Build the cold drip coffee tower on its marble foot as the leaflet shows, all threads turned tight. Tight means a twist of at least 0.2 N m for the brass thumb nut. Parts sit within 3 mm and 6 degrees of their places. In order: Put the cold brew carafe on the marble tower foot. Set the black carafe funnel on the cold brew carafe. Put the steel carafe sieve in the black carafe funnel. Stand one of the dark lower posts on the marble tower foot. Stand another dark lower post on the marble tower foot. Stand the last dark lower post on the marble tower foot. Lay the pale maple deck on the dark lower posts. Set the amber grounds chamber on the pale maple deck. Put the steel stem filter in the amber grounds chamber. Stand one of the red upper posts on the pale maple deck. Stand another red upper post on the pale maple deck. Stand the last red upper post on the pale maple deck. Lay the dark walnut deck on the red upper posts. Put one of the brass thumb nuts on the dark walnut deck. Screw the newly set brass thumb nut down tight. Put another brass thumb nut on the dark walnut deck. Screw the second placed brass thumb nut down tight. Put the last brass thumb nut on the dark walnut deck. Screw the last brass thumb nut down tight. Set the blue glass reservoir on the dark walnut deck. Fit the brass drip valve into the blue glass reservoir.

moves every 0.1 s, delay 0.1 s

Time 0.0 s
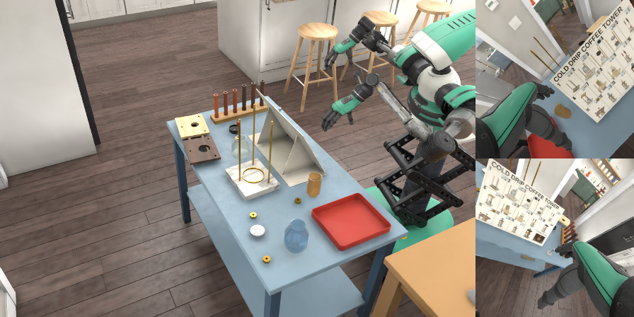C539 R620732709500600500401500483096t515488623i521606624m504606625r487607622l472604602e678729777 L598738596500600500599500517096t515512623i521394624m504394625r487393622l472396602e676730548

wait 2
Li501500500r500511501l500502501
Li502500500m501500500r500542494l502524507
Li502500500m502500500r502563467l506554496
Lr503549448l507560468
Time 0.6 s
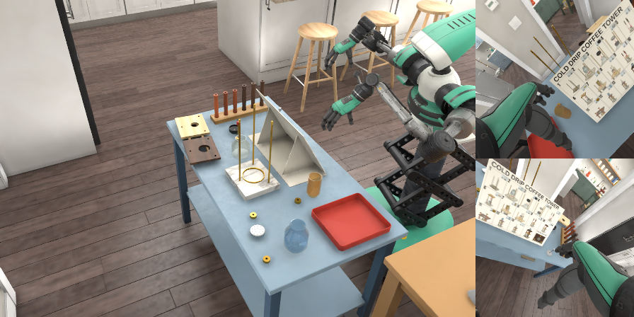C539 R620732709500600500401500483096t515488623i521606624m504606625r487607622l472604602e678729777 L598738596500600500599500517096t515512623i523395624m505394625r488440612l475426609e676730548

Ll504536455
Ll501509466
Ll500500487
Lr500499495l501500495
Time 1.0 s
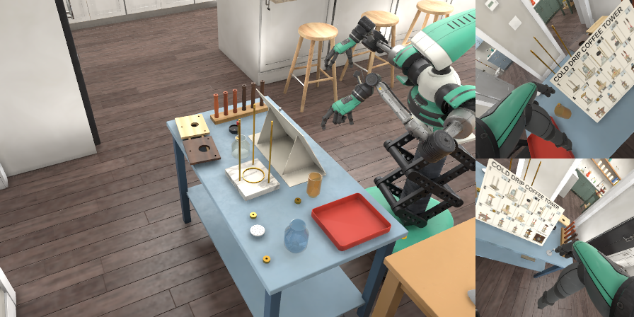C539 R620732709500600500401500483096t515488623i521606624m504606625r487607622l472604602e678729777 L598738596500600500599500517096t515512623i523394624m506394625r490461571l478462564e676730548

R503497499 Ll501499497
R507493499500499500500 Lr500500498l501500498
R513488498500497500500 Lr500500499l500499499
R518483497500494500500
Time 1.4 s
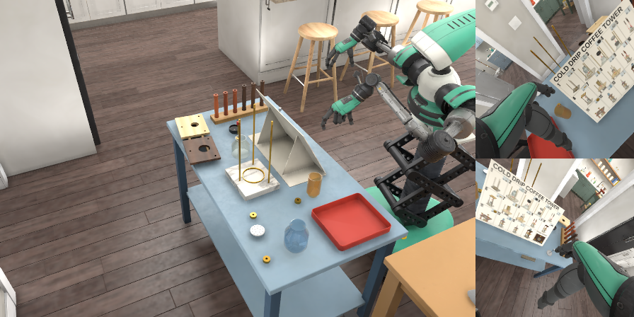C539 R623730709500600500402500482096t515488623i521606624m504606625r487607622l472604602e678729777 L597738596500600500599500517096t515512623i523394624m506394625r490460567l479461560e676730548

R519482496500494500500 L501499500
R516486497500495500500
R509491498500497499500
R504496500500498499500
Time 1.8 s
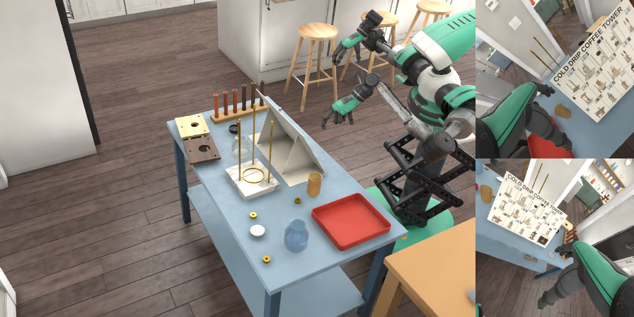C539 R629724707499600500403499475096t515488623i521606624m504606625r487607622l472604602e677728777 L598738596500600500599500517096t515512623i523394624m506394625r490460566l479461560e676730548

hold
hold
hold
hold
B500498501
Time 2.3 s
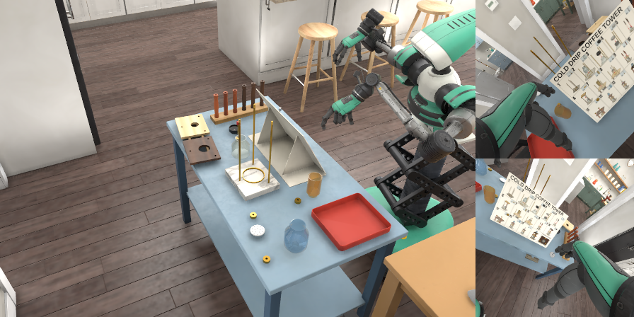C539 R629724707500600500403500474096t515488623i521606624m504606625r487607622l472604602e676728777 L598738596500600500599500517096t515512623i523394624m506394625r490460566l479461560e676730548

B500495502
B500492504
B500488505
B501484507
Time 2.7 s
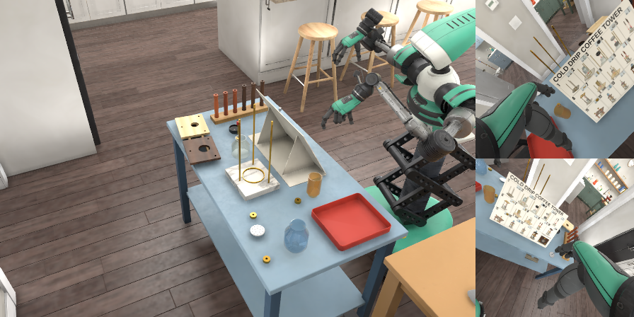C539 R628724709500600500404500473096t515488623i521606624m504606625r487607622l472604602e675728779 L598738598500600501598500518096t515512623i523394624m506394625r490460566l479461560e677730550

B501481508
B501478510
B500475512
B501471514
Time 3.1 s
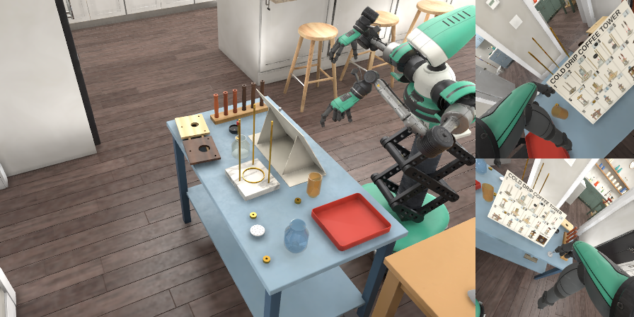C539 R625724715500600500404500471096t515488623i521606624m504606625r487607622l472604602e670728786 L597738603500600501598500521096t515512623i523394624m506394625r490460566l479461560e678730557

B501468514
B502464516
B501462517
B502458519
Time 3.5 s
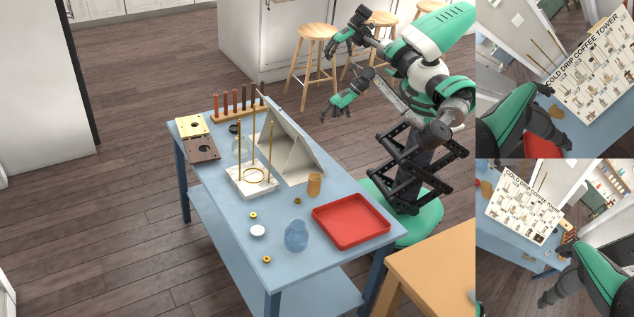C539 R620724723500600500406500467096t515488623i521606624m504606625r487607622l472604602e661728796 L597738610500600500597500525096t515512623i523394624m506394625r490460566l479461560e679730568

B502456520
B502453521
L499500501 B502450522
B502447523
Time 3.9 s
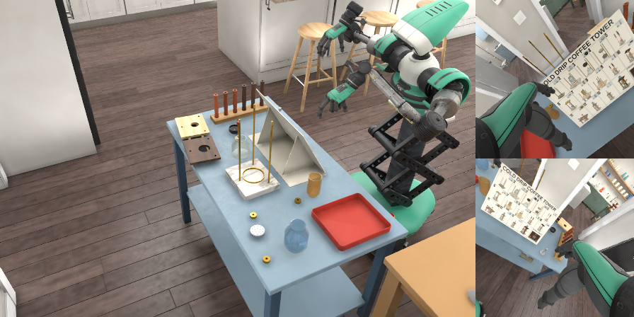C539 R612724735500600500408500461096t515488623i521606624m504606625r487607622l472604602e649728810 L596738621500600501595500530096t515512623i523394624m506394625r490460566l479461560e680730583

B503445525
B502443526
B503440527
B503438528
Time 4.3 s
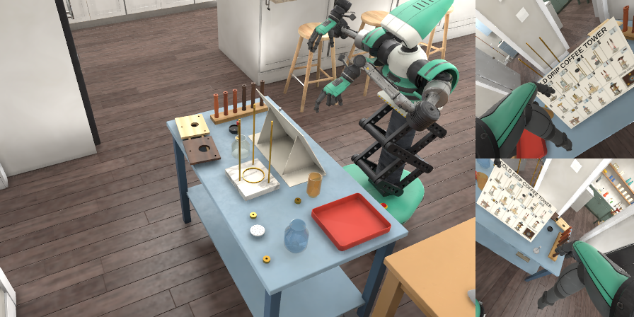C539 R603724746500600500410500456096t515488623i521606624m504606625r487607622l472604602e638728822 L594738632500600500593500536096t515512623i523394624m506394625r490460566l479461560e681730597

B503437528
B503435529
B503433530
B504431531
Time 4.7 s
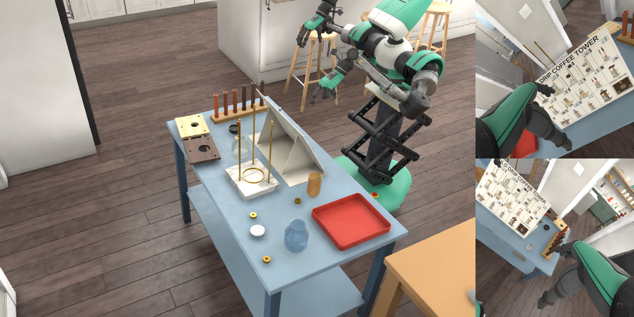C539 R591724761500600500414500449096t515488623i521606624m504606625r487607622l472604602e619728838 L591738646500600500590500544096t515512623i523394624m506394625r490460566l479461560e680730618

B503430531
B504429532
B504428533
B504427533
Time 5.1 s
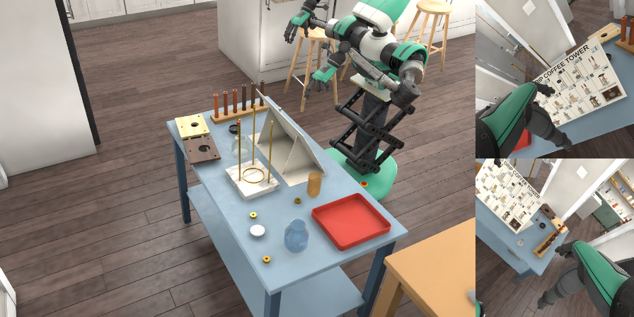C539 R573724777500600500420500440096t515488623i521606624m504606625r487607622l472604602e591728859 L585738662499600500585500552096t515512623i523394624m506394625r490460566l479461560e676730646

B503426533
B504426533
B504426534
B504425534
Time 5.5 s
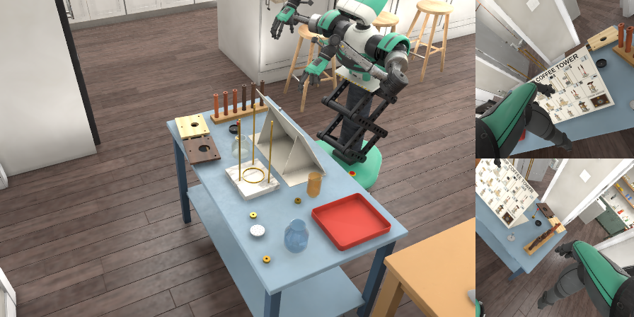C539 R556724791500600500426500433096t515488623i521606624m504606625r487607622l472604602e566728874 L578738678499600500580500560096t515512623i523394624m506394625r490460566l479461560e670730670

B504425534
R500500500 B504425533
B504426533
B504426533
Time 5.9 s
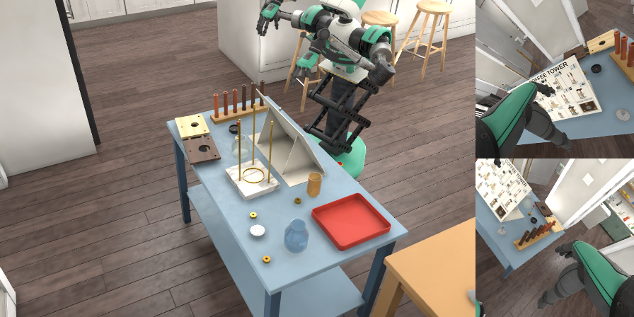C539 R540724801500600500431500427096t515488623i521606624m504606625r487607622l472604602e546728883 L571738690499600500575500566096t515512623i523394624m506394625r490460566l479461560e665730687

B504427534
B504427533
B504428532
B503429531
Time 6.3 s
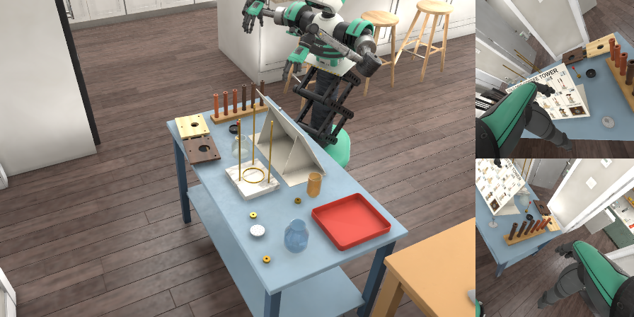C539 R520724811500600500438500421096t515488623i521606624m504606625r487607622l472604602e519728894 L562738704499600500568500573096t515512623i523394624m506394625r490460566l479461560e655730709

B503431532
B503432531
B504434530
B503435529
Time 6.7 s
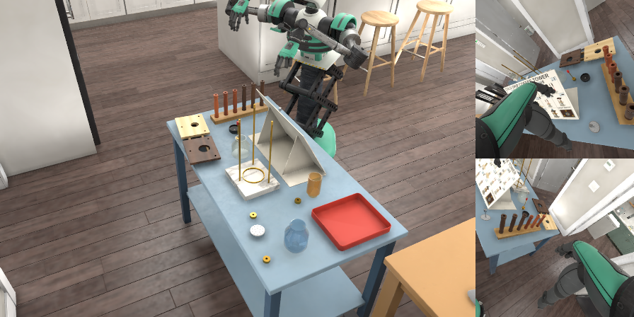C539 R499724820500600500446500416096t515488623i521606624m504606625r487607622l472604602e487728903 L551738717499600500561500579096t515512623i523394624m506394625r490460566l479461560e642730734

B503437528
B503439527
B503441526
B502444526
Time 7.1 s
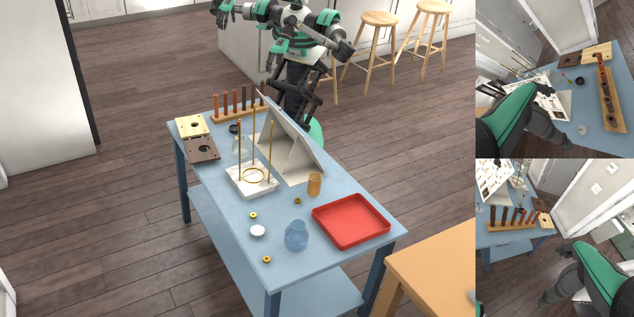C539 R481724826500600500453500412096t515488623i521606624m504606625r487607622l472604602e463728907 L541738727499600500555500584096t515512623i523394624m506394625r490460566l479461560e630730751

B502446524
B503449523
B502451522
B502454521
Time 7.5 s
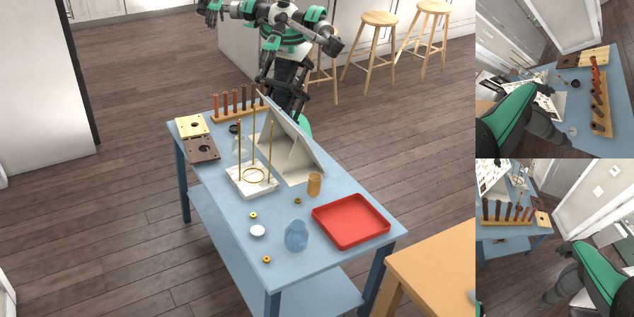C539 R466724829500600500459500409096t515488623i521606624m504606625r487607622l472604602e442728909 L532738734500600500549500587096t515512623i523394624m506394625r490460566l479461560e620730764

B502456519
B502459518
B501463517
B501466516
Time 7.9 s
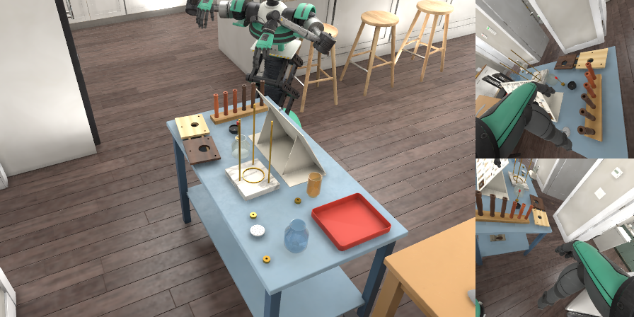C539 R454724831500600500464500407096t515488623i521606624m504606625r487607622l472604602e426728910 L525738740500600500544500590096t515512623i523394624m506394625r490460566l479461560e611730775

B501469514
B501472512
B501476511
B501479510
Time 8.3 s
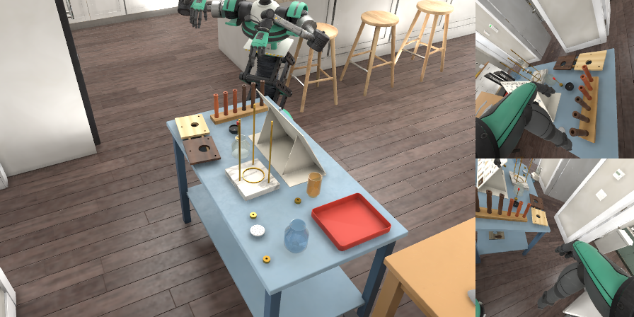C539 R445724832500600500467500406096t515488623i521606624m504606625r487607622l472604602e415728910 L520738744500600500541500591096t515512623i523394624m506394625r490460566l479461560e604730781

B500482508
B500486506
B500490505
B500493503
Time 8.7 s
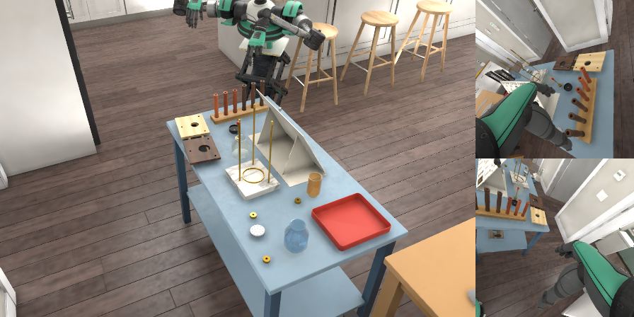C539 R441724833500600500469500405096t515488623i521606624m504606625r487607622l472604602e410728910 L517738746500600500539500592096t515512623i523394624m506394625r490460566l479461560e601730784

hold
B501498501
B503496502
B504492504
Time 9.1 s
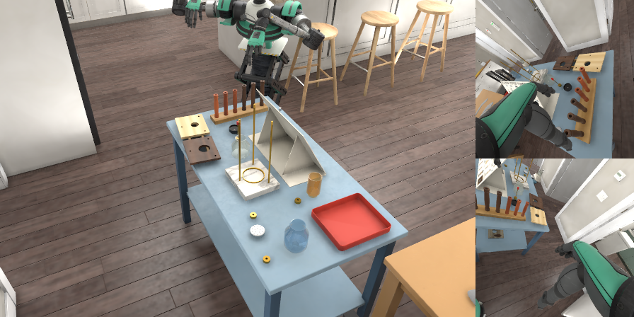C539 R441724832500600500469500405096t515488623i521606624m504606625r487607622l472604602e407728909 L517738746499600500539500592096t515512623i523394624m506394625r490460566l479461560e600730785

B506489506
R498500501500500500500 B508486508
B511482509
R500500499 B513478511
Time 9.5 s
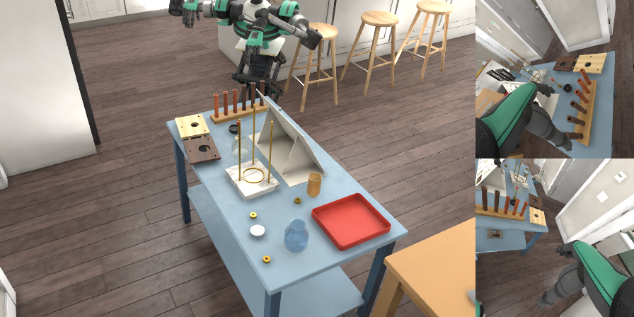C539 R435724830500600500471500404096t515488623i521606624m504606625r487607622l472604602e401728906 L513738745499600500537500593096t515512623i523394624m506394625r490460566l479461560e596730786

B515474513
B517471515
B519468517
B521465519
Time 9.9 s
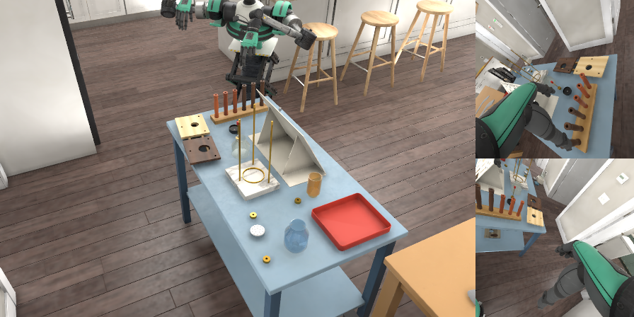C539 R426724825500600500475500403096t515488623i521606624m504606625r487607622l472604602e391728901 L507738742499600500534500594096t515512623i523394624m506394625r490460566l479461560e589730786

B523461520
B525458522
B527455523
B528453525
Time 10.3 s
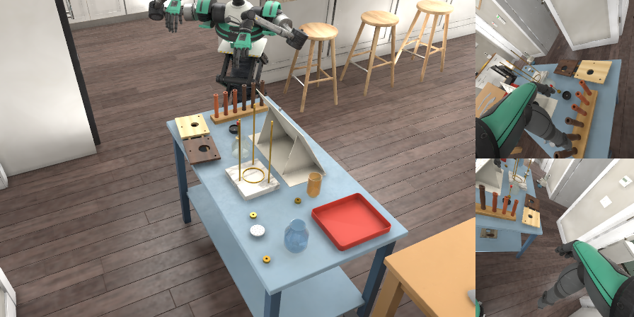C539 R413724816500600500480500402096t515488623i521606624m504606625r487607622l472604602e374728890 L498738738499600500528500596096t515512623i523394624m506394625r490460566l479461560e578730787

B530450526
B531447528
B533445529
B534443530
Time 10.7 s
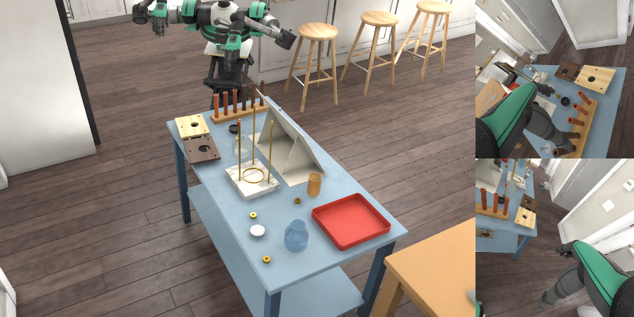C539 R393724801500600500489500401096t515488623i521606624m504606625r487607622l472604602e346728870 L485738731499600500520500598096t515512623i523394624m506394625r490460566l479461560e559730786

B536441531
B537438532
B539437533
B539435534
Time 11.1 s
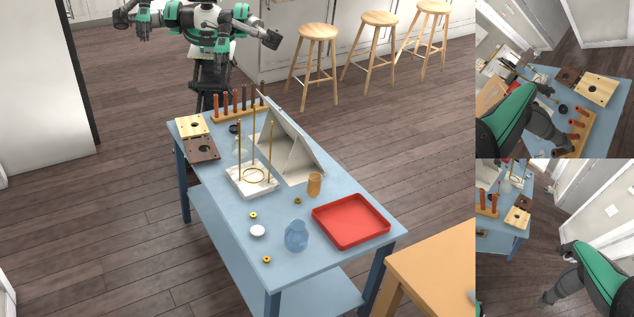C539 R376724787500600500496500400096t515488623i521606624m504606625r487607622l472604602e327728854 L473738724499600500513500599096t515512623i523394624m506394625r490460566l479461560e545730785

B540434535
B541432536
B542432536
B542431536
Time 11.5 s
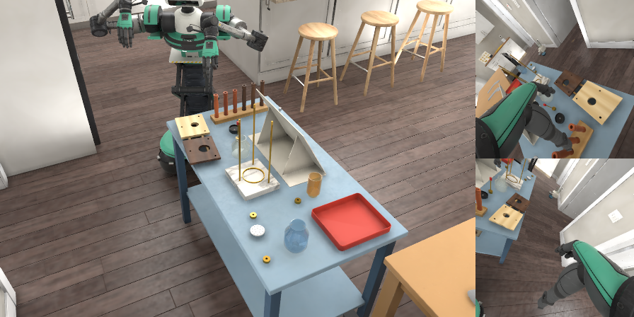C539 R354724763500600500507500400096t515488623i521606624m504606625r487607622l472604602e295728822 L457738712499600500501500600096t515512623i523394624m506394625r490460566l479461560e520730780

B543430536
B543429537
B543430538
B543430538
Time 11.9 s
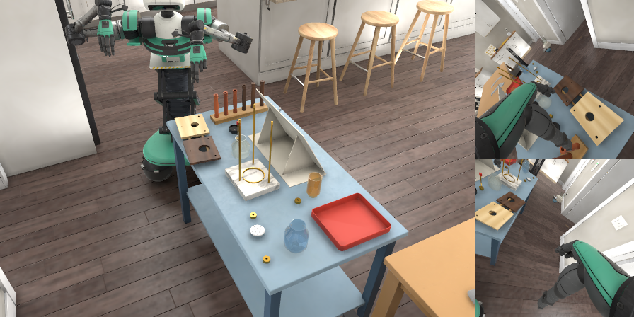C539 R336724740500600500518500402096t515488623i521606624m504606625r487607622l472604602e271728792 L443738699500600500491500600096t515512623i523394624m506394625r490460566l479461560e499730773

B543429537
B543429537
B543430537
B543431536
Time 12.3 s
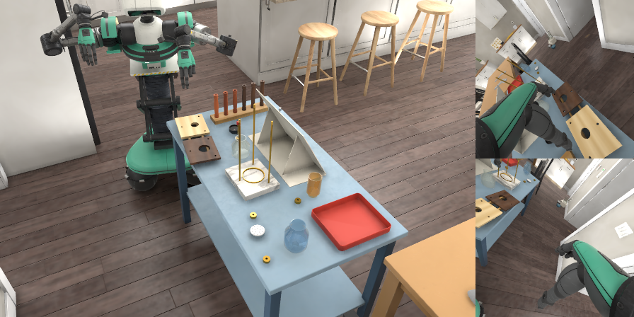C539 R320724714500600500528500404096t515488623i521606624m504606625r487607622l472604602e250728759 L432738685500600500481500598096t515512623i523394624m506394625r490460566l479461560e479730764

B542431536
B541432536
B540434535
B539436534
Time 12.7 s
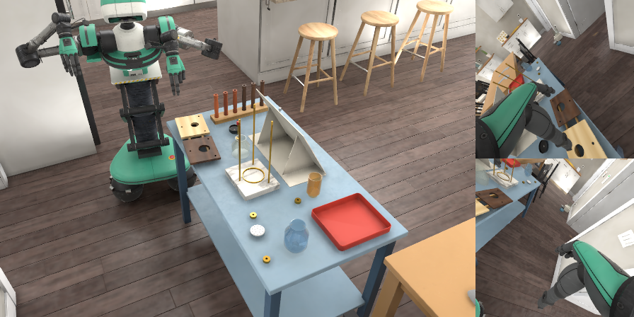C539 R308724688500600500537500407096t515488623i521606624m504606625r487607622l472604602e234728726 L421738670500600500471500596096t515512623i523394624m506394625r490460566l479461560e461730754

B538437533
B537438532
B536440531
B535442531
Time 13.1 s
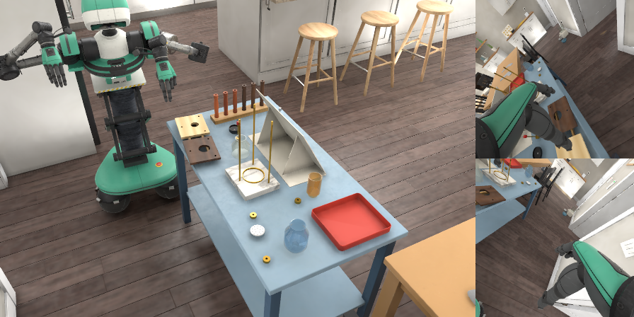C539 R299724663500600500545500411096t515488623i521606624m504606625r487607622l472604602e221728695 L414738656500600500463500593096t515512623i523394624m506394625r490460566l479461560e445730743

B534444529
B532447528
B530449526
B529452525
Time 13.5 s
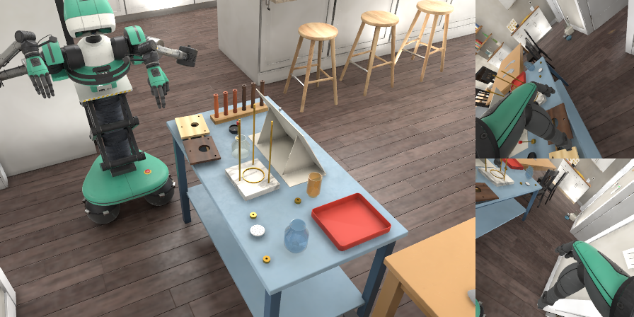C539 R293724641500600500552500415096t515488623i521606624m504606625r487607622l472604602e213728666 L408738643500600500455500589096t515512623i523394624m506394625r490460566l479461560e432730732

B527454524
B525458523
B523460521
B522464518
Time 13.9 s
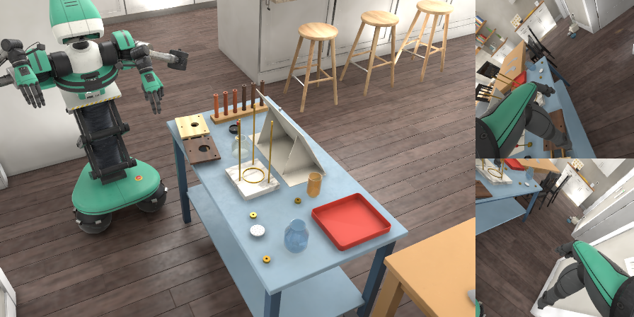C539 R289724625500600500557500418096t515488623i521606624m504606625r487607622l472604602e209728648 L404738633500600500450500587096t515512623i523394624m506394625r490460566l479461560e425730725

B520467517
B517471515
B515473514
B513477512
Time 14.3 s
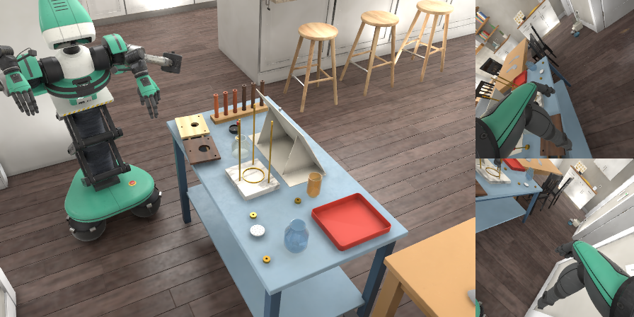C539 R287724610500600500561500421096t515488623i521606624m504606625r487607622l472604602e205728627 L402738624500600500446500584096t515512623i523394624m506394625r490460566l479461560e416730716

B512481510
B509485508
B507488506
B504491505
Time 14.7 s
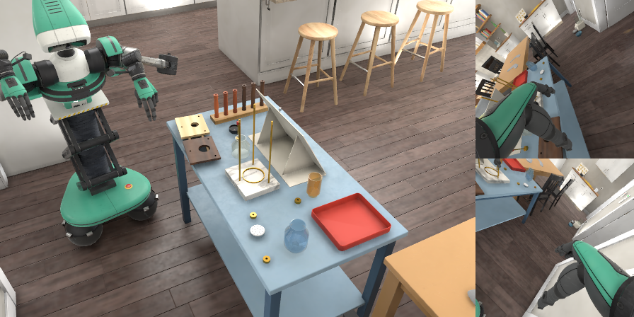C539 R287724604500600500563500422096t515488623i521606624m504606625r487607622l472604602e205728619 L401738620500600500444500583096t515512623i523394624m506394625r490460566l479461560e414730712

B503495502
B502498501
B504499502
B507497505
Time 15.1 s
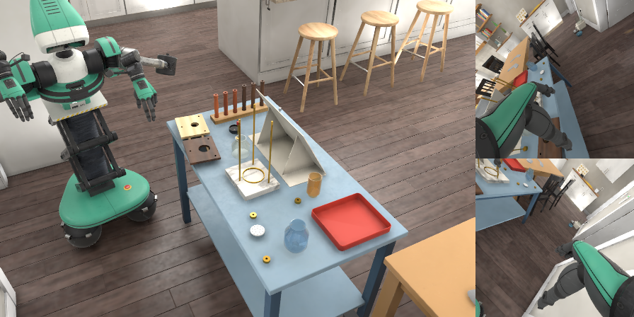C539 R287724602500600500564500423096t515488623i521606624m504606625r487607622l472604602e204728616 L401738619500600500443500582096t515512623i523394624m506394625r490460566l479461560e413730711

B513495506
B517493508
B521492510
B525490513
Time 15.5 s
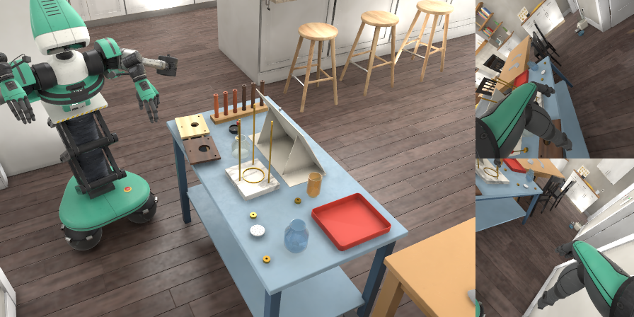C539 R291724595500600500565500424096t515488623i521606624m504606625r487607622l472604602e208728607 L404738615500600500442500581096t515512623i523394624m506394625r490460566l479461560e414730707

B529489515
B533488517
B536487518
B539485519
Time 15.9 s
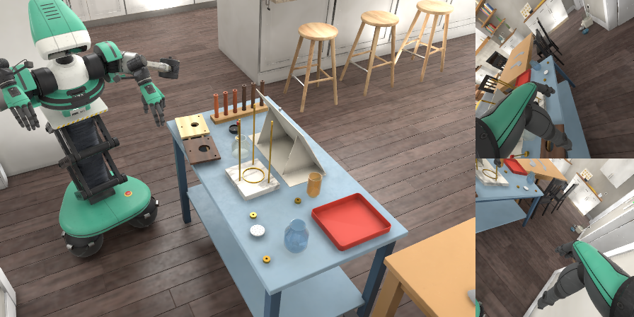C539 R300724583500600500569500427096t515488623i521606624m504606625r487607622l472604602e217728591 L412738607500600499438500579096t515512623i523394624m506394625r490460566l479461560e418730699

B540484520
B542484521
B544484522
B546483523
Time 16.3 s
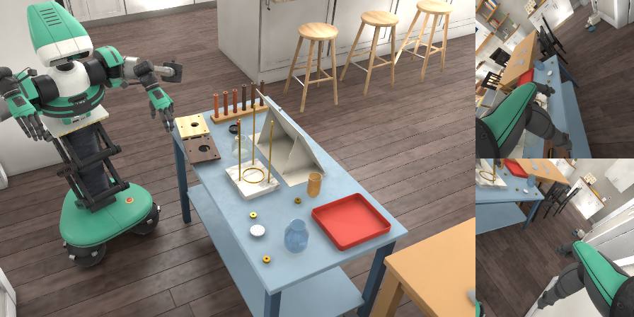C539 R312724566500600500573500431096t515488623i521606624m504606625r487607622l472604602e228728569 L422738597500600499434500575096t515512623i523394624m506394625r490460566l479461560e423730690

B546483523
B546483523
B545483523
B544483523
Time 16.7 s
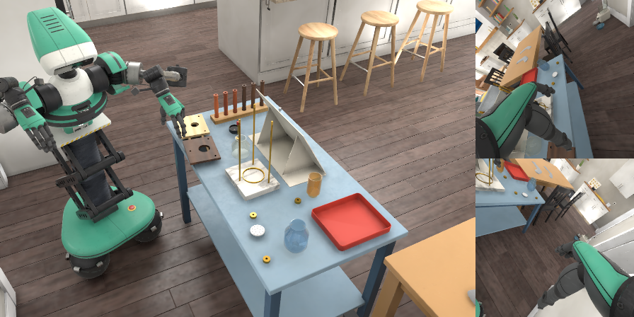C539 R325724551500600500576500436096t515488623i521606624m504606625r487607622l472604602e239728552 L434738588500600500430500571096t515512623i523394624m506394625r490460566l479461560e428730682

B543483522
B542484520
B539485519
B536487518
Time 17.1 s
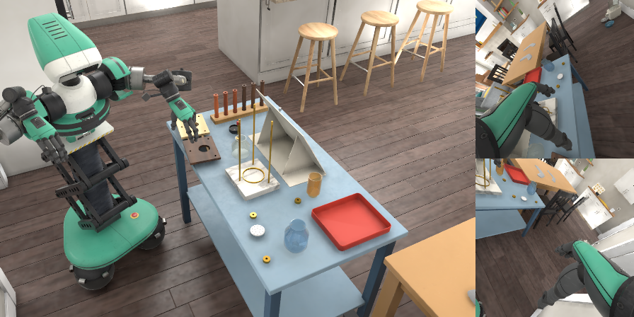C539 R339724535500600500580500440096t515488623i521606624m504606625r487607622l472604602e254728531 L445738579500600500425500567096t515512623i523394624m506394625r490460566l479461560e434730672

B533487517
B530488515
B526490513
B523492511
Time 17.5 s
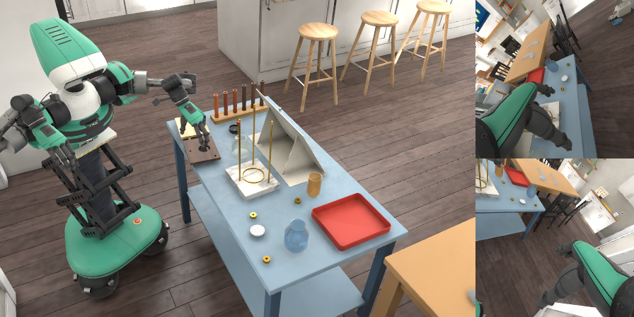C539 R352724523500600500583500444096t515488623i521606624m504606625r487607622l472604602e269728513 L456738572500600500422500563096t515512623i523394624m506394625r490460566l479461560e441730664

B519493509
B514494507
B509496505
hold
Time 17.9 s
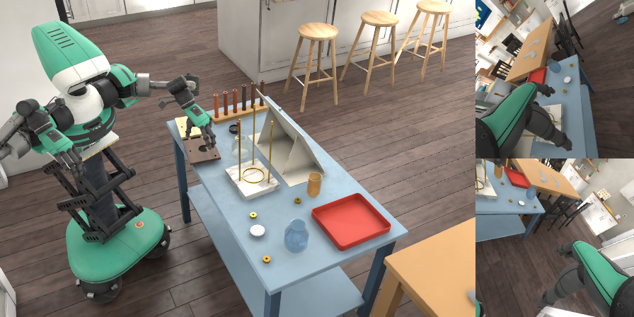C539 R357724518500600500584500446096t515488623i521606624m504606625r487607622l472604602e274728506 L460738570500600500421500561096t515512623i523394624m506394625r490460566l479461560e443730661

hold
hold
hold
hold
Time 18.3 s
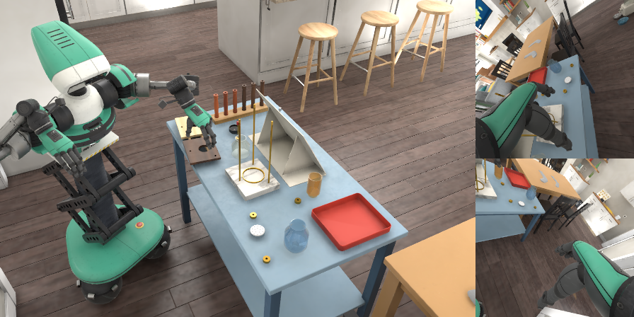C539 R357724519500600500584500446096t515488623i521606624m504606625r487607622l472604602e275728506 L460738570500600499421500561096t515512623i523394624m506394625r490460566l479461560e443730661

L504504507501500499500t500499500i500503501m500501500
L508509518502501499500t500494501i500510501m500507500
L514515532503501498500t500488501i500514501m500512500
L518520541504502497500t500486501i501512500m500512500
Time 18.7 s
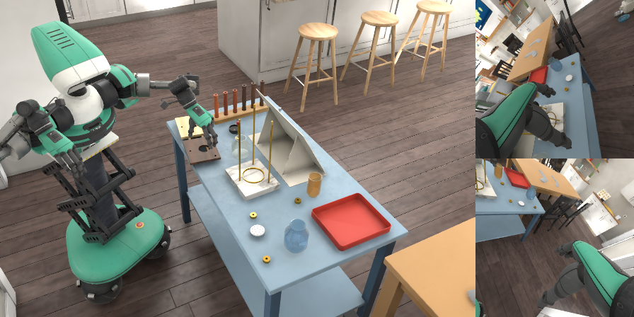C539 R357724518500600500584500446096t515488623i521606624m504606625r487607622l472604602e275728506 L462740574501600501421500562093t515508624i523402626m506399625r490460566l479461560e443731664

L521523546504502497500t500489500i501504500m500511500
L521524548504502497500t500496500i500503500m500505500
L522524548504502497500t500497500
L522524549504502497500t500491500i500506500m500503500r500500498l500500499
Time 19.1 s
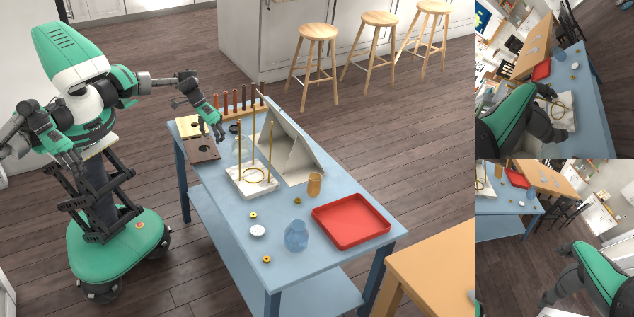C539 R357724518500600500584500446096t515488623i521606624m504606625r487607622l472604602e275728506 L472751595507600507423501564070t515496624i524411626m506410625r490460566l479461560e439735686

L523525548504503497500t500498500i500499500m500501500r499500500l500501500
L523525548504504497500t500502500i500499500r500500501
L524525548504504497500l500500501
L524524548503505497500
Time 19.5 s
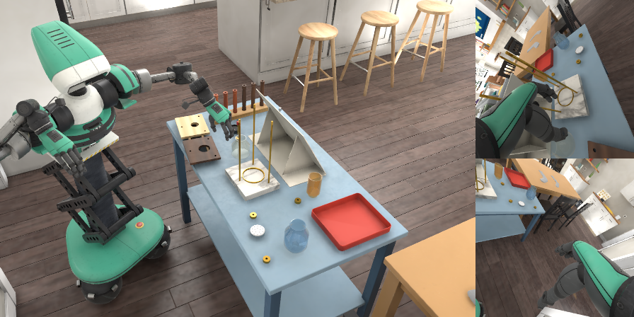C539 R357724518500600500584500446096t515488623i521606624m504606625r487607622l472604602e275728506 L481759612511599511426500567067t515493624i524412626m506412625r490460566l479461560e433735699

L524525547503505497500
L524525546503506497500
L524527544504506497500
L523528540503506497500
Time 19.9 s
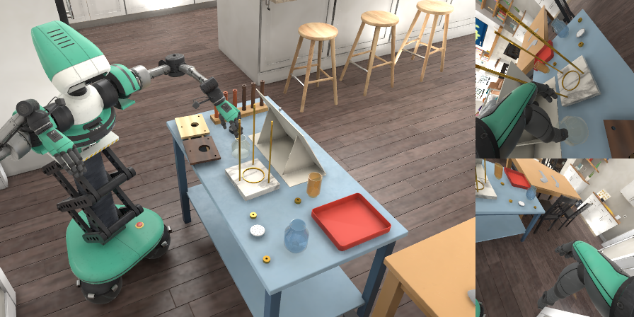C539 R357724518500600500584500446096t515488623i521606624m504606625r487607622l472604602e275728506 L492771633516597515432500574068t515495624i524412626m506412625r490460566l478461560e422729714

L517527530502504498500
L511521519501502498500
L505512508501501499500
L502504503
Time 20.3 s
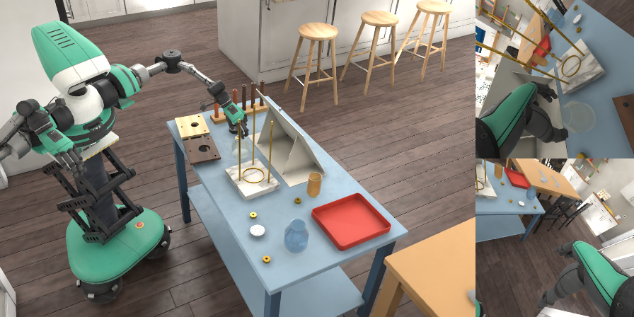C539 R357724518500600500584500446096t515488623i521606624m504606625r487607622l472604602e275728506 L498779641519597517435500576068t515495624i524412626m506412625r490460566l478461560e419728716

hold
L499500500
hold
L501503500
L503508500
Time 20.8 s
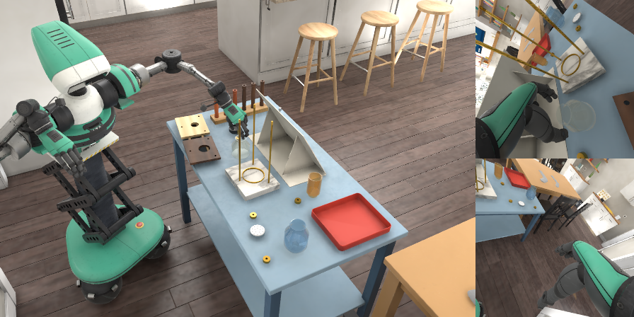C539 R357724518500600500584500446096t515488623i521606624m504606625r487607622l472604602e275728506 L498780641519597517435500576068t515495624i524412626m506412625r490460566l478461560e419728716

L504514500
L504519502
L504520503
L504517503
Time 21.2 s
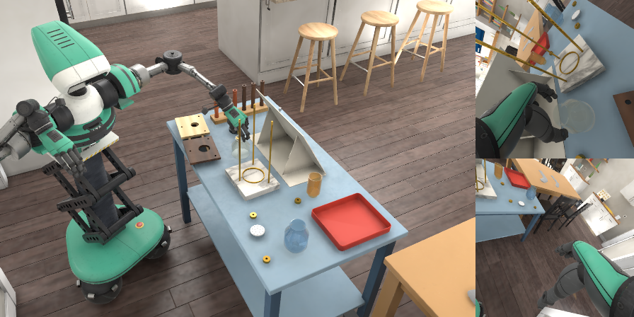C539 R357724518500600500584500446096t515488623i521606624m504606625r487607622l472604602e275728506 L499786642519597517435499576068t515495624i524412626m506412625r490460566l478461560e420729716

L502511502
hold
hold
hold
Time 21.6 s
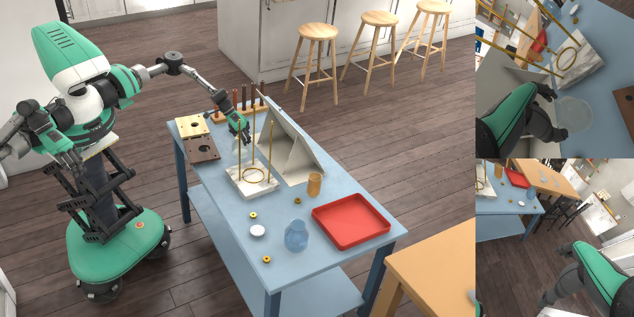C539 R357724518500600500584500446096t515488623i521606624m504606625r487607622l472604602e275728506 L500790642519597517435500576068t515495624i524412626m506412625r490460566l478461560e420730715

hold
hold
L500499500
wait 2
Lt500495500i500504500m500505500
hold
Lt500495500i500504500m500505500
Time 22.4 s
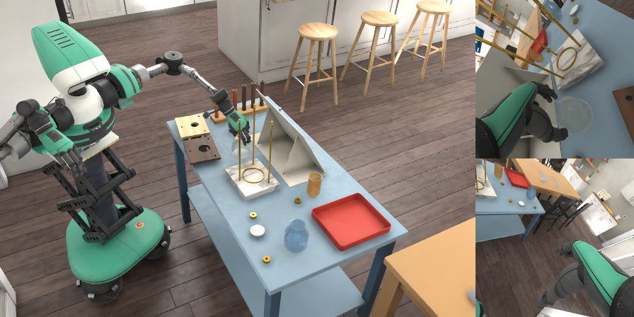C539 R357724518500600500584500446096t515488623i521606624m504606625r487607622l472604602e275728506 L500790642519597517435500576063t515492624i524414626m506414625r490460566l478461560e420730715

Lt500496500i500504500m500505500
Lt500496500i500504500m500505500
Lt500496500i500505500m501505500
Lt500496500i500505500m501505500
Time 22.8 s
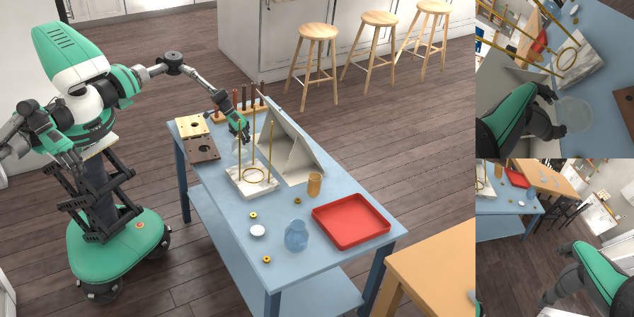C539 R357724518500600500584500446096t515488623i521606624m504606625r487607622l472604602e275728506 L500790642519597517435500576052t515487624i524419626m506420625r490460566l478461560e420730715

Lt500496500i500505500m501500500
Lt500499500i500501500m500501500
Lt500491499i500503499m499505499r500500498l500500498
Lt501483498i499508499m499509498r500500497l501500497
Lt501478496i499511498m500511497r500500497
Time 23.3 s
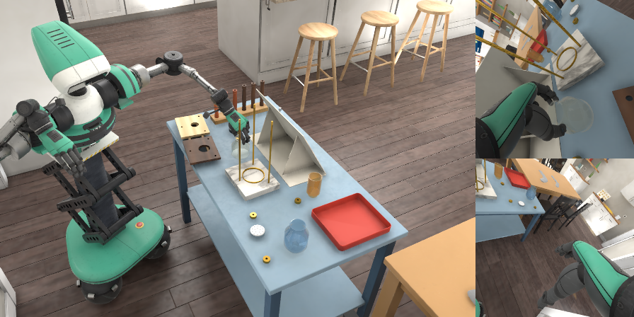C539 R357724518500600500584500446096t515488623i521606624m504606625r487607622l472604602e275728506 L500790642519597517435500576047t515485624i524422625m506422625r490460565l479461558e420730715

L500494500r500500497l501499497
L500486500t502478495i499512498m500512497r500500497
L500474499r500500497l500500498
L497465498500499499500r500500497l500500498
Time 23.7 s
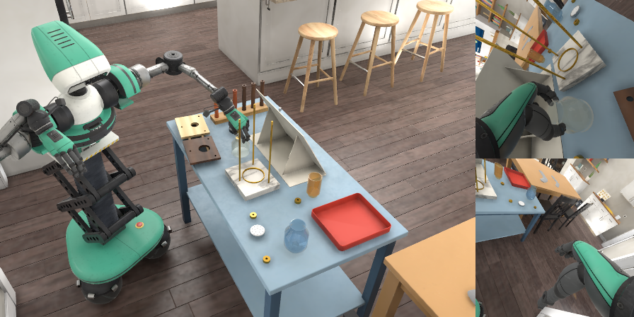C539 R357724518500600500584500446096t515488623i521606624m504606625r487607622l472604602e275728506 L500787642519597517435500576046t515484624i524423625m506423625r490460561l479460555e420729715

L491460495500497500500
L482462489500496500500r500499497l500499498
L471472483500496500500
L460483478500495500500
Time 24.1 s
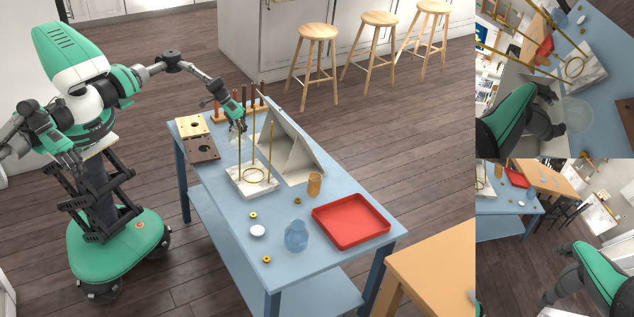C539 R357724518500600500584500446096t515488623i521606624m504606625r487607622l472604602e275728506 L494771639519597518432500573046t515484624i524423625m506423625r491459558l479459553e418727717

L454494478500493501500r499499499l500499498
L455502480500492501500
L467507481500492501500
L485508479500493501500r500499499
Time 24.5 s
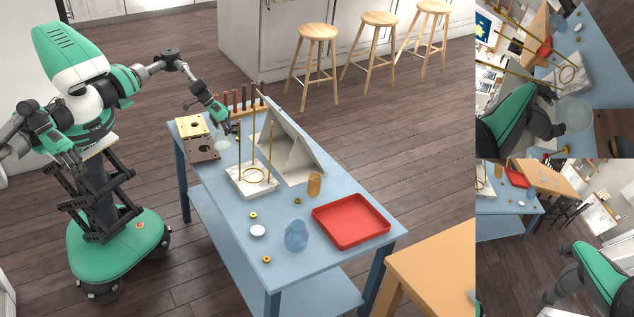C539 R357724518500600500584500446096t515488623i521606624m504606625r487607622l472604602e275728506 L477771631517597519425500566046t515484624i524423625m506423625r490458557l478458551e418727717

L506507474500493501500e526519476
L523504468501494501500e532523465
L536501463501496500500
L542501462
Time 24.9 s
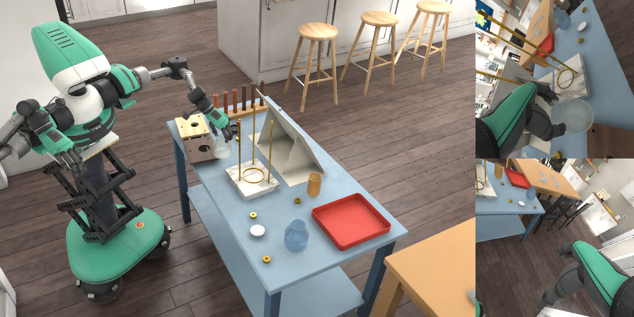C539 R357724518500600500584500446096t515488623i521606624m504606625r487607622l472604602e275728506 L483773619514597521420498560046t516484624i524423625m506423625r490458556l478458551e430735704

L546499463500498499500
L547499463
L546501464499499499500
L545504466500499499500
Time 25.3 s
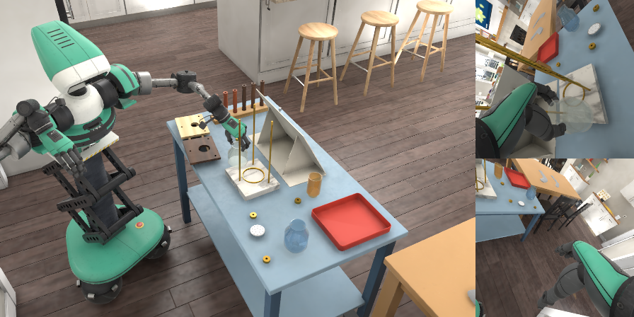C539 R357724518500600500584500446096t515488623i521606624m504606625r487607622l472604602e275728506 L501773603513597521418498558046t516484624i524423625m506423625r490458556l478458551e439741683

L539507472
L528510480e505501470
L515510490e502500486
L506505497
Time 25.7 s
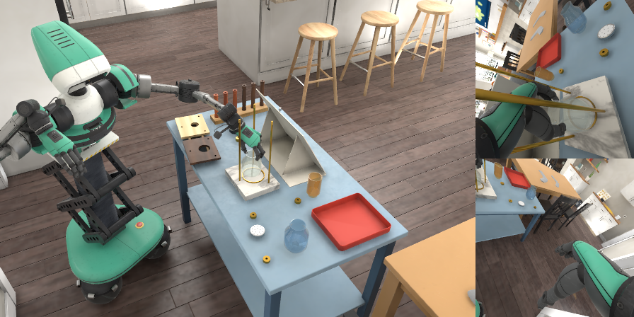C539 R357724518500600500584500446096t515488623i521606624m504606625r487607622l472604602e275728506 L513777595513597522418498557046t516484624i524423625m506423625r490458556l478458551e442742670

hold
hold
hold
hold
hold
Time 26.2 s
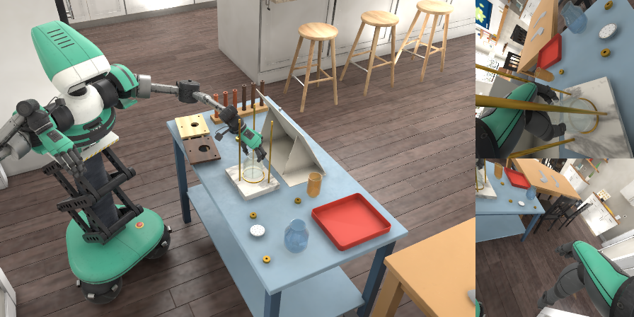C539 R357724518500600500584500446096t515488623i521606624m504606625r487607622l472604602e275728506 L514777594514597522418499557046t516484624i524423625m506423625r490458556l478458551e442742669

L501503501499500500500
L501506501499500499500
L501508501
L500507500
L500507500
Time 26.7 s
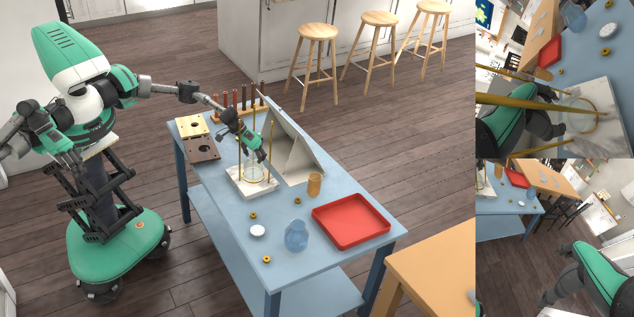C539 R357724518500600500584500446096t515488623i521606624m504606625r487607622l472604602e275728506 L514780595515597521418500557046t516484624i524423625m506423625r490458556l478458551e441744670

L500506500
L500503500
hold
hold
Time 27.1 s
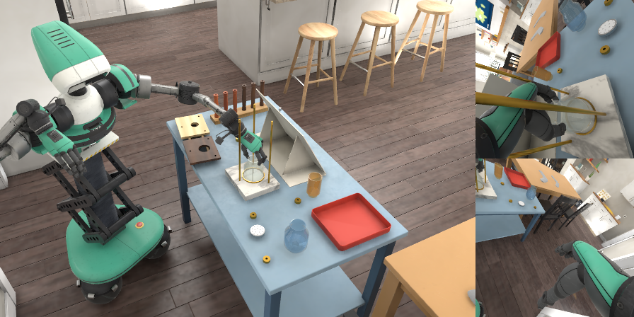C539 R357724518500600500584500446096t515488623i521606624m504606625r487607622l472604602e275728506 L514782595515597521418500557046t515484624i524423625m506423625r490458556l478458551e441744670

hold
hold
L499500500
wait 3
L500500501
L500499502
hold
hold
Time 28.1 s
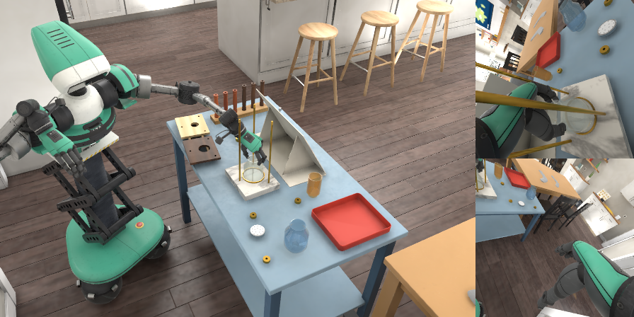C539 R357724518500600500584500446096t515488623i521606624m504606625r487607622l472604602e275728506 L514782595515597521418500557046t516484624i524423625m506423625r490458556l478458551e441744670

hold
L500500500t501483497i499509499m500509498r500499500
Lt500494500i500503500m500503500
Lt500501500i500499500m500499500r500501500
Lt500501500i500499500m500499500r500501500
Lt500501500i500498500m500498500
Lt500502500i500498500m500498500
Lt500505500i500495500m500495500r500500501l500501501
Lt500508500i500493500m500492500r500502503
Lt500506500r500501506l500501504
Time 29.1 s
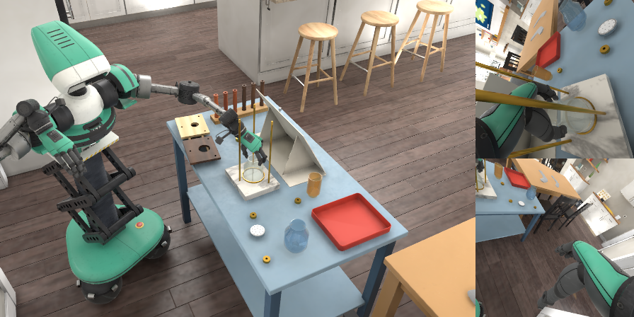C539 R357724518500600500584500446096t515488623i521606624m504606625r487607622l472604602e275728506 L514782595515597521418500557060t515491624i524416625m506416626r490459557l478459551e441744670

hold
Lr500500503l501501506
Lr500500502
L500498500r500500502l501501504
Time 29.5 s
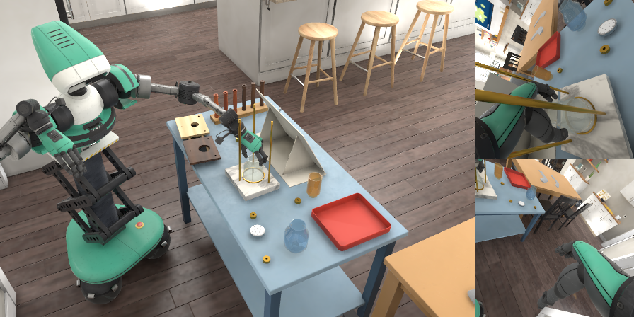C539 R357724518500600500584500446096t515488623i521606624m504606625r487607622l472604602e275728506 L514782595515597521418500557066t515494624i524413625m506413626r490460563l479461558e441744670

L500490500r500500502
L499480501r500500502l500500501
L496473505r500500502
L491472511
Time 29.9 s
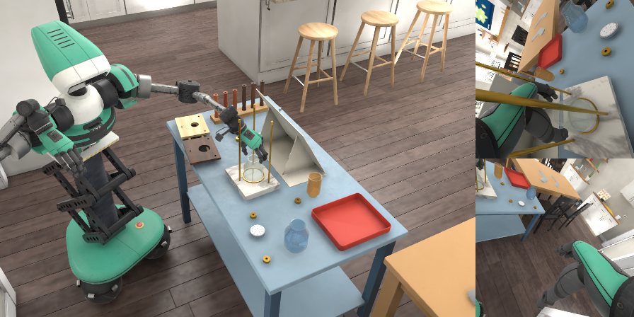C539 R357724518500600500584500446096t515488623i521606624m504606625r487607622l472604602e275728506 L514776596515597521418500557066t515494624i524413625m506413626r490460565l479461560e441742671

L480476517
L468484523
L458495528e489494544
L453501531
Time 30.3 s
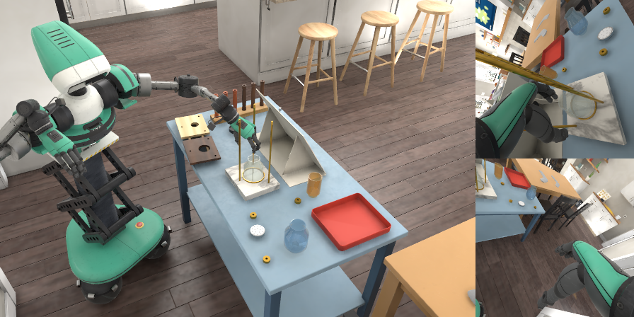C539 R357724518500600500584500446096t515488623i521606624m504606625r487607622l472604602e275728506 L503769604516597521418501557066t515494624i524413625m506413626r490460566l479461560e439740684

L452505534
L454505537500499502500
L460503543500498502500
L467500548500498501500
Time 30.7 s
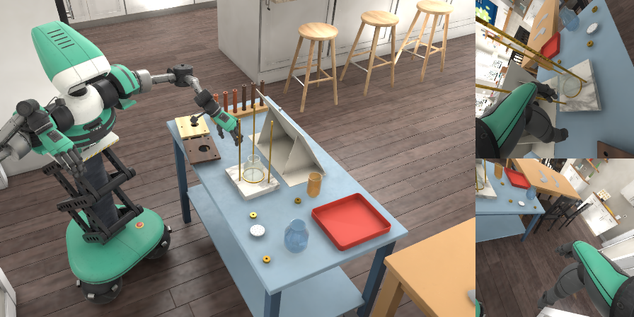C539 R357724518500600500584500446096t515488623i521606624m504606625r487607622l472604602e275728506 L485771619515597520417501556066t515494624i524413625m506413626r490460566l479461560e430736703

L475495553501497501500
L482492555501496501500
L490489557500495501500
L496488558500493501500
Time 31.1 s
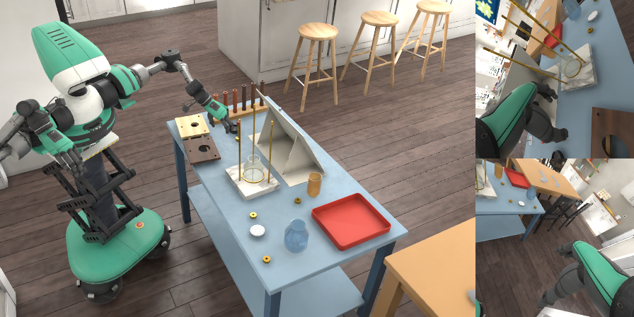C539 R357724518500600500584500446096t515488623i521606624m504606625r487607622l472604602e275728506 L477768641514597522415501552066t515494624i524413625m506413626r490460566l479461560e413724721

L503487558500490501500
L509489556500488501500e468487515
L516493552500484501500
L521500547501482500500
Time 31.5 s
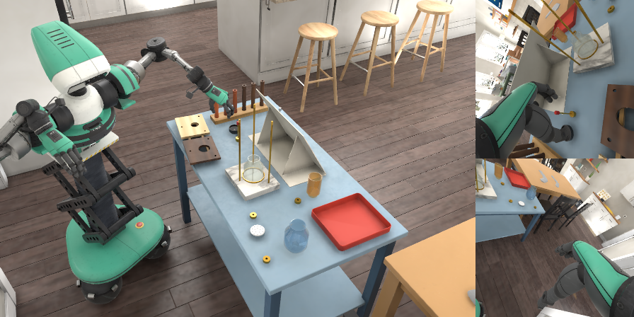C539 R357724518500600500584500446096t515488623i521606624m504606625r487607622l472604602e274728506 L481764663510597523407500538066t515494624i524413625m506413626r490460566l479461560e400717728

L523515541501481500500
L523527535501482500500
L519540529501486500500
L514548524501490499500
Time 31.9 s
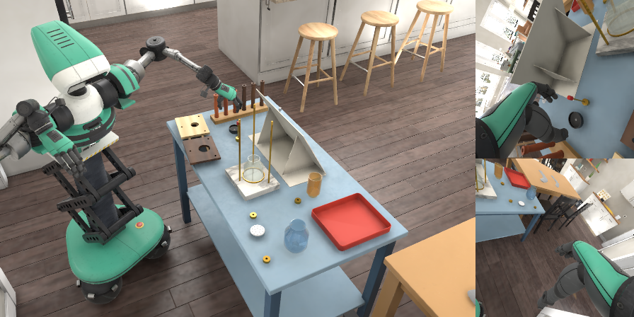C539 R357724518500600500584500446096t515488623i521606624m504606625r487607622l472604602e274728506 L489773677503597526401499515066t515494624i524413625m506413626r490460566l479461560e401717727

L509553520500494499500
L505551517500496499500
L503542512
L501530508
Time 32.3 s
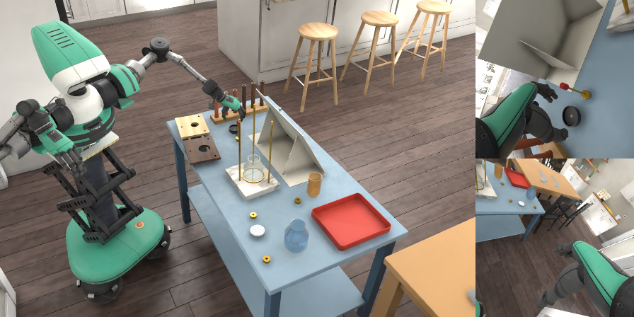C539 R357724518500600500584500446096t515488623i521606624m504606625r487607622l472604602e274728506 L492793685502597526400500508066t515494624i524413625m506413626r490460566l479461560e404718726

L500516504
hold
hold
hold
L501505501t500502500i499497500m500497500
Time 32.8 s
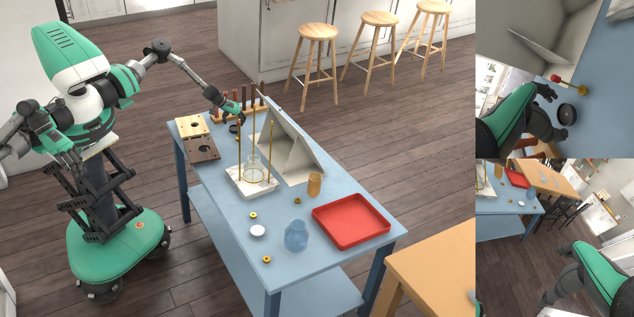C539 R357724518500600500584500446096t515488623i521606624m504606625r487607622l472604602e274728506 L492797686502597526400500508066t515494624i524413625m506413626r490460566l479461560e405718725

L501512502
L501519504i500497500
L502521505500500501500
L502519505
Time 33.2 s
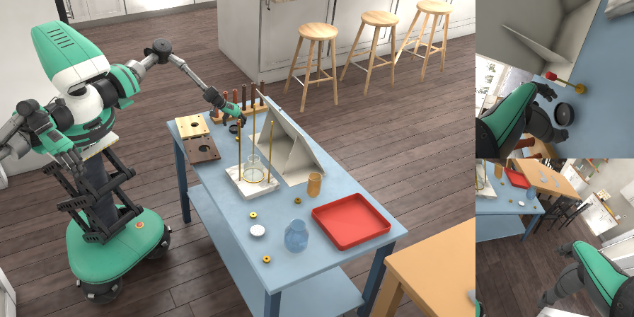C539 R357724518500600500584500446096t515488623i521606624m504606625r487607622l472604602e274728506 L493802687502597526400500508071t515496624i524410625m506410625r490460566l479461560e407720725

L501515504
L500507502
L500502501
hold
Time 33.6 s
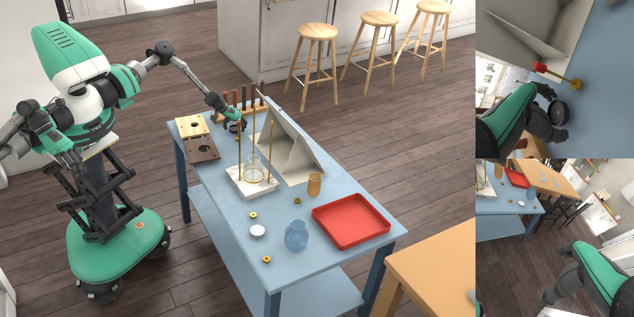C539 R357724518500600500584500446096t515488623i521606624m504606625r487607622l472604602e274728506 L493807688501597526400499508071t515496624i524410625m506410625r490460566l479461560e408720724

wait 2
Lt500497500i500503500m500503500
Lt500494500i500505500m500505500
Li500505500m500505500
Lt500495500i500505500m500505500
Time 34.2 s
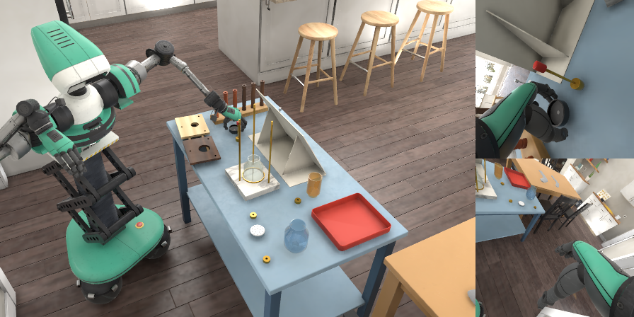C539 R357724518500600500584500446096t515488623i521606624m504606625r487607622l472604602e274728506 L493807688501597526400499508062t515491624i524414625m506414626r490460566l479461560e408720724

Lt500496500i500505500m500505500
Lt500496500i500505500m500505500
Lt500496500i500505500m500505500
Lt500501500i500505500m500501500
Lt500494500i500502500m500502499r500500499
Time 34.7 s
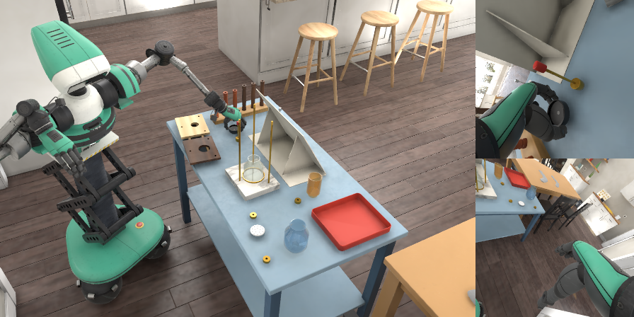C539 R357724518500600500584500446096t515488623i521606624m504606625r487607622l472604602e274728506 L493807688501597526400499508054t515488624i524419625m506419626r490460566l479461560e408720724

Lt500486499i499504500m500505499r500500497l500500497
L499498500t501480497i499506499m500508498l501500497
L500491500t501482498i499508499r500500497
L500481500t501482498i499510499m500511498r500500497l501499497
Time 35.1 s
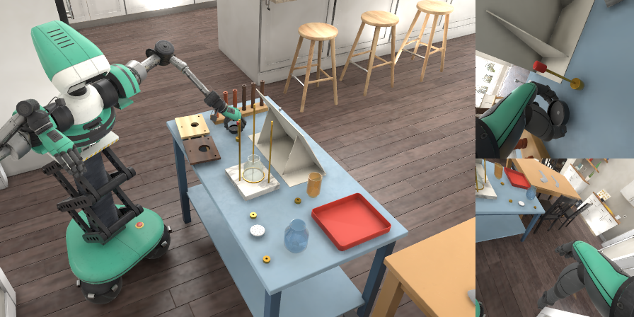C539 R357724518500600500584500446096t515488623i521606624m504606625r487607622l472604602e274728506 L493807688501597526400499508051t515486624i524420626m506420625r490460563l479461557e407720724

L500469499e488495506
L499460498500501500500t501482497r500500497l500500498
L498451494500502500500m500509498r500500497l500500498
L496446489500504500500
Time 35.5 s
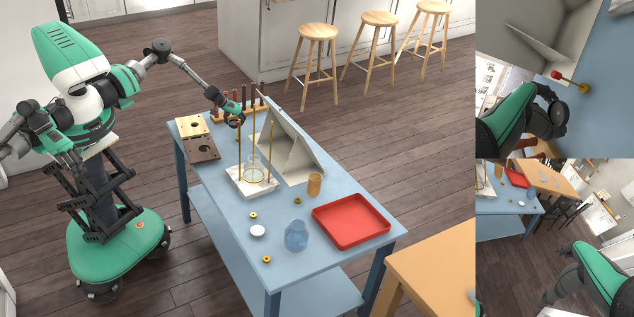C539 R357724518500600500584500446096t515488623i521606624m504606625r487607622l472604602e275728506 L493794688502597526400500509051t515487625i524421626m506421625r490460560l479460554e402717726

L492445481500508500500r500499498l500499498
L489449474500512500500
L486458465500515501500
L483468458500518501500r499499499l500499499
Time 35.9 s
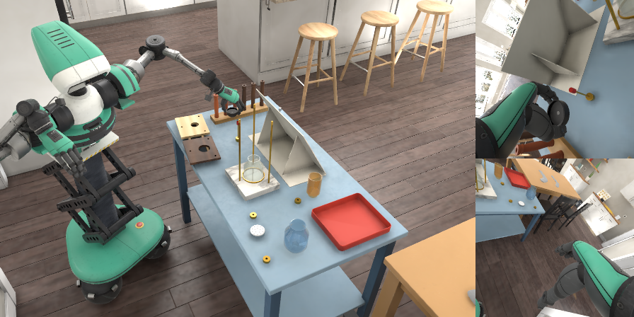C539 R357724518500600500584500446096t515488623i521606624m504606625r487607622l472604602e275728506 L489773679506597526402500521051t515487624i524421626m506421625r491459558l479459552e398715728

L482479453500520501500
L481488452499520500500e507506498
L481496452499520500500r500499499e510508497
L481501452499521500500e513510496
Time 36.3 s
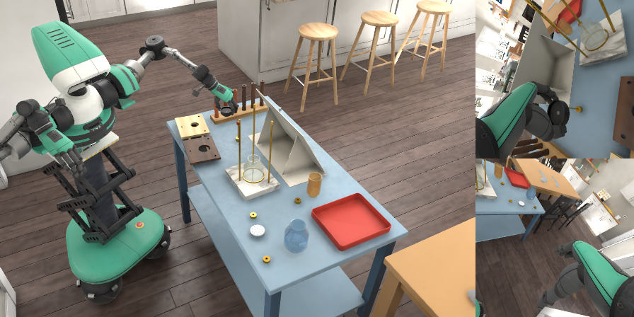C539 R357724518500600500584500446096t515488623i521606624m504606625r487607622l472604602e275728506 L482765661512597523411500546051t515487624i524421626m506421625r490458557l478458551e401717727

L483507452500521501500
L487510451500519501500
L498513450500516500500
L512511450499512500500
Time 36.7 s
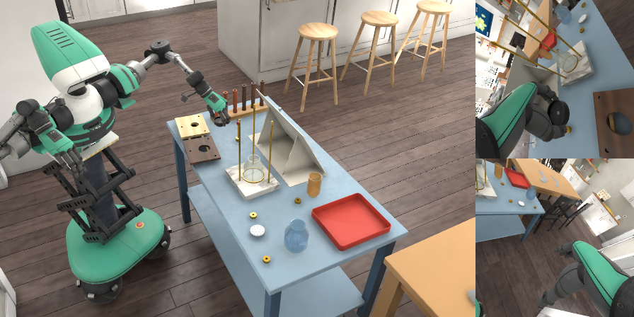C539 R357724518500600500584500446096t515488623i521606624m504606625r487607622l472604602e274728506 L476768644517597520426499567051t515487624i524421626m506421625r490458556l478458551e407720724

L525507452499508500500
L534503454500504500500
L539499455500502499500
L541497456500501499500
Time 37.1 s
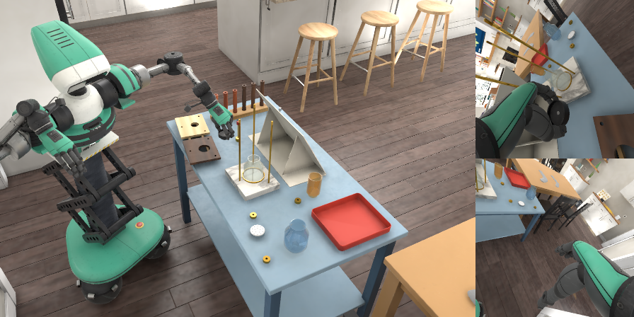C539 R357724518500600500584500446096t515488623i521606624m504606625r487607622l472604602e274728506 L486771622519597518435499576051t515487624i524421626m506421625r490458556l478458551e428734706

L542496458
L543496459
L542499461e521507448
L540502464
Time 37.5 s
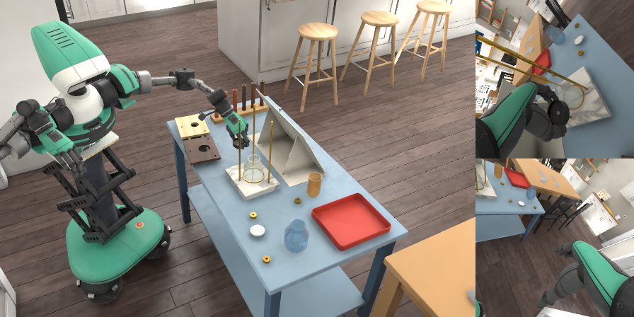C539 R357724518500600500584500446096t515488623i521606624m504606625r487607622l472604602e274728506 L503770605518597517435499576051t515487624i524421626m506421625r490458556l478458551e439741684

L531505473
L520508483
L511506493
hold
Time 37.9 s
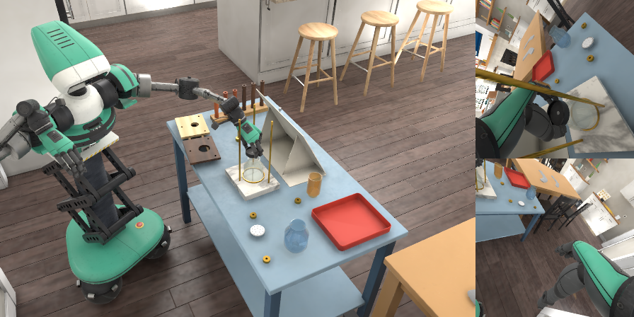C539 R357724518500600500584500446096t515488623i521606624m504606625r487607622l472604602e274728506 L513772594519597518435499576051t515487624i524421626m506421625r490458556l478458551e441741672

L501499501
hold
Lt502481497m499509498
hold
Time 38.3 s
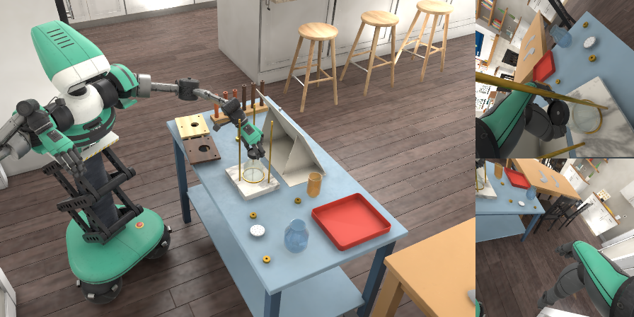C539 R357724518500600500584500446096t515488623i521606624m504606625r487607622l472604602e274728506 L514773594520597517435499576051t515487624i524421626m506421625r490458556l478458551e441741672

hold
L500499501
hold
hold
L500499500
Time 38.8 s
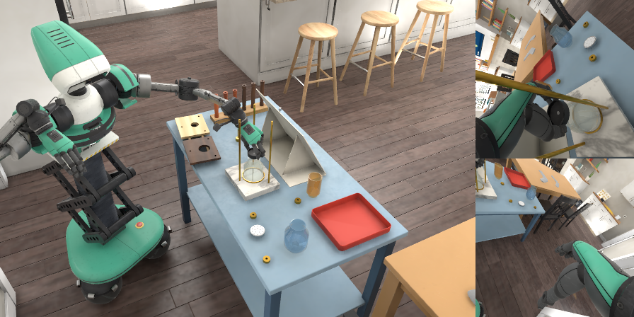C539 R357724518500600500584500446096t515488623i521606624m504606625r487607622l472604602e274728506 L514772595520597517435500576051t516487624i524421626m506421625r490458556l478458551e441741673

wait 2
L500504501500500501500
L499509502499501502500
L499509502499504501500
L499506501499507500500
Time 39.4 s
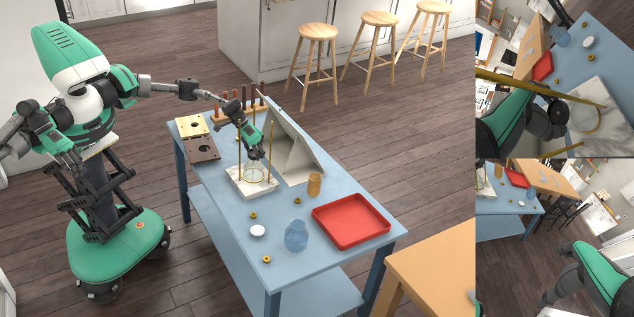C539 R357724518500600500584500446096t515488623i521606624m504606625r487607622l472604602e274728506 L514775595518597516437499577051t516487624i524421626m506421625r490458556l478458551e441742673

L499503501500511500500
L499503501500513500500
L500502501500515500500
L500502500500514500500t500482497
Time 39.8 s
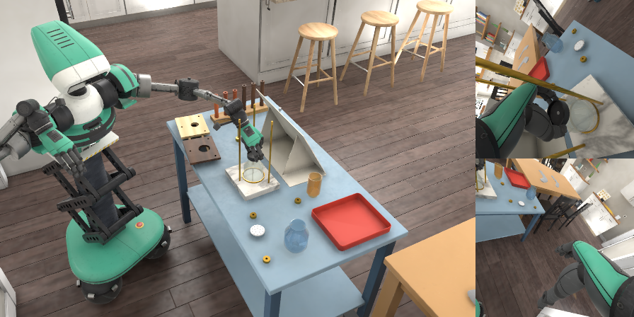C539 R357724518500600500584500446096t515488623i521606624m504606625r487607622l472604602e274728506 L514776595521597513448499586051t516487624i524421626m506421625r490458556l478458551e441743675

L500504500500511500500
L499505500500508500500
L499504500
hold
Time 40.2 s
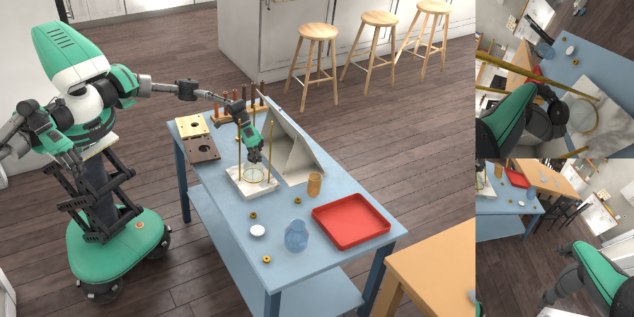C539 R357724518500600500584500446096t515488623i521606624m504606625r487607622l472604602e274728506 L514778595523597510462499592051t515487624i524421626m506421625r490458556l478458551e441744675

hold
hold
Lt500491499i500504499m500505499
Lt500501500i500501500m500501500
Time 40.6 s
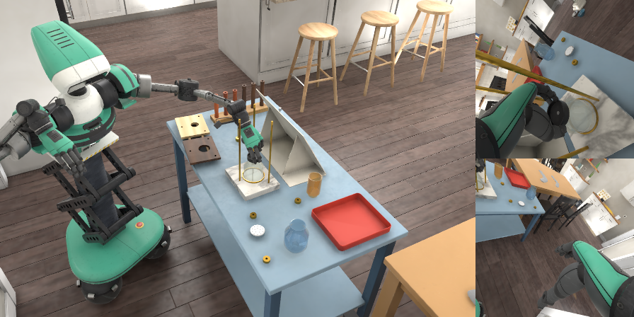C539 R357724518500600500584500446096t515488623i521606624m504606625r487607622l472604602e274728506 L514778595523597510462499592052t515487624i524421625m506421625r490458556l478458551e440744675

Li500499500m500499500
Lt500501500i500498500m500498500
Lt500501500i500497500m500497500
Lt500502500i500497500m500497500
Lt500507500i500493500m500493500r500500503l500501501
Lt500505500r500501504l500502505
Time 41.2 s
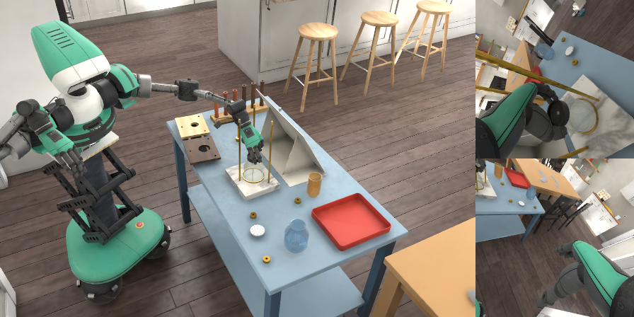C539 R357724518500600500584500446096t515488623i521606624m504606625r487607622l472604602e274728506 L514778595523597510462499592059t515491624i524417626m506417625r490458556l478458551e441744675

Lr500503504l500501504
Lm501499500r500501505l500501503
L500495500r500501505
L500486500r500500504l501500502
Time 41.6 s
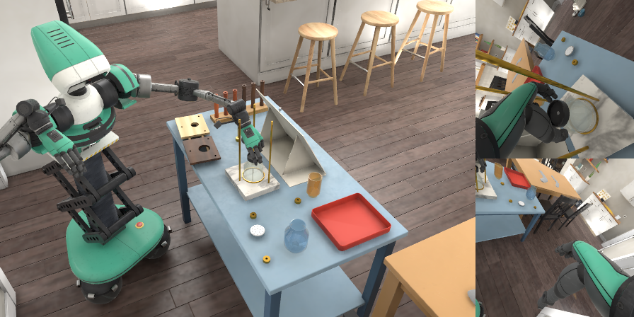C539 R357724518500600500584500446096t515488623i521606624m504606625r487607622l472604602e274728506 L514778595523597510462499592068t515495624i524412625m506412625r490460562l478460556e441744675

L500472500
L499459500r500500501
L499448499r500500501l500500502e505479493
L498444499e505476490
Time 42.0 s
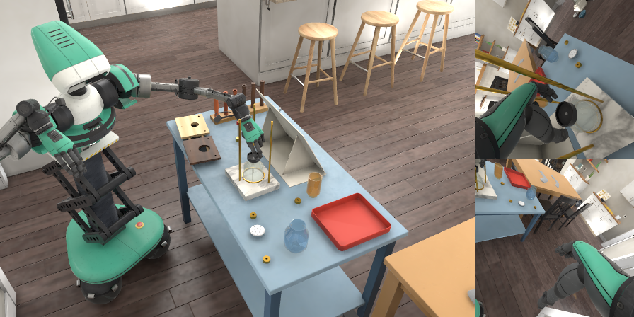C539 R357724518500600500584500446096t515488623i521606624m504606625r487607622l472604602e274728506 L514768595523597510462499592069t515495624i524412625m507412625r490460565l479460557e441741674

L498443498e504476487
L497442498l500501501e503476485
L495443497e502475484
L493443496
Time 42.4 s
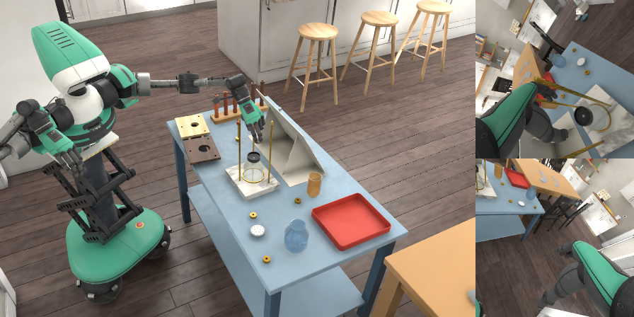C539 R357724518500600500584500446096t515488623i521606624m504606625r487607622l472604602e275728506 L513743594523597510462499592069t515495624i524412625m507412625r490460566l478461559e443729668

L490445494
L486447492
L481456489500499500500
L477470487
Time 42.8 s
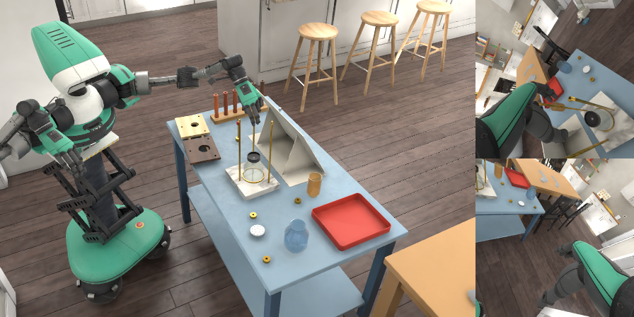C539 R357724518500600500584500446096t515488623i521606624m504606625r487607622l472604602e275728506 L508722592523597510462499592069t515495624i524412625m507412625r490460566l478461560e443719661

L473489484500499500500
L469507482500499500500
L467523481500499500500e502515511
L468535482500499500500
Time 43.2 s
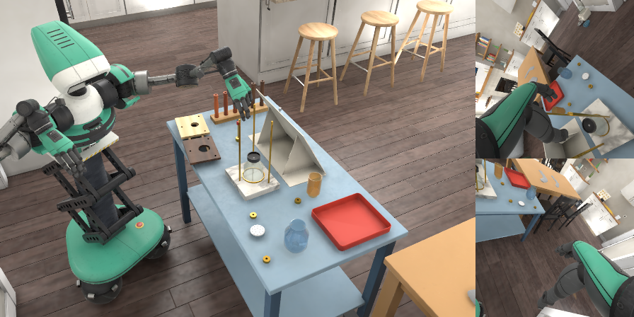C539 R357724518500600500584500446096t515488623i521606624m504606625r487607622l472604602e275728506 L497719585523597510460500592069t515495624i524412625m507412625r490460566l478461560e443721662

L469542482500499500500
L470547483500498501500
L472547484
L473548485500499501500
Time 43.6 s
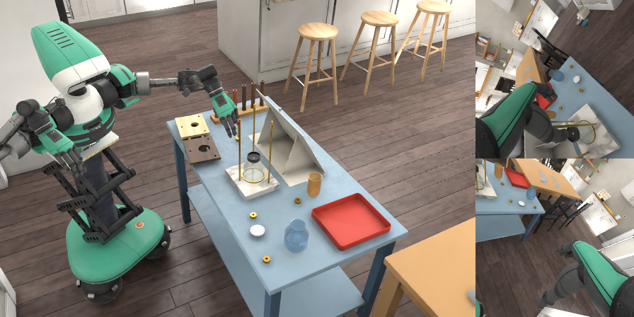C539 R357724518500600500584500446096t515488623i521606624m504606625r487607622l472604602e274728506 L486733579523597511458500591069t515495624i524412625m507412625r490460566l478461560e443728665

L473548486500498500500
L473548487500498500500e498518506
L474548487500496500500e498516502
L475547487500492500500e499515496
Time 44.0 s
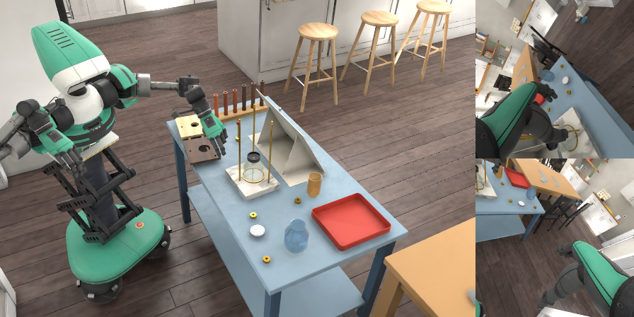C539 R357724518500600500584500446096t515488623i521606624m504606625r487607622l472604602e275728506 L473755573523597511456500590069t515495624i524412625m507412625r490460566l478461560e442738668

L478541488500491500500
L484531490500493500500
L491517493500496500500
L496508497
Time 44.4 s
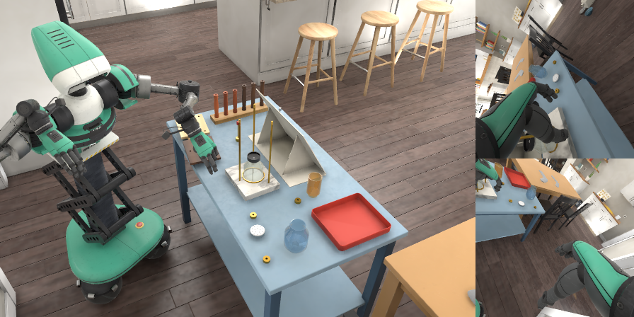C539 R357724518500600500584500446096t515488623i521606624m504606625r487607622l472604602e275728506 L466770568521597514446500584069t515495624i524412625m507412625r490460566l478461560e442743665

hold
hold
hold
B502500500
B506499501
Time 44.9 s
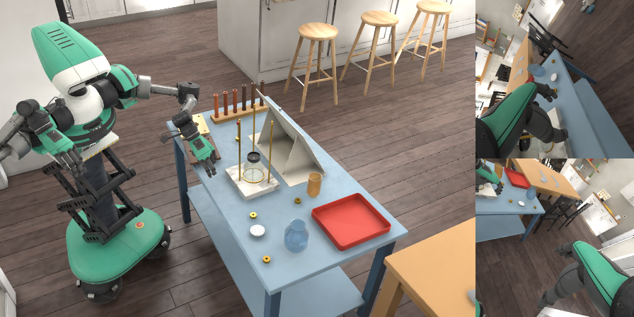C539 R357724518500600500584500446096t515488623i521606624m504606625r487607622l472604602e275728506 L465771568521597514446499584069t515495624i524412625m507412625r490460566l478461560e442743665

B512498502
B518498502
B524497502
B529497503
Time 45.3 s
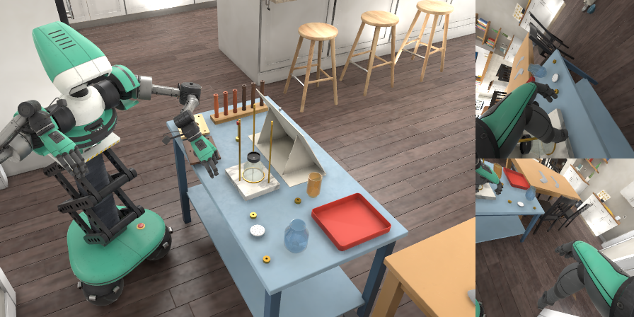C539 R360724516500600500584500447096t515488623i521606624m504606625r487607622l472604602e278728503 L468771566521597514445500584069t515495624i524412625m507412625r490460566l478461560e445743663

B534496504
B538496505
B541495505
B542495505
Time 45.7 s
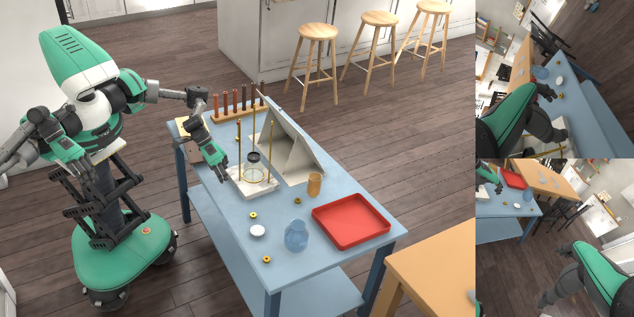C539 R373724506500600500585500448096t515488623i521606624m504606625r487607622l472604602e293728490 L480771557521597514444500583069t515495624i524412625m507412625r490460566l478461560e457743652

L500500500 B543495505
B543495505
B541495505
B538495504
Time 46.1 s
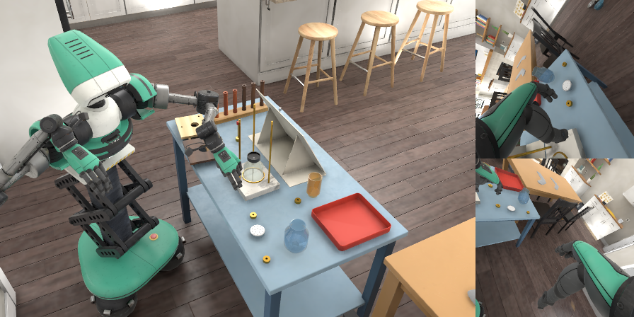C539 R387724494500600500586500449096t515488623i521606624m504606625r487607622l472604602e307728478 L493771547521597515443500582069t515495624i524412625m507412625r490460566l478461560e469743642

B534496504
B530496503
B525497503
B519498502
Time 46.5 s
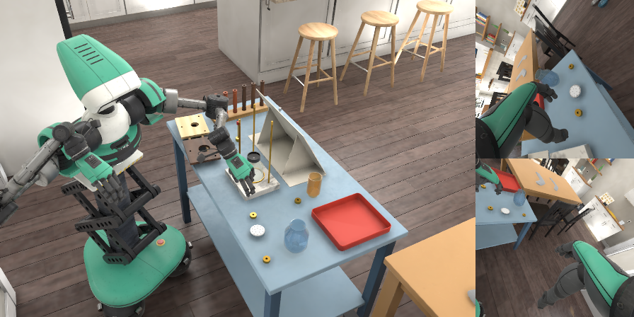C539 R398724485500600500586500450096t515488623i521606624m504606625r487607622l472604602e317728469 L504771539520597515443499582069t515495624i524412625m507412625r490460566l478461560e477743635

B513499502
hold
hold
hold
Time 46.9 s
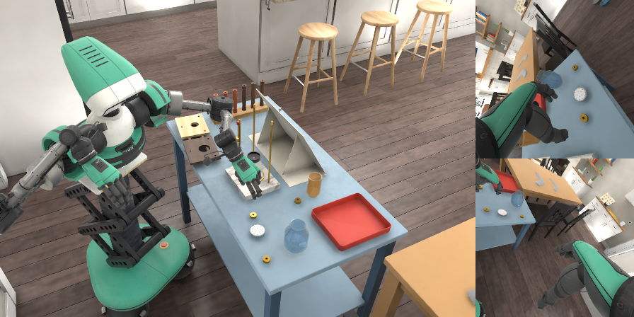C539 R402724482500600500587500450096t515488623i521606624m504606625r487607622l472604602e320728467 L508771537520597515442499582069t515495624i524412625m507412625r490460566l478461560e480743633

hold
hold
hold
hold
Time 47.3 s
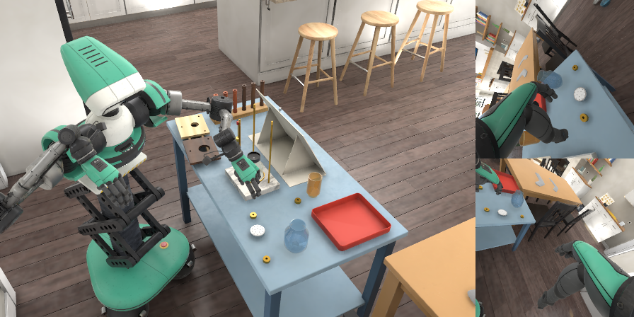C539 R402724483500600500587500450096t515488623i521606624m504606625r487607622l472604602e320728467 L507771537520597515442500582069t515495624i524412625m507412625r490460566l478461560e480743633

hold
L492504496500497500500i500499500m500499500
L484511491500492500500
L473522482500487500500
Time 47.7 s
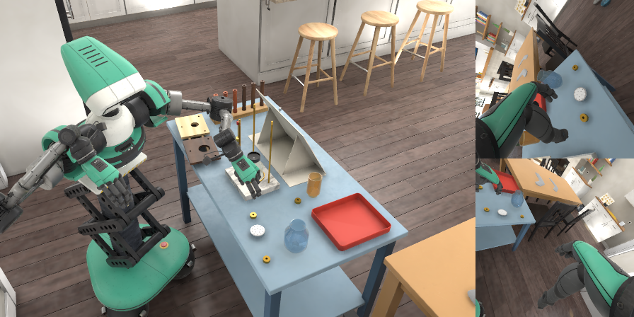C539 R402724483500600500587500450096t515488623i521606624m504606625r487607622l472604602e320728467 L505772536520597516440499580069t515495624i524411625m507411625r490460566l478461560e480744631

L470528476500484500500
L475532472500484500500
L487529471500488499500
L506526473500495499500
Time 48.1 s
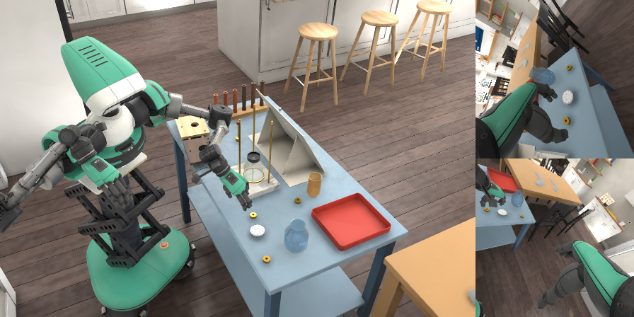C539 R402724483500600500587500450096t515488623i521606624m504606625r487607622l472604602e320728467 L496782528516597519426499568069t515495624i524411625m507411625r490460566l478461560e479748621

L523522476500503499500
L538519483500510500500e499499493
L543519489500514500500e501498501
L535518497499512499500
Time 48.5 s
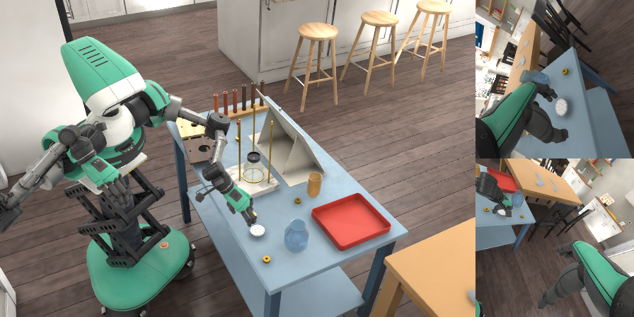C539 R402724483500600500587500450096t515488623i521606624m504606625r487607622l472604602e320728467 L505792518517597519428499570070t515495624i524411625m507411625r490460566l478461560e477750612

L522519501499508499500
L510512502
hold
hold
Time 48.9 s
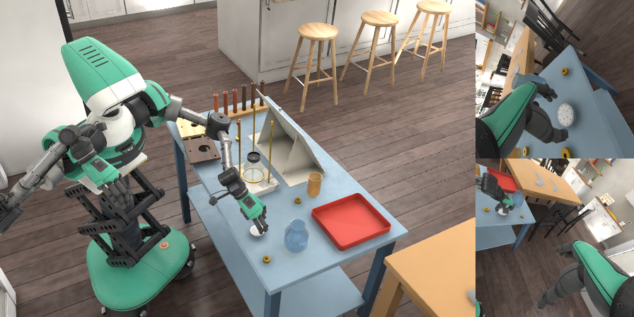C539 R402724483500600500587500450096t515488623i521606624m504606625r487607622l472604602e320728467 L513798517520597517435500576070t515495624i524411625m507411625r490460566l478461560e477752613

hold
L501506501
L503512502
L504518503
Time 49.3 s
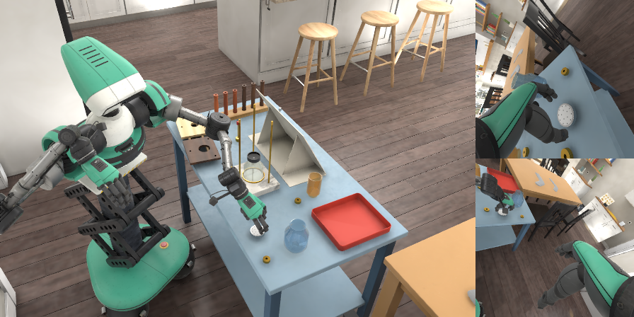C539 R402724483500600500587500450096t515488623i521606624m504606625r487607622l472604602e320728467 L513800518520597517435500576070t515495624i524411625m507411625r490460566l478461560e476753613

L504520503
L503519503
L503514503
L502507502
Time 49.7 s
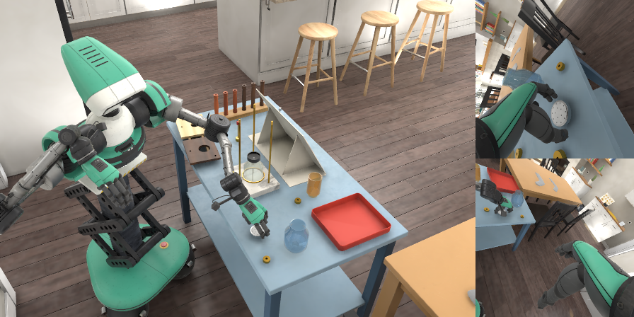C539 R402724483500600500587500450096t515488623i521606624m504606625r487607622l472604602e320728467 L515808519520597517435500576070t515495624i524411625m507411625r490460566l478461560e475756614

hold
hold
hold
Le503492500
Le506481500
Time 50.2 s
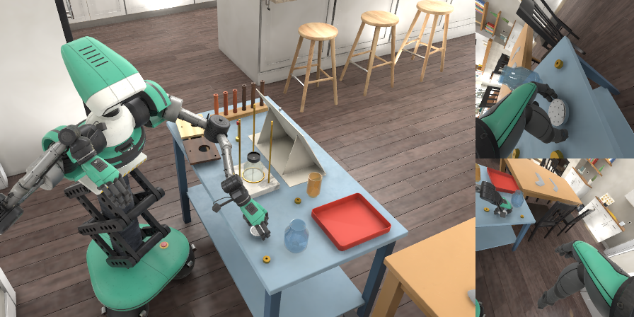C539 R402724483500600500587500450096t515488623i521606624m504606625r487607622l472604602e320728467 L515809519520597517435500576070t515495624i524411625m507411625r490460566l478461560e476755614

L500499499e508473499
Le507472497
L500499500e506472497
Le505470496
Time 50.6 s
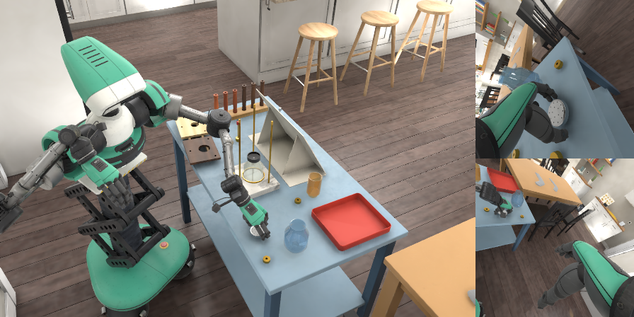C539 R402724483500600500587500450096t515488623i521606624m504606625r487607622l472604602e320728467 L515809519520597517435500576070t515495624i524411625m507411625r490460566l478461560e478744613

Le504470494
Le502470492
Le500470491
Le498470489
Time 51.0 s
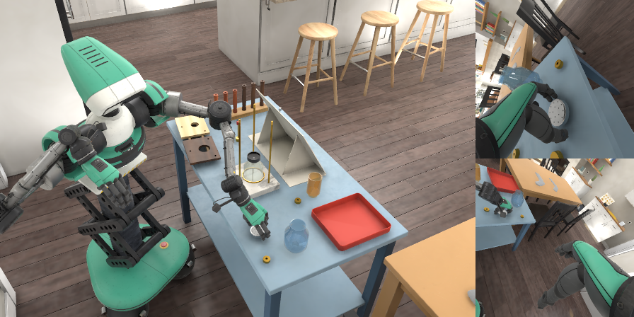C539 R402724483500600500587500450096t515488623i521606624m504606625r487607622l472604602e320728467 L515809519520597517435500576070t515495624i524411625m507411625r490460566l478461560e479736611

Le497472489
hold
L500499500
Le499497500
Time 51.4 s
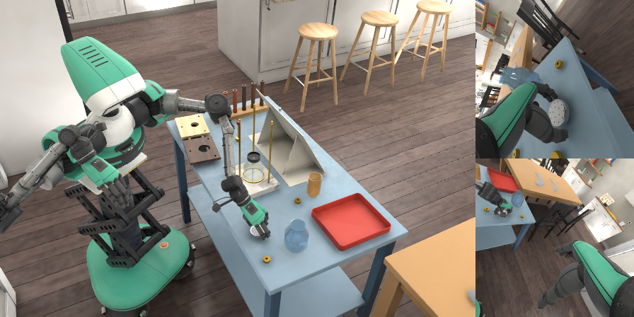C539 R402724483500600500587500450096t515488623i521606624m504606625r487607622l472604602e320728467 L515809519520597517435500576070t515495624i524411625m507411625r490460566l478461560e479726607

L501499501499500500500
hold
Lt500499500m500501500
Lt500494500i500505500m500505500
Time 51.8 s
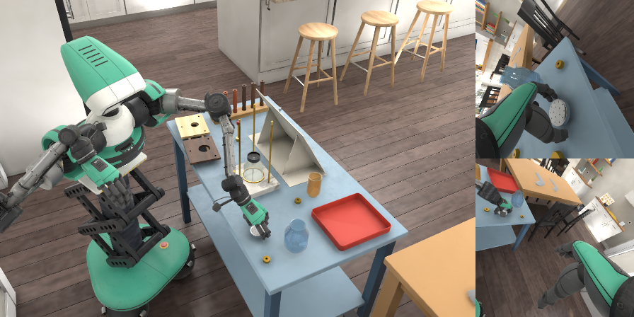C539 R402724483500600500587500450096t515488623i521606624m504606625r487607622l472604602e320728467 L515809519520597516435500576069t515495624i524411625m507411625r490460566l478461560e479725607

hold
Lt500495500i500505500m500505500
Lt500495500i500505500m500505500
Li500505500m500505500
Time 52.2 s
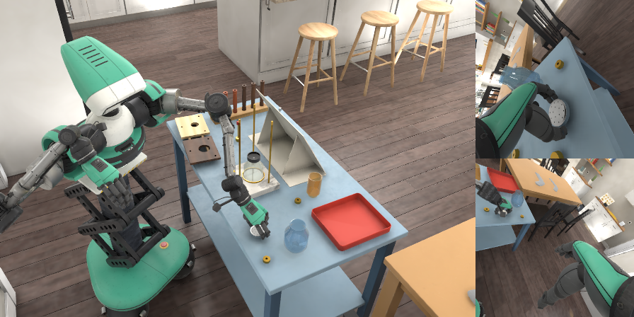C539 R402724483500600500587500450096t515488623i521606624m504606625r487607622l472604602e320728467 L515809519520597516435500576058t515489624i524416625m507417625r490460566l478461560e479725607

Lt500496500i500505500m500505500
Lt500501500i499500500m500501500
Lt500493499i499503499m500503499r500500499l501500499
Lt501486499i499506500m500505499r500500497l501500497
Lt501481497i500508499m500508498
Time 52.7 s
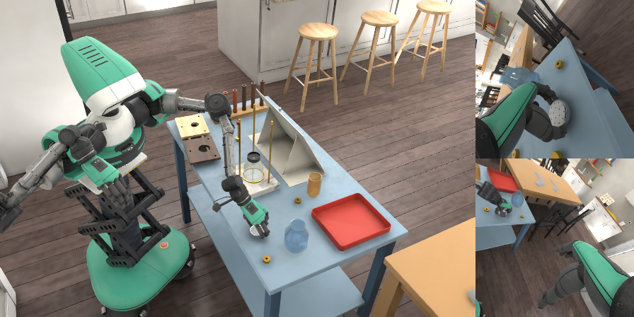C539 R402724483500600500587500450096t515488623i521606624m504606625r487607622l472604602e320728467 L515809519520597516435500576052t515487624i523419625m507420625r490460565l479461558e479725607

L499494500t501483498r500500497l501500497
L499485500t501482498i499510499m500510498r500500497l501499497
L500472500i499510499r500500497
L500463500r500500497l500500498e500481507
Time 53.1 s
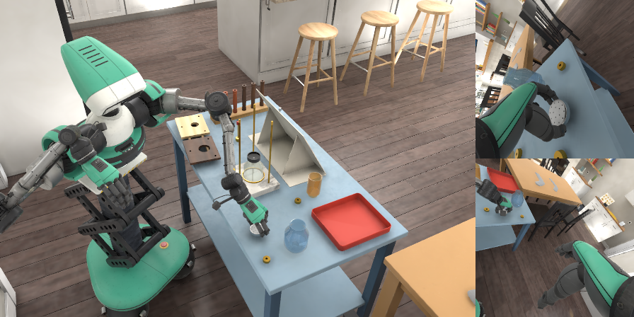C539 R402724483500600500587500450096t515488623i521606624m504606625r487607622l472604602e320728467 L515804519520597516435500576051t515486624i524420625m507421625r490460561l479460555e479723608

L500453500m499509498r500500497l500500498e499477508
L500446500e498475508
L500440501e497474510
L500439502r500499498l500499499e496475509
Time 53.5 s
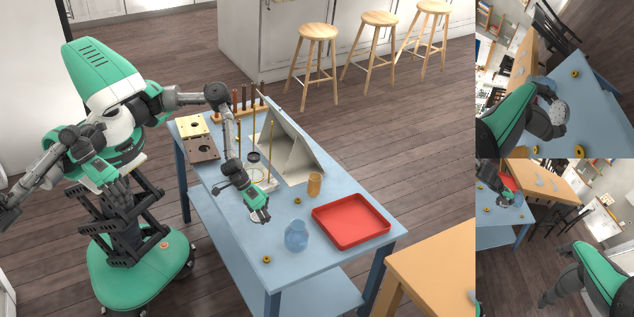C539 R402724483500600500587500450096t515488623i521606624m504606625r487607622l472604602e320728467 L515783519520597516436501576051t515486625i524420625m506421625r490460558l479460553e478713612

L500438502500501501500e496477509
L500439503e494477508
L500440504501501500500t501482497r499499499l500499499e493478508
L501440505501502500500e493480507
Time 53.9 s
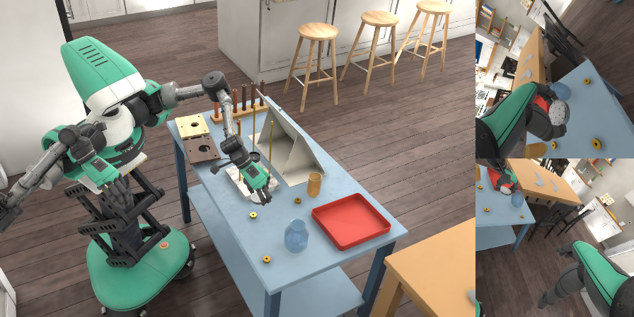C539 R402724483500600500587500450096t515488623i521606624m504606625r487607622l472604602e320728467 L515759520520597516436500577051t515486624i524420625m506421625r490459557l479459551e476704616

L502439507e493481507
L502440510500503501500r500498499e493482508
L502443515500504500500
L502449520500505500500
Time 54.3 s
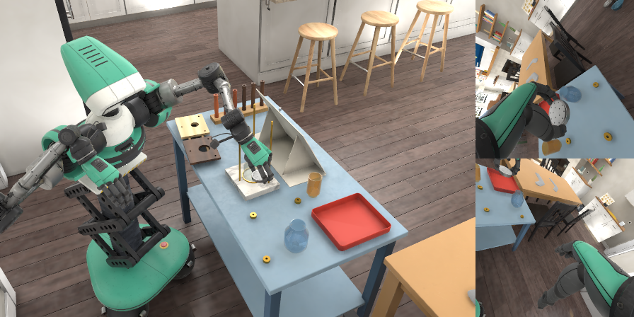C539 R402724483500600500587500450096t515488623i521606624m504606625r487607622l472604602e320728467 L516738523520597515439500579051t515486624i524420625m506421625r490458556l478459551e474698618

L502462527500506500500
L502477533500508500500
L502496542500509500500e501506542
L502511549500509500500e500513551
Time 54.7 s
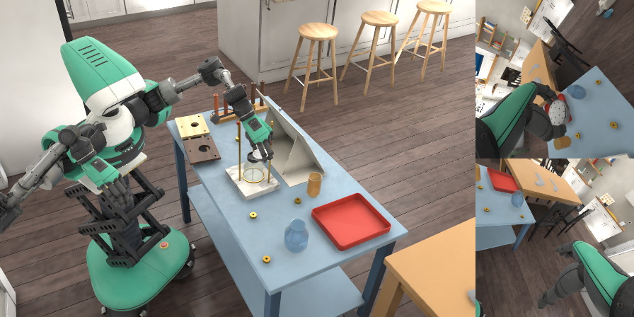C539 R402724483500600500587500450096t515488623i521606624m504606625r487607622l472604602e320728467 L517725537522597513448501586051t515486624i524420625m506421625r490457556l478459551e473696632

L500518555501508501500
L498517558501507501500
L495512559500505501500
L494508559500504500500
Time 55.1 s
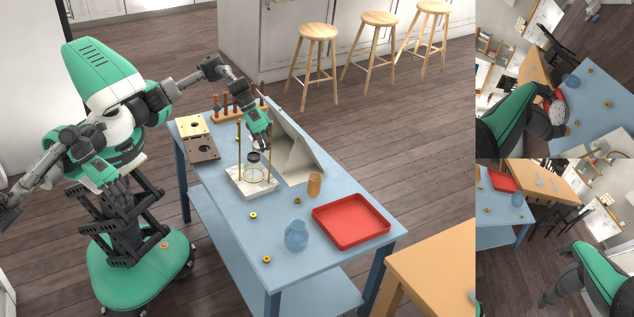C539 R402724483500600500587500450096t515488623i521606624m504606625r487607622l472604602e320728467 L517731556523597511457500590051t515486624i524420625m506421625r490457556l478459551e473702649

L493504560
L492501560
L492502559501499501500
L492506556501497501500
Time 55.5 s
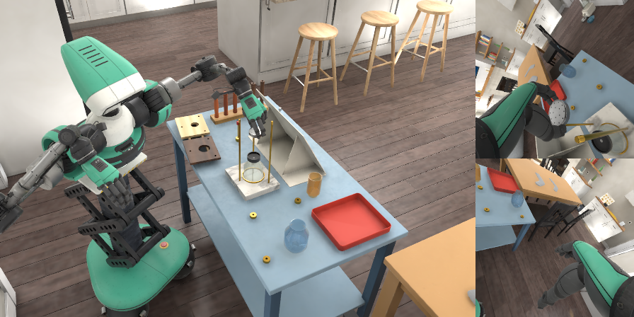C539 R402724483500600500587500450096t515488623i521606624m504606625r487607622l472604602e320728467 L514732583524597510459501591051t515486624i524420625m506421625r490457556l478459551e463716673

L493515547501494501500
L495525535501491501500
L498539520501489501500
L501550507501487500500
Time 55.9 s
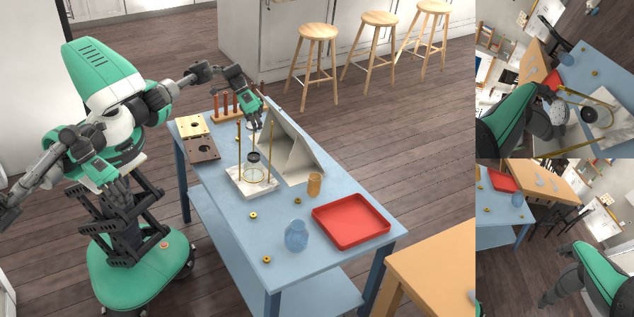C539 R402724483500600500587500450096t515488623i521606624m504606625r487607622l472604602e320728467 L512742598522597513449500586051t515486624i524420625m506421625r490457556l478459551e455726683

L502557498501488500500
L503557493500489500500
L502549492500492500500t500482497m501508498
L501537494500495500500
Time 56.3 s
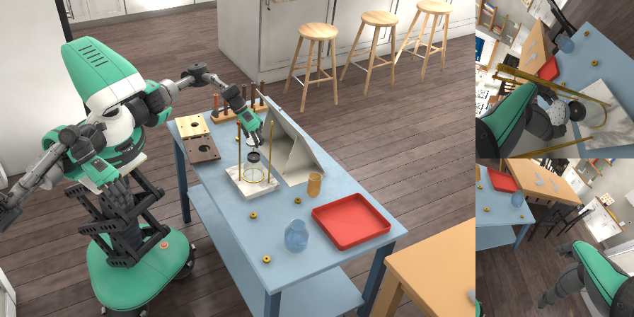C539 R402724483500600500587500450096t515488623i521606624m504606625r487607622l472604602e320728467 L513764596520597516437500577051t515486624i524420625m506421625r490457556l478459551e454729684

L501522497
L500509499
hold
hold
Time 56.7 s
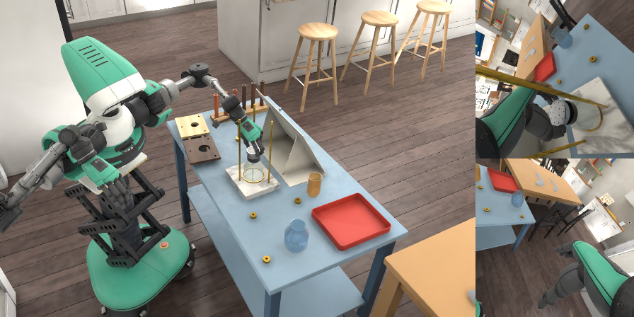C539 R402724483500600500587500450096t515488623i521606624m504606625r487607622l472604602e320728467 L513770596520597517435500576051t514486624i524420625m507421625r490457556l478459551e454730684

L500500500
L502504499499500500500
L503508499498500501500
L502509500498502501500
L501506501499505501500
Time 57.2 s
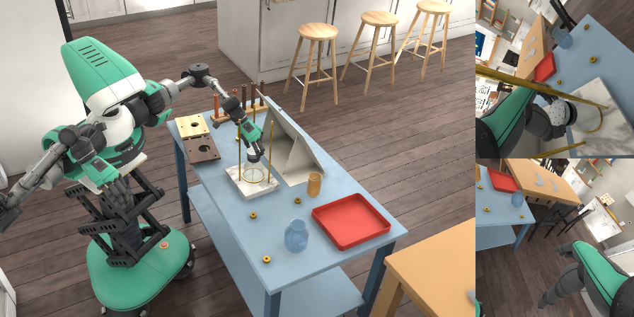C539 R402724483500600500587500450096t515488623i521606624m504606625r487607622l472604602e320728467 L514772595519597515436500576051t514486624i524420625m507421625r490457556l478459551e454730684

L500504501500509500500
L500502500500512500500
L499502500500515500500t502482497
L500501500500516500500
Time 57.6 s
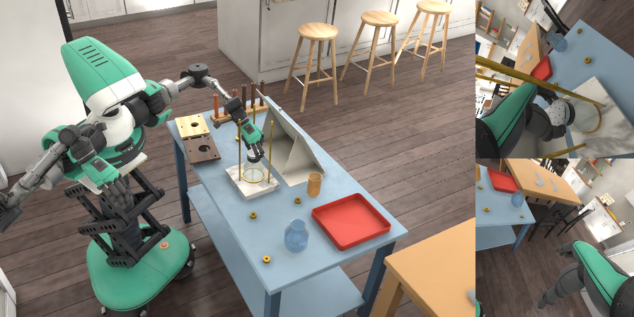C539 R402724483500600500587500450096t515488623i521606624m504606625r487607622l472604602e320728467 L514773595520597512446500584051t514486624i524420625m507421625r490457556l478459551e452731685

L500502501500513500500
L499501501500510500500
hold
L500500500
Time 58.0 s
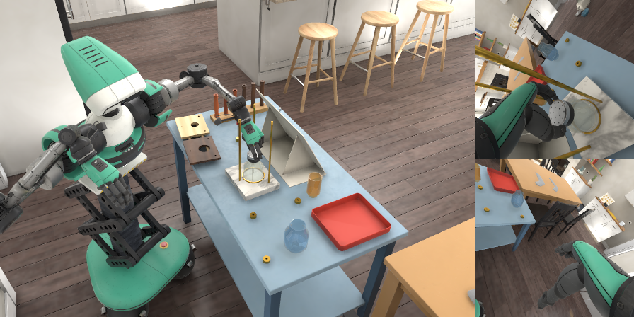C539 R402724483500600500587500450096t515488623i521606624m504606625r487607622l472604602e320728467 L514774595522597509462500592051t515486624i524420625m507421625r490457556l478459551e451731685

hold
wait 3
Lt503482497
L499500500
hold
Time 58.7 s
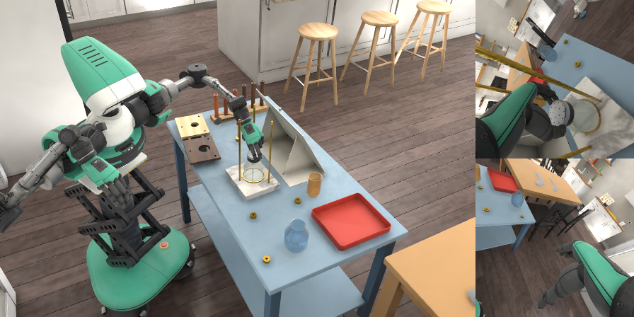C539 R402724483500600500587500450096t515488623i521606624m504606625r487607622l472604602e320728467 L514774595522597509462500592051t515486624i524420625m507421625r490457556l478459551e451731685

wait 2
Lt501491499i499505499m500504499
Lt499500500i500501500m500501500
Lt500501500i500499500m500499500
Lt500501500i500498500m500498500
Lt500501500i500498500m500498500
Lt500502500i500497500m500497500
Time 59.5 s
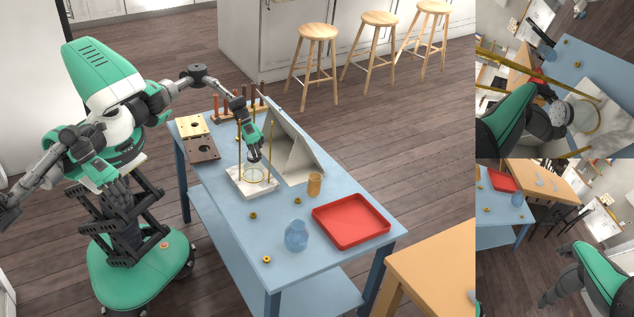C539 R402724483500600500587500450096t515488623i521606624m504606625r487607622l472604602e320728467 L514774595522597509462500592056t515489624i524418625m507418625r490457556l478459551e451731685

Lt500507500i500494500m500493500r500501504l500500502
Lt500506500r500501503l500501503
Lr500502506l501502506
Lt500501500r500501504
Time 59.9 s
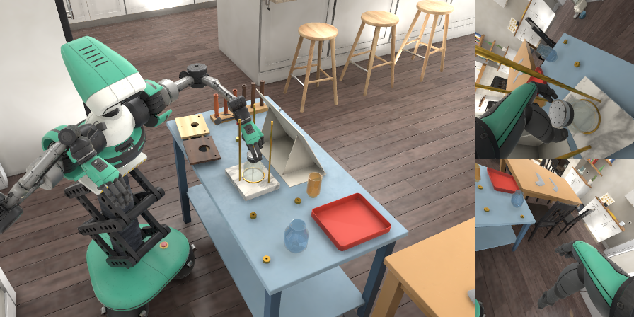C539 R402724483500600500587500450096t515488623i521606624m504606625r487607622l472604602e320728467 L514774595522597509462500592068t515495624i524412625m507412625r490459560l478460554e451731685

L500497500r500500504l500500503
L500491500m499500500r500500502l500500502
L500485500r500500502l500500502
L500483499r500500502
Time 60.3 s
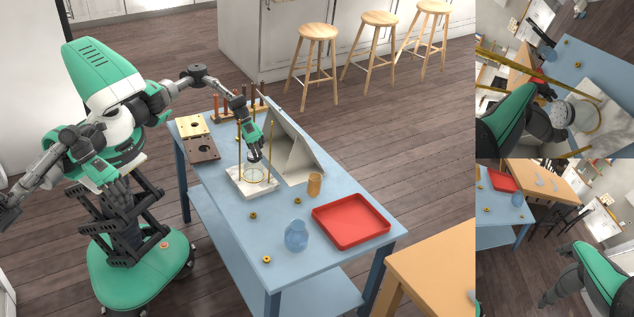C539 R402724483500600500587500450096t515488623i521606624m504606625r487607622l472604602e320728467 L514771595522597509462500592069t515495624i524412625m506412625r490459564l478461558e452731685

L500487500r500500502
L500493500r500501501
Lr500501501
hold
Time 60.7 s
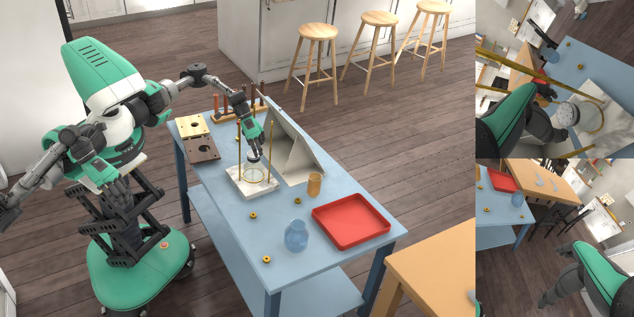C539 R402724483500600500587500450096t515488623i521606624m504606625r487607622l472604602e320728467 L514768595522597509462500592069t515495624i524412625m506412625r490460566l478460559e452730685

hold
L500490497500498500500t500494500i500507500m500506500
L500479495500496501500t500488500i500512500m500511500
L499462498499493501500t500487500i500513500m500512500
L497451504499491501500t500490500i500505500m500506500
L495444513499489501500t500497500i500504500m500505500
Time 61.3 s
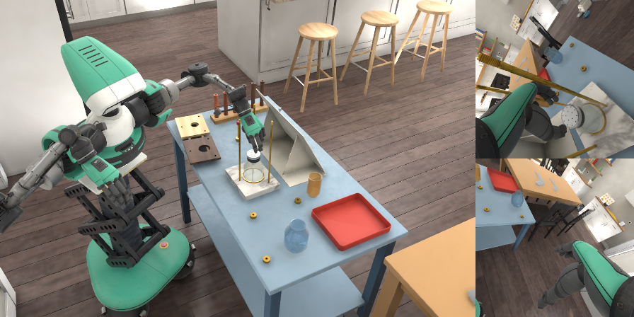C539 R402724483500600500587500450096t515488623i521606624m504606625r487607622l472604602e320728467 L514758594521597510456501590044t515483624i524424625m506423625r490460566l478460559e454728684

L493444519500489501500t500498500
L492445524500488501500m500501500
L492447527500488501500t500493499i499504500m500504499r500500498l500500499
L492449531500487501500t500499500i499500500m500501500r500499500l500500501
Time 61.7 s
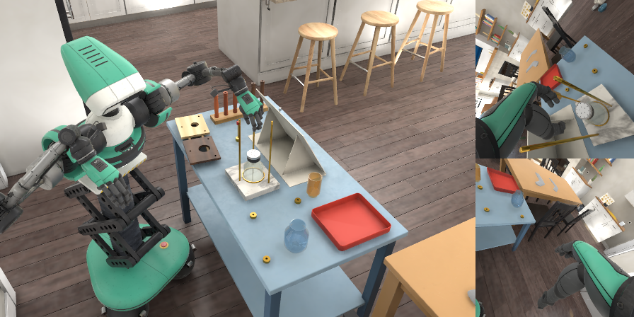C539 R402724483500600500587500450096t515488623i521606624m504606625r487607622l472604602e320728467 L511736602518598512442501581039t515480624i524427625m506426625r490460566l478460559e454726683

L493451535500487501500t500494499i500503499m500504499r500500499l501500500
L493454539500486502500t500502500i500499500m500499500r500500501l501500501
L493459544499485502500
L494467549499483501500
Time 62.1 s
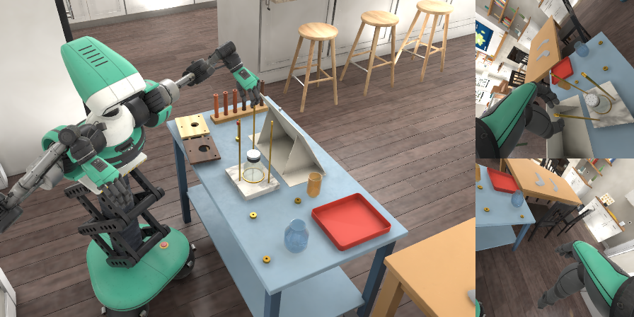C539 R402724483500600500587500450096t515488623i521606624m504606625r487607622l472604602e320728467 L508717617514598514428501569033t515477624i523429625m506429625r490460566l479461559e454724684

L496476554500482501500m500499501
L498488558500481502500
L499499560499480502500e488514510
Re500501500 L501511560499479501500e483519512
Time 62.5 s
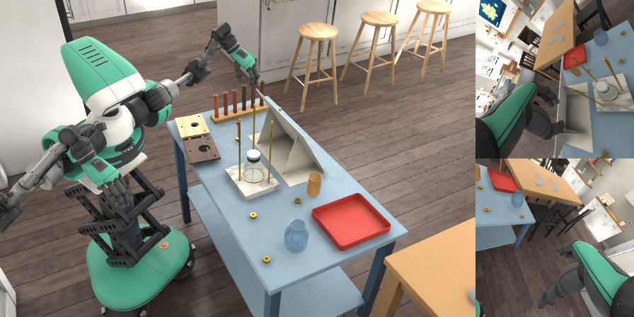C539 R402724483500600500587500450096t515488623i521606624m504606625r487607622l472604602e320728467 L506709638509599515413501549036t515479624i523428625m506427626r490460566l479461560e450727687

L503518558499479501500e480522512
L504523556499480501500e477523512
L505528555499480501500e473521513
L505529553499479500500e471517512
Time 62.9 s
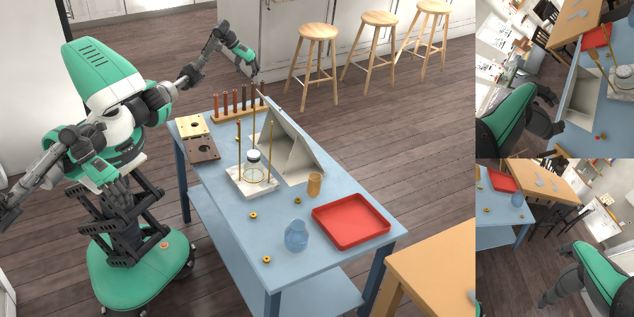C539 R402724483500600500587500450096t515488623i521606624m504606625r487607622l472604602e320728467 L507716661503599514403500523036t515479624i523428625m506427626r490460566l479461560e441736692

L505529550500479500500e469511512
L505527548499479500500e473509509
L505527546499479500500e478510506
L505524543499479499500e485510503
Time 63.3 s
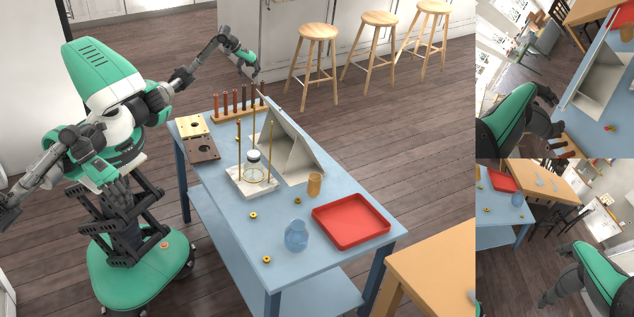C539 R402724483500600500587500450096t515488623i521606624m504606625r487607622l472604602e320728467 L510727681499599512400500494036t515479624i523428625m506427626r490460566l479461560e430740695

L505523541499479500500
L505519539499480499500
L505518538499480499500
L505515536499479499500
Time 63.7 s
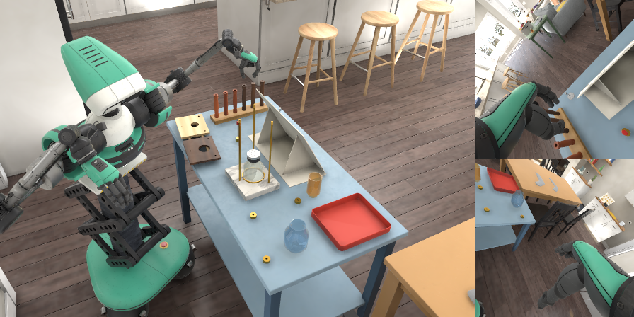C539 R402724483500600500587500450096t515488623i521606624m504606625r487607622l472604602e320728467 L512735695497600509405500470036t515479624i523428625m506427626r490460566l479461560e427742696

L504514535499479499500
L504512533499479499500
L504512532499479499500
L504511530499479499500
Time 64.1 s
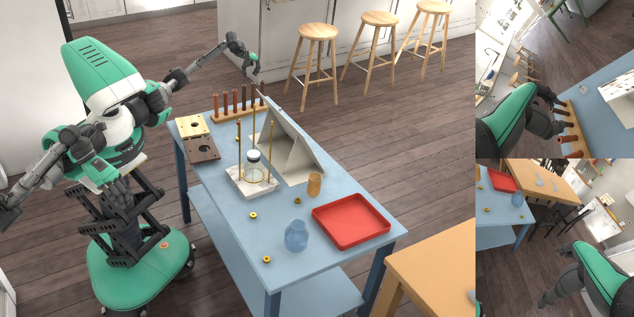C539 R402724483500600500587500450096t515488623i521606624m504606625r487607622l472604602e320728467 L514741709496600506417500444036t515479624i523428625m506427626r490460566l479461560e426741697

L503511530500480499500e505498499
L503511529500480498500e507500498
L503511528500480498500
L503511526499479498500
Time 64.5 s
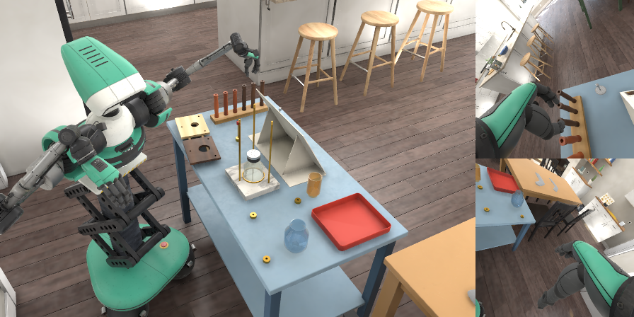C539 R402724483500600500587500450096t515488623i521606624m504606625r487607622l472604602e320728467 L515746723496600503439500420036t515479624i523428625m506427626r490460566l479461560e429740696

L502514525500479499500
L503515523500479498500
L503518522500480498500
L502521519500480498500
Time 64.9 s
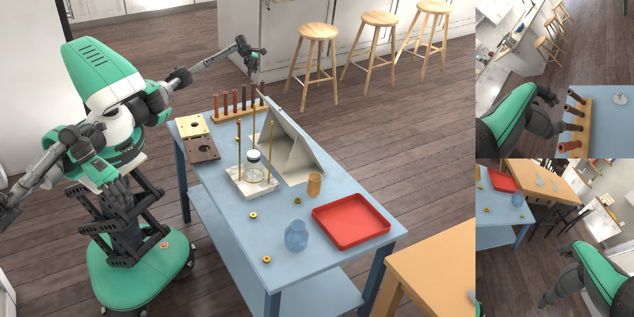C539 R402724483500600500587500450096t515488623i521606624m504606625r487607622l472604602e320728467 L517752733498600501465500406036t515479624i523428625m506427626r490460566l479461560e432738695

L501524516500481499500
L501524511500484499500
L500521506501489499500
L500513502501494499500
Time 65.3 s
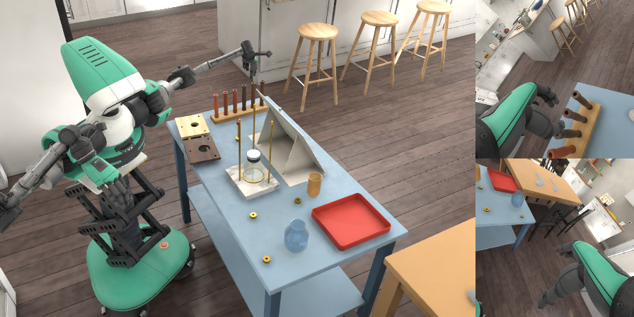C539 R402724483500600500587500450096t515488623i521606624m504606625r487607622l472604602e320728467 L518762738500600500488500401036t515479624i523428625m506427626r490460566l479461560e435737694

L499505500
hold
hold
hold
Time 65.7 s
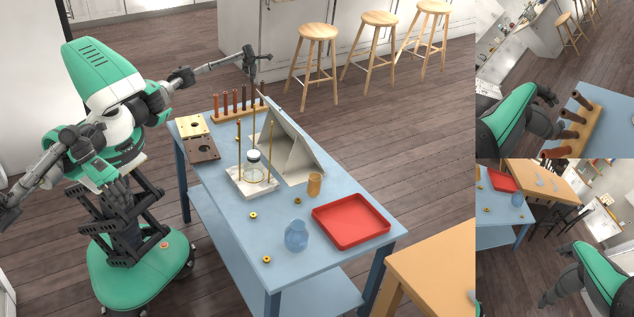C539 R402724483500600500587500450096t515488623i521606624m504606625r487607622l472604602e320728467 L518764739500600500492500400036t515479624i523428625m506427626r490460566l479461560e434738694

L503505500
L506511499499500500500
L506519498
L503522499e499507499
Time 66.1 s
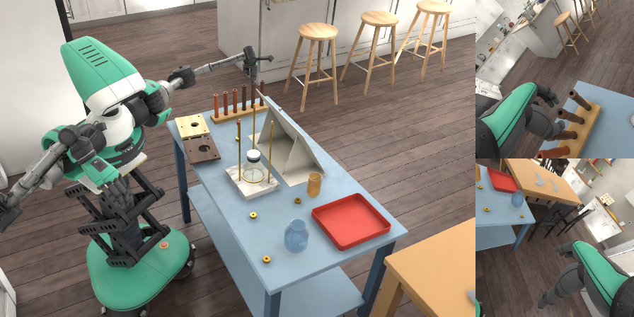C539 R402724483500600500587500450096t515488623i521606624m504606625r487607622l472604602e320728467 L519768738500600499492499400036t515479624i523428625m506427626r490460566l479461560e435737694

L500521500
L500515500
L500508500
hold
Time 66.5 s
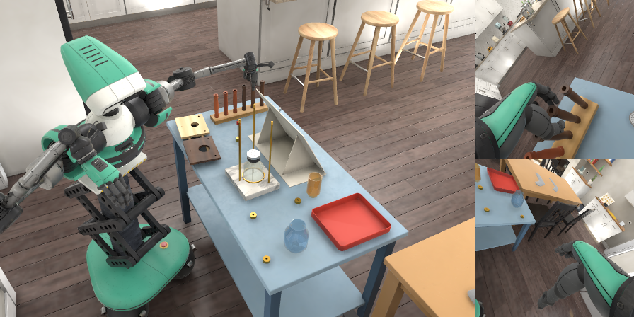C539 R402724483500600500587500450096t515488623i521606624m504606625r487607622l472604602e320728467 L520775738500600500492500400036t515479624i523428625m506427626r490460566l479461560e434740694

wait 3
L500500500t500498500i500502500m500503499
Lt500496500i500504500m500505499
Li500504500m500505500
Lt500497500i500504500m500504500
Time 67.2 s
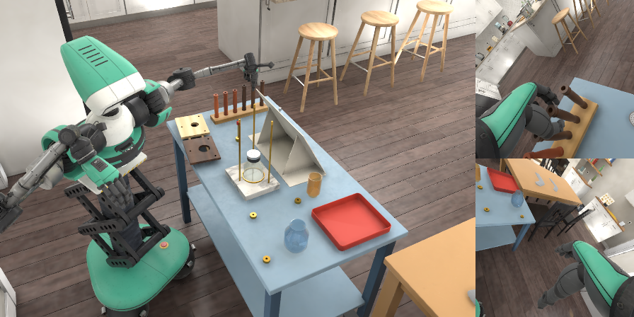C539 R402724483500600500587500450096t515488623i521606624m504606625r487607622l472604602e320728467 L520775738500600499492500400031t515476624i523431625m506431625r490460566l479461560e434740694

Lt499497500i500504500m500504500
Li500504500m500504500
Lt500497500i500504500m500504500
Lt500497500i500504500m500504500
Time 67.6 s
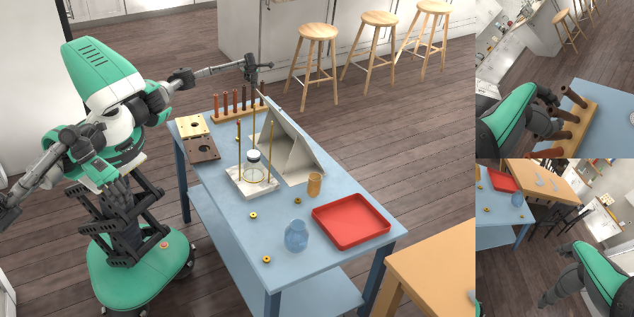C539 R402724483500600500587500450096t515488623i521606624m504606625r487607622l472604602e320728467 L520775738500600499492500400021t515473624i523436625m506436625r490460566l479461560e434740694

Lt500497500i500504500m500504500
Lt500501500i500504500m501500500
Li500505500
Lt500501500i500503500m500499500
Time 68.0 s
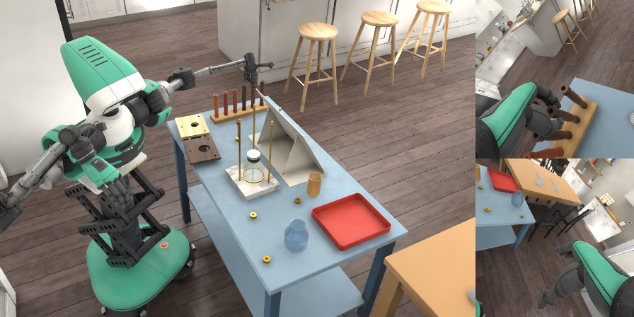C539 R402724483500600500587500450096t515488623i521606624m504606625r487607622l472604602e320728467 L520775738500600500492500400019t515473624i523441626m507437625r490460566l479461560e434740694

Lt501494499i500501499m500503499r500500499l500500499
Lt501491499i500501499m499504499r500500497l500500497
L500498500t500494499
L500490500t500495499i499502499m500504499r500500497l500500497
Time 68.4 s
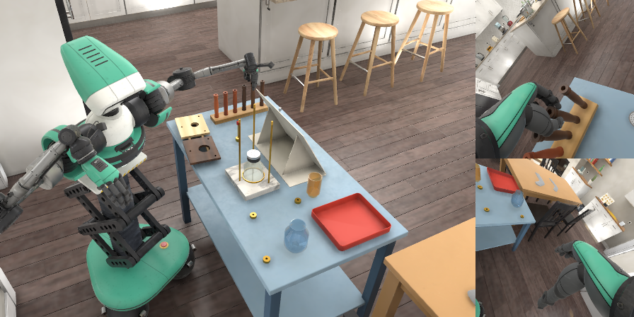C539 R402724483500600500587500450096t515488623i521606624m504606625r487607622l472604602e320728467 L520775738500600499492499400016t515470624i524441625m506438625r490460564l479460557e434740694

L500481500t500494498i499503499m500505498r500500497
L500473500t500493498r500500497l500500498
L500469498t500491498i500504499m500506498r500500497l501499498
L504466491500502501500r500500497l501499498
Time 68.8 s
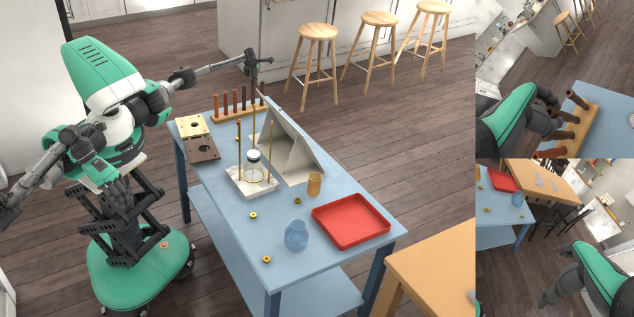C539 R402724483500600500587500450096t515488623i521606624m504606625r487607622l472604602e320728467 L520765738500600499492499400015t515470624i523442625m506438625r490460560l479460555e436737694

L510465482500503501500l500499498
L516463471500505500500t500490498r500499498l500500498
L519462463500507500500l500499498
L520461458500509500500t500490497m499507497
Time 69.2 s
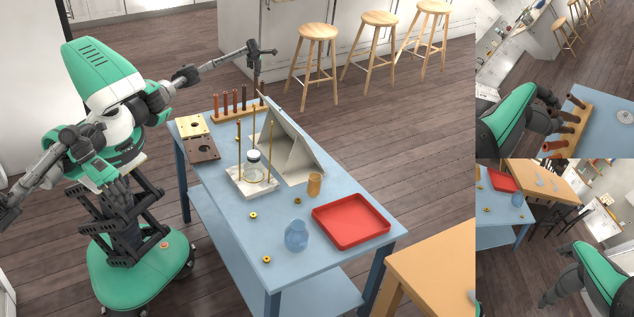C539 R402724483500600500587500450096t515488623i521606624m504606625r487607622l472604602e320728467 L524753730500600499487499401015t515470624i524442625m507438626r491459558l479459552e440734692

L520463456500509500500i499504499r499499499l500499499
L520464455500510500500t500490497
L519465454500511500500m500507497r499499499
L518465454500512500500t500489497r500498499
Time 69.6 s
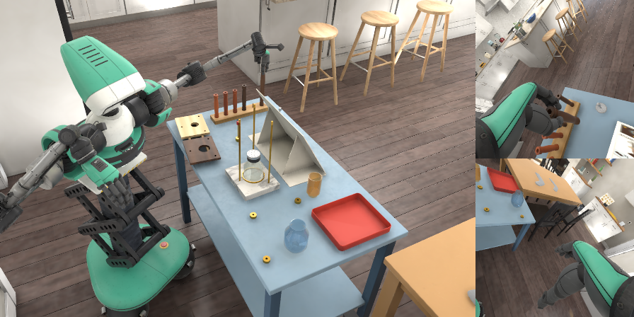C539 R402724483500600500587500450096t515488623i521606624m504606625r487607622l472604602e320728467 L532738712500600500474500404015t515470624i524443625m506439625r490458557l478458551e447729688

L516466453500512500500
L514467452500513500500
L512467451500515500500
L510468450499516500500
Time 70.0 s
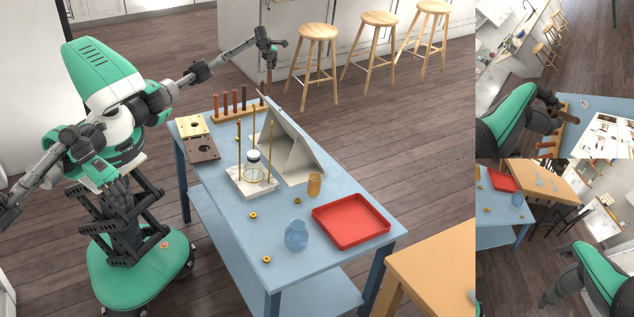C539 R402724483500600500587500450096t515488623i521606624m504606625r487607622l472604602e320728467 L538723691500600500455500411015t515470624i524443625m506439625r490457556l478458551e457723681

L507469449499517500500
L505470448500517500500e510483485
L503472447500517500500e507479487
L501472447500517500500e506478487
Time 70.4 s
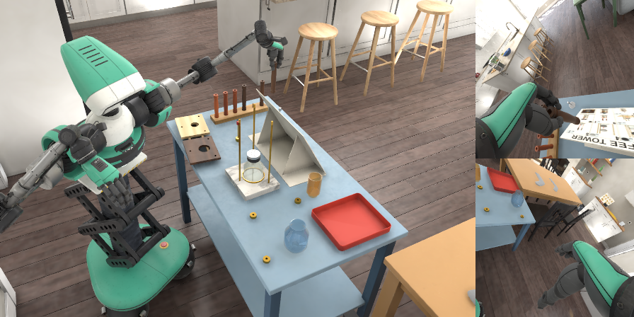C539 R402724483500600500587500450096t515488623i521606624m504606625r487607622l472604602e320728467 L540711670500600500435500424014t515470624i524443625m506439625r490457556l478458551e462716675

L499475446499517500500e508480485
L498476445499517500500e507481484
L497478444499516500500
L496479444500515500500
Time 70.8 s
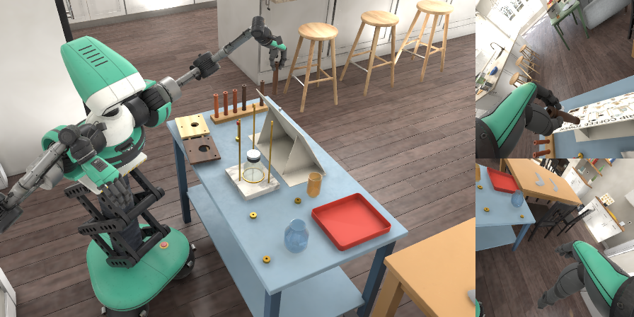C539 R402724483500600500587500450096t515488623i521606624m504606625r487607622l472604602e320728467 L539702648500600500419500441014t515470624i524443625m506439625r490457556l478458551e464708668

L496480443500515500500
L496482443500514500500
L495483443499513500500
L495484442499512500500t499489497m500508497e506482473
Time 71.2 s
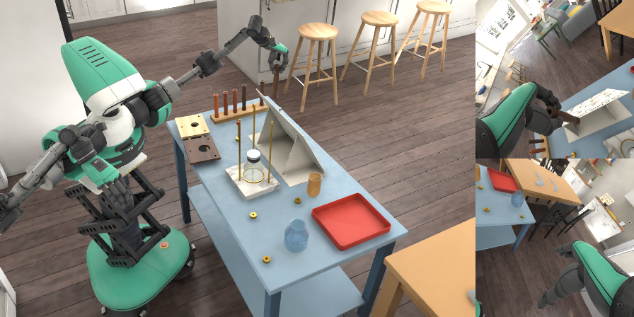C539 R402724483500600500587500450096t515488623i521606624m504606625r487607622l472604602e320728467 L537694625500600500409500458014t515470624i524443625m506439625r490457556l478458551e468702658

L495485442499511500500e505481471
L495486442500510500500e504482468
L494488442500510500500e503486467
L494492443500510500500e503488467
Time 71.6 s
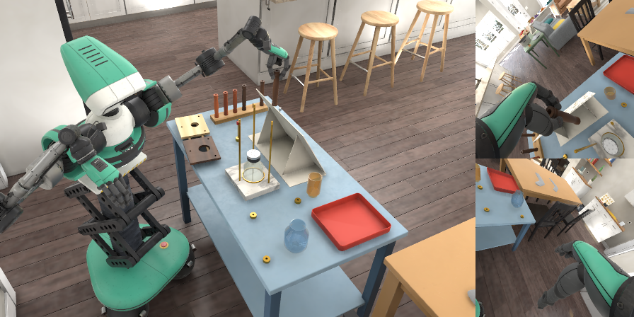C539 R402724483500600500587500450096t515488623i521606624m504606625r487607622l472604602e320728467 L535689604499600500405499470014t515470624i524443625m506438625r490457556l478458551e469696649

L495495447499509499500e503490469
L496501460499507499500
L497506474499505500500
L499506488
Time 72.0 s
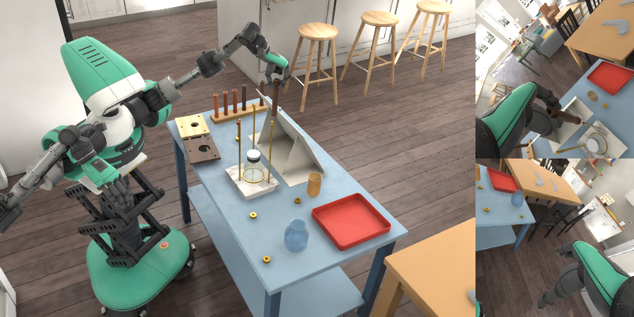C539 R402724483500600500587500450096t515488623i521606624m504606625r487607622l472604602e320728467 L533689584499600500402500482014t514470624i524443625m506438626r490457556l478458551e471692636

hold
hold
hold
hold
L496503499501500499500
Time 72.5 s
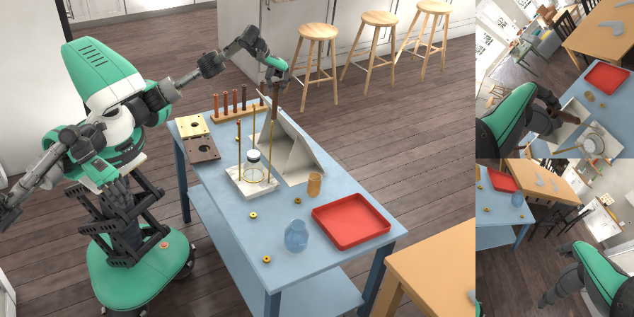C539 R402724483500600500587500450096t515488623i521606624m504606625r487607622l472604602e320728467 L533690583499600500402499482014t514470624i524443625m506438626r490457556l478458551e471693636

L493507498502500499500
L494509498
L498509499
L500509500
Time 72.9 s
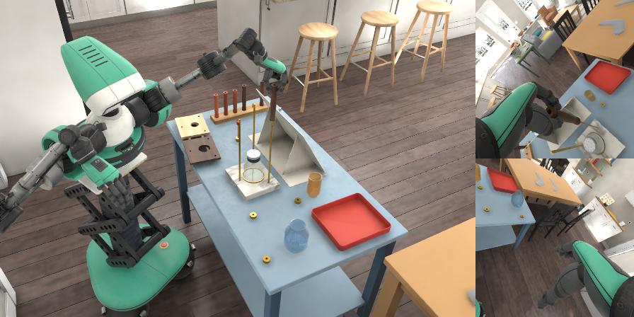C539 R402724483500600500587500450096t515488623i521606624m504606625r487607622l472604602e320728467 L531693582500600501402501482014t514470624i524443625m506438626r490457556l478458551e472694638

L500508500
hold
L499501500
hold
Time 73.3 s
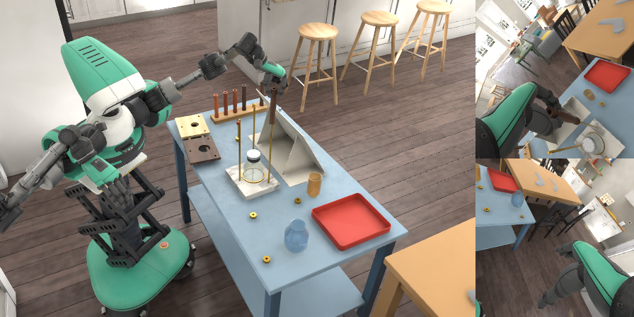C539 R402724483500600500587500450096t515488623i521606624m504606625r487607622l472604602e320728467 L531695582500600501402501482014t514470624i524443625m506438625r490457556l478458551e472696639

hold
hold
L500509501
L500520500
L501535501499500500500
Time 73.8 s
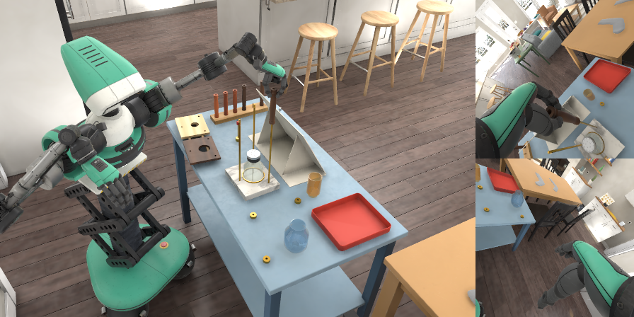C539 R402724483500600500587500450096t515488623i521606624m504606625r487607622l472604602e320728467 L531698582500600501402501482014t514470624i524443625m506438625r490457556l478458551e473698641

L501544501496500500500e503522524
L500548503490500499500e500527534
L499545503484500497500e495530541
L499542504481500496500
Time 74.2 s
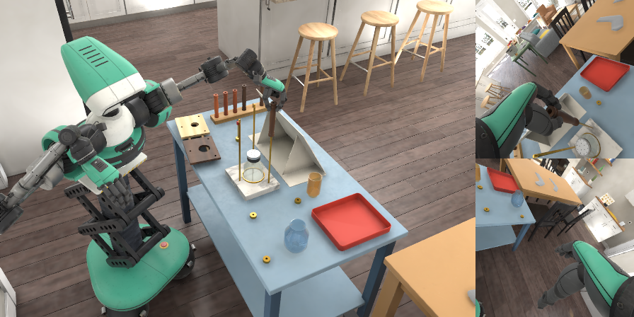C539 R402724483500600500587500450096t515488623i521606624m504606625r487607622l472604602e320728467 L531713583501600496402500482014t514470624i524443625m506438625r490457556l478458551e474705649

L499543504481500496500t501488497m499509496
L499542504480500497500
L499543504481500497500
L499545504483500497500
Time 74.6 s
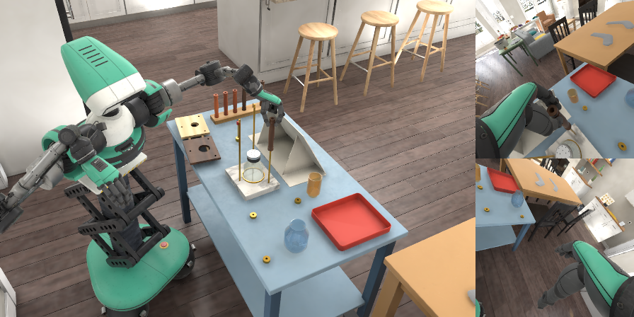C539 R402724483500600500587500450096t515488623i521606624m504606625r487607622l472604602e320728467 L531730583506595470402501482014t514470624i523443625m506439625r490457556l478458551e469717665

L499548502486500498500
L499551501492500499500
L499554501
L500554500
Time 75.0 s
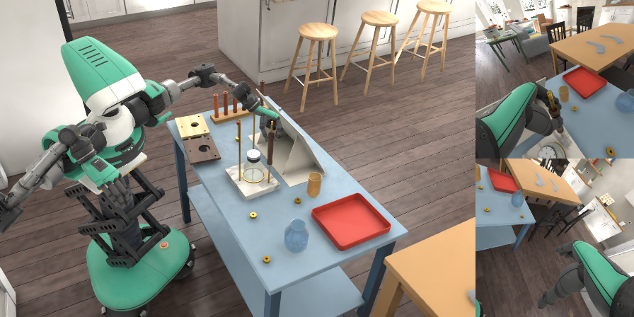C539 R402724483500600500587500450096t515488623i521606624m504606625r487607622l472604602e320728467 L531748583509588453402500482014t514471624i523443625m506439625r490457556l478458551e462726676

L500551500
L499540500
L499528501
L500518501
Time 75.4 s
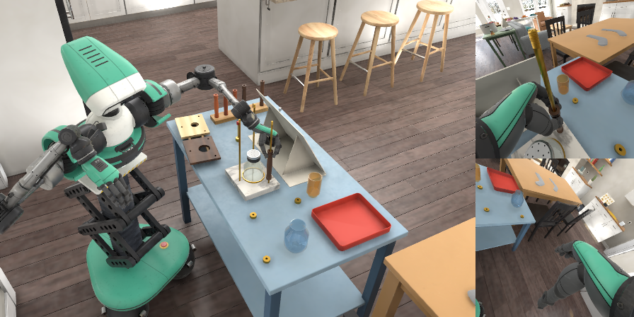C539 R402724483500600500587500450096t515488623i521606624m504606625r487607622l472604602e320728467 L531770583509588453402500482014t514471624i523443625m506439625r490457556l478458551e461729677

L500514500
L500507500
hold
hold
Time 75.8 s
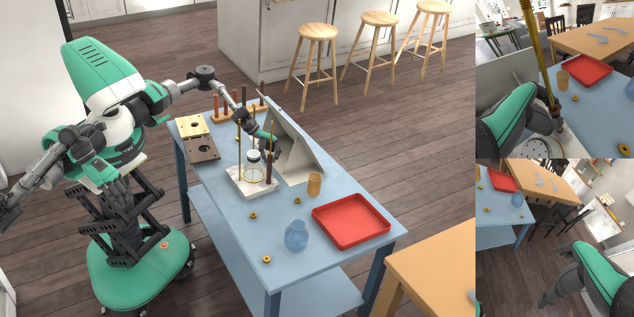C539 R401724483500600500587500450096t515488623i521606624m504606625r487607622l472604602e320728467 L531774583509587452402501482014t515471624i523443625m506439624r490457556l478458551e461729677

hold
Lt500494499i500501500m500504499
Lt499500500i500499500m500501500
Lt500501500m500499500
Lt500501500i500498500m500498500
Lt500502500i500498500m500498500
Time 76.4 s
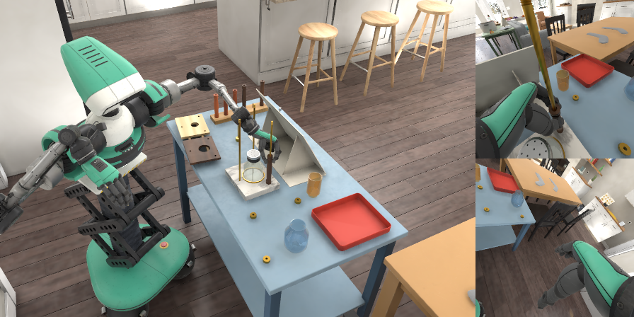C539 R402724483500600500587500450096t515488623i521606624m504606625r487607622l472604602e320728467 L531774583509588452402500482018t516472625i524442625m506438625r490457556l478458551e461730677

Lt500502500i500497500m500497500
Lt500507500i500488500m500492500r500502504l500501503
Lt500505500m500492500r500501503
Li500491500r500502506l501502506
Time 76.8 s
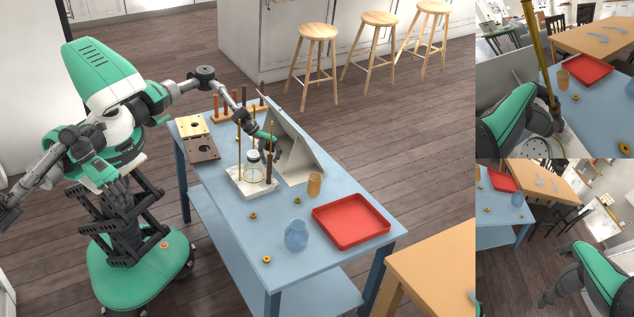C539 R402724483500600500587500450096t515488623i521606624m504606625r487607622l472604602e320728467 L531775583509588452402500482032t515478625i524431625m506430625r490458559l478459553e461730677

Lr500500504l500501503
Lr500500504l500500503
Lr500500502l500500502
L500494500r500500502
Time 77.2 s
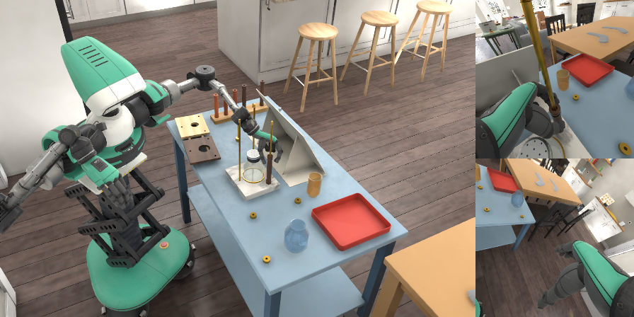C539 R402724483500600500587500450096t515488623i521606624m504606625r487607622l472604602e320728467 L531774583509588452402500482036t515479625i524428625m506428625r490459563l478460557e461730677

L500485500
L500472500r500501501l500500501
L500460500r500501501
L500452500r500501501
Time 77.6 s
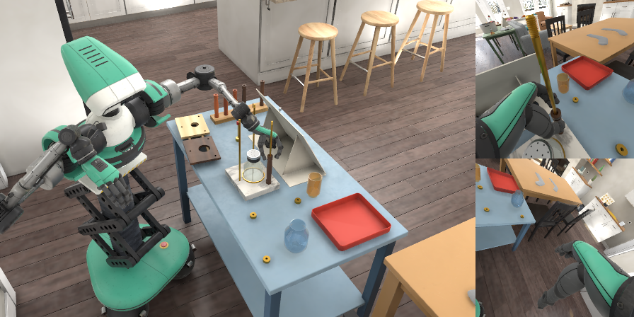C539 R402724483500600500587500450096t515488623i521606624m504606625r487607622l472604602e320728467 L531765583509588452402500482036t515479625i524428625m506428625r490459565l478460559e461728677

L500451499l501501501
L500451499e505490495
L500451500e506489494
L500450500e507488493
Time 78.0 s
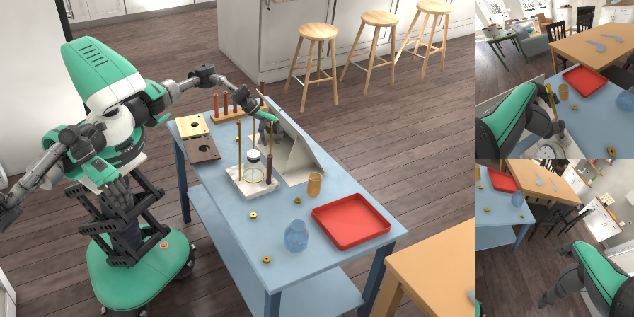C539 R402724483500600500587500450096t515488623i521606624m504606625r487607622l472604602e320728467 L531747583509588452402500482036t515479625i524428625m506428625r490460566l479461560e462726676

L499452500e508490491
L500451499e507488489
Re502501499 L500454500e507487489
L500461503
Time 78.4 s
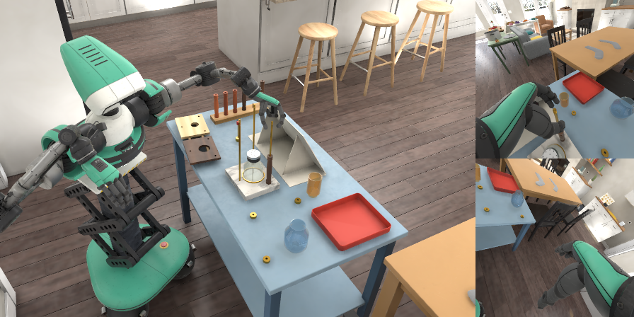C539 R402724483500600500587500450096t515488623i521606624m504606625r487607622l472604602e319728467 L531726583509588452402500482036t515479625i524428625m506428625r490460566l479461560e465720671

L499473510500501500500
L499483522501502500500
L498493539503504500500
L497499551504505501500
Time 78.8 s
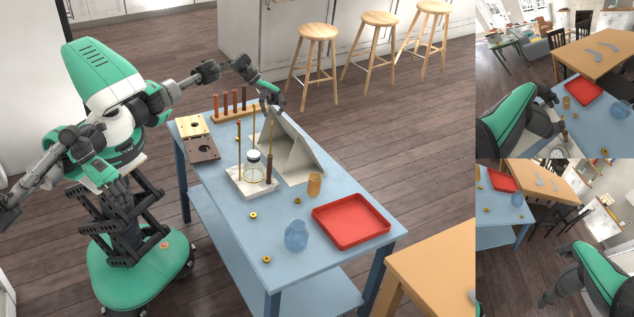C539 R402724483500600500587500450096t515488623i521606624m504606625r487607622l472604602e320728467 L530718591508588454401501485036t515479625i524428625m506428625r490460566l479461560e463720673

L496503557504506501500
L496505558505506501500
L496507559505506500500
L495508559505506501500
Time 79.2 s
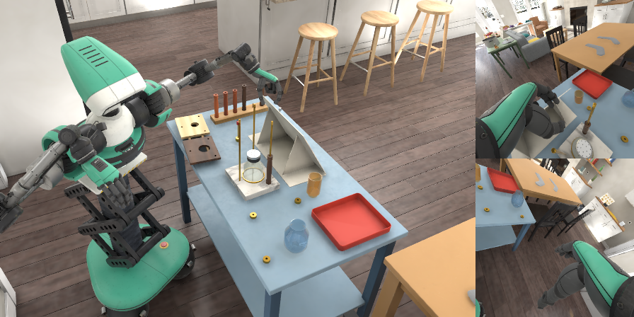C539 R402724483500600500587500450096t515488623i521606624m504606625r487607622l472604602e320728467 L529720612504591459400500492036t515479625i524428625m506428625r490460566l479461560e456724681

L495509559505506501500
L495510558506507501500
L495511558506507500500e480513513
L494511557506507500500e482513511
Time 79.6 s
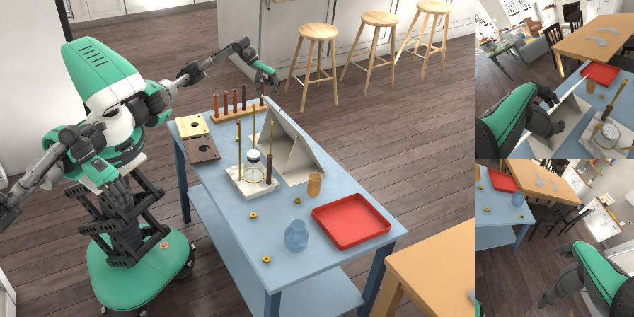C539 R402724483500600500587500450096t515488623i521606624m504606625r487607622l472604602e320728467 L527724638499594466400500502036t515479625i524428625m506428625r490460566l479461560e444730690

L494512557507506500500e482512508
L493512557507507500500e484510506
L492514557508507499500
L491515556508508499500
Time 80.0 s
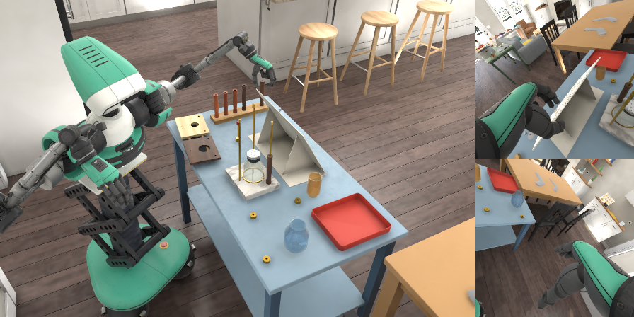C539 R402724483500600500587500450096t515488623i521606624m504606625r487607622l472604602e320728467 L525729662497597475401500512036t515479625i524428625m506428625r490460566l479461560e438735693

L490516555509508499500
L488518554509507499500
L486519553509507498500
L484521552509506498500e483510504
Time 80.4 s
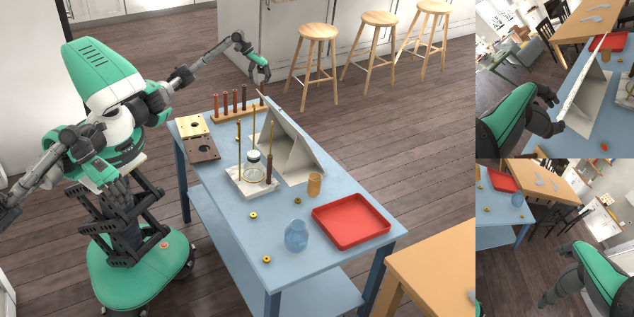C539 R402724483500600500587500450096t515488623i521606624m504606625r487607622l472604602e320728467 L520736684497599487402500522036t515479625i524428625m506428625r490460566l479461560e431738696

L483522552508504498500e484512503
L482524551507502499500
L482524551506501499500
L482524551504500499500
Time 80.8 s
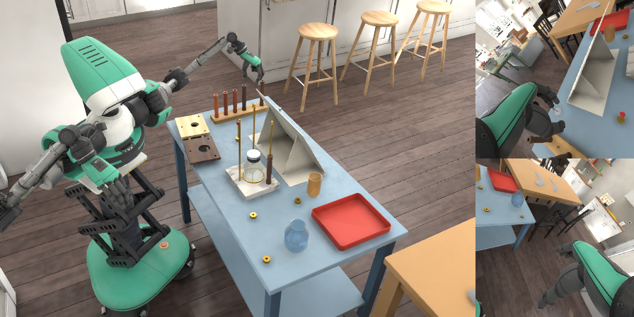C539 R402724483500600500587500450096t515488623i521606624m504606625r487607622l472604602e320728467 L514746705499600496403500526036t515479625i524428625m506428625r490460566l479461560e424742697

L483525551503498499500
L483527549502497500500
L484529547502497500500
L487529539501498500500
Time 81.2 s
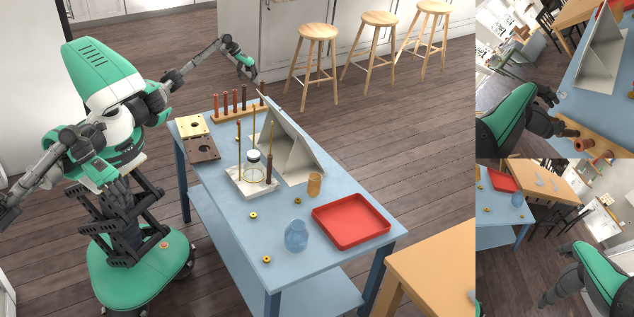C539 R402724483500600500587500450096t515488623i521606624m504606625r487607622l472604602e320728467 L507757725500600499403500523036t515479625i524428625m506428625r490460566l479461560e419744697

L491526526501498500500
L496518513
hold
hold
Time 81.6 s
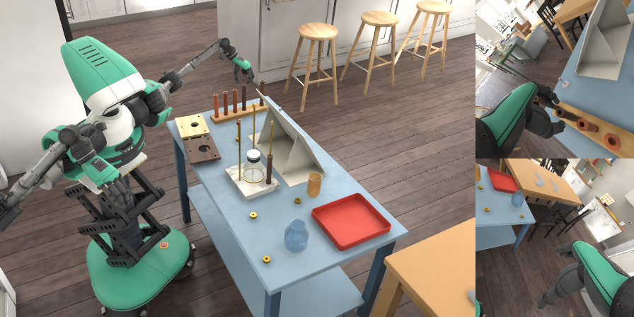C539 R402724483500600500587500450096t515488623i521606624m504606625r487607622l472604602e320728467 L505764733500600500402500522036t515479625i524428625m506428625r490460566l479461560e418745697

hold
hold
L502505500m501499500
L504511500e502506498
L503518500m500499500e500510497
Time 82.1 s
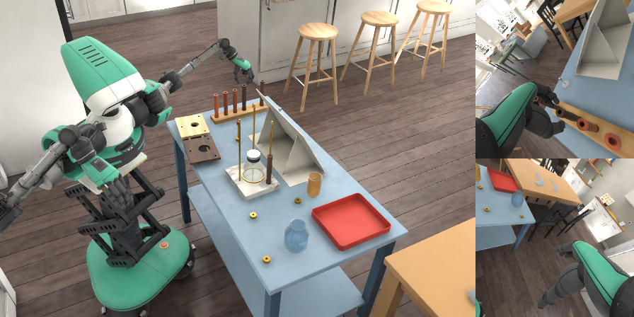C539 R402724483500600500587500450096t515488623i521606624m504606625r487607622l472604602e320728467 L506766733500600500402500522036t515479625i524428625m506428625r490460566l479461560e418746697

L502521500
L500519500
L500514500
L500507500
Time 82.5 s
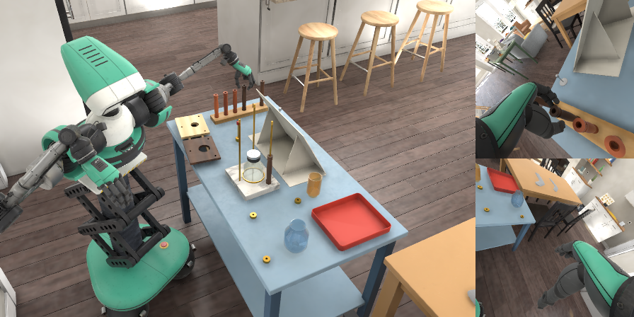C539 R402724483500600500587500450096t515488623i521606624m504606625r487607622l472604602e320728467 L506773733500600500402500521036t515479625i524428625m506427625r490460566l479461560e418748696

hold
L500500500
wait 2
Lt500494500i500504500m500504500
hold
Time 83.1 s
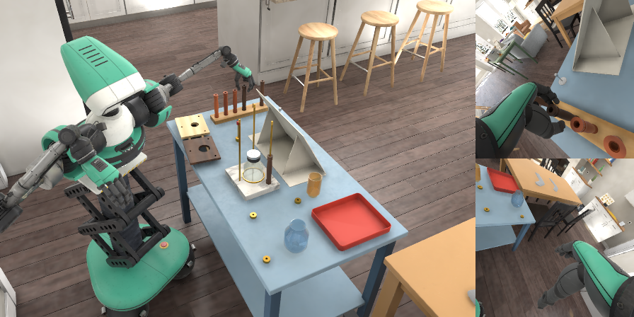C539 R402724483500600500587500450096t515488623i521606624m504606625r487607622l472604602e320728467 L506774733500600500402500522034t516477625i524429625m506428625r490460566l479461560e417749696

Lt499495500i500504500m500504500
Lt499495500i500504500m500504500
Lt500495500i500504500m500504500
Lt500495500i500504500m500504500
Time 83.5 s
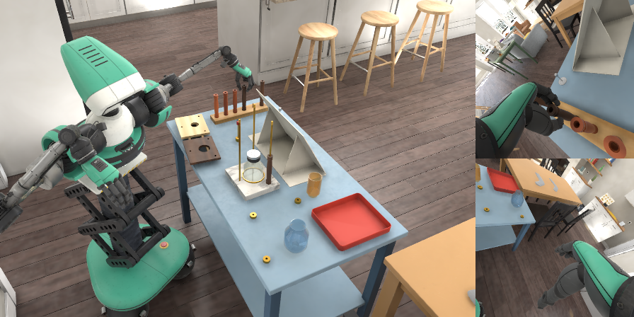C539 R402724483500600500587500450096t515488623i521606624m504606625r487607622l472604602e320728467 L506774733500600500402500521023t515471625i524434625m506433625r490460566l479461560e417749696

Lt500495500i500504500m500504500
Lt500500499i500504500m501500500
Lt500497499i500501500m500501500
Lt501491497i499502499m500503498r500500499l500500499
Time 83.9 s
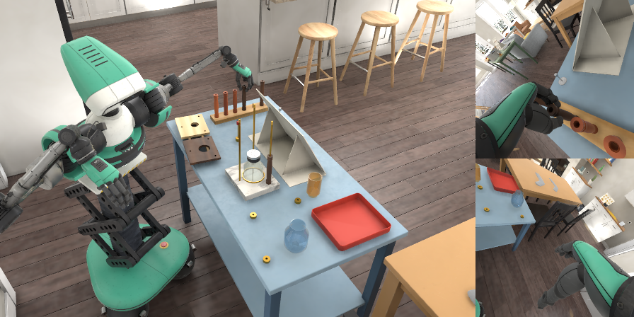C539 R402724483500600500587500450096t515488623i521606624m504606625r487607622l472604602e320728467 L506774733500600500402500521018t515469625i524437626m507435625r490460566l479461560e417749696

Lt501486497i499503499m499506498r500500497l500500497
Lt501486496i499505498m500506498l501500497
L500495500i499506498r500500497
L500486500t501488496m500507497r500500497l501499497
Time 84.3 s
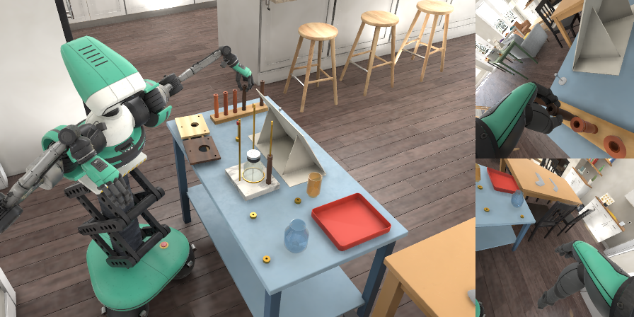C539 R402724483500600500587500450096t515488623i521606624m504606625r487607622l472604602e320728467 L506774733500600500402500521016t515466624i524436625m506435625r490460563l479461557e417749696

L500476500
L500471500r500500497l500500498
L501469494r500500497l500500498
L501472485
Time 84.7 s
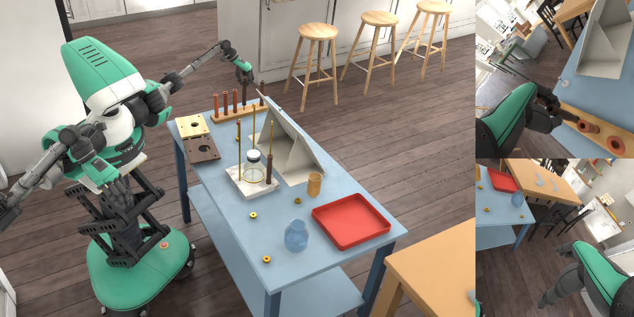C539 R402724483500600500587500450096t515488623i521606624m504606625r487607622l472604602e320728467 L506765733500600500402500522016t515467624i523437625m506435625r490460560l479461554e419746697

L502473471
L502473458r499499499l500499499
L503473449e493505499
L502475446e496505499
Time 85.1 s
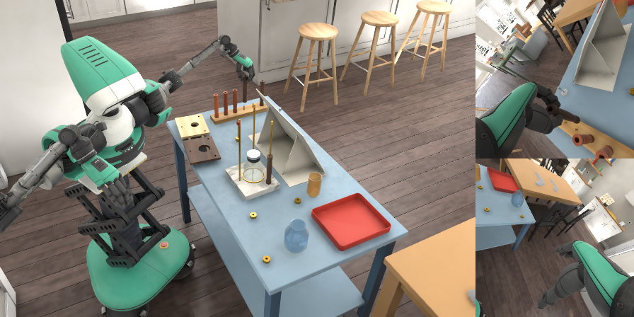C539 R402724483500600500587500450096t515488623i521606624m504606625r487607622l472604602e320728467 L507754720500600500402500521016t515467624i523437625m506435625r490460558l479460552e417745697

L502476445r500499499l500499499e500501500
L502476445e501499500
L501475444499501500500e507497500
L500474444r500498499e509494500
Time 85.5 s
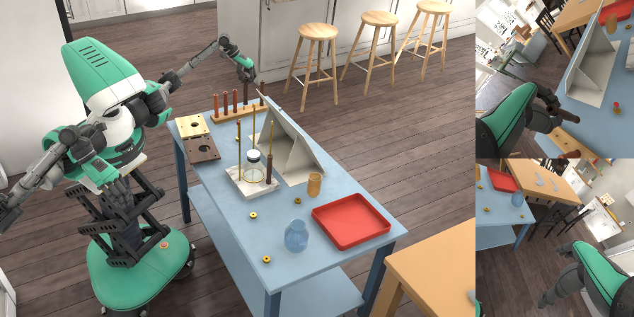C539 R402724483500600500587500450096t515488623i521606624m504606625r487607622l472604602e320729467 L507745698500600501402500521016t515467624i523437625m506435625r490459557l478459551e417745697

L498475446e512492500
L497473447500501500500e516492499
L496473447500502500500
L495470448499502500500
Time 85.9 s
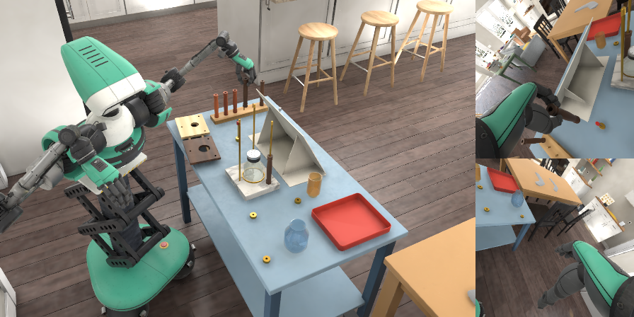C539 R402724483500600500587500450096t515488623i521606624m504606625r487607622l472604602e320728467 L506734676501600501403500523016t515467624i523437625m506435625r490457556l478458551e421743697

L493469449499503501500
L492468450
L491467450500503500500
L491467451500504500500
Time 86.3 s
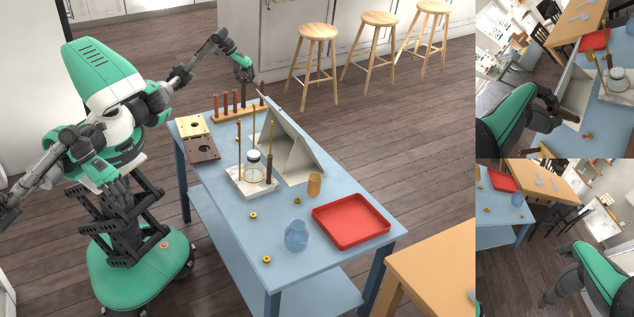C539 R402724483500600500587500450096t515488623i521606624m504606625r487607622l472604602e320728467 L503722656500600500403500525016t515467624i523437625m506435625r490457556l478458551e431736696

L491466451500505500500t500489497
L491467451499505500500
L492467450499506501500
L494468449500506501500
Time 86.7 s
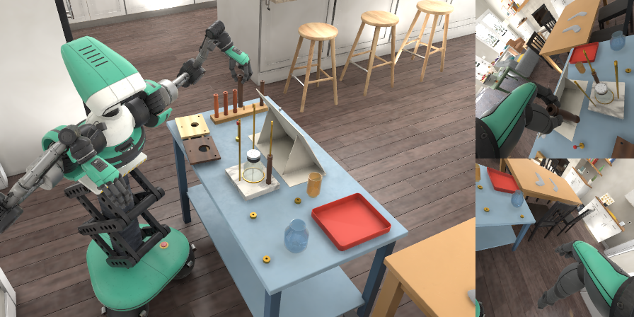C539 R402724483500600500587500450096t515488623i521606624m504606625r487607622l472604602e320728467 L499707634500600500406501533016t515467624i523437625m506436625r490457556l478458551e449725687

L497470448500506500500
L499472447500507500500e530472467
L500474447500508500500
L501474446500508500500
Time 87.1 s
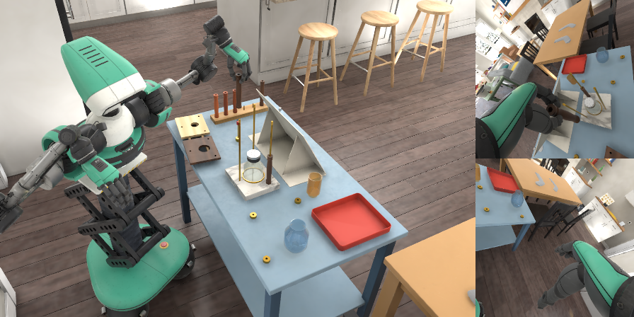C539 R402724483500600500587500450096t515488623i521606624m504606625r487607622l472604602e320728467 L498696612500600500409500542016t515467624i523437625m506436625r490457556l478458551e463714673

L503479446499508500500
L505484447499509500500
L505492456499509499500e508484477
L503500470500508499500e502490489
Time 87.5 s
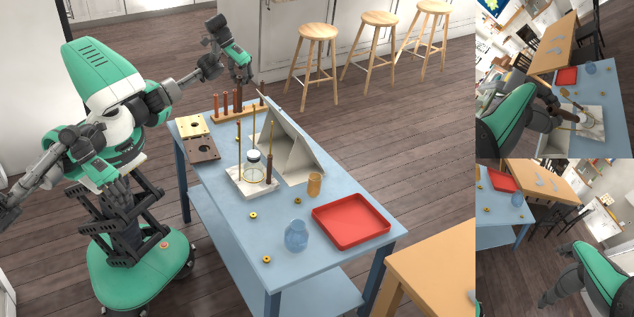C539 R402724483500600500587500450096t515488623i521606624m504606625r487607622l472604602e320728467 L499689592500600500415499553016t515467624i523437625m506436625r490457556l478458551e469705659

L501504485499506499500
L501504495499503500500
hold
hold
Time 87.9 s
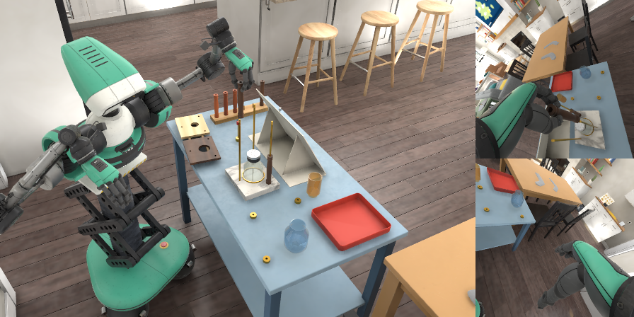C539 R402724483500600500587500450096t515488623i521606624m504606625r487607622l472604602e320728467 L499690587500600500418500557016t515467624i523437625m506436625r490457556l478458551e469705658

hold
L497502500
L495506501
L496508501501500501500
L498508501
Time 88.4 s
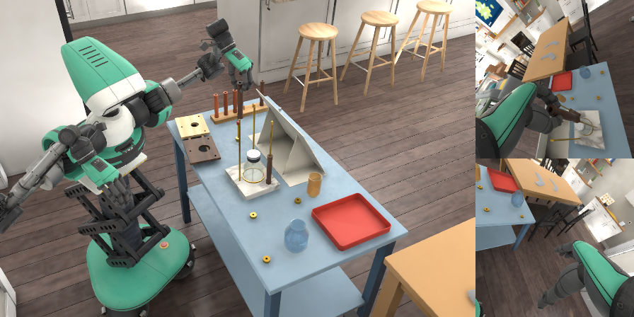C539 R402724483500600500587500450096t515488623i521606624m504606625r487607622l472604602e320728467 L498692588500600500418500557016t515467624i523437625m506436625r490457556l478458551e469706659

L500507500
L500506500
L500504500
hold
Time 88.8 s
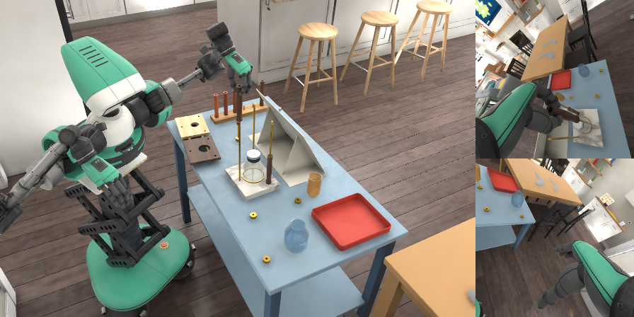C539 R402724483500600500587500450096t515488623i521606624m504606625r487607622l472604602e320728467 L498695588499600501418499557016t515467624i523437625m506436625r490457556l478458551e469707660

hold
hold
L500508500
L500519500
L500535501499500500500
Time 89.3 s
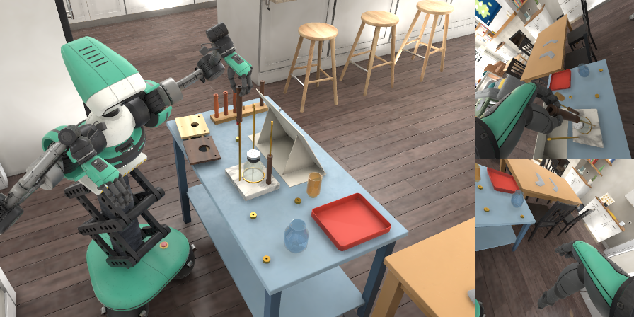C539 R402724483500600500587500450096t515488623i521606624m504606625r487607622l472604602e320728467 L498696588499600501418499557016t515467624i523437625m506436625r490457556l478458551e469708661

L500544501497500502500
L501548503492500505500
L501545503487500509500
L501543504484500511500
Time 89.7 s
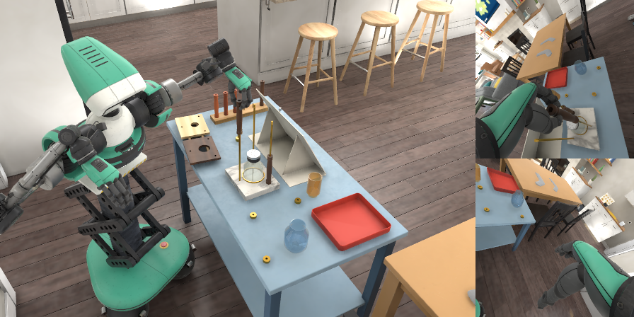C539 R402724483500600500587500450096t515488623i521606624m504606625r487607622l472604602e320728467 L498712588497600496418499557016t515467624i523437625m506436625r490457556l478458551e466716669

L502542503483500511500
L502543503483500511500
L502543503484500511500
L501546503486499510500
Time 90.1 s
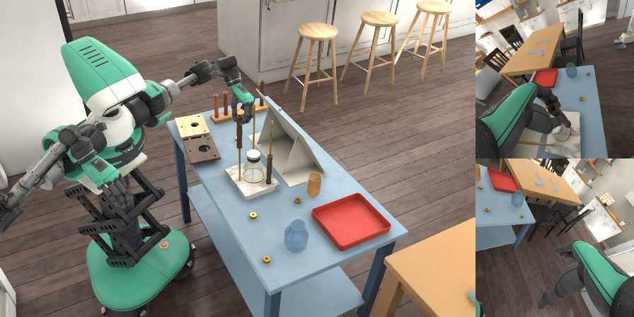C539 R402724483500600500587500450096t515488623i521606624m504606625r487607622l472604602e320728467 L498730588482595475418499558016t515467624i523438625m506436624r490457556l478458551e456725682

L501549503489499507500
L501552502493500504500t502487496i500504499e481507513
L500553501e486507509
L500553501
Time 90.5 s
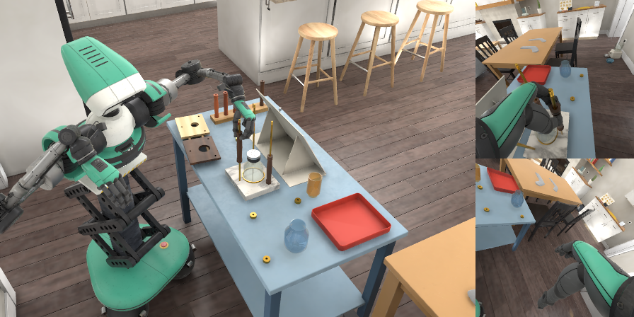C539 R402724483500600500587500450096t515488623i521606624m504606625r487607622l472604602e320728467 L499751588472587461418499557016t515467624i524437625m506436624r490457556l478458551e444729690

L500551501
L500540500
L499529500
L499519500
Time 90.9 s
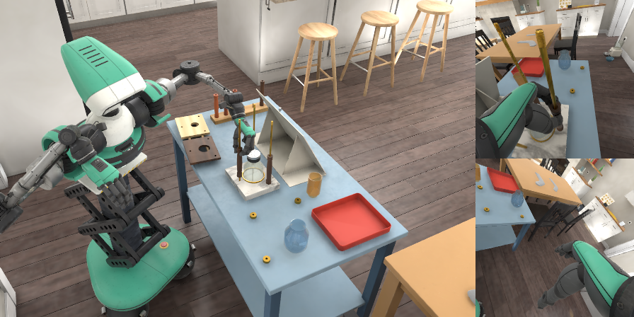C539 R402724483500600500587500450096t515488623i521606624m504606625r487607622l472604602e320728467 L499768588471587460418499558016t515467624i524437625m506435624r490457556l478458551e443730691

L500514501
hold
hold
L500502500t500489497
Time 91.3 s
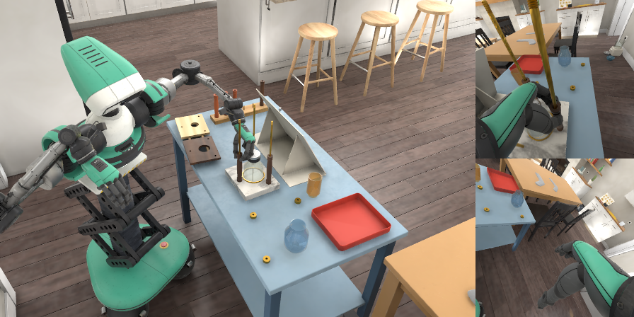C539 R401724483500600500587500450096t515488623i521606624m504606625r487607622l472604602e320728467 L499774588472587460418500557015t516467624i524437625m506435624r490457556l478458551e443730691

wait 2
Lt500494498i499502499m500503499
Lt500499500i500499500m500500501
Lt500501500m500499500
Lt500502500i500499500m500499500
Lt500502500i500498500m500498499
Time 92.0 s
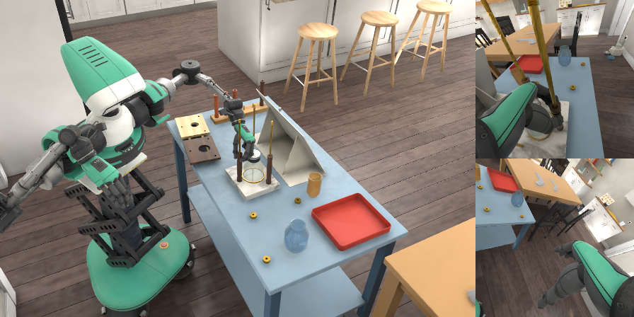C539 R402724483500600500587500450096t515488623i521606624m504606625r487607622l472604602e320728467 L499774588472587460418500557019t516468625i524436625m506434625r490457556l478458551e443730691

Lt500503500i500497500m500497500
Lt499509500i500492500m500492500r500502503l500501501
Li500494500m500494501r500503504l501502505
Lm500498501r500502506l500501504
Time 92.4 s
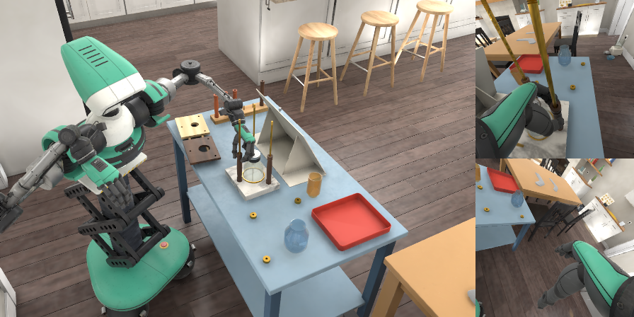C539 R402724483500600500587500450096t515488623i521606624m504606625r487607622l472604602e320728467 L499774588472587460418500557033t515476625i524429625m506427625r490459559l478460553e443730691

Ll500501503
L500494500t500501500m500501500l500500502
L499485500r500500502
L500472500r500500502l501500502
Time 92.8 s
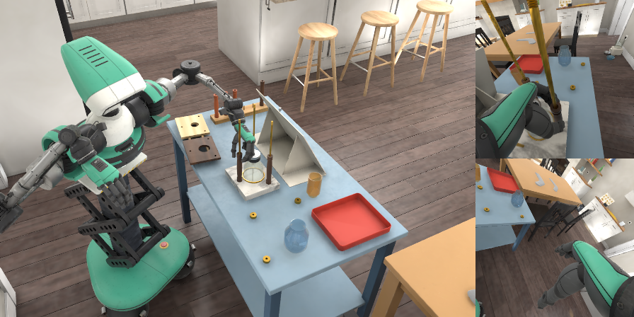C539 R402724483500600500587500450096t515488623i521606624m504606625r487607622l472604602e320728467 L499772588472587460418500557035t515478624i524428625m506428625r490460563l478460557e443729691

L500462500r500500502
L500454500r500500502l500500502
L500452500
L500451500
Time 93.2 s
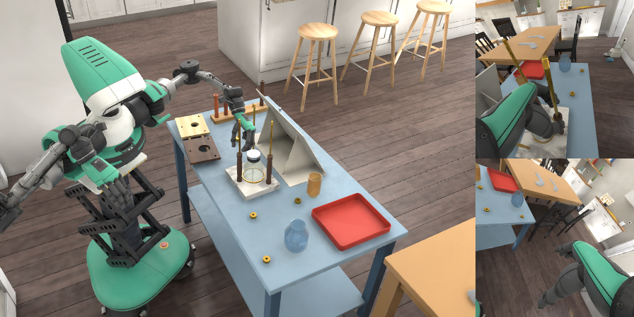C539 R402724483500600500587500450096t515488623i521606624m504606625r487607622l472604602e320728467 L498758588472587460418500557036t515478624i524428625m506428625r490460565l478461559e443729691

L500452500
L500452499
L500452500
L500452500
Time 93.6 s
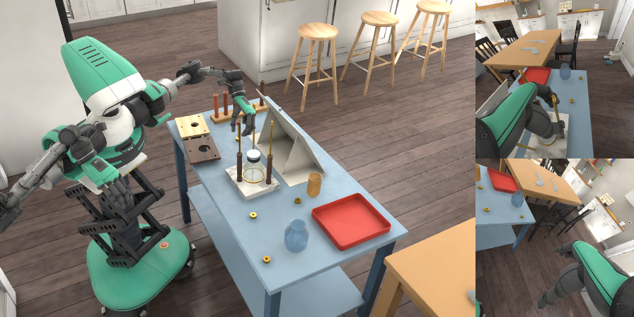C539 R402724483500600500587500450096t515488623i521606624m504606625r487607622l472604602e320728467 L499736588472587460418500557036t515478624i524428625m506428625r490460566l478460559e449727687

L500453500
L500460502500499500500
L500469508501498500500
L501480520502495499500
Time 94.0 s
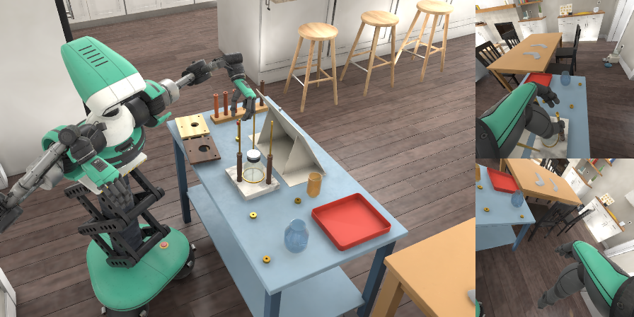C539 R402724483500600500587500450096t515488623i521606624m504606625r487607622l472604602e320728467 L499720590472588460417499556036t515478624i524428625m506428625r490460566l478460559e454725683

L502487535504491498500
L502493548505487497500e481507515
L502497555506485497500e478511517
L504501558506484497500
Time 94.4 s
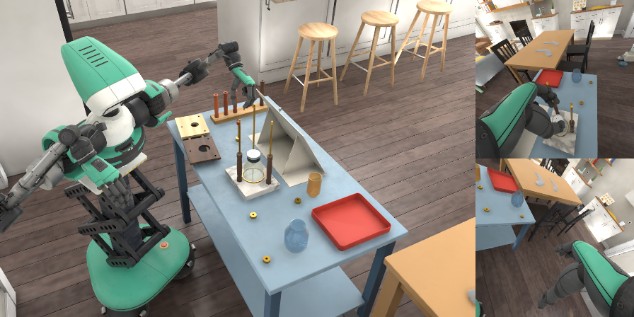C539 R402724483500600500587500450096t515488623i521606624m504606625r487607622l472604602e320728467 L500716607482591462409500542036t515478624i524428625m506428625r490460566l478460559e447727688

L505503558507485498500
L505506558508485498500
L505506557508484498500
L506508556507484499500
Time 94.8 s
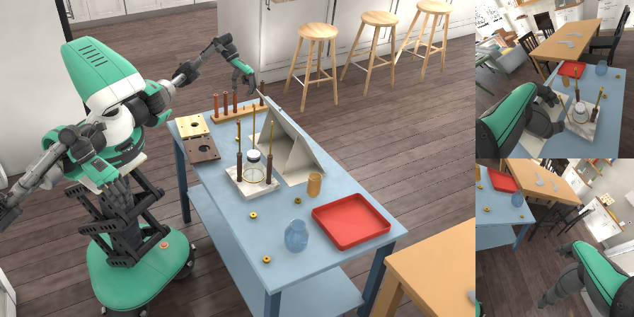C539 R402724483500600500587500450096t515488623i521606624m504606625r487607622l472604602e320728467 L503718630493594468402500521036t515478624i524428625m506428625r490460566l478460559e437731694

L507510556507484500500e481508507
L508512556507485500500e481508506
L509513555508485500500e481508506
L509515555508485500500e482506505
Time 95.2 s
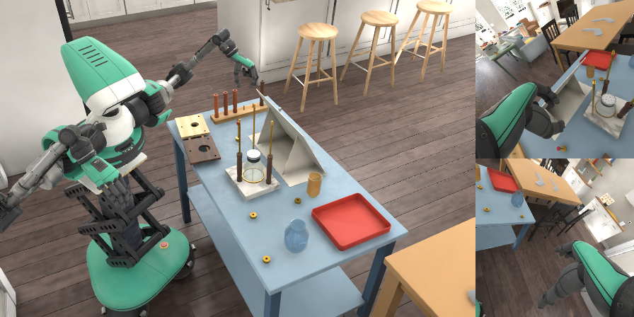C539 R402724483500600500587500450096t515488623i521606624m504606625r487607622l472604602e320728467 L507723653499597475400499500036t515478624i524428625m506428625r490460566l478460559e429734696

L510517554507484500500
L511518554507484501500
L512520553507485501500
L513521552506486501500
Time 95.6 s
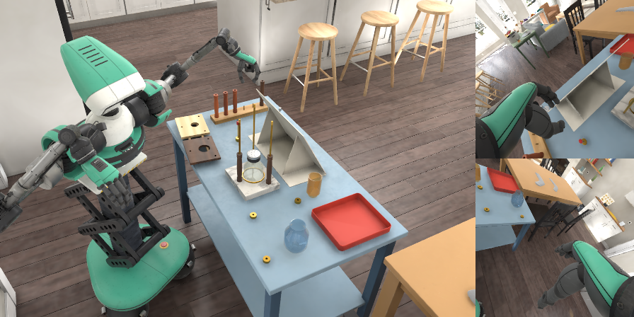C539 R402724483500600500587500450096t515488623i521606624m504606625r487607622l472604602e319728467 L511730675503599484402499479036t515478624i524428625m506428625r490460566l478460559e423735698

L513522552506486501500
L513522551506486501500e495500501
L514523551505487501500e500500500
L515523551505487501500e501498500
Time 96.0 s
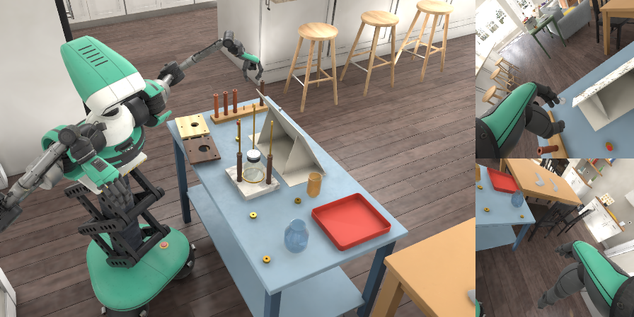C539 R402724483500600500587500450096t515488623i521606624m504606625r487607622l472604602e319728467 L517739695503600492408499461036t515478624i524428625m506428625r490460566l478460559e421735698

L515523551505488502500e506498499
L515522551504489501500e508496499
L514522552503490501500e509497498
L514521553503490501500e513496497
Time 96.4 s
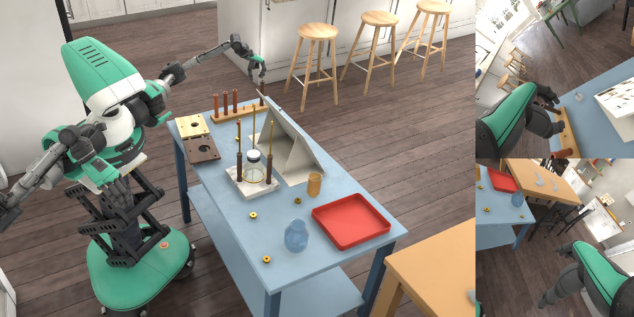C539 R402724483500600500587500450096t515488623i521606624m504606625r487607622l472604602e320728467 L522747714501600496414499448036t515478624i524428625m506428625r490460566l478460559e423734698

L514521552503491501500
L514522551503492500500
L512523549502494500500
L510523541502495499500
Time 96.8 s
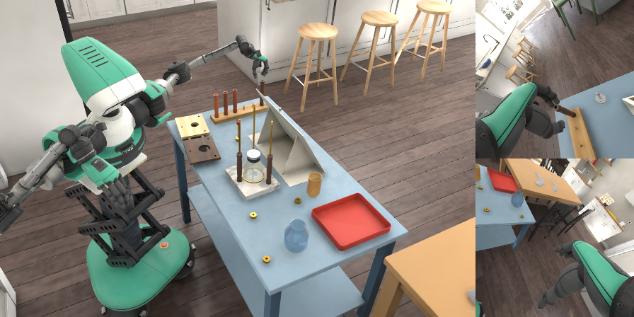C539 R402724483500600500587500450096t515488623i521606624m504606625r487607622l472604602e320728467 L527756735500600499421499438036t515478624i524428625m506428625r490460566l478460559e429732697

L507522528
L504516514501498499500
L502508505
hold
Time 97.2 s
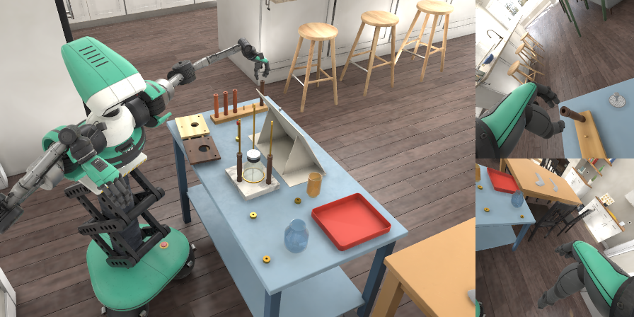C539 R402724483500600500587500450096t515488623i521606624m504606625r487607622l472604602e320728467 L530764745500600499424499435036t515478624i524428625m506428625r490460566l478460559e435731694

hold
hold
L503505498t500501500i499499500
L506511496
L505519496
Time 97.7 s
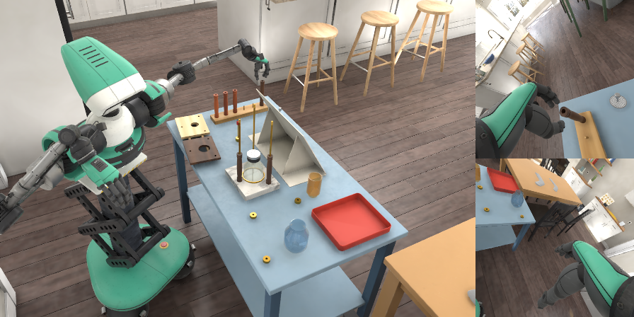C539 R402724483500600500587500450096t515488623i521606624m504606625r487607622l472604602e320728467 L530765744500600500424500435036t515479624i524427625m506428625r490460566l478460559e435732694

L503522498
L500521500
L500516500
hold
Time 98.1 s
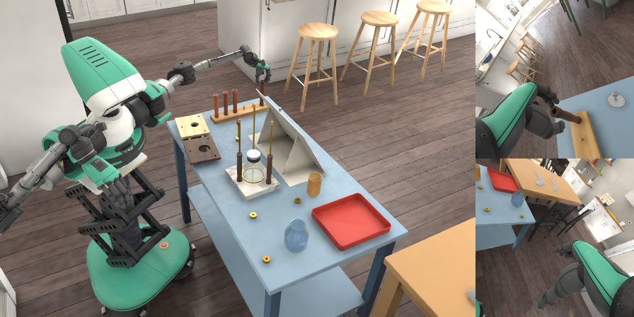C539 R402724483500600500587500450096t515488623i521606624m504606625r487607622l472604602e320728467 L531773744500600500424500435037t515479624i523427625m506428625r490460566l478460559e435733695

L500502499
hold
L500500500
hold
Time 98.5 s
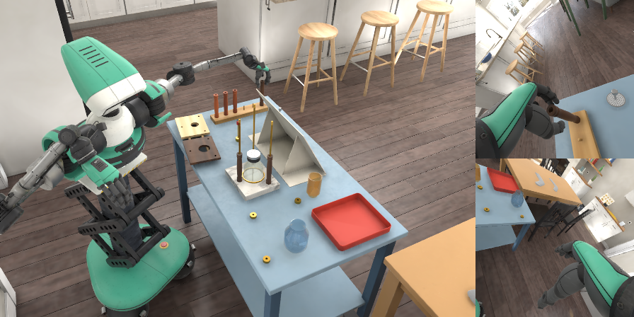C539 R402724483500600500587500450096t515488623i521606624m504606625r487607622l472604602e320728467 L531775744500600500424500435037t515479624i523427625m506428625r490460566l478460559e434733695

Lt500494500i500504500m500505500
hold
Lt500495500i500504500m500505500
Lt500495500i500504500m500505500
Lt500496500i500504500m500505500
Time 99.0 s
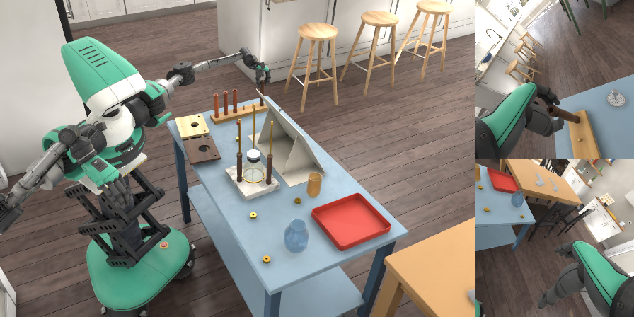C539 R402724483500600500587500450096t515488623i521606624m504606625r487607622l472604602e320728467 L531775744500600500424500435024t515472625i523432625m506434625r490460566l478460559e435733695

Lt500496500i500504500m500505500
Lt500496500i500504500m500506500
Lt500500499i500504500m500500499
Lt500501499i500504500
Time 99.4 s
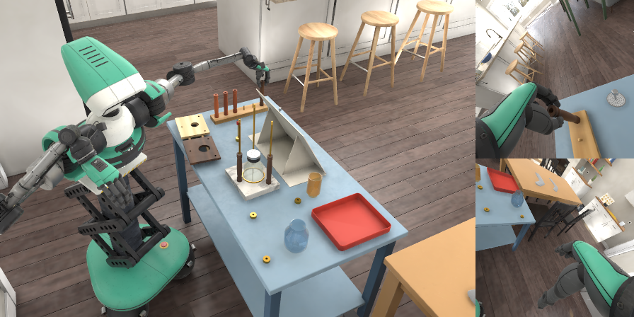C539 R402724483500600500587500450096t515488623i521606624m504606625r487607622l472604602e320728467 L531774744500600500424500435019t515471625i523437625m506437626r490460566l478460559e435733695

Li500504500
Lt500497500i501500500m500502500
Lt501492498i500501499m500504499r500500499l501500499
Lm500503499r500500497l501500497
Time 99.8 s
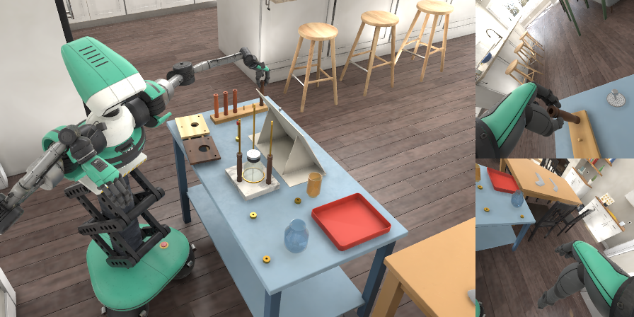C539 R402724483500600500587500450096t515488623i521606624m504606625r487607622l472604602e320728467 L531775744500600500424500435018t515471624i524439625m507437625r490460566l478460559e435733695

Lt500494499i499502499m500503499
L500495500t500494499m500504499r500500497l500500498
L500486500t500492498i499504499m499505498r500500497l500500498
L500478500l500499498
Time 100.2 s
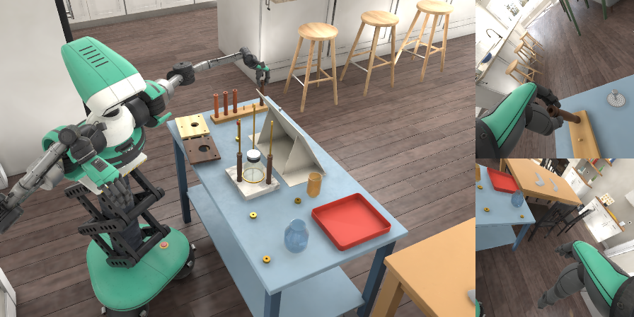C539 R402724483500600500587500450096t515488623i521606624m504606625r487607622l472604602e320728467 L531772744500600500424500435017t516470624i523439625m506437625r490460562l479460556e435732695

L500473500r500500497l501499498
L498471496500503500500l500499498
L495471490500507500500r500499497l500499498
L489472479500512500500e486504506
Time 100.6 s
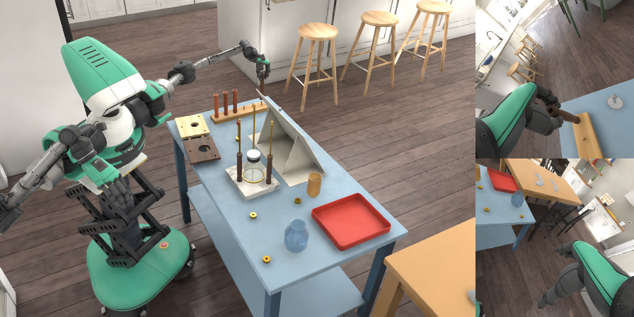C539 R402724483500600500587500450096t515488623i521606624m504606625r487607622l472604602e320728467 L531763743500600500422500437016t516469624i523439625m506438625r490460559l479459553e436731694

L484473467500516500500t499492498l500499498
L480474458500518500500t500490498i500504499m500506498r499499499
L478476453500519500500t500489497i500505499
L478478451499519500500t500488497m500507498r500499499
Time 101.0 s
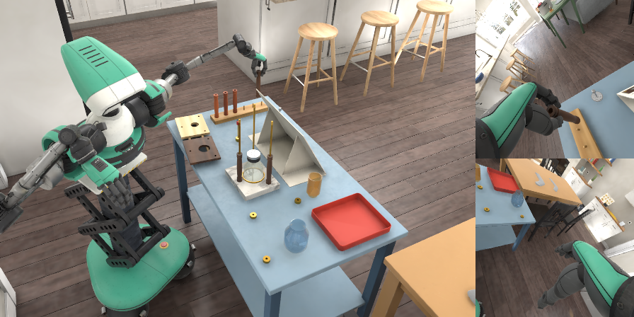C539 R402724483500600500587500450096t515488623i521606624m504606625r487607622l472604602e320728467 L524752729501600501411501455016t515469624i524439625m506438625r490459557l478458551e427733697

L479481450499518501500m500507497r500498499
L480482450499518501500e485507502
Re499500500 L480484449499517501500e488509501
L481485447498517500500e492508500
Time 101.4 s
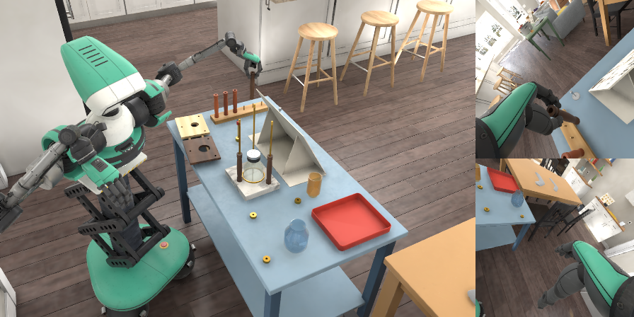C539 R402724483500600500587500450096t515488623i521606624m504606625r487607622l472604602e319727467 L515743707501600501402501481015t515469624i524440625m506438625r490457556l478458551e416736699

L483489446498517501500
L487489444499516501500
L490491444499515501500
L495494443499513501500
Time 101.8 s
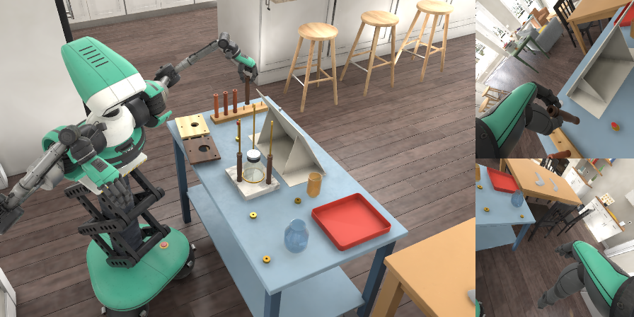C539 R402724483500600500587500450096t515488623i521606624m504606625r487607622l472604602e320729467 L508740686501600501400501502015t515469624i524440625m506438625r490457556l478458551e415738699

L501496443499511500500e514499499
L509498443499508500500e523496497
Re499500500 L515497444499505500500
L520499446499503501500
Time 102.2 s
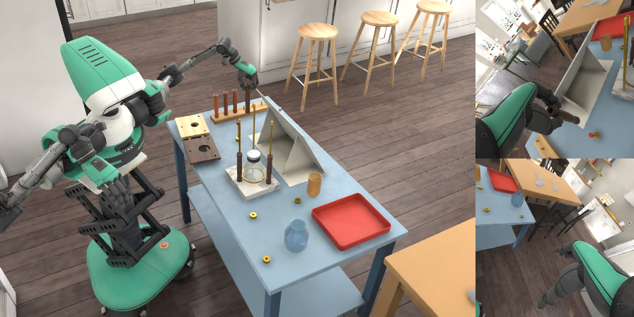C539 R402724483500600500587500450096t515488623i521606624m504606625r487607622l472604602e320729467 L510739664500600500401500514015t515469624i524440625m506438625r490457556l478458551e422736698

L524495448
L526496451
L528495453500499500500
L525495460500498499500
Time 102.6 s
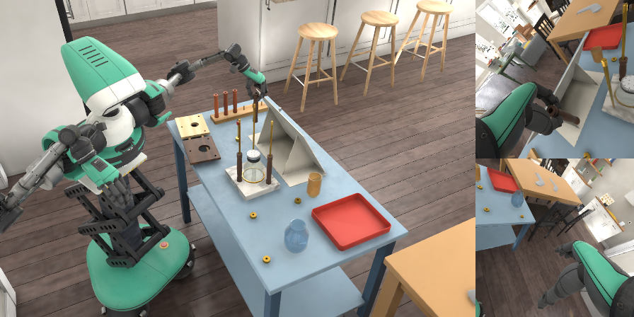C539 R402724483500600500587500450096t515488623i521606624m504606625r487607622l472604602e320728467 L520737643500600500401500515015t515469624i524440625m506438625r490457556l478458551e438730693

L520496470500498499500
L512497483
L505499493
L501499499
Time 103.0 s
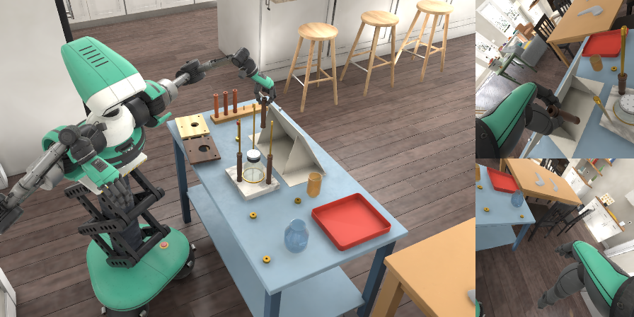C539 R402724483500600500587500450096t515488623i521606624m504606625r487607622l472604602e320728467 L526736634500600500401500513015t515469624i524440625m506438625r490457556l478458551e446728689

hold
hold
B501499501
B504495508
L499500500500499500500 B509487520
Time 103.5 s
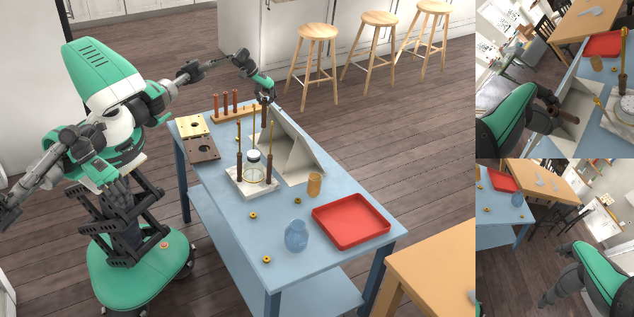C539 R402724483500600500587500450096t515488623i521606624m504606625r487607622l472604602e320728467 L526736635500600500401500513015t515469624i524440625m506438625r490457556l478458551e446728689

L500499498 B516477536
L500499496500500500500 B523468550
Li498505498 B530461562
B534456571
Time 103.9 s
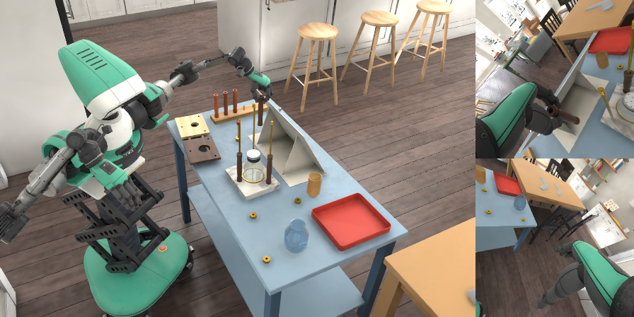C539 R411724477500600500591500458096t515488623i521606624m504606625r487607622l472604602e331728453 L522736640501600499400501504015t515469624i524440625m506438625r490457556l478458551e437728686

B537452577
B538451580
B538452578
B535455573
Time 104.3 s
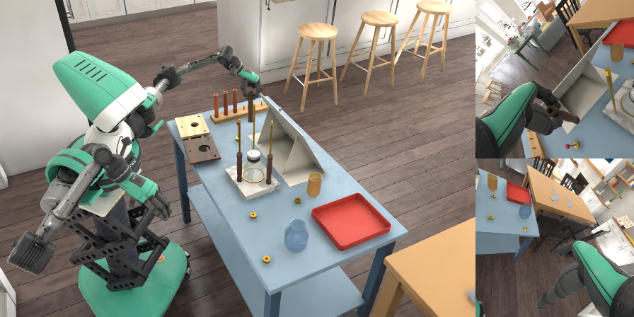C539 R439724465500600500598500480096t515488623i521606624m504606625r487607622l472604602e371728421 L508736648501600500402501481015t515469624i523440625m506438625r490457556l478458551e413728673

B531459565
B525465555
B519474541
B511484525
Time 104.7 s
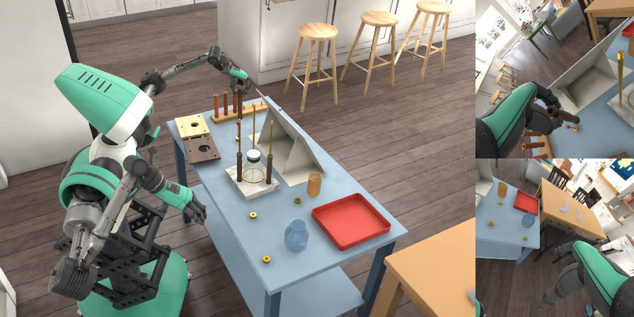C539 R461724460500600500600500497096t515488623i521606624m504606625r487607622l472604602e399728406 L498736652501600500407500464015t515469624i523440625m506438625r490457556l478458551e401728662

hold
hold
hold
hold
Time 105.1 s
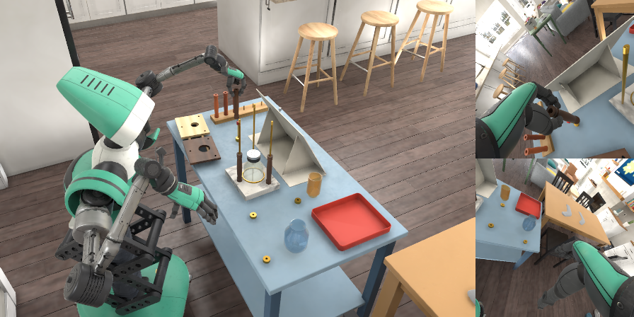C539 R465724460500600500600500500096t515488623i521606624m504606625r487607622l472604602e402728405 L496736654501600500408501462015t515469624i523440625m506438625r490457556l478458551e399728661

hold
hold
hold
hold
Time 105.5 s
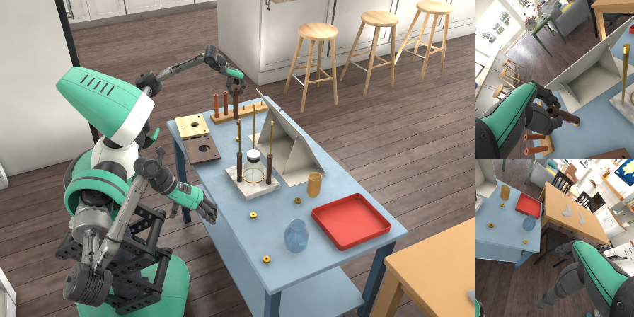C539 R465724460500600500600500500096t515488623i521606624m504606625r487607622l472604602e402728405 L496736653501600500408500462015t515469624i523440625m506438625r490457556l478458551e399728661

L502493495500502500500
L505484489500504500500
L509473481500507500500
L512465475500509500500
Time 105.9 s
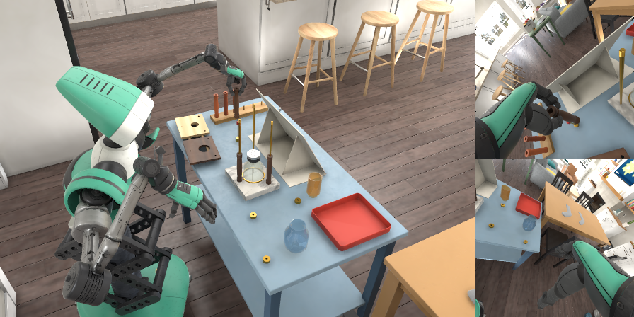C539 R464724460500600500600500500096t515488623i521606624m504606625r487607622l472604602e402728405 L497732651501600500406500465015t515469624i523440625m506438625r490457556l478458551e404726661

L514459471500510501500
L514456470500510501500
L513455470500509500500
L512454471500509500500
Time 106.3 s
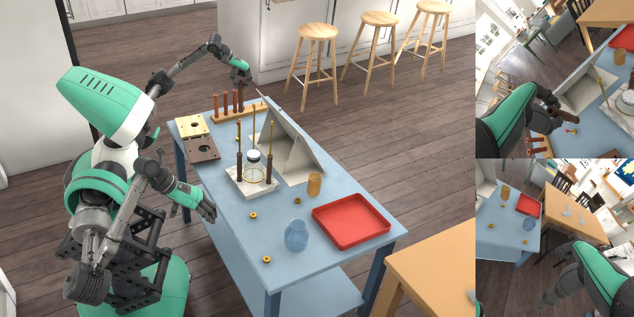C539 R464724460500600500600500500096t515488623i521606624m504606625r487607622l472604602e402728405 L502716640500600499402500478015t515469624i523440625m506438625r490457556l478458551e420721657

L512454471500508500500e538477481
L513455471500507500500e536473478
L515458469500506500500e533472475
L517462467500505500500
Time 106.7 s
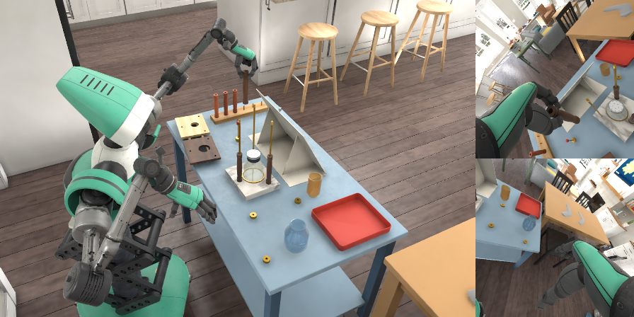C539 R464724460500600500600500500096t515488623i521606624m504606625r487607622l472604602e402729405 L507700630500600499401500487015t515469624i523440625m506438625r490457556l478458551e432714651

L517473469500504500500
L516484474500503500500
L512498483500502500500
L507507490500502500500
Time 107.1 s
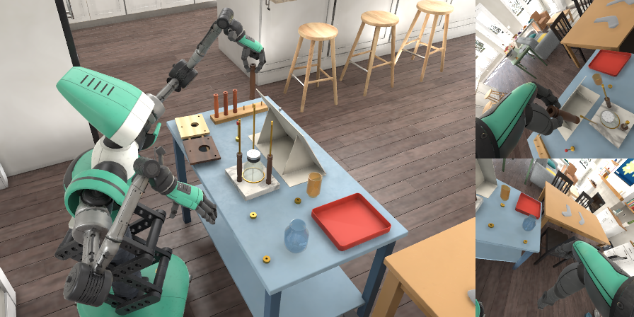C539 R464724460500600500600500500096t515488623i521606624m504606625r487607622l472604602e402729405 L513688617499600499400499494015t515469624i523440625m506438625r490457556l478458551e442705641

L503508496
hold
hold
hold
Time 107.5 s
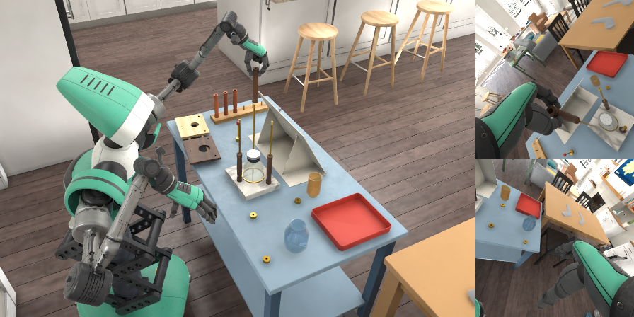C539 R464724460500600500600500500096t515488623i521606624m504606625r487607622l472604602e402729405 L515690614499600499400499495015t515469624i523440625m506438625r490457556l478458551e443706640

L499505500
L498510500
L499512501
L499510500
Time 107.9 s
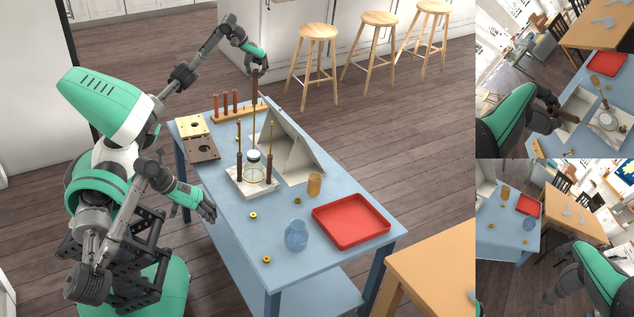C539 R464724460500600500600500500096t515488623i521606624m504606625r487607622l472604602e402729405 L515693614499600499400499495015t515469624i523440625m506438625r490457556l478458551e442708642

Lt499489497i500504499m500507497
hold
L500500500
hold
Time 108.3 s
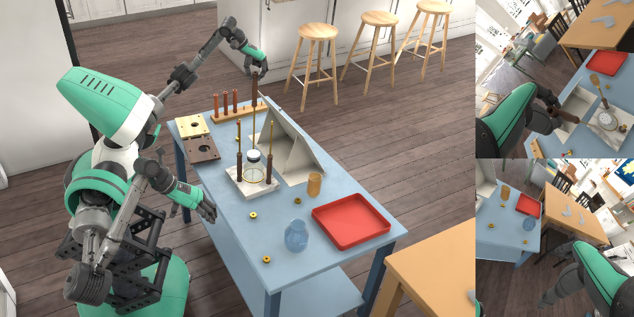C539 R464724460500600500600500500096t515488623i521606624m504606625r487607622l472604602e402729405 L515695614499600499400499495015t514469624i523440625m506438625r490457556l478458551e442709642

hold
L500508500
L500519500
L499534501499500500500
L499544501496500499500e479522520
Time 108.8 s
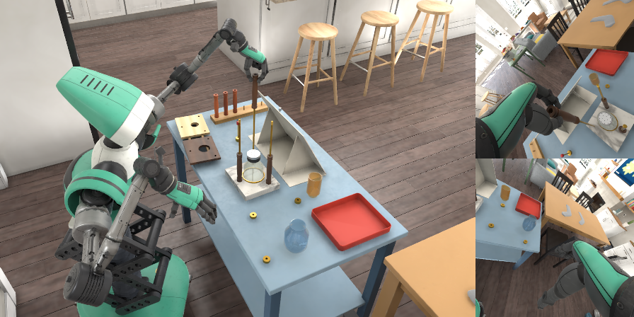C539 R464724460500600500600500500096t515488623i521606624m504606625r487607622l472604602e402729405 L515700614499600499400499495015t514469624i523440625m506438625r490457556l478458551e440713645

L499548502490500499500e473523523
L500546503485500499500
L499543504481500499500
L499543504480499499500
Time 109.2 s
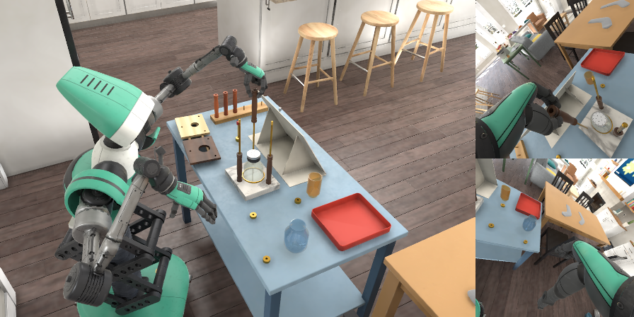C539 R464724460500600500600500500096t515488623i521606624m504606625r487607622l472604602e402728405 L515719615500599485400499496015t514469624i523440625m506438625r490457556l478458551e428722654

L499543504480499499500
L500544504480500499500t501488496
L500546504483500498500
L500549503487500499500
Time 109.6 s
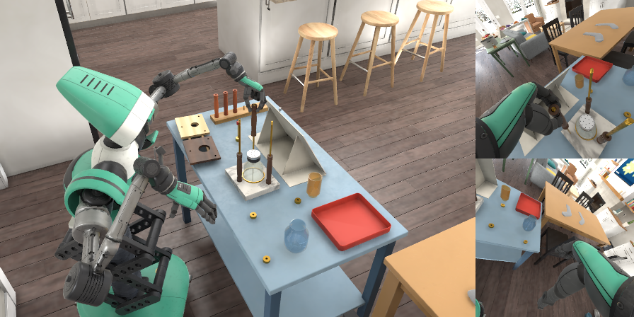C539 R464724460500600500600500500096t515488623i521606624m504606625r487607622l472604602e402728405 L515734615501593462400499496015t514470624i523440625m506438625r490457556l478458551e418726658

L499552502493499499500
L499553501497500500500
L500552500499500500500
L500549500
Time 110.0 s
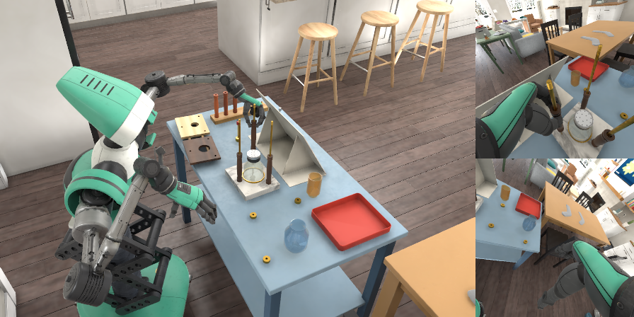C539 R464724460500600500600500500096t515488623i521606624m504606625r487607622l472604602e402728405 L515757615501587452400499496016t514469624i524440625m506438625r490457556l478458551e408728660

L500540501
L499529501
L499519500
L500513500
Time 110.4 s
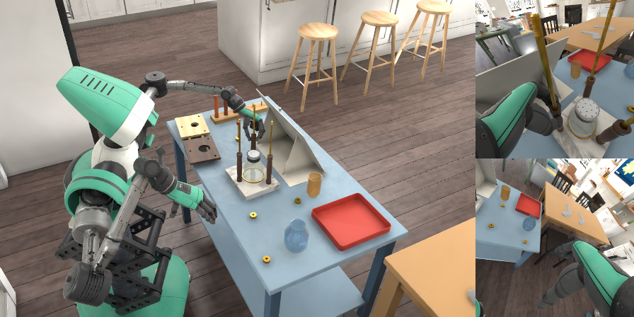C539 R464724460500600500600500500096t515488623i521606624m504606625r487607622l472604602e402728405 L515771615501587451400499496016t515469624i524440625m506438624r490457556l478458551e407728660

hold
L500503501
hold
hold
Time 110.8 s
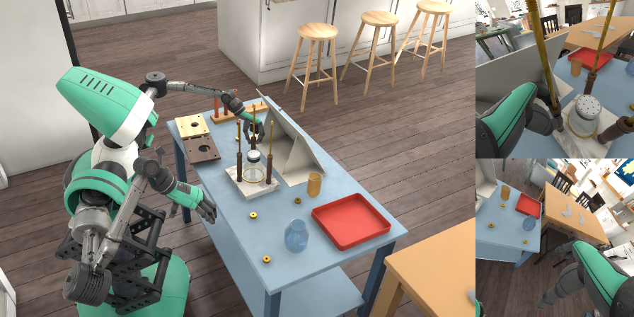C539 R464724460500600500600500500096t515488623i521606624m504606625r487607622l472604602e402728405 L515773615502587451400500496015t515469624i524440625m506438624r490457556l478458551e408728660

L499502500t500494499i499502499m500504499
Lt499500500i499500500m500501500
Lt500501500i500499500m500499500
Lt500501500i500499500m500499500
Lt500502500i500498500m500498500
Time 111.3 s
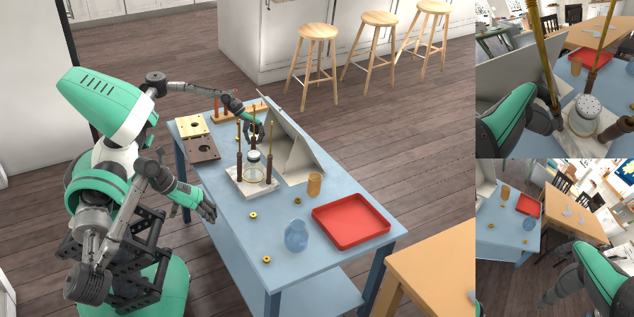C539 R464724460500600500600500500096t515488623i521606624m504606625r487607622l472604602e402728405 L515774615501587451400499495019t515471624i523438625m506436625r490457556l478458551e407728660

Lt500503500i500497500m500497500
Lt500507500i500490500m500492500r500502503l501502502
Lr500503504l500501503
Lm500496500r500502507l501502505
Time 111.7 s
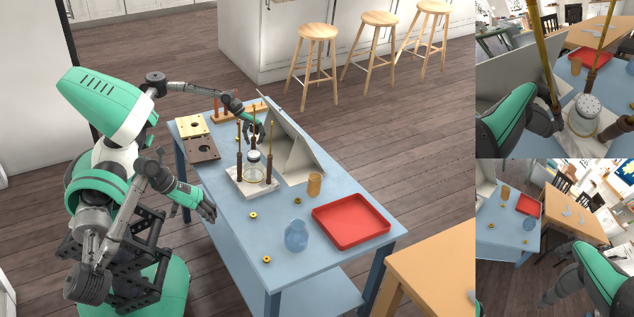C539 R464724460500600500600500500096t515488623i521606624m504606625r487607622l472604602e402728405 L515774615501587451400499495033t515477624i523430625m506429625r490459558l478459553e407728660

Ll500501504
L500497502r500501503
L500492504r500500502l500500502
L500486508r500500502
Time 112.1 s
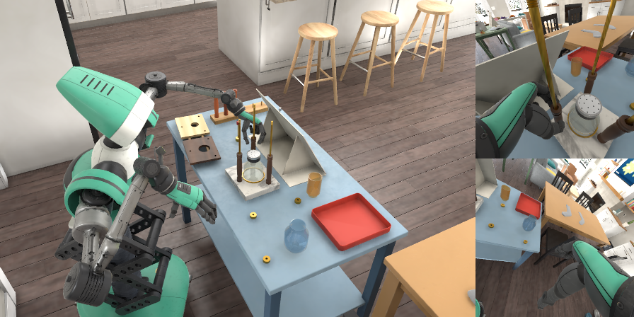C539 R464724460500600500600500500096t515488623i521606624m504606625r487607622l472604602e402728405 L515773615501587451400499496036t515478624i523428625m506428625r490460564l478460557e407728660

L499480511r500500502l500500502
L499479512
L499481510r500500501
L500488506
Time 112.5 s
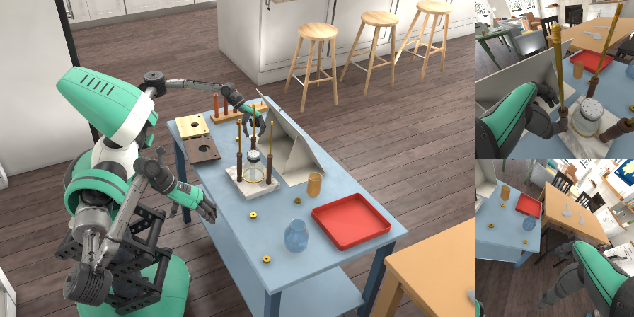C539 R464724460500600500600500500096t515488623i521606624m504606625r487607622l472604602e402728405 L514765620501587451400499495036t515478624i523428625m506428625r490460566l478460559e406727660

L500494503l501501501
hold
hold
L493502506501500500500t500503500i500497500m500497500
L485504514502501500500t500509500i500491500m500491500
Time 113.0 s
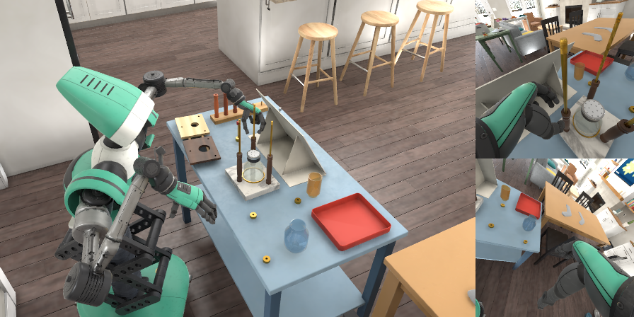C539 R464724460500600500600500500096t515488623i521606624m504606625r487607622l472604602e402728405 L514764621501587451400499496036t515478624i523427625m506428625r490460566l479461560e405727660

L474507524502502500500t500514500i500487500m500486500e473498502
L466508530503503500500t500517500i500484500m500484500e466497500
L460509535503503500500t500518500i500484500m500483500
L458511537504503501500t500516500i500485500m500483500
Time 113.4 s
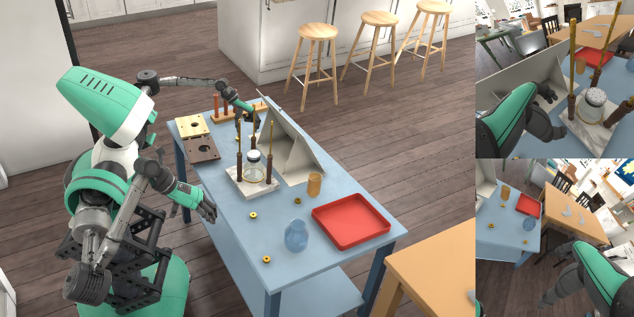C539 R464724460500600500600500500096t515488623i521606624m504606625r487607622l472604602e402728405 L504767631501589455400500498069t515495624i523411626m506411625r490460566l479461560e393725661

L458510537504503500500t500511499i500492500m500489500
L458510537504504500500i500495500
L458510537505504500500
L458510537505504501500
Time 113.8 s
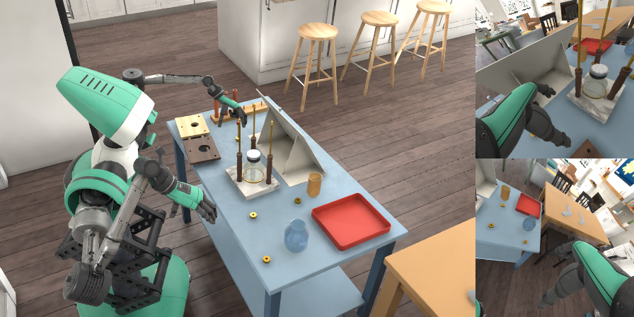C539 R464724460500600500600500500096t515488623i521606624m504606625r487607622l472604602e402728405 L487771646499592460400500503096t515509624i524398625m506397625r490460566l479461560e378724658

L458510537505503500500
L459510537504503500500
L458511537504503500500e478507491
L458511537504504500500
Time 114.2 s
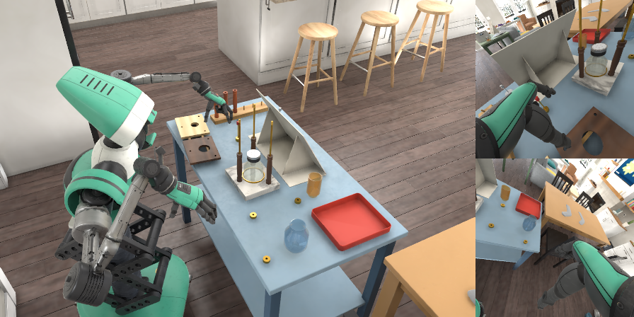C539 R464724460500600500600500500096t515488623i521606624m504606625r487607622l472604602e402728405 L472775660498594465400500506096t515509624i524397625m506397625r490460566l479461560e370724655

L458512537504503500500
L459512537504502501500
L459512537503502500500
L459513536503502500500
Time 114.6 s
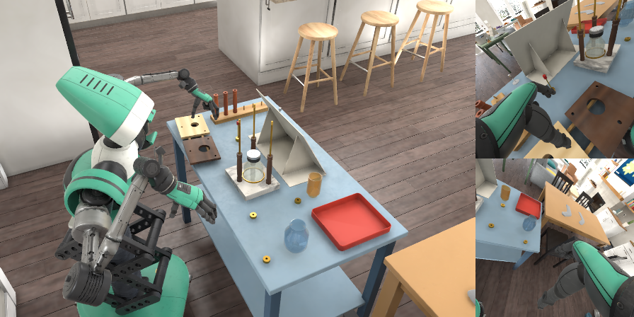C539 R464724460500600500600500500096t515488623i521606624m504606625r487607622l472604602e402728405 L456780675497596471401500510096t515509624i524397625m506397625r490460566l479461560e362727652

L458515536503502500500
L459516535503501500500
L460518534503501500500
L464520530503502500500
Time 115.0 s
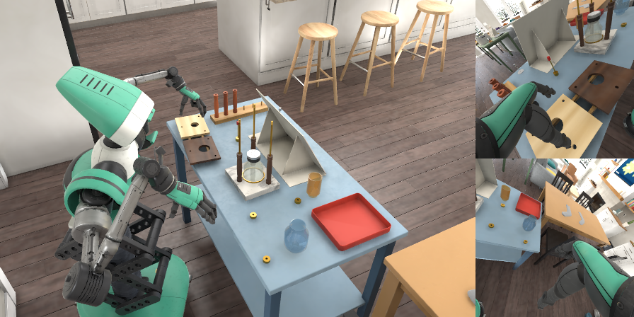C539 R464724460500600500600500500096t515488623i521606624m504606625r487607622l472604602e402728405 L438787692497597475401501513096t515509624i524397625m506397625r490460566l479461560e359731650

L473521521503502501500
L483518511503502500500
L492511504
hold
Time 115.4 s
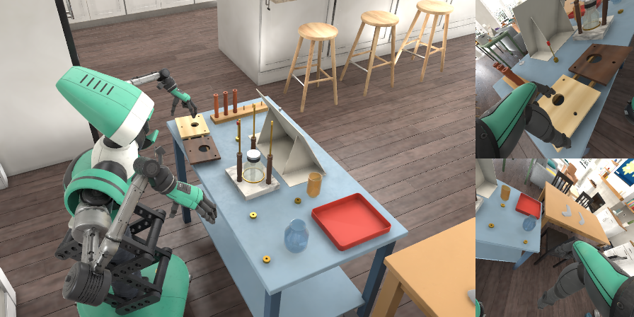C539 R464724460500600500600500500096t515488623i521606624m504606625r487607622l472604602e402728405 L428794699497598478401501515096t515509623i524397625m506397625r490460566l479461560e359734650

L500500500501500501500
hold
hold
L502505499
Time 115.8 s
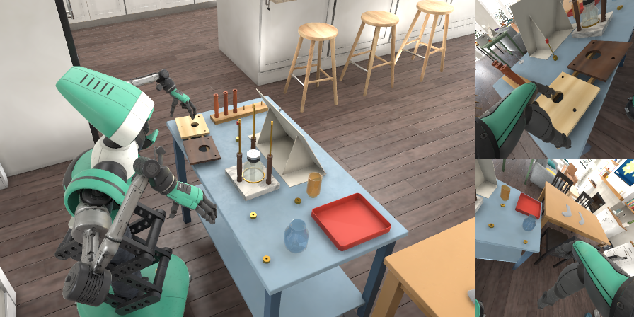C539 R464724460500600500600500500096t515488623i521606624m504606625r487607622l472604602e402728405 L427795700497598479401500515096t515509623i524397625m506397625r490460566l479461560e359733650

L503512498
L502518497
L501521497
L500519497
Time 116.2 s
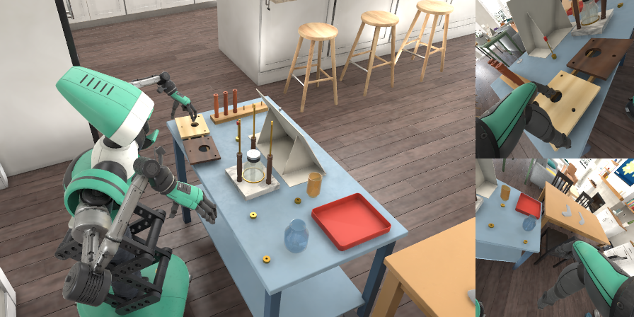C539 R464724460500600500600500500096t515488623i521606624m504606625r487607622l472604602e402728405 L428799699496598479401500516096t515509624i524397625m506397625r490460566l479461560e359735650

L499515497
hold
hold
L500500500
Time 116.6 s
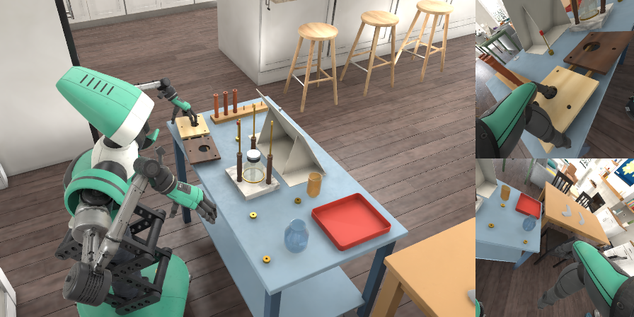C539 R464724460500600500600500500096t515488623i521606624m504606625r487607622l472604602e402728405 L428805698496598479401500515096t515509623i524397625m506397625r490460566l479461560e360737650

hold
hold
Lt500492501i500504500m500505500
hold
Lt500493501i500504500m500505500
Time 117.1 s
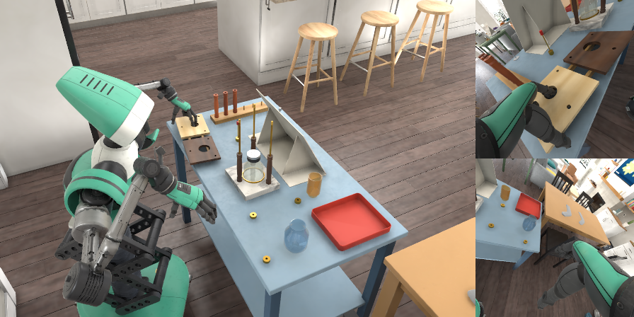C539 R464724460500600500600500500096t515488623i521606624m504606625r487607622l472604602e402728405 L428805698497598479401500515093t515507624i523399626m506398625r490460566l479461560e360737650

Lt500495500i500504500m500505500
Lt500496500i500504500m500505500
Lt500497500i500504500m500505500
Lt500501500i500504500m500501500
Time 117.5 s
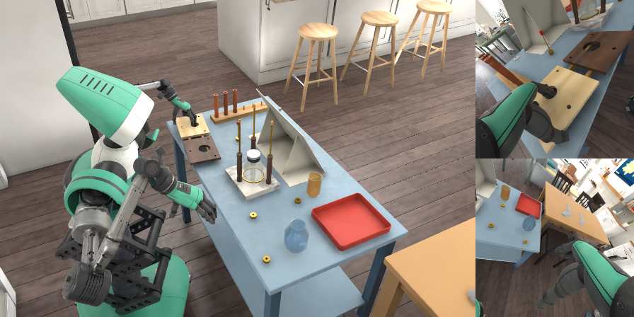C539 R464724460500600500600500500096t515488623i521606624m504606625r487607622l472604602e402728405 L428805698497598479401500515078t515499625i523406626m506406625r490460566l479461560e360737650

Lt500495500i500502500m500503500
Lt501479500i500508501m500509500r500499498l500499498
Lt502465497i499514501m500516499r500500497l501500497
L500494500t501463496i499518501m499519498r500500497l501500497
L500486500t501465494i499519499m499521497r500500497l501500497
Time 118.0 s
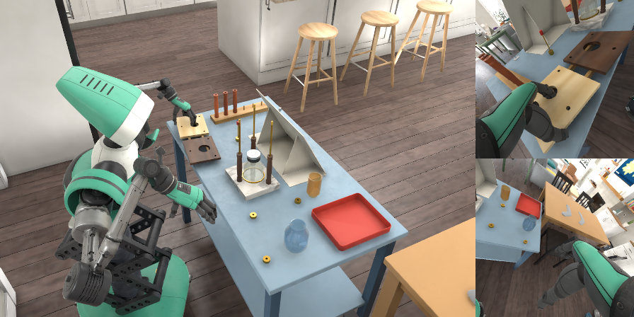C539 R464724460500600500600500500096t515488623i521606624m504606625r487607622l472604602e402728405 L428805698497598479401500515070t516493625i523409626m507407625r490460564l479461558e360737650

L501476498i500518499m499522497r500500497
L503468494t501466494r500500497l500500498
L508462487500499500500t500466494m499520497r500500497l500500498
L514458477500498500500
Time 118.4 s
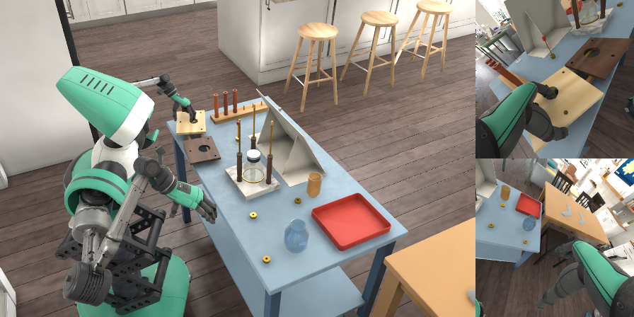C539 R464724460500600500600500500096t515488623i521606624m504606625r487607622l472604602e402728405 L429795696496598480401499515066t516492625i522412626m507409625r490460560l479461555e357732648

L519456468500497500500i501515500r500499497l500499498
L520456464
L520456464499498499500
L519456465499498499500r499499499l500499499
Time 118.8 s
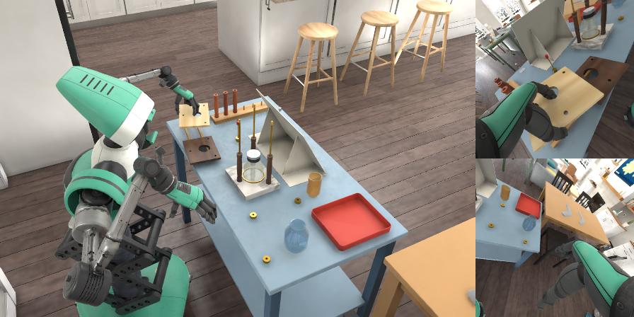C539 R464724460500600500600500500096t515488623i521606624m504606625r487607622l472604602e402728405 L436778684496598480401499512066t515492625i523412626m507409625r490459557l479460552e351725644

L519455466
L518455466499499500500
L518455466499499500500r500499499l500499499
L519455465499499499500e501493500
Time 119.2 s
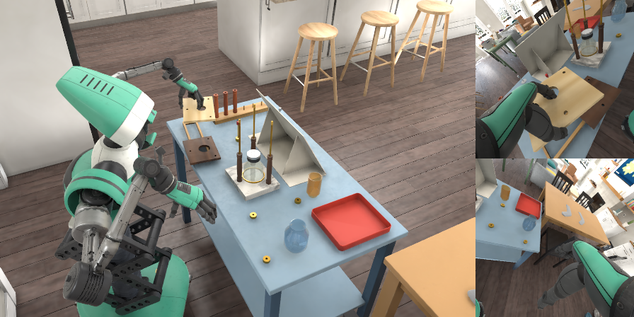C539 R464724460500600500600500500096t515488623i521606624m504606625r487607622l472604602e402728405 L443761670497598480401499510066t515492625i523412626m507409625r490459557l478459552e350719642

L520456465499499499500e505507506
L520457465499499499500e510512511
L521458465e514502512
L522458464499499500500e516491511
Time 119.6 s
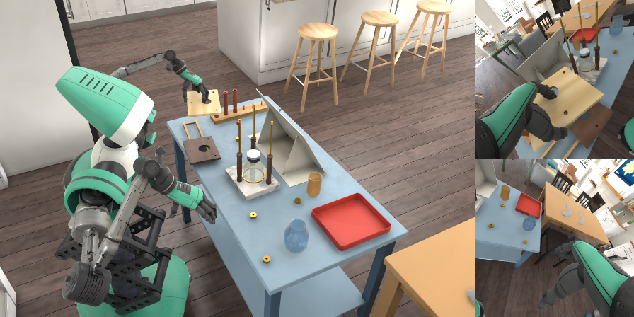C539 R464724460500600500600500500096t515488623i521606624m504606625r487607622l472604602e402728405 L451743656498598480400499508066t515492625i523412626m507409625r490458556l478458551e353720645

L524460463
L525461462500499500500
L527464461500499499500
L528467460499498499500
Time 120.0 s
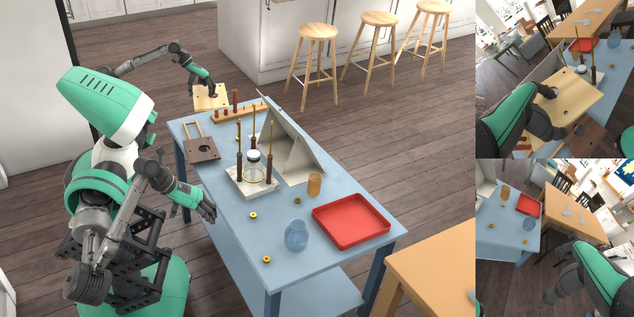C539 R464724460500600500600500500096t515488623i521606624m504606625r487607622l472604602e402728405 L460727641497598480400499507066t515492625i523412626m507409625r490458556l478458551e362714650

L531471459
L534474459499498499500
L536479459e545484511
L538483458500498499500e545480506
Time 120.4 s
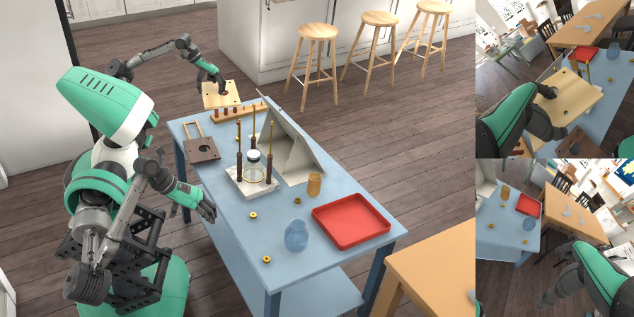C539 R464724460500600500600500500096t515488623i521606624m504606625r487607622l472604602e402728405 L473716624498598479400499504066t515492625i523412626m507409625r490458556l478458551e379707655

L539488458500498499500e544477501
L539493459500498499500e540473495
L539499460499498499500e535470489
L539504462499497499500i501514499m498520497r500499500
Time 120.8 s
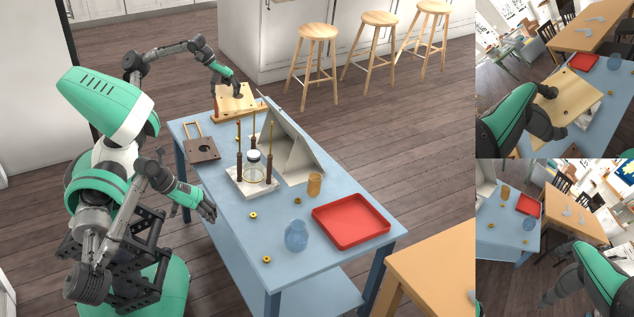C539 R464724460500600500600500500096t515488623i521606624m504606625r487607622l472604602e402728405 L486713610498598480400499502066t515492625i523412626m507409625r490458556l478458551e392700654

L534510467
L523514477500498498500
L512513488
L504507496
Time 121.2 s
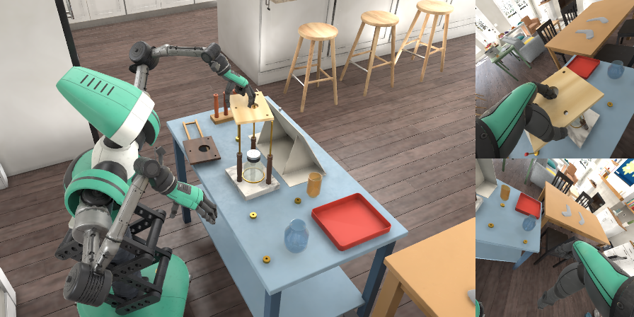C539 R465724460500600500600500500096t515488623i521606624m504606625r487607622l472604602e402728405 L499717596498598479400498499066t515492625i523412626m507409625r490457556l478458551e403688648

hold
hold
hold
hold
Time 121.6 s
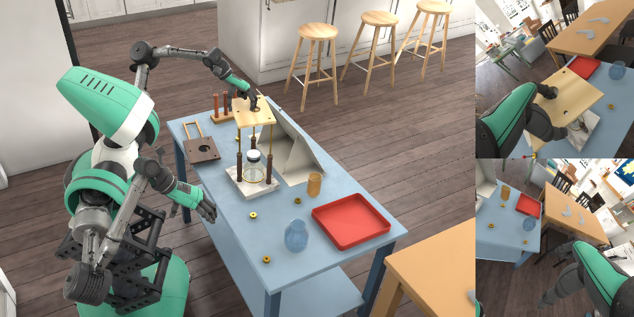C539 R464724460500600500600500500096t515488623i521606624m504606625r487607622l472604602e402728405 L500719595500598479400499499066t515492625i523412626m507409625r490457556l478458551e403688648

hold
L500500500499497499500
L500501498498493499500
L499503496497488499500
L499504495497485499500
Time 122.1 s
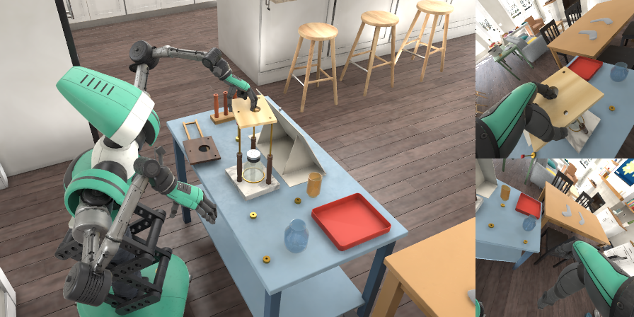C539 R464724460500600500600500500096t515488623i521606624m504606625r487607622l472604602e402728405 L500719595502597477400500492066t515492625i523412626m507409625r490457556l478458551e402686647

L499504495497487499500
L499502496498490499500
L499501498
L500500500499498500500
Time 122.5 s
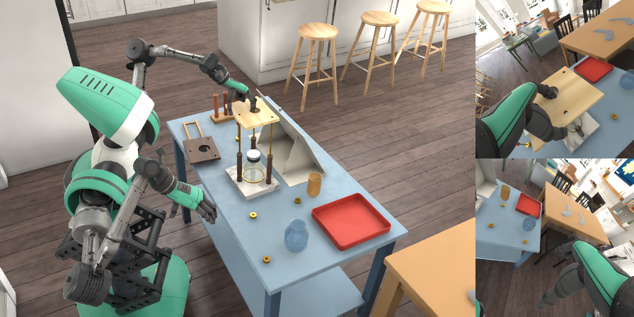C539 R464724460500600500600500500096t515488623i521606624m504606625r487607622l472604602e402728405 L500721593507596474403500476066t515492625i523412626m507409625r490457556l478458551e400683644

hold
L500499500
hold
L500501499
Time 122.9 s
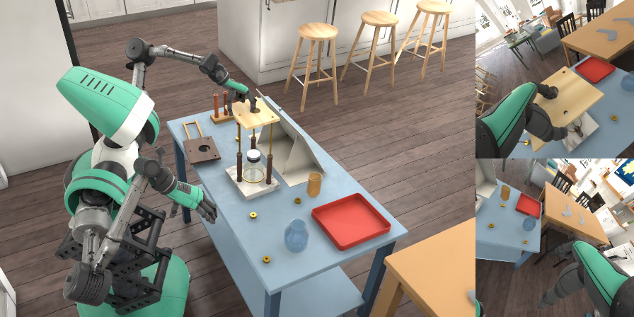C539 R464724460500600500600500500096t515488623i521606624m504606625r487607622l472604602e402728405 L500721593506596474403500475066t515492625i523412626m507409625r490457556l478458551e400683644

L500505500
L500509500
L500510500
L499508500
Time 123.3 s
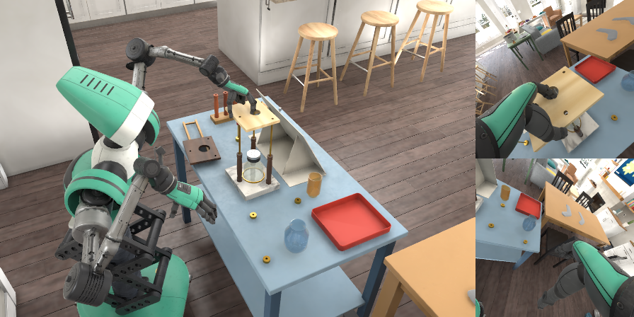C539 R464724460500600500600500500096t515488623i521606624m504606625r487607622l472604602e402728405 L501724593506596474403500475066t515492625i523412626m507409625r490457556l478458551e401683645

Lt502466494i502514500m497520497
hold
hold
hold
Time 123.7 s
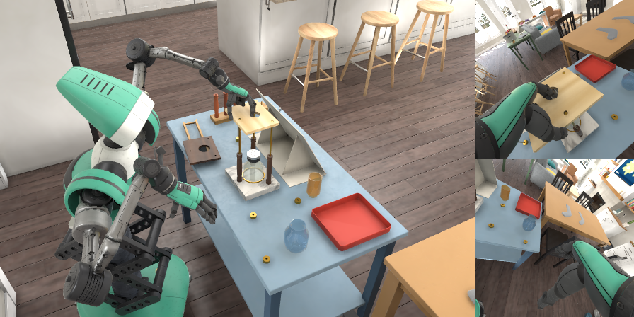C539 R464724460500600500600500500096t515488623i521606624m504606625r487607622l472604602e402728405 L500725593506596474403500475067t515492625i524412626m506409625r490457556l478458551e400684645

L500508500
L500518500
L500528500499500500500e500503503
L500532501499500499500e501503502
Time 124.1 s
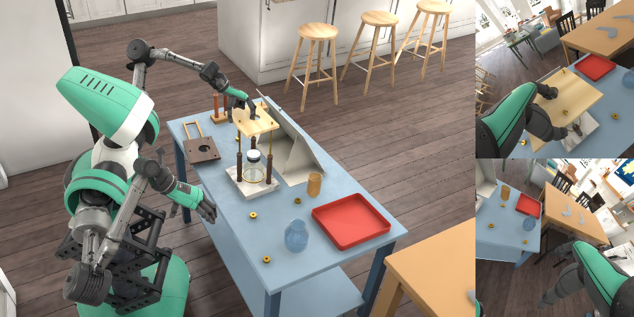C539 R464724460500600500600500500096t515488623i521606624m504606625r487607622l472604602e402728405 L500730593506596474403500476067t515492625i524412626m506409625r490457556l478458551e401684645

L499535501e502503502
L499535500e504503502
L500535500e506503501
L500534500499500499500e507502501
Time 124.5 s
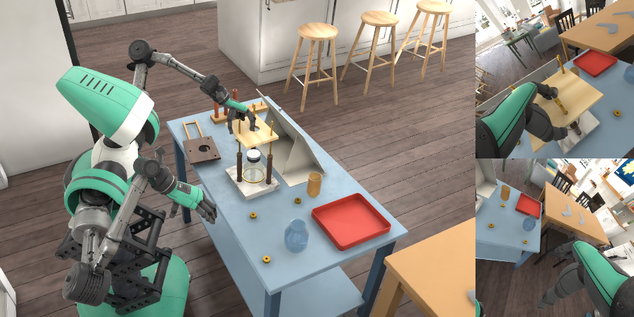C539 R464724460500600500600500500096t515488623i521606624m504606625r487607622l472604602e402728405 L500746593507596473403500476067t515492625i524412626m506409625r490457556l478458551e402686646

L500535500e508502501
L499533500e509502501
L499531501e510503500
L500524500e508503501
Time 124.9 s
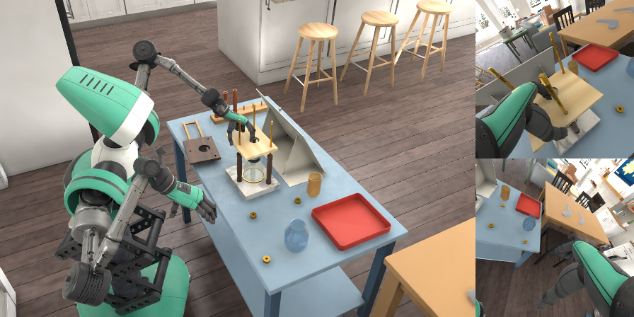C539 R464724460500600500600500500096t515488623i521606624m504606625r487607622l472604602e402728405 L500758593507596472403500476067t515492625i524412626m506409625r490457556l478458551e405687647

L500518500e507503501
L499512500e505503502
L499506500e503502501
Le501500500
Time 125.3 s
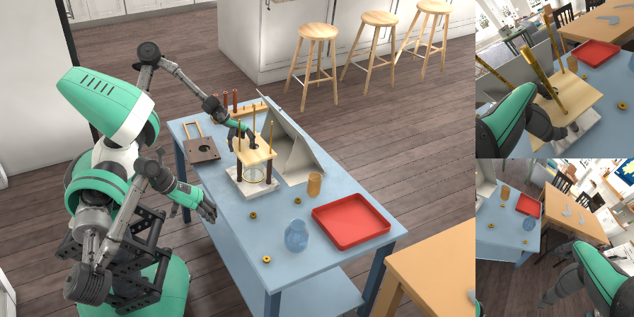C539 R464724460500600500600500500096t515488623i521606624m504606625r487607622l472604602e402728405 L500765593508596472403501476067t515492625i524412626m506409625r490457556l478458551e408688647

L500500500
hold
hold
L500500500499501500500t501482499i500507500m499510499
Lt500499500i500500501m500501500
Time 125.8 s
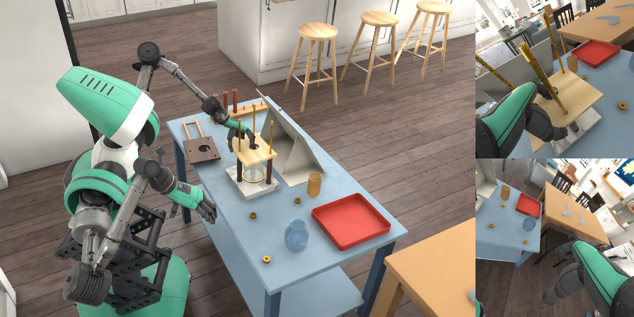C539 R464724460500600500600500500096t515488623i521606624m504606625r487607622l472604602e402728405 L500765593508596471403501476067t515492625i524411626m506409625r490457556l478458551e408688647

Lt500501500i500499500m500499500
Lt500501500i500499500m500498500
Lt500501500i500498500m500498500
Lt500502500i500497500m500497500
Lt500510500i500491500m500492500r500502503l500501503
Lt500512500m500492500r500503504
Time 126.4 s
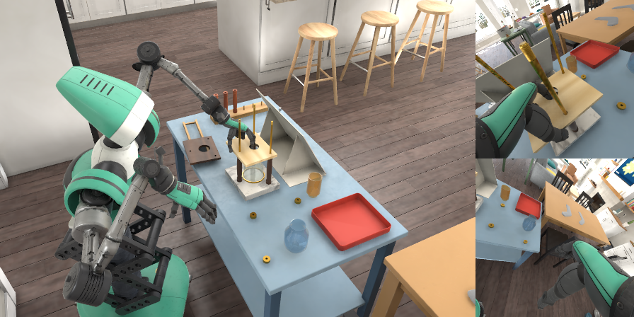C539 R464724460500600500600500500096t515488623i521606624m504606625r487607622l472604602e402728405 L500765593507595471403500477076t515497625i524407626m506405625r490457556l478458551e408688647

Li500495499m500496500r500502506l501502506
Ll500501503
L500494500l500500503
L500485500r500500502l500500502
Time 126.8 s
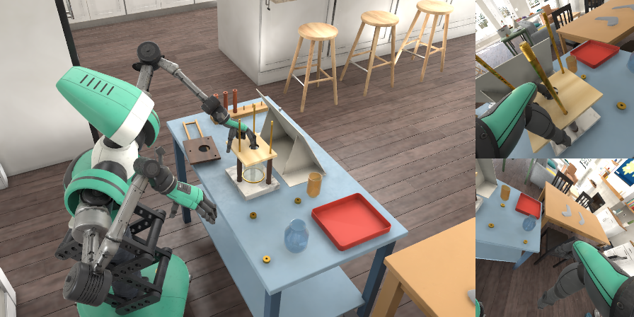C539 R464724460500600500600500500096t515488623i521606624m504606625r487607622l472604602e402728405 L500765593507595471403500477093t515507624i524400626m506399625r490460562l478460556e408688647

L497475502501501500500r500500502
L491471506501504500500r500500502
L483471516502508500500r500500502l501500501
L473475528503511501500
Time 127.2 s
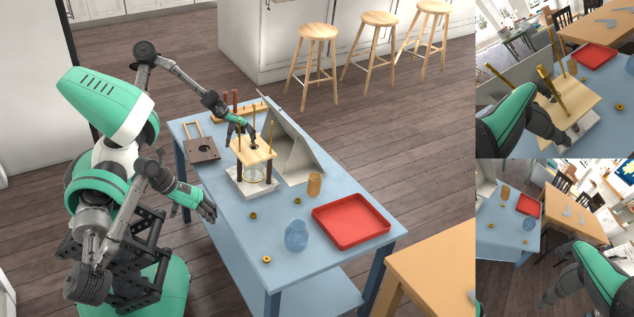C539 R464724460500600500600500500096t515488623i521606624m504606625r487607622l472604602e402728405 L498756594507596471402501480093t515508624i524399625m506399625r490460565l478460558e399688648

L468479539504510501500l500501501
L468483545504506501500l500501501e448512498
L472485549505500501500e454505491
L476486552506494502500e461500487
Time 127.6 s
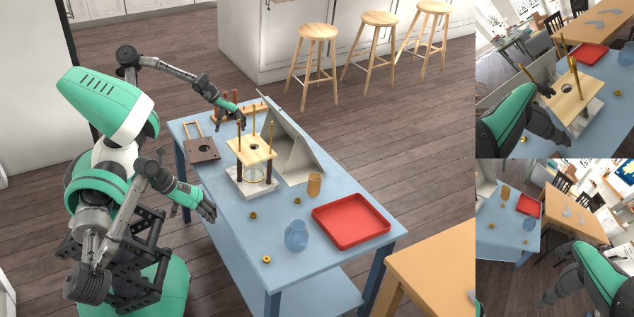C539 R464724460500600500600500500096t515488623i521606624m504606625r487607622l472604602e402728405 L487748610504597476400501490093t515508624i524399625m506399625r490460566l478461560e379693648

L479487555506490502500e469504490
L482488557506487502500e475509494
L483488557506485502500e481515499
L485489558506483503500e487518503
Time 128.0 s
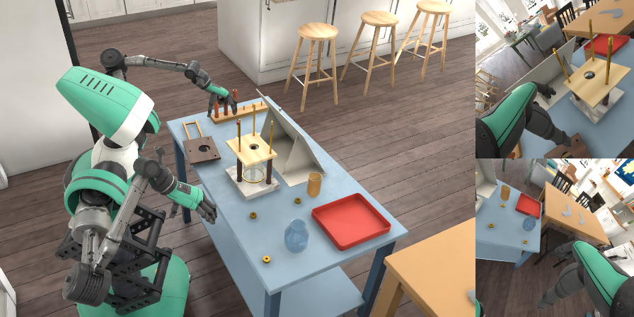C539 R464724460500600500600500500096t515488623i521606624m504606625r487607622l472604602e402728405 L480743629505598482402501479093t515508624i524399625m506399625r490460566l479461560e369695646

L486489558506482503500e492512502
L487490558505481503500e496509502
L487490558505480503500e498502500
L487491558505480503500
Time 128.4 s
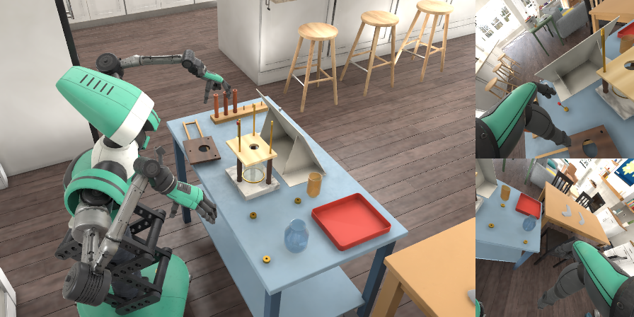C539 R464724460500600500600500500096t515488623i521606624m504606625r487607622l472604602e402728405 L474739655505599491411500454093t515508624i524399625m506399625r490460566l479461560e365702647

L487491559505480503500
L487492559504480503500
L487493559503480502500
L487494559503480502500
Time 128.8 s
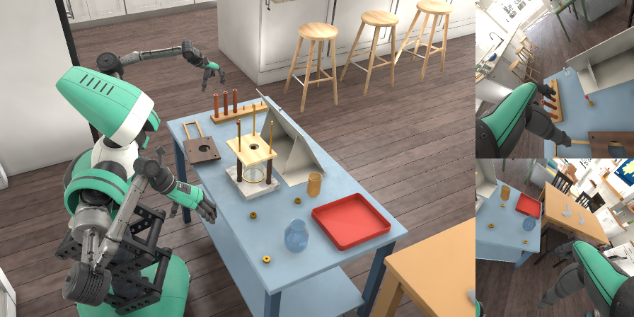C539 R464724460500600500600500500096t515488623i521606624m504606625r487607622l472604602e402728405 L469736678503600496426500432093t515508624i524399625m506399625r490460566l479461560e367698646

L487495559502481502500
L487495560502481502500
L486496559502481502500
L486496558502481501500
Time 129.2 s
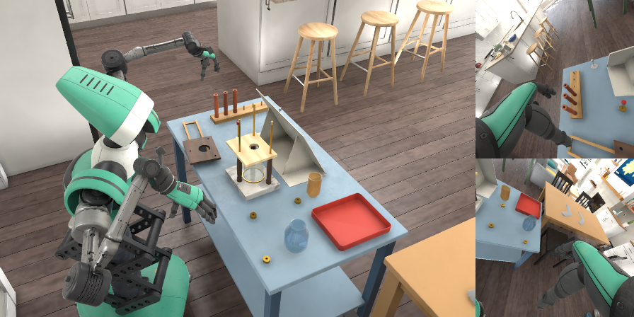C539 R464724460500600500600500500096t515488623i521606624m504606625r487607622l472604602e402728405 L464734701501600498446499416093t515508624i524399625m506399625r490460566l479461560e373697648

L488497550502484501500
L491497539502488501500
L494498524502492500500
L497499511501496500500
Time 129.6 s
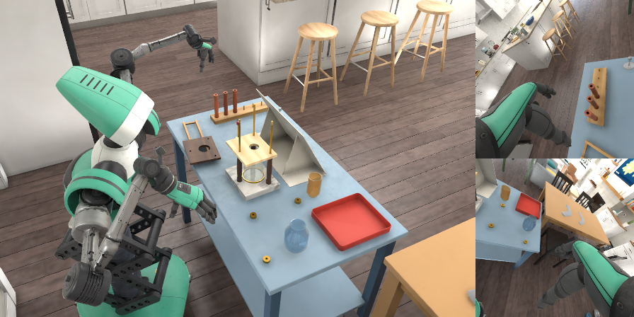C539 R464724460500600500600500500096t515488623i521606624m504606625r487607622l472604602e402728405 L460733720500600499463499407093t515508624i524399625m506399625r490460566l479461560e380697651

hold
hold
hold
B501499500
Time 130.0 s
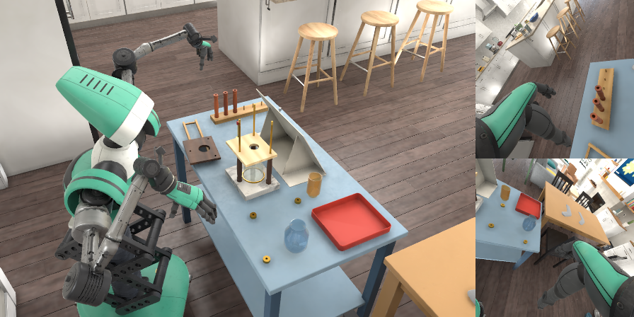C539 R464724460500600500600500500096t515488623i521606624m504606625r487607622l472604602e402728405 L459733721500600500465500406093t515508624i524399625m506399625r490460566l479461560e380697651

B504496496
B509490489
B516482480
B523474473
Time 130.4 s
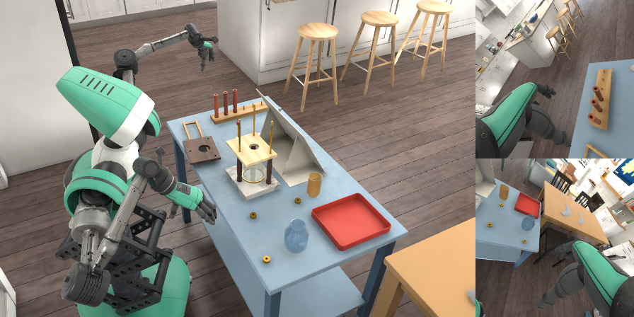C539 R464723457500600500600500498096t515488623i521606624m504606625r487607622l472604602e401728401 L465733718500600499464499407093t515508624i524399625m506399625r490460566l479461560e387697647

B529467465
B533461458
B537456453
B541452449
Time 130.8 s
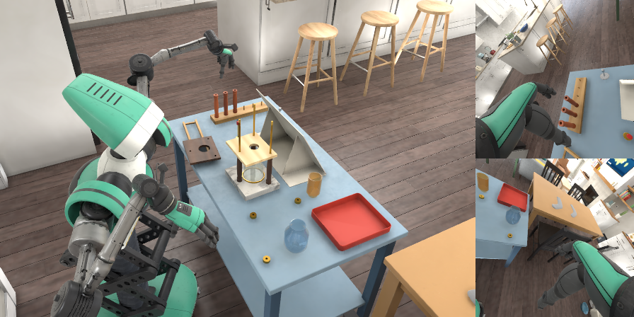C539 R467724432500600500599500488096t515488623i521606624m504606625r487607622l472604602e397728383 L494733692500600499454500411093t515508624i524399625m506399625r490460566l479461560e410697629

B544449445
B545446443
B545446443
B544447444
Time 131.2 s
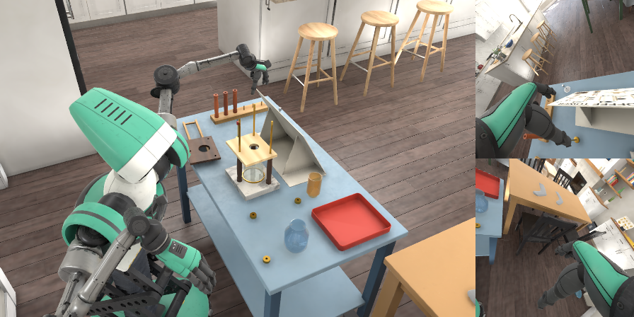C539 R466724397500600500596500473096t515488623i521606624m504606625r487607622l472604602e389728358 L532733650500600500441500419093t515508624i524399625m506399625r490460566l479461560e440697600

B543450446
B540453450
B536458455
B531463461
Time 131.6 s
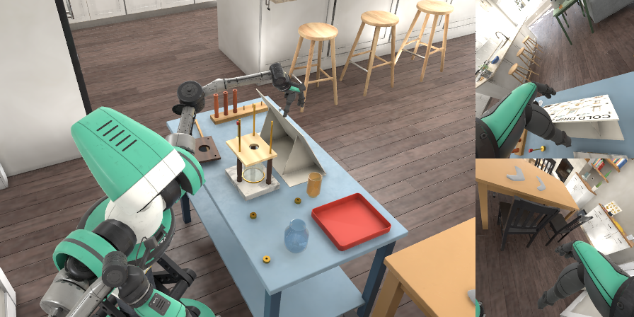C539 R459724364500600500591500459096t515488623i521606624m504606625r487607622l472604602e378728338 L561733604500600500430500428093t515508624i524399625m506399625r490460566l479461560e462697570

B526470468
B520477475
B514485484
B507493492
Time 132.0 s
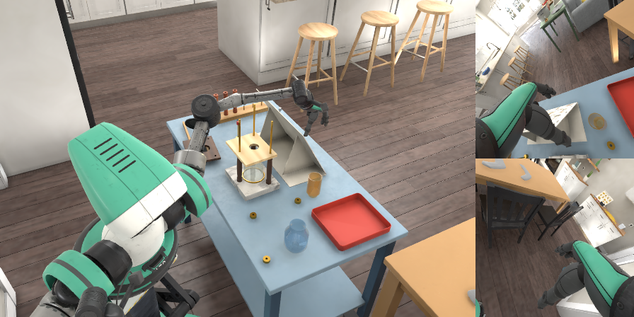C539 R453724346500600500588500452096t515488623i521606624m504606625r487607622l472604602e372728329 L574732578500600500425500434093t515508624i524399625m506399625r490460566l479461560e471697555

hold
hold
hold
hold
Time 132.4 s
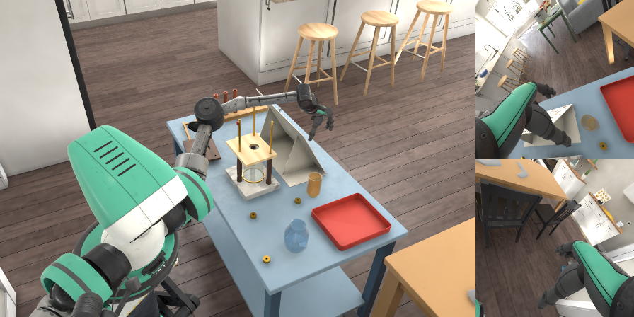C539 R452724345500600500587500451096t515488623i521606624m504606625r487607622l472604602e371728327 L576733574500600500424500435093t515508624i524399625m506399625r490460566l479461560e473697552

hold
hold
hold
hold
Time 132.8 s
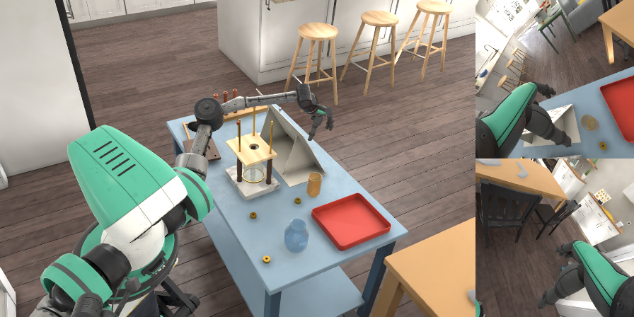C539 R452724344500600500587500451096t515488623i521606624m504606625r487607622l472604602e371728327 L576733574500600500424500435093t515508624i524399625m506399625r490460566l479461560e473697552

hold
hold
L501510498t500495500i500505500m500505500
L501522497t500490500i500510500m500510500
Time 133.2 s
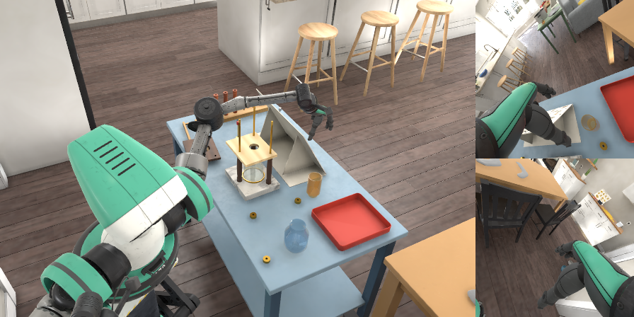C539 R452724344500600500587500451096t515488623i521606624m504606625r487607622l472604602e371728327 L576733574500600500424500435093t515507624i524400625m506400625r490460566l479461560e473697552

L503538495t500496501i500502500m500502500
L503549494t500484501i499507501m500507500r500499498l500499498
L503557494t500498500i500503500m500503500r500500501l501500500
L502559496t500502499r500500501
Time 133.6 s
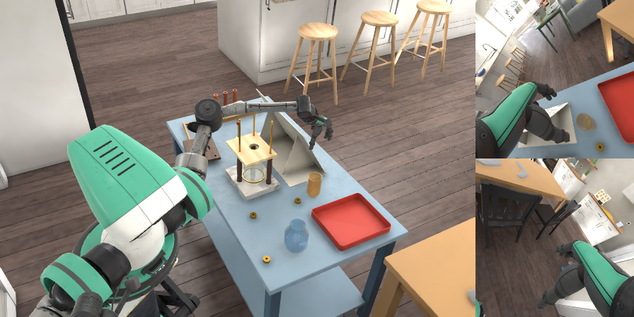C539 R452724344500600500587500451096t515488623i521606624m504606625r487607622l472604602e371728327 L577746572500600500424500435076t515498626i524407626m506406626r490460565l478461559e473699553

L501558498t500505499i500497499m500501500l500500501
L500555499t500490500i500503500m500507499r500500498l500500499
L499545499t500501500i500501500m501500500r500500499l499500500
L499532500t500498500i500503500m500501500l501500500
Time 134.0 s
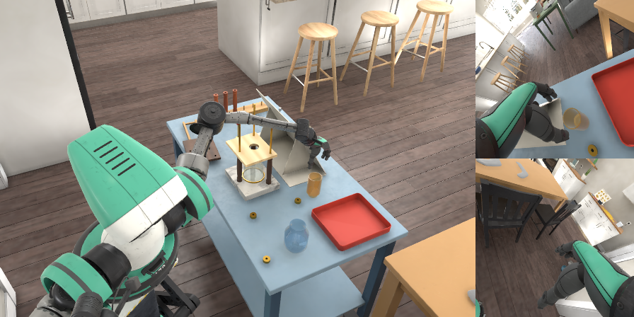C539 R452724344500600500587500451096t515488623i521606624m504606625r487607622l472604602e371728327 L578772571500600500424499435066t515492625i524411626m506413625r490460565l479461559e476704554

L500516500t500504499i500499500m500497500r500500501l500500501
L500505500m500498500
hold
hold
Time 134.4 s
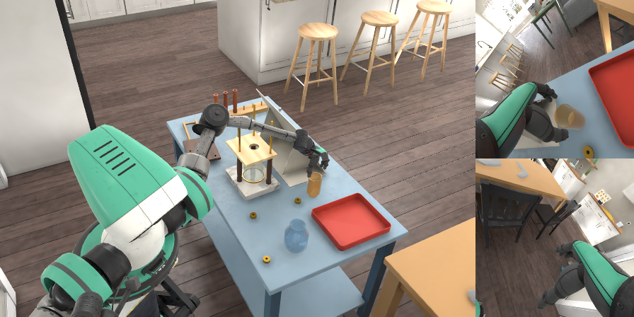C539 R452724344500600500587500451096t515488623i521606624m504606625r487607622l472604602e371728327 L578778571500600500424500435070t515496625i524411626m506411625r490460566l479461560e477705554

hold
L500505500
L500512500
L499519500
L499521500
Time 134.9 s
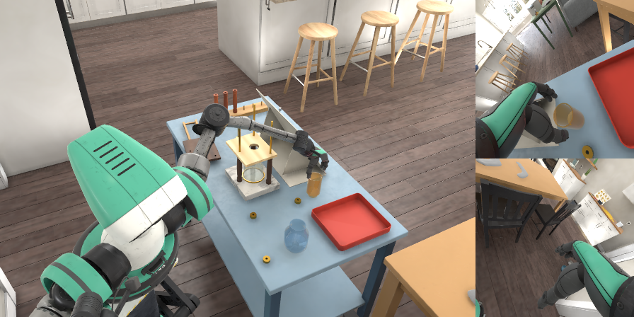C539 R452724344500600500587500451096t515488623i521606624m504606625r487607622l472604602e371728327 L578781571500600500424500435071t515496624i524410626m506410625r490460566l478461560e477706554

L499519499
L500514500
L500508500
hold
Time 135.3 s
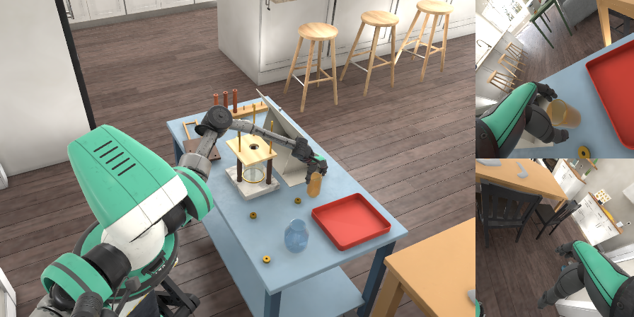C539 R452724344500600500587500451096t515488623i521606624m504606625r487607622l472604602e371728327 L577788571500600500424500435071t515496624i524410626m506410625r490460566l478461560e479707554

hold
hold
Lt500495500i500504500m500505500
hold
Lt500495500i500504500m500505500
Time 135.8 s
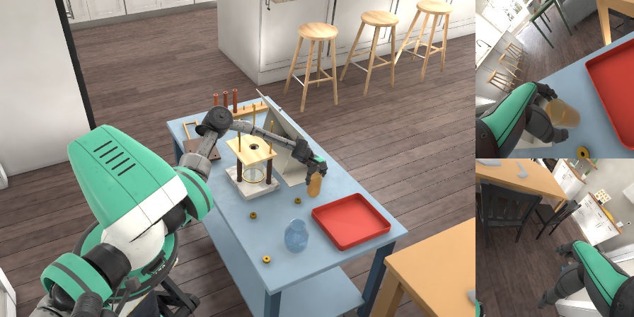C539 R452724344500600500587500451096t515488623i521606624m504606625r487607622l472604602e371728327 L577789571500600500424500435067t515494624i524412626m506412625r490460566l478461560e479707554

Lt500495500i500504500m500505500
Li500504500m500505500
Lt500496500i500504500m500505500
Lt500496500i500505500m500505500
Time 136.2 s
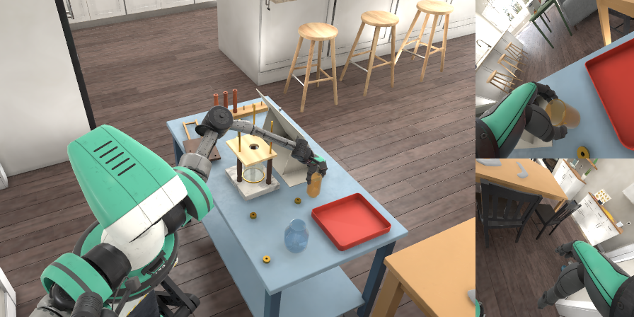C539 R452724344500600500587500451096t515488623i521606624m504606625r487607622l472604602e371728327 L577789571500600500424500435055t515488624i524418626m506419625r490460566l478461560e479707554

Lt500501500m500500499
Lt499500500i500500499m500501500
Lt500491499i500503499m500504499r500500499l501500499
Lt501481498i499507500m500509499r500500497l501500497
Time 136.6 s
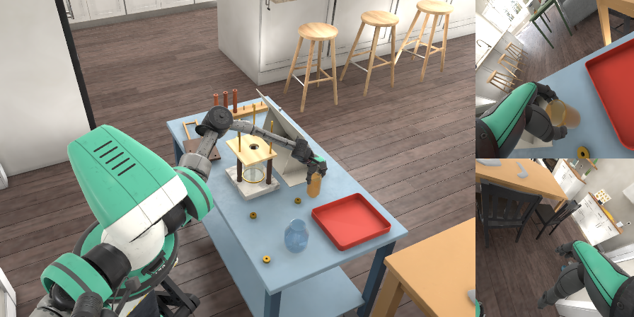C539 R452724344500600500587500451096t515488623i521606624m504606625r487607622l472604602e371728327 L577789571500600500424500435055t515489624i524420625m506419625r490460566l478461560e479707554

Lt502477496i499510499m500511497
L500495500t501479497r500500497l501500497
L500486500t501478496i499512498m500513497r500500497l501500497
L500476497500501500500r500500497
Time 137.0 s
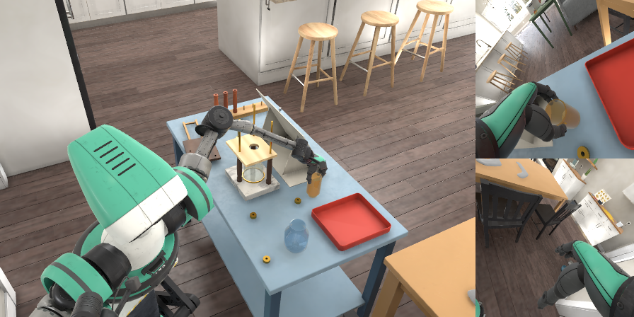C539 R452724344500600500587500451096t515488623i521606624m504606625r487607622l472604602e371728327 L577788571500600500424500435051t515486624i524420625m506420625r490460562l479461556e479707554

L499469492500503500500r500500497l500500498
L497463483500505500500
L496459472500507500500i499511499r500499497l500500498
L496457464500509500500
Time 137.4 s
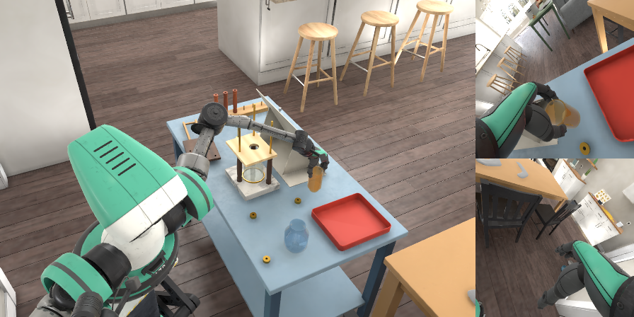C539 R452724344500600500587500451096t515488623i521606624m504606625r487607622l472604602e371728327 L577775566500600500421500439051t515486624i524421625m506421625r491460559l479461554e475704554

L496458460500510500500
L496458458500510500500r499499499l500499499
L496459457499510500500
L496459457499510500500
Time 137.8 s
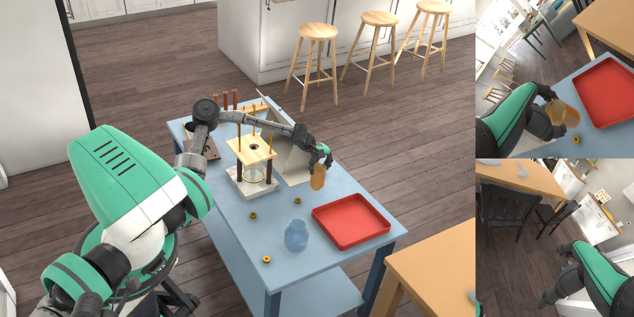C539 R452724344500600500587500451096t515488623i521606624m504606625r487607622l472604602e371728327 L575758550500600501414501450051t515486624i524421625m506421625r490459557l479460552e470699553

L495460457499510500500r500499499l500499499
L495460457500511500500
L496460457500511501500
L497461457500511501500
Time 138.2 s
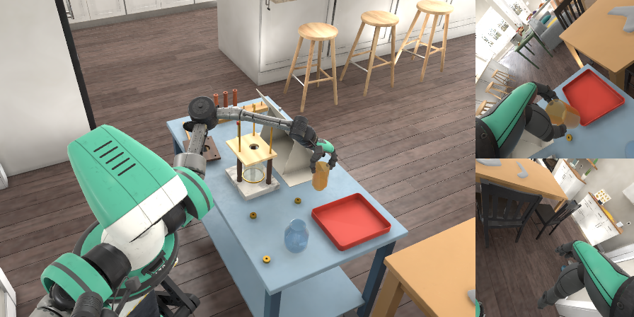C539 R452724344500600500587500451096t515488623i521606624m504606625r487607622l472604602e371728327 L572741531501600501407501464051t515486624i524421625m506421625r490458556l478459551e469697552

L497461457499511500500
L497460457499511500500
L497460457499512500500
L497460457500512500500e518493491
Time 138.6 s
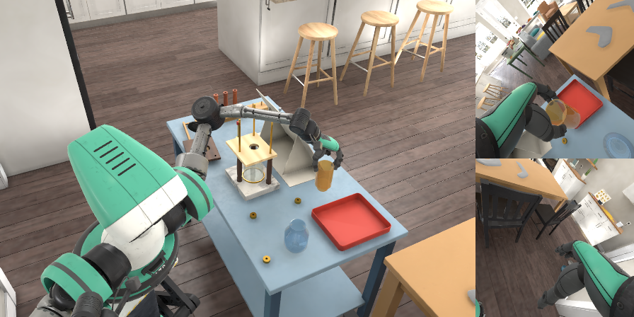C539 R452724344500600500587500451096t515488623i521606624m504606625r487607622l472604602e371728327 L571727516500600500403500477051t515486624i524421625m506421625r490458556l478459551e472696551

L497460457500512500500e518489488
L496459457500512500500e517485485
L496459458499512500500e516483483
L497459458499512500500e513479480
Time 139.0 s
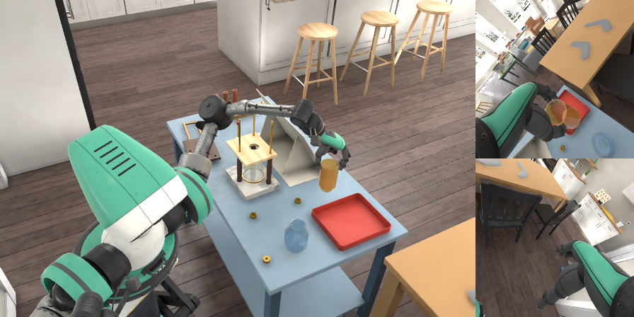C539 R452724344500600500587500451096t515488623i521606624m504606625r487607622l472604602e371728327 L570711499500600501400500494051t515486624i524421625m506421625r490458556l478459551e480692547

L497459458499512500500e511476477
L496459458499511499500e509474474
L496459458499511499500e507475471
L496459458499511499500t502477496r500499500l500499500e509477469
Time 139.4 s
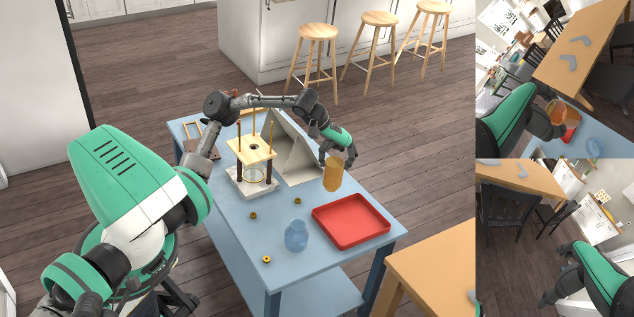C539 R452724344500600500587500451096t515488623i521606624m504606625r487607622l472604602e371728327 L568693480500600500401500511051t515486624i524421625m506421625r490458556l478459551e485680534

L496459457500511500500e514482468
L496460458500511500500e518487469
L495462459499511500500e521491468
L496466465499509499500e519495470
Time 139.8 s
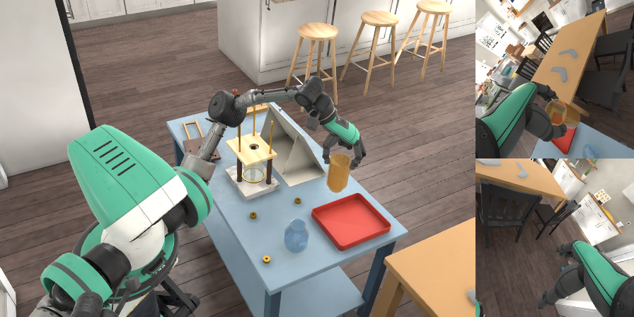C539 R452724344500600500587500451096t515488623i521606624m504606625r487607622l472604602e371728327 L566679465500600501403500525051t516486624i524421625m506421625r490457556l478458551e489674524

L497474474499507499500e515497475
L498484484500504500500e509498484
Le504499493
hold
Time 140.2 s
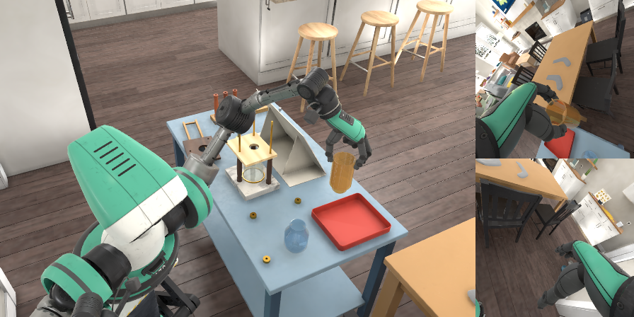C539 R452724344500600500587500451096t515488623i521606624m504606625r487607622l472604602e371728327 L565670456500600500406500533051t516486624i524421625m506421625r490457556l478458551e496673514

hold
L500499500
hold
B498502500
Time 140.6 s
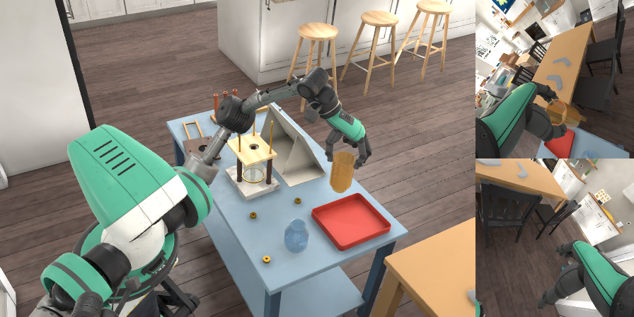C539 R452724344500600500587500451096t515488623i521606624m504606625r487607622l472604602e371728327 L565670456500600500406500533051t516486624i524421625m506421625r490457556l478458551e496672513

B494504500
B489508500
B484512500
B480516500
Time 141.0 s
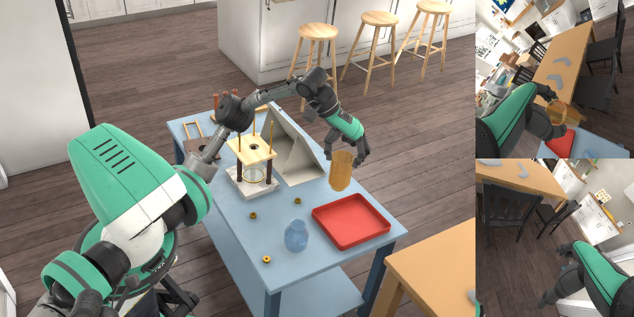C539 R451724348500600500587500451096t515488623i521606624m504606625r487607622l472604602e369728332 L564670460500600500406500533051t516486624i524421625m506421625r490457556l478458551e494672518

B475518500
B471521500
B467525500
B464528500
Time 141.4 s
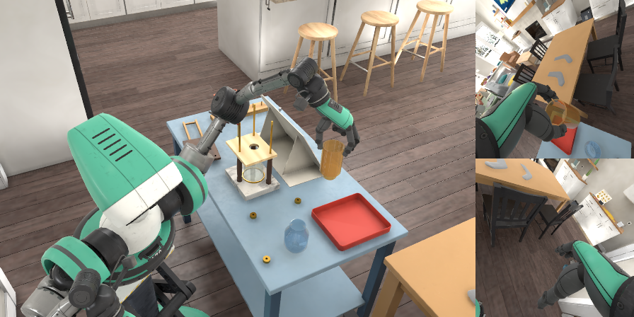C539 R446724361500600500587500451096t515488623i521606624m504606625r487607622l472604602e365728345 L559670473500600500406500533051t516486624i524421625m506421625r490457556l478458551e490672531

B460530500
B457532501
B455534501
B452536500
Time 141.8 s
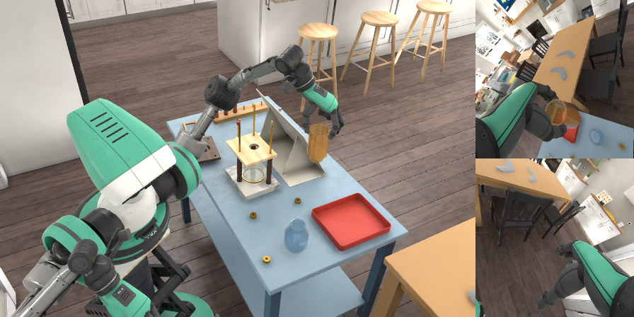C539 R440724382500600500587500451096t515488623i521606624m504606625r487607622l472604602e358728365 L552670494500600500405500533051t516486624i524421625m506421625r490457556l478458551e483672551

B450537500
B448539500
B448540500
B447540500
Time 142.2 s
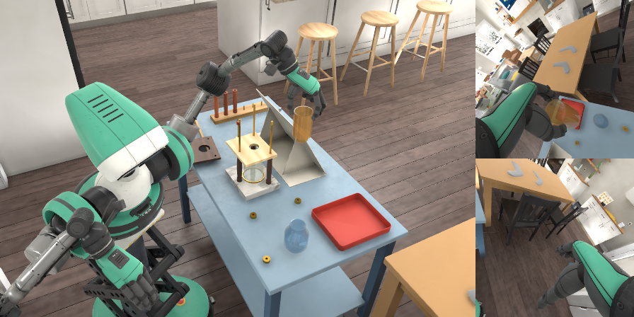C539 R431724406500600500587500451096t515488623i521606624m504606625r487607622l472604602e350728389 L544670518500600500405500533051t516486624i524421625m506421625r490457556l478458551e475672575

B446540501
B446540501
B447540500
B449539500
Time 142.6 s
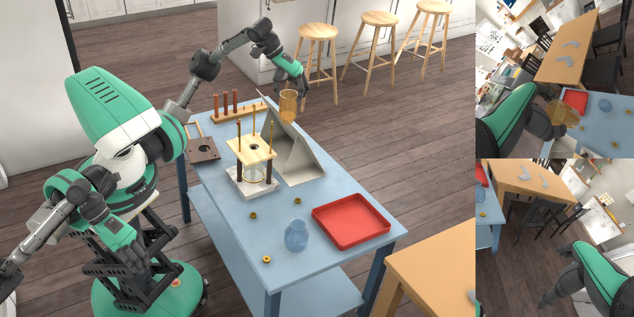C539 R423724431500600500587500451096t515488623i521606624m504606625r487607622l472604602e341728414 L535670543500600500405500532051t516486624i524421625m506421625r490457556l478458551e466672600

B450538500
B452536500
B454534500
B457533500
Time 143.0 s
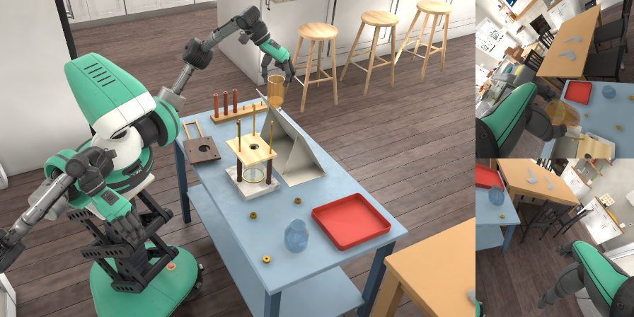C539 R415724454500600500587500451096t515488623i521606624m504606625r487607622l472604602e334728437 L528670567500600500405500533051t516486624i524421625m506421625r490457556l478458551e458672623

B459530500
B463528500
B467525501
B471522500
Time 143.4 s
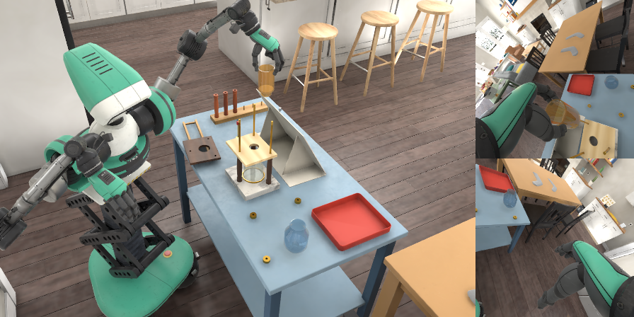C539 R409724473500600500587500451096t515488623i521606624m504606625r487607622l472604602e328728455 L521670585500600500405500532051t516486624i524421625m506421625r490457556l478458551e452672642

B474519500
B479516500
B484512501
B488508500
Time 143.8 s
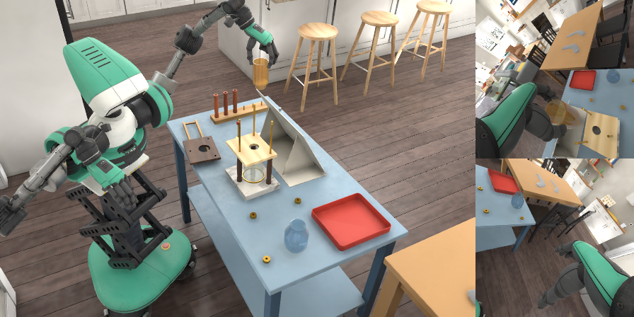C539 R405724483500600500587500451096t515488623i521606624m504606625r487607622l472604602e324728465 L518670596500600500405500532051t516486624i524421625m506421625r490457556l478458551e448672652

B493505500
hold
hold
hold
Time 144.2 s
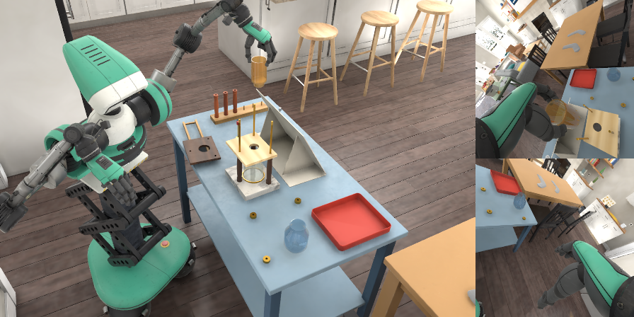C539 R405724485500600500587500451096t515488623i521606624m504606625r487607622l472604602e323728467 L517670597500600500405500532051t516486624i524421625m506421625r490457556l478458551e448672654

hold
hold
L499509501
L499521500
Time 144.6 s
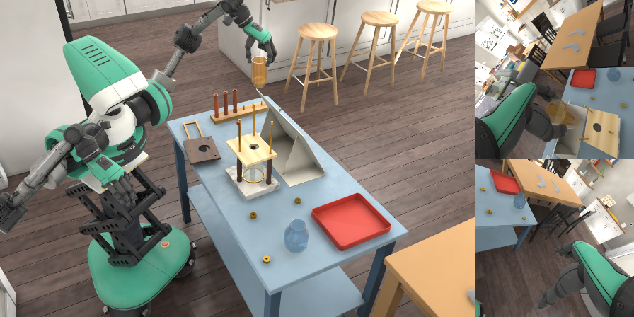C539 R405724485500600500587500451096t515488623i521606624m504606625r487607622l472604602e323728467 L517670597500600500405500532051t516486624i524421625m506421625r490457556l478458551e448672654

L499537499500500501500
L498547500
L497555500
L497556500499501501500
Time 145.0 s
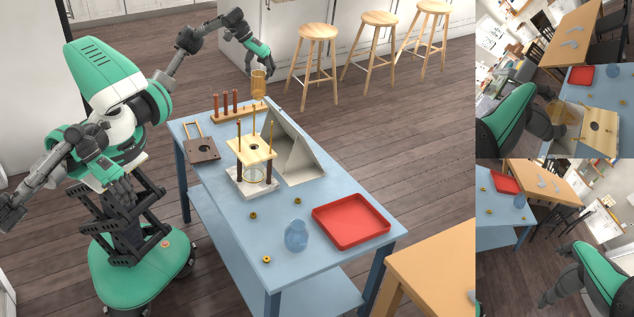C539 R405724485500600500587500451096t515488623i521606624m504606625r487607622l472604602e323728467 L516689597500600500405500532051t516486624i524421625m506421625r490457556l478458551e449680665

L497557499
L497558499
L497558499
L497557499500500501500
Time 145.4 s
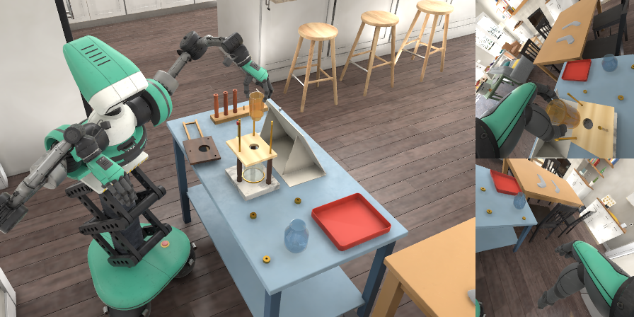C539 R405724485500600500587500451096t515488623i521606624m504606625r487607622l472604602e323728467 L515709596499600500406499533051t516486624i524421625m506421625r490457556l478458551e451688672

L498556499
L498554500
L498543500
L498530500i498511498
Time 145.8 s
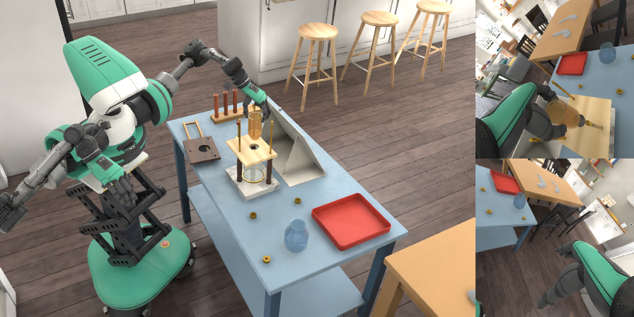C539 R405724485500600500587500451096t515488623i521606624m504606625r487607622l472604602e323728467 L514734596498600500406498533051t516486624i524421625m506421625r490457556l478458551e454702679

L499514500
hold
L500499500
hold
hold
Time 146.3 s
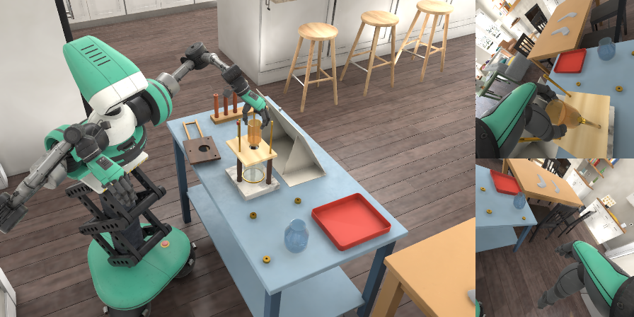C539 R405724485500600500587500451096t515488623i521606624m504606625r487607622l472604602e323728467 L514737596498600500406499533051t516486624i524421625m506421625r490457556l478458551e454704680

L499505500
L499509499
L499509499501498500500
L500505500501494500500
L500503500500490500500
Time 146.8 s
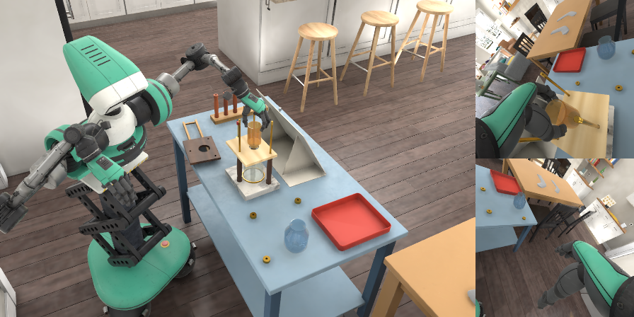C539 R405724485500600500587500451096t515488623i521606624m504606625r487607622l472604602e323728467 L514740596498600500405498532051t516486624i524421625m506421625r490457556l478458551e455704680

L500502500500487500500
L500502500500485500500
L500502500500486500500
L499504500500489500500
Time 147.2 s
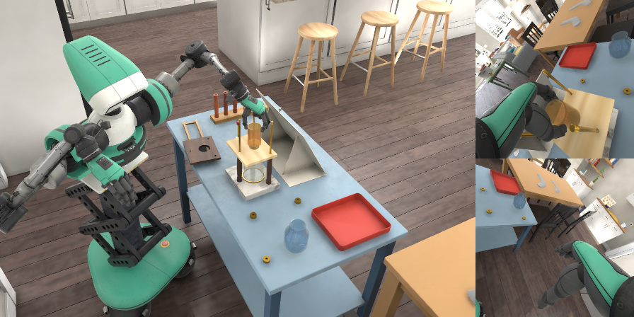C539 R405724485500600500587500451096t515488623i521606624m504606625r487607622l472604602e323728467 L514742596498600500401498514051t516486624i524421625m506421625r490457556l478458551e455699677

L499505500500493500500
L499508501500495500500
L500509501500497500500
L500507500
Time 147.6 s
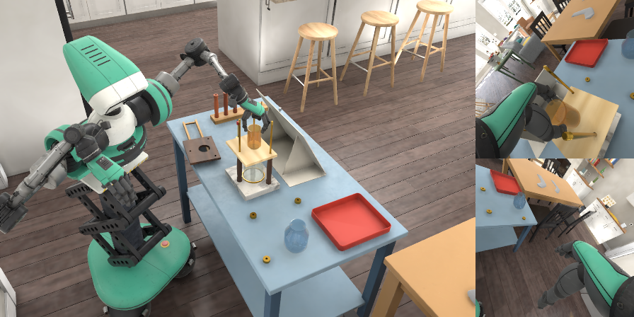C539 R405724485500600500587500451096t515488623i521606624m504606625r487607622l472604602e323728467 L514744596498600499400498504051t516486624i524421625m506421625r490457556l478458551e455697676

hold
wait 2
Lt500488499i499506500m500506499
Lt500501500i500501500m500501500
Li500499500m500499500
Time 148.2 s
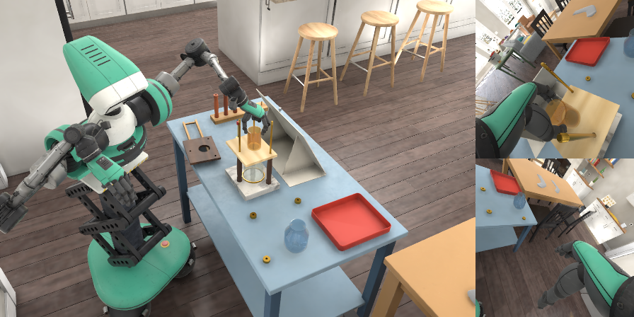C539 R405724485500600500587500451096t515488623i521606624m504606625r487607622l472604602e323728467 L514746596498600500400498503053t516488624i524420625m506420625r490457556l478458551e455697675

Lt500501500i500498500m500498500
Lt500501500i500498500m500498500
Lt500502500i500497500m500497500
Lt500507500i500493500m500493500r500501502l501502502
Lt500506500i500494500r500502506l500501503
Lt499503500r500501505l501502505
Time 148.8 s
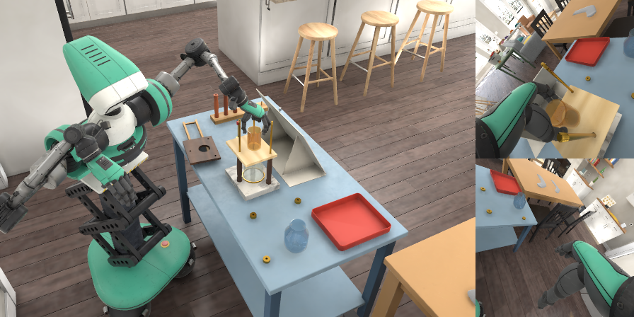C539 R405724485500600500587500451096t515488623i521606624m504606625r487607622l472604602e323728467 L514746596498600500400498503065t516493625i524414625m506414625r490458557l478459552e455697675

Lr500501503l500501504
L500496500r500500502
L500489500r500500502l500500502
L500483500r500500502
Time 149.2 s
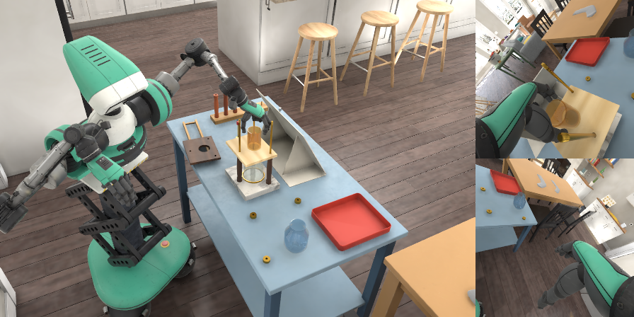C539 R405724485500600500587500451096t515488623i521606624m504606625r487607622l472604602e323728467 L514744596498600499400498503068t515495624i524412625m506412625r490459563l478460557e455697675

L500480500r500500502l501500502
L499484500r500500502
L500491500
Lr500501501
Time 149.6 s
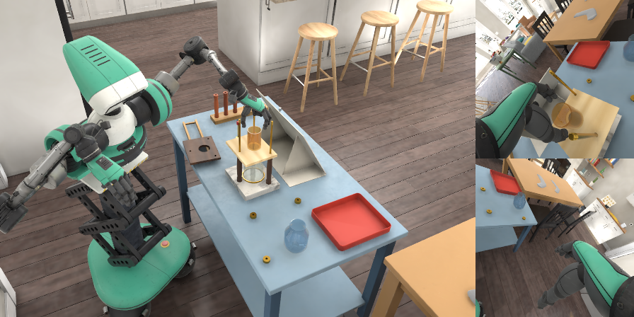C539 R405724485500600500587500451096t515488623i521606624m504606625r487607622l472604602e323728467 L514738596498600500400498503068t515495624i524412625m506412625r490459565l479461559e454695675

hold
hold
L504492503500497500500t500498500i500503500m500503500
L510483507500495500500t500492500i500508500m500508500
L521475515500492500500t500489500i500512500m500512500
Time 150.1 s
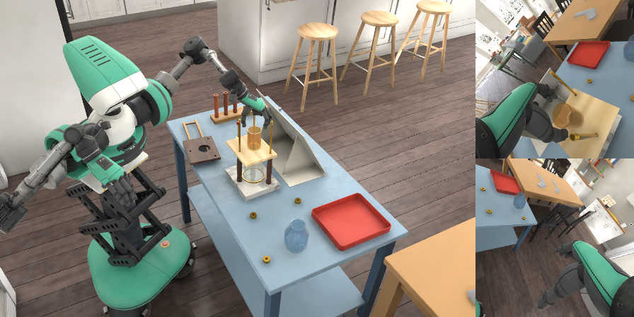C539 R405724485500600500587500451096t515488623i521606624m504606625r487607622l472604602e323728467 L515736596498600499400498501065t515493625i524414625m506413625r490460566l479461559e454693674

L529474523500490499500t500489500i500512500m500512500
L536480532500490499500t500490500i500512500m500512500
L539489538501492499500t500490500i500505500m500505500
L539499542501493500500t500496500i500505500m500505500
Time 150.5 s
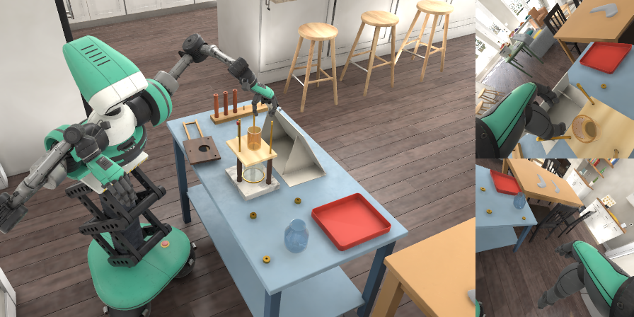C539 R405724485500600500587500451096t515488623i521606624m504606625r487607622l472604602e323728467 L527728606498600499401498488036t515480625i524429625m506429625r490460566l479461559e454692673

L537505544500494500500t500496500m500503500
L534511545500495499500i500502500m500502500
L530513547501496499500t501490498i499505499m500504499r500499499l500500499
L526515549501497499500t500497500i500502500m500501500r499500500l500500501
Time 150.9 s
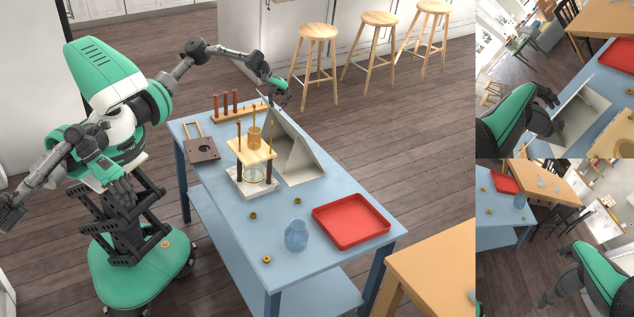C539 R405724485500600500587500451096t515488623i521606624m504606625r487607622l472604602e323728467 L542730623498600499402498481027t515475625i524432625m506432625r490460566l479461559e455698675

L521517551500496499500t500501500i500499500r500500501
L515518552500496499500r500500501
L510518554500496499500i500499500
L505518555501496500500e498547517
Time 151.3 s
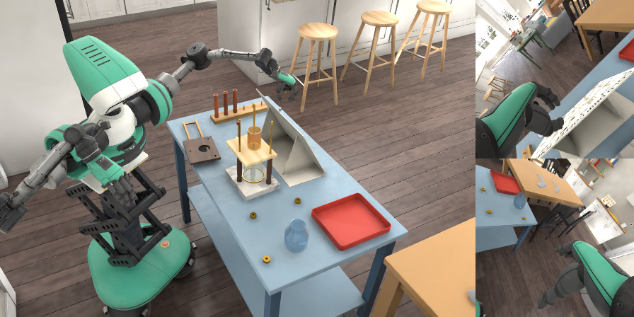C539 R405724485500600500587500451096t515488623i521606624m504606625r487607622l472604602e323728467 L550737644499600499403499476025t515473624i524433625m506433625r490460566l479461560e455709682

L502520554501496500500
L499522551501496500500e506579502
L498524549501496500500e505573494
L496526552501496500500e499554494
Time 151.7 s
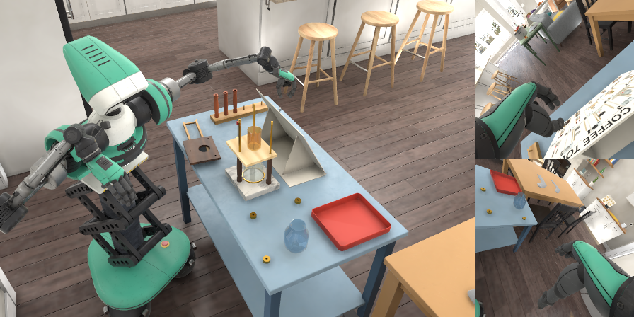C539 R405724485500600500587500451096t515488623i521606624m504606625r487607622l472604602e323728467 L552743662500600499404499472026t515474624i524433625m506433625r490460566l479461560e456730685

L496527553501496500500e494537497
L497528552501496500500e493528498
L499528550501497500500
L500529550501497500500
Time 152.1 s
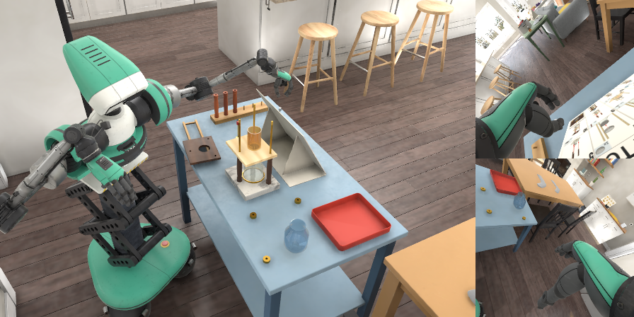C539 R405724485500600500587500451096t515488623i521606624m504606625r487607622l472604602e323728467 L551756685500600499406499466026t515474624i524433625m506433625r490460566l479461560e454750682

L500531549501497500500
L501533548501496500500
L501534546501496500500
L502535543501496499500
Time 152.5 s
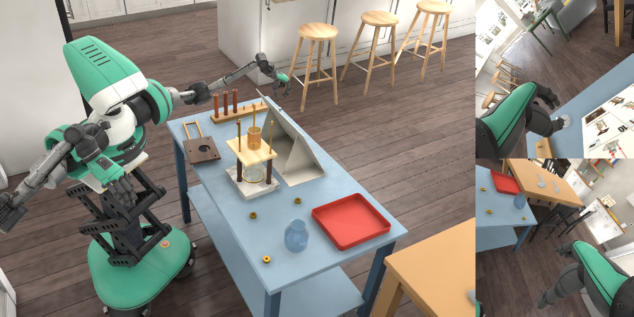C539 R405724485500600500587500451096t515488623i521606624m504606625r487607622l472604602e323728467 L551769705499600499407499462026t515474624i524433625m506433625r490460566l479461560e453753682

L502536538501497499500
L501531527501497499500
L501523516501497499500
L501512507
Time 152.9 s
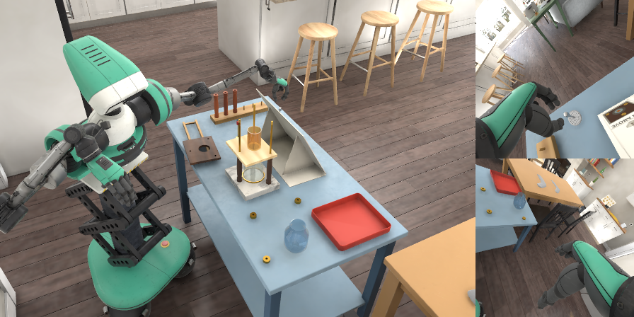C539 R405724485500600500587500451096t515488623i521606624m504606625r487607622l472604602e323728467 L552782717499600499409499459026t515474624i524433625m506433625r490460566l479461560e453754682

hold
hold
hold
hold
hold
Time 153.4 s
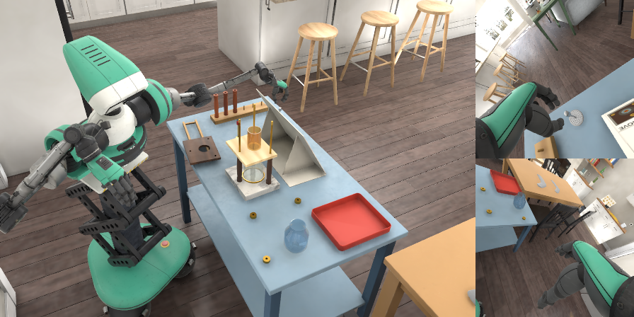C539 R405724485500600500587500451096t515488623i521606624m504606625r487607622l472604602e323728467 L552785719500600500410500457026t515474624i524433625m506433625r490460566l479461560e453755682

hold
L500499500
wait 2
L502505499
L503512498
L502519498
L501522499
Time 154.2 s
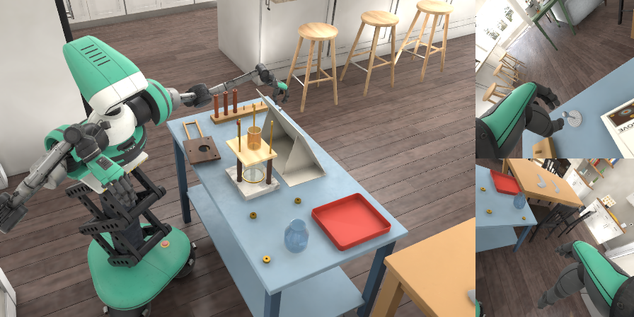C539 R405724485500600500587500451096t515488623i521606624m504606625r487607622l472604602e323728467 L553789718500600500409500457026t515474624i524433625m506433625r490460566l479461560e453756681

L500521500
L500515500
L500508500
hold
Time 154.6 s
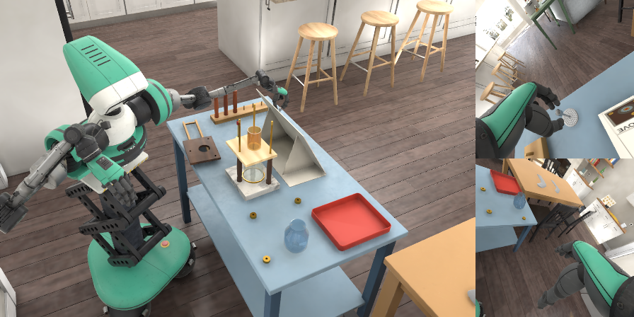C539 R405724485500600500587500451096t515488623i521606624m504606625r487607622l472604602e323728467 L553795718500600500409500457026t515474624i524433625m506433625r490460566l479461560e453758680

L500500500
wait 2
Lt500495500i500504500m500505500
hold
Lt500495500i500505500m500505500
Lt500496500i500505500m500505500
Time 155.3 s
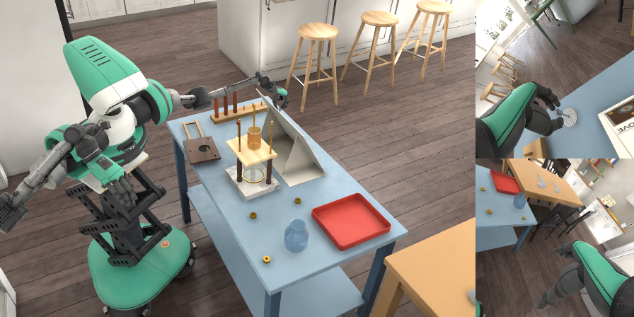C539 R405724485500600500587500451096t515488623i521606624m504606625r487607622l472604602e323728467 L553795718500600500410500457018t515470624i524437625m506438625r490460566l479461560e452758680

Lt500496500i500505500m500505500
Lt499496500i500505500m500505500
Lt499496500i500505500m500505500
Lt500499500i500501500m500501500
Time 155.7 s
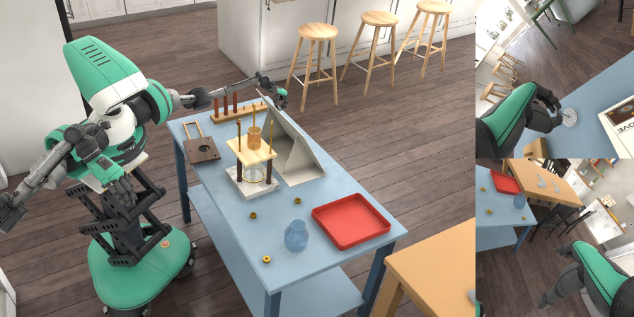C539 R405724485500600500587500451096t515488623i521606624m504606625r487607622l472604602e323728467 L553795718500600500410500457009t515466625i524442626m506443626r490460566l479461560e452758680

Lt501494498i499502499m500502498r500500499l500500499
Lt501488496i499504498m500505497r500500497l500500497
Lt501486495i499507498m500507497l501500497
Li499507497r500500497
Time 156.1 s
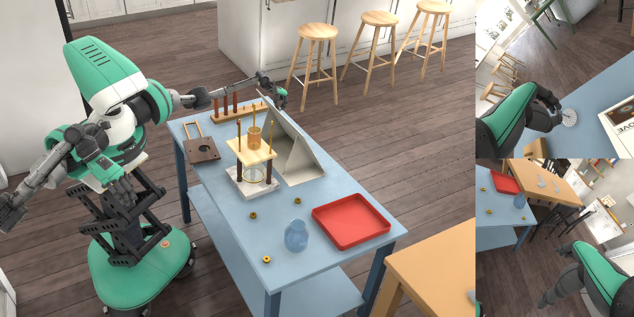C539 R405724485500600500587500451096t515488623i521606624m504606625r487607622l472604602e323728467 L553795718500600500410500457006t515464624i524442625m506444625r490460564l479460558e452758680

L500496500t501487496i498508498m499507497r500500497l501499498
L500488500r500500497l500500498
L500478500r500500497l500500498
L498471499i499507497r500500497l500500498
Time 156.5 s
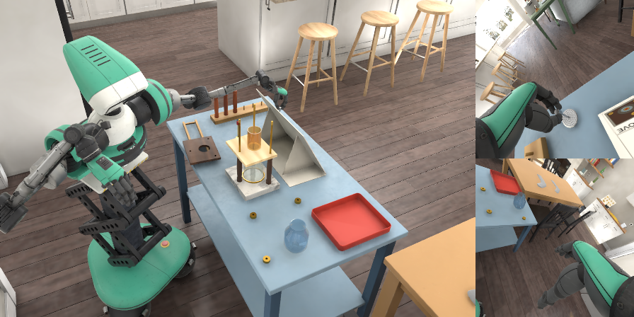C539 R405724485500600500587500451096t515488623i521606624m504606625r487607622l472604602e323728467 L553794718500600500410500457005t516464624i523443626m506444625r490460561l479460556e453757680

L495464497
L489458493r500499497l500499498
L485454489
L482453487
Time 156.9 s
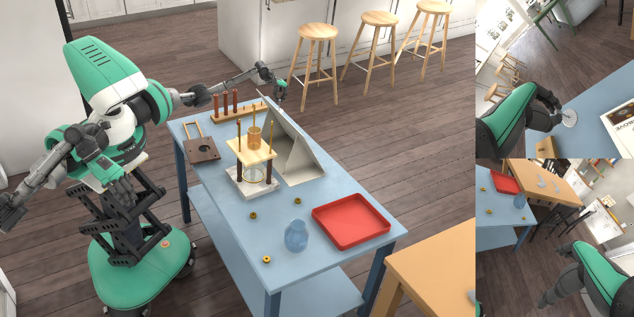C539 R405724485500600500587500451096t515488623i521606624m504606625r487607622l472604602e323728467 L551778716501600500410501457005t516464624i524443625m506444625r490459558l479459553e451755682

L481452487r499499499l500499499
L480452487e497491506
L481454486
L482455487i498508497r500498499l500500499
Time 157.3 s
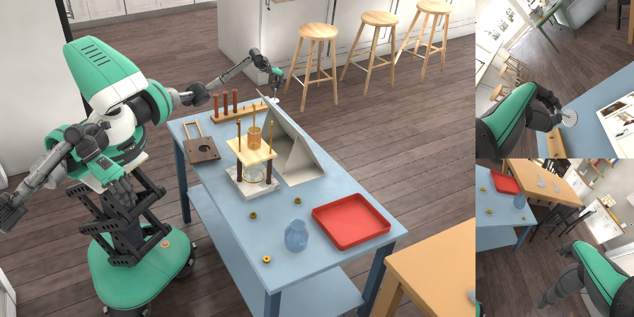C539 R405724485500600500587500451096t515488623i521606624m504606625r487607622l472604602e323728467 L543759711501600500410501457005t516463624i524443625m506445625r490458556l478458552e450753684

L484461489
L488471492
L493482495
L497492498
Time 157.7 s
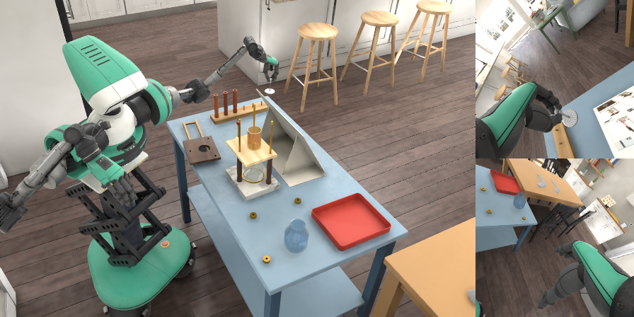C539 R405724485500600500587500451096t515488623i521606624m504606625r487607622l472604602e323728467 L537745707501600500410501457004t516463624i524443625m506445625r490457556l478458551e451749685

hold
hold
hold
hold
B504497505
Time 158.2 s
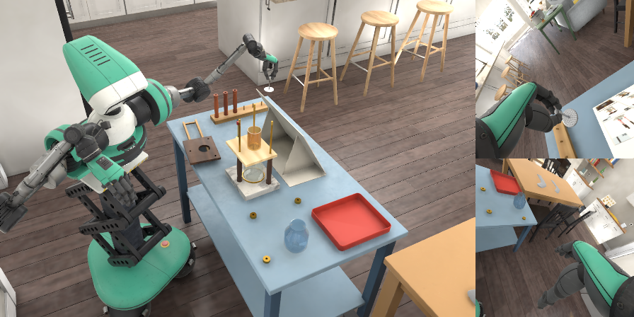C539 R405724485500600500587500451096t515488623i521606624m504606625r487607622l472604602e323728467 L537744707500600500410500457004t516463624i524443625m506445625r490457556l478458551e451749685

B510490514
B518482525
B525476534
B532471544
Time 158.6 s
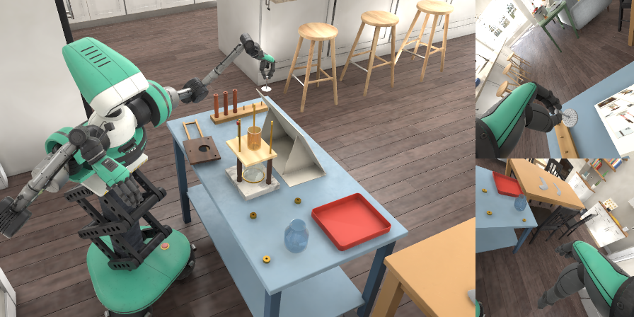C539 R413724479500600500590500457096t515488623i521606624m504606625r487607622l472604602e333728457 L531744709500600500412500452004t516463624i524443625m506445625r490457556l478458551e447749682

B538466552
B543461558
B546458562
B548457565
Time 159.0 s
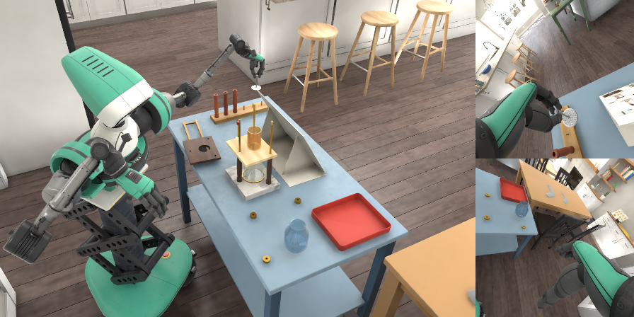C539 R436724467500600500596500471096t515488623i521606624m504606625r487607622l472604602e360728432 L517744712500600500421500439004t516463624i524443625m506445625r490457556l478458551e438749672

L500499498 B549457565
B548458564
B545459561
B542463556
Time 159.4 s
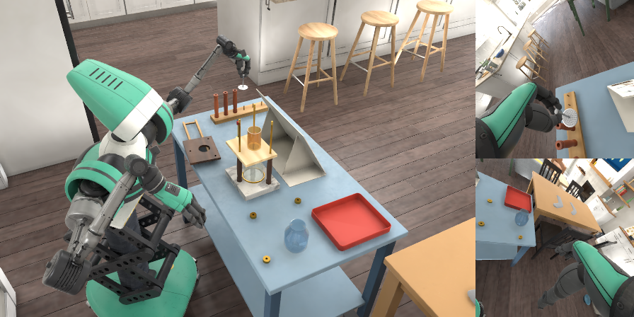C539 R464724457500600500599500489096t515488623i521606624m504606625r487607622l472604602e395728409 L501744712500600500433500426004t516463624i524443625m506445625r490457556l478458551e429749659

B537467549
B530472541
B523478532
B515485522
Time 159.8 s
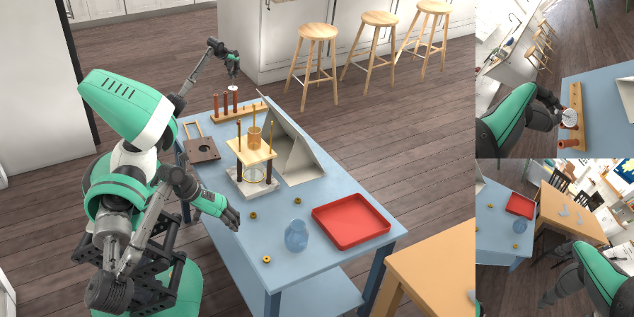C539 R483724453500600500600500500096t515488623i521606624m504606625r487607622l472604602e416728400 L491744711500600500441500419004t516463624i524443625m506445625r490457556l478458551e426749652

B508493511
hold
Lt500488496i498509497m500505498
hold
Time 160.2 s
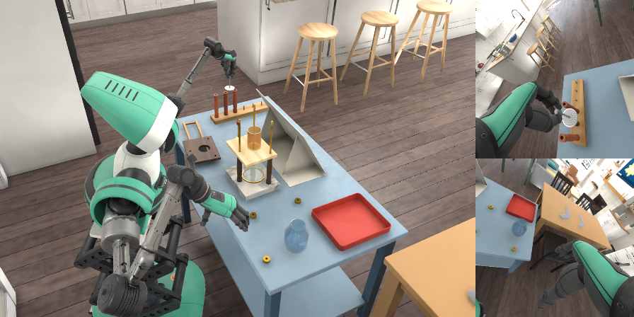C539 R487724453500600500600500503096t515488623i521606624m504606625r487607622l472604602e425728396 L488744711501600500444500417004t516463624i524443625m506445625r490457556l478458551e425749649

hold
hold
hold
hold
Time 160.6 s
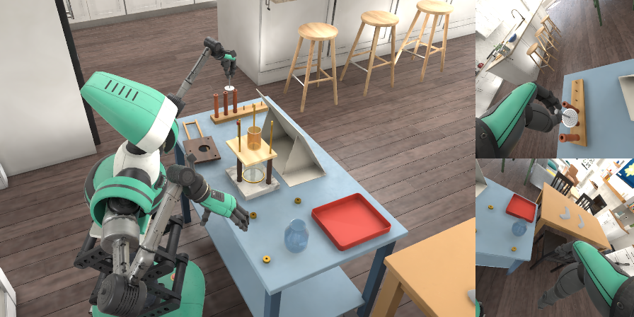C539 R487724453500600500600500503096t515488623i521606624m504606625r487607622l472604602e425728396 L488744711500600500444500417004t515463624i524443626m506445625r490457556l478458551e425749649

L501497491500503500500
L503493479500506500500
L505488463500510500500
L506485451500513500500
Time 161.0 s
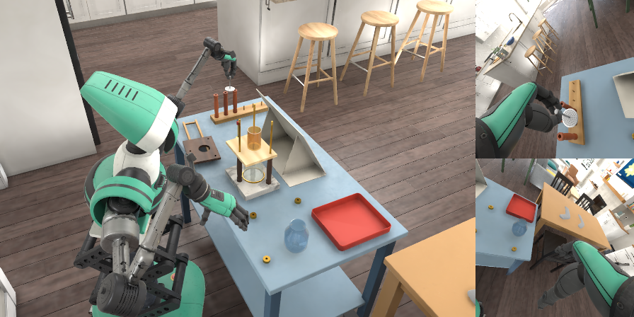C539 R487724453500600500600500503096t515488623i521606624m504606625r487607622l472604602e425728396 L488743706500600500440500420004t515463624i524443626m506445625r490457556l478458551e425750648

L506484444500516499500
L505484442500517499500
L504483442499518499500e497501500
L504482442499518500500e490492504
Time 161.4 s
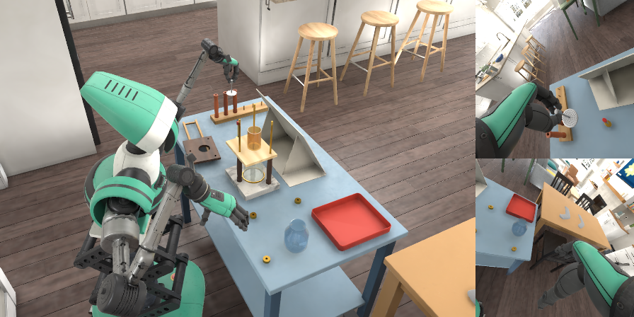C539 R487724453500600500600500503096t515488623i521606624m504606625r487607622l472604602e425728396 L491736681502600501422502437004t515463624i524443626m506445625r490457556l478458551e425755647

L502482442499519500500e486487506
L501483441499519500500e485484506
L501483441499520500500e491485505
L501483441499520500500e499487504
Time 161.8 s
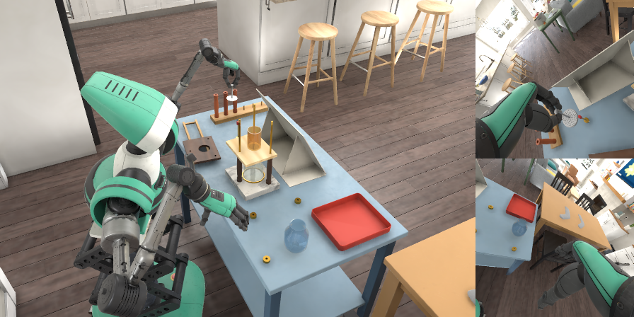C539 R487724453500600500600500503096t515488623i521606624m504606625r487607622l472604602e426728396 L491729658502600501409502459004t515463624i524443626m506445625r490457556l478458551e419750649

L501483441499520499500e505488503
L503484441498520499500
L505485441498521499500
L508486441499521500500
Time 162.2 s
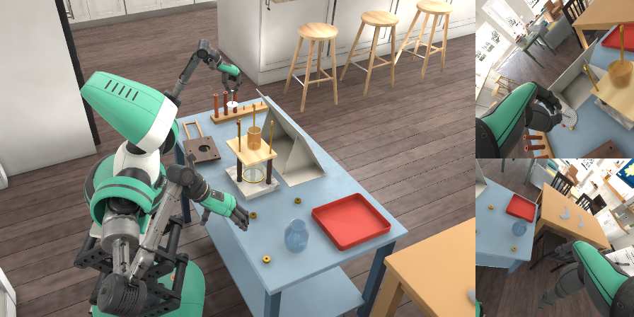C539 R487724453500600500600500503096t515488623i521606624m504606625r487607622l472604602e425728396 L492724638503600500402503482004t515463624i524443626m506445625r490457556l478458551e421746650

L513487442499521500500
L519488444499520500500
L527491447498519499500
L534495451498518499500
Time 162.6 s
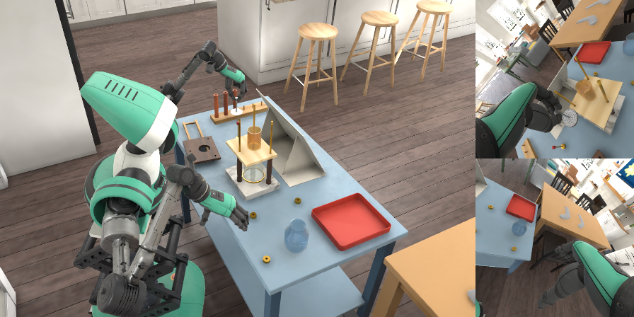C539 R487724453500600500600500503096t515488623i521606624m504606625r487607622l472604602e425728396 L497719615503600500401503510004t515463624i524443626m506445625r490457556l478458551e425735651

L538501457498516499500
L539506464499513499500
L531512475499508499500
L520514485498505499500
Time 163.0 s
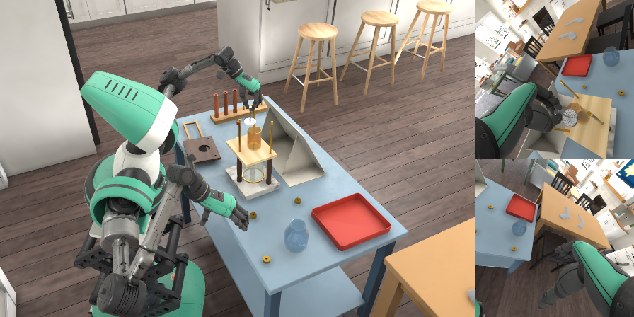C539 R487724453500600500600500503096t515488623i521606624m504606625r487607622l472604602e425728396 L513721597502600499405503531004t515463624i524443626m506445625r490457556l478458551e430715650

L509510494
hold
hold
L500500500
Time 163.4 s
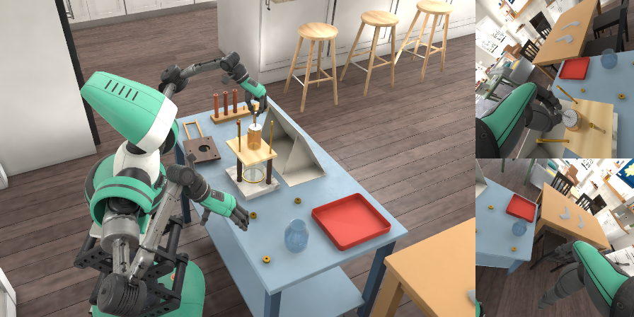C539 R487724453500600500600500503096t515488623i521606624m504606625r487607622l472604602e425728396 L515723596503600497406504533004t515463624i524443626m506445625r490457556l478458551e430716649

Li498509496
hold
hold
L498504501
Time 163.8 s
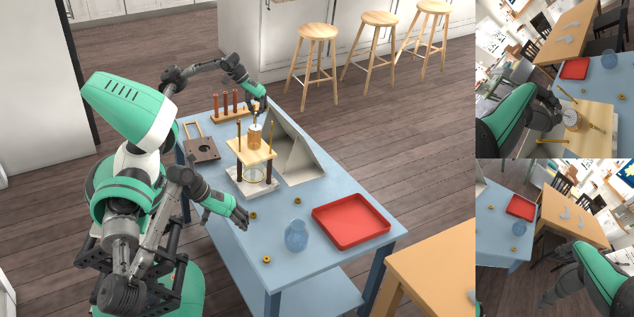C539 R487724453500600500600500503096t515488623i521606624m504606625r487607622l472604602e425728396 L515724596503600497406504533004t515463624i524444625m506445625r490457556l478458551e430716650

L496508501501500499500
L496511501
L498510500
L500512500
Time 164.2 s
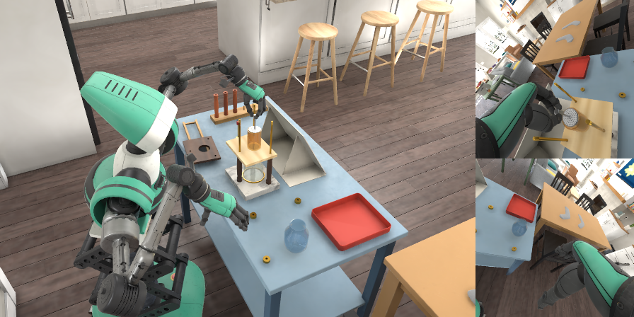C539 R487724453500600500600500503096t515488623i521606624m504606625r487607622l472604602e425728396 L514727596504600498406505533004t515463624i524444625m506445625r490457556l478458551e429720650

L500514500
L500522500
L500528499
L500529500
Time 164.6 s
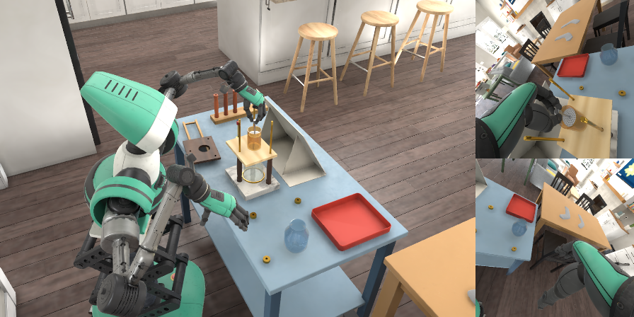C539 R487724453500600500600500503096t515488623i521606624m504606625r487607622l472604602e425728396 L514734596504600498406505533004t515463624i524444625m506445625r490457556l478458551e429723651

L500524500
L499518500
L499513499
hold
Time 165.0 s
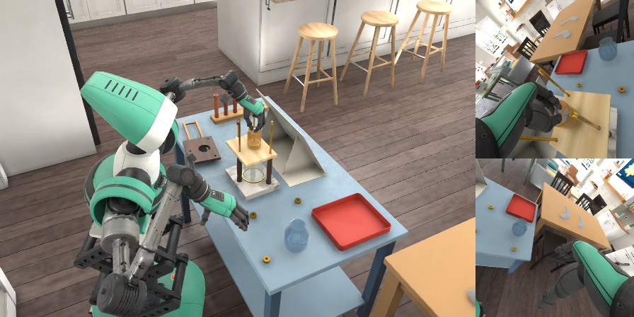C539 R487724453500600500600500503096t515488623i521606624m504606625r487607622l472604602e425728396 L514744596504600498406505533004t515463624i524444625m506445625r490457556l478458551e427731651

L500502500
hold
Lt502488496
hold
hold
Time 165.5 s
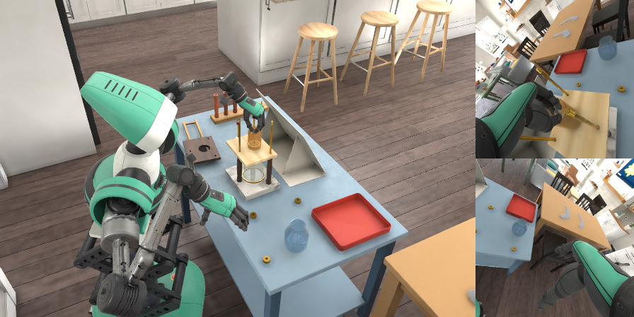C539 R487724453500600500600500503096t515488623i521606624m504606625r487607622l472604602e425728396 L514744596504600498406505533004t515464624i524444625m506445625r490457556l478458551e427731651

hold
L500501500
hold
hold
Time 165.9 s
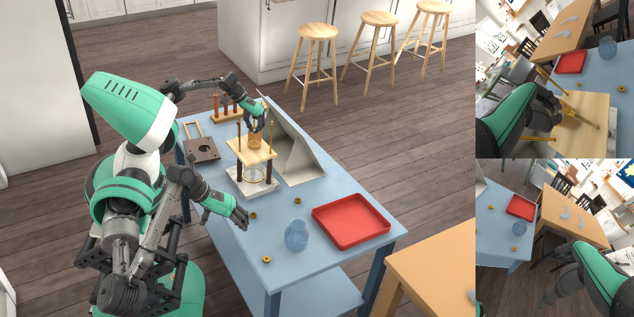C539 R487724453500600500600500503096t515488623i521606624m504606625r487607622l472604602e425728396 L514744596504600498406505533004t515464624i524444625m506445625r490457556l478458551e427731651

hold
Lt501494498i499505498m500502499
Lt499500500i500501500m500499500
Lt500501500i500499500
L501500500t500502500i500498500m500498500
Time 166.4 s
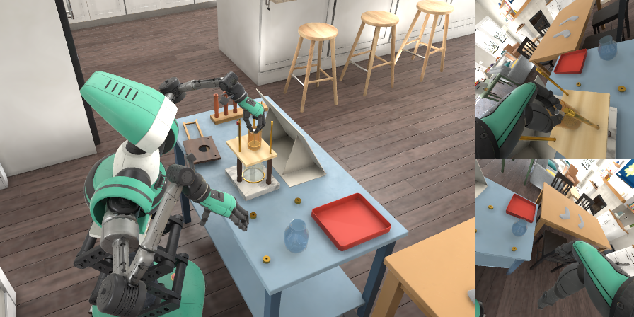C539 R487724453500600500600500503096t515488623i521606624m504606625r487607622l472604602e425728396 L514744596504600498406505533006t515465624i525443625m506445625r490457556l478458551e427731651

Lt500502500i500498500m500497500
Lt500502500i500498500m500496501
Lt500502500m500495501
Lt500503500m500494501
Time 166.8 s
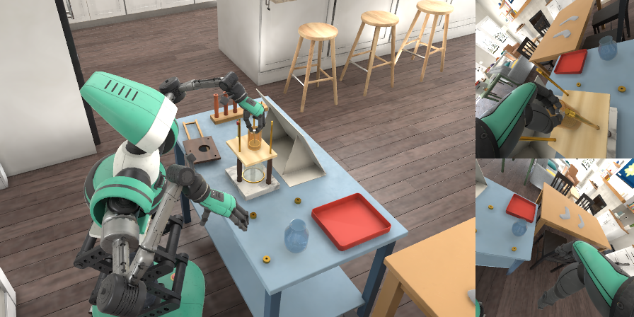C539 R487724453500600500600500503096t515488623i521606624m504606625r487607622l472604602e425728396 L514744596504600498406505533008t516465624i525440625m505445624r490457556l478458551e427731651

L500495500
L500486500t499504500m500494502
L499471502m500496502
L496457504500499501500t500500501i499500500r500501502l500501501
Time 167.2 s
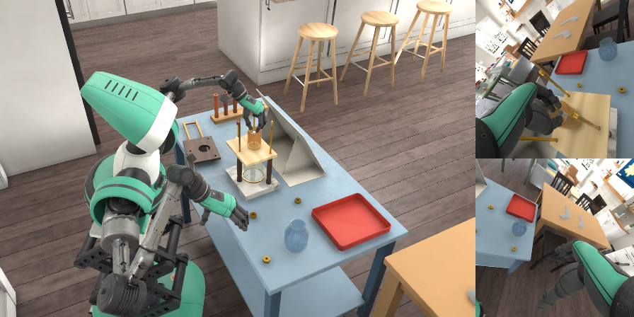C539 R487724453500600500600500503096t515488623i521606624m504606625r487607622l472604602e425728396 L514739596504600498406505533014t515469624i525440625m505439626r490457556l478458551e428728651

L490453510500496500500t500499501m501500500r500502506l501502505
L482458520500492500500r500502504l501501504
L474470531500488500500t500499500r500502506l500500504
L468482542500485501500r500501505l500501504
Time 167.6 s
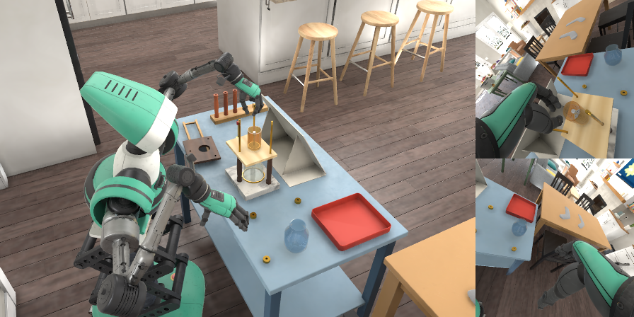C539 R487724453500600500600500503096t515488623i521606624m504606625r487607622l472604602e425728396 L509724602504600498404505526014t515468625i524440625m506439626r490459560l478460555e428723651

L467495548500483501500r500500505l501501504
L469504552500482501500r500500502e491539498
L473511553501481501500r500500501e489537496
L477516555501481502500
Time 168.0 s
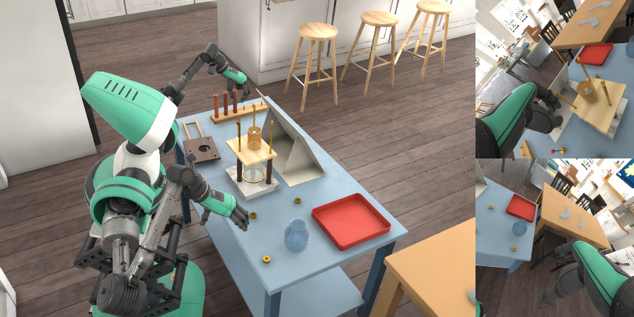C539 R487724453500600500600500503096t515488623i521606624m504606625r487607622l472604602e425728396 L496723624505600498400505500013t515467625i524440625m506439626r490460566l479461559e423741651

L483519555501481502500e487530494
L488523556501481502500e482523495
L493524557501480501500e477515496
L496525557501480501500e479512496
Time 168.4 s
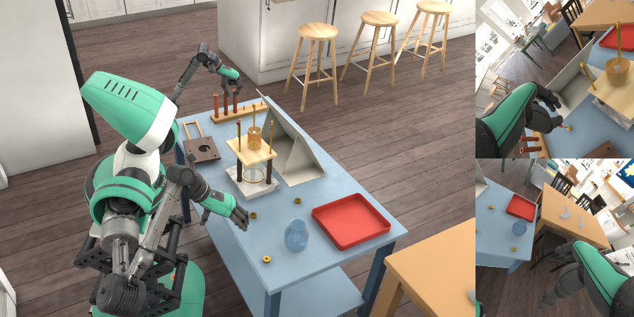C539 R487724453500600500600500503096t515488623i521606624m504606625r487607622l472604602e425728396 L491731646504600499404503474013t515467625i524440625m506439626r490460566l479461559e417751648

L499525557501481501500
L500526556501481501500
L502527556501481501500
L504527556502481501500
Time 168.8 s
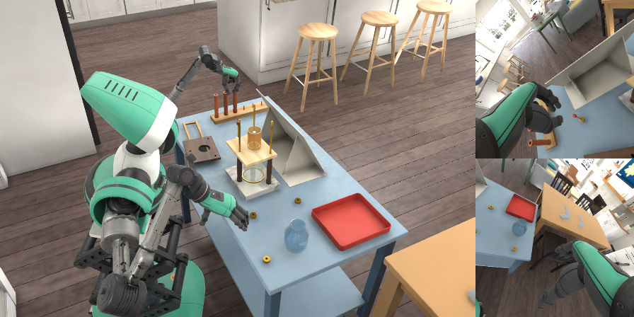C539 R487724453500600500600500503096t515488623i521606624m504606625r487607622l472604602e425728396 L491741668503600499414502450013t515467625i524440625m506439626r490460566l479461559e413755647

L505527557501481501500
L505525557501481500500
L504524557501481500500
L503523558502481501500
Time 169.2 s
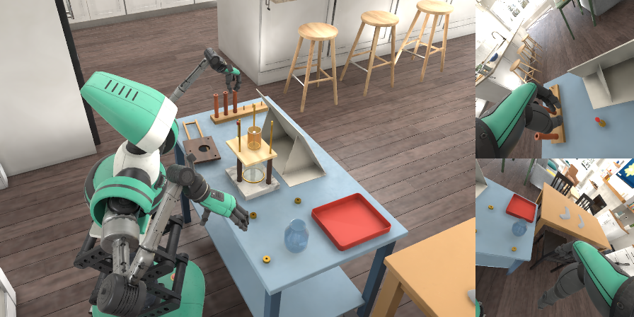C539 R487724453500600500600500503096t515488623i521606624m504606625r487607622l472604602e425728396 L493751690502600499429501429013t515467625i524440625m506439626r490460566l479461559e413754647

L502521559501480501500
L501520559501480501500
L500520558501480500500
L499521556502480500500
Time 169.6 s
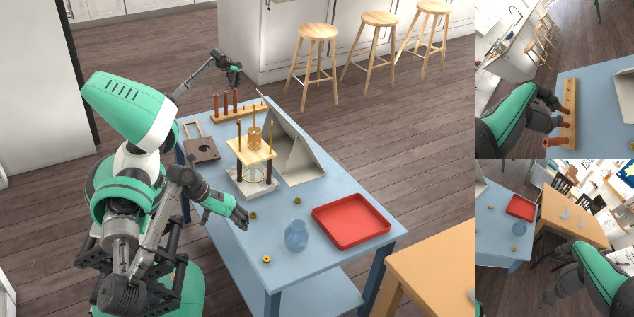C539 R487724453500600500600500503096t515488623i521606624m504606625r487607622l472604602e425728396 L494758710500600499447499415013t515467625i524440625m506439626r490460566l479461559e417749649

L497521547502483500500
L497521532502488500500
L498516518502494500500
L499509507
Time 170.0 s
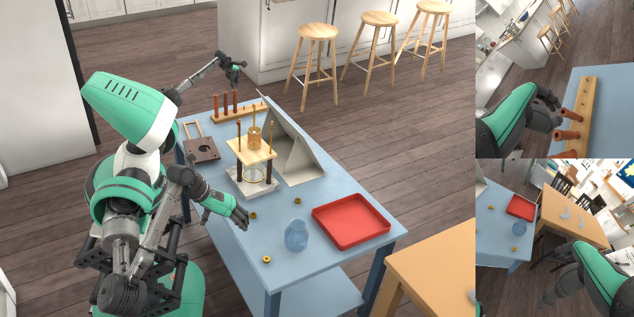C539 R487724453500600500600500503096t515488623i521606624m504606625r487607622l472604602e425728396 L493767727500600499466499406013t515467625i524440625m506439626r490460566l479461559e422741651

hold
hold
hold
L501502500t500502500i500497500m500498500
L502504499t500508500i500492500m500492500
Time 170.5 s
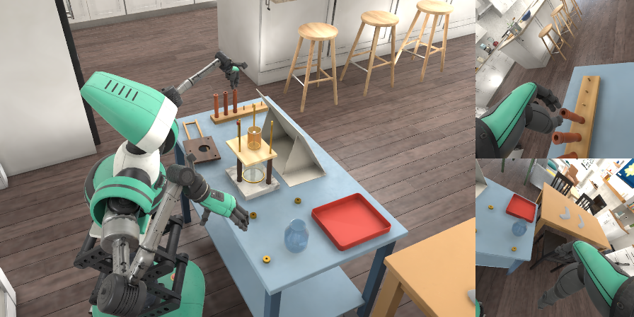C539 R487724453500600500600500503096t515488623i521606624m504606625r487607622l472604602e425728396 L493768728500600500466500406013t515467625i524440625m506439626r490460566l479461559e422741651

L503507499t500511500i500488500m500489500
L503510498t500509500i500491500
L502515498
L501519499
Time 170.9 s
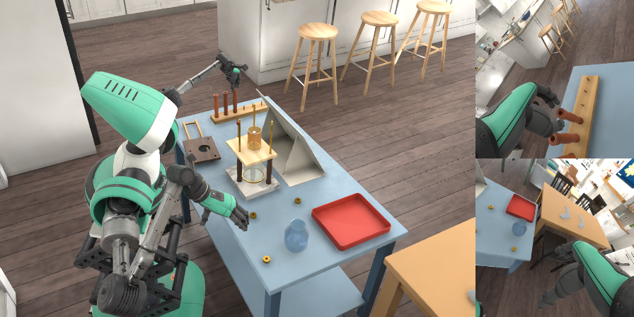C539 R487724453500600500600500503096t515488623i521606624m504606625r487607622l472604602e425728396 L494771727500600500466500406035t515478625i524428625m507428626r490460566l479461559e422742651

L500520500e497503500
L500516500
L500509500
hold
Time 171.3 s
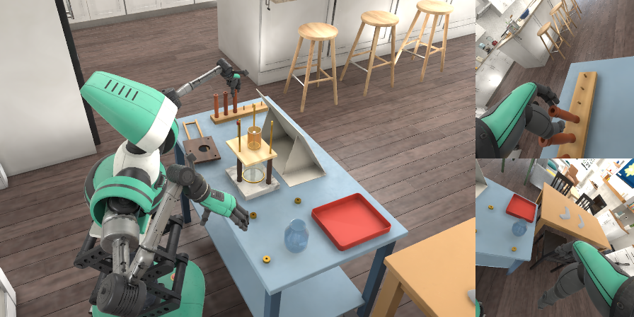C539 R487724453500600500600500503096t515488623i521606624m504606625r487607622l472604602e425728396 L494778727500600500466500406037t515479625i524427625m507427626r490460566l479461559e421743650

hold
hold
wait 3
L500499499
hold
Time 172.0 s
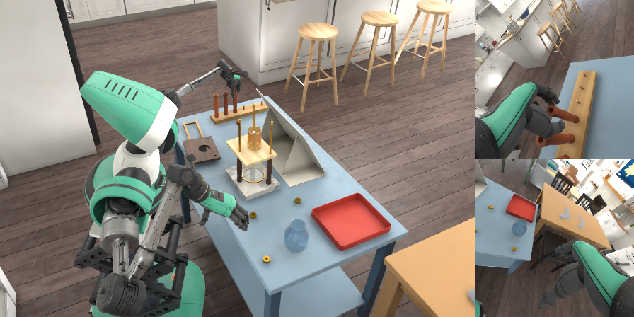C539 R487724453500600500600500503096t515488623i521606624m504606625r487607622l472604602e425728396 L495779727500600500466500406037t515479625i524427625m507427626r490460566l479461559e421743650

L499499500
hold
hold
Lt500493500i500505500m500506500
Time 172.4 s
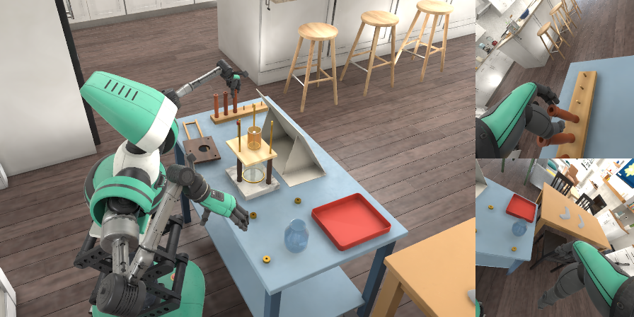C539 R487724453500600500600500503096t515488623i521606624m504606625r487607622l472604602e425728396 L494778727500600500466500406037t515479625i524427625m507427626r490460566l479461559e421744650

hold
Lt500493500i500505500m500506500
Lt500495500i500505500m500506500
Lt500495500i500505500m500506500
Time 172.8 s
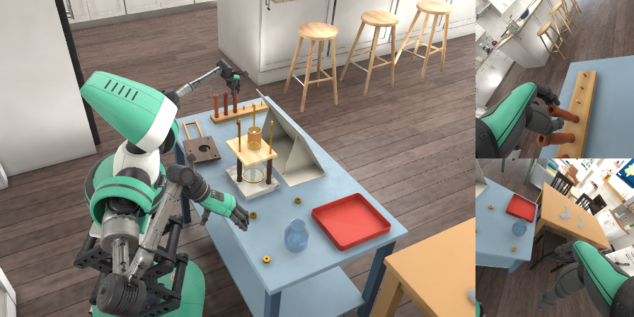C539 R487724453500600500600500503096t515488623i521606624m504606625r487607622l472604602e425728396 L494778727500600500466500406022t515471625i524434625m507435626r490460566l479461559e421744650

Lt500495500i500505500m500506500
Lt500500499i500505500m500501499
Lt500497499i500501500m500503499
Lt501491498i499502499m500505498r500500499
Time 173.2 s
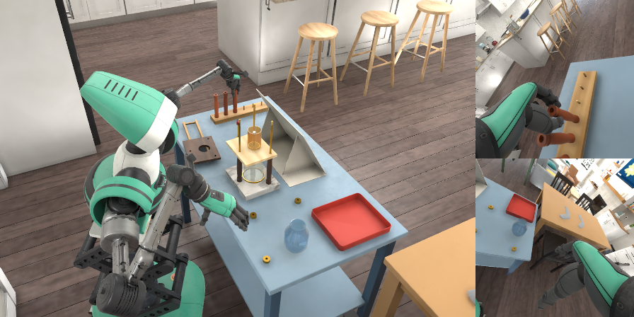C539 R487724453500600500600500503096t515488623i521606624m504606625r487607622l472604602e425728396 L494778727500600500466500406019t515471625i524438626m507437626r490460566l479461559e421744650

Lt501486497i499503499m499507498r500500497l500500498
L500495500t501488497
L500486500i500505498r500500497l501500497
L500476500r500500497
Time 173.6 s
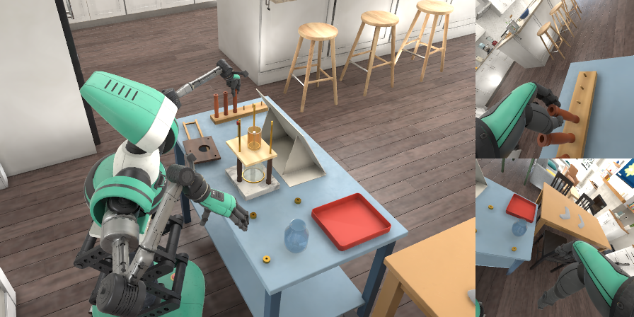C539 R487724453500600500600500503096t515488623i521606624m504606625r487607622l472604602e425728396 L494776727500600500466500406016t516469625i524437626m506438626r490460563l479461557e421743650

L500470499t500489497i499505498r500500497l501499498
L502468495500503500500r500500497l500500498
L505468488500508500500t500488497m500507497r500500497l500500498
L509470475500512500500l500500498
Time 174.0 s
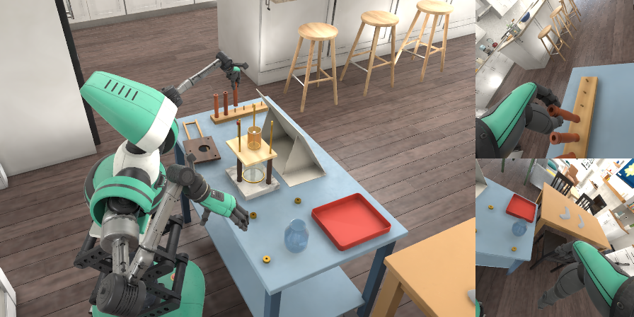C539 R487724453500600500600500503096t515488623i521606624m504606625r487607622l472604602e425728396 L495764725500600501462501408016t515469625i523437625m506438626r490460559l479460554e422740651

L512473461499514500500r500499498l500499498
L514475450500514500500t500486496i499506499r500499498
L514478445500513501500m500508497l500499499
L512480443499511500500t500485495i499506498r500499499l500499499e494507499
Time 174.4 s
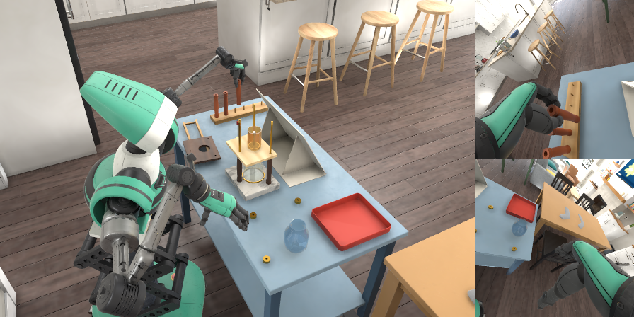C539 R487724453500600500600500503096t515488623i521606624m504606625r487607622l472604602e425728396 L499755710501600501447501415016t515469625i523437625m506438626r490459557l479460552e420743650

L509481443499510500500
L504482443499510500500r499499499l500499499
L502483442499510500500
L500489441499510501500
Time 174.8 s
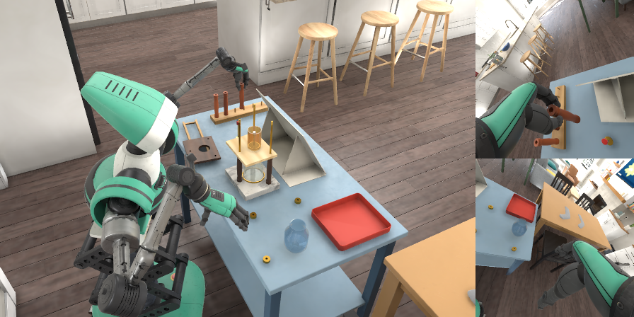C539 R487724453500600500600500503096t515488623i521606624m504606625r487607622l472604602e426728396 L502747684501600502435502424016t515469624i523437625m506438626r490458556l478458551e418748650

L501497441499511501500
L503509444499512501500e494510497
L507523448498514500500e491513495
L510536456499514500500
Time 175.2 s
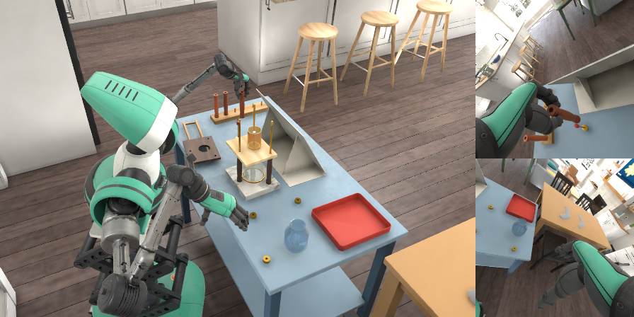C539 R487724453500600500600500503096t515488623i521606624m504606625r487607622l472604602e425728396 L503749662501600502423502436016t515469624i523437625m506438626r490458556l478458551e416752648

L513543463499515500500
L512542472499513501500
L511534480499510500500
L507522488499506500500
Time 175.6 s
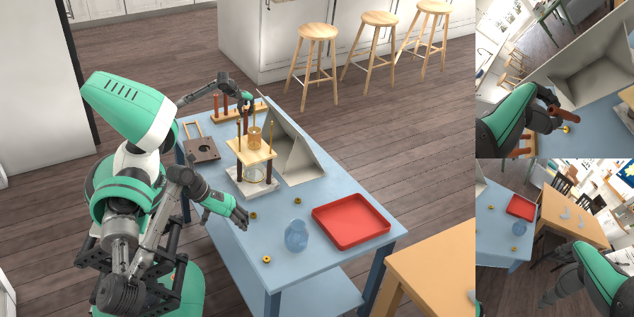C539 R487724453500600500600500503096t515488623i521606624m504606625r487607622l472604602e425728396 L508764650500600501413501450016t515469624i523437625m506438626r490458556l478458551e413758646

hold
L500502499
hold
hold
hold
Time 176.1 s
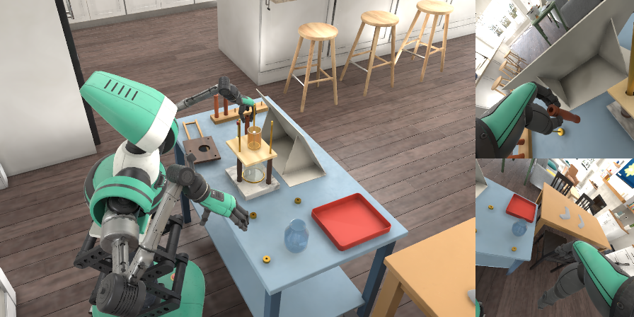C539 R487724453500600500600500503096t515488623i521606624m504606625r487607622l472604602e425728396 L508767649500600501412501452016t515469624i523437625m506438626r490458556l478458551e412759645

L500499500
R499496500 L500495500500500499500
R498489500e501493501 L499488500e502497497
R498481500500500499500e499485502 L499481500e503492496
R498474500e497477502 L499475500e504484496
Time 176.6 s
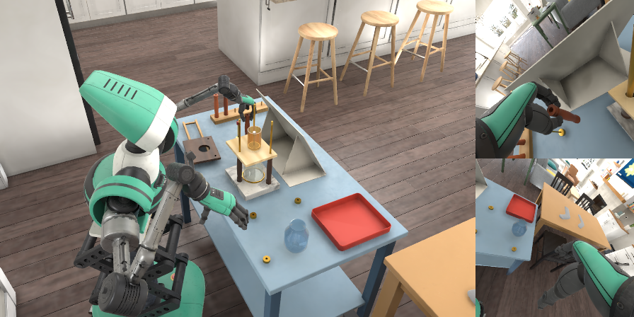C539 R487721453500600500600500503096t515488623i521606624m504606625r487607622l472604602e426727397 L508764649501600501412501452016t515469624i523437625m506438626r490458556l478458551e412759645

R498472500e502477503 L498473500500500500500e504481498
R500471501e505478504 L499471500e504480498
R501475500e501478503 L501474500e503479498
R501476500e498477502 L501476500e501478498
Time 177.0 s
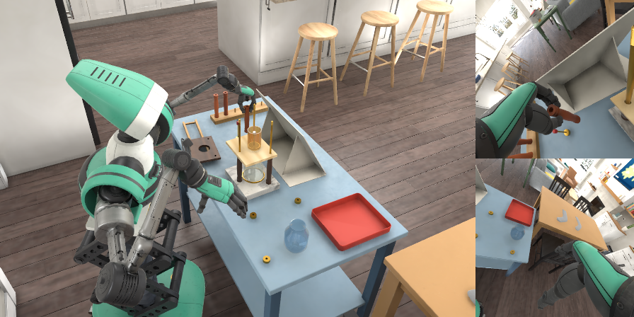C539 R486709453501600500600499503096t515488623i521606624m504606625r487607622l472604602e427716398 L508752649502600500412502452016t515469624i523437625m506438626r490458556l478458551e415750644

R500477500e496476501 L500477500e500477499
R499477500e497477502 L499477500e500479499
R500479500e496478501 L500479500e500481498
R501478500e498478502 L500478500e501480498
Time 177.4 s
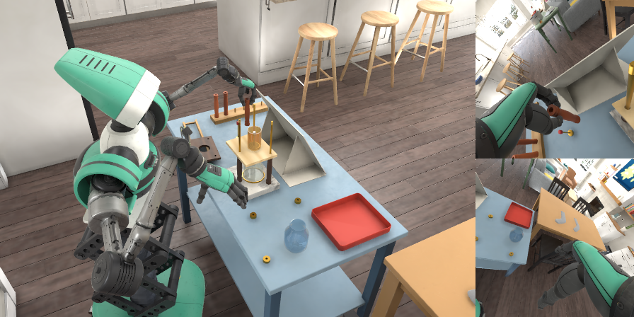C539 R486699453501600500600499503096t515488623i521606624m504606625r487607622l472604602e426707399 L508742649501600500412502452016t515469624i523437625m506438626r490458556l478458551e415741643

R501479500e497478501 L500479500e501480498
R500480500e497479501 L500479500e501481498
R500480500e497479501 L500481500e502482497
R501480500e498479501 L500480500e502482497
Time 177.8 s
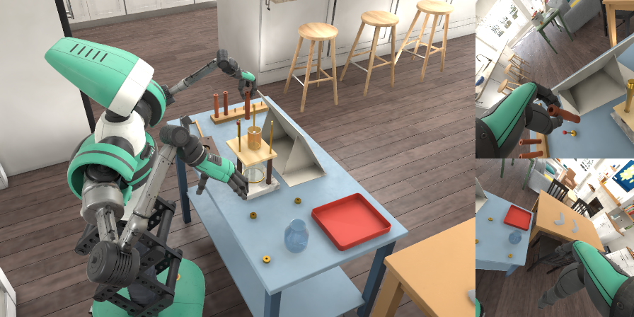C539 R486692453501600500600499503096t515488623i521606624m504606625r487607622l472604602e425700399 L508735649501600500412501452016t515469624i523437625m506438626r490458556l478458551e415735643

R501480500e498479501 L501480500e502482497
R501483500500500501500e496480501 L501483500e502484496
R501487500e493480499 L500487500e501487494
L500494500500500501500e502495494
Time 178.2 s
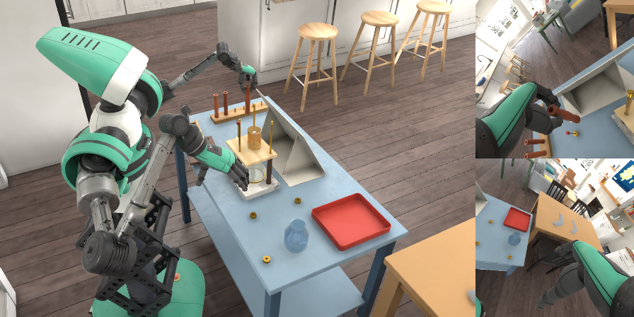C539 R487684453500600500600500503096t515488623i521606624m504606625r487607622l472604602e423690400 L508727649501600500412501452016t515469624i523437625m506438626r490458556l478458551e416727641

hold
hold
Lt500486496m500509496r500499500
hold
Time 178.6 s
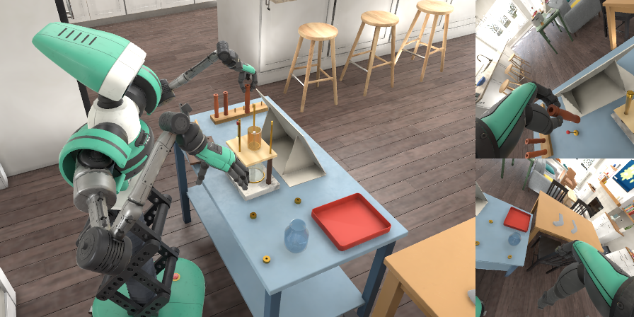C539 R487684453500600500600500503096t515488623i521606624m504606625r487607622l472604602e422689399 L508727649500600500412501452016t515469624i523437625m506438626r490458556l478458551e416727640

hold
L500491493500502500500
L502482486500503500500
L505469477500505500500
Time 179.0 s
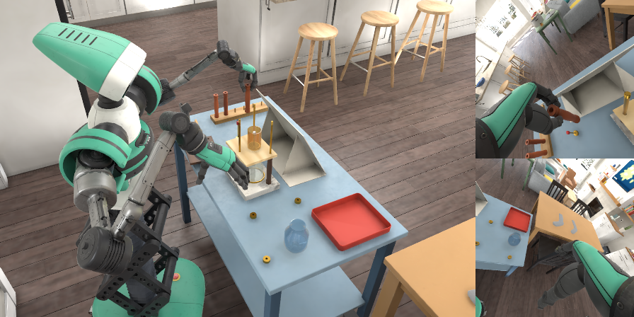C539 R487684453500600500600500503096t515488623i521606624m504606625r487607622l472604602e422689399 L509724646500600501411501454016t515469625i523438625m507438626r490457556l478458551e418725640

L507459471500507500500
L508452467500510499500
L508450467500512499500e515453516
L508451465500513500500e512448516
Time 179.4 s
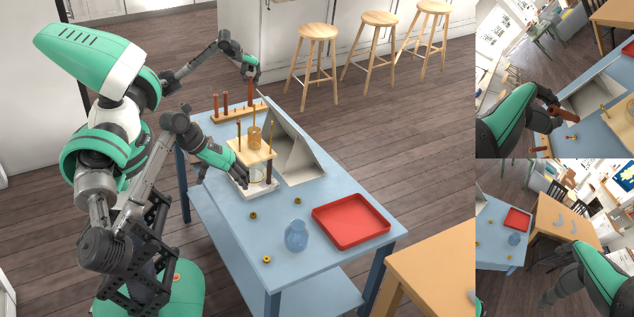C539 R487684453500600500600500503096t515488623i521606624m504606625r487607622l472604602e422689399 L511710635501600501407501463016t515469625i523438625m507438626r490457556l478458551e424717643

L506454464500512500500e513449511
L505464464499510499500e517467502
L504475466498507499500e520484496
L504491473498505500500
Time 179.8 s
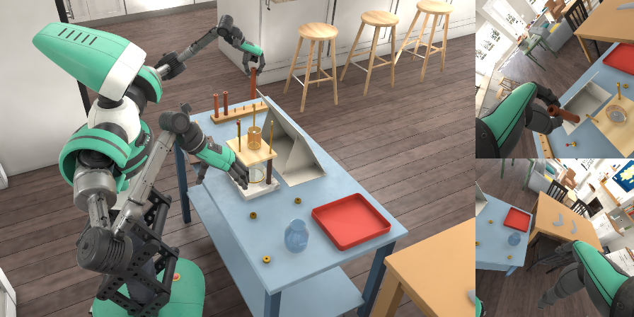C539 R487684453500600500600500503096t515488623i521606624m504606625r487607622l472604602e422689399 L514692620501600501402501479016t515469625i523438625m507438626r490457556l478458551e432698647

L503504483499504500500
L501506493
hold
L499499500
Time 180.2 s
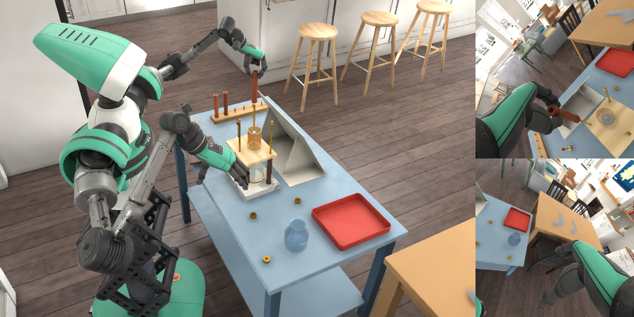C539 R487684453500600500600500503096t515488623i521606624m504606625r487607622l472604602e422689399 L514694615501600501402501482016t515469625i523438625m507438626r490457556l478458551e433699646

hold
hold
hold
L501503499501500500500
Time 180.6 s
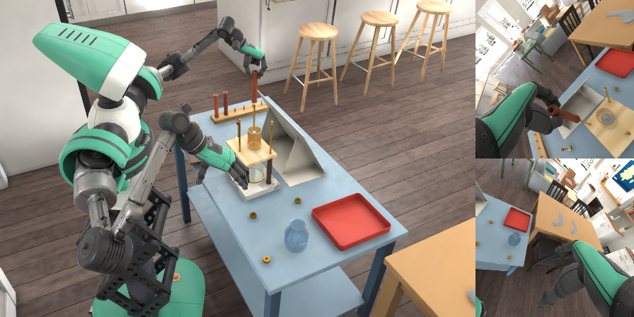C539 R487684453500600500600500503096t515488623i521606624m504606625r487607622l472604602e422689399 L514694615501600501402501482016t515469625i523438625m507438626r490457556l478458551e433699646

L501507499502500500500
L501509499
L500508499
L500507500
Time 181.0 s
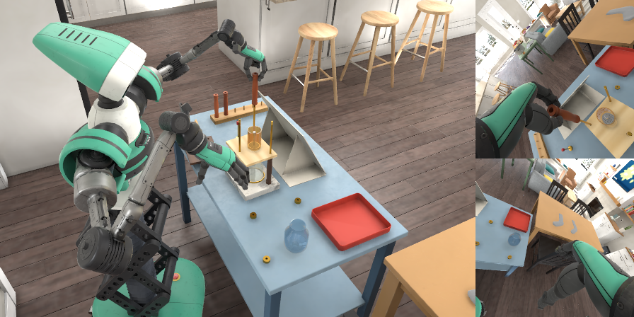C539 R487684453500600500600500503096t515488623i521606624m504606625r487607622l472604602e422689399 L515697615501600502402502482016t515469625i523438625m507438626r490457556l478458551e432699646

L500506500
L500503500
hold
hold
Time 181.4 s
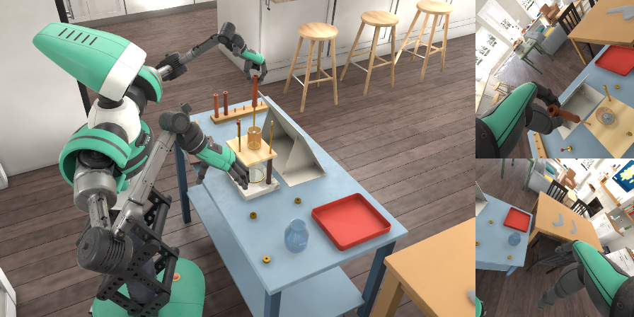C539 R487684453500600500600500503096t515488623i521606624m504606625r487607622l472604602e422689399 L515699615501600502402502482016t515469625i523438625m507438626r490457556l478458551e431699647

L500507500
L500517500
L499531500
L499540500
L500547500
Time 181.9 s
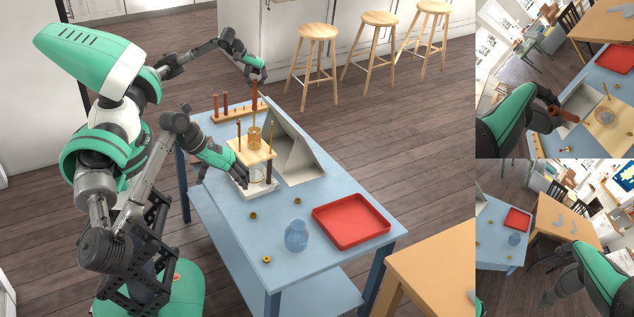C539 R487684453500600500600500503096t515488623i521606624m504606625r487607622l472604602e422689399 L515707615501600502402502482016t515469625i523438625m507438626r490457556l478458551e425700649

L500548500
L500547500
L500543500
L500533500
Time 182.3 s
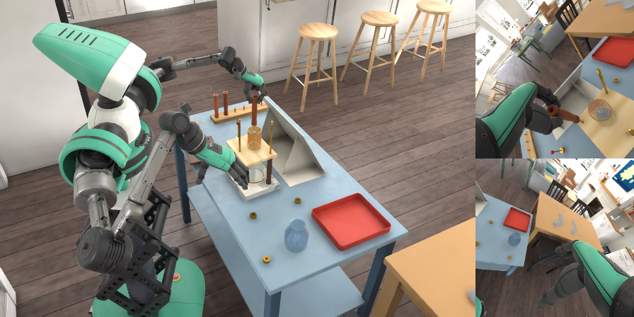C539 R487684453500600500600500503096t515488623i521606624m504606625r487607622l472604602e422689399 L515724615501600502402501482016t515469625i523438625m507438626r490457556l478458551e420706649

L500523500
L499515500
L499511499
L500506500
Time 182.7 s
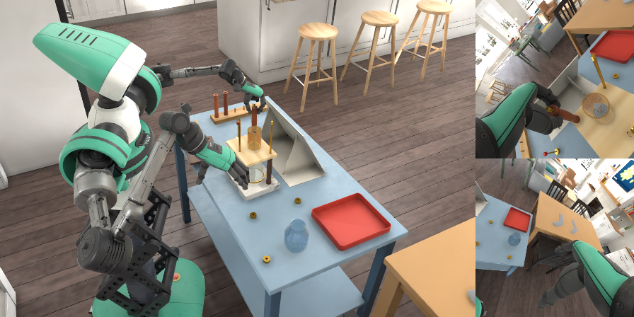C539 R487684453500600500600500503096t515488623i521606624m504606625r487607622l472604602e422689399 L514735615501600502402502482016t515469625i523438625m507438626r490457556l478458551e417712647

L500503500
hold
hold
Lt501493498i500503499m500504498
Lt501500500i500501500m500501500
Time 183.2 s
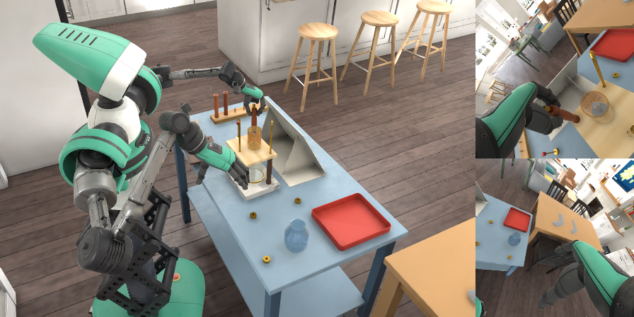C539 R487684453500600500600500503096t515488623i521606624m504606625r487607622l472604602e422689399 L515736615501600502402502482016t515469625i523438625m507438626r490457556l478458551e417712647

Lt500501500i500499500m500499500
Lt500501500i500498500m500498500
Lt500502500i500497500m500498500
Lt500502500i500497500m500497500
Lt500508499i500492500m500491499r500500503l500501503
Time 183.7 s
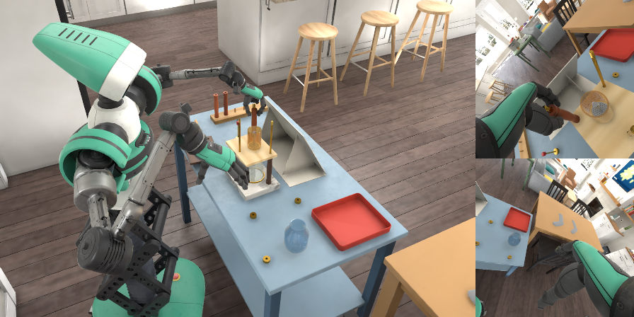C539 R487684453500600500600500503096t515488623i521606624m504606625r487607622l472604602e422689399 L514736615501600502402502482023t515472625i524434625m507435626r490457556l478458551e417712647

Lr500501504
Lt500505500i500496500m500495500r500502507l501502506
Ll500501503
L500494500r500499503l500500503
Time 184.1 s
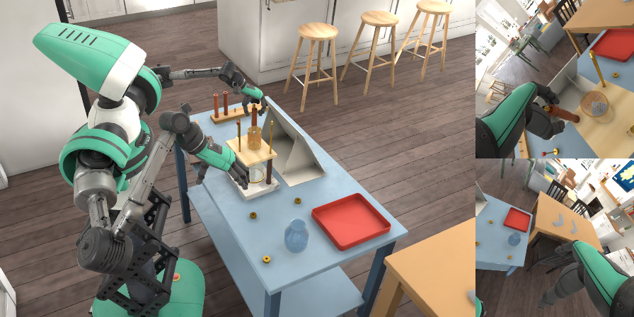C539 R487684453500600500600500503096t515488623i521606624m504606625r487607622l472604602e422689399 L514736615501600502402502482037t515479624i524428625m507427626r490459563l478460556e417712647

L500485500r500500502l500500502
L500473500r500500502
L500462500
L499460503500499500500r500501501l501500501
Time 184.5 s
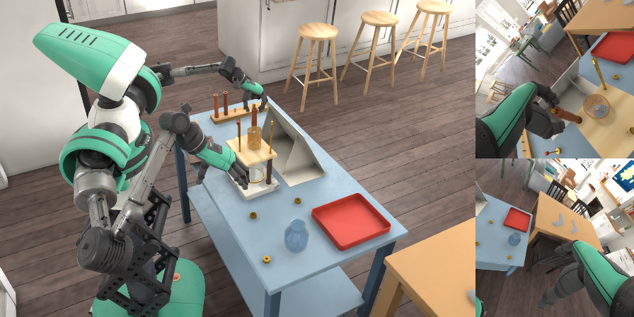C539 R487684453500600500600500503096t515488623i521606624m504606625r487607622l472604602e422689399 L514727615501600502402502482037t515479625i524428625m507427626r490459565l478460558e419708648

L498467507500498500500
L495481517500495500500l501501501
L491494531500490500500
L487506543499486500500
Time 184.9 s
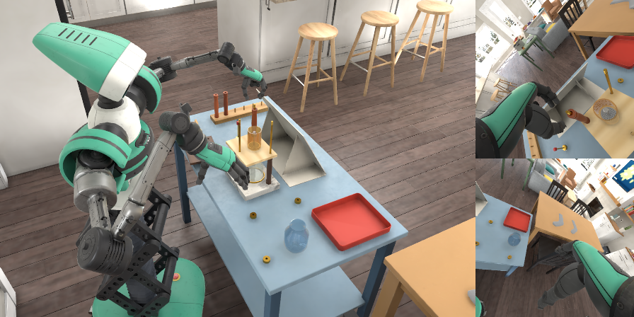C539 R487684453500600500600500503096t515488623i521606624m504606625r487607622l472604602e422689399 L513718621501600502403502475037t515479625i524428625m507427626r490460566l479461559e419706649

L485514550499484501500
L484519553500482501500
L485523553501481501500
L485525552501481500500
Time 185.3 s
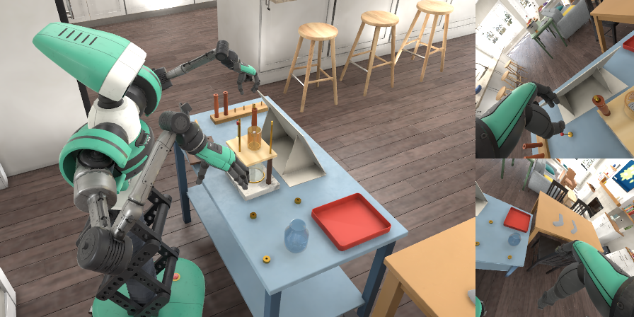C539 R487684453500600500600500503096t515488623i521606624m504606625r487607622l472604602e422689399 L507725642501600501412501453037t515479625i524428625m507427626r490460566l479461559e412718645

L485526552500481500500
L484526551500482500500
L484526551501482501500
L485526551501483501500e489507496
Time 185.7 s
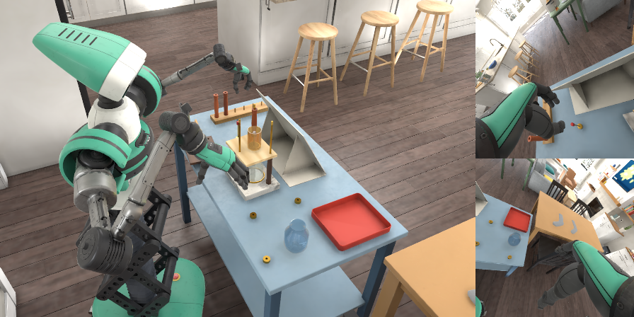C539 R487684453500600500600500503096t515488623i521606624m504606625r487607622l472604602e422689399 L501735662500600500426500433037t515479625i524428625m507427626r490460566l479461559e407725642

L485526551501483500500e491504497
L484526551500484500500
L483525551501485500500
L483525552501487500500
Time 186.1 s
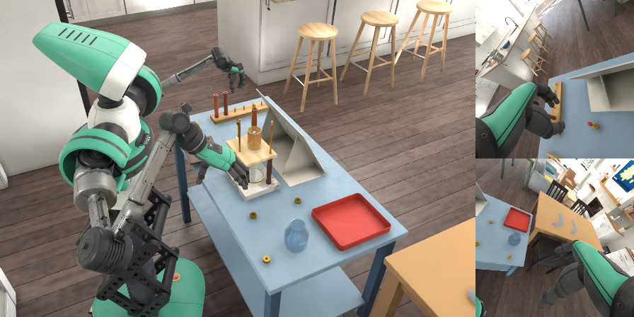C539 R487684453500600500600500503096t515488623i521606624m504606625r487607622l472604602e422689399 L495745683500600500443500418037t515479625i524428625m507427626r490460566l479461559e404726641

L483524552501488500500
L483523552501489500500
L483523552501489500500e503495503
L483525550501490499500e505494504
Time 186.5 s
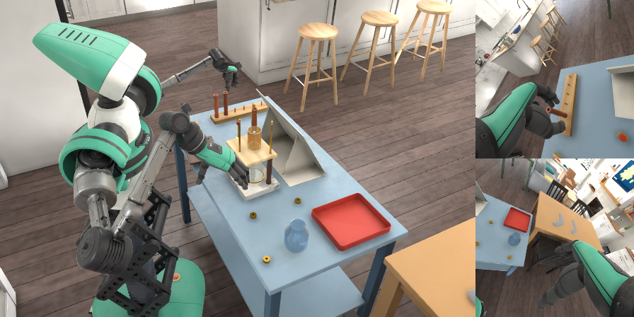C539 R487684453500600500600500503096t515488623i521606624m504606625r487607622l472604602e422689399 L488755703499600500456499410037t515479625i524428625m507427626r490460566l479461559e405726641

L483526548501491499500
L486526539501493500500
L491523527501495500500
L496517514
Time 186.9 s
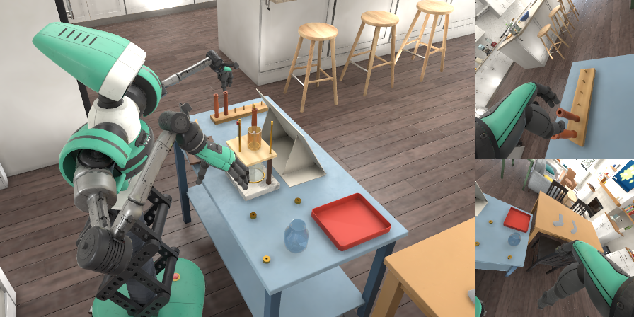C539 R487684453500600500600500503096t515488623i521606624m504606625r487607622l472604602e422689399 L483765719500600499465499406037t515479625i524428625m507427626r490460566l479461559e409724642

L498509505
hold
hold
hold
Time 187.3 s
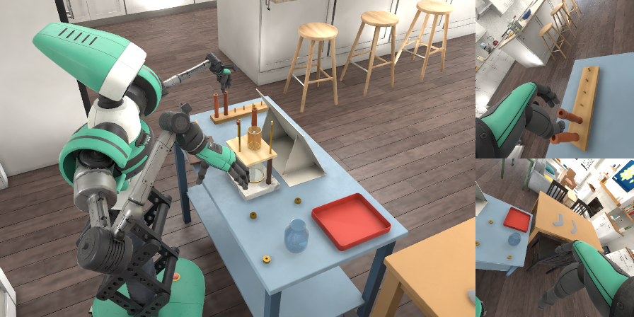C539 R487684453500600500600500503096t515488623i521606624m504606625r487607622l472604602e422689399 L482767720500600500466500406037t515479625i524428625m507427626r490460566l479461559e409724642

L500506501i500499501
L499513502
L499520502
L500522501
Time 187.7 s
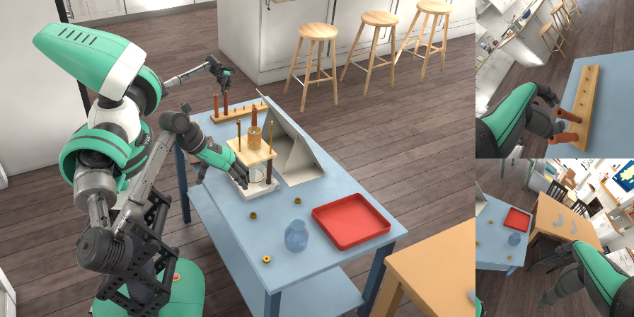C539 R487684453500600500600500503096t515488623i521606624m504606625r487607622l472604602e422689399 L482772721500600500466500406037t515479625i524427626m507427626r490460566l479461559e410725641

L500521500
L500516500
L500508500
hold
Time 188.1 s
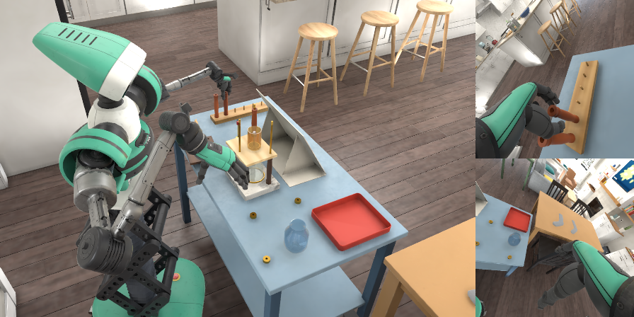C539 R487684453500600500600500503096t515488623i521606624m504606625r487607622l472604602e422689399 L482778721500600500466500406037t515479625i524427626m507427626r490460566l479461559e411727640

hold
hold
Lt500494500i500508500m499506500
hold
Lt500494499i500508499m500506499
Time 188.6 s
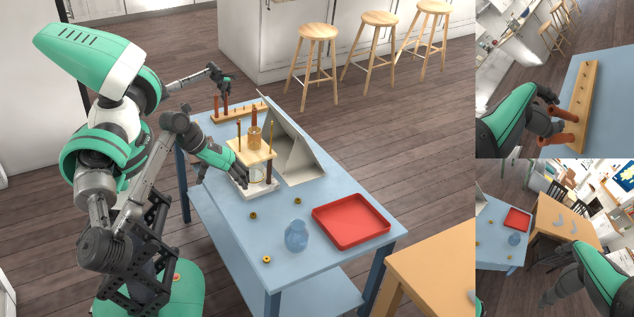C539 R487684453500600500600500503096t515488623i521606624m504606625r487607622l472604602e422689399 L482778721500600500466500406030t515476625i524431626m506431626r490460566l479461559e411727640

Lt500495499i500508499m500506499
Lt500496500i500507500m500505500
Li500505500m500505500
Lt500502500i500501499m500502500
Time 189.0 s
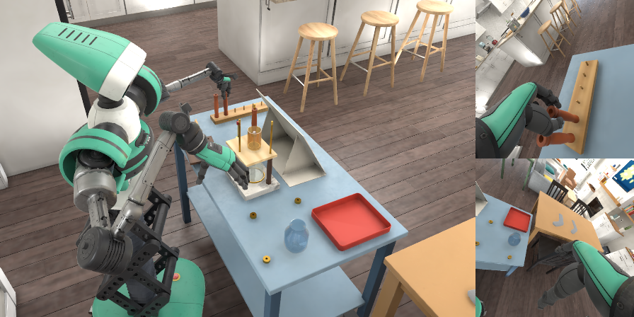C539 R487684453500600500600500503096t515488623i521606624m504606625r487607622l472604602e422689399 L482778721500600500466500406018t515471625i524440626m506438626r490460566l479461559e411727640

Lt500496499i499503499m500501499
Lt501490497i499504498m500503498r500500498l500500498
Lt501486496i499506498m500504498r500500497
L500495500m500505498r500500497l501500497
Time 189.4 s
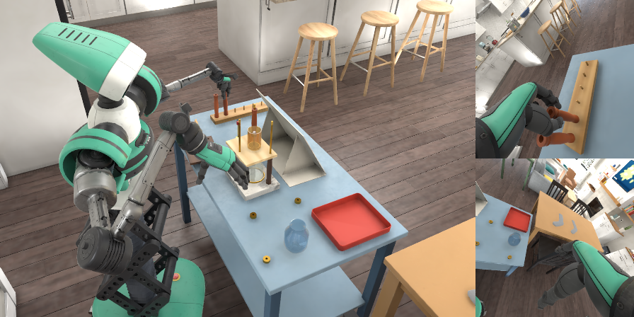C539 R487684453500600500600500503096t515488623i521606624m504606625r487607622l472604602e422689399 L482778721500600500466500406015t515470624i524441625m506438625r490460564l479461558e411727640

L500486500m500506498r500500497
L500476500t501489497r500500497l501499497
L500470500r500500497
L502468495500502500500r500500497l500500498
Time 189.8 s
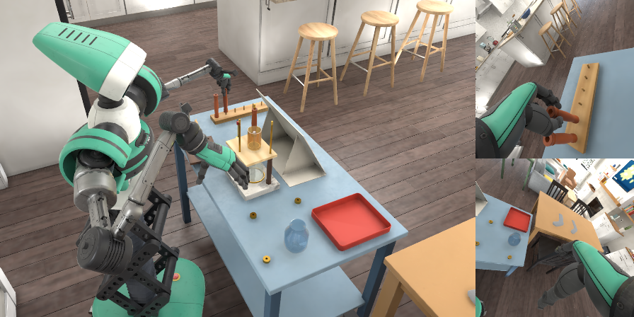C539 R487684453500600500600500503096t515488623i521606624m504606625r487607622l472604602e422689399 L482772721500600500466500406015t515470624i524441625m507438625r490460561l479460555e410726641

L506468485500506500500r500499497l500500498
L512468473500510500500e489498502
L517468462500515501500
L520467455499517501500r500499498l500499499
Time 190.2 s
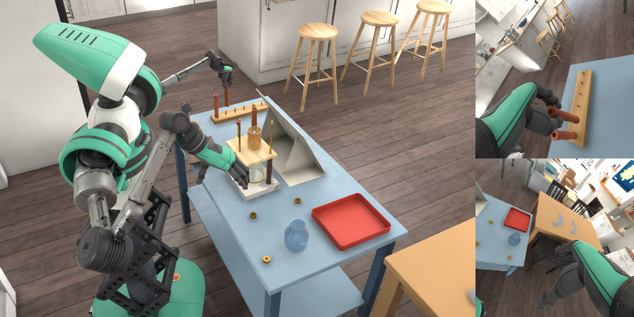C539 R487684453500600500600500503096t515488623i521606624m504606625r487607622l472604602e422689399 L486758712500600501454501411015t515470624i524441625m507438625r490460558l479460553e405724642

L521468452499519500500
L522469452499519500500
L522470451499519500500r499498499l500499499
L523470451499519500500
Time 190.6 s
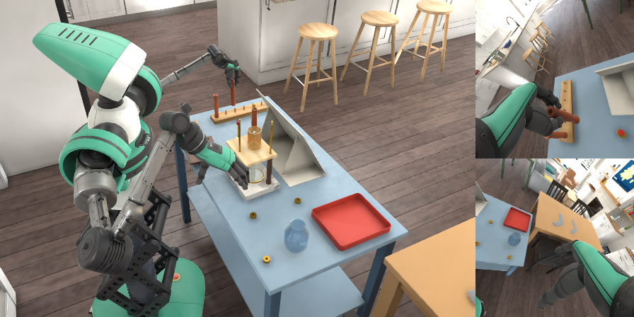C539 R487684453500600500600500503096t515488623i521606624m504606625r487607622l472604602e422689399 L493747695500600501436501423015t515470624i524441625m507438625r490459556l478459552e404725642

L523470451499519500500e505490506
L523470452499519500500
L523470452499518500500
L524470452499518500500
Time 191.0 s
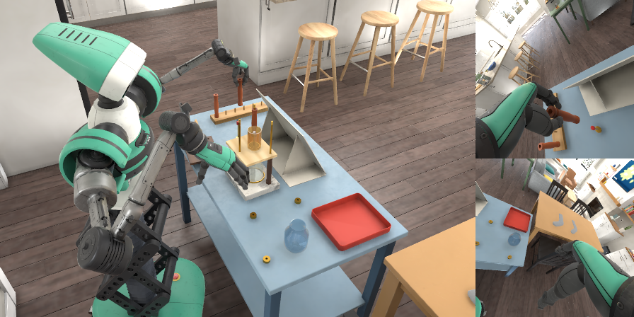C539 R487684453500600500600500503096t515488623i521606624m504606625r487607622l472604602e422689399 L503733673500600501417501445015t515470624i524441625m507438625r490457556l478458551e407720644

L524469453499518500500
L525468453499517500500
L525468453500517500500
L525468454500516499500e516460511
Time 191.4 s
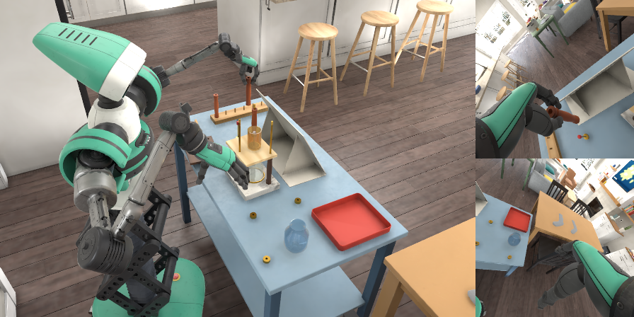C539 R487684453500600500600500503096t515488623i521606624m504606625r487607622l472604602e422689399 L513721654500600501406500466015t515470624i524441625m507438625r490457556l478458551e414711648

L525467454499516499500
L523468456499515499500
L519471460499512499500e503415504
L517473462499510499500e503413495
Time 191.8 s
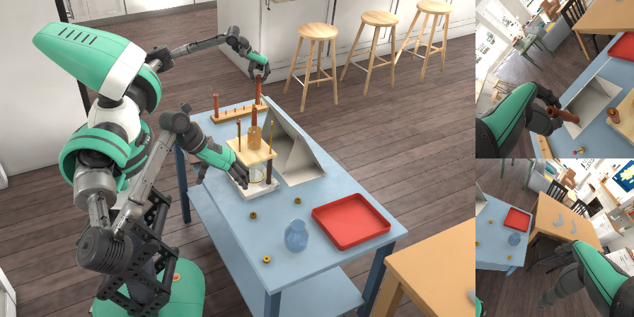C539 R487684453500600500600500503096t515488623i521606624m504606625r487607622l472604602e422689399 L521709637500600502401500486015t515470624i524442625m507438625r490457556l478458551e418684652

L518473457499511499500e510428487
L519471451498512499500
L516473447498512499500
L513475445499511499500
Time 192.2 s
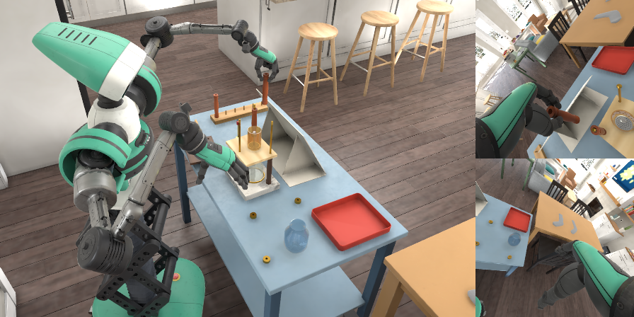C539 R487684453500600500600500503096t515488623i521606624m504606625r487607622l472604602e422689400 L527699618500600501400500501015t515470624i524441625m507438625r490457556l478458551e423659645

L510478443499511499500
L508481442499510499500
L505487444499509499500
L503492448499508499500t502488497i499505499
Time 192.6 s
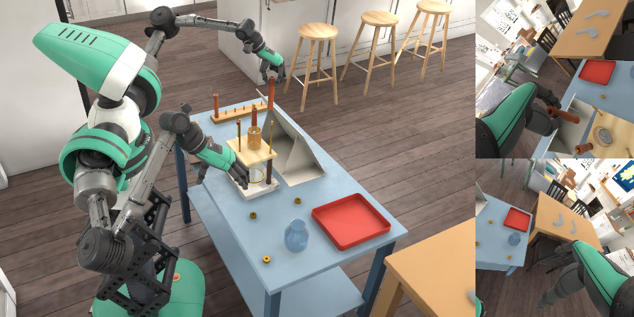C539 R487684453500600500600500503096t515488623i521606624m504606625r487607622l472604602e423689399 L530692595501600501401500515015t515470624i524441625m507438625r490457556l478458551e430648637

L501501461499506500500
L500508475499504500500
L500508490
L500503497
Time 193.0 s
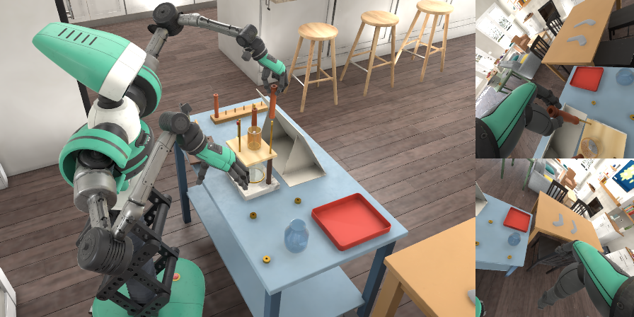C539 R487684453500600500600500503096t515488623i521606624m504606625r487607622l472604602e423689399 L530694583500600501402500521015t516469624i524441626m507438625r490457556l478458551e434645633

hold
hold
hold
L500505500500500499500
L500510500499500498500
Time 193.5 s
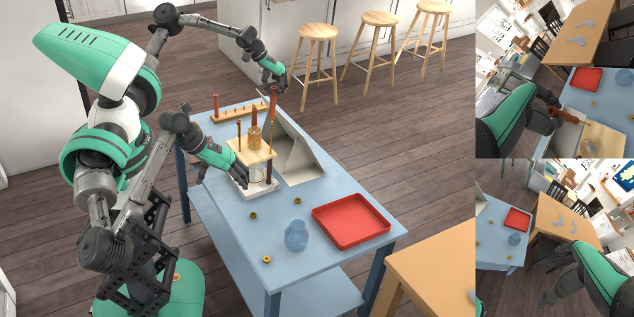C539 R487684453500600500600500503096t515488623i521606624m504606625r487607622l472604602e422689400 L530694583501600500402501521015t516469624i524441626m507438625r490457556l478458551e434645633

L500512500
L500510500
hold
Lt501489497m499507497
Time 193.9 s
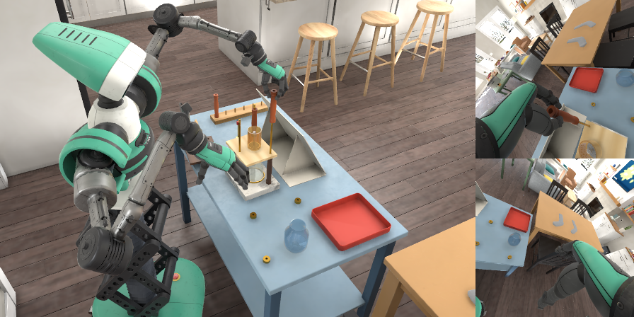C539 R487684453500600500600500503096t515488623i521606624m504606625r487607622l472604602e422689399 L530698583502600499402502521015t516469624i524441626m507438625r490457556l478458551e434647634

hold
L499500500
hold
hold
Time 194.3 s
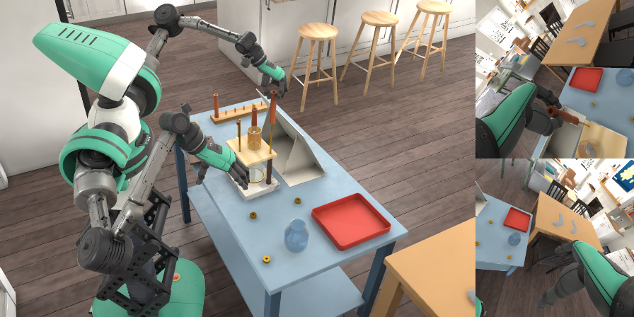C539 R487684453500600500600500503096t515488623i521606624m504606625r487607622l472604602e422689399 L530699583502600499402502521015t516469624i524441626m506438625r490457556l478458551e434647634

hold
L500507500
L500517500
L500531500
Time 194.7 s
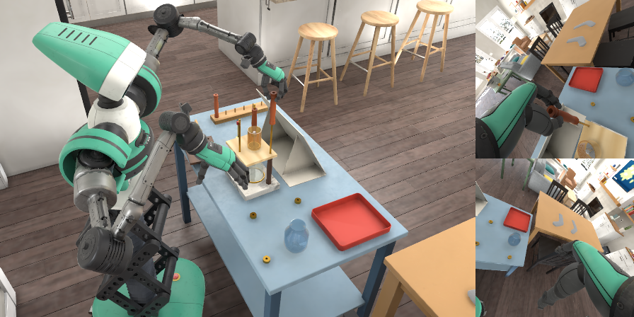C539 R487684453500600500600500503096t515488623i521606624m504606625r487607622l472604602e422689399 L530702583502600499402502521015t516469624i524441626m506438625r490457556l478458551e434647635

L500540500
L500547500
L500548500
L500547500
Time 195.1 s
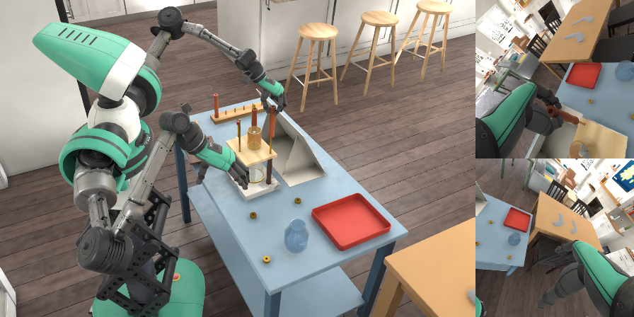C539 R487684453500600500600500503096t515488623i521606624m504606625r487607622l472604602e422689399 L531719583502600499402502521015t516469624i524441626m506438625r490457556l478458551e437650635

L499543500
L499533500
L500523500
L500515500
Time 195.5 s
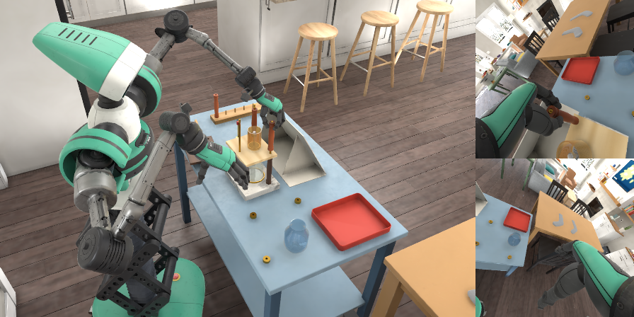C539 R487684453500600500600500503096t515488623i521606624m504606625r487607622l472604602e422689399 L530732583502600499402502521015t516469624i524441626m506438625r490457556l478458551e441652634

L500511500500500500500
L500506500
L500502500
hold
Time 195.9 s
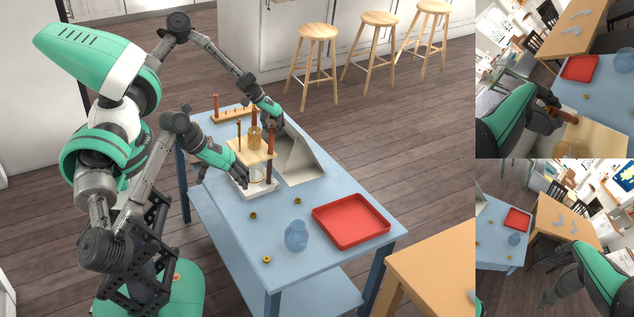C539 R487684453500600500600500503096t515488623i521606624m504606625r487607622l472604602e423689399 L530736583502600499402502521015t516469624i524441626m506438625r490457556l478458551e442653634

hold
Lt500495499i499503499m500503499
Lt500499500i500501500m500501500
Lt500501500i500499500m500499500
Lt500501500i500498500m500498500
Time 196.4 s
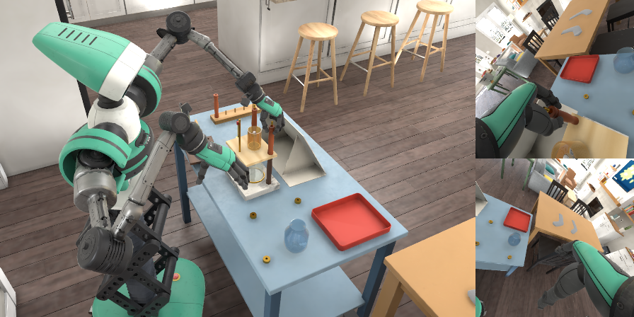C539 R487684453500600500600500503096t515488623i521606624m504606625r487607622l472604602e422689399 L530736583502600499402502521017t515471624i524440626m506437625r490457556l478458551e442653634

Lt500502500i500497500m500498500
Lt500502500i500497500m500497500
Lt500508500i500488500m500492500r500501504l500501503
Lt500506500i500490500
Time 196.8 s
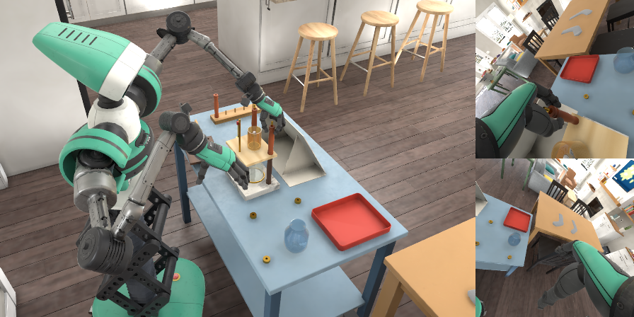C539 R487684453500600500600500503096t515488623i521606624m504606625r487607622l472604602e422689399 L530736583502600499402502521026t515475624i524435626m506433625r490458557l478459552e442653634

Lr501503504l501502506
Lr500501505
Lr500501505l500500503
Lr500499503l500500502
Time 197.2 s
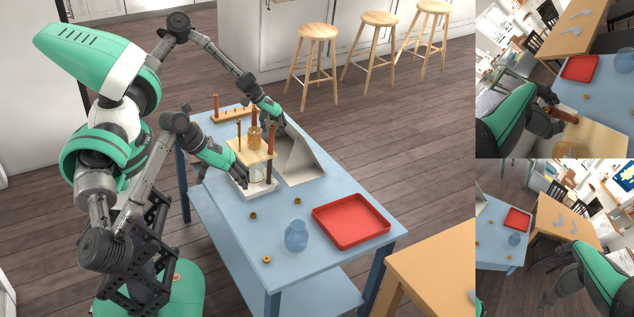C539 R487684453500600500600500503096t515488623i521606624m504606625r487607622l472604602e422689399 L530736583502600499402502521036t515478624i524428626m506428625r490460563l479461557e442653634

L500495500r500500502
L500485500r500500502
L500473500l501500501
L499462500
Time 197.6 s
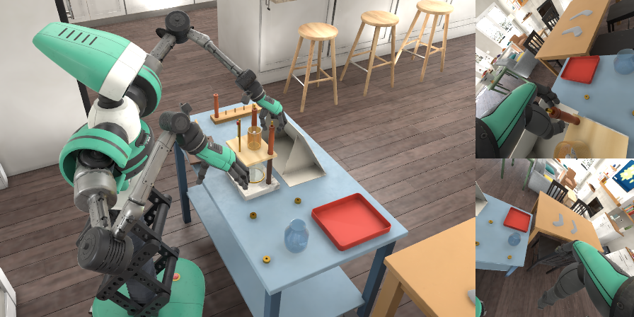C539 R487684453500600500600500503096t515488623i521606624m504606625r487607622l472604602e423689399 L530731583502600499402502521036t515479624i524428626m506428625r490460566l479461559e441652634

L498460503500499500500
L496466508500498500500
L492476520500497501500
L485483535
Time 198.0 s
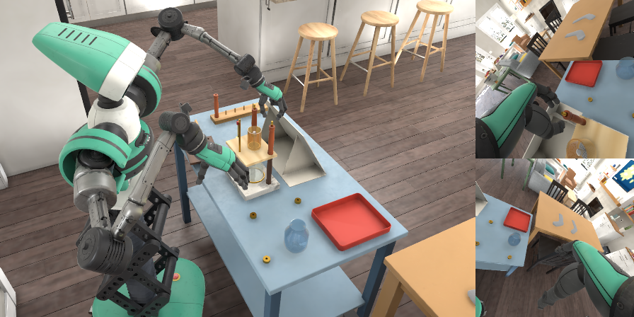C539 R487684453500600500600500503096t515488623i521606624m504606625r487607622l472604602e422689399 L529718587502600499402502519036t515479624i524428626m506428625r490460566l479461559e434651637

L480490547500498501500
L476496553
L478500547
L483502536500499501500
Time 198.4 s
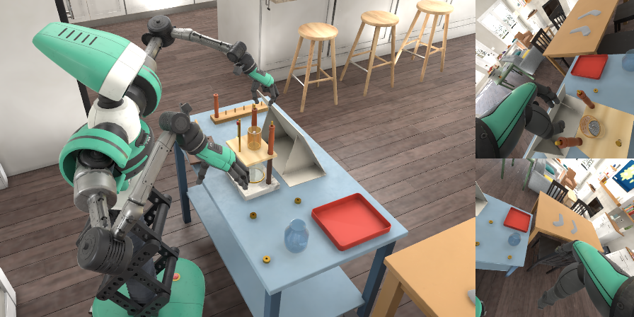C539 R487684453500600500600500503096t515488623i521606624m504606625r487607622l472604602e422689399 L521715606502600498402502517036t515479624i524428626m506428625r490460566l479461559e420668649

L489503524501499501500
L491504520e499574504
L490504521
L485508533501497501500
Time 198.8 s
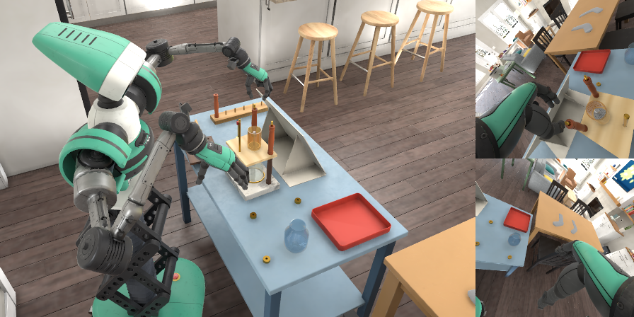C539 R487684453500600500600500503096t515488623i521606624m504606625r487607622l472604602e422689399 L517715614502600499401502517036t515479624i524428626m506428625r490460566l479461559e418687652

L480511545501496501500
L477516551501494501500
L476518552501492501500
L476520551501491501500
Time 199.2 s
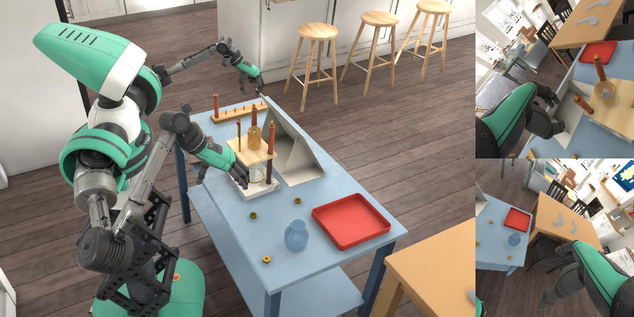C539 R487684453500600500600500503096t515488623i521606624m504606625r487607622l472604602e423689399 L510720631502600499401502511036t515479624i524428626m506428625r490460566l479461559e414712647

L477523551501490501500
L478525550501490501500
L477526549501489501500
L477526549501489501500
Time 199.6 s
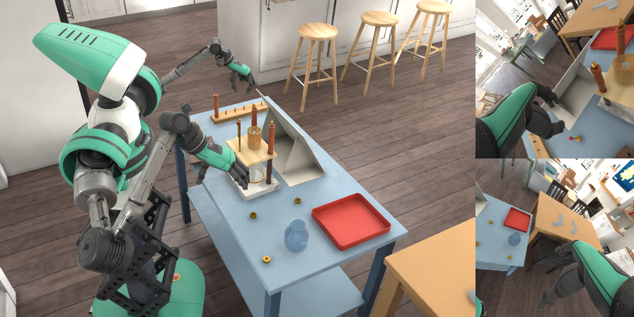C539 R487684453500600500600500503096t515488623i521606624m504606625r487607622l472604602e423689399 L500731653502600499400502496036t515479624i524428626m506428625r490460566l479461559e405726641

L476526549501489501500
L477525548501490501500e484506494
L476525548501491501500
L476525548501492501500
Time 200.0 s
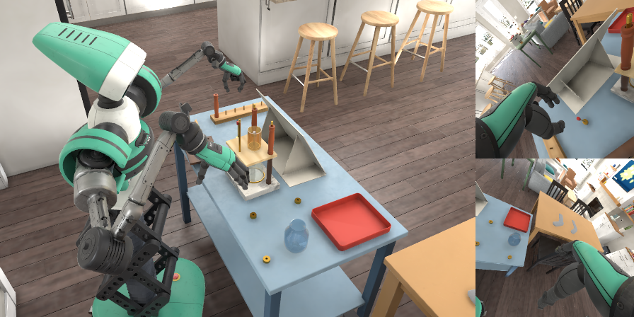C539 R487684453500600500600500503096t515488623i521606624m504606625r487607622l472604602e422689399 L491741672501600499402501482036t515479624i524428626m506428625r490460566l479461559e399729638

L476525548501492501500
L476524547501492500500
L476524547501492500500
L476525547501493500500
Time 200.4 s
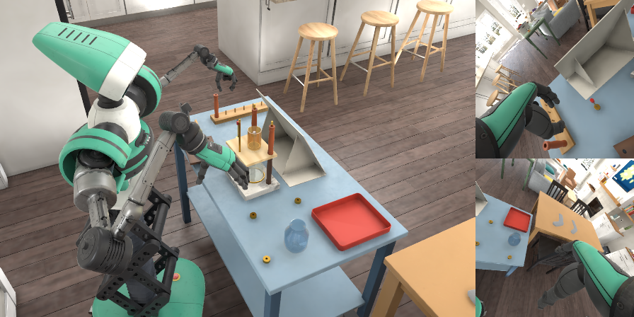C539 R487684453500600500600500503096t515488623i521606624m504606625r487607622l472604602e422689399 L483750689501600499404501473036t515479624i524428626m506428625r490460566l479461559e397730637

L476525547501493500500
L477526545501493500500
L478527542501492500500
L483525533501493500500
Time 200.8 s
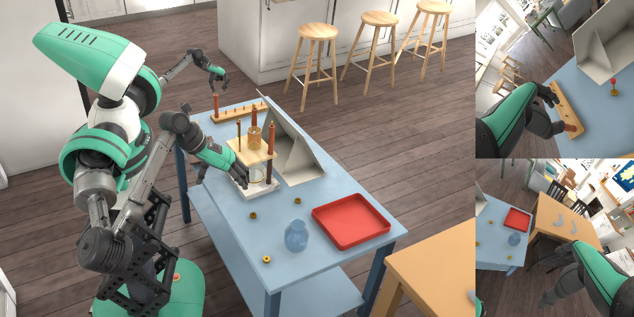C539 R487684453500600500600500503096t515488623i521606624m504606625r487607622l472604602e422689399 L473760707501600499407500464036t515479624i524428626m506428625r490460566l479461559e398729638

L489520522501494500500
L495512510
L499505503
hold
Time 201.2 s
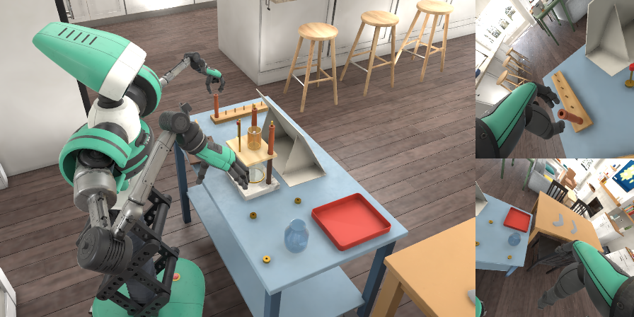C539 R487684453500600500600500503096t515488623i521606624m504606625r487607622l472604602e422689399 L469768715501600500409501458036t515479624i524428626m506428625r490460566l479461559e400728639

hold
hold
L500506501t500501500m500499500
L500513501
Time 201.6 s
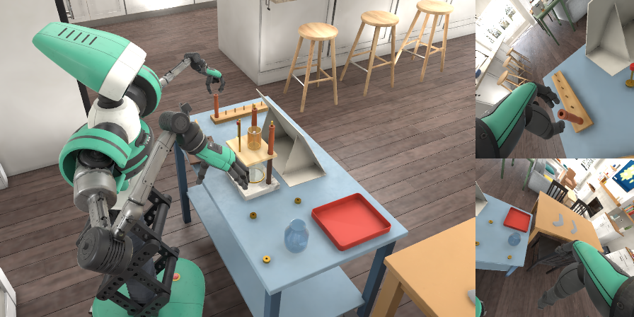C539 R487684453500600500600500503096t515488623i521606624m504606625r487607622l472604602e422689399 L470768716501600500409501457036t515479624i524428626m506428625r490460566l479461559e400729639

L500520501500500501500
L500522501
L500520500
L500515500
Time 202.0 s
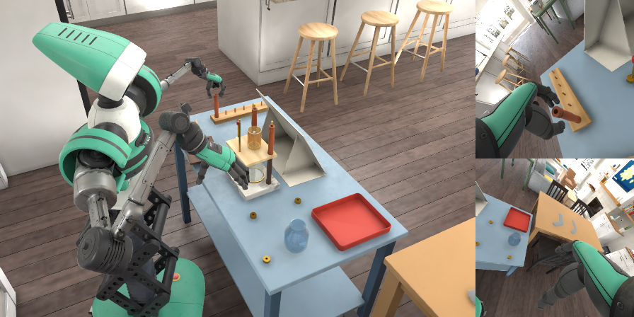C539 R487684453500600500600500503096t515488623i521606624m504606625r487607622l472604602e422689399 L469777716500600500409500457037t515479624i524428626m506427625r490460566l479461559e401730638

L500507500
hold
L500500500
hold
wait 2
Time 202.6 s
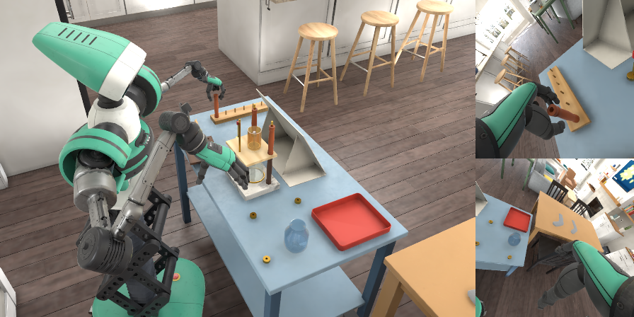C539 R487684453500600500600500503096t515488623i521606624m504606625r487607622l472604602e422689399 L470779716500600500409500458037t515479624i524428626m506427625r490460566l479461559e402730638

Lt500498500i500504500m500503500
Lt500495500i500507500m500505500
Li500507500m500505500
Lt500496500i499507500m500505500
Lt500497501i500507500m500505500
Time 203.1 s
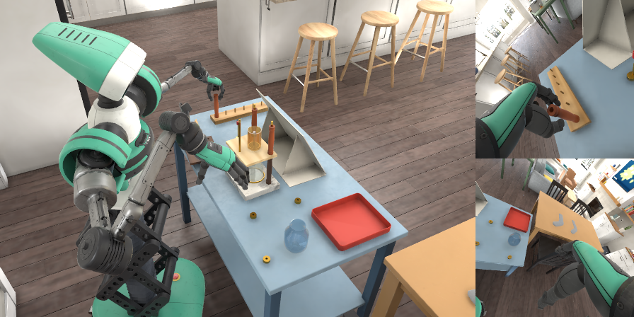C539 R487684453500600500600500503096t515488623i521606624m504606625r487607622l472604602e422689399 L470779716500600500409500458025t515475624i524436626m506433625r490460566l479461559e402730638

Lt500497500i500507499m500505500
Lt500495500i500507499m500505500
Lt500499500i499502500m500505500
Lm500506500
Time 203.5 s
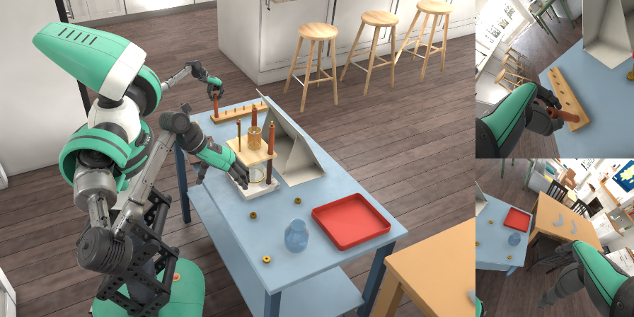C539 R487684453500600500600500503096t515488623i521606624m504606625r487607622l472604602e422689399 L470779716500600500409500458017t515472625i524443625m506438626r490460566l479461559e402730638

Lt500494499i499502499m500502499r500500499
Lt501488497i499505498m500502498r500500497l500500498
Lt500489497i500504498m500501498
L500498500i500504499m500503498r500500497l500500497
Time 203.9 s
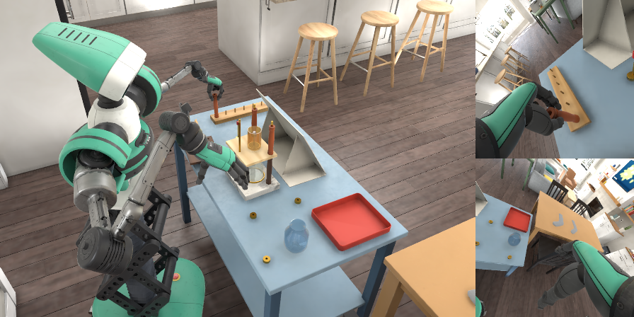C539 R487684453500600500600500503096t515488623i521606624m504606625r487607622l472604602e422689399 L470779716500600500409500458015t515471624i523443625m506438626r490460564l479461558e402730638

L500490500m500505498r500500497
L500481500r500500497l501499498
L500473500t501491498i499505498r500500497l501499498
L501469498r500500497l500499498
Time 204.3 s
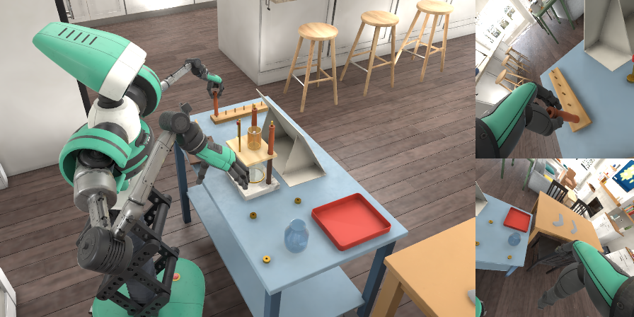C539 R487684453500600500600500503096t515488623i521606624m504606625r487607622l472604602e422689399 L470774716500600500409500457015t515471624i524443625m506438625r490460561l479460555e401730638

L502467490499503500500l500500498
L504467480499506500500t501490498r500499497l500500498
L507467468500510500500t501489497m500506498l500499498
L509466458500513500500t502488496i499505498e486502496
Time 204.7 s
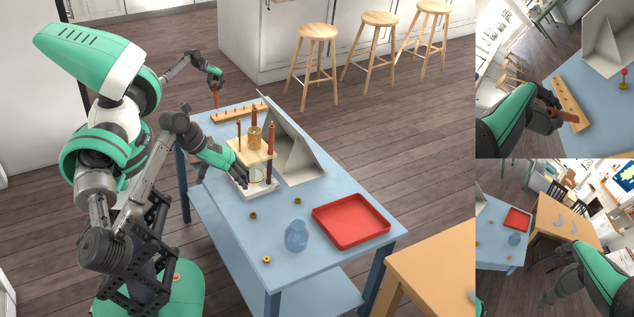C539 R487684453500600500600500503096t515488623i521606624m504606625r487607622l472604602e422689399 L471759709500600501407500464015t515471624i524443625m506439625r490459557l479459552e398729638

L511466452499515500500t502487496m500506497r499499499l500499499
L511467450499515500500i498506498
L512468450499516500500t501488497r500498499
L512469450499516500500
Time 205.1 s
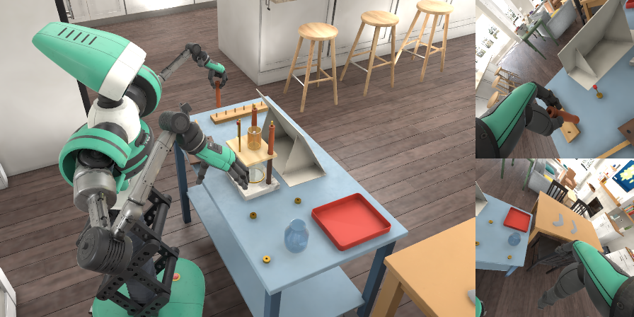C539 R487684453500600500600500503096t515488623i521606624m504606625r487607622l472604602e422689399 L475746690500600501401500484014t516470624i524443625m507439625r490458556l478458551e394730637

L512469450499515500500
L512469450499515500500
L513468450499515500500
L513467450499515500500
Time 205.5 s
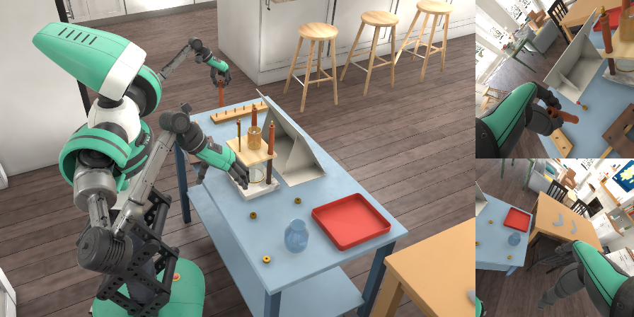C539 R487684453500600500600500503096t515488623i521606624m504606625r487607622l472604602e422689399 L479735672500600501400500502014t516470624i523443625m507439625r490457556l478458551e394730637

L514467450499514500500
L514467451499513500500e512486512
L514468451499513500500
L514468451499513500500
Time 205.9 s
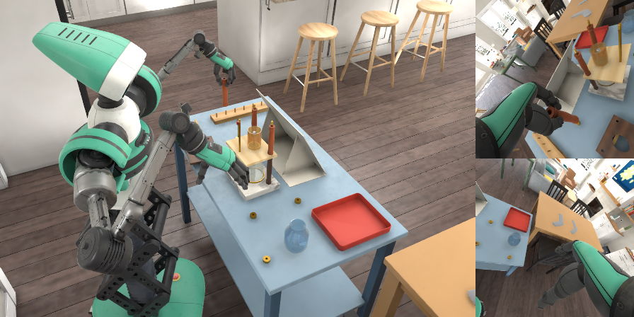C539 R487684453500600500600500503096t515488623i521606624m504606625r487607622l472604602e423689400 L485721650500600501403500522014t516470624i523443625m507439625r490457556l478458551e399724642

L515468451499512500500
L515468450499512500500
L514470449499512500500
L514470449499512500500
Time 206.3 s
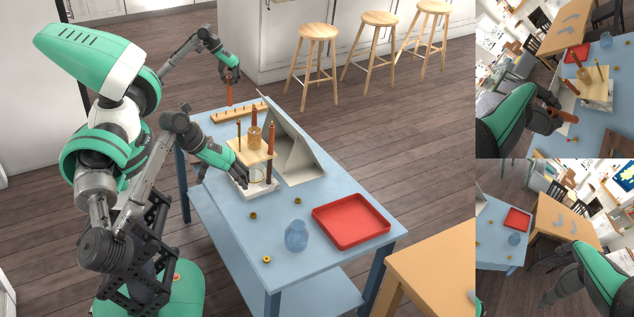C539 R487684453500600500600500503096t515488623i521606624m504606625r487607622l472604602e423689400 L490708630500600501408500538014t516470624i523443625m507439625r490457556l478458551e407715647

L515472449499511500500
L515473448499511499500
L514476446499511499500
L514478446499511499500
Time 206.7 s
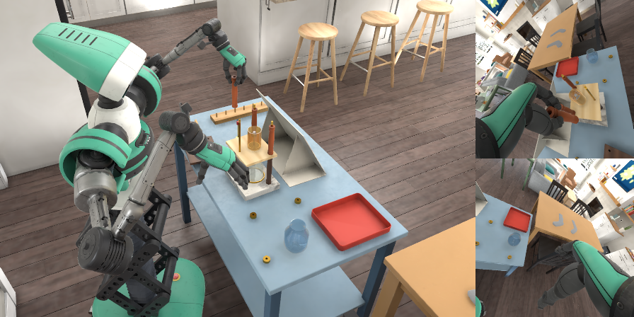C539 R487684453500600500600500503096t515488623i521606624m504606625r487607622l472604602e423689400 L496698610500600501415499552014t516470624i523443625m507439625r490457556l478458551e414698651

L513482448499511500500
L512487452498510500500
L509496463498509499500
L507504476498508499500
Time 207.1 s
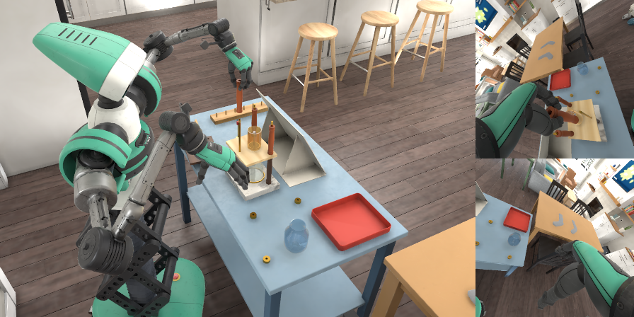C539 R487684453500600500600500503096t515488623i521606624m504606625r487607622l472604602e423689400 L500693591500600501423499564014t516470624i523443625m507439625r490457556l478458551e418676651

L504506489
hold
hold
hold
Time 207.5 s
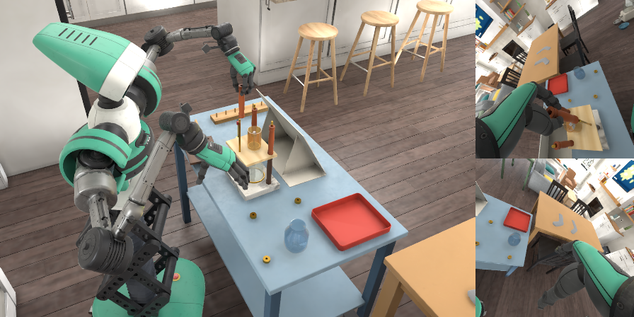C539 R487684453500600500600500503096t515488623i521606624m504606625r487607622l472604602e423689400 L501695588500600500426500567014t516470624i523443625m507439625r490457556l478458551e419674650

hold
L497501498501500500500
L494504497502500500500
L494507497
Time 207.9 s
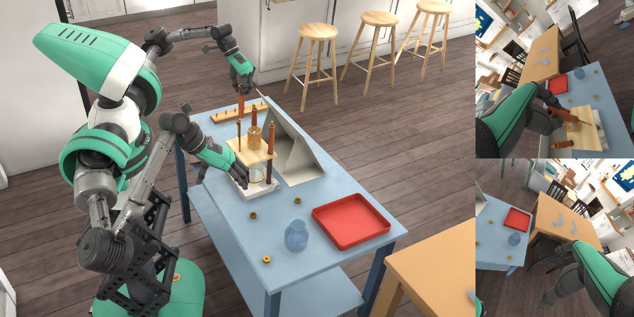C539 R487684453500600500600500503096t515488623i521606624m504606625r487607622l472604602e423689400 L500696587500600501426499567014t516470624i523443625m507439625r490457556l478458551e419674651

L497508499
L499507500
L500506500
L500504500
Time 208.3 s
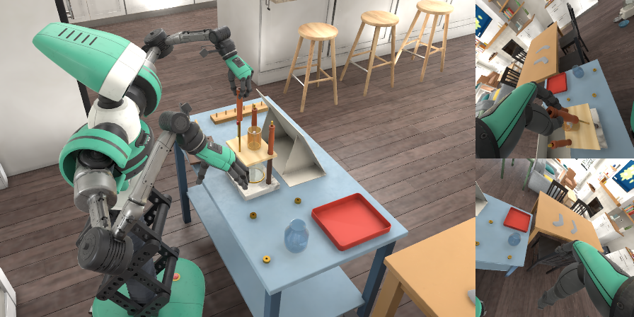C539 R487684453500600500600500503096t515488623i521606624m504606625r487607622l472604602e423689400 L499699587500600502426499567014t516470624i523443625m507439625r490457556l478458551e418677651

hold
L500500500
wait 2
L500508500
L500517500
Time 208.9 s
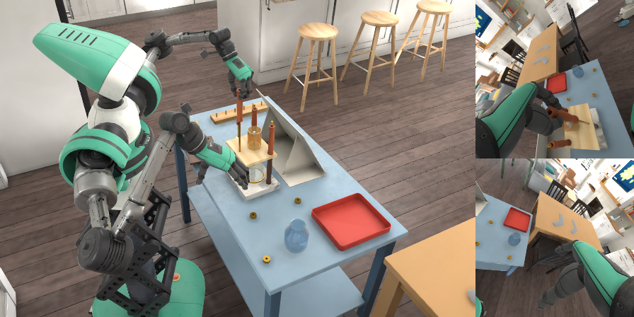C539 R487684453500600500600500503096t515488623i521606624m504606625r487607622l472604602e423689400 L499699587500600502426499567014t516470624i523443625m507439625r490457556l478458551e418677651

L500531500
L500540500
L500547500
L499548500e492526501
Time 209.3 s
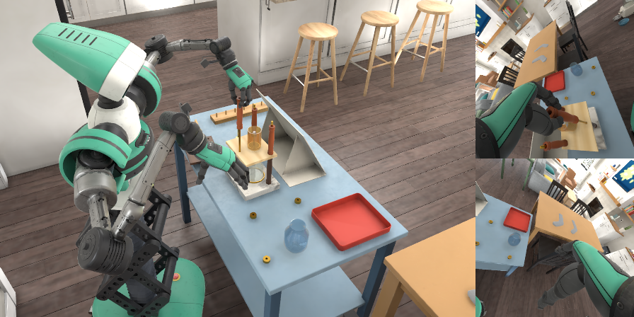C539 R487684453500600500600500503096t515488623i521606624m504606625r487607622l472604602e423689400 L499712587500600502426499567014t516470624i523443625m507439625r490457556l478458551e417687652

L499547500
L499543500
L500533500
L500523500
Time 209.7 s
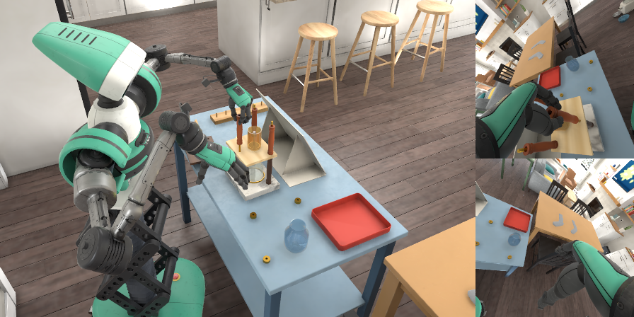C539 R487684453500600500600500503096t515488623i521606624m504606625r487607622l472604602e422689399 L499729587500600502426499567014t516470624i523443625m507439625r490457556l478458551e415693652

L500515500
L500512500
hold
L500502500
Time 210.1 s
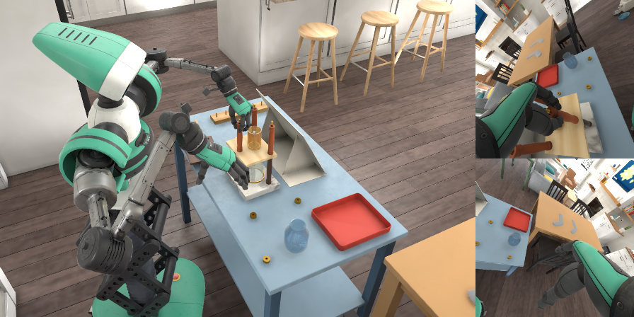C539 R487684453500600500600500503096t515488623i521606624m504606625r487607622l472604602e422689399 L499737587500600502426499567014t516470624i523443625m507439625r490457556l478458551e414696652

hold
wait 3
L500501501
hold
hold
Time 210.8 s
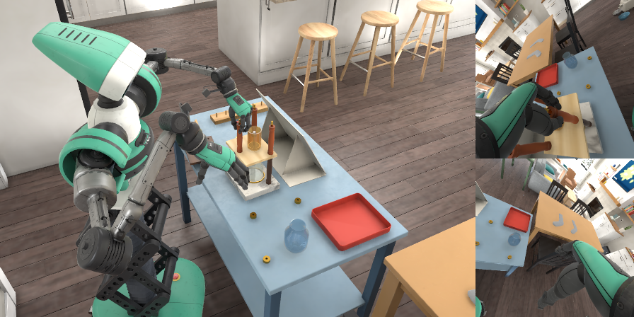C539 R487684453500600500600500503096t515488623i521606624m504606625r487607622l472604602e422689399 L499737587501600502426499567014t516470624i523443625m507439625r490457556l478458551e413696652

Lt501491498i499505499m499504499
Lt500497500i500502500m500501500
Lt500501500i500499500m500499500
Lt500501500
Lt500502499i500498499m500498499
Lt500502500i500498500m500498500
Lt500505500i500492500m500494500r500501501l500501501
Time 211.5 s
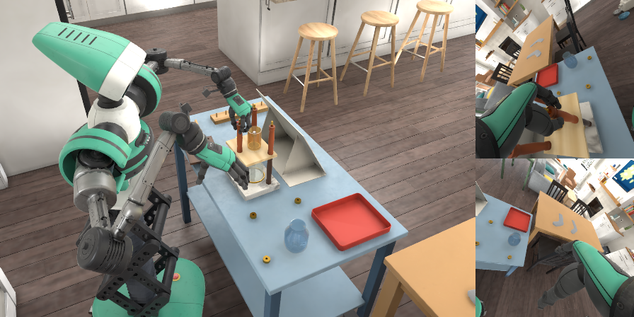C539 R487684453500600500600500503096t515488623i521606624m504606625r487607622l472604602e422689399 L499737587500600502426499567018t516472624i524441625m506437625r490457556l478458551e413696652

Lt500507500i500487500m500492500r500501502l500500503
Lt500505500i500490500r500502506l501502505
Lr500501504l500501503
L500498499l501502503
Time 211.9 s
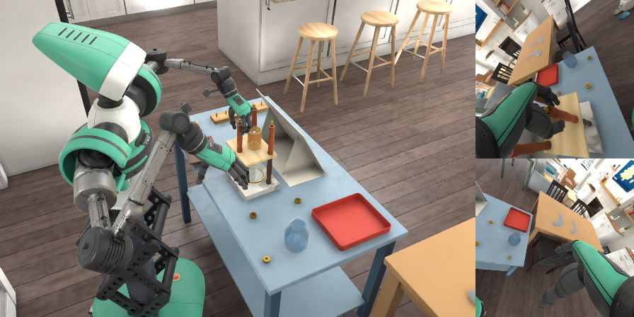C539 R487684453500600500600500503096t515488623i521606624m504606625r487607622l472604602e422689399 L499737587500600502426499567035t516479624i524429625m506429625r490459560l478460555e413696652

L500492499t499500500r500502503l501501503
L500484500l501501503
L500473500r500501503l500500502
L500467500m500500501
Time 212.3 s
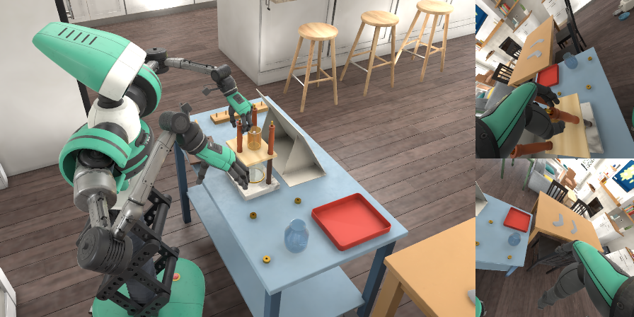C539 R487684453500600500600500503096t515488623i521606624m504606625r487607622l472604602e422689399 L499733587500600502426499567036t515479624i524428625m506428625r491461564l479461559e414695652

L500469500l500500501
L500477500r500499501
L500487500
hold
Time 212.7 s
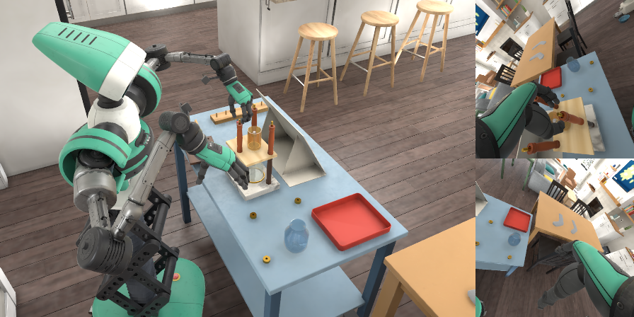C539 R487684453500600500600500503096t515488623i521606624m504606625r487607622l472604602e422689399 L499722587501600502426499567036t515479624i524428625m506428626r491460565l479461560e416691652

hold
hold
L503500510t500505500i500494500m500494500
L506500521t500511500i500489500m500489500
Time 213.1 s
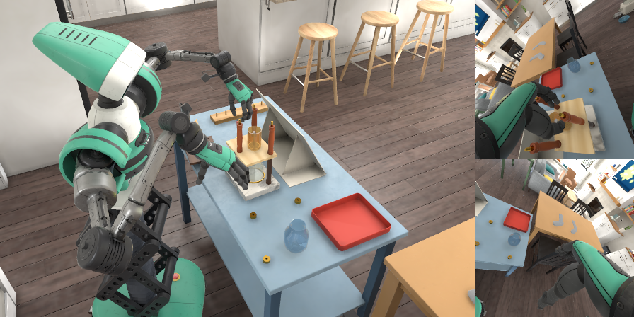C539 R487684453500600500600500503096t515488623i521606624m504606625r487607622l472604602e422689399 L499722588500600502426499567038t515480624i524427625m506427626r491460566l479461560e415691652

L506503535t500515500i500485500m500485500e490522499
L501510544500502500500t500516500i500484500m500484500e485532497
L490521547500504500500e478545492
L479529542500505500500e472550487
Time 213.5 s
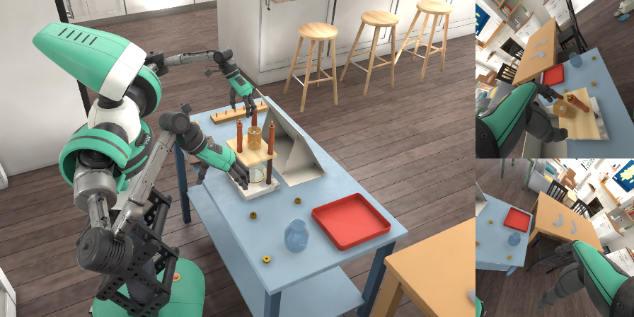C539 R487684453500600500600500503096t515488623i521606624m504606625r487607622l472604602e422689399 L501724602501600501427500568072t515496624i524409626m507409626r491460566l479461560e412699651

L470535535500506500500e466547483
L465540529500507501500
L463542524500509501500
L464544520501510501500
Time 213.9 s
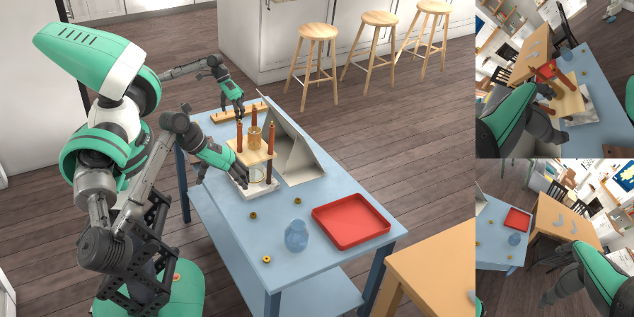C539 R487684453500600500600500503096t515488623i521606624m504606625r487607622l472604602e422689399 L489739615501600500433501574078t515500624i524406626m507406626r491460566l479461560e399718645

L466546518501511500500
L467548517500511501500
L469550516500512501500
L471551515500513501500
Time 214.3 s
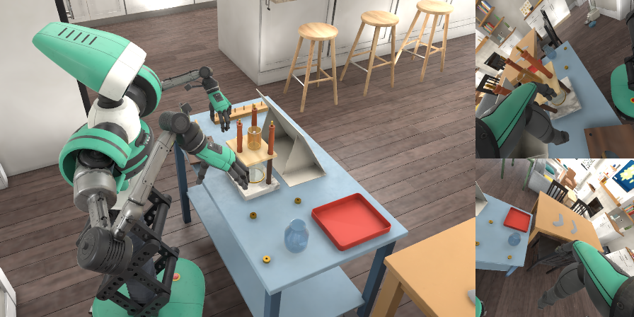C539 R487684453500600500600500503096t515488623i521606624m504606625r487607622l472604602e422689399 L475757623501600500444501583078t515500624i524406626m507406626r491460566l479461560e386728636

L474553514500514500500e485502492
L477554514500514500500
L480555512500513501500
L484552510501512500500
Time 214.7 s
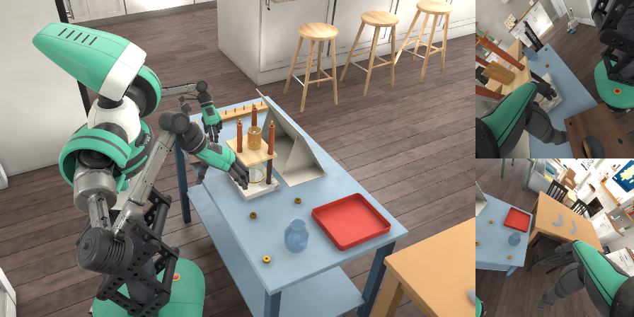C539 R487684453500600500600500503096t515488623i521606624m504606625r487607622l472604602e423689400 L464782629500600499463501593078t515500624i524406626m507406626r491460566l479461560e379730632

L489543506501509500500
L494531503
L498516501500502500500
hold
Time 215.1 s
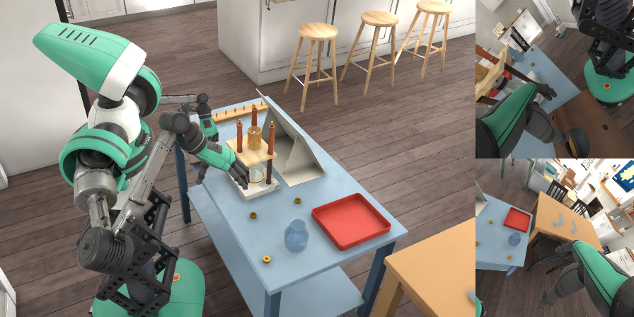C539 R487684453500600500600500503096t515488623i521606624m504606625r487607622l472604602e423689400 L461795631500600500471500596078t515500624i524406626m507406626r491460566l479461560e381732631

hold
L500499500
hold
L500503500
L500508500
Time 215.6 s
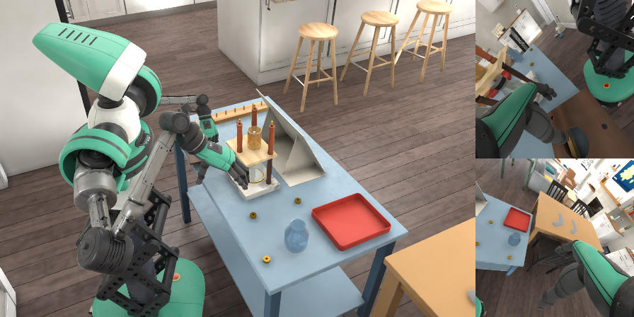C539 R487684453500600500600500503096t515488623i521606624m504606625r487607622l472604602e423689400 L461795631500600500471500596078t515500624i524406626m507406626r491460566l479461560e381732631

L501514500
L502519501501499500500
L501520501
L500517500
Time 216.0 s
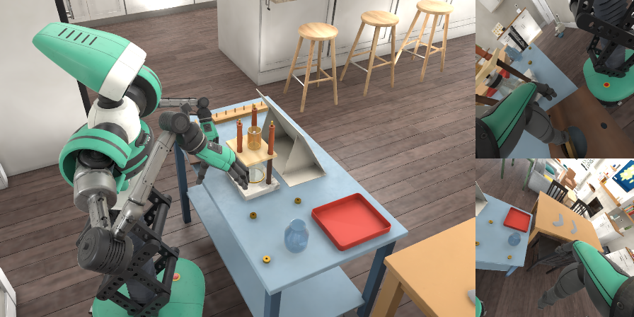C539 R487684453500600500600500503096t515488623i521606624m504606625r487607622l472604602e423689400 L462802631500600500471500596078t515500624i524406626m507406626r491460566l479461560e383734630

L500510499
L500504500
hold
hold
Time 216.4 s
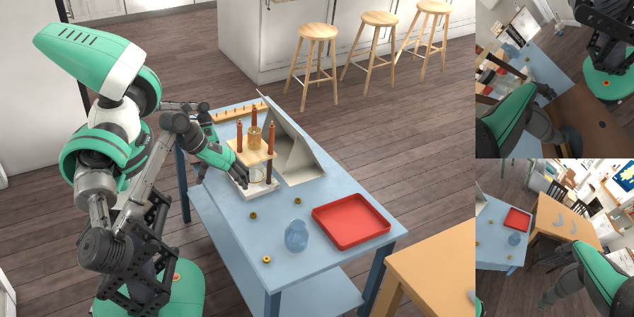C539 R487684453500600500600500503096t515488623i521606624m504606625r487607622l472604602e423689400 L462805631500600500470500596078t515500624i524407626m507406626r491460566l479461560e383734630

L500500500
Lt500497500i500502500m500502500
Lt500494500i500504500m500504500
Li500504500m500504500
Lt500495500i500504500m500505500
Lt500495500i500504500m500505499
Lt500495500i500504500m500505499
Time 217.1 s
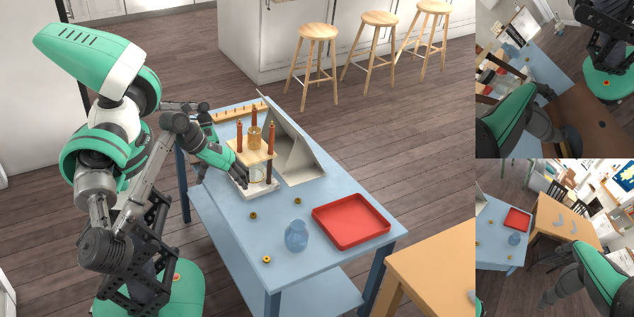C539 R487684453500600500600500503096t515488623i521606624m504606625r487607622l472604602e423689400 L462805631500600500470500596066t515493624i524412626m506412626r491460566l479461560e383734630

Lt500495500i500505500m500505500
Lt500495500i500505500m500499500
Lt500499500i500500499m500501500
Lt501486499i499506500m500507499r499500499l500500499
Lt502473496i499513500m499514498r500500497l501500497
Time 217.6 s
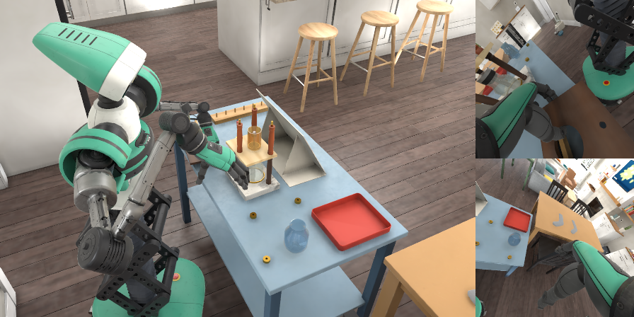C539 R487684453500600500600500503096t515488623i521606624m504606625r487607622l472604602e423689400 L462805631500600500470500596060t515490624i524415625m506415625r490460565l479461560e383734630

Lt503464491i499518498m499518496r500500497
L500498500t503465492r500500497l501500497
L500490500t503463491i499519498m500519496r500500497l501500497
L500480500i499519498r500500497
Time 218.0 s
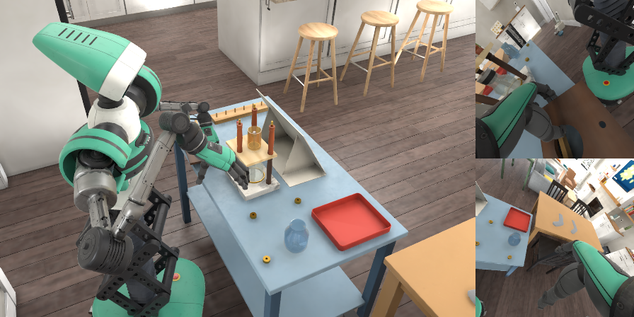C539 R487684453500600500600500503096t515488623i521606624m504606625r487607622l472604602e423689400 L462804631500600500470500596056t515487624i524416625m506416625r490460561l479461556e383734630

L501469499r500500497l500500498
L502461497
L506450495r500499498l500499498
L510444492
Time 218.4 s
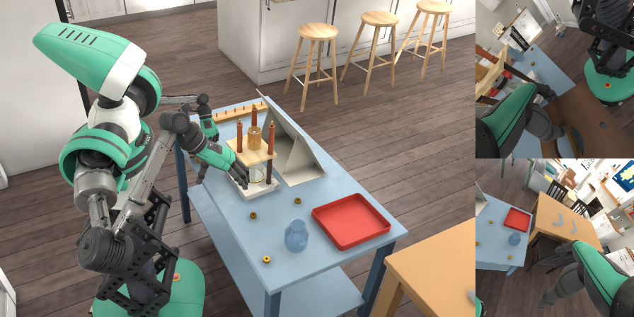C539 R487684453500600500600500503096t515488623i521606624m504606625r487607622l472604602e423689400 L463789631501600500470500596056t515488625i524417625m507417625r491460558l479461553e380731632

L514442489
L516444487500499501500r499499499l500499499e511489513
L519444486e515488515
L520445485e520488516
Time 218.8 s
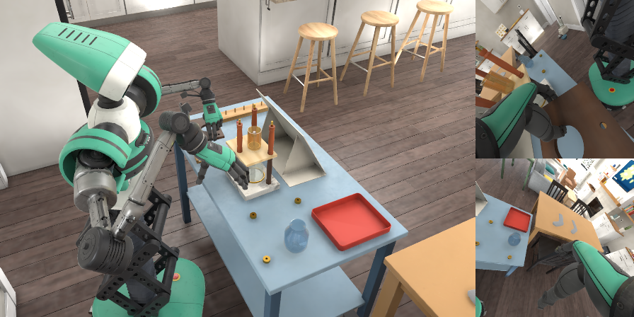C539 R487684453500600500600500503096t515488623i521606624m504606625r487607622l472604602e423689399 L469767626500600501470500595056t515488625i524417625m507417625r490459557l479459552e384727636

L521446483r500499499l500499499e524488516
L522447482e527485517
L524447481e530481518
L525448481e532477518
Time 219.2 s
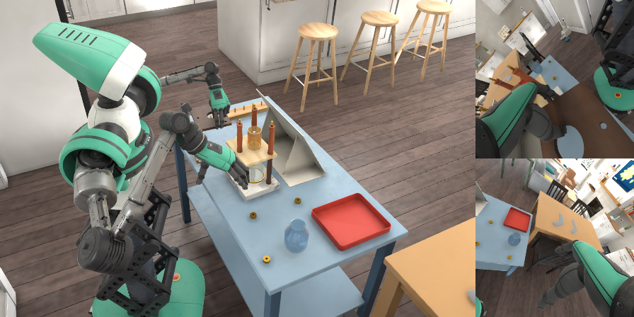C539 R487684453500600500600500503096t515488623i521606624m504606625r487607622l472604602e423689399 L478745618500600501470500595056t515488625i524417625m507417625r490458556l478458551e395721643

L525450480e533471518
L526451479e533463517
L529453477500498500500e531455516
L532455475500497499500e531445513
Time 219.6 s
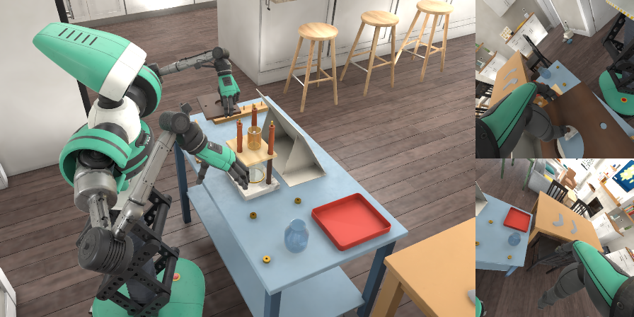C539 R487684453500600500600500503096t515488623i521606624m504606625r487607622l472604602e423689400 L488726610500600501469499595056t515488625i524417625m507417625r490458556l478458551e408706650

L536463472500496499500e531435508
L541470469499496499500e531422501
L545481467499494499500e533420491
L546491465500494499500
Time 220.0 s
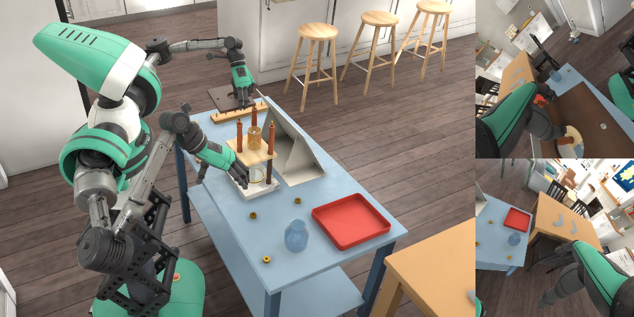C539 R487684453500600500600500503096t515488623i521606624m504606625r487607622l472604602e423689400 L504713598500600500464500593056t515488625i524417625m507417625r490458556l478458551e421676650

L546501465500493499500
L543507468500494499500
L532514477500495499500
L519516487499496499500
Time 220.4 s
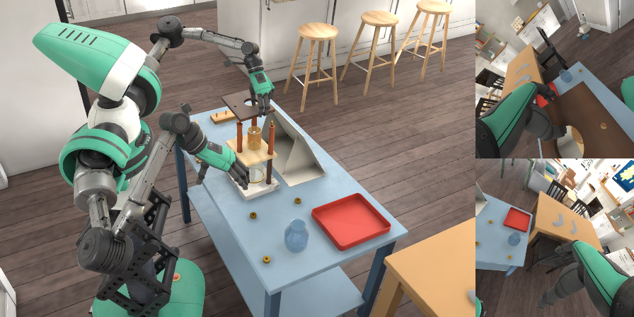C539 R487684453500600500600500503096t515488623i521606624m504606625r487607622l472604602e423689400 L520715585499600501457499590056t515488625i524417625m507417625r490458556l478458551e436659641

L507512495
hold
hold
hold
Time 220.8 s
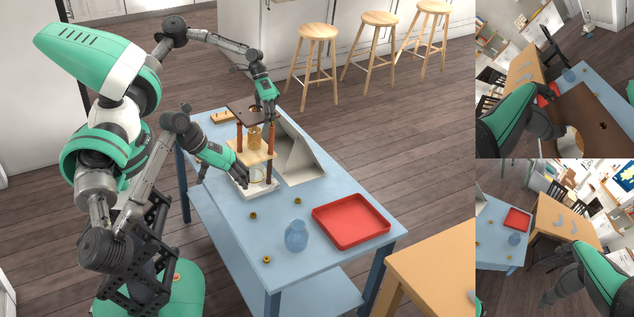C539 R487684453500600500600500503096t515488623i521606624m504606625r487607622l472604602e423689400 L522718584500600500455500589056t515488625i524417625m507417625r490458556l478458551e438660640

hold
L500503499500500502500
L500507497500500505500
L499510498
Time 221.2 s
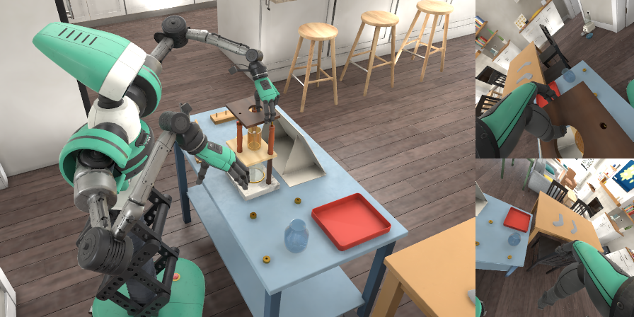C539 R487684453500600500600500503096t515488623i521606624m504606625r487607622l472604602e423689399 L521719583499600499454500589056t515488625i524417625m507417625r490458556l478458551e438660640

L499511499500500502500
L499512500
L500510500
L500505500
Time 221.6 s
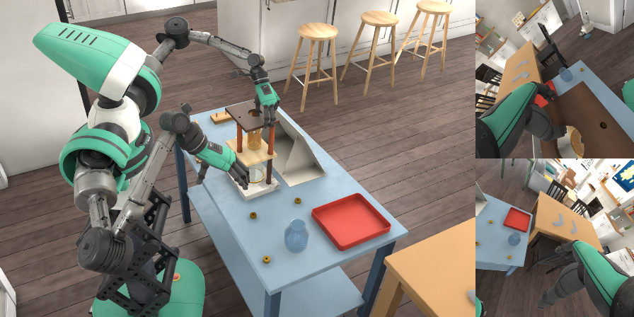C539 R487684453500600500600500503096t515488623i521606624m504606625r487607622l472604602e423689399 L521724583496600499454499589056t515488625i524417625m507417625r490458556l478458551e440661639

hold
hold
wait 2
L500503500
L500506500
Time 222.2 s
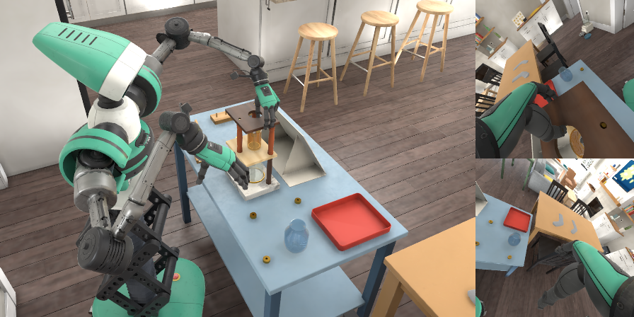C539 R487684453500600500600500503096t515488623i521606624m504606625r487607622l472604602e423689399 L521725583496600499454499589056t515488625i524417625m507417625r490458556l478458551e440661639

L500509500t504463490i498519497m499518496r500499500
L500507500500501500500
L499505500
hold
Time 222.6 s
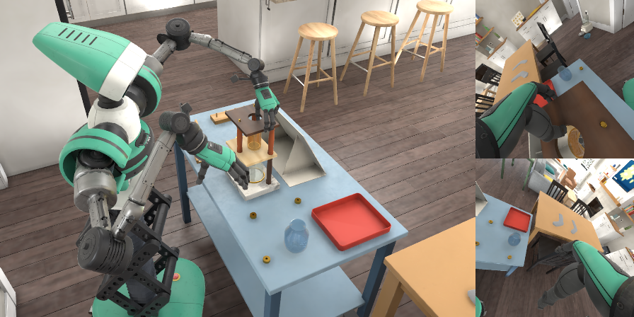C539 R487684453500600500600500503096t515488623i521606624m504606625r487607622l472604602e423689399 L521728583496600499455499589056t516488625i524417625m506417625r490457556l478458551e441662639

hold
L500499500
hold
L500500500t501481497i499510499m500509498
Lt500499500i500500501m500501500
Lt500501500i500499500m500499500
Lt500501500i500499500m500498500
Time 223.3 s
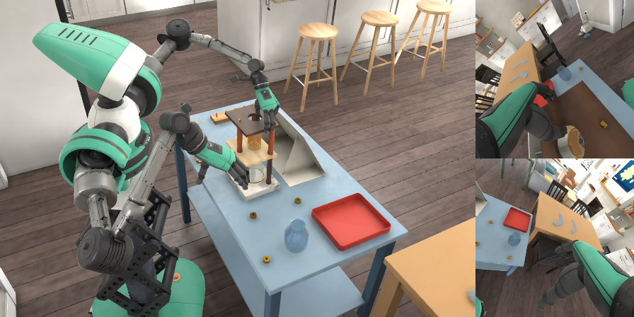C539 R487684453500600500600500503096t515488623i521606624m504606625r487607622l472604602e423689399 L521729583496600499455499589060t516490624i523415626m506415625r490457556l478458551e441662639

Lt500501500i500498500m500498500
Lt500502500i500497500m500498500
Lt500509500i500492500m500493500r500501502l500501503
Lm500493500r500502506
Lt500505500i500497500m500496500r500500505l501502506
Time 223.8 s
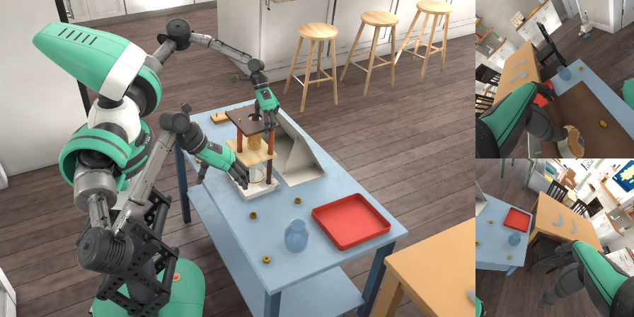C539 R487684453500600500600500503096t515488623i521606624m504606625r487607622l472604602e423689399 L521729583496600499455499589075t515498625i524407626m506408625r490459559l478459553e441662639

Li500501500m500501500r500501503
L500496500m500501500r500500502l500500503
L500490500t500499500r500500502l500500502
L500485500r500500502
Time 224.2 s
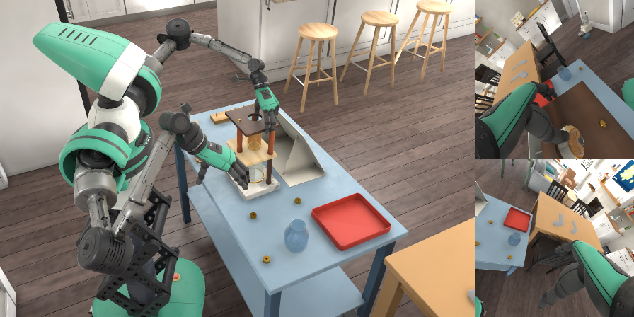C539 R487684453500600500600500503096t515488623i521606624m504606625r487607622l472604602e423689399 L521727583496600499455499589075t515499625i523408626m506408625r490459563l478460558e441662639

L500484500r500500502
L500487500l500500501
Lr500501502
hold
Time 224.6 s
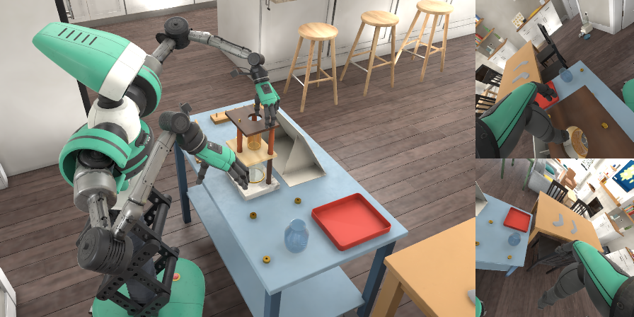C539 R487684453500600500600500503096t515488623i521606624m504606625r487607622l472604602e423689399 L521722583496600499455499589075t515498625i523408626m506408625r490459565l478461559e440660639

hold
L499493500500496500500t500498500i500501500m500503500
L498486501500492500500t500492500i500507500m500508500
L494480505500487499500t499488500i500511500m500512500
L489479510500483499500t499489500i500510500m500512500
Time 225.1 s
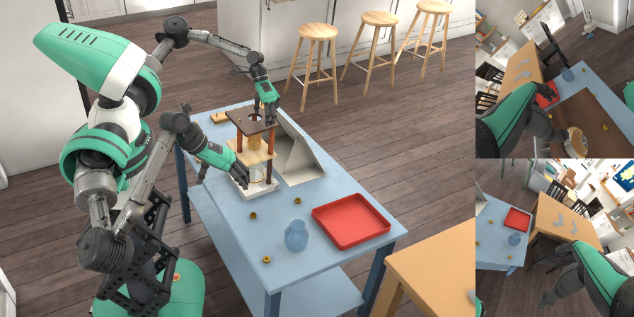C539 R487684453500600500600500503096t515488623i521606624m504606625r487607622l472604602e423689399 L521719583496600499449499586065t516493625i523413626m506414625r490460566l478461559e437659640

L485483515500480499500t500490500i500511500m500505500
L482488519500480500500t500498500i500505500m500505500
L478492524501480500500t500498500i500504500e465516516
L476494525501481500500i500503500m500501500e466535519
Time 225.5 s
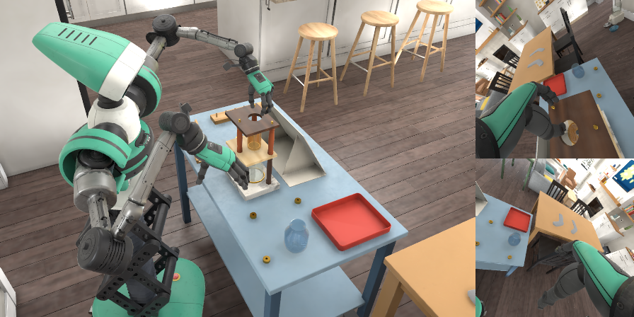C539 R487684453500600500600500503096t515488623i521606624m504606625r487607622l472604602e422689400 L515713589498600498428500569045t515484625i523424626m506424625r490460566l478461559e423663647

L481497519501484500500t501489498i500507499m500504499r500500498l501500499e477544516
L489499511500489501500t500499500i500501500m500501500r499500500l501500500e492539509
L496500505501494501500t500501500i500498500e498518503
Lt500503501r500500501
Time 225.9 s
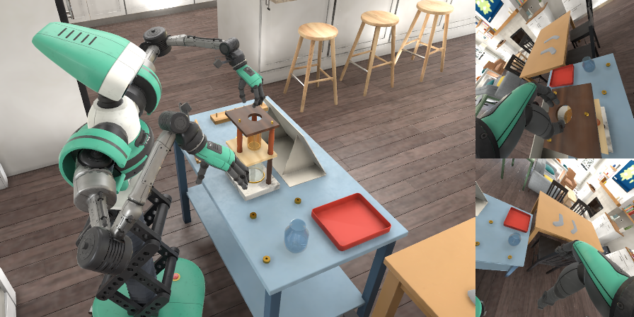C539 R487684453500600500600500503096t515488623i521606624m504606625r487607622l472604602e423689400 L509712596498600497416500554037t515479624i523428625m506426625r490460565l479461559e417678651

Lt500501500
hold
hold
hold
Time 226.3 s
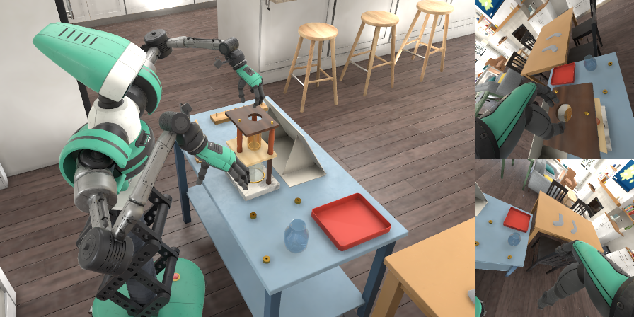C539 R487684453500600500600500503096t515488623i521606624m504606625r487607622l472604602e423689400 L509712596498600498415499553040t515481624i523426626m506426625r490460566l479461559e417677651

B500499500
B502495500
B505486500
B510476499
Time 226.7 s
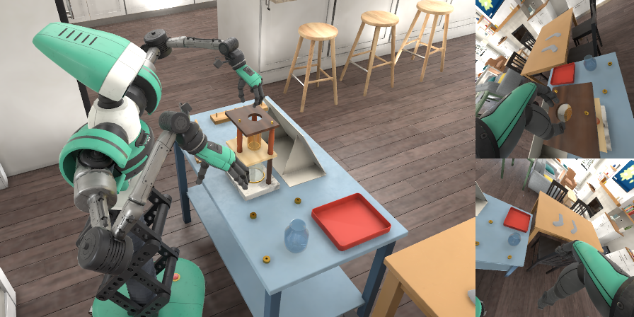C539 R487684452500600500600500503096t515488623i521606624m504606625r487607622l472604602e423689397 L509712596498600498415500553040t515481624i523425626m506426625r490460566l479461559e418677649

B513466499
B517457499
B519448499
B522442498
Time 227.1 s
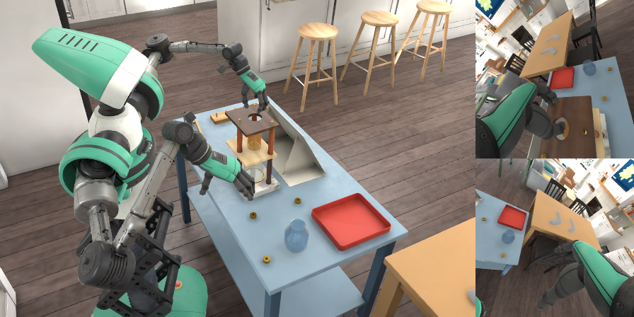C539 R492684437500600500600500502096t515488623i521606624m504606625r487607622l472604602e428689380 L514712580498600498415500553040t515481624i523425626m506426625r490460566l479461559e424677632

B524437498
B526434498
B526431498
B526431498
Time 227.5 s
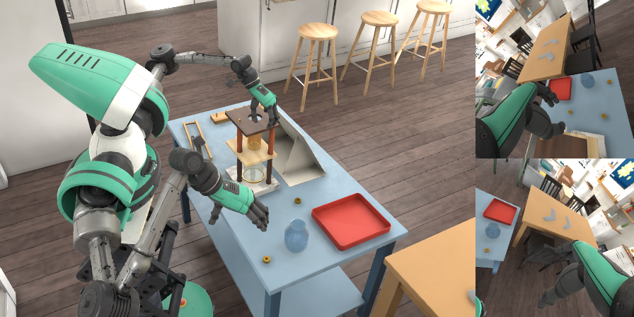C539 R499684410500600500600500502096t515488623i521606624m504606625r487607622l472604602e436689354 L522712554498600498416499554040t515481624i523425626m506426625r490460566l479461559e433677605

B526432498
B525436498
B522441498
B520448499
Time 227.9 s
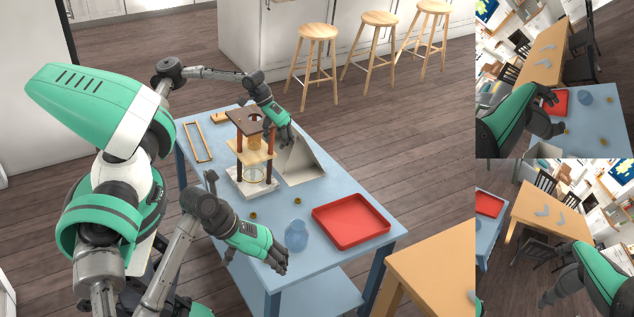C539 R507684382500600500600500501096t515488623i521606624m504606625r487607622l472604602e443689327 L531711525498600498416499554040t515481624i523425626m506426625r490460566l479461559e441677579

B517455499
B514464499
B510474499
B506485499
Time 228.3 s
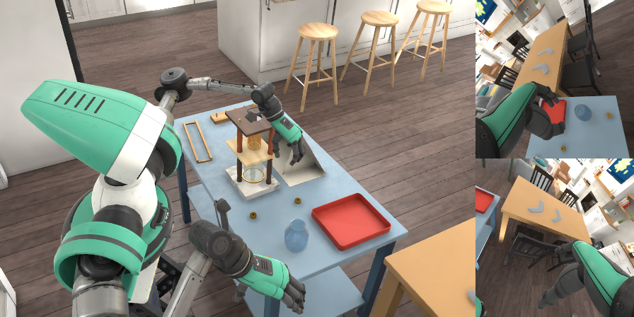C539 R512684364500600500600500501096t515488623i521606624m504606625r487607622l472604602e447689312 L536712507498600499416499554040t515481624i523425626m506426625r490460566l479461559e446677563

hold
hold
L498500504
hold
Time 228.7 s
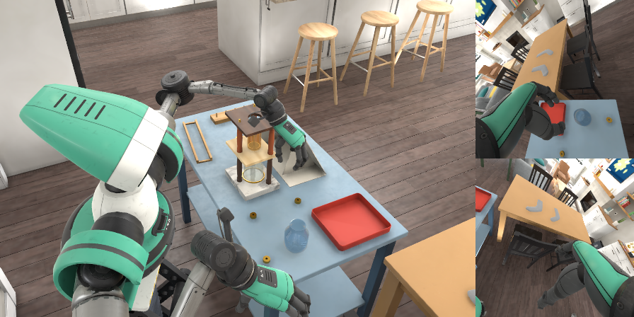C539 R513684362500600500600500501096t515488623i521606624m504606625r487607622l472604602e447689310 L537712505498600498416499554040t515481624i523425626m506426625r490460566l479461559e447677562

hold
hold
hold
hold
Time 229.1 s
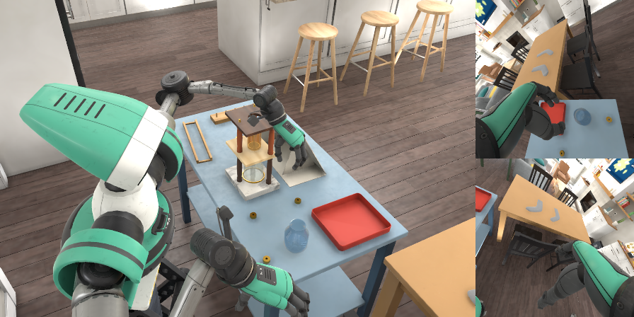C539 R513684362500600500600500501096t515488623i521606624m504606625r487607622l472604602e447689310 L537712505498600498416499554040t515481624i523425626m506426625r490460566l479461559e447677562

hold
hold
L502508504500497500500
L503517509500494500500
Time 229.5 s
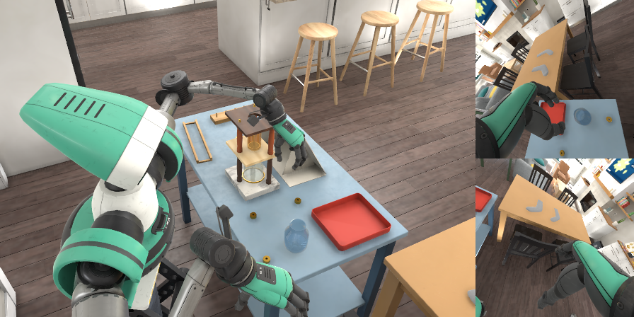C539 R513684362500600500600500501096t515488623i521606624m504606625r487607622l472604602e447689310 L537712505498600498416499554040t515481624i523425626m506426625r490460566l479461559e447679562

L505530515500490500500e502561500
L507540520501486500500e499563496
L507549523501482500500e492551494
L506552521501481499500
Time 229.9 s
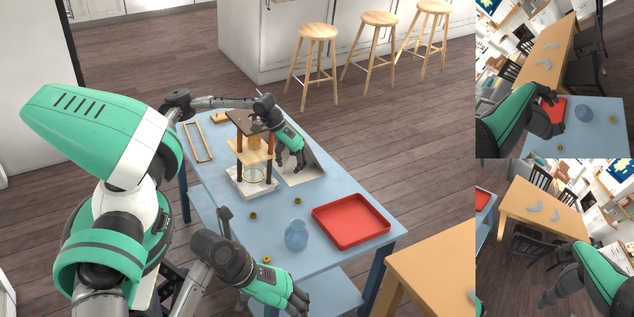C539 R513684362500600500600500501096t515488623i521606624m504606625r487607622l472604602e447689310 L539725512498600498409499541040t515481624i523425626m506426625r490460566l479461559e446701561

L504553517501481499500
L503553514502480500500
L503553516502480500500
L505552519501481500500
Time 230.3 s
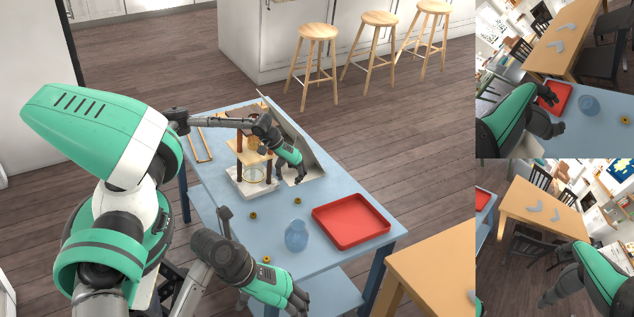C539 R513684362500600500600500501096t515488623i521606624m504606625r487607622l472604602e447689310 L541743518499600498402499518040t515481624i523425626m506426625r490460566l479461559e442710559

L509549525501482499500
L512546531501483499500
L514542536501485499500
L515539538501486500500
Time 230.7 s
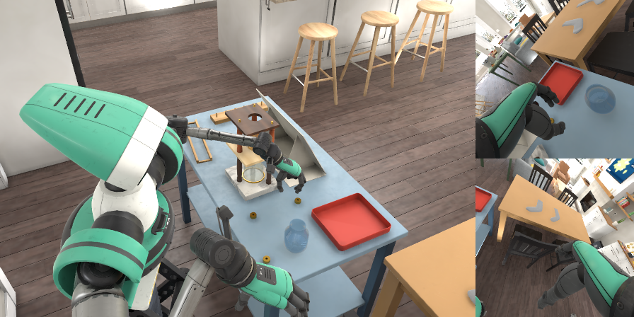C539 R513684362500600500600500501096t515488623i521606624m504606625r487607622l472604602e447689310 L545765529500600498400499491040t515481624i523425626m506426625r490460566l479461559e441719555

L516538539501487500500
L516537540501487500500
L516537541501488499500
L517536541501488499500
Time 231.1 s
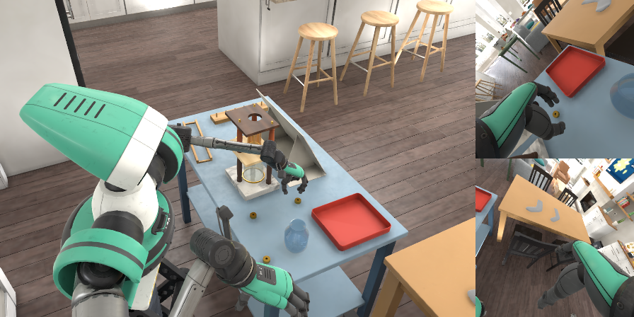C539 R513684362500600500600500501096t515488623i521606624m504606625r487607622l472604602e447689310 L551778542499600499403499475040t515481624i523425626m506426625r490460566l479461559e444724552

L516536539501489499500
L515535535501490499500
L511530526502493499500
L507523516501495500500
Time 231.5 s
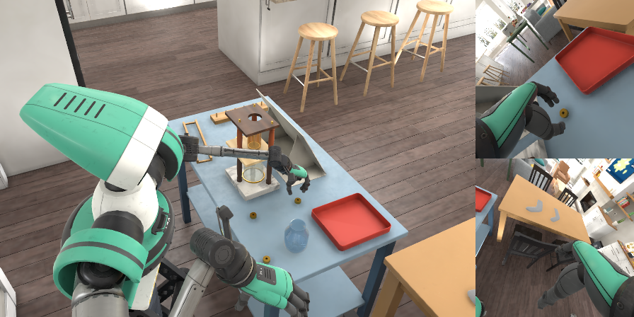C539 R513684362500600500600500501096t515488623i521606624m504606625r487607622l472604602e447689310 L558794558499600499408499460040t515481624i523425626m506426625r490460566l479461559e453732544

L503512508
hold
L499500502501500499500
L499500501
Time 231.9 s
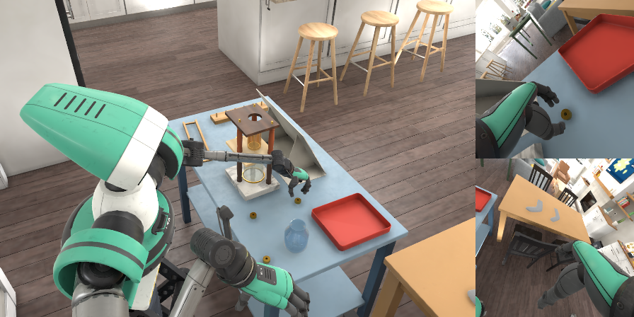C539 R513684362500600500600500501096t515488623i521606624m504606625r487607622l472604602e447689310 L560799561499600499410499457040t515481624i523425626m506426625r490460566l479461559e455733543

hold
L501503500
L502509500
L502517500
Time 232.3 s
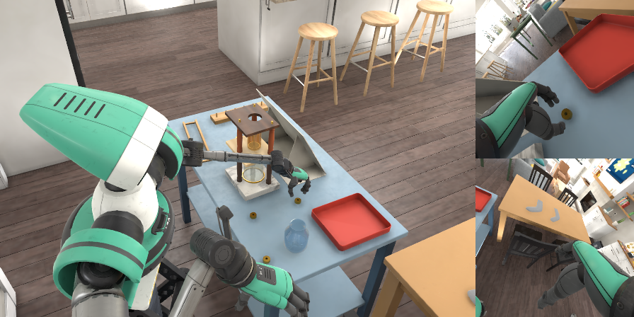C539 R513684362500600500600500501096t515488623i521606624m504606625r487607622l472604602e447689310 L559799561500600500410500457040t515481624i523425626m506426625r490460566l479461559e455733543

L502523500
L501523500
L500520500
L500512500
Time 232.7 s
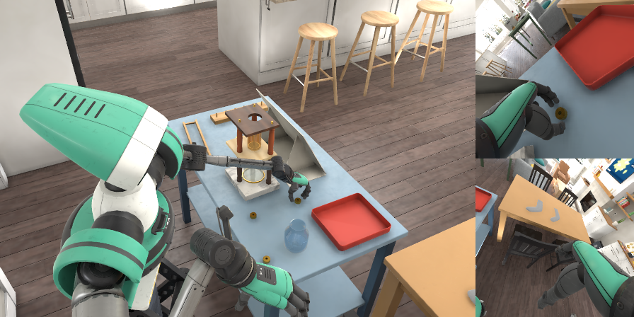C539 R513684362500600500600500501096t515488623i521606624m504606625r487607622l472604602e447689310 L560809561500600500409500458040t515481624i523425626m506426625r490460566l479461559e458736539

hold
L499503500
hold
hold
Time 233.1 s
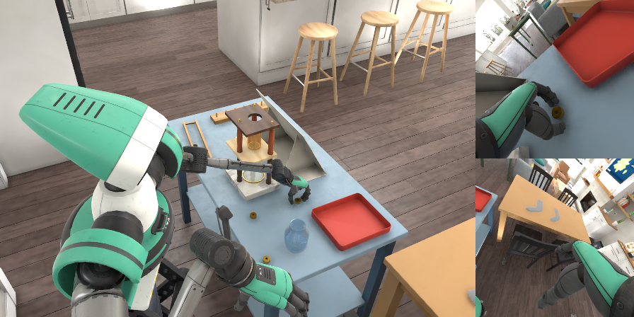C539 R512684362500600500600500501096t515488623i521606624m504606625r487607622l472604602e447689310 L561810561501600500410500457040t515481624i524426625m506426625r490460566l479461559e458736538

L499504500i501499500
L498505500
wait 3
L499503499
L499501498
L499499497500500501500t500500501
L499497497
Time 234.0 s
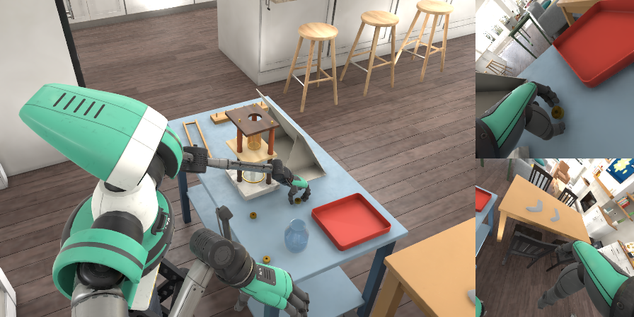C539 R512684362500600500600500501096t515488623i521606624m504606625r487607622l472604602e447689310 L560810561500600500410500457040t515481624i524425625m506426625r490460566l479461559e458736538

hold
L500497500
Lt500500499
hold
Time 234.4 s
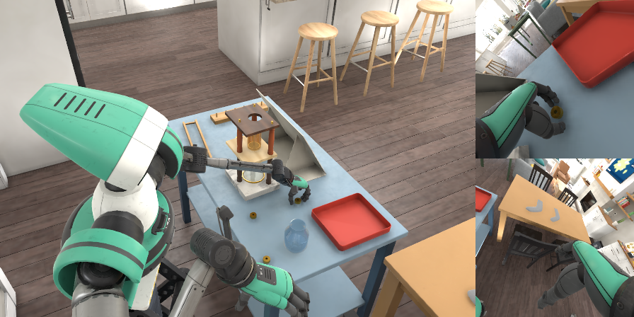C539 R513684362500600500600500501096t515488623i521606624m504606625r487607622l472604602e447689310 L560810560500600500410500457040t515481625i524425625m506426625r490460566l479461559e458736538

hold
Lt500495500i499505500m500505500
Lt500496500
Lt500496500i500505500m500505500
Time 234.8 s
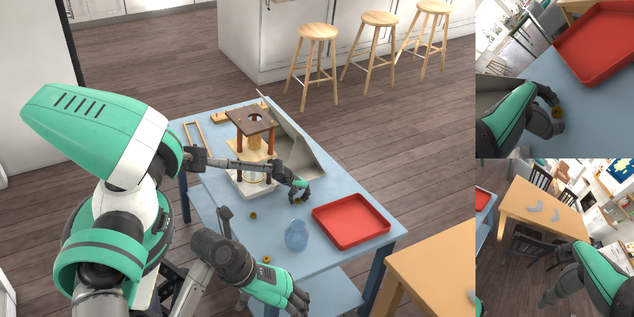C539 R513684362500600500600500501096t515488623i521606624m504606625r487607622l472604602e447689310 L560809560500600500410500457033t515477624i523429625m506430625r490460566l479461559e458736538

Lt500496500i500505500m500505500
Li500505500m500505500
Lt500496500i500505500m500505500
Lt500496500i500505500m500505500
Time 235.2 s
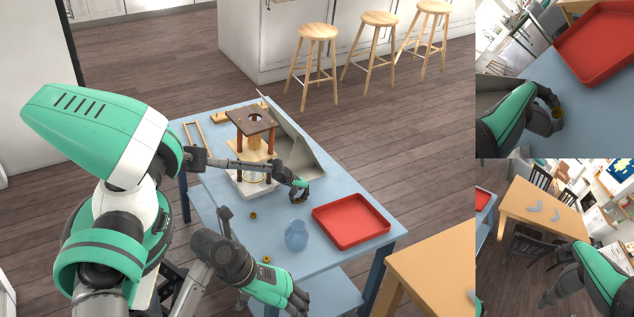C539 R513684362500600500600500501096t515488623i521606624m504606625r487607622l472604602e447689310 L560809560500600500410500457024t515474624i524435625m506435625r490460566l479461559e458736538

Lt500499500i500505500m500501500
Lt500497499i500502499m500502499
Lt501488497i499504498m500505497r500500498l500500498
Lt501483496i499506498m500507497r500500497
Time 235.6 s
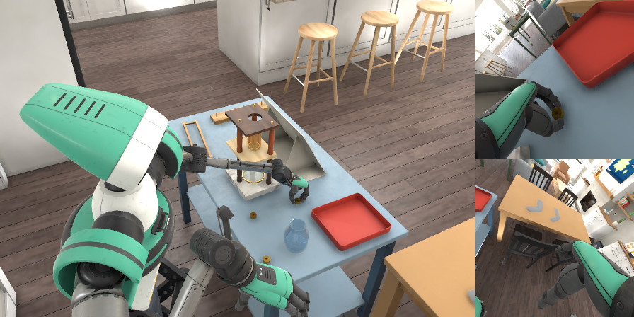C539 R513684362500600500600500501096t515488623i521606624m504606625r487607622l472604602e447689310 L560809560500600500410500457021t515473624i524437625m506437625r490460566l479461559e458736538

Lt501485496r500500497l500500497
L500495500i499507498m499507498r500500497
L500487500t501486496r500500497l501499498
L500476500500499500500i499508498m500508497r500500497l501499498
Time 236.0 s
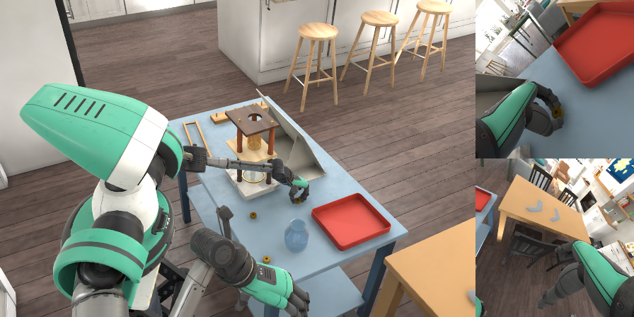C539 R513684362500600500600500501096t515488623i521606624m504606625r487607622l472604602e447689310 L560807560499600500410499457020t515471624i524437625m506437625r490460561l479460556e457736539

L500466499500497500500
L500457499500493501500r500499497l500500498
L501449498500488500500t501484495i498508497m499509496l500500498
L501444497500487500500t501481494i498509497m499510496r500499498l500500498e499486512
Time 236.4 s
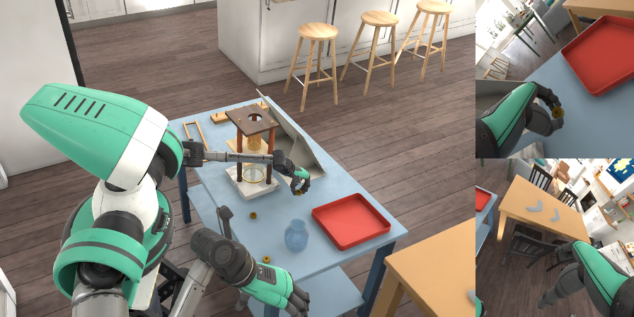C539 R513684362500600500600500501096t515488623i521606624m504606625r487607622l472604602e447689310 L560791560500600500414500449019t515472624i524437625m506437625r490459558l479459553e455732543

L501442497t502480494i498510497r499499498l500499498
L501442498500500501500
L500444501500508501500r500499499
L500451503500512501500r500498499
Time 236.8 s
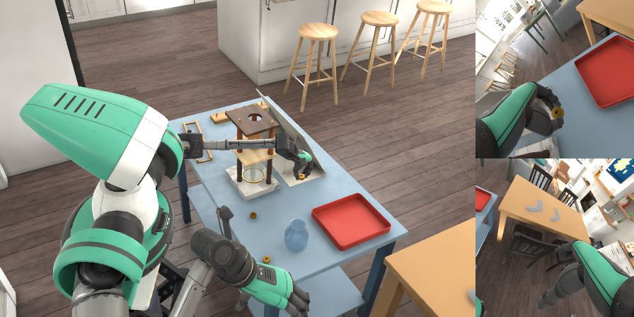C539 R513684362500600500600500501096t515488623i521606624m504606625r487607622l472604602e447689310 L560769559499600500415500447019t516471624i524437625m506437625r490458556l478459551e454725549

L500462504500511500500
L500476502499508500500
L500489501
hold
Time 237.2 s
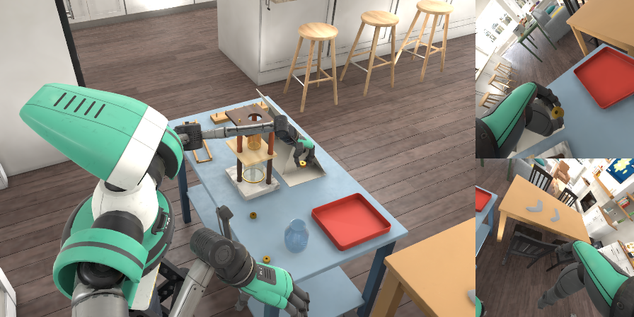C539 R513684362500600500600500501096t515488623i521606624m504606625r487607622l472604602e447689310 L560758560499600500410499457019t516471624i524437625m506437625r490457556l478458551e454721552

hold
hold
R499497500 L500497500
R499491500e499492500 L499491500e500495498
R499483500e498483500 L500482500t501480493e500489496
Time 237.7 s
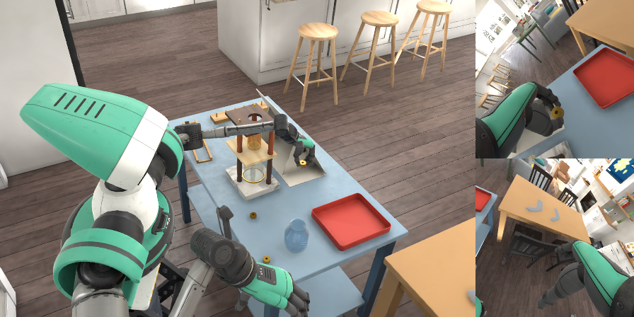C539 R512683362500600500600500501096t515488623i521606624m504606625r487607622l472604602e448688310 L560758560499600500410499457019t516471624i524437625m506437625r490457556l478458551e454720552

R499475500e499477501 L500474500e501483495
R499473500e502476502 L499473500e502482495
R500474500e502477502 L499474500e501482495
R501476500e499476501 L500477500e501481496
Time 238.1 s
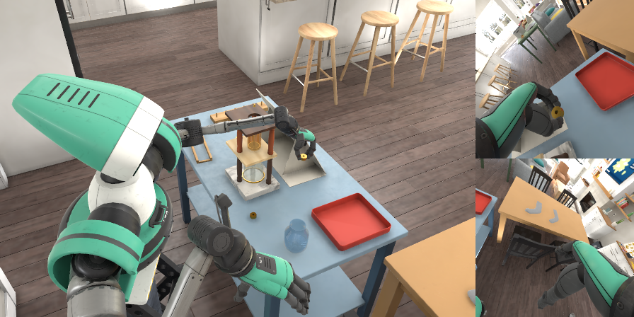C539 R512675362500600500600500501096t515488623i521606624m504606625r487607622l472604602e448681311 L560749560500600500410500457019t515471624i524437625m506437625r490457556l478458551e454715550

R501480500e497477500 L500480500e501481496
R501480500e497478500 L500480500e501482496
R500479500e498478500 L500479499e501483496
R500480500e498479500 L500480500e501484495
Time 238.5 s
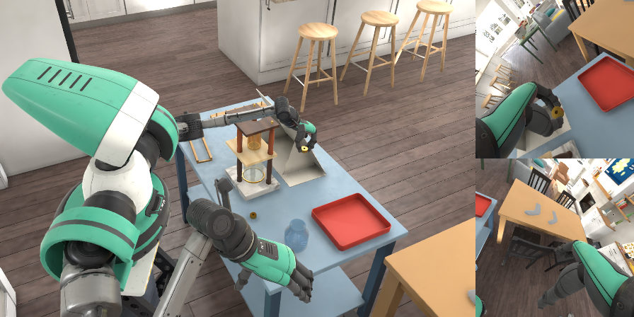C539 R513665362500600500600500501096t515488623i521606624m504606625r487607622l472604602e448670311 L560739560499600500410499457019t515471624i524437625m506437625r490457556l478458551e455706548

R500486500e494480498 L500486500e501485494
Le500493495
hold
hold
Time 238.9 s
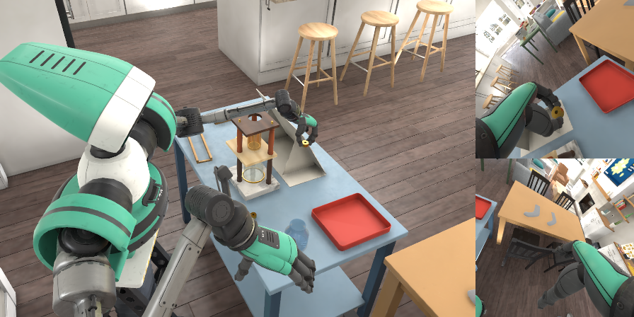C539 R513659362500600500600500501096t515488623i521606624m504606625r487607622l472604602e446664311 L560734560499600500410499457019t515471624i524437625m506437625r490457556l478458551e455702547

L500498500
Lt500481494i498511496
hold
L495496501500498500500
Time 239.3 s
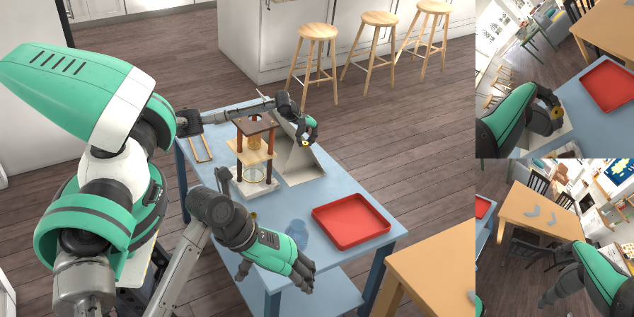C539 R513660362500600500600500501096t515488623i521606624m504606625r487607622l472604602e446665311 L560734560499600500410499457019t515471624i524437625m506437625r490457556l478458551e455703547

L487492503500496500500
L476485507500492500500
L465479511500488500500
L457475513500486500500
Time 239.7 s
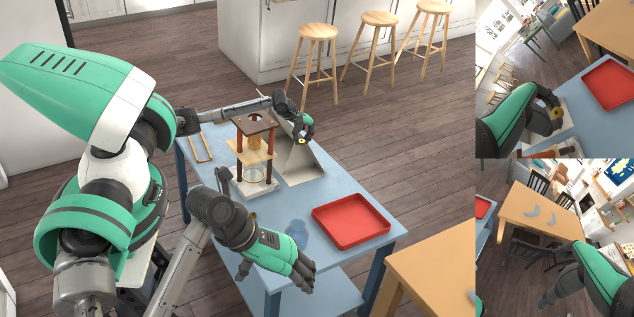C539 R513660362500600500600500501096t515488623i521606624m504606625r487607622l472604602e446665311 L554731562500600500413500450019t514471624i524438625m506437625r490457556l478458551e448702549

L452474514500485501500
L451473515500483501500
L452473516500482501500
L452477518500482501500
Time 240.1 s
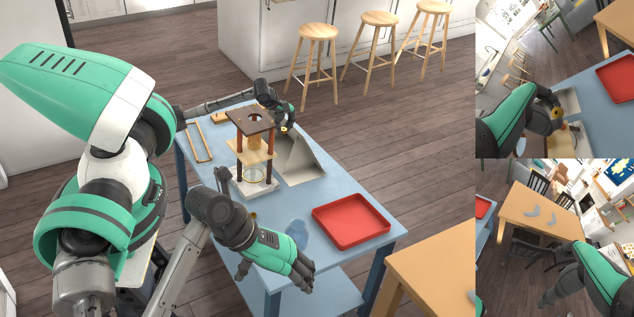C539 R512660362500600500600500501096t515488623i521606624m504606625r487607622l472604602e446665311 L538722568500600500424500435019t514471624i524438625m506437625r490457556l478458551e439702551

L451482521500482501500
R500499500 L450488524500482501500
L450493527500482501500
L452499527500482501500
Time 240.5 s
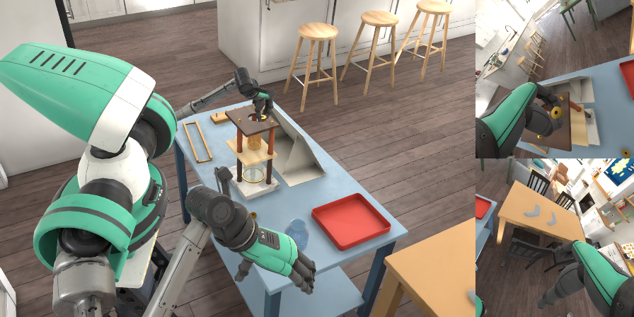C539 R513660362500600500600500501096t515488623i521606624m504606625r487607622l472604602e446665311 L516714577501600500445501417019t514471624i524438625m506437625r490457556l478458551e427708547

L455505526499483501500t503480494
L465511520500486501500
L477515514500491502500
L489513507500495501500
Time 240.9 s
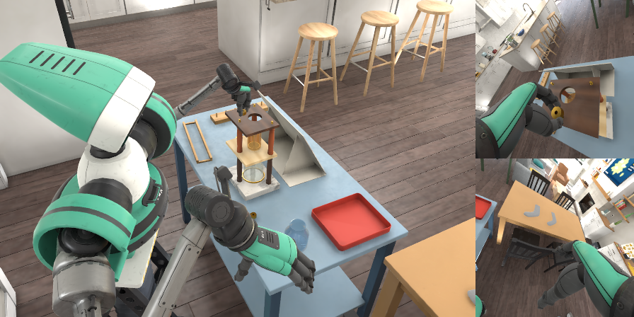C539 R513660362500600500600500501096t515488623i521606624m504606625r487607622l472604602e446665311 L501715586501600500462500407019t515471624i524438625m506437625r490457556l478458551e421711543

hold
L499501500
hold
hold
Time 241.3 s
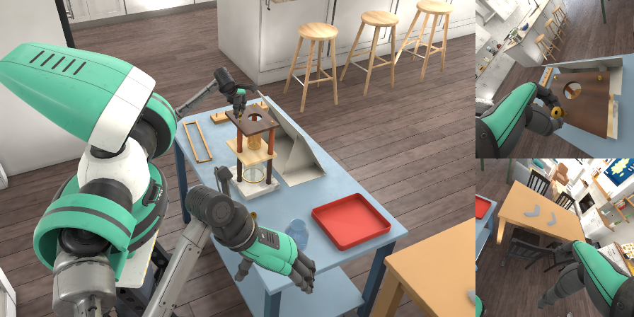C539 R513660362500600500600500501096t515488623i521606624m504606625r487607622l472604602e446665311 L498719588500600500466500406019t515471624i524438625m506437625r490457556l478458551e419713542

hold
L501500500500500501500
L503502500500500502500
L506505500500500503500
L505507500e501496504
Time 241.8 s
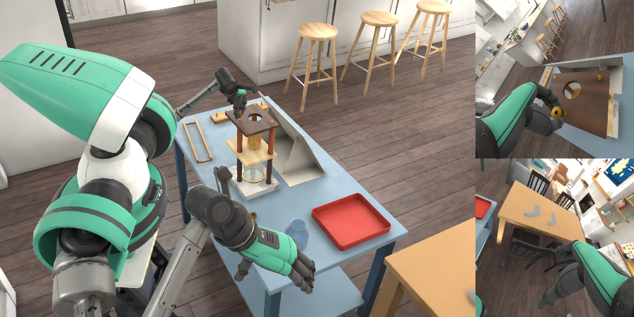C539 R513660362500600500600500501096t515488623i521606624m504606625r487607622l472604602e446665311 L499719588498600500466499406019t515471624i524438625m506437625r490457556l478458551e420712542

L503509500
L500508500
L499507500
hold
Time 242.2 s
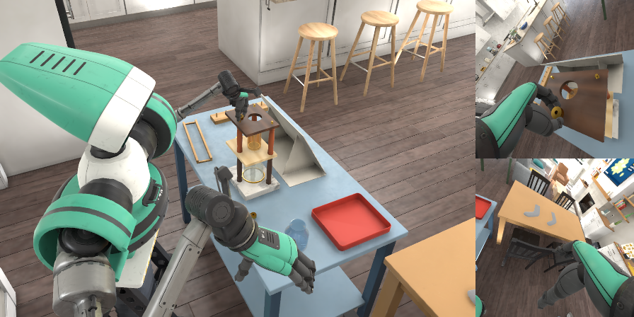C539 R513660362500600500600500501096t515488623i521606624m504606625r487607622l472604602e446665311 L500722588497600500466499406019t515472624i524438625m506437625r490457556l478458551e420712543

L500503500
hold
hold
L500500499500500499500
L499500498500503497500t502478493
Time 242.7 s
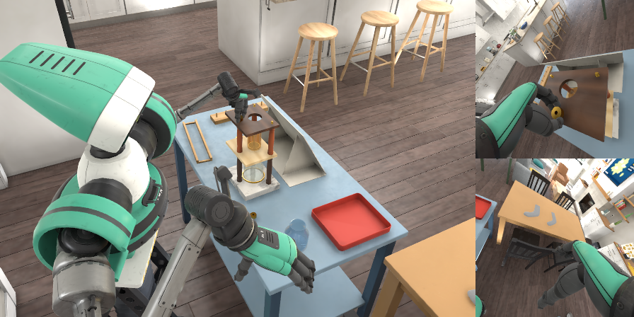C539 R512660362500600500600500501096t515488623i521606624m504606625r487607622l472604602e446665311 L500723588497600500466499406019t515472624i523438625m506437625r490457556l478458551e419712542

L499500498500521497500
L499500499500540499500
L500500499500551500500
L500500499500553500500
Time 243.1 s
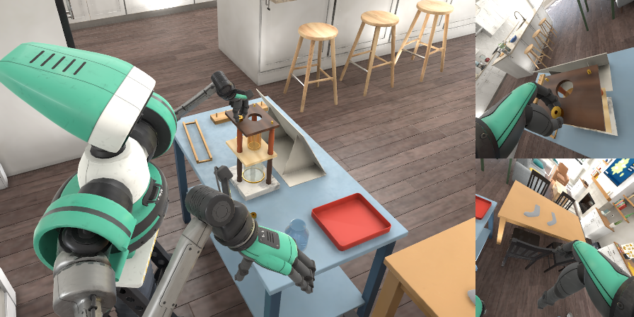C539 R513660362500600500600500501096t515488623i521606624m504606625r487607622l472604602e447665311 L499723588499600500443500418019t515471624i524437625m506437625r490457556l478458551e415713540

L500500499499554499500
L500500499499554499500
L500500499499554499500
L500500499500553500500
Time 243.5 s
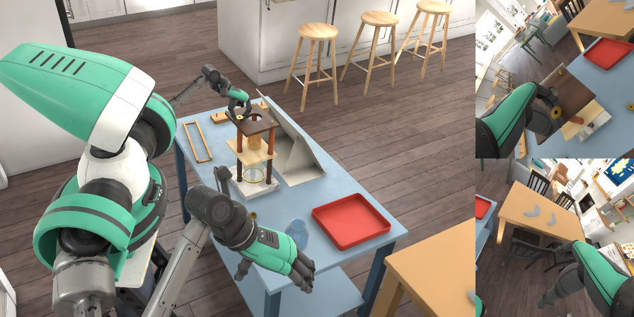C539 R512660362500600500600500501096t515488623i521606624m504606625r487607622l472604602e446665311 L499724588499600500403499477019t515471624i523437625m506437625r490457556l478458551e412709543

L500500499500553500500
L501499499500554500500
L501499500499554500500
L501499499500553500500
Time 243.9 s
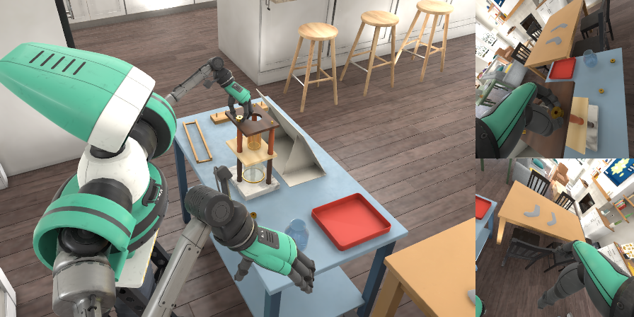C539 R512660362500600500600500501096t515488623i521606624m504606625r487607622l472604602e446665311 L499724588500600500413499549019t515471624i523438625m506437625r490457556l478458551e420700552

L500499499500553500500e530455522
L500499499500550500500
L500499500500533500500
hold
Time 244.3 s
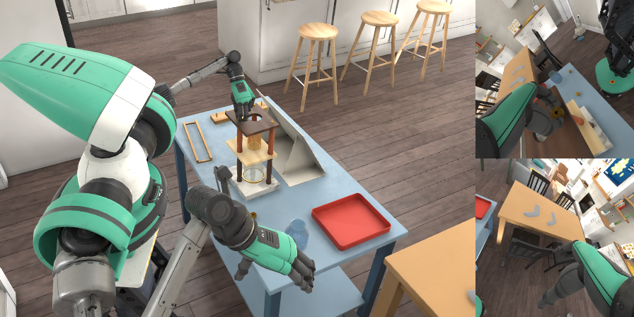C539 R513660362500600500600500501096t515488623i521606624m504606625r487607622l472604602e446665311 L499724588500600500467500594019t516472624i523438625m506438625r490457556l478458551e432684560

hold
L500499499500500500500t500478492
hold
Lt500489497i499505498m500505498
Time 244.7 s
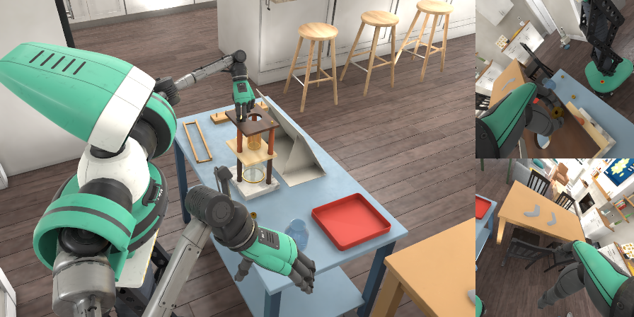C539 R513660362500600500600500501096t515488623i521606624m504606625r487607622l472604602e446665311 L499724588500600500479500598019t516472624i523438625m506438625r490457556l478458551e435681561

Lt501500500i500501500m500501500
Lt500501500i500499500m500499500
Lt500501500i500498500m500498500
Lt500501500i500498500m500497500
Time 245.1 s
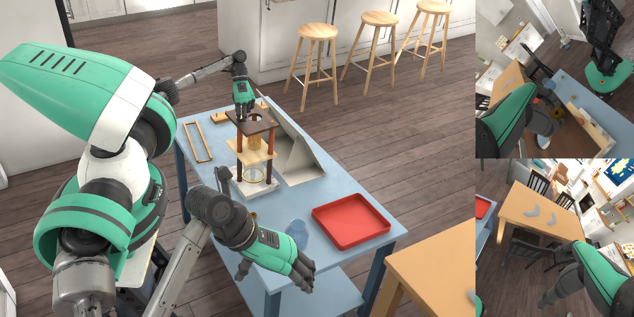C539 R513660362500600500600500501096t515488623i521606624m504606625r487607622l472604602e446665311 L499724587500600500479500598023t516474624i524436625m506437625r490457556l478458551e435681561

Lt500501500i500497500m500497500
Lt499503500i500495500m500495500r500502504l500501501
L500500500m500495500r500501504l500502505
Lt499501500r500502507
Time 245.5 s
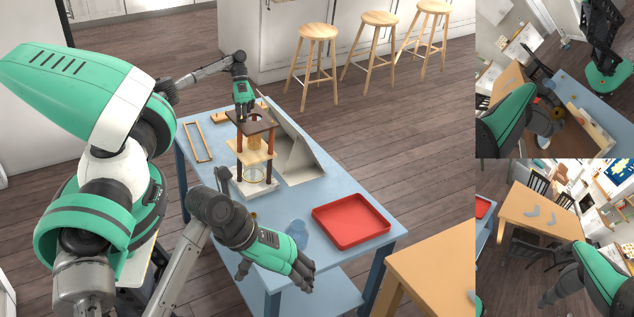C539 R513660362500600500600500501096t515488623i521606624m504606625r487607622l472604602e446665311 L499724587500600500479500598031t516477624i524431625m506431625r490458559l478460553e435681561

Li500499500
L500500501500496500500m501500500r500499503l500500502
L500500502500488500500r500500502e492505499
L500500502500480500500r500500502l501500502
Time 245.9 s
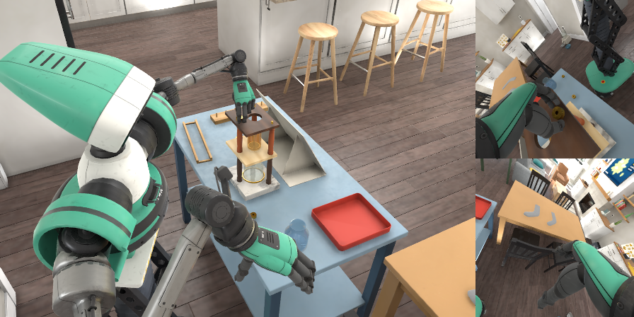C539 R513660362500600500600500501096t515488623i521606624m504606625r487607622l472604602e446665311 L500724588500600500472500596032t515477624i524430625m506430625r490459564l478460557e434682561

L500500501500473500500
L500500500500466500500r500501501l501500502
L499500500500457500500
L499500499500450500500
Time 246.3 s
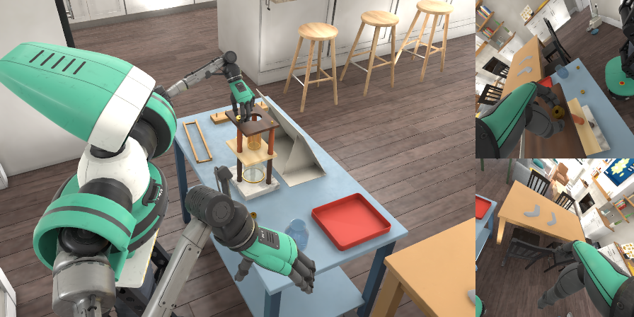C539 R513660362500600500600500501096t515488623i521606624m504606625r487607622l472604602e446665311 L500724588500600500439500579032t515477624i524430625m507430625r490460566l479461559e428688558

L500500499500448500500e464529478
L500500499501448500500
L500499499501448500500
L500499499500448499500
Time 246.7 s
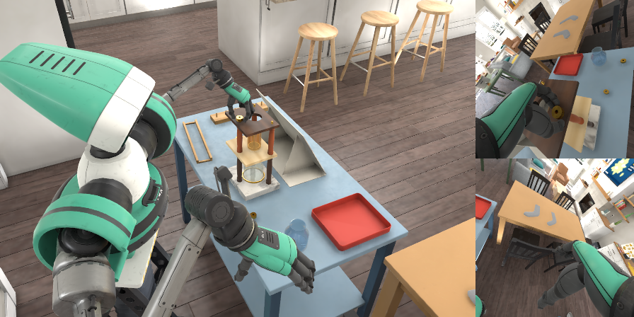C539 R513660362500600500600500501096t515488623i521606624m504606625r487607622l472604602e446665311 L499724588499600501402499519032t515477624i524430625m507430625r490460566l479461559e414700551

L501500499500448499500
L501501499500448500500
L501500498500448500500
L500500499500447500500
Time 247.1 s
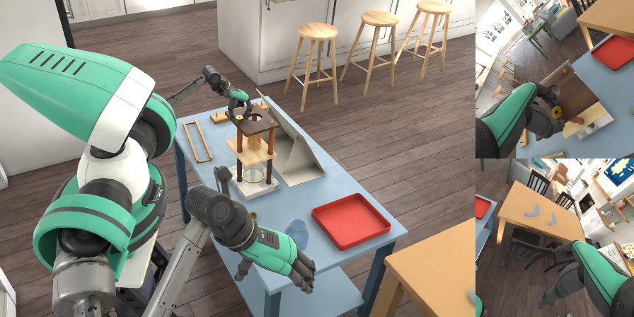C539 R513660362500600500600500501096t515488623i521606624m504606625r487607622l472604602e447665311 L499724588500600500418500442032t515477624i524430625m507430625r490460566l479461559e408707543

L500500499500447500500
L501500499500448501500
L501500499500448501500
L501500500500458501500e529494513
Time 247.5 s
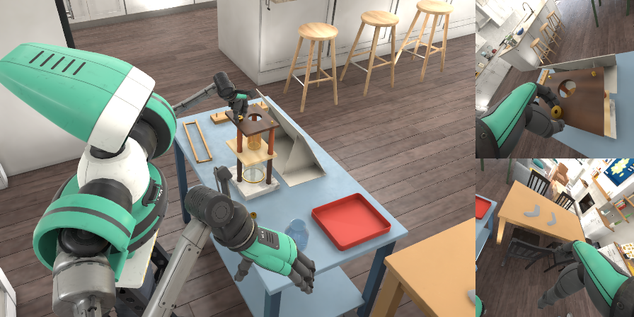C539 R513660362500600500600500501096t515488623i521606624m504606625r487607622l472604602e446665311 L499723587501600500477500403032t515477624i524430625m507430625r490460566l479461559e416708545

L500500500500477502500
L499500501500493502500
L499500500
hold
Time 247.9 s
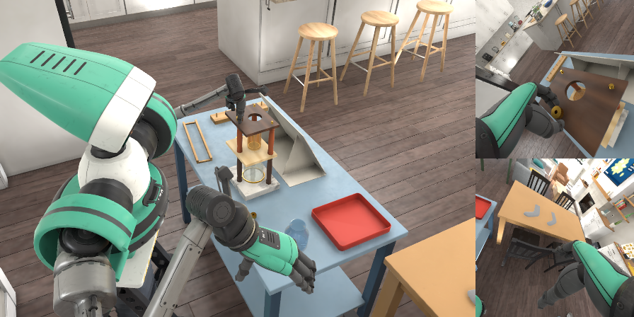C539 R513660362500600500600500501096t515488623i521606624m504606625r487607622l472604602e447665311 L499723588500600500497500400032t515477624i524430625m507430625r490460566l479461559e420707547

hold
hold
Lt500494500i500504500m500505500
hold
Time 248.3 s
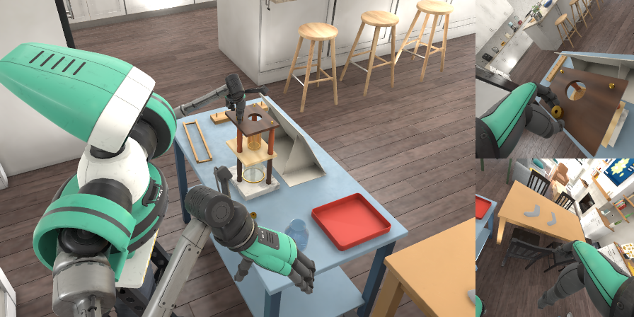C539 R513660362500600500600500501096t515488623i521606624m504606625r487607622l472604602e446665311 L499723587500600500497500400032t515477624i524430625m507430625r490460566l479461559e420707547

Lt500495500i500504500m500505500
Lt500495500i500504500m499500500
Lt500499499i500499500m500501499
Lt500491497i499503499m500505498r500500499l500500499
Lt501483495i499507498m500509497r500500497l500500497
Lt501485496
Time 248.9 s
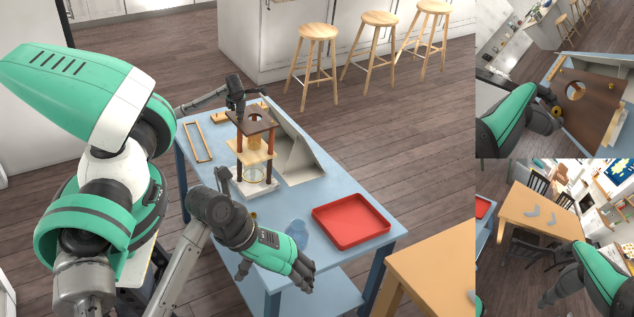C539 R513660362500600500600500501096t515488623i521606624m504606625r487607622l472604602e446665311 L499724587500600500497500400022t515471624i523434625m507434625r490460565l479461559e420707547

L500500500500511500500i499507498r500500497l501500497
L500500500499530500500r500500497
L500500500499545500500r500500497l501499498
L499500501500551500500t501484495m499509497r500500497l500500498e470500490
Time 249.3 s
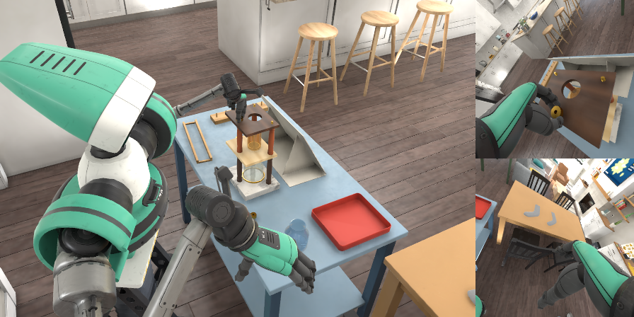C539 R513660362500600500600500501096t515488623i521606624m504606625r487607622l472604602e447665311 L499724587499600499463499407020t516470624i523435625m506434625r490460561l479460555e414707545

L500500501500552499500t501482494i499508498m499510496r500500497l500500498
L500500501500553499500t501480493i499509497m500510496l500500498
L501500501500553499500t500479492m500510496r500499498l500499498
L501500502500552499500
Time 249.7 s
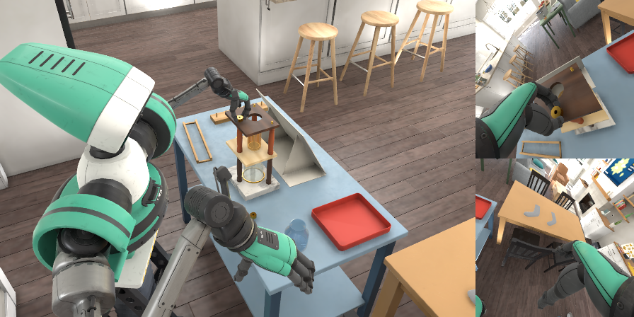C539 R512660362500600500600500501096t515488623i521606624m504606625r487607622l472604602e447665311 L499724587499600500411499455019t516470624i524436624m506435625r491460558l479460552e407706544

L501500502499552499500i499508498r499499499l500499499
L501500502499552500500
L501500502500553500500
L502500501500553500500t499479493r500498499l500499499
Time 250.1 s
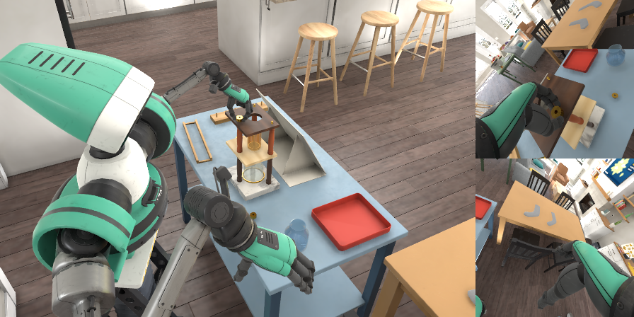C539 R512660362500600500600500501096t515488623i521606624m504606625r487607622l472604602e447665311 L499724588500600500401499516019t517470624i524436625m506436625r490459557l478459551e410702548

L502500501499553500500
L501499501499553500500
L501499501500553500500
L501500500500553501500e539457518
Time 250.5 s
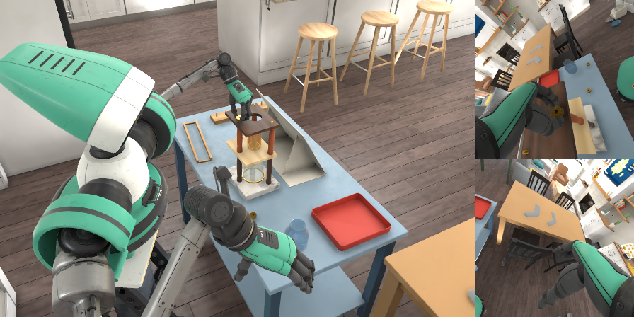C539 R512660362500600500600500501096t515488623i521606624m504606625r487607622l472604602e446665311 L499724588501600500444500583019t517470624i524436625m506436625r490458556l478458551e426689558

L501499501500542501500
L500499501500522501500
hold
Lt497480493i498510497m500509497r500499500
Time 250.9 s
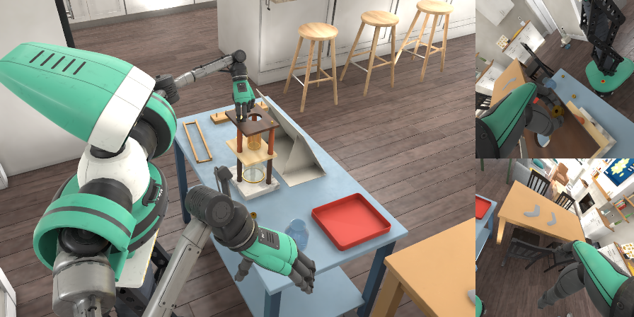C539 R513660362500600500600500501096t515488623i521606624m504606625r487607622l472604602e446665311 L499724588501600500479500598019t517470624i524435625m506436625r490458556l478458551e434679561

hold
Lt498485496i498508498m500507498
L501499500t500495499i500503499m500503499
Lt501500500i500499500m500500499r500501500
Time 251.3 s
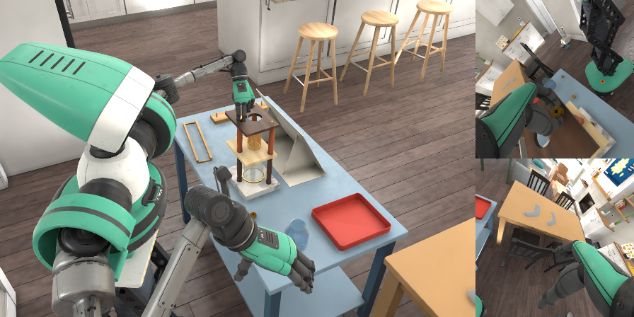C539 R512660362500600500600500501096t515488623i521606624m504606625r487607622l472604602e446665311 L499724588501600500478500598020t515470624i524435625m506435625r490457556l478458550e434679561

Lt501501500i500499500m500499500
Lt500501500i500498500m500498500
Lt500502500i500498500m500498500
Lt500503500i500497500m500497500
hold
Lt500503500i500499500r500501502l500501501
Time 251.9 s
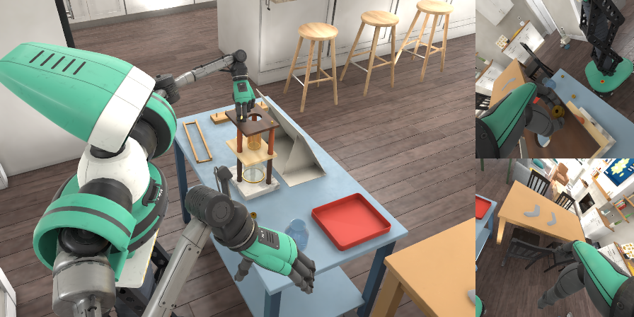C539 R513660362500600500600500501096t515488623i521606624m504606625r487607622l472604602e446665311 L500724588500600500478500598028t517474624i524431625m506432625r490458556l478458550e435679561

Lt499502500m500499500r500502506l501502505
L500500500500497500500l500502504
L500500500500480500500t499501500l501501506
L500501499500462500500r500500502l500501504
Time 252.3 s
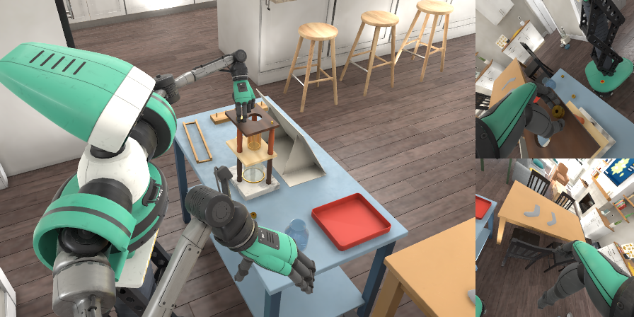C539 R513660362500600500600500501096t515488623i521606624m504606625r487607622l472604602e446665311 L500724588500600500475500597031t516476624i524430625m506430625r490460561l478460555e433681561

L499501499500450500500r500500502l501501504
L498500499500448500500r500500502l500500502e461534481
L499499500500448500500r500500502
L500499499500448500500r500500502
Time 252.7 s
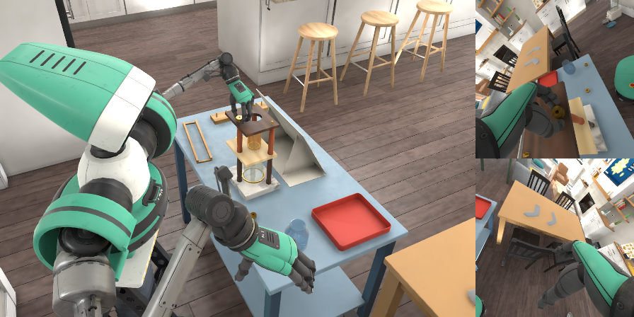C539 R512660362500600500600500501096t515488623i521606624m504606625r487607622l472604602e446665311 L499724588500600500420500560031t515476624i524430625m506430625r490460564l479461559e418695554

L501500499500447500500
L501500499500447500500
L500500499500448499500
L500500498501448499500
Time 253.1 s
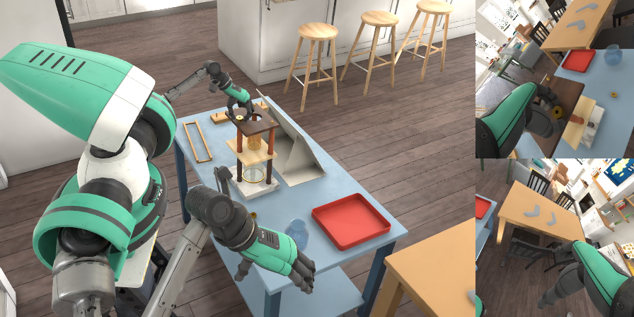C539 R513660362500600500600500501096t515488623i521606624m504606625r487607622l472604602e446665311 L499724588499600500400499492031t515477624i524430625m506430625r490460566l478461559e408703546

L500500498500448500500
L501500499500448501500
L501501499500448501500
L502501499500448501500e520500509
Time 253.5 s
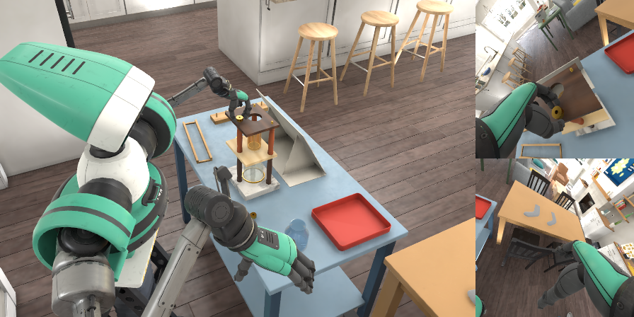C539 R512660362500600500600500501096t515488623i521606624m504606625r487607622l472604602e446665311 L499724588500600500430500428031t515477624i524430625m506430625r490460566l479461559e409706544

L501500499500447500500
L501499500501451501500
L500499500501467501500
L500500500500486502500
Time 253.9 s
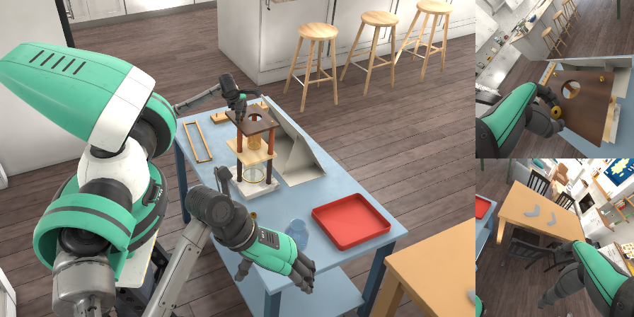C539 R513660362500600500600500501096t515488623i521606624m504606625r487607622l472604602e446665311 L500723588501600501491501400031t515477624i524430625m506430625r490460566l479461559e419706548

hold
L499500500
hold
hold
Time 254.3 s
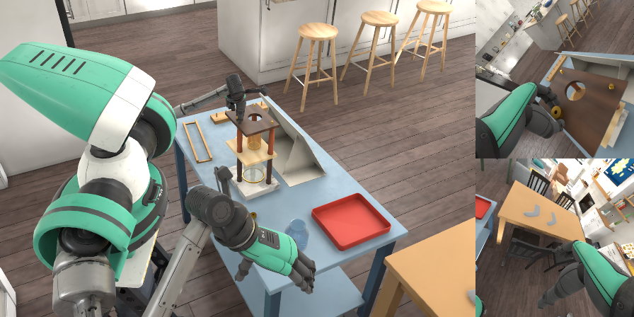C539 R513660362500600500600500501096t515488623i521606624m504606625r487607622l472604602e446665311 L500724588500600500497500400031t515477624i524430625m506430625r490460566l479461559e420705548

Lt500498500i499503500m500503500
Lt500495500i499505500m500505500
Li500505500m500505500
Lt499496500i500505500m501500500
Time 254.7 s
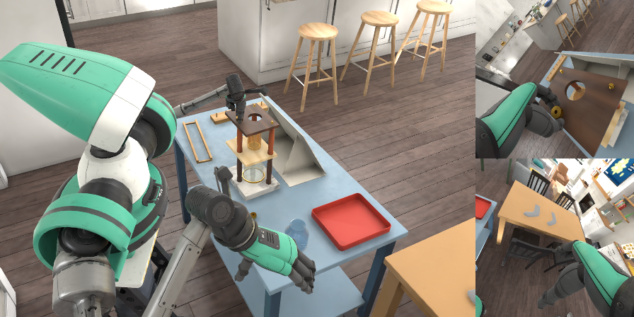C539 R513660362500600500600500501096t515488623i521606624m504606625r487607622l472604602e446665311 L500724588500600500497500400024t516473624i524434625m506434626r490460566l479461559e420705548

Lt499496500i500501500
Lt500497499i500502499m500503499
Lt501489497i499506498m499508497r500500498l500500498
Lt501485496i499509498m499510497r500500497l501500497
L500500500500503500500t501486496
L500500500500520500500t501485495m500509497r500500497l501499498e483499497
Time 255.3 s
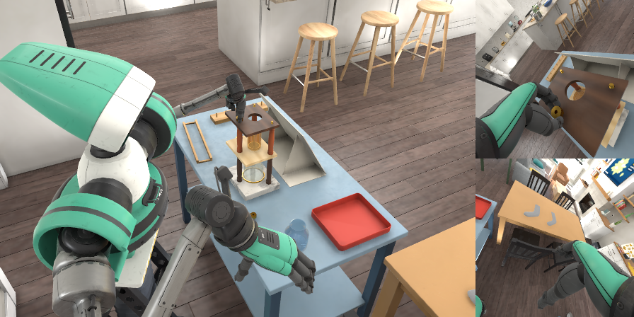C539 R513660362500600500600500501096t515488623i521606624m504606625r487607622l472604602e446665311 L500724588500600500497500400020t516470624i524436625m506435625r490460563l479461557e420705548

L500500500499539500500t501484495i498508497r500500497l500500498
L500500500499550500500l500500498
L500500500499552499500t502482494i498509497m500510496r500500497l500500498
L500500500500553499500t502479493i499511497l500499498e479497493
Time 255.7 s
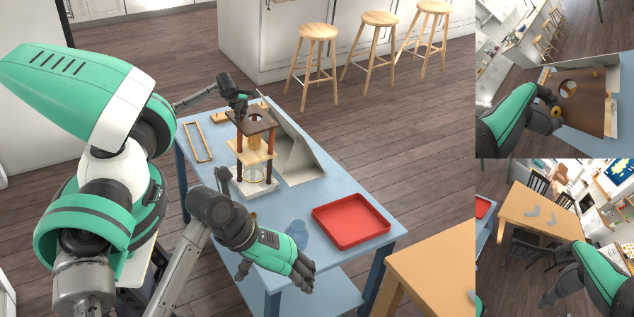C539 R512660362500600500600500501096t515488623i521606624m504606625r487607622l472604602e446665311 L499724588499600500448499415020t515471624i523436625m506435625r491460560l479460555e409706545

L500500501500553499500m500511496r500499497l500499498
L500500501500553499500l500499498
L500500501499552499500l500499498
L500500501499552499500r499499499
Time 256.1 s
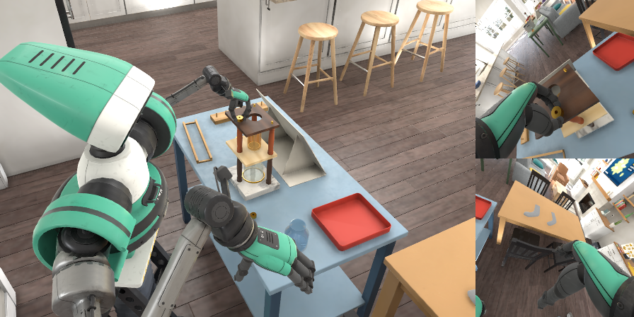C539 R512660362500600500600500501096t515488623i521606624m504606625r487607622l472604602e446665311 L499724588499600501404499472019t516471624i524437625m506436625r491459557l478459552e407702546

L501500501499552499500
L501500501500553500500
L501500501500553500500t501478492m500509496r500498499
L501500501500553500500
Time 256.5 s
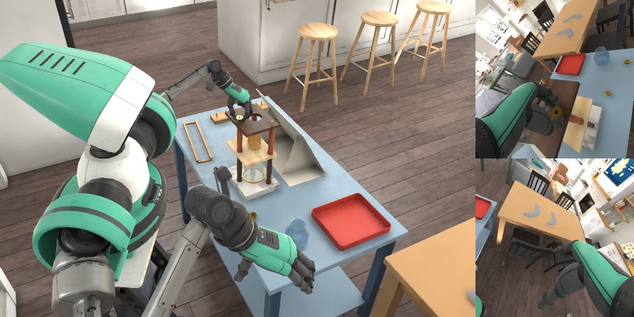C539 R512660362500600500600500501096t515488623i521606624m504606625r487607622l472604602e446665311 L499724588500600501409500542019t517471624i524437625m506436625r490458556l478458551e417695554

L501500501499552500500
L501500501500553501500
L501499501500549501500e538459515
L500499502500532501500
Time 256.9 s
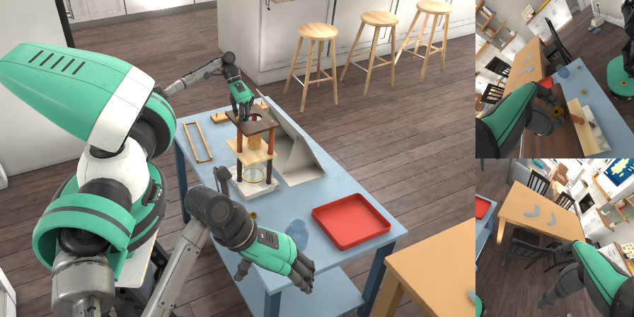C539 R512660362500600500600500501096t515488623i521606624m504606625r487607622l472604602e446665311 L499724588501600500452500588019t517470624i524437625m507436625r490457556l478458551e428686559

L500499501500514501500
L500499501t499480493
L500499501500500500500
hold
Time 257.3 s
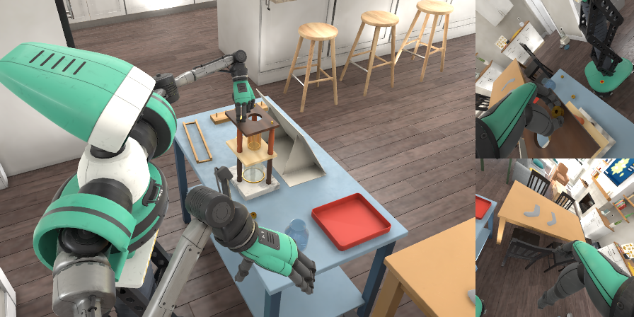C539 R513660362500600500600500501096t515488623i521606624m504606625r487607622l472604602e446665311 L499724588500600500479500598019t517470624i524436625m507436625r490457556l478458551e434678562

hold
Lt500490497i499506498m500506498
Lt501500500i500501500m500501500
Lt500501500i500499500m500499500
Lt500501500i500498500m500499500
Lt499501500i500498500m500498500
Lt500502500i500498500m500498500
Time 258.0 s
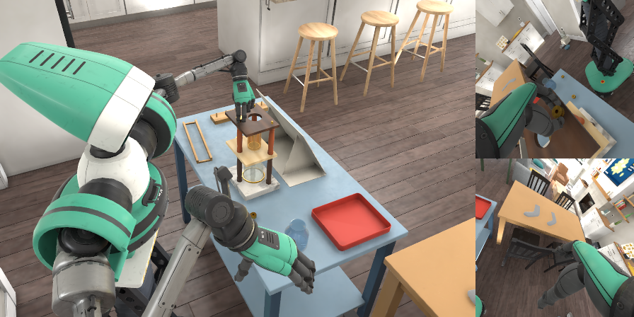C539 R513660362500600500600500501096t515488623i521606624m504606625r487607622l472604602e446665311 L500724588501600500479500598024t517472624i525433626m507433626r490457556l478458551e435678562

Lt499504500i499496499m500496499r500502504l500501503
Lt499504500m500497499
Li499498500m500499500r500502507l501502506
hold
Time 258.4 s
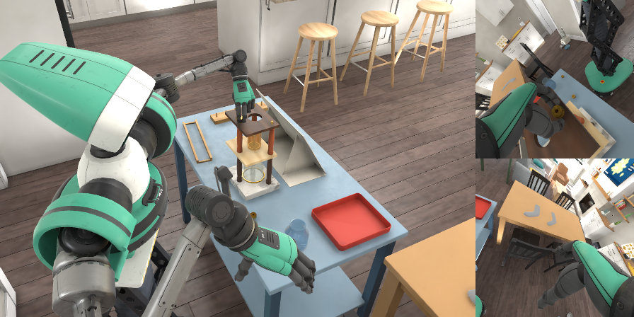C539 R513660362500600500600500501096t515488623i521606624m504606625r487607622l472604602e446665311 L499724588500600500479500598032t516476624i524429625m507430625r490459561l478460555e435678562

L500500499500489500500r500500504l500500503
L500501499500470500500r500500502l500500502
L499501500500455500500t499500500r500500502
L499500500500449500500e461535484
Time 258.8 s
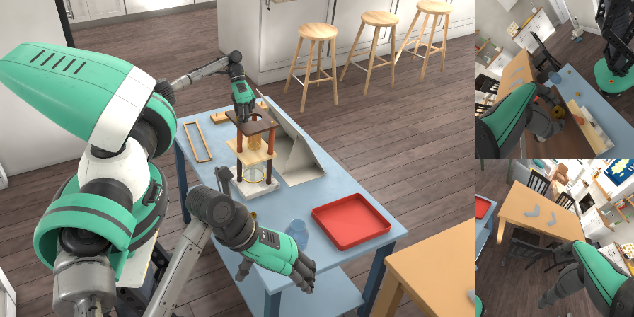C539 R513660362500600500600500501096t515488623i521606624m504606625r487607622l472604602e446665311 L500724588500600500447500585032t516476624i524429625m507430625r490460565l479461559e427687559

L499499499500448500500l500500501
L500499499500447500500
L500499499500447500500
L501500499500448500500
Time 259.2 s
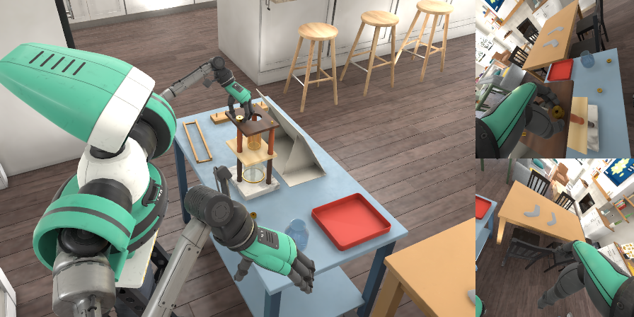C539 R512660362500600500600500501096t515488623i521606624m504606625r487607622l472604602e447665311 L499724588500600500407500536032t515476624i524429625m507430625r490459566l478461559e416696553

L501500499500448500500
L501500499500448500500
L500500498500448500500
L500500498500448500500
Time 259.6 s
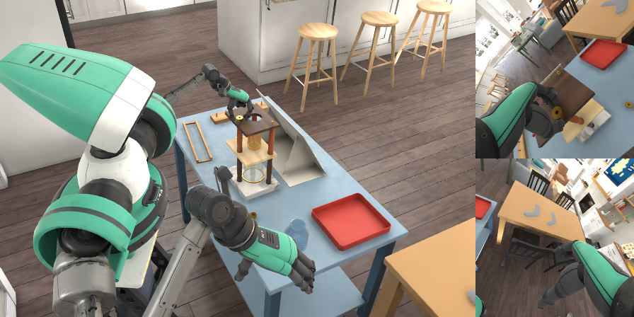C539 R513660362500600500600500501096t515488623i521606624m504606625r487607622l472604602e447665311 L499724588500600500409500458032t515476624i524429625m507430625r490459566l478461560e406703545

L501500499501448500500
L501501499501447501500e516499507
L501501499500447501500
L501500500500447501500
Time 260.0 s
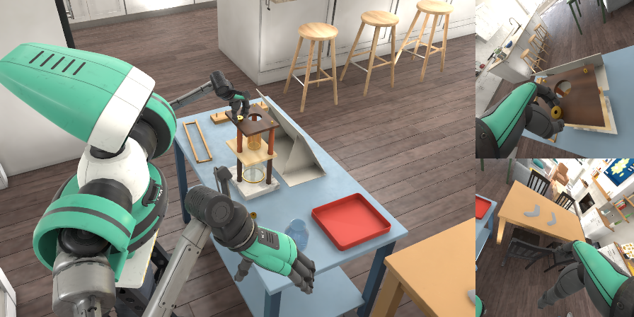C539 R513660362500600500600500501096t515488623i521606624m504606625r487607622l472604602e446665311 L499724587500600500460500408032t515476624i524429625m507430625r490459566l478461560e411704546

L500500500500458501500
L500500500500477501500
hold
L499500500
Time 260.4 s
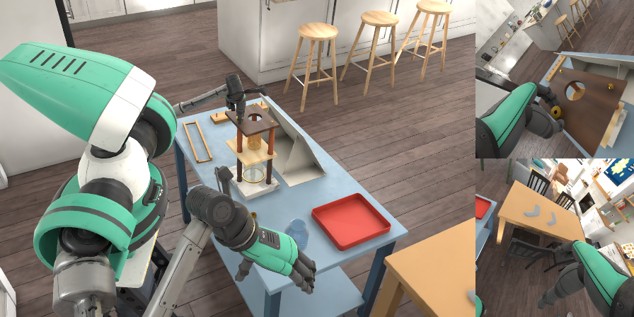C539 R513660362500600500600500501096t515488623i521606624m504606625r487607622l472604602e446665311 L500724587501600500498500400032t515476624i524429625m507430625r490459566l478461560e419704549

hold
hold
hold
Lt500496500i500505500m500505500
hold
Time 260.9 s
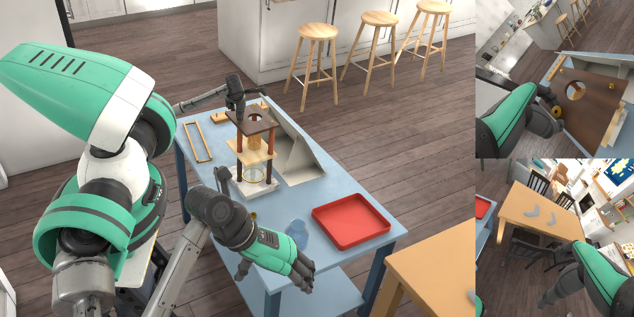C539 R513660362500600500600500501096t515488623i521606624m504606625r487607622l472604602e446665311 L500724587500600500497500400031t515476624i524430625m507430625r490459566l478461560e419703549

Li500505500m500505500
Lt500497501i500505500m499500500
Li500506500
Lt500501500i500502500m500502500
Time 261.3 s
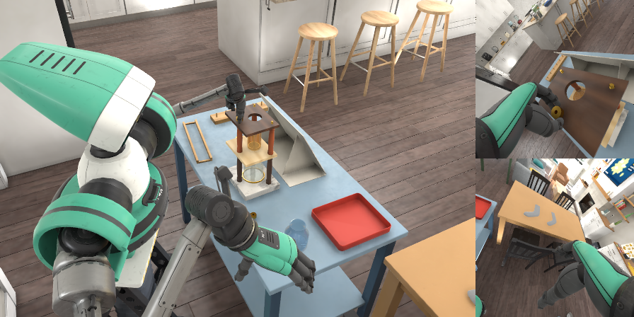C539 R513660362500600500600500501096t515488623i521606624m504606625r487607622l472604602e446665311 L500724588500600500497500400023t515473624i524435626m507434626r490459566l478461560e419703549

Lt501492497i499505498m500506498r500500499l501500499
Lt501484495i498509497m500509497r500500497l501500497
Lt502481494i498511496m499511496
Lt501486496i499508497m500508497r500500497l501500497
L500500499500511500500r500500497e490498499
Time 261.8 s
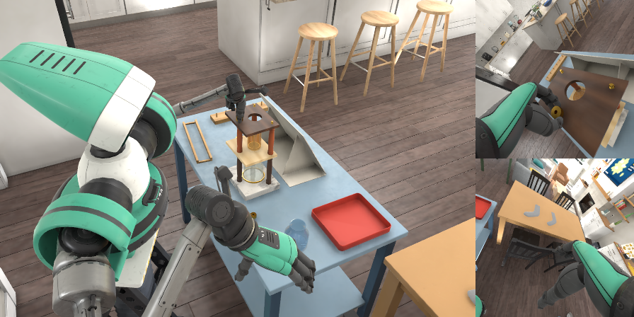C539 R513660362500600500600500501096t515488623i521606624m504606625r487607622l472604602e446665311 L500724588500600500497500400020t515471624i524437625m506435625r490460563l479461557e419703549

L500500499500530500500l500500498
L500500500500546500500i498507498r500500497l500500498
L499500500500552500500
L500500500500552500500t502484495i498508498m499508497r500499497l500499498e476498492
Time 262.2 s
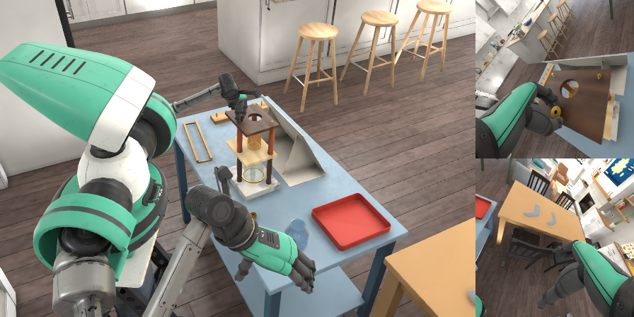C539 R512660362500600500600500501096t515488623i521606624m504606625r487607622l472604602e446665311 L499724588499600500455500411020t515471624i524437625m506436625r490460559l479461554e409704546

L500500500499552499500t501482494i499510497m499509496l500499498
L500500501499552499500t501480494i499511497m500510496
L500500501500553499500t501480493r499499499l500499499
L501500501500553499500l500499499
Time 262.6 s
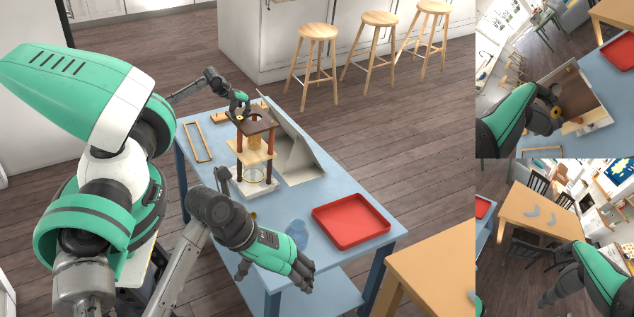C539 R512660362500600500600500501096t515488623i521606624m504606625r487607622l472604602e446665311 L499724588499600500407499463019t516471624i524437625m506436625r490459557l479459552e405701546

L501500501500552499500r500499499
L501500501500552500500
L501500501500553500500
L501499501499553500500
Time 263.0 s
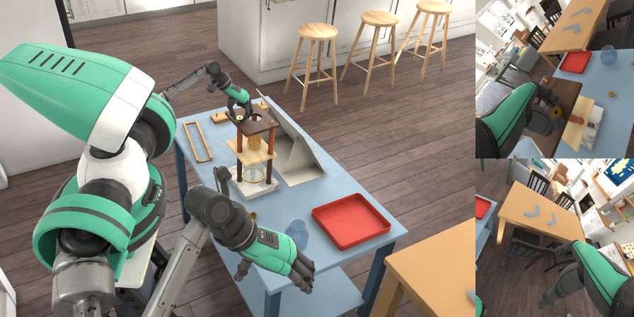C539 R512660362500600500600500501096t515488623i521606624m504606625r487607622l472604602e446665311 L499724588500600501406500533019t516471624i525437625m506437625r490458556l478459551e414695553

L501499501499553500500
L501499501500553501500
L501499501501553501500e542459517
L500499501501542501500
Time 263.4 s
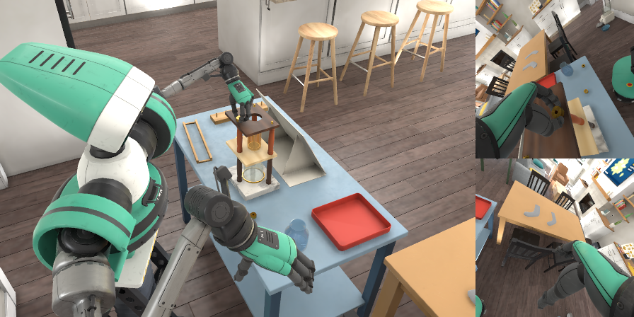C539 R512660362500600500600500501096t515488623i521606624m504606625r487607622l472604602e446665311 L499724588501600500452500588019t517471624i525437625m506437625r490458556l478459551e430683561

L500499501500522501500t498480493r499499499
L500499501
hold
hold
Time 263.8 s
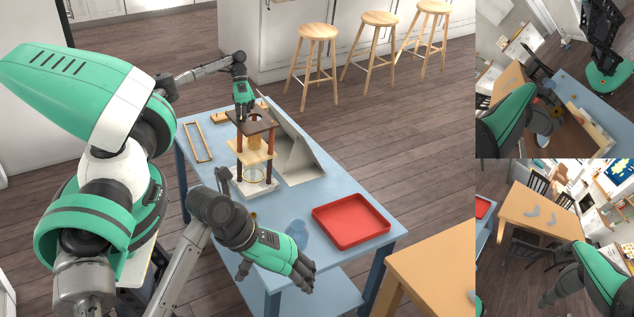C539 R513660362500600500600500501096t515488623i521606624m504606625r487607622l472604602e446665311 L499724588501600500478501598019t517470624i525437626m506436625r490457556l478459551e434678562

Lt499485495i498508497m500507497
Lt500495499i499503499m500503499
Lt500501500i500499500m500499500
Lt500501500i500499500
Lt500502500i500499500m500499500
Lt500502500i500498500m500498500
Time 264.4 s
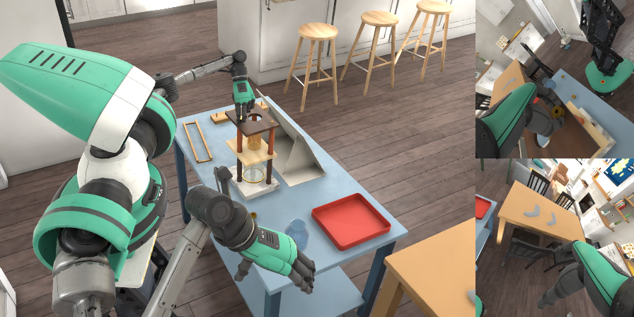C539 R513660362500600500600500501096t515488623i521606624m504606625r487607622l472604602e446665311 L500724588500600500478500598023t517472624i525434626m507434625r490457556l478459551e434678562

Lt500504500i500495500m500496500r500501501l500501501
Lt499503500i499495499r500501502l501502503
Li499497500r500502506l501502505
Lt499501501i499500500r500501504
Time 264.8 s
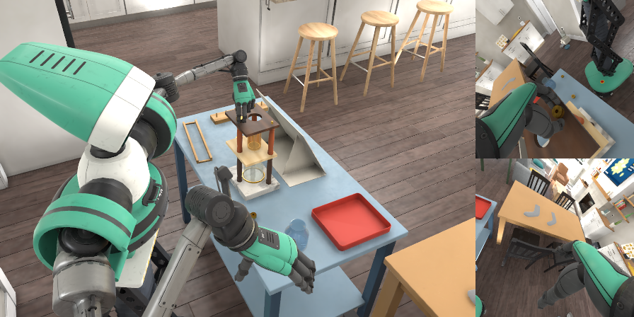C539 R513660362500600500600500501096t515488623i521606624m504606625r487607622l472604602e446665311 L499724588500600500478500598031t516476624i524429625m507430625r490459559l479461554e434678562

L500500500500497500500
L500500499500481500500t499501500r500500502l500500502
L500501499500462500500e469530491
L499500500500450500500r500500502l500500502
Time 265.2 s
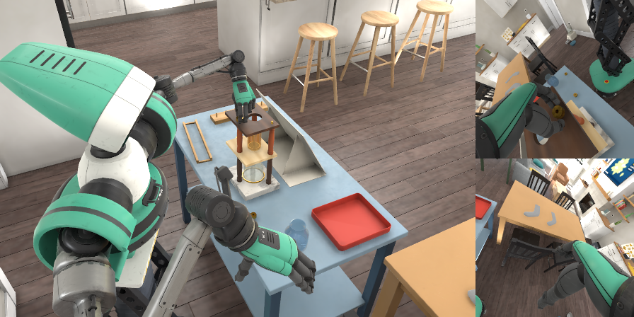C539 R513660362500600500600500501096t515488623i521606624m504606625r487607622l472604602e446665311 L500724588500600500463500593032t515477624i524429625m507430625r490459562l478461557e433680561

L498499500500447500500r500500502
L499499499501447499500r500500502l501500502
L500500499501448499500r500500502e463524479
L501500499500448500500
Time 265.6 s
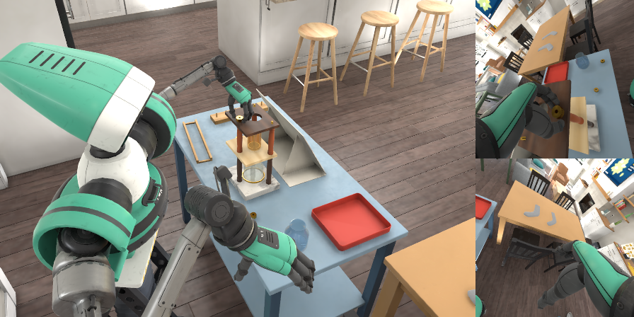C539 R512660362500600500600500501096t515488623i521606624m504606625r487607622l472604602e446665311 L499724588500600501410500545032t515477624i524430625m507430625r490459565l479461559e417694555

L501500499500448500500
L501500499500448500500
L500500499500448499500
L500500498500448500500
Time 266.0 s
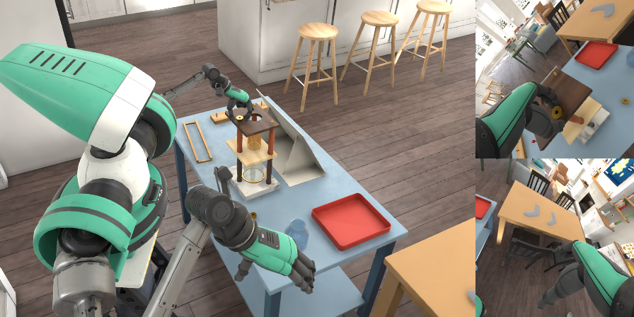C539 R513660362500600500600500501096t515488623i521606624m504606625r487607622l472604602e447665311 L499724588500600500406500466032t515477624i524430625m507430625r490459565l479461560e404701546

L501500498500448500500
L501500499500447500500
L501500499500447500500
L501500500500447501500e530496514
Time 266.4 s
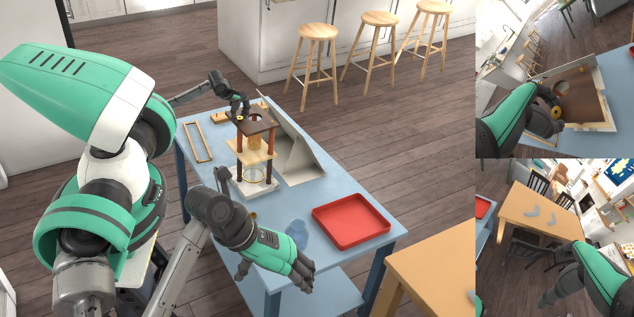C539 R513660362500600500600500501096t515488623i521606624m504606625r487607622l472604602e447665311 L499724588501600500452500412032t515477624i524430625m507430625r490459565l479461560e408703547

L501500500500451502500
L500500500501468502500
L499500500500486502500
hold
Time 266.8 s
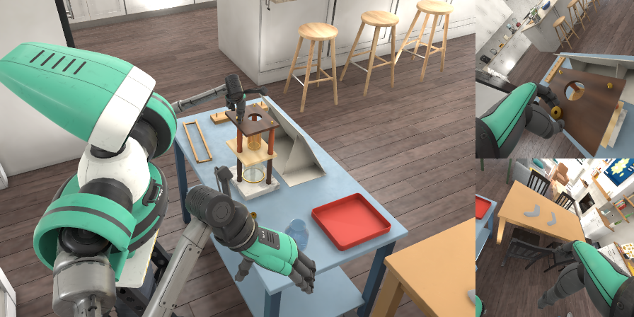C539 R513660362500600500600500501096t515488623i521606624m504606625r487607622l472604602e446665311 L500724588501600501496501400032t515477624i524430625m507430625r490459565l479461560e417701550

L499500500
hold
L500500500500500500500
Lt500498500i500503500m500503500
Lt500496500i500505500m500505500
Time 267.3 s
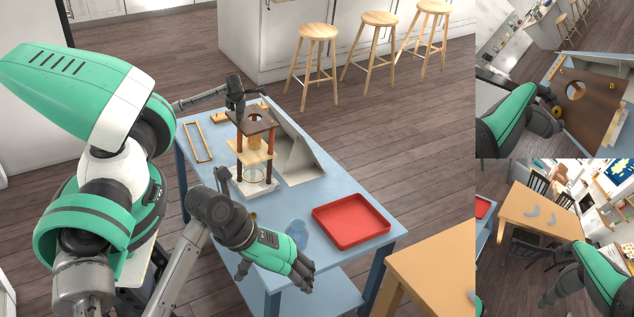C539 R513660362500600500600500501096t515488623i521606624m504606625r487607622l472604602e446665311 L499724588500600500497500400032t515477624i524430625m507430625r490459565l479461560e418701551

Lt500496500i500505500m500505500
Lt500496500i500505500m500506500
L500500499t500496501i500506500m500501500
Lt500501500i500501500m500502499
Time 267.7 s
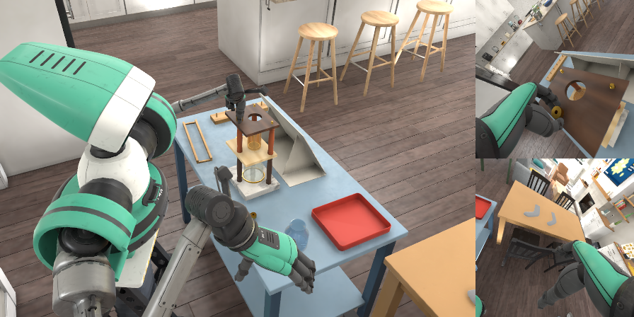C539 R513660362500600500600500501096t515488623i521606624m504606625r487607622l472604602e446665311 L499724588500600500497500400024t515473624i524435626m507434626r490459565l479461560e418701551

Lt500492497i499504498m499506497r500500499l500500499
Lt501484495i498509497m499510496r500500497l500500497
L500500499500504500500t502479493i498512496m499512495
L500500499500520500500r500500497l501499497
L500500500499539500500m500512495r500500497e472502490
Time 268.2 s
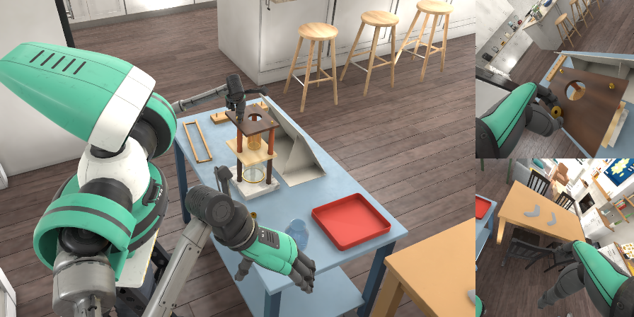C539 R513660362500600500600500501096t515488623i521606624m504606625r487607622l472604602e446665311 L500724588500600500493500400020t515470624i524436625m506436625r490459563l479461557e416702550

L500500500499550500500l501499498
L499500500500553500500m500512496r500499497l500500498
L500500500500553499500l500500498
L500500500500552499500
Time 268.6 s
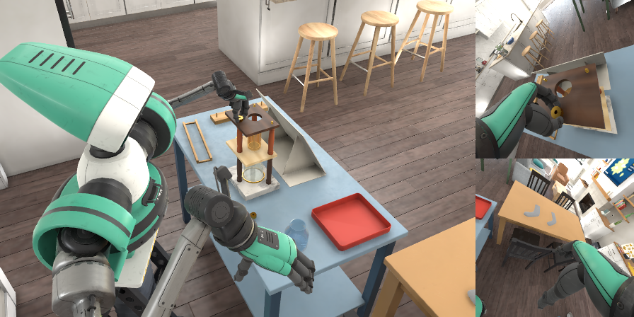C539 R512660362500600500600500501096t515488623i521606624m504606625r487607622l472604602e446665311 L499724588499600500433499426020t516471624i524436625m506436625r490459559l479460554e405702546

L500500501500552499500t501480493r500499497l500499498
L500500501499552499500
L500500501499553499500
L500500501500553499500t500479493r500499499l500499499
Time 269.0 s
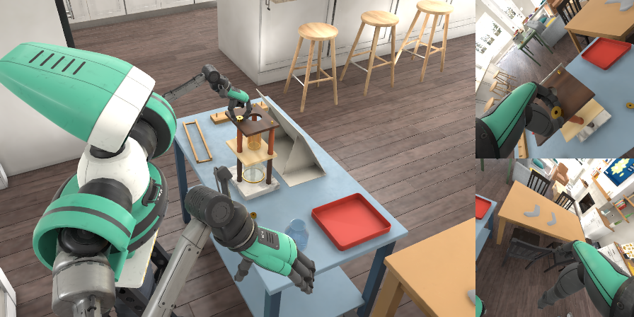C539 R512660362500600500600500501096t515488623i521606624m504606625r487607622l472604602e446665311 L499724588499600500402499480019t516471624i524437625m506437625r490458557l478459552e405699547

L500500501500553500500
L501500501500552500500
L501500501500552500500e535471522
L500500501500553500500
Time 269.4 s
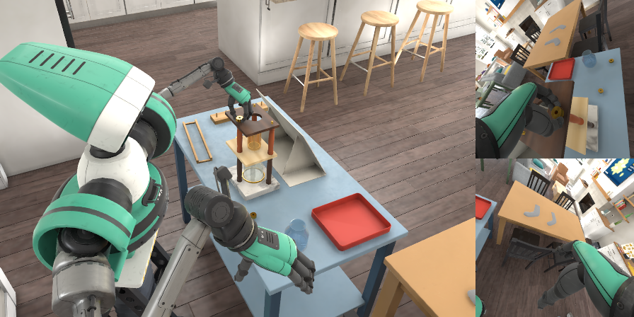C539 R512660362500600500600500501096t515488623i521606624m504606625r487607622l472604602e446665311 L499724588500600500413500550019t516471624i524437625m506437625r490457556l478458551e416693554

L500500502500553501500
L501499502500549501500
L500499502500532501500
hold
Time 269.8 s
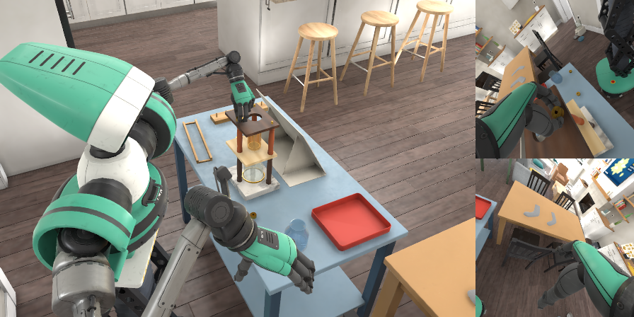C539 R513660362500600500600500501096t515488623i521606624m504606625r487607622l472604602e446665311 L499724588501600500473501596019t516471624i524436625m506437625r490457556l478458551e433678562

L500499501501503500500
hold
Lt499480493i498512496
Lt499490497i499506498m500506498
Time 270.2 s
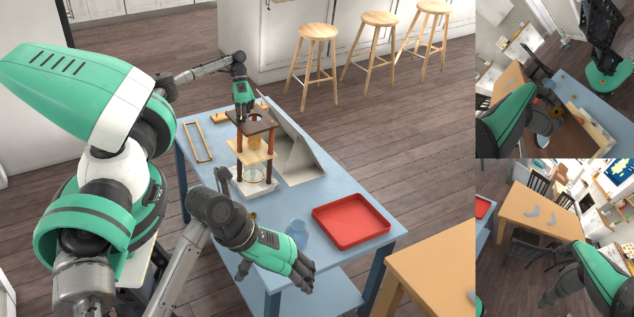C539 R512660362500600500600500501096t515488623i521606624m504606625r487607622l472604602e446665311 L499724588501600500479500598019t516471624i524436625m506436626r490457556l478458551e434677562

Lt501500500i500501500m500501500
Lt500501500i500499500m500499500
Lt500501500i500499500m500499500
Lt500502500i500498500m500498500
Lt500503500i500498500m500498500
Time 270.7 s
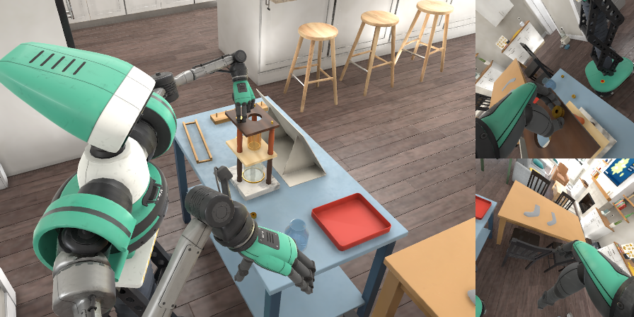C539 R513660362500600500600500501096t515488623i521606624m504606625r487607622l472604602e446665311 L499724588501600500479500598024t516473624i524433626m506434626r490457556l478458551e434677562

Lt499504500i499496500m500495499r500501504l501502502
Lm500496499l501502503
Lm500498499r500503504l500502506
Lr500501505
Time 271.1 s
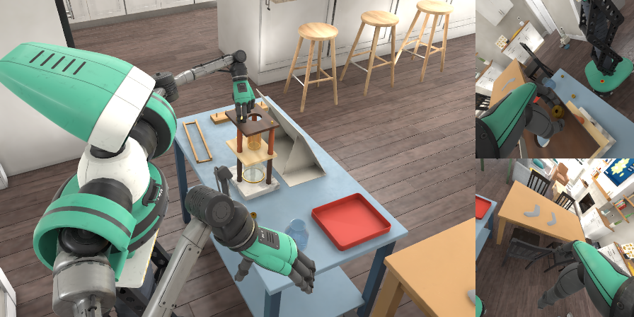C539 R513660362500600500600500501096t515488623i521606624m504606625r487607622l472604602e446665311 L499724588501600500479500598032t516476624i523429626m506429625r490459560l479460555e434677562

L500500500500489500500r500501505l500501503
L500501499500470500500r500500504l501500502e476521495
L499501499500454500500l501500502
L499500500500448500500
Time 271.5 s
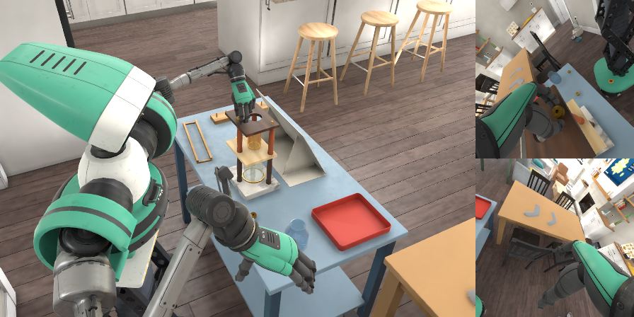C539 R513660362500600500600500501096t515488623i521606624m504606625r487607622l472604602e446665311 L500724588500600501447499585032t516477624i523429626m506430625r490460565l479461559e426684560

L499499500500448500500r500500501
L500499499500448500500e462525480
L500500499500448500500
L501500499500448499500
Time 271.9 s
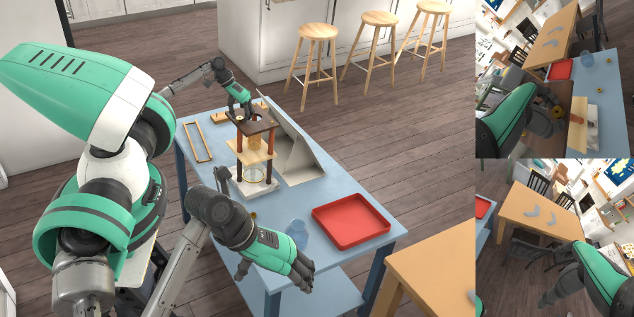C539 R512660362500600500600500501096t515488623i521606624m504606625r487607622l472604602e446665311 L499724588499600500404499528032t516477624i523429626m506430625r490460566l479461559e411695552

L501500499500448499500
L500500499500448500500
L500500498500447500500
L501500498500447500500
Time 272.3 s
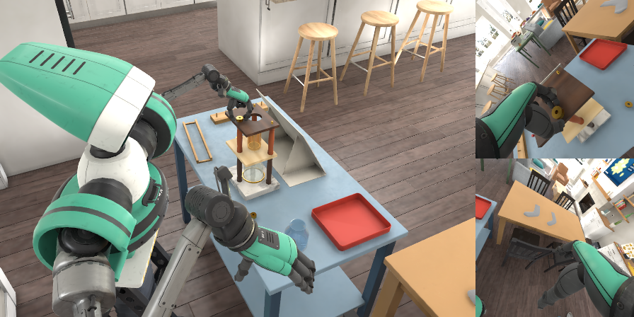C539 R512660362500600500600500501096t515488623i521606624m504606625r487607622l472604602e446665311 L499724588500600500409500457032t516477624i523429626m506430625r490460566l479461559e403699547

L501500498500448500500
L501500499500448501500
L501500500500447501500e526497513
L501500500501447501500
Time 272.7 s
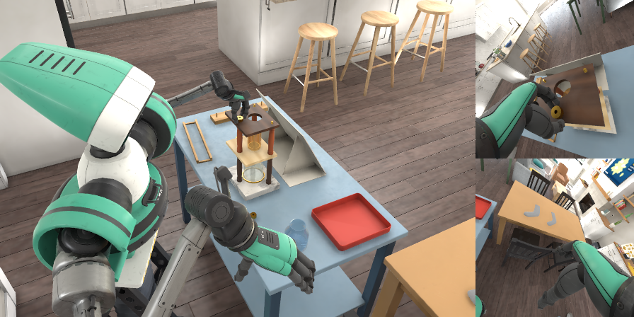C539 R513660362500600500600500501096t515488623i521606624m504606625r487607622l472604602e446665311 L499724587501600499460500408032t516477624i523429626m506430625r490460566l479461559e409700548

L500500500501458501500
L500500500500477501500
hold
hold
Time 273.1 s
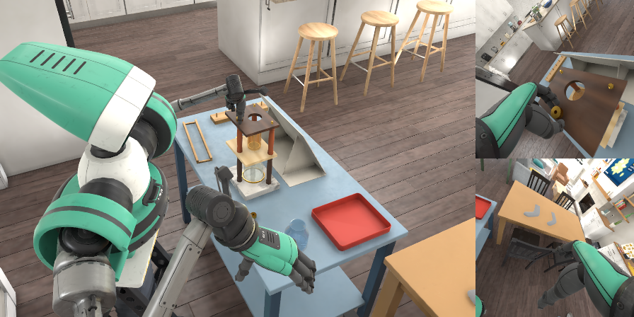C539 R513660362500600500600500501096t515488623i521606624m504606625r487607622l472604602e446665311 L500724588501600500498500400032t516477624i523429626m506430625r490460566l479461559e417699551

hold
hold
Lt499499500i500504499m500502500
L500500500t499496500i500506499m500504500
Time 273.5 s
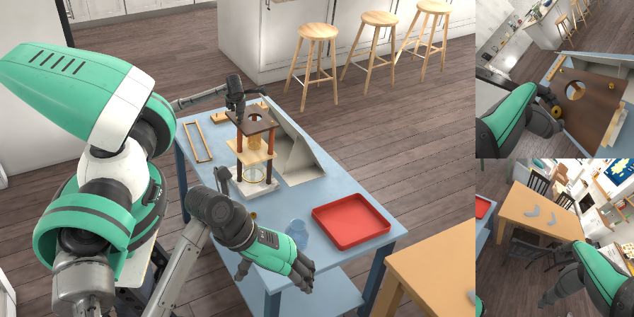C539 R512660362500600500600500501096t515488623i521606624m504606625r487607622l472604602e446665311 L499724587500600500497500400032t516477624i523429626m506430625r490460566l479461559e417699551

Li500505500m500504500
Lt500497500i500504500m500504500
Lt500497500i500499500m500504500
Lt500497500m501500500
Lt500500501m500499500
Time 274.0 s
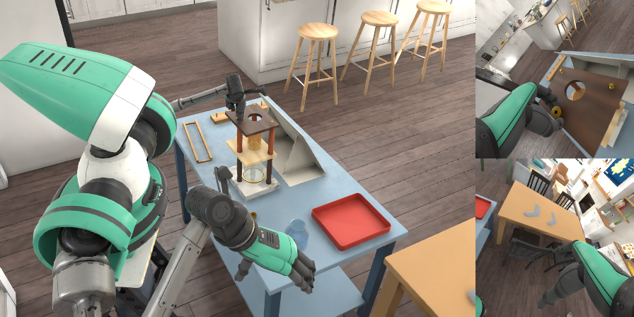C539 R513660362500600500600500501096t515488623i521606624m504606625r487607622l472604602e446665311 L499724588500600500497500400024t515472624i523433625m506434625r490460566l479461559e417699552

Lt501494498i500505499m500504498r500500499
Lt501486496i499509498m499509497r500500497l500500498
Lt502479493i499512497m500512496
L500500500500503500500t502484495i499509498m500509497r500500497l501500497
L500500500500520500500t502486496i499506498m500507497r500500497e484500496
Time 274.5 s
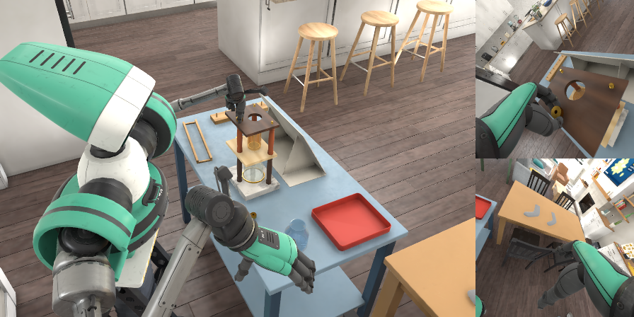C539 R513660362500600500600500501096t515488623i521606624m504606625r487607622l472604602e446665311 L499724588500600500497500400019t515470624i524436625m506436625r490460563l479461557e417699551

L500500500500539500500l501499497
L500500500500550500500t501486496m500507498r500500497
L500500500500552500500t501484495i499508498m500508497l500500498
L500500500500553500500t501482494i499509498m500509497r499500497l500500498e479497492
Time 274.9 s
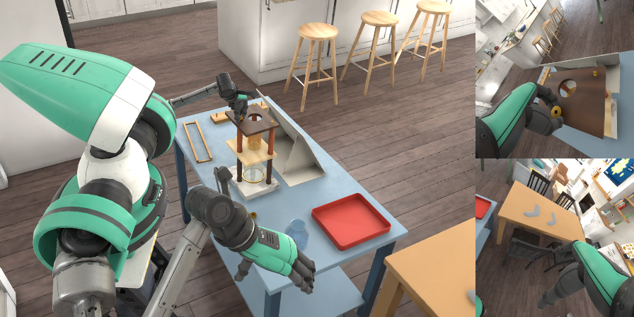C539 R512660362500600500600500501096t515488623i521606624m504606625r487607622l472604602e447665311 L499724588499600500455499411020t516470624i524436625m506436625r491460560l479460554e408700548

L500500501500553499500t501480493i498510497m500510496l500500498
L501500501500552499500r500499498l500499498
L501500501500552499500
L501500501500553500500l500499499
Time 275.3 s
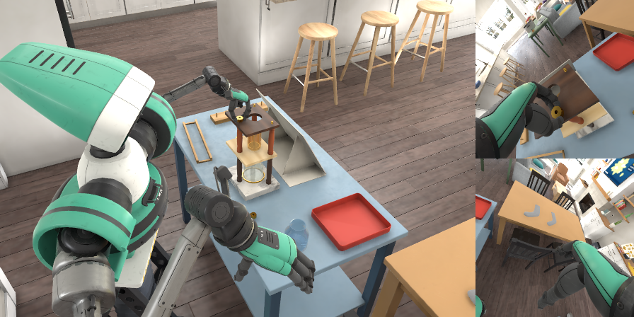C539 R512660362500600500600500501096t515488623i521606624m504606625r487607622l472604602e446665311 L499724588499600500407500463019t516470624i523436625m506436625r490460557l479460552e403698547

L501500501499553500500r499499499
L501500501499553500500
L501500501500553500500
L501500501500553500500t499479493r500498499l500499500
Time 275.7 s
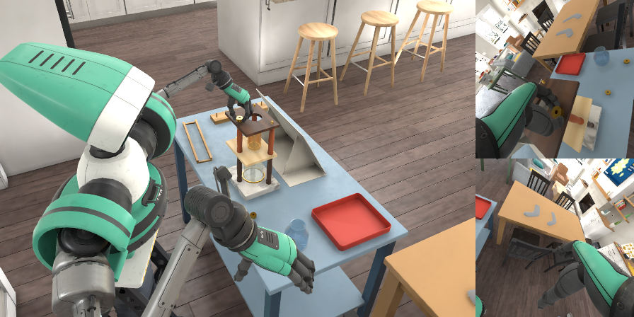C539 R512660362500600500600500501096t515488623i521606624m504606625r487607622l472604602e446665311 L499724588500600500409500542019t517470624i523436625m506437625r490458556l478459551e415692555

L501500501500553501500
L501500501500553501500e544463518
L500499501500549501500
L500499501500532501500
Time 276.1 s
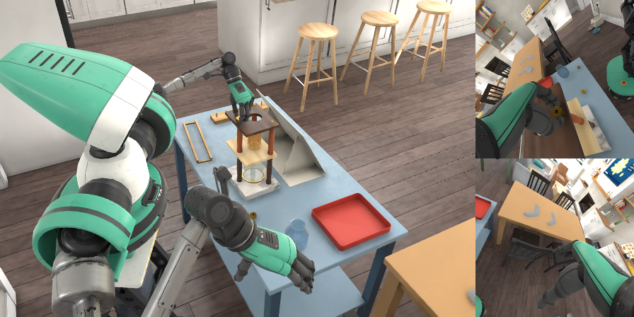C539 R512660362500600500600500501096t515488623i521606624m504606625r487607622l472604602e446665311 L499724588501600500460500591019t517470624i523436625m506436625r490457556l478458551e431679562

L500499501500514501500t497480493m499509497
hold
hold
L500499501
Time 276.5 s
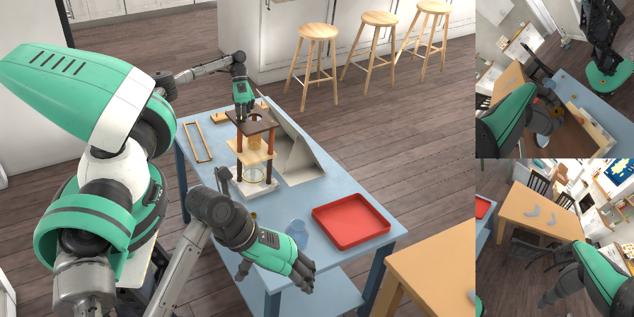C539 R513660362500600500600500501096t515488623i521606624m504606625r487607622l472604602e447665311 L499724588501600500479501598019t516470624i523435625m506436625r490457556l478458551e434676562

Lt499490497i500505499m500505498
Lt501500500i500501500m500501500
Lt500501500i500499500m500499500
Lt500502500i499499500m500499500
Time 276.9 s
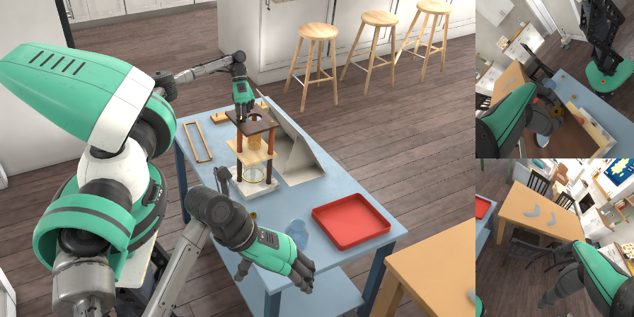C539 R513660362500600500600500501096t515488623i521606624m504606625r487607622l472604602e446665311 L499724588501600500479501598023t517471624i524434625m506434626r490457556l478458551e434676562

Lt500502500i499498500m500498500
Lt500502500i500498500m500498500
Lt500503500i500497500m500497500
hold
Li500499500r500501502l500501501
Lt499502501m500499500r500502504l501502503
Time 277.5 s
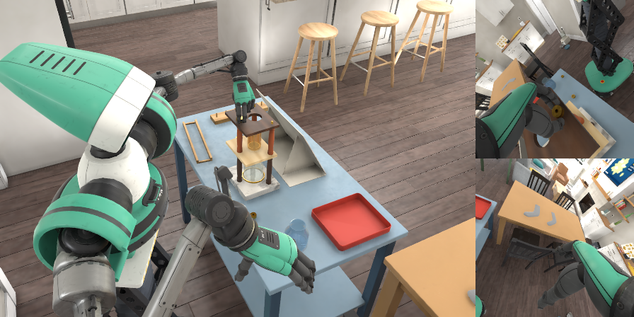C539 R513660362500600500600500501096t515488623i521606624m504606625r487607622l472604602e446665311 L499724588500600500479500598029t516475624i524430625m506431626r490457556l478458551e434676562

L500500499500489500500r500503505l501502506
L500501499500470500500t499501500r500501506l500500504e474522494
L499501499500455500500l500500502
L499500500500449500500m501500500r500500504l500500502
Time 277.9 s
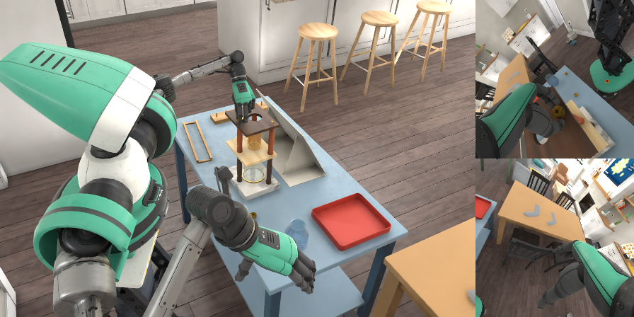C539 R513660362500600500600500501096t515488623i521606624m504606625r487607622l472604602e446665311 L500725588500600500454500589032t515476624i524430625m506430626r490460562l478460556e426683560

L499499499500448500500r500500502
L500499499500447500500r500500502e460525480
L500500499500447500500l500500501
L500500499500448500500
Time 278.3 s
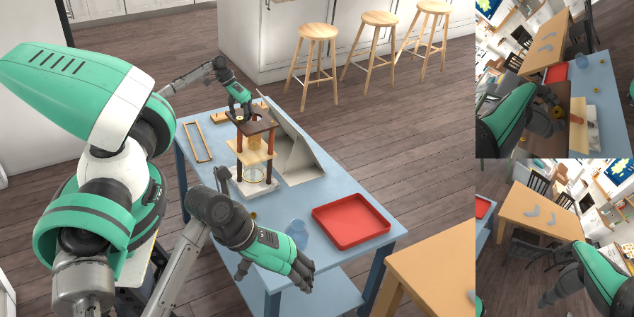C539 R512660362500600500600500501096t515488623i521606624m504606625r487607622l472604602e446665311 L499724588500600500407499536032t515477624i524430625m507430626r490459565l478460558e410694553

L500500499500448500500
L500500499501448500500l501501501
L501500498501448500500
L501500498500448500500
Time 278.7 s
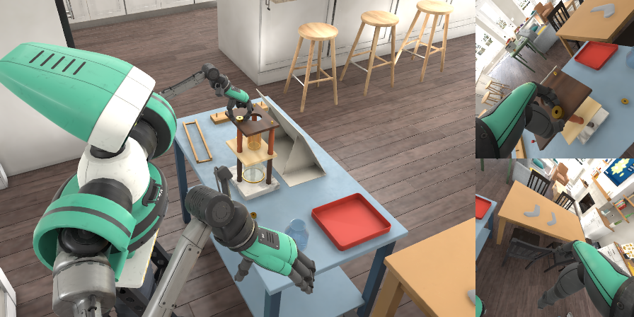C539 R513660362500600500600500501096t515488623i521606624m504606625r487607622l472604602e446665311 L499724588499600500406500466032t515477624i524430625m507430626r490459566l478461559e402698547

L501500499500447500500
L501501500500447500500
L501500500501447500500e526497513
L501501500500448501500
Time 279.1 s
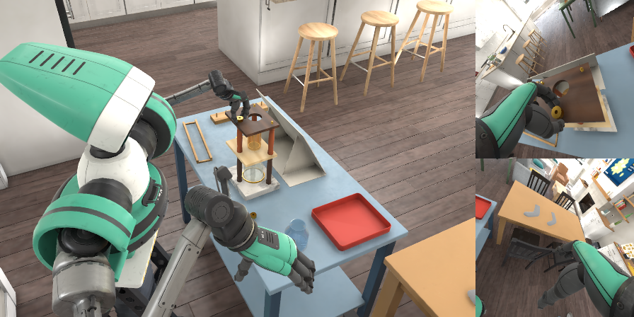C539 R513660362500600500600500501096t515488623i521606624m504606625r487607622l472604602e446665311 L499724588500600500444500417032t515477624i524430625m507430626r490460566l479461560e406699548

L500500500500458501500
L500500500500477502500
hold
hold
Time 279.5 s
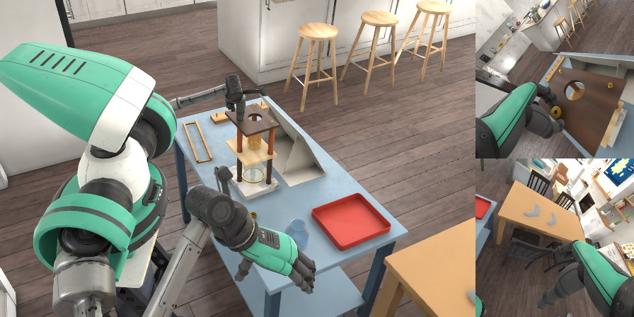C539 R513660362500600500600500501096t515488623i521606624m504606625r487607622l472604602e446665311 L500724588500600500497500400032t515477624i524430625m507430626r490460566l479461560e416697553

hold
L499499500500500500500
Lt500496500i500505500m500506500
L500500500
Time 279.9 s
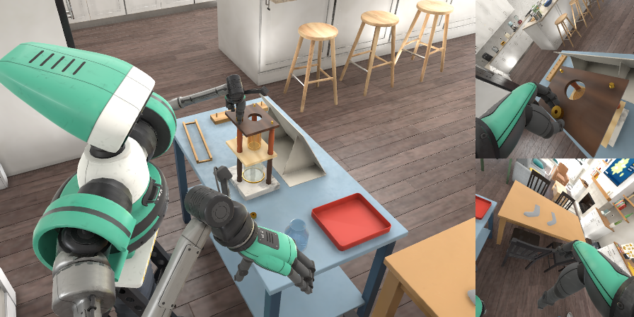C539 R512660362500600500600500501096t515488623i521606624m504606625r487607622l472604602e446665311 L499724588500600500497500400031t515476624i524430625m507430626r490460566l479461560e416697553

Lt500496500i500505500m500506500
Lt500496500i500506500m500501499
Lt500501500i500501500m500502499
Lt500492498i499504499m499506498r500500499l500500499
Lt501484495i499508497m499510496r500500497l500500497
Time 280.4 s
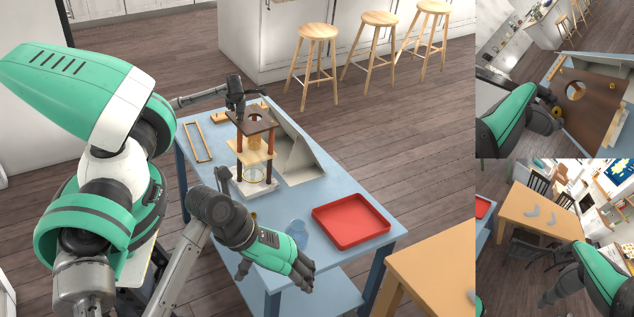C539 R513660362500600500600500501096t515488623i521606624m504606625r487607622l472604602e446665311 L499724588500600500497500400023t515472624i524435626m506435626r490460566l479461559e416697553

Lt501480494i499510497m499511496l501500497
L500500499500511500500i499510497m500511496r500500497e491499498
L500500499499530500500t501481494i498510497m500512496r500500497l501499498
L500500500499546500500t501484495i498508497m500510496l500500498
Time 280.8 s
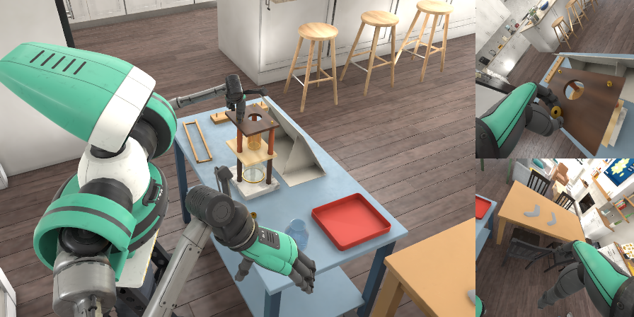C539 R513660362500600500600500501096t515488623i521606624m504606625r487607622l472604602e446665311 L500724588499600500480500402020t516471624i524437625m506436625r490460562l479461556e413697551

L499500500500552500500t501482495i498509497m500512496r500500497l500500498e469503486
L499500500500553499500t501480493i498510496m500512495l500500498
L500500500500552499500t501479493r500499497l500499498
L500500501500552499500l500499498
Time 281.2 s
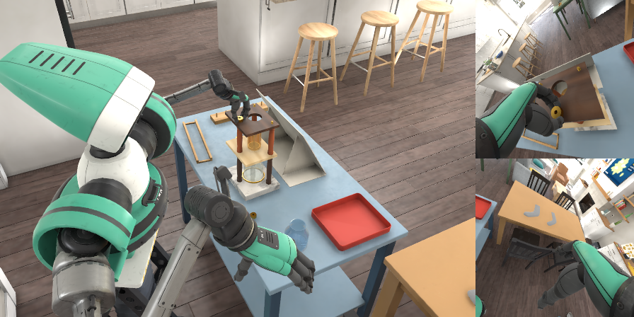C539 R512660362500600500600500501096t515488623i521606624m504606625r487607622l472604602e446665311 L499724588499600500421499439019t516471624i524437625m507436625r490460559l479460553e403698547

L500500501500553499500i499510497r500499498
L500500501499553499500
L500500501499552499500t500479493r499499499l500499499
L500500502499552500500
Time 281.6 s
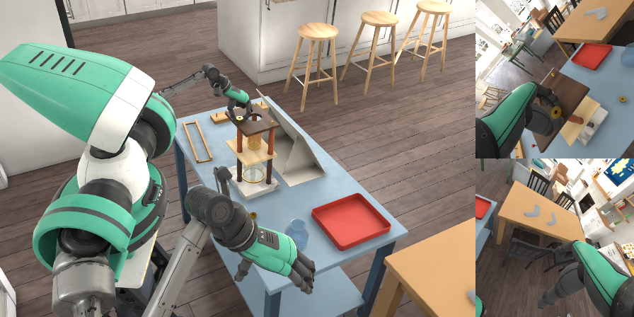C539 R512660362500600500600500501096t515488623i521606624m504606625r487607622l472604602e446665311 L499724588500600500400500507019t516471624i525437625m507436625r490458557l478459552e406695551

L501500501500553500500
L501500501500553500500r500499499
L501500501499553500500e540471520
L501500502499553500500
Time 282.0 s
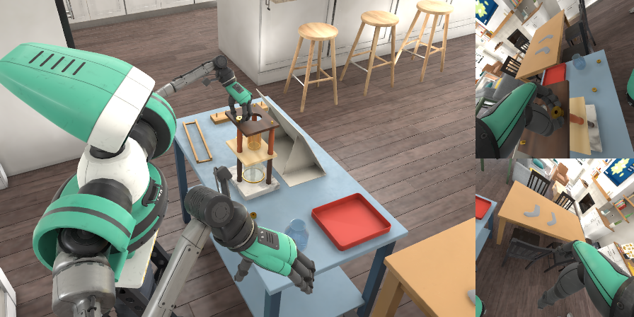C539 R512660362500600500600500501096t515488623i521606624m504606625r487607622l472604602e446665311 L499725588500600500430500571019t517471624i525437625m507436625r490457556l478459551e420687558

L501499502500553500500
L500499502500541500500
L500499502500522501500
hold
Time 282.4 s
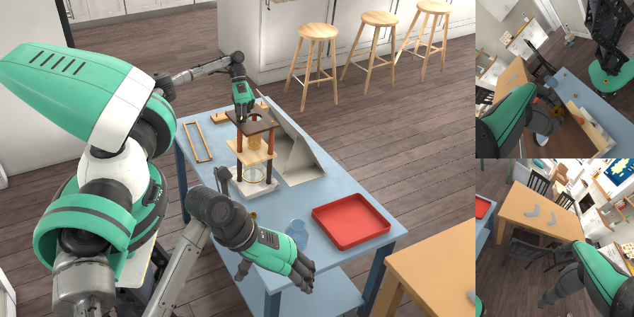C539 R513660362500600500600500501096t515488623i521606624m504606625r487607622l472604602e446665311 L499725588501600500478501598019t517470624i525436625m507436625r490457556l478459551e433676562

hold
L499499501
hold
hold
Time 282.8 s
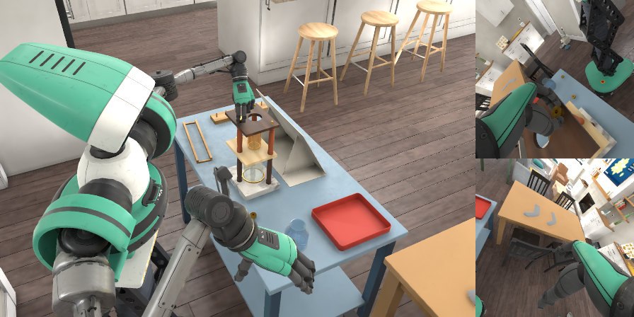C539 R513660362500600500600500501096t515488623i521606624m504606625r487607622l472604602e446665311 L499725588501600499479501598019t517470624i525436625m507436625r490457556l478459551e434676562

L500499501t499485495i498509498m499509497
Lt499495499i499503499m500503499
Lt500501500i500499500m500499500
Lt500501500
Lt500502500i500499500m500499500
Lt500502500i500499500m500498500
Lt500504500i500496499m500495499r500501501l500501501
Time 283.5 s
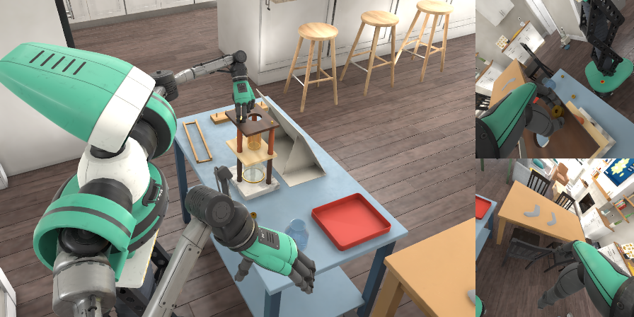C539 R513660362500600500600500501096t515488623i521606624m504606625r487607622l472604602e446665311 L499724588500600500479500598025t517473624i525433626m507433626r490457556l478459551e434676562

Lt499504500i499496499r500503503l501502503
Lm500498500r500502506l501502505
Lt499501500i499499500
L500500500500497500500t499500500r500500503
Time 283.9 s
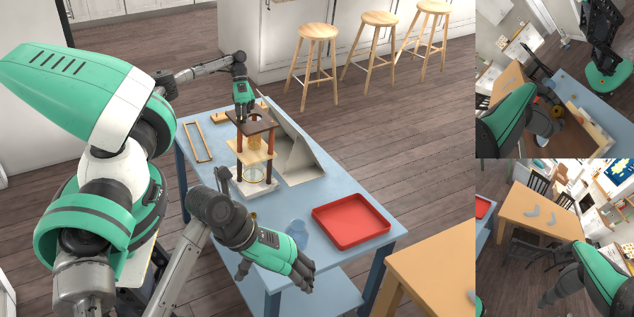C539 R513660362500600500600500501096t515488623i521606624m504606625r487607622l472604602e446665311 L499724588500600500479500598032t516476624i524429625m507429625r490460561l479461555e434676562

L500500499500480500500i500501501r500500502l500500502e482514497
L500501499500461500500r500500502
L499500499500450500500r500500502l500500502
L499499499500448500500r500500502e457531483
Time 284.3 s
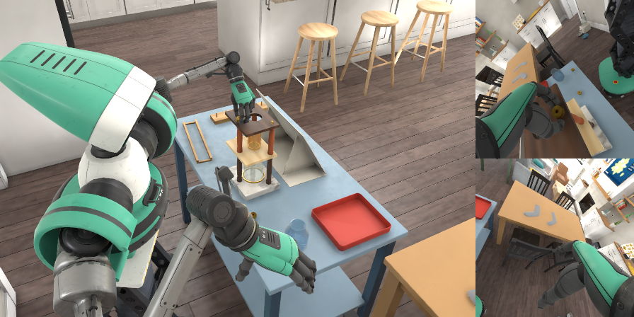C539 R513660362500600500600500501096t515488623i521606624m504606625r487607622l472604602e446665311 L500725588500600500439500579032t516476624i524430626m507429626r490460564l478461558e423685559

L499499499500448500500r500500502l500500502
L500500499501448500500
L501500499501448500500
L501500499500448499500l501500500
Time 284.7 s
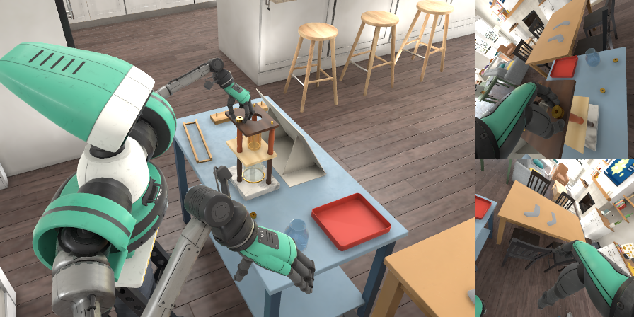C539 R513660362500600500600500501096t515488623i521606624m504606625r487607622l472604602e446665311 L499725588499600501402499519032t515476624i524430626m507429626r490460566l478461560e408694552

L500500499500448499500e479514483
L500500499500448500500e489516486
L501500499500447500500
L501500499500447500500
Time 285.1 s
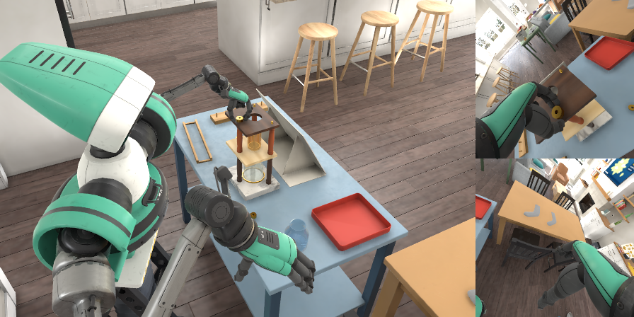C539 R512660362500600500600500501096t515488623i521606624m504606625r487607622l472604602e447665311 L499724588500600500414500450032t515476624i524430626m507429626r490460566l479461559e403699547

L501500499500447500500
L501501499500448501500
L501501499500448501500e529491517
L500500499500451501500
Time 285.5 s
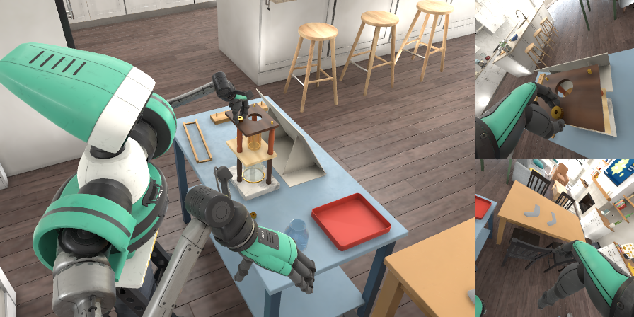C539 R513660362500600500600500501096t515488623i521606624m504606625r487607622l472604602e447665311 L500724587501600499468500405032t515476624i524430626m507429626r490460566l479461559e410700549

L500499500501467502500
L500500500500485502500
hold
hold
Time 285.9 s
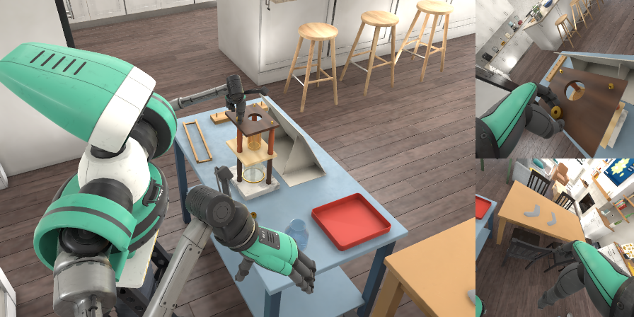C539 R513660362500600500600500501096t515488623i521606624m504606625r487607622l472604602e446665311 L500724587501600500498500400032t515476624i524430626m507429626r490460566l479461559e416698552

hold
hold
Lt500498501i500504500m500503500
Lt500496501i500506500m500506500
Lt499495500i500507500
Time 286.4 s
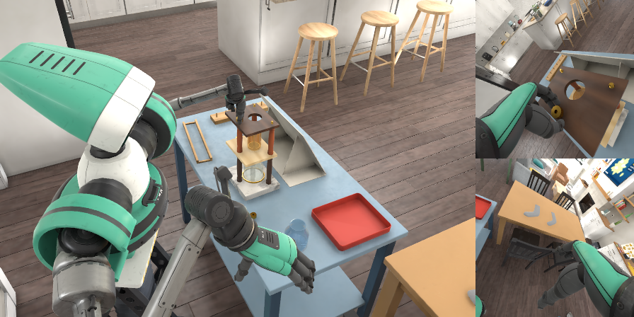C539 R513660362500600500600500501096t515488623i521606624m504606625r487607622l472604602e446665311 L500724587500600500498500400031t516476624i524431626m507430626r490460566l479461559e417698552

Lt499494500i500507500m500501500
Lt500494499i499501499
Lt500496499i499504499m500504499
Lt501488496i498509497m499508497r500500498l500500498
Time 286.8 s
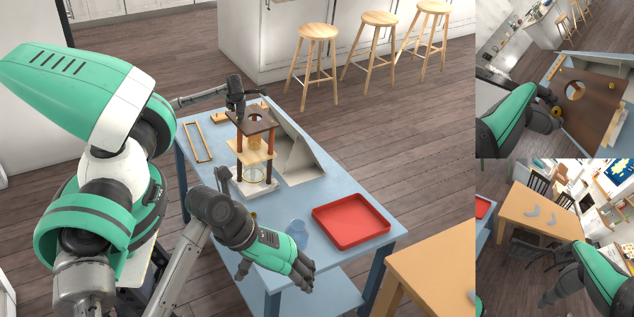C539 R513660362500600500600500501096t515488623i521606624m504606625r487607622l472604602e446665311 L500724588500600500497500400022t515471625i524435626m507433626r490460566l479461559e417698553

Lt502481493i498514496m499512495r500500497
L499500500500504500500t502478492i498514495m499513495r500500497l501500497
L500500500500521500500r500500497e483500495
L500500500500539500500m500511496r500500497l501499497
L499500500500550500500r500500497
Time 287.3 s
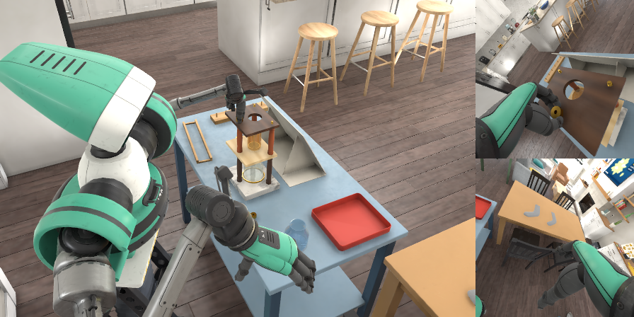C539 R513660362500600500600500501096t515488623i521606624m504606625r487607622l472604602e447665311 L500725588499600500480500402019t515470624i524438625m505436625r490460562l479461556e411698551

L499500500500552499500i498512496m500510496r500500497l500500498
L500500500499552499500r500499497l500500498e479497492
L500500501499552499500
L500500501500552500500
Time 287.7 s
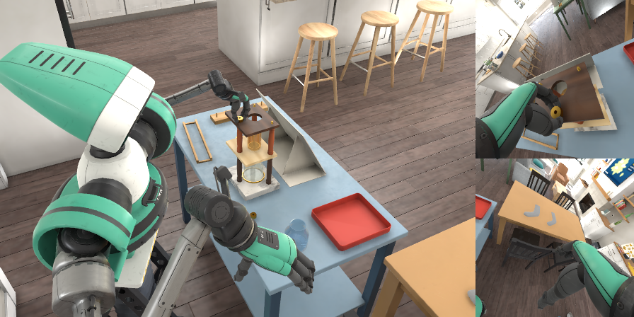C539 R512660362500600500600500501096t515488623i521606624m504606625r487607622l472604602e446665311 L499725588499600500426499432019t515470624i524437625m506436625r490460559l479460553e403698547

L500500501500552499500r500499498l500499499
L500500501499553499500
L501500502499553499500
L501500502499553500500r499499499l500499499
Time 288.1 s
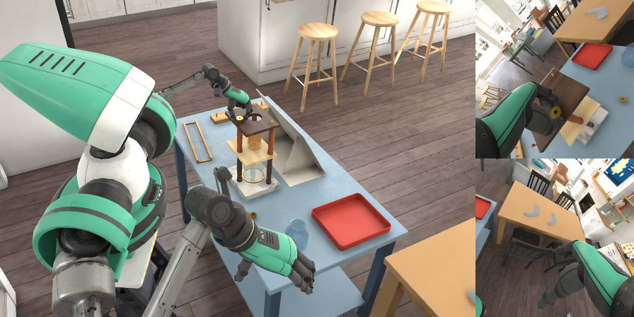C539 R512660362500600500600500501096t515488623i521606624m504606625r487607622l472604602e446665311 L499725588500600500400500507019t515470624i525437625m506436625r490458557l479459552e407694551

L501499501500553500500
L501499501500553500500
L501499501499553500500
L501499502499552501500e545462518
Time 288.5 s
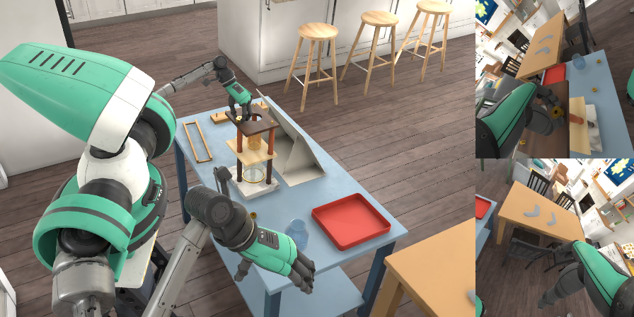C539 R512660362500600500600500501096t515488623i521606624m504606625r487607622l472604602e446665311 L499725588500600501430500571019t516470624i525437625m506436625r490458556l478458551e422686559

L501499502500549501500
L500498502500532500500t500478493i497513496r500499500
L500498502500514500500
hold
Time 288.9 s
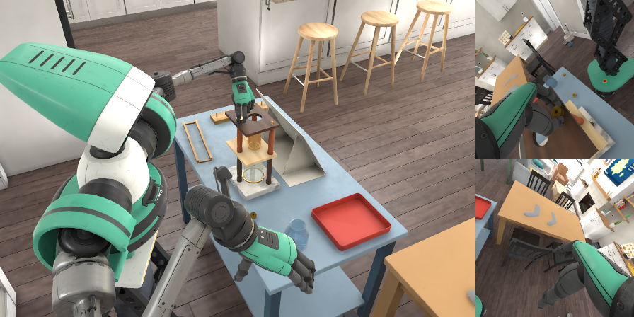C539 R513660362500600500600500501096t515488623i521606624m504606625r487607622l472604602e446665311 L499725588501600500478500597019t516470624i524436626m506436625r490457556l478458551e433676562

hold
Lt499479492i497515495
Lt499489497i499508498m500505498
Lt501500500i501500500m500501500
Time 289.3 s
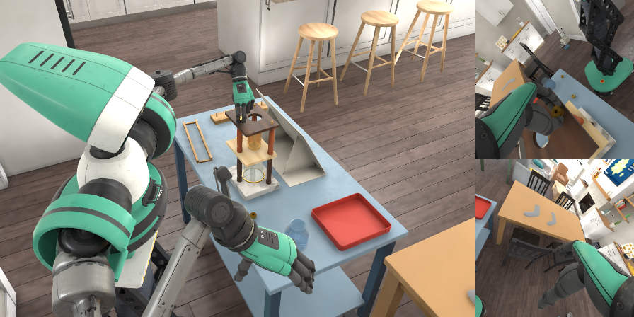C539 R512660362500600500600500501096t515488623i521606624m504606625r487607622l472604602e446665311 L499725588501600500479500598019t516470624i524436626m506435625r490457556l478458551e434676562

Lt501501500i500499500m500499500
Lt500502500i499499500m500499500
Lt500502500i499499500m500498500
Lt500503500i500498500m500498500
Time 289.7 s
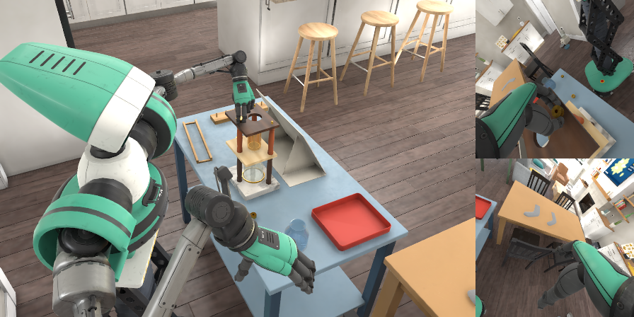C539 R513660362500600500600500501096t515488623i521606624m504606625r487607622l472604602e446665311 L499725588501600500479500598024t517472624i524433626m506433626r490457556l478458551e434675562

Lt499505500i500495499m500495499r500502503l500501503
Li499495499m500497500r500503504
Li499498499r500500505l501502506
Lt499501500m501501500r500500504l500500503
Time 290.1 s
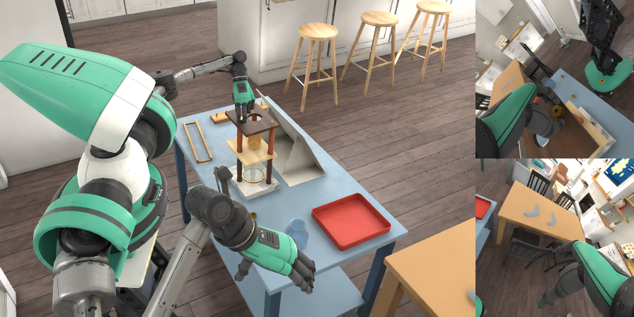C539 R513660362500600500600500501096t515488623i521606624m504606625r487607622l472604602e446665311 L499725589500600500479500598033t516476624i524428625m506429625r490459559l478459554e434675562

L500500499500489500500i500501500r500500502l500500503
L501501499500470500500i500501500r500500502
L500501499500455500500r500500502e461532489
L499500499500449500500r500500502l501500501
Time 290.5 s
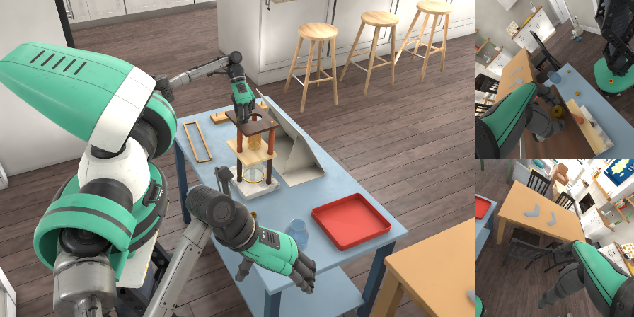C539 R513660362500600500600500501096t515488623i521606624m504606625r487607622l472604602e446665311 L500725588500600500455500589032t515477624i524429625m507430625r490459563l478460558e430680561

L498499499500447500500r500500502
L500499499500447499500
L500499499500448499500r500501501l500501501e463518480
L501500499500448500500r500501501
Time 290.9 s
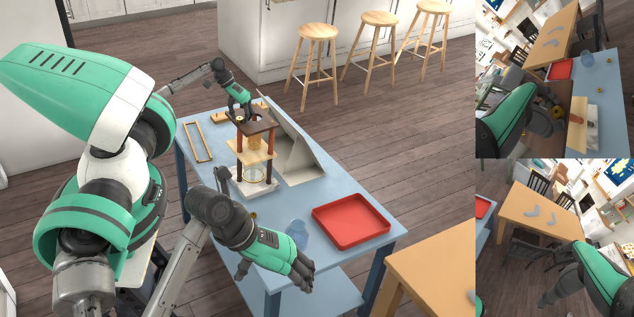C539 R512660362500600500600500501096t515488623i521606624m504606625r487607622l472604602e447665311 L499725588500600500404500528032t515477624i524429625m507430625r490459565l479460559e410693553

L500500499500448500500
L500500499500448500500e484513485
L501500498500448500500e496518487
L502500498500447500500
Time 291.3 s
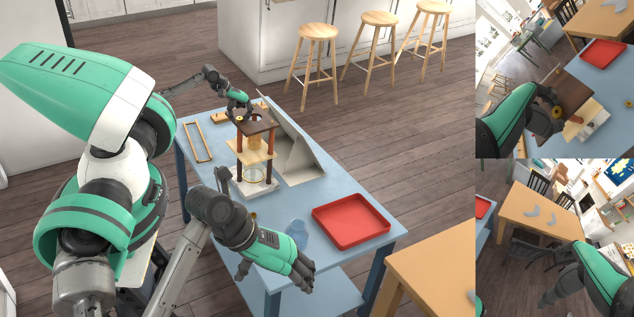C539 R512660362500600500600500501096t515488623i521606624m504606625r487607622l472604602e446665311 L499725588500600500409500458032t515477624i524430625m507430625r490460566l478461559e403698547

L501501499501447500500
L501501500501448501500
L501500499500448501500e526496514
L501500499500447501500e532489519
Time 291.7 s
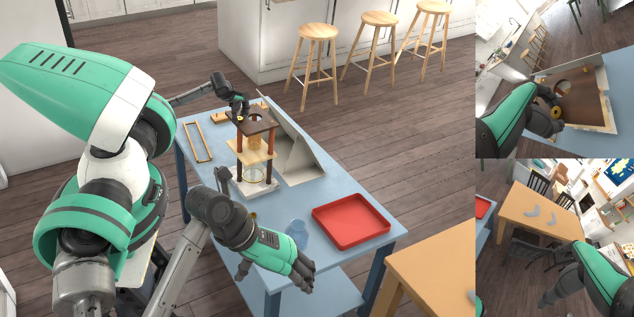C539 R513660362500600500600500501096t515488623i521606624m504606625r487607622l472604602e446665311 L500724587501600500460500408032t515477624i524430625m507430625r490460566l478461559e409700548

L500500500500458501500
L500500501500477501500
L499500500
hold
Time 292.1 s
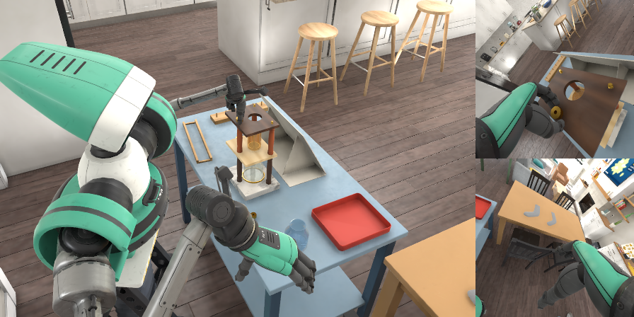C539 R513660362500600500600500501096t515488623i521606624m504606625r487607622l472604602e446665311 L500725588501600500497500400032t515477624i524430625m507430625r490460566l478461559e416698552

hold
L500500500500500501500
hold
Lt500495500i500504500m500505500
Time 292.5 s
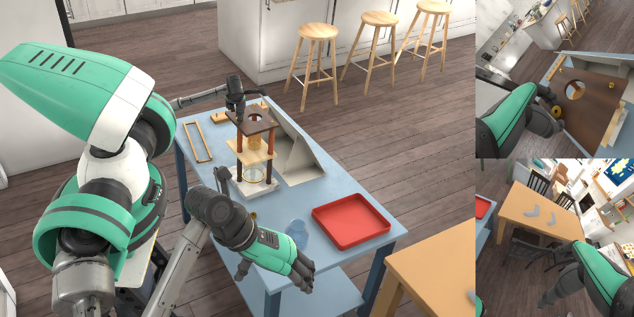C539 R512660362500600500600500501096t515488623i521606624m504606625r487607622l472604602e446665311 L499725587500600500497500400032t515477624i524430625m507430625r490460566l478461559e416698552

hold
Lt500495500i500504500m500505500
Lt500496500i500504500m499500500
Lt500501500i500504500
Lt500499499i500500499m500502499
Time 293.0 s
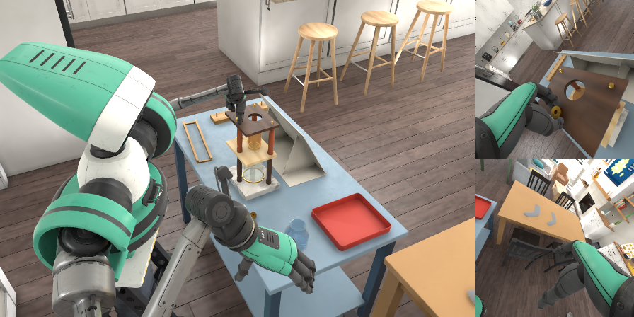C539 R513660362500600500600500501096t515488623i521606624m504606625r487607622l472604602e446665311 L500725588500600500497500400024t515473625i524435626m506433626r490460566l478461559e417698552

Lt500490497i499503499m500506498r500500499l501500499
Lt501483495i499507498m500509497r500500497l501500497
L499500500500512500500t501487497i499506499
L499500500500532500500t501485496i499507498r500500497l501500497
L499500500500549500500m500508497r500500497e466503486
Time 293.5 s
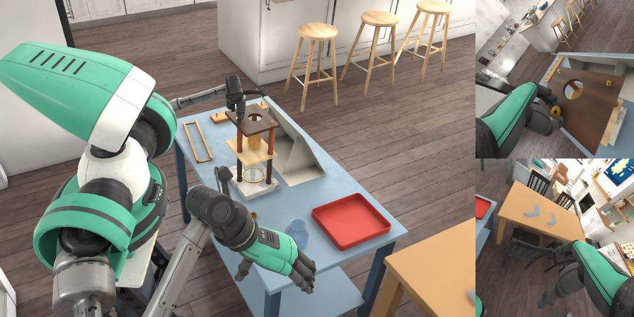C539 R513660362500600500600500501096t515488623i521606624m504606625r487607622l472604602e446665311 L500725588499600500479500402020t516470624i523436625m506435625r490460563l479461556e413699551

L500500500500555500500t501484495i499507498m500508497l500499498
L500500501499556499500t501482495i499508498m500509497r500500497l500500498
L500500501499556499500t501480493i499509497m500510496l500500498
L500500501500556499500t501479493i499510497m500510496r500499497l500499498
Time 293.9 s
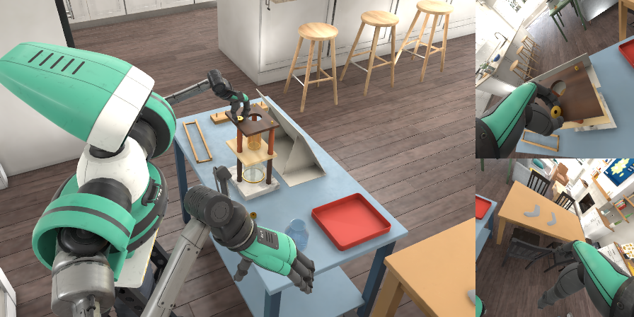C539 R512660362500600500600500501096t515488623i521606624m504606625r487607622l472604602e446665311 L499725588499600500417499444019t517470624i524436625m506436625r490460559l479461553e403698547

L501500501500556499500t500479493l500499498
L501500501499557499500
L501500501499557499500i498509497r500499499l500499499
L501500501499557500500
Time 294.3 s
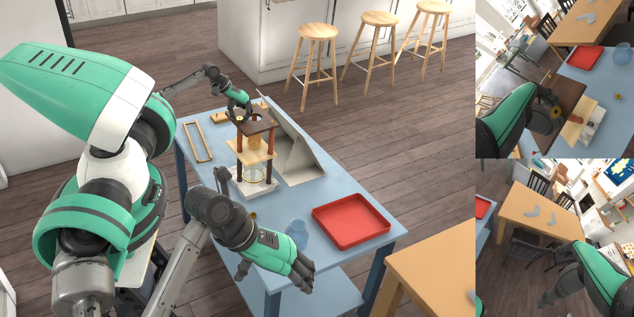C539 R512660362500600500600500501096t515488623i521606624m504606625r487607622l472604602e446665311 L499725588500600501402499518019t517470624i524436625m506436625r490459557l478459552e408695551

L501500501499556500500
L501499501499556500500t499479493r499499499
L501499501499556500500e545464521
L501499501500545500500
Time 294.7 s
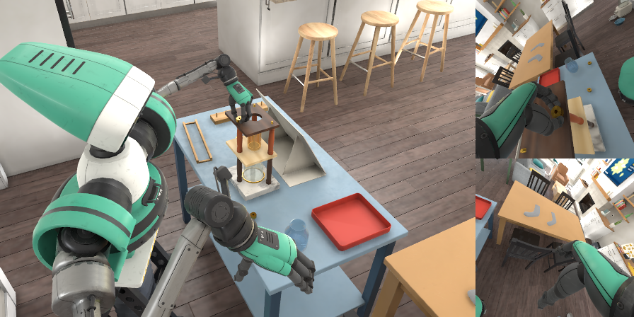C539 R512660362500600500600500501096t515488623i521606624m504606625r487607622l472604602e446665311 L499725588501600500442500582019t517470624i524436625m506436625r490458556l478459551e424685559

L501498501500524500500
L501498500500508501500
hold
hold
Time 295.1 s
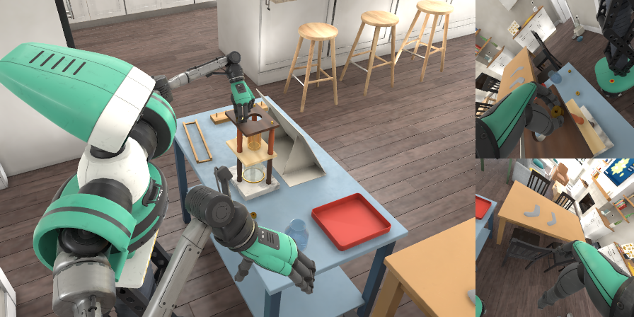C539 R513660362500600500600500501096t515488623i521606624m504606625r487607622l472604602e446665311 L499725588501600500461500592019t517470624i524435625m506436625r490458556l478459551e429680561

Lt498485495i499508498m500508497r500499500
Lt499495498i500503499m500503499
Lt500501500i500499500m500499500r500501500
Lt500501500m500499500r500501500
Lt500501500i499498500m500498500
Lt500502500i500498500m500498500
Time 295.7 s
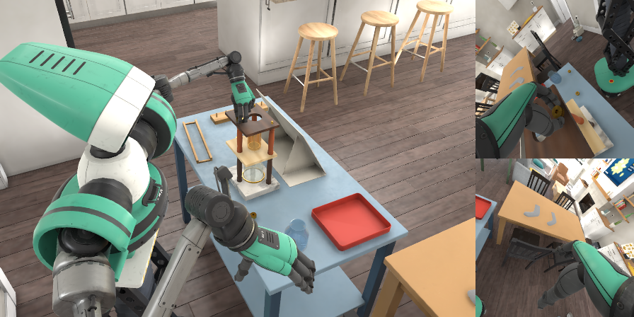C539 R513660362500600500600500501096t515488623i521606624m504606625r487607622l472604602e446665311 L499725588500600500461500592024t517472624i524433625m506433625r490458556l478459551e429679561

Lt500503500i500496500m500497500
L499500500i500497500m500497500
Lt499503500i500499500r500501502l500501503
Lt498502500r500501506
L500500500500497500500l501502504
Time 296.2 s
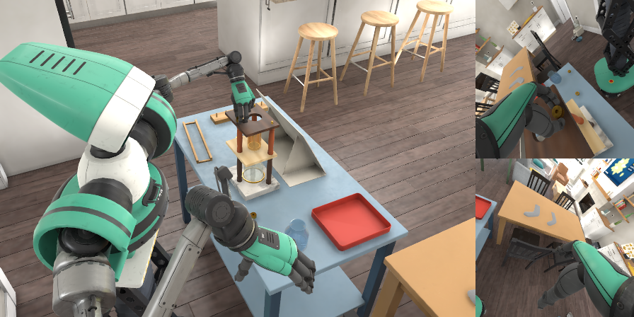C539 R513660362500600500600500501096t515488623i521606624m504606625r487607622l472604602e446665311 L499725588500600500461500592031t517476624i524430625m506430625r490459558l478459553e429680561

L500501500500480500500l501501504
L500501500500462500500r500500502l501501504
L499500499500451500500r500500502l500500503e460529484
L499499499500449499500r500500502
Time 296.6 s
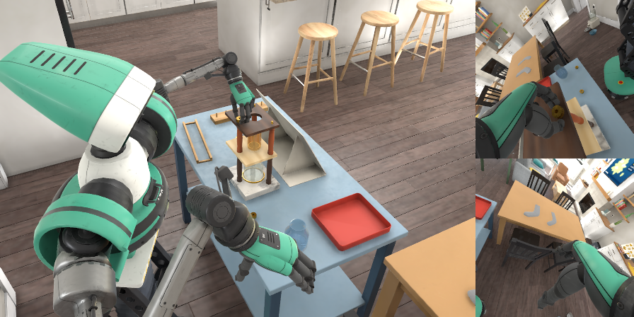C539 R513660362500600500600500501096t515488623i521606624m504606625r487607622l472604602e446665311 L500725588500600500433499574031t515476624i524430625m506430625r490460563l479461558e419688558

L500499499500448499500r500500502l500500501
L500500499500448499500r500500502
L501500499500449500500e470510483
L501500499500449500500
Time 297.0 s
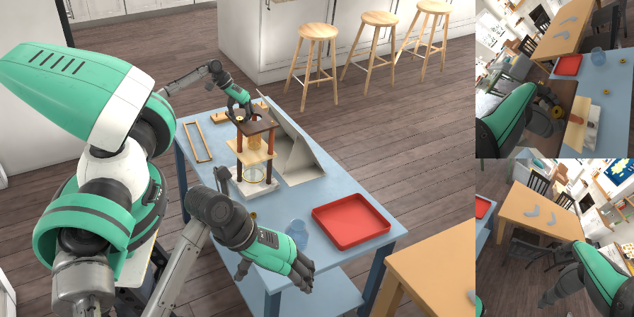C539 R512660362500600500600500501096t515488623i521606624m504606625r487607622l472604602e446665311 L499725588500600500401500512031t515476624i524430625m506430625r490460566l478461559e406695550

L501499499500449500500
L500500499500449500500
L500500499500449500500
L501500499501451500500
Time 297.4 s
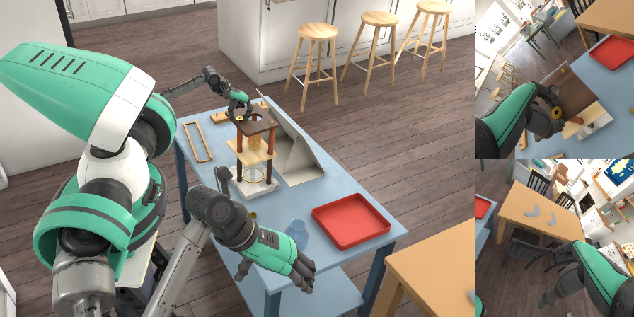C539 R513660362500600500600500501096t515488623i521606624m504606625r487607622l472604602e446665311 L499725588500600500412500452031t515476624i524430625m506430625r490460566l478461559e401696548

L501500499501468500500
L501500500500486501500
hold
L500500500500500501500
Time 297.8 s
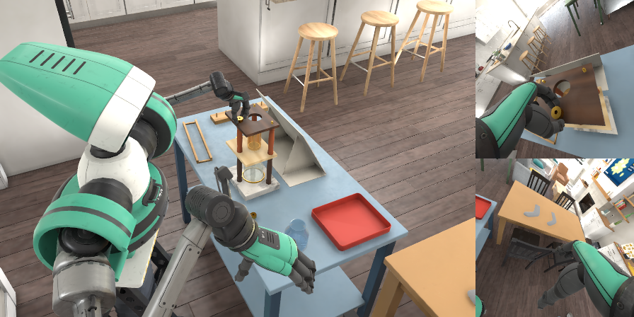C539 R513660362500600500600500501096t515488623i521606624m504606625r487607622l472604602e446665311 L500725588500600500443500418031t515476624i524430625m506430625r490460566l478461559e405697549

hold
hold
hold
Lt500498500i500502500m500503500
Lt500496500i500504500m500505500
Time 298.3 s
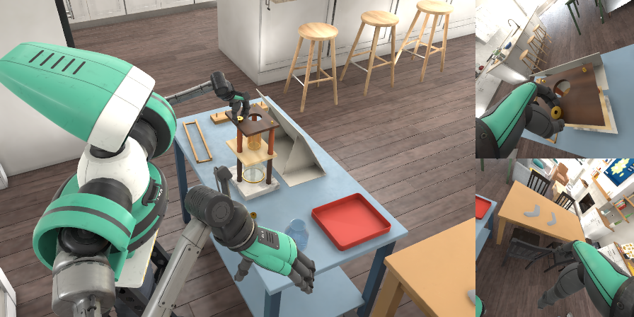C539 R513660362500600500600500501096t515488623i521606624m504606625r487607622l472604602e446665311 L500725588500600500443500418031t515476624i524430625m506430625r490460566l478461559e405697549

Li500504500m500505500
Lt499496500i500504500m500505500
Lt499499500i500504500m500501500
Lt500501500i500504500
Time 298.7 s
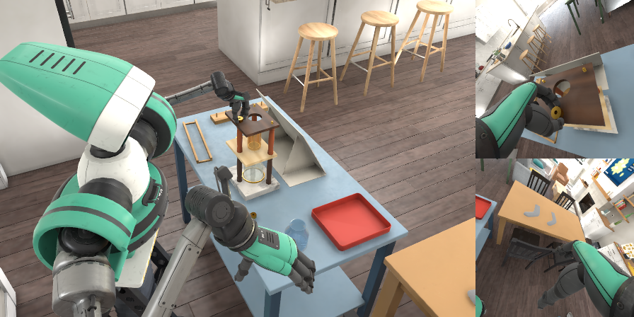C539 R513660362500600500600500501096t515488623i521606624m504606625r487607622l472604602e446665311 L500725588500600500443500418023t515473624i524436625m507435626r490460566l478461559e405697549

Lt500499500i499500500m500502499
Lt501485496i499505498m499509497r500500499l500500499
Lt502474491i498511496m499513494r500500497l501500497
Lt503473490i498513496m499514494
L499500500500503500500r500500497l501499497
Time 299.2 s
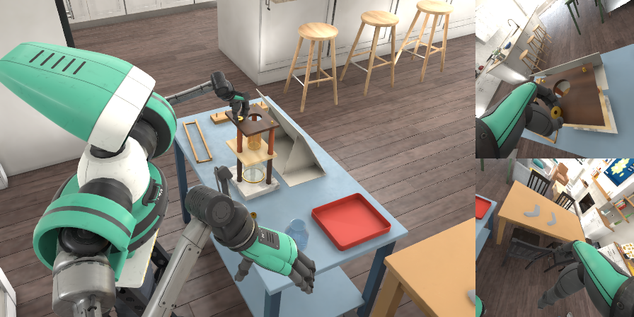C539 R513660362500600500600500501096t515488623i521606624m504606625r487607622l472604602e446665311 L500725588500600500443500418019t515471624i523437625m506436625r490460564l479461557e405697549

L499500500500519500500t503473490i498513496m500514494r500500497
L499500501499536500500i498513495l500500498
L499500501499547500500t502472489i498514495m500515494r500500497l500500498e496505495
L499500501500549500500t502468487i498516494m499516493l500500498
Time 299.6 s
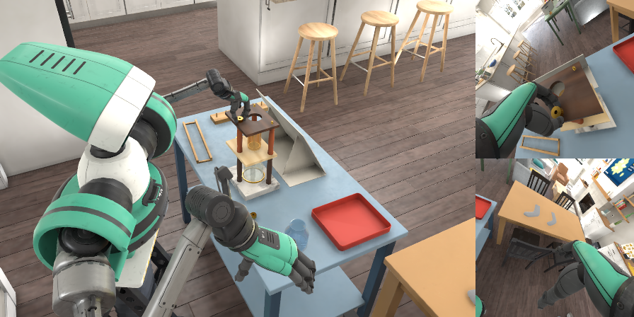C539 R513660362500600500600500501096t515488623i521606624m504606625r487607622l472604602e446665311 L499725588499600500415499447018t517470624i523437625m506437625r490460560l479460554e402697547

L500500500500550499500t501466485i497518493m499518492r500499497l500499498
L500500501500547499500i497518493m500517492l500499498
L500499501499531499500r500499498
hold
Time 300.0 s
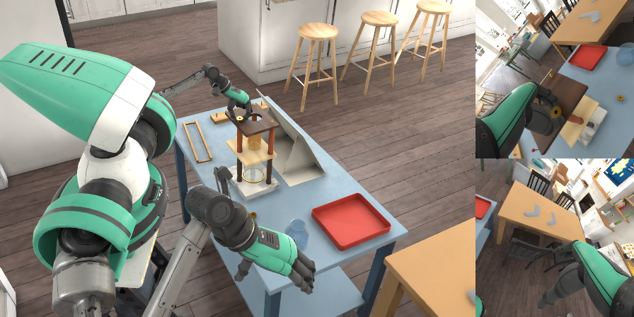C539 R513660362500600500600500501096t515488623i521606624m504606625r487607622l472604602e446665311 L499725588500600500400500504018t519470624i523437625m506438625r490459557l478459552e406696550

L500499500500503500500t498466484r500499499l500499499
hold
hold
Lr499499499
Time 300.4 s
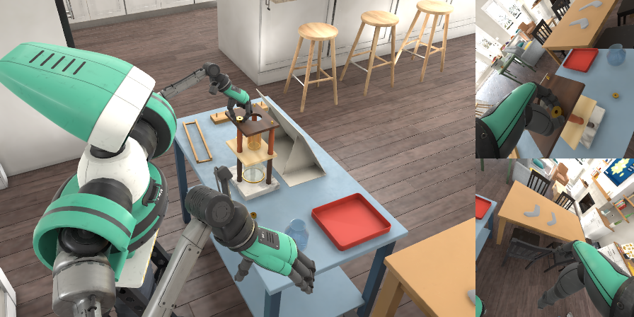C539 R513660362500600500600500501096t515488623i521606624m504606625r487607622l472604602e446665311 L499725588500600500400500506018t519470624i523437625m506438625r490458556l478458551e406696550

L500499500500506500500
L500499500500516500500t497466484
L500499500500518500500
L500499500500511500500
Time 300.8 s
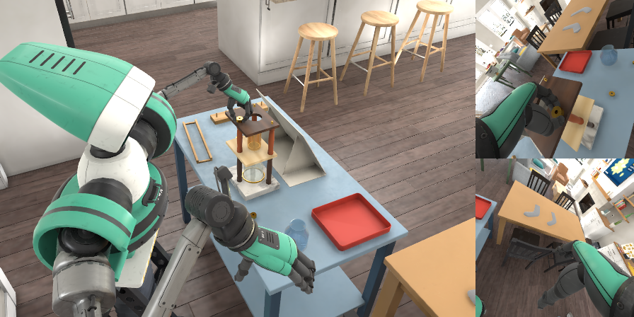C539 R513660362500600500600500501096t515488623i521606624m504606625r487607622l472604602e446665311 L499725588500600500402500522018t518470624i523437625m506438625r489457556l478458551e409695552

L500499500500504500500
Lt496466484i498518493
hold
hold
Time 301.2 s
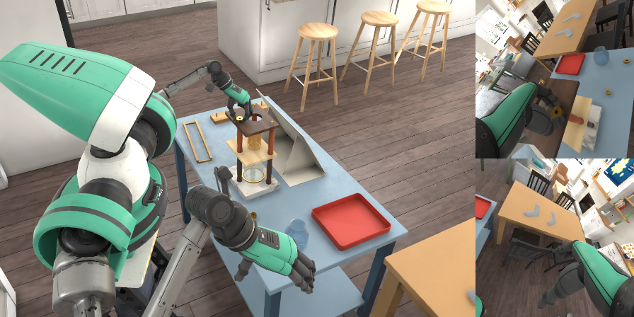C539 R513660362500600500600500501096t515488623i521606624m504606625r487607622l472604602e446665311 L499725588500600500403500525018t518470624i524437625m506437625r489457556l478458551e409695552

hold
L500499500500511500500
L500499501500520500500t495466484
L500499501500517500500
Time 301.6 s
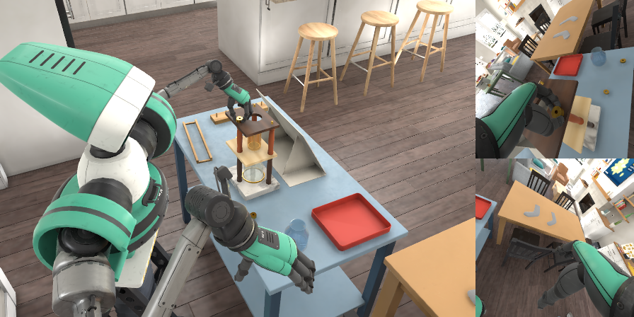C539 R513660362500600500600500501096t515488623i521606624m504606625r487607622l472604602e446665311 L499725588500600500407500537018t517470624i524437625m506437625r489457556l478458551e412694553

hold
L500499501500502500500
hold
hold
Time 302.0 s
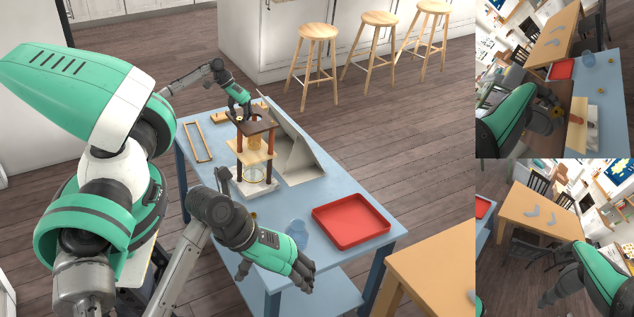C539 R513660362500600500600500501096t515488623i521606624m504606625r487607622l472604602e446665311 L499725588500600500410500543018t517470624i524437625m506437625r489457556l478458551e413693554

L500499501500511500500
L500499501500519500500
L500499501500517500500
hold
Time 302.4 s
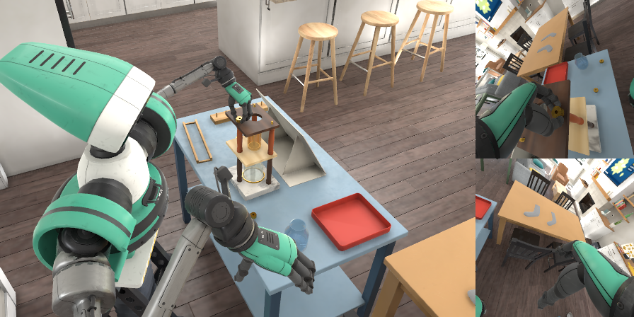C539 R513660362500600500600500501096t515488623i521606624m504606625r487607622l472604602e446665311 L499725588500600500418500557018t516470624i524437625m506437625r489457556l478458551e416692555

hold
hold
L500499501500511500500
L500499501500520500500
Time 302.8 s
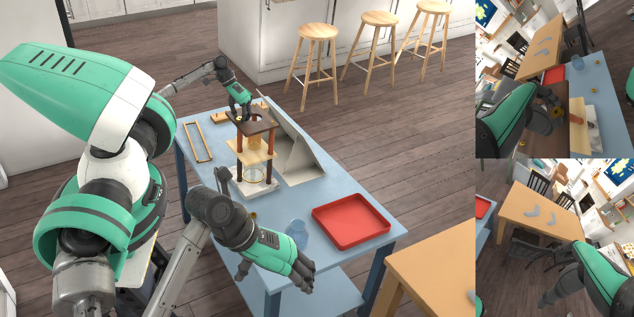C539 R513660362500600500600500501096t515488623i521606624m504606625r487607622l472604602e446665311 L499725588501600500420501560018t515470624i525437625m507437625r489457556l478458551e417691556

L501499501500517500500
L501499501
hold
hold
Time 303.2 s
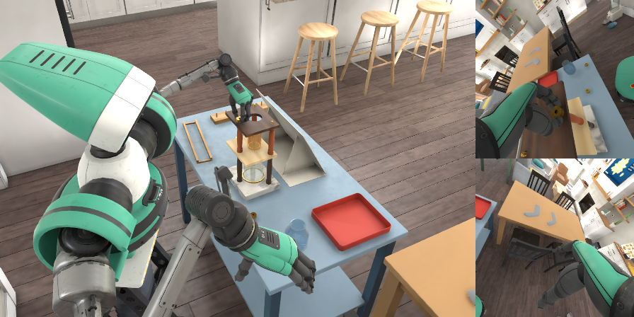C539 R513660362500600500600500501096t515488623i521606624m504606625r487607622l472604602e446665311 L499725588501600500432501573018t514470624i525437625m507436625r489457556l478458551e421688558

L500499501501511501500
L501499501501520501500e516483508
L501499501500518500500t499467485
hold
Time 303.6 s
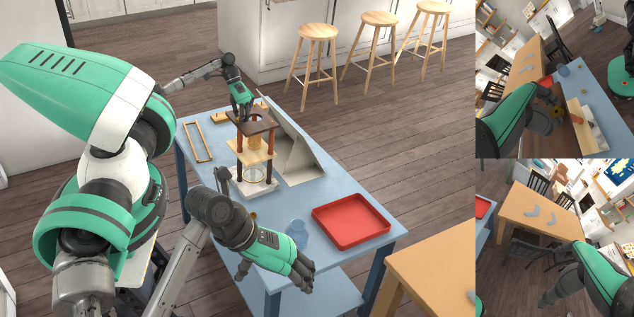C539 R513660362500600500600500501096t515488623i521606624m504606625r487607622l472604602e446665311 L499725588500600500446500584018t515470624i525437625m507437625r489457556l478458551e425684560

L500499501500502500500
hold
hold
L500499500500511500500
L500499501500520500500
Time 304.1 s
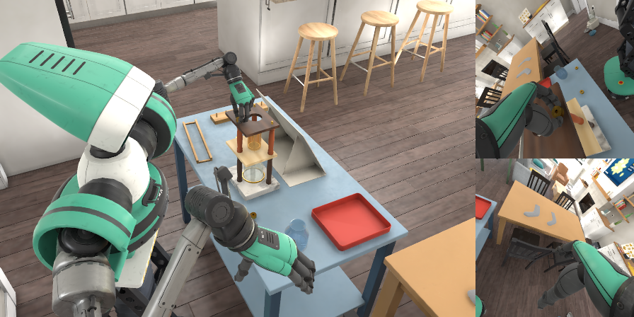C539 R513660362500600500600500501096t515488623i521606624m504606625r487607622l472604602e446665311 L499725588501600500448500585018t515470624i525436625m507437625r489457556l478458551e427683560

L500499501500518500500
hold
hold
hold
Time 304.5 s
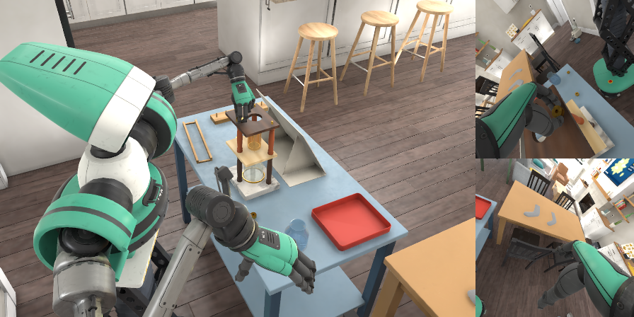C539 R513660362500600500600500501096t515488623i521606624m504606625r487607622l472604602e446665311 L499725588501600500464501593018t517470624i524436625m506437625r489457556l478458551e430680561

L499499500500511501500
L499499500501520501500
L499499500501518501500
L499499500500509500500
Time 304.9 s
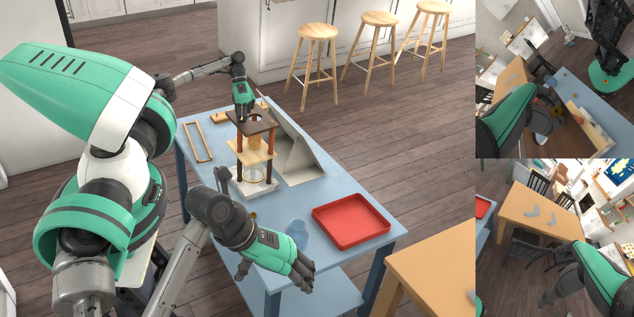C539 R513660362500600500600500501096t515488623i521606624m504606625r487607622l472604602e446665311 L500725588500600500480500598018t518470624i524436625m506437625r489457556l478458551e435676562

Lt493467485i497520492m499516492
hold
hold
L499499500500509500500
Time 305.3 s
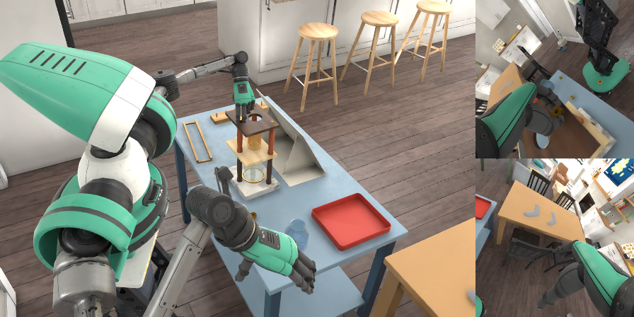C539 R513660362500600500600500501096t515488623i521606624m504606625r487607622l472604602e446665311 L499725588501600500483500599017t518469624i526437625m504437625r489457556l478458551e435676562

L500499500500516500500t493468485i495518493m501518491
L500499500500514501500
L499499500500507501500
Lt502470487i496521492m501516492
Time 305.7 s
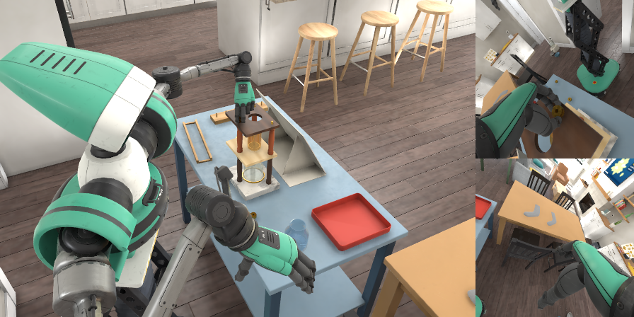C539 R513660362500600500600500501096t515488623i521606624m504606625r487607622l472604602e446665311 L500725588500600500498500600012t505465621i525435625m505439625r489457556l478458551e439671563

Lt516477490i496518494
Lt514488496i496518494m499515493
Lt512488495i497517494
Lt512487495i497518494m498517492
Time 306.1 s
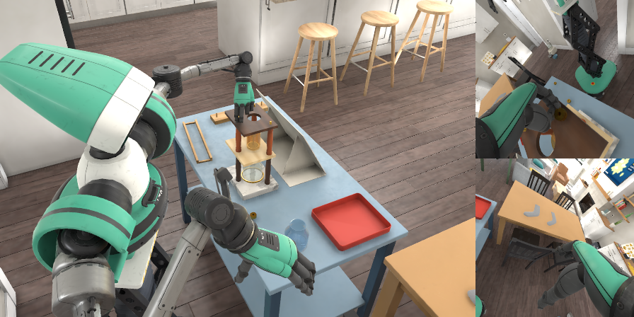C539 R512660361500600500600500501096t515488623i521606624m504606625r487607622l472604602e446665311 L499724587500600500499500600000t506447615i523441624m506442624r489457556l478458551e439671563

L501499503t511491496i498515494m500515492r500500501l500500501
L502496501t508502502i499507497m501508496r500501504l500500503
L503491501t505516507i500498500m501498499r501502508l501502506
L503486501t504521508i500495501m500495500r500501506l501502505
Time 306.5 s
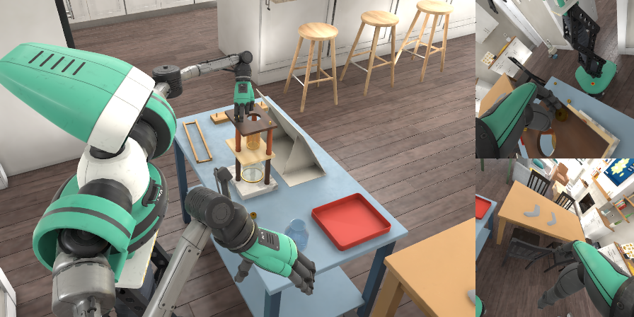C539 R513660362500600500600500501096t515488623i521606624m504606625r487607622l472604602e446665311 L499723587500600500499500600000t510449617i524442625m507442625r490458559l478458553e439671563

L501487501t504518506i500494501m500495500r500500502
L500492499r500500502l500500502
Li500499500
Lr500500502l500500502
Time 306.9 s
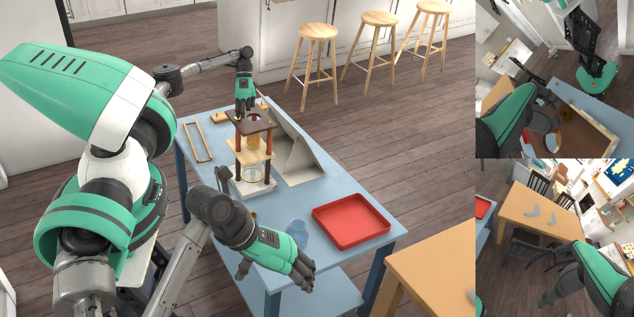C539 R513660362500600500600500501096t515488623i521606624m504606625r487607622l472604602e446665311 L500719588500600500499500600016t515468624i524437625m507437625r490459564l478460557e439671563

Lr500500502
Lt500503500i500498500m500498500
L500500501500497500500t500508500i500492500m500492500r500501501l501501501
L499500501500492500500t500508500m500492500e493505500
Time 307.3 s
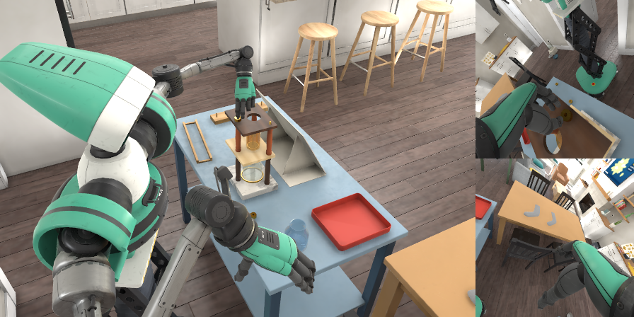C539 R513660362500600500600500501096t515488623i521606624m504606625r487607622l472604602e446665311 L500719588500600500499500600020t515471624i524436625m507436625r490459566l478460559e439671563

L499500500500487500500
L499500499500483500500
L499500500500480500500
L499500500500479500500
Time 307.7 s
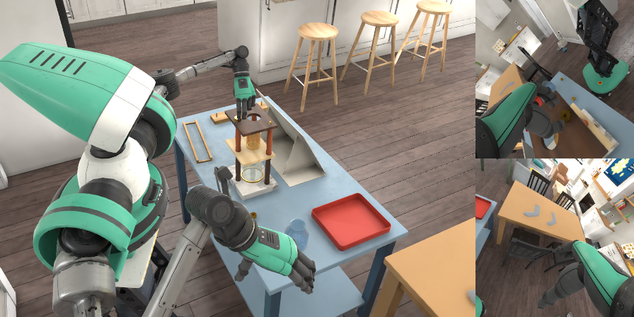C539 R513660362500600500600500501096t515488623i521606624m504606625r487607622l472604602e446665311 L500719588500600500476500597033t515477624i524429625m507429625r490460566l479461560e434677562

L499500500500479500500
L500500500500479499500
L499500500500479500500
L499500500500479500500
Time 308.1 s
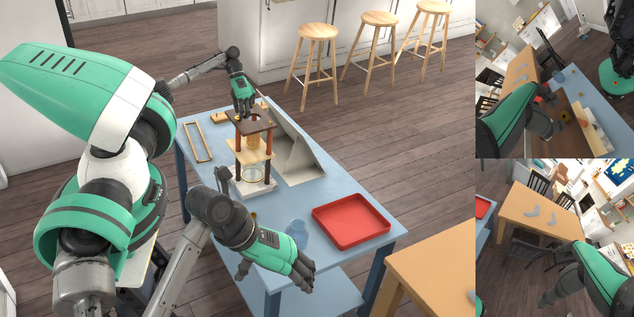C539 R513660362500600500600500501096t515488623i521606624m504606625r487607622l472604602e446665311 L500719588500600500452500588034t515477624i524429625m507429625r490460566l479461560e429682561

L499500500500480500500e483512494
L499500500500480500500
L499500500500479500500
L500500501500479500500
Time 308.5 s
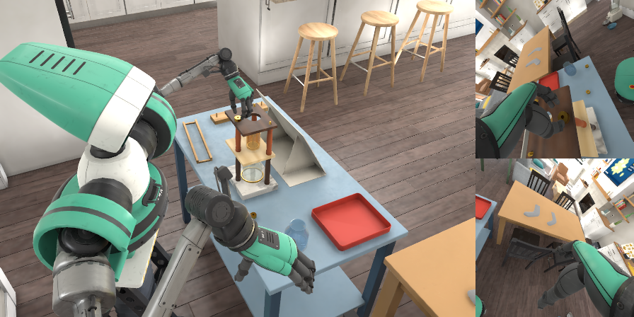C539 R513660362500600500600500501096t515488623i521606624m504606625r487607622l472604602e446665311 L499719588500600500427500568034t515477624i524429625m507429625r490460566l479461560e421689557

L500500500500479500500
L499499500501479500500
L499500500501479499500
L499500500500480499500
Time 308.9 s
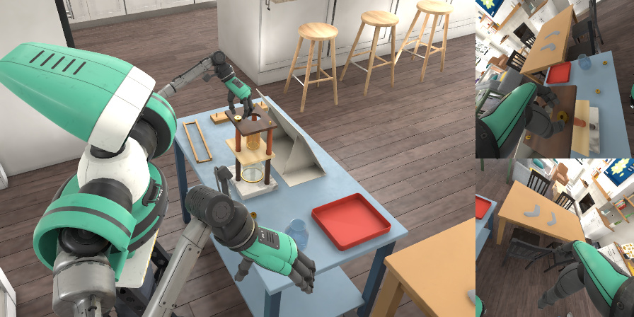C539 R513660362500600500600500501096t515488623i521606624m504606625r487607622l472604602e446665311 L499719588500600501410500543034t515477624i524429625m507429625r490460566l479461560e415694554

L499500500500480500500e486506493
L499500500500480500500
L499500500500479500500
L500499500500479500500
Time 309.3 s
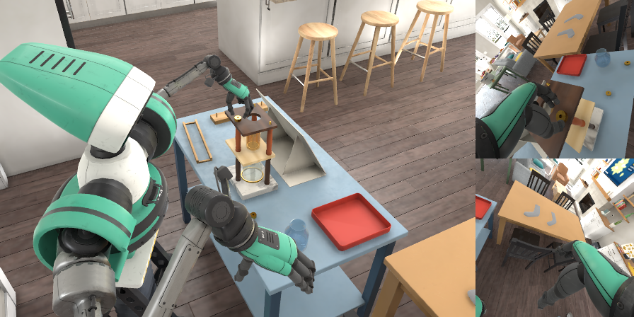C539 R513660362500600500600500501096t515488623i521606624m504606625r487607622l472604602e447665311 L498720588500600500401500516034t515477624i524429625m507429625r490460566l479461560e410697551

L499500500500479500500
L499500500500480500500
L499500500500480500500
L500500500500481500500
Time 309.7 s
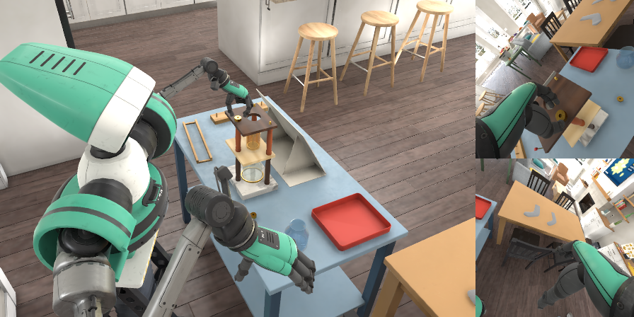C539 R513660362500600500600500501096t515488623i521606624m504606625r487607622l472604602e447665311 L498719588500600500401500488034t515477624i524429625m507429625r490460566l479461560e406699548

L500500500500484500500
L500500500500489500500
L500500500501494500500
hold
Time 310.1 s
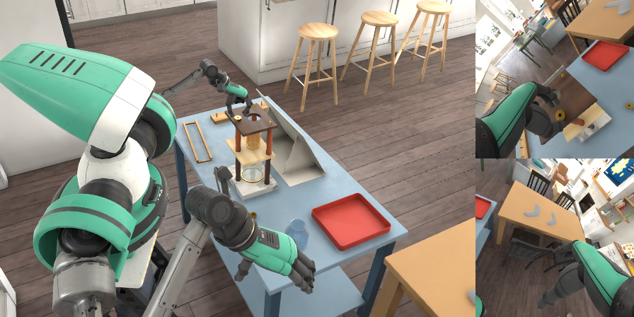C539 R513660362500600500600500501096t515488623i521606624m504606625r487607622l472604602e447665311 L498720588500600500404500471034t515477624i524429625m507429625r490460566l479461560e405700547

hold
L499505501
L498510501
L498513501
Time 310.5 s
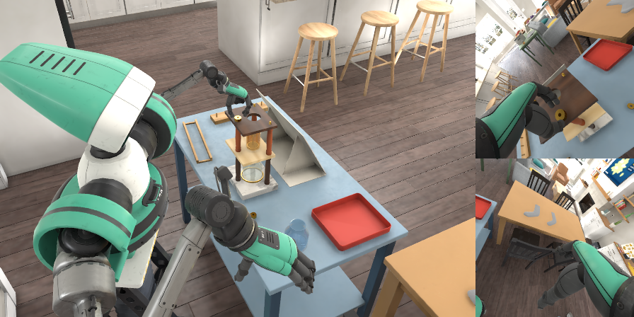C539 R513660362500600500600500501096t515488623i521606624m504606625r487607622l472604602e447665311 L498721589500600501404500471034t515477624i524429625m507429625r490460566l479461560e405700547

L498512501e496500498
L498508501
hold
L500500500
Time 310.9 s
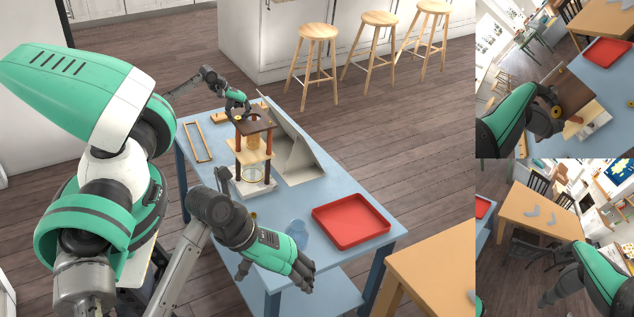C539 R513660362500600500600500501096t515488623i521606624m504606625r487607622l472604602e447665311 L497725589500600501404500471034t515477624i524429625m507429625r490460566l479461560e403701546

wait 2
Lt500494500i500505500m500505500
hold
Lt500495500i500505500m500505500
Lt500495500i500506500m500505500
Lt500501500i500506500m499500500
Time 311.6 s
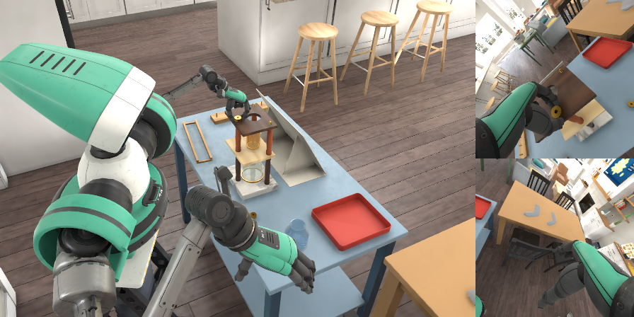C539 R513660362500600500600500501096t515488623i521606624m504606625r487607622l472604602e447665311 L497725589500600501404500471023t515472625i524434626m507433625r490460566l479461560e403701546

Lt501487496i499506498m499506498r500500498l500500499
Lt503473490i498512495m499512495r500500497l500500497
Lt503471489i498513495m500513495r500500497l501500497
L500499500500507500500t502475491i498512496m500511496r500500497
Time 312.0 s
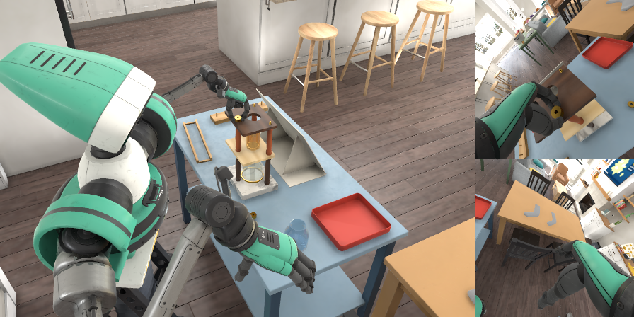C539 R513660362500600500600500501096t515488623i521606624m504606625r487607622l472604602e447665311 L497725589500600501404500471019t516470624i524436625m506435625r490460564l479461558e403701546

L500499500499519500500t502475490i497514495m500512495r500500497l501499497
L500499500499522500500t502471488i497516494m500514494r500500497
L500499500500514500500t501468486i497518493m500515493r500500497l500500498
Lt500465484i497520493m500516493r500500497l500500498
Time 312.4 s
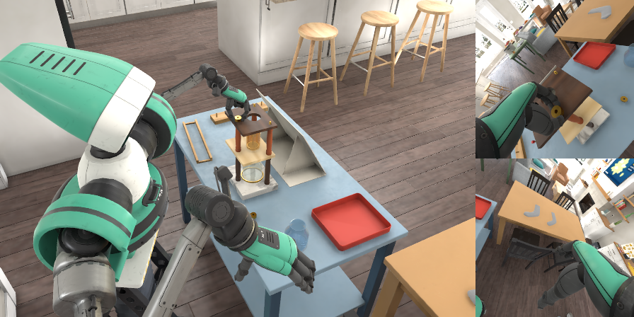C539 R513660362500600500600500501096t515488623i521606624m504606625r487607622l472604602e447665311 L497725589500600500400500492019t519469624i523435625m506436625r490460561l479460554e405700547

Lt499465484l500500498
Lt498465484i498520493r500499498l500499498
hold
hold
L500499499t497465484i497518493r499499499l500499499
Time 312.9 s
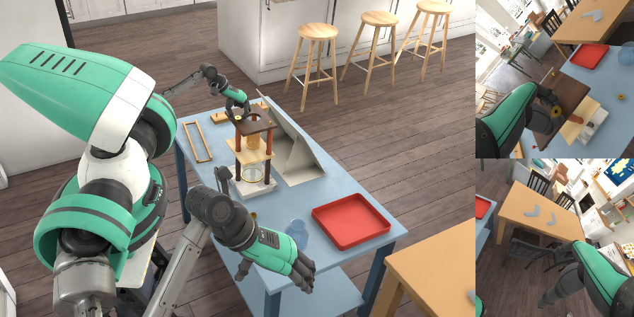C539 R513660362500600500600500501096t515488623i521606624m504606625r487607622l472604602e447665311 L497725589500600500400500493018t519469624i524436625m506436625r490460557l479460552e405700547

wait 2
Lt498482494i498509497m500508497
Lt501500500i500499500m500501500
Lt500501500m500499500r501500500
Lt500501500i500499500m500499500
L499499499t500501500i500498500m500498500
Lt500502500i500497500m500498500
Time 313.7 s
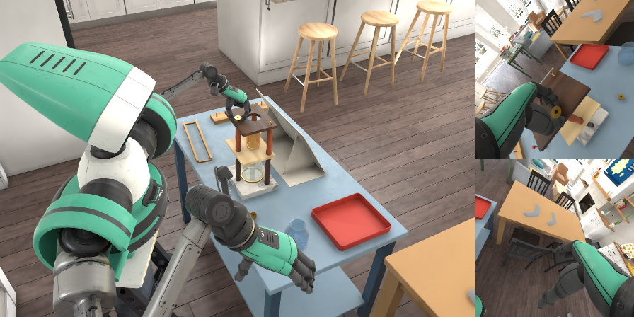C539 R513660362500600500600500501096t515488623i521606624m504606625r487607622l472604602e447665311 L497725589500600500400500493023t519472624i524434625m506434625r491459557l478459551e405700547

Lt498506500i500495500m500495500r499501504l500501501
Lt497505500i500497500m500495500l500502505
Lt497503500i499499500m500497500l500501504
Li499500500m500501500r500500505l500501503
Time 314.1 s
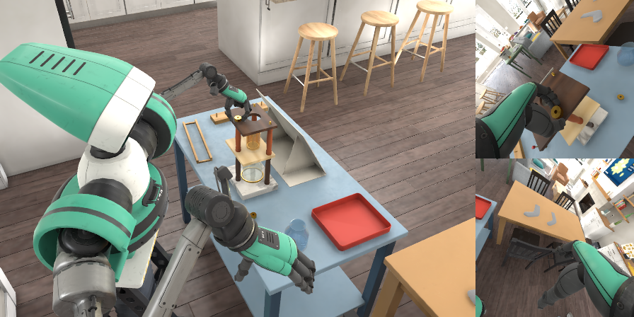C539 R513660362500600500600500501096t515488623i521606624m504606625r487607622l472604602e447665311 L497725589500600500400500493033t517477624i524430625m506428625r490460560l478460554e405700547

L500500500500489500500t499500500l500500502
L500500500500471500500r500499503
L500500500500467500500r500500502l501500502
L500499500500479500500
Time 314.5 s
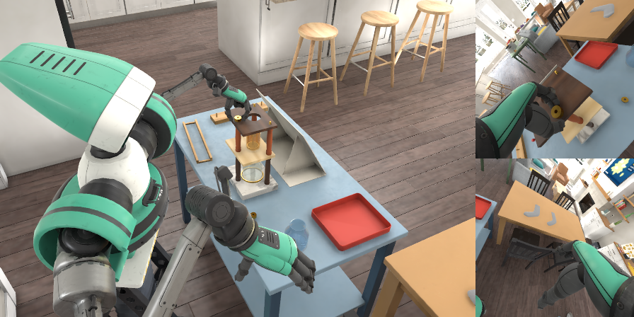C539 R513660362500600500600500501096t515488623i521606624m504606625r487607622l472604602e447665311 L497725589500600500405500469032t516477624i524430625m506430625r490459565l478460557e403701545

Ll500500502
Ll500500502
hold
hold
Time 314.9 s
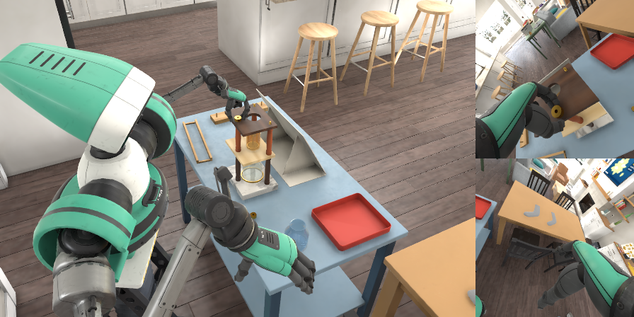C539 R513660362500600500600500501096t515488623i521606624m504606625r487607622l472604602e447665311 L497725589500600500409500459032t516477624i524430625m506430625r490460566l478461559e403701545

hold
L501500499t499495500i500505500m500505500
hold
Lt500495500i500505500m500505500
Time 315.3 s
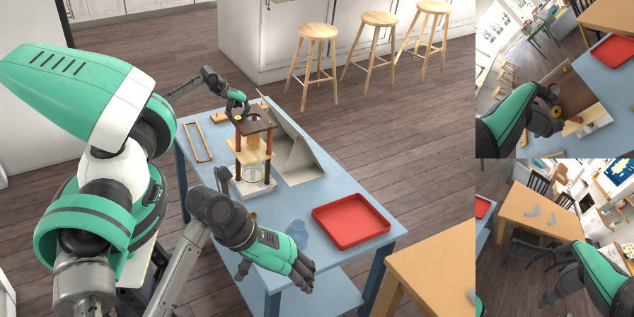C539 R513660362500600500600500501096t515488623i521606624m504606625r487607622l472604602e447665311 L497725589500600500409500459025t515473625i524434625m506433626r490460566l478461560e403701545

Lt500495500i500505500m500501500
Lt500498500i500501500
Lt501487496i499506498m500507497r500500499l501500499
Lt502476491i498512496m499513495r500500497l501500497
Lt503474490i498513495m499514494
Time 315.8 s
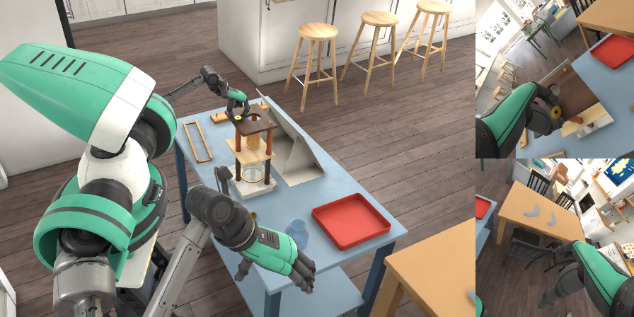C539 R513660362500600500600500501096t515488623i521606624m504606625r487607622l472604602e447665311 L497725589500600500409500459021t515471625i524435626m506434626r490460566l479461559e403701545

Li498514495m499514494r500500497l501500497
L500499500500504500500r500500497
L500499500500510500500m500513495l500500498
L500499500500511500500r500500497l500500498
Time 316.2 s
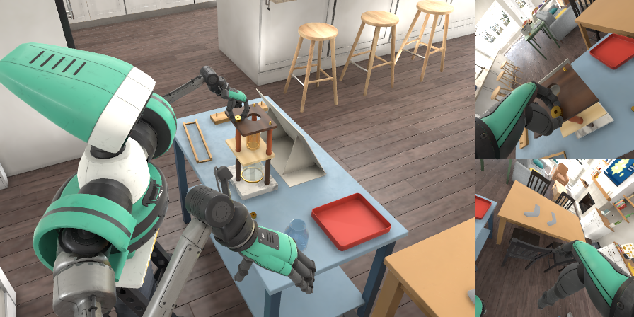C539 R513660362500600500600500501096t515488623i521606624m504606625r487607622l472604602e447665311 L497725589500600500407500462018t515469624i524436625m505436625r490460561l479461555e403701545

L500499500500507499500
Lt500473489i498515495m500513494r500499497l500499498
Lt500469487i498516495m500514494l500499498
Lt500466485i497518494m500516493
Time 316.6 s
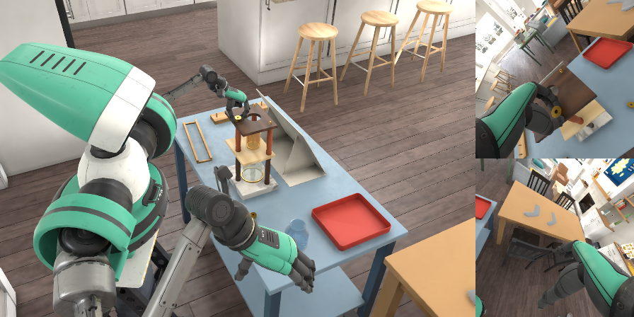C539 R513660362500600500600500501096t515488623i521606624m504606625r487607622l472604602e447665311 L497725589500600500405500470018t517470624i524436625m506436625r490460558l479460553e403701546

L501499499500502500500t501465484i497519493m500517492r500499499l500499499
L501500499500507501500l500499499
L500500499500512500500t500465483r499499499
L500500499500511500500
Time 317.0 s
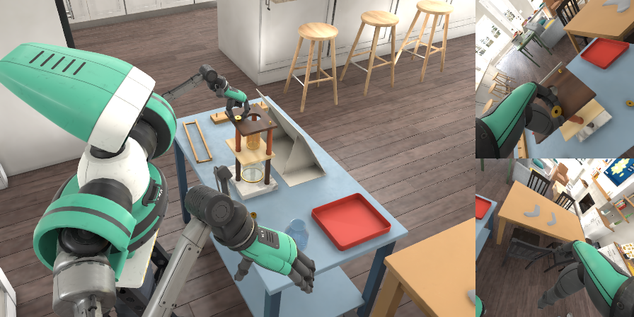C539 R512660362500600500600500501096t515488623i521606624m504606625r487607622l472604602e447665311 L497725589500600500403500478018t519469624i524436625m507437625r490459557l478459551e404701546

hold
Lt497466484r500498499
hold
hold
L501499497500505500500
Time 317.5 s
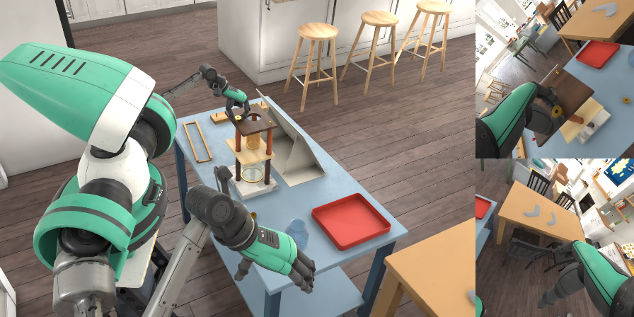C539 R513660362500600500600500501096t515488623i521606624m504606625r487607622l472604602e447665311 L497725590500600500402500482018t520469624i524436625m507437625r490457556l478459551e404701547

L501499497500508500500t495465484m499516493e501495503
L501499497500507500500
hold
hold
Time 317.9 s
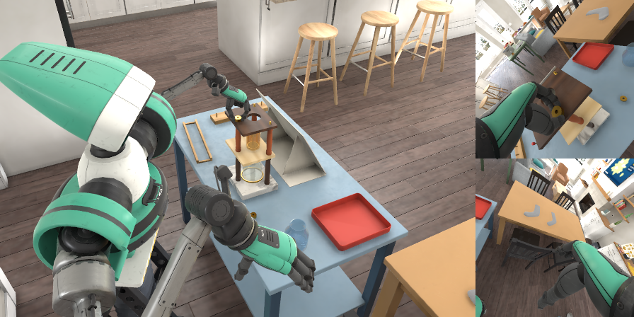C539 R513660362500600500600500501096t515488623i521606624m504606625r487607622l472604602e446665311 L497725589500600500401500488018t519469624i524436625m506437625r490457556l478459551e405699547

hold
hold
Lt497482493i499508497m500509496
Lt501500500i500499500m500501500
Lt500501500i500499500m500499500
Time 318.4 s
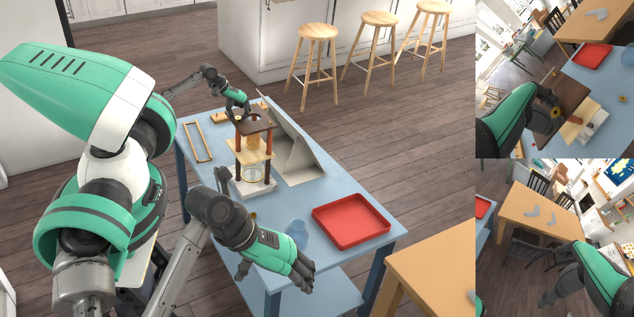C539 R513660362500600500600500501096t515488623i521606624m504606625r487607622l472604602e446665311 L498725589500600500401500489018t517470624i524438625m506436626r490457556l478459551e405699547

L500500500t500501500i500498500m500499500
Lt499501500i500498500m500498500
Lt499501500i500497500m500497500
Lt498506499i500494500m500494499r500502504l500500502
Lt498505499m500496499l500501503
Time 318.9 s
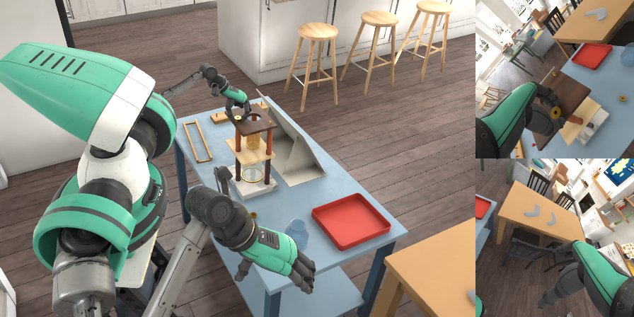C539 R513660362500600500600500501096t515488623i521606624m504606625r487607622l472604602e446665311 L498725589500600500401500489027t517474624i524433625m506431626r490458557l478459552e405699547

Lt498503500i499497500m500498500r500502507l501503504
Ll501502505
L500500500500497500500r500500504l500500503
L500500500500491500500i500499500r500500502l500500503
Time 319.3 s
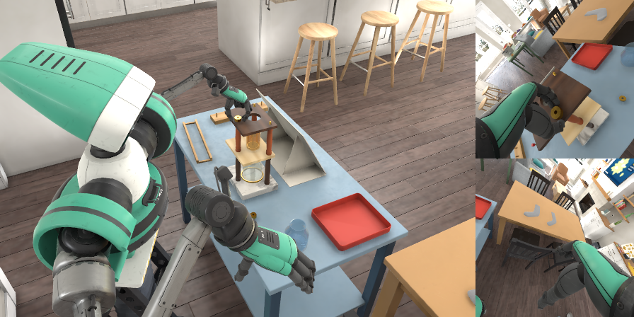C539 R513660362500600500600500501096t515488623i521606624m504606625r487607622l472604602e446665311 L498725589500600500401500489033t515477624i524430625m506429625r490460563l479461557e405699547

L499500501500486500500r500500502
L499499501500484500500
L499499501500483500500
L499500501500483500500l500500501
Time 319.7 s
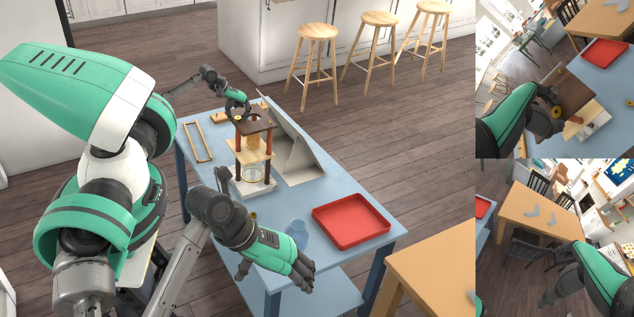C539 R513660362500600500600500501096t515488623i521606624m504606625r487607622l472604602e446665311 L497725589500600500404500471033t515477624i524429625m506429625r490459565l478461559e403700546

L499500501500483500500
L500500501500484500500
L500500501500488500500
L500500501500494501500
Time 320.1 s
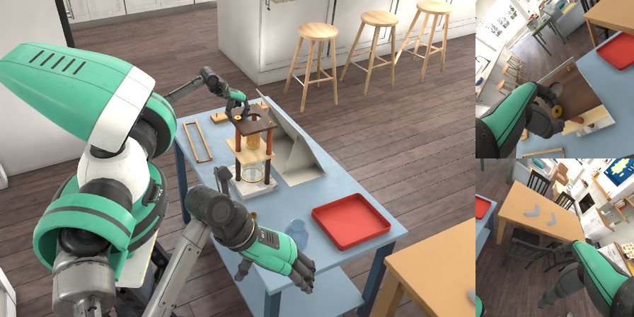C539 R513660362500600500600500501096t515488623i521606624m504606625r487607622l472604602e446665311 L497725590500600500414500450033t515477624i524429625m506429625r490459566l478461560e403701545

hold
hold
L500500500500500500500
Lt500493500i497508500
Lt501485501i498507501
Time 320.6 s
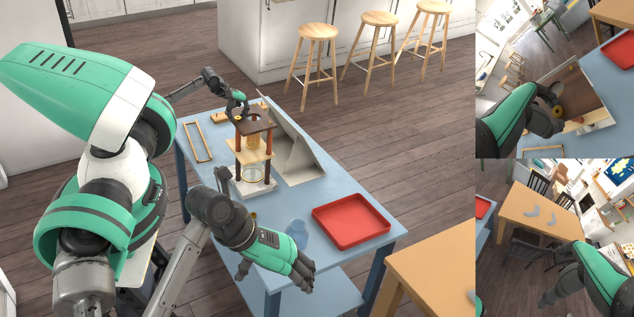C539 R513660362500600500600500501096t515488623i521606624m504606625r487607622l472604602e446665311 L497725590500600500415500447033t515477624i523429625m506429625r490459566l478461560e403701545

Lt501485501i499507501
Lt501485499i500507500
Lt502477495i500507500
Lt502473492i500507500
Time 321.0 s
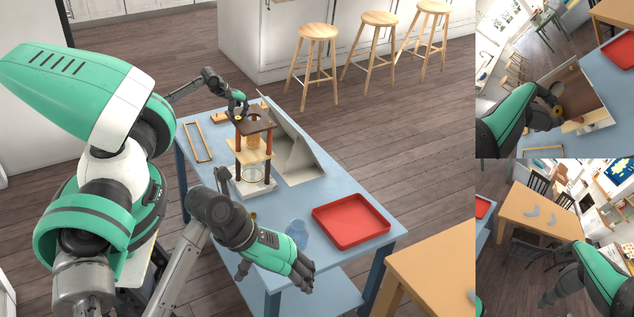C539 R512660362500600500600500501096t515488623i521606624m504606625r487607622l472604602e446665311 L497724590500600500415500447024t515470627i522433627m506429625r490459566l478461560e403701545

hold
Lt500476492i500510499
Lt499478493
hold
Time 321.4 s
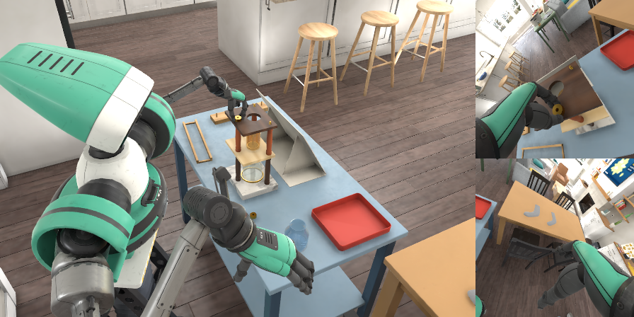C539 R512660362500600500600500501096t515488623i521606624m504606625r487607622l472604602e446665311 L496724589500600500415500447022t514466626i523431629m506429625r490459566l478461560e403702545

hold
L501501501500508500500
L500501501500514500500
L500501501500512500500
L501501502
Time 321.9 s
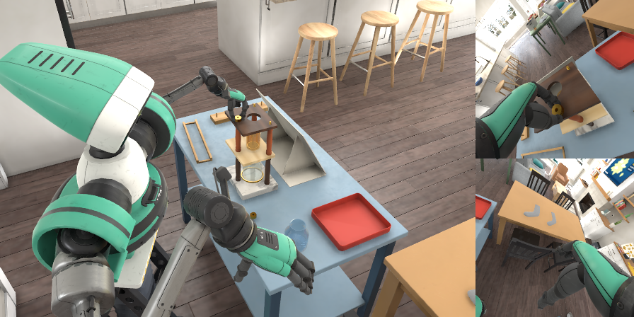C539 R512660362500600500600500501096t515488623i521606624m504606625r487607622l472604602e446665311 L496724589500600500410500457021t514465626i524430629m506429625r490459566l478461560e402701545

hold
hold
L501501503500507500500
L501501503500511500500e500496503
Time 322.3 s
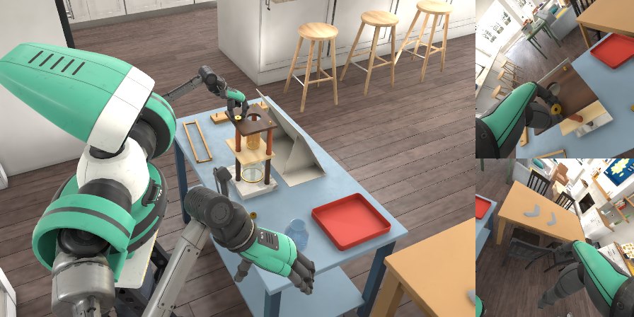C539 R512660362500600500600500501096t515488623i521606624m504606625r487607622l472604602e446665311 L496724589500600500409500458020t514465626i524430629m506429626r490459566l478461560e402701545

L501501503500509500500
hold
hold
Lt497496498i499509499
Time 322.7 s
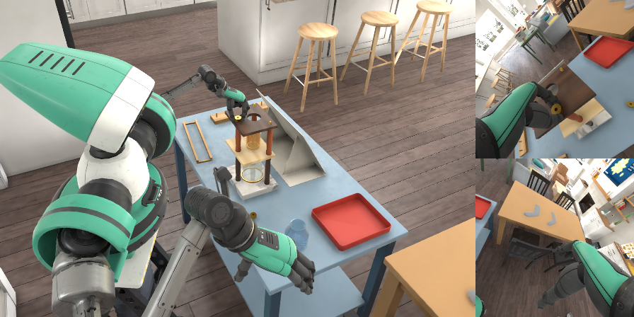C539 R512660362500600500600500501096t515488623i521606624m504606625r487607622l472604602e446665311 L496725589500600500405500468020t516464626i524430629m506429626r490459566l478461560e402700545

Lt499499500i500503500
L501501502500501500500t500501500i500499500m500499500
Lm500498500
Lt500500499i499497500m500497500
Lt499501499i499497499m500497500
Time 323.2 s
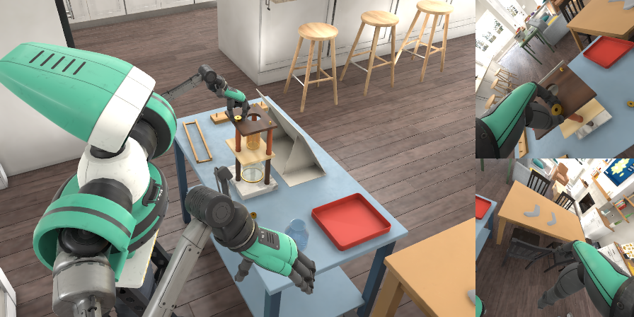C539 R513660362500600500600500501096t515488623i521606624m504606625r487607622l472604602e446665311 L496725589500600500405500469025t516468627i524429629m506427626r490459566l478461560e402700546

Lt499505499i499493499m500495500
Lt499513498i499493496m500490500
Li500497497m500490500
Lt500506499i501502498m500495500
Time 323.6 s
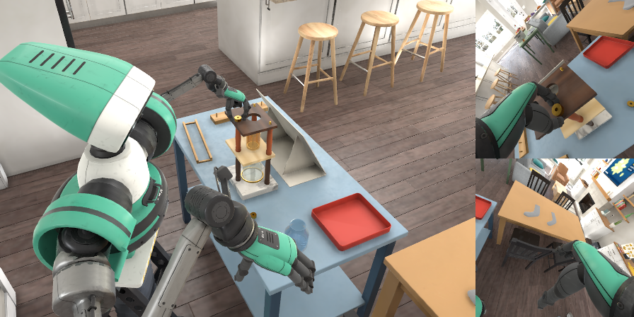C539 R513660362500600500600500501096t515488623i521606624m504606625r487607622l472604602e446665311 L496725590500600500405500469040t515476625i523423626m506419626r490459566l478461560e403700546

L500499500500499500500t500501500i501504500m500501500
L500499500500494500500i501504500m500503500
L500499501501489500500m500504500
L500499501501485500500m500504500
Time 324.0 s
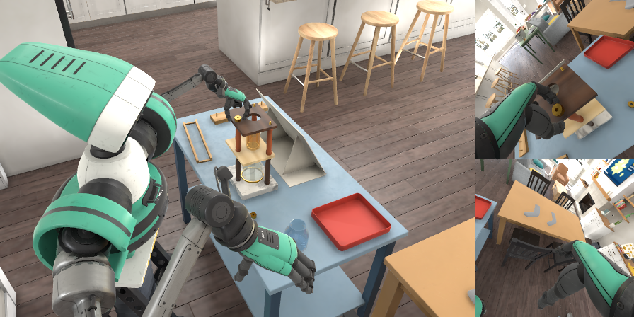C539 R513660362500600500600500501096t515488623i521606624m504606625r487607622l472604602e446665311 L496725590500600500407500464042t515479624i524426626m506418626r490459566l478461560e402700545

L500498501500483500500i500501500m500505500
L500498500500483500500m500505500
L500499500500485500500m500504500
L500499500500491500500m500504500
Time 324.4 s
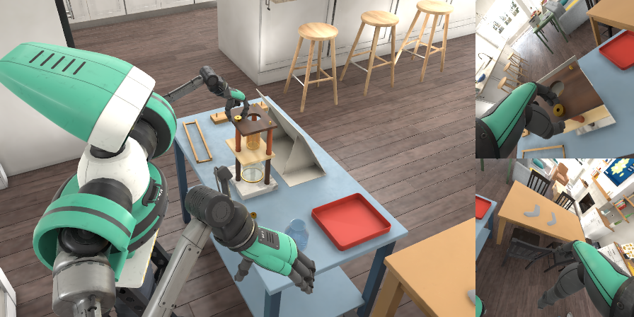C539 R513660362500600500600500501096t515488623i521606624m504606625r487607622l472604602e446665311 L496724590500600500417500444039t515479625i524428626m506424626r490459566l478461560e402701545

hold
hold
hold
Lt501492500i497506500
Lt502479499i498509500
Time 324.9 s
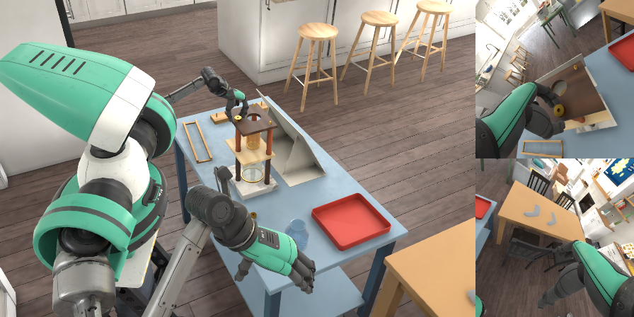C539 R513660362500600500600500501096t515488623i521606624m504606625r487607622l472604602e446665311 L496724590500600500420500440034t516477625i523429626m506427626r490459566l478461560e403702545

Lt502477497i498515496
Lt503477495i499515496
Lt504470490
Lt503469489
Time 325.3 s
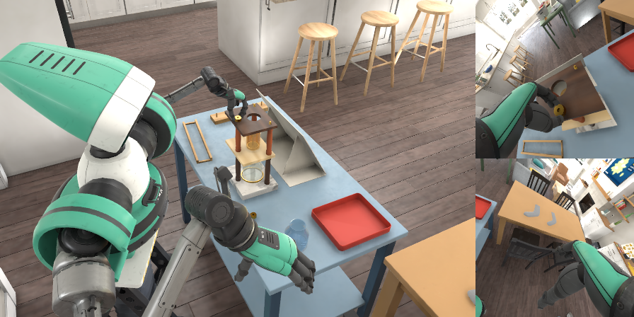C539 R512660362500600500600500501096t515488623i521606624m504606625r487607622l472604602e446665311 L496724590500600500420500440022t516467625i522431626m506427626r490459566l478461560e403702545

Lt503469488
Lt503469488
Lt503471488i499518495
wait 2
L501501501500507500500
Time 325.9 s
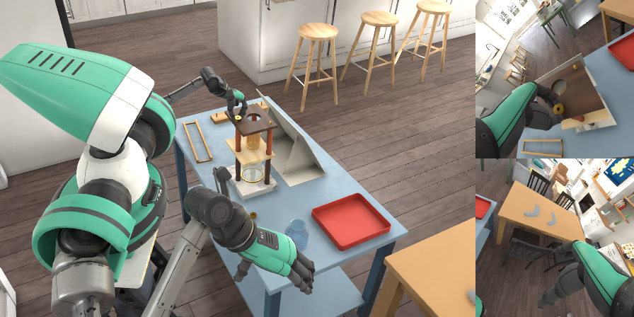C539 R512660362500600500600500501096t515488623i521606624m504606625r487607622l472604602e446665311 L496724590500600500420500440021t516464625i523429626m506427626r490459566l478461560e402702545

L501501500500512500500
L501501500500511500500e496497501
hold
hold
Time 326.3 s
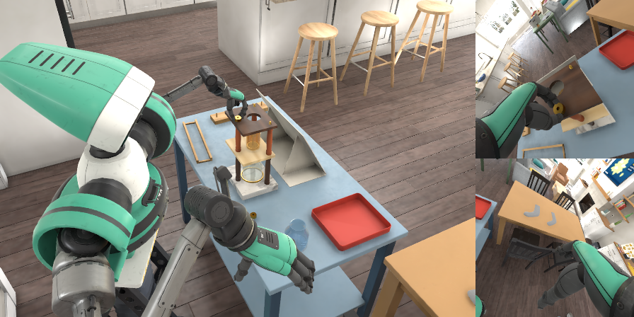C539 R512660362500600500600500501096t515488623i521606624m504606625r487607622l472604602e447665311 L495724590500600500414500449021t517463625i523428626m506427626r490459566l478461560e401701545

hold
hold
L501501499500507500500
L501501499500513500500
L501501500500512500500
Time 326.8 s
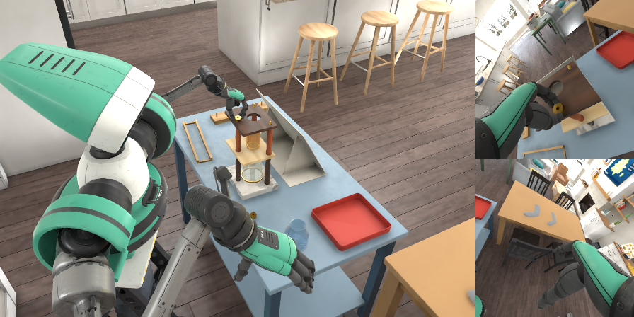C539 R512660362500600500600500501096t515488623i521606624m504606625r487607622l472604602e447665311 L495724589500600500411500454020t517462625i523427627m506427626r490459566l478461560e401701545

hold
hold
hold
L502501499500507500500
L502501499500513500500
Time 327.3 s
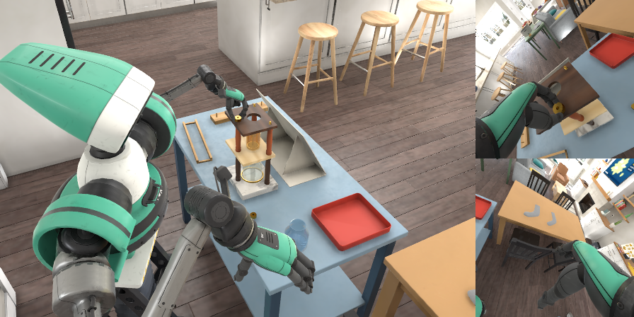C539 R512660362500600500600500501096t515488623i521606624m504606625r487607622l472604602e447665311 L495724590500600501408500460020t518462625i522427627m506427626r490459566l478461560e401700545

L501501499500512500500
hold
hold
hold
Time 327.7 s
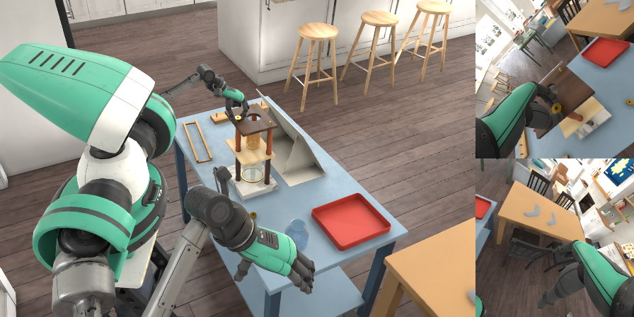C539 R512660362500600500600500501096t515488623i521606624m504606625r487607622l472604602e447665311 L495724589500600501404500472020t517461625i523427627m506427626r490459566l478461560e402700545

hold
Lt500486495i499510498
Lt499500500i500501500
Lt500501500i500499500m500499500
Lt500501500i500499500m500498500
Lt500501500i500498500m500497500
Lt500502500i500497500m500496500
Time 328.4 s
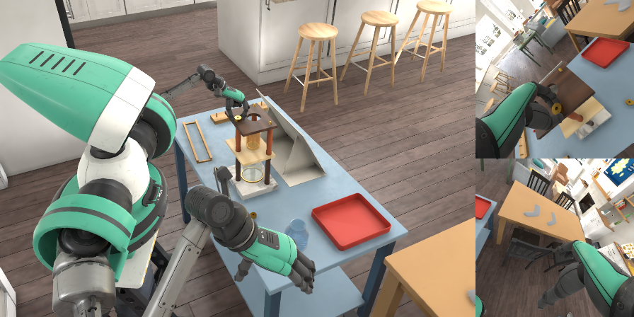C539 R513660362500600500600500501096t515488623i521606624m504606625r487607622l472604602e447665311 L495724589500600501404500472024t517465625i523425627m506426626r490459566l478461560e402700545

Lt499513499i500494499m500492500
Lt498522498i500492499m500489500
Lt498516499i500496499m500493500
Li500501500m500499500
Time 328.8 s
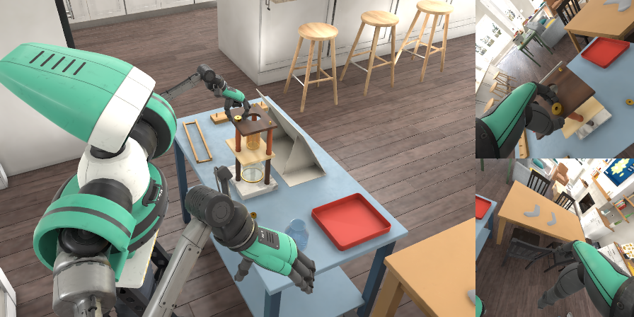C539 R513660362500600500600500501096t515488623i521606624m504606625r487607622l472604602e447665311 L496724589500600501404500472049t516481624i523418626m506415626r490459566l478461560e402700546

L500494500t499501500i500504499m500503499
L500485500i500504499m500504499
L502479495500501500500i500503500m500504500
L506479487499503500500m500504500
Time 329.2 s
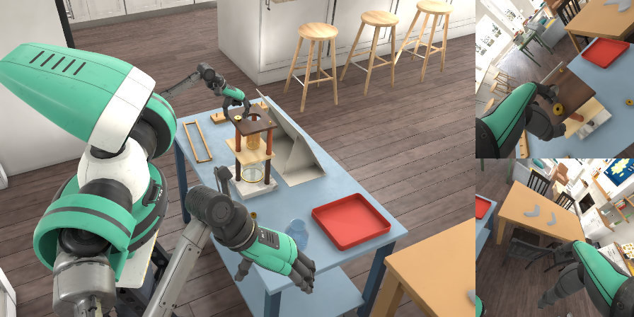C539 R513660362500600500600500501096t515488623i521606624m504606625r487607622l472604602e447665311 L496722589500600501404500472050t515484624i523421625m506417625r490459566l478461560e402700546

L511484475500506500500m500504500
L517492461500508500500e502496503
L521501451500510500500e502497502
L523509448499510500500e503499502
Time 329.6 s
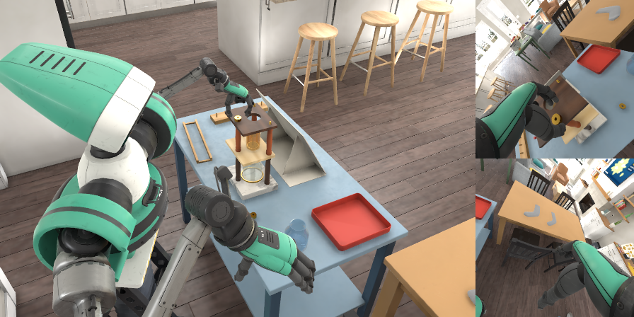C539 R513660362500600500600500501096t515488623i521606624m504606625r487607622l472604602e447665311 L501716578500600501402500481047t515484624i523423625m506422625r490459566l478461560e404698548

L521518450499509500500
L519527453500508500500
L516536459500507500500
L512544466500506500500
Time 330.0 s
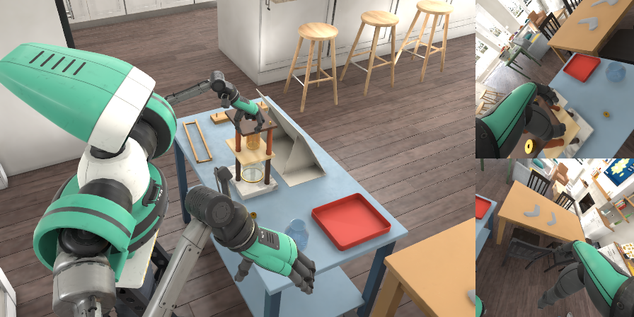C539 R513660362500600500600500501096t515488623i521606624m504606625r487607622l472604602e447665311 L508722560500600501400500492047t515484624i523423625m506422625r490459566l478461560e404699548

L508551475
L505555482
L502557486499498499500e496510490
L501558488500496499500
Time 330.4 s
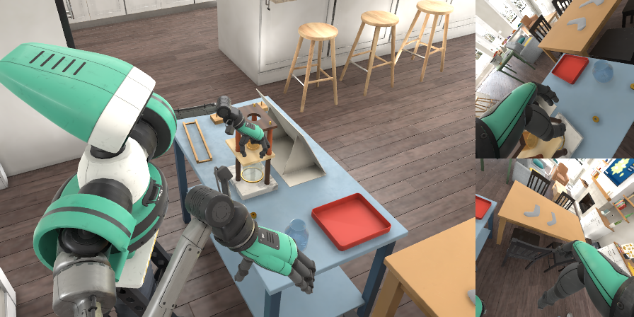C539 R513660362500600500600500501096t515488623i521606624m504606625r487607622l472604602e447665311 L512744548499600501400499497047t515484624i523423625m506422625r490459566l478461560e404703545

L501559489500494499500
L502559488500492499500
L501558489500492500500
L501558491500493500500
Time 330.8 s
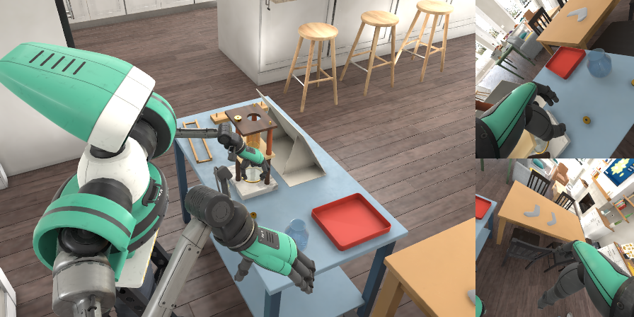C539 R513660362500600500600500501096t515488623i521606624m504606625r487607622l472604602e446665311 L513767543500600500401500488046t515484624i523423625m506422625r490459566l478461560e405711538

L501558494501495500500
L501558496501496499500
L500551498
L499539500
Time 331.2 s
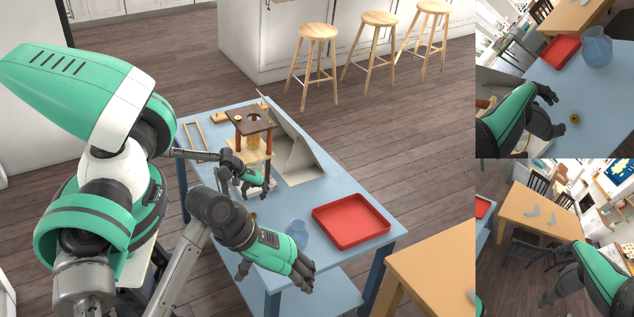C539 R513660362500600500600500501096t515488623i521606624m504606625r487607622l472604602e446665311 L513790540500600500402500482046t515484624i523423625m506422625r490459566l478461560e409719531

L499524501
hold
hold
hold
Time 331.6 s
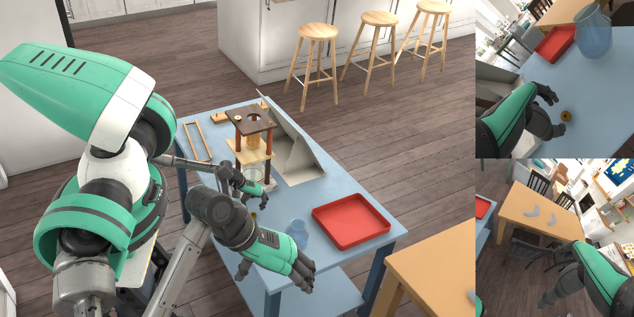C539 R513660362500600500600500501096t515488623i521606624m504606625r487607622l472604602e446665311 L513799540500600500402500482046t515484624i523423625m506422625r490459566l478461560e410720529

L500500500
L500501500t500498500i500503500m500502500
L500506500t500497500i500502500
L499512501t501487498i500506499m500506499r500500498l501499498
L499518501t500499500i500501500m500501500r500500501l501500500
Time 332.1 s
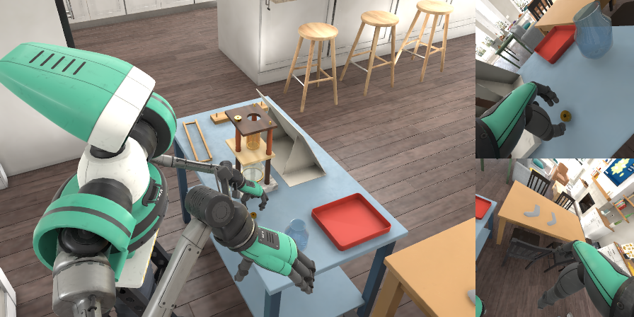C539 R513660362500600500600500501096t515488623i521606624m504606625r487607622l472604602e446665311 L513800540500600500402500482042t515482624i523425625m506424625r490459566l478461560e411721529

L498521501t501492499i500505499m500505499r500500499l501500499
L499519500t500505501i500498500m500499501r500500501l500500501
L499515500t500504501
L500508500
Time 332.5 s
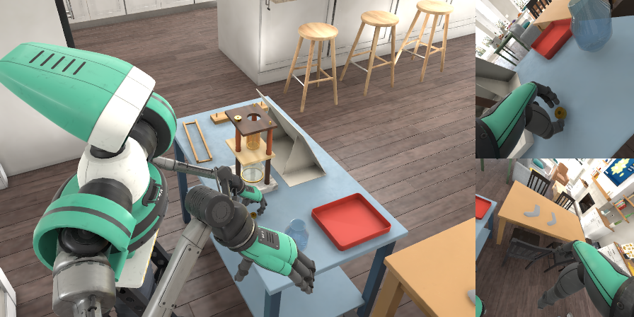C539 R513660362500600500600500501096t515488623i521606624m504606625r487607622l472604602e446665311 L512808540500600500402500482035t515478624i523428625m506427625r490459565l479461559e414723527

hold
L500500500
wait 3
Lt500496500i500502501m500503500
Lt500494500i500504501m500505500
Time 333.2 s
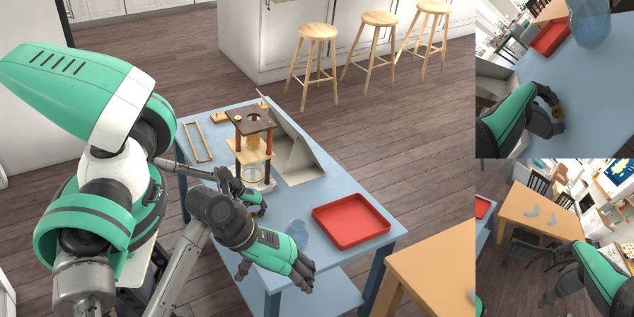C539 R513660362500600500600500501096t515488623i521606624m504606625r487607622l472604602e446665311 L513809540500600500402500482040t515481625i523426625m506426626r490459566l479461560e414723527

Lt500494500i500505500m500505500
Lt500495500i500507500m500506500
Lt500495500i500506500m500506500
Lt500495500i500506500m500506500
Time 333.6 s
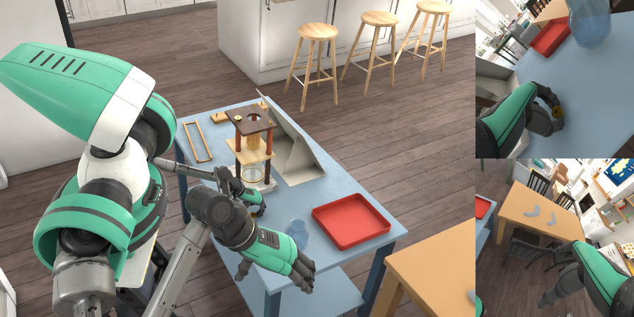C539 R513660362500600500600500501096t515488623i521606624m504606625r487607622l472604602e446665311 L513809540500600500402500482026t515473625i523433626m506433626r490459566l479461560e414723527

Lt500498500i500507500m500503500
Lt500495499i500504499m500503499
Lt501486496i499506498m500506497r500500498l500500498
Lt502478493i498509497m500509496r500500497
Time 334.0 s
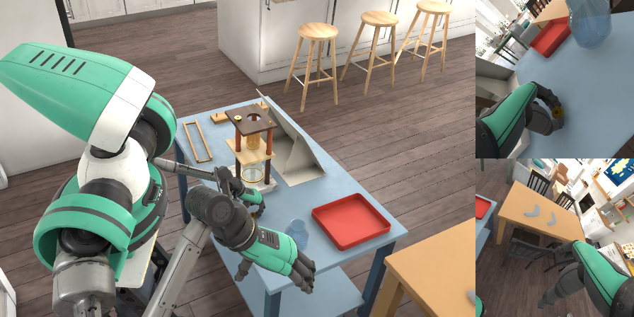C539 R513660362500600500600500501096t515488623i521606624m504606625r487607622l472604602e446665311 L513809540500600500402500482022t515473625i524436626m506436626r490459566l479461560e414723527

L500498500t502478492i498510496r500500497l501500497
L500491500t502478493i498512496m500511496r500500497
L501481500r500500497l501499498
L502471500500499500500r500500497l501500498
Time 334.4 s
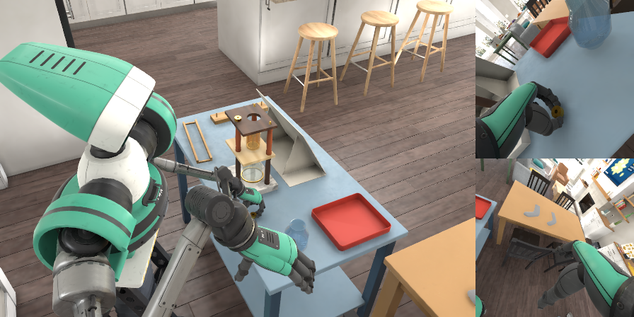C539 R513660362500600500600500501096t515488623i521606624m504606625r487607622l472604602e446665311 L512808540500600500402500482019t515470624i524436626m506436625r490459562l479461557e413723527

L503463499499498500500r500500497l500500498
L505454498499497500500
L507447496500498500500r500499497l500500498
L509444495500498500500
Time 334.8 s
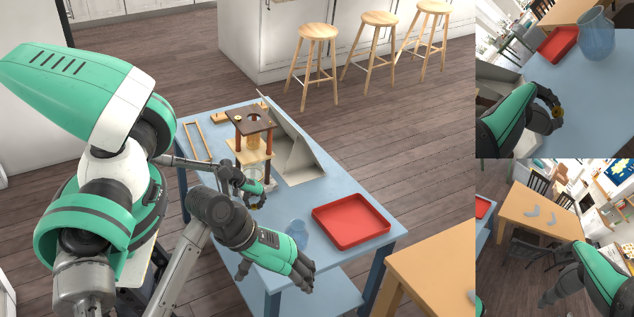C539 R513660362500600500600500501096t515488623i521606624m504606625r487607622l472604602e446665311 L514791540501600500402501479019t515471624i524436626m506437626r490460559l479460554e408719529

L510443495500498501500
L511443496500497501500r499499499l500499499
L511443496
L511443495500498500500
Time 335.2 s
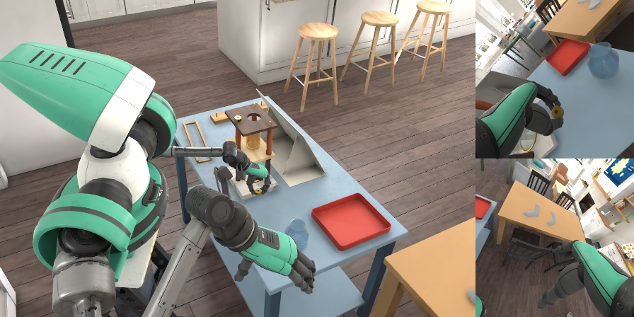C539 R513660362500600500600500501096t515488623i521606624m504606625r487607622l472604602e446665311 L518769538500600501403500476019t515471624i524436626m506437626r490458557l479460552e409717533

L511443495500497500500m499511495r500499499l500499499
L511443495
L511443496500498500500
L511443496500498500500
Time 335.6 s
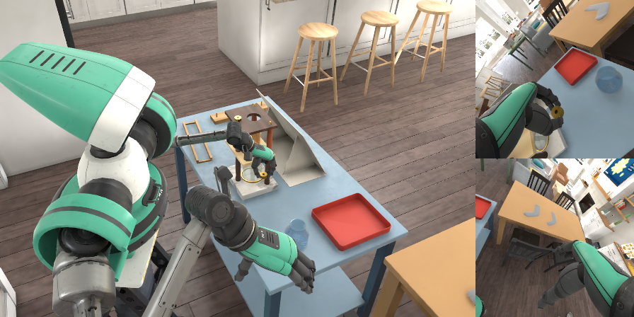C539 R513660362500600500600500501096t515488623i521606624m504606625r487607622l472604602e446665311 L522746536501600501404501473019t515471624i524436626m506437625r490457556l478459551e417716537

L511443496500497501500
L511442496e534486520
L511442495500498500500e535482521
L510443495500498500500
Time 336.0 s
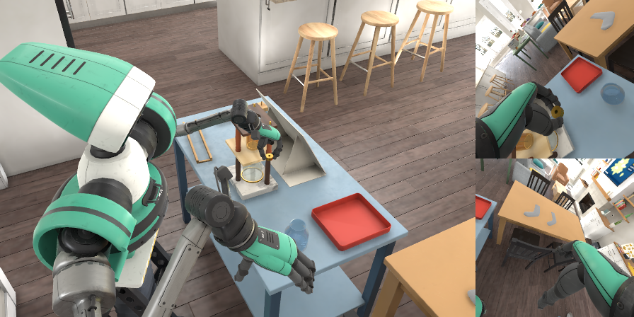C539 R513660362500600500600500501096t515488623i521606624m504606625r487607622l472604602e446665311 L526723534500600501405500470019t515471624i524436626m506437625r490457556l478459551e430711545

L510444496499497500500
L510444496
L510447496500497500500
L508458497e522463518
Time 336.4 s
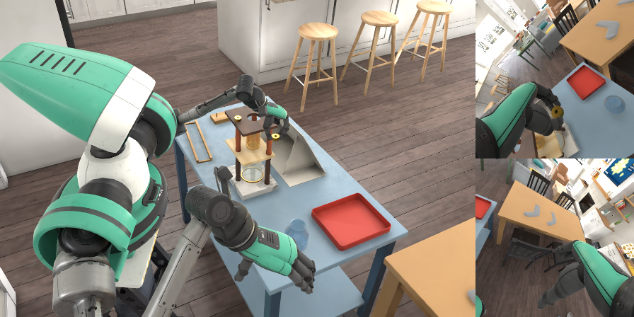C539 R513660362500600500600500501096t515488623i521606624m504606625r487607622l472604602e446665311 L530701532500600500406500467019t515471624i524436626m506437625r490457556l478459551e444700551

L505470498500498500500e510464517
L502485499e502477511
L500494500e501492503
hold
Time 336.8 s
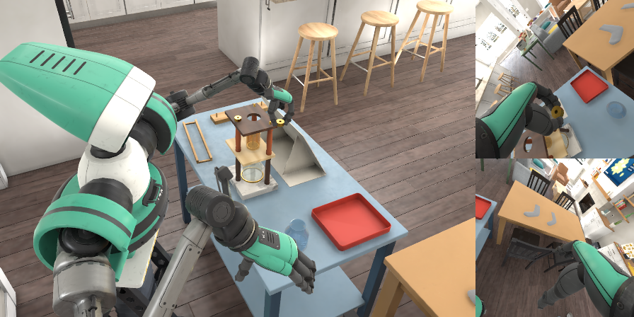C539 R513660362500600500600500501096t515488623i521606624m504606625r487607622l472604602e446665311 L532691532500600501407501464019t515471624i524436626m506437625r490457556l478459551e447691556

hold
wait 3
L500500500
Lt503478492m500510496r500499500
hold
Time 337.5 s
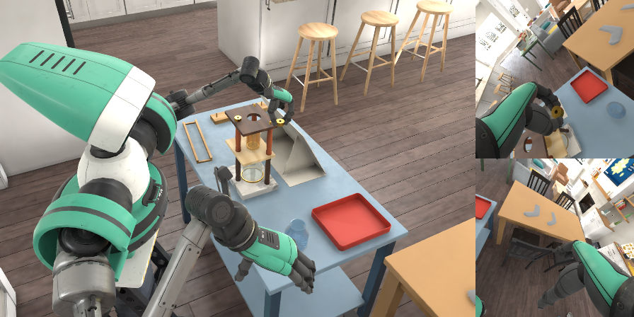C539 R513660362500600500600500501096t515488623i521606624m504606625r487607622l472604602e446665311 L532691532500600500407501464019t515471624i524436626m506437625r490457556l478459551e447691556

hold
B500502500
B498507500
L500500500 B496515500
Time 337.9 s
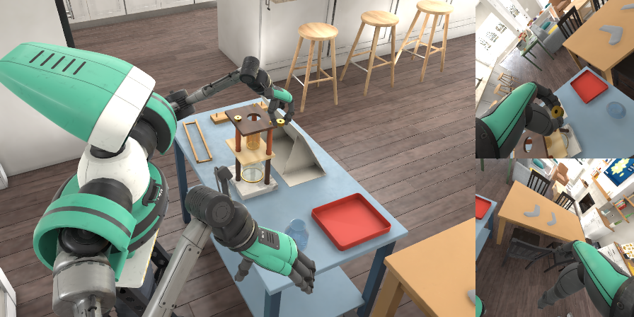C539 R513660362500600500600500501096t515488623i521606624m504606625r487607622l472604602e446665311 L532691532500600501407501464019t516470624i524436626m506437625r490457556l478459551e447691556

B493523500
B491530500
B489537500
B489542500
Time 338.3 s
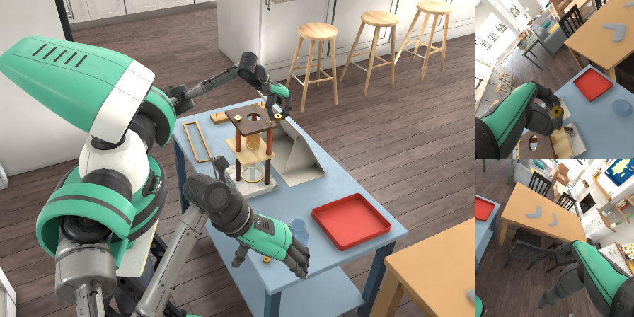C539 R511660372500600500600500501096t515488623i521606624m504606625r487607622l472604602e445665319 L530691541500600501407501464019t516470624i524436626m506437625r490457556l478459551e445691564

B488546500
L501500501 B487548500
B486549500
B486547500
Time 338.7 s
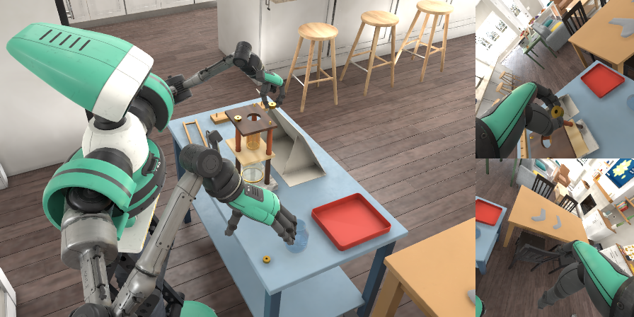C539 R507660394500600500600500501096t515488623i521606624m504606625r487607622l472604602e440665342 L526691563500600501407500464019t516470624i524436626m506437625r490457556l478459551e441691588

B487545500
B488542500
B490537500
B492529500
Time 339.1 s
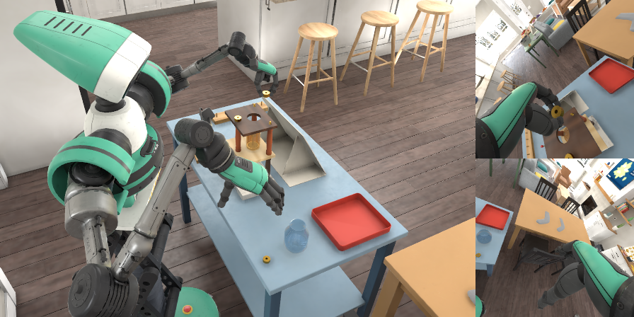C539 R503660412500600500600500501096t515488623i521606624m504606625r487607622l472604602e437665360 L522691581500600500407501464019t516470624i524436626m506437625r490457556l478459551e437691605

B494522500
B496514500
hold
hold
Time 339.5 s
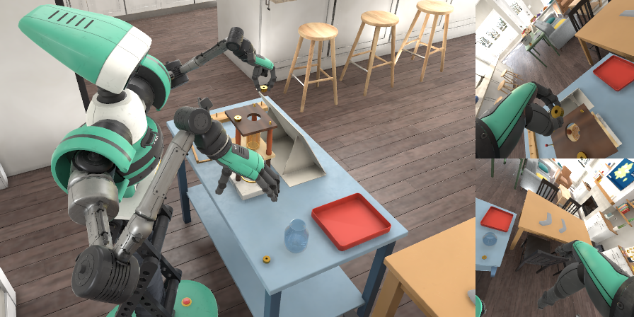C539 R502660418500600500600500501096t515488623i521606624m504606625r487607622l472604602e436665366 L521691588500600500407500464019t516470624i524436626m506437625r490457556l478459551e436691611

hold
hold
hold
hold
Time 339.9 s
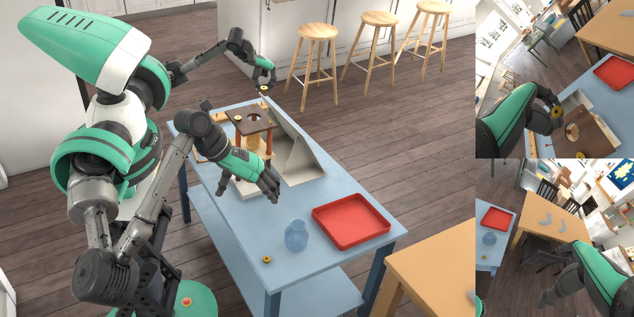C539 R502660417500600500600500501096t515488623i521606624m504606625r487607622l472604602e436665366 L521691586500600501407500464019t516470624i524436626m506437625r490457556l478459551e436691611

hold
hold
hold
Lt501479493i498513496
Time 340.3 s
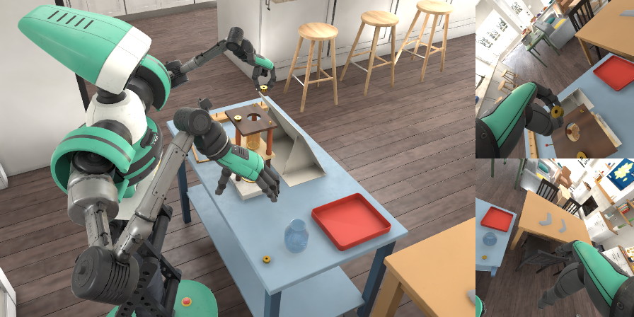C539 R502660417500600500600500501096t515488623i521606624m504606625r487607622l472604602e436665366 L521691587500600500407501464019t516470624i524436626m506437625r490457556l478459551e436691611

hold
L502505500500499500500
L504513499500498500500
L508526496500497500500
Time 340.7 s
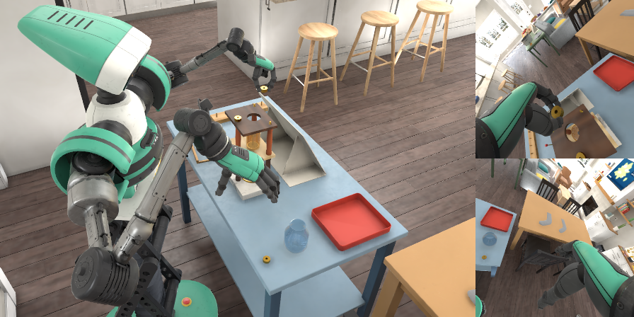C539 R502660417500600500600500501096t515488623i521606624m504606625r487607622l472604602e436665366 L522693587500600501407500463019t515470624i524436626m506437625r490457556l478459551e436691611

L513538494500496500500
L515546493500496500500
L514548493500497499500
L510543495500498499500
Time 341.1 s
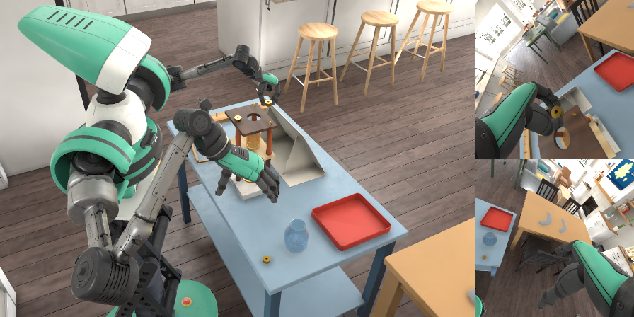C539 R502660417500600500600500501096t515488623i521606624m504606625r487607622l472604602e436665366 L527710584500600500409500459019t515470624i524436626m506437625r490457556l478459551e435696609

L505533497500498499500
L502519499
L500508499
hold
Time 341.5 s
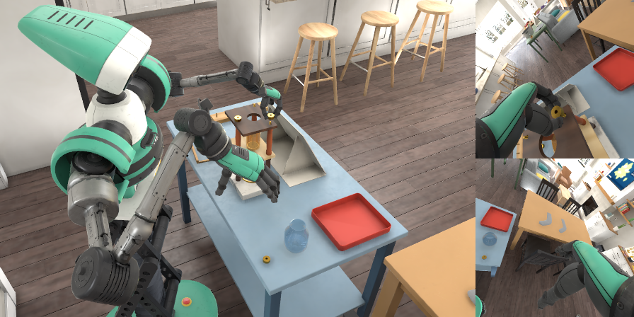C539 R502660417500600500600500501096t515488623i521606624m504606625r487607622l472604602e436665366 L529719583501600500410501457019t515470624i524436626m506437625r490457556l478459551e433699607

Lt503478493
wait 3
L500499501
hold
L500499501
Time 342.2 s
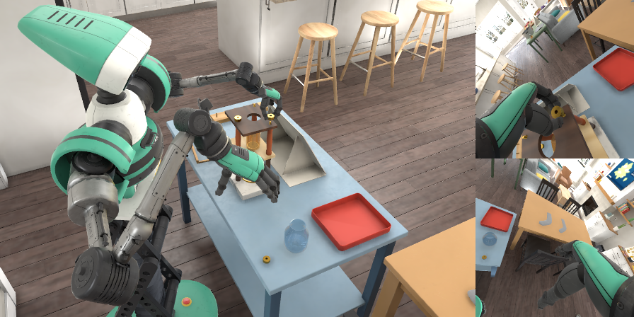C539 R502660417500600500600500501096t515488623i521606624m504606625r487607622l472604602e436665366 L529719583501600500410501457019t515471624i524437626m506437625r490457556l478459551e433700607

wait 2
L500500500
L500503500
L500506500
L500508500500500501500
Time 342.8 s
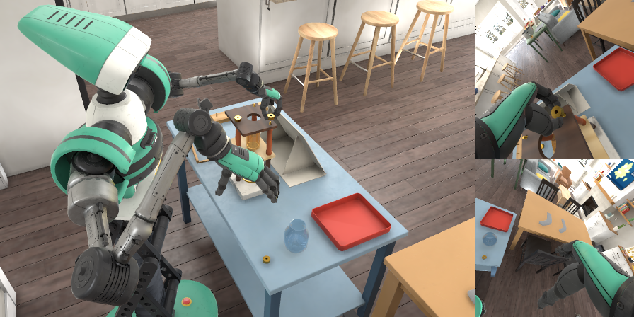C539 R502660417500600500600500501096t515488623i521606624m504606625r487607622l472604602e436665366 L529720584501600500410501457019t515471624i524437626m506437625r490457556l478459551e433700607

L500508500
L500507500
L500507499
hold
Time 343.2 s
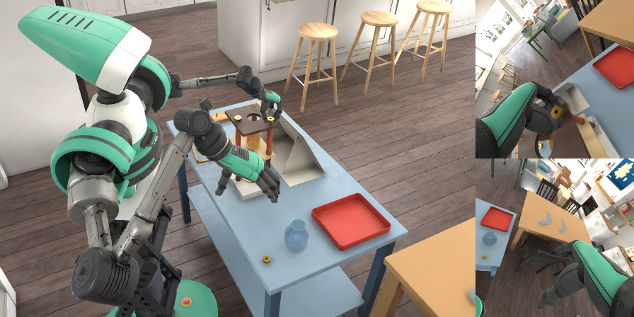C539 R502660417500600500600500501096t515488623i521606624m504606625r487607622l472604602e436665366 L529723584500600500410500457019t515471624i524437626m506437625r490457556l478459551e432701607

hold
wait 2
L499499500t504476492
L499498500499504500500
L499498499499522500500
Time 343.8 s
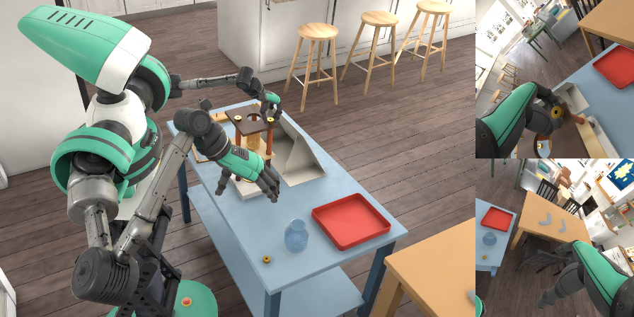C539 R502660417500600500600500501096t515488623i521606624m504606625r487607622l472604602e436665366 L529724584500600500410500457019t515471624i524437626m506437625r490457556l478459551e432701606

L499499499500542500500
L499499499500553500500
L499499499499556500500
L500499499499556500500
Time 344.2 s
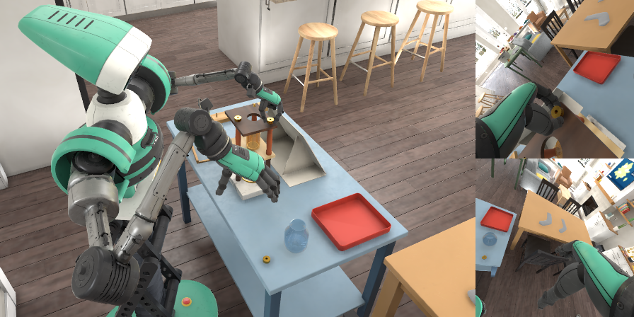C539 R502660418500600500600500501096t515488623i521606624m504606625r487607622l472604602e436665366 L529724584500600500401499512019t516470624i524436626m506437625r490457556l478459551e427697610

L500499499499556500500i498514495m500511495e519488504
L499498499499556500500
L499498499499557500500
L499499499499557500500
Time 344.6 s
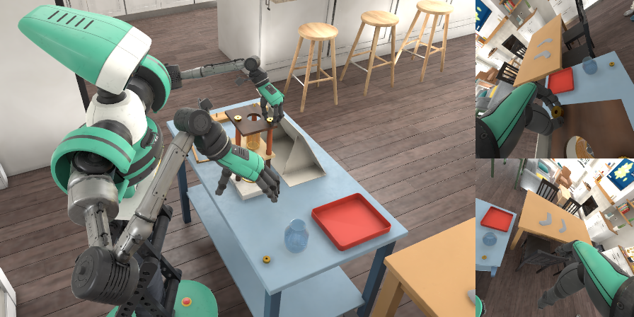C539 R502660417500600500600500501096t515488623i521606624m504606625r487607622l472604602e436665366 L529724584500600500437500578019t515470624i524437625m506437625r490457556l478459551e437692610

L499498499499556500500
L499498499500556500500
L499498499500555500500e547485482
L499498499500548500500e536477488
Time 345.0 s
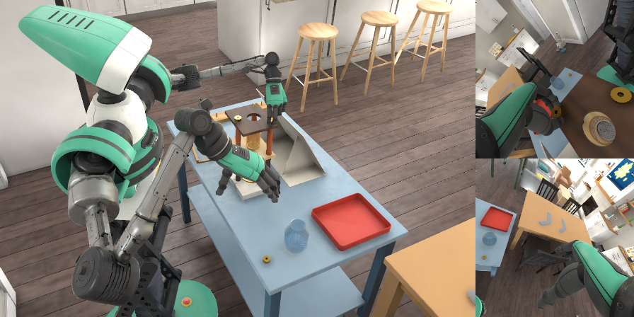C539 R502660417500600500600500501096t515488623i521606624m504606625r487607622l472604602e436665366 L529724583500600500510500599019t516471625i524437625m506437625r490457556l478459551e457690603

L498498500500538500500m500509497e527478492
L498498499500533500500e521478493
L498498499500532500500e519471496
L499498499500532500500e517465496
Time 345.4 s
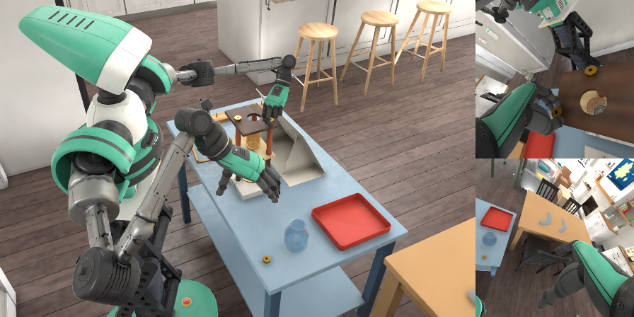C539 R502660417500600500600500501096t515488623i521606624m504606625r487607622l472604602e436665366 L529724583500600500560501580019t516471625i524437625m506438625r490457556l478459551e466680600

L498499500500532499500e515467496
L498498500500530500500e514472493
L498498500501519500500
hold
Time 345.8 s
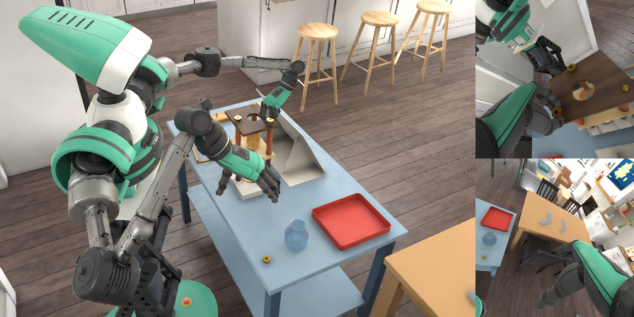C539 R502660417500600500600500501096t515488623i521606624m504606625r487607622l472604602e436665366 L529724583500600499588500548019t516471625i524437625m506438625r490457556l478459551e471669598

L498499500500501500500
Lt501476491
hold
Lt501487497i499506498m500505498
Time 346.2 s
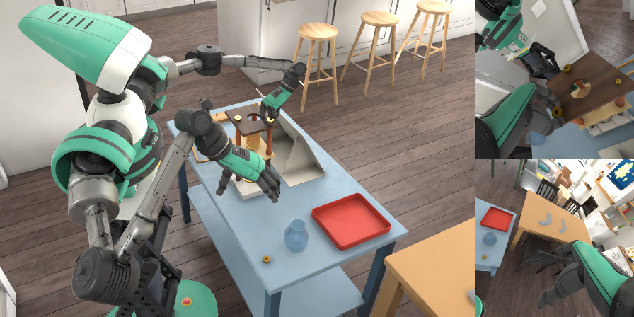C539 R502660417500600500600500501096t515488623i521606624m504606625r487607622l472604602e436665366 L529724583500600499589500546019t516471625i524437625m506438625r490457556l478459551e471669598

Lt501500500i500499500m500501500
Lt501501500m500499500
Lt501501500i500498500m500498500
Lt501501500i500498500m500498500
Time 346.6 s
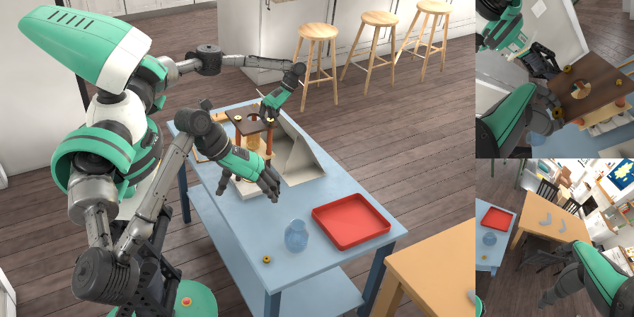C539 R502660417500600500600500501096t515488623i521606624m504606625r487607622l472604602e436665366 L529723583500600500589500546024t516475625i524436625m506436626r490457556l478459551e471669598

Lt500501500i500497500m500497500
Lt500504499i500495500m500494499r500502503l500500502
L500500500t499503499r500501503l500501503
Lt499501500r500502506l501502506
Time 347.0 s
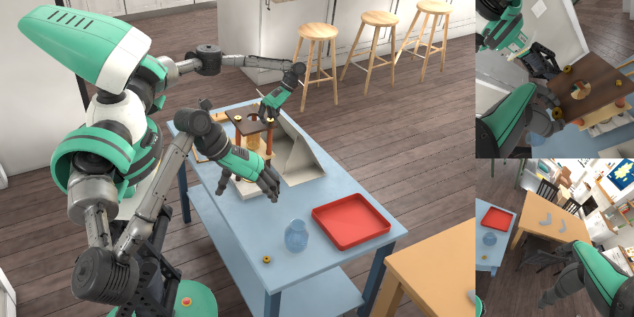C539 R502660417500600500600500501096t515488623i521606624m504606625r487607622l472604602e436665366 L528723583500600500589500546031t516477625i524431625m506432625r490458558l478459552e471669598

Lm501499500r500501504
L501500501500496500500l500500503
L503500501500489500500r500500502l500500502e500497501
L503500501500479500500r500500502
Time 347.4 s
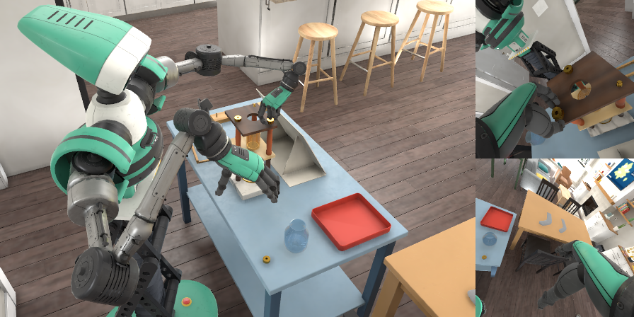C539 R502660417500600500600500501096t515488623i521606624m504606625r487607622l472604602e436665366 L529724584500600500586500551033t515477625i524430625m507430625r490459563l478460558e471669598

L501499501500471500500r500500502
L500499501500462500500r500500502l501500501
L499500501500453500500
L499500501500447499500r500501501
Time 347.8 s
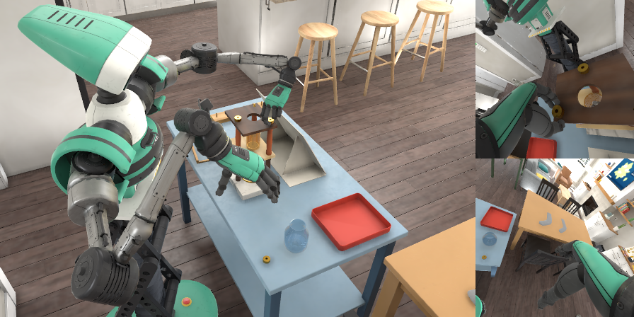C539 R502660417500600500600500501096t515488623i521606624m504606625r487607622l472604602e435665366 L530723584499600500558500581032t515477625i524430625m507430625r490459565l479461559e467669602

L498499501500444499500
L499498500500444499500
L499499500499444499500
L499499499499444499500
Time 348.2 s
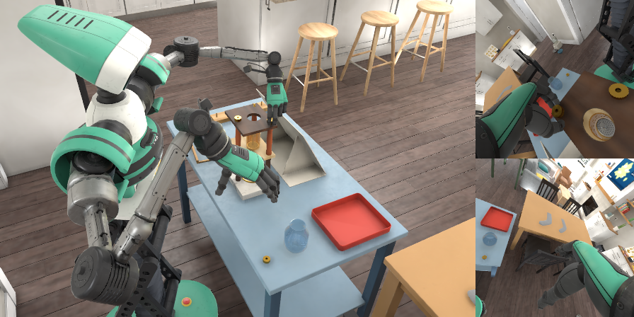C539 R502660417500600500600500501096t515488623i521606624m504606625r487607622l472604602e435665366 L529723584499600501476499597032t515477625i524430625m507430625r490460566l479461559e445666614

L498500499500444499500
L499500499500447499500
L499500499500451499500
L500499499500455499500e479494503
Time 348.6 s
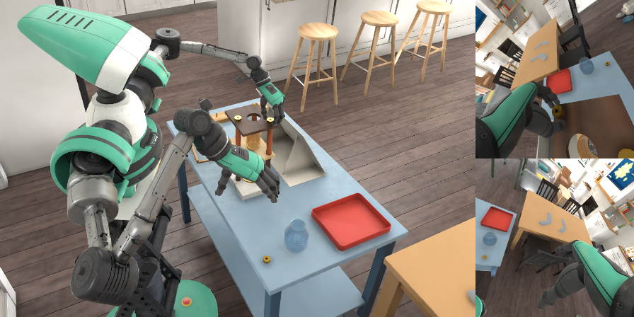C539 R502660417500600500600500501096t515488623i521606624m504606625r487607622l472604602e435665366 L529724584499600500417499556032t515477625i524430625m507430625r490460566l479461559e430661618

L499499499500457499500
L499500499500457499500
L500499499500456500500
L500499499501452500500
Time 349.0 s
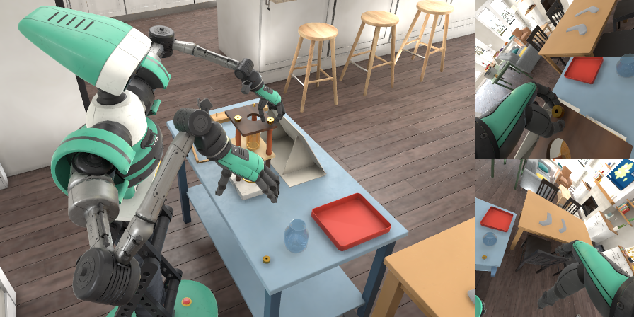C539 R502660417500600500600500501096t515488623i521606624m504606625r487607622l472604602e436665366 L529724584500600500400500508032t515477625i524430625m507430625r490460566l479461559e427660618

L500499499501448500500
L500500500501445499500e535513495
L501500500501444500500
L501499500501443500500e550511486
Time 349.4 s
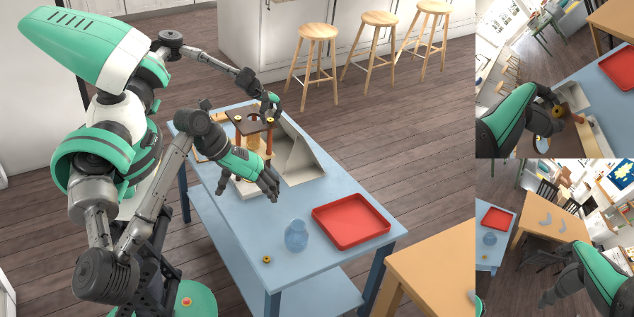C539 R502660417500600500600500501096t515488623i521606624m504606625r487607622l472604602e436665366 L528723583501600499420500440032t515477625i524430625m507430625r490460566l479461559e435664617

L500500499501443501500
L500499499501444501500
L499500499501450502500
L499500499501469502500
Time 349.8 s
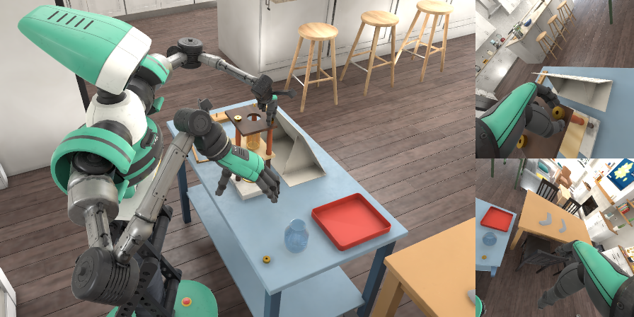C539 R502660417500600500600500501096t515488623i521606624m504606625r487607622l472604602e436665366 L529723583502600499492500400032t515477625i524430625m507430625r490460566l479461559e457669609

hold
hold
hold
Lt500497499i500501500
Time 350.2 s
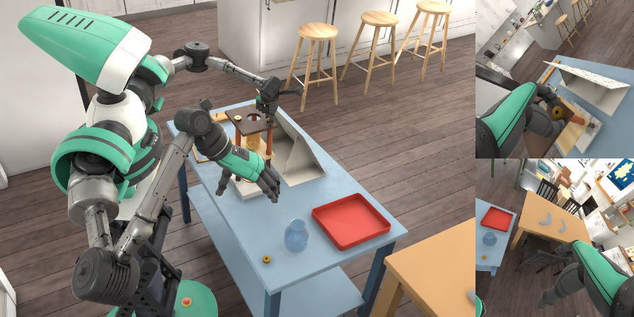C539 R502660417500600500600500501096t515488623i521606624m504606625r487607622l472604602e436665366 L529723583500600500502500400032t515477625i524430625m507430625r490460566l479461559e460670607

Lt500493499i500505500m500504500
Lt500494500
Li500505500m500504500
Lt500502500i500505500m500504500
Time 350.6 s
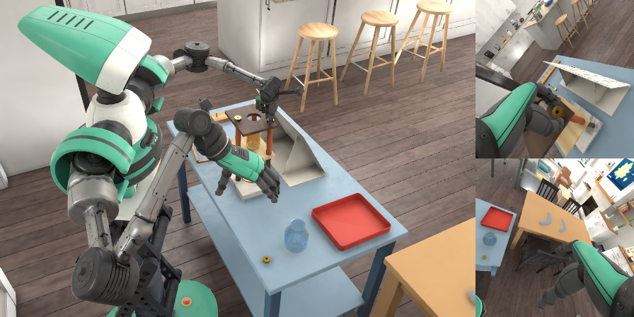C539 R502660417500600500600500501096t515488623i521606624m504606625r487607622l472604602e436665366 L529723583500600500502500400024t515473625i524434626m507434625r490460566l479461559e460670607

Li500501500m500504501
Lm500504501
Lm500505500
Lt500497500i500503500m500502499
Lt501489498i499506499m499505498r500499499l500500499
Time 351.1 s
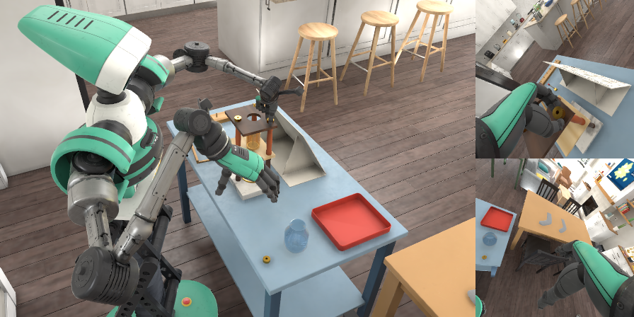C539 R502660417500600500600500501096t515488623i521606624m504606625r487607622l472604602e436665366 L529723584500600500502500400023t515475624i524435626m507438626r490460566l479461559e460670607

Lt501486497i499508498m499506497r500500497l500500497
L501500499500505500500t501485496i499508497m499508496
L501500499500513500500t501485496i499509497m500508496r500500497l501500497
L501500499500523500500r500500497
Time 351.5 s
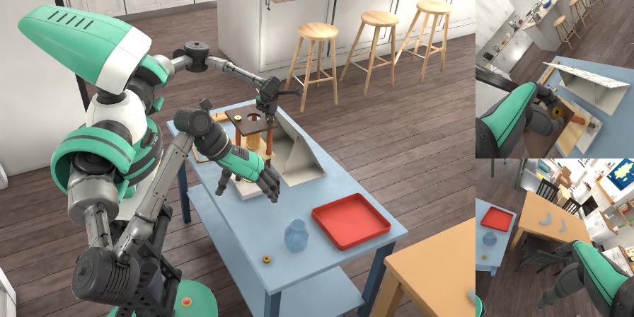C539 R502660417500600500600500501096t515488623i521606624m504606625r487607622l472604602e436665366 L529723583500600500494500400019t515472624i524437625m506439625r490460562l479460556e458670608

L501500499500531500500t501484495i498509497r500500497l501499498
L501500499499540500500t501485496r500500497l500500498
L501500499499549500500t501486496i498508498l500500498
L500500499499554500500t502486496r500499497l500500498
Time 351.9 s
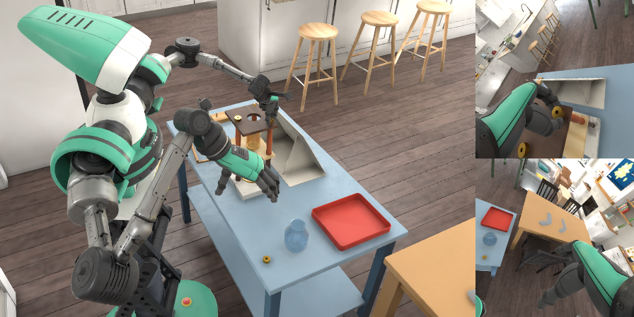C539 R502660417500600500600500501096t515488623i521606624m504606625r487607622l472604602e436665366 L529723583499600500453500412019t514472624i524437625m506438625r490460559l479460554e451668612

L499500499500556499500l500499498
L499500499499555499500t502483495i499510497m500509497
L499500499499554500500t502481494i499512496m500510496r499499499l500499499
L499500499499551500500t502480493m500511495l500499499
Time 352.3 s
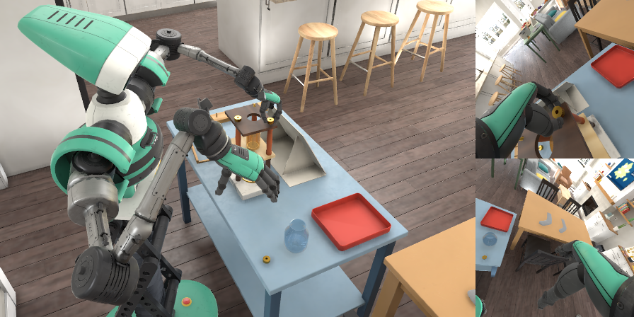C539 R502660418500600500600500501096t515488623i521606624m504606625r487607622l472604602e436665366 L529723583499600500403499478019t515471624i524437626m506438625r490459557l479459551e430662618

L499500499499547500500i498512496r500498499
L499500500499544500500
L499500500499543500500i497512496m499512495
L499500500499543500500
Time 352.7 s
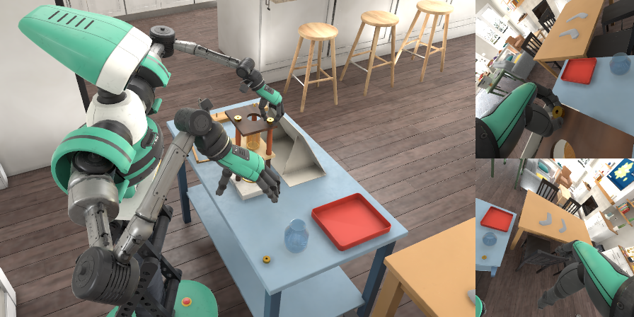C539 R502660417500600500600500501096t515488623i521606624m504606625r487607622l472604602e436665366 L529724583500600501408500539019t515471624i524437626m507438625r490457556l478458551e428660618

L499500500499545501500
L500500500499550501500
L500500500499555501500
L499500500499557501500e546512488
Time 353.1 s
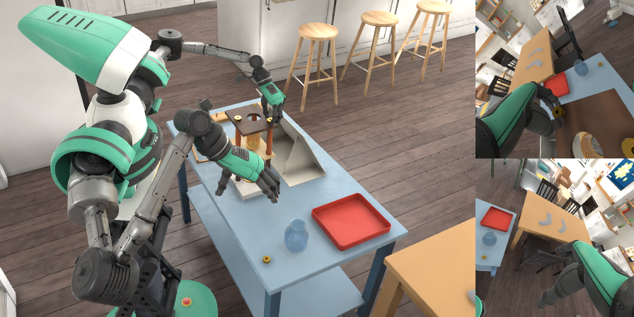C539 R502660417500600500600500501096t515488623i521606624m504606625r487607622l472604602e436665366 L529724583500600500453500588019t516471624i524436626m506438625r490457556l478458551e438665617

L499500501500557501500
L500499501500556501500
L500500501500556501500
L500500501500556500500e547503472
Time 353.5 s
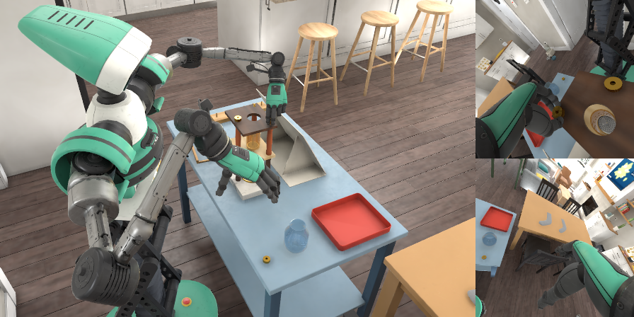C539 R502660417500600500600500501096t515488623i521606624m504606625r487607622l472604602e436665366 L529724583500600500528500596019t516471624i524436626m506438625r490457556l478458551e458669608

L500500501501556500500
L500499502501556500500
L500499502501546501500
L500499502501526501500
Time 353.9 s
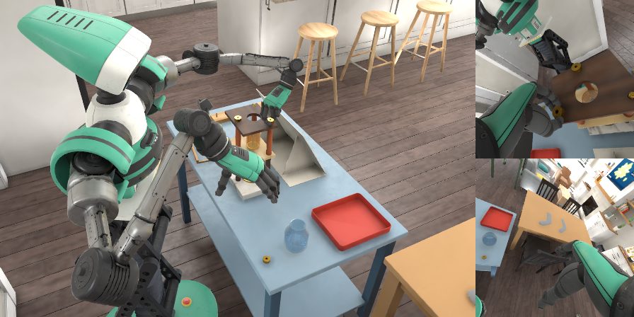C539 R502660417500600500600500501096t515488623i521606624m504606625r487607622l472604602e436665366 L529724583500600499585500552019t516471624i524436626m506438625r490457556l478458551e471669598

hold
L500499503501501500500
Lt500481494m500511495
Lt500485495i498511496m500509496
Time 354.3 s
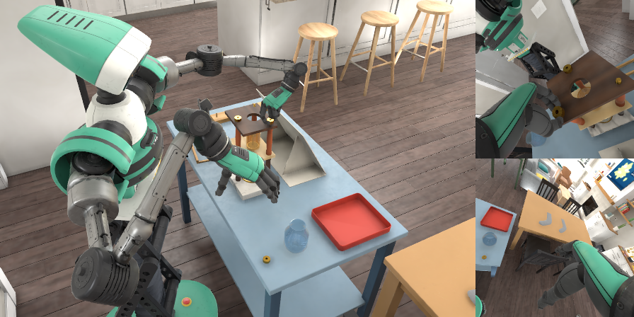C539 R502660417500600500600500501096t515488623i521606624m504606625r487607622l472604602e436665366 L529724583500600499589501545019t515471624i524436626m506438625r490457556l478458551e472669597

L501499502t501494499i499504499m500504499
Lt501500500i500499500m499500500
Lt501501500i500499500m500499500
Lt501502500i500499500m500499500
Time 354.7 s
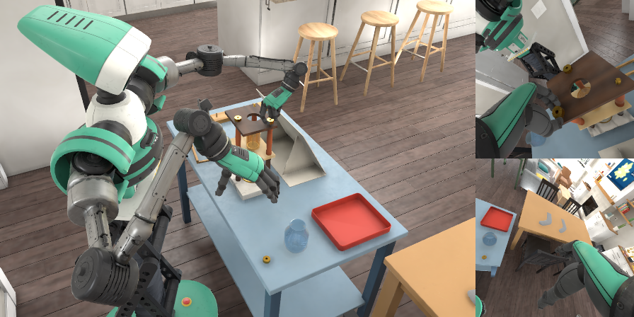C539 R502660417500600500600500501096t515488623i521606624m504606625r487607622l472604602e436665366 L529723583500600499589501545022t515472624i524434626m506435626r490457556l478458551e472669597

Lt501503500i500498500m500499499
Lt500505500i500495500m500495499r500500501l500500501
Lt500503500i500496499m500494499r500500503l500501504
Lr500501503l500501503
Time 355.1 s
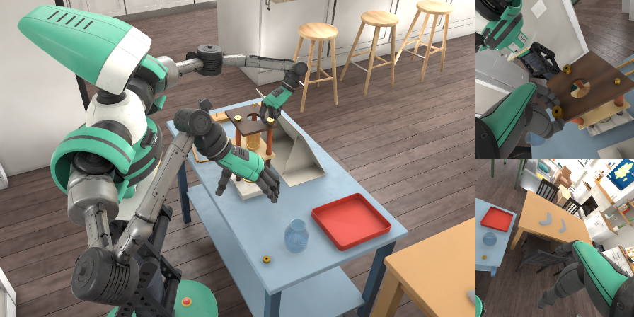C539 R502660417500600500600500501096t515488623i521606624m504606625r487607622l472604602e436665366 L529723584500600500589500546030t515476624i524430626m506432625r490457557l478458551e472669597

Lm500499500r500502506l501502505
L500500500500498500500i500501500r499501504l500501503
L500500500500481500500r499500504l500500503e493497507
L500500500500460500500r500500502l500500502
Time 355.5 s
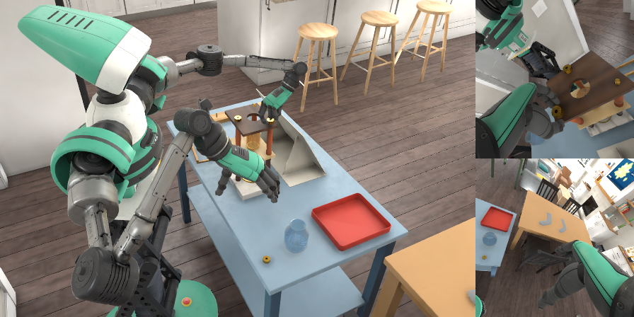C539 R502660417500600500600500501096t515488623i521606624m504606625r487607622l472604602e436665366 L530724584500600500585500553032t515477624i524430625m506429625r490459563l478460557e472669598

L499500501500447500500r500500502
L498500501500444500500r500500502l501500501
L499500501500443499500l501500501
L499499500500443499500r500501501
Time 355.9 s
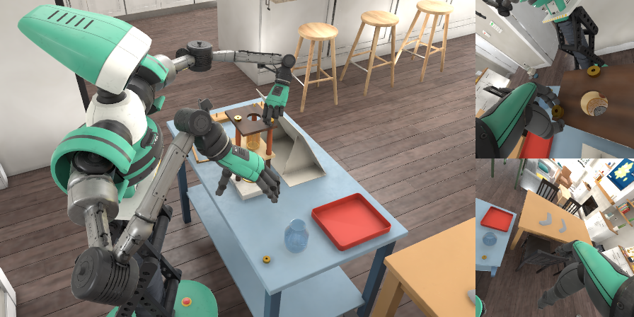C539 R502660417500600500600500501096t515488623i521606624m504606625r487607622l472604602e435665366 L529724584500600501527499596032t515477624i524430625m506429625r490459565l479460559e458668608

L499499499499443499500l500501501
L499499499499443499500
L499499499499443499500
L499499499499444499500
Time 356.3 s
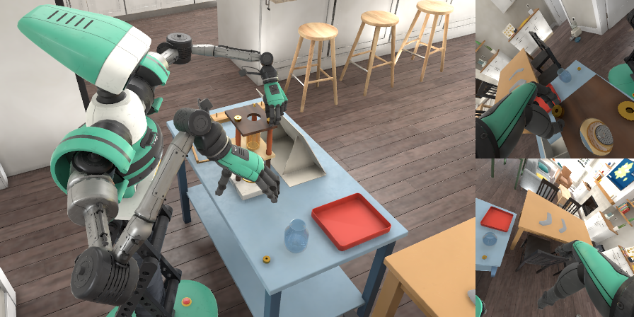C539 R502660417500600500600500501096t515488623i521606624m504606625r487607622l472604602e435665366 L529724584499600501451499587032t515477624i524430625m506429625r490460566l479461560e439664617

L499499499499448499500
L499499499500453499500
L500499499500456499500e483496503
L500500498500457499500
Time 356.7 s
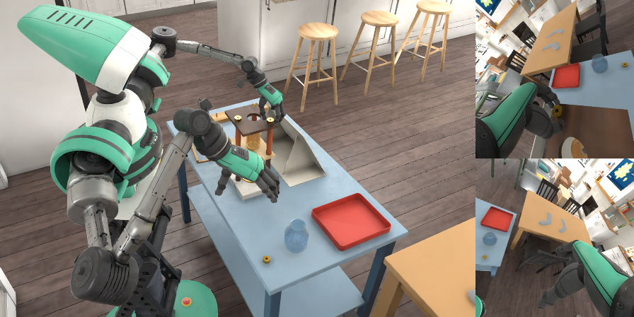C539 R502660417500600500600500501096t515488623i521606624m504606625r487607622l472604602e435665366 L529724584499600500410499544032t515477624i524430625m506429625r490460566l478461560e430661618

L500500499500457499500
L500499499501454500500
L500499499501450500500
L500499498501447499500
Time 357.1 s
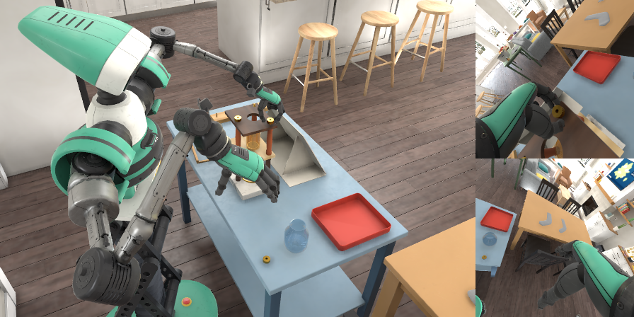C539 R502660417500600500600500501096t515488623i521606624m504606625r487607622l472604602e436665366 L529724584499600499401499484032t515477624i524430625m506429625r490460566l478461560e428661618

L500499499501445499500e539512493
L501500499501444500500
L501499499501444501500e552512483
L500501498501452501500
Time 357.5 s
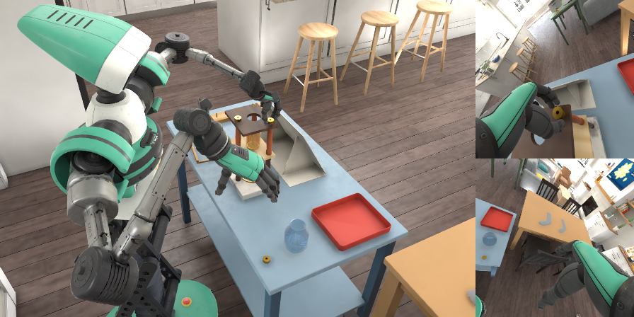C539 R502660417500600500600500501096t515488623i521606624m504606625r487607622l472604602e435664366 L529724583501600499447500415032t515477624i524430625m506429625r490460566l478461560e446667614

L501499498501465501500
L501500498501472501500
L500500499500470501500
L499500499500475501500
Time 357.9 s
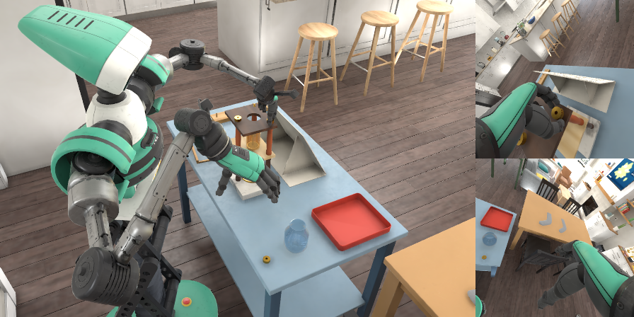C539 R502660417500600500600500501096t515488623i521606624m504606625r487607622l472604602e436665366 L529723583501600500490500400032t515477624i524430625m506429625r490460566l478461560e458670608

L500500499500487501500
L500500500
hold
hold
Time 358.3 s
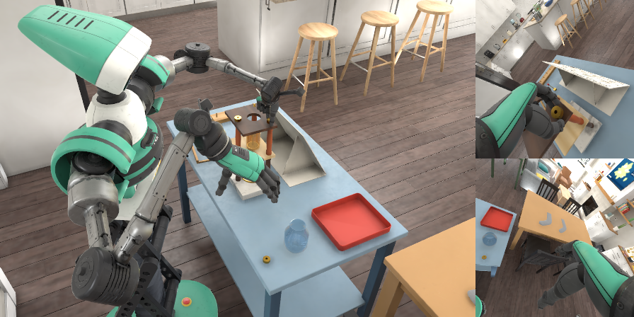C539 R502660417500600500600500501096t515488623i521606624m504606625r487607622l472604602e436665366 L529724583500600500502500400032t515477624i524430625m506429625r490460566l478461560e460671607

hold
Lt500501501
Lt500497500i500504500m500505500
Lt500496500
Lt500495500i500504500m500505500
Li500504500m500505500
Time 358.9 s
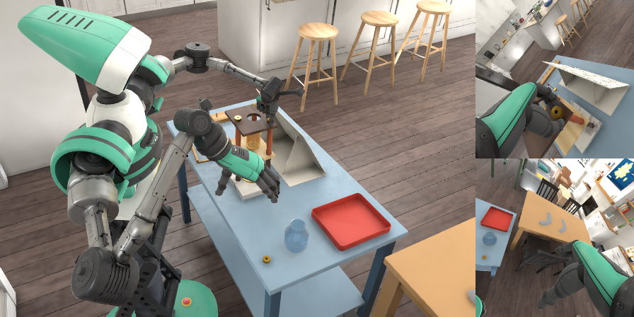C539 R502660417500600500600500501096t515488623i521606624m504606625r487607622l472604602e436665366 L529724583500600500502500400027t515475624i524433625m506433625r490460566l479461560e460671607

Lt500497500i500504500m501500500
Lt500501500i499500500m500501499
Lt500492498i499503499m500505498r500500499l500499499
Lt501485496i499506498m500509497r500500497l501500497
L500500499500513500500t501485496i499507498l501499497
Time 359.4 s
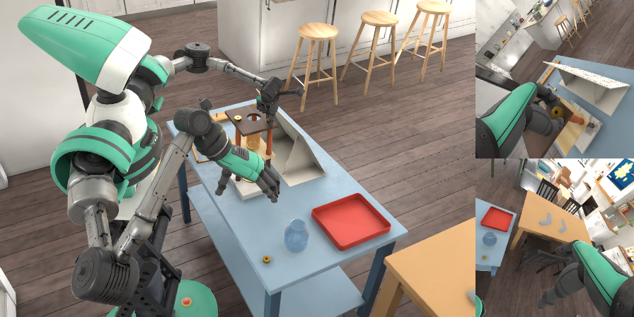C539 R502660417500600500600500501096t515488623i521606624m504606625r487607622l472604602e436665366 L529724583500600500502500400020t515471624i524436625m506435625r490460565l479461558e460671607

L500500500500534500500i499508498m500509497r500500497
L500500501500550500500t501486496r500500497l501500498
L499500501500555500500t501485496l500500498
L499500501500547500500t501482495i499508498m499509497r500500497l500500498
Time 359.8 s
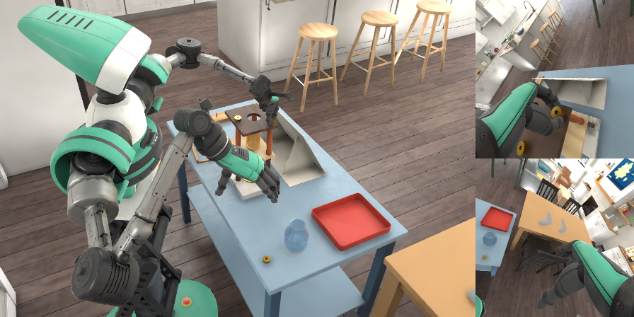C539 R502660417500600500600500501096t515488623i521606624m504606625r487607622l472604602e436665366 L529724583500600500447500415020t516471624i524436625m507436625r490460561l479460555e448667613

L498500501499534500500t501480493i499509497m499510496l500500498
L499500502499528500500t501479493i498510497m499511496r500499497l500499498
L499500502499530500500l500499498
L499500501499538500500r500499498l500499498
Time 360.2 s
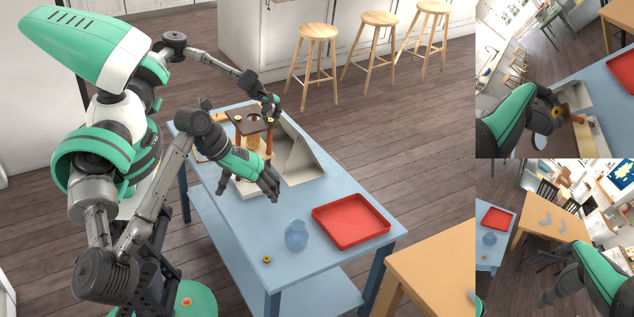C539 R502660417500600500600500501096t515488623i521606624m504606625r487607622l472604602e436665366 L529724583499600500414500448019t517470624i524436625m505437625r490459558l478459553e436664617

L499500501499546500500r500499498
L499501501499549500500
L500501502499547500500
L500500502499544500500t499480493i499511496r499498499l500499499
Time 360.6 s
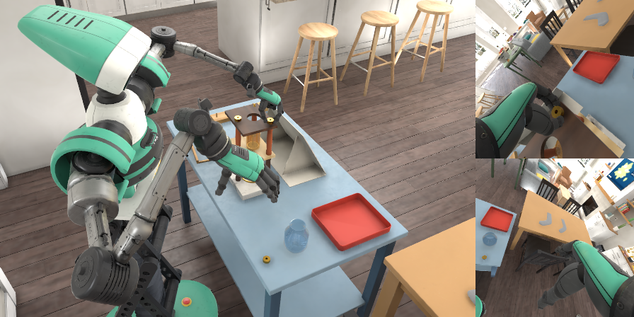C539 R502660417500600500600500501096t515488623i521606624m504606625r487607622l472604602e436665366 L529724583499600501401499510019t517470624i523436625m505436625r490458556l478459551e428660618

L500500501499542500500
L501500501499542500500
L501500502499545500500
L501500502499550500500
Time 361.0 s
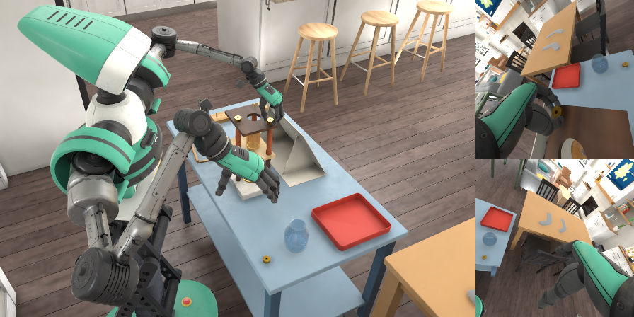C539 R502660417500600500600500501096t515488623i521606624m504606625r487607622l472604602e436665366 L529724583500600501423499564019t516470624i524436625m505436625r489457555l478458550e431662618

L501500501499554501500
Re500500499 L501500501499556501500e545511488
L501500501499556501500
L501499501500556501500
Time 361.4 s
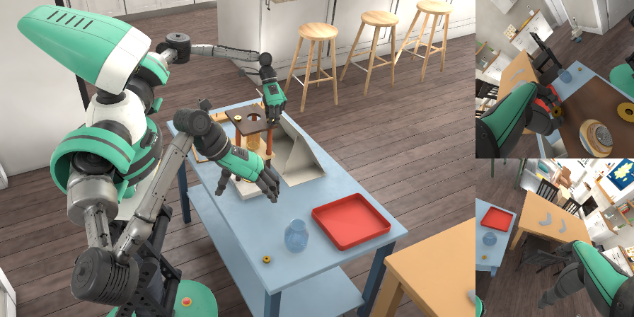C539 R502660417500600500600500501096t515488623i521606624m504606625r487607622l472604602e436665366 L529724584501600500478500598019t516470624i524436625m505436625r489457555l478458550e442666615

L501500500500556501500
L501500500500557501500t498480493i498511497e550506471
L501500500500557501500
L501499500501556501500
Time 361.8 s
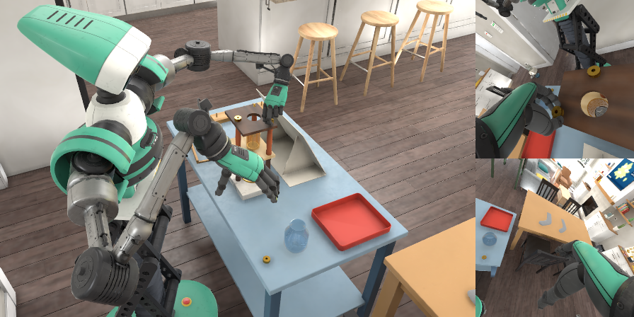C539 R502660417500600500600500501096t515488623i521606624m504606625r487607622l472604602e436665366 L529724584501600499561500579019t516469624i524436625m505436626r489457555l478458550e465669603

L501499500501548501500
L501499500501529502500e517496485
hold
hold
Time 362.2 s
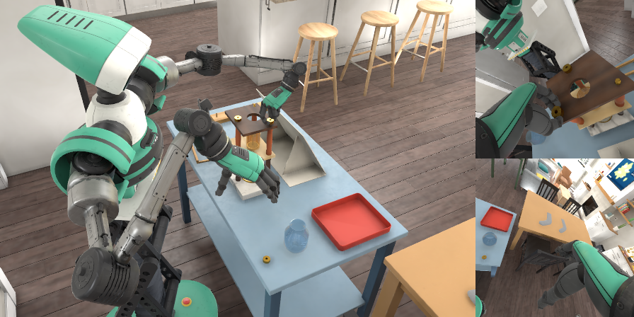C539 R502660417500600500600500501096t515488623i521606624m504606625r487607622l472604602e436665366 L529724584500600499589500546019t515469624i524436625m505436626r489457555l478458550e472669598

hold
Lt500484495i498509497m500510496
Lt500493498i499504499m500504498
Lt500501500i500499500m500499500
Lt500501500
Lt500501500i500499500m500499500
Lt500502500i500498500m500498500
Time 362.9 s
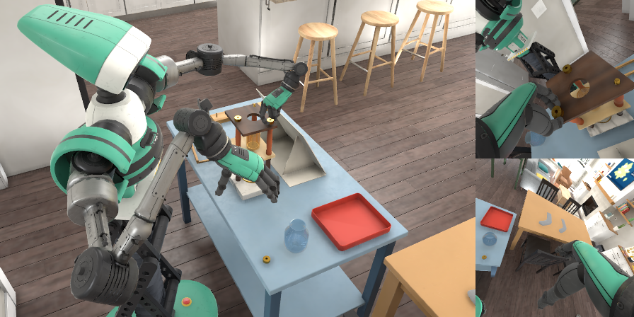C539 R502660417500600500600500501096t515488623i521606624m504606625r487607622l472604602e435665366 L529724584500600500589501546023t515471624i524434625m505433626r489457555l478458550e472668597

Lt500504500i500496500m500495500
Lt500504500i500496500r500501502l500501501
Lt500503500i500498500m501498499r500502506l500501504
Lt500502500r501503506l501502507
L500500500500499500500r500501506
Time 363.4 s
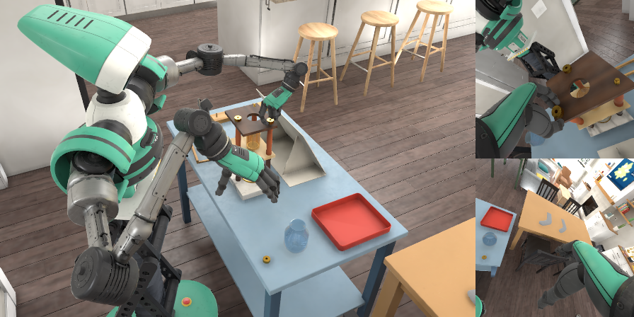C539 R502660417500600500600500501096t515488623i521606624m504606625r487607622l472604602e435665366 L529724584500600500589500546031t515475624i524430625m506429626r490458558l478459552e473668597

L500500500500483499500r500501505l500500502
L500500500500462499500r500500503l500500502
L499500502500448500500r500500502l501501502
L499500502500444500500l501501502
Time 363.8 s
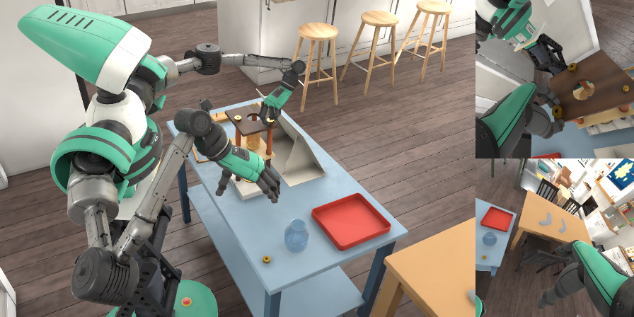C539 R502660417500600500600500501096t515488623i521606624m504606625r487607622l472604602e435665366 L530724583500600500570500572032t515476624i524430625m506429625r490460565l478460558e466669602

L499499501500443500500
L499499500499443499500
L499499499499443499500
L498499500499443499500
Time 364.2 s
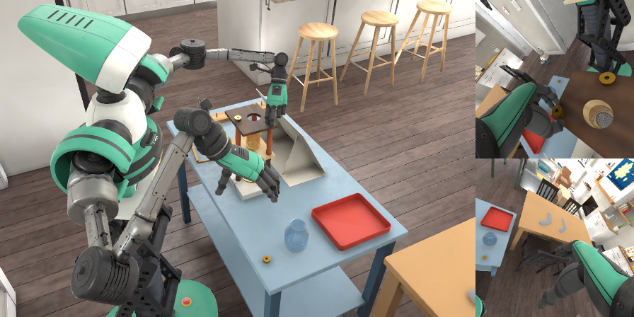C539 R502660417500600500600500501096t515488623i521606624m504606625r487607622l472604602e435665366 L529724584500600501500499600032t515476624i524430625m506429625r490460566l479461559e449667613

L498499500499443499500
L499499500500444499500
L499499499500448499500
L499499499499453499500e474493505
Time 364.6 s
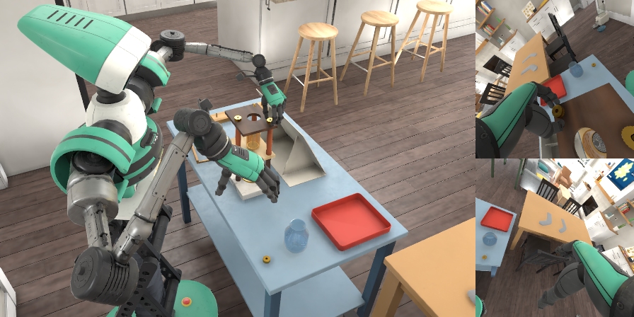C539 R502660417500600500600500501096t515488623i521606624m504606625r487607622l472604602e435665366 L529724584499600501430499571032t515476624i524430625m506429625r490460566l479461559e432662618

L499500499499456499500
L500500499500457499500
L500498499501457500500
L500499499501454500500
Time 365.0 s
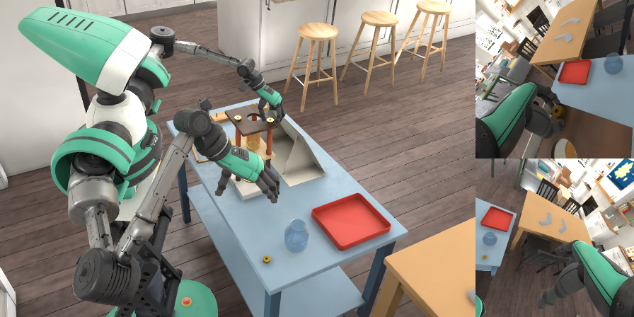C539 R502660417500600500600500501096t515488623i521606624m504606625r487607622l472604602e436665366 L529724584500600500402500518032t515476624i524430625m506429625r490460566l479461559e427661618

L500500499501450500500
L500499499501447499500
L501499499501445499500e538512493
L501500499501444500500
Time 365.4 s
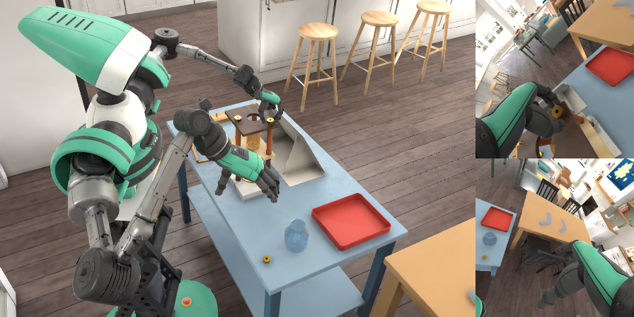C539 R502660417500600500600500501096t515488623i521606624m504606625r487607622l472604602e436665366 L528724583500600499412500452032t515476624i524430625m506429625r490460566l479461559e436664617

L501499499501443500500e551512484
L500502499501451501500
L501499498501464501500
L501499498501472502500
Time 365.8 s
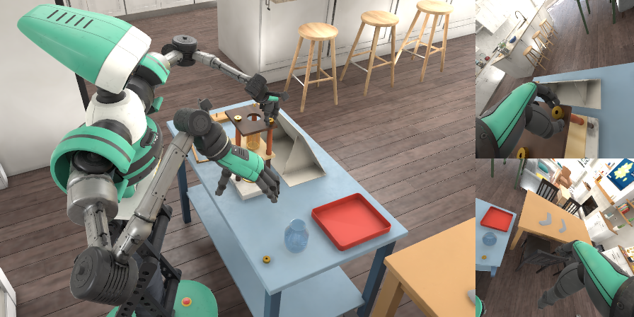C539 R502660417500600500600500501096t515488623i521606624m504606625r487607622l472604602e435665366 L529724583502600499459500409032t515476624i524430625m506429625r490460566l479461559e450668612

L500500499500470501500
L499501499500474501500
L499500499500485501500
hold
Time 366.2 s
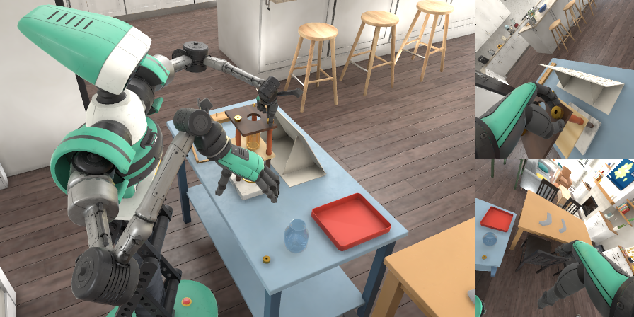C539 R502660417500600500600500501096t515488623i521606624m504606625r487607622l472604602e436665366 L529724583501600500498500400032t515476624i524430625m506429625r490460566l479461559e459671607

hold
hold
Lt500498500i500503500m500502500
Lt500496500i500505500m500504500
Li500505500m500504500
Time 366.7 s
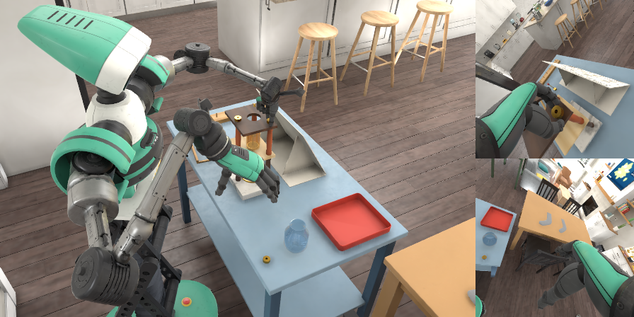C539 R502660417500600500600500501096t515488623i521606624m504606625r487607622l472604602e436665366 L529724583500600500502500400030t515475624i524431626m506430625r490460566l479461559e460671607

Lt500497500i500506500m500504500
Lt500497500i500501499m500499500
L500500500t500497500i499500499m500499500
Lt500499500
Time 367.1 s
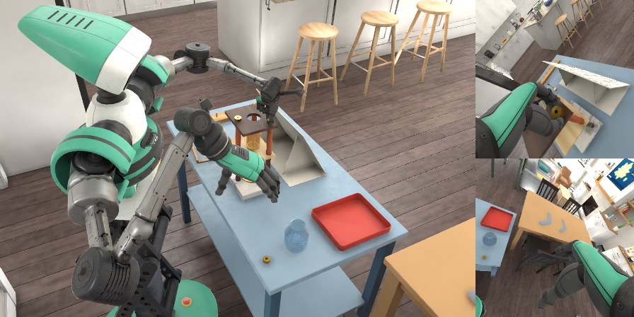C539 R502660417500600500600500501096t515488623i521606624m504606625r487607622l472604602e436665366 L529724583500600500502500400023t515472624i524434625m506433625r490460566l479461559e460671607

Lt500496499i499506499m500504499
Lt501492498i499508499m500506499r500500497l500500497
Lt501491497m500506498l501500497
L500499500500503500500t501489497i499508498m500506498r500500497
L500500500500521500500t501486496i499509498m500506498r500500497l501499498
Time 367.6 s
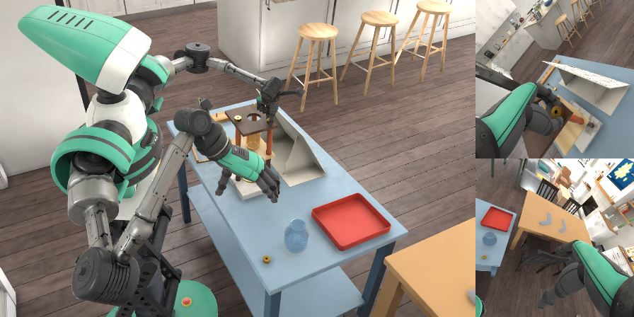C539 R502660417500600500600500501096t515488623i521606624m504606625r487607622l472604602e436665366 L529724583500600500502500400021t515471624i524436625m506434625r490460563l479461557e460671607

L500500500500539500500l501499498
L498499501500540500500t502486496m500507498r500500497l500500498
L498499501500531500500r500500497l500500498
L499500501500528500500t501483495i499510497m499507497l500500498
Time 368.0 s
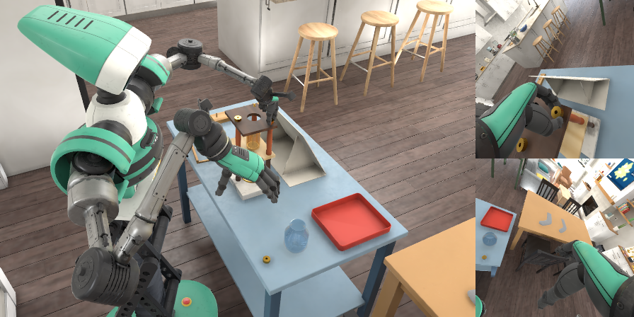C539 R502660417500600500600500501096t515488623i521606624m504606625r487607622l472604602e436665366 L529724583500600500458500409020t516470624i524436626m507435625r490460560l479460554e450668613

L500500501499533500500t500481494i498511496m499508497r500499498l500499498
L499500501499542500500t500479493i498512496r500499498
L499500501499550500500m500508497l500499499
L499500502499554499500t501478493r500499499l500499499
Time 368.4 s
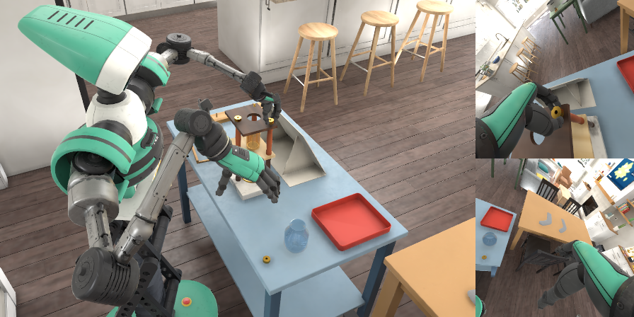C539 R502660417500600500600500501096t515488623i521606624m504606625r487607622l472604602e436665366 L529724583499600500420500441019t515470624i524437625m506436625r490459557l479459552e436664617

L499500502499553499500t501479493
L499500502499549500500
L500500502499546500500r499499499
L500500502499544500500
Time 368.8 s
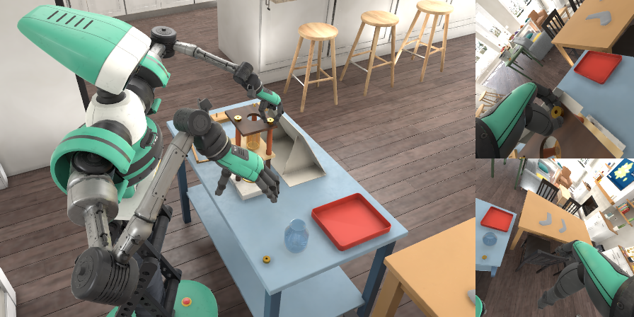C539 R502660417500600500600500501096t515488623i521606624m504606625r487607622l472604602e436665366 L529724583499600501400499500019t515470624i524437626m506435625r490458557l478458551e428660618

L501500502499543499500
L501500502499543500500
L501500502499546500500
L502500502499551501500
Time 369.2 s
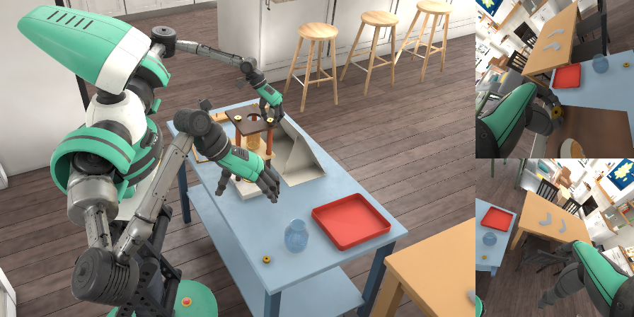C539 R502660417500600500600500501096t515488623i521606624m504606625r487607622l472604602e436665366 L529724583500600501418500557019t515470624i524437626m506435625r490458556l478458551e430661618

L502500501499555501500e542512491
L502500501499556501500
L502499501499557500500
L502500501499556501500e550508477
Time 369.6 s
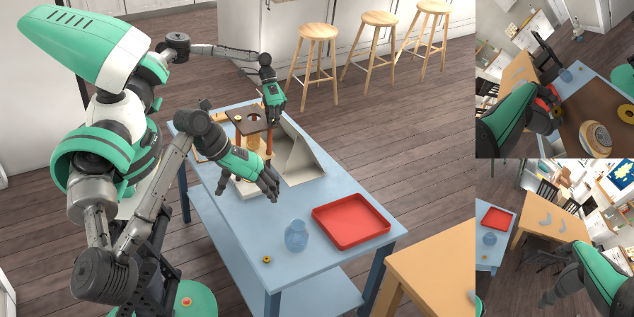C539 R502660417500600500600500501096t515488623i521606624m504606625r487607622l472604602e435664366 L529724584500600501476500597019t516470624i524436626m506435625r490458556l478458551e444666615

L502500500500556501500
L502499500501556501500
L501499500501557501500
L501499500501556501500
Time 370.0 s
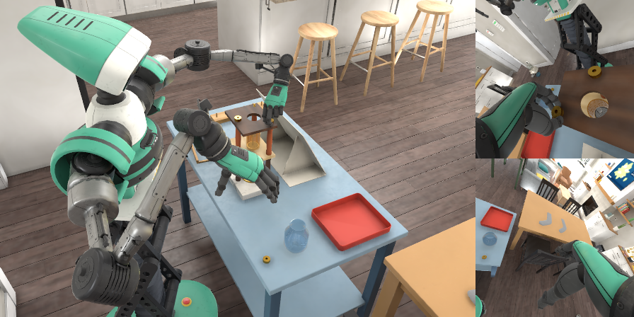C539 R502660417500600500600500501096t515488623i521606624m504606625r487607622l472604602e436665366 L529724584501600500551500586019t516469624i524436626m506435625r490458556l478458551e463669605

L501499500501541501500
L501499500501520501500
hold
hold
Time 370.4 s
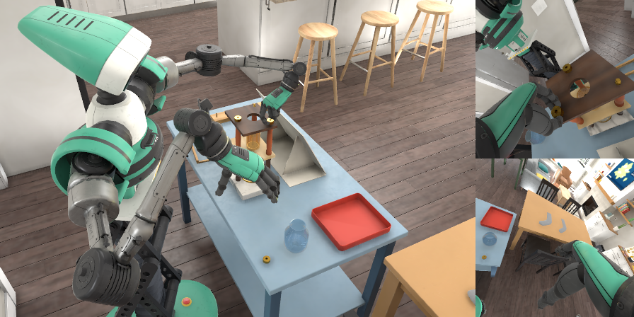C539 R502660417500600500600500501096t515488623i521606624m504606625r487607622l472604602e436665366 L529724584501600500589500546019t515469624i524436626m506435625r490458556l478458551e472669598

L500499500500500501500
hold
Lt500481493r500499499
Lt500489497i499507498m500505498r500499500
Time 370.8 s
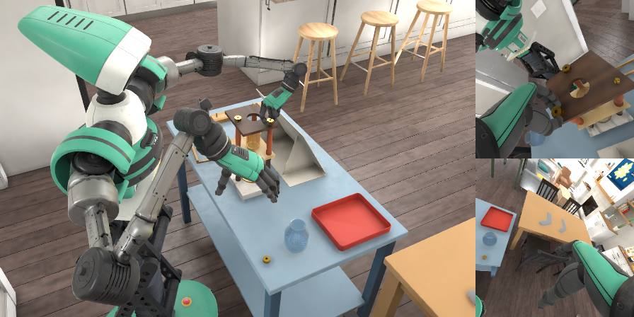C539 R502660417500600500600500501096t515488623i521606624m504606625r487607622l472604602e436665366 L529724584500600500589500545019t515469624i524436626m506435625r490458556l478458551e472669597

Lt500497500i500502500m500501500r500501500
Lt500501500i500499500m500499500r500501500
Lt500501500i500499500m500499500
Lt500501500i500498500m500498500
Lt500502500i500498500m500498500
Lt500504500i499495500m500496500r500501502l500501501
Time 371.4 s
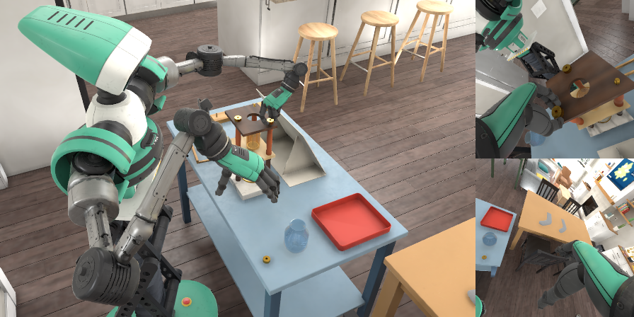C539 R502660417500600500600500501096t515488623i521606624m504606625r487607622l472604602e436665366 L529724584500600500589500546025t515472624i525433626m506432625r490458556l478458551e472669597

Lt500504500m500497500r500501504l501503503
Lt500503500i499498499m500499500l501502505
Lr500501506l500501503
L500500500500494500500l500500502
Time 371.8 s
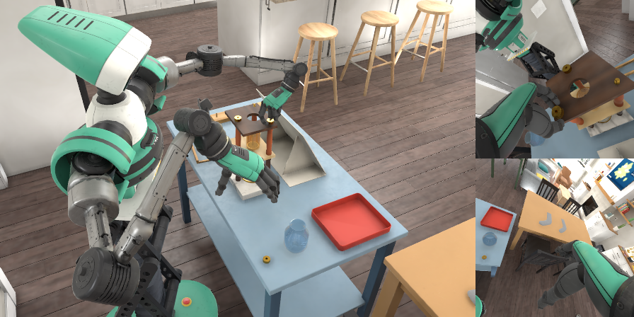C539 R502660417500600500600500501096t515488623i521606624m504606625r487607622l472604602e436665366 L529724584500600500589500546031t515476624i524430625m506430625r490460561l478461555e472669597

L500500500500474500500r500500504l500500502e489498510
L500500501500455499500r500500502
L500500502500445499500r500500502l501500502
L499500501500444500500
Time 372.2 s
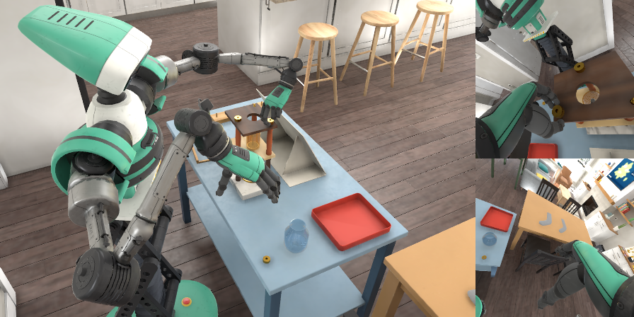C539 R502660417500600500600500501096t515488623i521606624m504606625r487607622l472604602e436665366 L530724584500600501556499583031t515476624i524430625m506430625r490460565l478461558e465669604

L499499500499444500500l501500502
L499499500499444499500
L499499500500443499500l500500501
L498499499500443499500
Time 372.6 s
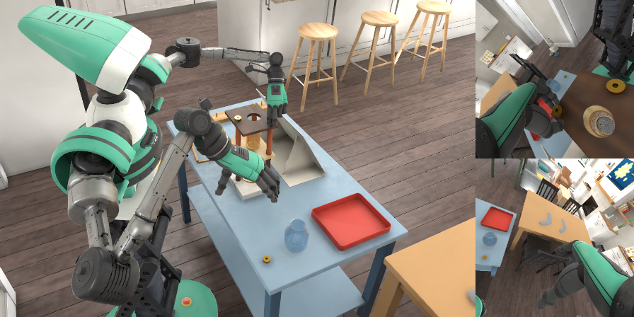C539 R502660417500600500600500501096t515488623i521606624m504606625r487607622l472604602e436665366 L529724584499600501482499598032t515476624i524430625m506430625r490460566l479461559e447667614

L498500499499443499500
L499500500499445499500
L499499499499450499500
L499499498500454499500
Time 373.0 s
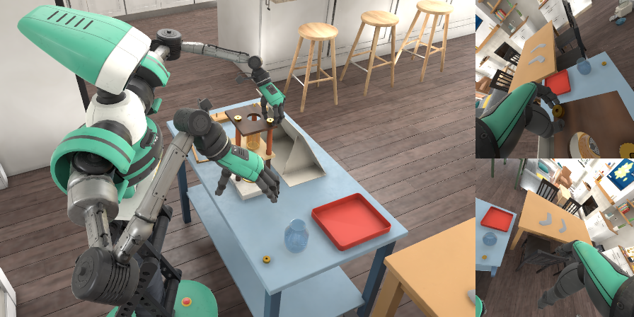C539 R502660417500600500600500501096t515488623i521606624m504606625r487607622l472604602e436665366 L529724584499600500420499560032t515476624i524430625m506430625r490460566l479461559e431662618

L499500498500457499500
L500500499500457499500
L500499499500456499500
L500499499501453500500
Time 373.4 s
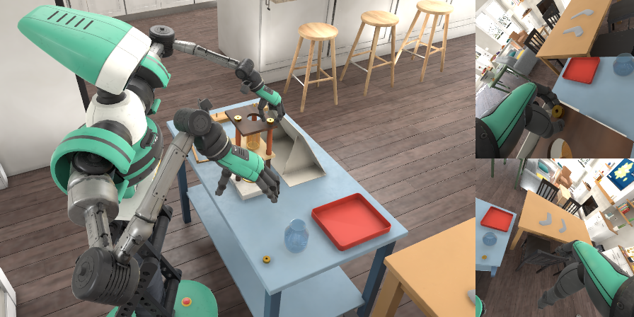C539 R502660417500600500600500501096t515488623i521606624m504606625r487607622l472604602e436665366 L529724584500600500401500512032t515476624i524430625m506430625r490460566l479461559e427660618

L500500499501449500500
L501500499501446500500
L501500499501444500500e542515492
L501500499501444500500
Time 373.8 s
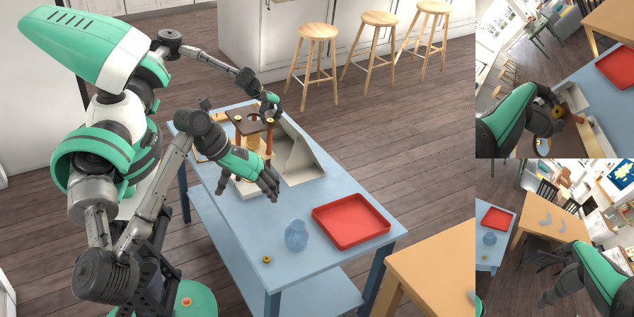C539 R502660417500600500600500501096t515488623i521606624m504606625r487607622l472604602e436665366 L529724583500600499416500445032t515476624i524430625m506430625r490460566l479461559e434663618

L501499499501445500500e549512483
L500501498501456501500
L501499498501468501500
L500500498501472502500
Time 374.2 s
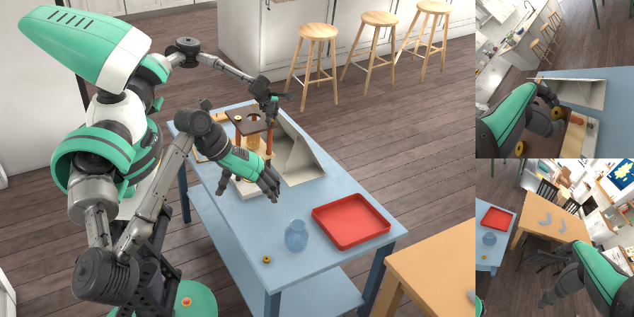C539 R502660417500600500600500501096t515488623i521606624m504606625r487607622l472604602e436665366 L529724583501600500469500405032t515476624i524430625m506430625r490460566l479461559e451668612

L499500499500470501500
L499500499500478501500
hold
hold
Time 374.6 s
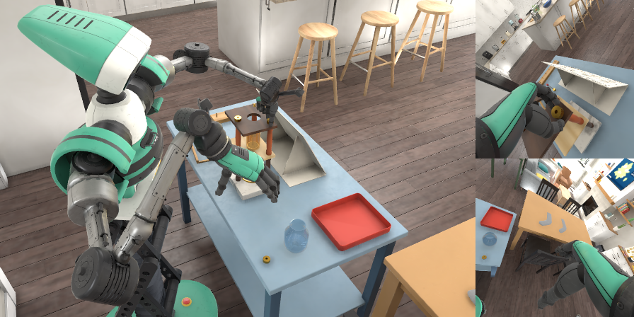C539 R502660417500600500600500501096t515488623i521606624m504606625r487607622l472604602e436665366 L529724583501600500502500400032t515476624i524430625m506430625r490460566l479461559e460671607

hold
Lt500498500i500501500m500502500
Lt500495500i500504500m500505500
hold
Lt500496500i500504500m500505500
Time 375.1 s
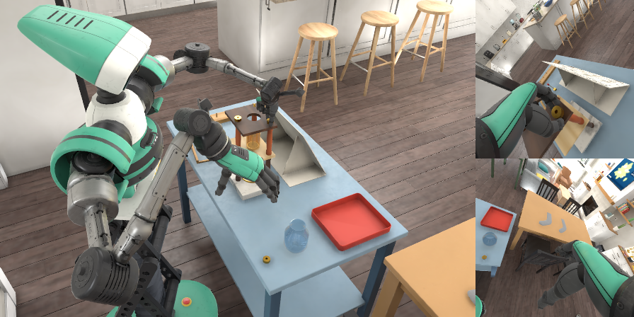C539 R502660417500600500600500501096t515488623i521606624m504606625r487607622l472604602e436665366 L529724583500600500502500400024t515472624i524433625m506433626r490460566l479461559e460671607

Lt500496500i500504500m501500500
Lt500501500i500504500
Lt500494498i500502499m500505498
Lt501487496i499505498m499509497r500500497l500500498
L500500500500502500500t501484496i499506498m499509497l501500497
L500500500500519500500r500500497
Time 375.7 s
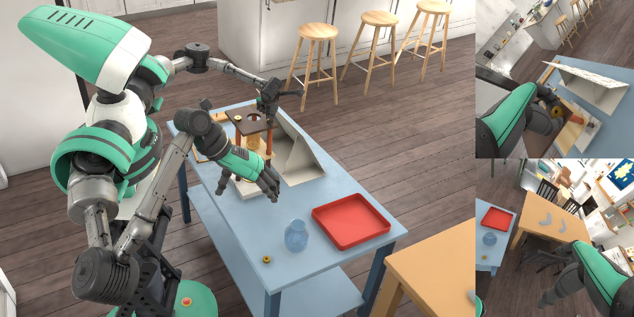C539 R502660417500600500600500501096t515488623i521606624m504606625r487607622l472604602e436665366 L529724583500600500501500400020t515470624i524435625m506435625r490460564l479461558e460671607

L500500500500539500500t502486496m500509497r500500497l501499497
L499500501500552500500i499506499r500500497
L499500501500554500500r500500497l500500498
L499500502500544500500t501484495i499507498r500500497l500500498
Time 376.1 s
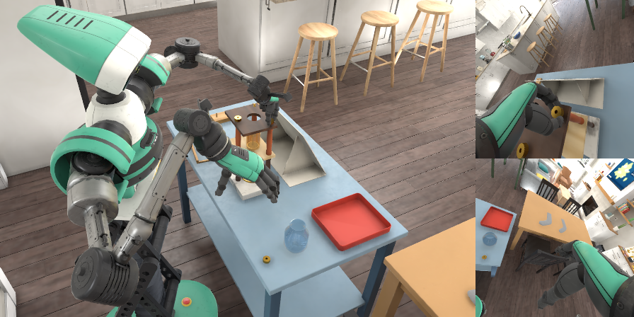C539 R502660417500600500600500501096t515488623i521606624m504606625r487607622l472604602e436665366 L529724583500600500443500418019t517470624i524435625m506436625r490460560l479460554e446667614

L499500502499531500500t500481494i499509497m500510496l500500498
L499500502499528500500t499479493i498510497m500510496r500499498l500499498
L500500501499532500500r500499498
L499500501499540500500l500499499
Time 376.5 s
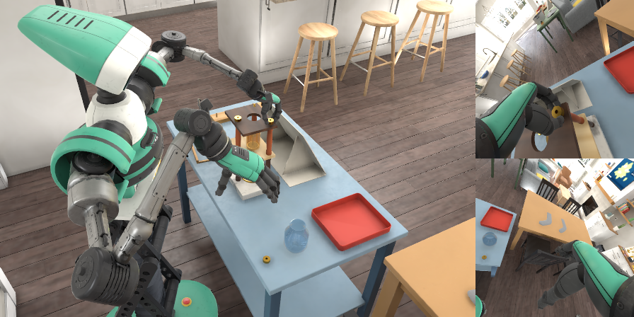C539 R502660417500600500600500501096t515488623i521606624m504606625r487607622l472604602e436665366 L529724583499600500412500452019t517470624i524436625m506436625r490460558l479460552e435663617

L499500502499547500500r500499499l500499499
L500501502499549500500
L500501502499546500500
L501500502499543499500t499480493i499510497m500511496r499499499
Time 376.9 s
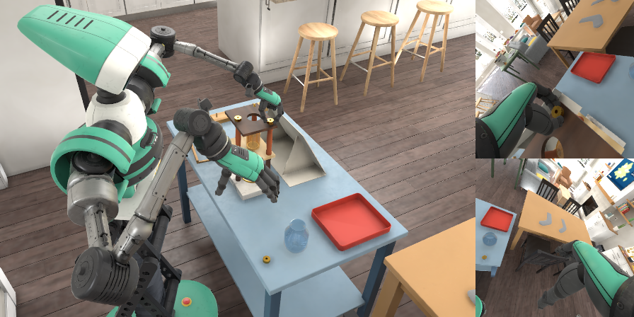C539 R502660417500600500600500501096t515488623i521606624m504606625r487607622l472604602e436665366 L528724583499600500401499514019t516469624i523435625m506436625r490459557l478459551e428660618

L501500501499543499500
L501500501499543500500
L501500501499546501500
L501500501499551501500
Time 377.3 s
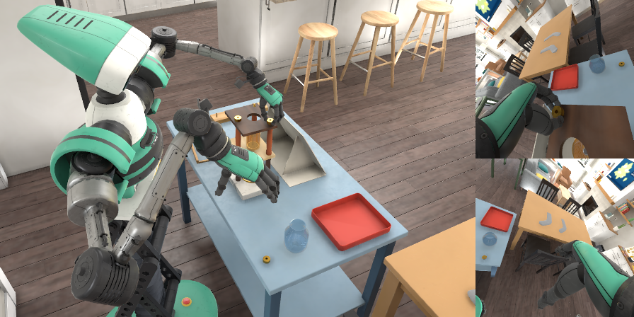C539 R502660417500600500600500501096t515488623i521606624m504606625r487607622l472604602e436665366 L529724583500600501426500568019t516469624i524435625m506436625r490458556l478459551e432662618

L501500501499555501500
L501500500499556501500e547513487
L501500500499557501500
L501500500500557501500
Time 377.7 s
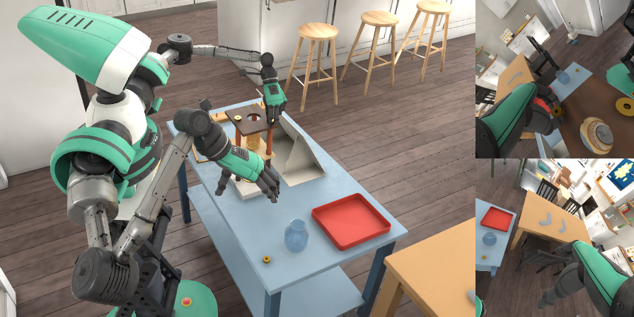C539 R502660417500600500600500501096t515488623i521606624m504606625r487607622l472604602e436665366 L529724584501600500493500600019t516469624i524435625m506435625r490458556l478459551e449667613

L501500500500557501500e551506473
L501500500500556501500
L501500500501556501500
L501500500501556501500
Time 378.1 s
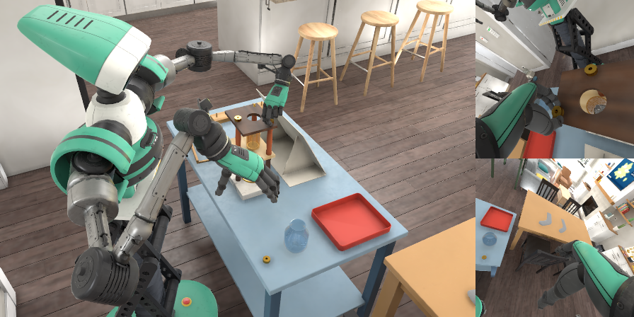C539 R502660417500600500600500501096t515488623i521606624m504606625r487607622l472604602e436665366 L529724584501600499557500582019t516469624i524435625m506435626r490458556l478459551e462669605

L500499500501543502500
L500499500501522502500
hold
Lt498487496i499506498m500508497r500498499
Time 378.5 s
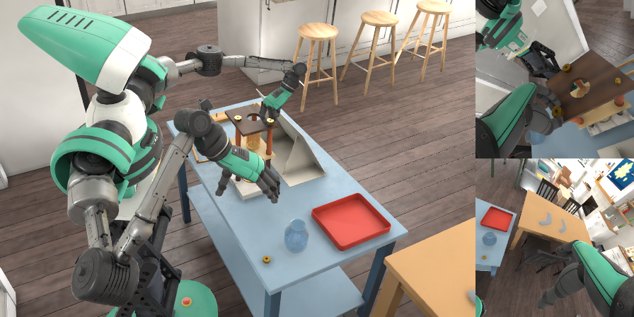C539 R502660417500600500600500501096t515488623i521606624m504606625r487607622l472604602e436665366 L529724584500600500589500546019t516469624i524435625m506435626r490458556l478459551e472669597

Lt498486496i498507498
Lt499489497i499505499m500507498r500499500
Lt500496499i500501500m500502499r500501500
Lt501500500i500499500m500499500
Lt501501500i500499500r500501500
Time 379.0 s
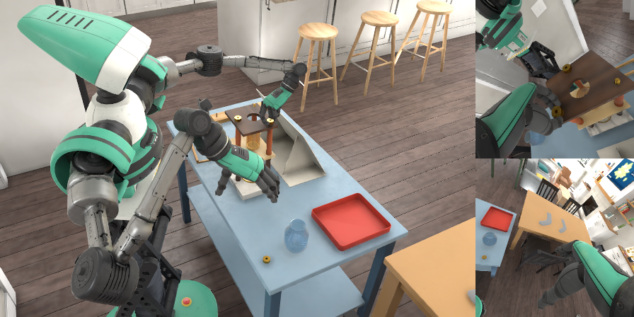C539 R502660417500600500600500501096t515488623i521606624m504606625r487607622l472604602e436665366 L529724584500600500589500546022t515471624i524434625m506433626r490458556l478459551e472669597

Lt500502500i500498500m500499500
Lt500502500i500498500m500498500
Lt500504500i500496500m500496500r500501502l500501501
Lt500504500i500497500m500496499r500501504l500501503
Lm500498499r500502504
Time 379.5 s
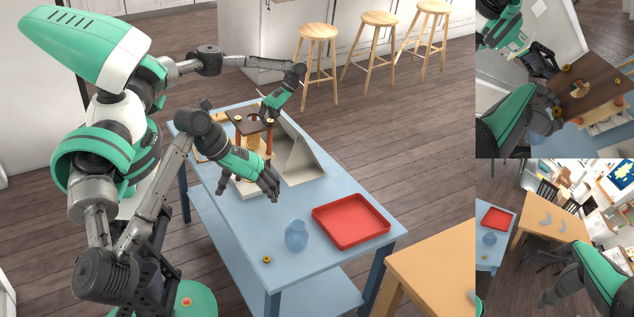C539 R502660417500600500600500501096t515488623i521606624m504606625r487607622l472604602e436665366 L529724584500600500589500546030t515475624i524430625m506430626r490459558l478459552e472669597

L500500500r500501506l501501505
L500500500500496500500
L500500500500477500500t500501500r500499503l500500503e490497509
L500500501500457500500r500500502l500500502
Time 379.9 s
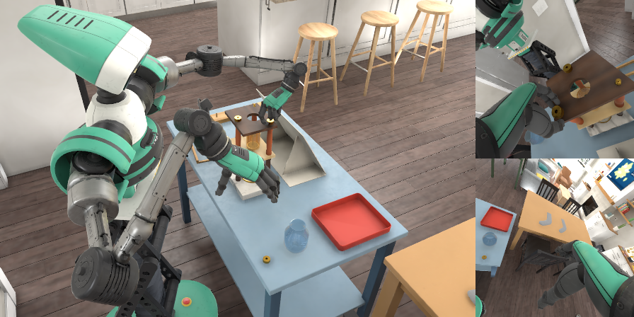C539 R502660417500600500600500501096t515488623i521606624m504606625r487607622l472604602e436665366 L529724583500600500583500556032t515476624i524430625m506429625r490460564l478460557e471669598

L500500501500446500500r500500502
L499500501500444499500
L499499500500443499500l501500501
L499499500499443499500
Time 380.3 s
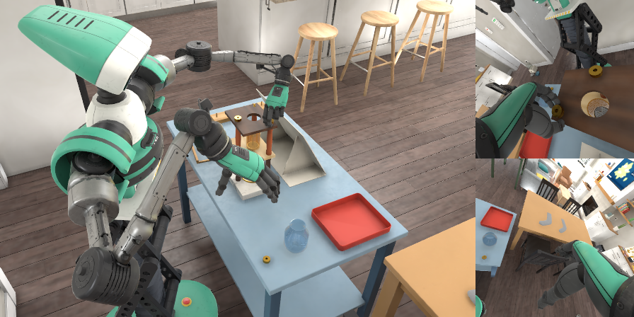C539 R502660418500600500600500501096t515488623i521606624m504606625r487607622l472604602e436665366 L529725584500600501523499597032t515477624i524429625m506429625r490460566l479461559e457669609

L499499500499443499500
L499499500499444499500
L499499500500444499500
L499499499500445499500
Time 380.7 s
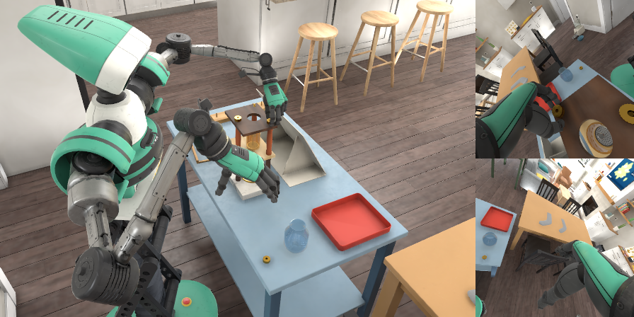C539 R502660417500600500600500501096t515488623i521606624m504606625r487607622l472604602e436665366 L529724584499600501448499585032t515477624i524429625m506429625r490460566l479460559e438664617

L499499499499449499500
L499499498499453498500
L499499499500456499500
L499499498500457499500
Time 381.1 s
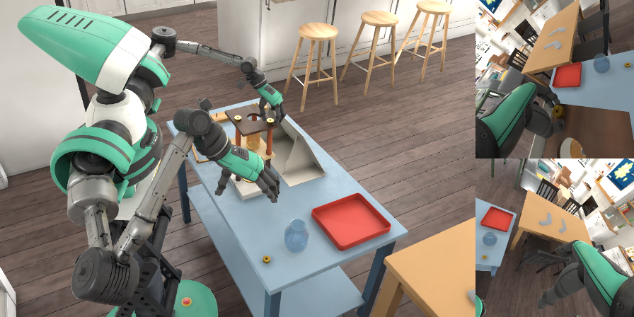C539 R502660417500600500600500501096t515488623i521606624m504606625r487607622l472604602e436665366 L529724584499600500406499535032t515477624i524429625m506429625r490460566l479460559e428660618

L500500499500457500500
L500500499501454500500
L500499499501449500500
L501499499501446499500
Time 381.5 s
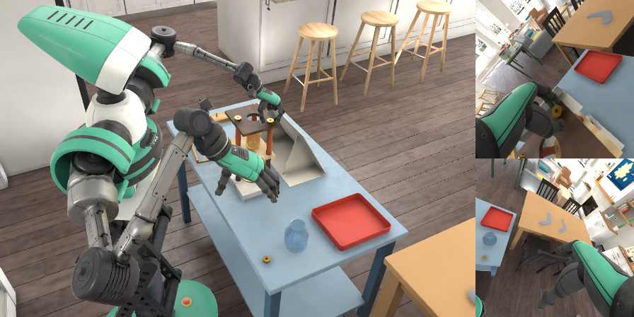C539 R502660417500600500600500501096t515488623i521606624m504606625r487607622l472604602e436665366 L528724583499600499402499482032t515477624i524429625m506429625r490460566l479460559e429661618

L501500499501444499500e541515492
L501500499501444500500
L501499499501445501500e550513483
L500501498501455501500
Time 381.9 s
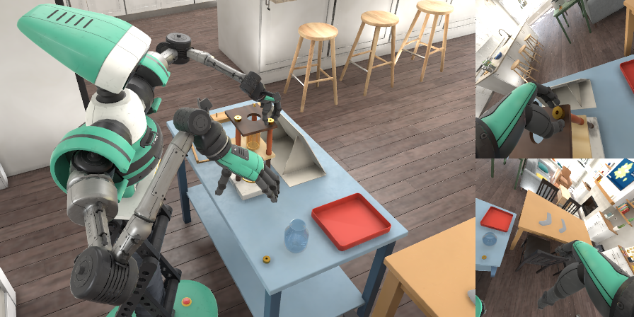C539 R502660417500600500600500501096t515488623i521606624m504606625r487607622l472604602e435664366 L529724583501600499450499414032t515477624i524429625m506429625r490460566l479460559e447667614

L501499498501467501500
L501499498501472501500
L500500499500470502500
L499500499500477501500
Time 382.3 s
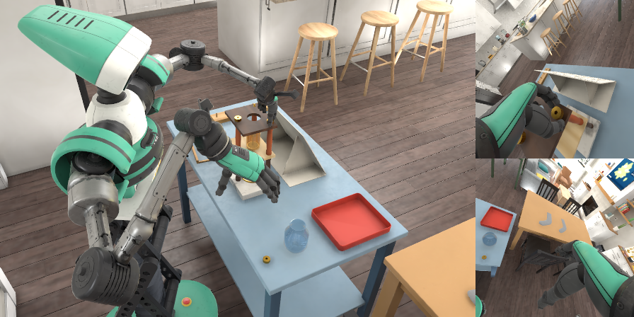C539 R502660417500600500600500501096t515488623i521606624m504606625r487607622l472604602e436665366 L529724583501600500492500400032t515477624i524429625m506429625r490460566l479460559e458671608

L500500500501489501500
L500500500
hold
L499499500500500500500
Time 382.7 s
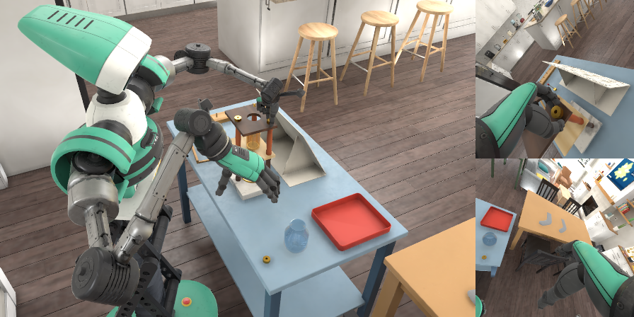C539 R502660417500600500600500501096t515488623i521606624m504606625r487607622l472604602e436665366 L529724583500600500502500400032t515477624i524429625m506429625r490460566l479460559e460671606

hold
hold
Lt500496500i499505500m500504500
Lt500495500
Li500505500m500505500
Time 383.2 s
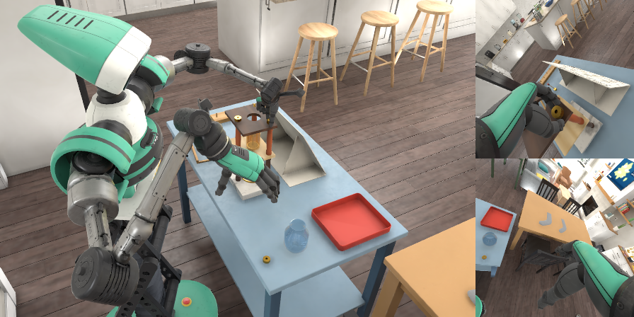C539 R502660417500600500600500501096t515488623i521606624m504606625r487607622l472604602e436665366 L529724583500600500502500400026t515474624i524433626m506432625r490460566l479460559e460671606

Lt500496500m500505500
L500500500t500496500i500500499m500499500
Lt500499500i499502500m500501500
Lt500490497i499506499m500505498r500500499l500500499
Lt501482494i499511497m500510496r500500497l500500497
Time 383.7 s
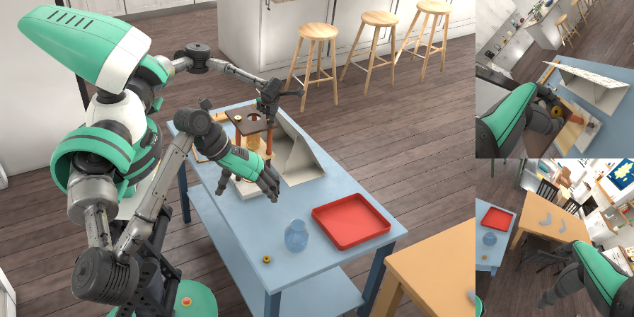C539 R502660417500600500600500501096t515488623i521606624m504606625r487607622l472604602e436665366 L529724583500600500502500400023t515471625i524434626m506433625r490460566l479460559e460671606

L500500500500508500500t502479492i499513496m499512495
L500500500499528500500t502480493r500500497l501500497
L499499501499541500500t502479493r500500497
L498499501500537500500r500500497l500500498
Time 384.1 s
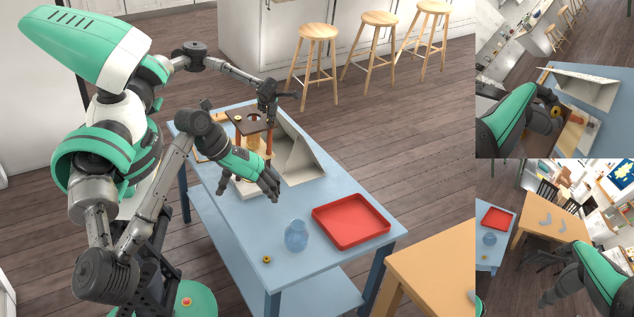C539 R502660417500600500600500501096t515488623i521606624m504606625r487607622l472604602e436665366 L529724583500600500471500404019t515470624i525437625m505435625r490460562l479460555e454670610

L498500502500529500500r500500497l500500498
L499500501500529500500
L499500501500535500500m501510497r500499497l500499498
L499500502499545500500
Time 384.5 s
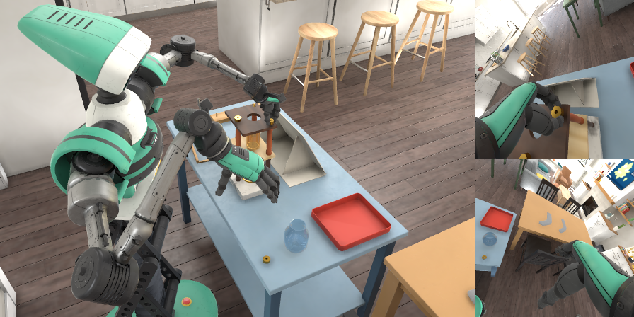C539 R502660417500600500600500501096t515488623i521606624m504606625r487607622l472604602e436665366 L529724583500600500438500421018t516470624i525437625m505436624r490460559l479460553e446667614

L499500502499552500500
L499500502499554500500i497511497r499499499l500499499
L499500501499552500500
L500500502499548500500
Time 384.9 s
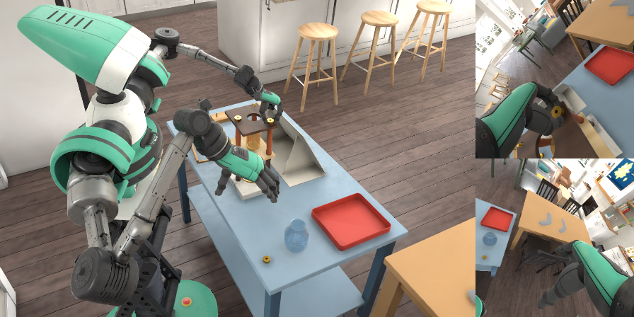C539 R502660417500600500600500501096t515488623i521606624m504606625r487607622l472604602e436665366 L529724583499600501401499488019t517469624i524436626m507435625r490459557l478459552e429661618

L500500502499545499500t500479493i498512496r500498499
L500500502499543499500
L501500502499543500500
L501500501499544501500
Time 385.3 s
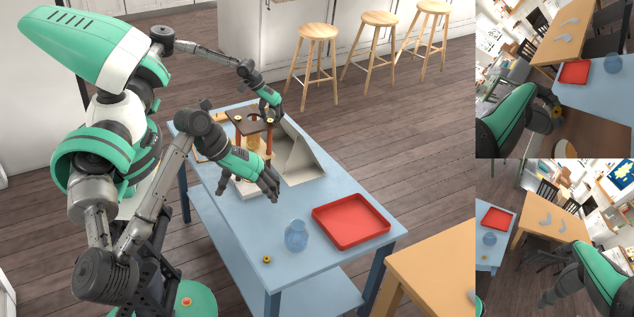C539 R502660417500600500600500501096t515488623i521606624m504606625r487607622l472604602e436665366 L529724583500600501409500541019t517470624i524436625m506436625r490457556l478458551e428660618

L501500501499548501500
L501500501499553500500
L501500501499556500500e544513490
L501500501499557501500t499479492
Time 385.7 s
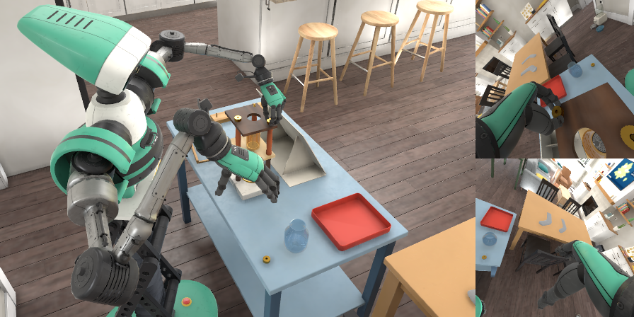C539 R502660417500600500600500501096t515488623i521606624m504606625r487607622l472604602e436665366 L529724584501600501463500593019t517469624i524436625m507435625r490457556l478458551e441665616

L502500500500557501500
L501500500500556501500e552509476
L501500500500556501500
L501500500500556502500
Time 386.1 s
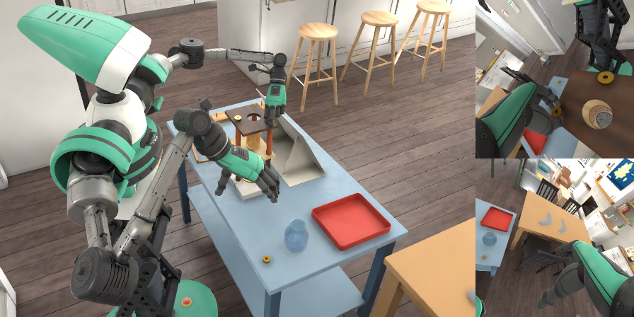C539 R502660417500600500600500501096t515488623i521606624m504606625r487607622l472604602e435665366 L529724584501600500530500596019t516469624i524436625m507435625r490457556l478458551e455668610

L501500500501557502500
L501499500501553501500e533498474
L501499500501535501500
hold
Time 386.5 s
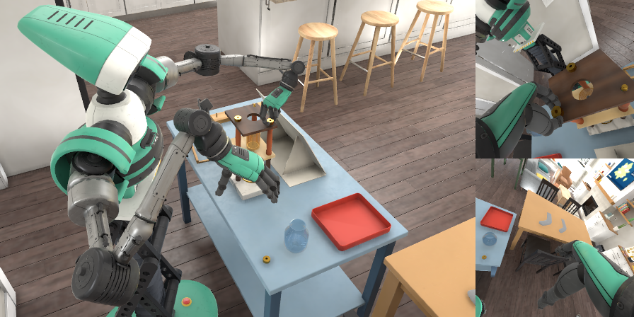C539 R502660417500600500600500501096t515488623i521606624m504606625r487607622l472604602e436665366 L529724584501600499586500551019t516469624i524436625m507435626r490457556l478458551e470669599

Lt499480493m499511495
hold
hold
Lt500490497i499506498m500506498
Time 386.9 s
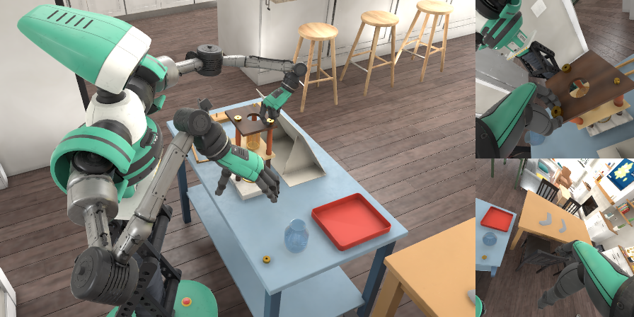C539 R502660417500600500600500501096t515488623i521606624m504606625r487607622l472604602e435665366 L529724584500600500589500546019t515469624i524436625m506435625r490457556l478458551e472669597

Lt501500500i501500500m501500500
Lt501501500i500499500m501499500
Lt500501500i500499500m500499500
Lt500502500i499498500m500498500
Lt500503500i499498500m500498500
Lt499505500i499495500m500496500r500502503l500501502
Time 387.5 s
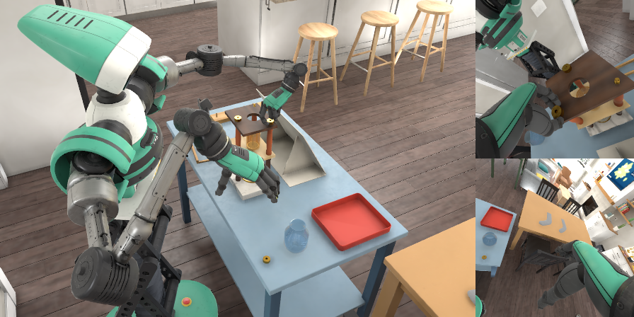C539 R502660417500600500600500501096t515488623i521606624m504606625r487607622l472604602e436665366 L529724584500600500589500546025t516472624i524433626m506432626r490457556l478458551e472669597

Li500497500r500503504l501502505
Lm500499500r500500505l500501504
Lr500501504
L500500500500489500500r500500502l500500502
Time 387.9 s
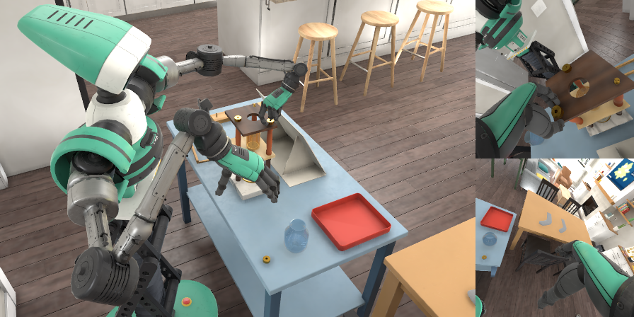C539 R502660417500600500600500501096t515488623i521606624m504606625r487607622l472604602e436665366 L529724584500600500589500546032t515476624i524429626m506429626r490459562l478460556e472669597

L500500500500467500500r500500502
L499500501500450500500r500500502l500500502
L499500501500443500500r500500502e462496529
L498500501499442499500r500500502l501500501
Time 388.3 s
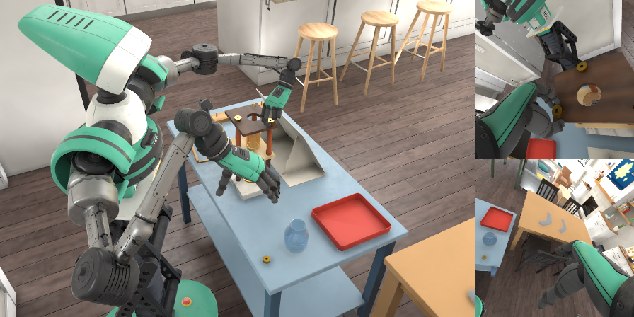C539 R502660417500600500600500501096t515488623i521606624m504606625r487607622l472604602e436665366 L530725584500600501550499587032t515476624i524429626m506429626r490459564l478460558e464669604

L498500501499441499500r500500502l501500501
L499498500499441499500
L499498499499441499500l500501501
L499499499499443499500
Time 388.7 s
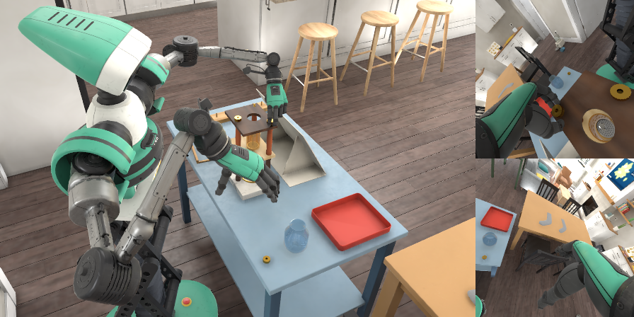C539 R502660417500600500600500501096t515488623i521606624m504606625r487607622l472604602e436666366 L529725584499600501472499596032t515476624i524429626m506429626r490459566l479460559e444666615

L499499500500445499500
L499499499500448499500
L499500499500452499500
L499500499500455499500
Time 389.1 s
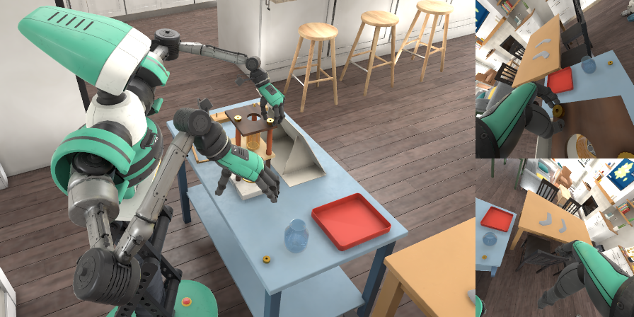C539 R502660417500600500600500501096t515488623i521606624m504606625r487607622l472604602e436666366 L529725584499600501415499553032t515476624i524429626m506429626r490459566l478461560e430662618

L499500499500457499500
L500499498500457499500
L500500498500457500500
L500499499500452500500
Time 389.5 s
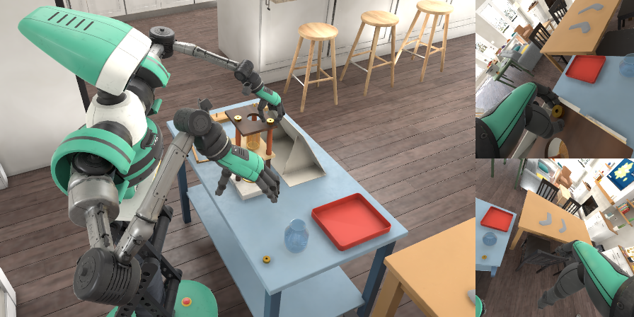C539 R502660417500600500600500501096t515488623i521606624m504606625r487607622l472604602e436666366 L529725583499600499400499497032t515476624i524429626m506429626r490459566l478461560e428661618

L500499499501446500500
L501499499501442499500e540512493
L501500499502443500500
L501499499502455500500
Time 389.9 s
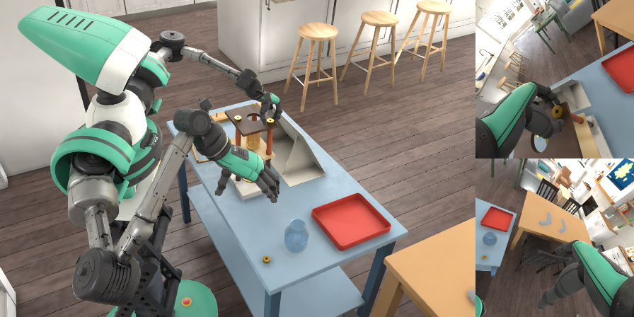C539 R502660417500600500600500501096t515488623i521606624m504606625r487607622l472604602e436665366 L529724583501600499430500429032t515476624i524429626m506429626r490459566l478461560e441665616

L501501498501468501500
L500500499501471501500
L500500499500469501500e529505487
L499500499501477501500
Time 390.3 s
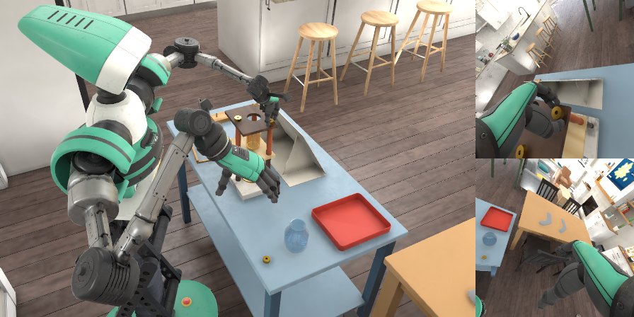C539 R502660417500600500600500501096t515488623i521606624m504606625r487607622l472604602e436665366 L529724583501600499468500405032t515476624i524429626m506429626r490459566l478461560e453669611

L500500499501489501500
hold
hold
hold
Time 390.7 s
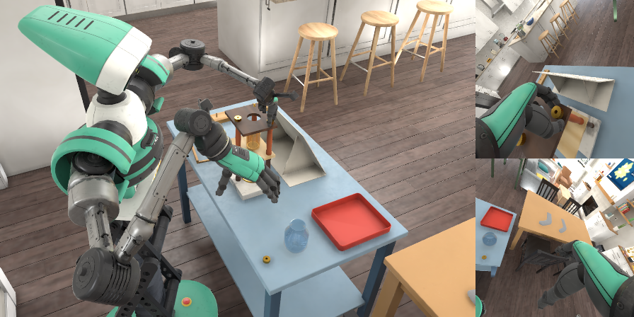C539 R502660417500600500600500501096t515488623i521606624m504606625r487607622l472604602e436665366 L529724583500600500477500403032t515476624i524429626m506429626r490459566l478461560e455669610

Lt500496501i499506500m500506500
L500499500
Lt500495500i500507500m500506500
Lt500494500i500502500m500501500
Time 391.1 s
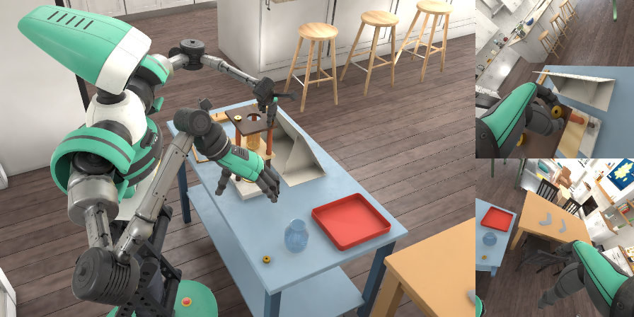C539 R502660417500600500600500501096t515488623i521606624m504606625r487607622l472604602e436665366 L529724583500600500477500403024t515473625i524434626m506434626r490459566l478461560e455669610

Lt500497499m500500499
Lt501487496i499508497m500508497r500500499l501500499
L500500500t503474490i498516495m499515494r500500497l501500497
Lt504464483i497521492m499520491
L500499500500510500500r500500497l501500497
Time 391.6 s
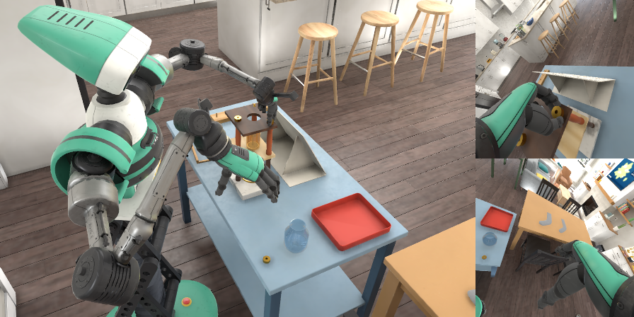C539 R502660417500600500600500501096t515488623i521606624m504606625r487607622l472604602e436665366 L529724583500600500477500403018t515470624i524437625m505436625r490460564l479461557e455669610

L500499500499531500500r500500497
L499499501499543500500t504465484r500500497l500500498
L498499502500537499500r500500497l500500498
L498500502500529499500
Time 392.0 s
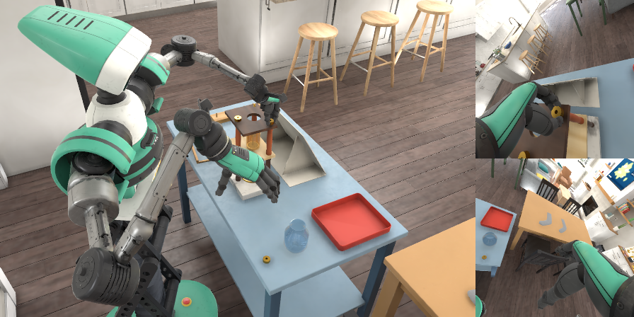C539 R502660417500600500600500501096t515488623i521606624m504606625r487607622l472604602e436665366 L529724583500600500437500423018t516470624i524437625m506436625r490460560l479461554e444666615

L499500501500530500500r500499497l500499498
L499500501500539501500
L499500501499549501500
L499500502499553500500r499499499l500499499
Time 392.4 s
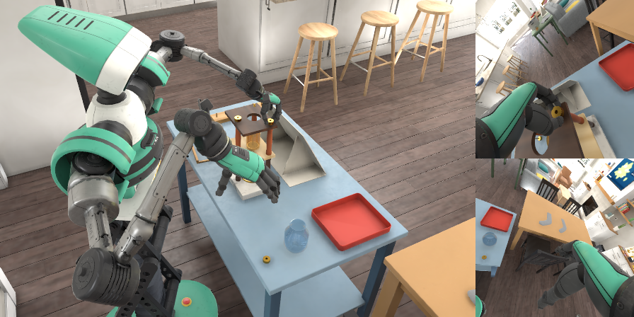C539 R502660417500600500600500501096t515488623i521606624m504606625r487607622l472604602e436665366 L529724583499600500407499464018t516470624i524437625m505437625r490459557l479460552e433663618

L499500502499550500500
L499500502499545500500
L500500501499543500500i496520492r500499499l500499499
L500500501499543500500
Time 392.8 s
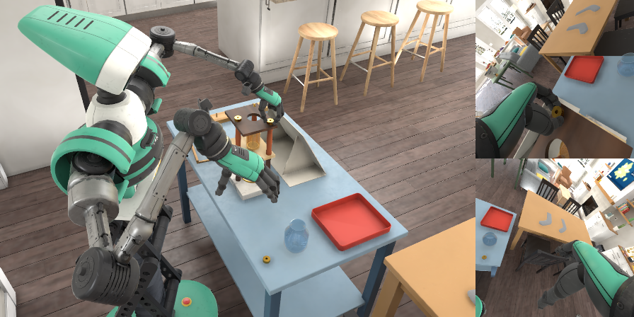C539 R502660417500600500600500501096t515488623i521606624m504606625r487607622l472604602e436665366 L529725583499600500404499528018t517470624i524436625m505437625r490458557l478459551e428661618

L500500501499540500500
L500500501499527500500t501465483i498521492m500517492
hold
Lt498464484m500516493
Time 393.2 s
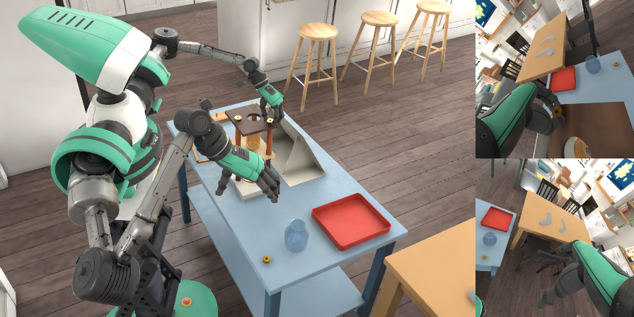C539 R502660417500600500600500501096t515488623i521606624m504606625r487607622l472604602e436665366 L529725583500600500422500562018t519469624i525436625m505438625r490458556l478458551e431662618

L500499500500500500500
hold
L500500500500506500500t497465484m501517492
L500500501500516500500
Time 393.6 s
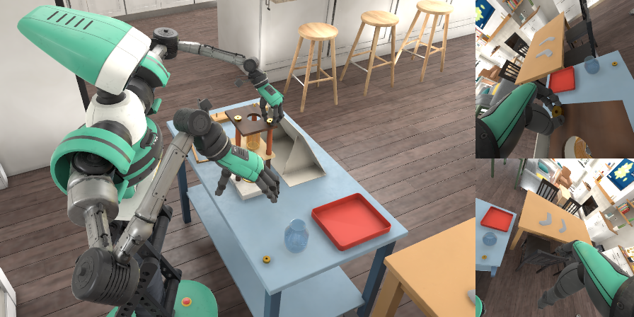C539 R502660417500600500600500501096t515488623i521606624m504606625r487607622l472604602e436665366 L529724583500600500423500564017t518469624i526437625m505437625r490458556l478458551e431662618

L500499500500519500500
L500499500499512500500
hold
hold
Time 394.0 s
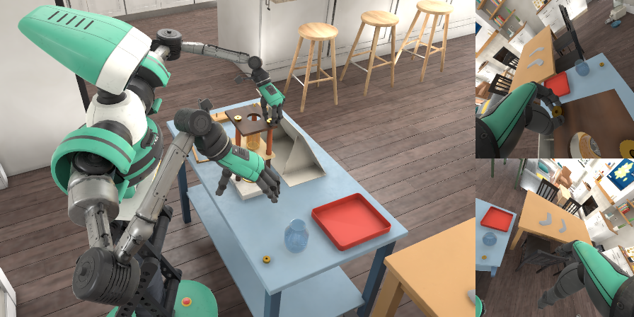C539 R502660417500600500600500501096t515488623i521606624m504606625r487607622l472604602e436665366 L529725584501600499435501576017t518469624i526437625m505437625r490458556l478458551e433663618

hold
L500500500501511501500
L500500500501520501500t496465484
L500500500500518500500
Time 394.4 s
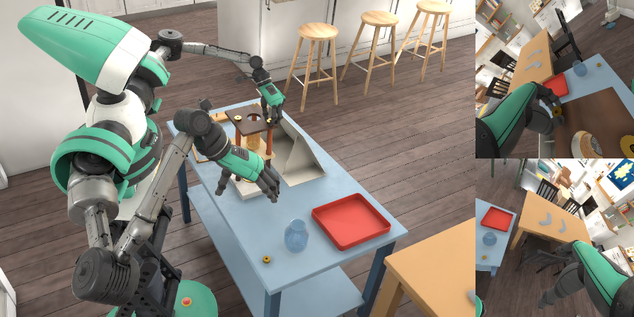C539 R502660417500600500600500501096t515488623i521606624m504606625r487607622l472604602e436665366 L529725583500600500445500583017t518469624i526437625m505437625r490458556l478458551e437664617

hold
hold
hold
L500500501500511500500
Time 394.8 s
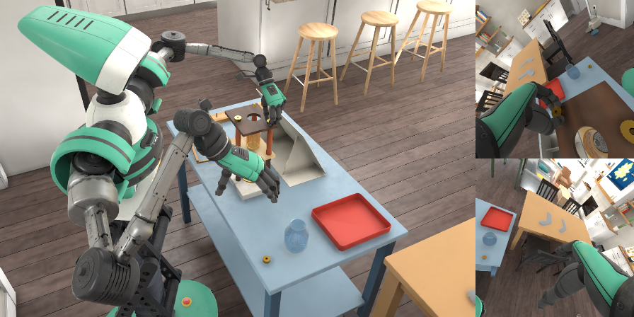C539 R502660417500600500600500501096t515488623i521606624m504606625r487607622l472604602e436665366 L529725583500600500451501587017t518469624i525438625m506436625r490458556l478458551e438664617

L500500501500520500500
L501500501500517501500t495465484
hold
L501499501500502500500
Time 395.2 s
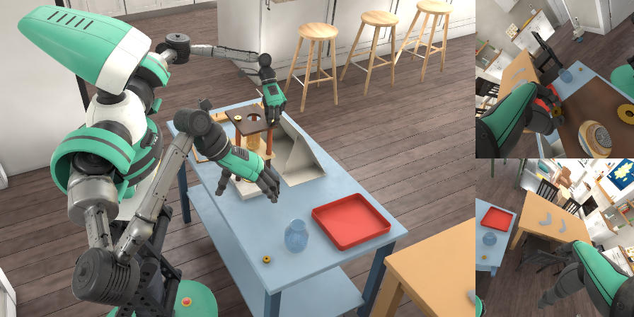C539 R502660417500600500600500501096t515488623i521606624m504606625r487607622l472604602e436665366 L529725583500600500468500595017t518469624i525438625m506436625r490458556l478458551e442666615

hold
hold
L501500501500511500500t494465483e511500497
L501500501500520500500
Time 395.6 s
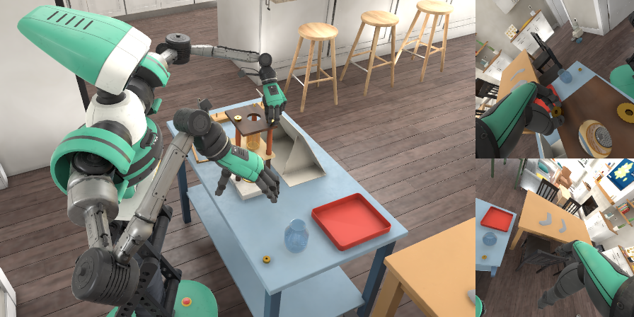C539 R502660417500600500600500501096t515488623i521606624m504606625r487607622l472604602e436665366 L529725583500600499469501595017t518469624i525438625m506436625r490458556l478458551e442666615

L501499501500518500500
hold
hold
hold
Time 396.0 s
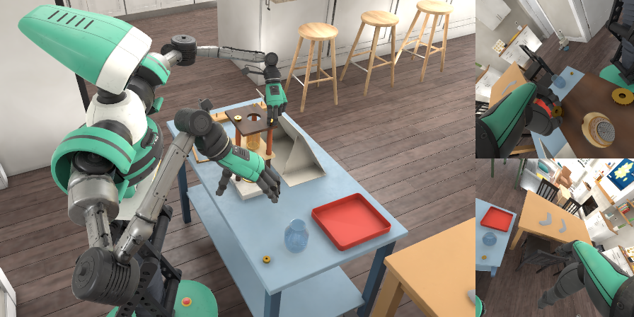C539 R502660417500600500600500501096t515488623i521606624m504606625r487607622l472604602e436665366 L529724584500600499487501599017t514469624i525437625m506437625r490458556l478458551e447667614

hold
L500500500501511500500t499466485i495521492
L500500500501520500500
L500500501500518500500
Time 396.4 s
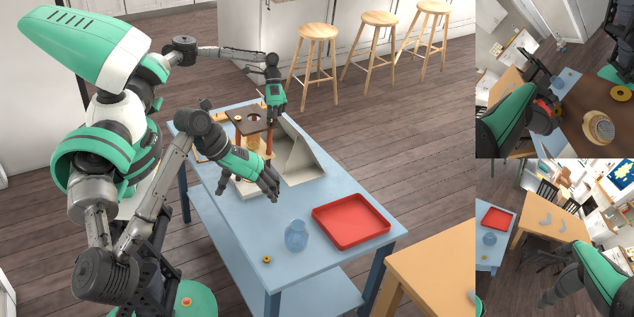C539 R502660417500600500600500501096t515488623i521606624m504606625r487607622l472604602e436665366 L529724584500600500499500600018t514469624i524436626m506437625r490458556l478458551e450668612

hold
hold
hold
hold
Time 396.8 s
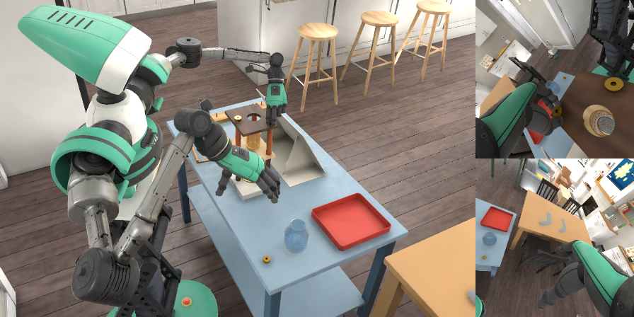C539 R502660417500600500600500501096t515488623i521606624m504606625r487607622l472604602e436665366 L529725584500600499506501600018t515469624i524436626m505437625r490458556l478458551e452668611

L499500501501509501500
L499500501501515501500
L500500501500513500500
L499500501500506500500
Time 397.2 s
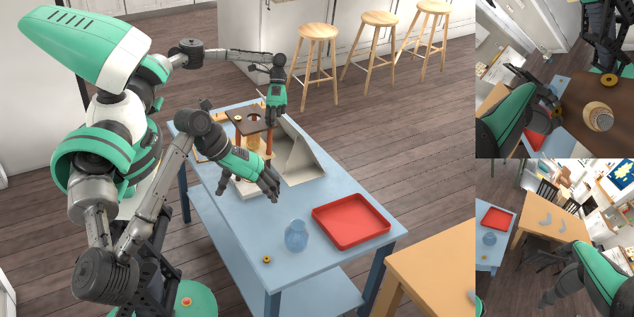C539 R502660417500600500600500501096t515488623i521606624m504606625r487607622l472604602e436665366 L529724584500600500517500598018t515469624i524436626m505437625r490458556l478458551e455669610

hold
hold
Lt497466484i496523491
L499500501500505500500
L499500501500513500500e512499494
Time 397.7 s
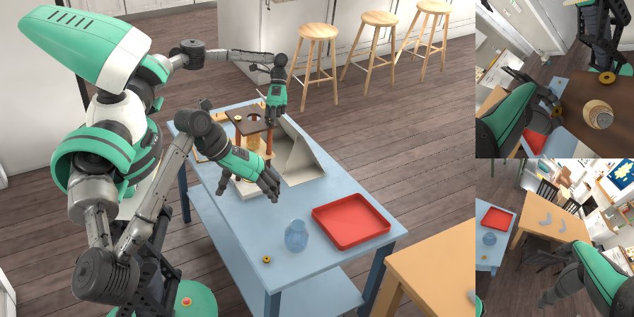C539 R502660417500600500600500501096t515488623i521606624m504606625r487607622l472604602e436665366 L529724584500600499520501598018t516469624i523435626m505437625r490458556l478458551e456669609

L499500501501514500500
L499500501501509500500
hold
hold
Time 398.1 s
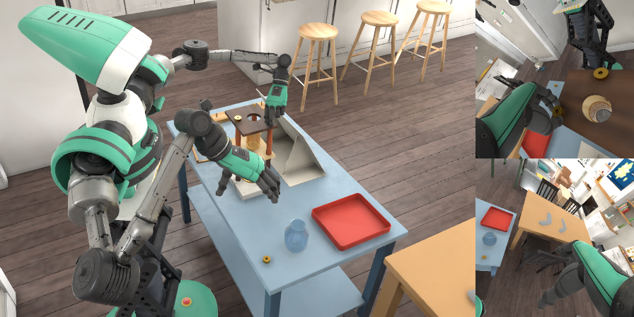C539 R502660417500600500600500501096t515488623i521606624m504606625r487607622l472604602e436665366 L530725583500600500533500594016t509468623i523435626m506438625r490458556l478458551e459669608

Lt509472488i498524490m500514493
Lt516480491i498521492m499513493
L499500506t513486494
Lt513486494m499514494
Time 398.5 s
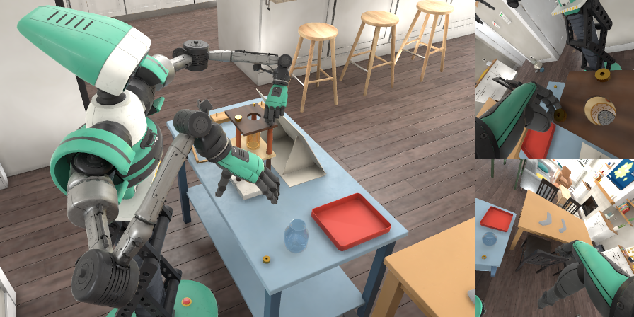C539 R502660416500600500600500501096t515488623i521606624m504606625r487607622l472604602e436665366 L529724582501600500534500594000t505448616i523443624m506444623r490458556l478458551e459669607

Lt513486494i497517493m500515493
L499497506t511491497i498515495m500513494r500500501l500500501
L498493506t508504503i499506498m499504497r500501502
L498489505t508518507i500497500m498497500r500501505l501502504
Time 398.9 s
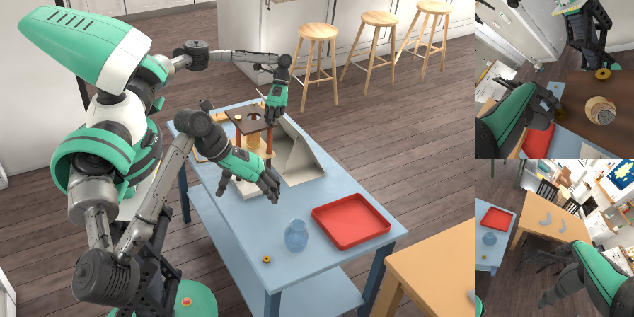C539 R502660417500600500600500501096t515488623i521606624m504606625r487607622l472604602e436665366 L530724583500600500534500594000t506447616i524443625m508443625r490458556l478458551e459669607

L499487505t505522508i500494500m499496500r500502508l501503507
L500491503t504517505i500492501m499498499l501502506
L501495500r500501505
Lr500500502l500500502
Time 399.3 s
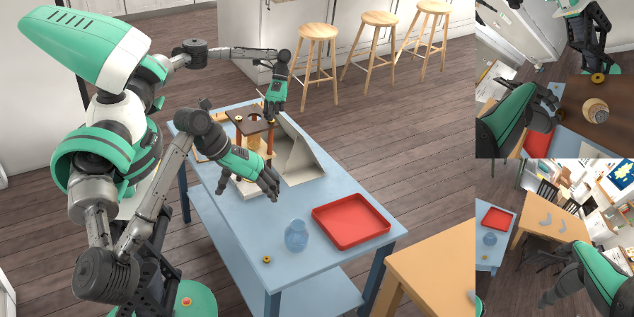C539 R502660418500600500600500501096t515488623i521606624m504606625r487607622l472604602e436665366 L529720585500600500533500594013t513466624i524438625m507438625r490460564l479461558e459668608

hold
hold
hold
L500500501500497500500t500502500i500499500m500498500
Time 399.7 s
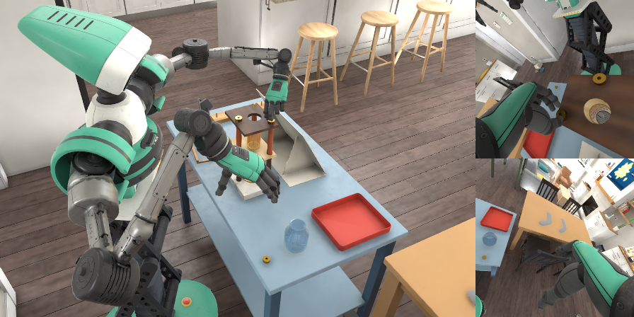C539 R502660417500600500600500501096t515488623i521606624m504606625r487607622l472604602e436665366 L529719584500600500533500594017t515469624i523437625m506437625r490460566l478461560e459668608

L500500501500493500500t500508500i500493500m500492500
L500500501500488500500t500510500i500491500m500491500
L500499500500484500500
L500499500500481500500
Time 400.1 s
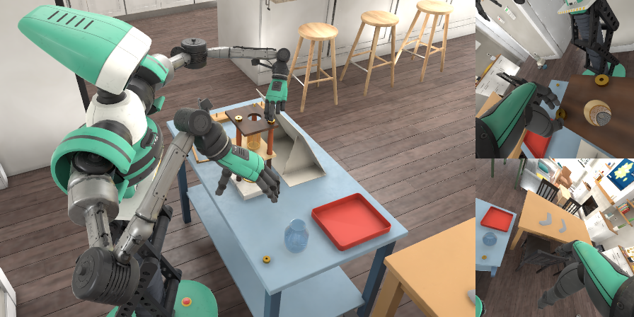C539 R502660417500600500600500501096t515488623i521606624m504606625r487607622l472604602e436665366 L529720584500600500522500598033t515477624i523429625m506429625r490460566l478461560e456667610

L499499501500480500500
L499500501499480500500
L500500501499480500500
L500500501500480500500
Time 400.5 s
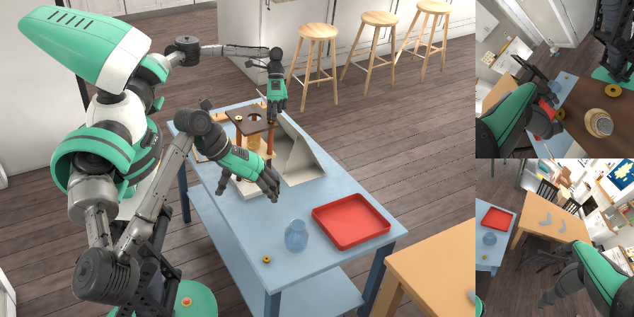C539 R502660417500600500600500501096t515488623i521606624m504606625r487607622l472604602e436665366 L529719584500600500495500600036t515479624i523428625m506428625r490460566l478461560e449666613

L500499501500480499500
L500499500500480499500
L500499500500480500500
L500499501500480500500
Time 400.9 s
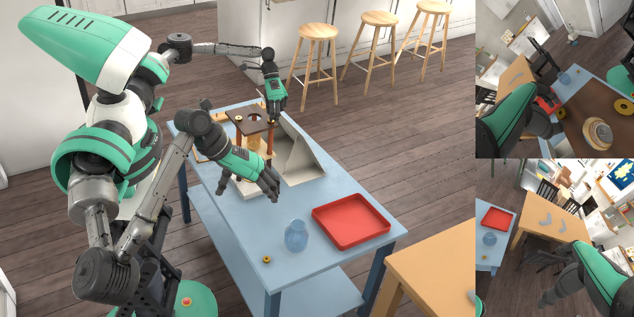C539 R502660417500600500600500501096t515488623i521606624m504606625r487607622l472604602e436665366 L529719584500600500467500595036t515479624i523428625m506428625r490460566l478461560e442665616

L500500501500480500500
L500500501500480499500
L500500500500481499500
L500499501500481500500
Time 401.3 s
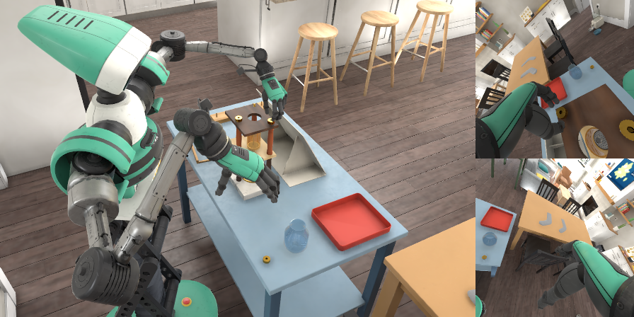C539 R502660417500600500600500501096t515488623i521606624m504606625r487607622l472604602e436665366 L529719585500600500445500584036t515479624i523428625m506428625r490460566l478461560e437663617

L500499500500480500500
L500499501500480500500
L500500500500480500500
L500500500500480500500
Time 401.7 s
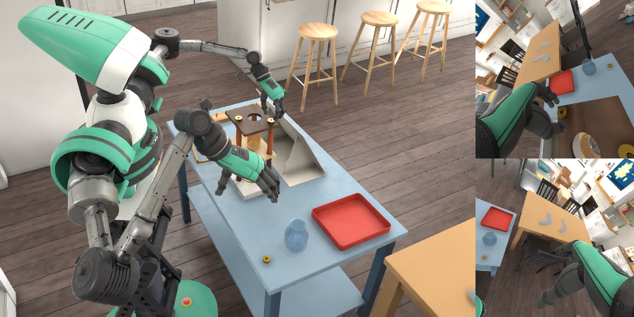C539 R502660417500600500600500501096t515488623i521606624m504606625r487607622l472604602e436665366 L530719585500600500423500563036t515479624i523428625m506428625r490460566l478461560e430661618

L501499501500480499500
L501499501500481499500
L500500501500482500500
L499500500500485500500
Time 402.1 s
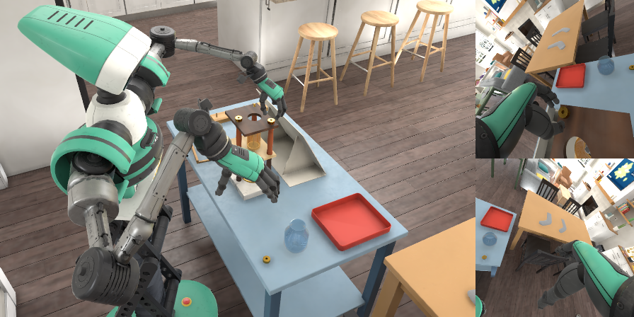C539 R502660417500600500600500501096t515488623i521606624m504606625r487607622l472604602e436665366 L530719585500600500408501540036t515479624i523428625m506428625r490460566l478461560e427660618

L500500500500489500500
L500499500500494500500
hold
hold
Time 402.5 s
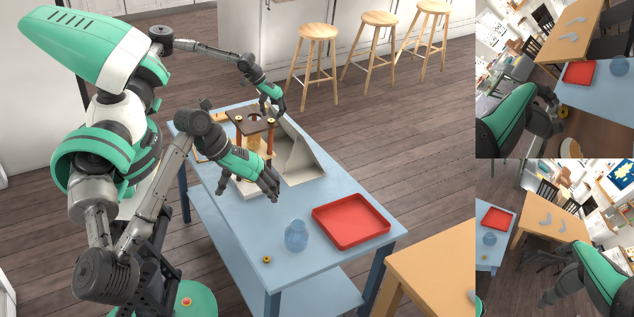C539 R502660417500600500600500501096t515488623i521606624m504606625r487607622l472604602e436665366 L530719585500600499404500528036t515479624i523428625m506428625r490460566l478461560e427660619

L500500500
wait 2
L500505500
L500509500
L499512500
L499511500
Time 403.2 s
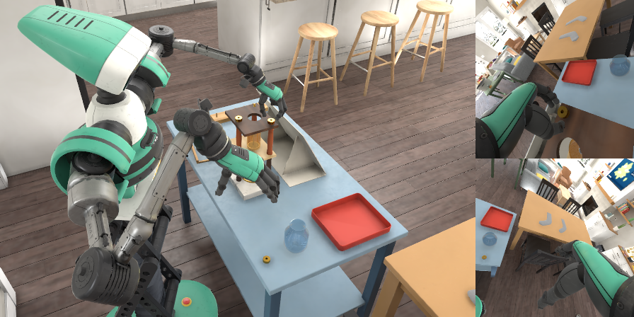C539 R502660417500600500600500501096t515488623i521606624m504606625r487607622l472604602e436665366 L530721585500600500404500528036t515479624i523428625m506428625r490460566l478461560e427660618

L499508500
hold
hold
hold
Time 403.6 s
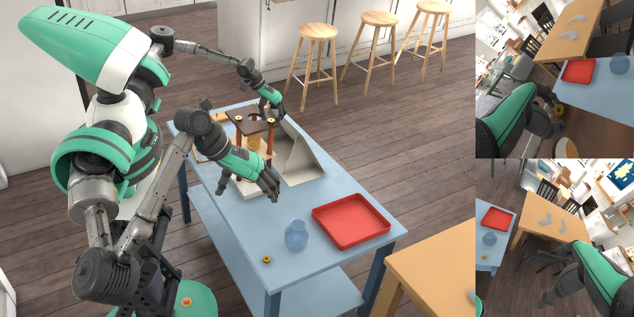C539 R502660417500600500600500501096t515488623i521606624m504606625r487607622l472604602e436665366 L530724585500600500404500528036t515479624i523428625m506428625r490460566l478461560e427660618

Lt501486501i498507501
Lt502479499i498514497
Lt503477497i499515496
Lt504474492i499515495
Lt505469488
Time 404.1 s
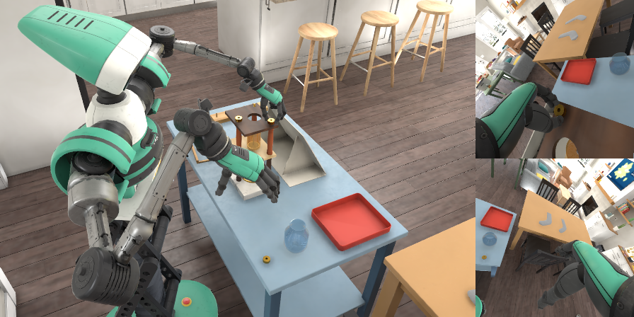C539 R502660417500600500600500501096t515488623i521606624m504606625r487607622l472604602e436665366 L530724585500600500404500528023t516468625i523432625m506428625r490460566l478461560e427660618

Lt504469488
Lt504469487
Lt503469487
hold
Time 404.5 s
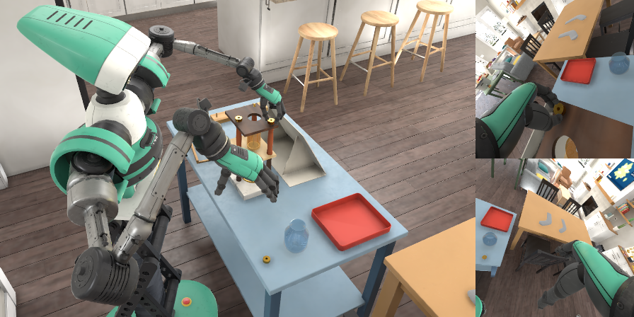C539 R501660417500600500600500501096t515488623i521606624m504606625r487607622l472604602e436665366 L529724586500600500404500527020t515464625i523429626m506428625r490460566l478461560e427660619

hold
L502499500500508500500
L501499500500515500500
L501500500500512500500
hold
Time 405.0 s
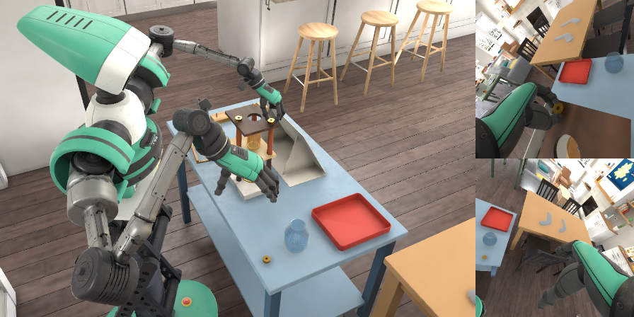C539 R502660417500600500600500501096t515488623i521606624m504606625r487607622l472604602e436665366 L529724586500600500408500539019t516462625i523427626m506428625r490460566l478461560e427660618

L501499498500502500500
hold
hold
hold
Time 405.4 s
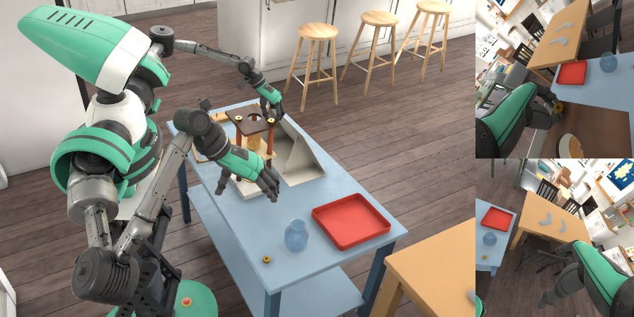C539 R502660417500600500600500501096t515488623i521606624m504606625r487607622l472604602e436665366 L528724586500600500409500540019t516462625i522427626m506428625r490460566l478461560e427660618

L501499499500506500500
L500499499500511499500
L500499499500510499500
hold
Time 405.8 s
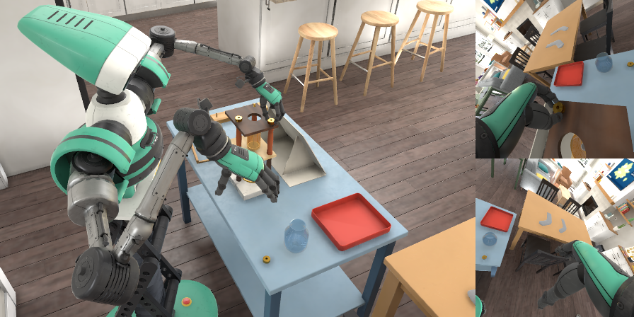C539 R502660417500600500600500501096t515488623i521606624m504606625r487607622l472604602e436665366 L528724586500600500412500548019t517461625i522426626m506428625r490460566l478461560e428660618

hold
hold
L501499498500506501500
L501499499500511501500
L501499499500510500500
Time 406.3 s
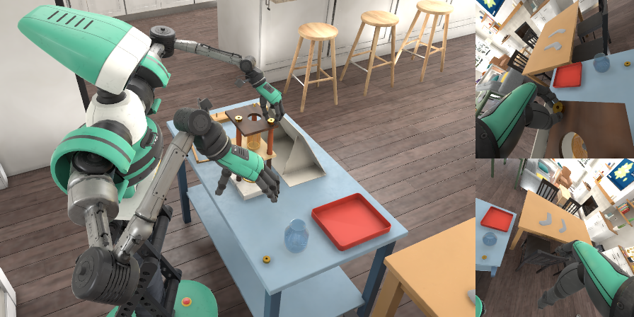C539 R502660417500600500600500501096t515488623i521606624m504606625r487607622l472604602e436665366 L528724586500600500416500553019t517461625i522426626m506428625r490460566l478461560e429661618

hold
L500499498
hold
hold
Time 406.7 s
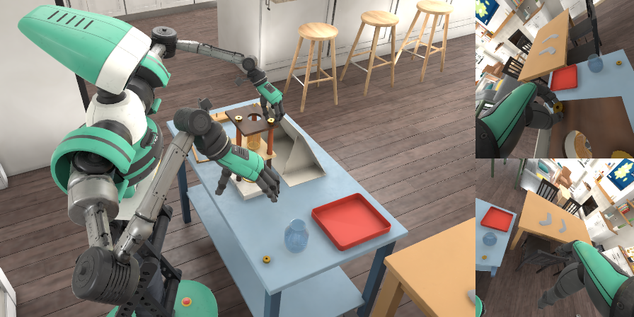C539 R502660418500600500600500501096t515488623i521606624m504606625r487607622l472604602e436665366 L529724586501600500419500558020t519462625i522425626m506428625r490460566l478461560e429661618

Lt500486495i500511498
Lt500499500i500500501
Lt500501500i500499500m500499500
Lt500501500i500499500m500498500
Lt500501499i500498499m500497500
Lt500501499i500497500m500496500
Lt499512499i500493499m500492500
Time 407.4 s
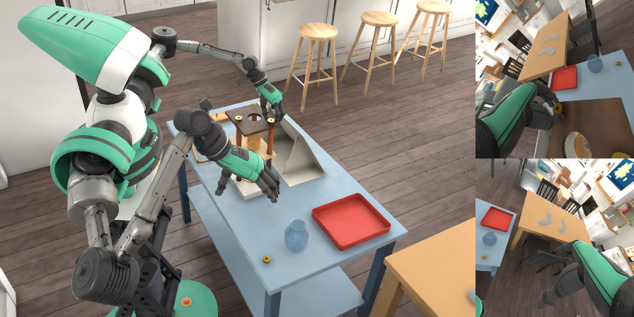C539 R502660417500600500600500501096t515488623i521606624m504606625r487607622l472604602e436665366 L529724586500600500419500559026t518465625i522423626m506425625r490460566l478461560e429661618

Lt498524498i501491499m500489500
Lt497519499i501494499m500493500
Lt498509500i501499500m500498500
L500495500i501503500m500502500
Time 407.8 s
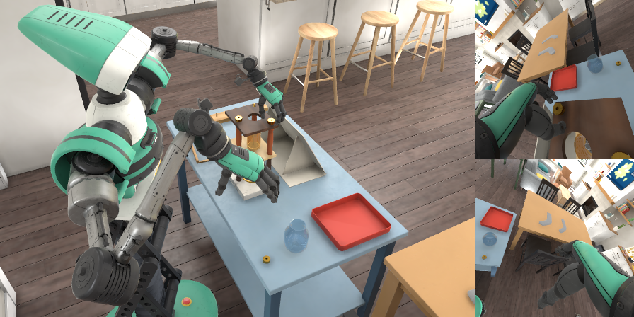C539 R502660417500600500600500501096t515488623i521606624m504606625r487607622l472604602e436665366 L529724586500600500419500559054t516484624i523414625m506415625r490460566l478461560e429661618

L500487500i501504500m500503500
L500481496i501505500m500504500
L500481489500498500500i500504500m500504500
L500487475500497500500i500503500m500503500
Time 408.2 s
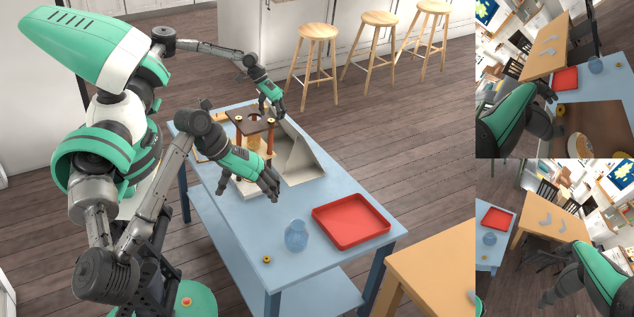C539 R502660417500600500600500501096t515488623i521606624m504606625r487607622l472604602e436665366 L529719585500600500419500559051t515485624i524420625m506419625r490460566l478461560e429660618

L500496461500495500500
L500507450500495500500
L500515446500495500500
L499522447500495500500
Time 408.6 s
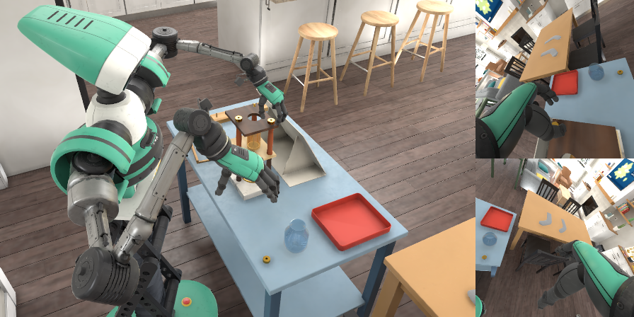C539 R502660417500600500600500501096t515488623i521606624m504606625r487607622l472604602e436665366 L528718569500600500415500553049t515485624i524421625m506421625r490460566l478461560e434662618

L499527449500495500500
L498532452500496500500e528512493
L497534454e529511491
L496536456500498500500e529514489
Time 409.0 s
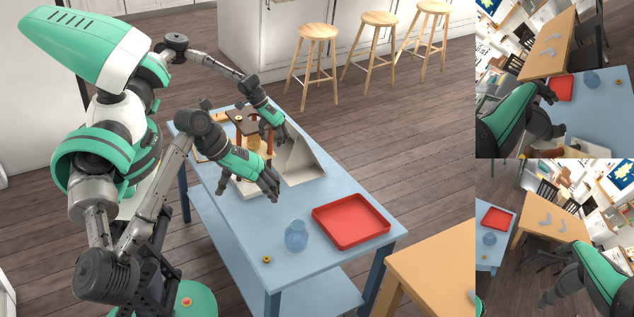C539 R502660417500600500600500501096t515488623i521606624m504606625r487607622l472604602e436665366 L528730549500600500412500548049t515485624i524422625m506421625r490460566l478461560e444667615

L495540457
L495541459
L496541461
L496542461
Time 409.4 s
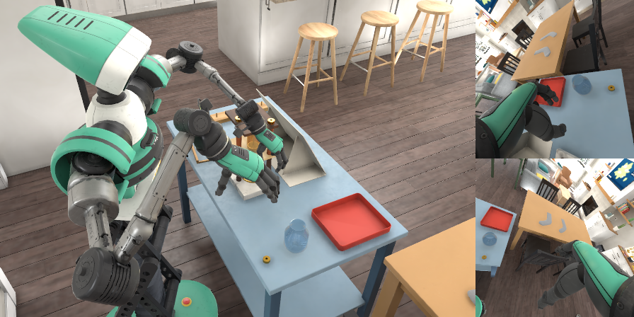C539 R502660417500600500600500501096t515488623i521606624m504606625r487607622l472604602e436665366 L526743534499600500412499547049t515485624i524422625m506421625r490460566l478461560e453674610

L496542461500501499500
L496542461
L497542461500502499500
L497541460500502499500e519528469
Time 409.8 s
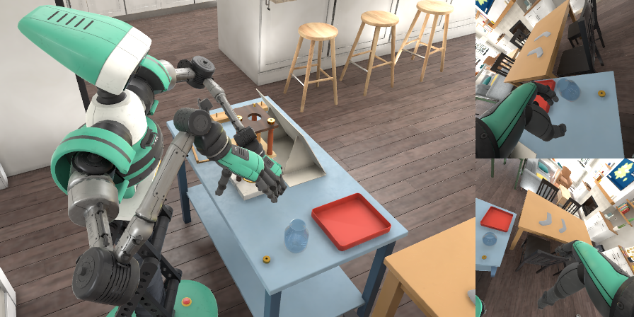C539 R502660417500600500600500501096t515488623i521606624m504606625r487607622l472604602e436665366 L524762516500600500412500548049t515485624i524422625m506421625r490460566l478461560e465688598

L498541460500503499500
L499540460500504500500
L500541460500505500500
L501541461500505499500
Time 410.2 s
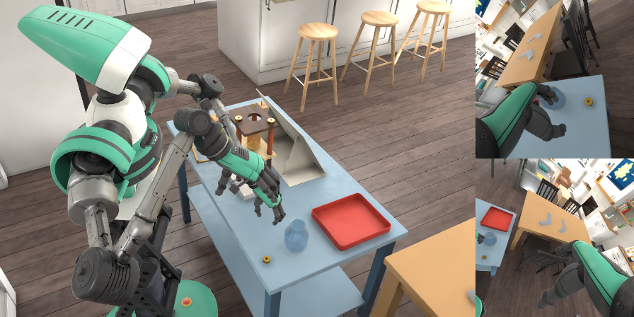C539 R502660417500600500600500501096t515488623i521606624m504606625r487607622l472604602e436665366 L523777502499600500414499551049t515485624i524422625m506421625r490460566l478461560e470697587

L500542465500504499500
L500539474500503499500
L501532485e501514475
L501521494e500508486
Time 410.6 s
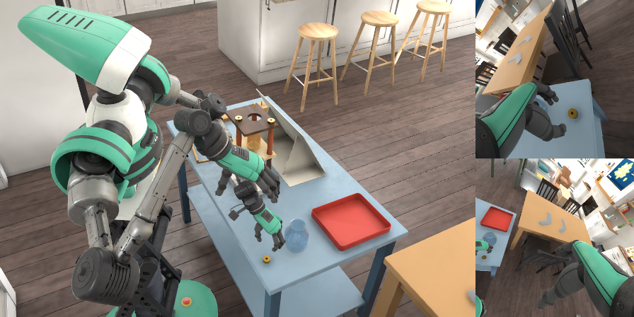C539 R502660417500600500600500501096t515488623i521606624m504606625r487607622l472604602e436665366 L523795487500600500418500557049t515485624i524422625m506421625r490460566l478461560e472708569

L501509499
L500502501500500500500
hold
hold
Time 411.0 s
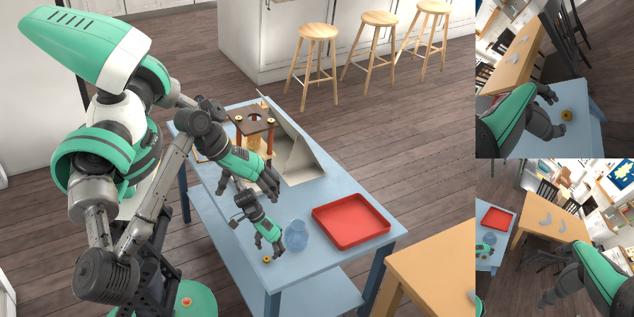C539 R502660417500600500600500501096t515488623i521606624m504606625r487607622l472604602e436665366 L523799486500600500418500557049t515485624i524422625m506421625r490460566l478461560e472709568

L499506500t500498500i500503500m500502500
L499512500t500496500i500504500m500504500
L498519500i500502500m500501500
L499521500t501485498i499507499m500506499r500500498l501500498
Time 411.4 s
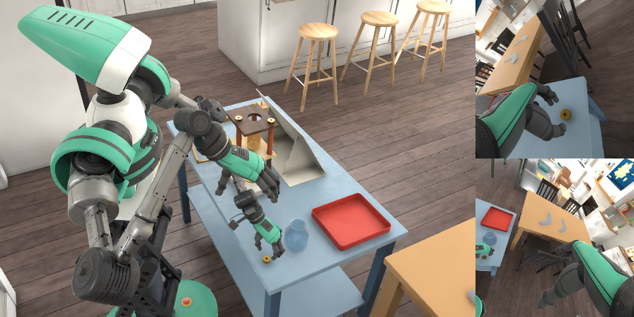C539 R502660417500600500600500501096t515488623i521606624m504606625r487607622l472604602e436665366 L523802486500600500418500557044t515483624i524425625m506424625r490460566l478461560e471711566

L498519500t500499500i500501500m500501500r500499500l501500500
L499514500t500491498i500505499m500506499r500500499l500500499
L500508500t499506501i500498501m500499501r500500501l500500501
L500503500
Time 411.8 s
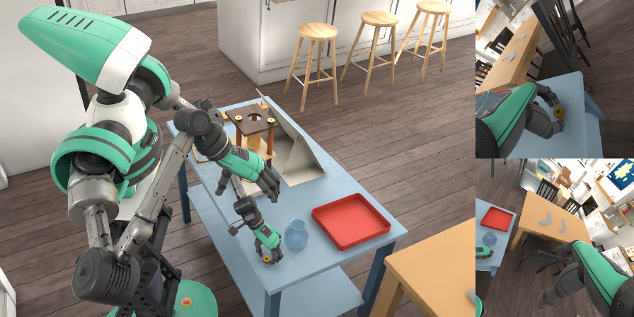C539 R502660417500600500600500501096t515488623i521606624m504606625r487607622l472604602e436665366 L522809486500600500418500557031t516474623i524429625m506428624r490460565l479461559e470714563

hold
Lt500502500
hold
Lt500494500i500506500m500505500
Lt500495500
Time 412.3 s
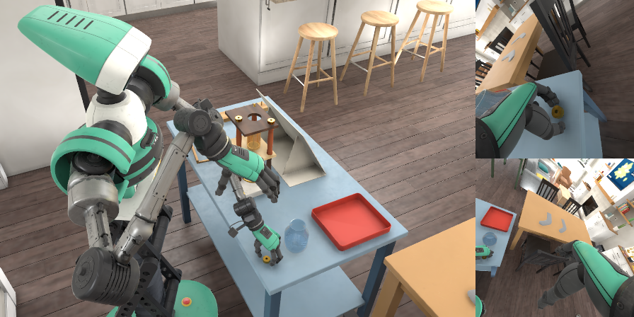C539 R502660417500600500600500501096t515488623i521606624m504606625r487607622l472604602e436665366 L522809486500600500418500557039t515480624i523426626m506426625r490460566l479461560e470714563

Lt500495500i500506500m500505500
Lt500496500i500506500m500505500
Lt500496500i500506500m500505500
Lt500496500i500507500m500505500
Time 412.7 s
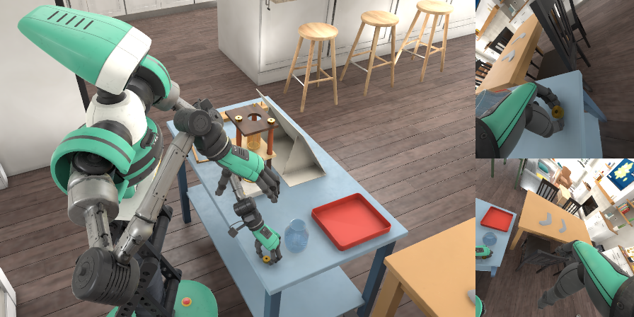C539 R502660417500600500600500501096t515488623i521606624m504606625r487607622l472604602e436665366 L523809486500600500418500557025t515474624i523435626m506433625r490460566l479461560e470714563

Lt500501500i500501499m500505500
Lm500506500
Lt501493499i500506499m500502499
Lt501484496i499510498m500503497r500500497l500499498
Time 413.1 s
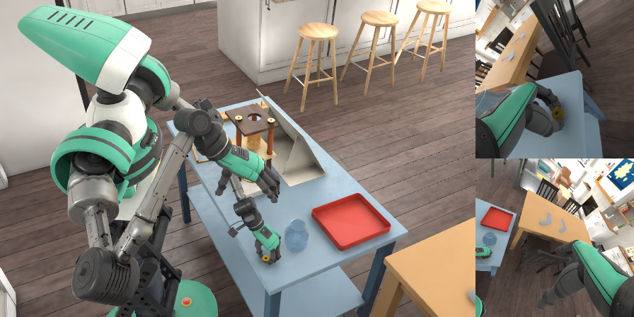C539 R502660417500600500600500501096t515488623i521606624m504606625r487607622l472604602e436665366 L523809486500600500418500557023t515475625i524436625m506438626r490460566l479461560e470714563

Lt501484496l501500497
Lt501483496m500505498r500500497l501500497
L500495500t502484496i498510497m500506498r500500497l501500498
L500487500r500500497l500500498
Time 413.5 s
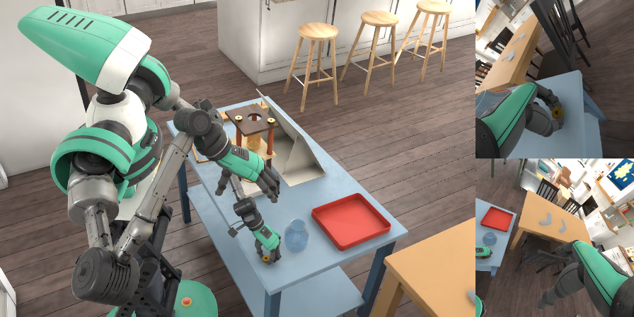C539 R502660417500600500600500501096t515488623i521606624m504606625r487607622l472604602e436665366 L522809486500600500418500557020t514472624i524438626m506437625r490460563l479461557e470714563

L500476501r500500497l500500498
L500466503500499500500t502483496r500500497l500500498
L499458510500496500500e505482525
L499453518500492500500t503481494i498512496m499508497r500499497l500499498e502480531
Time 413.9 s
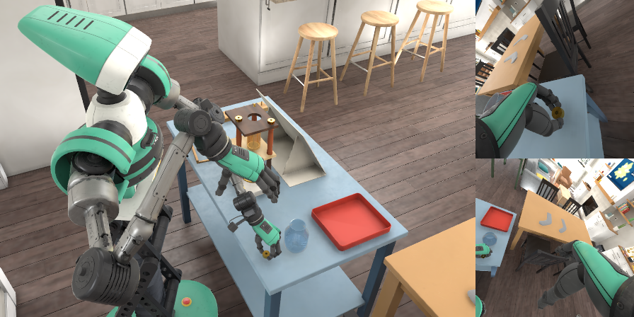C539 R502660417500600500600500501096t515488623i521606624m504606625r487607622l472604602e436665366 L523799487501600500417500556020t515472625i524438626m507437625r490460559l479461554e471709571

L498452526500488501500t503479493i498513496e497480535
L497453532500485501500t503478492i498514495m499509496l500499498e493481535
L497454537500483501500t502478493i497514495r499499499l500499499
L497456540500482500500
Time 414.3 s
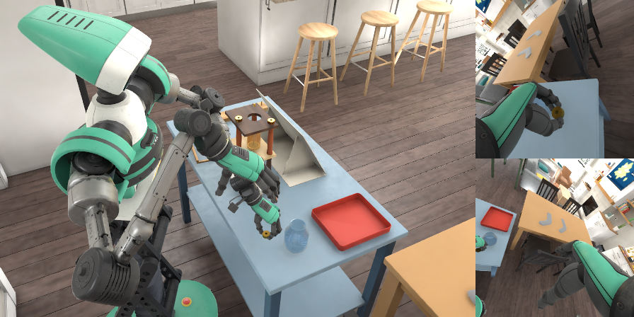C539 R502660417500600500600500501096t515488623i521606624m504606625r487607622l472604602e436665366 L522780497500600500409500541019t515472624i525438626m506438625r490459557l478459552e469701585

L497458542500481500500r500498499l500499499
L497460543500480501500
L498461543500480501500
L498461544501480501500e486476525
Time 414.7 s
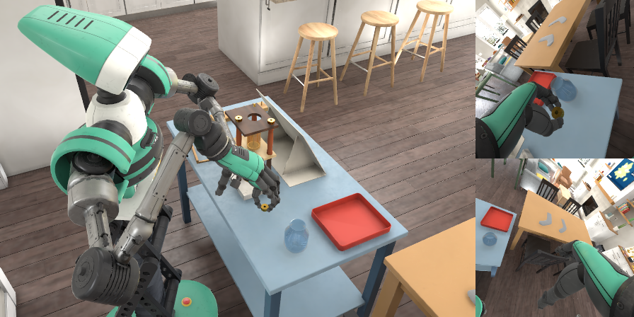C539 R502660417500600500600500501096t515488623i521606624m504606625r487607622l472604602e436665366 L521763514500600499401500516019t515472624i524438626m505438625r490457556l478458551e462693597

L498461544501480500500e486475523
L499461544501480500500e485475522
L500460544500480501500
L500459543500480501500m500508497
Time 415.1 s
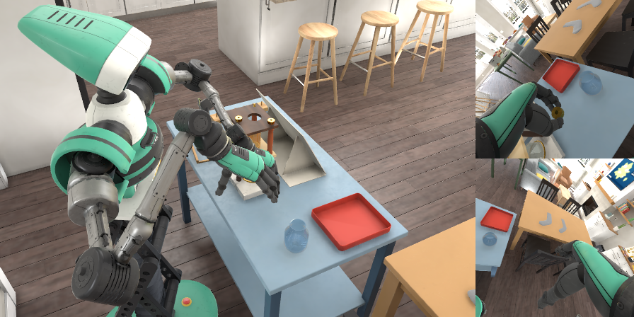C539 R502660417500600500600500501096t515488623i521606624m504606625r487607622l472604602e436665366 L520748532501600500401501489019t515472624i524438626m505438625r490457556l478458551e456683606

L501459543500481501500
L501459542500482500500
L502459543501483500500
L502460544501484501500
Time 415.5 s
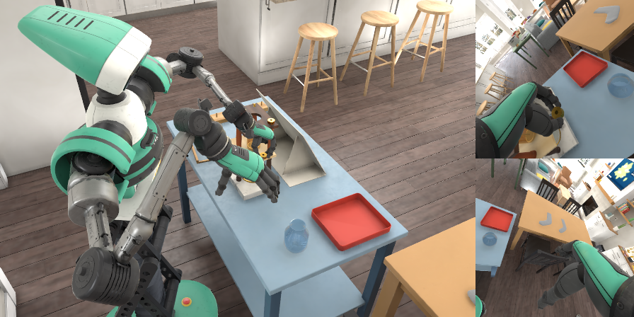C539 R502660417500600500600500501096t515488623i521606624m504606625r487607622l472604602e436665366 L521731548501600499407501464019t515472624i524438626m505438625r490457556l478458551e449674612

L501463546500485501500
L499466549500485500500
L497471551500486500500
L496477554500487500500
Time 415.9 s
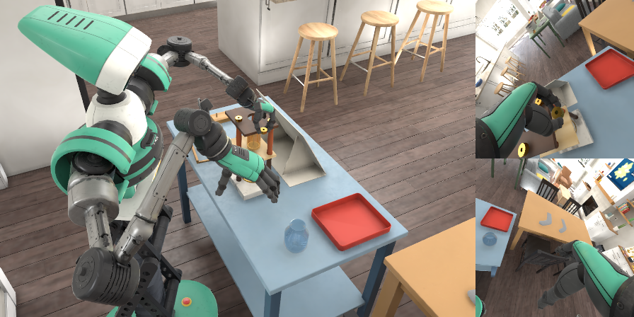C539 R502660417500600500600500501096t515488623i521606624m504606625r487607622l472604602e436665366 L521717567501600500416500445019t515472624i524438626m505438625r490457556l478458551e439665616

L494483555500488500500
L492487557501489500500
L491492557501489501500
L491497558500489500500
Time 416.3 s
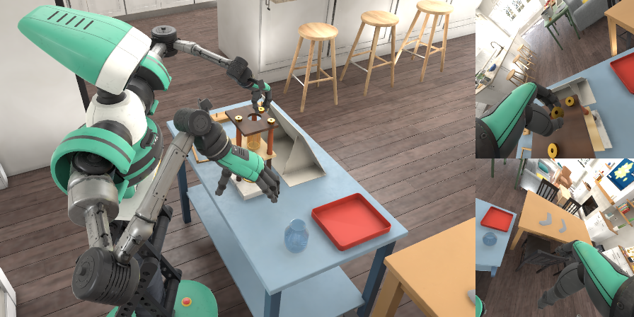C539 R502660417500600500600500501096t515488623i521606624m504606625r487607622l472604602e436665366 L519711589500600500426500432019t515472624i524438626m505438625r490457556l478458551e426657618

L490504555500489500500t502479493i497515494e475491500
L490512551500489500500e482494499
L492517540501489500500
L495521525501491500500
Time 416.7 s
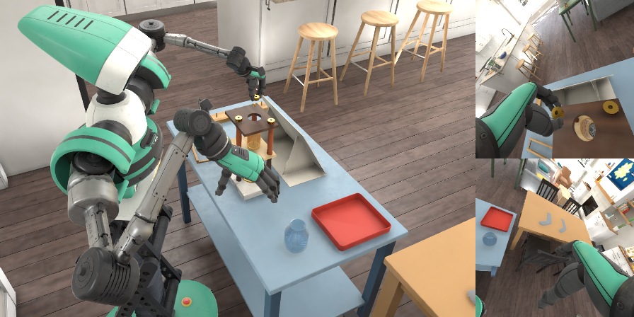C539 R502660417500600500600500501096t515488623i521606624m504606625r487607622l472604602e436665366 L516712609500600500436500423019t515472624i523438626m505438625r490457556l478458551e419654618

L498516511501494500500m501507498
hold
hold
hold
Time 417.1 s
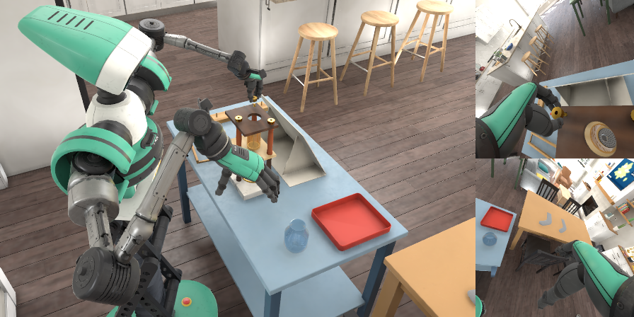C539 R502660417500600500600500501096t515488623i521606624m504606625r487607622l472604602e436665366 L515719616500600501443500418019t514472624i523438626m507438625r490457556l478458551e419654618

hold
L502503499
L504507499500500499500
L503509499
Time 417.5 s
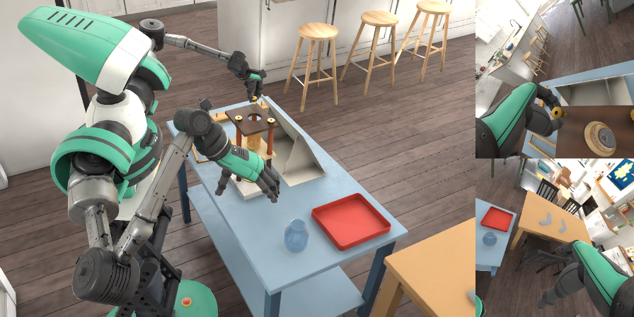C539 R502660417500600500600500501096t515488623i521606624m504606625r487607622l472604602e436665366 L515720615500600501443500418019t514472624i523438626m507438625r490457556l478458551e420655618

L501509500
L500508499
L500506500
L500504499
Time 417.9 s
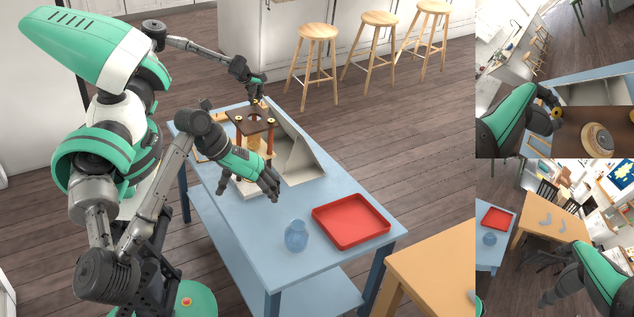C539 R502660417500600500600500501096t515488623i521606624m504606625r487607622l472604602e436665366 L515723615500600501443501418019t514472624i523438626m507437626r490457556l478458551e421655618

hold
hold
L499501499t504478493m499508496
L498501499499504501500
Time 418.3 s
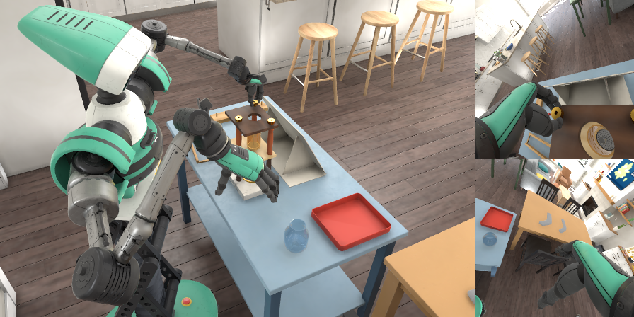C539 R502660417500600500600500501096t515488623i521606624m504606625r487607622l472604602e436665366 L515724615501600501443501418019t514472624i523438625m506437625r490457556l478458551e420655618

L498501499499521501500
L498501499499539501500
L498501499500547500500
L498501499499546500500
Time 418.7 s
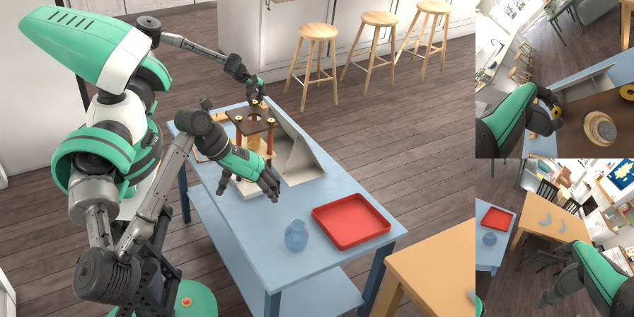C539 R502660417500600500600500501096t515488623i521606624m504606625r487607622l472604602e436665366 L515724615500600500414500448019t515471624i523438625m506437625r490457556l478458551e413650617

L498501499499543500500
L499501500500539500500i498517494m500509497
L499501500500537500500
L499501500500537500500
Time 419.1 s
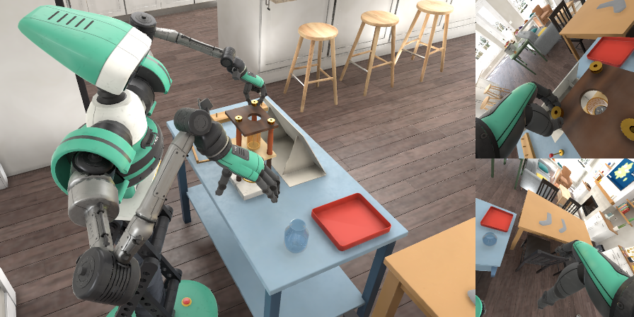C539 R502660417500600500600500501096t515488623i521606624m504606625r487607622l472604602e436665366 L515724615499600500400500494019t515471624i524438625m506437625r490457556l478458551e411648617

L499501500499538500500e504522504
L499501500499540500500
L499501500499545500500
L499501499500550500500
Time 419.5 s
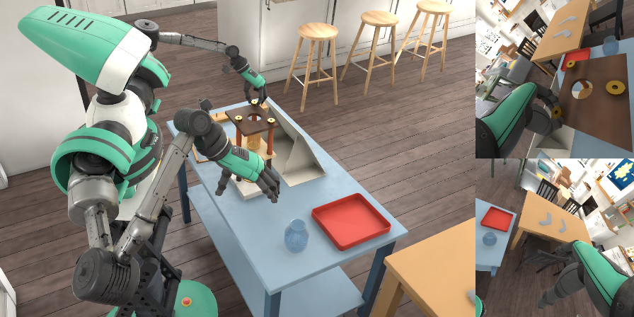C539 R502660417500600500600500501096t515488623i521606624m504606625r487607622l472604602e436665366 L515724615500600500415500553019t515471624i524438625m506437625r490457556l478458551e416656618

L499501499500553500500
L499501499500554501500
L500501500499555501500
L500501500500555501500
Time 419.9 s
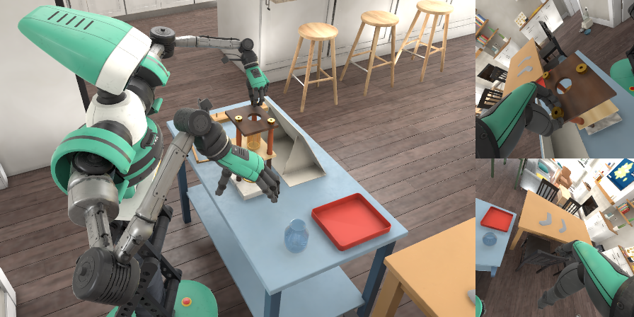C539 R502660417500600500600500501096t515488623i521606624m504606625r487607622l472604602e436665366 L515724615500600500463500593019t515472624i524439625m506438625r490457556l478458551e428661618

L499501499500554501500e552510488
L499501499500554501500
L500500500501554501500t502477493m500506498
L500501500501553501500
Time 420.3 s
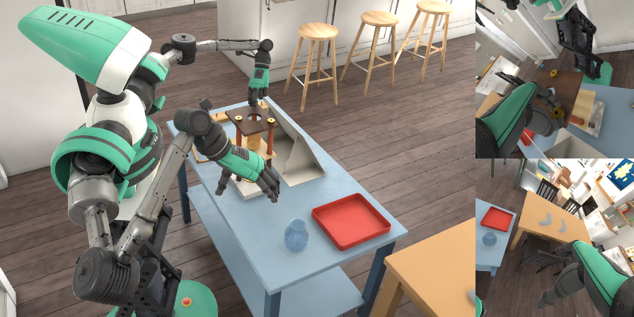C539 R502660417500600500600500501096t515488623i521606624m504606625r487607622l472604602e436665366 L515724615501600499536500593019t515473624i524439625m506439625r490457556l478458551e447666614

L500500499500538501500
L500500499500518501500
hold
hold
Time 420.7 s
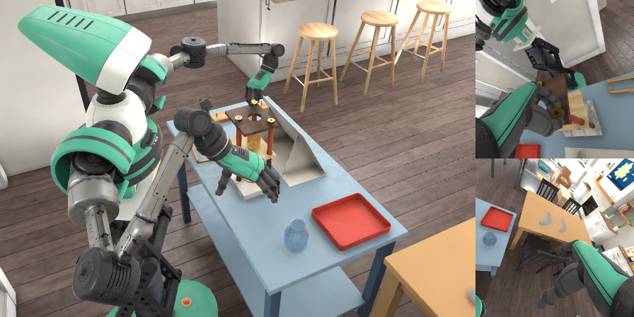C539 R502660417500600500600500501096t515488623i521606624m504606625r487607622l472604602e436665366 L515724615500600500572500570019t516473624i524439625m506439625r490457556l478458551e457667609

hold
Lt500485496i498509497m500503499
Lt500497500i500502500m500501500
Lt500501500i500499500m500499500
Lt500501500i500499500m500498500
L500501500t500501500i500498500m500498500
Lt500502500i500498500m500497500
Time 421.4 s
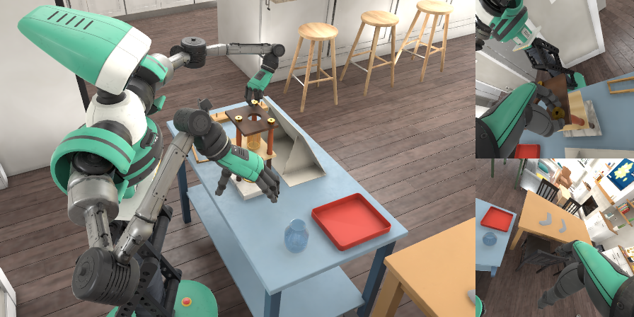C539 R502660417500600500600500501096t515488623i521606624m504606625r487607622l472604602e436665366 L515724615500600500572500570023t516475625i524437626m506437625r490457556l478458551e457667609

Lt500505499i500492499m500493500r500501502l500501502
Lt499503500i499493500r500501504l500501503
Lt499500500i499496500r500503505l501502506
Lr500501506l500501504
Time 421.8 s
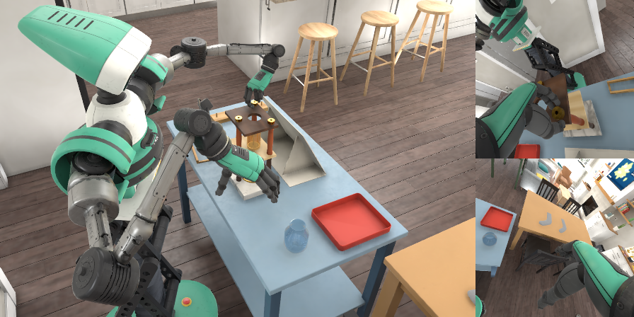C539 R502660417500600500600500501096t515488623i521606624m504606625r487607622l472604602e436665366 L515724615500600500572500570034t515479625i524430625m506430625r490458559l478459553e457667609

L500500501500497500500t500498500m501500500l500500502
L502500501500490500500r500499503l500500502
L502500502500481500500r500500502
L501499501500473500500
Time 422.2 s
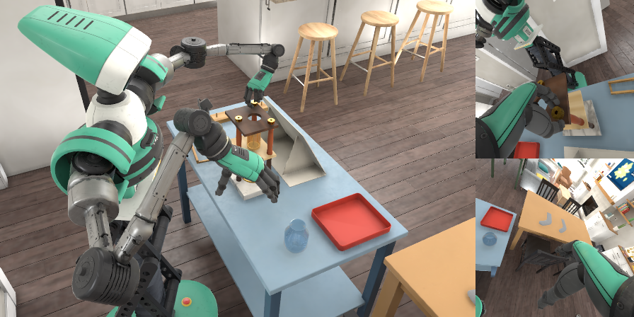C539 R502660417500600500600500501096t515488623i521606624m504606625r487607622l472604602e436665366 L515724615500600500565500576032t515477625i523430625m507430625r490459564l478460557e456667609

L500499501500464500500r500501501l501500501
L499500500500455499500
L499500501500448499500l500500501
L498499500500444499500
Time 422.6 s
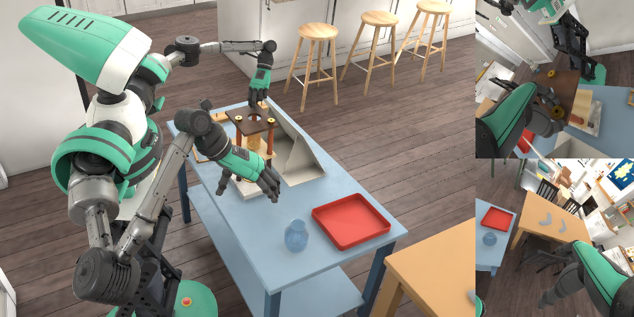C539 R502660417500600500600500501096t515488623i521606624m504606625r487607622l472604602e436665366 L516724615500600500518500598032t515477625i523430625m507430625r490460566l479460558e444666615

L499498500500443499500l500501501
L499499500500444499500
L499500500500444499500e448485504
L499500499500444499500
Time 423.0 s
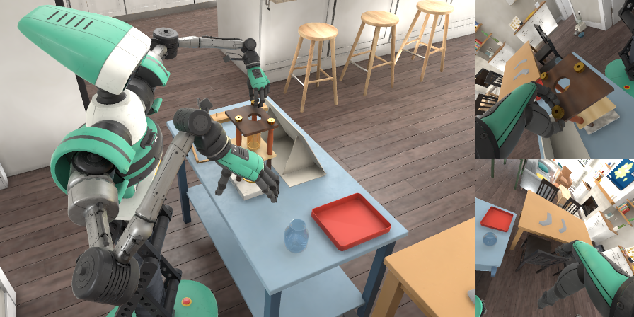C539 R502660417500600500600500501096t515488623i521606624m504606625r487607622l472604602e436665366 L515724616499600501444499583032t515477625i523430625m507430625r490460566l479461560e423659619

L499499499500446498500
L499499499500452499500
L500499499500458499500
L500499499500462499500
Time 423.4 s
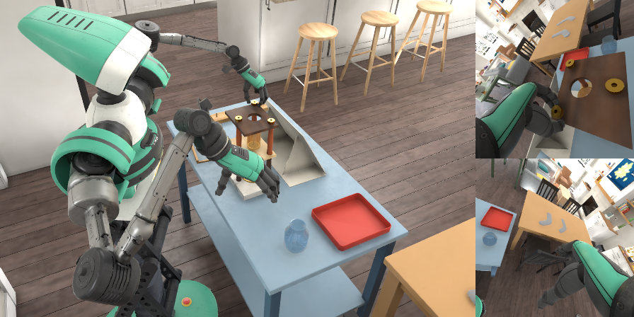C539 R502660417500600500600500501096t515488623i521606624m504606625r487607622l472604602e436665366 L515724616499600500404499526032t515477625i523430625m507430625r490460566l479461560e412653618

L500499499500463499500
L500500499500463499500e500495499
L500500499500459500500e503509502
L500500499500452500500
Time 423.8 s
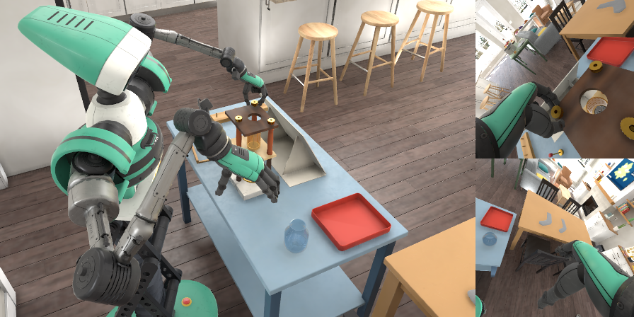C539 R502660417500600500600500501096t515488623i521606624m504606625r487607622l472604602e436665366 L515724615500600500403499476032t515477625i523430625m507430625r490460566l479461560e411650617

L501499500501446500500
L501500500501444500500
L501500500501443500500
L501500500501443501500
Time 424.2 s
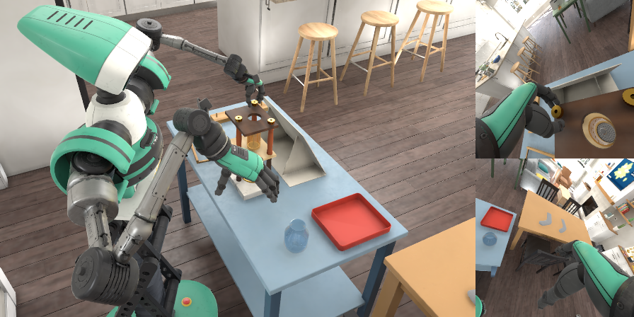C539 R502660417500600500600500501096t515488623i521606624m504606625r487607622l472604602e436665366 L515724615501600499444500417032t515477625i523430625m507430625r490460566l479461560e422657619

L500500500501443501500
L500500499500444501500
L499500499500453501500
L499500498500473502500
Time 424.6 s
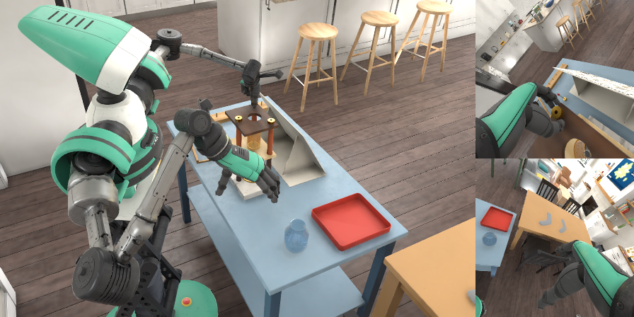C539 R502660417500600500600500501096t515488623i521606624m504606625r487607622l472604602e436665366 L515724615502600500508500400032t515477625i523430625m507430625r490460566l479461560e436664617

hold
hold
hold
hold
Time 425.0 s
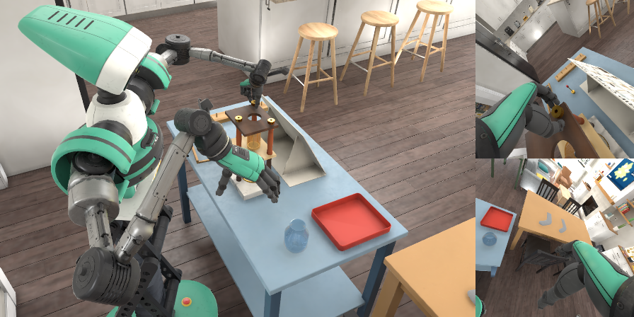C539 R502660417500600500600500501096t515488623i521606624m504606625r487607622l472604602e436665366 L515724615500600500532500405032t515477625i523430625m507430625r490460566l479461560e442667616

hold
Lt500494500i500505500m500505500
hold
Lt500494500i500505500m500505500
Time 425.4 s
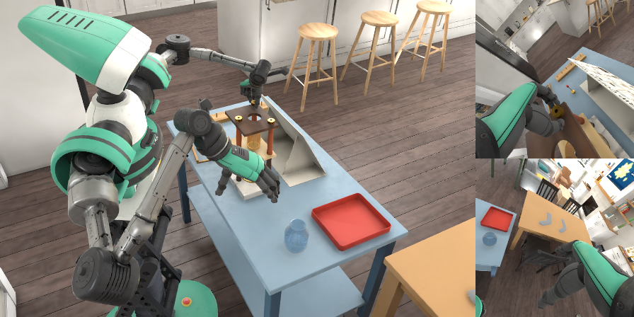C539 R502660417500600500600500501096t515488623i521606624m504606625r487607622l472604602e436665366 L515724615500600500531500405024t515473625i524433626m507434625r490460566l479461560e442667616

Lt500495500i500500499m500505500
Lt500496499i500503499m500502499
Lt501488496i499507498m499505497r500499498l500499498
Lt501480493i499511497m499509496r500500497l501500497
Lt501485495i499509498m499507497l501499497
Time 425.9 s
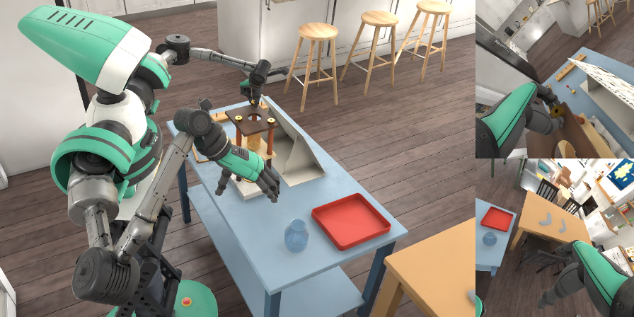C539 R502660417500600500600500501096t515488623i521606624m504606625r487607622l472604602e436665366 L515724615500600500531500405020t515470624i524434625m506436625r490460564l479461558e442667616

L500499500500510500500t502485496i499509498r500500497l501499497
L500499501500530500500t502485495i498509498m500508497r500500497
L500500501500547500500t502484495l500500498
L499499501500555499500t502482494i498510497r499500497l500500498
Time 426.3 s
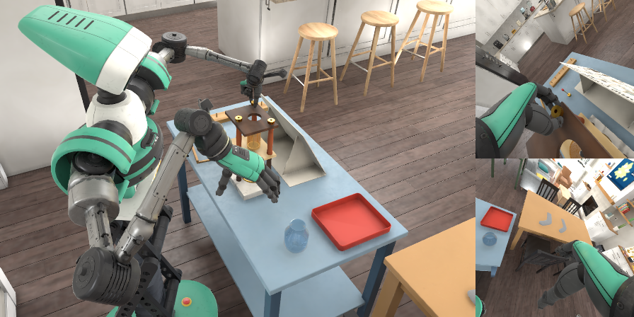C539 R502660417500600500600500501096t515488623i521606624m504606625r487607622l472604602e436665366 L515724615500600500506500400019t515470624i524435625m506436625r491460561l479460555e438665617

L500499500499556500500t502480493m500508497l500500498e450478505
L500500500499556500500t501478492i499511496m500509496r500499497l500499498
L501500500499555500500r500499498l500499498
L500500500499555499500i498511497
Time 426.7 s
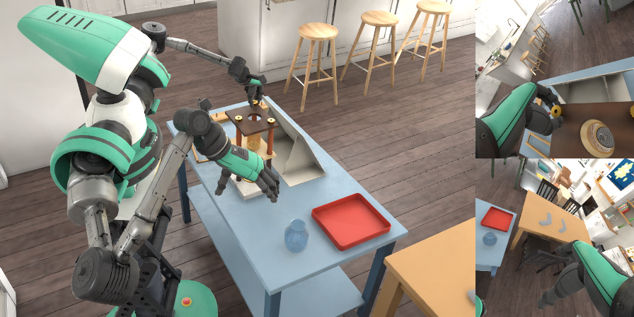C539 R502660417500600500600500501096t515488623i521606624m504606625r487607622l472604602e436665366 L515724615499600500435499424019t516469624i524435625m506436624r490459558l479459552e420657619

L501500499499552499500m500509497r500499499l500499499
L501499500499546499500
L501499500499540499500
L501500500500537500500t502479493m500510496r499498499
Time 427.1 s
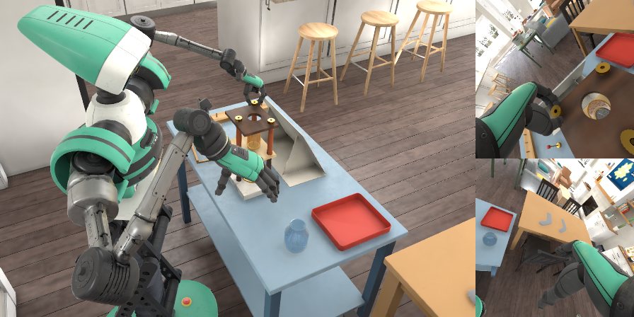C539 R502660417500600500600500501096t515488623i521606624m504606625r487607622l472604602e436665366 L515724615499600500402499482019t515469624i523435625m506436625r490458556l478458551e410651617

L501500500500538500500
L501500499500539500500
L501500499499542500500
L501500499499547500500
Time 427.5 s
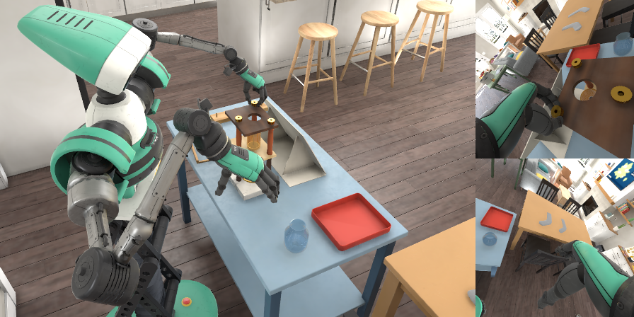C539 R502660417500600500600500501096t515488623i521606624m504606625r487607622l472604602e436665366 L515724616499600500408499540019t516470624i523435625m506436625r490457556l478458551e414655618

L501500499499552500500
L501500499500555500500
L501500499500556500500
L501499499500556500500
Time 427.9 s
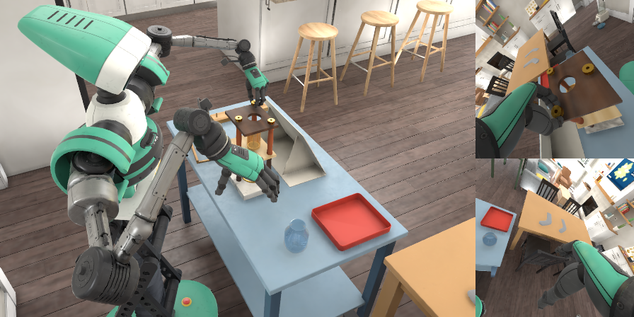C539 R502660418500600500600500501096t515488623i521606624m504606625r487607622l472604602e436665366 L515724616500600500450500587019t516470624i523435625m506437625r490457556l478458551e425660619

L501499499500557500500
L501500499501557501500
L500500499501556501500e549508482
L500500499501556501500t499478492m500508497
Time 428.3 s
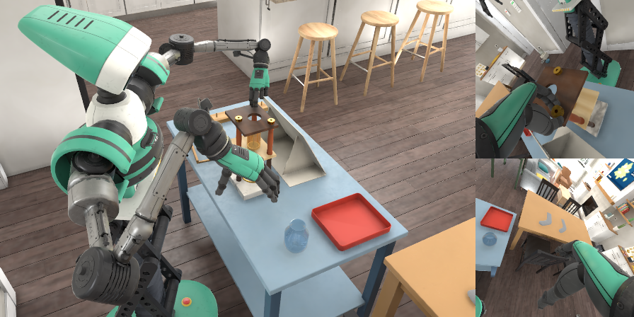C539 R502660417500600500600500501096t515488623i521606624m504606625r487607622l472604602e436665366 L515724616501600499534500594019t516470624i523435625m506437624r490457556l478458551e450667613

L500499499501548501500
L500499499501529501500
hold
hold
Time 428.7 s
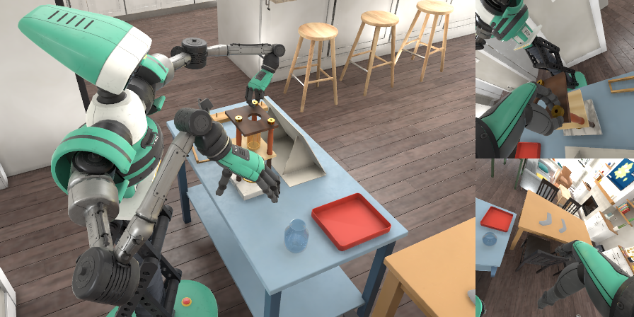C539 R502660418500600500600500501096t515488623i521606624m504606625r487607622l472604602e436665366 L516724616500600499572501570019t516470624i524435625m506437625r490457556l478458551e458667608

hold
Lt499482494i499510497m500507497
Lt500492498i499504499m500503499
Lt500501500i500499500m500499500
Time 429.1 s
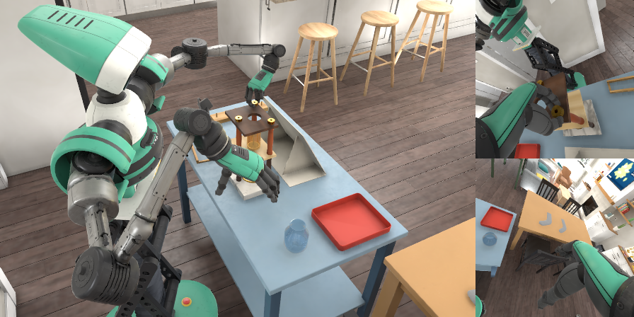C539 R502660417500600500600500501096t515488623i521606624m504606625r487607622l472604602e436665366 L516724615500600500572500570020t516470624i524434625m506436625r490457556l478458551e458668608

Lt500501500m500499500
Lt500501500i500498500m500498500
Lt500501500i500498500m500498500
Lt500504500i500496500m500496500
Lt499505500m500496500r500501502l500500503
Lt499503500i500499500r500502506l501502505
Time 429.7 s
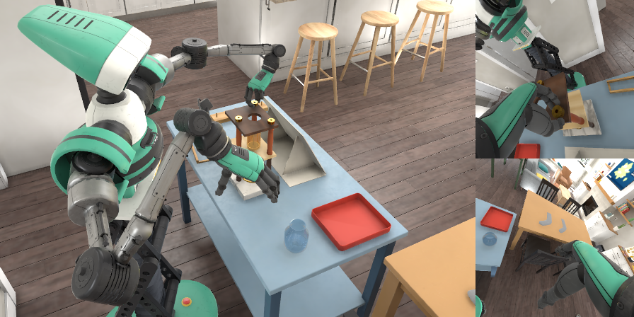C539 R502660417500600500600500501096t515488623i521606624m504606625r487607622l472604602e436665366 L516724615500600500572500570030t516475625i524430626m506431625r490457556l478458552e458667608

Lr500501504l501502506
L500500501500499500500r500501506l500501503
L500500501500483500500r500501505l500500502
L499500500500462500500r500502503l500500502
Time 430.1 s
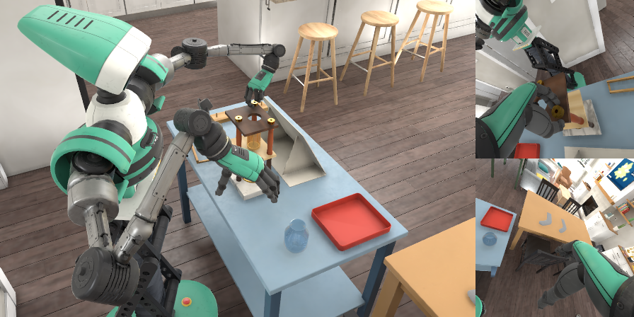C539 R502660417500600500600500501096t515488623i521606624m504606625r487607622l472604602e436665366 L516724616500600500570500571032t515477624i524430626m506430625r490459563l478460557e458667608

L498500501500448500500r500500502
L498499501500444500500
L499499500500443499500l501501501
L499499500500443499500
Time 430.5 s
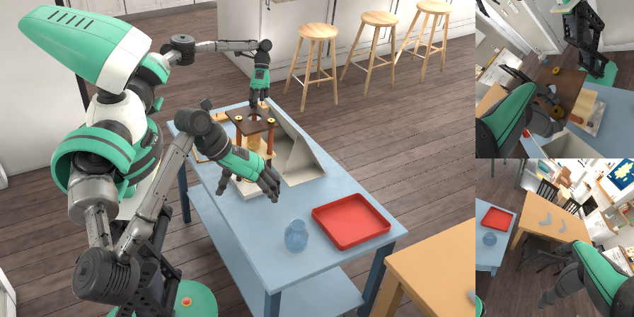C539 R502660417500600500600500501096t515488623i521606624m504606625r487607622l472604602e436665366 L515725616499600501499499600032t515477624i524430626m506430625r490460566l478460559e441665616

L499499499499443499500
Re500500501 L499499499499443499500e446484506
L499499499500444499500
L499499499500444499500
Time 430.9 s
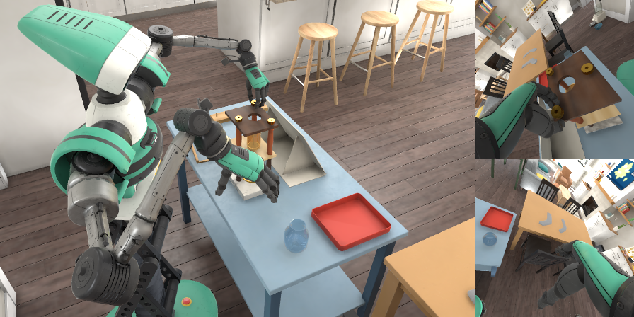C539 R502660417500600500600500501096t515488623i521606624m504606625r487607622l472604602e436665366 L515724616499600501429499571032t515477624i524430626m506430625r490460566l479461559e421659619

L499500500500449499500
L500499499500456498500
L500499499500461499500
L500499498500463499500
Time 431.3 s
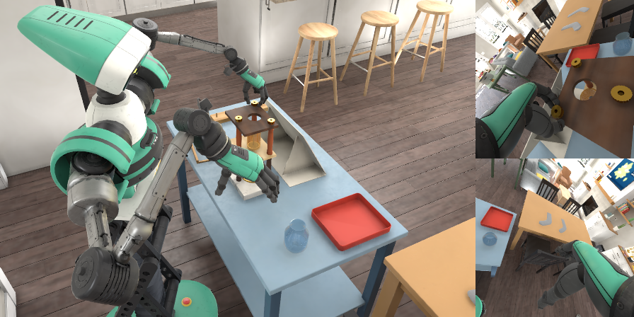C539 R502660417500600500600500501096t515488623i521606624m504606625r487607622l472604602e436665366 L515724616499600500401499514032t515477624i524430626m506430625r490460566l479461559e411651617

L500500498500464499500
L500500499500464499500e500500500
L500500499500460500500
L501499500500454500500
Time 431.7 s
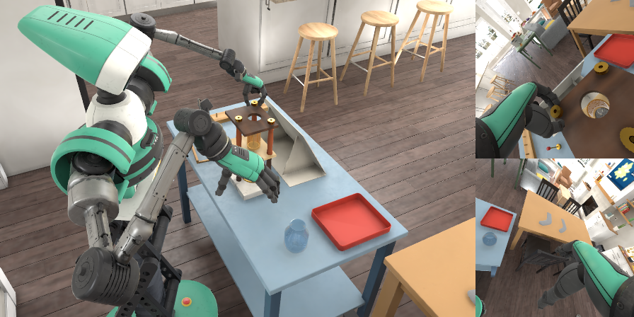C539 R502660417500600500600500501096t515488623i521606624m504606625r487607622l472604602e436665366 L515724615500600499407499464032t515477624i524430626m506430625r490460566l479461559e411650617

L501499500501449500500
L501499500501446500500
L501500500501444500500
L501501500500443501500
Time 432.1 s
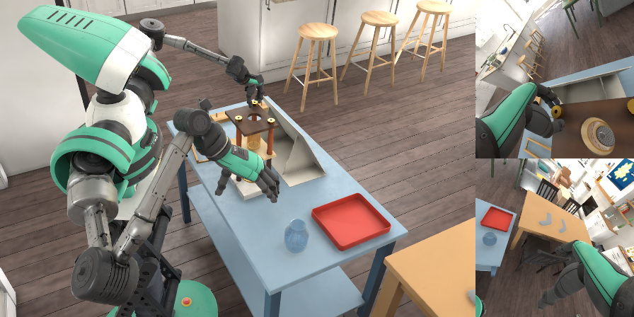C539 R502660417500600500600500501096t515488623i521606624m504606625r487607622l472604602e436665366 L515724615501600499454500411032t515477624i524430626m506430625r490460566l479461559e423656619

L500500499500443501500
L500500499500443501500
L499500499501455502500
L500500499500476502500
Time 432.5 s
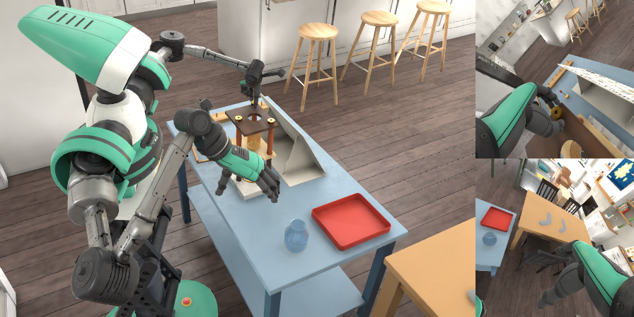C539 R502660417500600500600500501096t515488623i521606624m504606625r487607622l472604602e436665366 L515724615501600500525500403032t515477624i524430626m506430625r490460566l479461559e440666616

L499500499
hold
L499500499500500501500
hold
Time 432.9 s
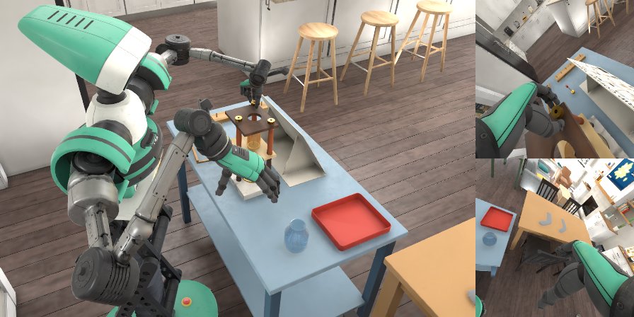C539 R502660417500600500600500501096t515488623i521606624m504606625r487607622l472604602e436665366 L515724615500600500531500405032t515477624i524430626m506430625r490460566l479461559e442667616

hold
L500500500
hold
Lt500495500i500506500m500505500
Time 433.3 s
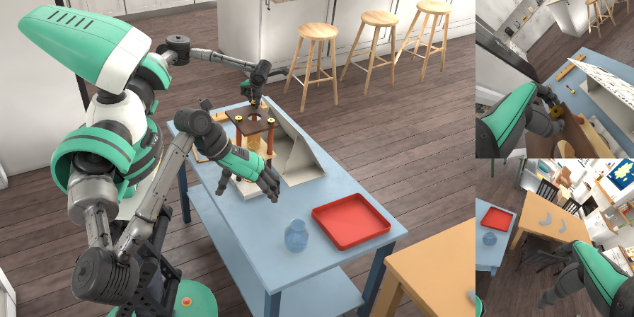C539 R502660417500600500600500501096t515488623i521606624m504606625r487607622l472604602e436665366 L515724615500600500531500405032t515477624i524430626m506430625r490460566l479461559e442667615

hold
Lt500495500i500506500m500505500
Lt500495500i500501500m500505500
Lt500500499i499503499m500501500
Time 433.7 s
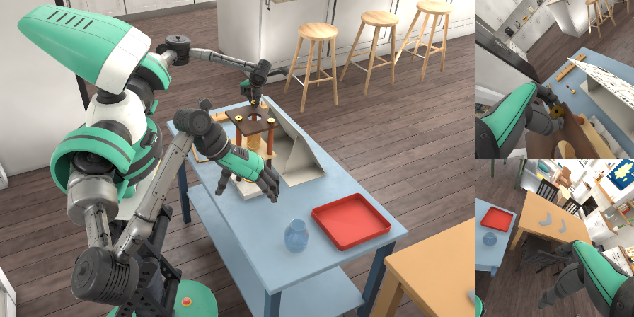C539 R502660417500600500600500501096t515488623i521606624m504606625r487607622l472604602e436665366 L515724615500600500531500405022t515472624i524434626m506435626r490460566l479461559e442667615

Lt501492497i499507498m500503498r500500499l500500499
Lt501485495i498510497m500506497r500500497l500500497
Lt501483495i498511497m500508497l501500497
L500499500500512500500t501485496i498510497m500507497r500500497
L500499500500532500500r500500497l501499498
L500499500500548500500l500500498
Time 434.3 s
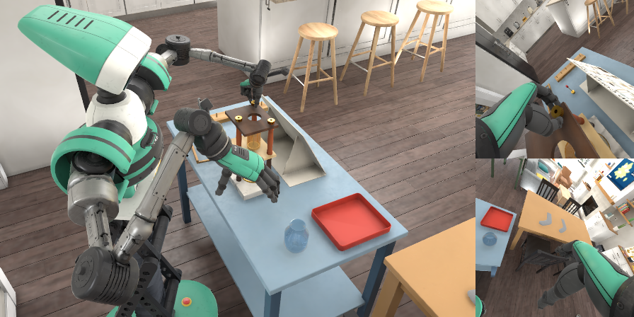C539 R502660417500600500600500501096t515488623i521606624m504606625r487607622l472604602e436665366 L515724615500600500521500402020t515470624i524435626m506436625r490460562l479461556e438665617

Re500500501 L499499500500555500500r500500497l500500498e453476507
L499500500499556500500t502483495i499510497m499507497l500500498
L500500500499556499500t502481494i499511497m499508497r500499497l500499498
L500499500499555500500t502479493i498512496m500509497l500499498e459478497
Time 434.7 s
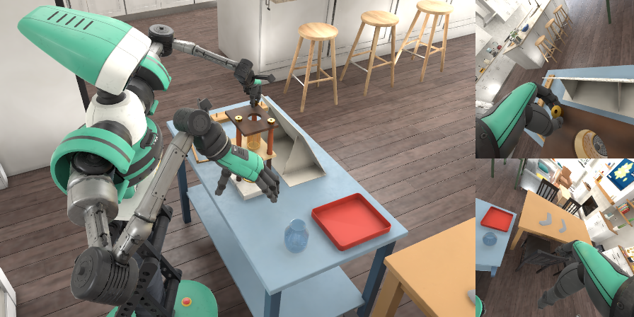C539 R502660417500600500600500501096t515488623i521606624m504606625r487607622l472604602e436665366 L515724615499600500449500414019t515470624i524436625m506436624r490460559l479460553e420656618

L500500500499555500500r500499498
L500500500499551500500r500499498l500499499
L500500500499544499500l500499499
L500500500499538499500
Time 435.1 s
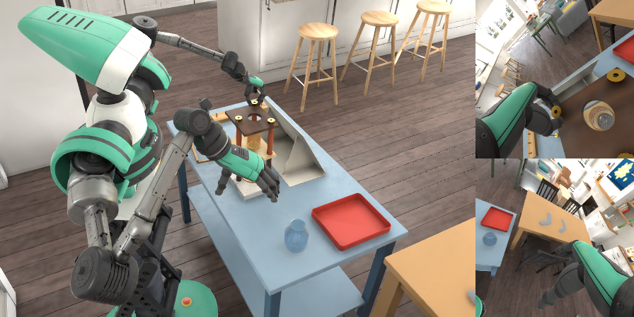C539 R502660417500600500600500501096t515488623i521606624m504606625r487607622l472604602e435665366 L515725615499600500405499470019t515470624i524436625m506436625r490459557l478459551e411650617

L500500500499536499500r499498499
L501500500500537500500
L501500500500537500500
L501500500500540500500
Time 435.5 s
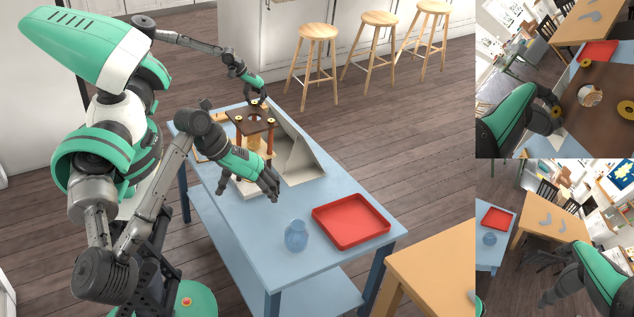C539 R502660417500600500600500501096t515488623i521606624m504606625r487607622l472604602e435665366 L515725615499600500401499513019t515470624i524436625m506436625r490457556l478458551e411651617

L501500500499546500500
L501500500499552500500
L501500499499555500500
L501500499500556500500
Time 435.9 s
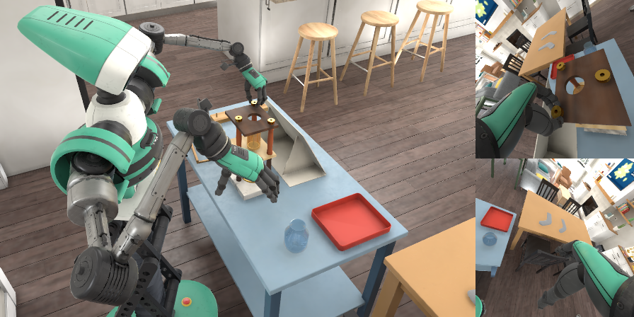C539 R502660417500600500600500501096t515488623i521606624m504606625r487607622l472604602e435665366 L515724616500600500427500568019t515470624i524436625m506437625r489457556l478458551e420658619

L501499499500556500500
L501500499500556500500
L500500499500557501500
L500500500501557501500e551507482
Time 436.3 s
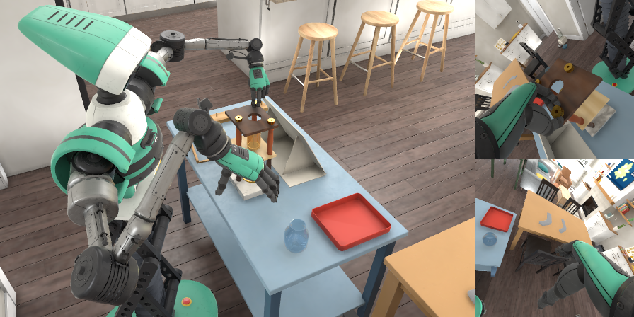C539 R502660417500600500600500501096t515488623i521606624m504606625r487607622l472604602e435665366 L515725616501600499504501600019t516470624i524436625m506437625r489457556l478458551e445666615

L500500500501556501500
L501499500501550501500
L500499500501531501500
hold
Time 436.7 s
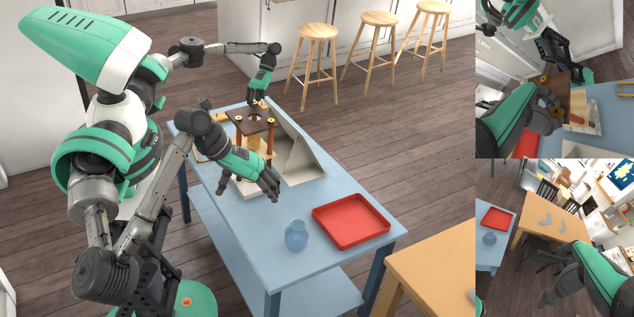C539 R502660417500600500600500501096t515488623i521606624m504606625r487607622l472604602e435665366 L515725615500600499569501573019t517470624i524435625m506437625r489457556l478458551e458667609

hold
Lt499483495i499510497m499507497
Lt498487496i499508498m500505498
Lt499494499i499504499m500502499
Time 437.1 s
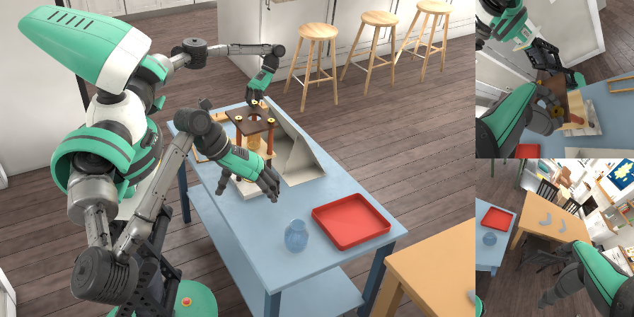C539 R502660417500600500600500501096t515488623i521606624m504606625r487607622l472604602e435665366 L515725616500600499572500570019t516470624i524436625m506437625r489457556l478458551e458667608

Lt501500500i499500500m501500500
Lt501501500i500499500m500499500
Lt501501500i500499500m500499500
L500500500t500502500i500498500m500498500
Lt500504500i500496500m500497500
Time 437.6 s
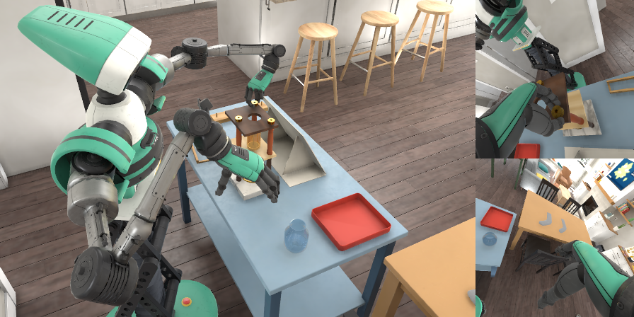C539 R502660417500600500600500501096t515488623i521606624m504606625r487607622l472604602e435665366 L515724616500600500572500570024t516473624i524433626m506434625r489457556l478458551e458667608

Lm500496500
Lr500502502l500501502
Lt499501500r500501504l500501503
Lr500502507l501502506
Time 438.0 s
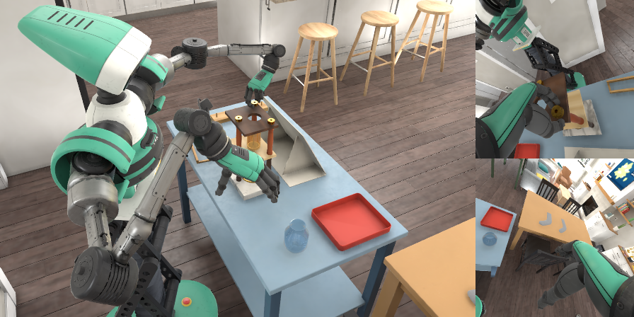C539 R502660417500600500600500501096t515488623i521606624m504606625r487607622l472604602e435665366 L515724616500600500572500570031t516476624i524429626m506430625r490458558l478459553e458667608

L500500500500485500500l501501504
L500500500500464500500r500500503l500500503
L499500501500449500500r500500502l500500502
L498499501500444500500r500500502
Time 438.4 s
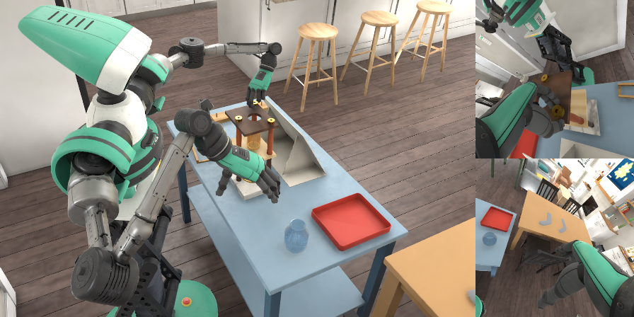C539 R502660417500600500600500501096t515488623i521606624m504606625r487607622l472604602e435665366 L516725615500600500547500588032t516476624i524429626m506430625r490459563l478460557e455668610

L498499500500443499500
L498499500500443499500r500500502l501500501
L499499499499443499500
L499499499499443499500r500501501
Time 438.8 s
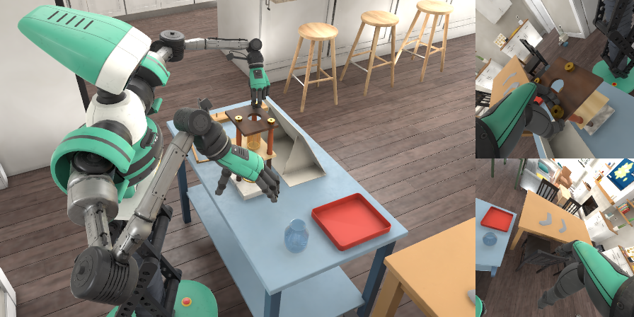C539 R502660417500600500600500501096t515488623i521606624m504606625r487607622l472604602e435665366 L515725616499600501472499596032t515476624i524429626m506430625r490459565l478460559e437664617

L499499499500443499500e448482502
L499499500500444499500
L500499499500449499500
L499500499500456499500
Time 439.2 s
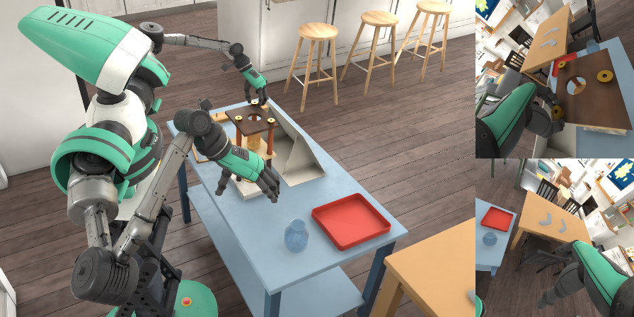C539 R502660417500600500600500501096t515488623i521606624m504606625r487607622l472604602e435665366 L515725616499600500413499550032t515476624i524429626m506430625r490460566l479460559e417657619

L500500499500460499500
L500499499500463499500
L500499498500464499500
L500499498500464499500e498499500
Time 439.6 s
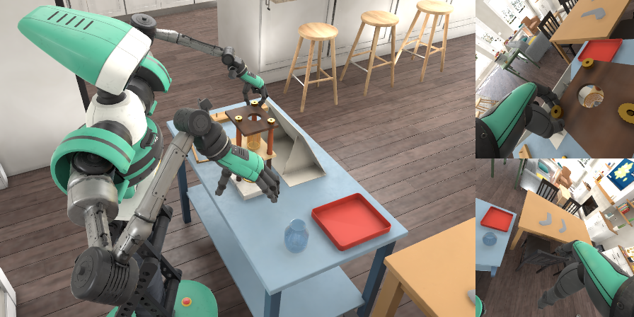C539 R502660417500600500600500501096t515488623i521606624m504606625r487607622l472604602e436665366 L515725615499600500400499491032t515476624i524429626m506430625r490460566l479460559e411648617

L500500499500459500500e503513503
L501499500500451500500
L501500500501445500500
L501500500501443500500
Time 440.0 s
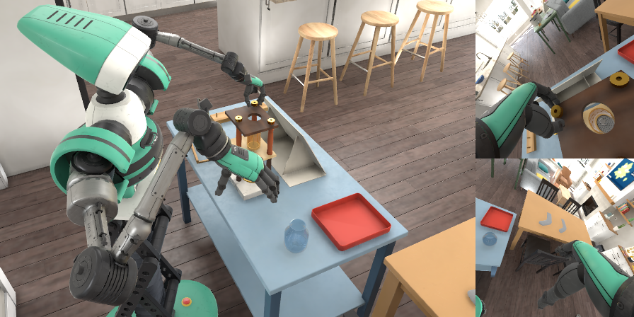C539 R502660417500600500600500501096t515488623i521606624m504606625r487607622l472604602e435664366 L515724615500600499425499434032t515476624i524429626m506430625r490460566l479460559e415653618

L501500500501443500500
L501501500501444501500
L501500499501444501500
L500500499500444501500
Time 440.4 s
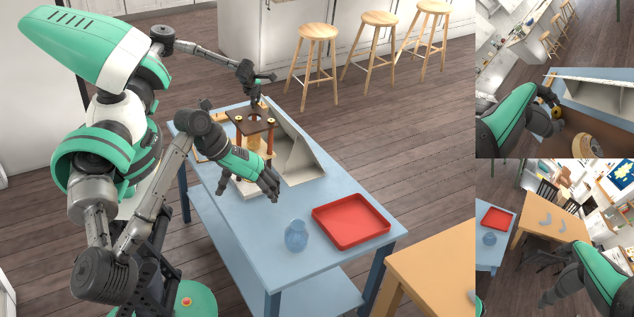C539 R502660417500600500600500501096t515488623i521606624m504606625r487607622l472604602e435664366 L515724615501600500493500400032t515476624i524429626m506430625r490460566l479460559e433662618

L499500499500457502500
L499501499500478502500
hold
L499500499500499501500
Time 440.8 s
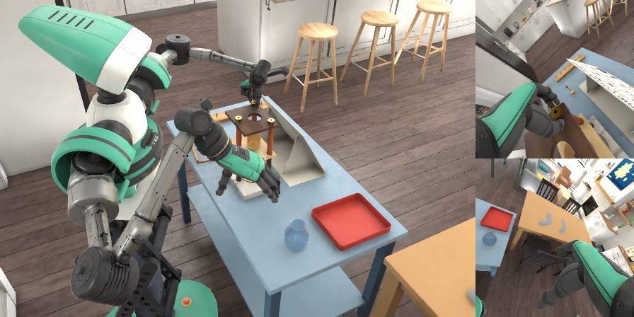C539 R502660417500600500600500501096t515488623i521606624m504606625r487607622l472604602e435664366 L515725615501600500531500405032t515476624i524429626m506430625r490460566l479460559e442667616

hold
hold
Lt500497500i500505500m500503500
Lt500495500i500507500m500505500
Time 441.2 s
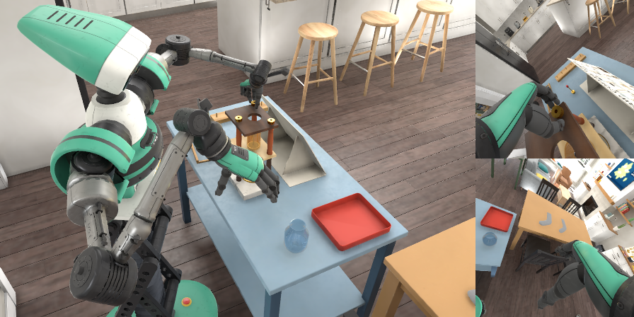C539 R502660417500600500600500501096t515488623i521606624m504606625r487607622l472604602e435664366 L515725615500600500531500405030t516476624i524431626m506431625r490460566l479460559e442667615

Li500507500m500505500
Lt499496500m500505500
Lt499496500i499501499m500500499
Lt500495499i499506499m500503499
Lt501486496i498510497m500507497r500500497l500500498
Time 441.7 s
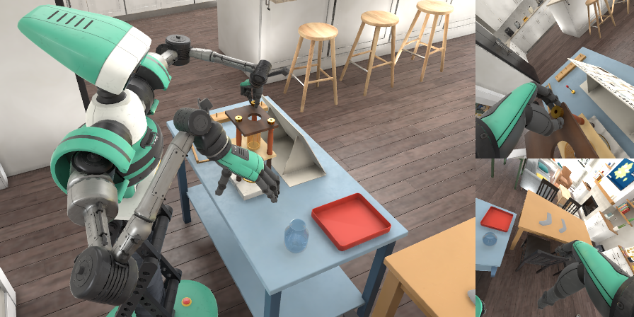C539 R502660417500600500600500501096t515488623i521606624m504606625r487607622l472604602e435664366 L515725615500600500531500405022t515471625i524435626m506434625r490460566l479460559e442667615

Lt502479493i498514496m499511496
L500499500500505500500t502479492i498514495r500500497l501500497
L500499500500523500500t502478492i498515495m500511495r500500497
L499499500499543499500m500511496l501499498
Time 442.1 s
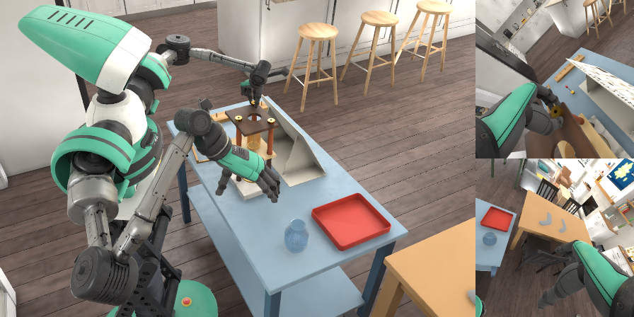C539 R502660417500600500600500501096t515488623i521606624m504606625r487607622l472604602e435664366 L515725615499600500520500402019t515470624i524437626m506436625r490460562l479460556e440666616

L499499500499554499500t502482494i498512497m500509497r500500497l500500498
L499499500500556500500t502485496i498510498m500507498l500500498e453474505
L499499500500556500500t502482494i498511497m500508497r500499497l500500498
L499500500499556500500t502480493i497512495m500509496l500499498e456479498
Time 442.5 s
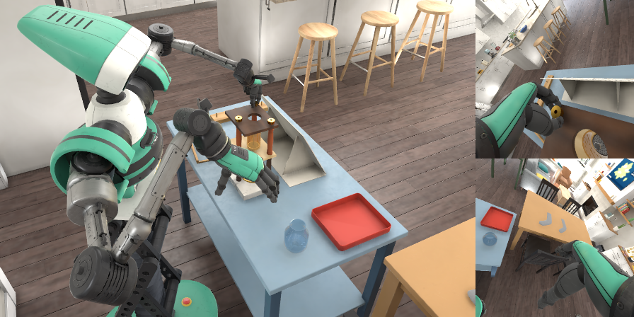C539 R502660417500600500600500501096t515488623i521606624m504606625r487607622l472604602e435665366 L515725615499600500447500415019t516471624i525437626m506436625r490460559l479460553e422656619

L499500500499555500500t502477492i497513495m500510496r500499498l500499498
L500500500499553500500i497514495r500499498
L500500500499547499500l500499499
L500499500499540499500r500499499
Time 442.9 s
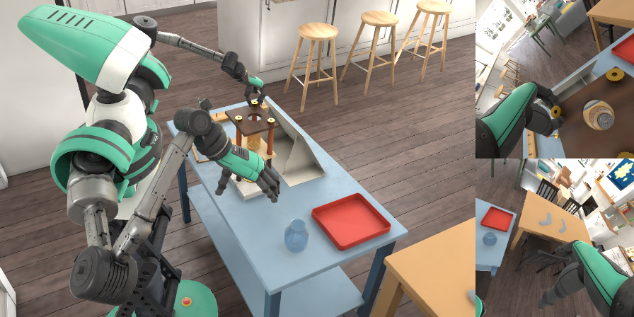C539 R502660417500600500600500501096t515488623i521606624m504606625r487607622l472604602e435664366 L515725615499600500404499471019t516470624i524437626m506436625r490459557l478459551e411650617

L500499500499536499500
L500500501499536500500
L500500501500537500500r500498499
L500500500500538500500e511522504
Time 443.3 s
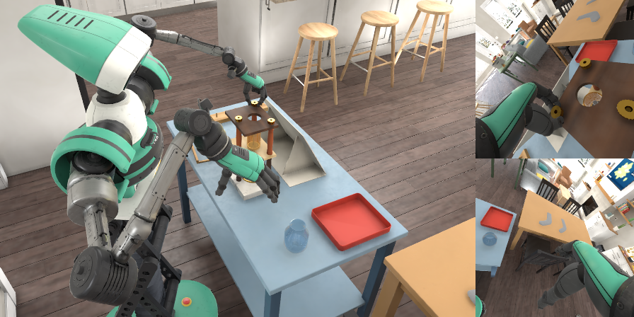C539 R502660417500600500600500501096t515488623i521606624m504606625r487607622l472604602e435664366 L515725615499600500401499514019t516470624i524437626m506437625r490458556l478458551e411650617

L501500500499544500500
L501500500499550500500
L501500500500554500500
L501500500500555500500
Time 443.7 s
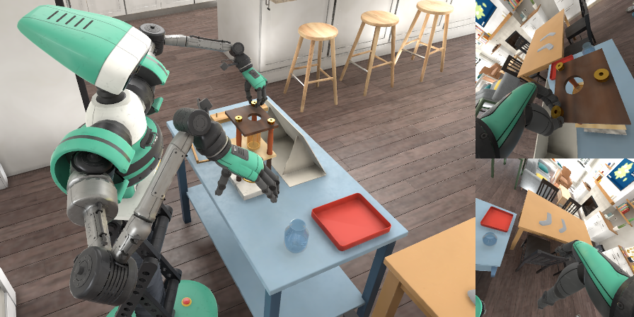C539 R502660417500600500600500501096t515488623i521606624m504606625r487607622l472604602e435664366 L515725616500600500435500576019t516470624i524437626m506437625r490457556l478458551e422660619

L501499500500556500500
L501500500500557500500
L501500500500557501500t500477492
L501500500501556501500e552508483
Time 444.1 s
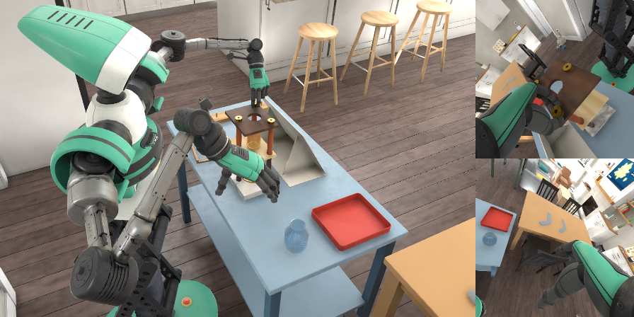C539 R502660417500600500600500501096t515488623i521606624m504606625r487607622l472604602e435664366 L515725616501600499497501600019t517470624i524437626m506437625r490457556l478458551e437664617

L501500500501556501500
L501499500501555501500
L501499500501539501500
L501499500501519501500
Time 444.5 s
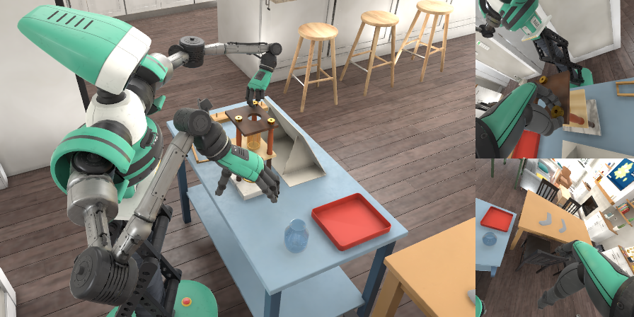C539 R502660417500600500600500501096t515488623i521606624m504606625r487607622l472604602e435664366 L515725616500600499569501573019t517470624i524436626m506437625r490457556l478458551e457667609

hold
Lt499478492
hold
Lt499486496i499508498m500506498
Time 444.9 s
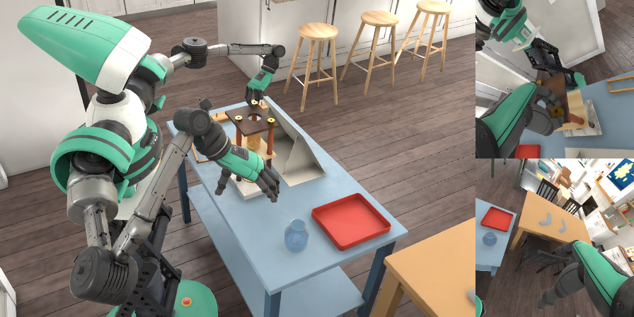C539 R502660417500600500600500501096t515488623i521606624m504606625r487607622l472604602e435664366 L515725616500600499572501569019t516470624i524437626m506437625r490457556l478458551e458667608

Lt500498500i500501500m500501500
Lt500501500i500499500m500499500
Lt500501500i499499500
Lt500502499i499499499m500499499
Lt500502500i500498500m500498500
Lt500505500i500494499m500495500r500502502l500501502
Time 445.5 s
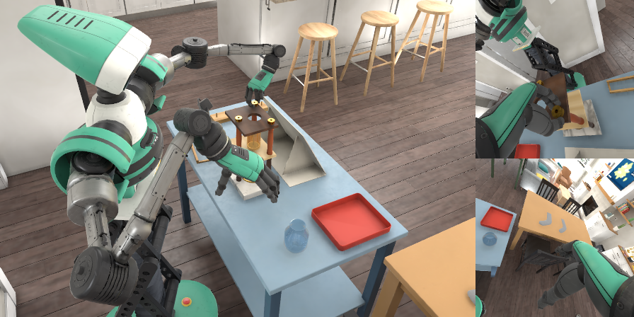C539 R502660417500600500600500501096t515488623i521606624m504606625r487607622l472604602e435664366 L516725616500600499572500569024t516472624i524434626m506434625r490457556l478458551e458667608

Lt499504500i499495499r500501504l501502503
Li499498500r500502507l501502506
Ll500500504
L499500500500492500500i500501500r500500503l500500503
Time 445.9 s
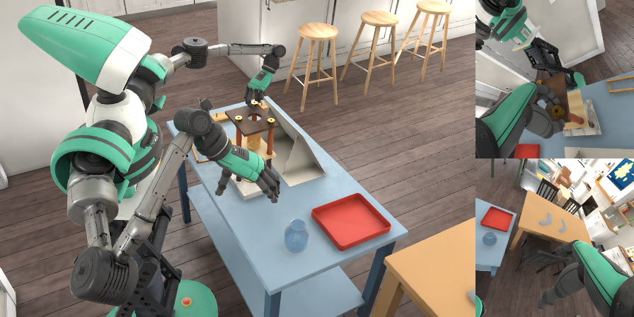C539 R502660417500600500600500501096t515488623i521606624m504606625r487607622l472604602e435664366 L516725616500600500572500570033t516477624i524428625m506430625r490458560l479460555e458667608

L499500500500472500500r500500502l500500502
L499500500500454500500r500500502
L499500501500445500500
L499500501500443499500r500500502l501500501
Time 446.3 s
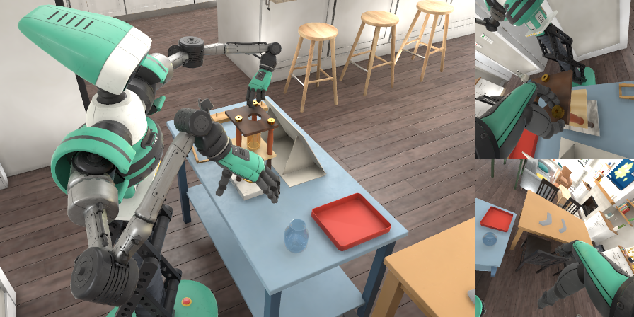C539 R502660417500600500600500501096t515488623i521606624m504606625r487607622l472604602e435664366 L516725615499600500537500593033t516477624i524429625m506429626r490459564l478460558e449666613

L499499501500443499500r500501501
L499499500500444499500r500501501l500501501
Re500500501 L499499499500444499500e445486508
L499499499500443499500
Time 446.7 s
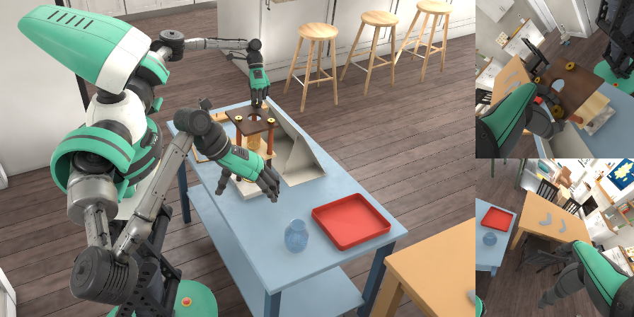C539 R502660417500600500600500501096t515488623i521606624m504606625r487607622l472604602e435664366 L515725616499600501462499592033t516477624i524429625m506429626r490460566l479461560e428661618

L499499499499443499500
L499499499499446499500
L499499499500452499500
L500499499501458499500e480483496
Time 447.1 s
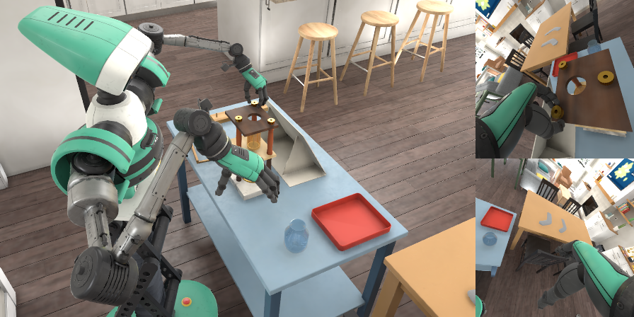C539 R502660417500600500600500501096t515488623i521606624m504606625r487607622l472604602e435664366 L515725616499600500409499541033t516477624i524429625m506429626r490460566l478461560e413655618

L500499499501461499500
L501499499500462499500
L500500499500463499500e498498500
Re501501501 L500500499500460500500e502511502
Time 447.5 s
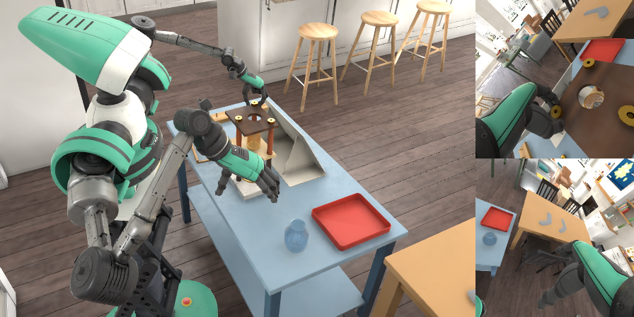C539 R502660417500600500600500501096t515488623i521606624m504606625r487607622l472604602e435664366 L515725615499600500401499488033t516477624i524429625m506429626r490460566l478461560e410651617

L501499499501453499500
L500501500501446500500
L502499500501443500500
L501499500500443500500
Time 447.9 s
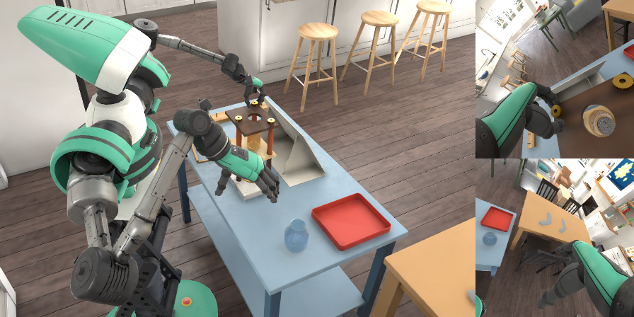C539 R502660417500600500600500501096t515488623i521606624m504606625r487607622l472604602e436665366 L515725615500600499429500430033t516477624i524429625m506429626r490460566l478461560e418656619

L501500499501443500500
L500501499501443501500
L500501499500444502500
L500500499500454502500
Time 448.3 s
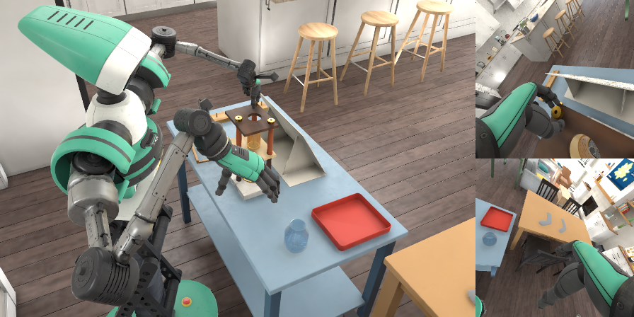C539 R502660417500600500600500501096t515488623i521606624m504606625r487607622l472604602e436665366 L515725615502600500499500400033t516477624i524429625m506429626r490460566l478461560e436664617

L500500498500474502500
hold
hold
hold
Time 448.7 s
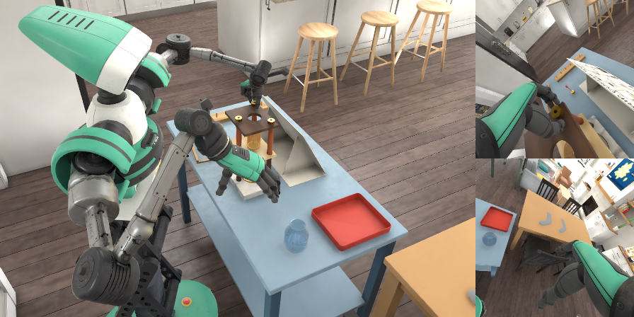C539 R502660417500600500600500501096t515488623i521606624m504606625r487607622l472604602e436665366 L515725615500600500531500405033t516477624i524429625m506429626r490460566l478461560e442667615

L499500500500500500500
Lt499496500i500505500m500505500
hold
Lt500496500i500505500m500506500
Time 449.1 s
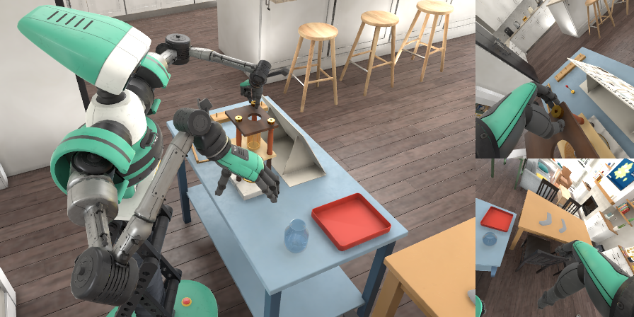C539 R502660417500600500600500501096t515488623i521606624m504606625r487607622l472604602e436665366 L515725615500600500531500405028t515475624i524432625m506432626r490460566l478461560e442667616

Lt500497501i500501500m500506500
Lt500497501m500500499
Lt500496500
Lt501493498i499505499m500506498r500500499l501500499
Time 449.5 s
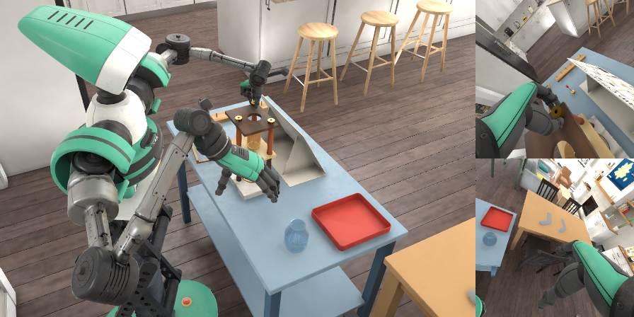C539 R502660417500600500600500501096t515488623i521606624m504606625r487607622l472604602e436665366 L515725615500600500531500405023t515472625i524433626m506434626r490460566l478461560e442666616

Lt501486495i499509497m500511497r500500497l501500497
Lt501486495i499510497m499511497
Lt501484495i499510497m499511496r500500497l501500497
L500499500500509500500t501485495i499508498m500509496r500500497l501499497
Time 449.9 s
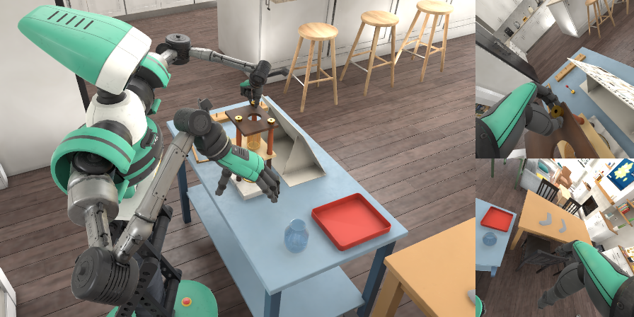C539 R502660417500600500600500501096t515488623i521606624m504606625r487607622l472604602e436665366 L515725615500600500531500405020t515470624i524435625m506436625r490460563l479461557e442667616

L500499500500529500500t501485496m500508497r500500497
L500499500500547500500r500500497l500500498
L499499500499555500500r500500497l500500498
L499500500499556500500t502483495i498508498m500509497l500500498e450480505
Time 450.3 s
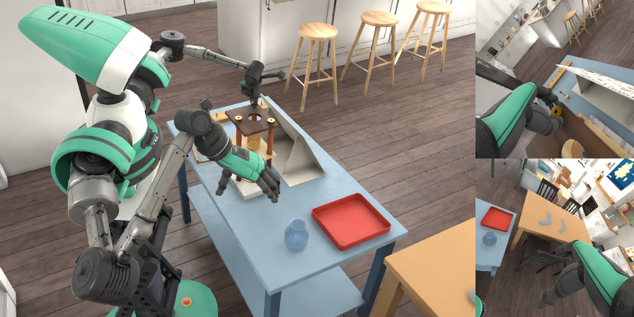C539 R502660417500600500600500501096t515488623i521606624m504606625r487607622l472604602e436665366 L515725615500600500487500401019t515471624i524436625m506436625r491460560l479461554e429661618

L500500500499556500500t502481493i498509497m500511496r499499498l500499498
L500500500499556499500t501479493i498511497
L500500499499555499500l500499499
L500500499499551499500r500499499l500499499
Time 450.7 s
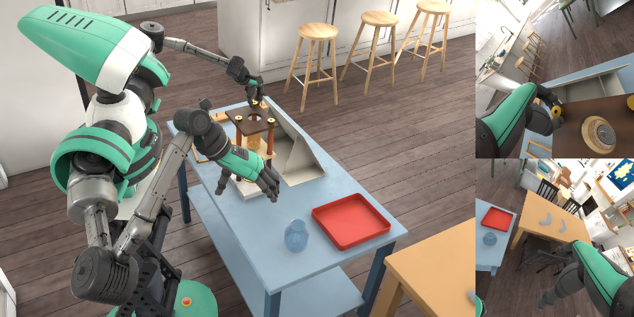C539 R502660417500600500600500501096t515488623i521606624m504606625r487607622l472604602e436665366 L515725615499600500421499438019t516470624i524436625m506437625r490460557l479460552e413654618

L500500499499545500500
L500500500499540500500
L500500500499538500500r500498499l500499500
L500500500500538499500
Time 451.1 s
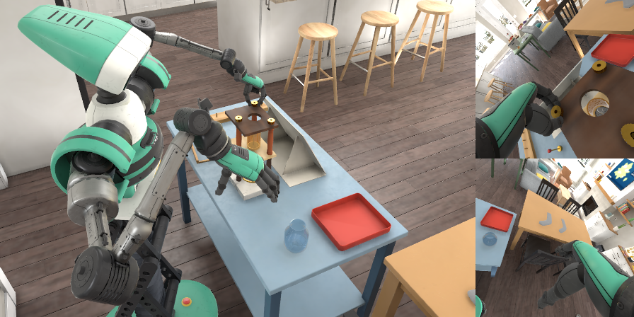C539 R502660418500600500600500501096t515488623i521606624m504606625r487607622l472604602e435665366 L515725615499600500400499494019t515470624i524436625m506437625r490459556l478459551e410652617

L501500500500538499500
L501500500500541500500
L501500500499547500500
L501500499499552500500
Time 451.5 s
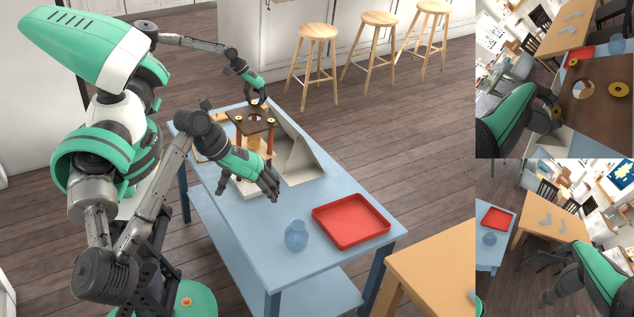C539 R502660417500600500600500501096t515488623i521606624m504606625r487607622l472604602e435665366 L515725616500600500412500547019t516470624i524436625m506437625r490457556l478458551e416657619

L501500499500555500500
L501500499500556500500
L501500499500557500500
L501500499500557501500
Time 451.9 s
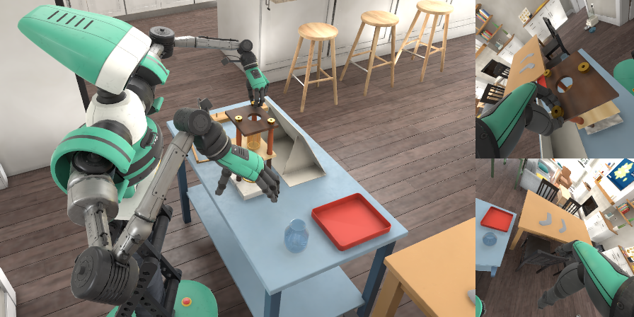C539 R502660417500600500600500501096t515488623i521606624m504606625r487607622l472604602e435665366 L515725616501600499468501595019t516471624i524436625m506437625r490457556l478458551e435663617

L501500500501557501500
L500500500501556501500t500478492e549506482
L500500500501556500500
L500499500501548501500
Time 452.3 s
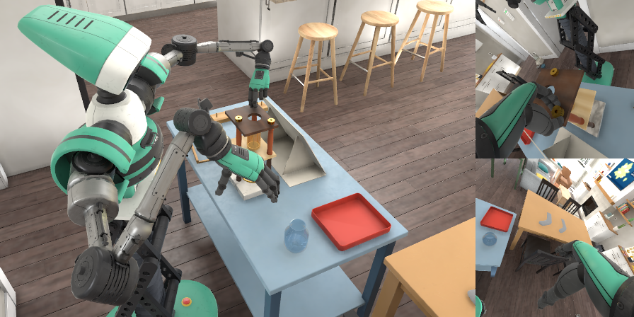C539 R502660417500600500600500501096t515488623i521606624m504606625r487607622l472604602e436665366 L515725616501600499543501590019t516470624i524436625m506437625r490457556l478458551e454666611

L500500500501529501500
hold
Lt499479493
Lt498481493i498510496m500509496
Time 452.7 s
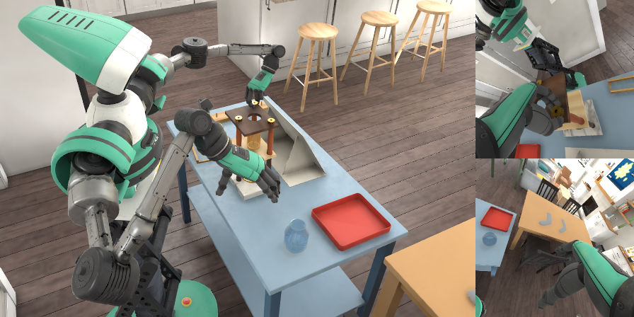C539 R502660417500600500600500501096t515488623i521606624m504606625r487607622l472604602e436665366 L515725615500600499572501570019t516470624i524436625m506437625r490457556l478458551e458667608

Lt498488496i499506498m500506498
Lt500495498i500503499m500503499
Lt501500500i500500501m499500500
Lt501501500i500499500m500499500
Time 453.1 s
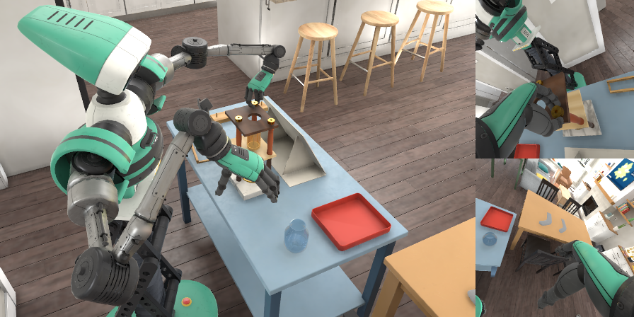C539 R502660417500600500600500501096t515488623i521606624m504606625r487607622l472604602e436665366 L515725615500600500572500570022t516472624i524434626m506436626r490457556l478458551e458667608

Lt500501500i500498500m500498500
Lt500502500i500498500m500498500
Lt500504500i500496500m500495500
Lm500495499r500501502l500500503
L500499500t499502501r500502506l501502505
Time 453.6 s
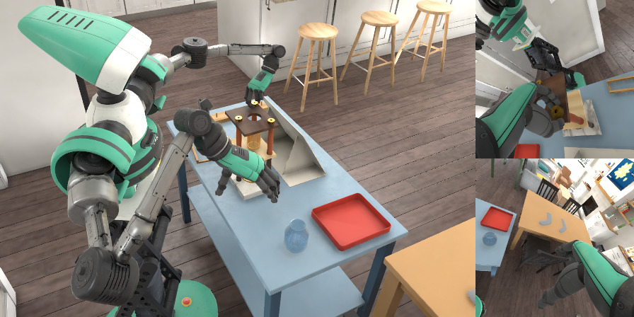C539 R502660417500600500600500501096t515488623i521606624m504606625r487607622l472604602e436665366 L515725616500600500572500570030t516476624i524430626m506431625r490457556l478458552e458667608

Lt499501500m500499500r500501504l501503506
L500499500500499500500i499500500r500503504l500501503
L500500500500483500500r500502503l500500502
L500501500500462500500r500501503l500500502
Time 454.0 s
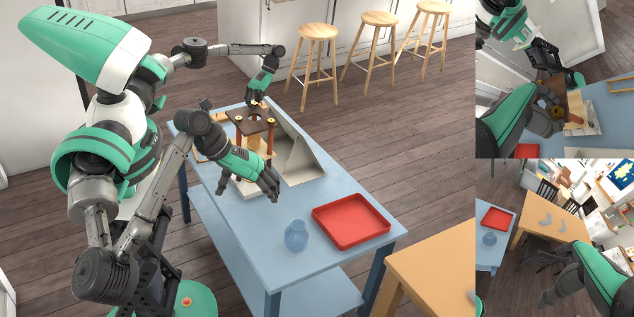C539 R502660417500600500600500501096t515488623i521606624m504606625r487607622l472604602e436665366 L516725615500600500567500575032t515477624i524430625m506430625r490461562l478460557e457667609

L499500501500448500500l501501502
L498499501500444500500r500500502l500500501
L498499500500443499500r500499502l500500501
L499499500500443499500
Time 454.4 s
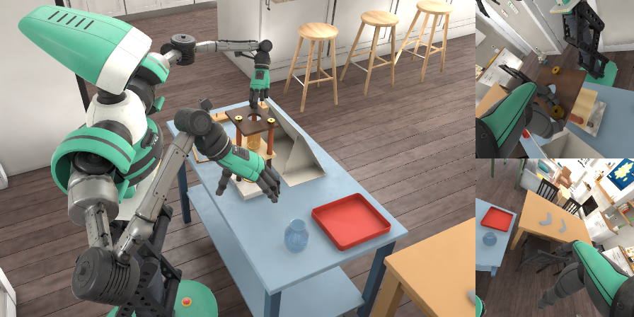C539 R502660417500600500600500501096t515488623i521606624m504606625r487607622l472604602e436665366 L515725616499600501499499600032t515477624i523430625m506430625r490461565l478460559e442665616

L499499499500443499500
Re500500501 L499499499500443499500e446486506
L499500499499443499500
L499500499499444498500
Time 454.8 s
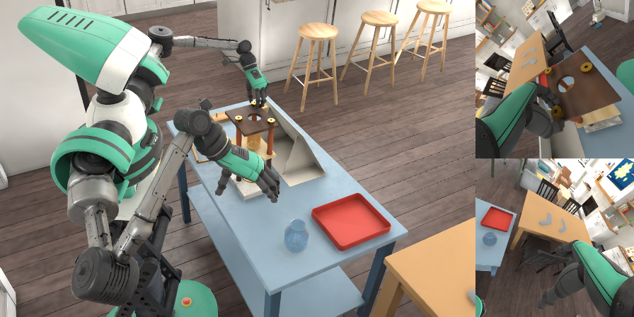C539 R502660417500600500600500501096t515488623i521606624m504606625r487607622l472604602e436665366 L515725616499600501436499577032t515477624i523430625m506430625r490460566l478460559e426661619

L499499500500449499500
L500498499500456499500
L500499499500461499500
L500500499500463499500
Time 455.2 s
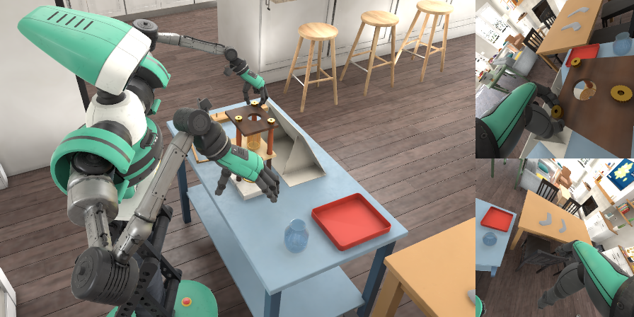C539 R502660417500600500600500501096t515488623i521606624m504606625r487607622l472604602e436665366 L515725616499600500402499521032t515477624i523430625m506430625r490460566l478460559e412654618

L500500498500463499500
L500499498500462500500e499504501
L500500499500457500500
L501498500501450500500e517516504
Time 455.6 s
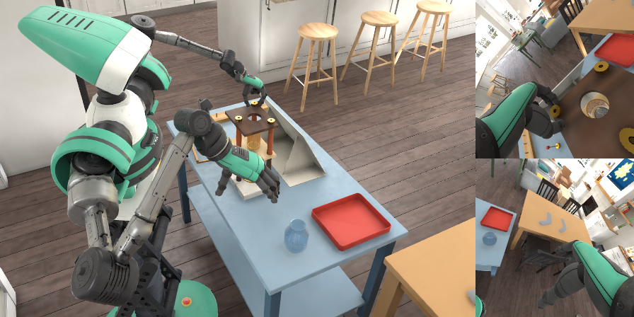C539 R502660417500600500600500501096t515488623i521606624m504606625r487607622l472604602e436665366 L515725615499600499405499470032t515477624i523430625m506430625r490460566l478460560e410650617

L500501500501445500500
L501500500501443500500
L502499500501443500500
L501500500501443501500
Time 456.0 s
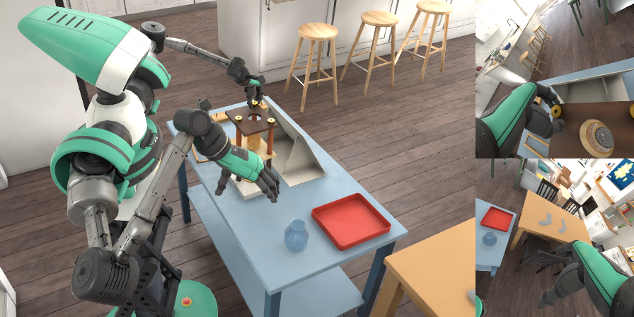C539 R502660417500600500600500501096t515488623i521606624m504606625r487607622l472604602e436665366 L515725615501600499451500413032t515477624i523430625m506430625r490460566l478460560e419657619

L500501499500443501500
L500500499500445501500
L500500499500461502500
L499500499500482502500
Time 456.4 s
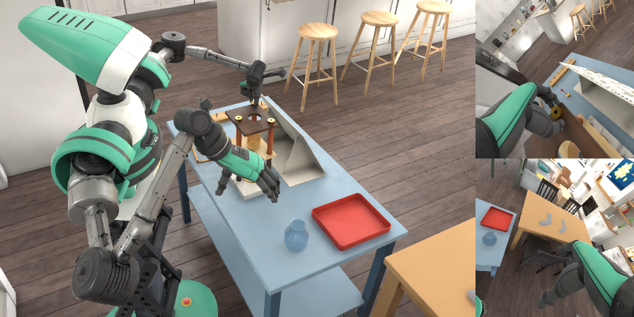C539 R502660417500600500600500501096t515488623i521606624m504606625r487607622l472604602e436665366 L515725615501600500528500404032t515477624i523430625m506430625r490460566l478460560e441666616

L499500499
hold
hold
Lt500496500i500505500m500505500
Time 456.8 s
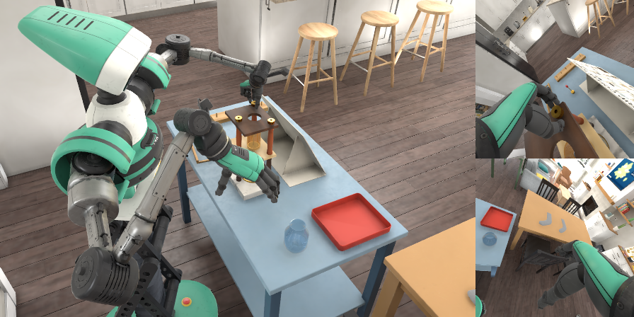C539 R502660417500600500600500501096t515488623i521606624m504606625r487607622l472604602e436665366 L515725615500600500531500405032t515477624i523430625m506430625r490460566l478460559e442667616

hold
Lt500496500i500505500m500505500
Lt500497500i500501500m500505500
Lt500497501m500501500
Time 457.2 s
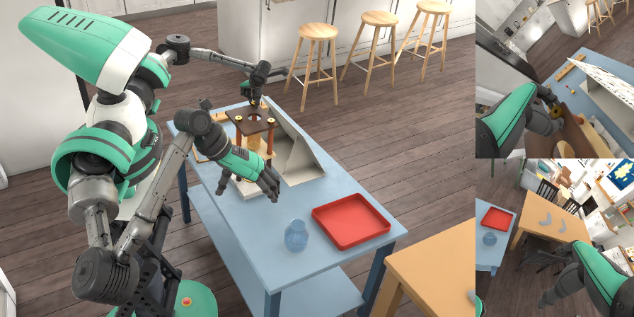C539 R502660417500600500600500501096t515488623i521606624m504606625r487607622l472604602e436665366 L515725615500600500531500405023t515473624i524434626m506435626r490460566l478460560e442667616

Lt500499500i500503499m500502499
Lt500491497i499507498m500505497r500500498l501500499
Lt501484495i499510497m500509496r500500497l501500497
L500500500500508500500t502482494i499511497m500510496
L500500500500527500500t502482494i499511497m500510496r500500497l500500497
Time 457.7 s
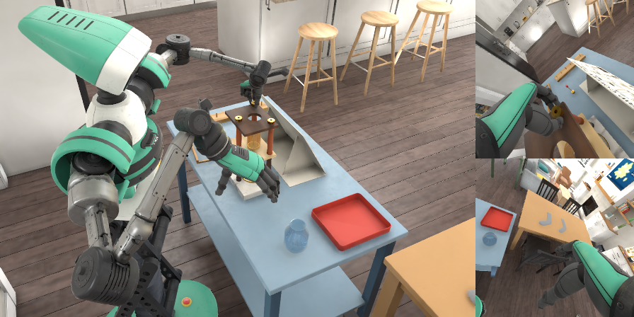C539 R502660417500600500600500501096t515488623i521606624m504606625r487607622l472604602e436665366 L515725615500600500528500404020t515470624i524436625m506436625r490460563l479460557e441667616

L500499500500545500500t502481494i498511497m500511496r500500497
L499499500500555500500r500500497l500500498
L500500500500556500500t502480493i498511497m499511496r500500497l501499498e452478505
L500500500499556500500t502479493l501499498
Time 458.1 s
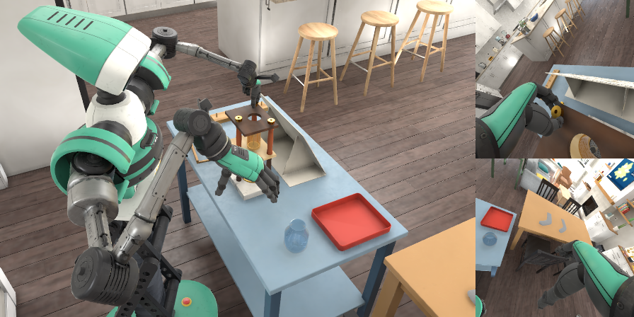C539 R502660417500600500600500501096t515488623i521606624m504606625r487607622l472604602e436665366 L515725615500600500470500405019t516471624i524436625m507437625r491460560l479460555e430661618

L500500500499556500500r500499497l500499498
L500500499499555500500l500500498e465485496
L500500499499552500500
L500500500499546499500r499499499l500499499
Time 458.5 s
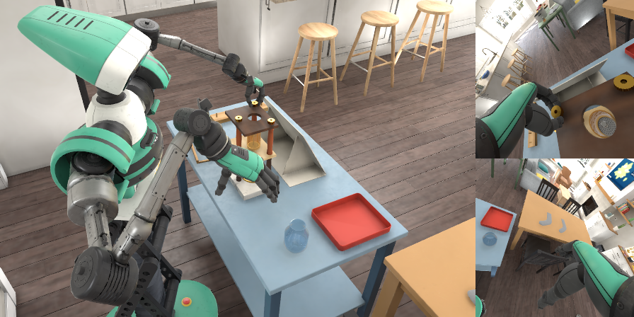C539 R502660417500600500600500501096t515488623i521606624m504606625r487607622l472604602e436665366 L515725615499600500409499460019t516470624i524436625m505437625r491459557l479459552e412653618

L500500500499540499500
L500500500499537499500
L501500500500537500500r500498499
L501500500500538500500
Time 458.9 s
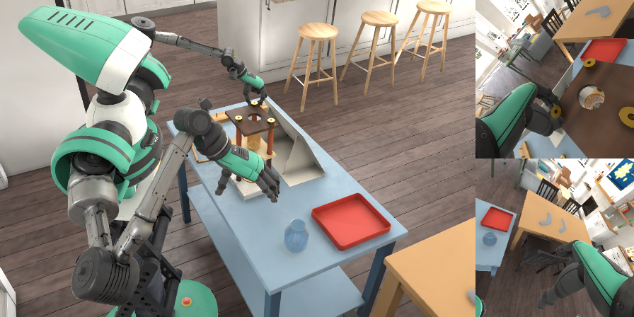C539 R502660417500600500600500501096t515488623i521606624m504606625r487607622l472604602e436665366 L515725615500600500401500512019t516470624i524436625m505437625r490458556l478458551e411653617

L501500500500540500500
L500500500499546500500
L501500499499553500500
L501500499500556500500
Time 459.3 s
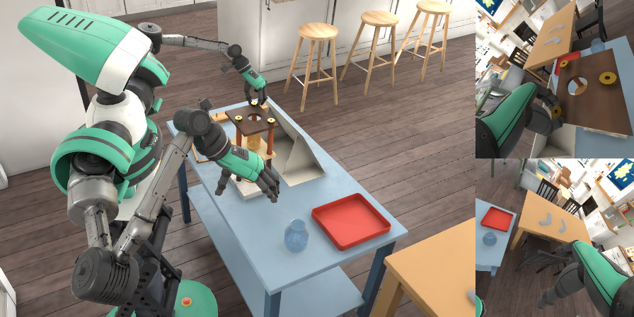C539 R502660417500600500600500501096t515488623i521606624m504606625r487607622l472604602e436665366 L515725616500600500426500567019t516471624i524436625m505438625r490457556l478458551e420659619

L501500499500557500500t500479492m500509496
L500500499500557500500
L501500500500557500500
L501500500501556501500e553511484
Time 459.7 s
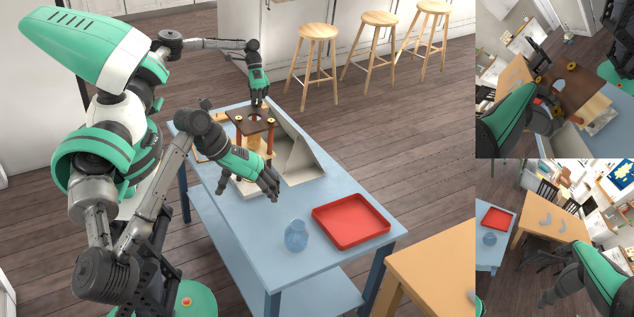C539 R502660417500600500600500501096t515488623i521606624m504606625r487607622l472604602e436665366 L515725616501600499495501600019t516470624i524436625m506437625r490457556l478458551e440665616

L501500500501556501500
L501499500501556501500t499480493i498512496e543502480
L501500500501550501500
L501499500501531501500
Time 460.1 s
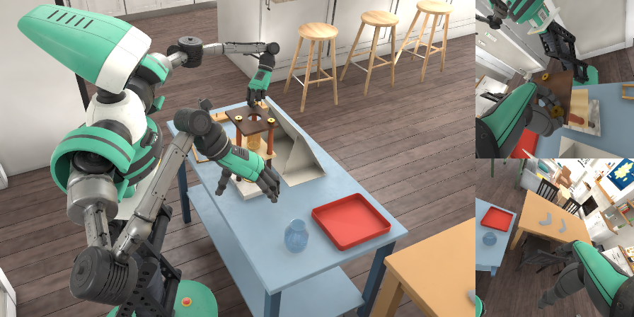C539 R502660417500600500600500501096t515488623i521606624m504606625r487607622l472604602e435664366 L515725616500600499564501577019t516470624i524436626m506437625r490457556l478458551e457667609

hold
hold
Lt499482494i498511497m500508497
Lt499492498i499505499m500504499
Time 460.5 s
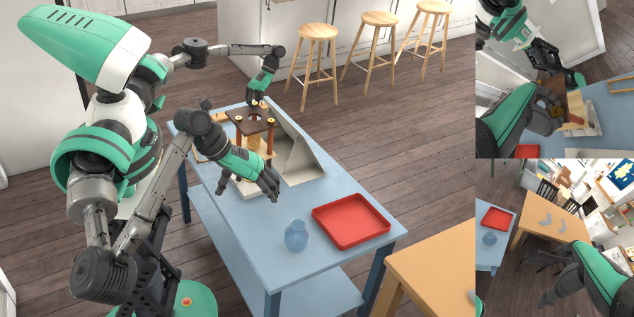C539 R502660417500600500600500501096t515488623i521606624m504606625r487607622l472604602e435664366 L515725616500600499572501570019t516470624i524436626m506437625r490457556l478458551e458667608

Lt501500500i500499500m500501500
Lt500501500m500499500
Lt500502500i500499500m500499500
Lt500502500i500498500m500498500
Lt500504500i500497500m500497500
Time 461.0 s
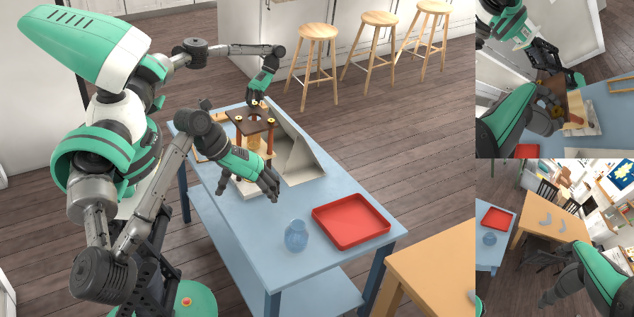C539 R502660417500600500600500501096t515488623i521606624m504606625r487607622l472604602e435664366 L516725616500600499572501570023t517472624i524433626m506435626r490457556l478458551e459667608

Lt499504500i499496499m500495499r500502504l501502502
Ll501503503
Li500499500m501498500r500502507l500502505
Lr500500504l500501504
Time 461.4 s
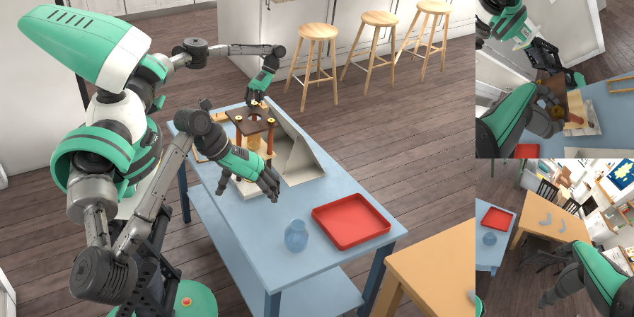C539 R502660417500600500600500501096t515488623i521606624m504606625r487607622l472604602e435664366 L516725616500600500572501570032t516476624i524429625m506430625r490459561l479461555e459667608

L499500500501484500500r500500504
L499500500501462500500l500500502
L499500501500446499500r500500502
L498500501499441499500r500500502l500500502
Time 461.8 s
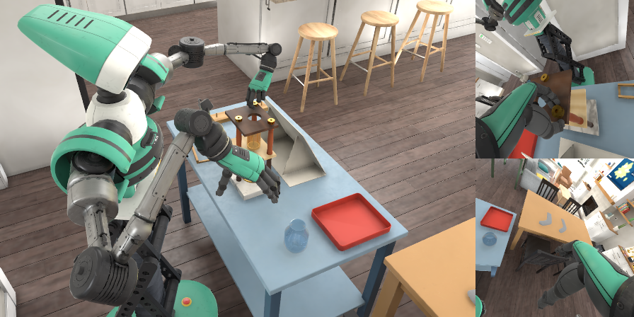C539 R502660417500600500600500501096t515488623i521606624m504606625r487607622l472604602e435664366 L516725615500600501537499593032t516477624i524430626m507430625r490459565l478461558e451667612

L498499501499440499500
L499499500500440499500
L500499499500440499500e442484511
L500499499500441499500
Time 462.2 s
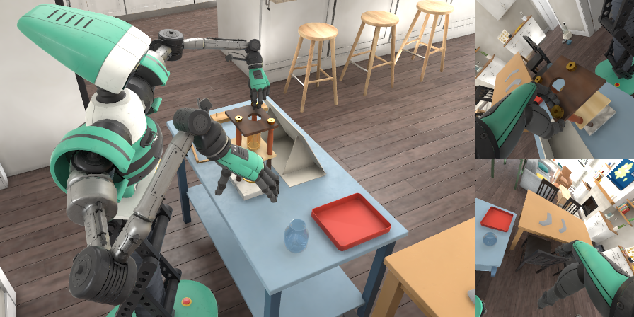C539 R502660417500600500600500501096t515488623i521606624m504606625r487607622l472604602e435664366 L515725616499600501457499590032t516477624i524430626m507430625r490459566l478461559e430661618

L499500500499442499500e448486501
L499499501500444499500
L499499500500449498500e470476496
L500499499500457498500
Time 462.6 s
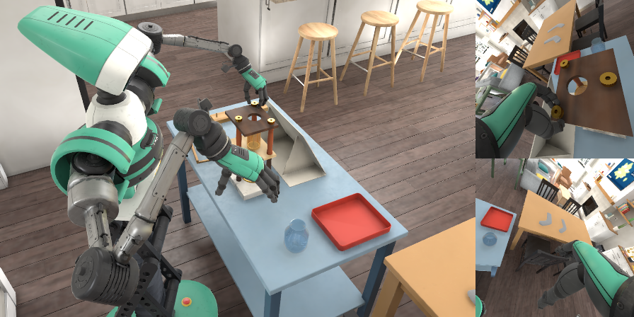C539 R502660417500600500600500501096t515488623i521606624m504606625r487607622l472604602e436665366 L515725616499600500407499536032t516477624i524430626m507430625r490459566l478461559e414655618

L500499499500463499500e493472495
L500500499500465499500
L500500498500465500500
L501499499500465500500
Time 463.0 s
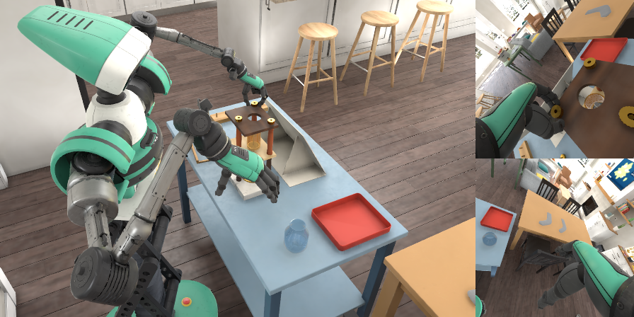C539 R502660417500600500600500501096t515488623i521606624m504606625r487607622l472604602e436665366 L515725615499600500401499487032t516477624i524430626m507430625r490459566l478461559e412646616

L501499500500463500500
L500500500501456499500
L500500500501448499500
L501500500501443500500
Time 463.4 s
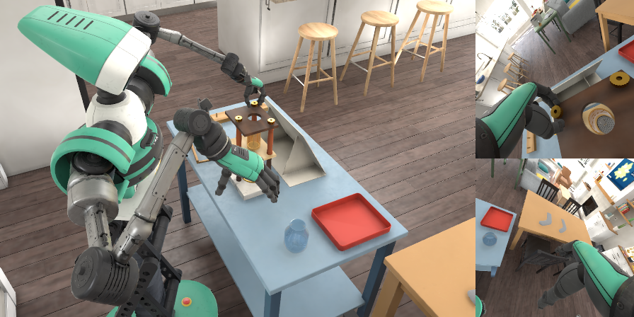C539 R502660417500600500600500501096t515488623i521606624m504606625r487607622l472604602e436665366 L515725615500600500419500442032t516477624i524430626m507430625r490459566l478461559e415647617

L501499500500441500500
L501500500500440501500
L501500500500442501500
L500501498500459501500
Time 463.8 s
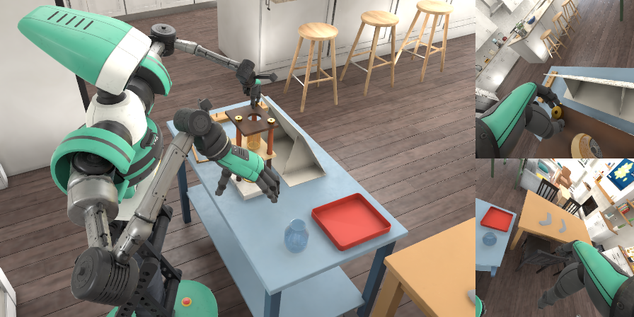C539 R502660417500600500600500501096t515488623i521606624m504606625r487607622l472604602e436665366 L515725615501600500496500400032t516477624i524430626m507430625r490459566l478461559e433663618

L499500498501481501500
hold
L499500500500499501500
hold
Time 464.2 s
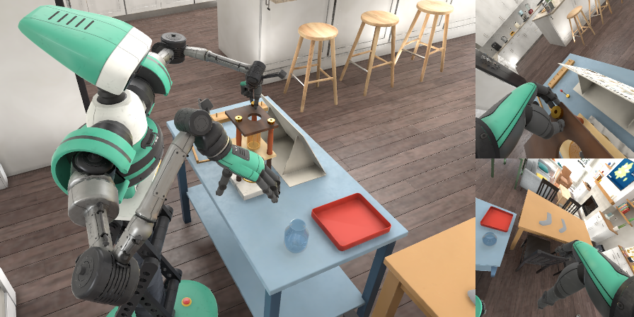C539 R502660417500600500600500501096t515488623i521606624m504606625r487607622l472604602e436665366 L515725615501600501513501401032t516477624i524430626m507430625r490459566l478461559e437666617

hold
Lt499497501i500505500m500505500
Li500506500
Lt500496500i500506500m500505500
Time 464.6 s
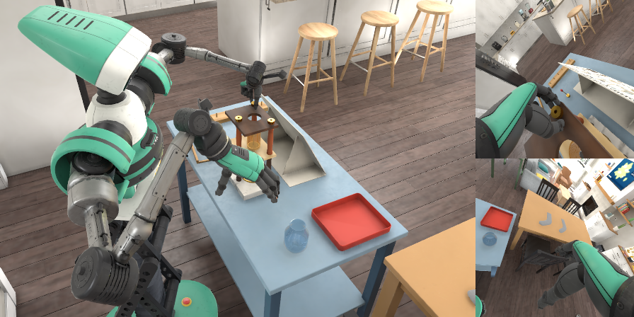C539 R502660417500600500600500501096t515488623i521606624m504606625r487607622l472604602e436665366 L515725615500600500513500401026t515475625i524434626m507433626r490459566l478461559e438666617

Lt500494500i500506500m500501500
Li499501500
Lt500497499i499504499m500503499
Lt501483494i498511496m499510496r500500498l501499499
Lt503470488i497518494m499517493r500500497l501500497
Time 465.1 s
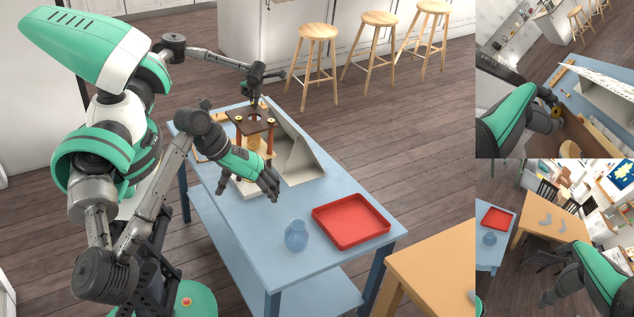C539 R502660417500600500600500501096t515488623i521606624m504606625r487607622l472604602e436665366 L515725615500600500513500401021t515471624i524436626m506435625r490459566l479461559e438666617

L499499499500507500500t504465484i497521492m499519491l501500497
L499499500500525500500r500500497
L499499500500541500500t504465484i496521492m499518492r500500497l501500497
L499499500500549500500
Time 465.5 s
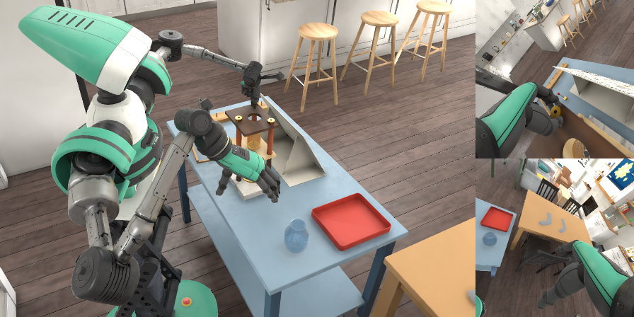C539 R502660417500600500600500501096t515488623i521606624m504606625r487607622l472604602e436665366 L515725615500600500484500401018t515470624i525438626m506436625r490459562l479461556e431661618

L499499500499550500500r500500497l500500498e459471501
L499499500499550500500l500500498
L499499501499550500500r499499497l500499498
L499500500500550500500
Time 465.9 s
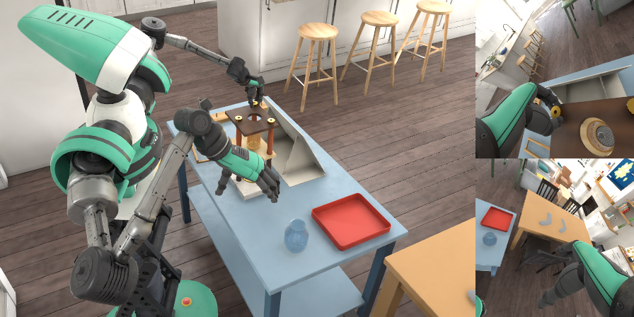C539 R502660417500600500600500501096t515488623i521606624m504606625r487607622l472604602e435664366 L515725615499600500425499434018t515470624i523437626m505437625r490459558l479461553e417650618

L499500500500548500500e484478494
L499499500499542499500t503465484m500517492r500499498l500499499
L500499501499536499500
L500499501500533500500
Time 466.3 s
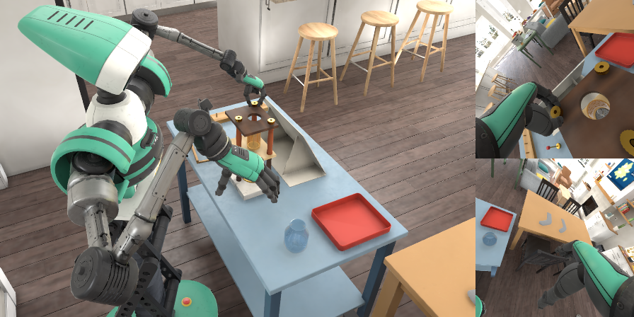C539 R502660417500600500600500501096t515488623i521606624m504606625r487607622l472604602e435665366 L515725615499600500402499482018t515470624i523437626m505437625r490458557l479459551e413644616

L500499502500533500500
L500500501500534500500
L501499501499529499500
L501499500499517500500
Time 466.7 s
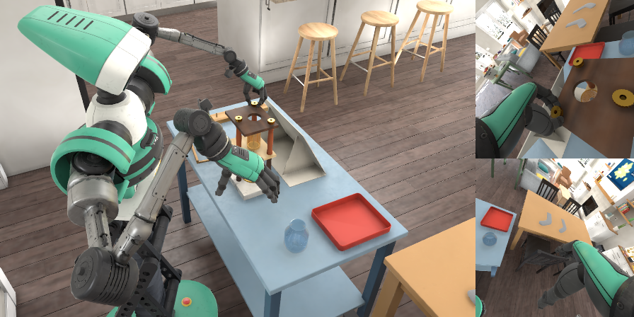C539 R502660417500600500600500501096t515488623i521606624m504606625r487607622l472604602e435665366 L515725615500600500405500531018t516470624i523437626m505437625r490458556l478459551e414650617

Lt501465484r500499500l500499500
hold
hold
L500499500500511500500
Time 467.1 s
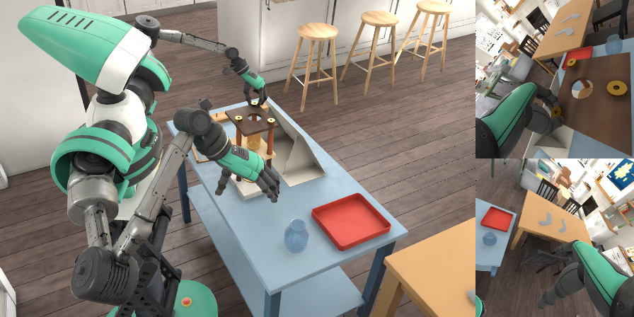C539 R502660417500600500600500501096t515488623i521606624m504606625r487607622l472604602e435665366 L515725615500600500406500535018t517470624i523437626m505437625r490457556l478458551e414651618

L500499500500520500500t499465484m500516493
L500499500500517499500
hold
L500499500500502500500
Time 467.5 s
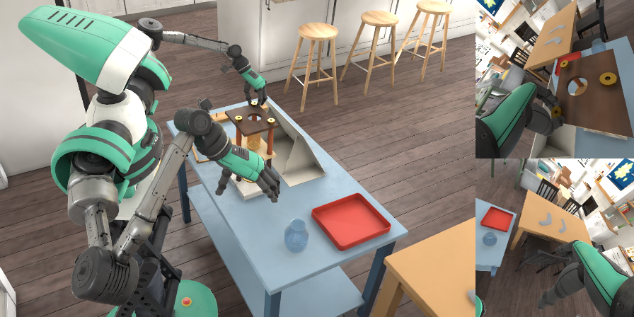C539 R502660418500600500600500501096t515488623i521606624m504606625r487607622l472604602e436665366 L515725615501600500415501552018t518470624i523436626m505438625r490457556l478458551e416653618

Lt496465484m500515493
hold
hold
L500499501500511500500
L500499501500520500500t495465484
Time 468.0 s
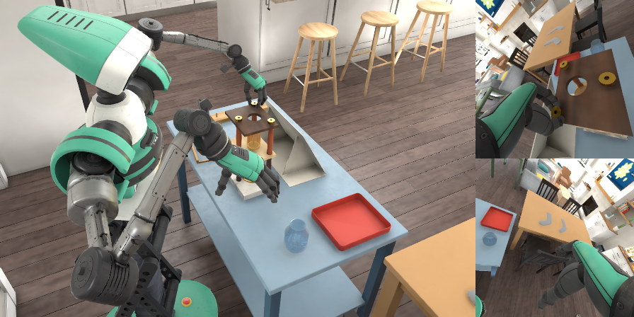C539 R502660417500600500600500501096t515488623i521606624m504606625r487607622l472604602e435665366 L515725615500600500415500553018t518470624i523437626m505438625r490457556l478458551e417654618

L501499501500517500500
hold
Lt493465484i498520492
hold
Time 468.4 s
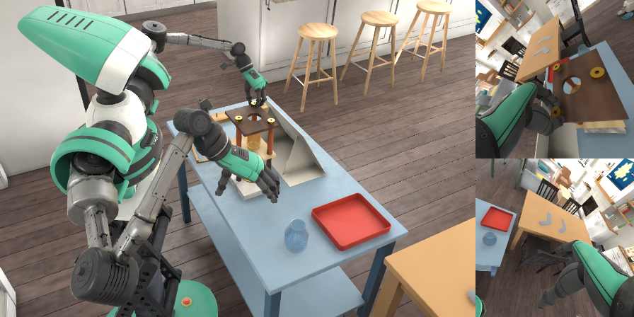C539 R502660417500600500600500501096t515488623i521606624m504606625r487607622l472604602e435665366 L515725615500600500426500568018t518470624i523438626m505437625r490457556l478458551e420656619

hold
L501500501500511500500
L501500502500520500500t492465484i497518493
L501499502500518500500
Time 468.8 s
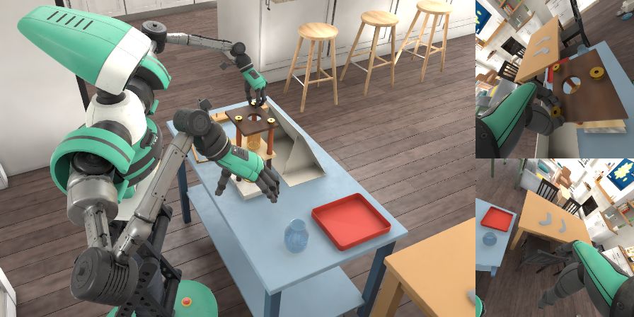C539 R502660417500600500600500501096t515488623i521606624m504606625r487607622l472604602e435665366 L515725615500600500432500574017t518470624i524439625m505437625r490457556l478458551e423658619

hold
hold
hold
L501500500
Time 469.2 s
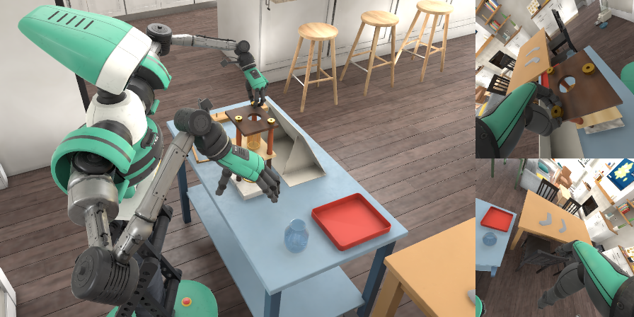C539 R502660417500600500600500501096t515488623i521606624m504606625r487607622l472604602e435665366 L515725616500600499441501580017t512469624i526438626m505437625r490457556l478458551e424658619

L501500500500506500500
L501500500500517500500
L501500500500520500500t500466484
hold
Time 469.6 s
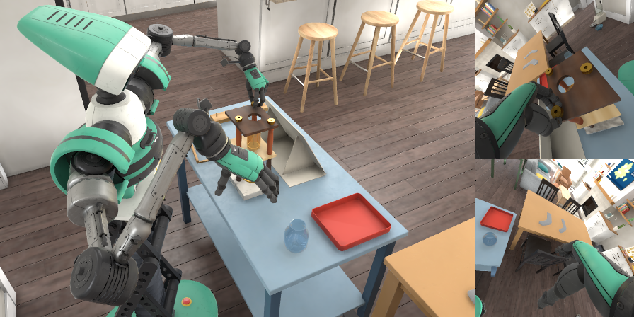C539 R502660417500600500600500501096t515488623i521606624m504606625r487607622l472604602e435665366 L515725616500600499451501587017t512470624i526438626m505437625r490457556l478458551e428660618

Li494520492
Lt509470487i494521491
Lt517478491i495522492m500515493
L497499504501500500500t514487495
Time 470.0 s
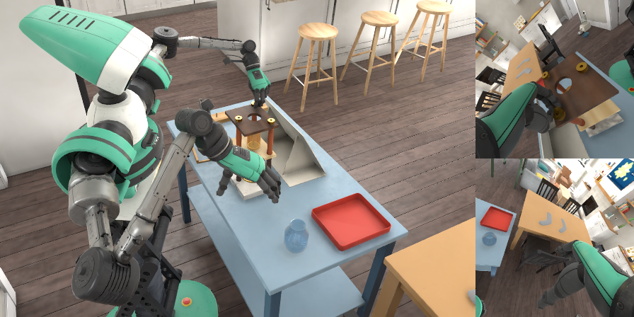C539 R502660417500600500600500501096t515488623i521606624m504606625r487607622l472604602e435665366 L516725614500600499457501590000t503448615i524442624m506443623r490457556l478458551e430661618

Lt512487495i495517493
Lt510497500i495510496m498508496r500501502l500501501
Lt505515506i499497499m499497499r500503504l501502503
Lt503527508i501487500m500488501r500502508l501502507
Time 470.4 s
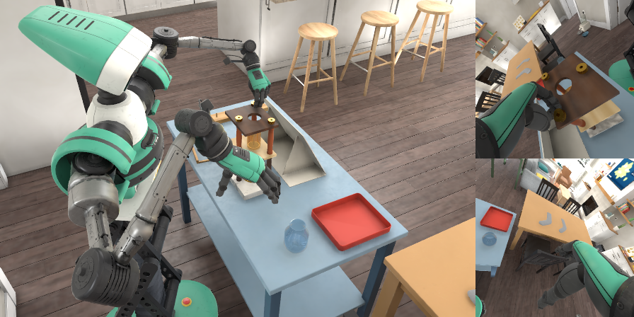C539 R502660417500600500600500501096t515488623i521606624m504606625r487607622l472604602e435665366 L516725614500600499458501591000t504447616i523444625m508443624r490458557l478458551e430661618

Lt504530508i501485501m500489501r500501507l500501504
Lt506533508i500489501m499492501
Lt510534507r500500502l500500502
Lt514532506i499500500l501501503
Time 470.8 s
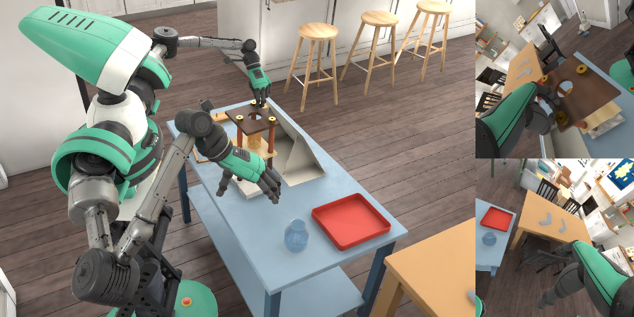C539 R502660417500600500600500501096t515488623i521606624m504606625r487607622l472604602e435665366 L517724615501600500458501591018t503462619i524429625m507430625r490460565l478460557e430661618

Lt518529504
Lt512506501
L499500499500497500500t500490500
L500500498500481500500t495485500
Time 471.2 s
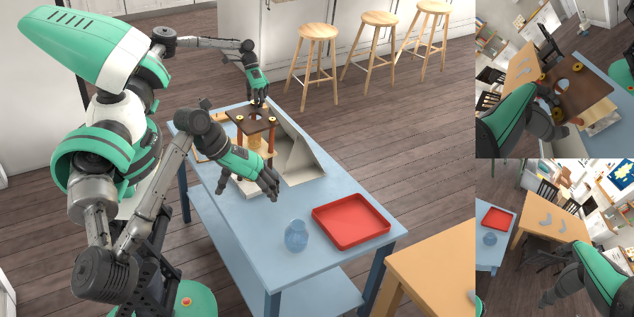C539 R502660418500600500600500501096t515488623i521606624m504606625r487607622l472604602e436665366 L515725616500600500457500590046t521491625i523430625m507430625r490460566l479461559e429661618

L500499499500463500500t495489499
L499499500500453500500
L498499501500451500500t499497499
L499499500500453500500t500497500
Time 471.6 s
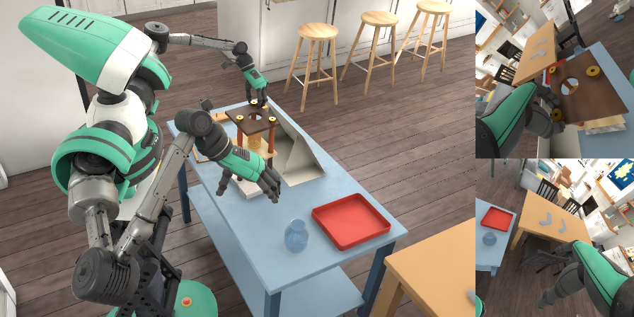C539 R502660417500600500600500501096t515488623i521606624m504606625r487607622l472604602e436665366 L515725616499600500420500560034t515478624i523430625m507430625r490460566l479461560e417653618

L500499500501457499500t500499500
L501499498501468499500e495472494
L501499498500484499500
L501499499
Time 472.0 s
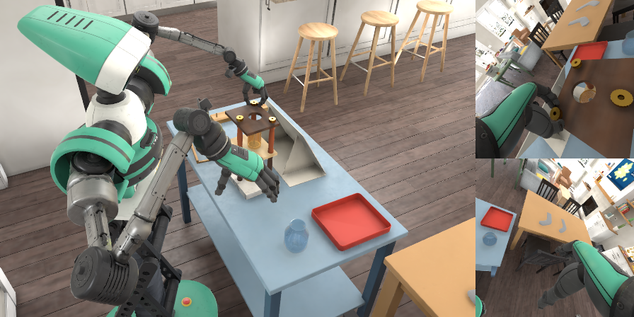C539 R502660417500600500600500501096t515488623i521606624m504606625r487607622l472604602e435665366 L515725616500600500401499514032t515477624i523430625m507430625r490460566l479461560e414645617

hold
hold
hold
hold
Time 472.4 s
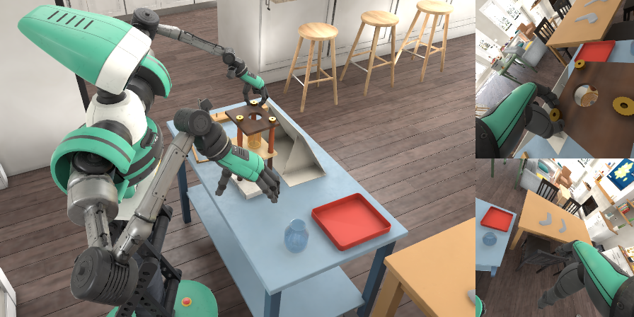C539 R502660417500600500600500501096t515488623i521606624m504606625r487607622l472604602e435665366 L515725615500600500401500511032t515477624i523430625m507430625r490460566l479461560e414644616

Lt500495500i500505500m500505500
hold
Li500505500m500505500
Lt500501500i500505500m500505500
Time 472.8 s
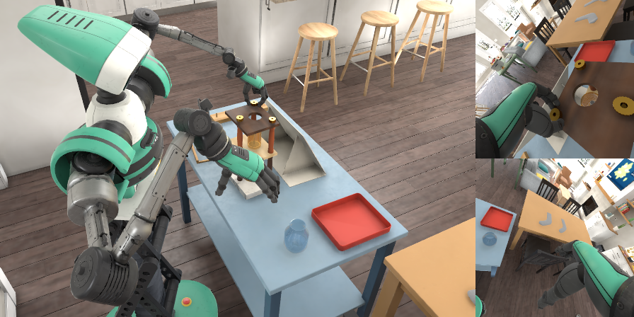C539 R502660417500600500600500501096t515488623i521606624m504606625r487607622l472604602e435665366 L515725615500600500401500511025t515474625i523434625m506434625r490460566l479461560e414644616

Li500505500m500505500
Li500505500m499500500
L500500500500499500500i500506500m500499500
Li500506500
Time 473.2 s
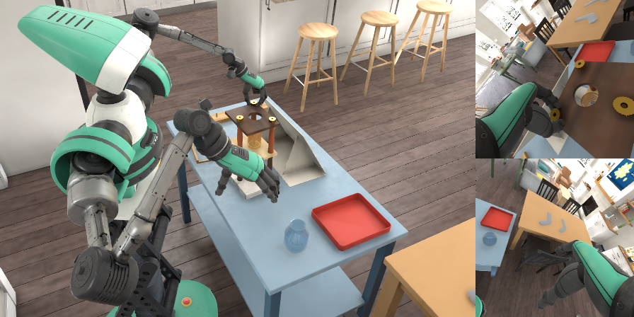C539 R502660417500600500600500501096t515488623i521606624m504606625r487607622l472604602e435665366 L515725615500600500401500511023t515476625i523440626m506436626r490460566l479461560e414644616

Li500506500
Lt500492499i500503499m500504499
Lt501483496i498507497m499508497r500500498l500499498
Lt502481495i498508496m499509496r500500497l501500497
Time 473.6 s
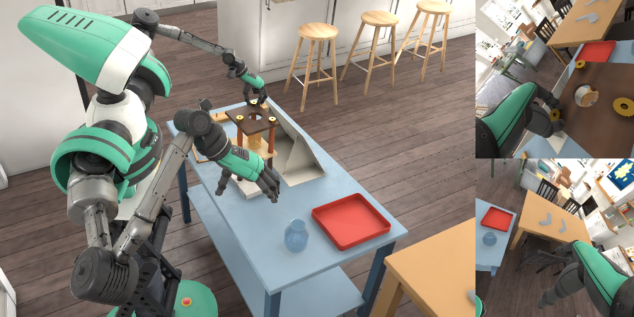C539 R502660417500600500600500501096t515488623i521606624m504606625r487607622l472604602e435665366 L515725615500600500400500510019t515474625i524444626m506437626r490460566l479461559e414644616

L500500501500506500500t502479493i498510495m499510495r500500497l501500497
L500500501500516500500t502476492i498512495m500512495r500500497l501500497
L500499501500519500500t502473490i497513494m500513494r500500497
Lt501470488i497515493m500515493r500500497l500500498
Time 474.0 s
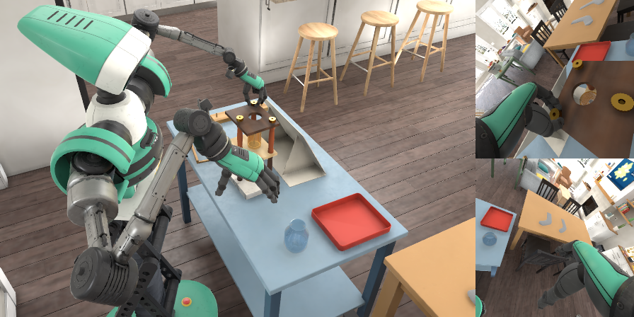C539 R502660417500600500600500501096t515488623i521606624m504606625r487607622l472604602e435665366 L515725615500600500403500523016t517472624i524444625m506438625r490460562l479461555e414647617

Lt500467486i496517492m499516493r500500497l500500498
Lt499466485i496518492m499516492l500500498
Lr500499498l500499498
L501499501500501500500
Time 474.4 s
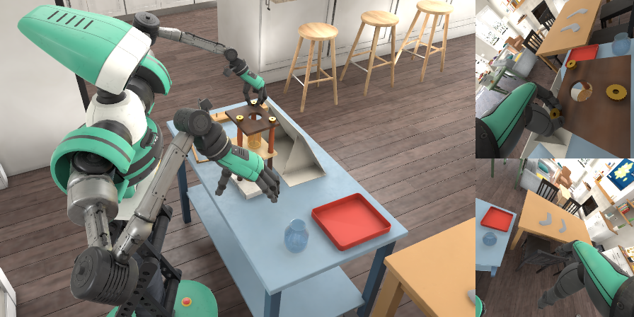C539 R502660417500600500600500501096t515488623i521606624m504606625r487607622l472604602e435665366 L515725615500600500404500528013t518471624i526448624m505438625r491460559l479461553e414648617

L501499502500506500500t499467485i494509495m500518491r499499498l500499499
L501499503500511500500
L501499504500513500500
L501499505500513499500t498468486i496513494m500519491r500498499l500499499
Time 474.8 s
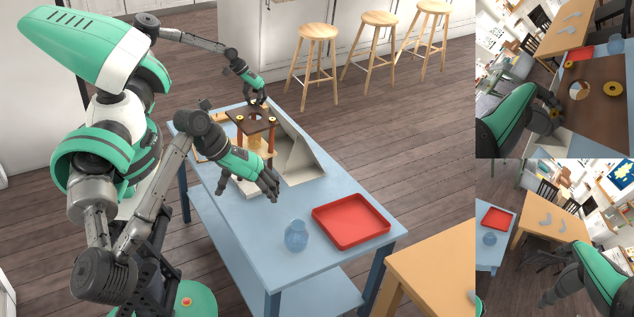C539 R502660417500600500600500501096t515488623i521606624m504606625r487607622l472604602e435665366 L514725615500600500407500538012t518470623i524447624m505437625r490459557l479460552e415650618

L501499506500508499500
hold
Lt496469486
hold
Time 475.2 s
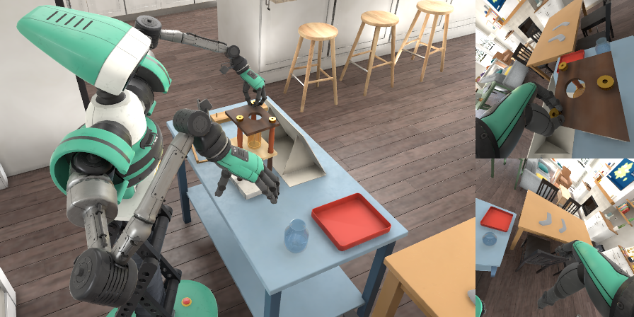C539 R502660417500600500600500501096t515488623i521606624m504606625r487607622l472604602e435665366 L514725615500600499411501547012t519469623i524447624m506437625r490458556l478459551e416651618

hold
L502499506500511500500
L502499506500520500500t495469486i496512494
L502499506500517500500
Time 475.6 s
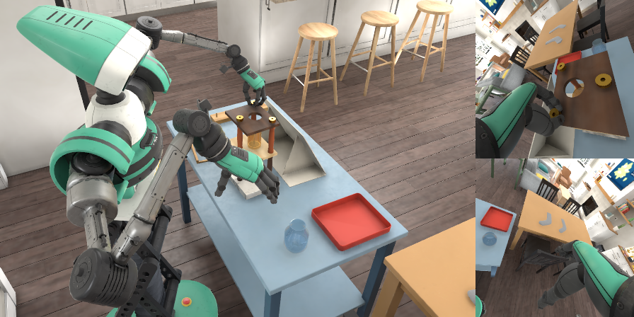C539 R502660417500600500600500501096t515488623i521606624m504606625r487607622l472604602e435665366 L514725615500600499418501558011t520468623i524447624m506437625r490457556l478459551e418653618

Lt493470486
Lt492472487i497511495m499520490
hold
hold
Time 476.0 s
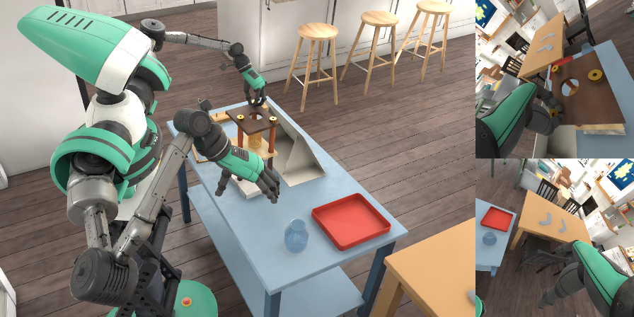C539 R502660417500600500600500501096t515488623i521606624m504606625r487607622l472604602e435665366 L514725615500600499422501563009t519467623i523449623m505437625r490457556l478459551e419654618

L502499506501505500500
L503499506501510500500t491472487i498509496m501521489
L504499506501513500500
L504499506500513500500t491470486i498508497m498523489
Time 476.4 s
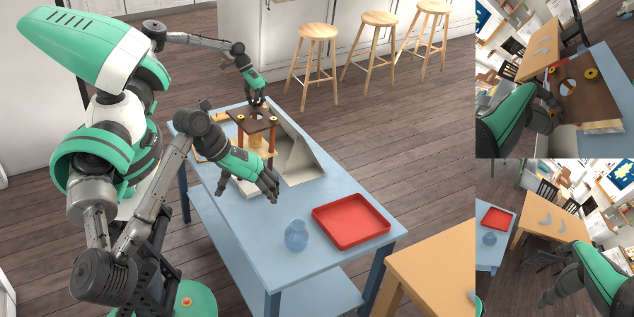C539 R502660417500600500600500501096t515488623i521606624m504606625r487607622l472604602e435665366 L514725616500600500430500571000t513461621i522454621m511440624r490457556l478459551e421656619

L503500505500509500500t497476489i497511496m494519492
Lt509481491m498514495
Lt510484492i498507497
L501500504t509483492i499505498m502516493
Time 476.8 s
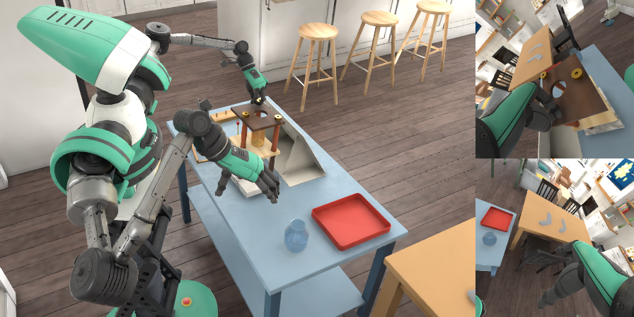C539 R502660417500600500600500501096t515488623i521606624m504606625r487607622l472604602e435665366 L515725616500600500436500577000t512450618i520461620m508444624r490457556l478459551e424657619

Lt507483491m497517492
Lt507482491m497518491
Lm499519490
Lt508482490
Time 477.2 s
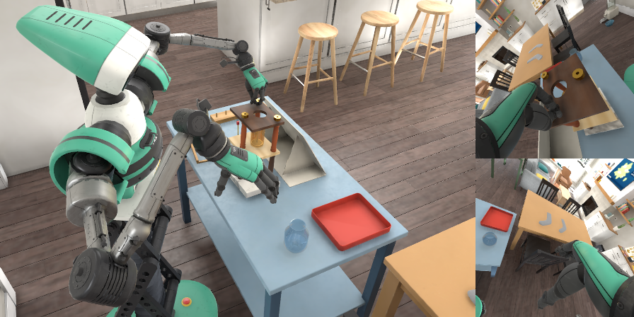C539 R502660417500600500600500501096t515488623i521606624m504606625r487607622l472604602e435665366 L515725616500600500436500577000t511449618i520460621m505444625r490457556l478459551e424657619

hold
Lt507481489m498519490
Lt507482490
Lt506490495i500499500m498513493r500500501l500500501
Lt504509503i502487504m499499498r500502506l501502505
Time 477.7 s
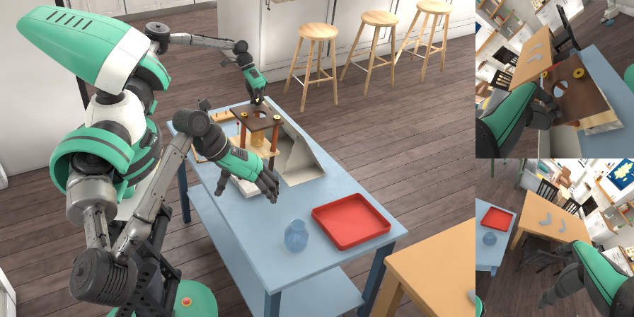C539 R501660417500600500600500501096t515488623i521606624m504606625r487607622l472604602e435665366 L514725616500600500436500577000t512449618i520460621m507444625r490457556l478459551e423657619

Lt503526506i504475505m500488500r500502505
Lt503527506i504473504m500486500r500501507l500502506
Li503479503m499486501
Lt497510501i500491500r500500504l500500503
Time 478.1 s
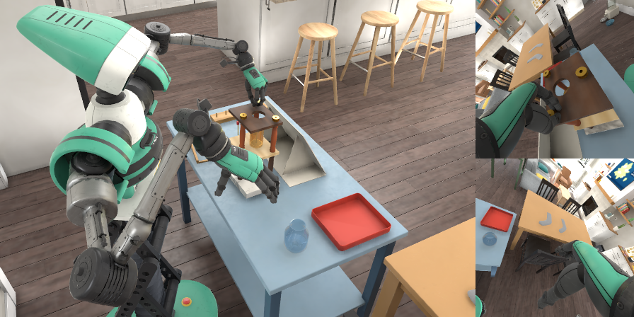C539 R502660417500600500600500501096t515488623i521606624m504606625r487607622l472604602e435665366 L514725617500600500436500577026t517474624i524435625m507431625r490460563l478461557e423657619

Lt499503500m500499500
Lt500501500m500502500
Lt500499500
L499500500500499500500
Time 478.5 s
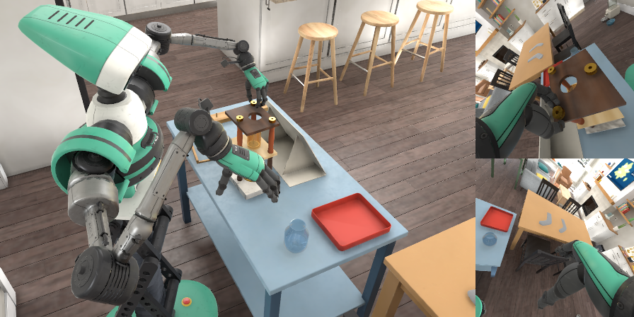C539 R502660417500600500600500501096t515488623i521606624m504606625r487607622l472604602e435665366 L515725617500600500436500576034t515478624i524430625m506428625r490460566l478461559e424657619

L500500501500493500500t500499500
L500500502500485500500
L500500502500476500500
L499499501500470499500
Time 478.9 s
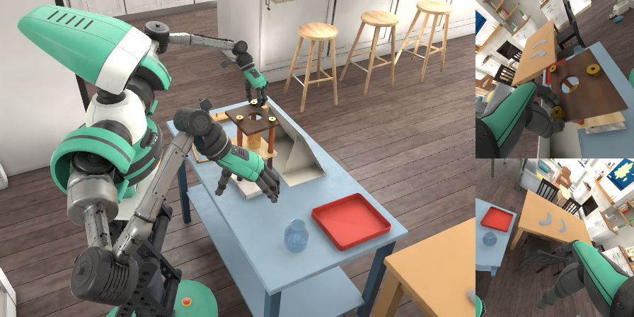C539 R502660417500600500600500501096t515488623i521606624m504606625r487607622l472604602e435665366 L515725617500600500429500570033t515477625i524430625m506429625r490460566l478461559e422656619

L499499499500471499500
L499499497501475500500
L500500498501473500500
L500500499500470500500
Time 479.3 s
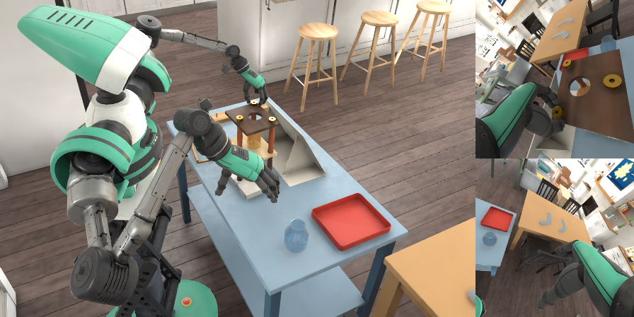C539 R502660417500600500600500501096t515488623i521606624m504606625r487607622l472604602e435665366 L515725617500600500408500538033t515477625i524430625m506429625r490460566l478461559e415650618

L501499500500478499500
hold
L500499500500498500500
hold
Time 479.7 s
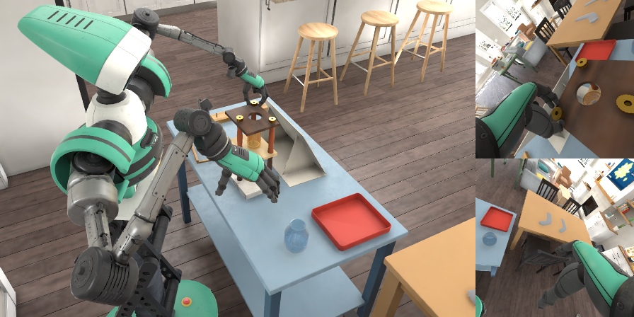C539 R502660417500600500600500501096t515488623i521606624m504606625r487607622l472604602e435665366 L515725617500600500401500510033t515477625i524430625m506429625r490460566l478461559e414644616

hold
Lt500494500i500504500m500505500
hold
Lt500498500i500504500m500505500
Lt500501499i500504500m500505500
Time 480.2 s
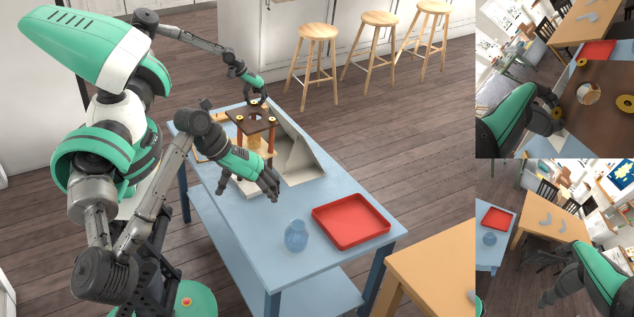C539 R502660417500600500600500501096t515488623i521606624m504606625r487607622l472604602e435665366 L515725617500600500400500510026t515474625i524433625m506434625r490460566l478461559e414644616

Li500504500m500505500
Li500505500m500505500
Li500505500m500500499
Li500501500m500501499
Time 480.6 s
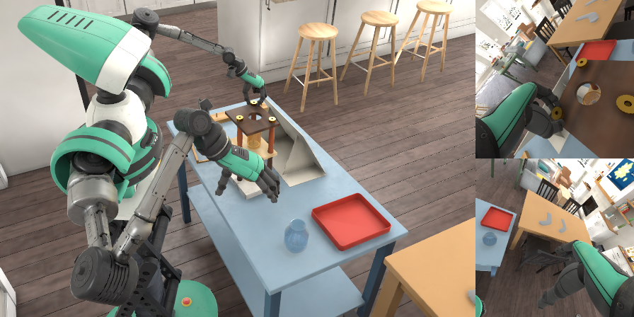C539 R502660417500600500600500501096t515488623i521606624m504606625r487607622l472604602e435665366 L515725617500600500401500510023t515476624i524438625m506438626r490460566l478461559e414644616

Lt501486497i499505498m500507497r500500499
Lt502475493i498510496m500512495r500500497l501500497
L499500500500504500500
L499500501500511500500t502475492i498512496m499512495r500500497
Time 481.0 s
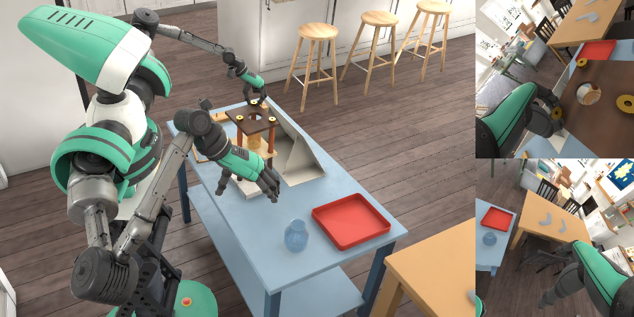C539 R502660417500600500600500501096t515488623i521606624m504606625r487607622l472604602e435665366 L515725617500600500401500512020t516473624i524439625m507439625r490460564l479461557e414644616

L498500501500515500500t502472490i497514495m499514494r500500497l501499498
L499500500500513500500t502469488i497517493m499516493r500500497l501499498
L499500500499508500500t501468487i497518493r500500497l500500498
L499500499499504500500t501466486i497520492m499516492r500500497l500500498
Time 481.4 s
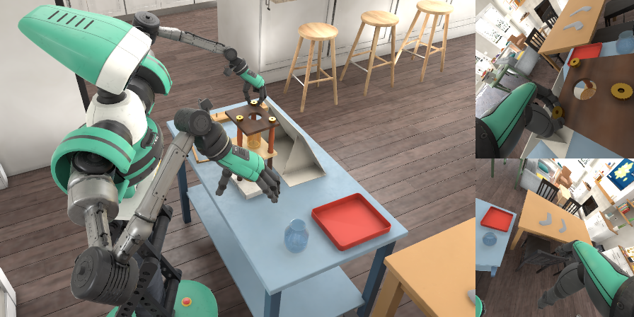C539 R502660417500600500600500501096t515488623i521606624m504606625r487607622l472604602e435665366 L515725617500600500404500527018t517473624i524438625m506441625r490460561l479460555e414647617

Ll500500498
Lm500514493r500499498l500499498
hold
L499500500500501500500
L499500500500510501500r499499499l500499499
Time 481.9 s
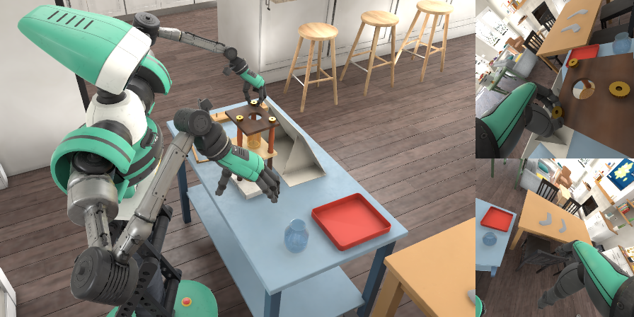C539 R502660417500600500600500501096t515488623i521606624m504606625r487607622l472604602e435665366 L515725617500600500404501529017t516472624i525438625m505441624r490459558l479459552e414648617

L499500500500519501500
L499500500500517500500
Lt500468486r500499499
hold
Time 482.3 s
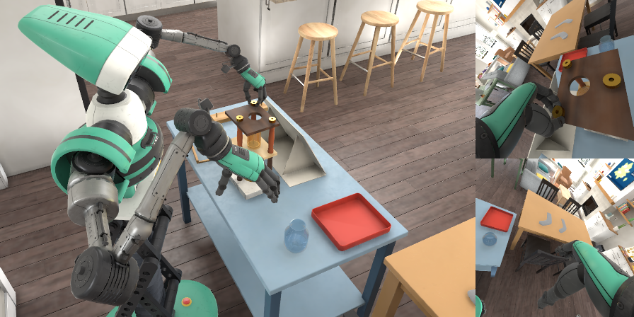C539 R502660418500600500600500501096t515488623i521606624m504606625r487607622l472604602e435665366 L515725617500600500411500546017t519471624i525437625m505442624r490458557l478458551e416651618

Lt497468486i495521491r500499499
hold
L499500499500503500500
L499500500500507500500
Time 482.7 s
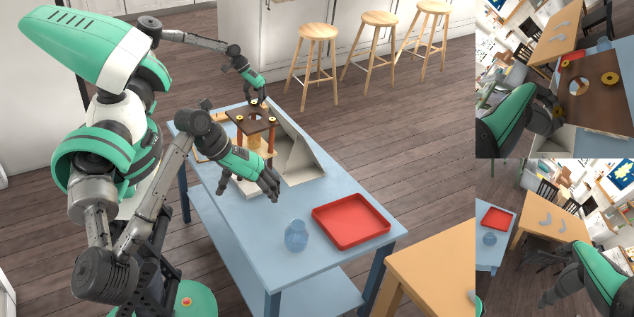C539 R502660417500600500600500501096t515488623i521606624m504606625r487607622l472604602e435665366 L515725617500600500412501547017t519471624i523437626m505442624r490457556l478458551e416652618

L500500500500511500500t496468486
L500500500500513501500
L500500501500511500500
L500500501500506500500t494468486
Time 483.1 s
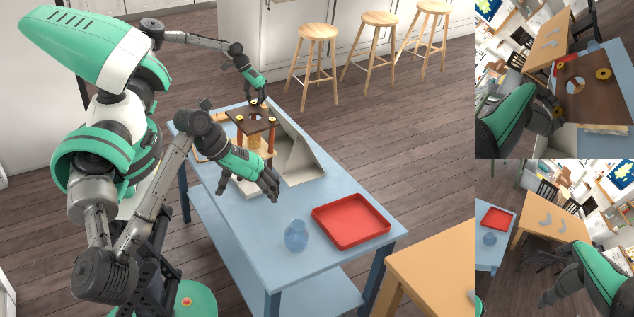C539 R502660417500600500600500501096t515488623i521606624m504606625r487607622l472604602e435665366 L515725617500600500419500559017t519471624i523437625m505442624r490457556l478458551e418654618

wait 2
Lt492468486
Lt496475491i498518494m501510495
Lt497490497i500507498m501504498
Lt500501500i500499500m499500500
Lt499501500m499499500
Lt499501500i499499500m500498500
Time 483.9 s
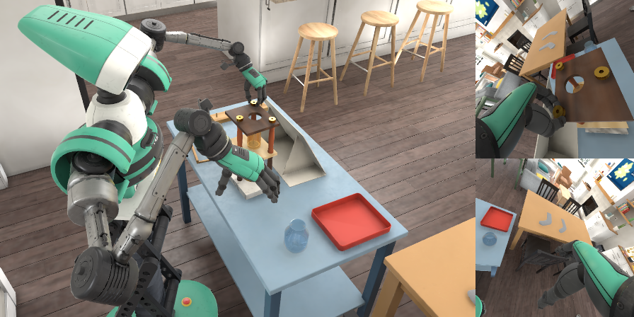C539 R502660417500600500600500501096t515488623i521606624m504606625r487607622l472604602e435665366 L515725618500600499421501561020t521473624i523435626m504442624r490457556l478458551e419654618

Lt499502500i499499500m500498500
Lt499505500i500496500m500494500r500500501l500500501
Lt497508500i501491499m501486500r500500503l500501503
Lt496505500i501493499r500501504
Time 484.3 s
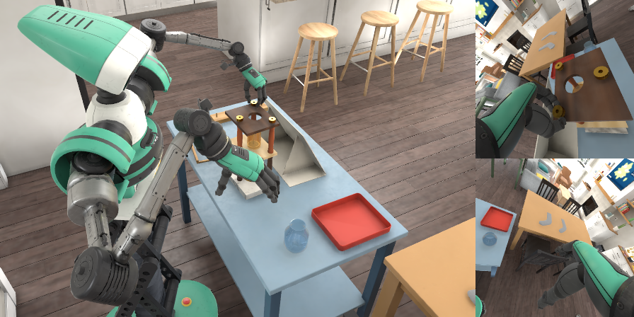C539 R502660417500600500600500501096t515488623i521606624m504606625r487607622l472604602e435665366 L515725618500600500421500561028t520477624i522431626m504436625r490457557l478459551e419654618

Li501497500m501493501r500502506l501502505
L500498500t498500500r500502505l500500503
L500492500m501500500r500499503l500500503
L500485500r500500502l500500502
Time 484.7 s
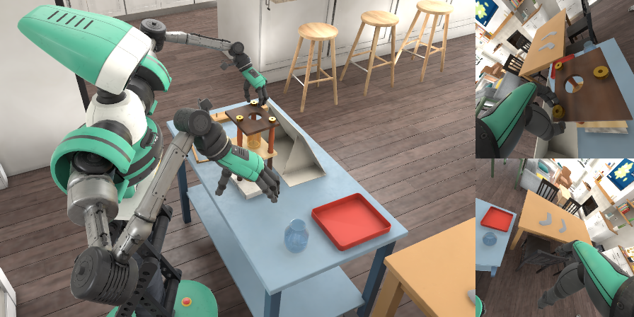C539 R502660417500600500600500501096t515488623i521606624m504606625r487607622l472604602e435665366 L515725618500600500421500561039t516481624i524426626m506426625r490459563l478460556e419654618

L500481500r500500502
L500480500l500500501
L500487499t499499501r500501501l501500501
hold
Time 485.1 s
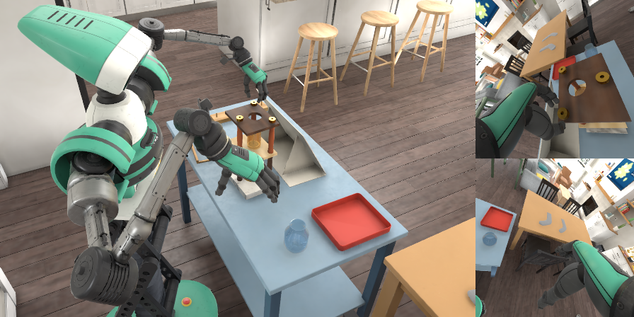C539 R502660417500600500600500501096t515488623i521606624m504606625r487607622l472604602e435665366 L515718618500600500421500561039t516480624i524426626m506426625r490459565l478460558e418653618

L500499500
Ll500501501
hold
Lt500501500i500499500m500501500
Lt500507501i499492502m499509495
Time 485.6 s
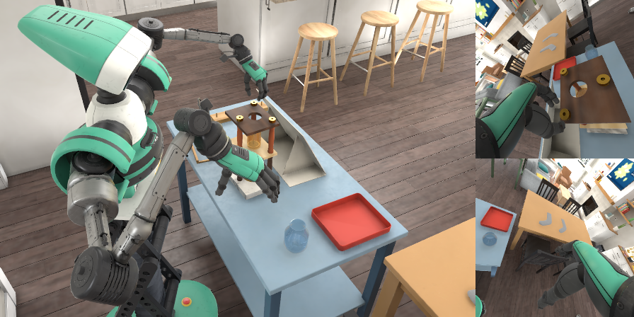C539 R502660417500600500600500501096t515488623i521606624m504606625r487607622l472604602e435665366 L515717618500600500421500561038t515480625i524426626m506427625r490460566l479461560e418653618

Lt500518501i496480501m499521482
Lt500526499i495474499m499528462
Lt500525497i494478496m500517463
Li498489497m500506473
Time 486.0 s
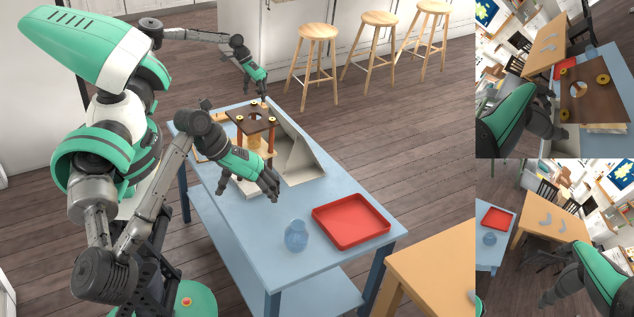C539 R502660417500600500600500501096t515488623i521606624m504606625r487607622l472604602e435665366 L515717618500600500421500561064t515506625i518398625m505456588r490460566l479461560e418653618

Li497496498m501501490
Lm501501494
Li498497499
hold
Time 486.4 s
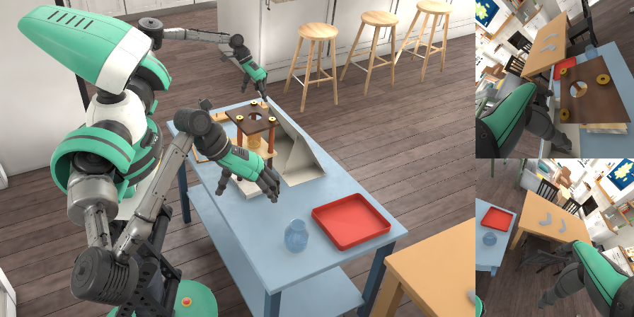C539 R502660417500600500600500501096t515488623i521606624m504606625r487607622l472604602e435665366 L515717618500600500421500561070t515512623i515398625m506456575r490460566l479461560e418653618

L500500500e501493499
Le502487498
Le504486498
Le505487498
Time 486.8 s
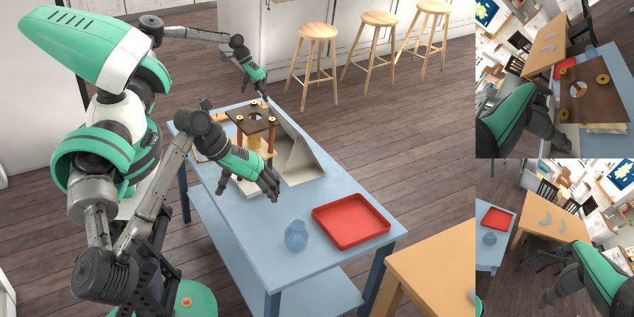C539 R502660417500600500600500501096t515488623i521606624m504606625r487607622l472604602e435665366 L515717618500600500421500561072t515512623i515395624m506457575r490460566l479461560e419649618

Le506487498
Le505485497
L500499500e504484496
Le506485496
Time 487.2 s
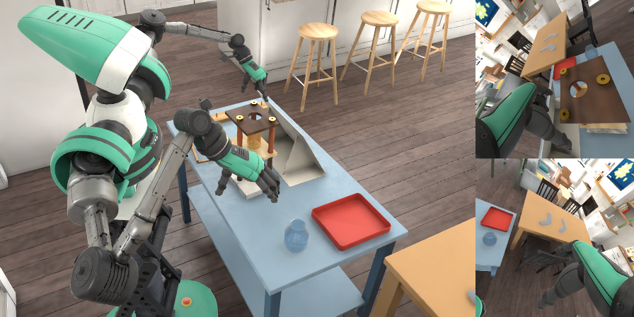C539 R502660417500600500600500501096t515488623i521606624m504606625r487607622l472604602e435664366 L515717618500600500421500561072t515512623i515395624m506457575r490460566l479461560e420645617

Le507484495
L500499500499500501500t500496501i500504501
L500499501497499503500t500490501i500510501
L501499501493497505500t500487501i500512501
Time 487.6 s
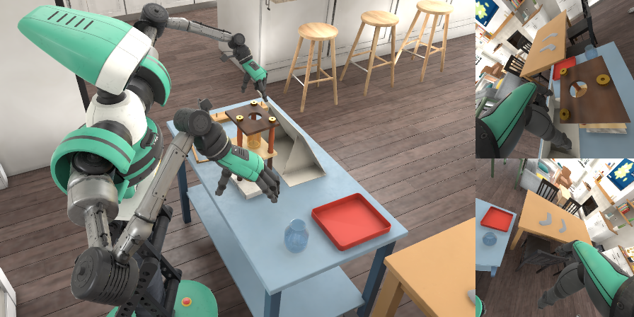C539 R502660417500600500600500501096t515488623i521606624m504606625r487607622l472604602e436665366 L515717617498600498421500561064t515507624i515401626m506457575r490460566l479461560e423640615

L501499502489495507500t500487500i500510499
L501499503486493509500t500488500i500511500
L501499503484493511500t500487500i500512500
L501500502483493511500t500487500i500513500
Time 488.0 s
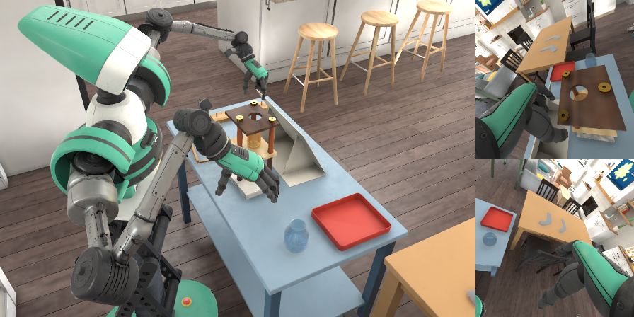C539 R502660417500600500600500501096t515488623i521606624m504606625r487607622l472604602e436665366 L515717618487597480416500554039t515491624i515416625m506457575r490460566l479461560e427647617

L501500502483493510500t500497500i500502500
L500500502483492509500t501487498i501512498m500500498r500499499l500499498
L500499503483492509500t500499500i500504500m500500499r500500501l501500500
L500500503483492509500t500498500m500500501r500500501
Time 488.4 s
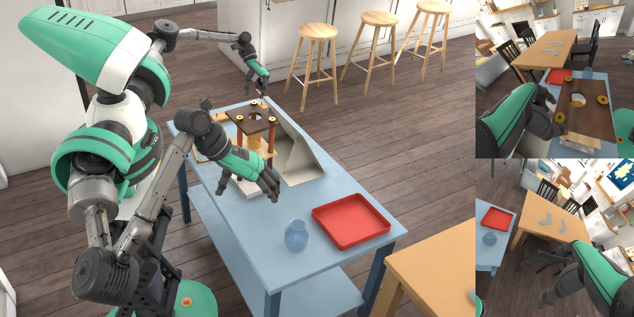C539 R502660417500600500600500501096t515488623i521606624m504606625r487607622l472604602e435665366 L515716618478587456411500545022t515479624i516428625m506457573r490460565l479461559e432657618

L500501502483492508500t500492499i500509499m500500499r500500499l501500500
L499501502483491507500t500499500i500499500m500500501r499500500l500499500
L499500502483490506500r500500501l499500500
L499501502485490505500t500505501m500500501r500500501l500500501
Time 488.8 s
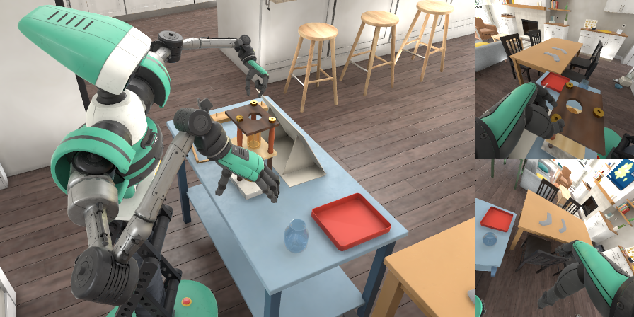C539 R502660417500600500600500501096t515488623i521606624m504606625r487607622l472604602e435665366 L515716618477572434406500533021t515478624i515428625m506457574r490460566l479461559e435666617

L499501501490492503500
L499500501494495501500
L499500501496496501500
L500501501496496501500
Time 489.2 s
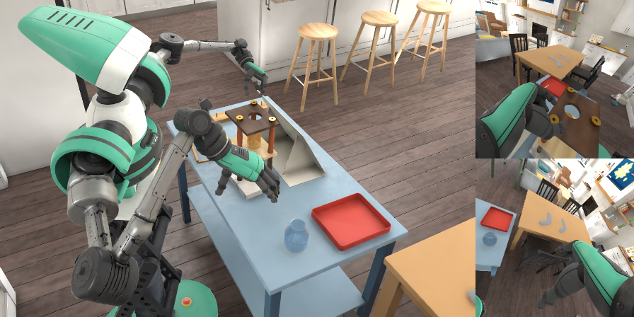C539 R502660417500600500600500501096t515488623i521606624m504606625r487607622l472604602e436665366 L515716618481563425403501526025t515481624i515426625m506457574r490460567l479461560e434667617

L500501500496496501500
L500501499496496501500
L500500499496496501500
Re500500500 L500501499496496501500e495507501
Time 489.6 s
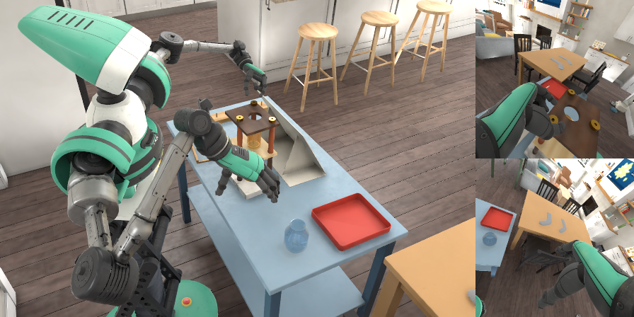C539 R502660417500600500600500501096t515488623i521606624m504606625r487607622l472604602e435664366 L515716618484558420402500519025t515481624i515426625m506457574r490460567l479461560e434666617

L499499500496495500500e490512502
L497504500496494501500
L499493503496493500500
L497497504496492501500
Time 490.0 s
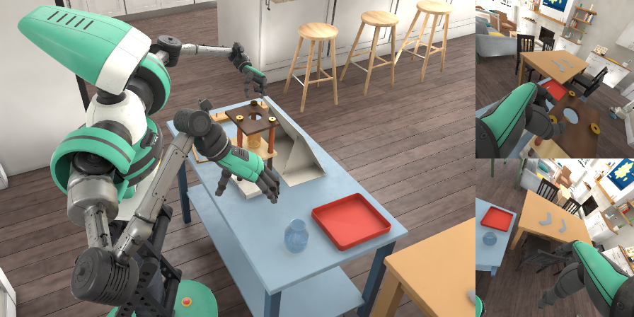C539 R502660417500600500600500501096t515488623i521606624m504606625r487607622l472604602e436665366 L515716617489554417401500514025t515481624i515426625m506457574r490460567l479461560e430671618

L497499503495493500500
L498501500494490500500e480524497
L497502500492486500500e471535493
L496503500491482500500e464542488
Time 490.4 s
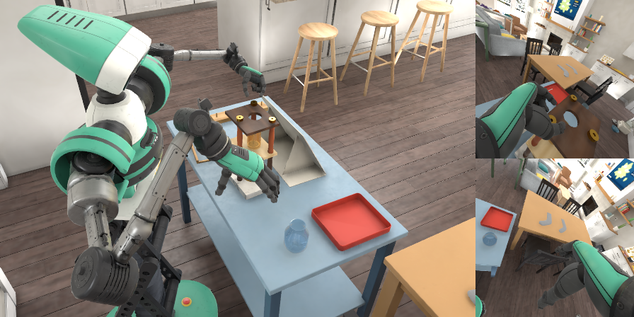C539 R502660417500600500600500501096t515488623i521606624m504606625r487607622l472604602e436665366 L514716618498549413400500502025t515481624i515426625m506457574r490460567l479461560e425676617

L497502500492481499500e466537486
L497503500493480498500
L497503499493480498500
L496503499493480498500
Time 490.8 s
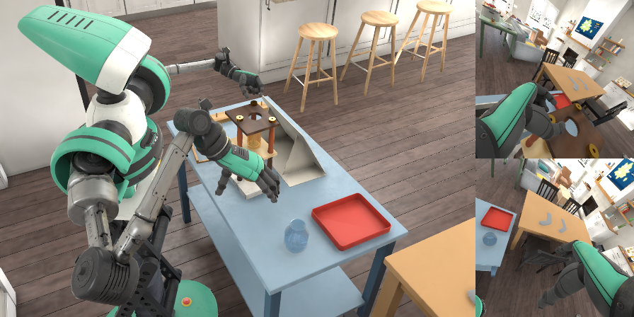C539 R502660417500600500600500501096t515488623i521606624m504606625r487607622l472604602e436665366 L514717618522539411403500476025t515481624i515426625m506457574r490460567l479461560e411690612

L496503499494480497500
L496503499494480497500
L497503499494480497500e473518478
L497504498494481496500
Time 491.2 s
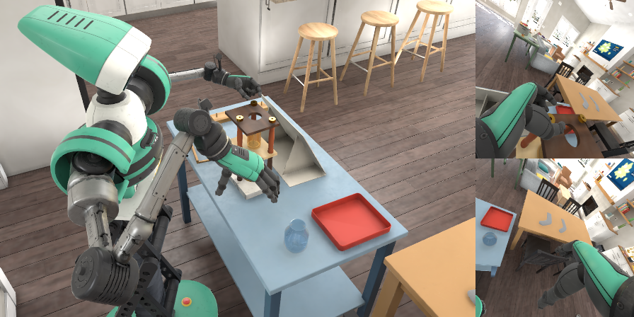C539 R502660417500600500600500501096t515488623i521606624m504606625r487607622l472604602e436665366 L513718618551529419415500447025t515481624i515426625m506457574r490460567l479461560e396699603

L498504498495481496500
L498503498496484496500
L499501498497488497500
L499501499498494498500
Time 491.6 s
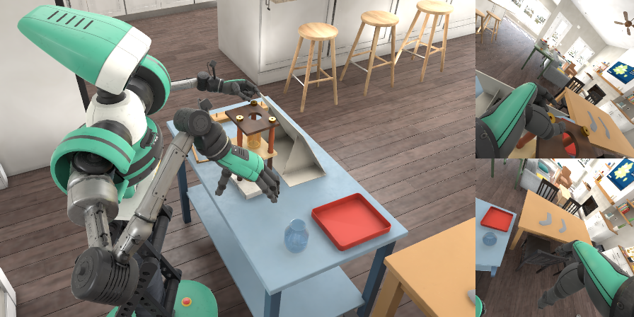C539 R502660417500600500600500501096t515488623i521606624m504606625r487607622l472604602e436665366 L513719618569522431429500429025t515481624i515426625m506457574r490460567l479461560e388704596

hold
hold
L501500500500500500500
hold
hold
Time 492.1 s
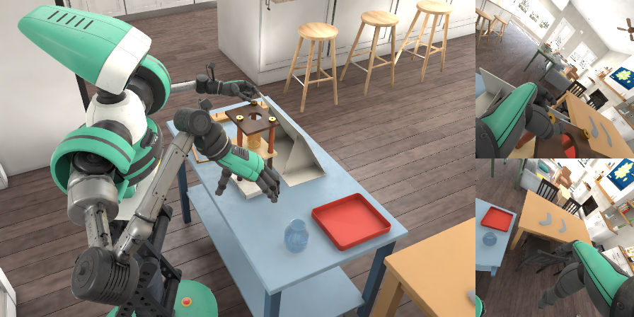C539 R502660417500600500600500501096t515488623i521606624m504606625r487607622l472604602e436665366 L513719618570521432431500428025t515481624i515426625m506457574r490460567l479461560e388704595

L499503499
L499508499
L499511500
L500512500
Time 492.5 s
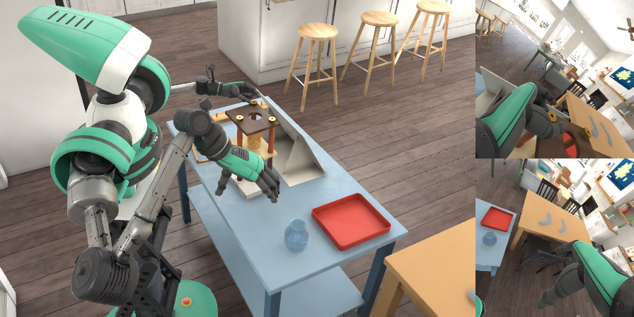C539 R502660417500600500600500501096t515488623i521606624m504606625r487607622l472604602e436665366 L513722618570520432431500428025t515481624i515426625m506457574r490460567l479461560e388706594

L500512500
L500510499
L500506500
hold
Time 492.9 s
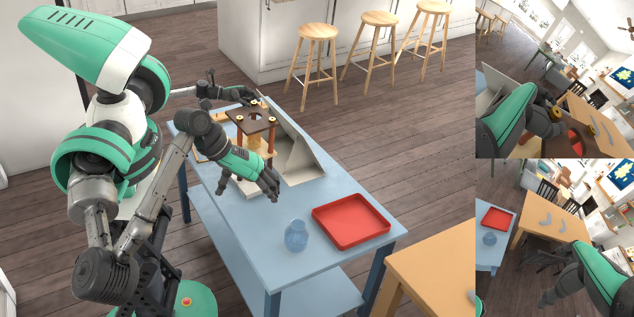C539 R502660417500600500600500501096t515488623i521606624m504606625r487607622l472604602e436665366 L513726618570520432430500428025t515481624i515426625m506457574r490460567l479461560e389708593

L500500500
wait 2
Lt500494500i500504500
hold
Lt500494500i500504500
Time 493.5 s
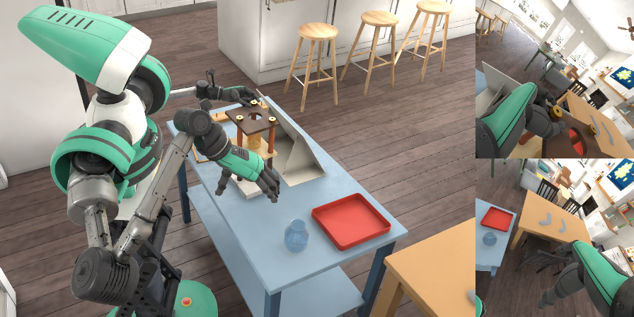C539 R502660417500600500600500501096t515488623i521606624m504606625r487607622l472604602e436665366 L513726618570521432431500428021t515478624i515428625m506457574r490460567l479461560e389708593

Lt500495500i500504500
Lt500496500i500504500
Lt500496500i500504500
Lt500496500i500502500
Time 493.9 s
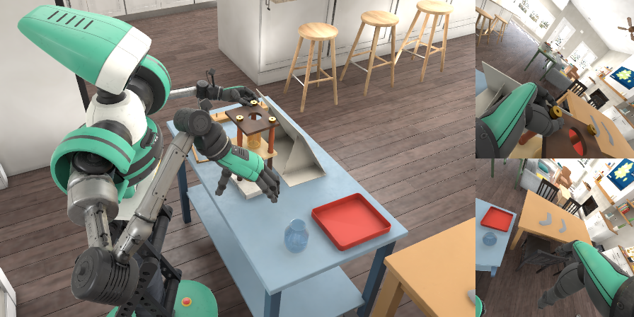C539 R502660417500600500600500501096t515488623i521606624m504606625r487607622l472604602e436665366 L513726618570521432430500428012t515472625i516432626m506457574r490460567l479461560e389708593

Lt500494499i500506499r500500499l500500499
Lt501480494i502519494m500500497r500500497l500500498
Lt503468486i505532486l500500497
Lt504465483i506535483m500500497r500500497
Lt504465483i506535483m500500497r500500497l501499497
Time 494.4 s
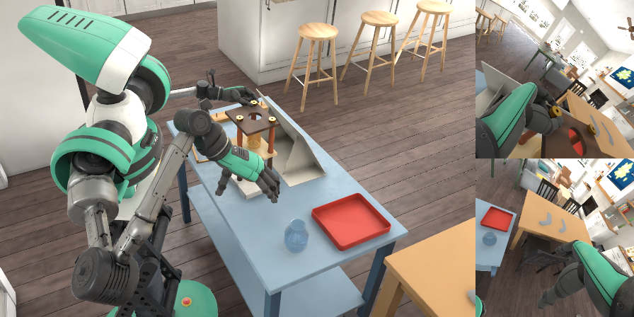C539 R502660417500600500600500501096t515488623i521606624m504606625r487607622l472604602e436665366 L513726618570521432430500428008t516469624i516434625m507457571r490460563l479461557e389708593

Lm500500497r500500497
Lm500500497r500500497l501499498
Lm500500497r500500497l500500498
L499499502500501500500
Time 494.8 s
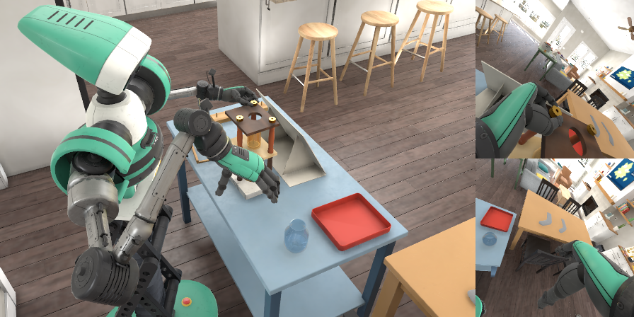C539 R502660417500600500600500501096t515488623i521606624m504606625r487607622l472604602e436665366 L513726618570521432431500428008t516469624i516434625m507457567r490460560l479460554e389708593

L499499503500507500500m500500497r500499497l500500498
L500499504500512500500
L500499504500510500500
L499499503500505500500i506534484m500499498r500499499l500499499
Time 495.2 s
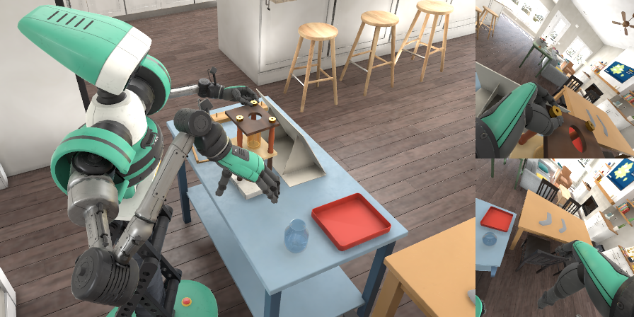C539 R502660417500600500600500501096t515488623i521606624m504606625r487607622l472604602e436665366 L514726618563521425423500436009t516470624i516435625m507457565r490459557l479460552e393708595

hold
hold
Lt504464483r499499499
L499500502500504500500
L500500502500510500500
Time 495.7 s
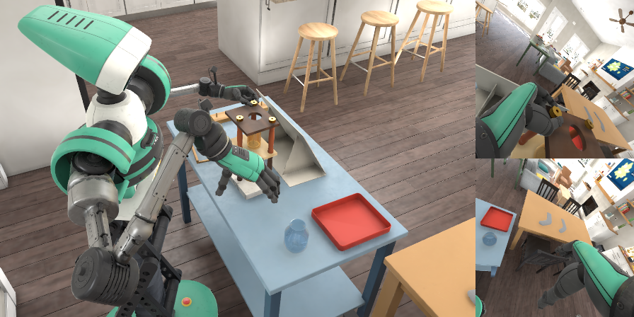C539 R502660417500600500600500501096t515488623i521606624m504606625r487607622l472604602e436665366 L513726618562521424422500437010t516470624i515435624m507456563r490458556l478459551e394708596

L500499502500512500500
L500499502500508500500
hold
hold
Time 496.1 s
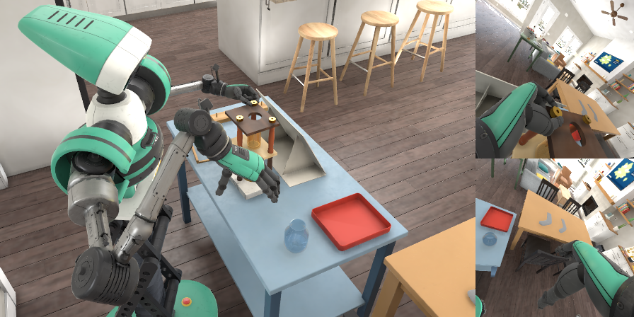C539 R502660417500600500600500501096t515488623i521606624m504606625r487607622l472604602e436665366 L514726618552521417415500447010t516470624i515435624m507456563r490458556l478459551e399708598

L500500501500508500500e513494510
L502500502500517500500
L502499502500522500500
L502499501500522500500
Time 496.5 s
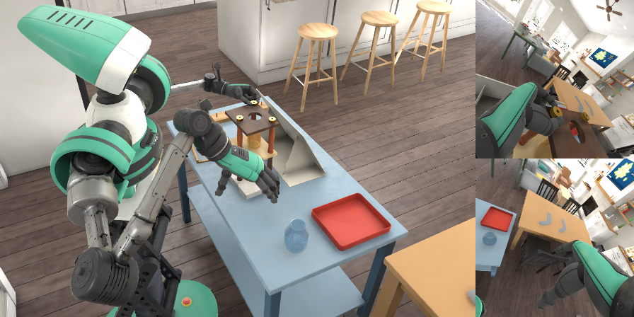C539 R502660417500600500600500501096t515488623i521606624m504606625r487607622l472604602e435665366 L514726618541521411409500459010t516470624i515435624m507456563r490458556l478459551e407705603

L502499501500522500500
L502499500500521500500
L500498503500513501500
hold
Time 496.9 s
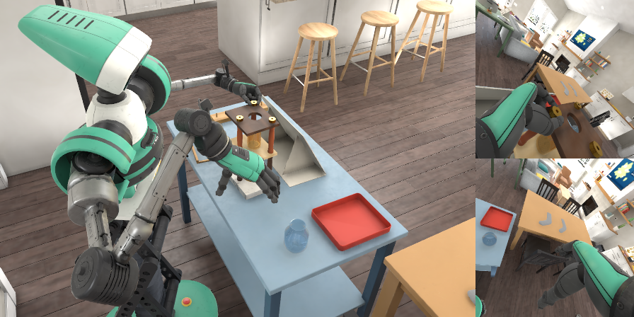C539 R502660417500600500600500501096t515488623i521606624m504606625r487607622l472604602e435665366 L514726617517520404401501483009t517469624i515436624m507456563r490458556l478459551e420702607

hold
L498499504500501500500
Lt502464483m500499500r500499500
hold
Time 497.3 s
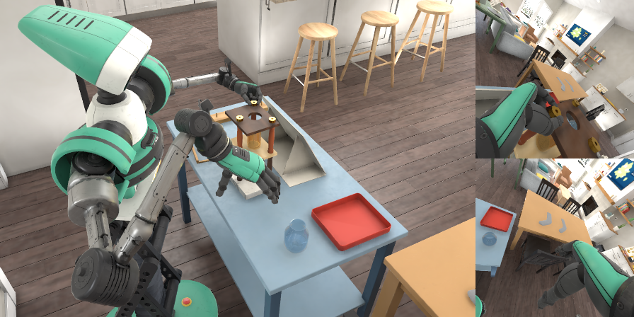C539 R502660417500600500600500501096t515488623i521606624m504606625r487607622l472604602e435665366 L514726618512521403401500488009t516469624i515435624m507456563r490458556l478459551e424700608

hold
Lt501481493i503518494
Lt501500500i500501500m500501500r500501500
Lt500501500i500499500
Lt500501500i500499500
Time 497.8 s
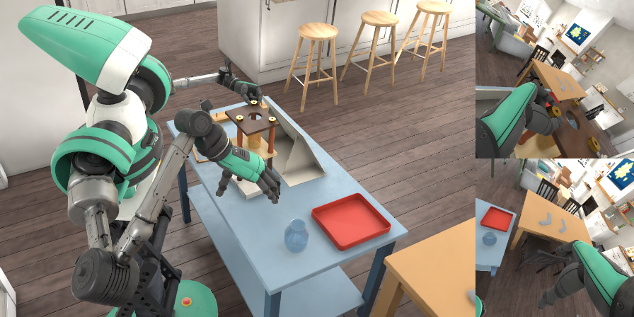C539 R502660417500600500600500501096t515488623i521606624m504606625r487607622l472604602e436665366 L514726618512521403401500488011t516471624i515433625m507455563r490458556l478459551e424700608

Lt500502500
Lt500502500i500500499
L500500499t499511500i500493500m500501504r500500503l500501501
Li500490500m500501506r500501504l501502505
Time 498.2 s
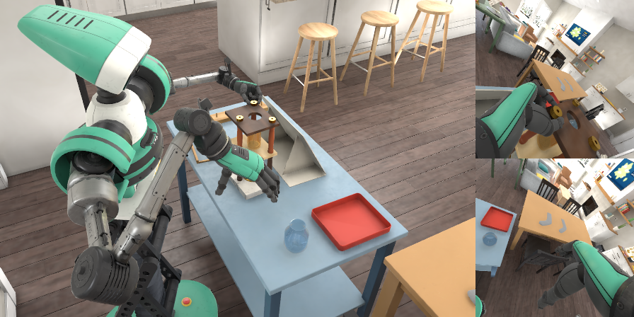C539 R502660417500600500600500501096t515488623i521606624m504606625r487607622l472604602e436665366 L513726619512521403401500488015t516473624i515430625m507456563r490458556l478459551e424700608

Lm500499507r500503504
Lt500502500i501498500m500500506r500501505l500501503
L500495500i501503500m500500505r500500504l500500502
L500485500i500503500r500499503
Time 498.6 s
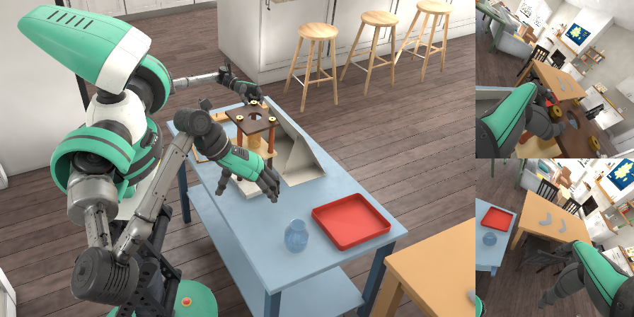C539 R502660417500600500600500501096t515488623i521606624m504606625r487607622l472604602e435665366 L513726618512521403401500488028t515482624i515421625m507456571r490460562l479461556e424700608

L500478500503499500500r500500502l501500502
L500478499509498501500r500500502e482487508
L500483499514498502500m500500501l500500502
L500488498517497503500
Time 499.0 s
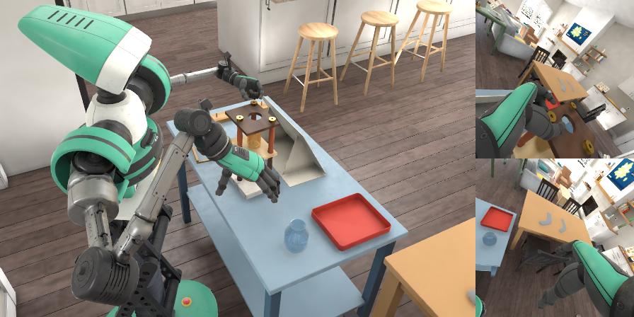C539 R502660417500600500600500501096t515488623i521606624m504606625r487607622l472604602e436665366 L514718618513528405401500486026t515482624i515424625m507456574r490460565l479461558e418696610

L500493498519497503500l500500501
L500495498520497503500
L500495498520497503500
L500495498520496504500
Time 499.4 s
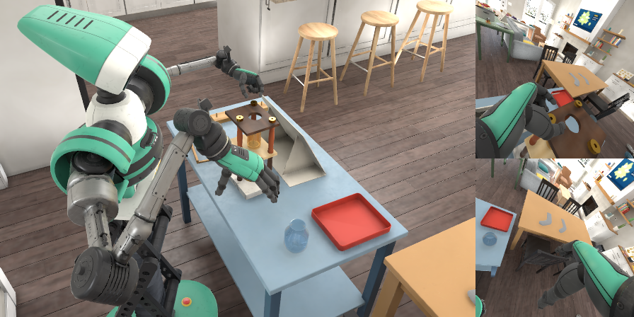C539 R502660417500600500600500501096t515488623i521606624m504606625r487607622l472604602e435665366 L514716618515553416402500482026t515482624i515424625m507456574r490460566l478461560e410692612

L500495497519496504500
L501496497519496505500
L501497497519496505500
L501497497519495505500e491495500
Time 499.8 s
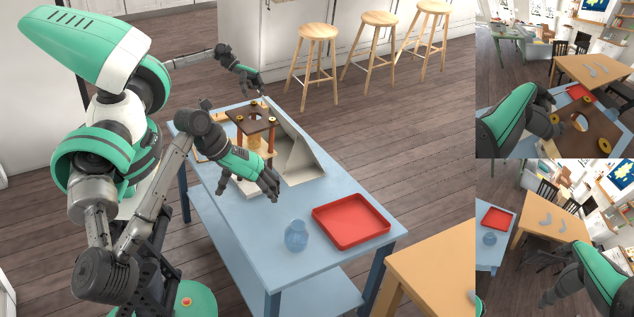C539 R502660417500600500600500501096t515488623i521606624m504606625r487607622l472604602e436665366 L514716618516574434403500477026t515482624i515424625m507456574r490460566l479461560e405688612

L500497496519494505500e493500498
L500498496519493506500e495502498
L500498497518493506500e499502499
L501500497518493507500e502502500
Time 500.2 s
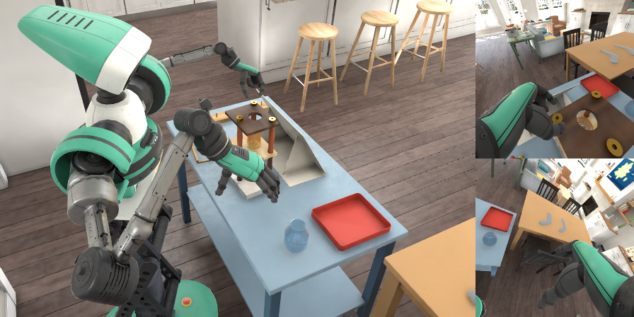C539 R502660417500600500600500501096t515488623i521606624m504606625r487607622l472604602e436665366 L514715617514589457405500468026t515482624i515424625m507456574r490460566l479461560e403688612

L501499497517492507500
L502500496517491507500e507499502
L501501496517491508500e510499503
L502501497516491508500
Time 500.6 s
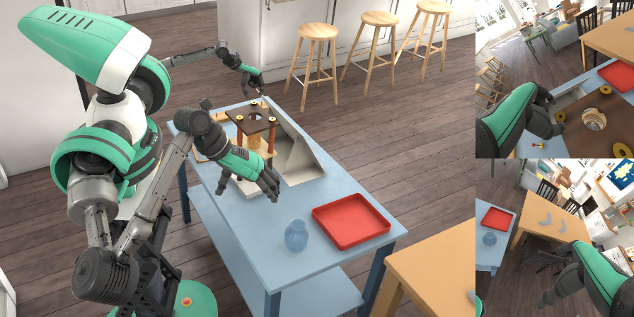C539 R502660417500600500600500501096t515488623i521606624m504606625r487607622l472604602e436665366 L514716617509598481410500457026t515482624i515424625m507456574r490460566l479461560e405688612

L501501498514491508500
L501501498510493506500
L501501498506496504500
hold
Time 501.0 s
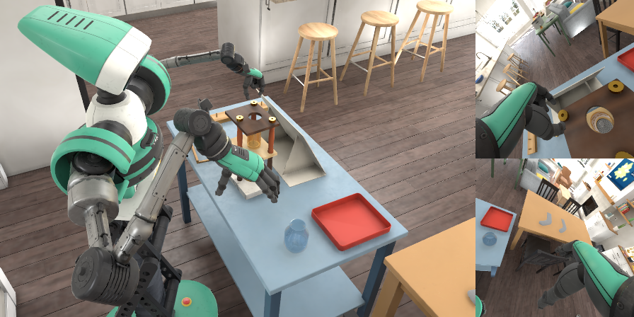C539 R502660417500600500600500501096t515488623i521606624m504606625r487607622l472604602e436665366 L514716617501600498415500448026t515482624i515424625m507456574r490460566l479461560e409684615

hold
hold
Lt500501501i500499501
Lt500507501i502491502m499499511
Lt500518501i504482501m498486534
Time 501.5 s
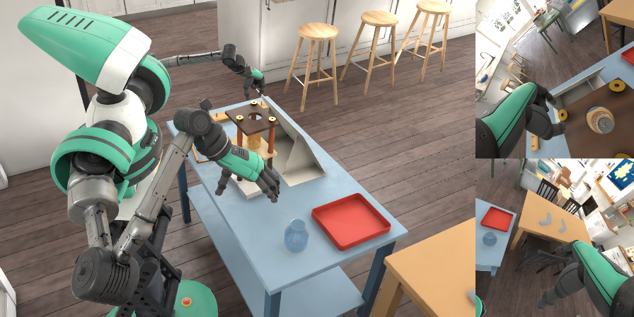C539 R502660417500600500600500501096t515488623i521606624m504606625r487607622l472604602e436665366 L514716617500600500415500447028t515483625i515423626m507457575r490460566l479461560e410683615

Lt500525499i507476499m499463546
Lt500522497m501443535
Li505489498m502459516
Lm501475502
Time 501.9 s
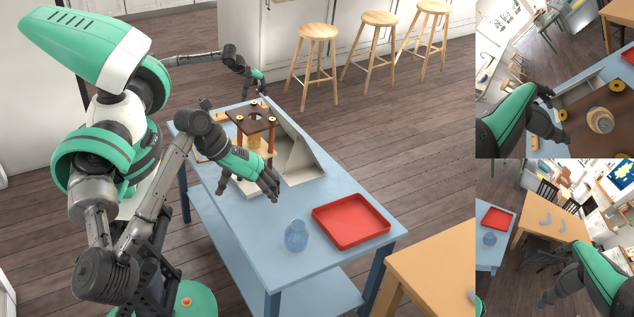C539 R502660417500600500600500501096t515488623i521606624m504606625r487607622l472604602e436665366 L514716617500600500415500447090t515509624i522397625m506410626r490460566l479461560e410683615

Lm500489499
Lt500501500
hold
hold
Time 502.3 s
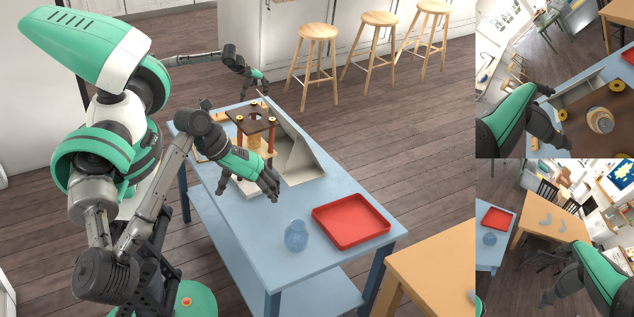C539 R502660417500600500600500501096t515488623i521606624m504606625r487607622l472604602e436665366 L514716617500600500415500447096t515512623i524396625m506394625r490460566l479461560e410683615

hold
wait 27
L499505501t500492501i500503500m500504500
L498510501t500486501i500509500m500509500
L498513502t500485501i500510500m500512500
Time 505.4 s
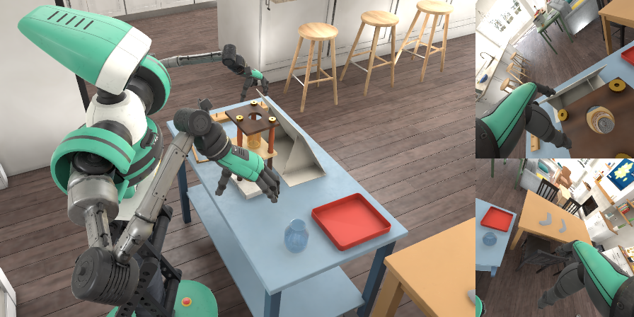C539 R502660417500600500600500501096t515488623i521606624m504606625r487607622l472604602e436665366 L514718617500600500415500447090t515504624i524401626m506398625r490460566l479461560e409684614

L499512501t500487500i500507499m500512500
L499511501t500487500i500508499m500512500
L500510500t500486500i500511500m500512500
L500508500t500487500i500512500m500512500
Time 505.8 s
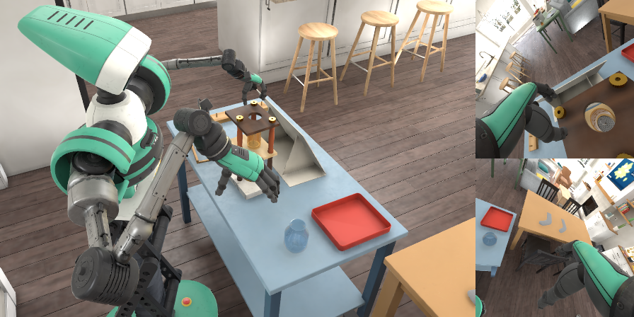C539 R502660417500600500600500501096t515488623i521606624m504606625r487607622l472604602e436665366 L514723617500600500415500447058t515487624i524414625m506414625r490460566l479461560e408685614

L500507500t500491500i500512500m500512500
Lt500498500i500511500m500511500
Lt500499500i500505500m500505500
Lt500499500
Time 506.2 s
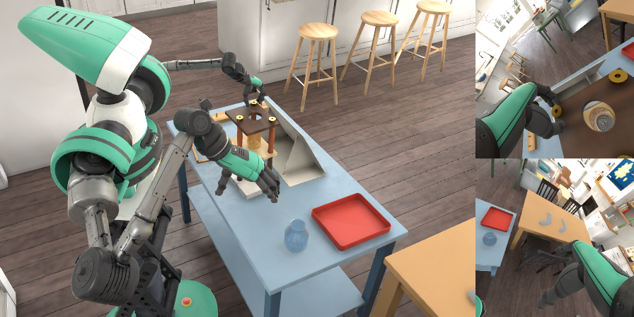C539 R502660417500600500600500501096t515488623i521606624m504606625r487607622l472604602e436665366 L514725617500600500415500447037t515480624i524428625m506428625r490460566l479461560e408685614

Lt501488498i499505499m500505499r500500498l500500498
Lt500501500i500501500m500501500r500500501l501500500
Lt500494499i500505499m500504499r500500499l501500499
Lt499504501i501499501m500498501r500500501l500500501
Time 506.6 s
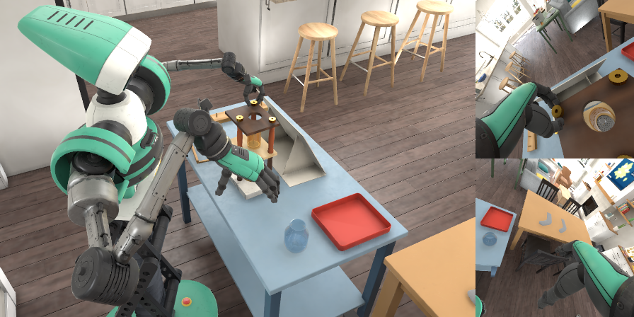C539 R502660417500600500600500501096t515488623i521606624m504606625r487607622l472604602e436665366 L514725617500600500415500447028t516474624i523431625m506431625r490460565l479461559e408685614

Li500498500
hold
Li500499500
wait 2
Lt500494500i500505500m500506500
Lt500488500i500510500m500512500
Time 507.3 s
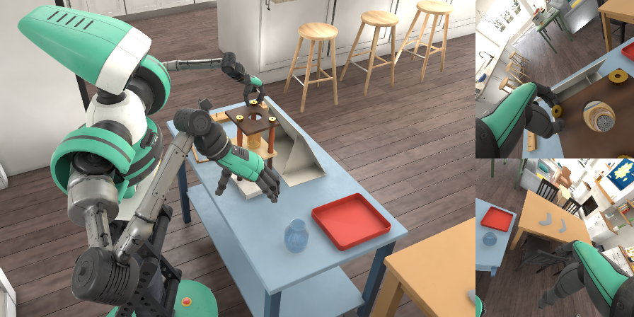C539 R502660417500600500600500501096t515488623i521606624m504606625r487607622l472604602e436665366 L514725617500600500415500447033t515477625i524429625m506429626r490460566l478461560e408685614

Lt500495499i500502500m500503499
Lt501485496i499507498m500506497r500500498l501500498
Lt503473489i498513495m500512494r500500497
Lt504466484i497518493m499516492r500500497l501500497
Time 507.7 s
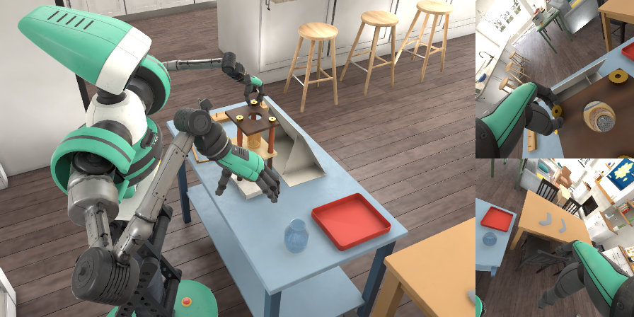C539 R502660417500600500600500501096t515488623i521606624m504606625r487607622l472604602e436665366 L514725617500600500415500447020t515470624i524434625m506435625r490460565l479461558e408685614

L500499500500509500500r500500497e497506497
L500499500500524500500t504466485i497519494m499517493r500500497l501500498
L500499500500537500500r500500497l500500498
L500499500500542500500m501515493r500500497l500500498
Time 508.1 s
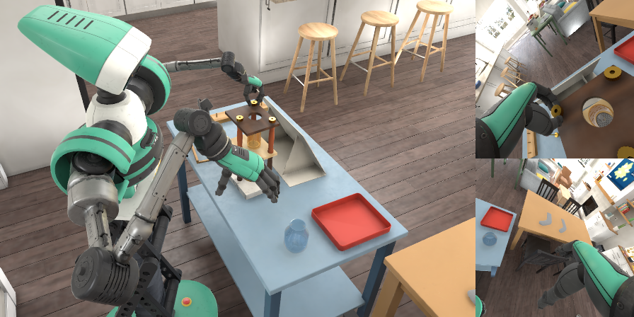C539 R502660417500600500600500501096t515488623i521606624m504606625r487607622l472604602e436665366 L513725618500600500406500466018t517468624i523434625m505437624r490460561l479461556e406687613

L501499499500535499500
L501499498500519499500t495468485i498522492m501513494r500499497l500499498
Lt491469485m500511495l500499498
Lt489470486i499521493m500509496
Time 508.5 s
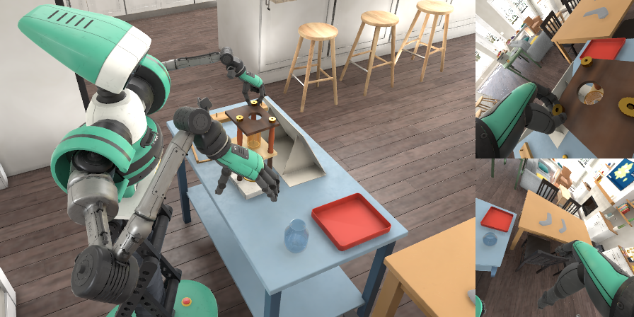C539 R502660418500600500600500501096t515488623i521606624m504606625r487607622l472604602e436665366 L514725619500600500400500502016t526467624i523433626m505440624r490460559l479460553e406687613

Lt488470486r500499499l500499499
Lt495478491i499515495m501506497
Lt497492498i498505499m501503499
Lt501501500i499499500m501500500r500501500l500501501
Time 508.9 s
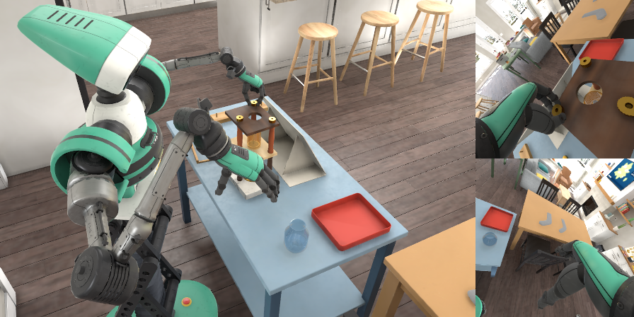C539 R502660418500600500600500501096t515488623i521606624m504606625r487607622l472604602e435665366 L513725618501600500400501503016t525467624i525433626m504439624r490459557l478459552e406687613

Lt500501500i499499500m500499500
Lt500501500i499498500m500498500
Lt499502500i499497500m500498500
Lt498506500i499495500m501494500r500500502l501500501
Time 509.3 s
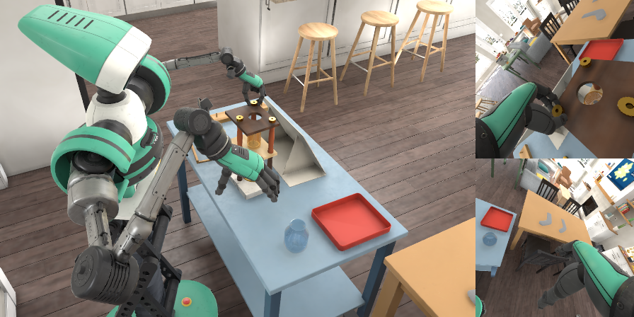C539 R502660418500600500600500501096t515488623i521606624m504606625r487607622l472604602e435665366 L514725618501600500400501503022t525470624i523431626m504437625r491460557l478460552e407687613

Lt494509500i500495500m501491500r500500504l500500503
Lt493507501i501498500m502490500r500501504
Lt493503500i501501499m501496500r500500505
Ll500500502
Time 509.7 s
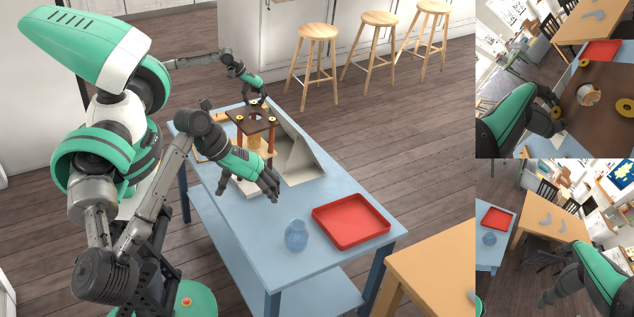C539 R502660417500600500600500501096t515488623i521606624m504606625r487607622l472604602e435665366 L514725617501600500400501503036t520478624i523426626m505428625r491460561l478460555e407687613

Lt497500500i500501500r499499503
Lr499500502
Lr500500502l501500502
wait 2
L500494500l500501501
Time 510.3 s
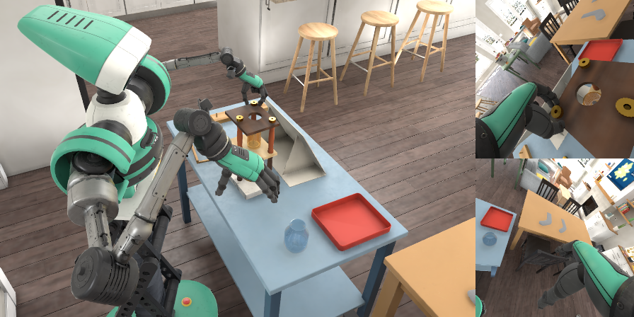C539 R502660417500600500600500501096t515488623i521606624m504606625r487607622l472604602e435665366 L514725617500600500400500503036t515479625i524428626m506427625r490460566l479460558e407687613

L500489500
L500486500
L500487500
L500491500
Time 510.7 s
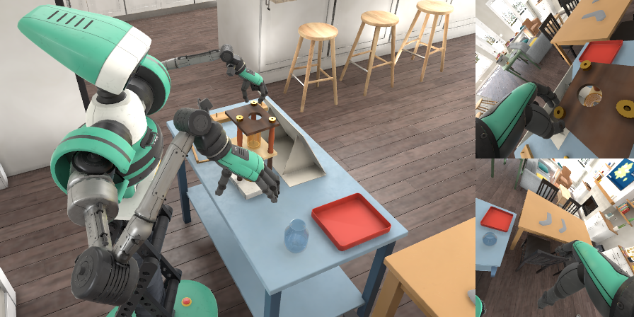C539 R502660417500600500600500501096t515488623i521606624m504606625r487607622l472604602e436665366 L514721618500600500400500503036t515479625i524428626m506427625r490460566l478461559e407687613

hold
hold
hold
Le502504499
Le504515495
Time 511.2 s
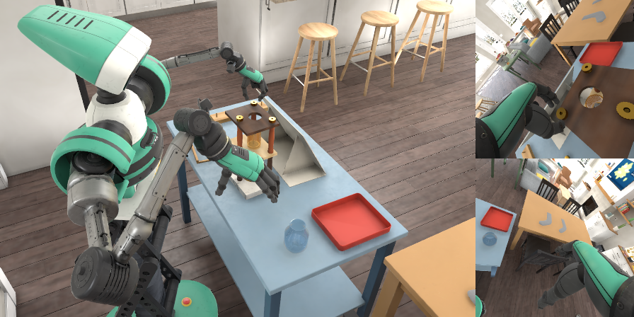C539 R502660417500600500600500501096t515488623i521606624m504606625r487607622l472604602e435665366 L514719618500600500400500503036t515479625i524428626m506427625r490460566l478461559e407687613

Le507522492
Le509525490
Le510524489
Le512525488
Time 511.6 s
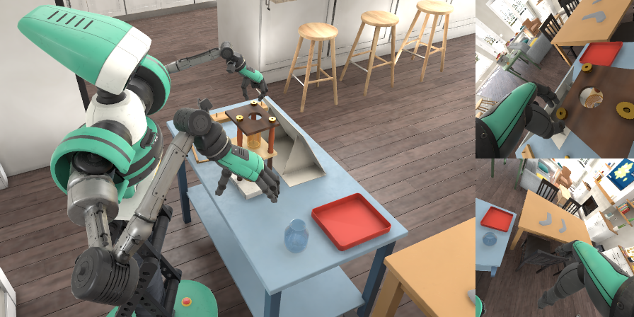C539 R502660417500600500600500501096t515488623i521606624m504606625r487607622l472604602e436665366 L514719618500600500400500503036t515479625i524428626m506427625r490460566l478461559e409694610

Le512523488
hold
hold
hold
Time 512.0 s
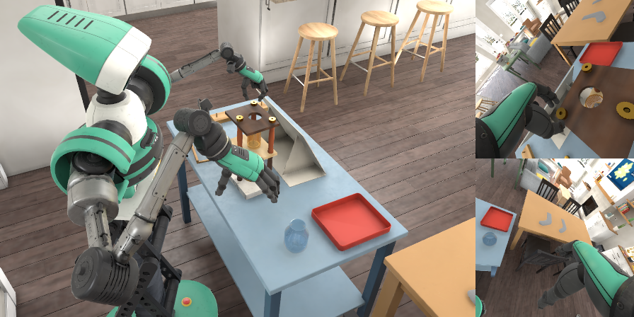C539 R502660417500600500600500501096t515488623i521606624m504606625r487607622l472604602e436665366 L514719617500600500400500503036t515479625i524428626m506427625r490460566l478461559e413702606

L505493495t500503500i500497500m500498501
L511487488t500508500i500492500m500492501
L517485473500498500500t500514500i500487500m500487500
L520488459500497501500t500515500i500486500m500485500
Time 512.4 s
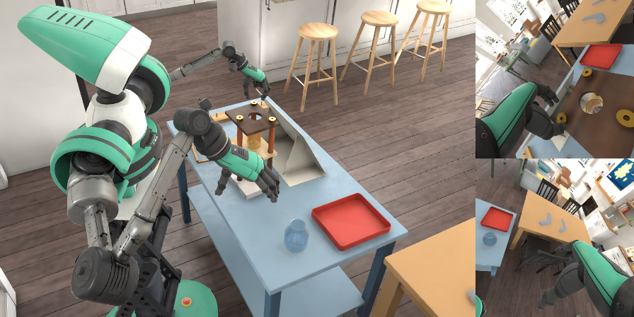C539 R502660417500600500600500501096t515488623i521606624m504606625r487607622l472604602e436665366 L517716613500600500400500502052t515486625i524419626m506419626r490460566l478461559e416700608

L522492448500497500500
L521497444500497500500
L519503442
L518507442500498499500
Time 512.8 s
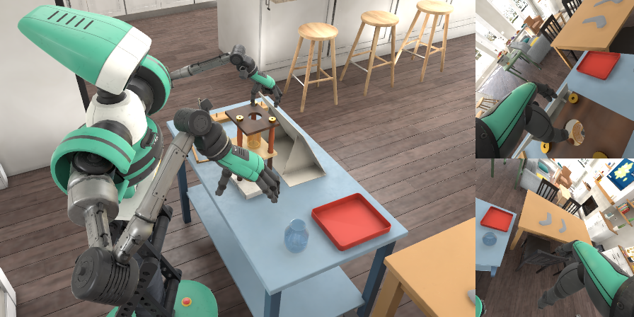C539 R502660417500600500600500501096t515488623i521606624m504606625r487607622l472604602e436665366 L525714591499600500400499498072t515497625i524410626m506409626r490460566l478461559e424694611

L518513444500498499500
L517517445e530492500
L517522447e532509490
L517526447
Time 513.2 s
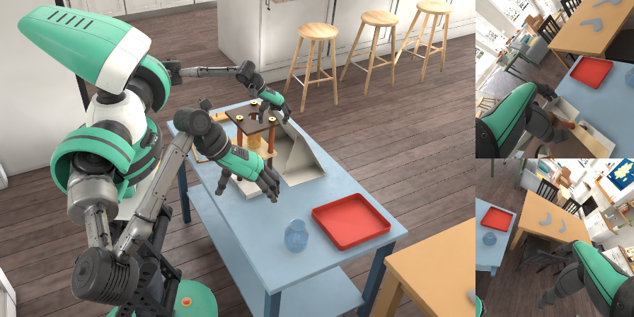C539 R502660417500600500600500501096t515488623i521606624m504606625r487607622l472604602e436665366 L532721569499600501400499496072t515497625i524410626m506409626r490460566l478461559e436691611

L516529448499501499500
L515532449499502500500
L514533450499504500500
L514534451500505499500
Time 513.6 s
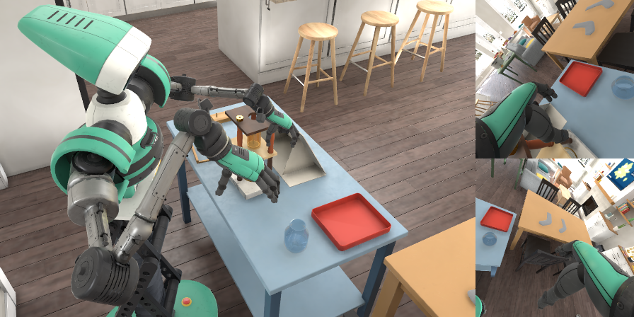C539 R502660417500600500600500501096t515488623i521606624m504606625r487607622l472604602e436665366 L538733549499600500400499499072t515497625i524410626m506409626r490460566l478461559e448704599

L514535452500506499500
L514535452500507499500
L514535451500508499500
L513534451500509499500
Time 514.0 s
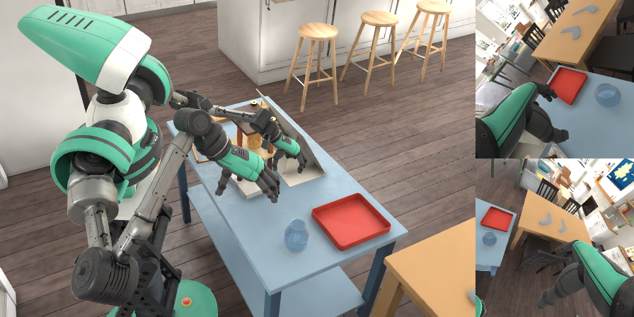C539 R502660417500600500600500501096t515488623i521606624m504606625r487607622l472604602e436665366 L543745532500600500400500507072t515497625i524410626m506409626r490460566l478461559e453711589

L513534451500510500500
L513535452499511500500
L513536454499512499500
L512536458500512499500
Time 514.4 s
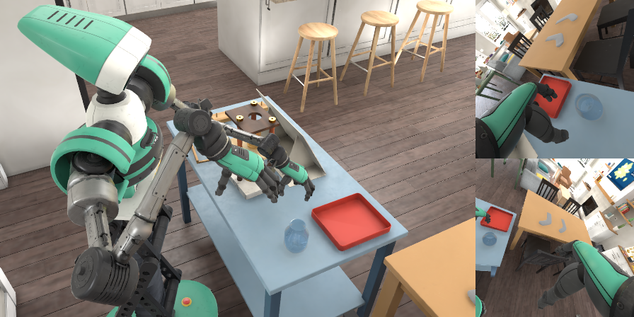C539 R502660417500600500600500501096t515488623i521606624m504606625r487607622l472604602e436665366 L548761510499600500403499522072t515497625i524410626m506409626r490460566l478461559e461717572

L508532469500510499500
L505525482499508499500
L501515493
L500506499
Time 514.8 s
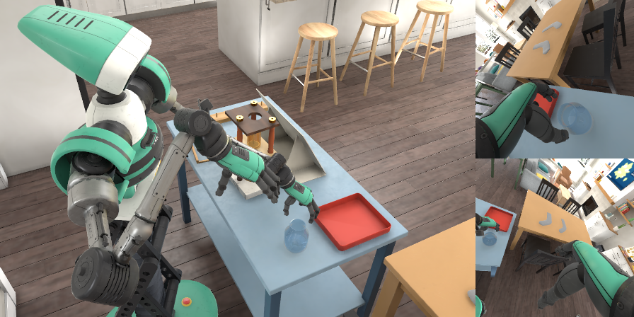C539 R502660417500600500600500501096t515488623i521606624m504606625r487607622l472604602e436665366 L551770501500600500406500533072t515497625i524410626m506409626r490460566l478461559e463718565

L500501500500500500500
hold
hold
L499505499
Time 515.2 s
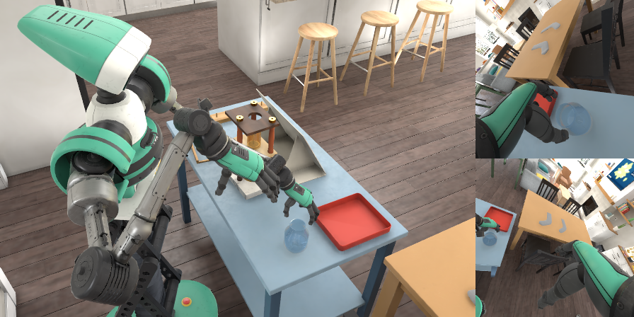C539 R502660417500600500600500501096t515488623i521606624m504606625r487607622l472604602e435665366 L551771501500600500406500533072t515497625i524410626m506409626r490460566l478461559e463718564

L498511499
L497518499
L498521500
L499519500
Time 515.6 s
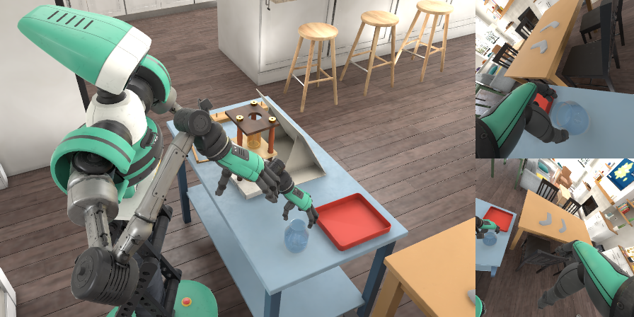C539 R502660417500600500600500501096t515488623i521606624m504606625r487607622l472604602e435665366 L550777500500600500406500533072t515497625i524410626m506409626r490460566l478461559e462720563

L500514501
L500508500
hold
L500500500
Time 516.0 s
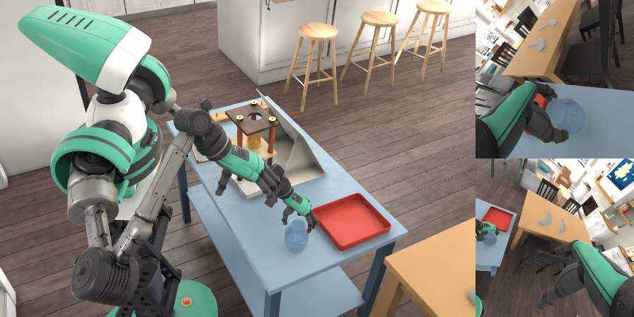C539 R502660417500600500600500501096t515488623i521606624m504606625r487607622l472604602e435665366 L550781500500600500406500533072t515497625i524410626m506409626r490460566l478461559e462720562

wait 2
Lt500496500i500504500m500505500
hold
Lt500496500i500504500m500505500
Lt500496500i500504500m500505500
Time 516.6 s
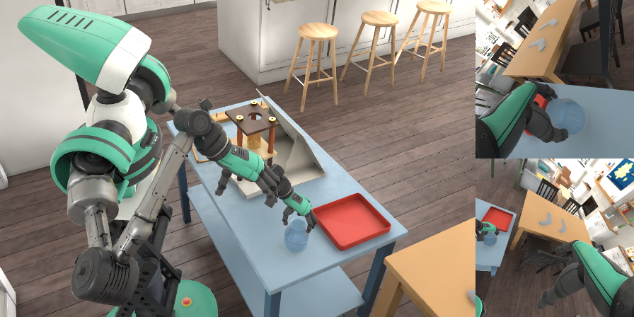C539 R502660417500600500600500501096t515488623i521606624m504606625r487607622l472604602e435665366 L550781500500600500406500533065t515494625i524414626m506414626r490460566l478461559e462720562

Lt500496500i500504500m500505500
Lt500496500i500504500m500505500
Lt500496500i500505500m500506500
Lt500496500i500505500m500500499
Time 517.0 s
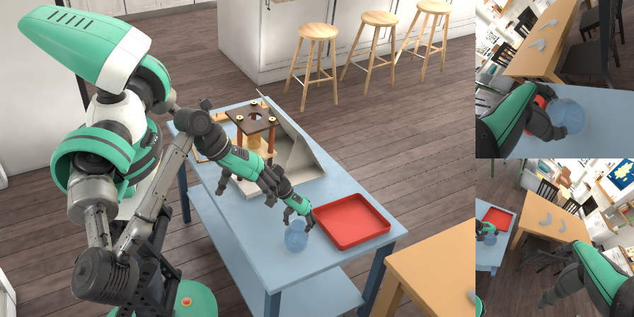C539 R502660417500600500600500501096t515488623i521606624m504606625r487607622l472604602e435665366 L550781500500600500406500533055t515489625i524419626m506419626r490460566l478461559e462720562

Lt500501500i500505500
Lt500495500i500502500m500504499
Lt501484498i499506499m500510499r500500497l501499498
Lt502474495i499511498m500513497
L500495500t502474495i499512498m500513497r500500497l501500497
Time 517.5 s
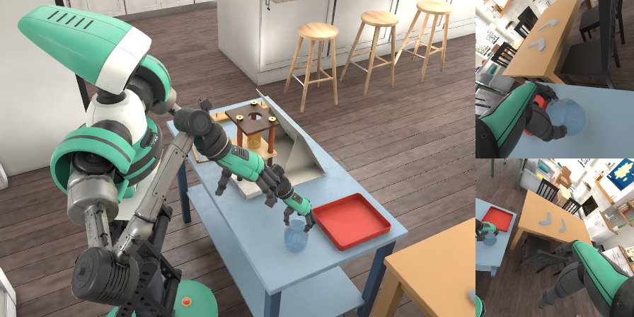C539 R502660417500600500600500501096t515488623i521606624m504606625r487607622l472604602e435665366 L550781500500600500406500533051t515488625i524421626m506422625r490460565l479461559e462720562

L500486500t501473495i499515498m500515497r500500497l500500498
L500475501r500500497l500500498e503495510
L498465503r500500497l500500498e503493515
L495457510500501500500m500514496r500500497l500499498
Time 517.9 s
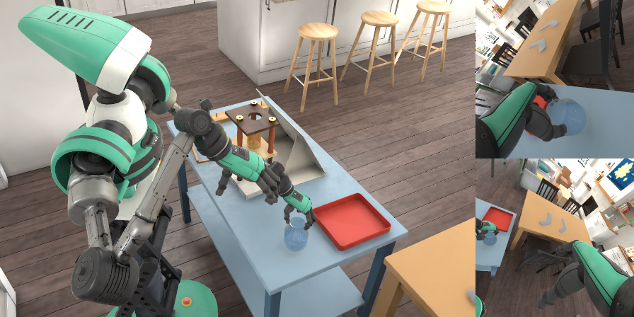C539 R502660417500600500600500501096t515488623i521606624m504606625r487607622l472604602e436665366 L550775501500600500406500533050t515487625i524422626m506422626r490460561l479460555e463719565

L491452518500502500500
L488450526500502500500r500499498l500499498
L485451530500502501500
L484452532500503501500
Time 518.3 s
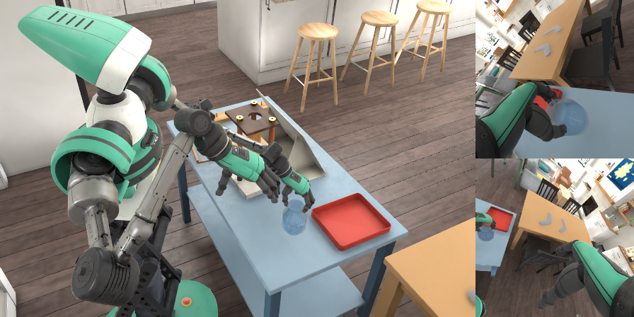C539 R502660417500600500600500501096t515488623i521606624m504606625r487607622l472604602e436665366 L546757508501600500406501535050t515487625i524422626m506422626r491459558l479459553e461715577

L484453532500503501500r499499498l500499498
L484453533500503501500
L483453534
L483453534500502500500r500498499
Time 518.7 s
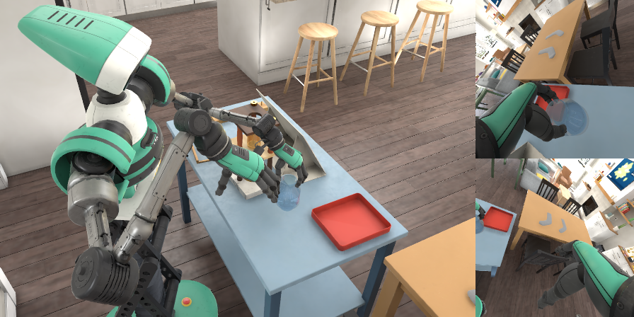C539 R502660417500600500600500501096t515488623i521606624m504606625r487607622l472604602e436665366 L540738521501600500408500539050t515487625i524422626m506422626r490458556l478458551e457708590

L483454534500502500500
L483453534500503501500
L484453534
L484452533
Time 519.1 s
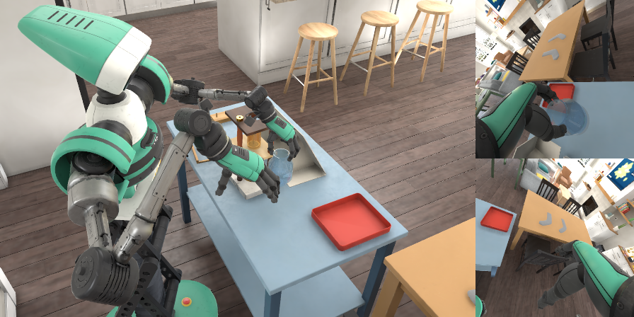C539 R502660417500600500600500501096t515488623i521606624m504606625r487607622l472604602e436665366 L533720535501600500409501541050t515487625i524422626m506422626r490457555l478458550e452698601

L485453533500501500500e485468524
L484453535
L484454537
L484458540
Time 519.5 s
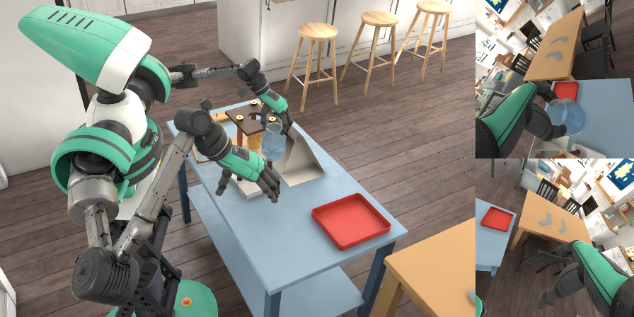C539 R502660417500600500600500501096t515488623i521606624m504606625r487607622l472604602e435665366 L527702548501600500409501542050t515487625i524422626m506422626r490457555l478458550e444685611

L485462543500499501500e477476514
L485467546500498501500e479497507
L485475550500497501500
L485484554500497501500
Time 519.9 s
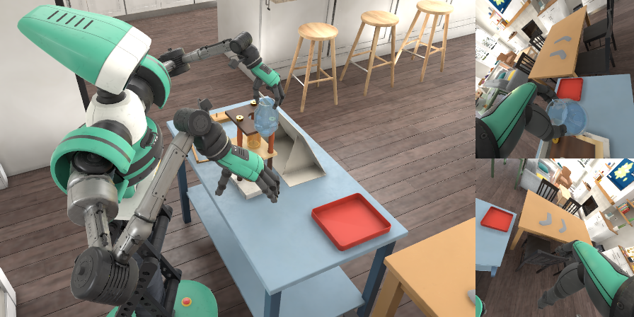C539 R502660417500600500600500501096t515488623i521606624m504606625r487607622l472604602e436665366 L521688565501600500409501541050t515487625i524422626m506422626r490457555l478458550e436683614

L486493557500496501500
L487502556500496500500t502473495
L488511553500496500500
L490517543501497501500
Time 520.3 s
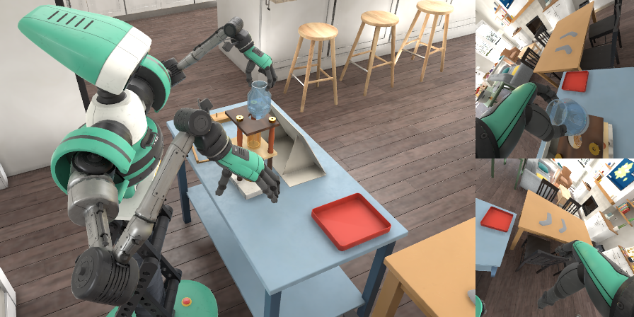C539 R502660417500600500600500501096t515488623i521606624m504606625r487607622l472604602e436665366 L516687587501600500407501536050t515487625i524422626m506423626r490457555l478458550e431694611

L494520527501498501500
L497516513
L499509505
hold
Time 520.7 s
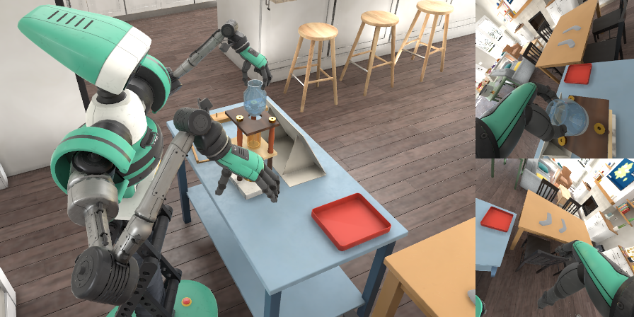C539 R502660417500600500600500501096t515488623i521606624m504606625r487607622l472604602e436665366 L514694597501600500406500534050t516487625i524422626m506423625r490457555l478458550e428699608

hold
hold
L501504501501499501500
L503509501
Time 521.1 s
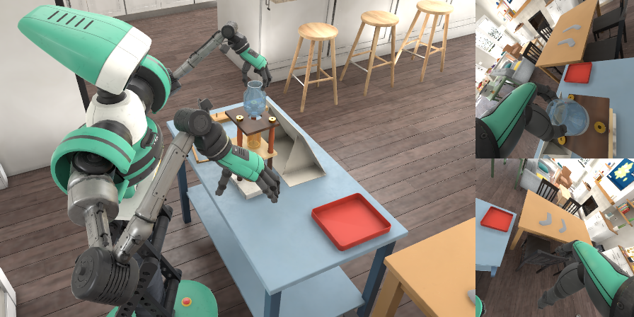C539 R502660417500600500600500501096t515488623i521606624m504606625r487607622l472604602e436665366 L514694597500600500406500534050t516487625i524422626m506423625r490457555l478458550e428699608

L503509501500497500500
L501506500500494500500
L500503500500489500500
L499502500500486500500
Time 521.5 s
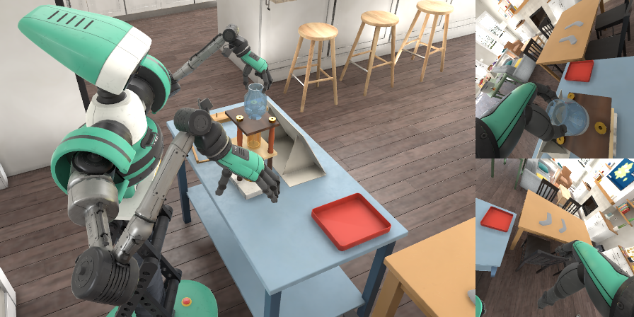C539 R502660417500600500600500501096t515488623i521606624m504606625r487607622l472604602e436665366 L515698598499600501404499528050t516487625i524422626m506423625r490457555l478458550e427700607

L499501500500485500500
L500502500501486500500
L500504499501489500500
L500507499500493500500
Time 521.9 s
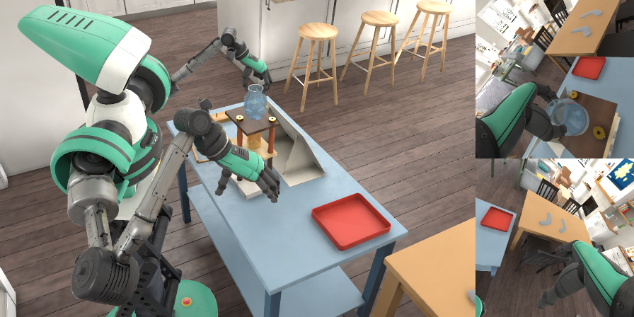C539 R502660417500600500600500501096t515488623i521606624m504606625r487607622l472604602e436665366 L515699598499600501400499508050t516487625i524422626m506423625r490457555l478458550e425702607

L499509500500496500500
L499510500500498500500
L499507500
hold
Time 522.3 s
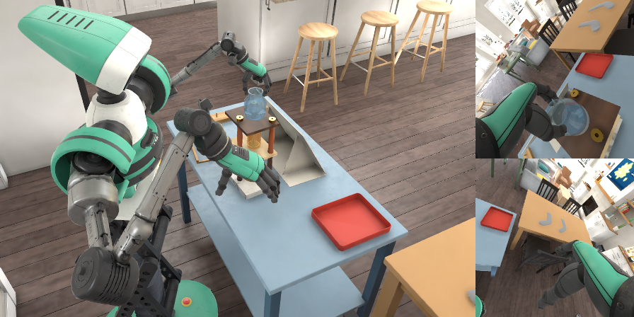C539 R502660417500600500600500501096t515488623i521606624m504606625r487607622l472604602e436665366 L515703598499600501400499503050t516487625i524422626m506423625r490457555l478458550e424704605

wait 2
Lt502479497i498510499m500511497
Lt501493499i499503499m500504499
Lt500501500i500499500m500499500
Lt500501500m500499500
Lt500501500i500498500m500498500
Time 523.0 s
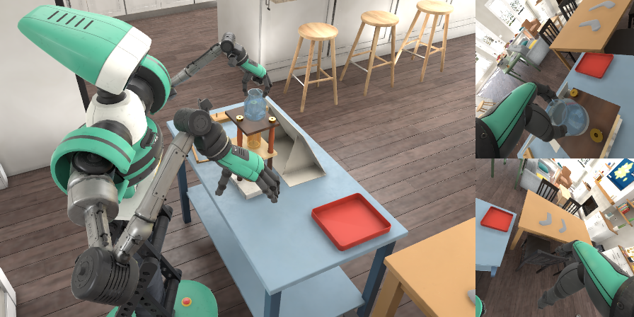C539 R502660417500600500600500501096t515488623i521606624m504606625r487607622l472604602e436665366 L515703598499600501400499503055t516489625i524419626m506420626r490457555l478458550e424704605

Lt500502500i500498500m500498500
Lt500505500i500495500m500494500r500501501l500501501
Lt499507500i500492500m500492500r500503503l501503503
L500500500t499504500i500494500r500501505l500501504
Lr500501504l500501503
L500499500r500501506l501501505
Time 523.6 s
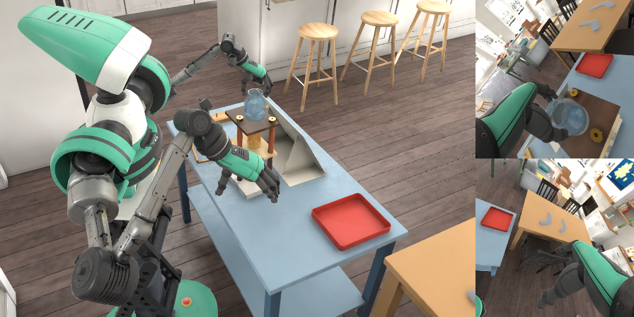C539 R502660417500600500600500501096t515488623i521606624m504606625r487607622l472604602e436665366 L515703598499600501400499503068t515495625i524412626m506413626r490459559l478460553e424704605

L500493500r500501505l501501504
L500485500r500500504l501500504
L500481500
L500482500r500500501l500500501
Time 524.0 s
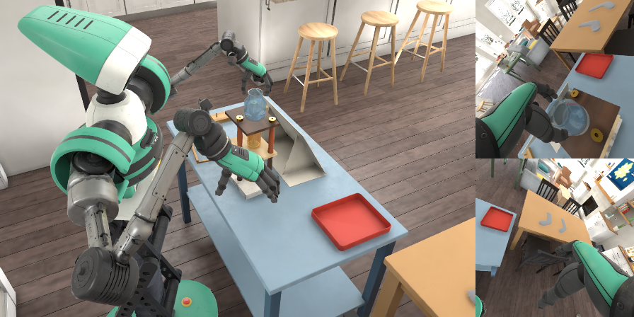C539 R502660417500600500600500501096t515488623i521606624m504606625r487607622l472604602e436665366 L515699598499600501400499503069t515495625i524412626m506412626r490460565l479461559e426702607

L500488500
hold
hold
hold
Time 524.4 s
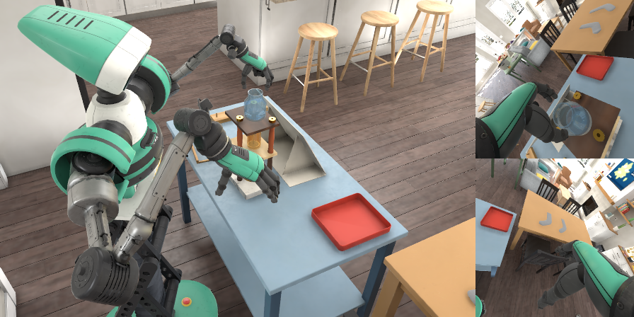C539 R502660417500600500600500501096t515488623i521606624m504606625r487607622l472604602e436665366 L515696598499600501400499503069t515495625i524412626m506412626r490460566l479461559e427700608

L501495506500498500500t500495500i500505500m500506500
L502491514500496500500t500489500i500510500m500511500
L501495528500492500500t500489500i500511500m500512500
L498506540500488500500t500490500i500512500m500512500e493502500
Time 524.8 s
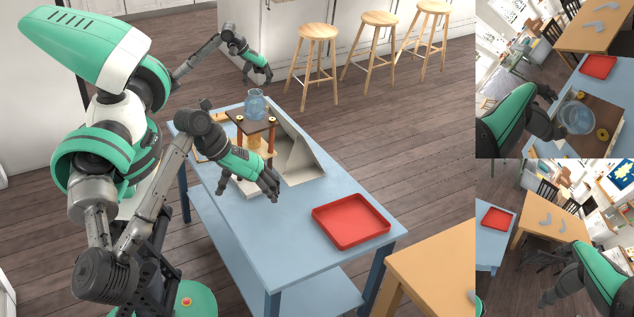C539 R502660417500600500600500501096t515488623i521606624m504606625r487607622l472604602e436665366 L515694601499600501400499500053t515488625i524419626m506420626r490460566l479461559e427699608

L494518549500486500500t500490500i500512500m500511500e488510495
L490527551500486500500t500490500i500506500m500506500e485514492
L488534548500487499500t500499499i499503499m500502499e483517489
L488539544501488499500t501491498i499507499m500506498r500500499l500500499
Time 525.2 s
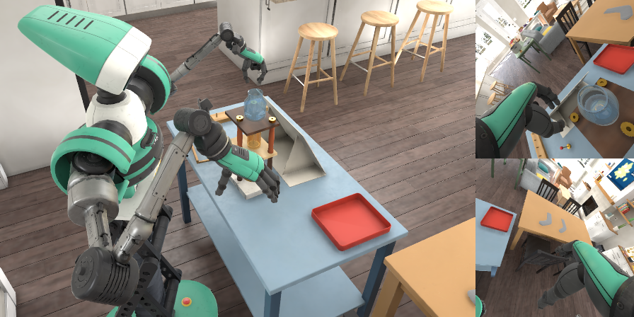C539 R502660417500600500600500501096t515488623i521606624m504606625r487607622l472604602e436665366 L513701621499600500402499481030t515476625i524431626m506432626r490460566l479461559e424702607

L487544539501489500500t500500499i500501500m500501500r500500501l501500500
L487546536501491500500t500492498i500503499m500503499r500500499l500500499
L486549534501492500500t499502501i500498500m500498501r500500501l500500501
L486549533501492500500t500498500i500501500m500501500r499500500l500499500
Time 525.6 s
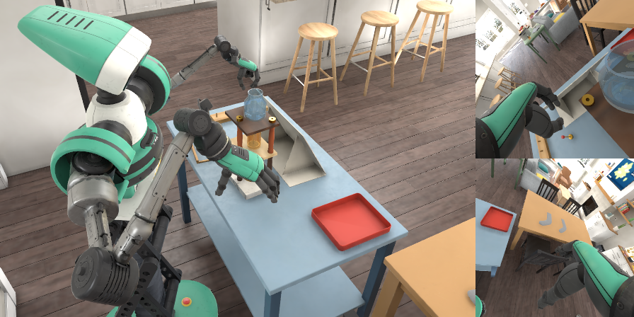C539 R502660417500600500600500501096t515488623i521606624m504606625r487607622l472604602e436665366 L507721638500600500406500466022t515471623i524435625m506435624r490460565l479461559e416710601

L486551531500493500500t501492499i499504500m500504499r500500497l500499498
L487550530500493500500t500501501i500499501m500499501r500500501l500500501
L488551531501493500500m500497501r500500501l500501501
L489550532501492500500
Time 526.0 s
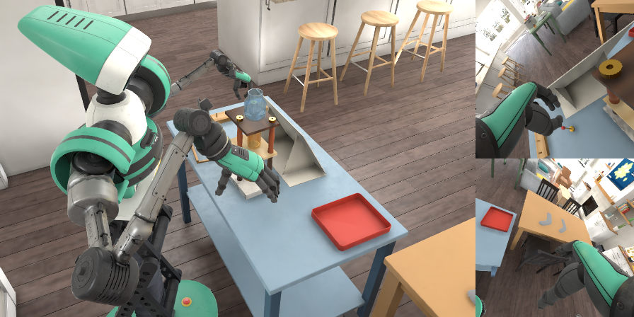C539 R502660417500600500600500501096t515488623i521606624m504606625r487607622l472604602e436665366 L503739649499600499409499458020t515470624i523435625m506435625r490460565l478461559e413713597

L490549533501491499500
L490548534501490499500
L491549533501489500500
L493547530501489500500
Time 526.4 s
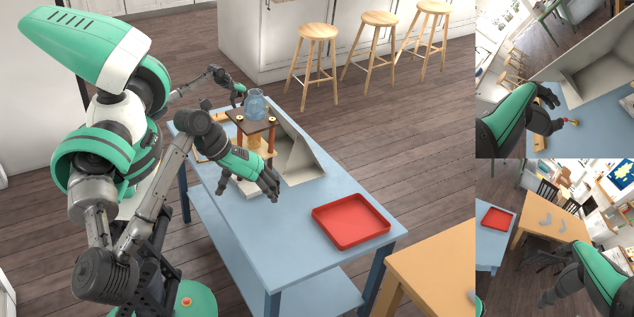C539 R502660417500600500600500501096t515488623i521606624m504606625r487607622l472604602e436665366 L498759662500600499415499447025t515473625i523433626m506433625r490460566l478461560e415716595

L496538522501489499500
L498527513501491499500
L500514505
L501505501501498500500
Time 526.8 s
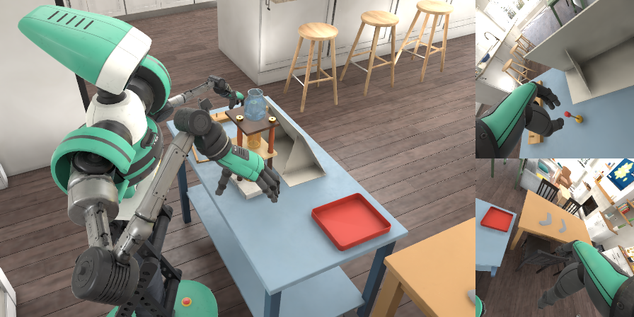C539 R502660417500600500600500501096t515488623i521606624m504606625r487607622l472604602e436665366 L497774670500600499423500436025t515473625i523433626m506433625r490460566l478461560e421716595

hold
hold
hold
L501506499
L502512499
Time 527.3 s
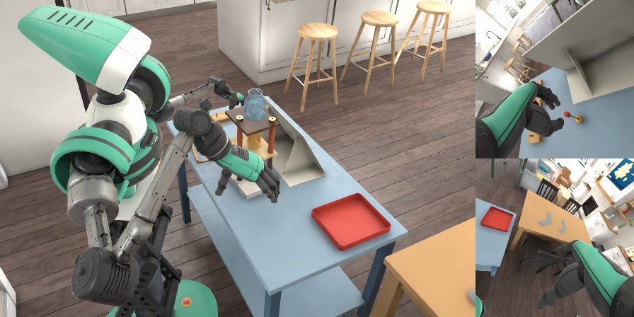C539 R502660417500600500600500501096t515488623i521606624m504606625r487607622l472604602e436665366 L497774670500600500424500435025t515473625i523433626m506433625r490460566l478461560e422717594

L502519498
L502521499
L501520499
L500515500
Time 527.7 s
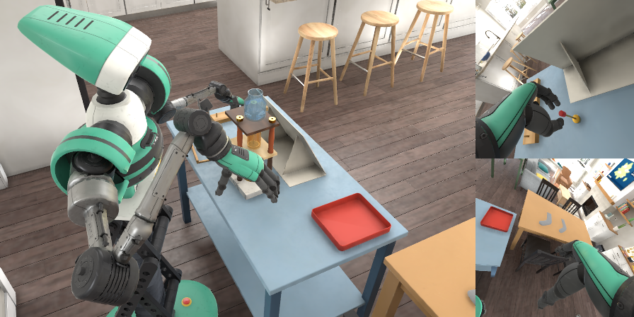C539 R502660417500600500600500501096t515488623i521606624m504606625r487607622l472604602e436665366 L498781670500600500424500435025t515473625i523433626m506433625r490460566l478461560e424717594

L500507501
hold
hold
hold
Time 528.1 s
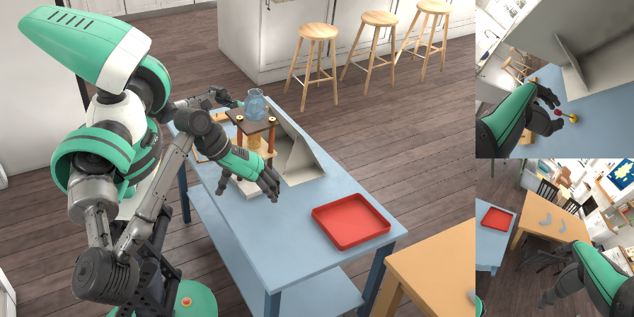C539 R502660417500600500600500501096t515488623i521606624m504606625r487607622l472604602e436665366 L498784670500600500424500435025t515473625i523433626m506433625r490460566l478461560e425717593

hold
Lt500494500i500507500m500505500
hold
Lt500494500i500507500m500506500
Lt500495500i500507500m500506500
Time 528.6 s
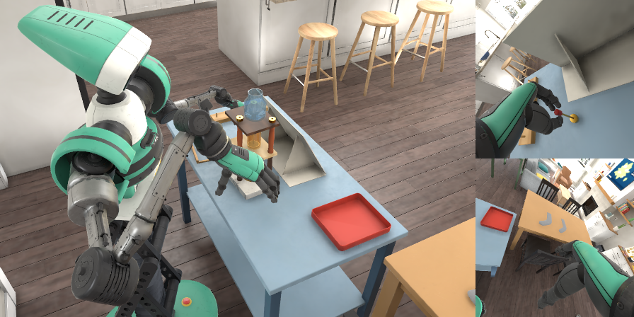C539 R502660417500600500600500501096t515488623i521606624m504606625r487607622l472604602e436665366 L498784670500600500424500435014t515468625i524440626m506438626r490460566l478461560e425717593

Lt500495500i500507500m500506500
Lt500495500i500508499m500506500
Lt500498499i500504498m500501499
Lt501492497i499505498m500503498r500500499l501500499
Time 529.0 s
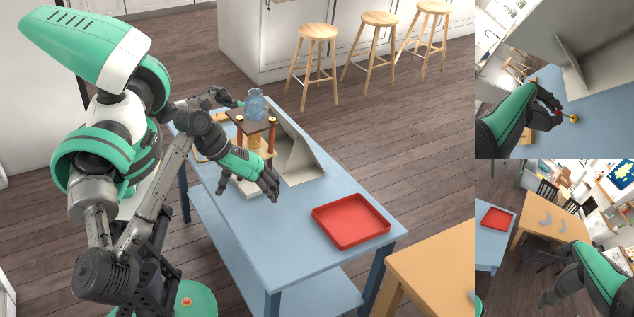C539 R502660417500600500600500501096t515488623i521606624m504606625r487607622l472604602e436665366 L498784670500600500424500435007t515466625i525446626m506443626r490460566l478461560e425717593

Lt502485495i498506498m500505497r500500497l501500497
L500500500t502482494i498508497m500508496
L500495500t502484494r500500497l501500497
L500487500t502484494i497509496m499509496r500500497
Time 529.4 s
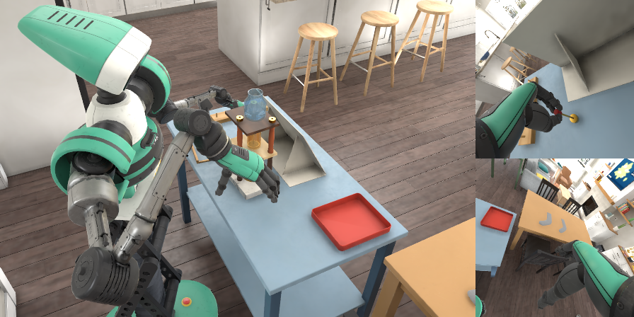C539 R502660417500600500600500501096t515488623i521606624m504606625r487607622l472604602e436665366 L498784670500600500424500435004t515464624i525446626m507443625r490460563l479461557e425717593

L500476500i497508497l501499498
L501467499r500500497l500500498
L502458495500501500500
L504450491499503500500i498509497r500499497l500500498
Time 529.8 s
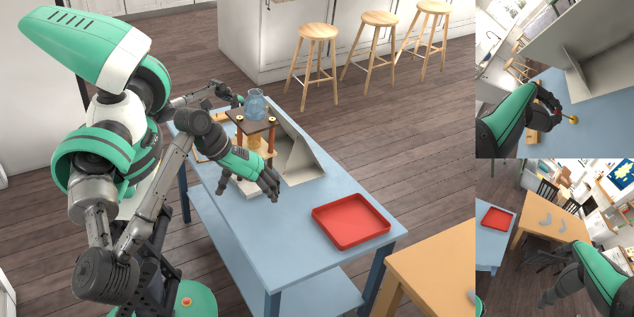C539 R502660417500600500600500501096t515488623i521606624m504606625r487607622l472604602e436665366 L498772669500600500424500436004t515463624i524446626m506443625r490460559l479461554e421717594

L506447486499505500500
L509446482499507500500
L511448478500508500500r500499499l500499499
L512449476500510500500
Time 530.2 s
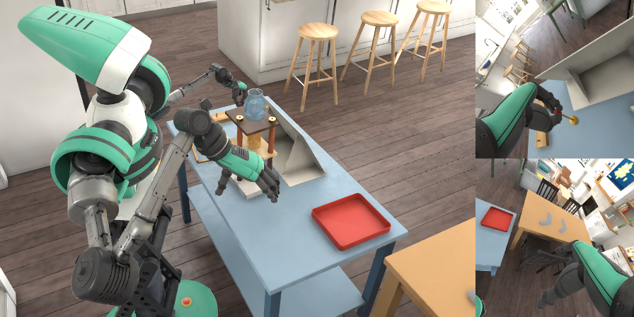C539 R502660417500600500600500501096t515488623i521606624m504606625r487607622l472604602e436665366 L501751663500600501418501442004t515463624i524446626m506443625r490459557l479460552e417715596

L514450473499511500500
L514451472499512501500r499499499l500499499
L514451471499512501500
L514450472499513500500
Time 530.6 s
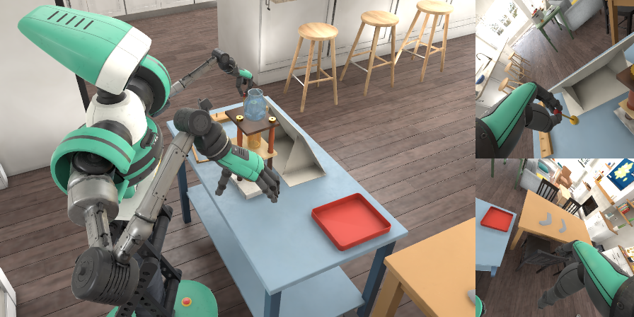C539 R502660417500600500600500501096t515488623i521606624m504606625r487607622l472604602e436665366 L506734653500600501411500454004t515463624i524446626m506443625r490458557l478459551e417712598

L513450473499513500500
L513449474499514500500e510480516
L512448476499514500500
L511447477499513500500
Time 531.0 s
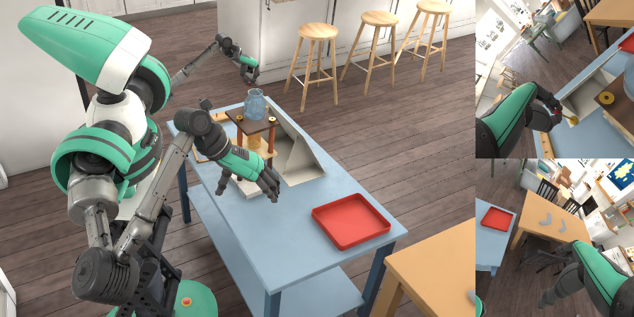C539 R502660417500600500600500501096t515488623i521606624m504606625r487607622l472604602e436665366 L511712641500600500404500473004t515463624i524446626m506443625r490458556l478459551e422704605

L510447478499513500500
L509447477500513500500
L508447476500512500500
L507448474499511500500
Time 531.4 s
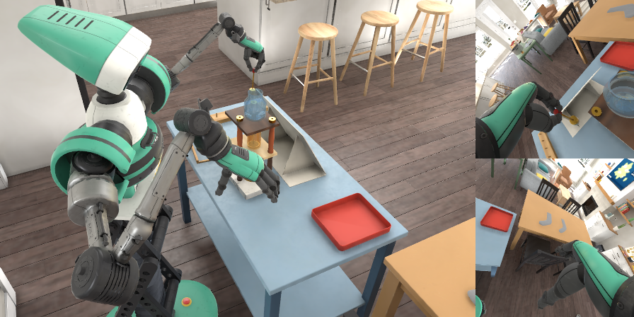C539 R502660417500600500600500501096t515488623i521606624m504606625r487607622l472604602e436665366 L515691632500600501401500490004t515463624i524446626m506443625r490458556l478459551e428694611

L505450471499511500500
L504454467499510500500
L502460460500508500500
L501467454500506500500
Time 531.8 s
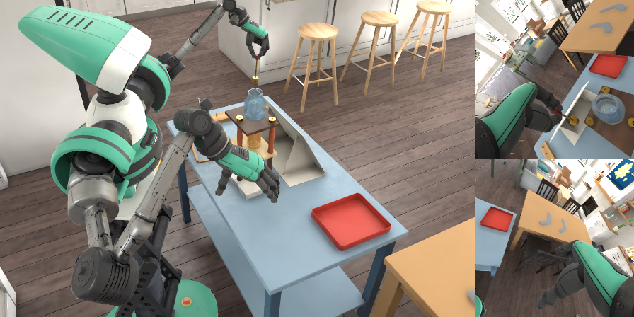C539 R502660417500600500600500501096t515488623i521606624m504606625r487607622l472604602e436665366 L516672619500600500400500503004t515463624i524446626m506443625r490458556l478459551e433681615

L499477451499504500500e502483504
L498487452499503499500e498488503
L498498461e498497501
L498508474
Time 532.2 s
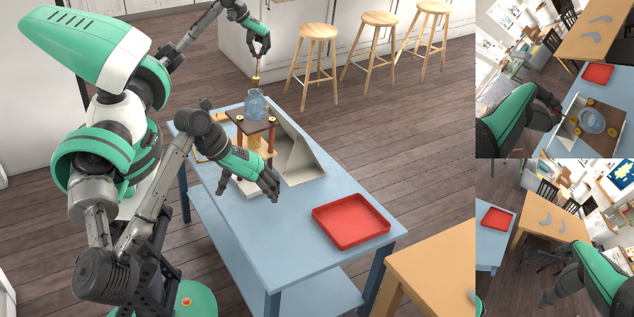C539 R502660417500600500600500501096t515488623i521606624m504606625r487607622l472604602e436665366 L516666600500600501400500508004t515463624i524446626m506443625r490458556l478459551e433676616

L499511487
L500507495
hold
hold
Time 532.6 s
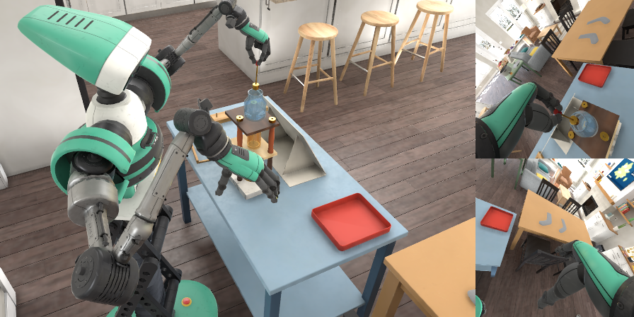C539 R502660417500600500600500501096t515488623i521606624m504606625r487607622l472604602e436665366 L515669597500600500400500508004t515463624i524446626m506443625r490458556l478459551e433679616

hold
L497501501499500498500
L495504502498500496500
L495509502498500496500
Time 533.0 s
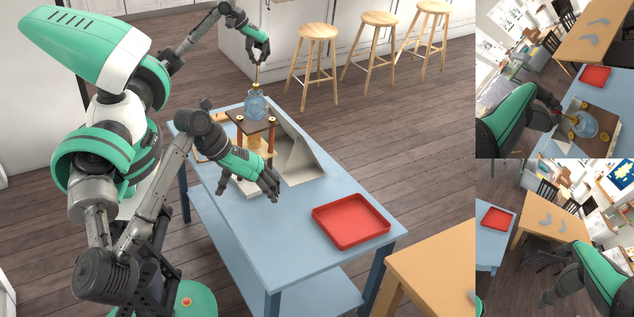C539 R502660417500600500600500501096t515488623i521606624m504606625r487607622l472604602e436665366 L515670597503600499400503508004t515463624i524446626m506443625r490458556l478459551e432682615

L498511501
L499511500
L500511499t503485495i497509496r500499499l500499500
L500516499
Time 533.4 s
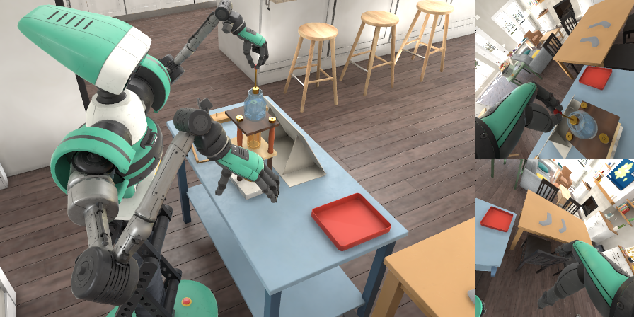C539 R502660417500600500600500501096t515488623i521606624m504606625r487607622l472604602e436665366 L514674597505600498400505508004t515463624i524446626m506443625r490458556l478459551e432687613

L500523500
L500529500
L500533500
L500535500
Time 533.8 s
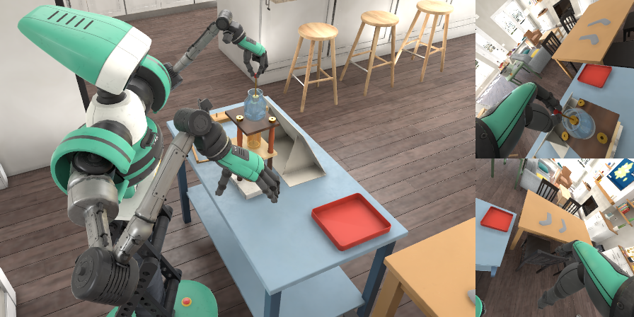C539 R502660417500600500600500501096t515488623i521606624m504606625r487607622l472604602e436665366 L514686597505600498400505508004t515464624i524446626m506443625r490457556l478458551e429697610

L500534500
L499530500
L499524500
L499518499
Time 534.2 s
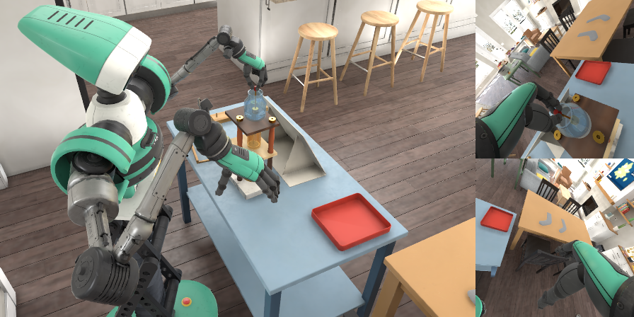C539 R502660417500600500600500501096t515488623i521606624m504606625r487607622l472604602e436665366 L514697597505600498400505508004t515464624i524446626m506443625r490457556l478458551e425703606

L500513500
L500507500
hold
hold
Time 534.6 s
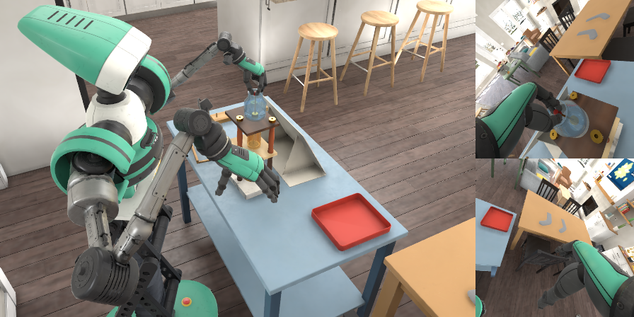C539 R502660417500600500600500501096t515488623i521606624m504606625r487607622l472604602e436665366 L514701597505600498400505508004t515464624i524446626m506443625r490457556l478458551e422706604

L500501500t501492498i499505499m500504498
Lt500501500i500501500m500501500
Li500499500m500499500
Lt500501500i500498500m500498500
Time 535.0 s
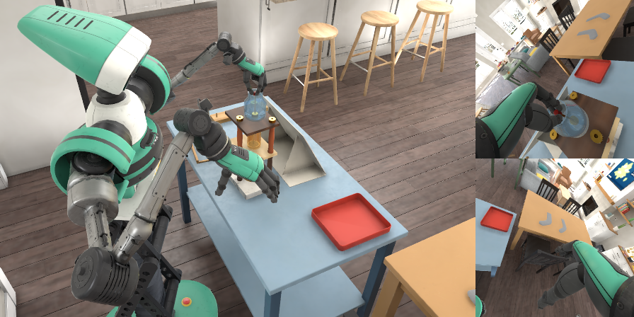C539 R502660417500600500600500501096t515488623i521606624m504606625r487607622l472604602e436665366 L514701597505600498400505508007t515466625i524446626m506443626r490457556l478458551e422706604

Lt500501500i500497500m500497500
Lt500502499i500497499m500496500
Lm500495500
Lm500495501
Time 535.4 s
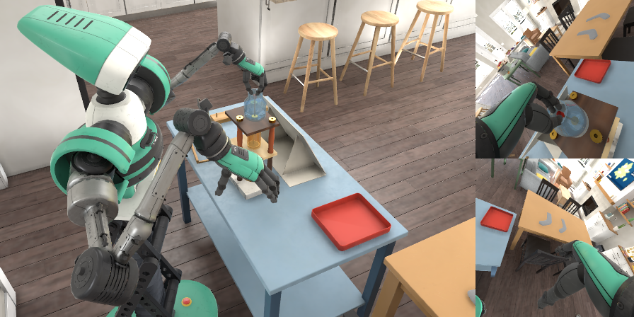C539 R502660417500600500600500501096t515488623i521606624m504606625r487607622l472604602e436665366 L514701597505600498400505508010t515467624i524443625m506441624r490457556l478458551e422706604

L501497500
L501491500t500502501m500495502
L501485501t500501501
L500482501t500499500i500497500m500501500r500501502l500501501
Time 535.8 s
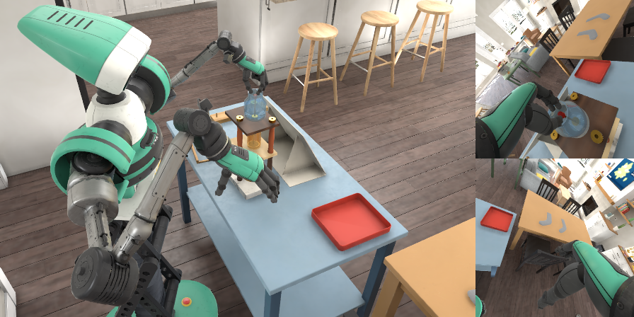C539 R502660417500600500600500501096t515488623i521606624m504606625r487607622l472604602e436665366 L514698597505600498400505508015t515469624i524442625m506436626r490457556l478458551e424705605

L500485500r500502506l501502505
Lt500499500m501503499r500501505l501503504
Lr500501503l500501504
Lm500501500r500500502l500500503
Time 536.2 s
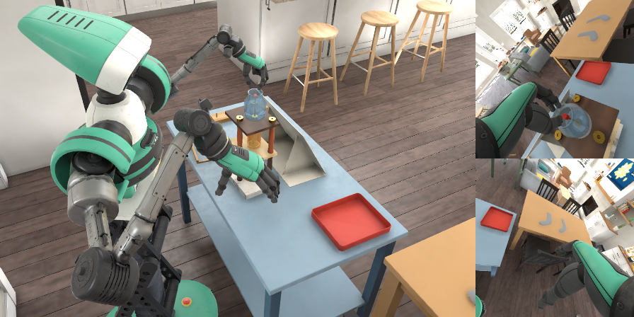C539 R502660417500600500600500501096t515488623i521606624m504606625r487607622l472604602e436665366 L514695597505600498400505508014t515467624i524439625m506439625r490459561l478461555e425703606

Lr500500502
L499498500t500503500i500497500m500496500r500500502l501500502
L498492499t500509500i500491500m500491500r500500502
L495485497t500514500i500486500m500486500r500500502l501500501
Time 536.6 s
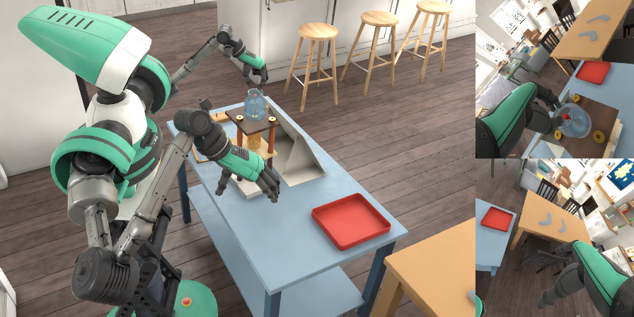C539 R502660417500600500600500501096t515488623i521606624m504606625r487607622l472604602e436665366 L514694597505600498400505508021t515471624i524435625m506435625r490459564l478460558e426702606

L486483491t500515500i500485500m500486500r500500502
L476486486l500501501
L465489480r500501501e485505497
L458490477e474500500
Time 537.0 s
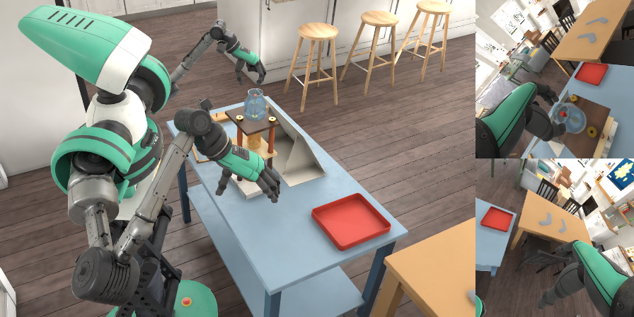C539 R502660417500600500600500501096t515488623i521606624m504606625r487607622l472604602e436665366 L505688592505600498400505508049t515485624i524421625m506421625r490459566l478461559e424703606

L455490475m500499500e468495502
L457491476499500501500e468493502
L466493480e473492502
L478495487499501501500e481492502
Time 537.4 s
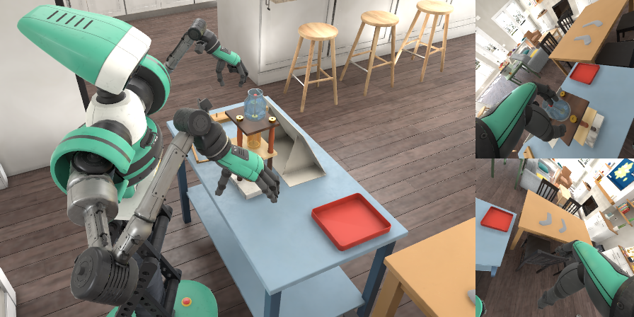C539 R502660417500600500600500501096t515488623i521606624m504606625r487607622l472604602e435665366 L490685584506600498400506507050t515486624i524420625m506421625r490460566l478461560e414702606

L490497494e491494502
hold
L500500500
hold
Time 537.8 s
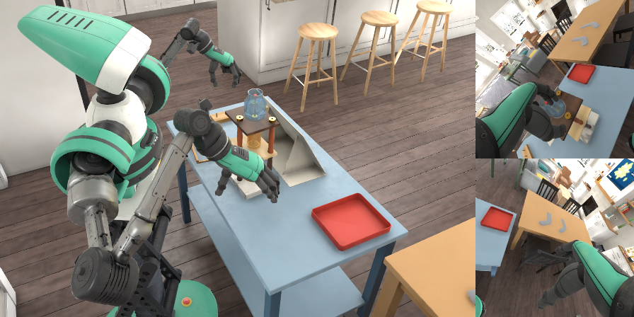C539 R502660417500600500600500501096t515488623i521606624m504606625r487607622l472604602e436665366 L486684582505600498400505508050t515486624i524420625m506421625r490460566l478461560e409700607

hold
hold
hold
hold
hold
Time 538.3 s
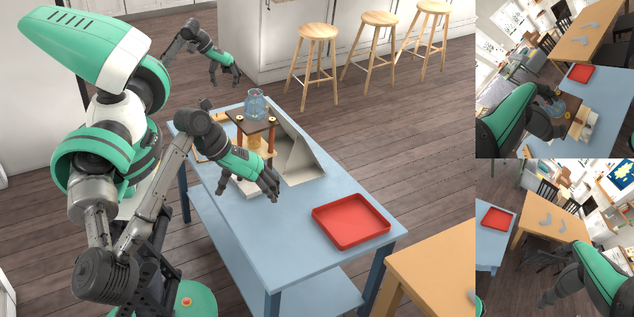C539 R502660417500600500600500501096t515488623i521606624m504606625r487607622l472604602e436665366 L486684582505600497400505508050t515486624i524420625m506421625r490460566l478461560e409700607

hold
hold
hold
hold
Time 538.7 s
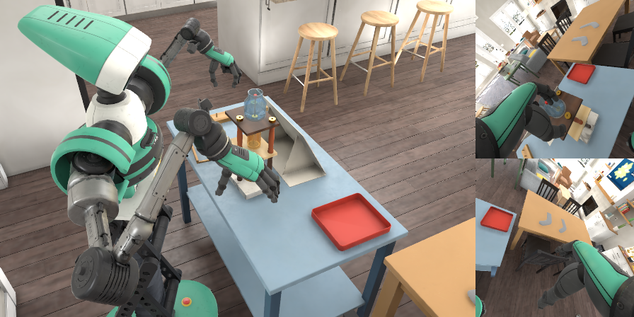C539 R502660417500600500600500501096t515488623i521606624m504606625r487607622l472604602e436665366 L486684582505600497400505508050t515486624i524420625m506421625r490460566l478461560e409700607

hold
hold
hold
hold
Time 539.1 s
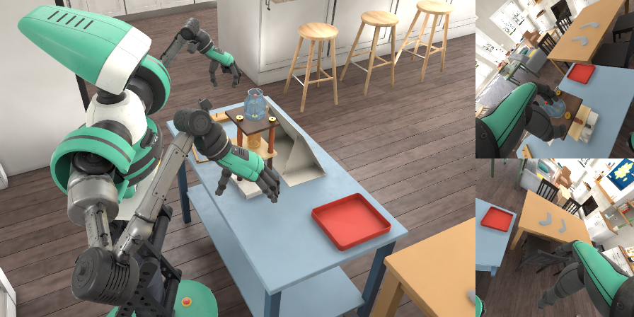C539 R502660417500600500600500501096t515488623i521606624m504606625r487607622l472604602e436665366 L486684582505600497400505508050t515486624i524420625m506421625r490460566l478461560e409700607

done
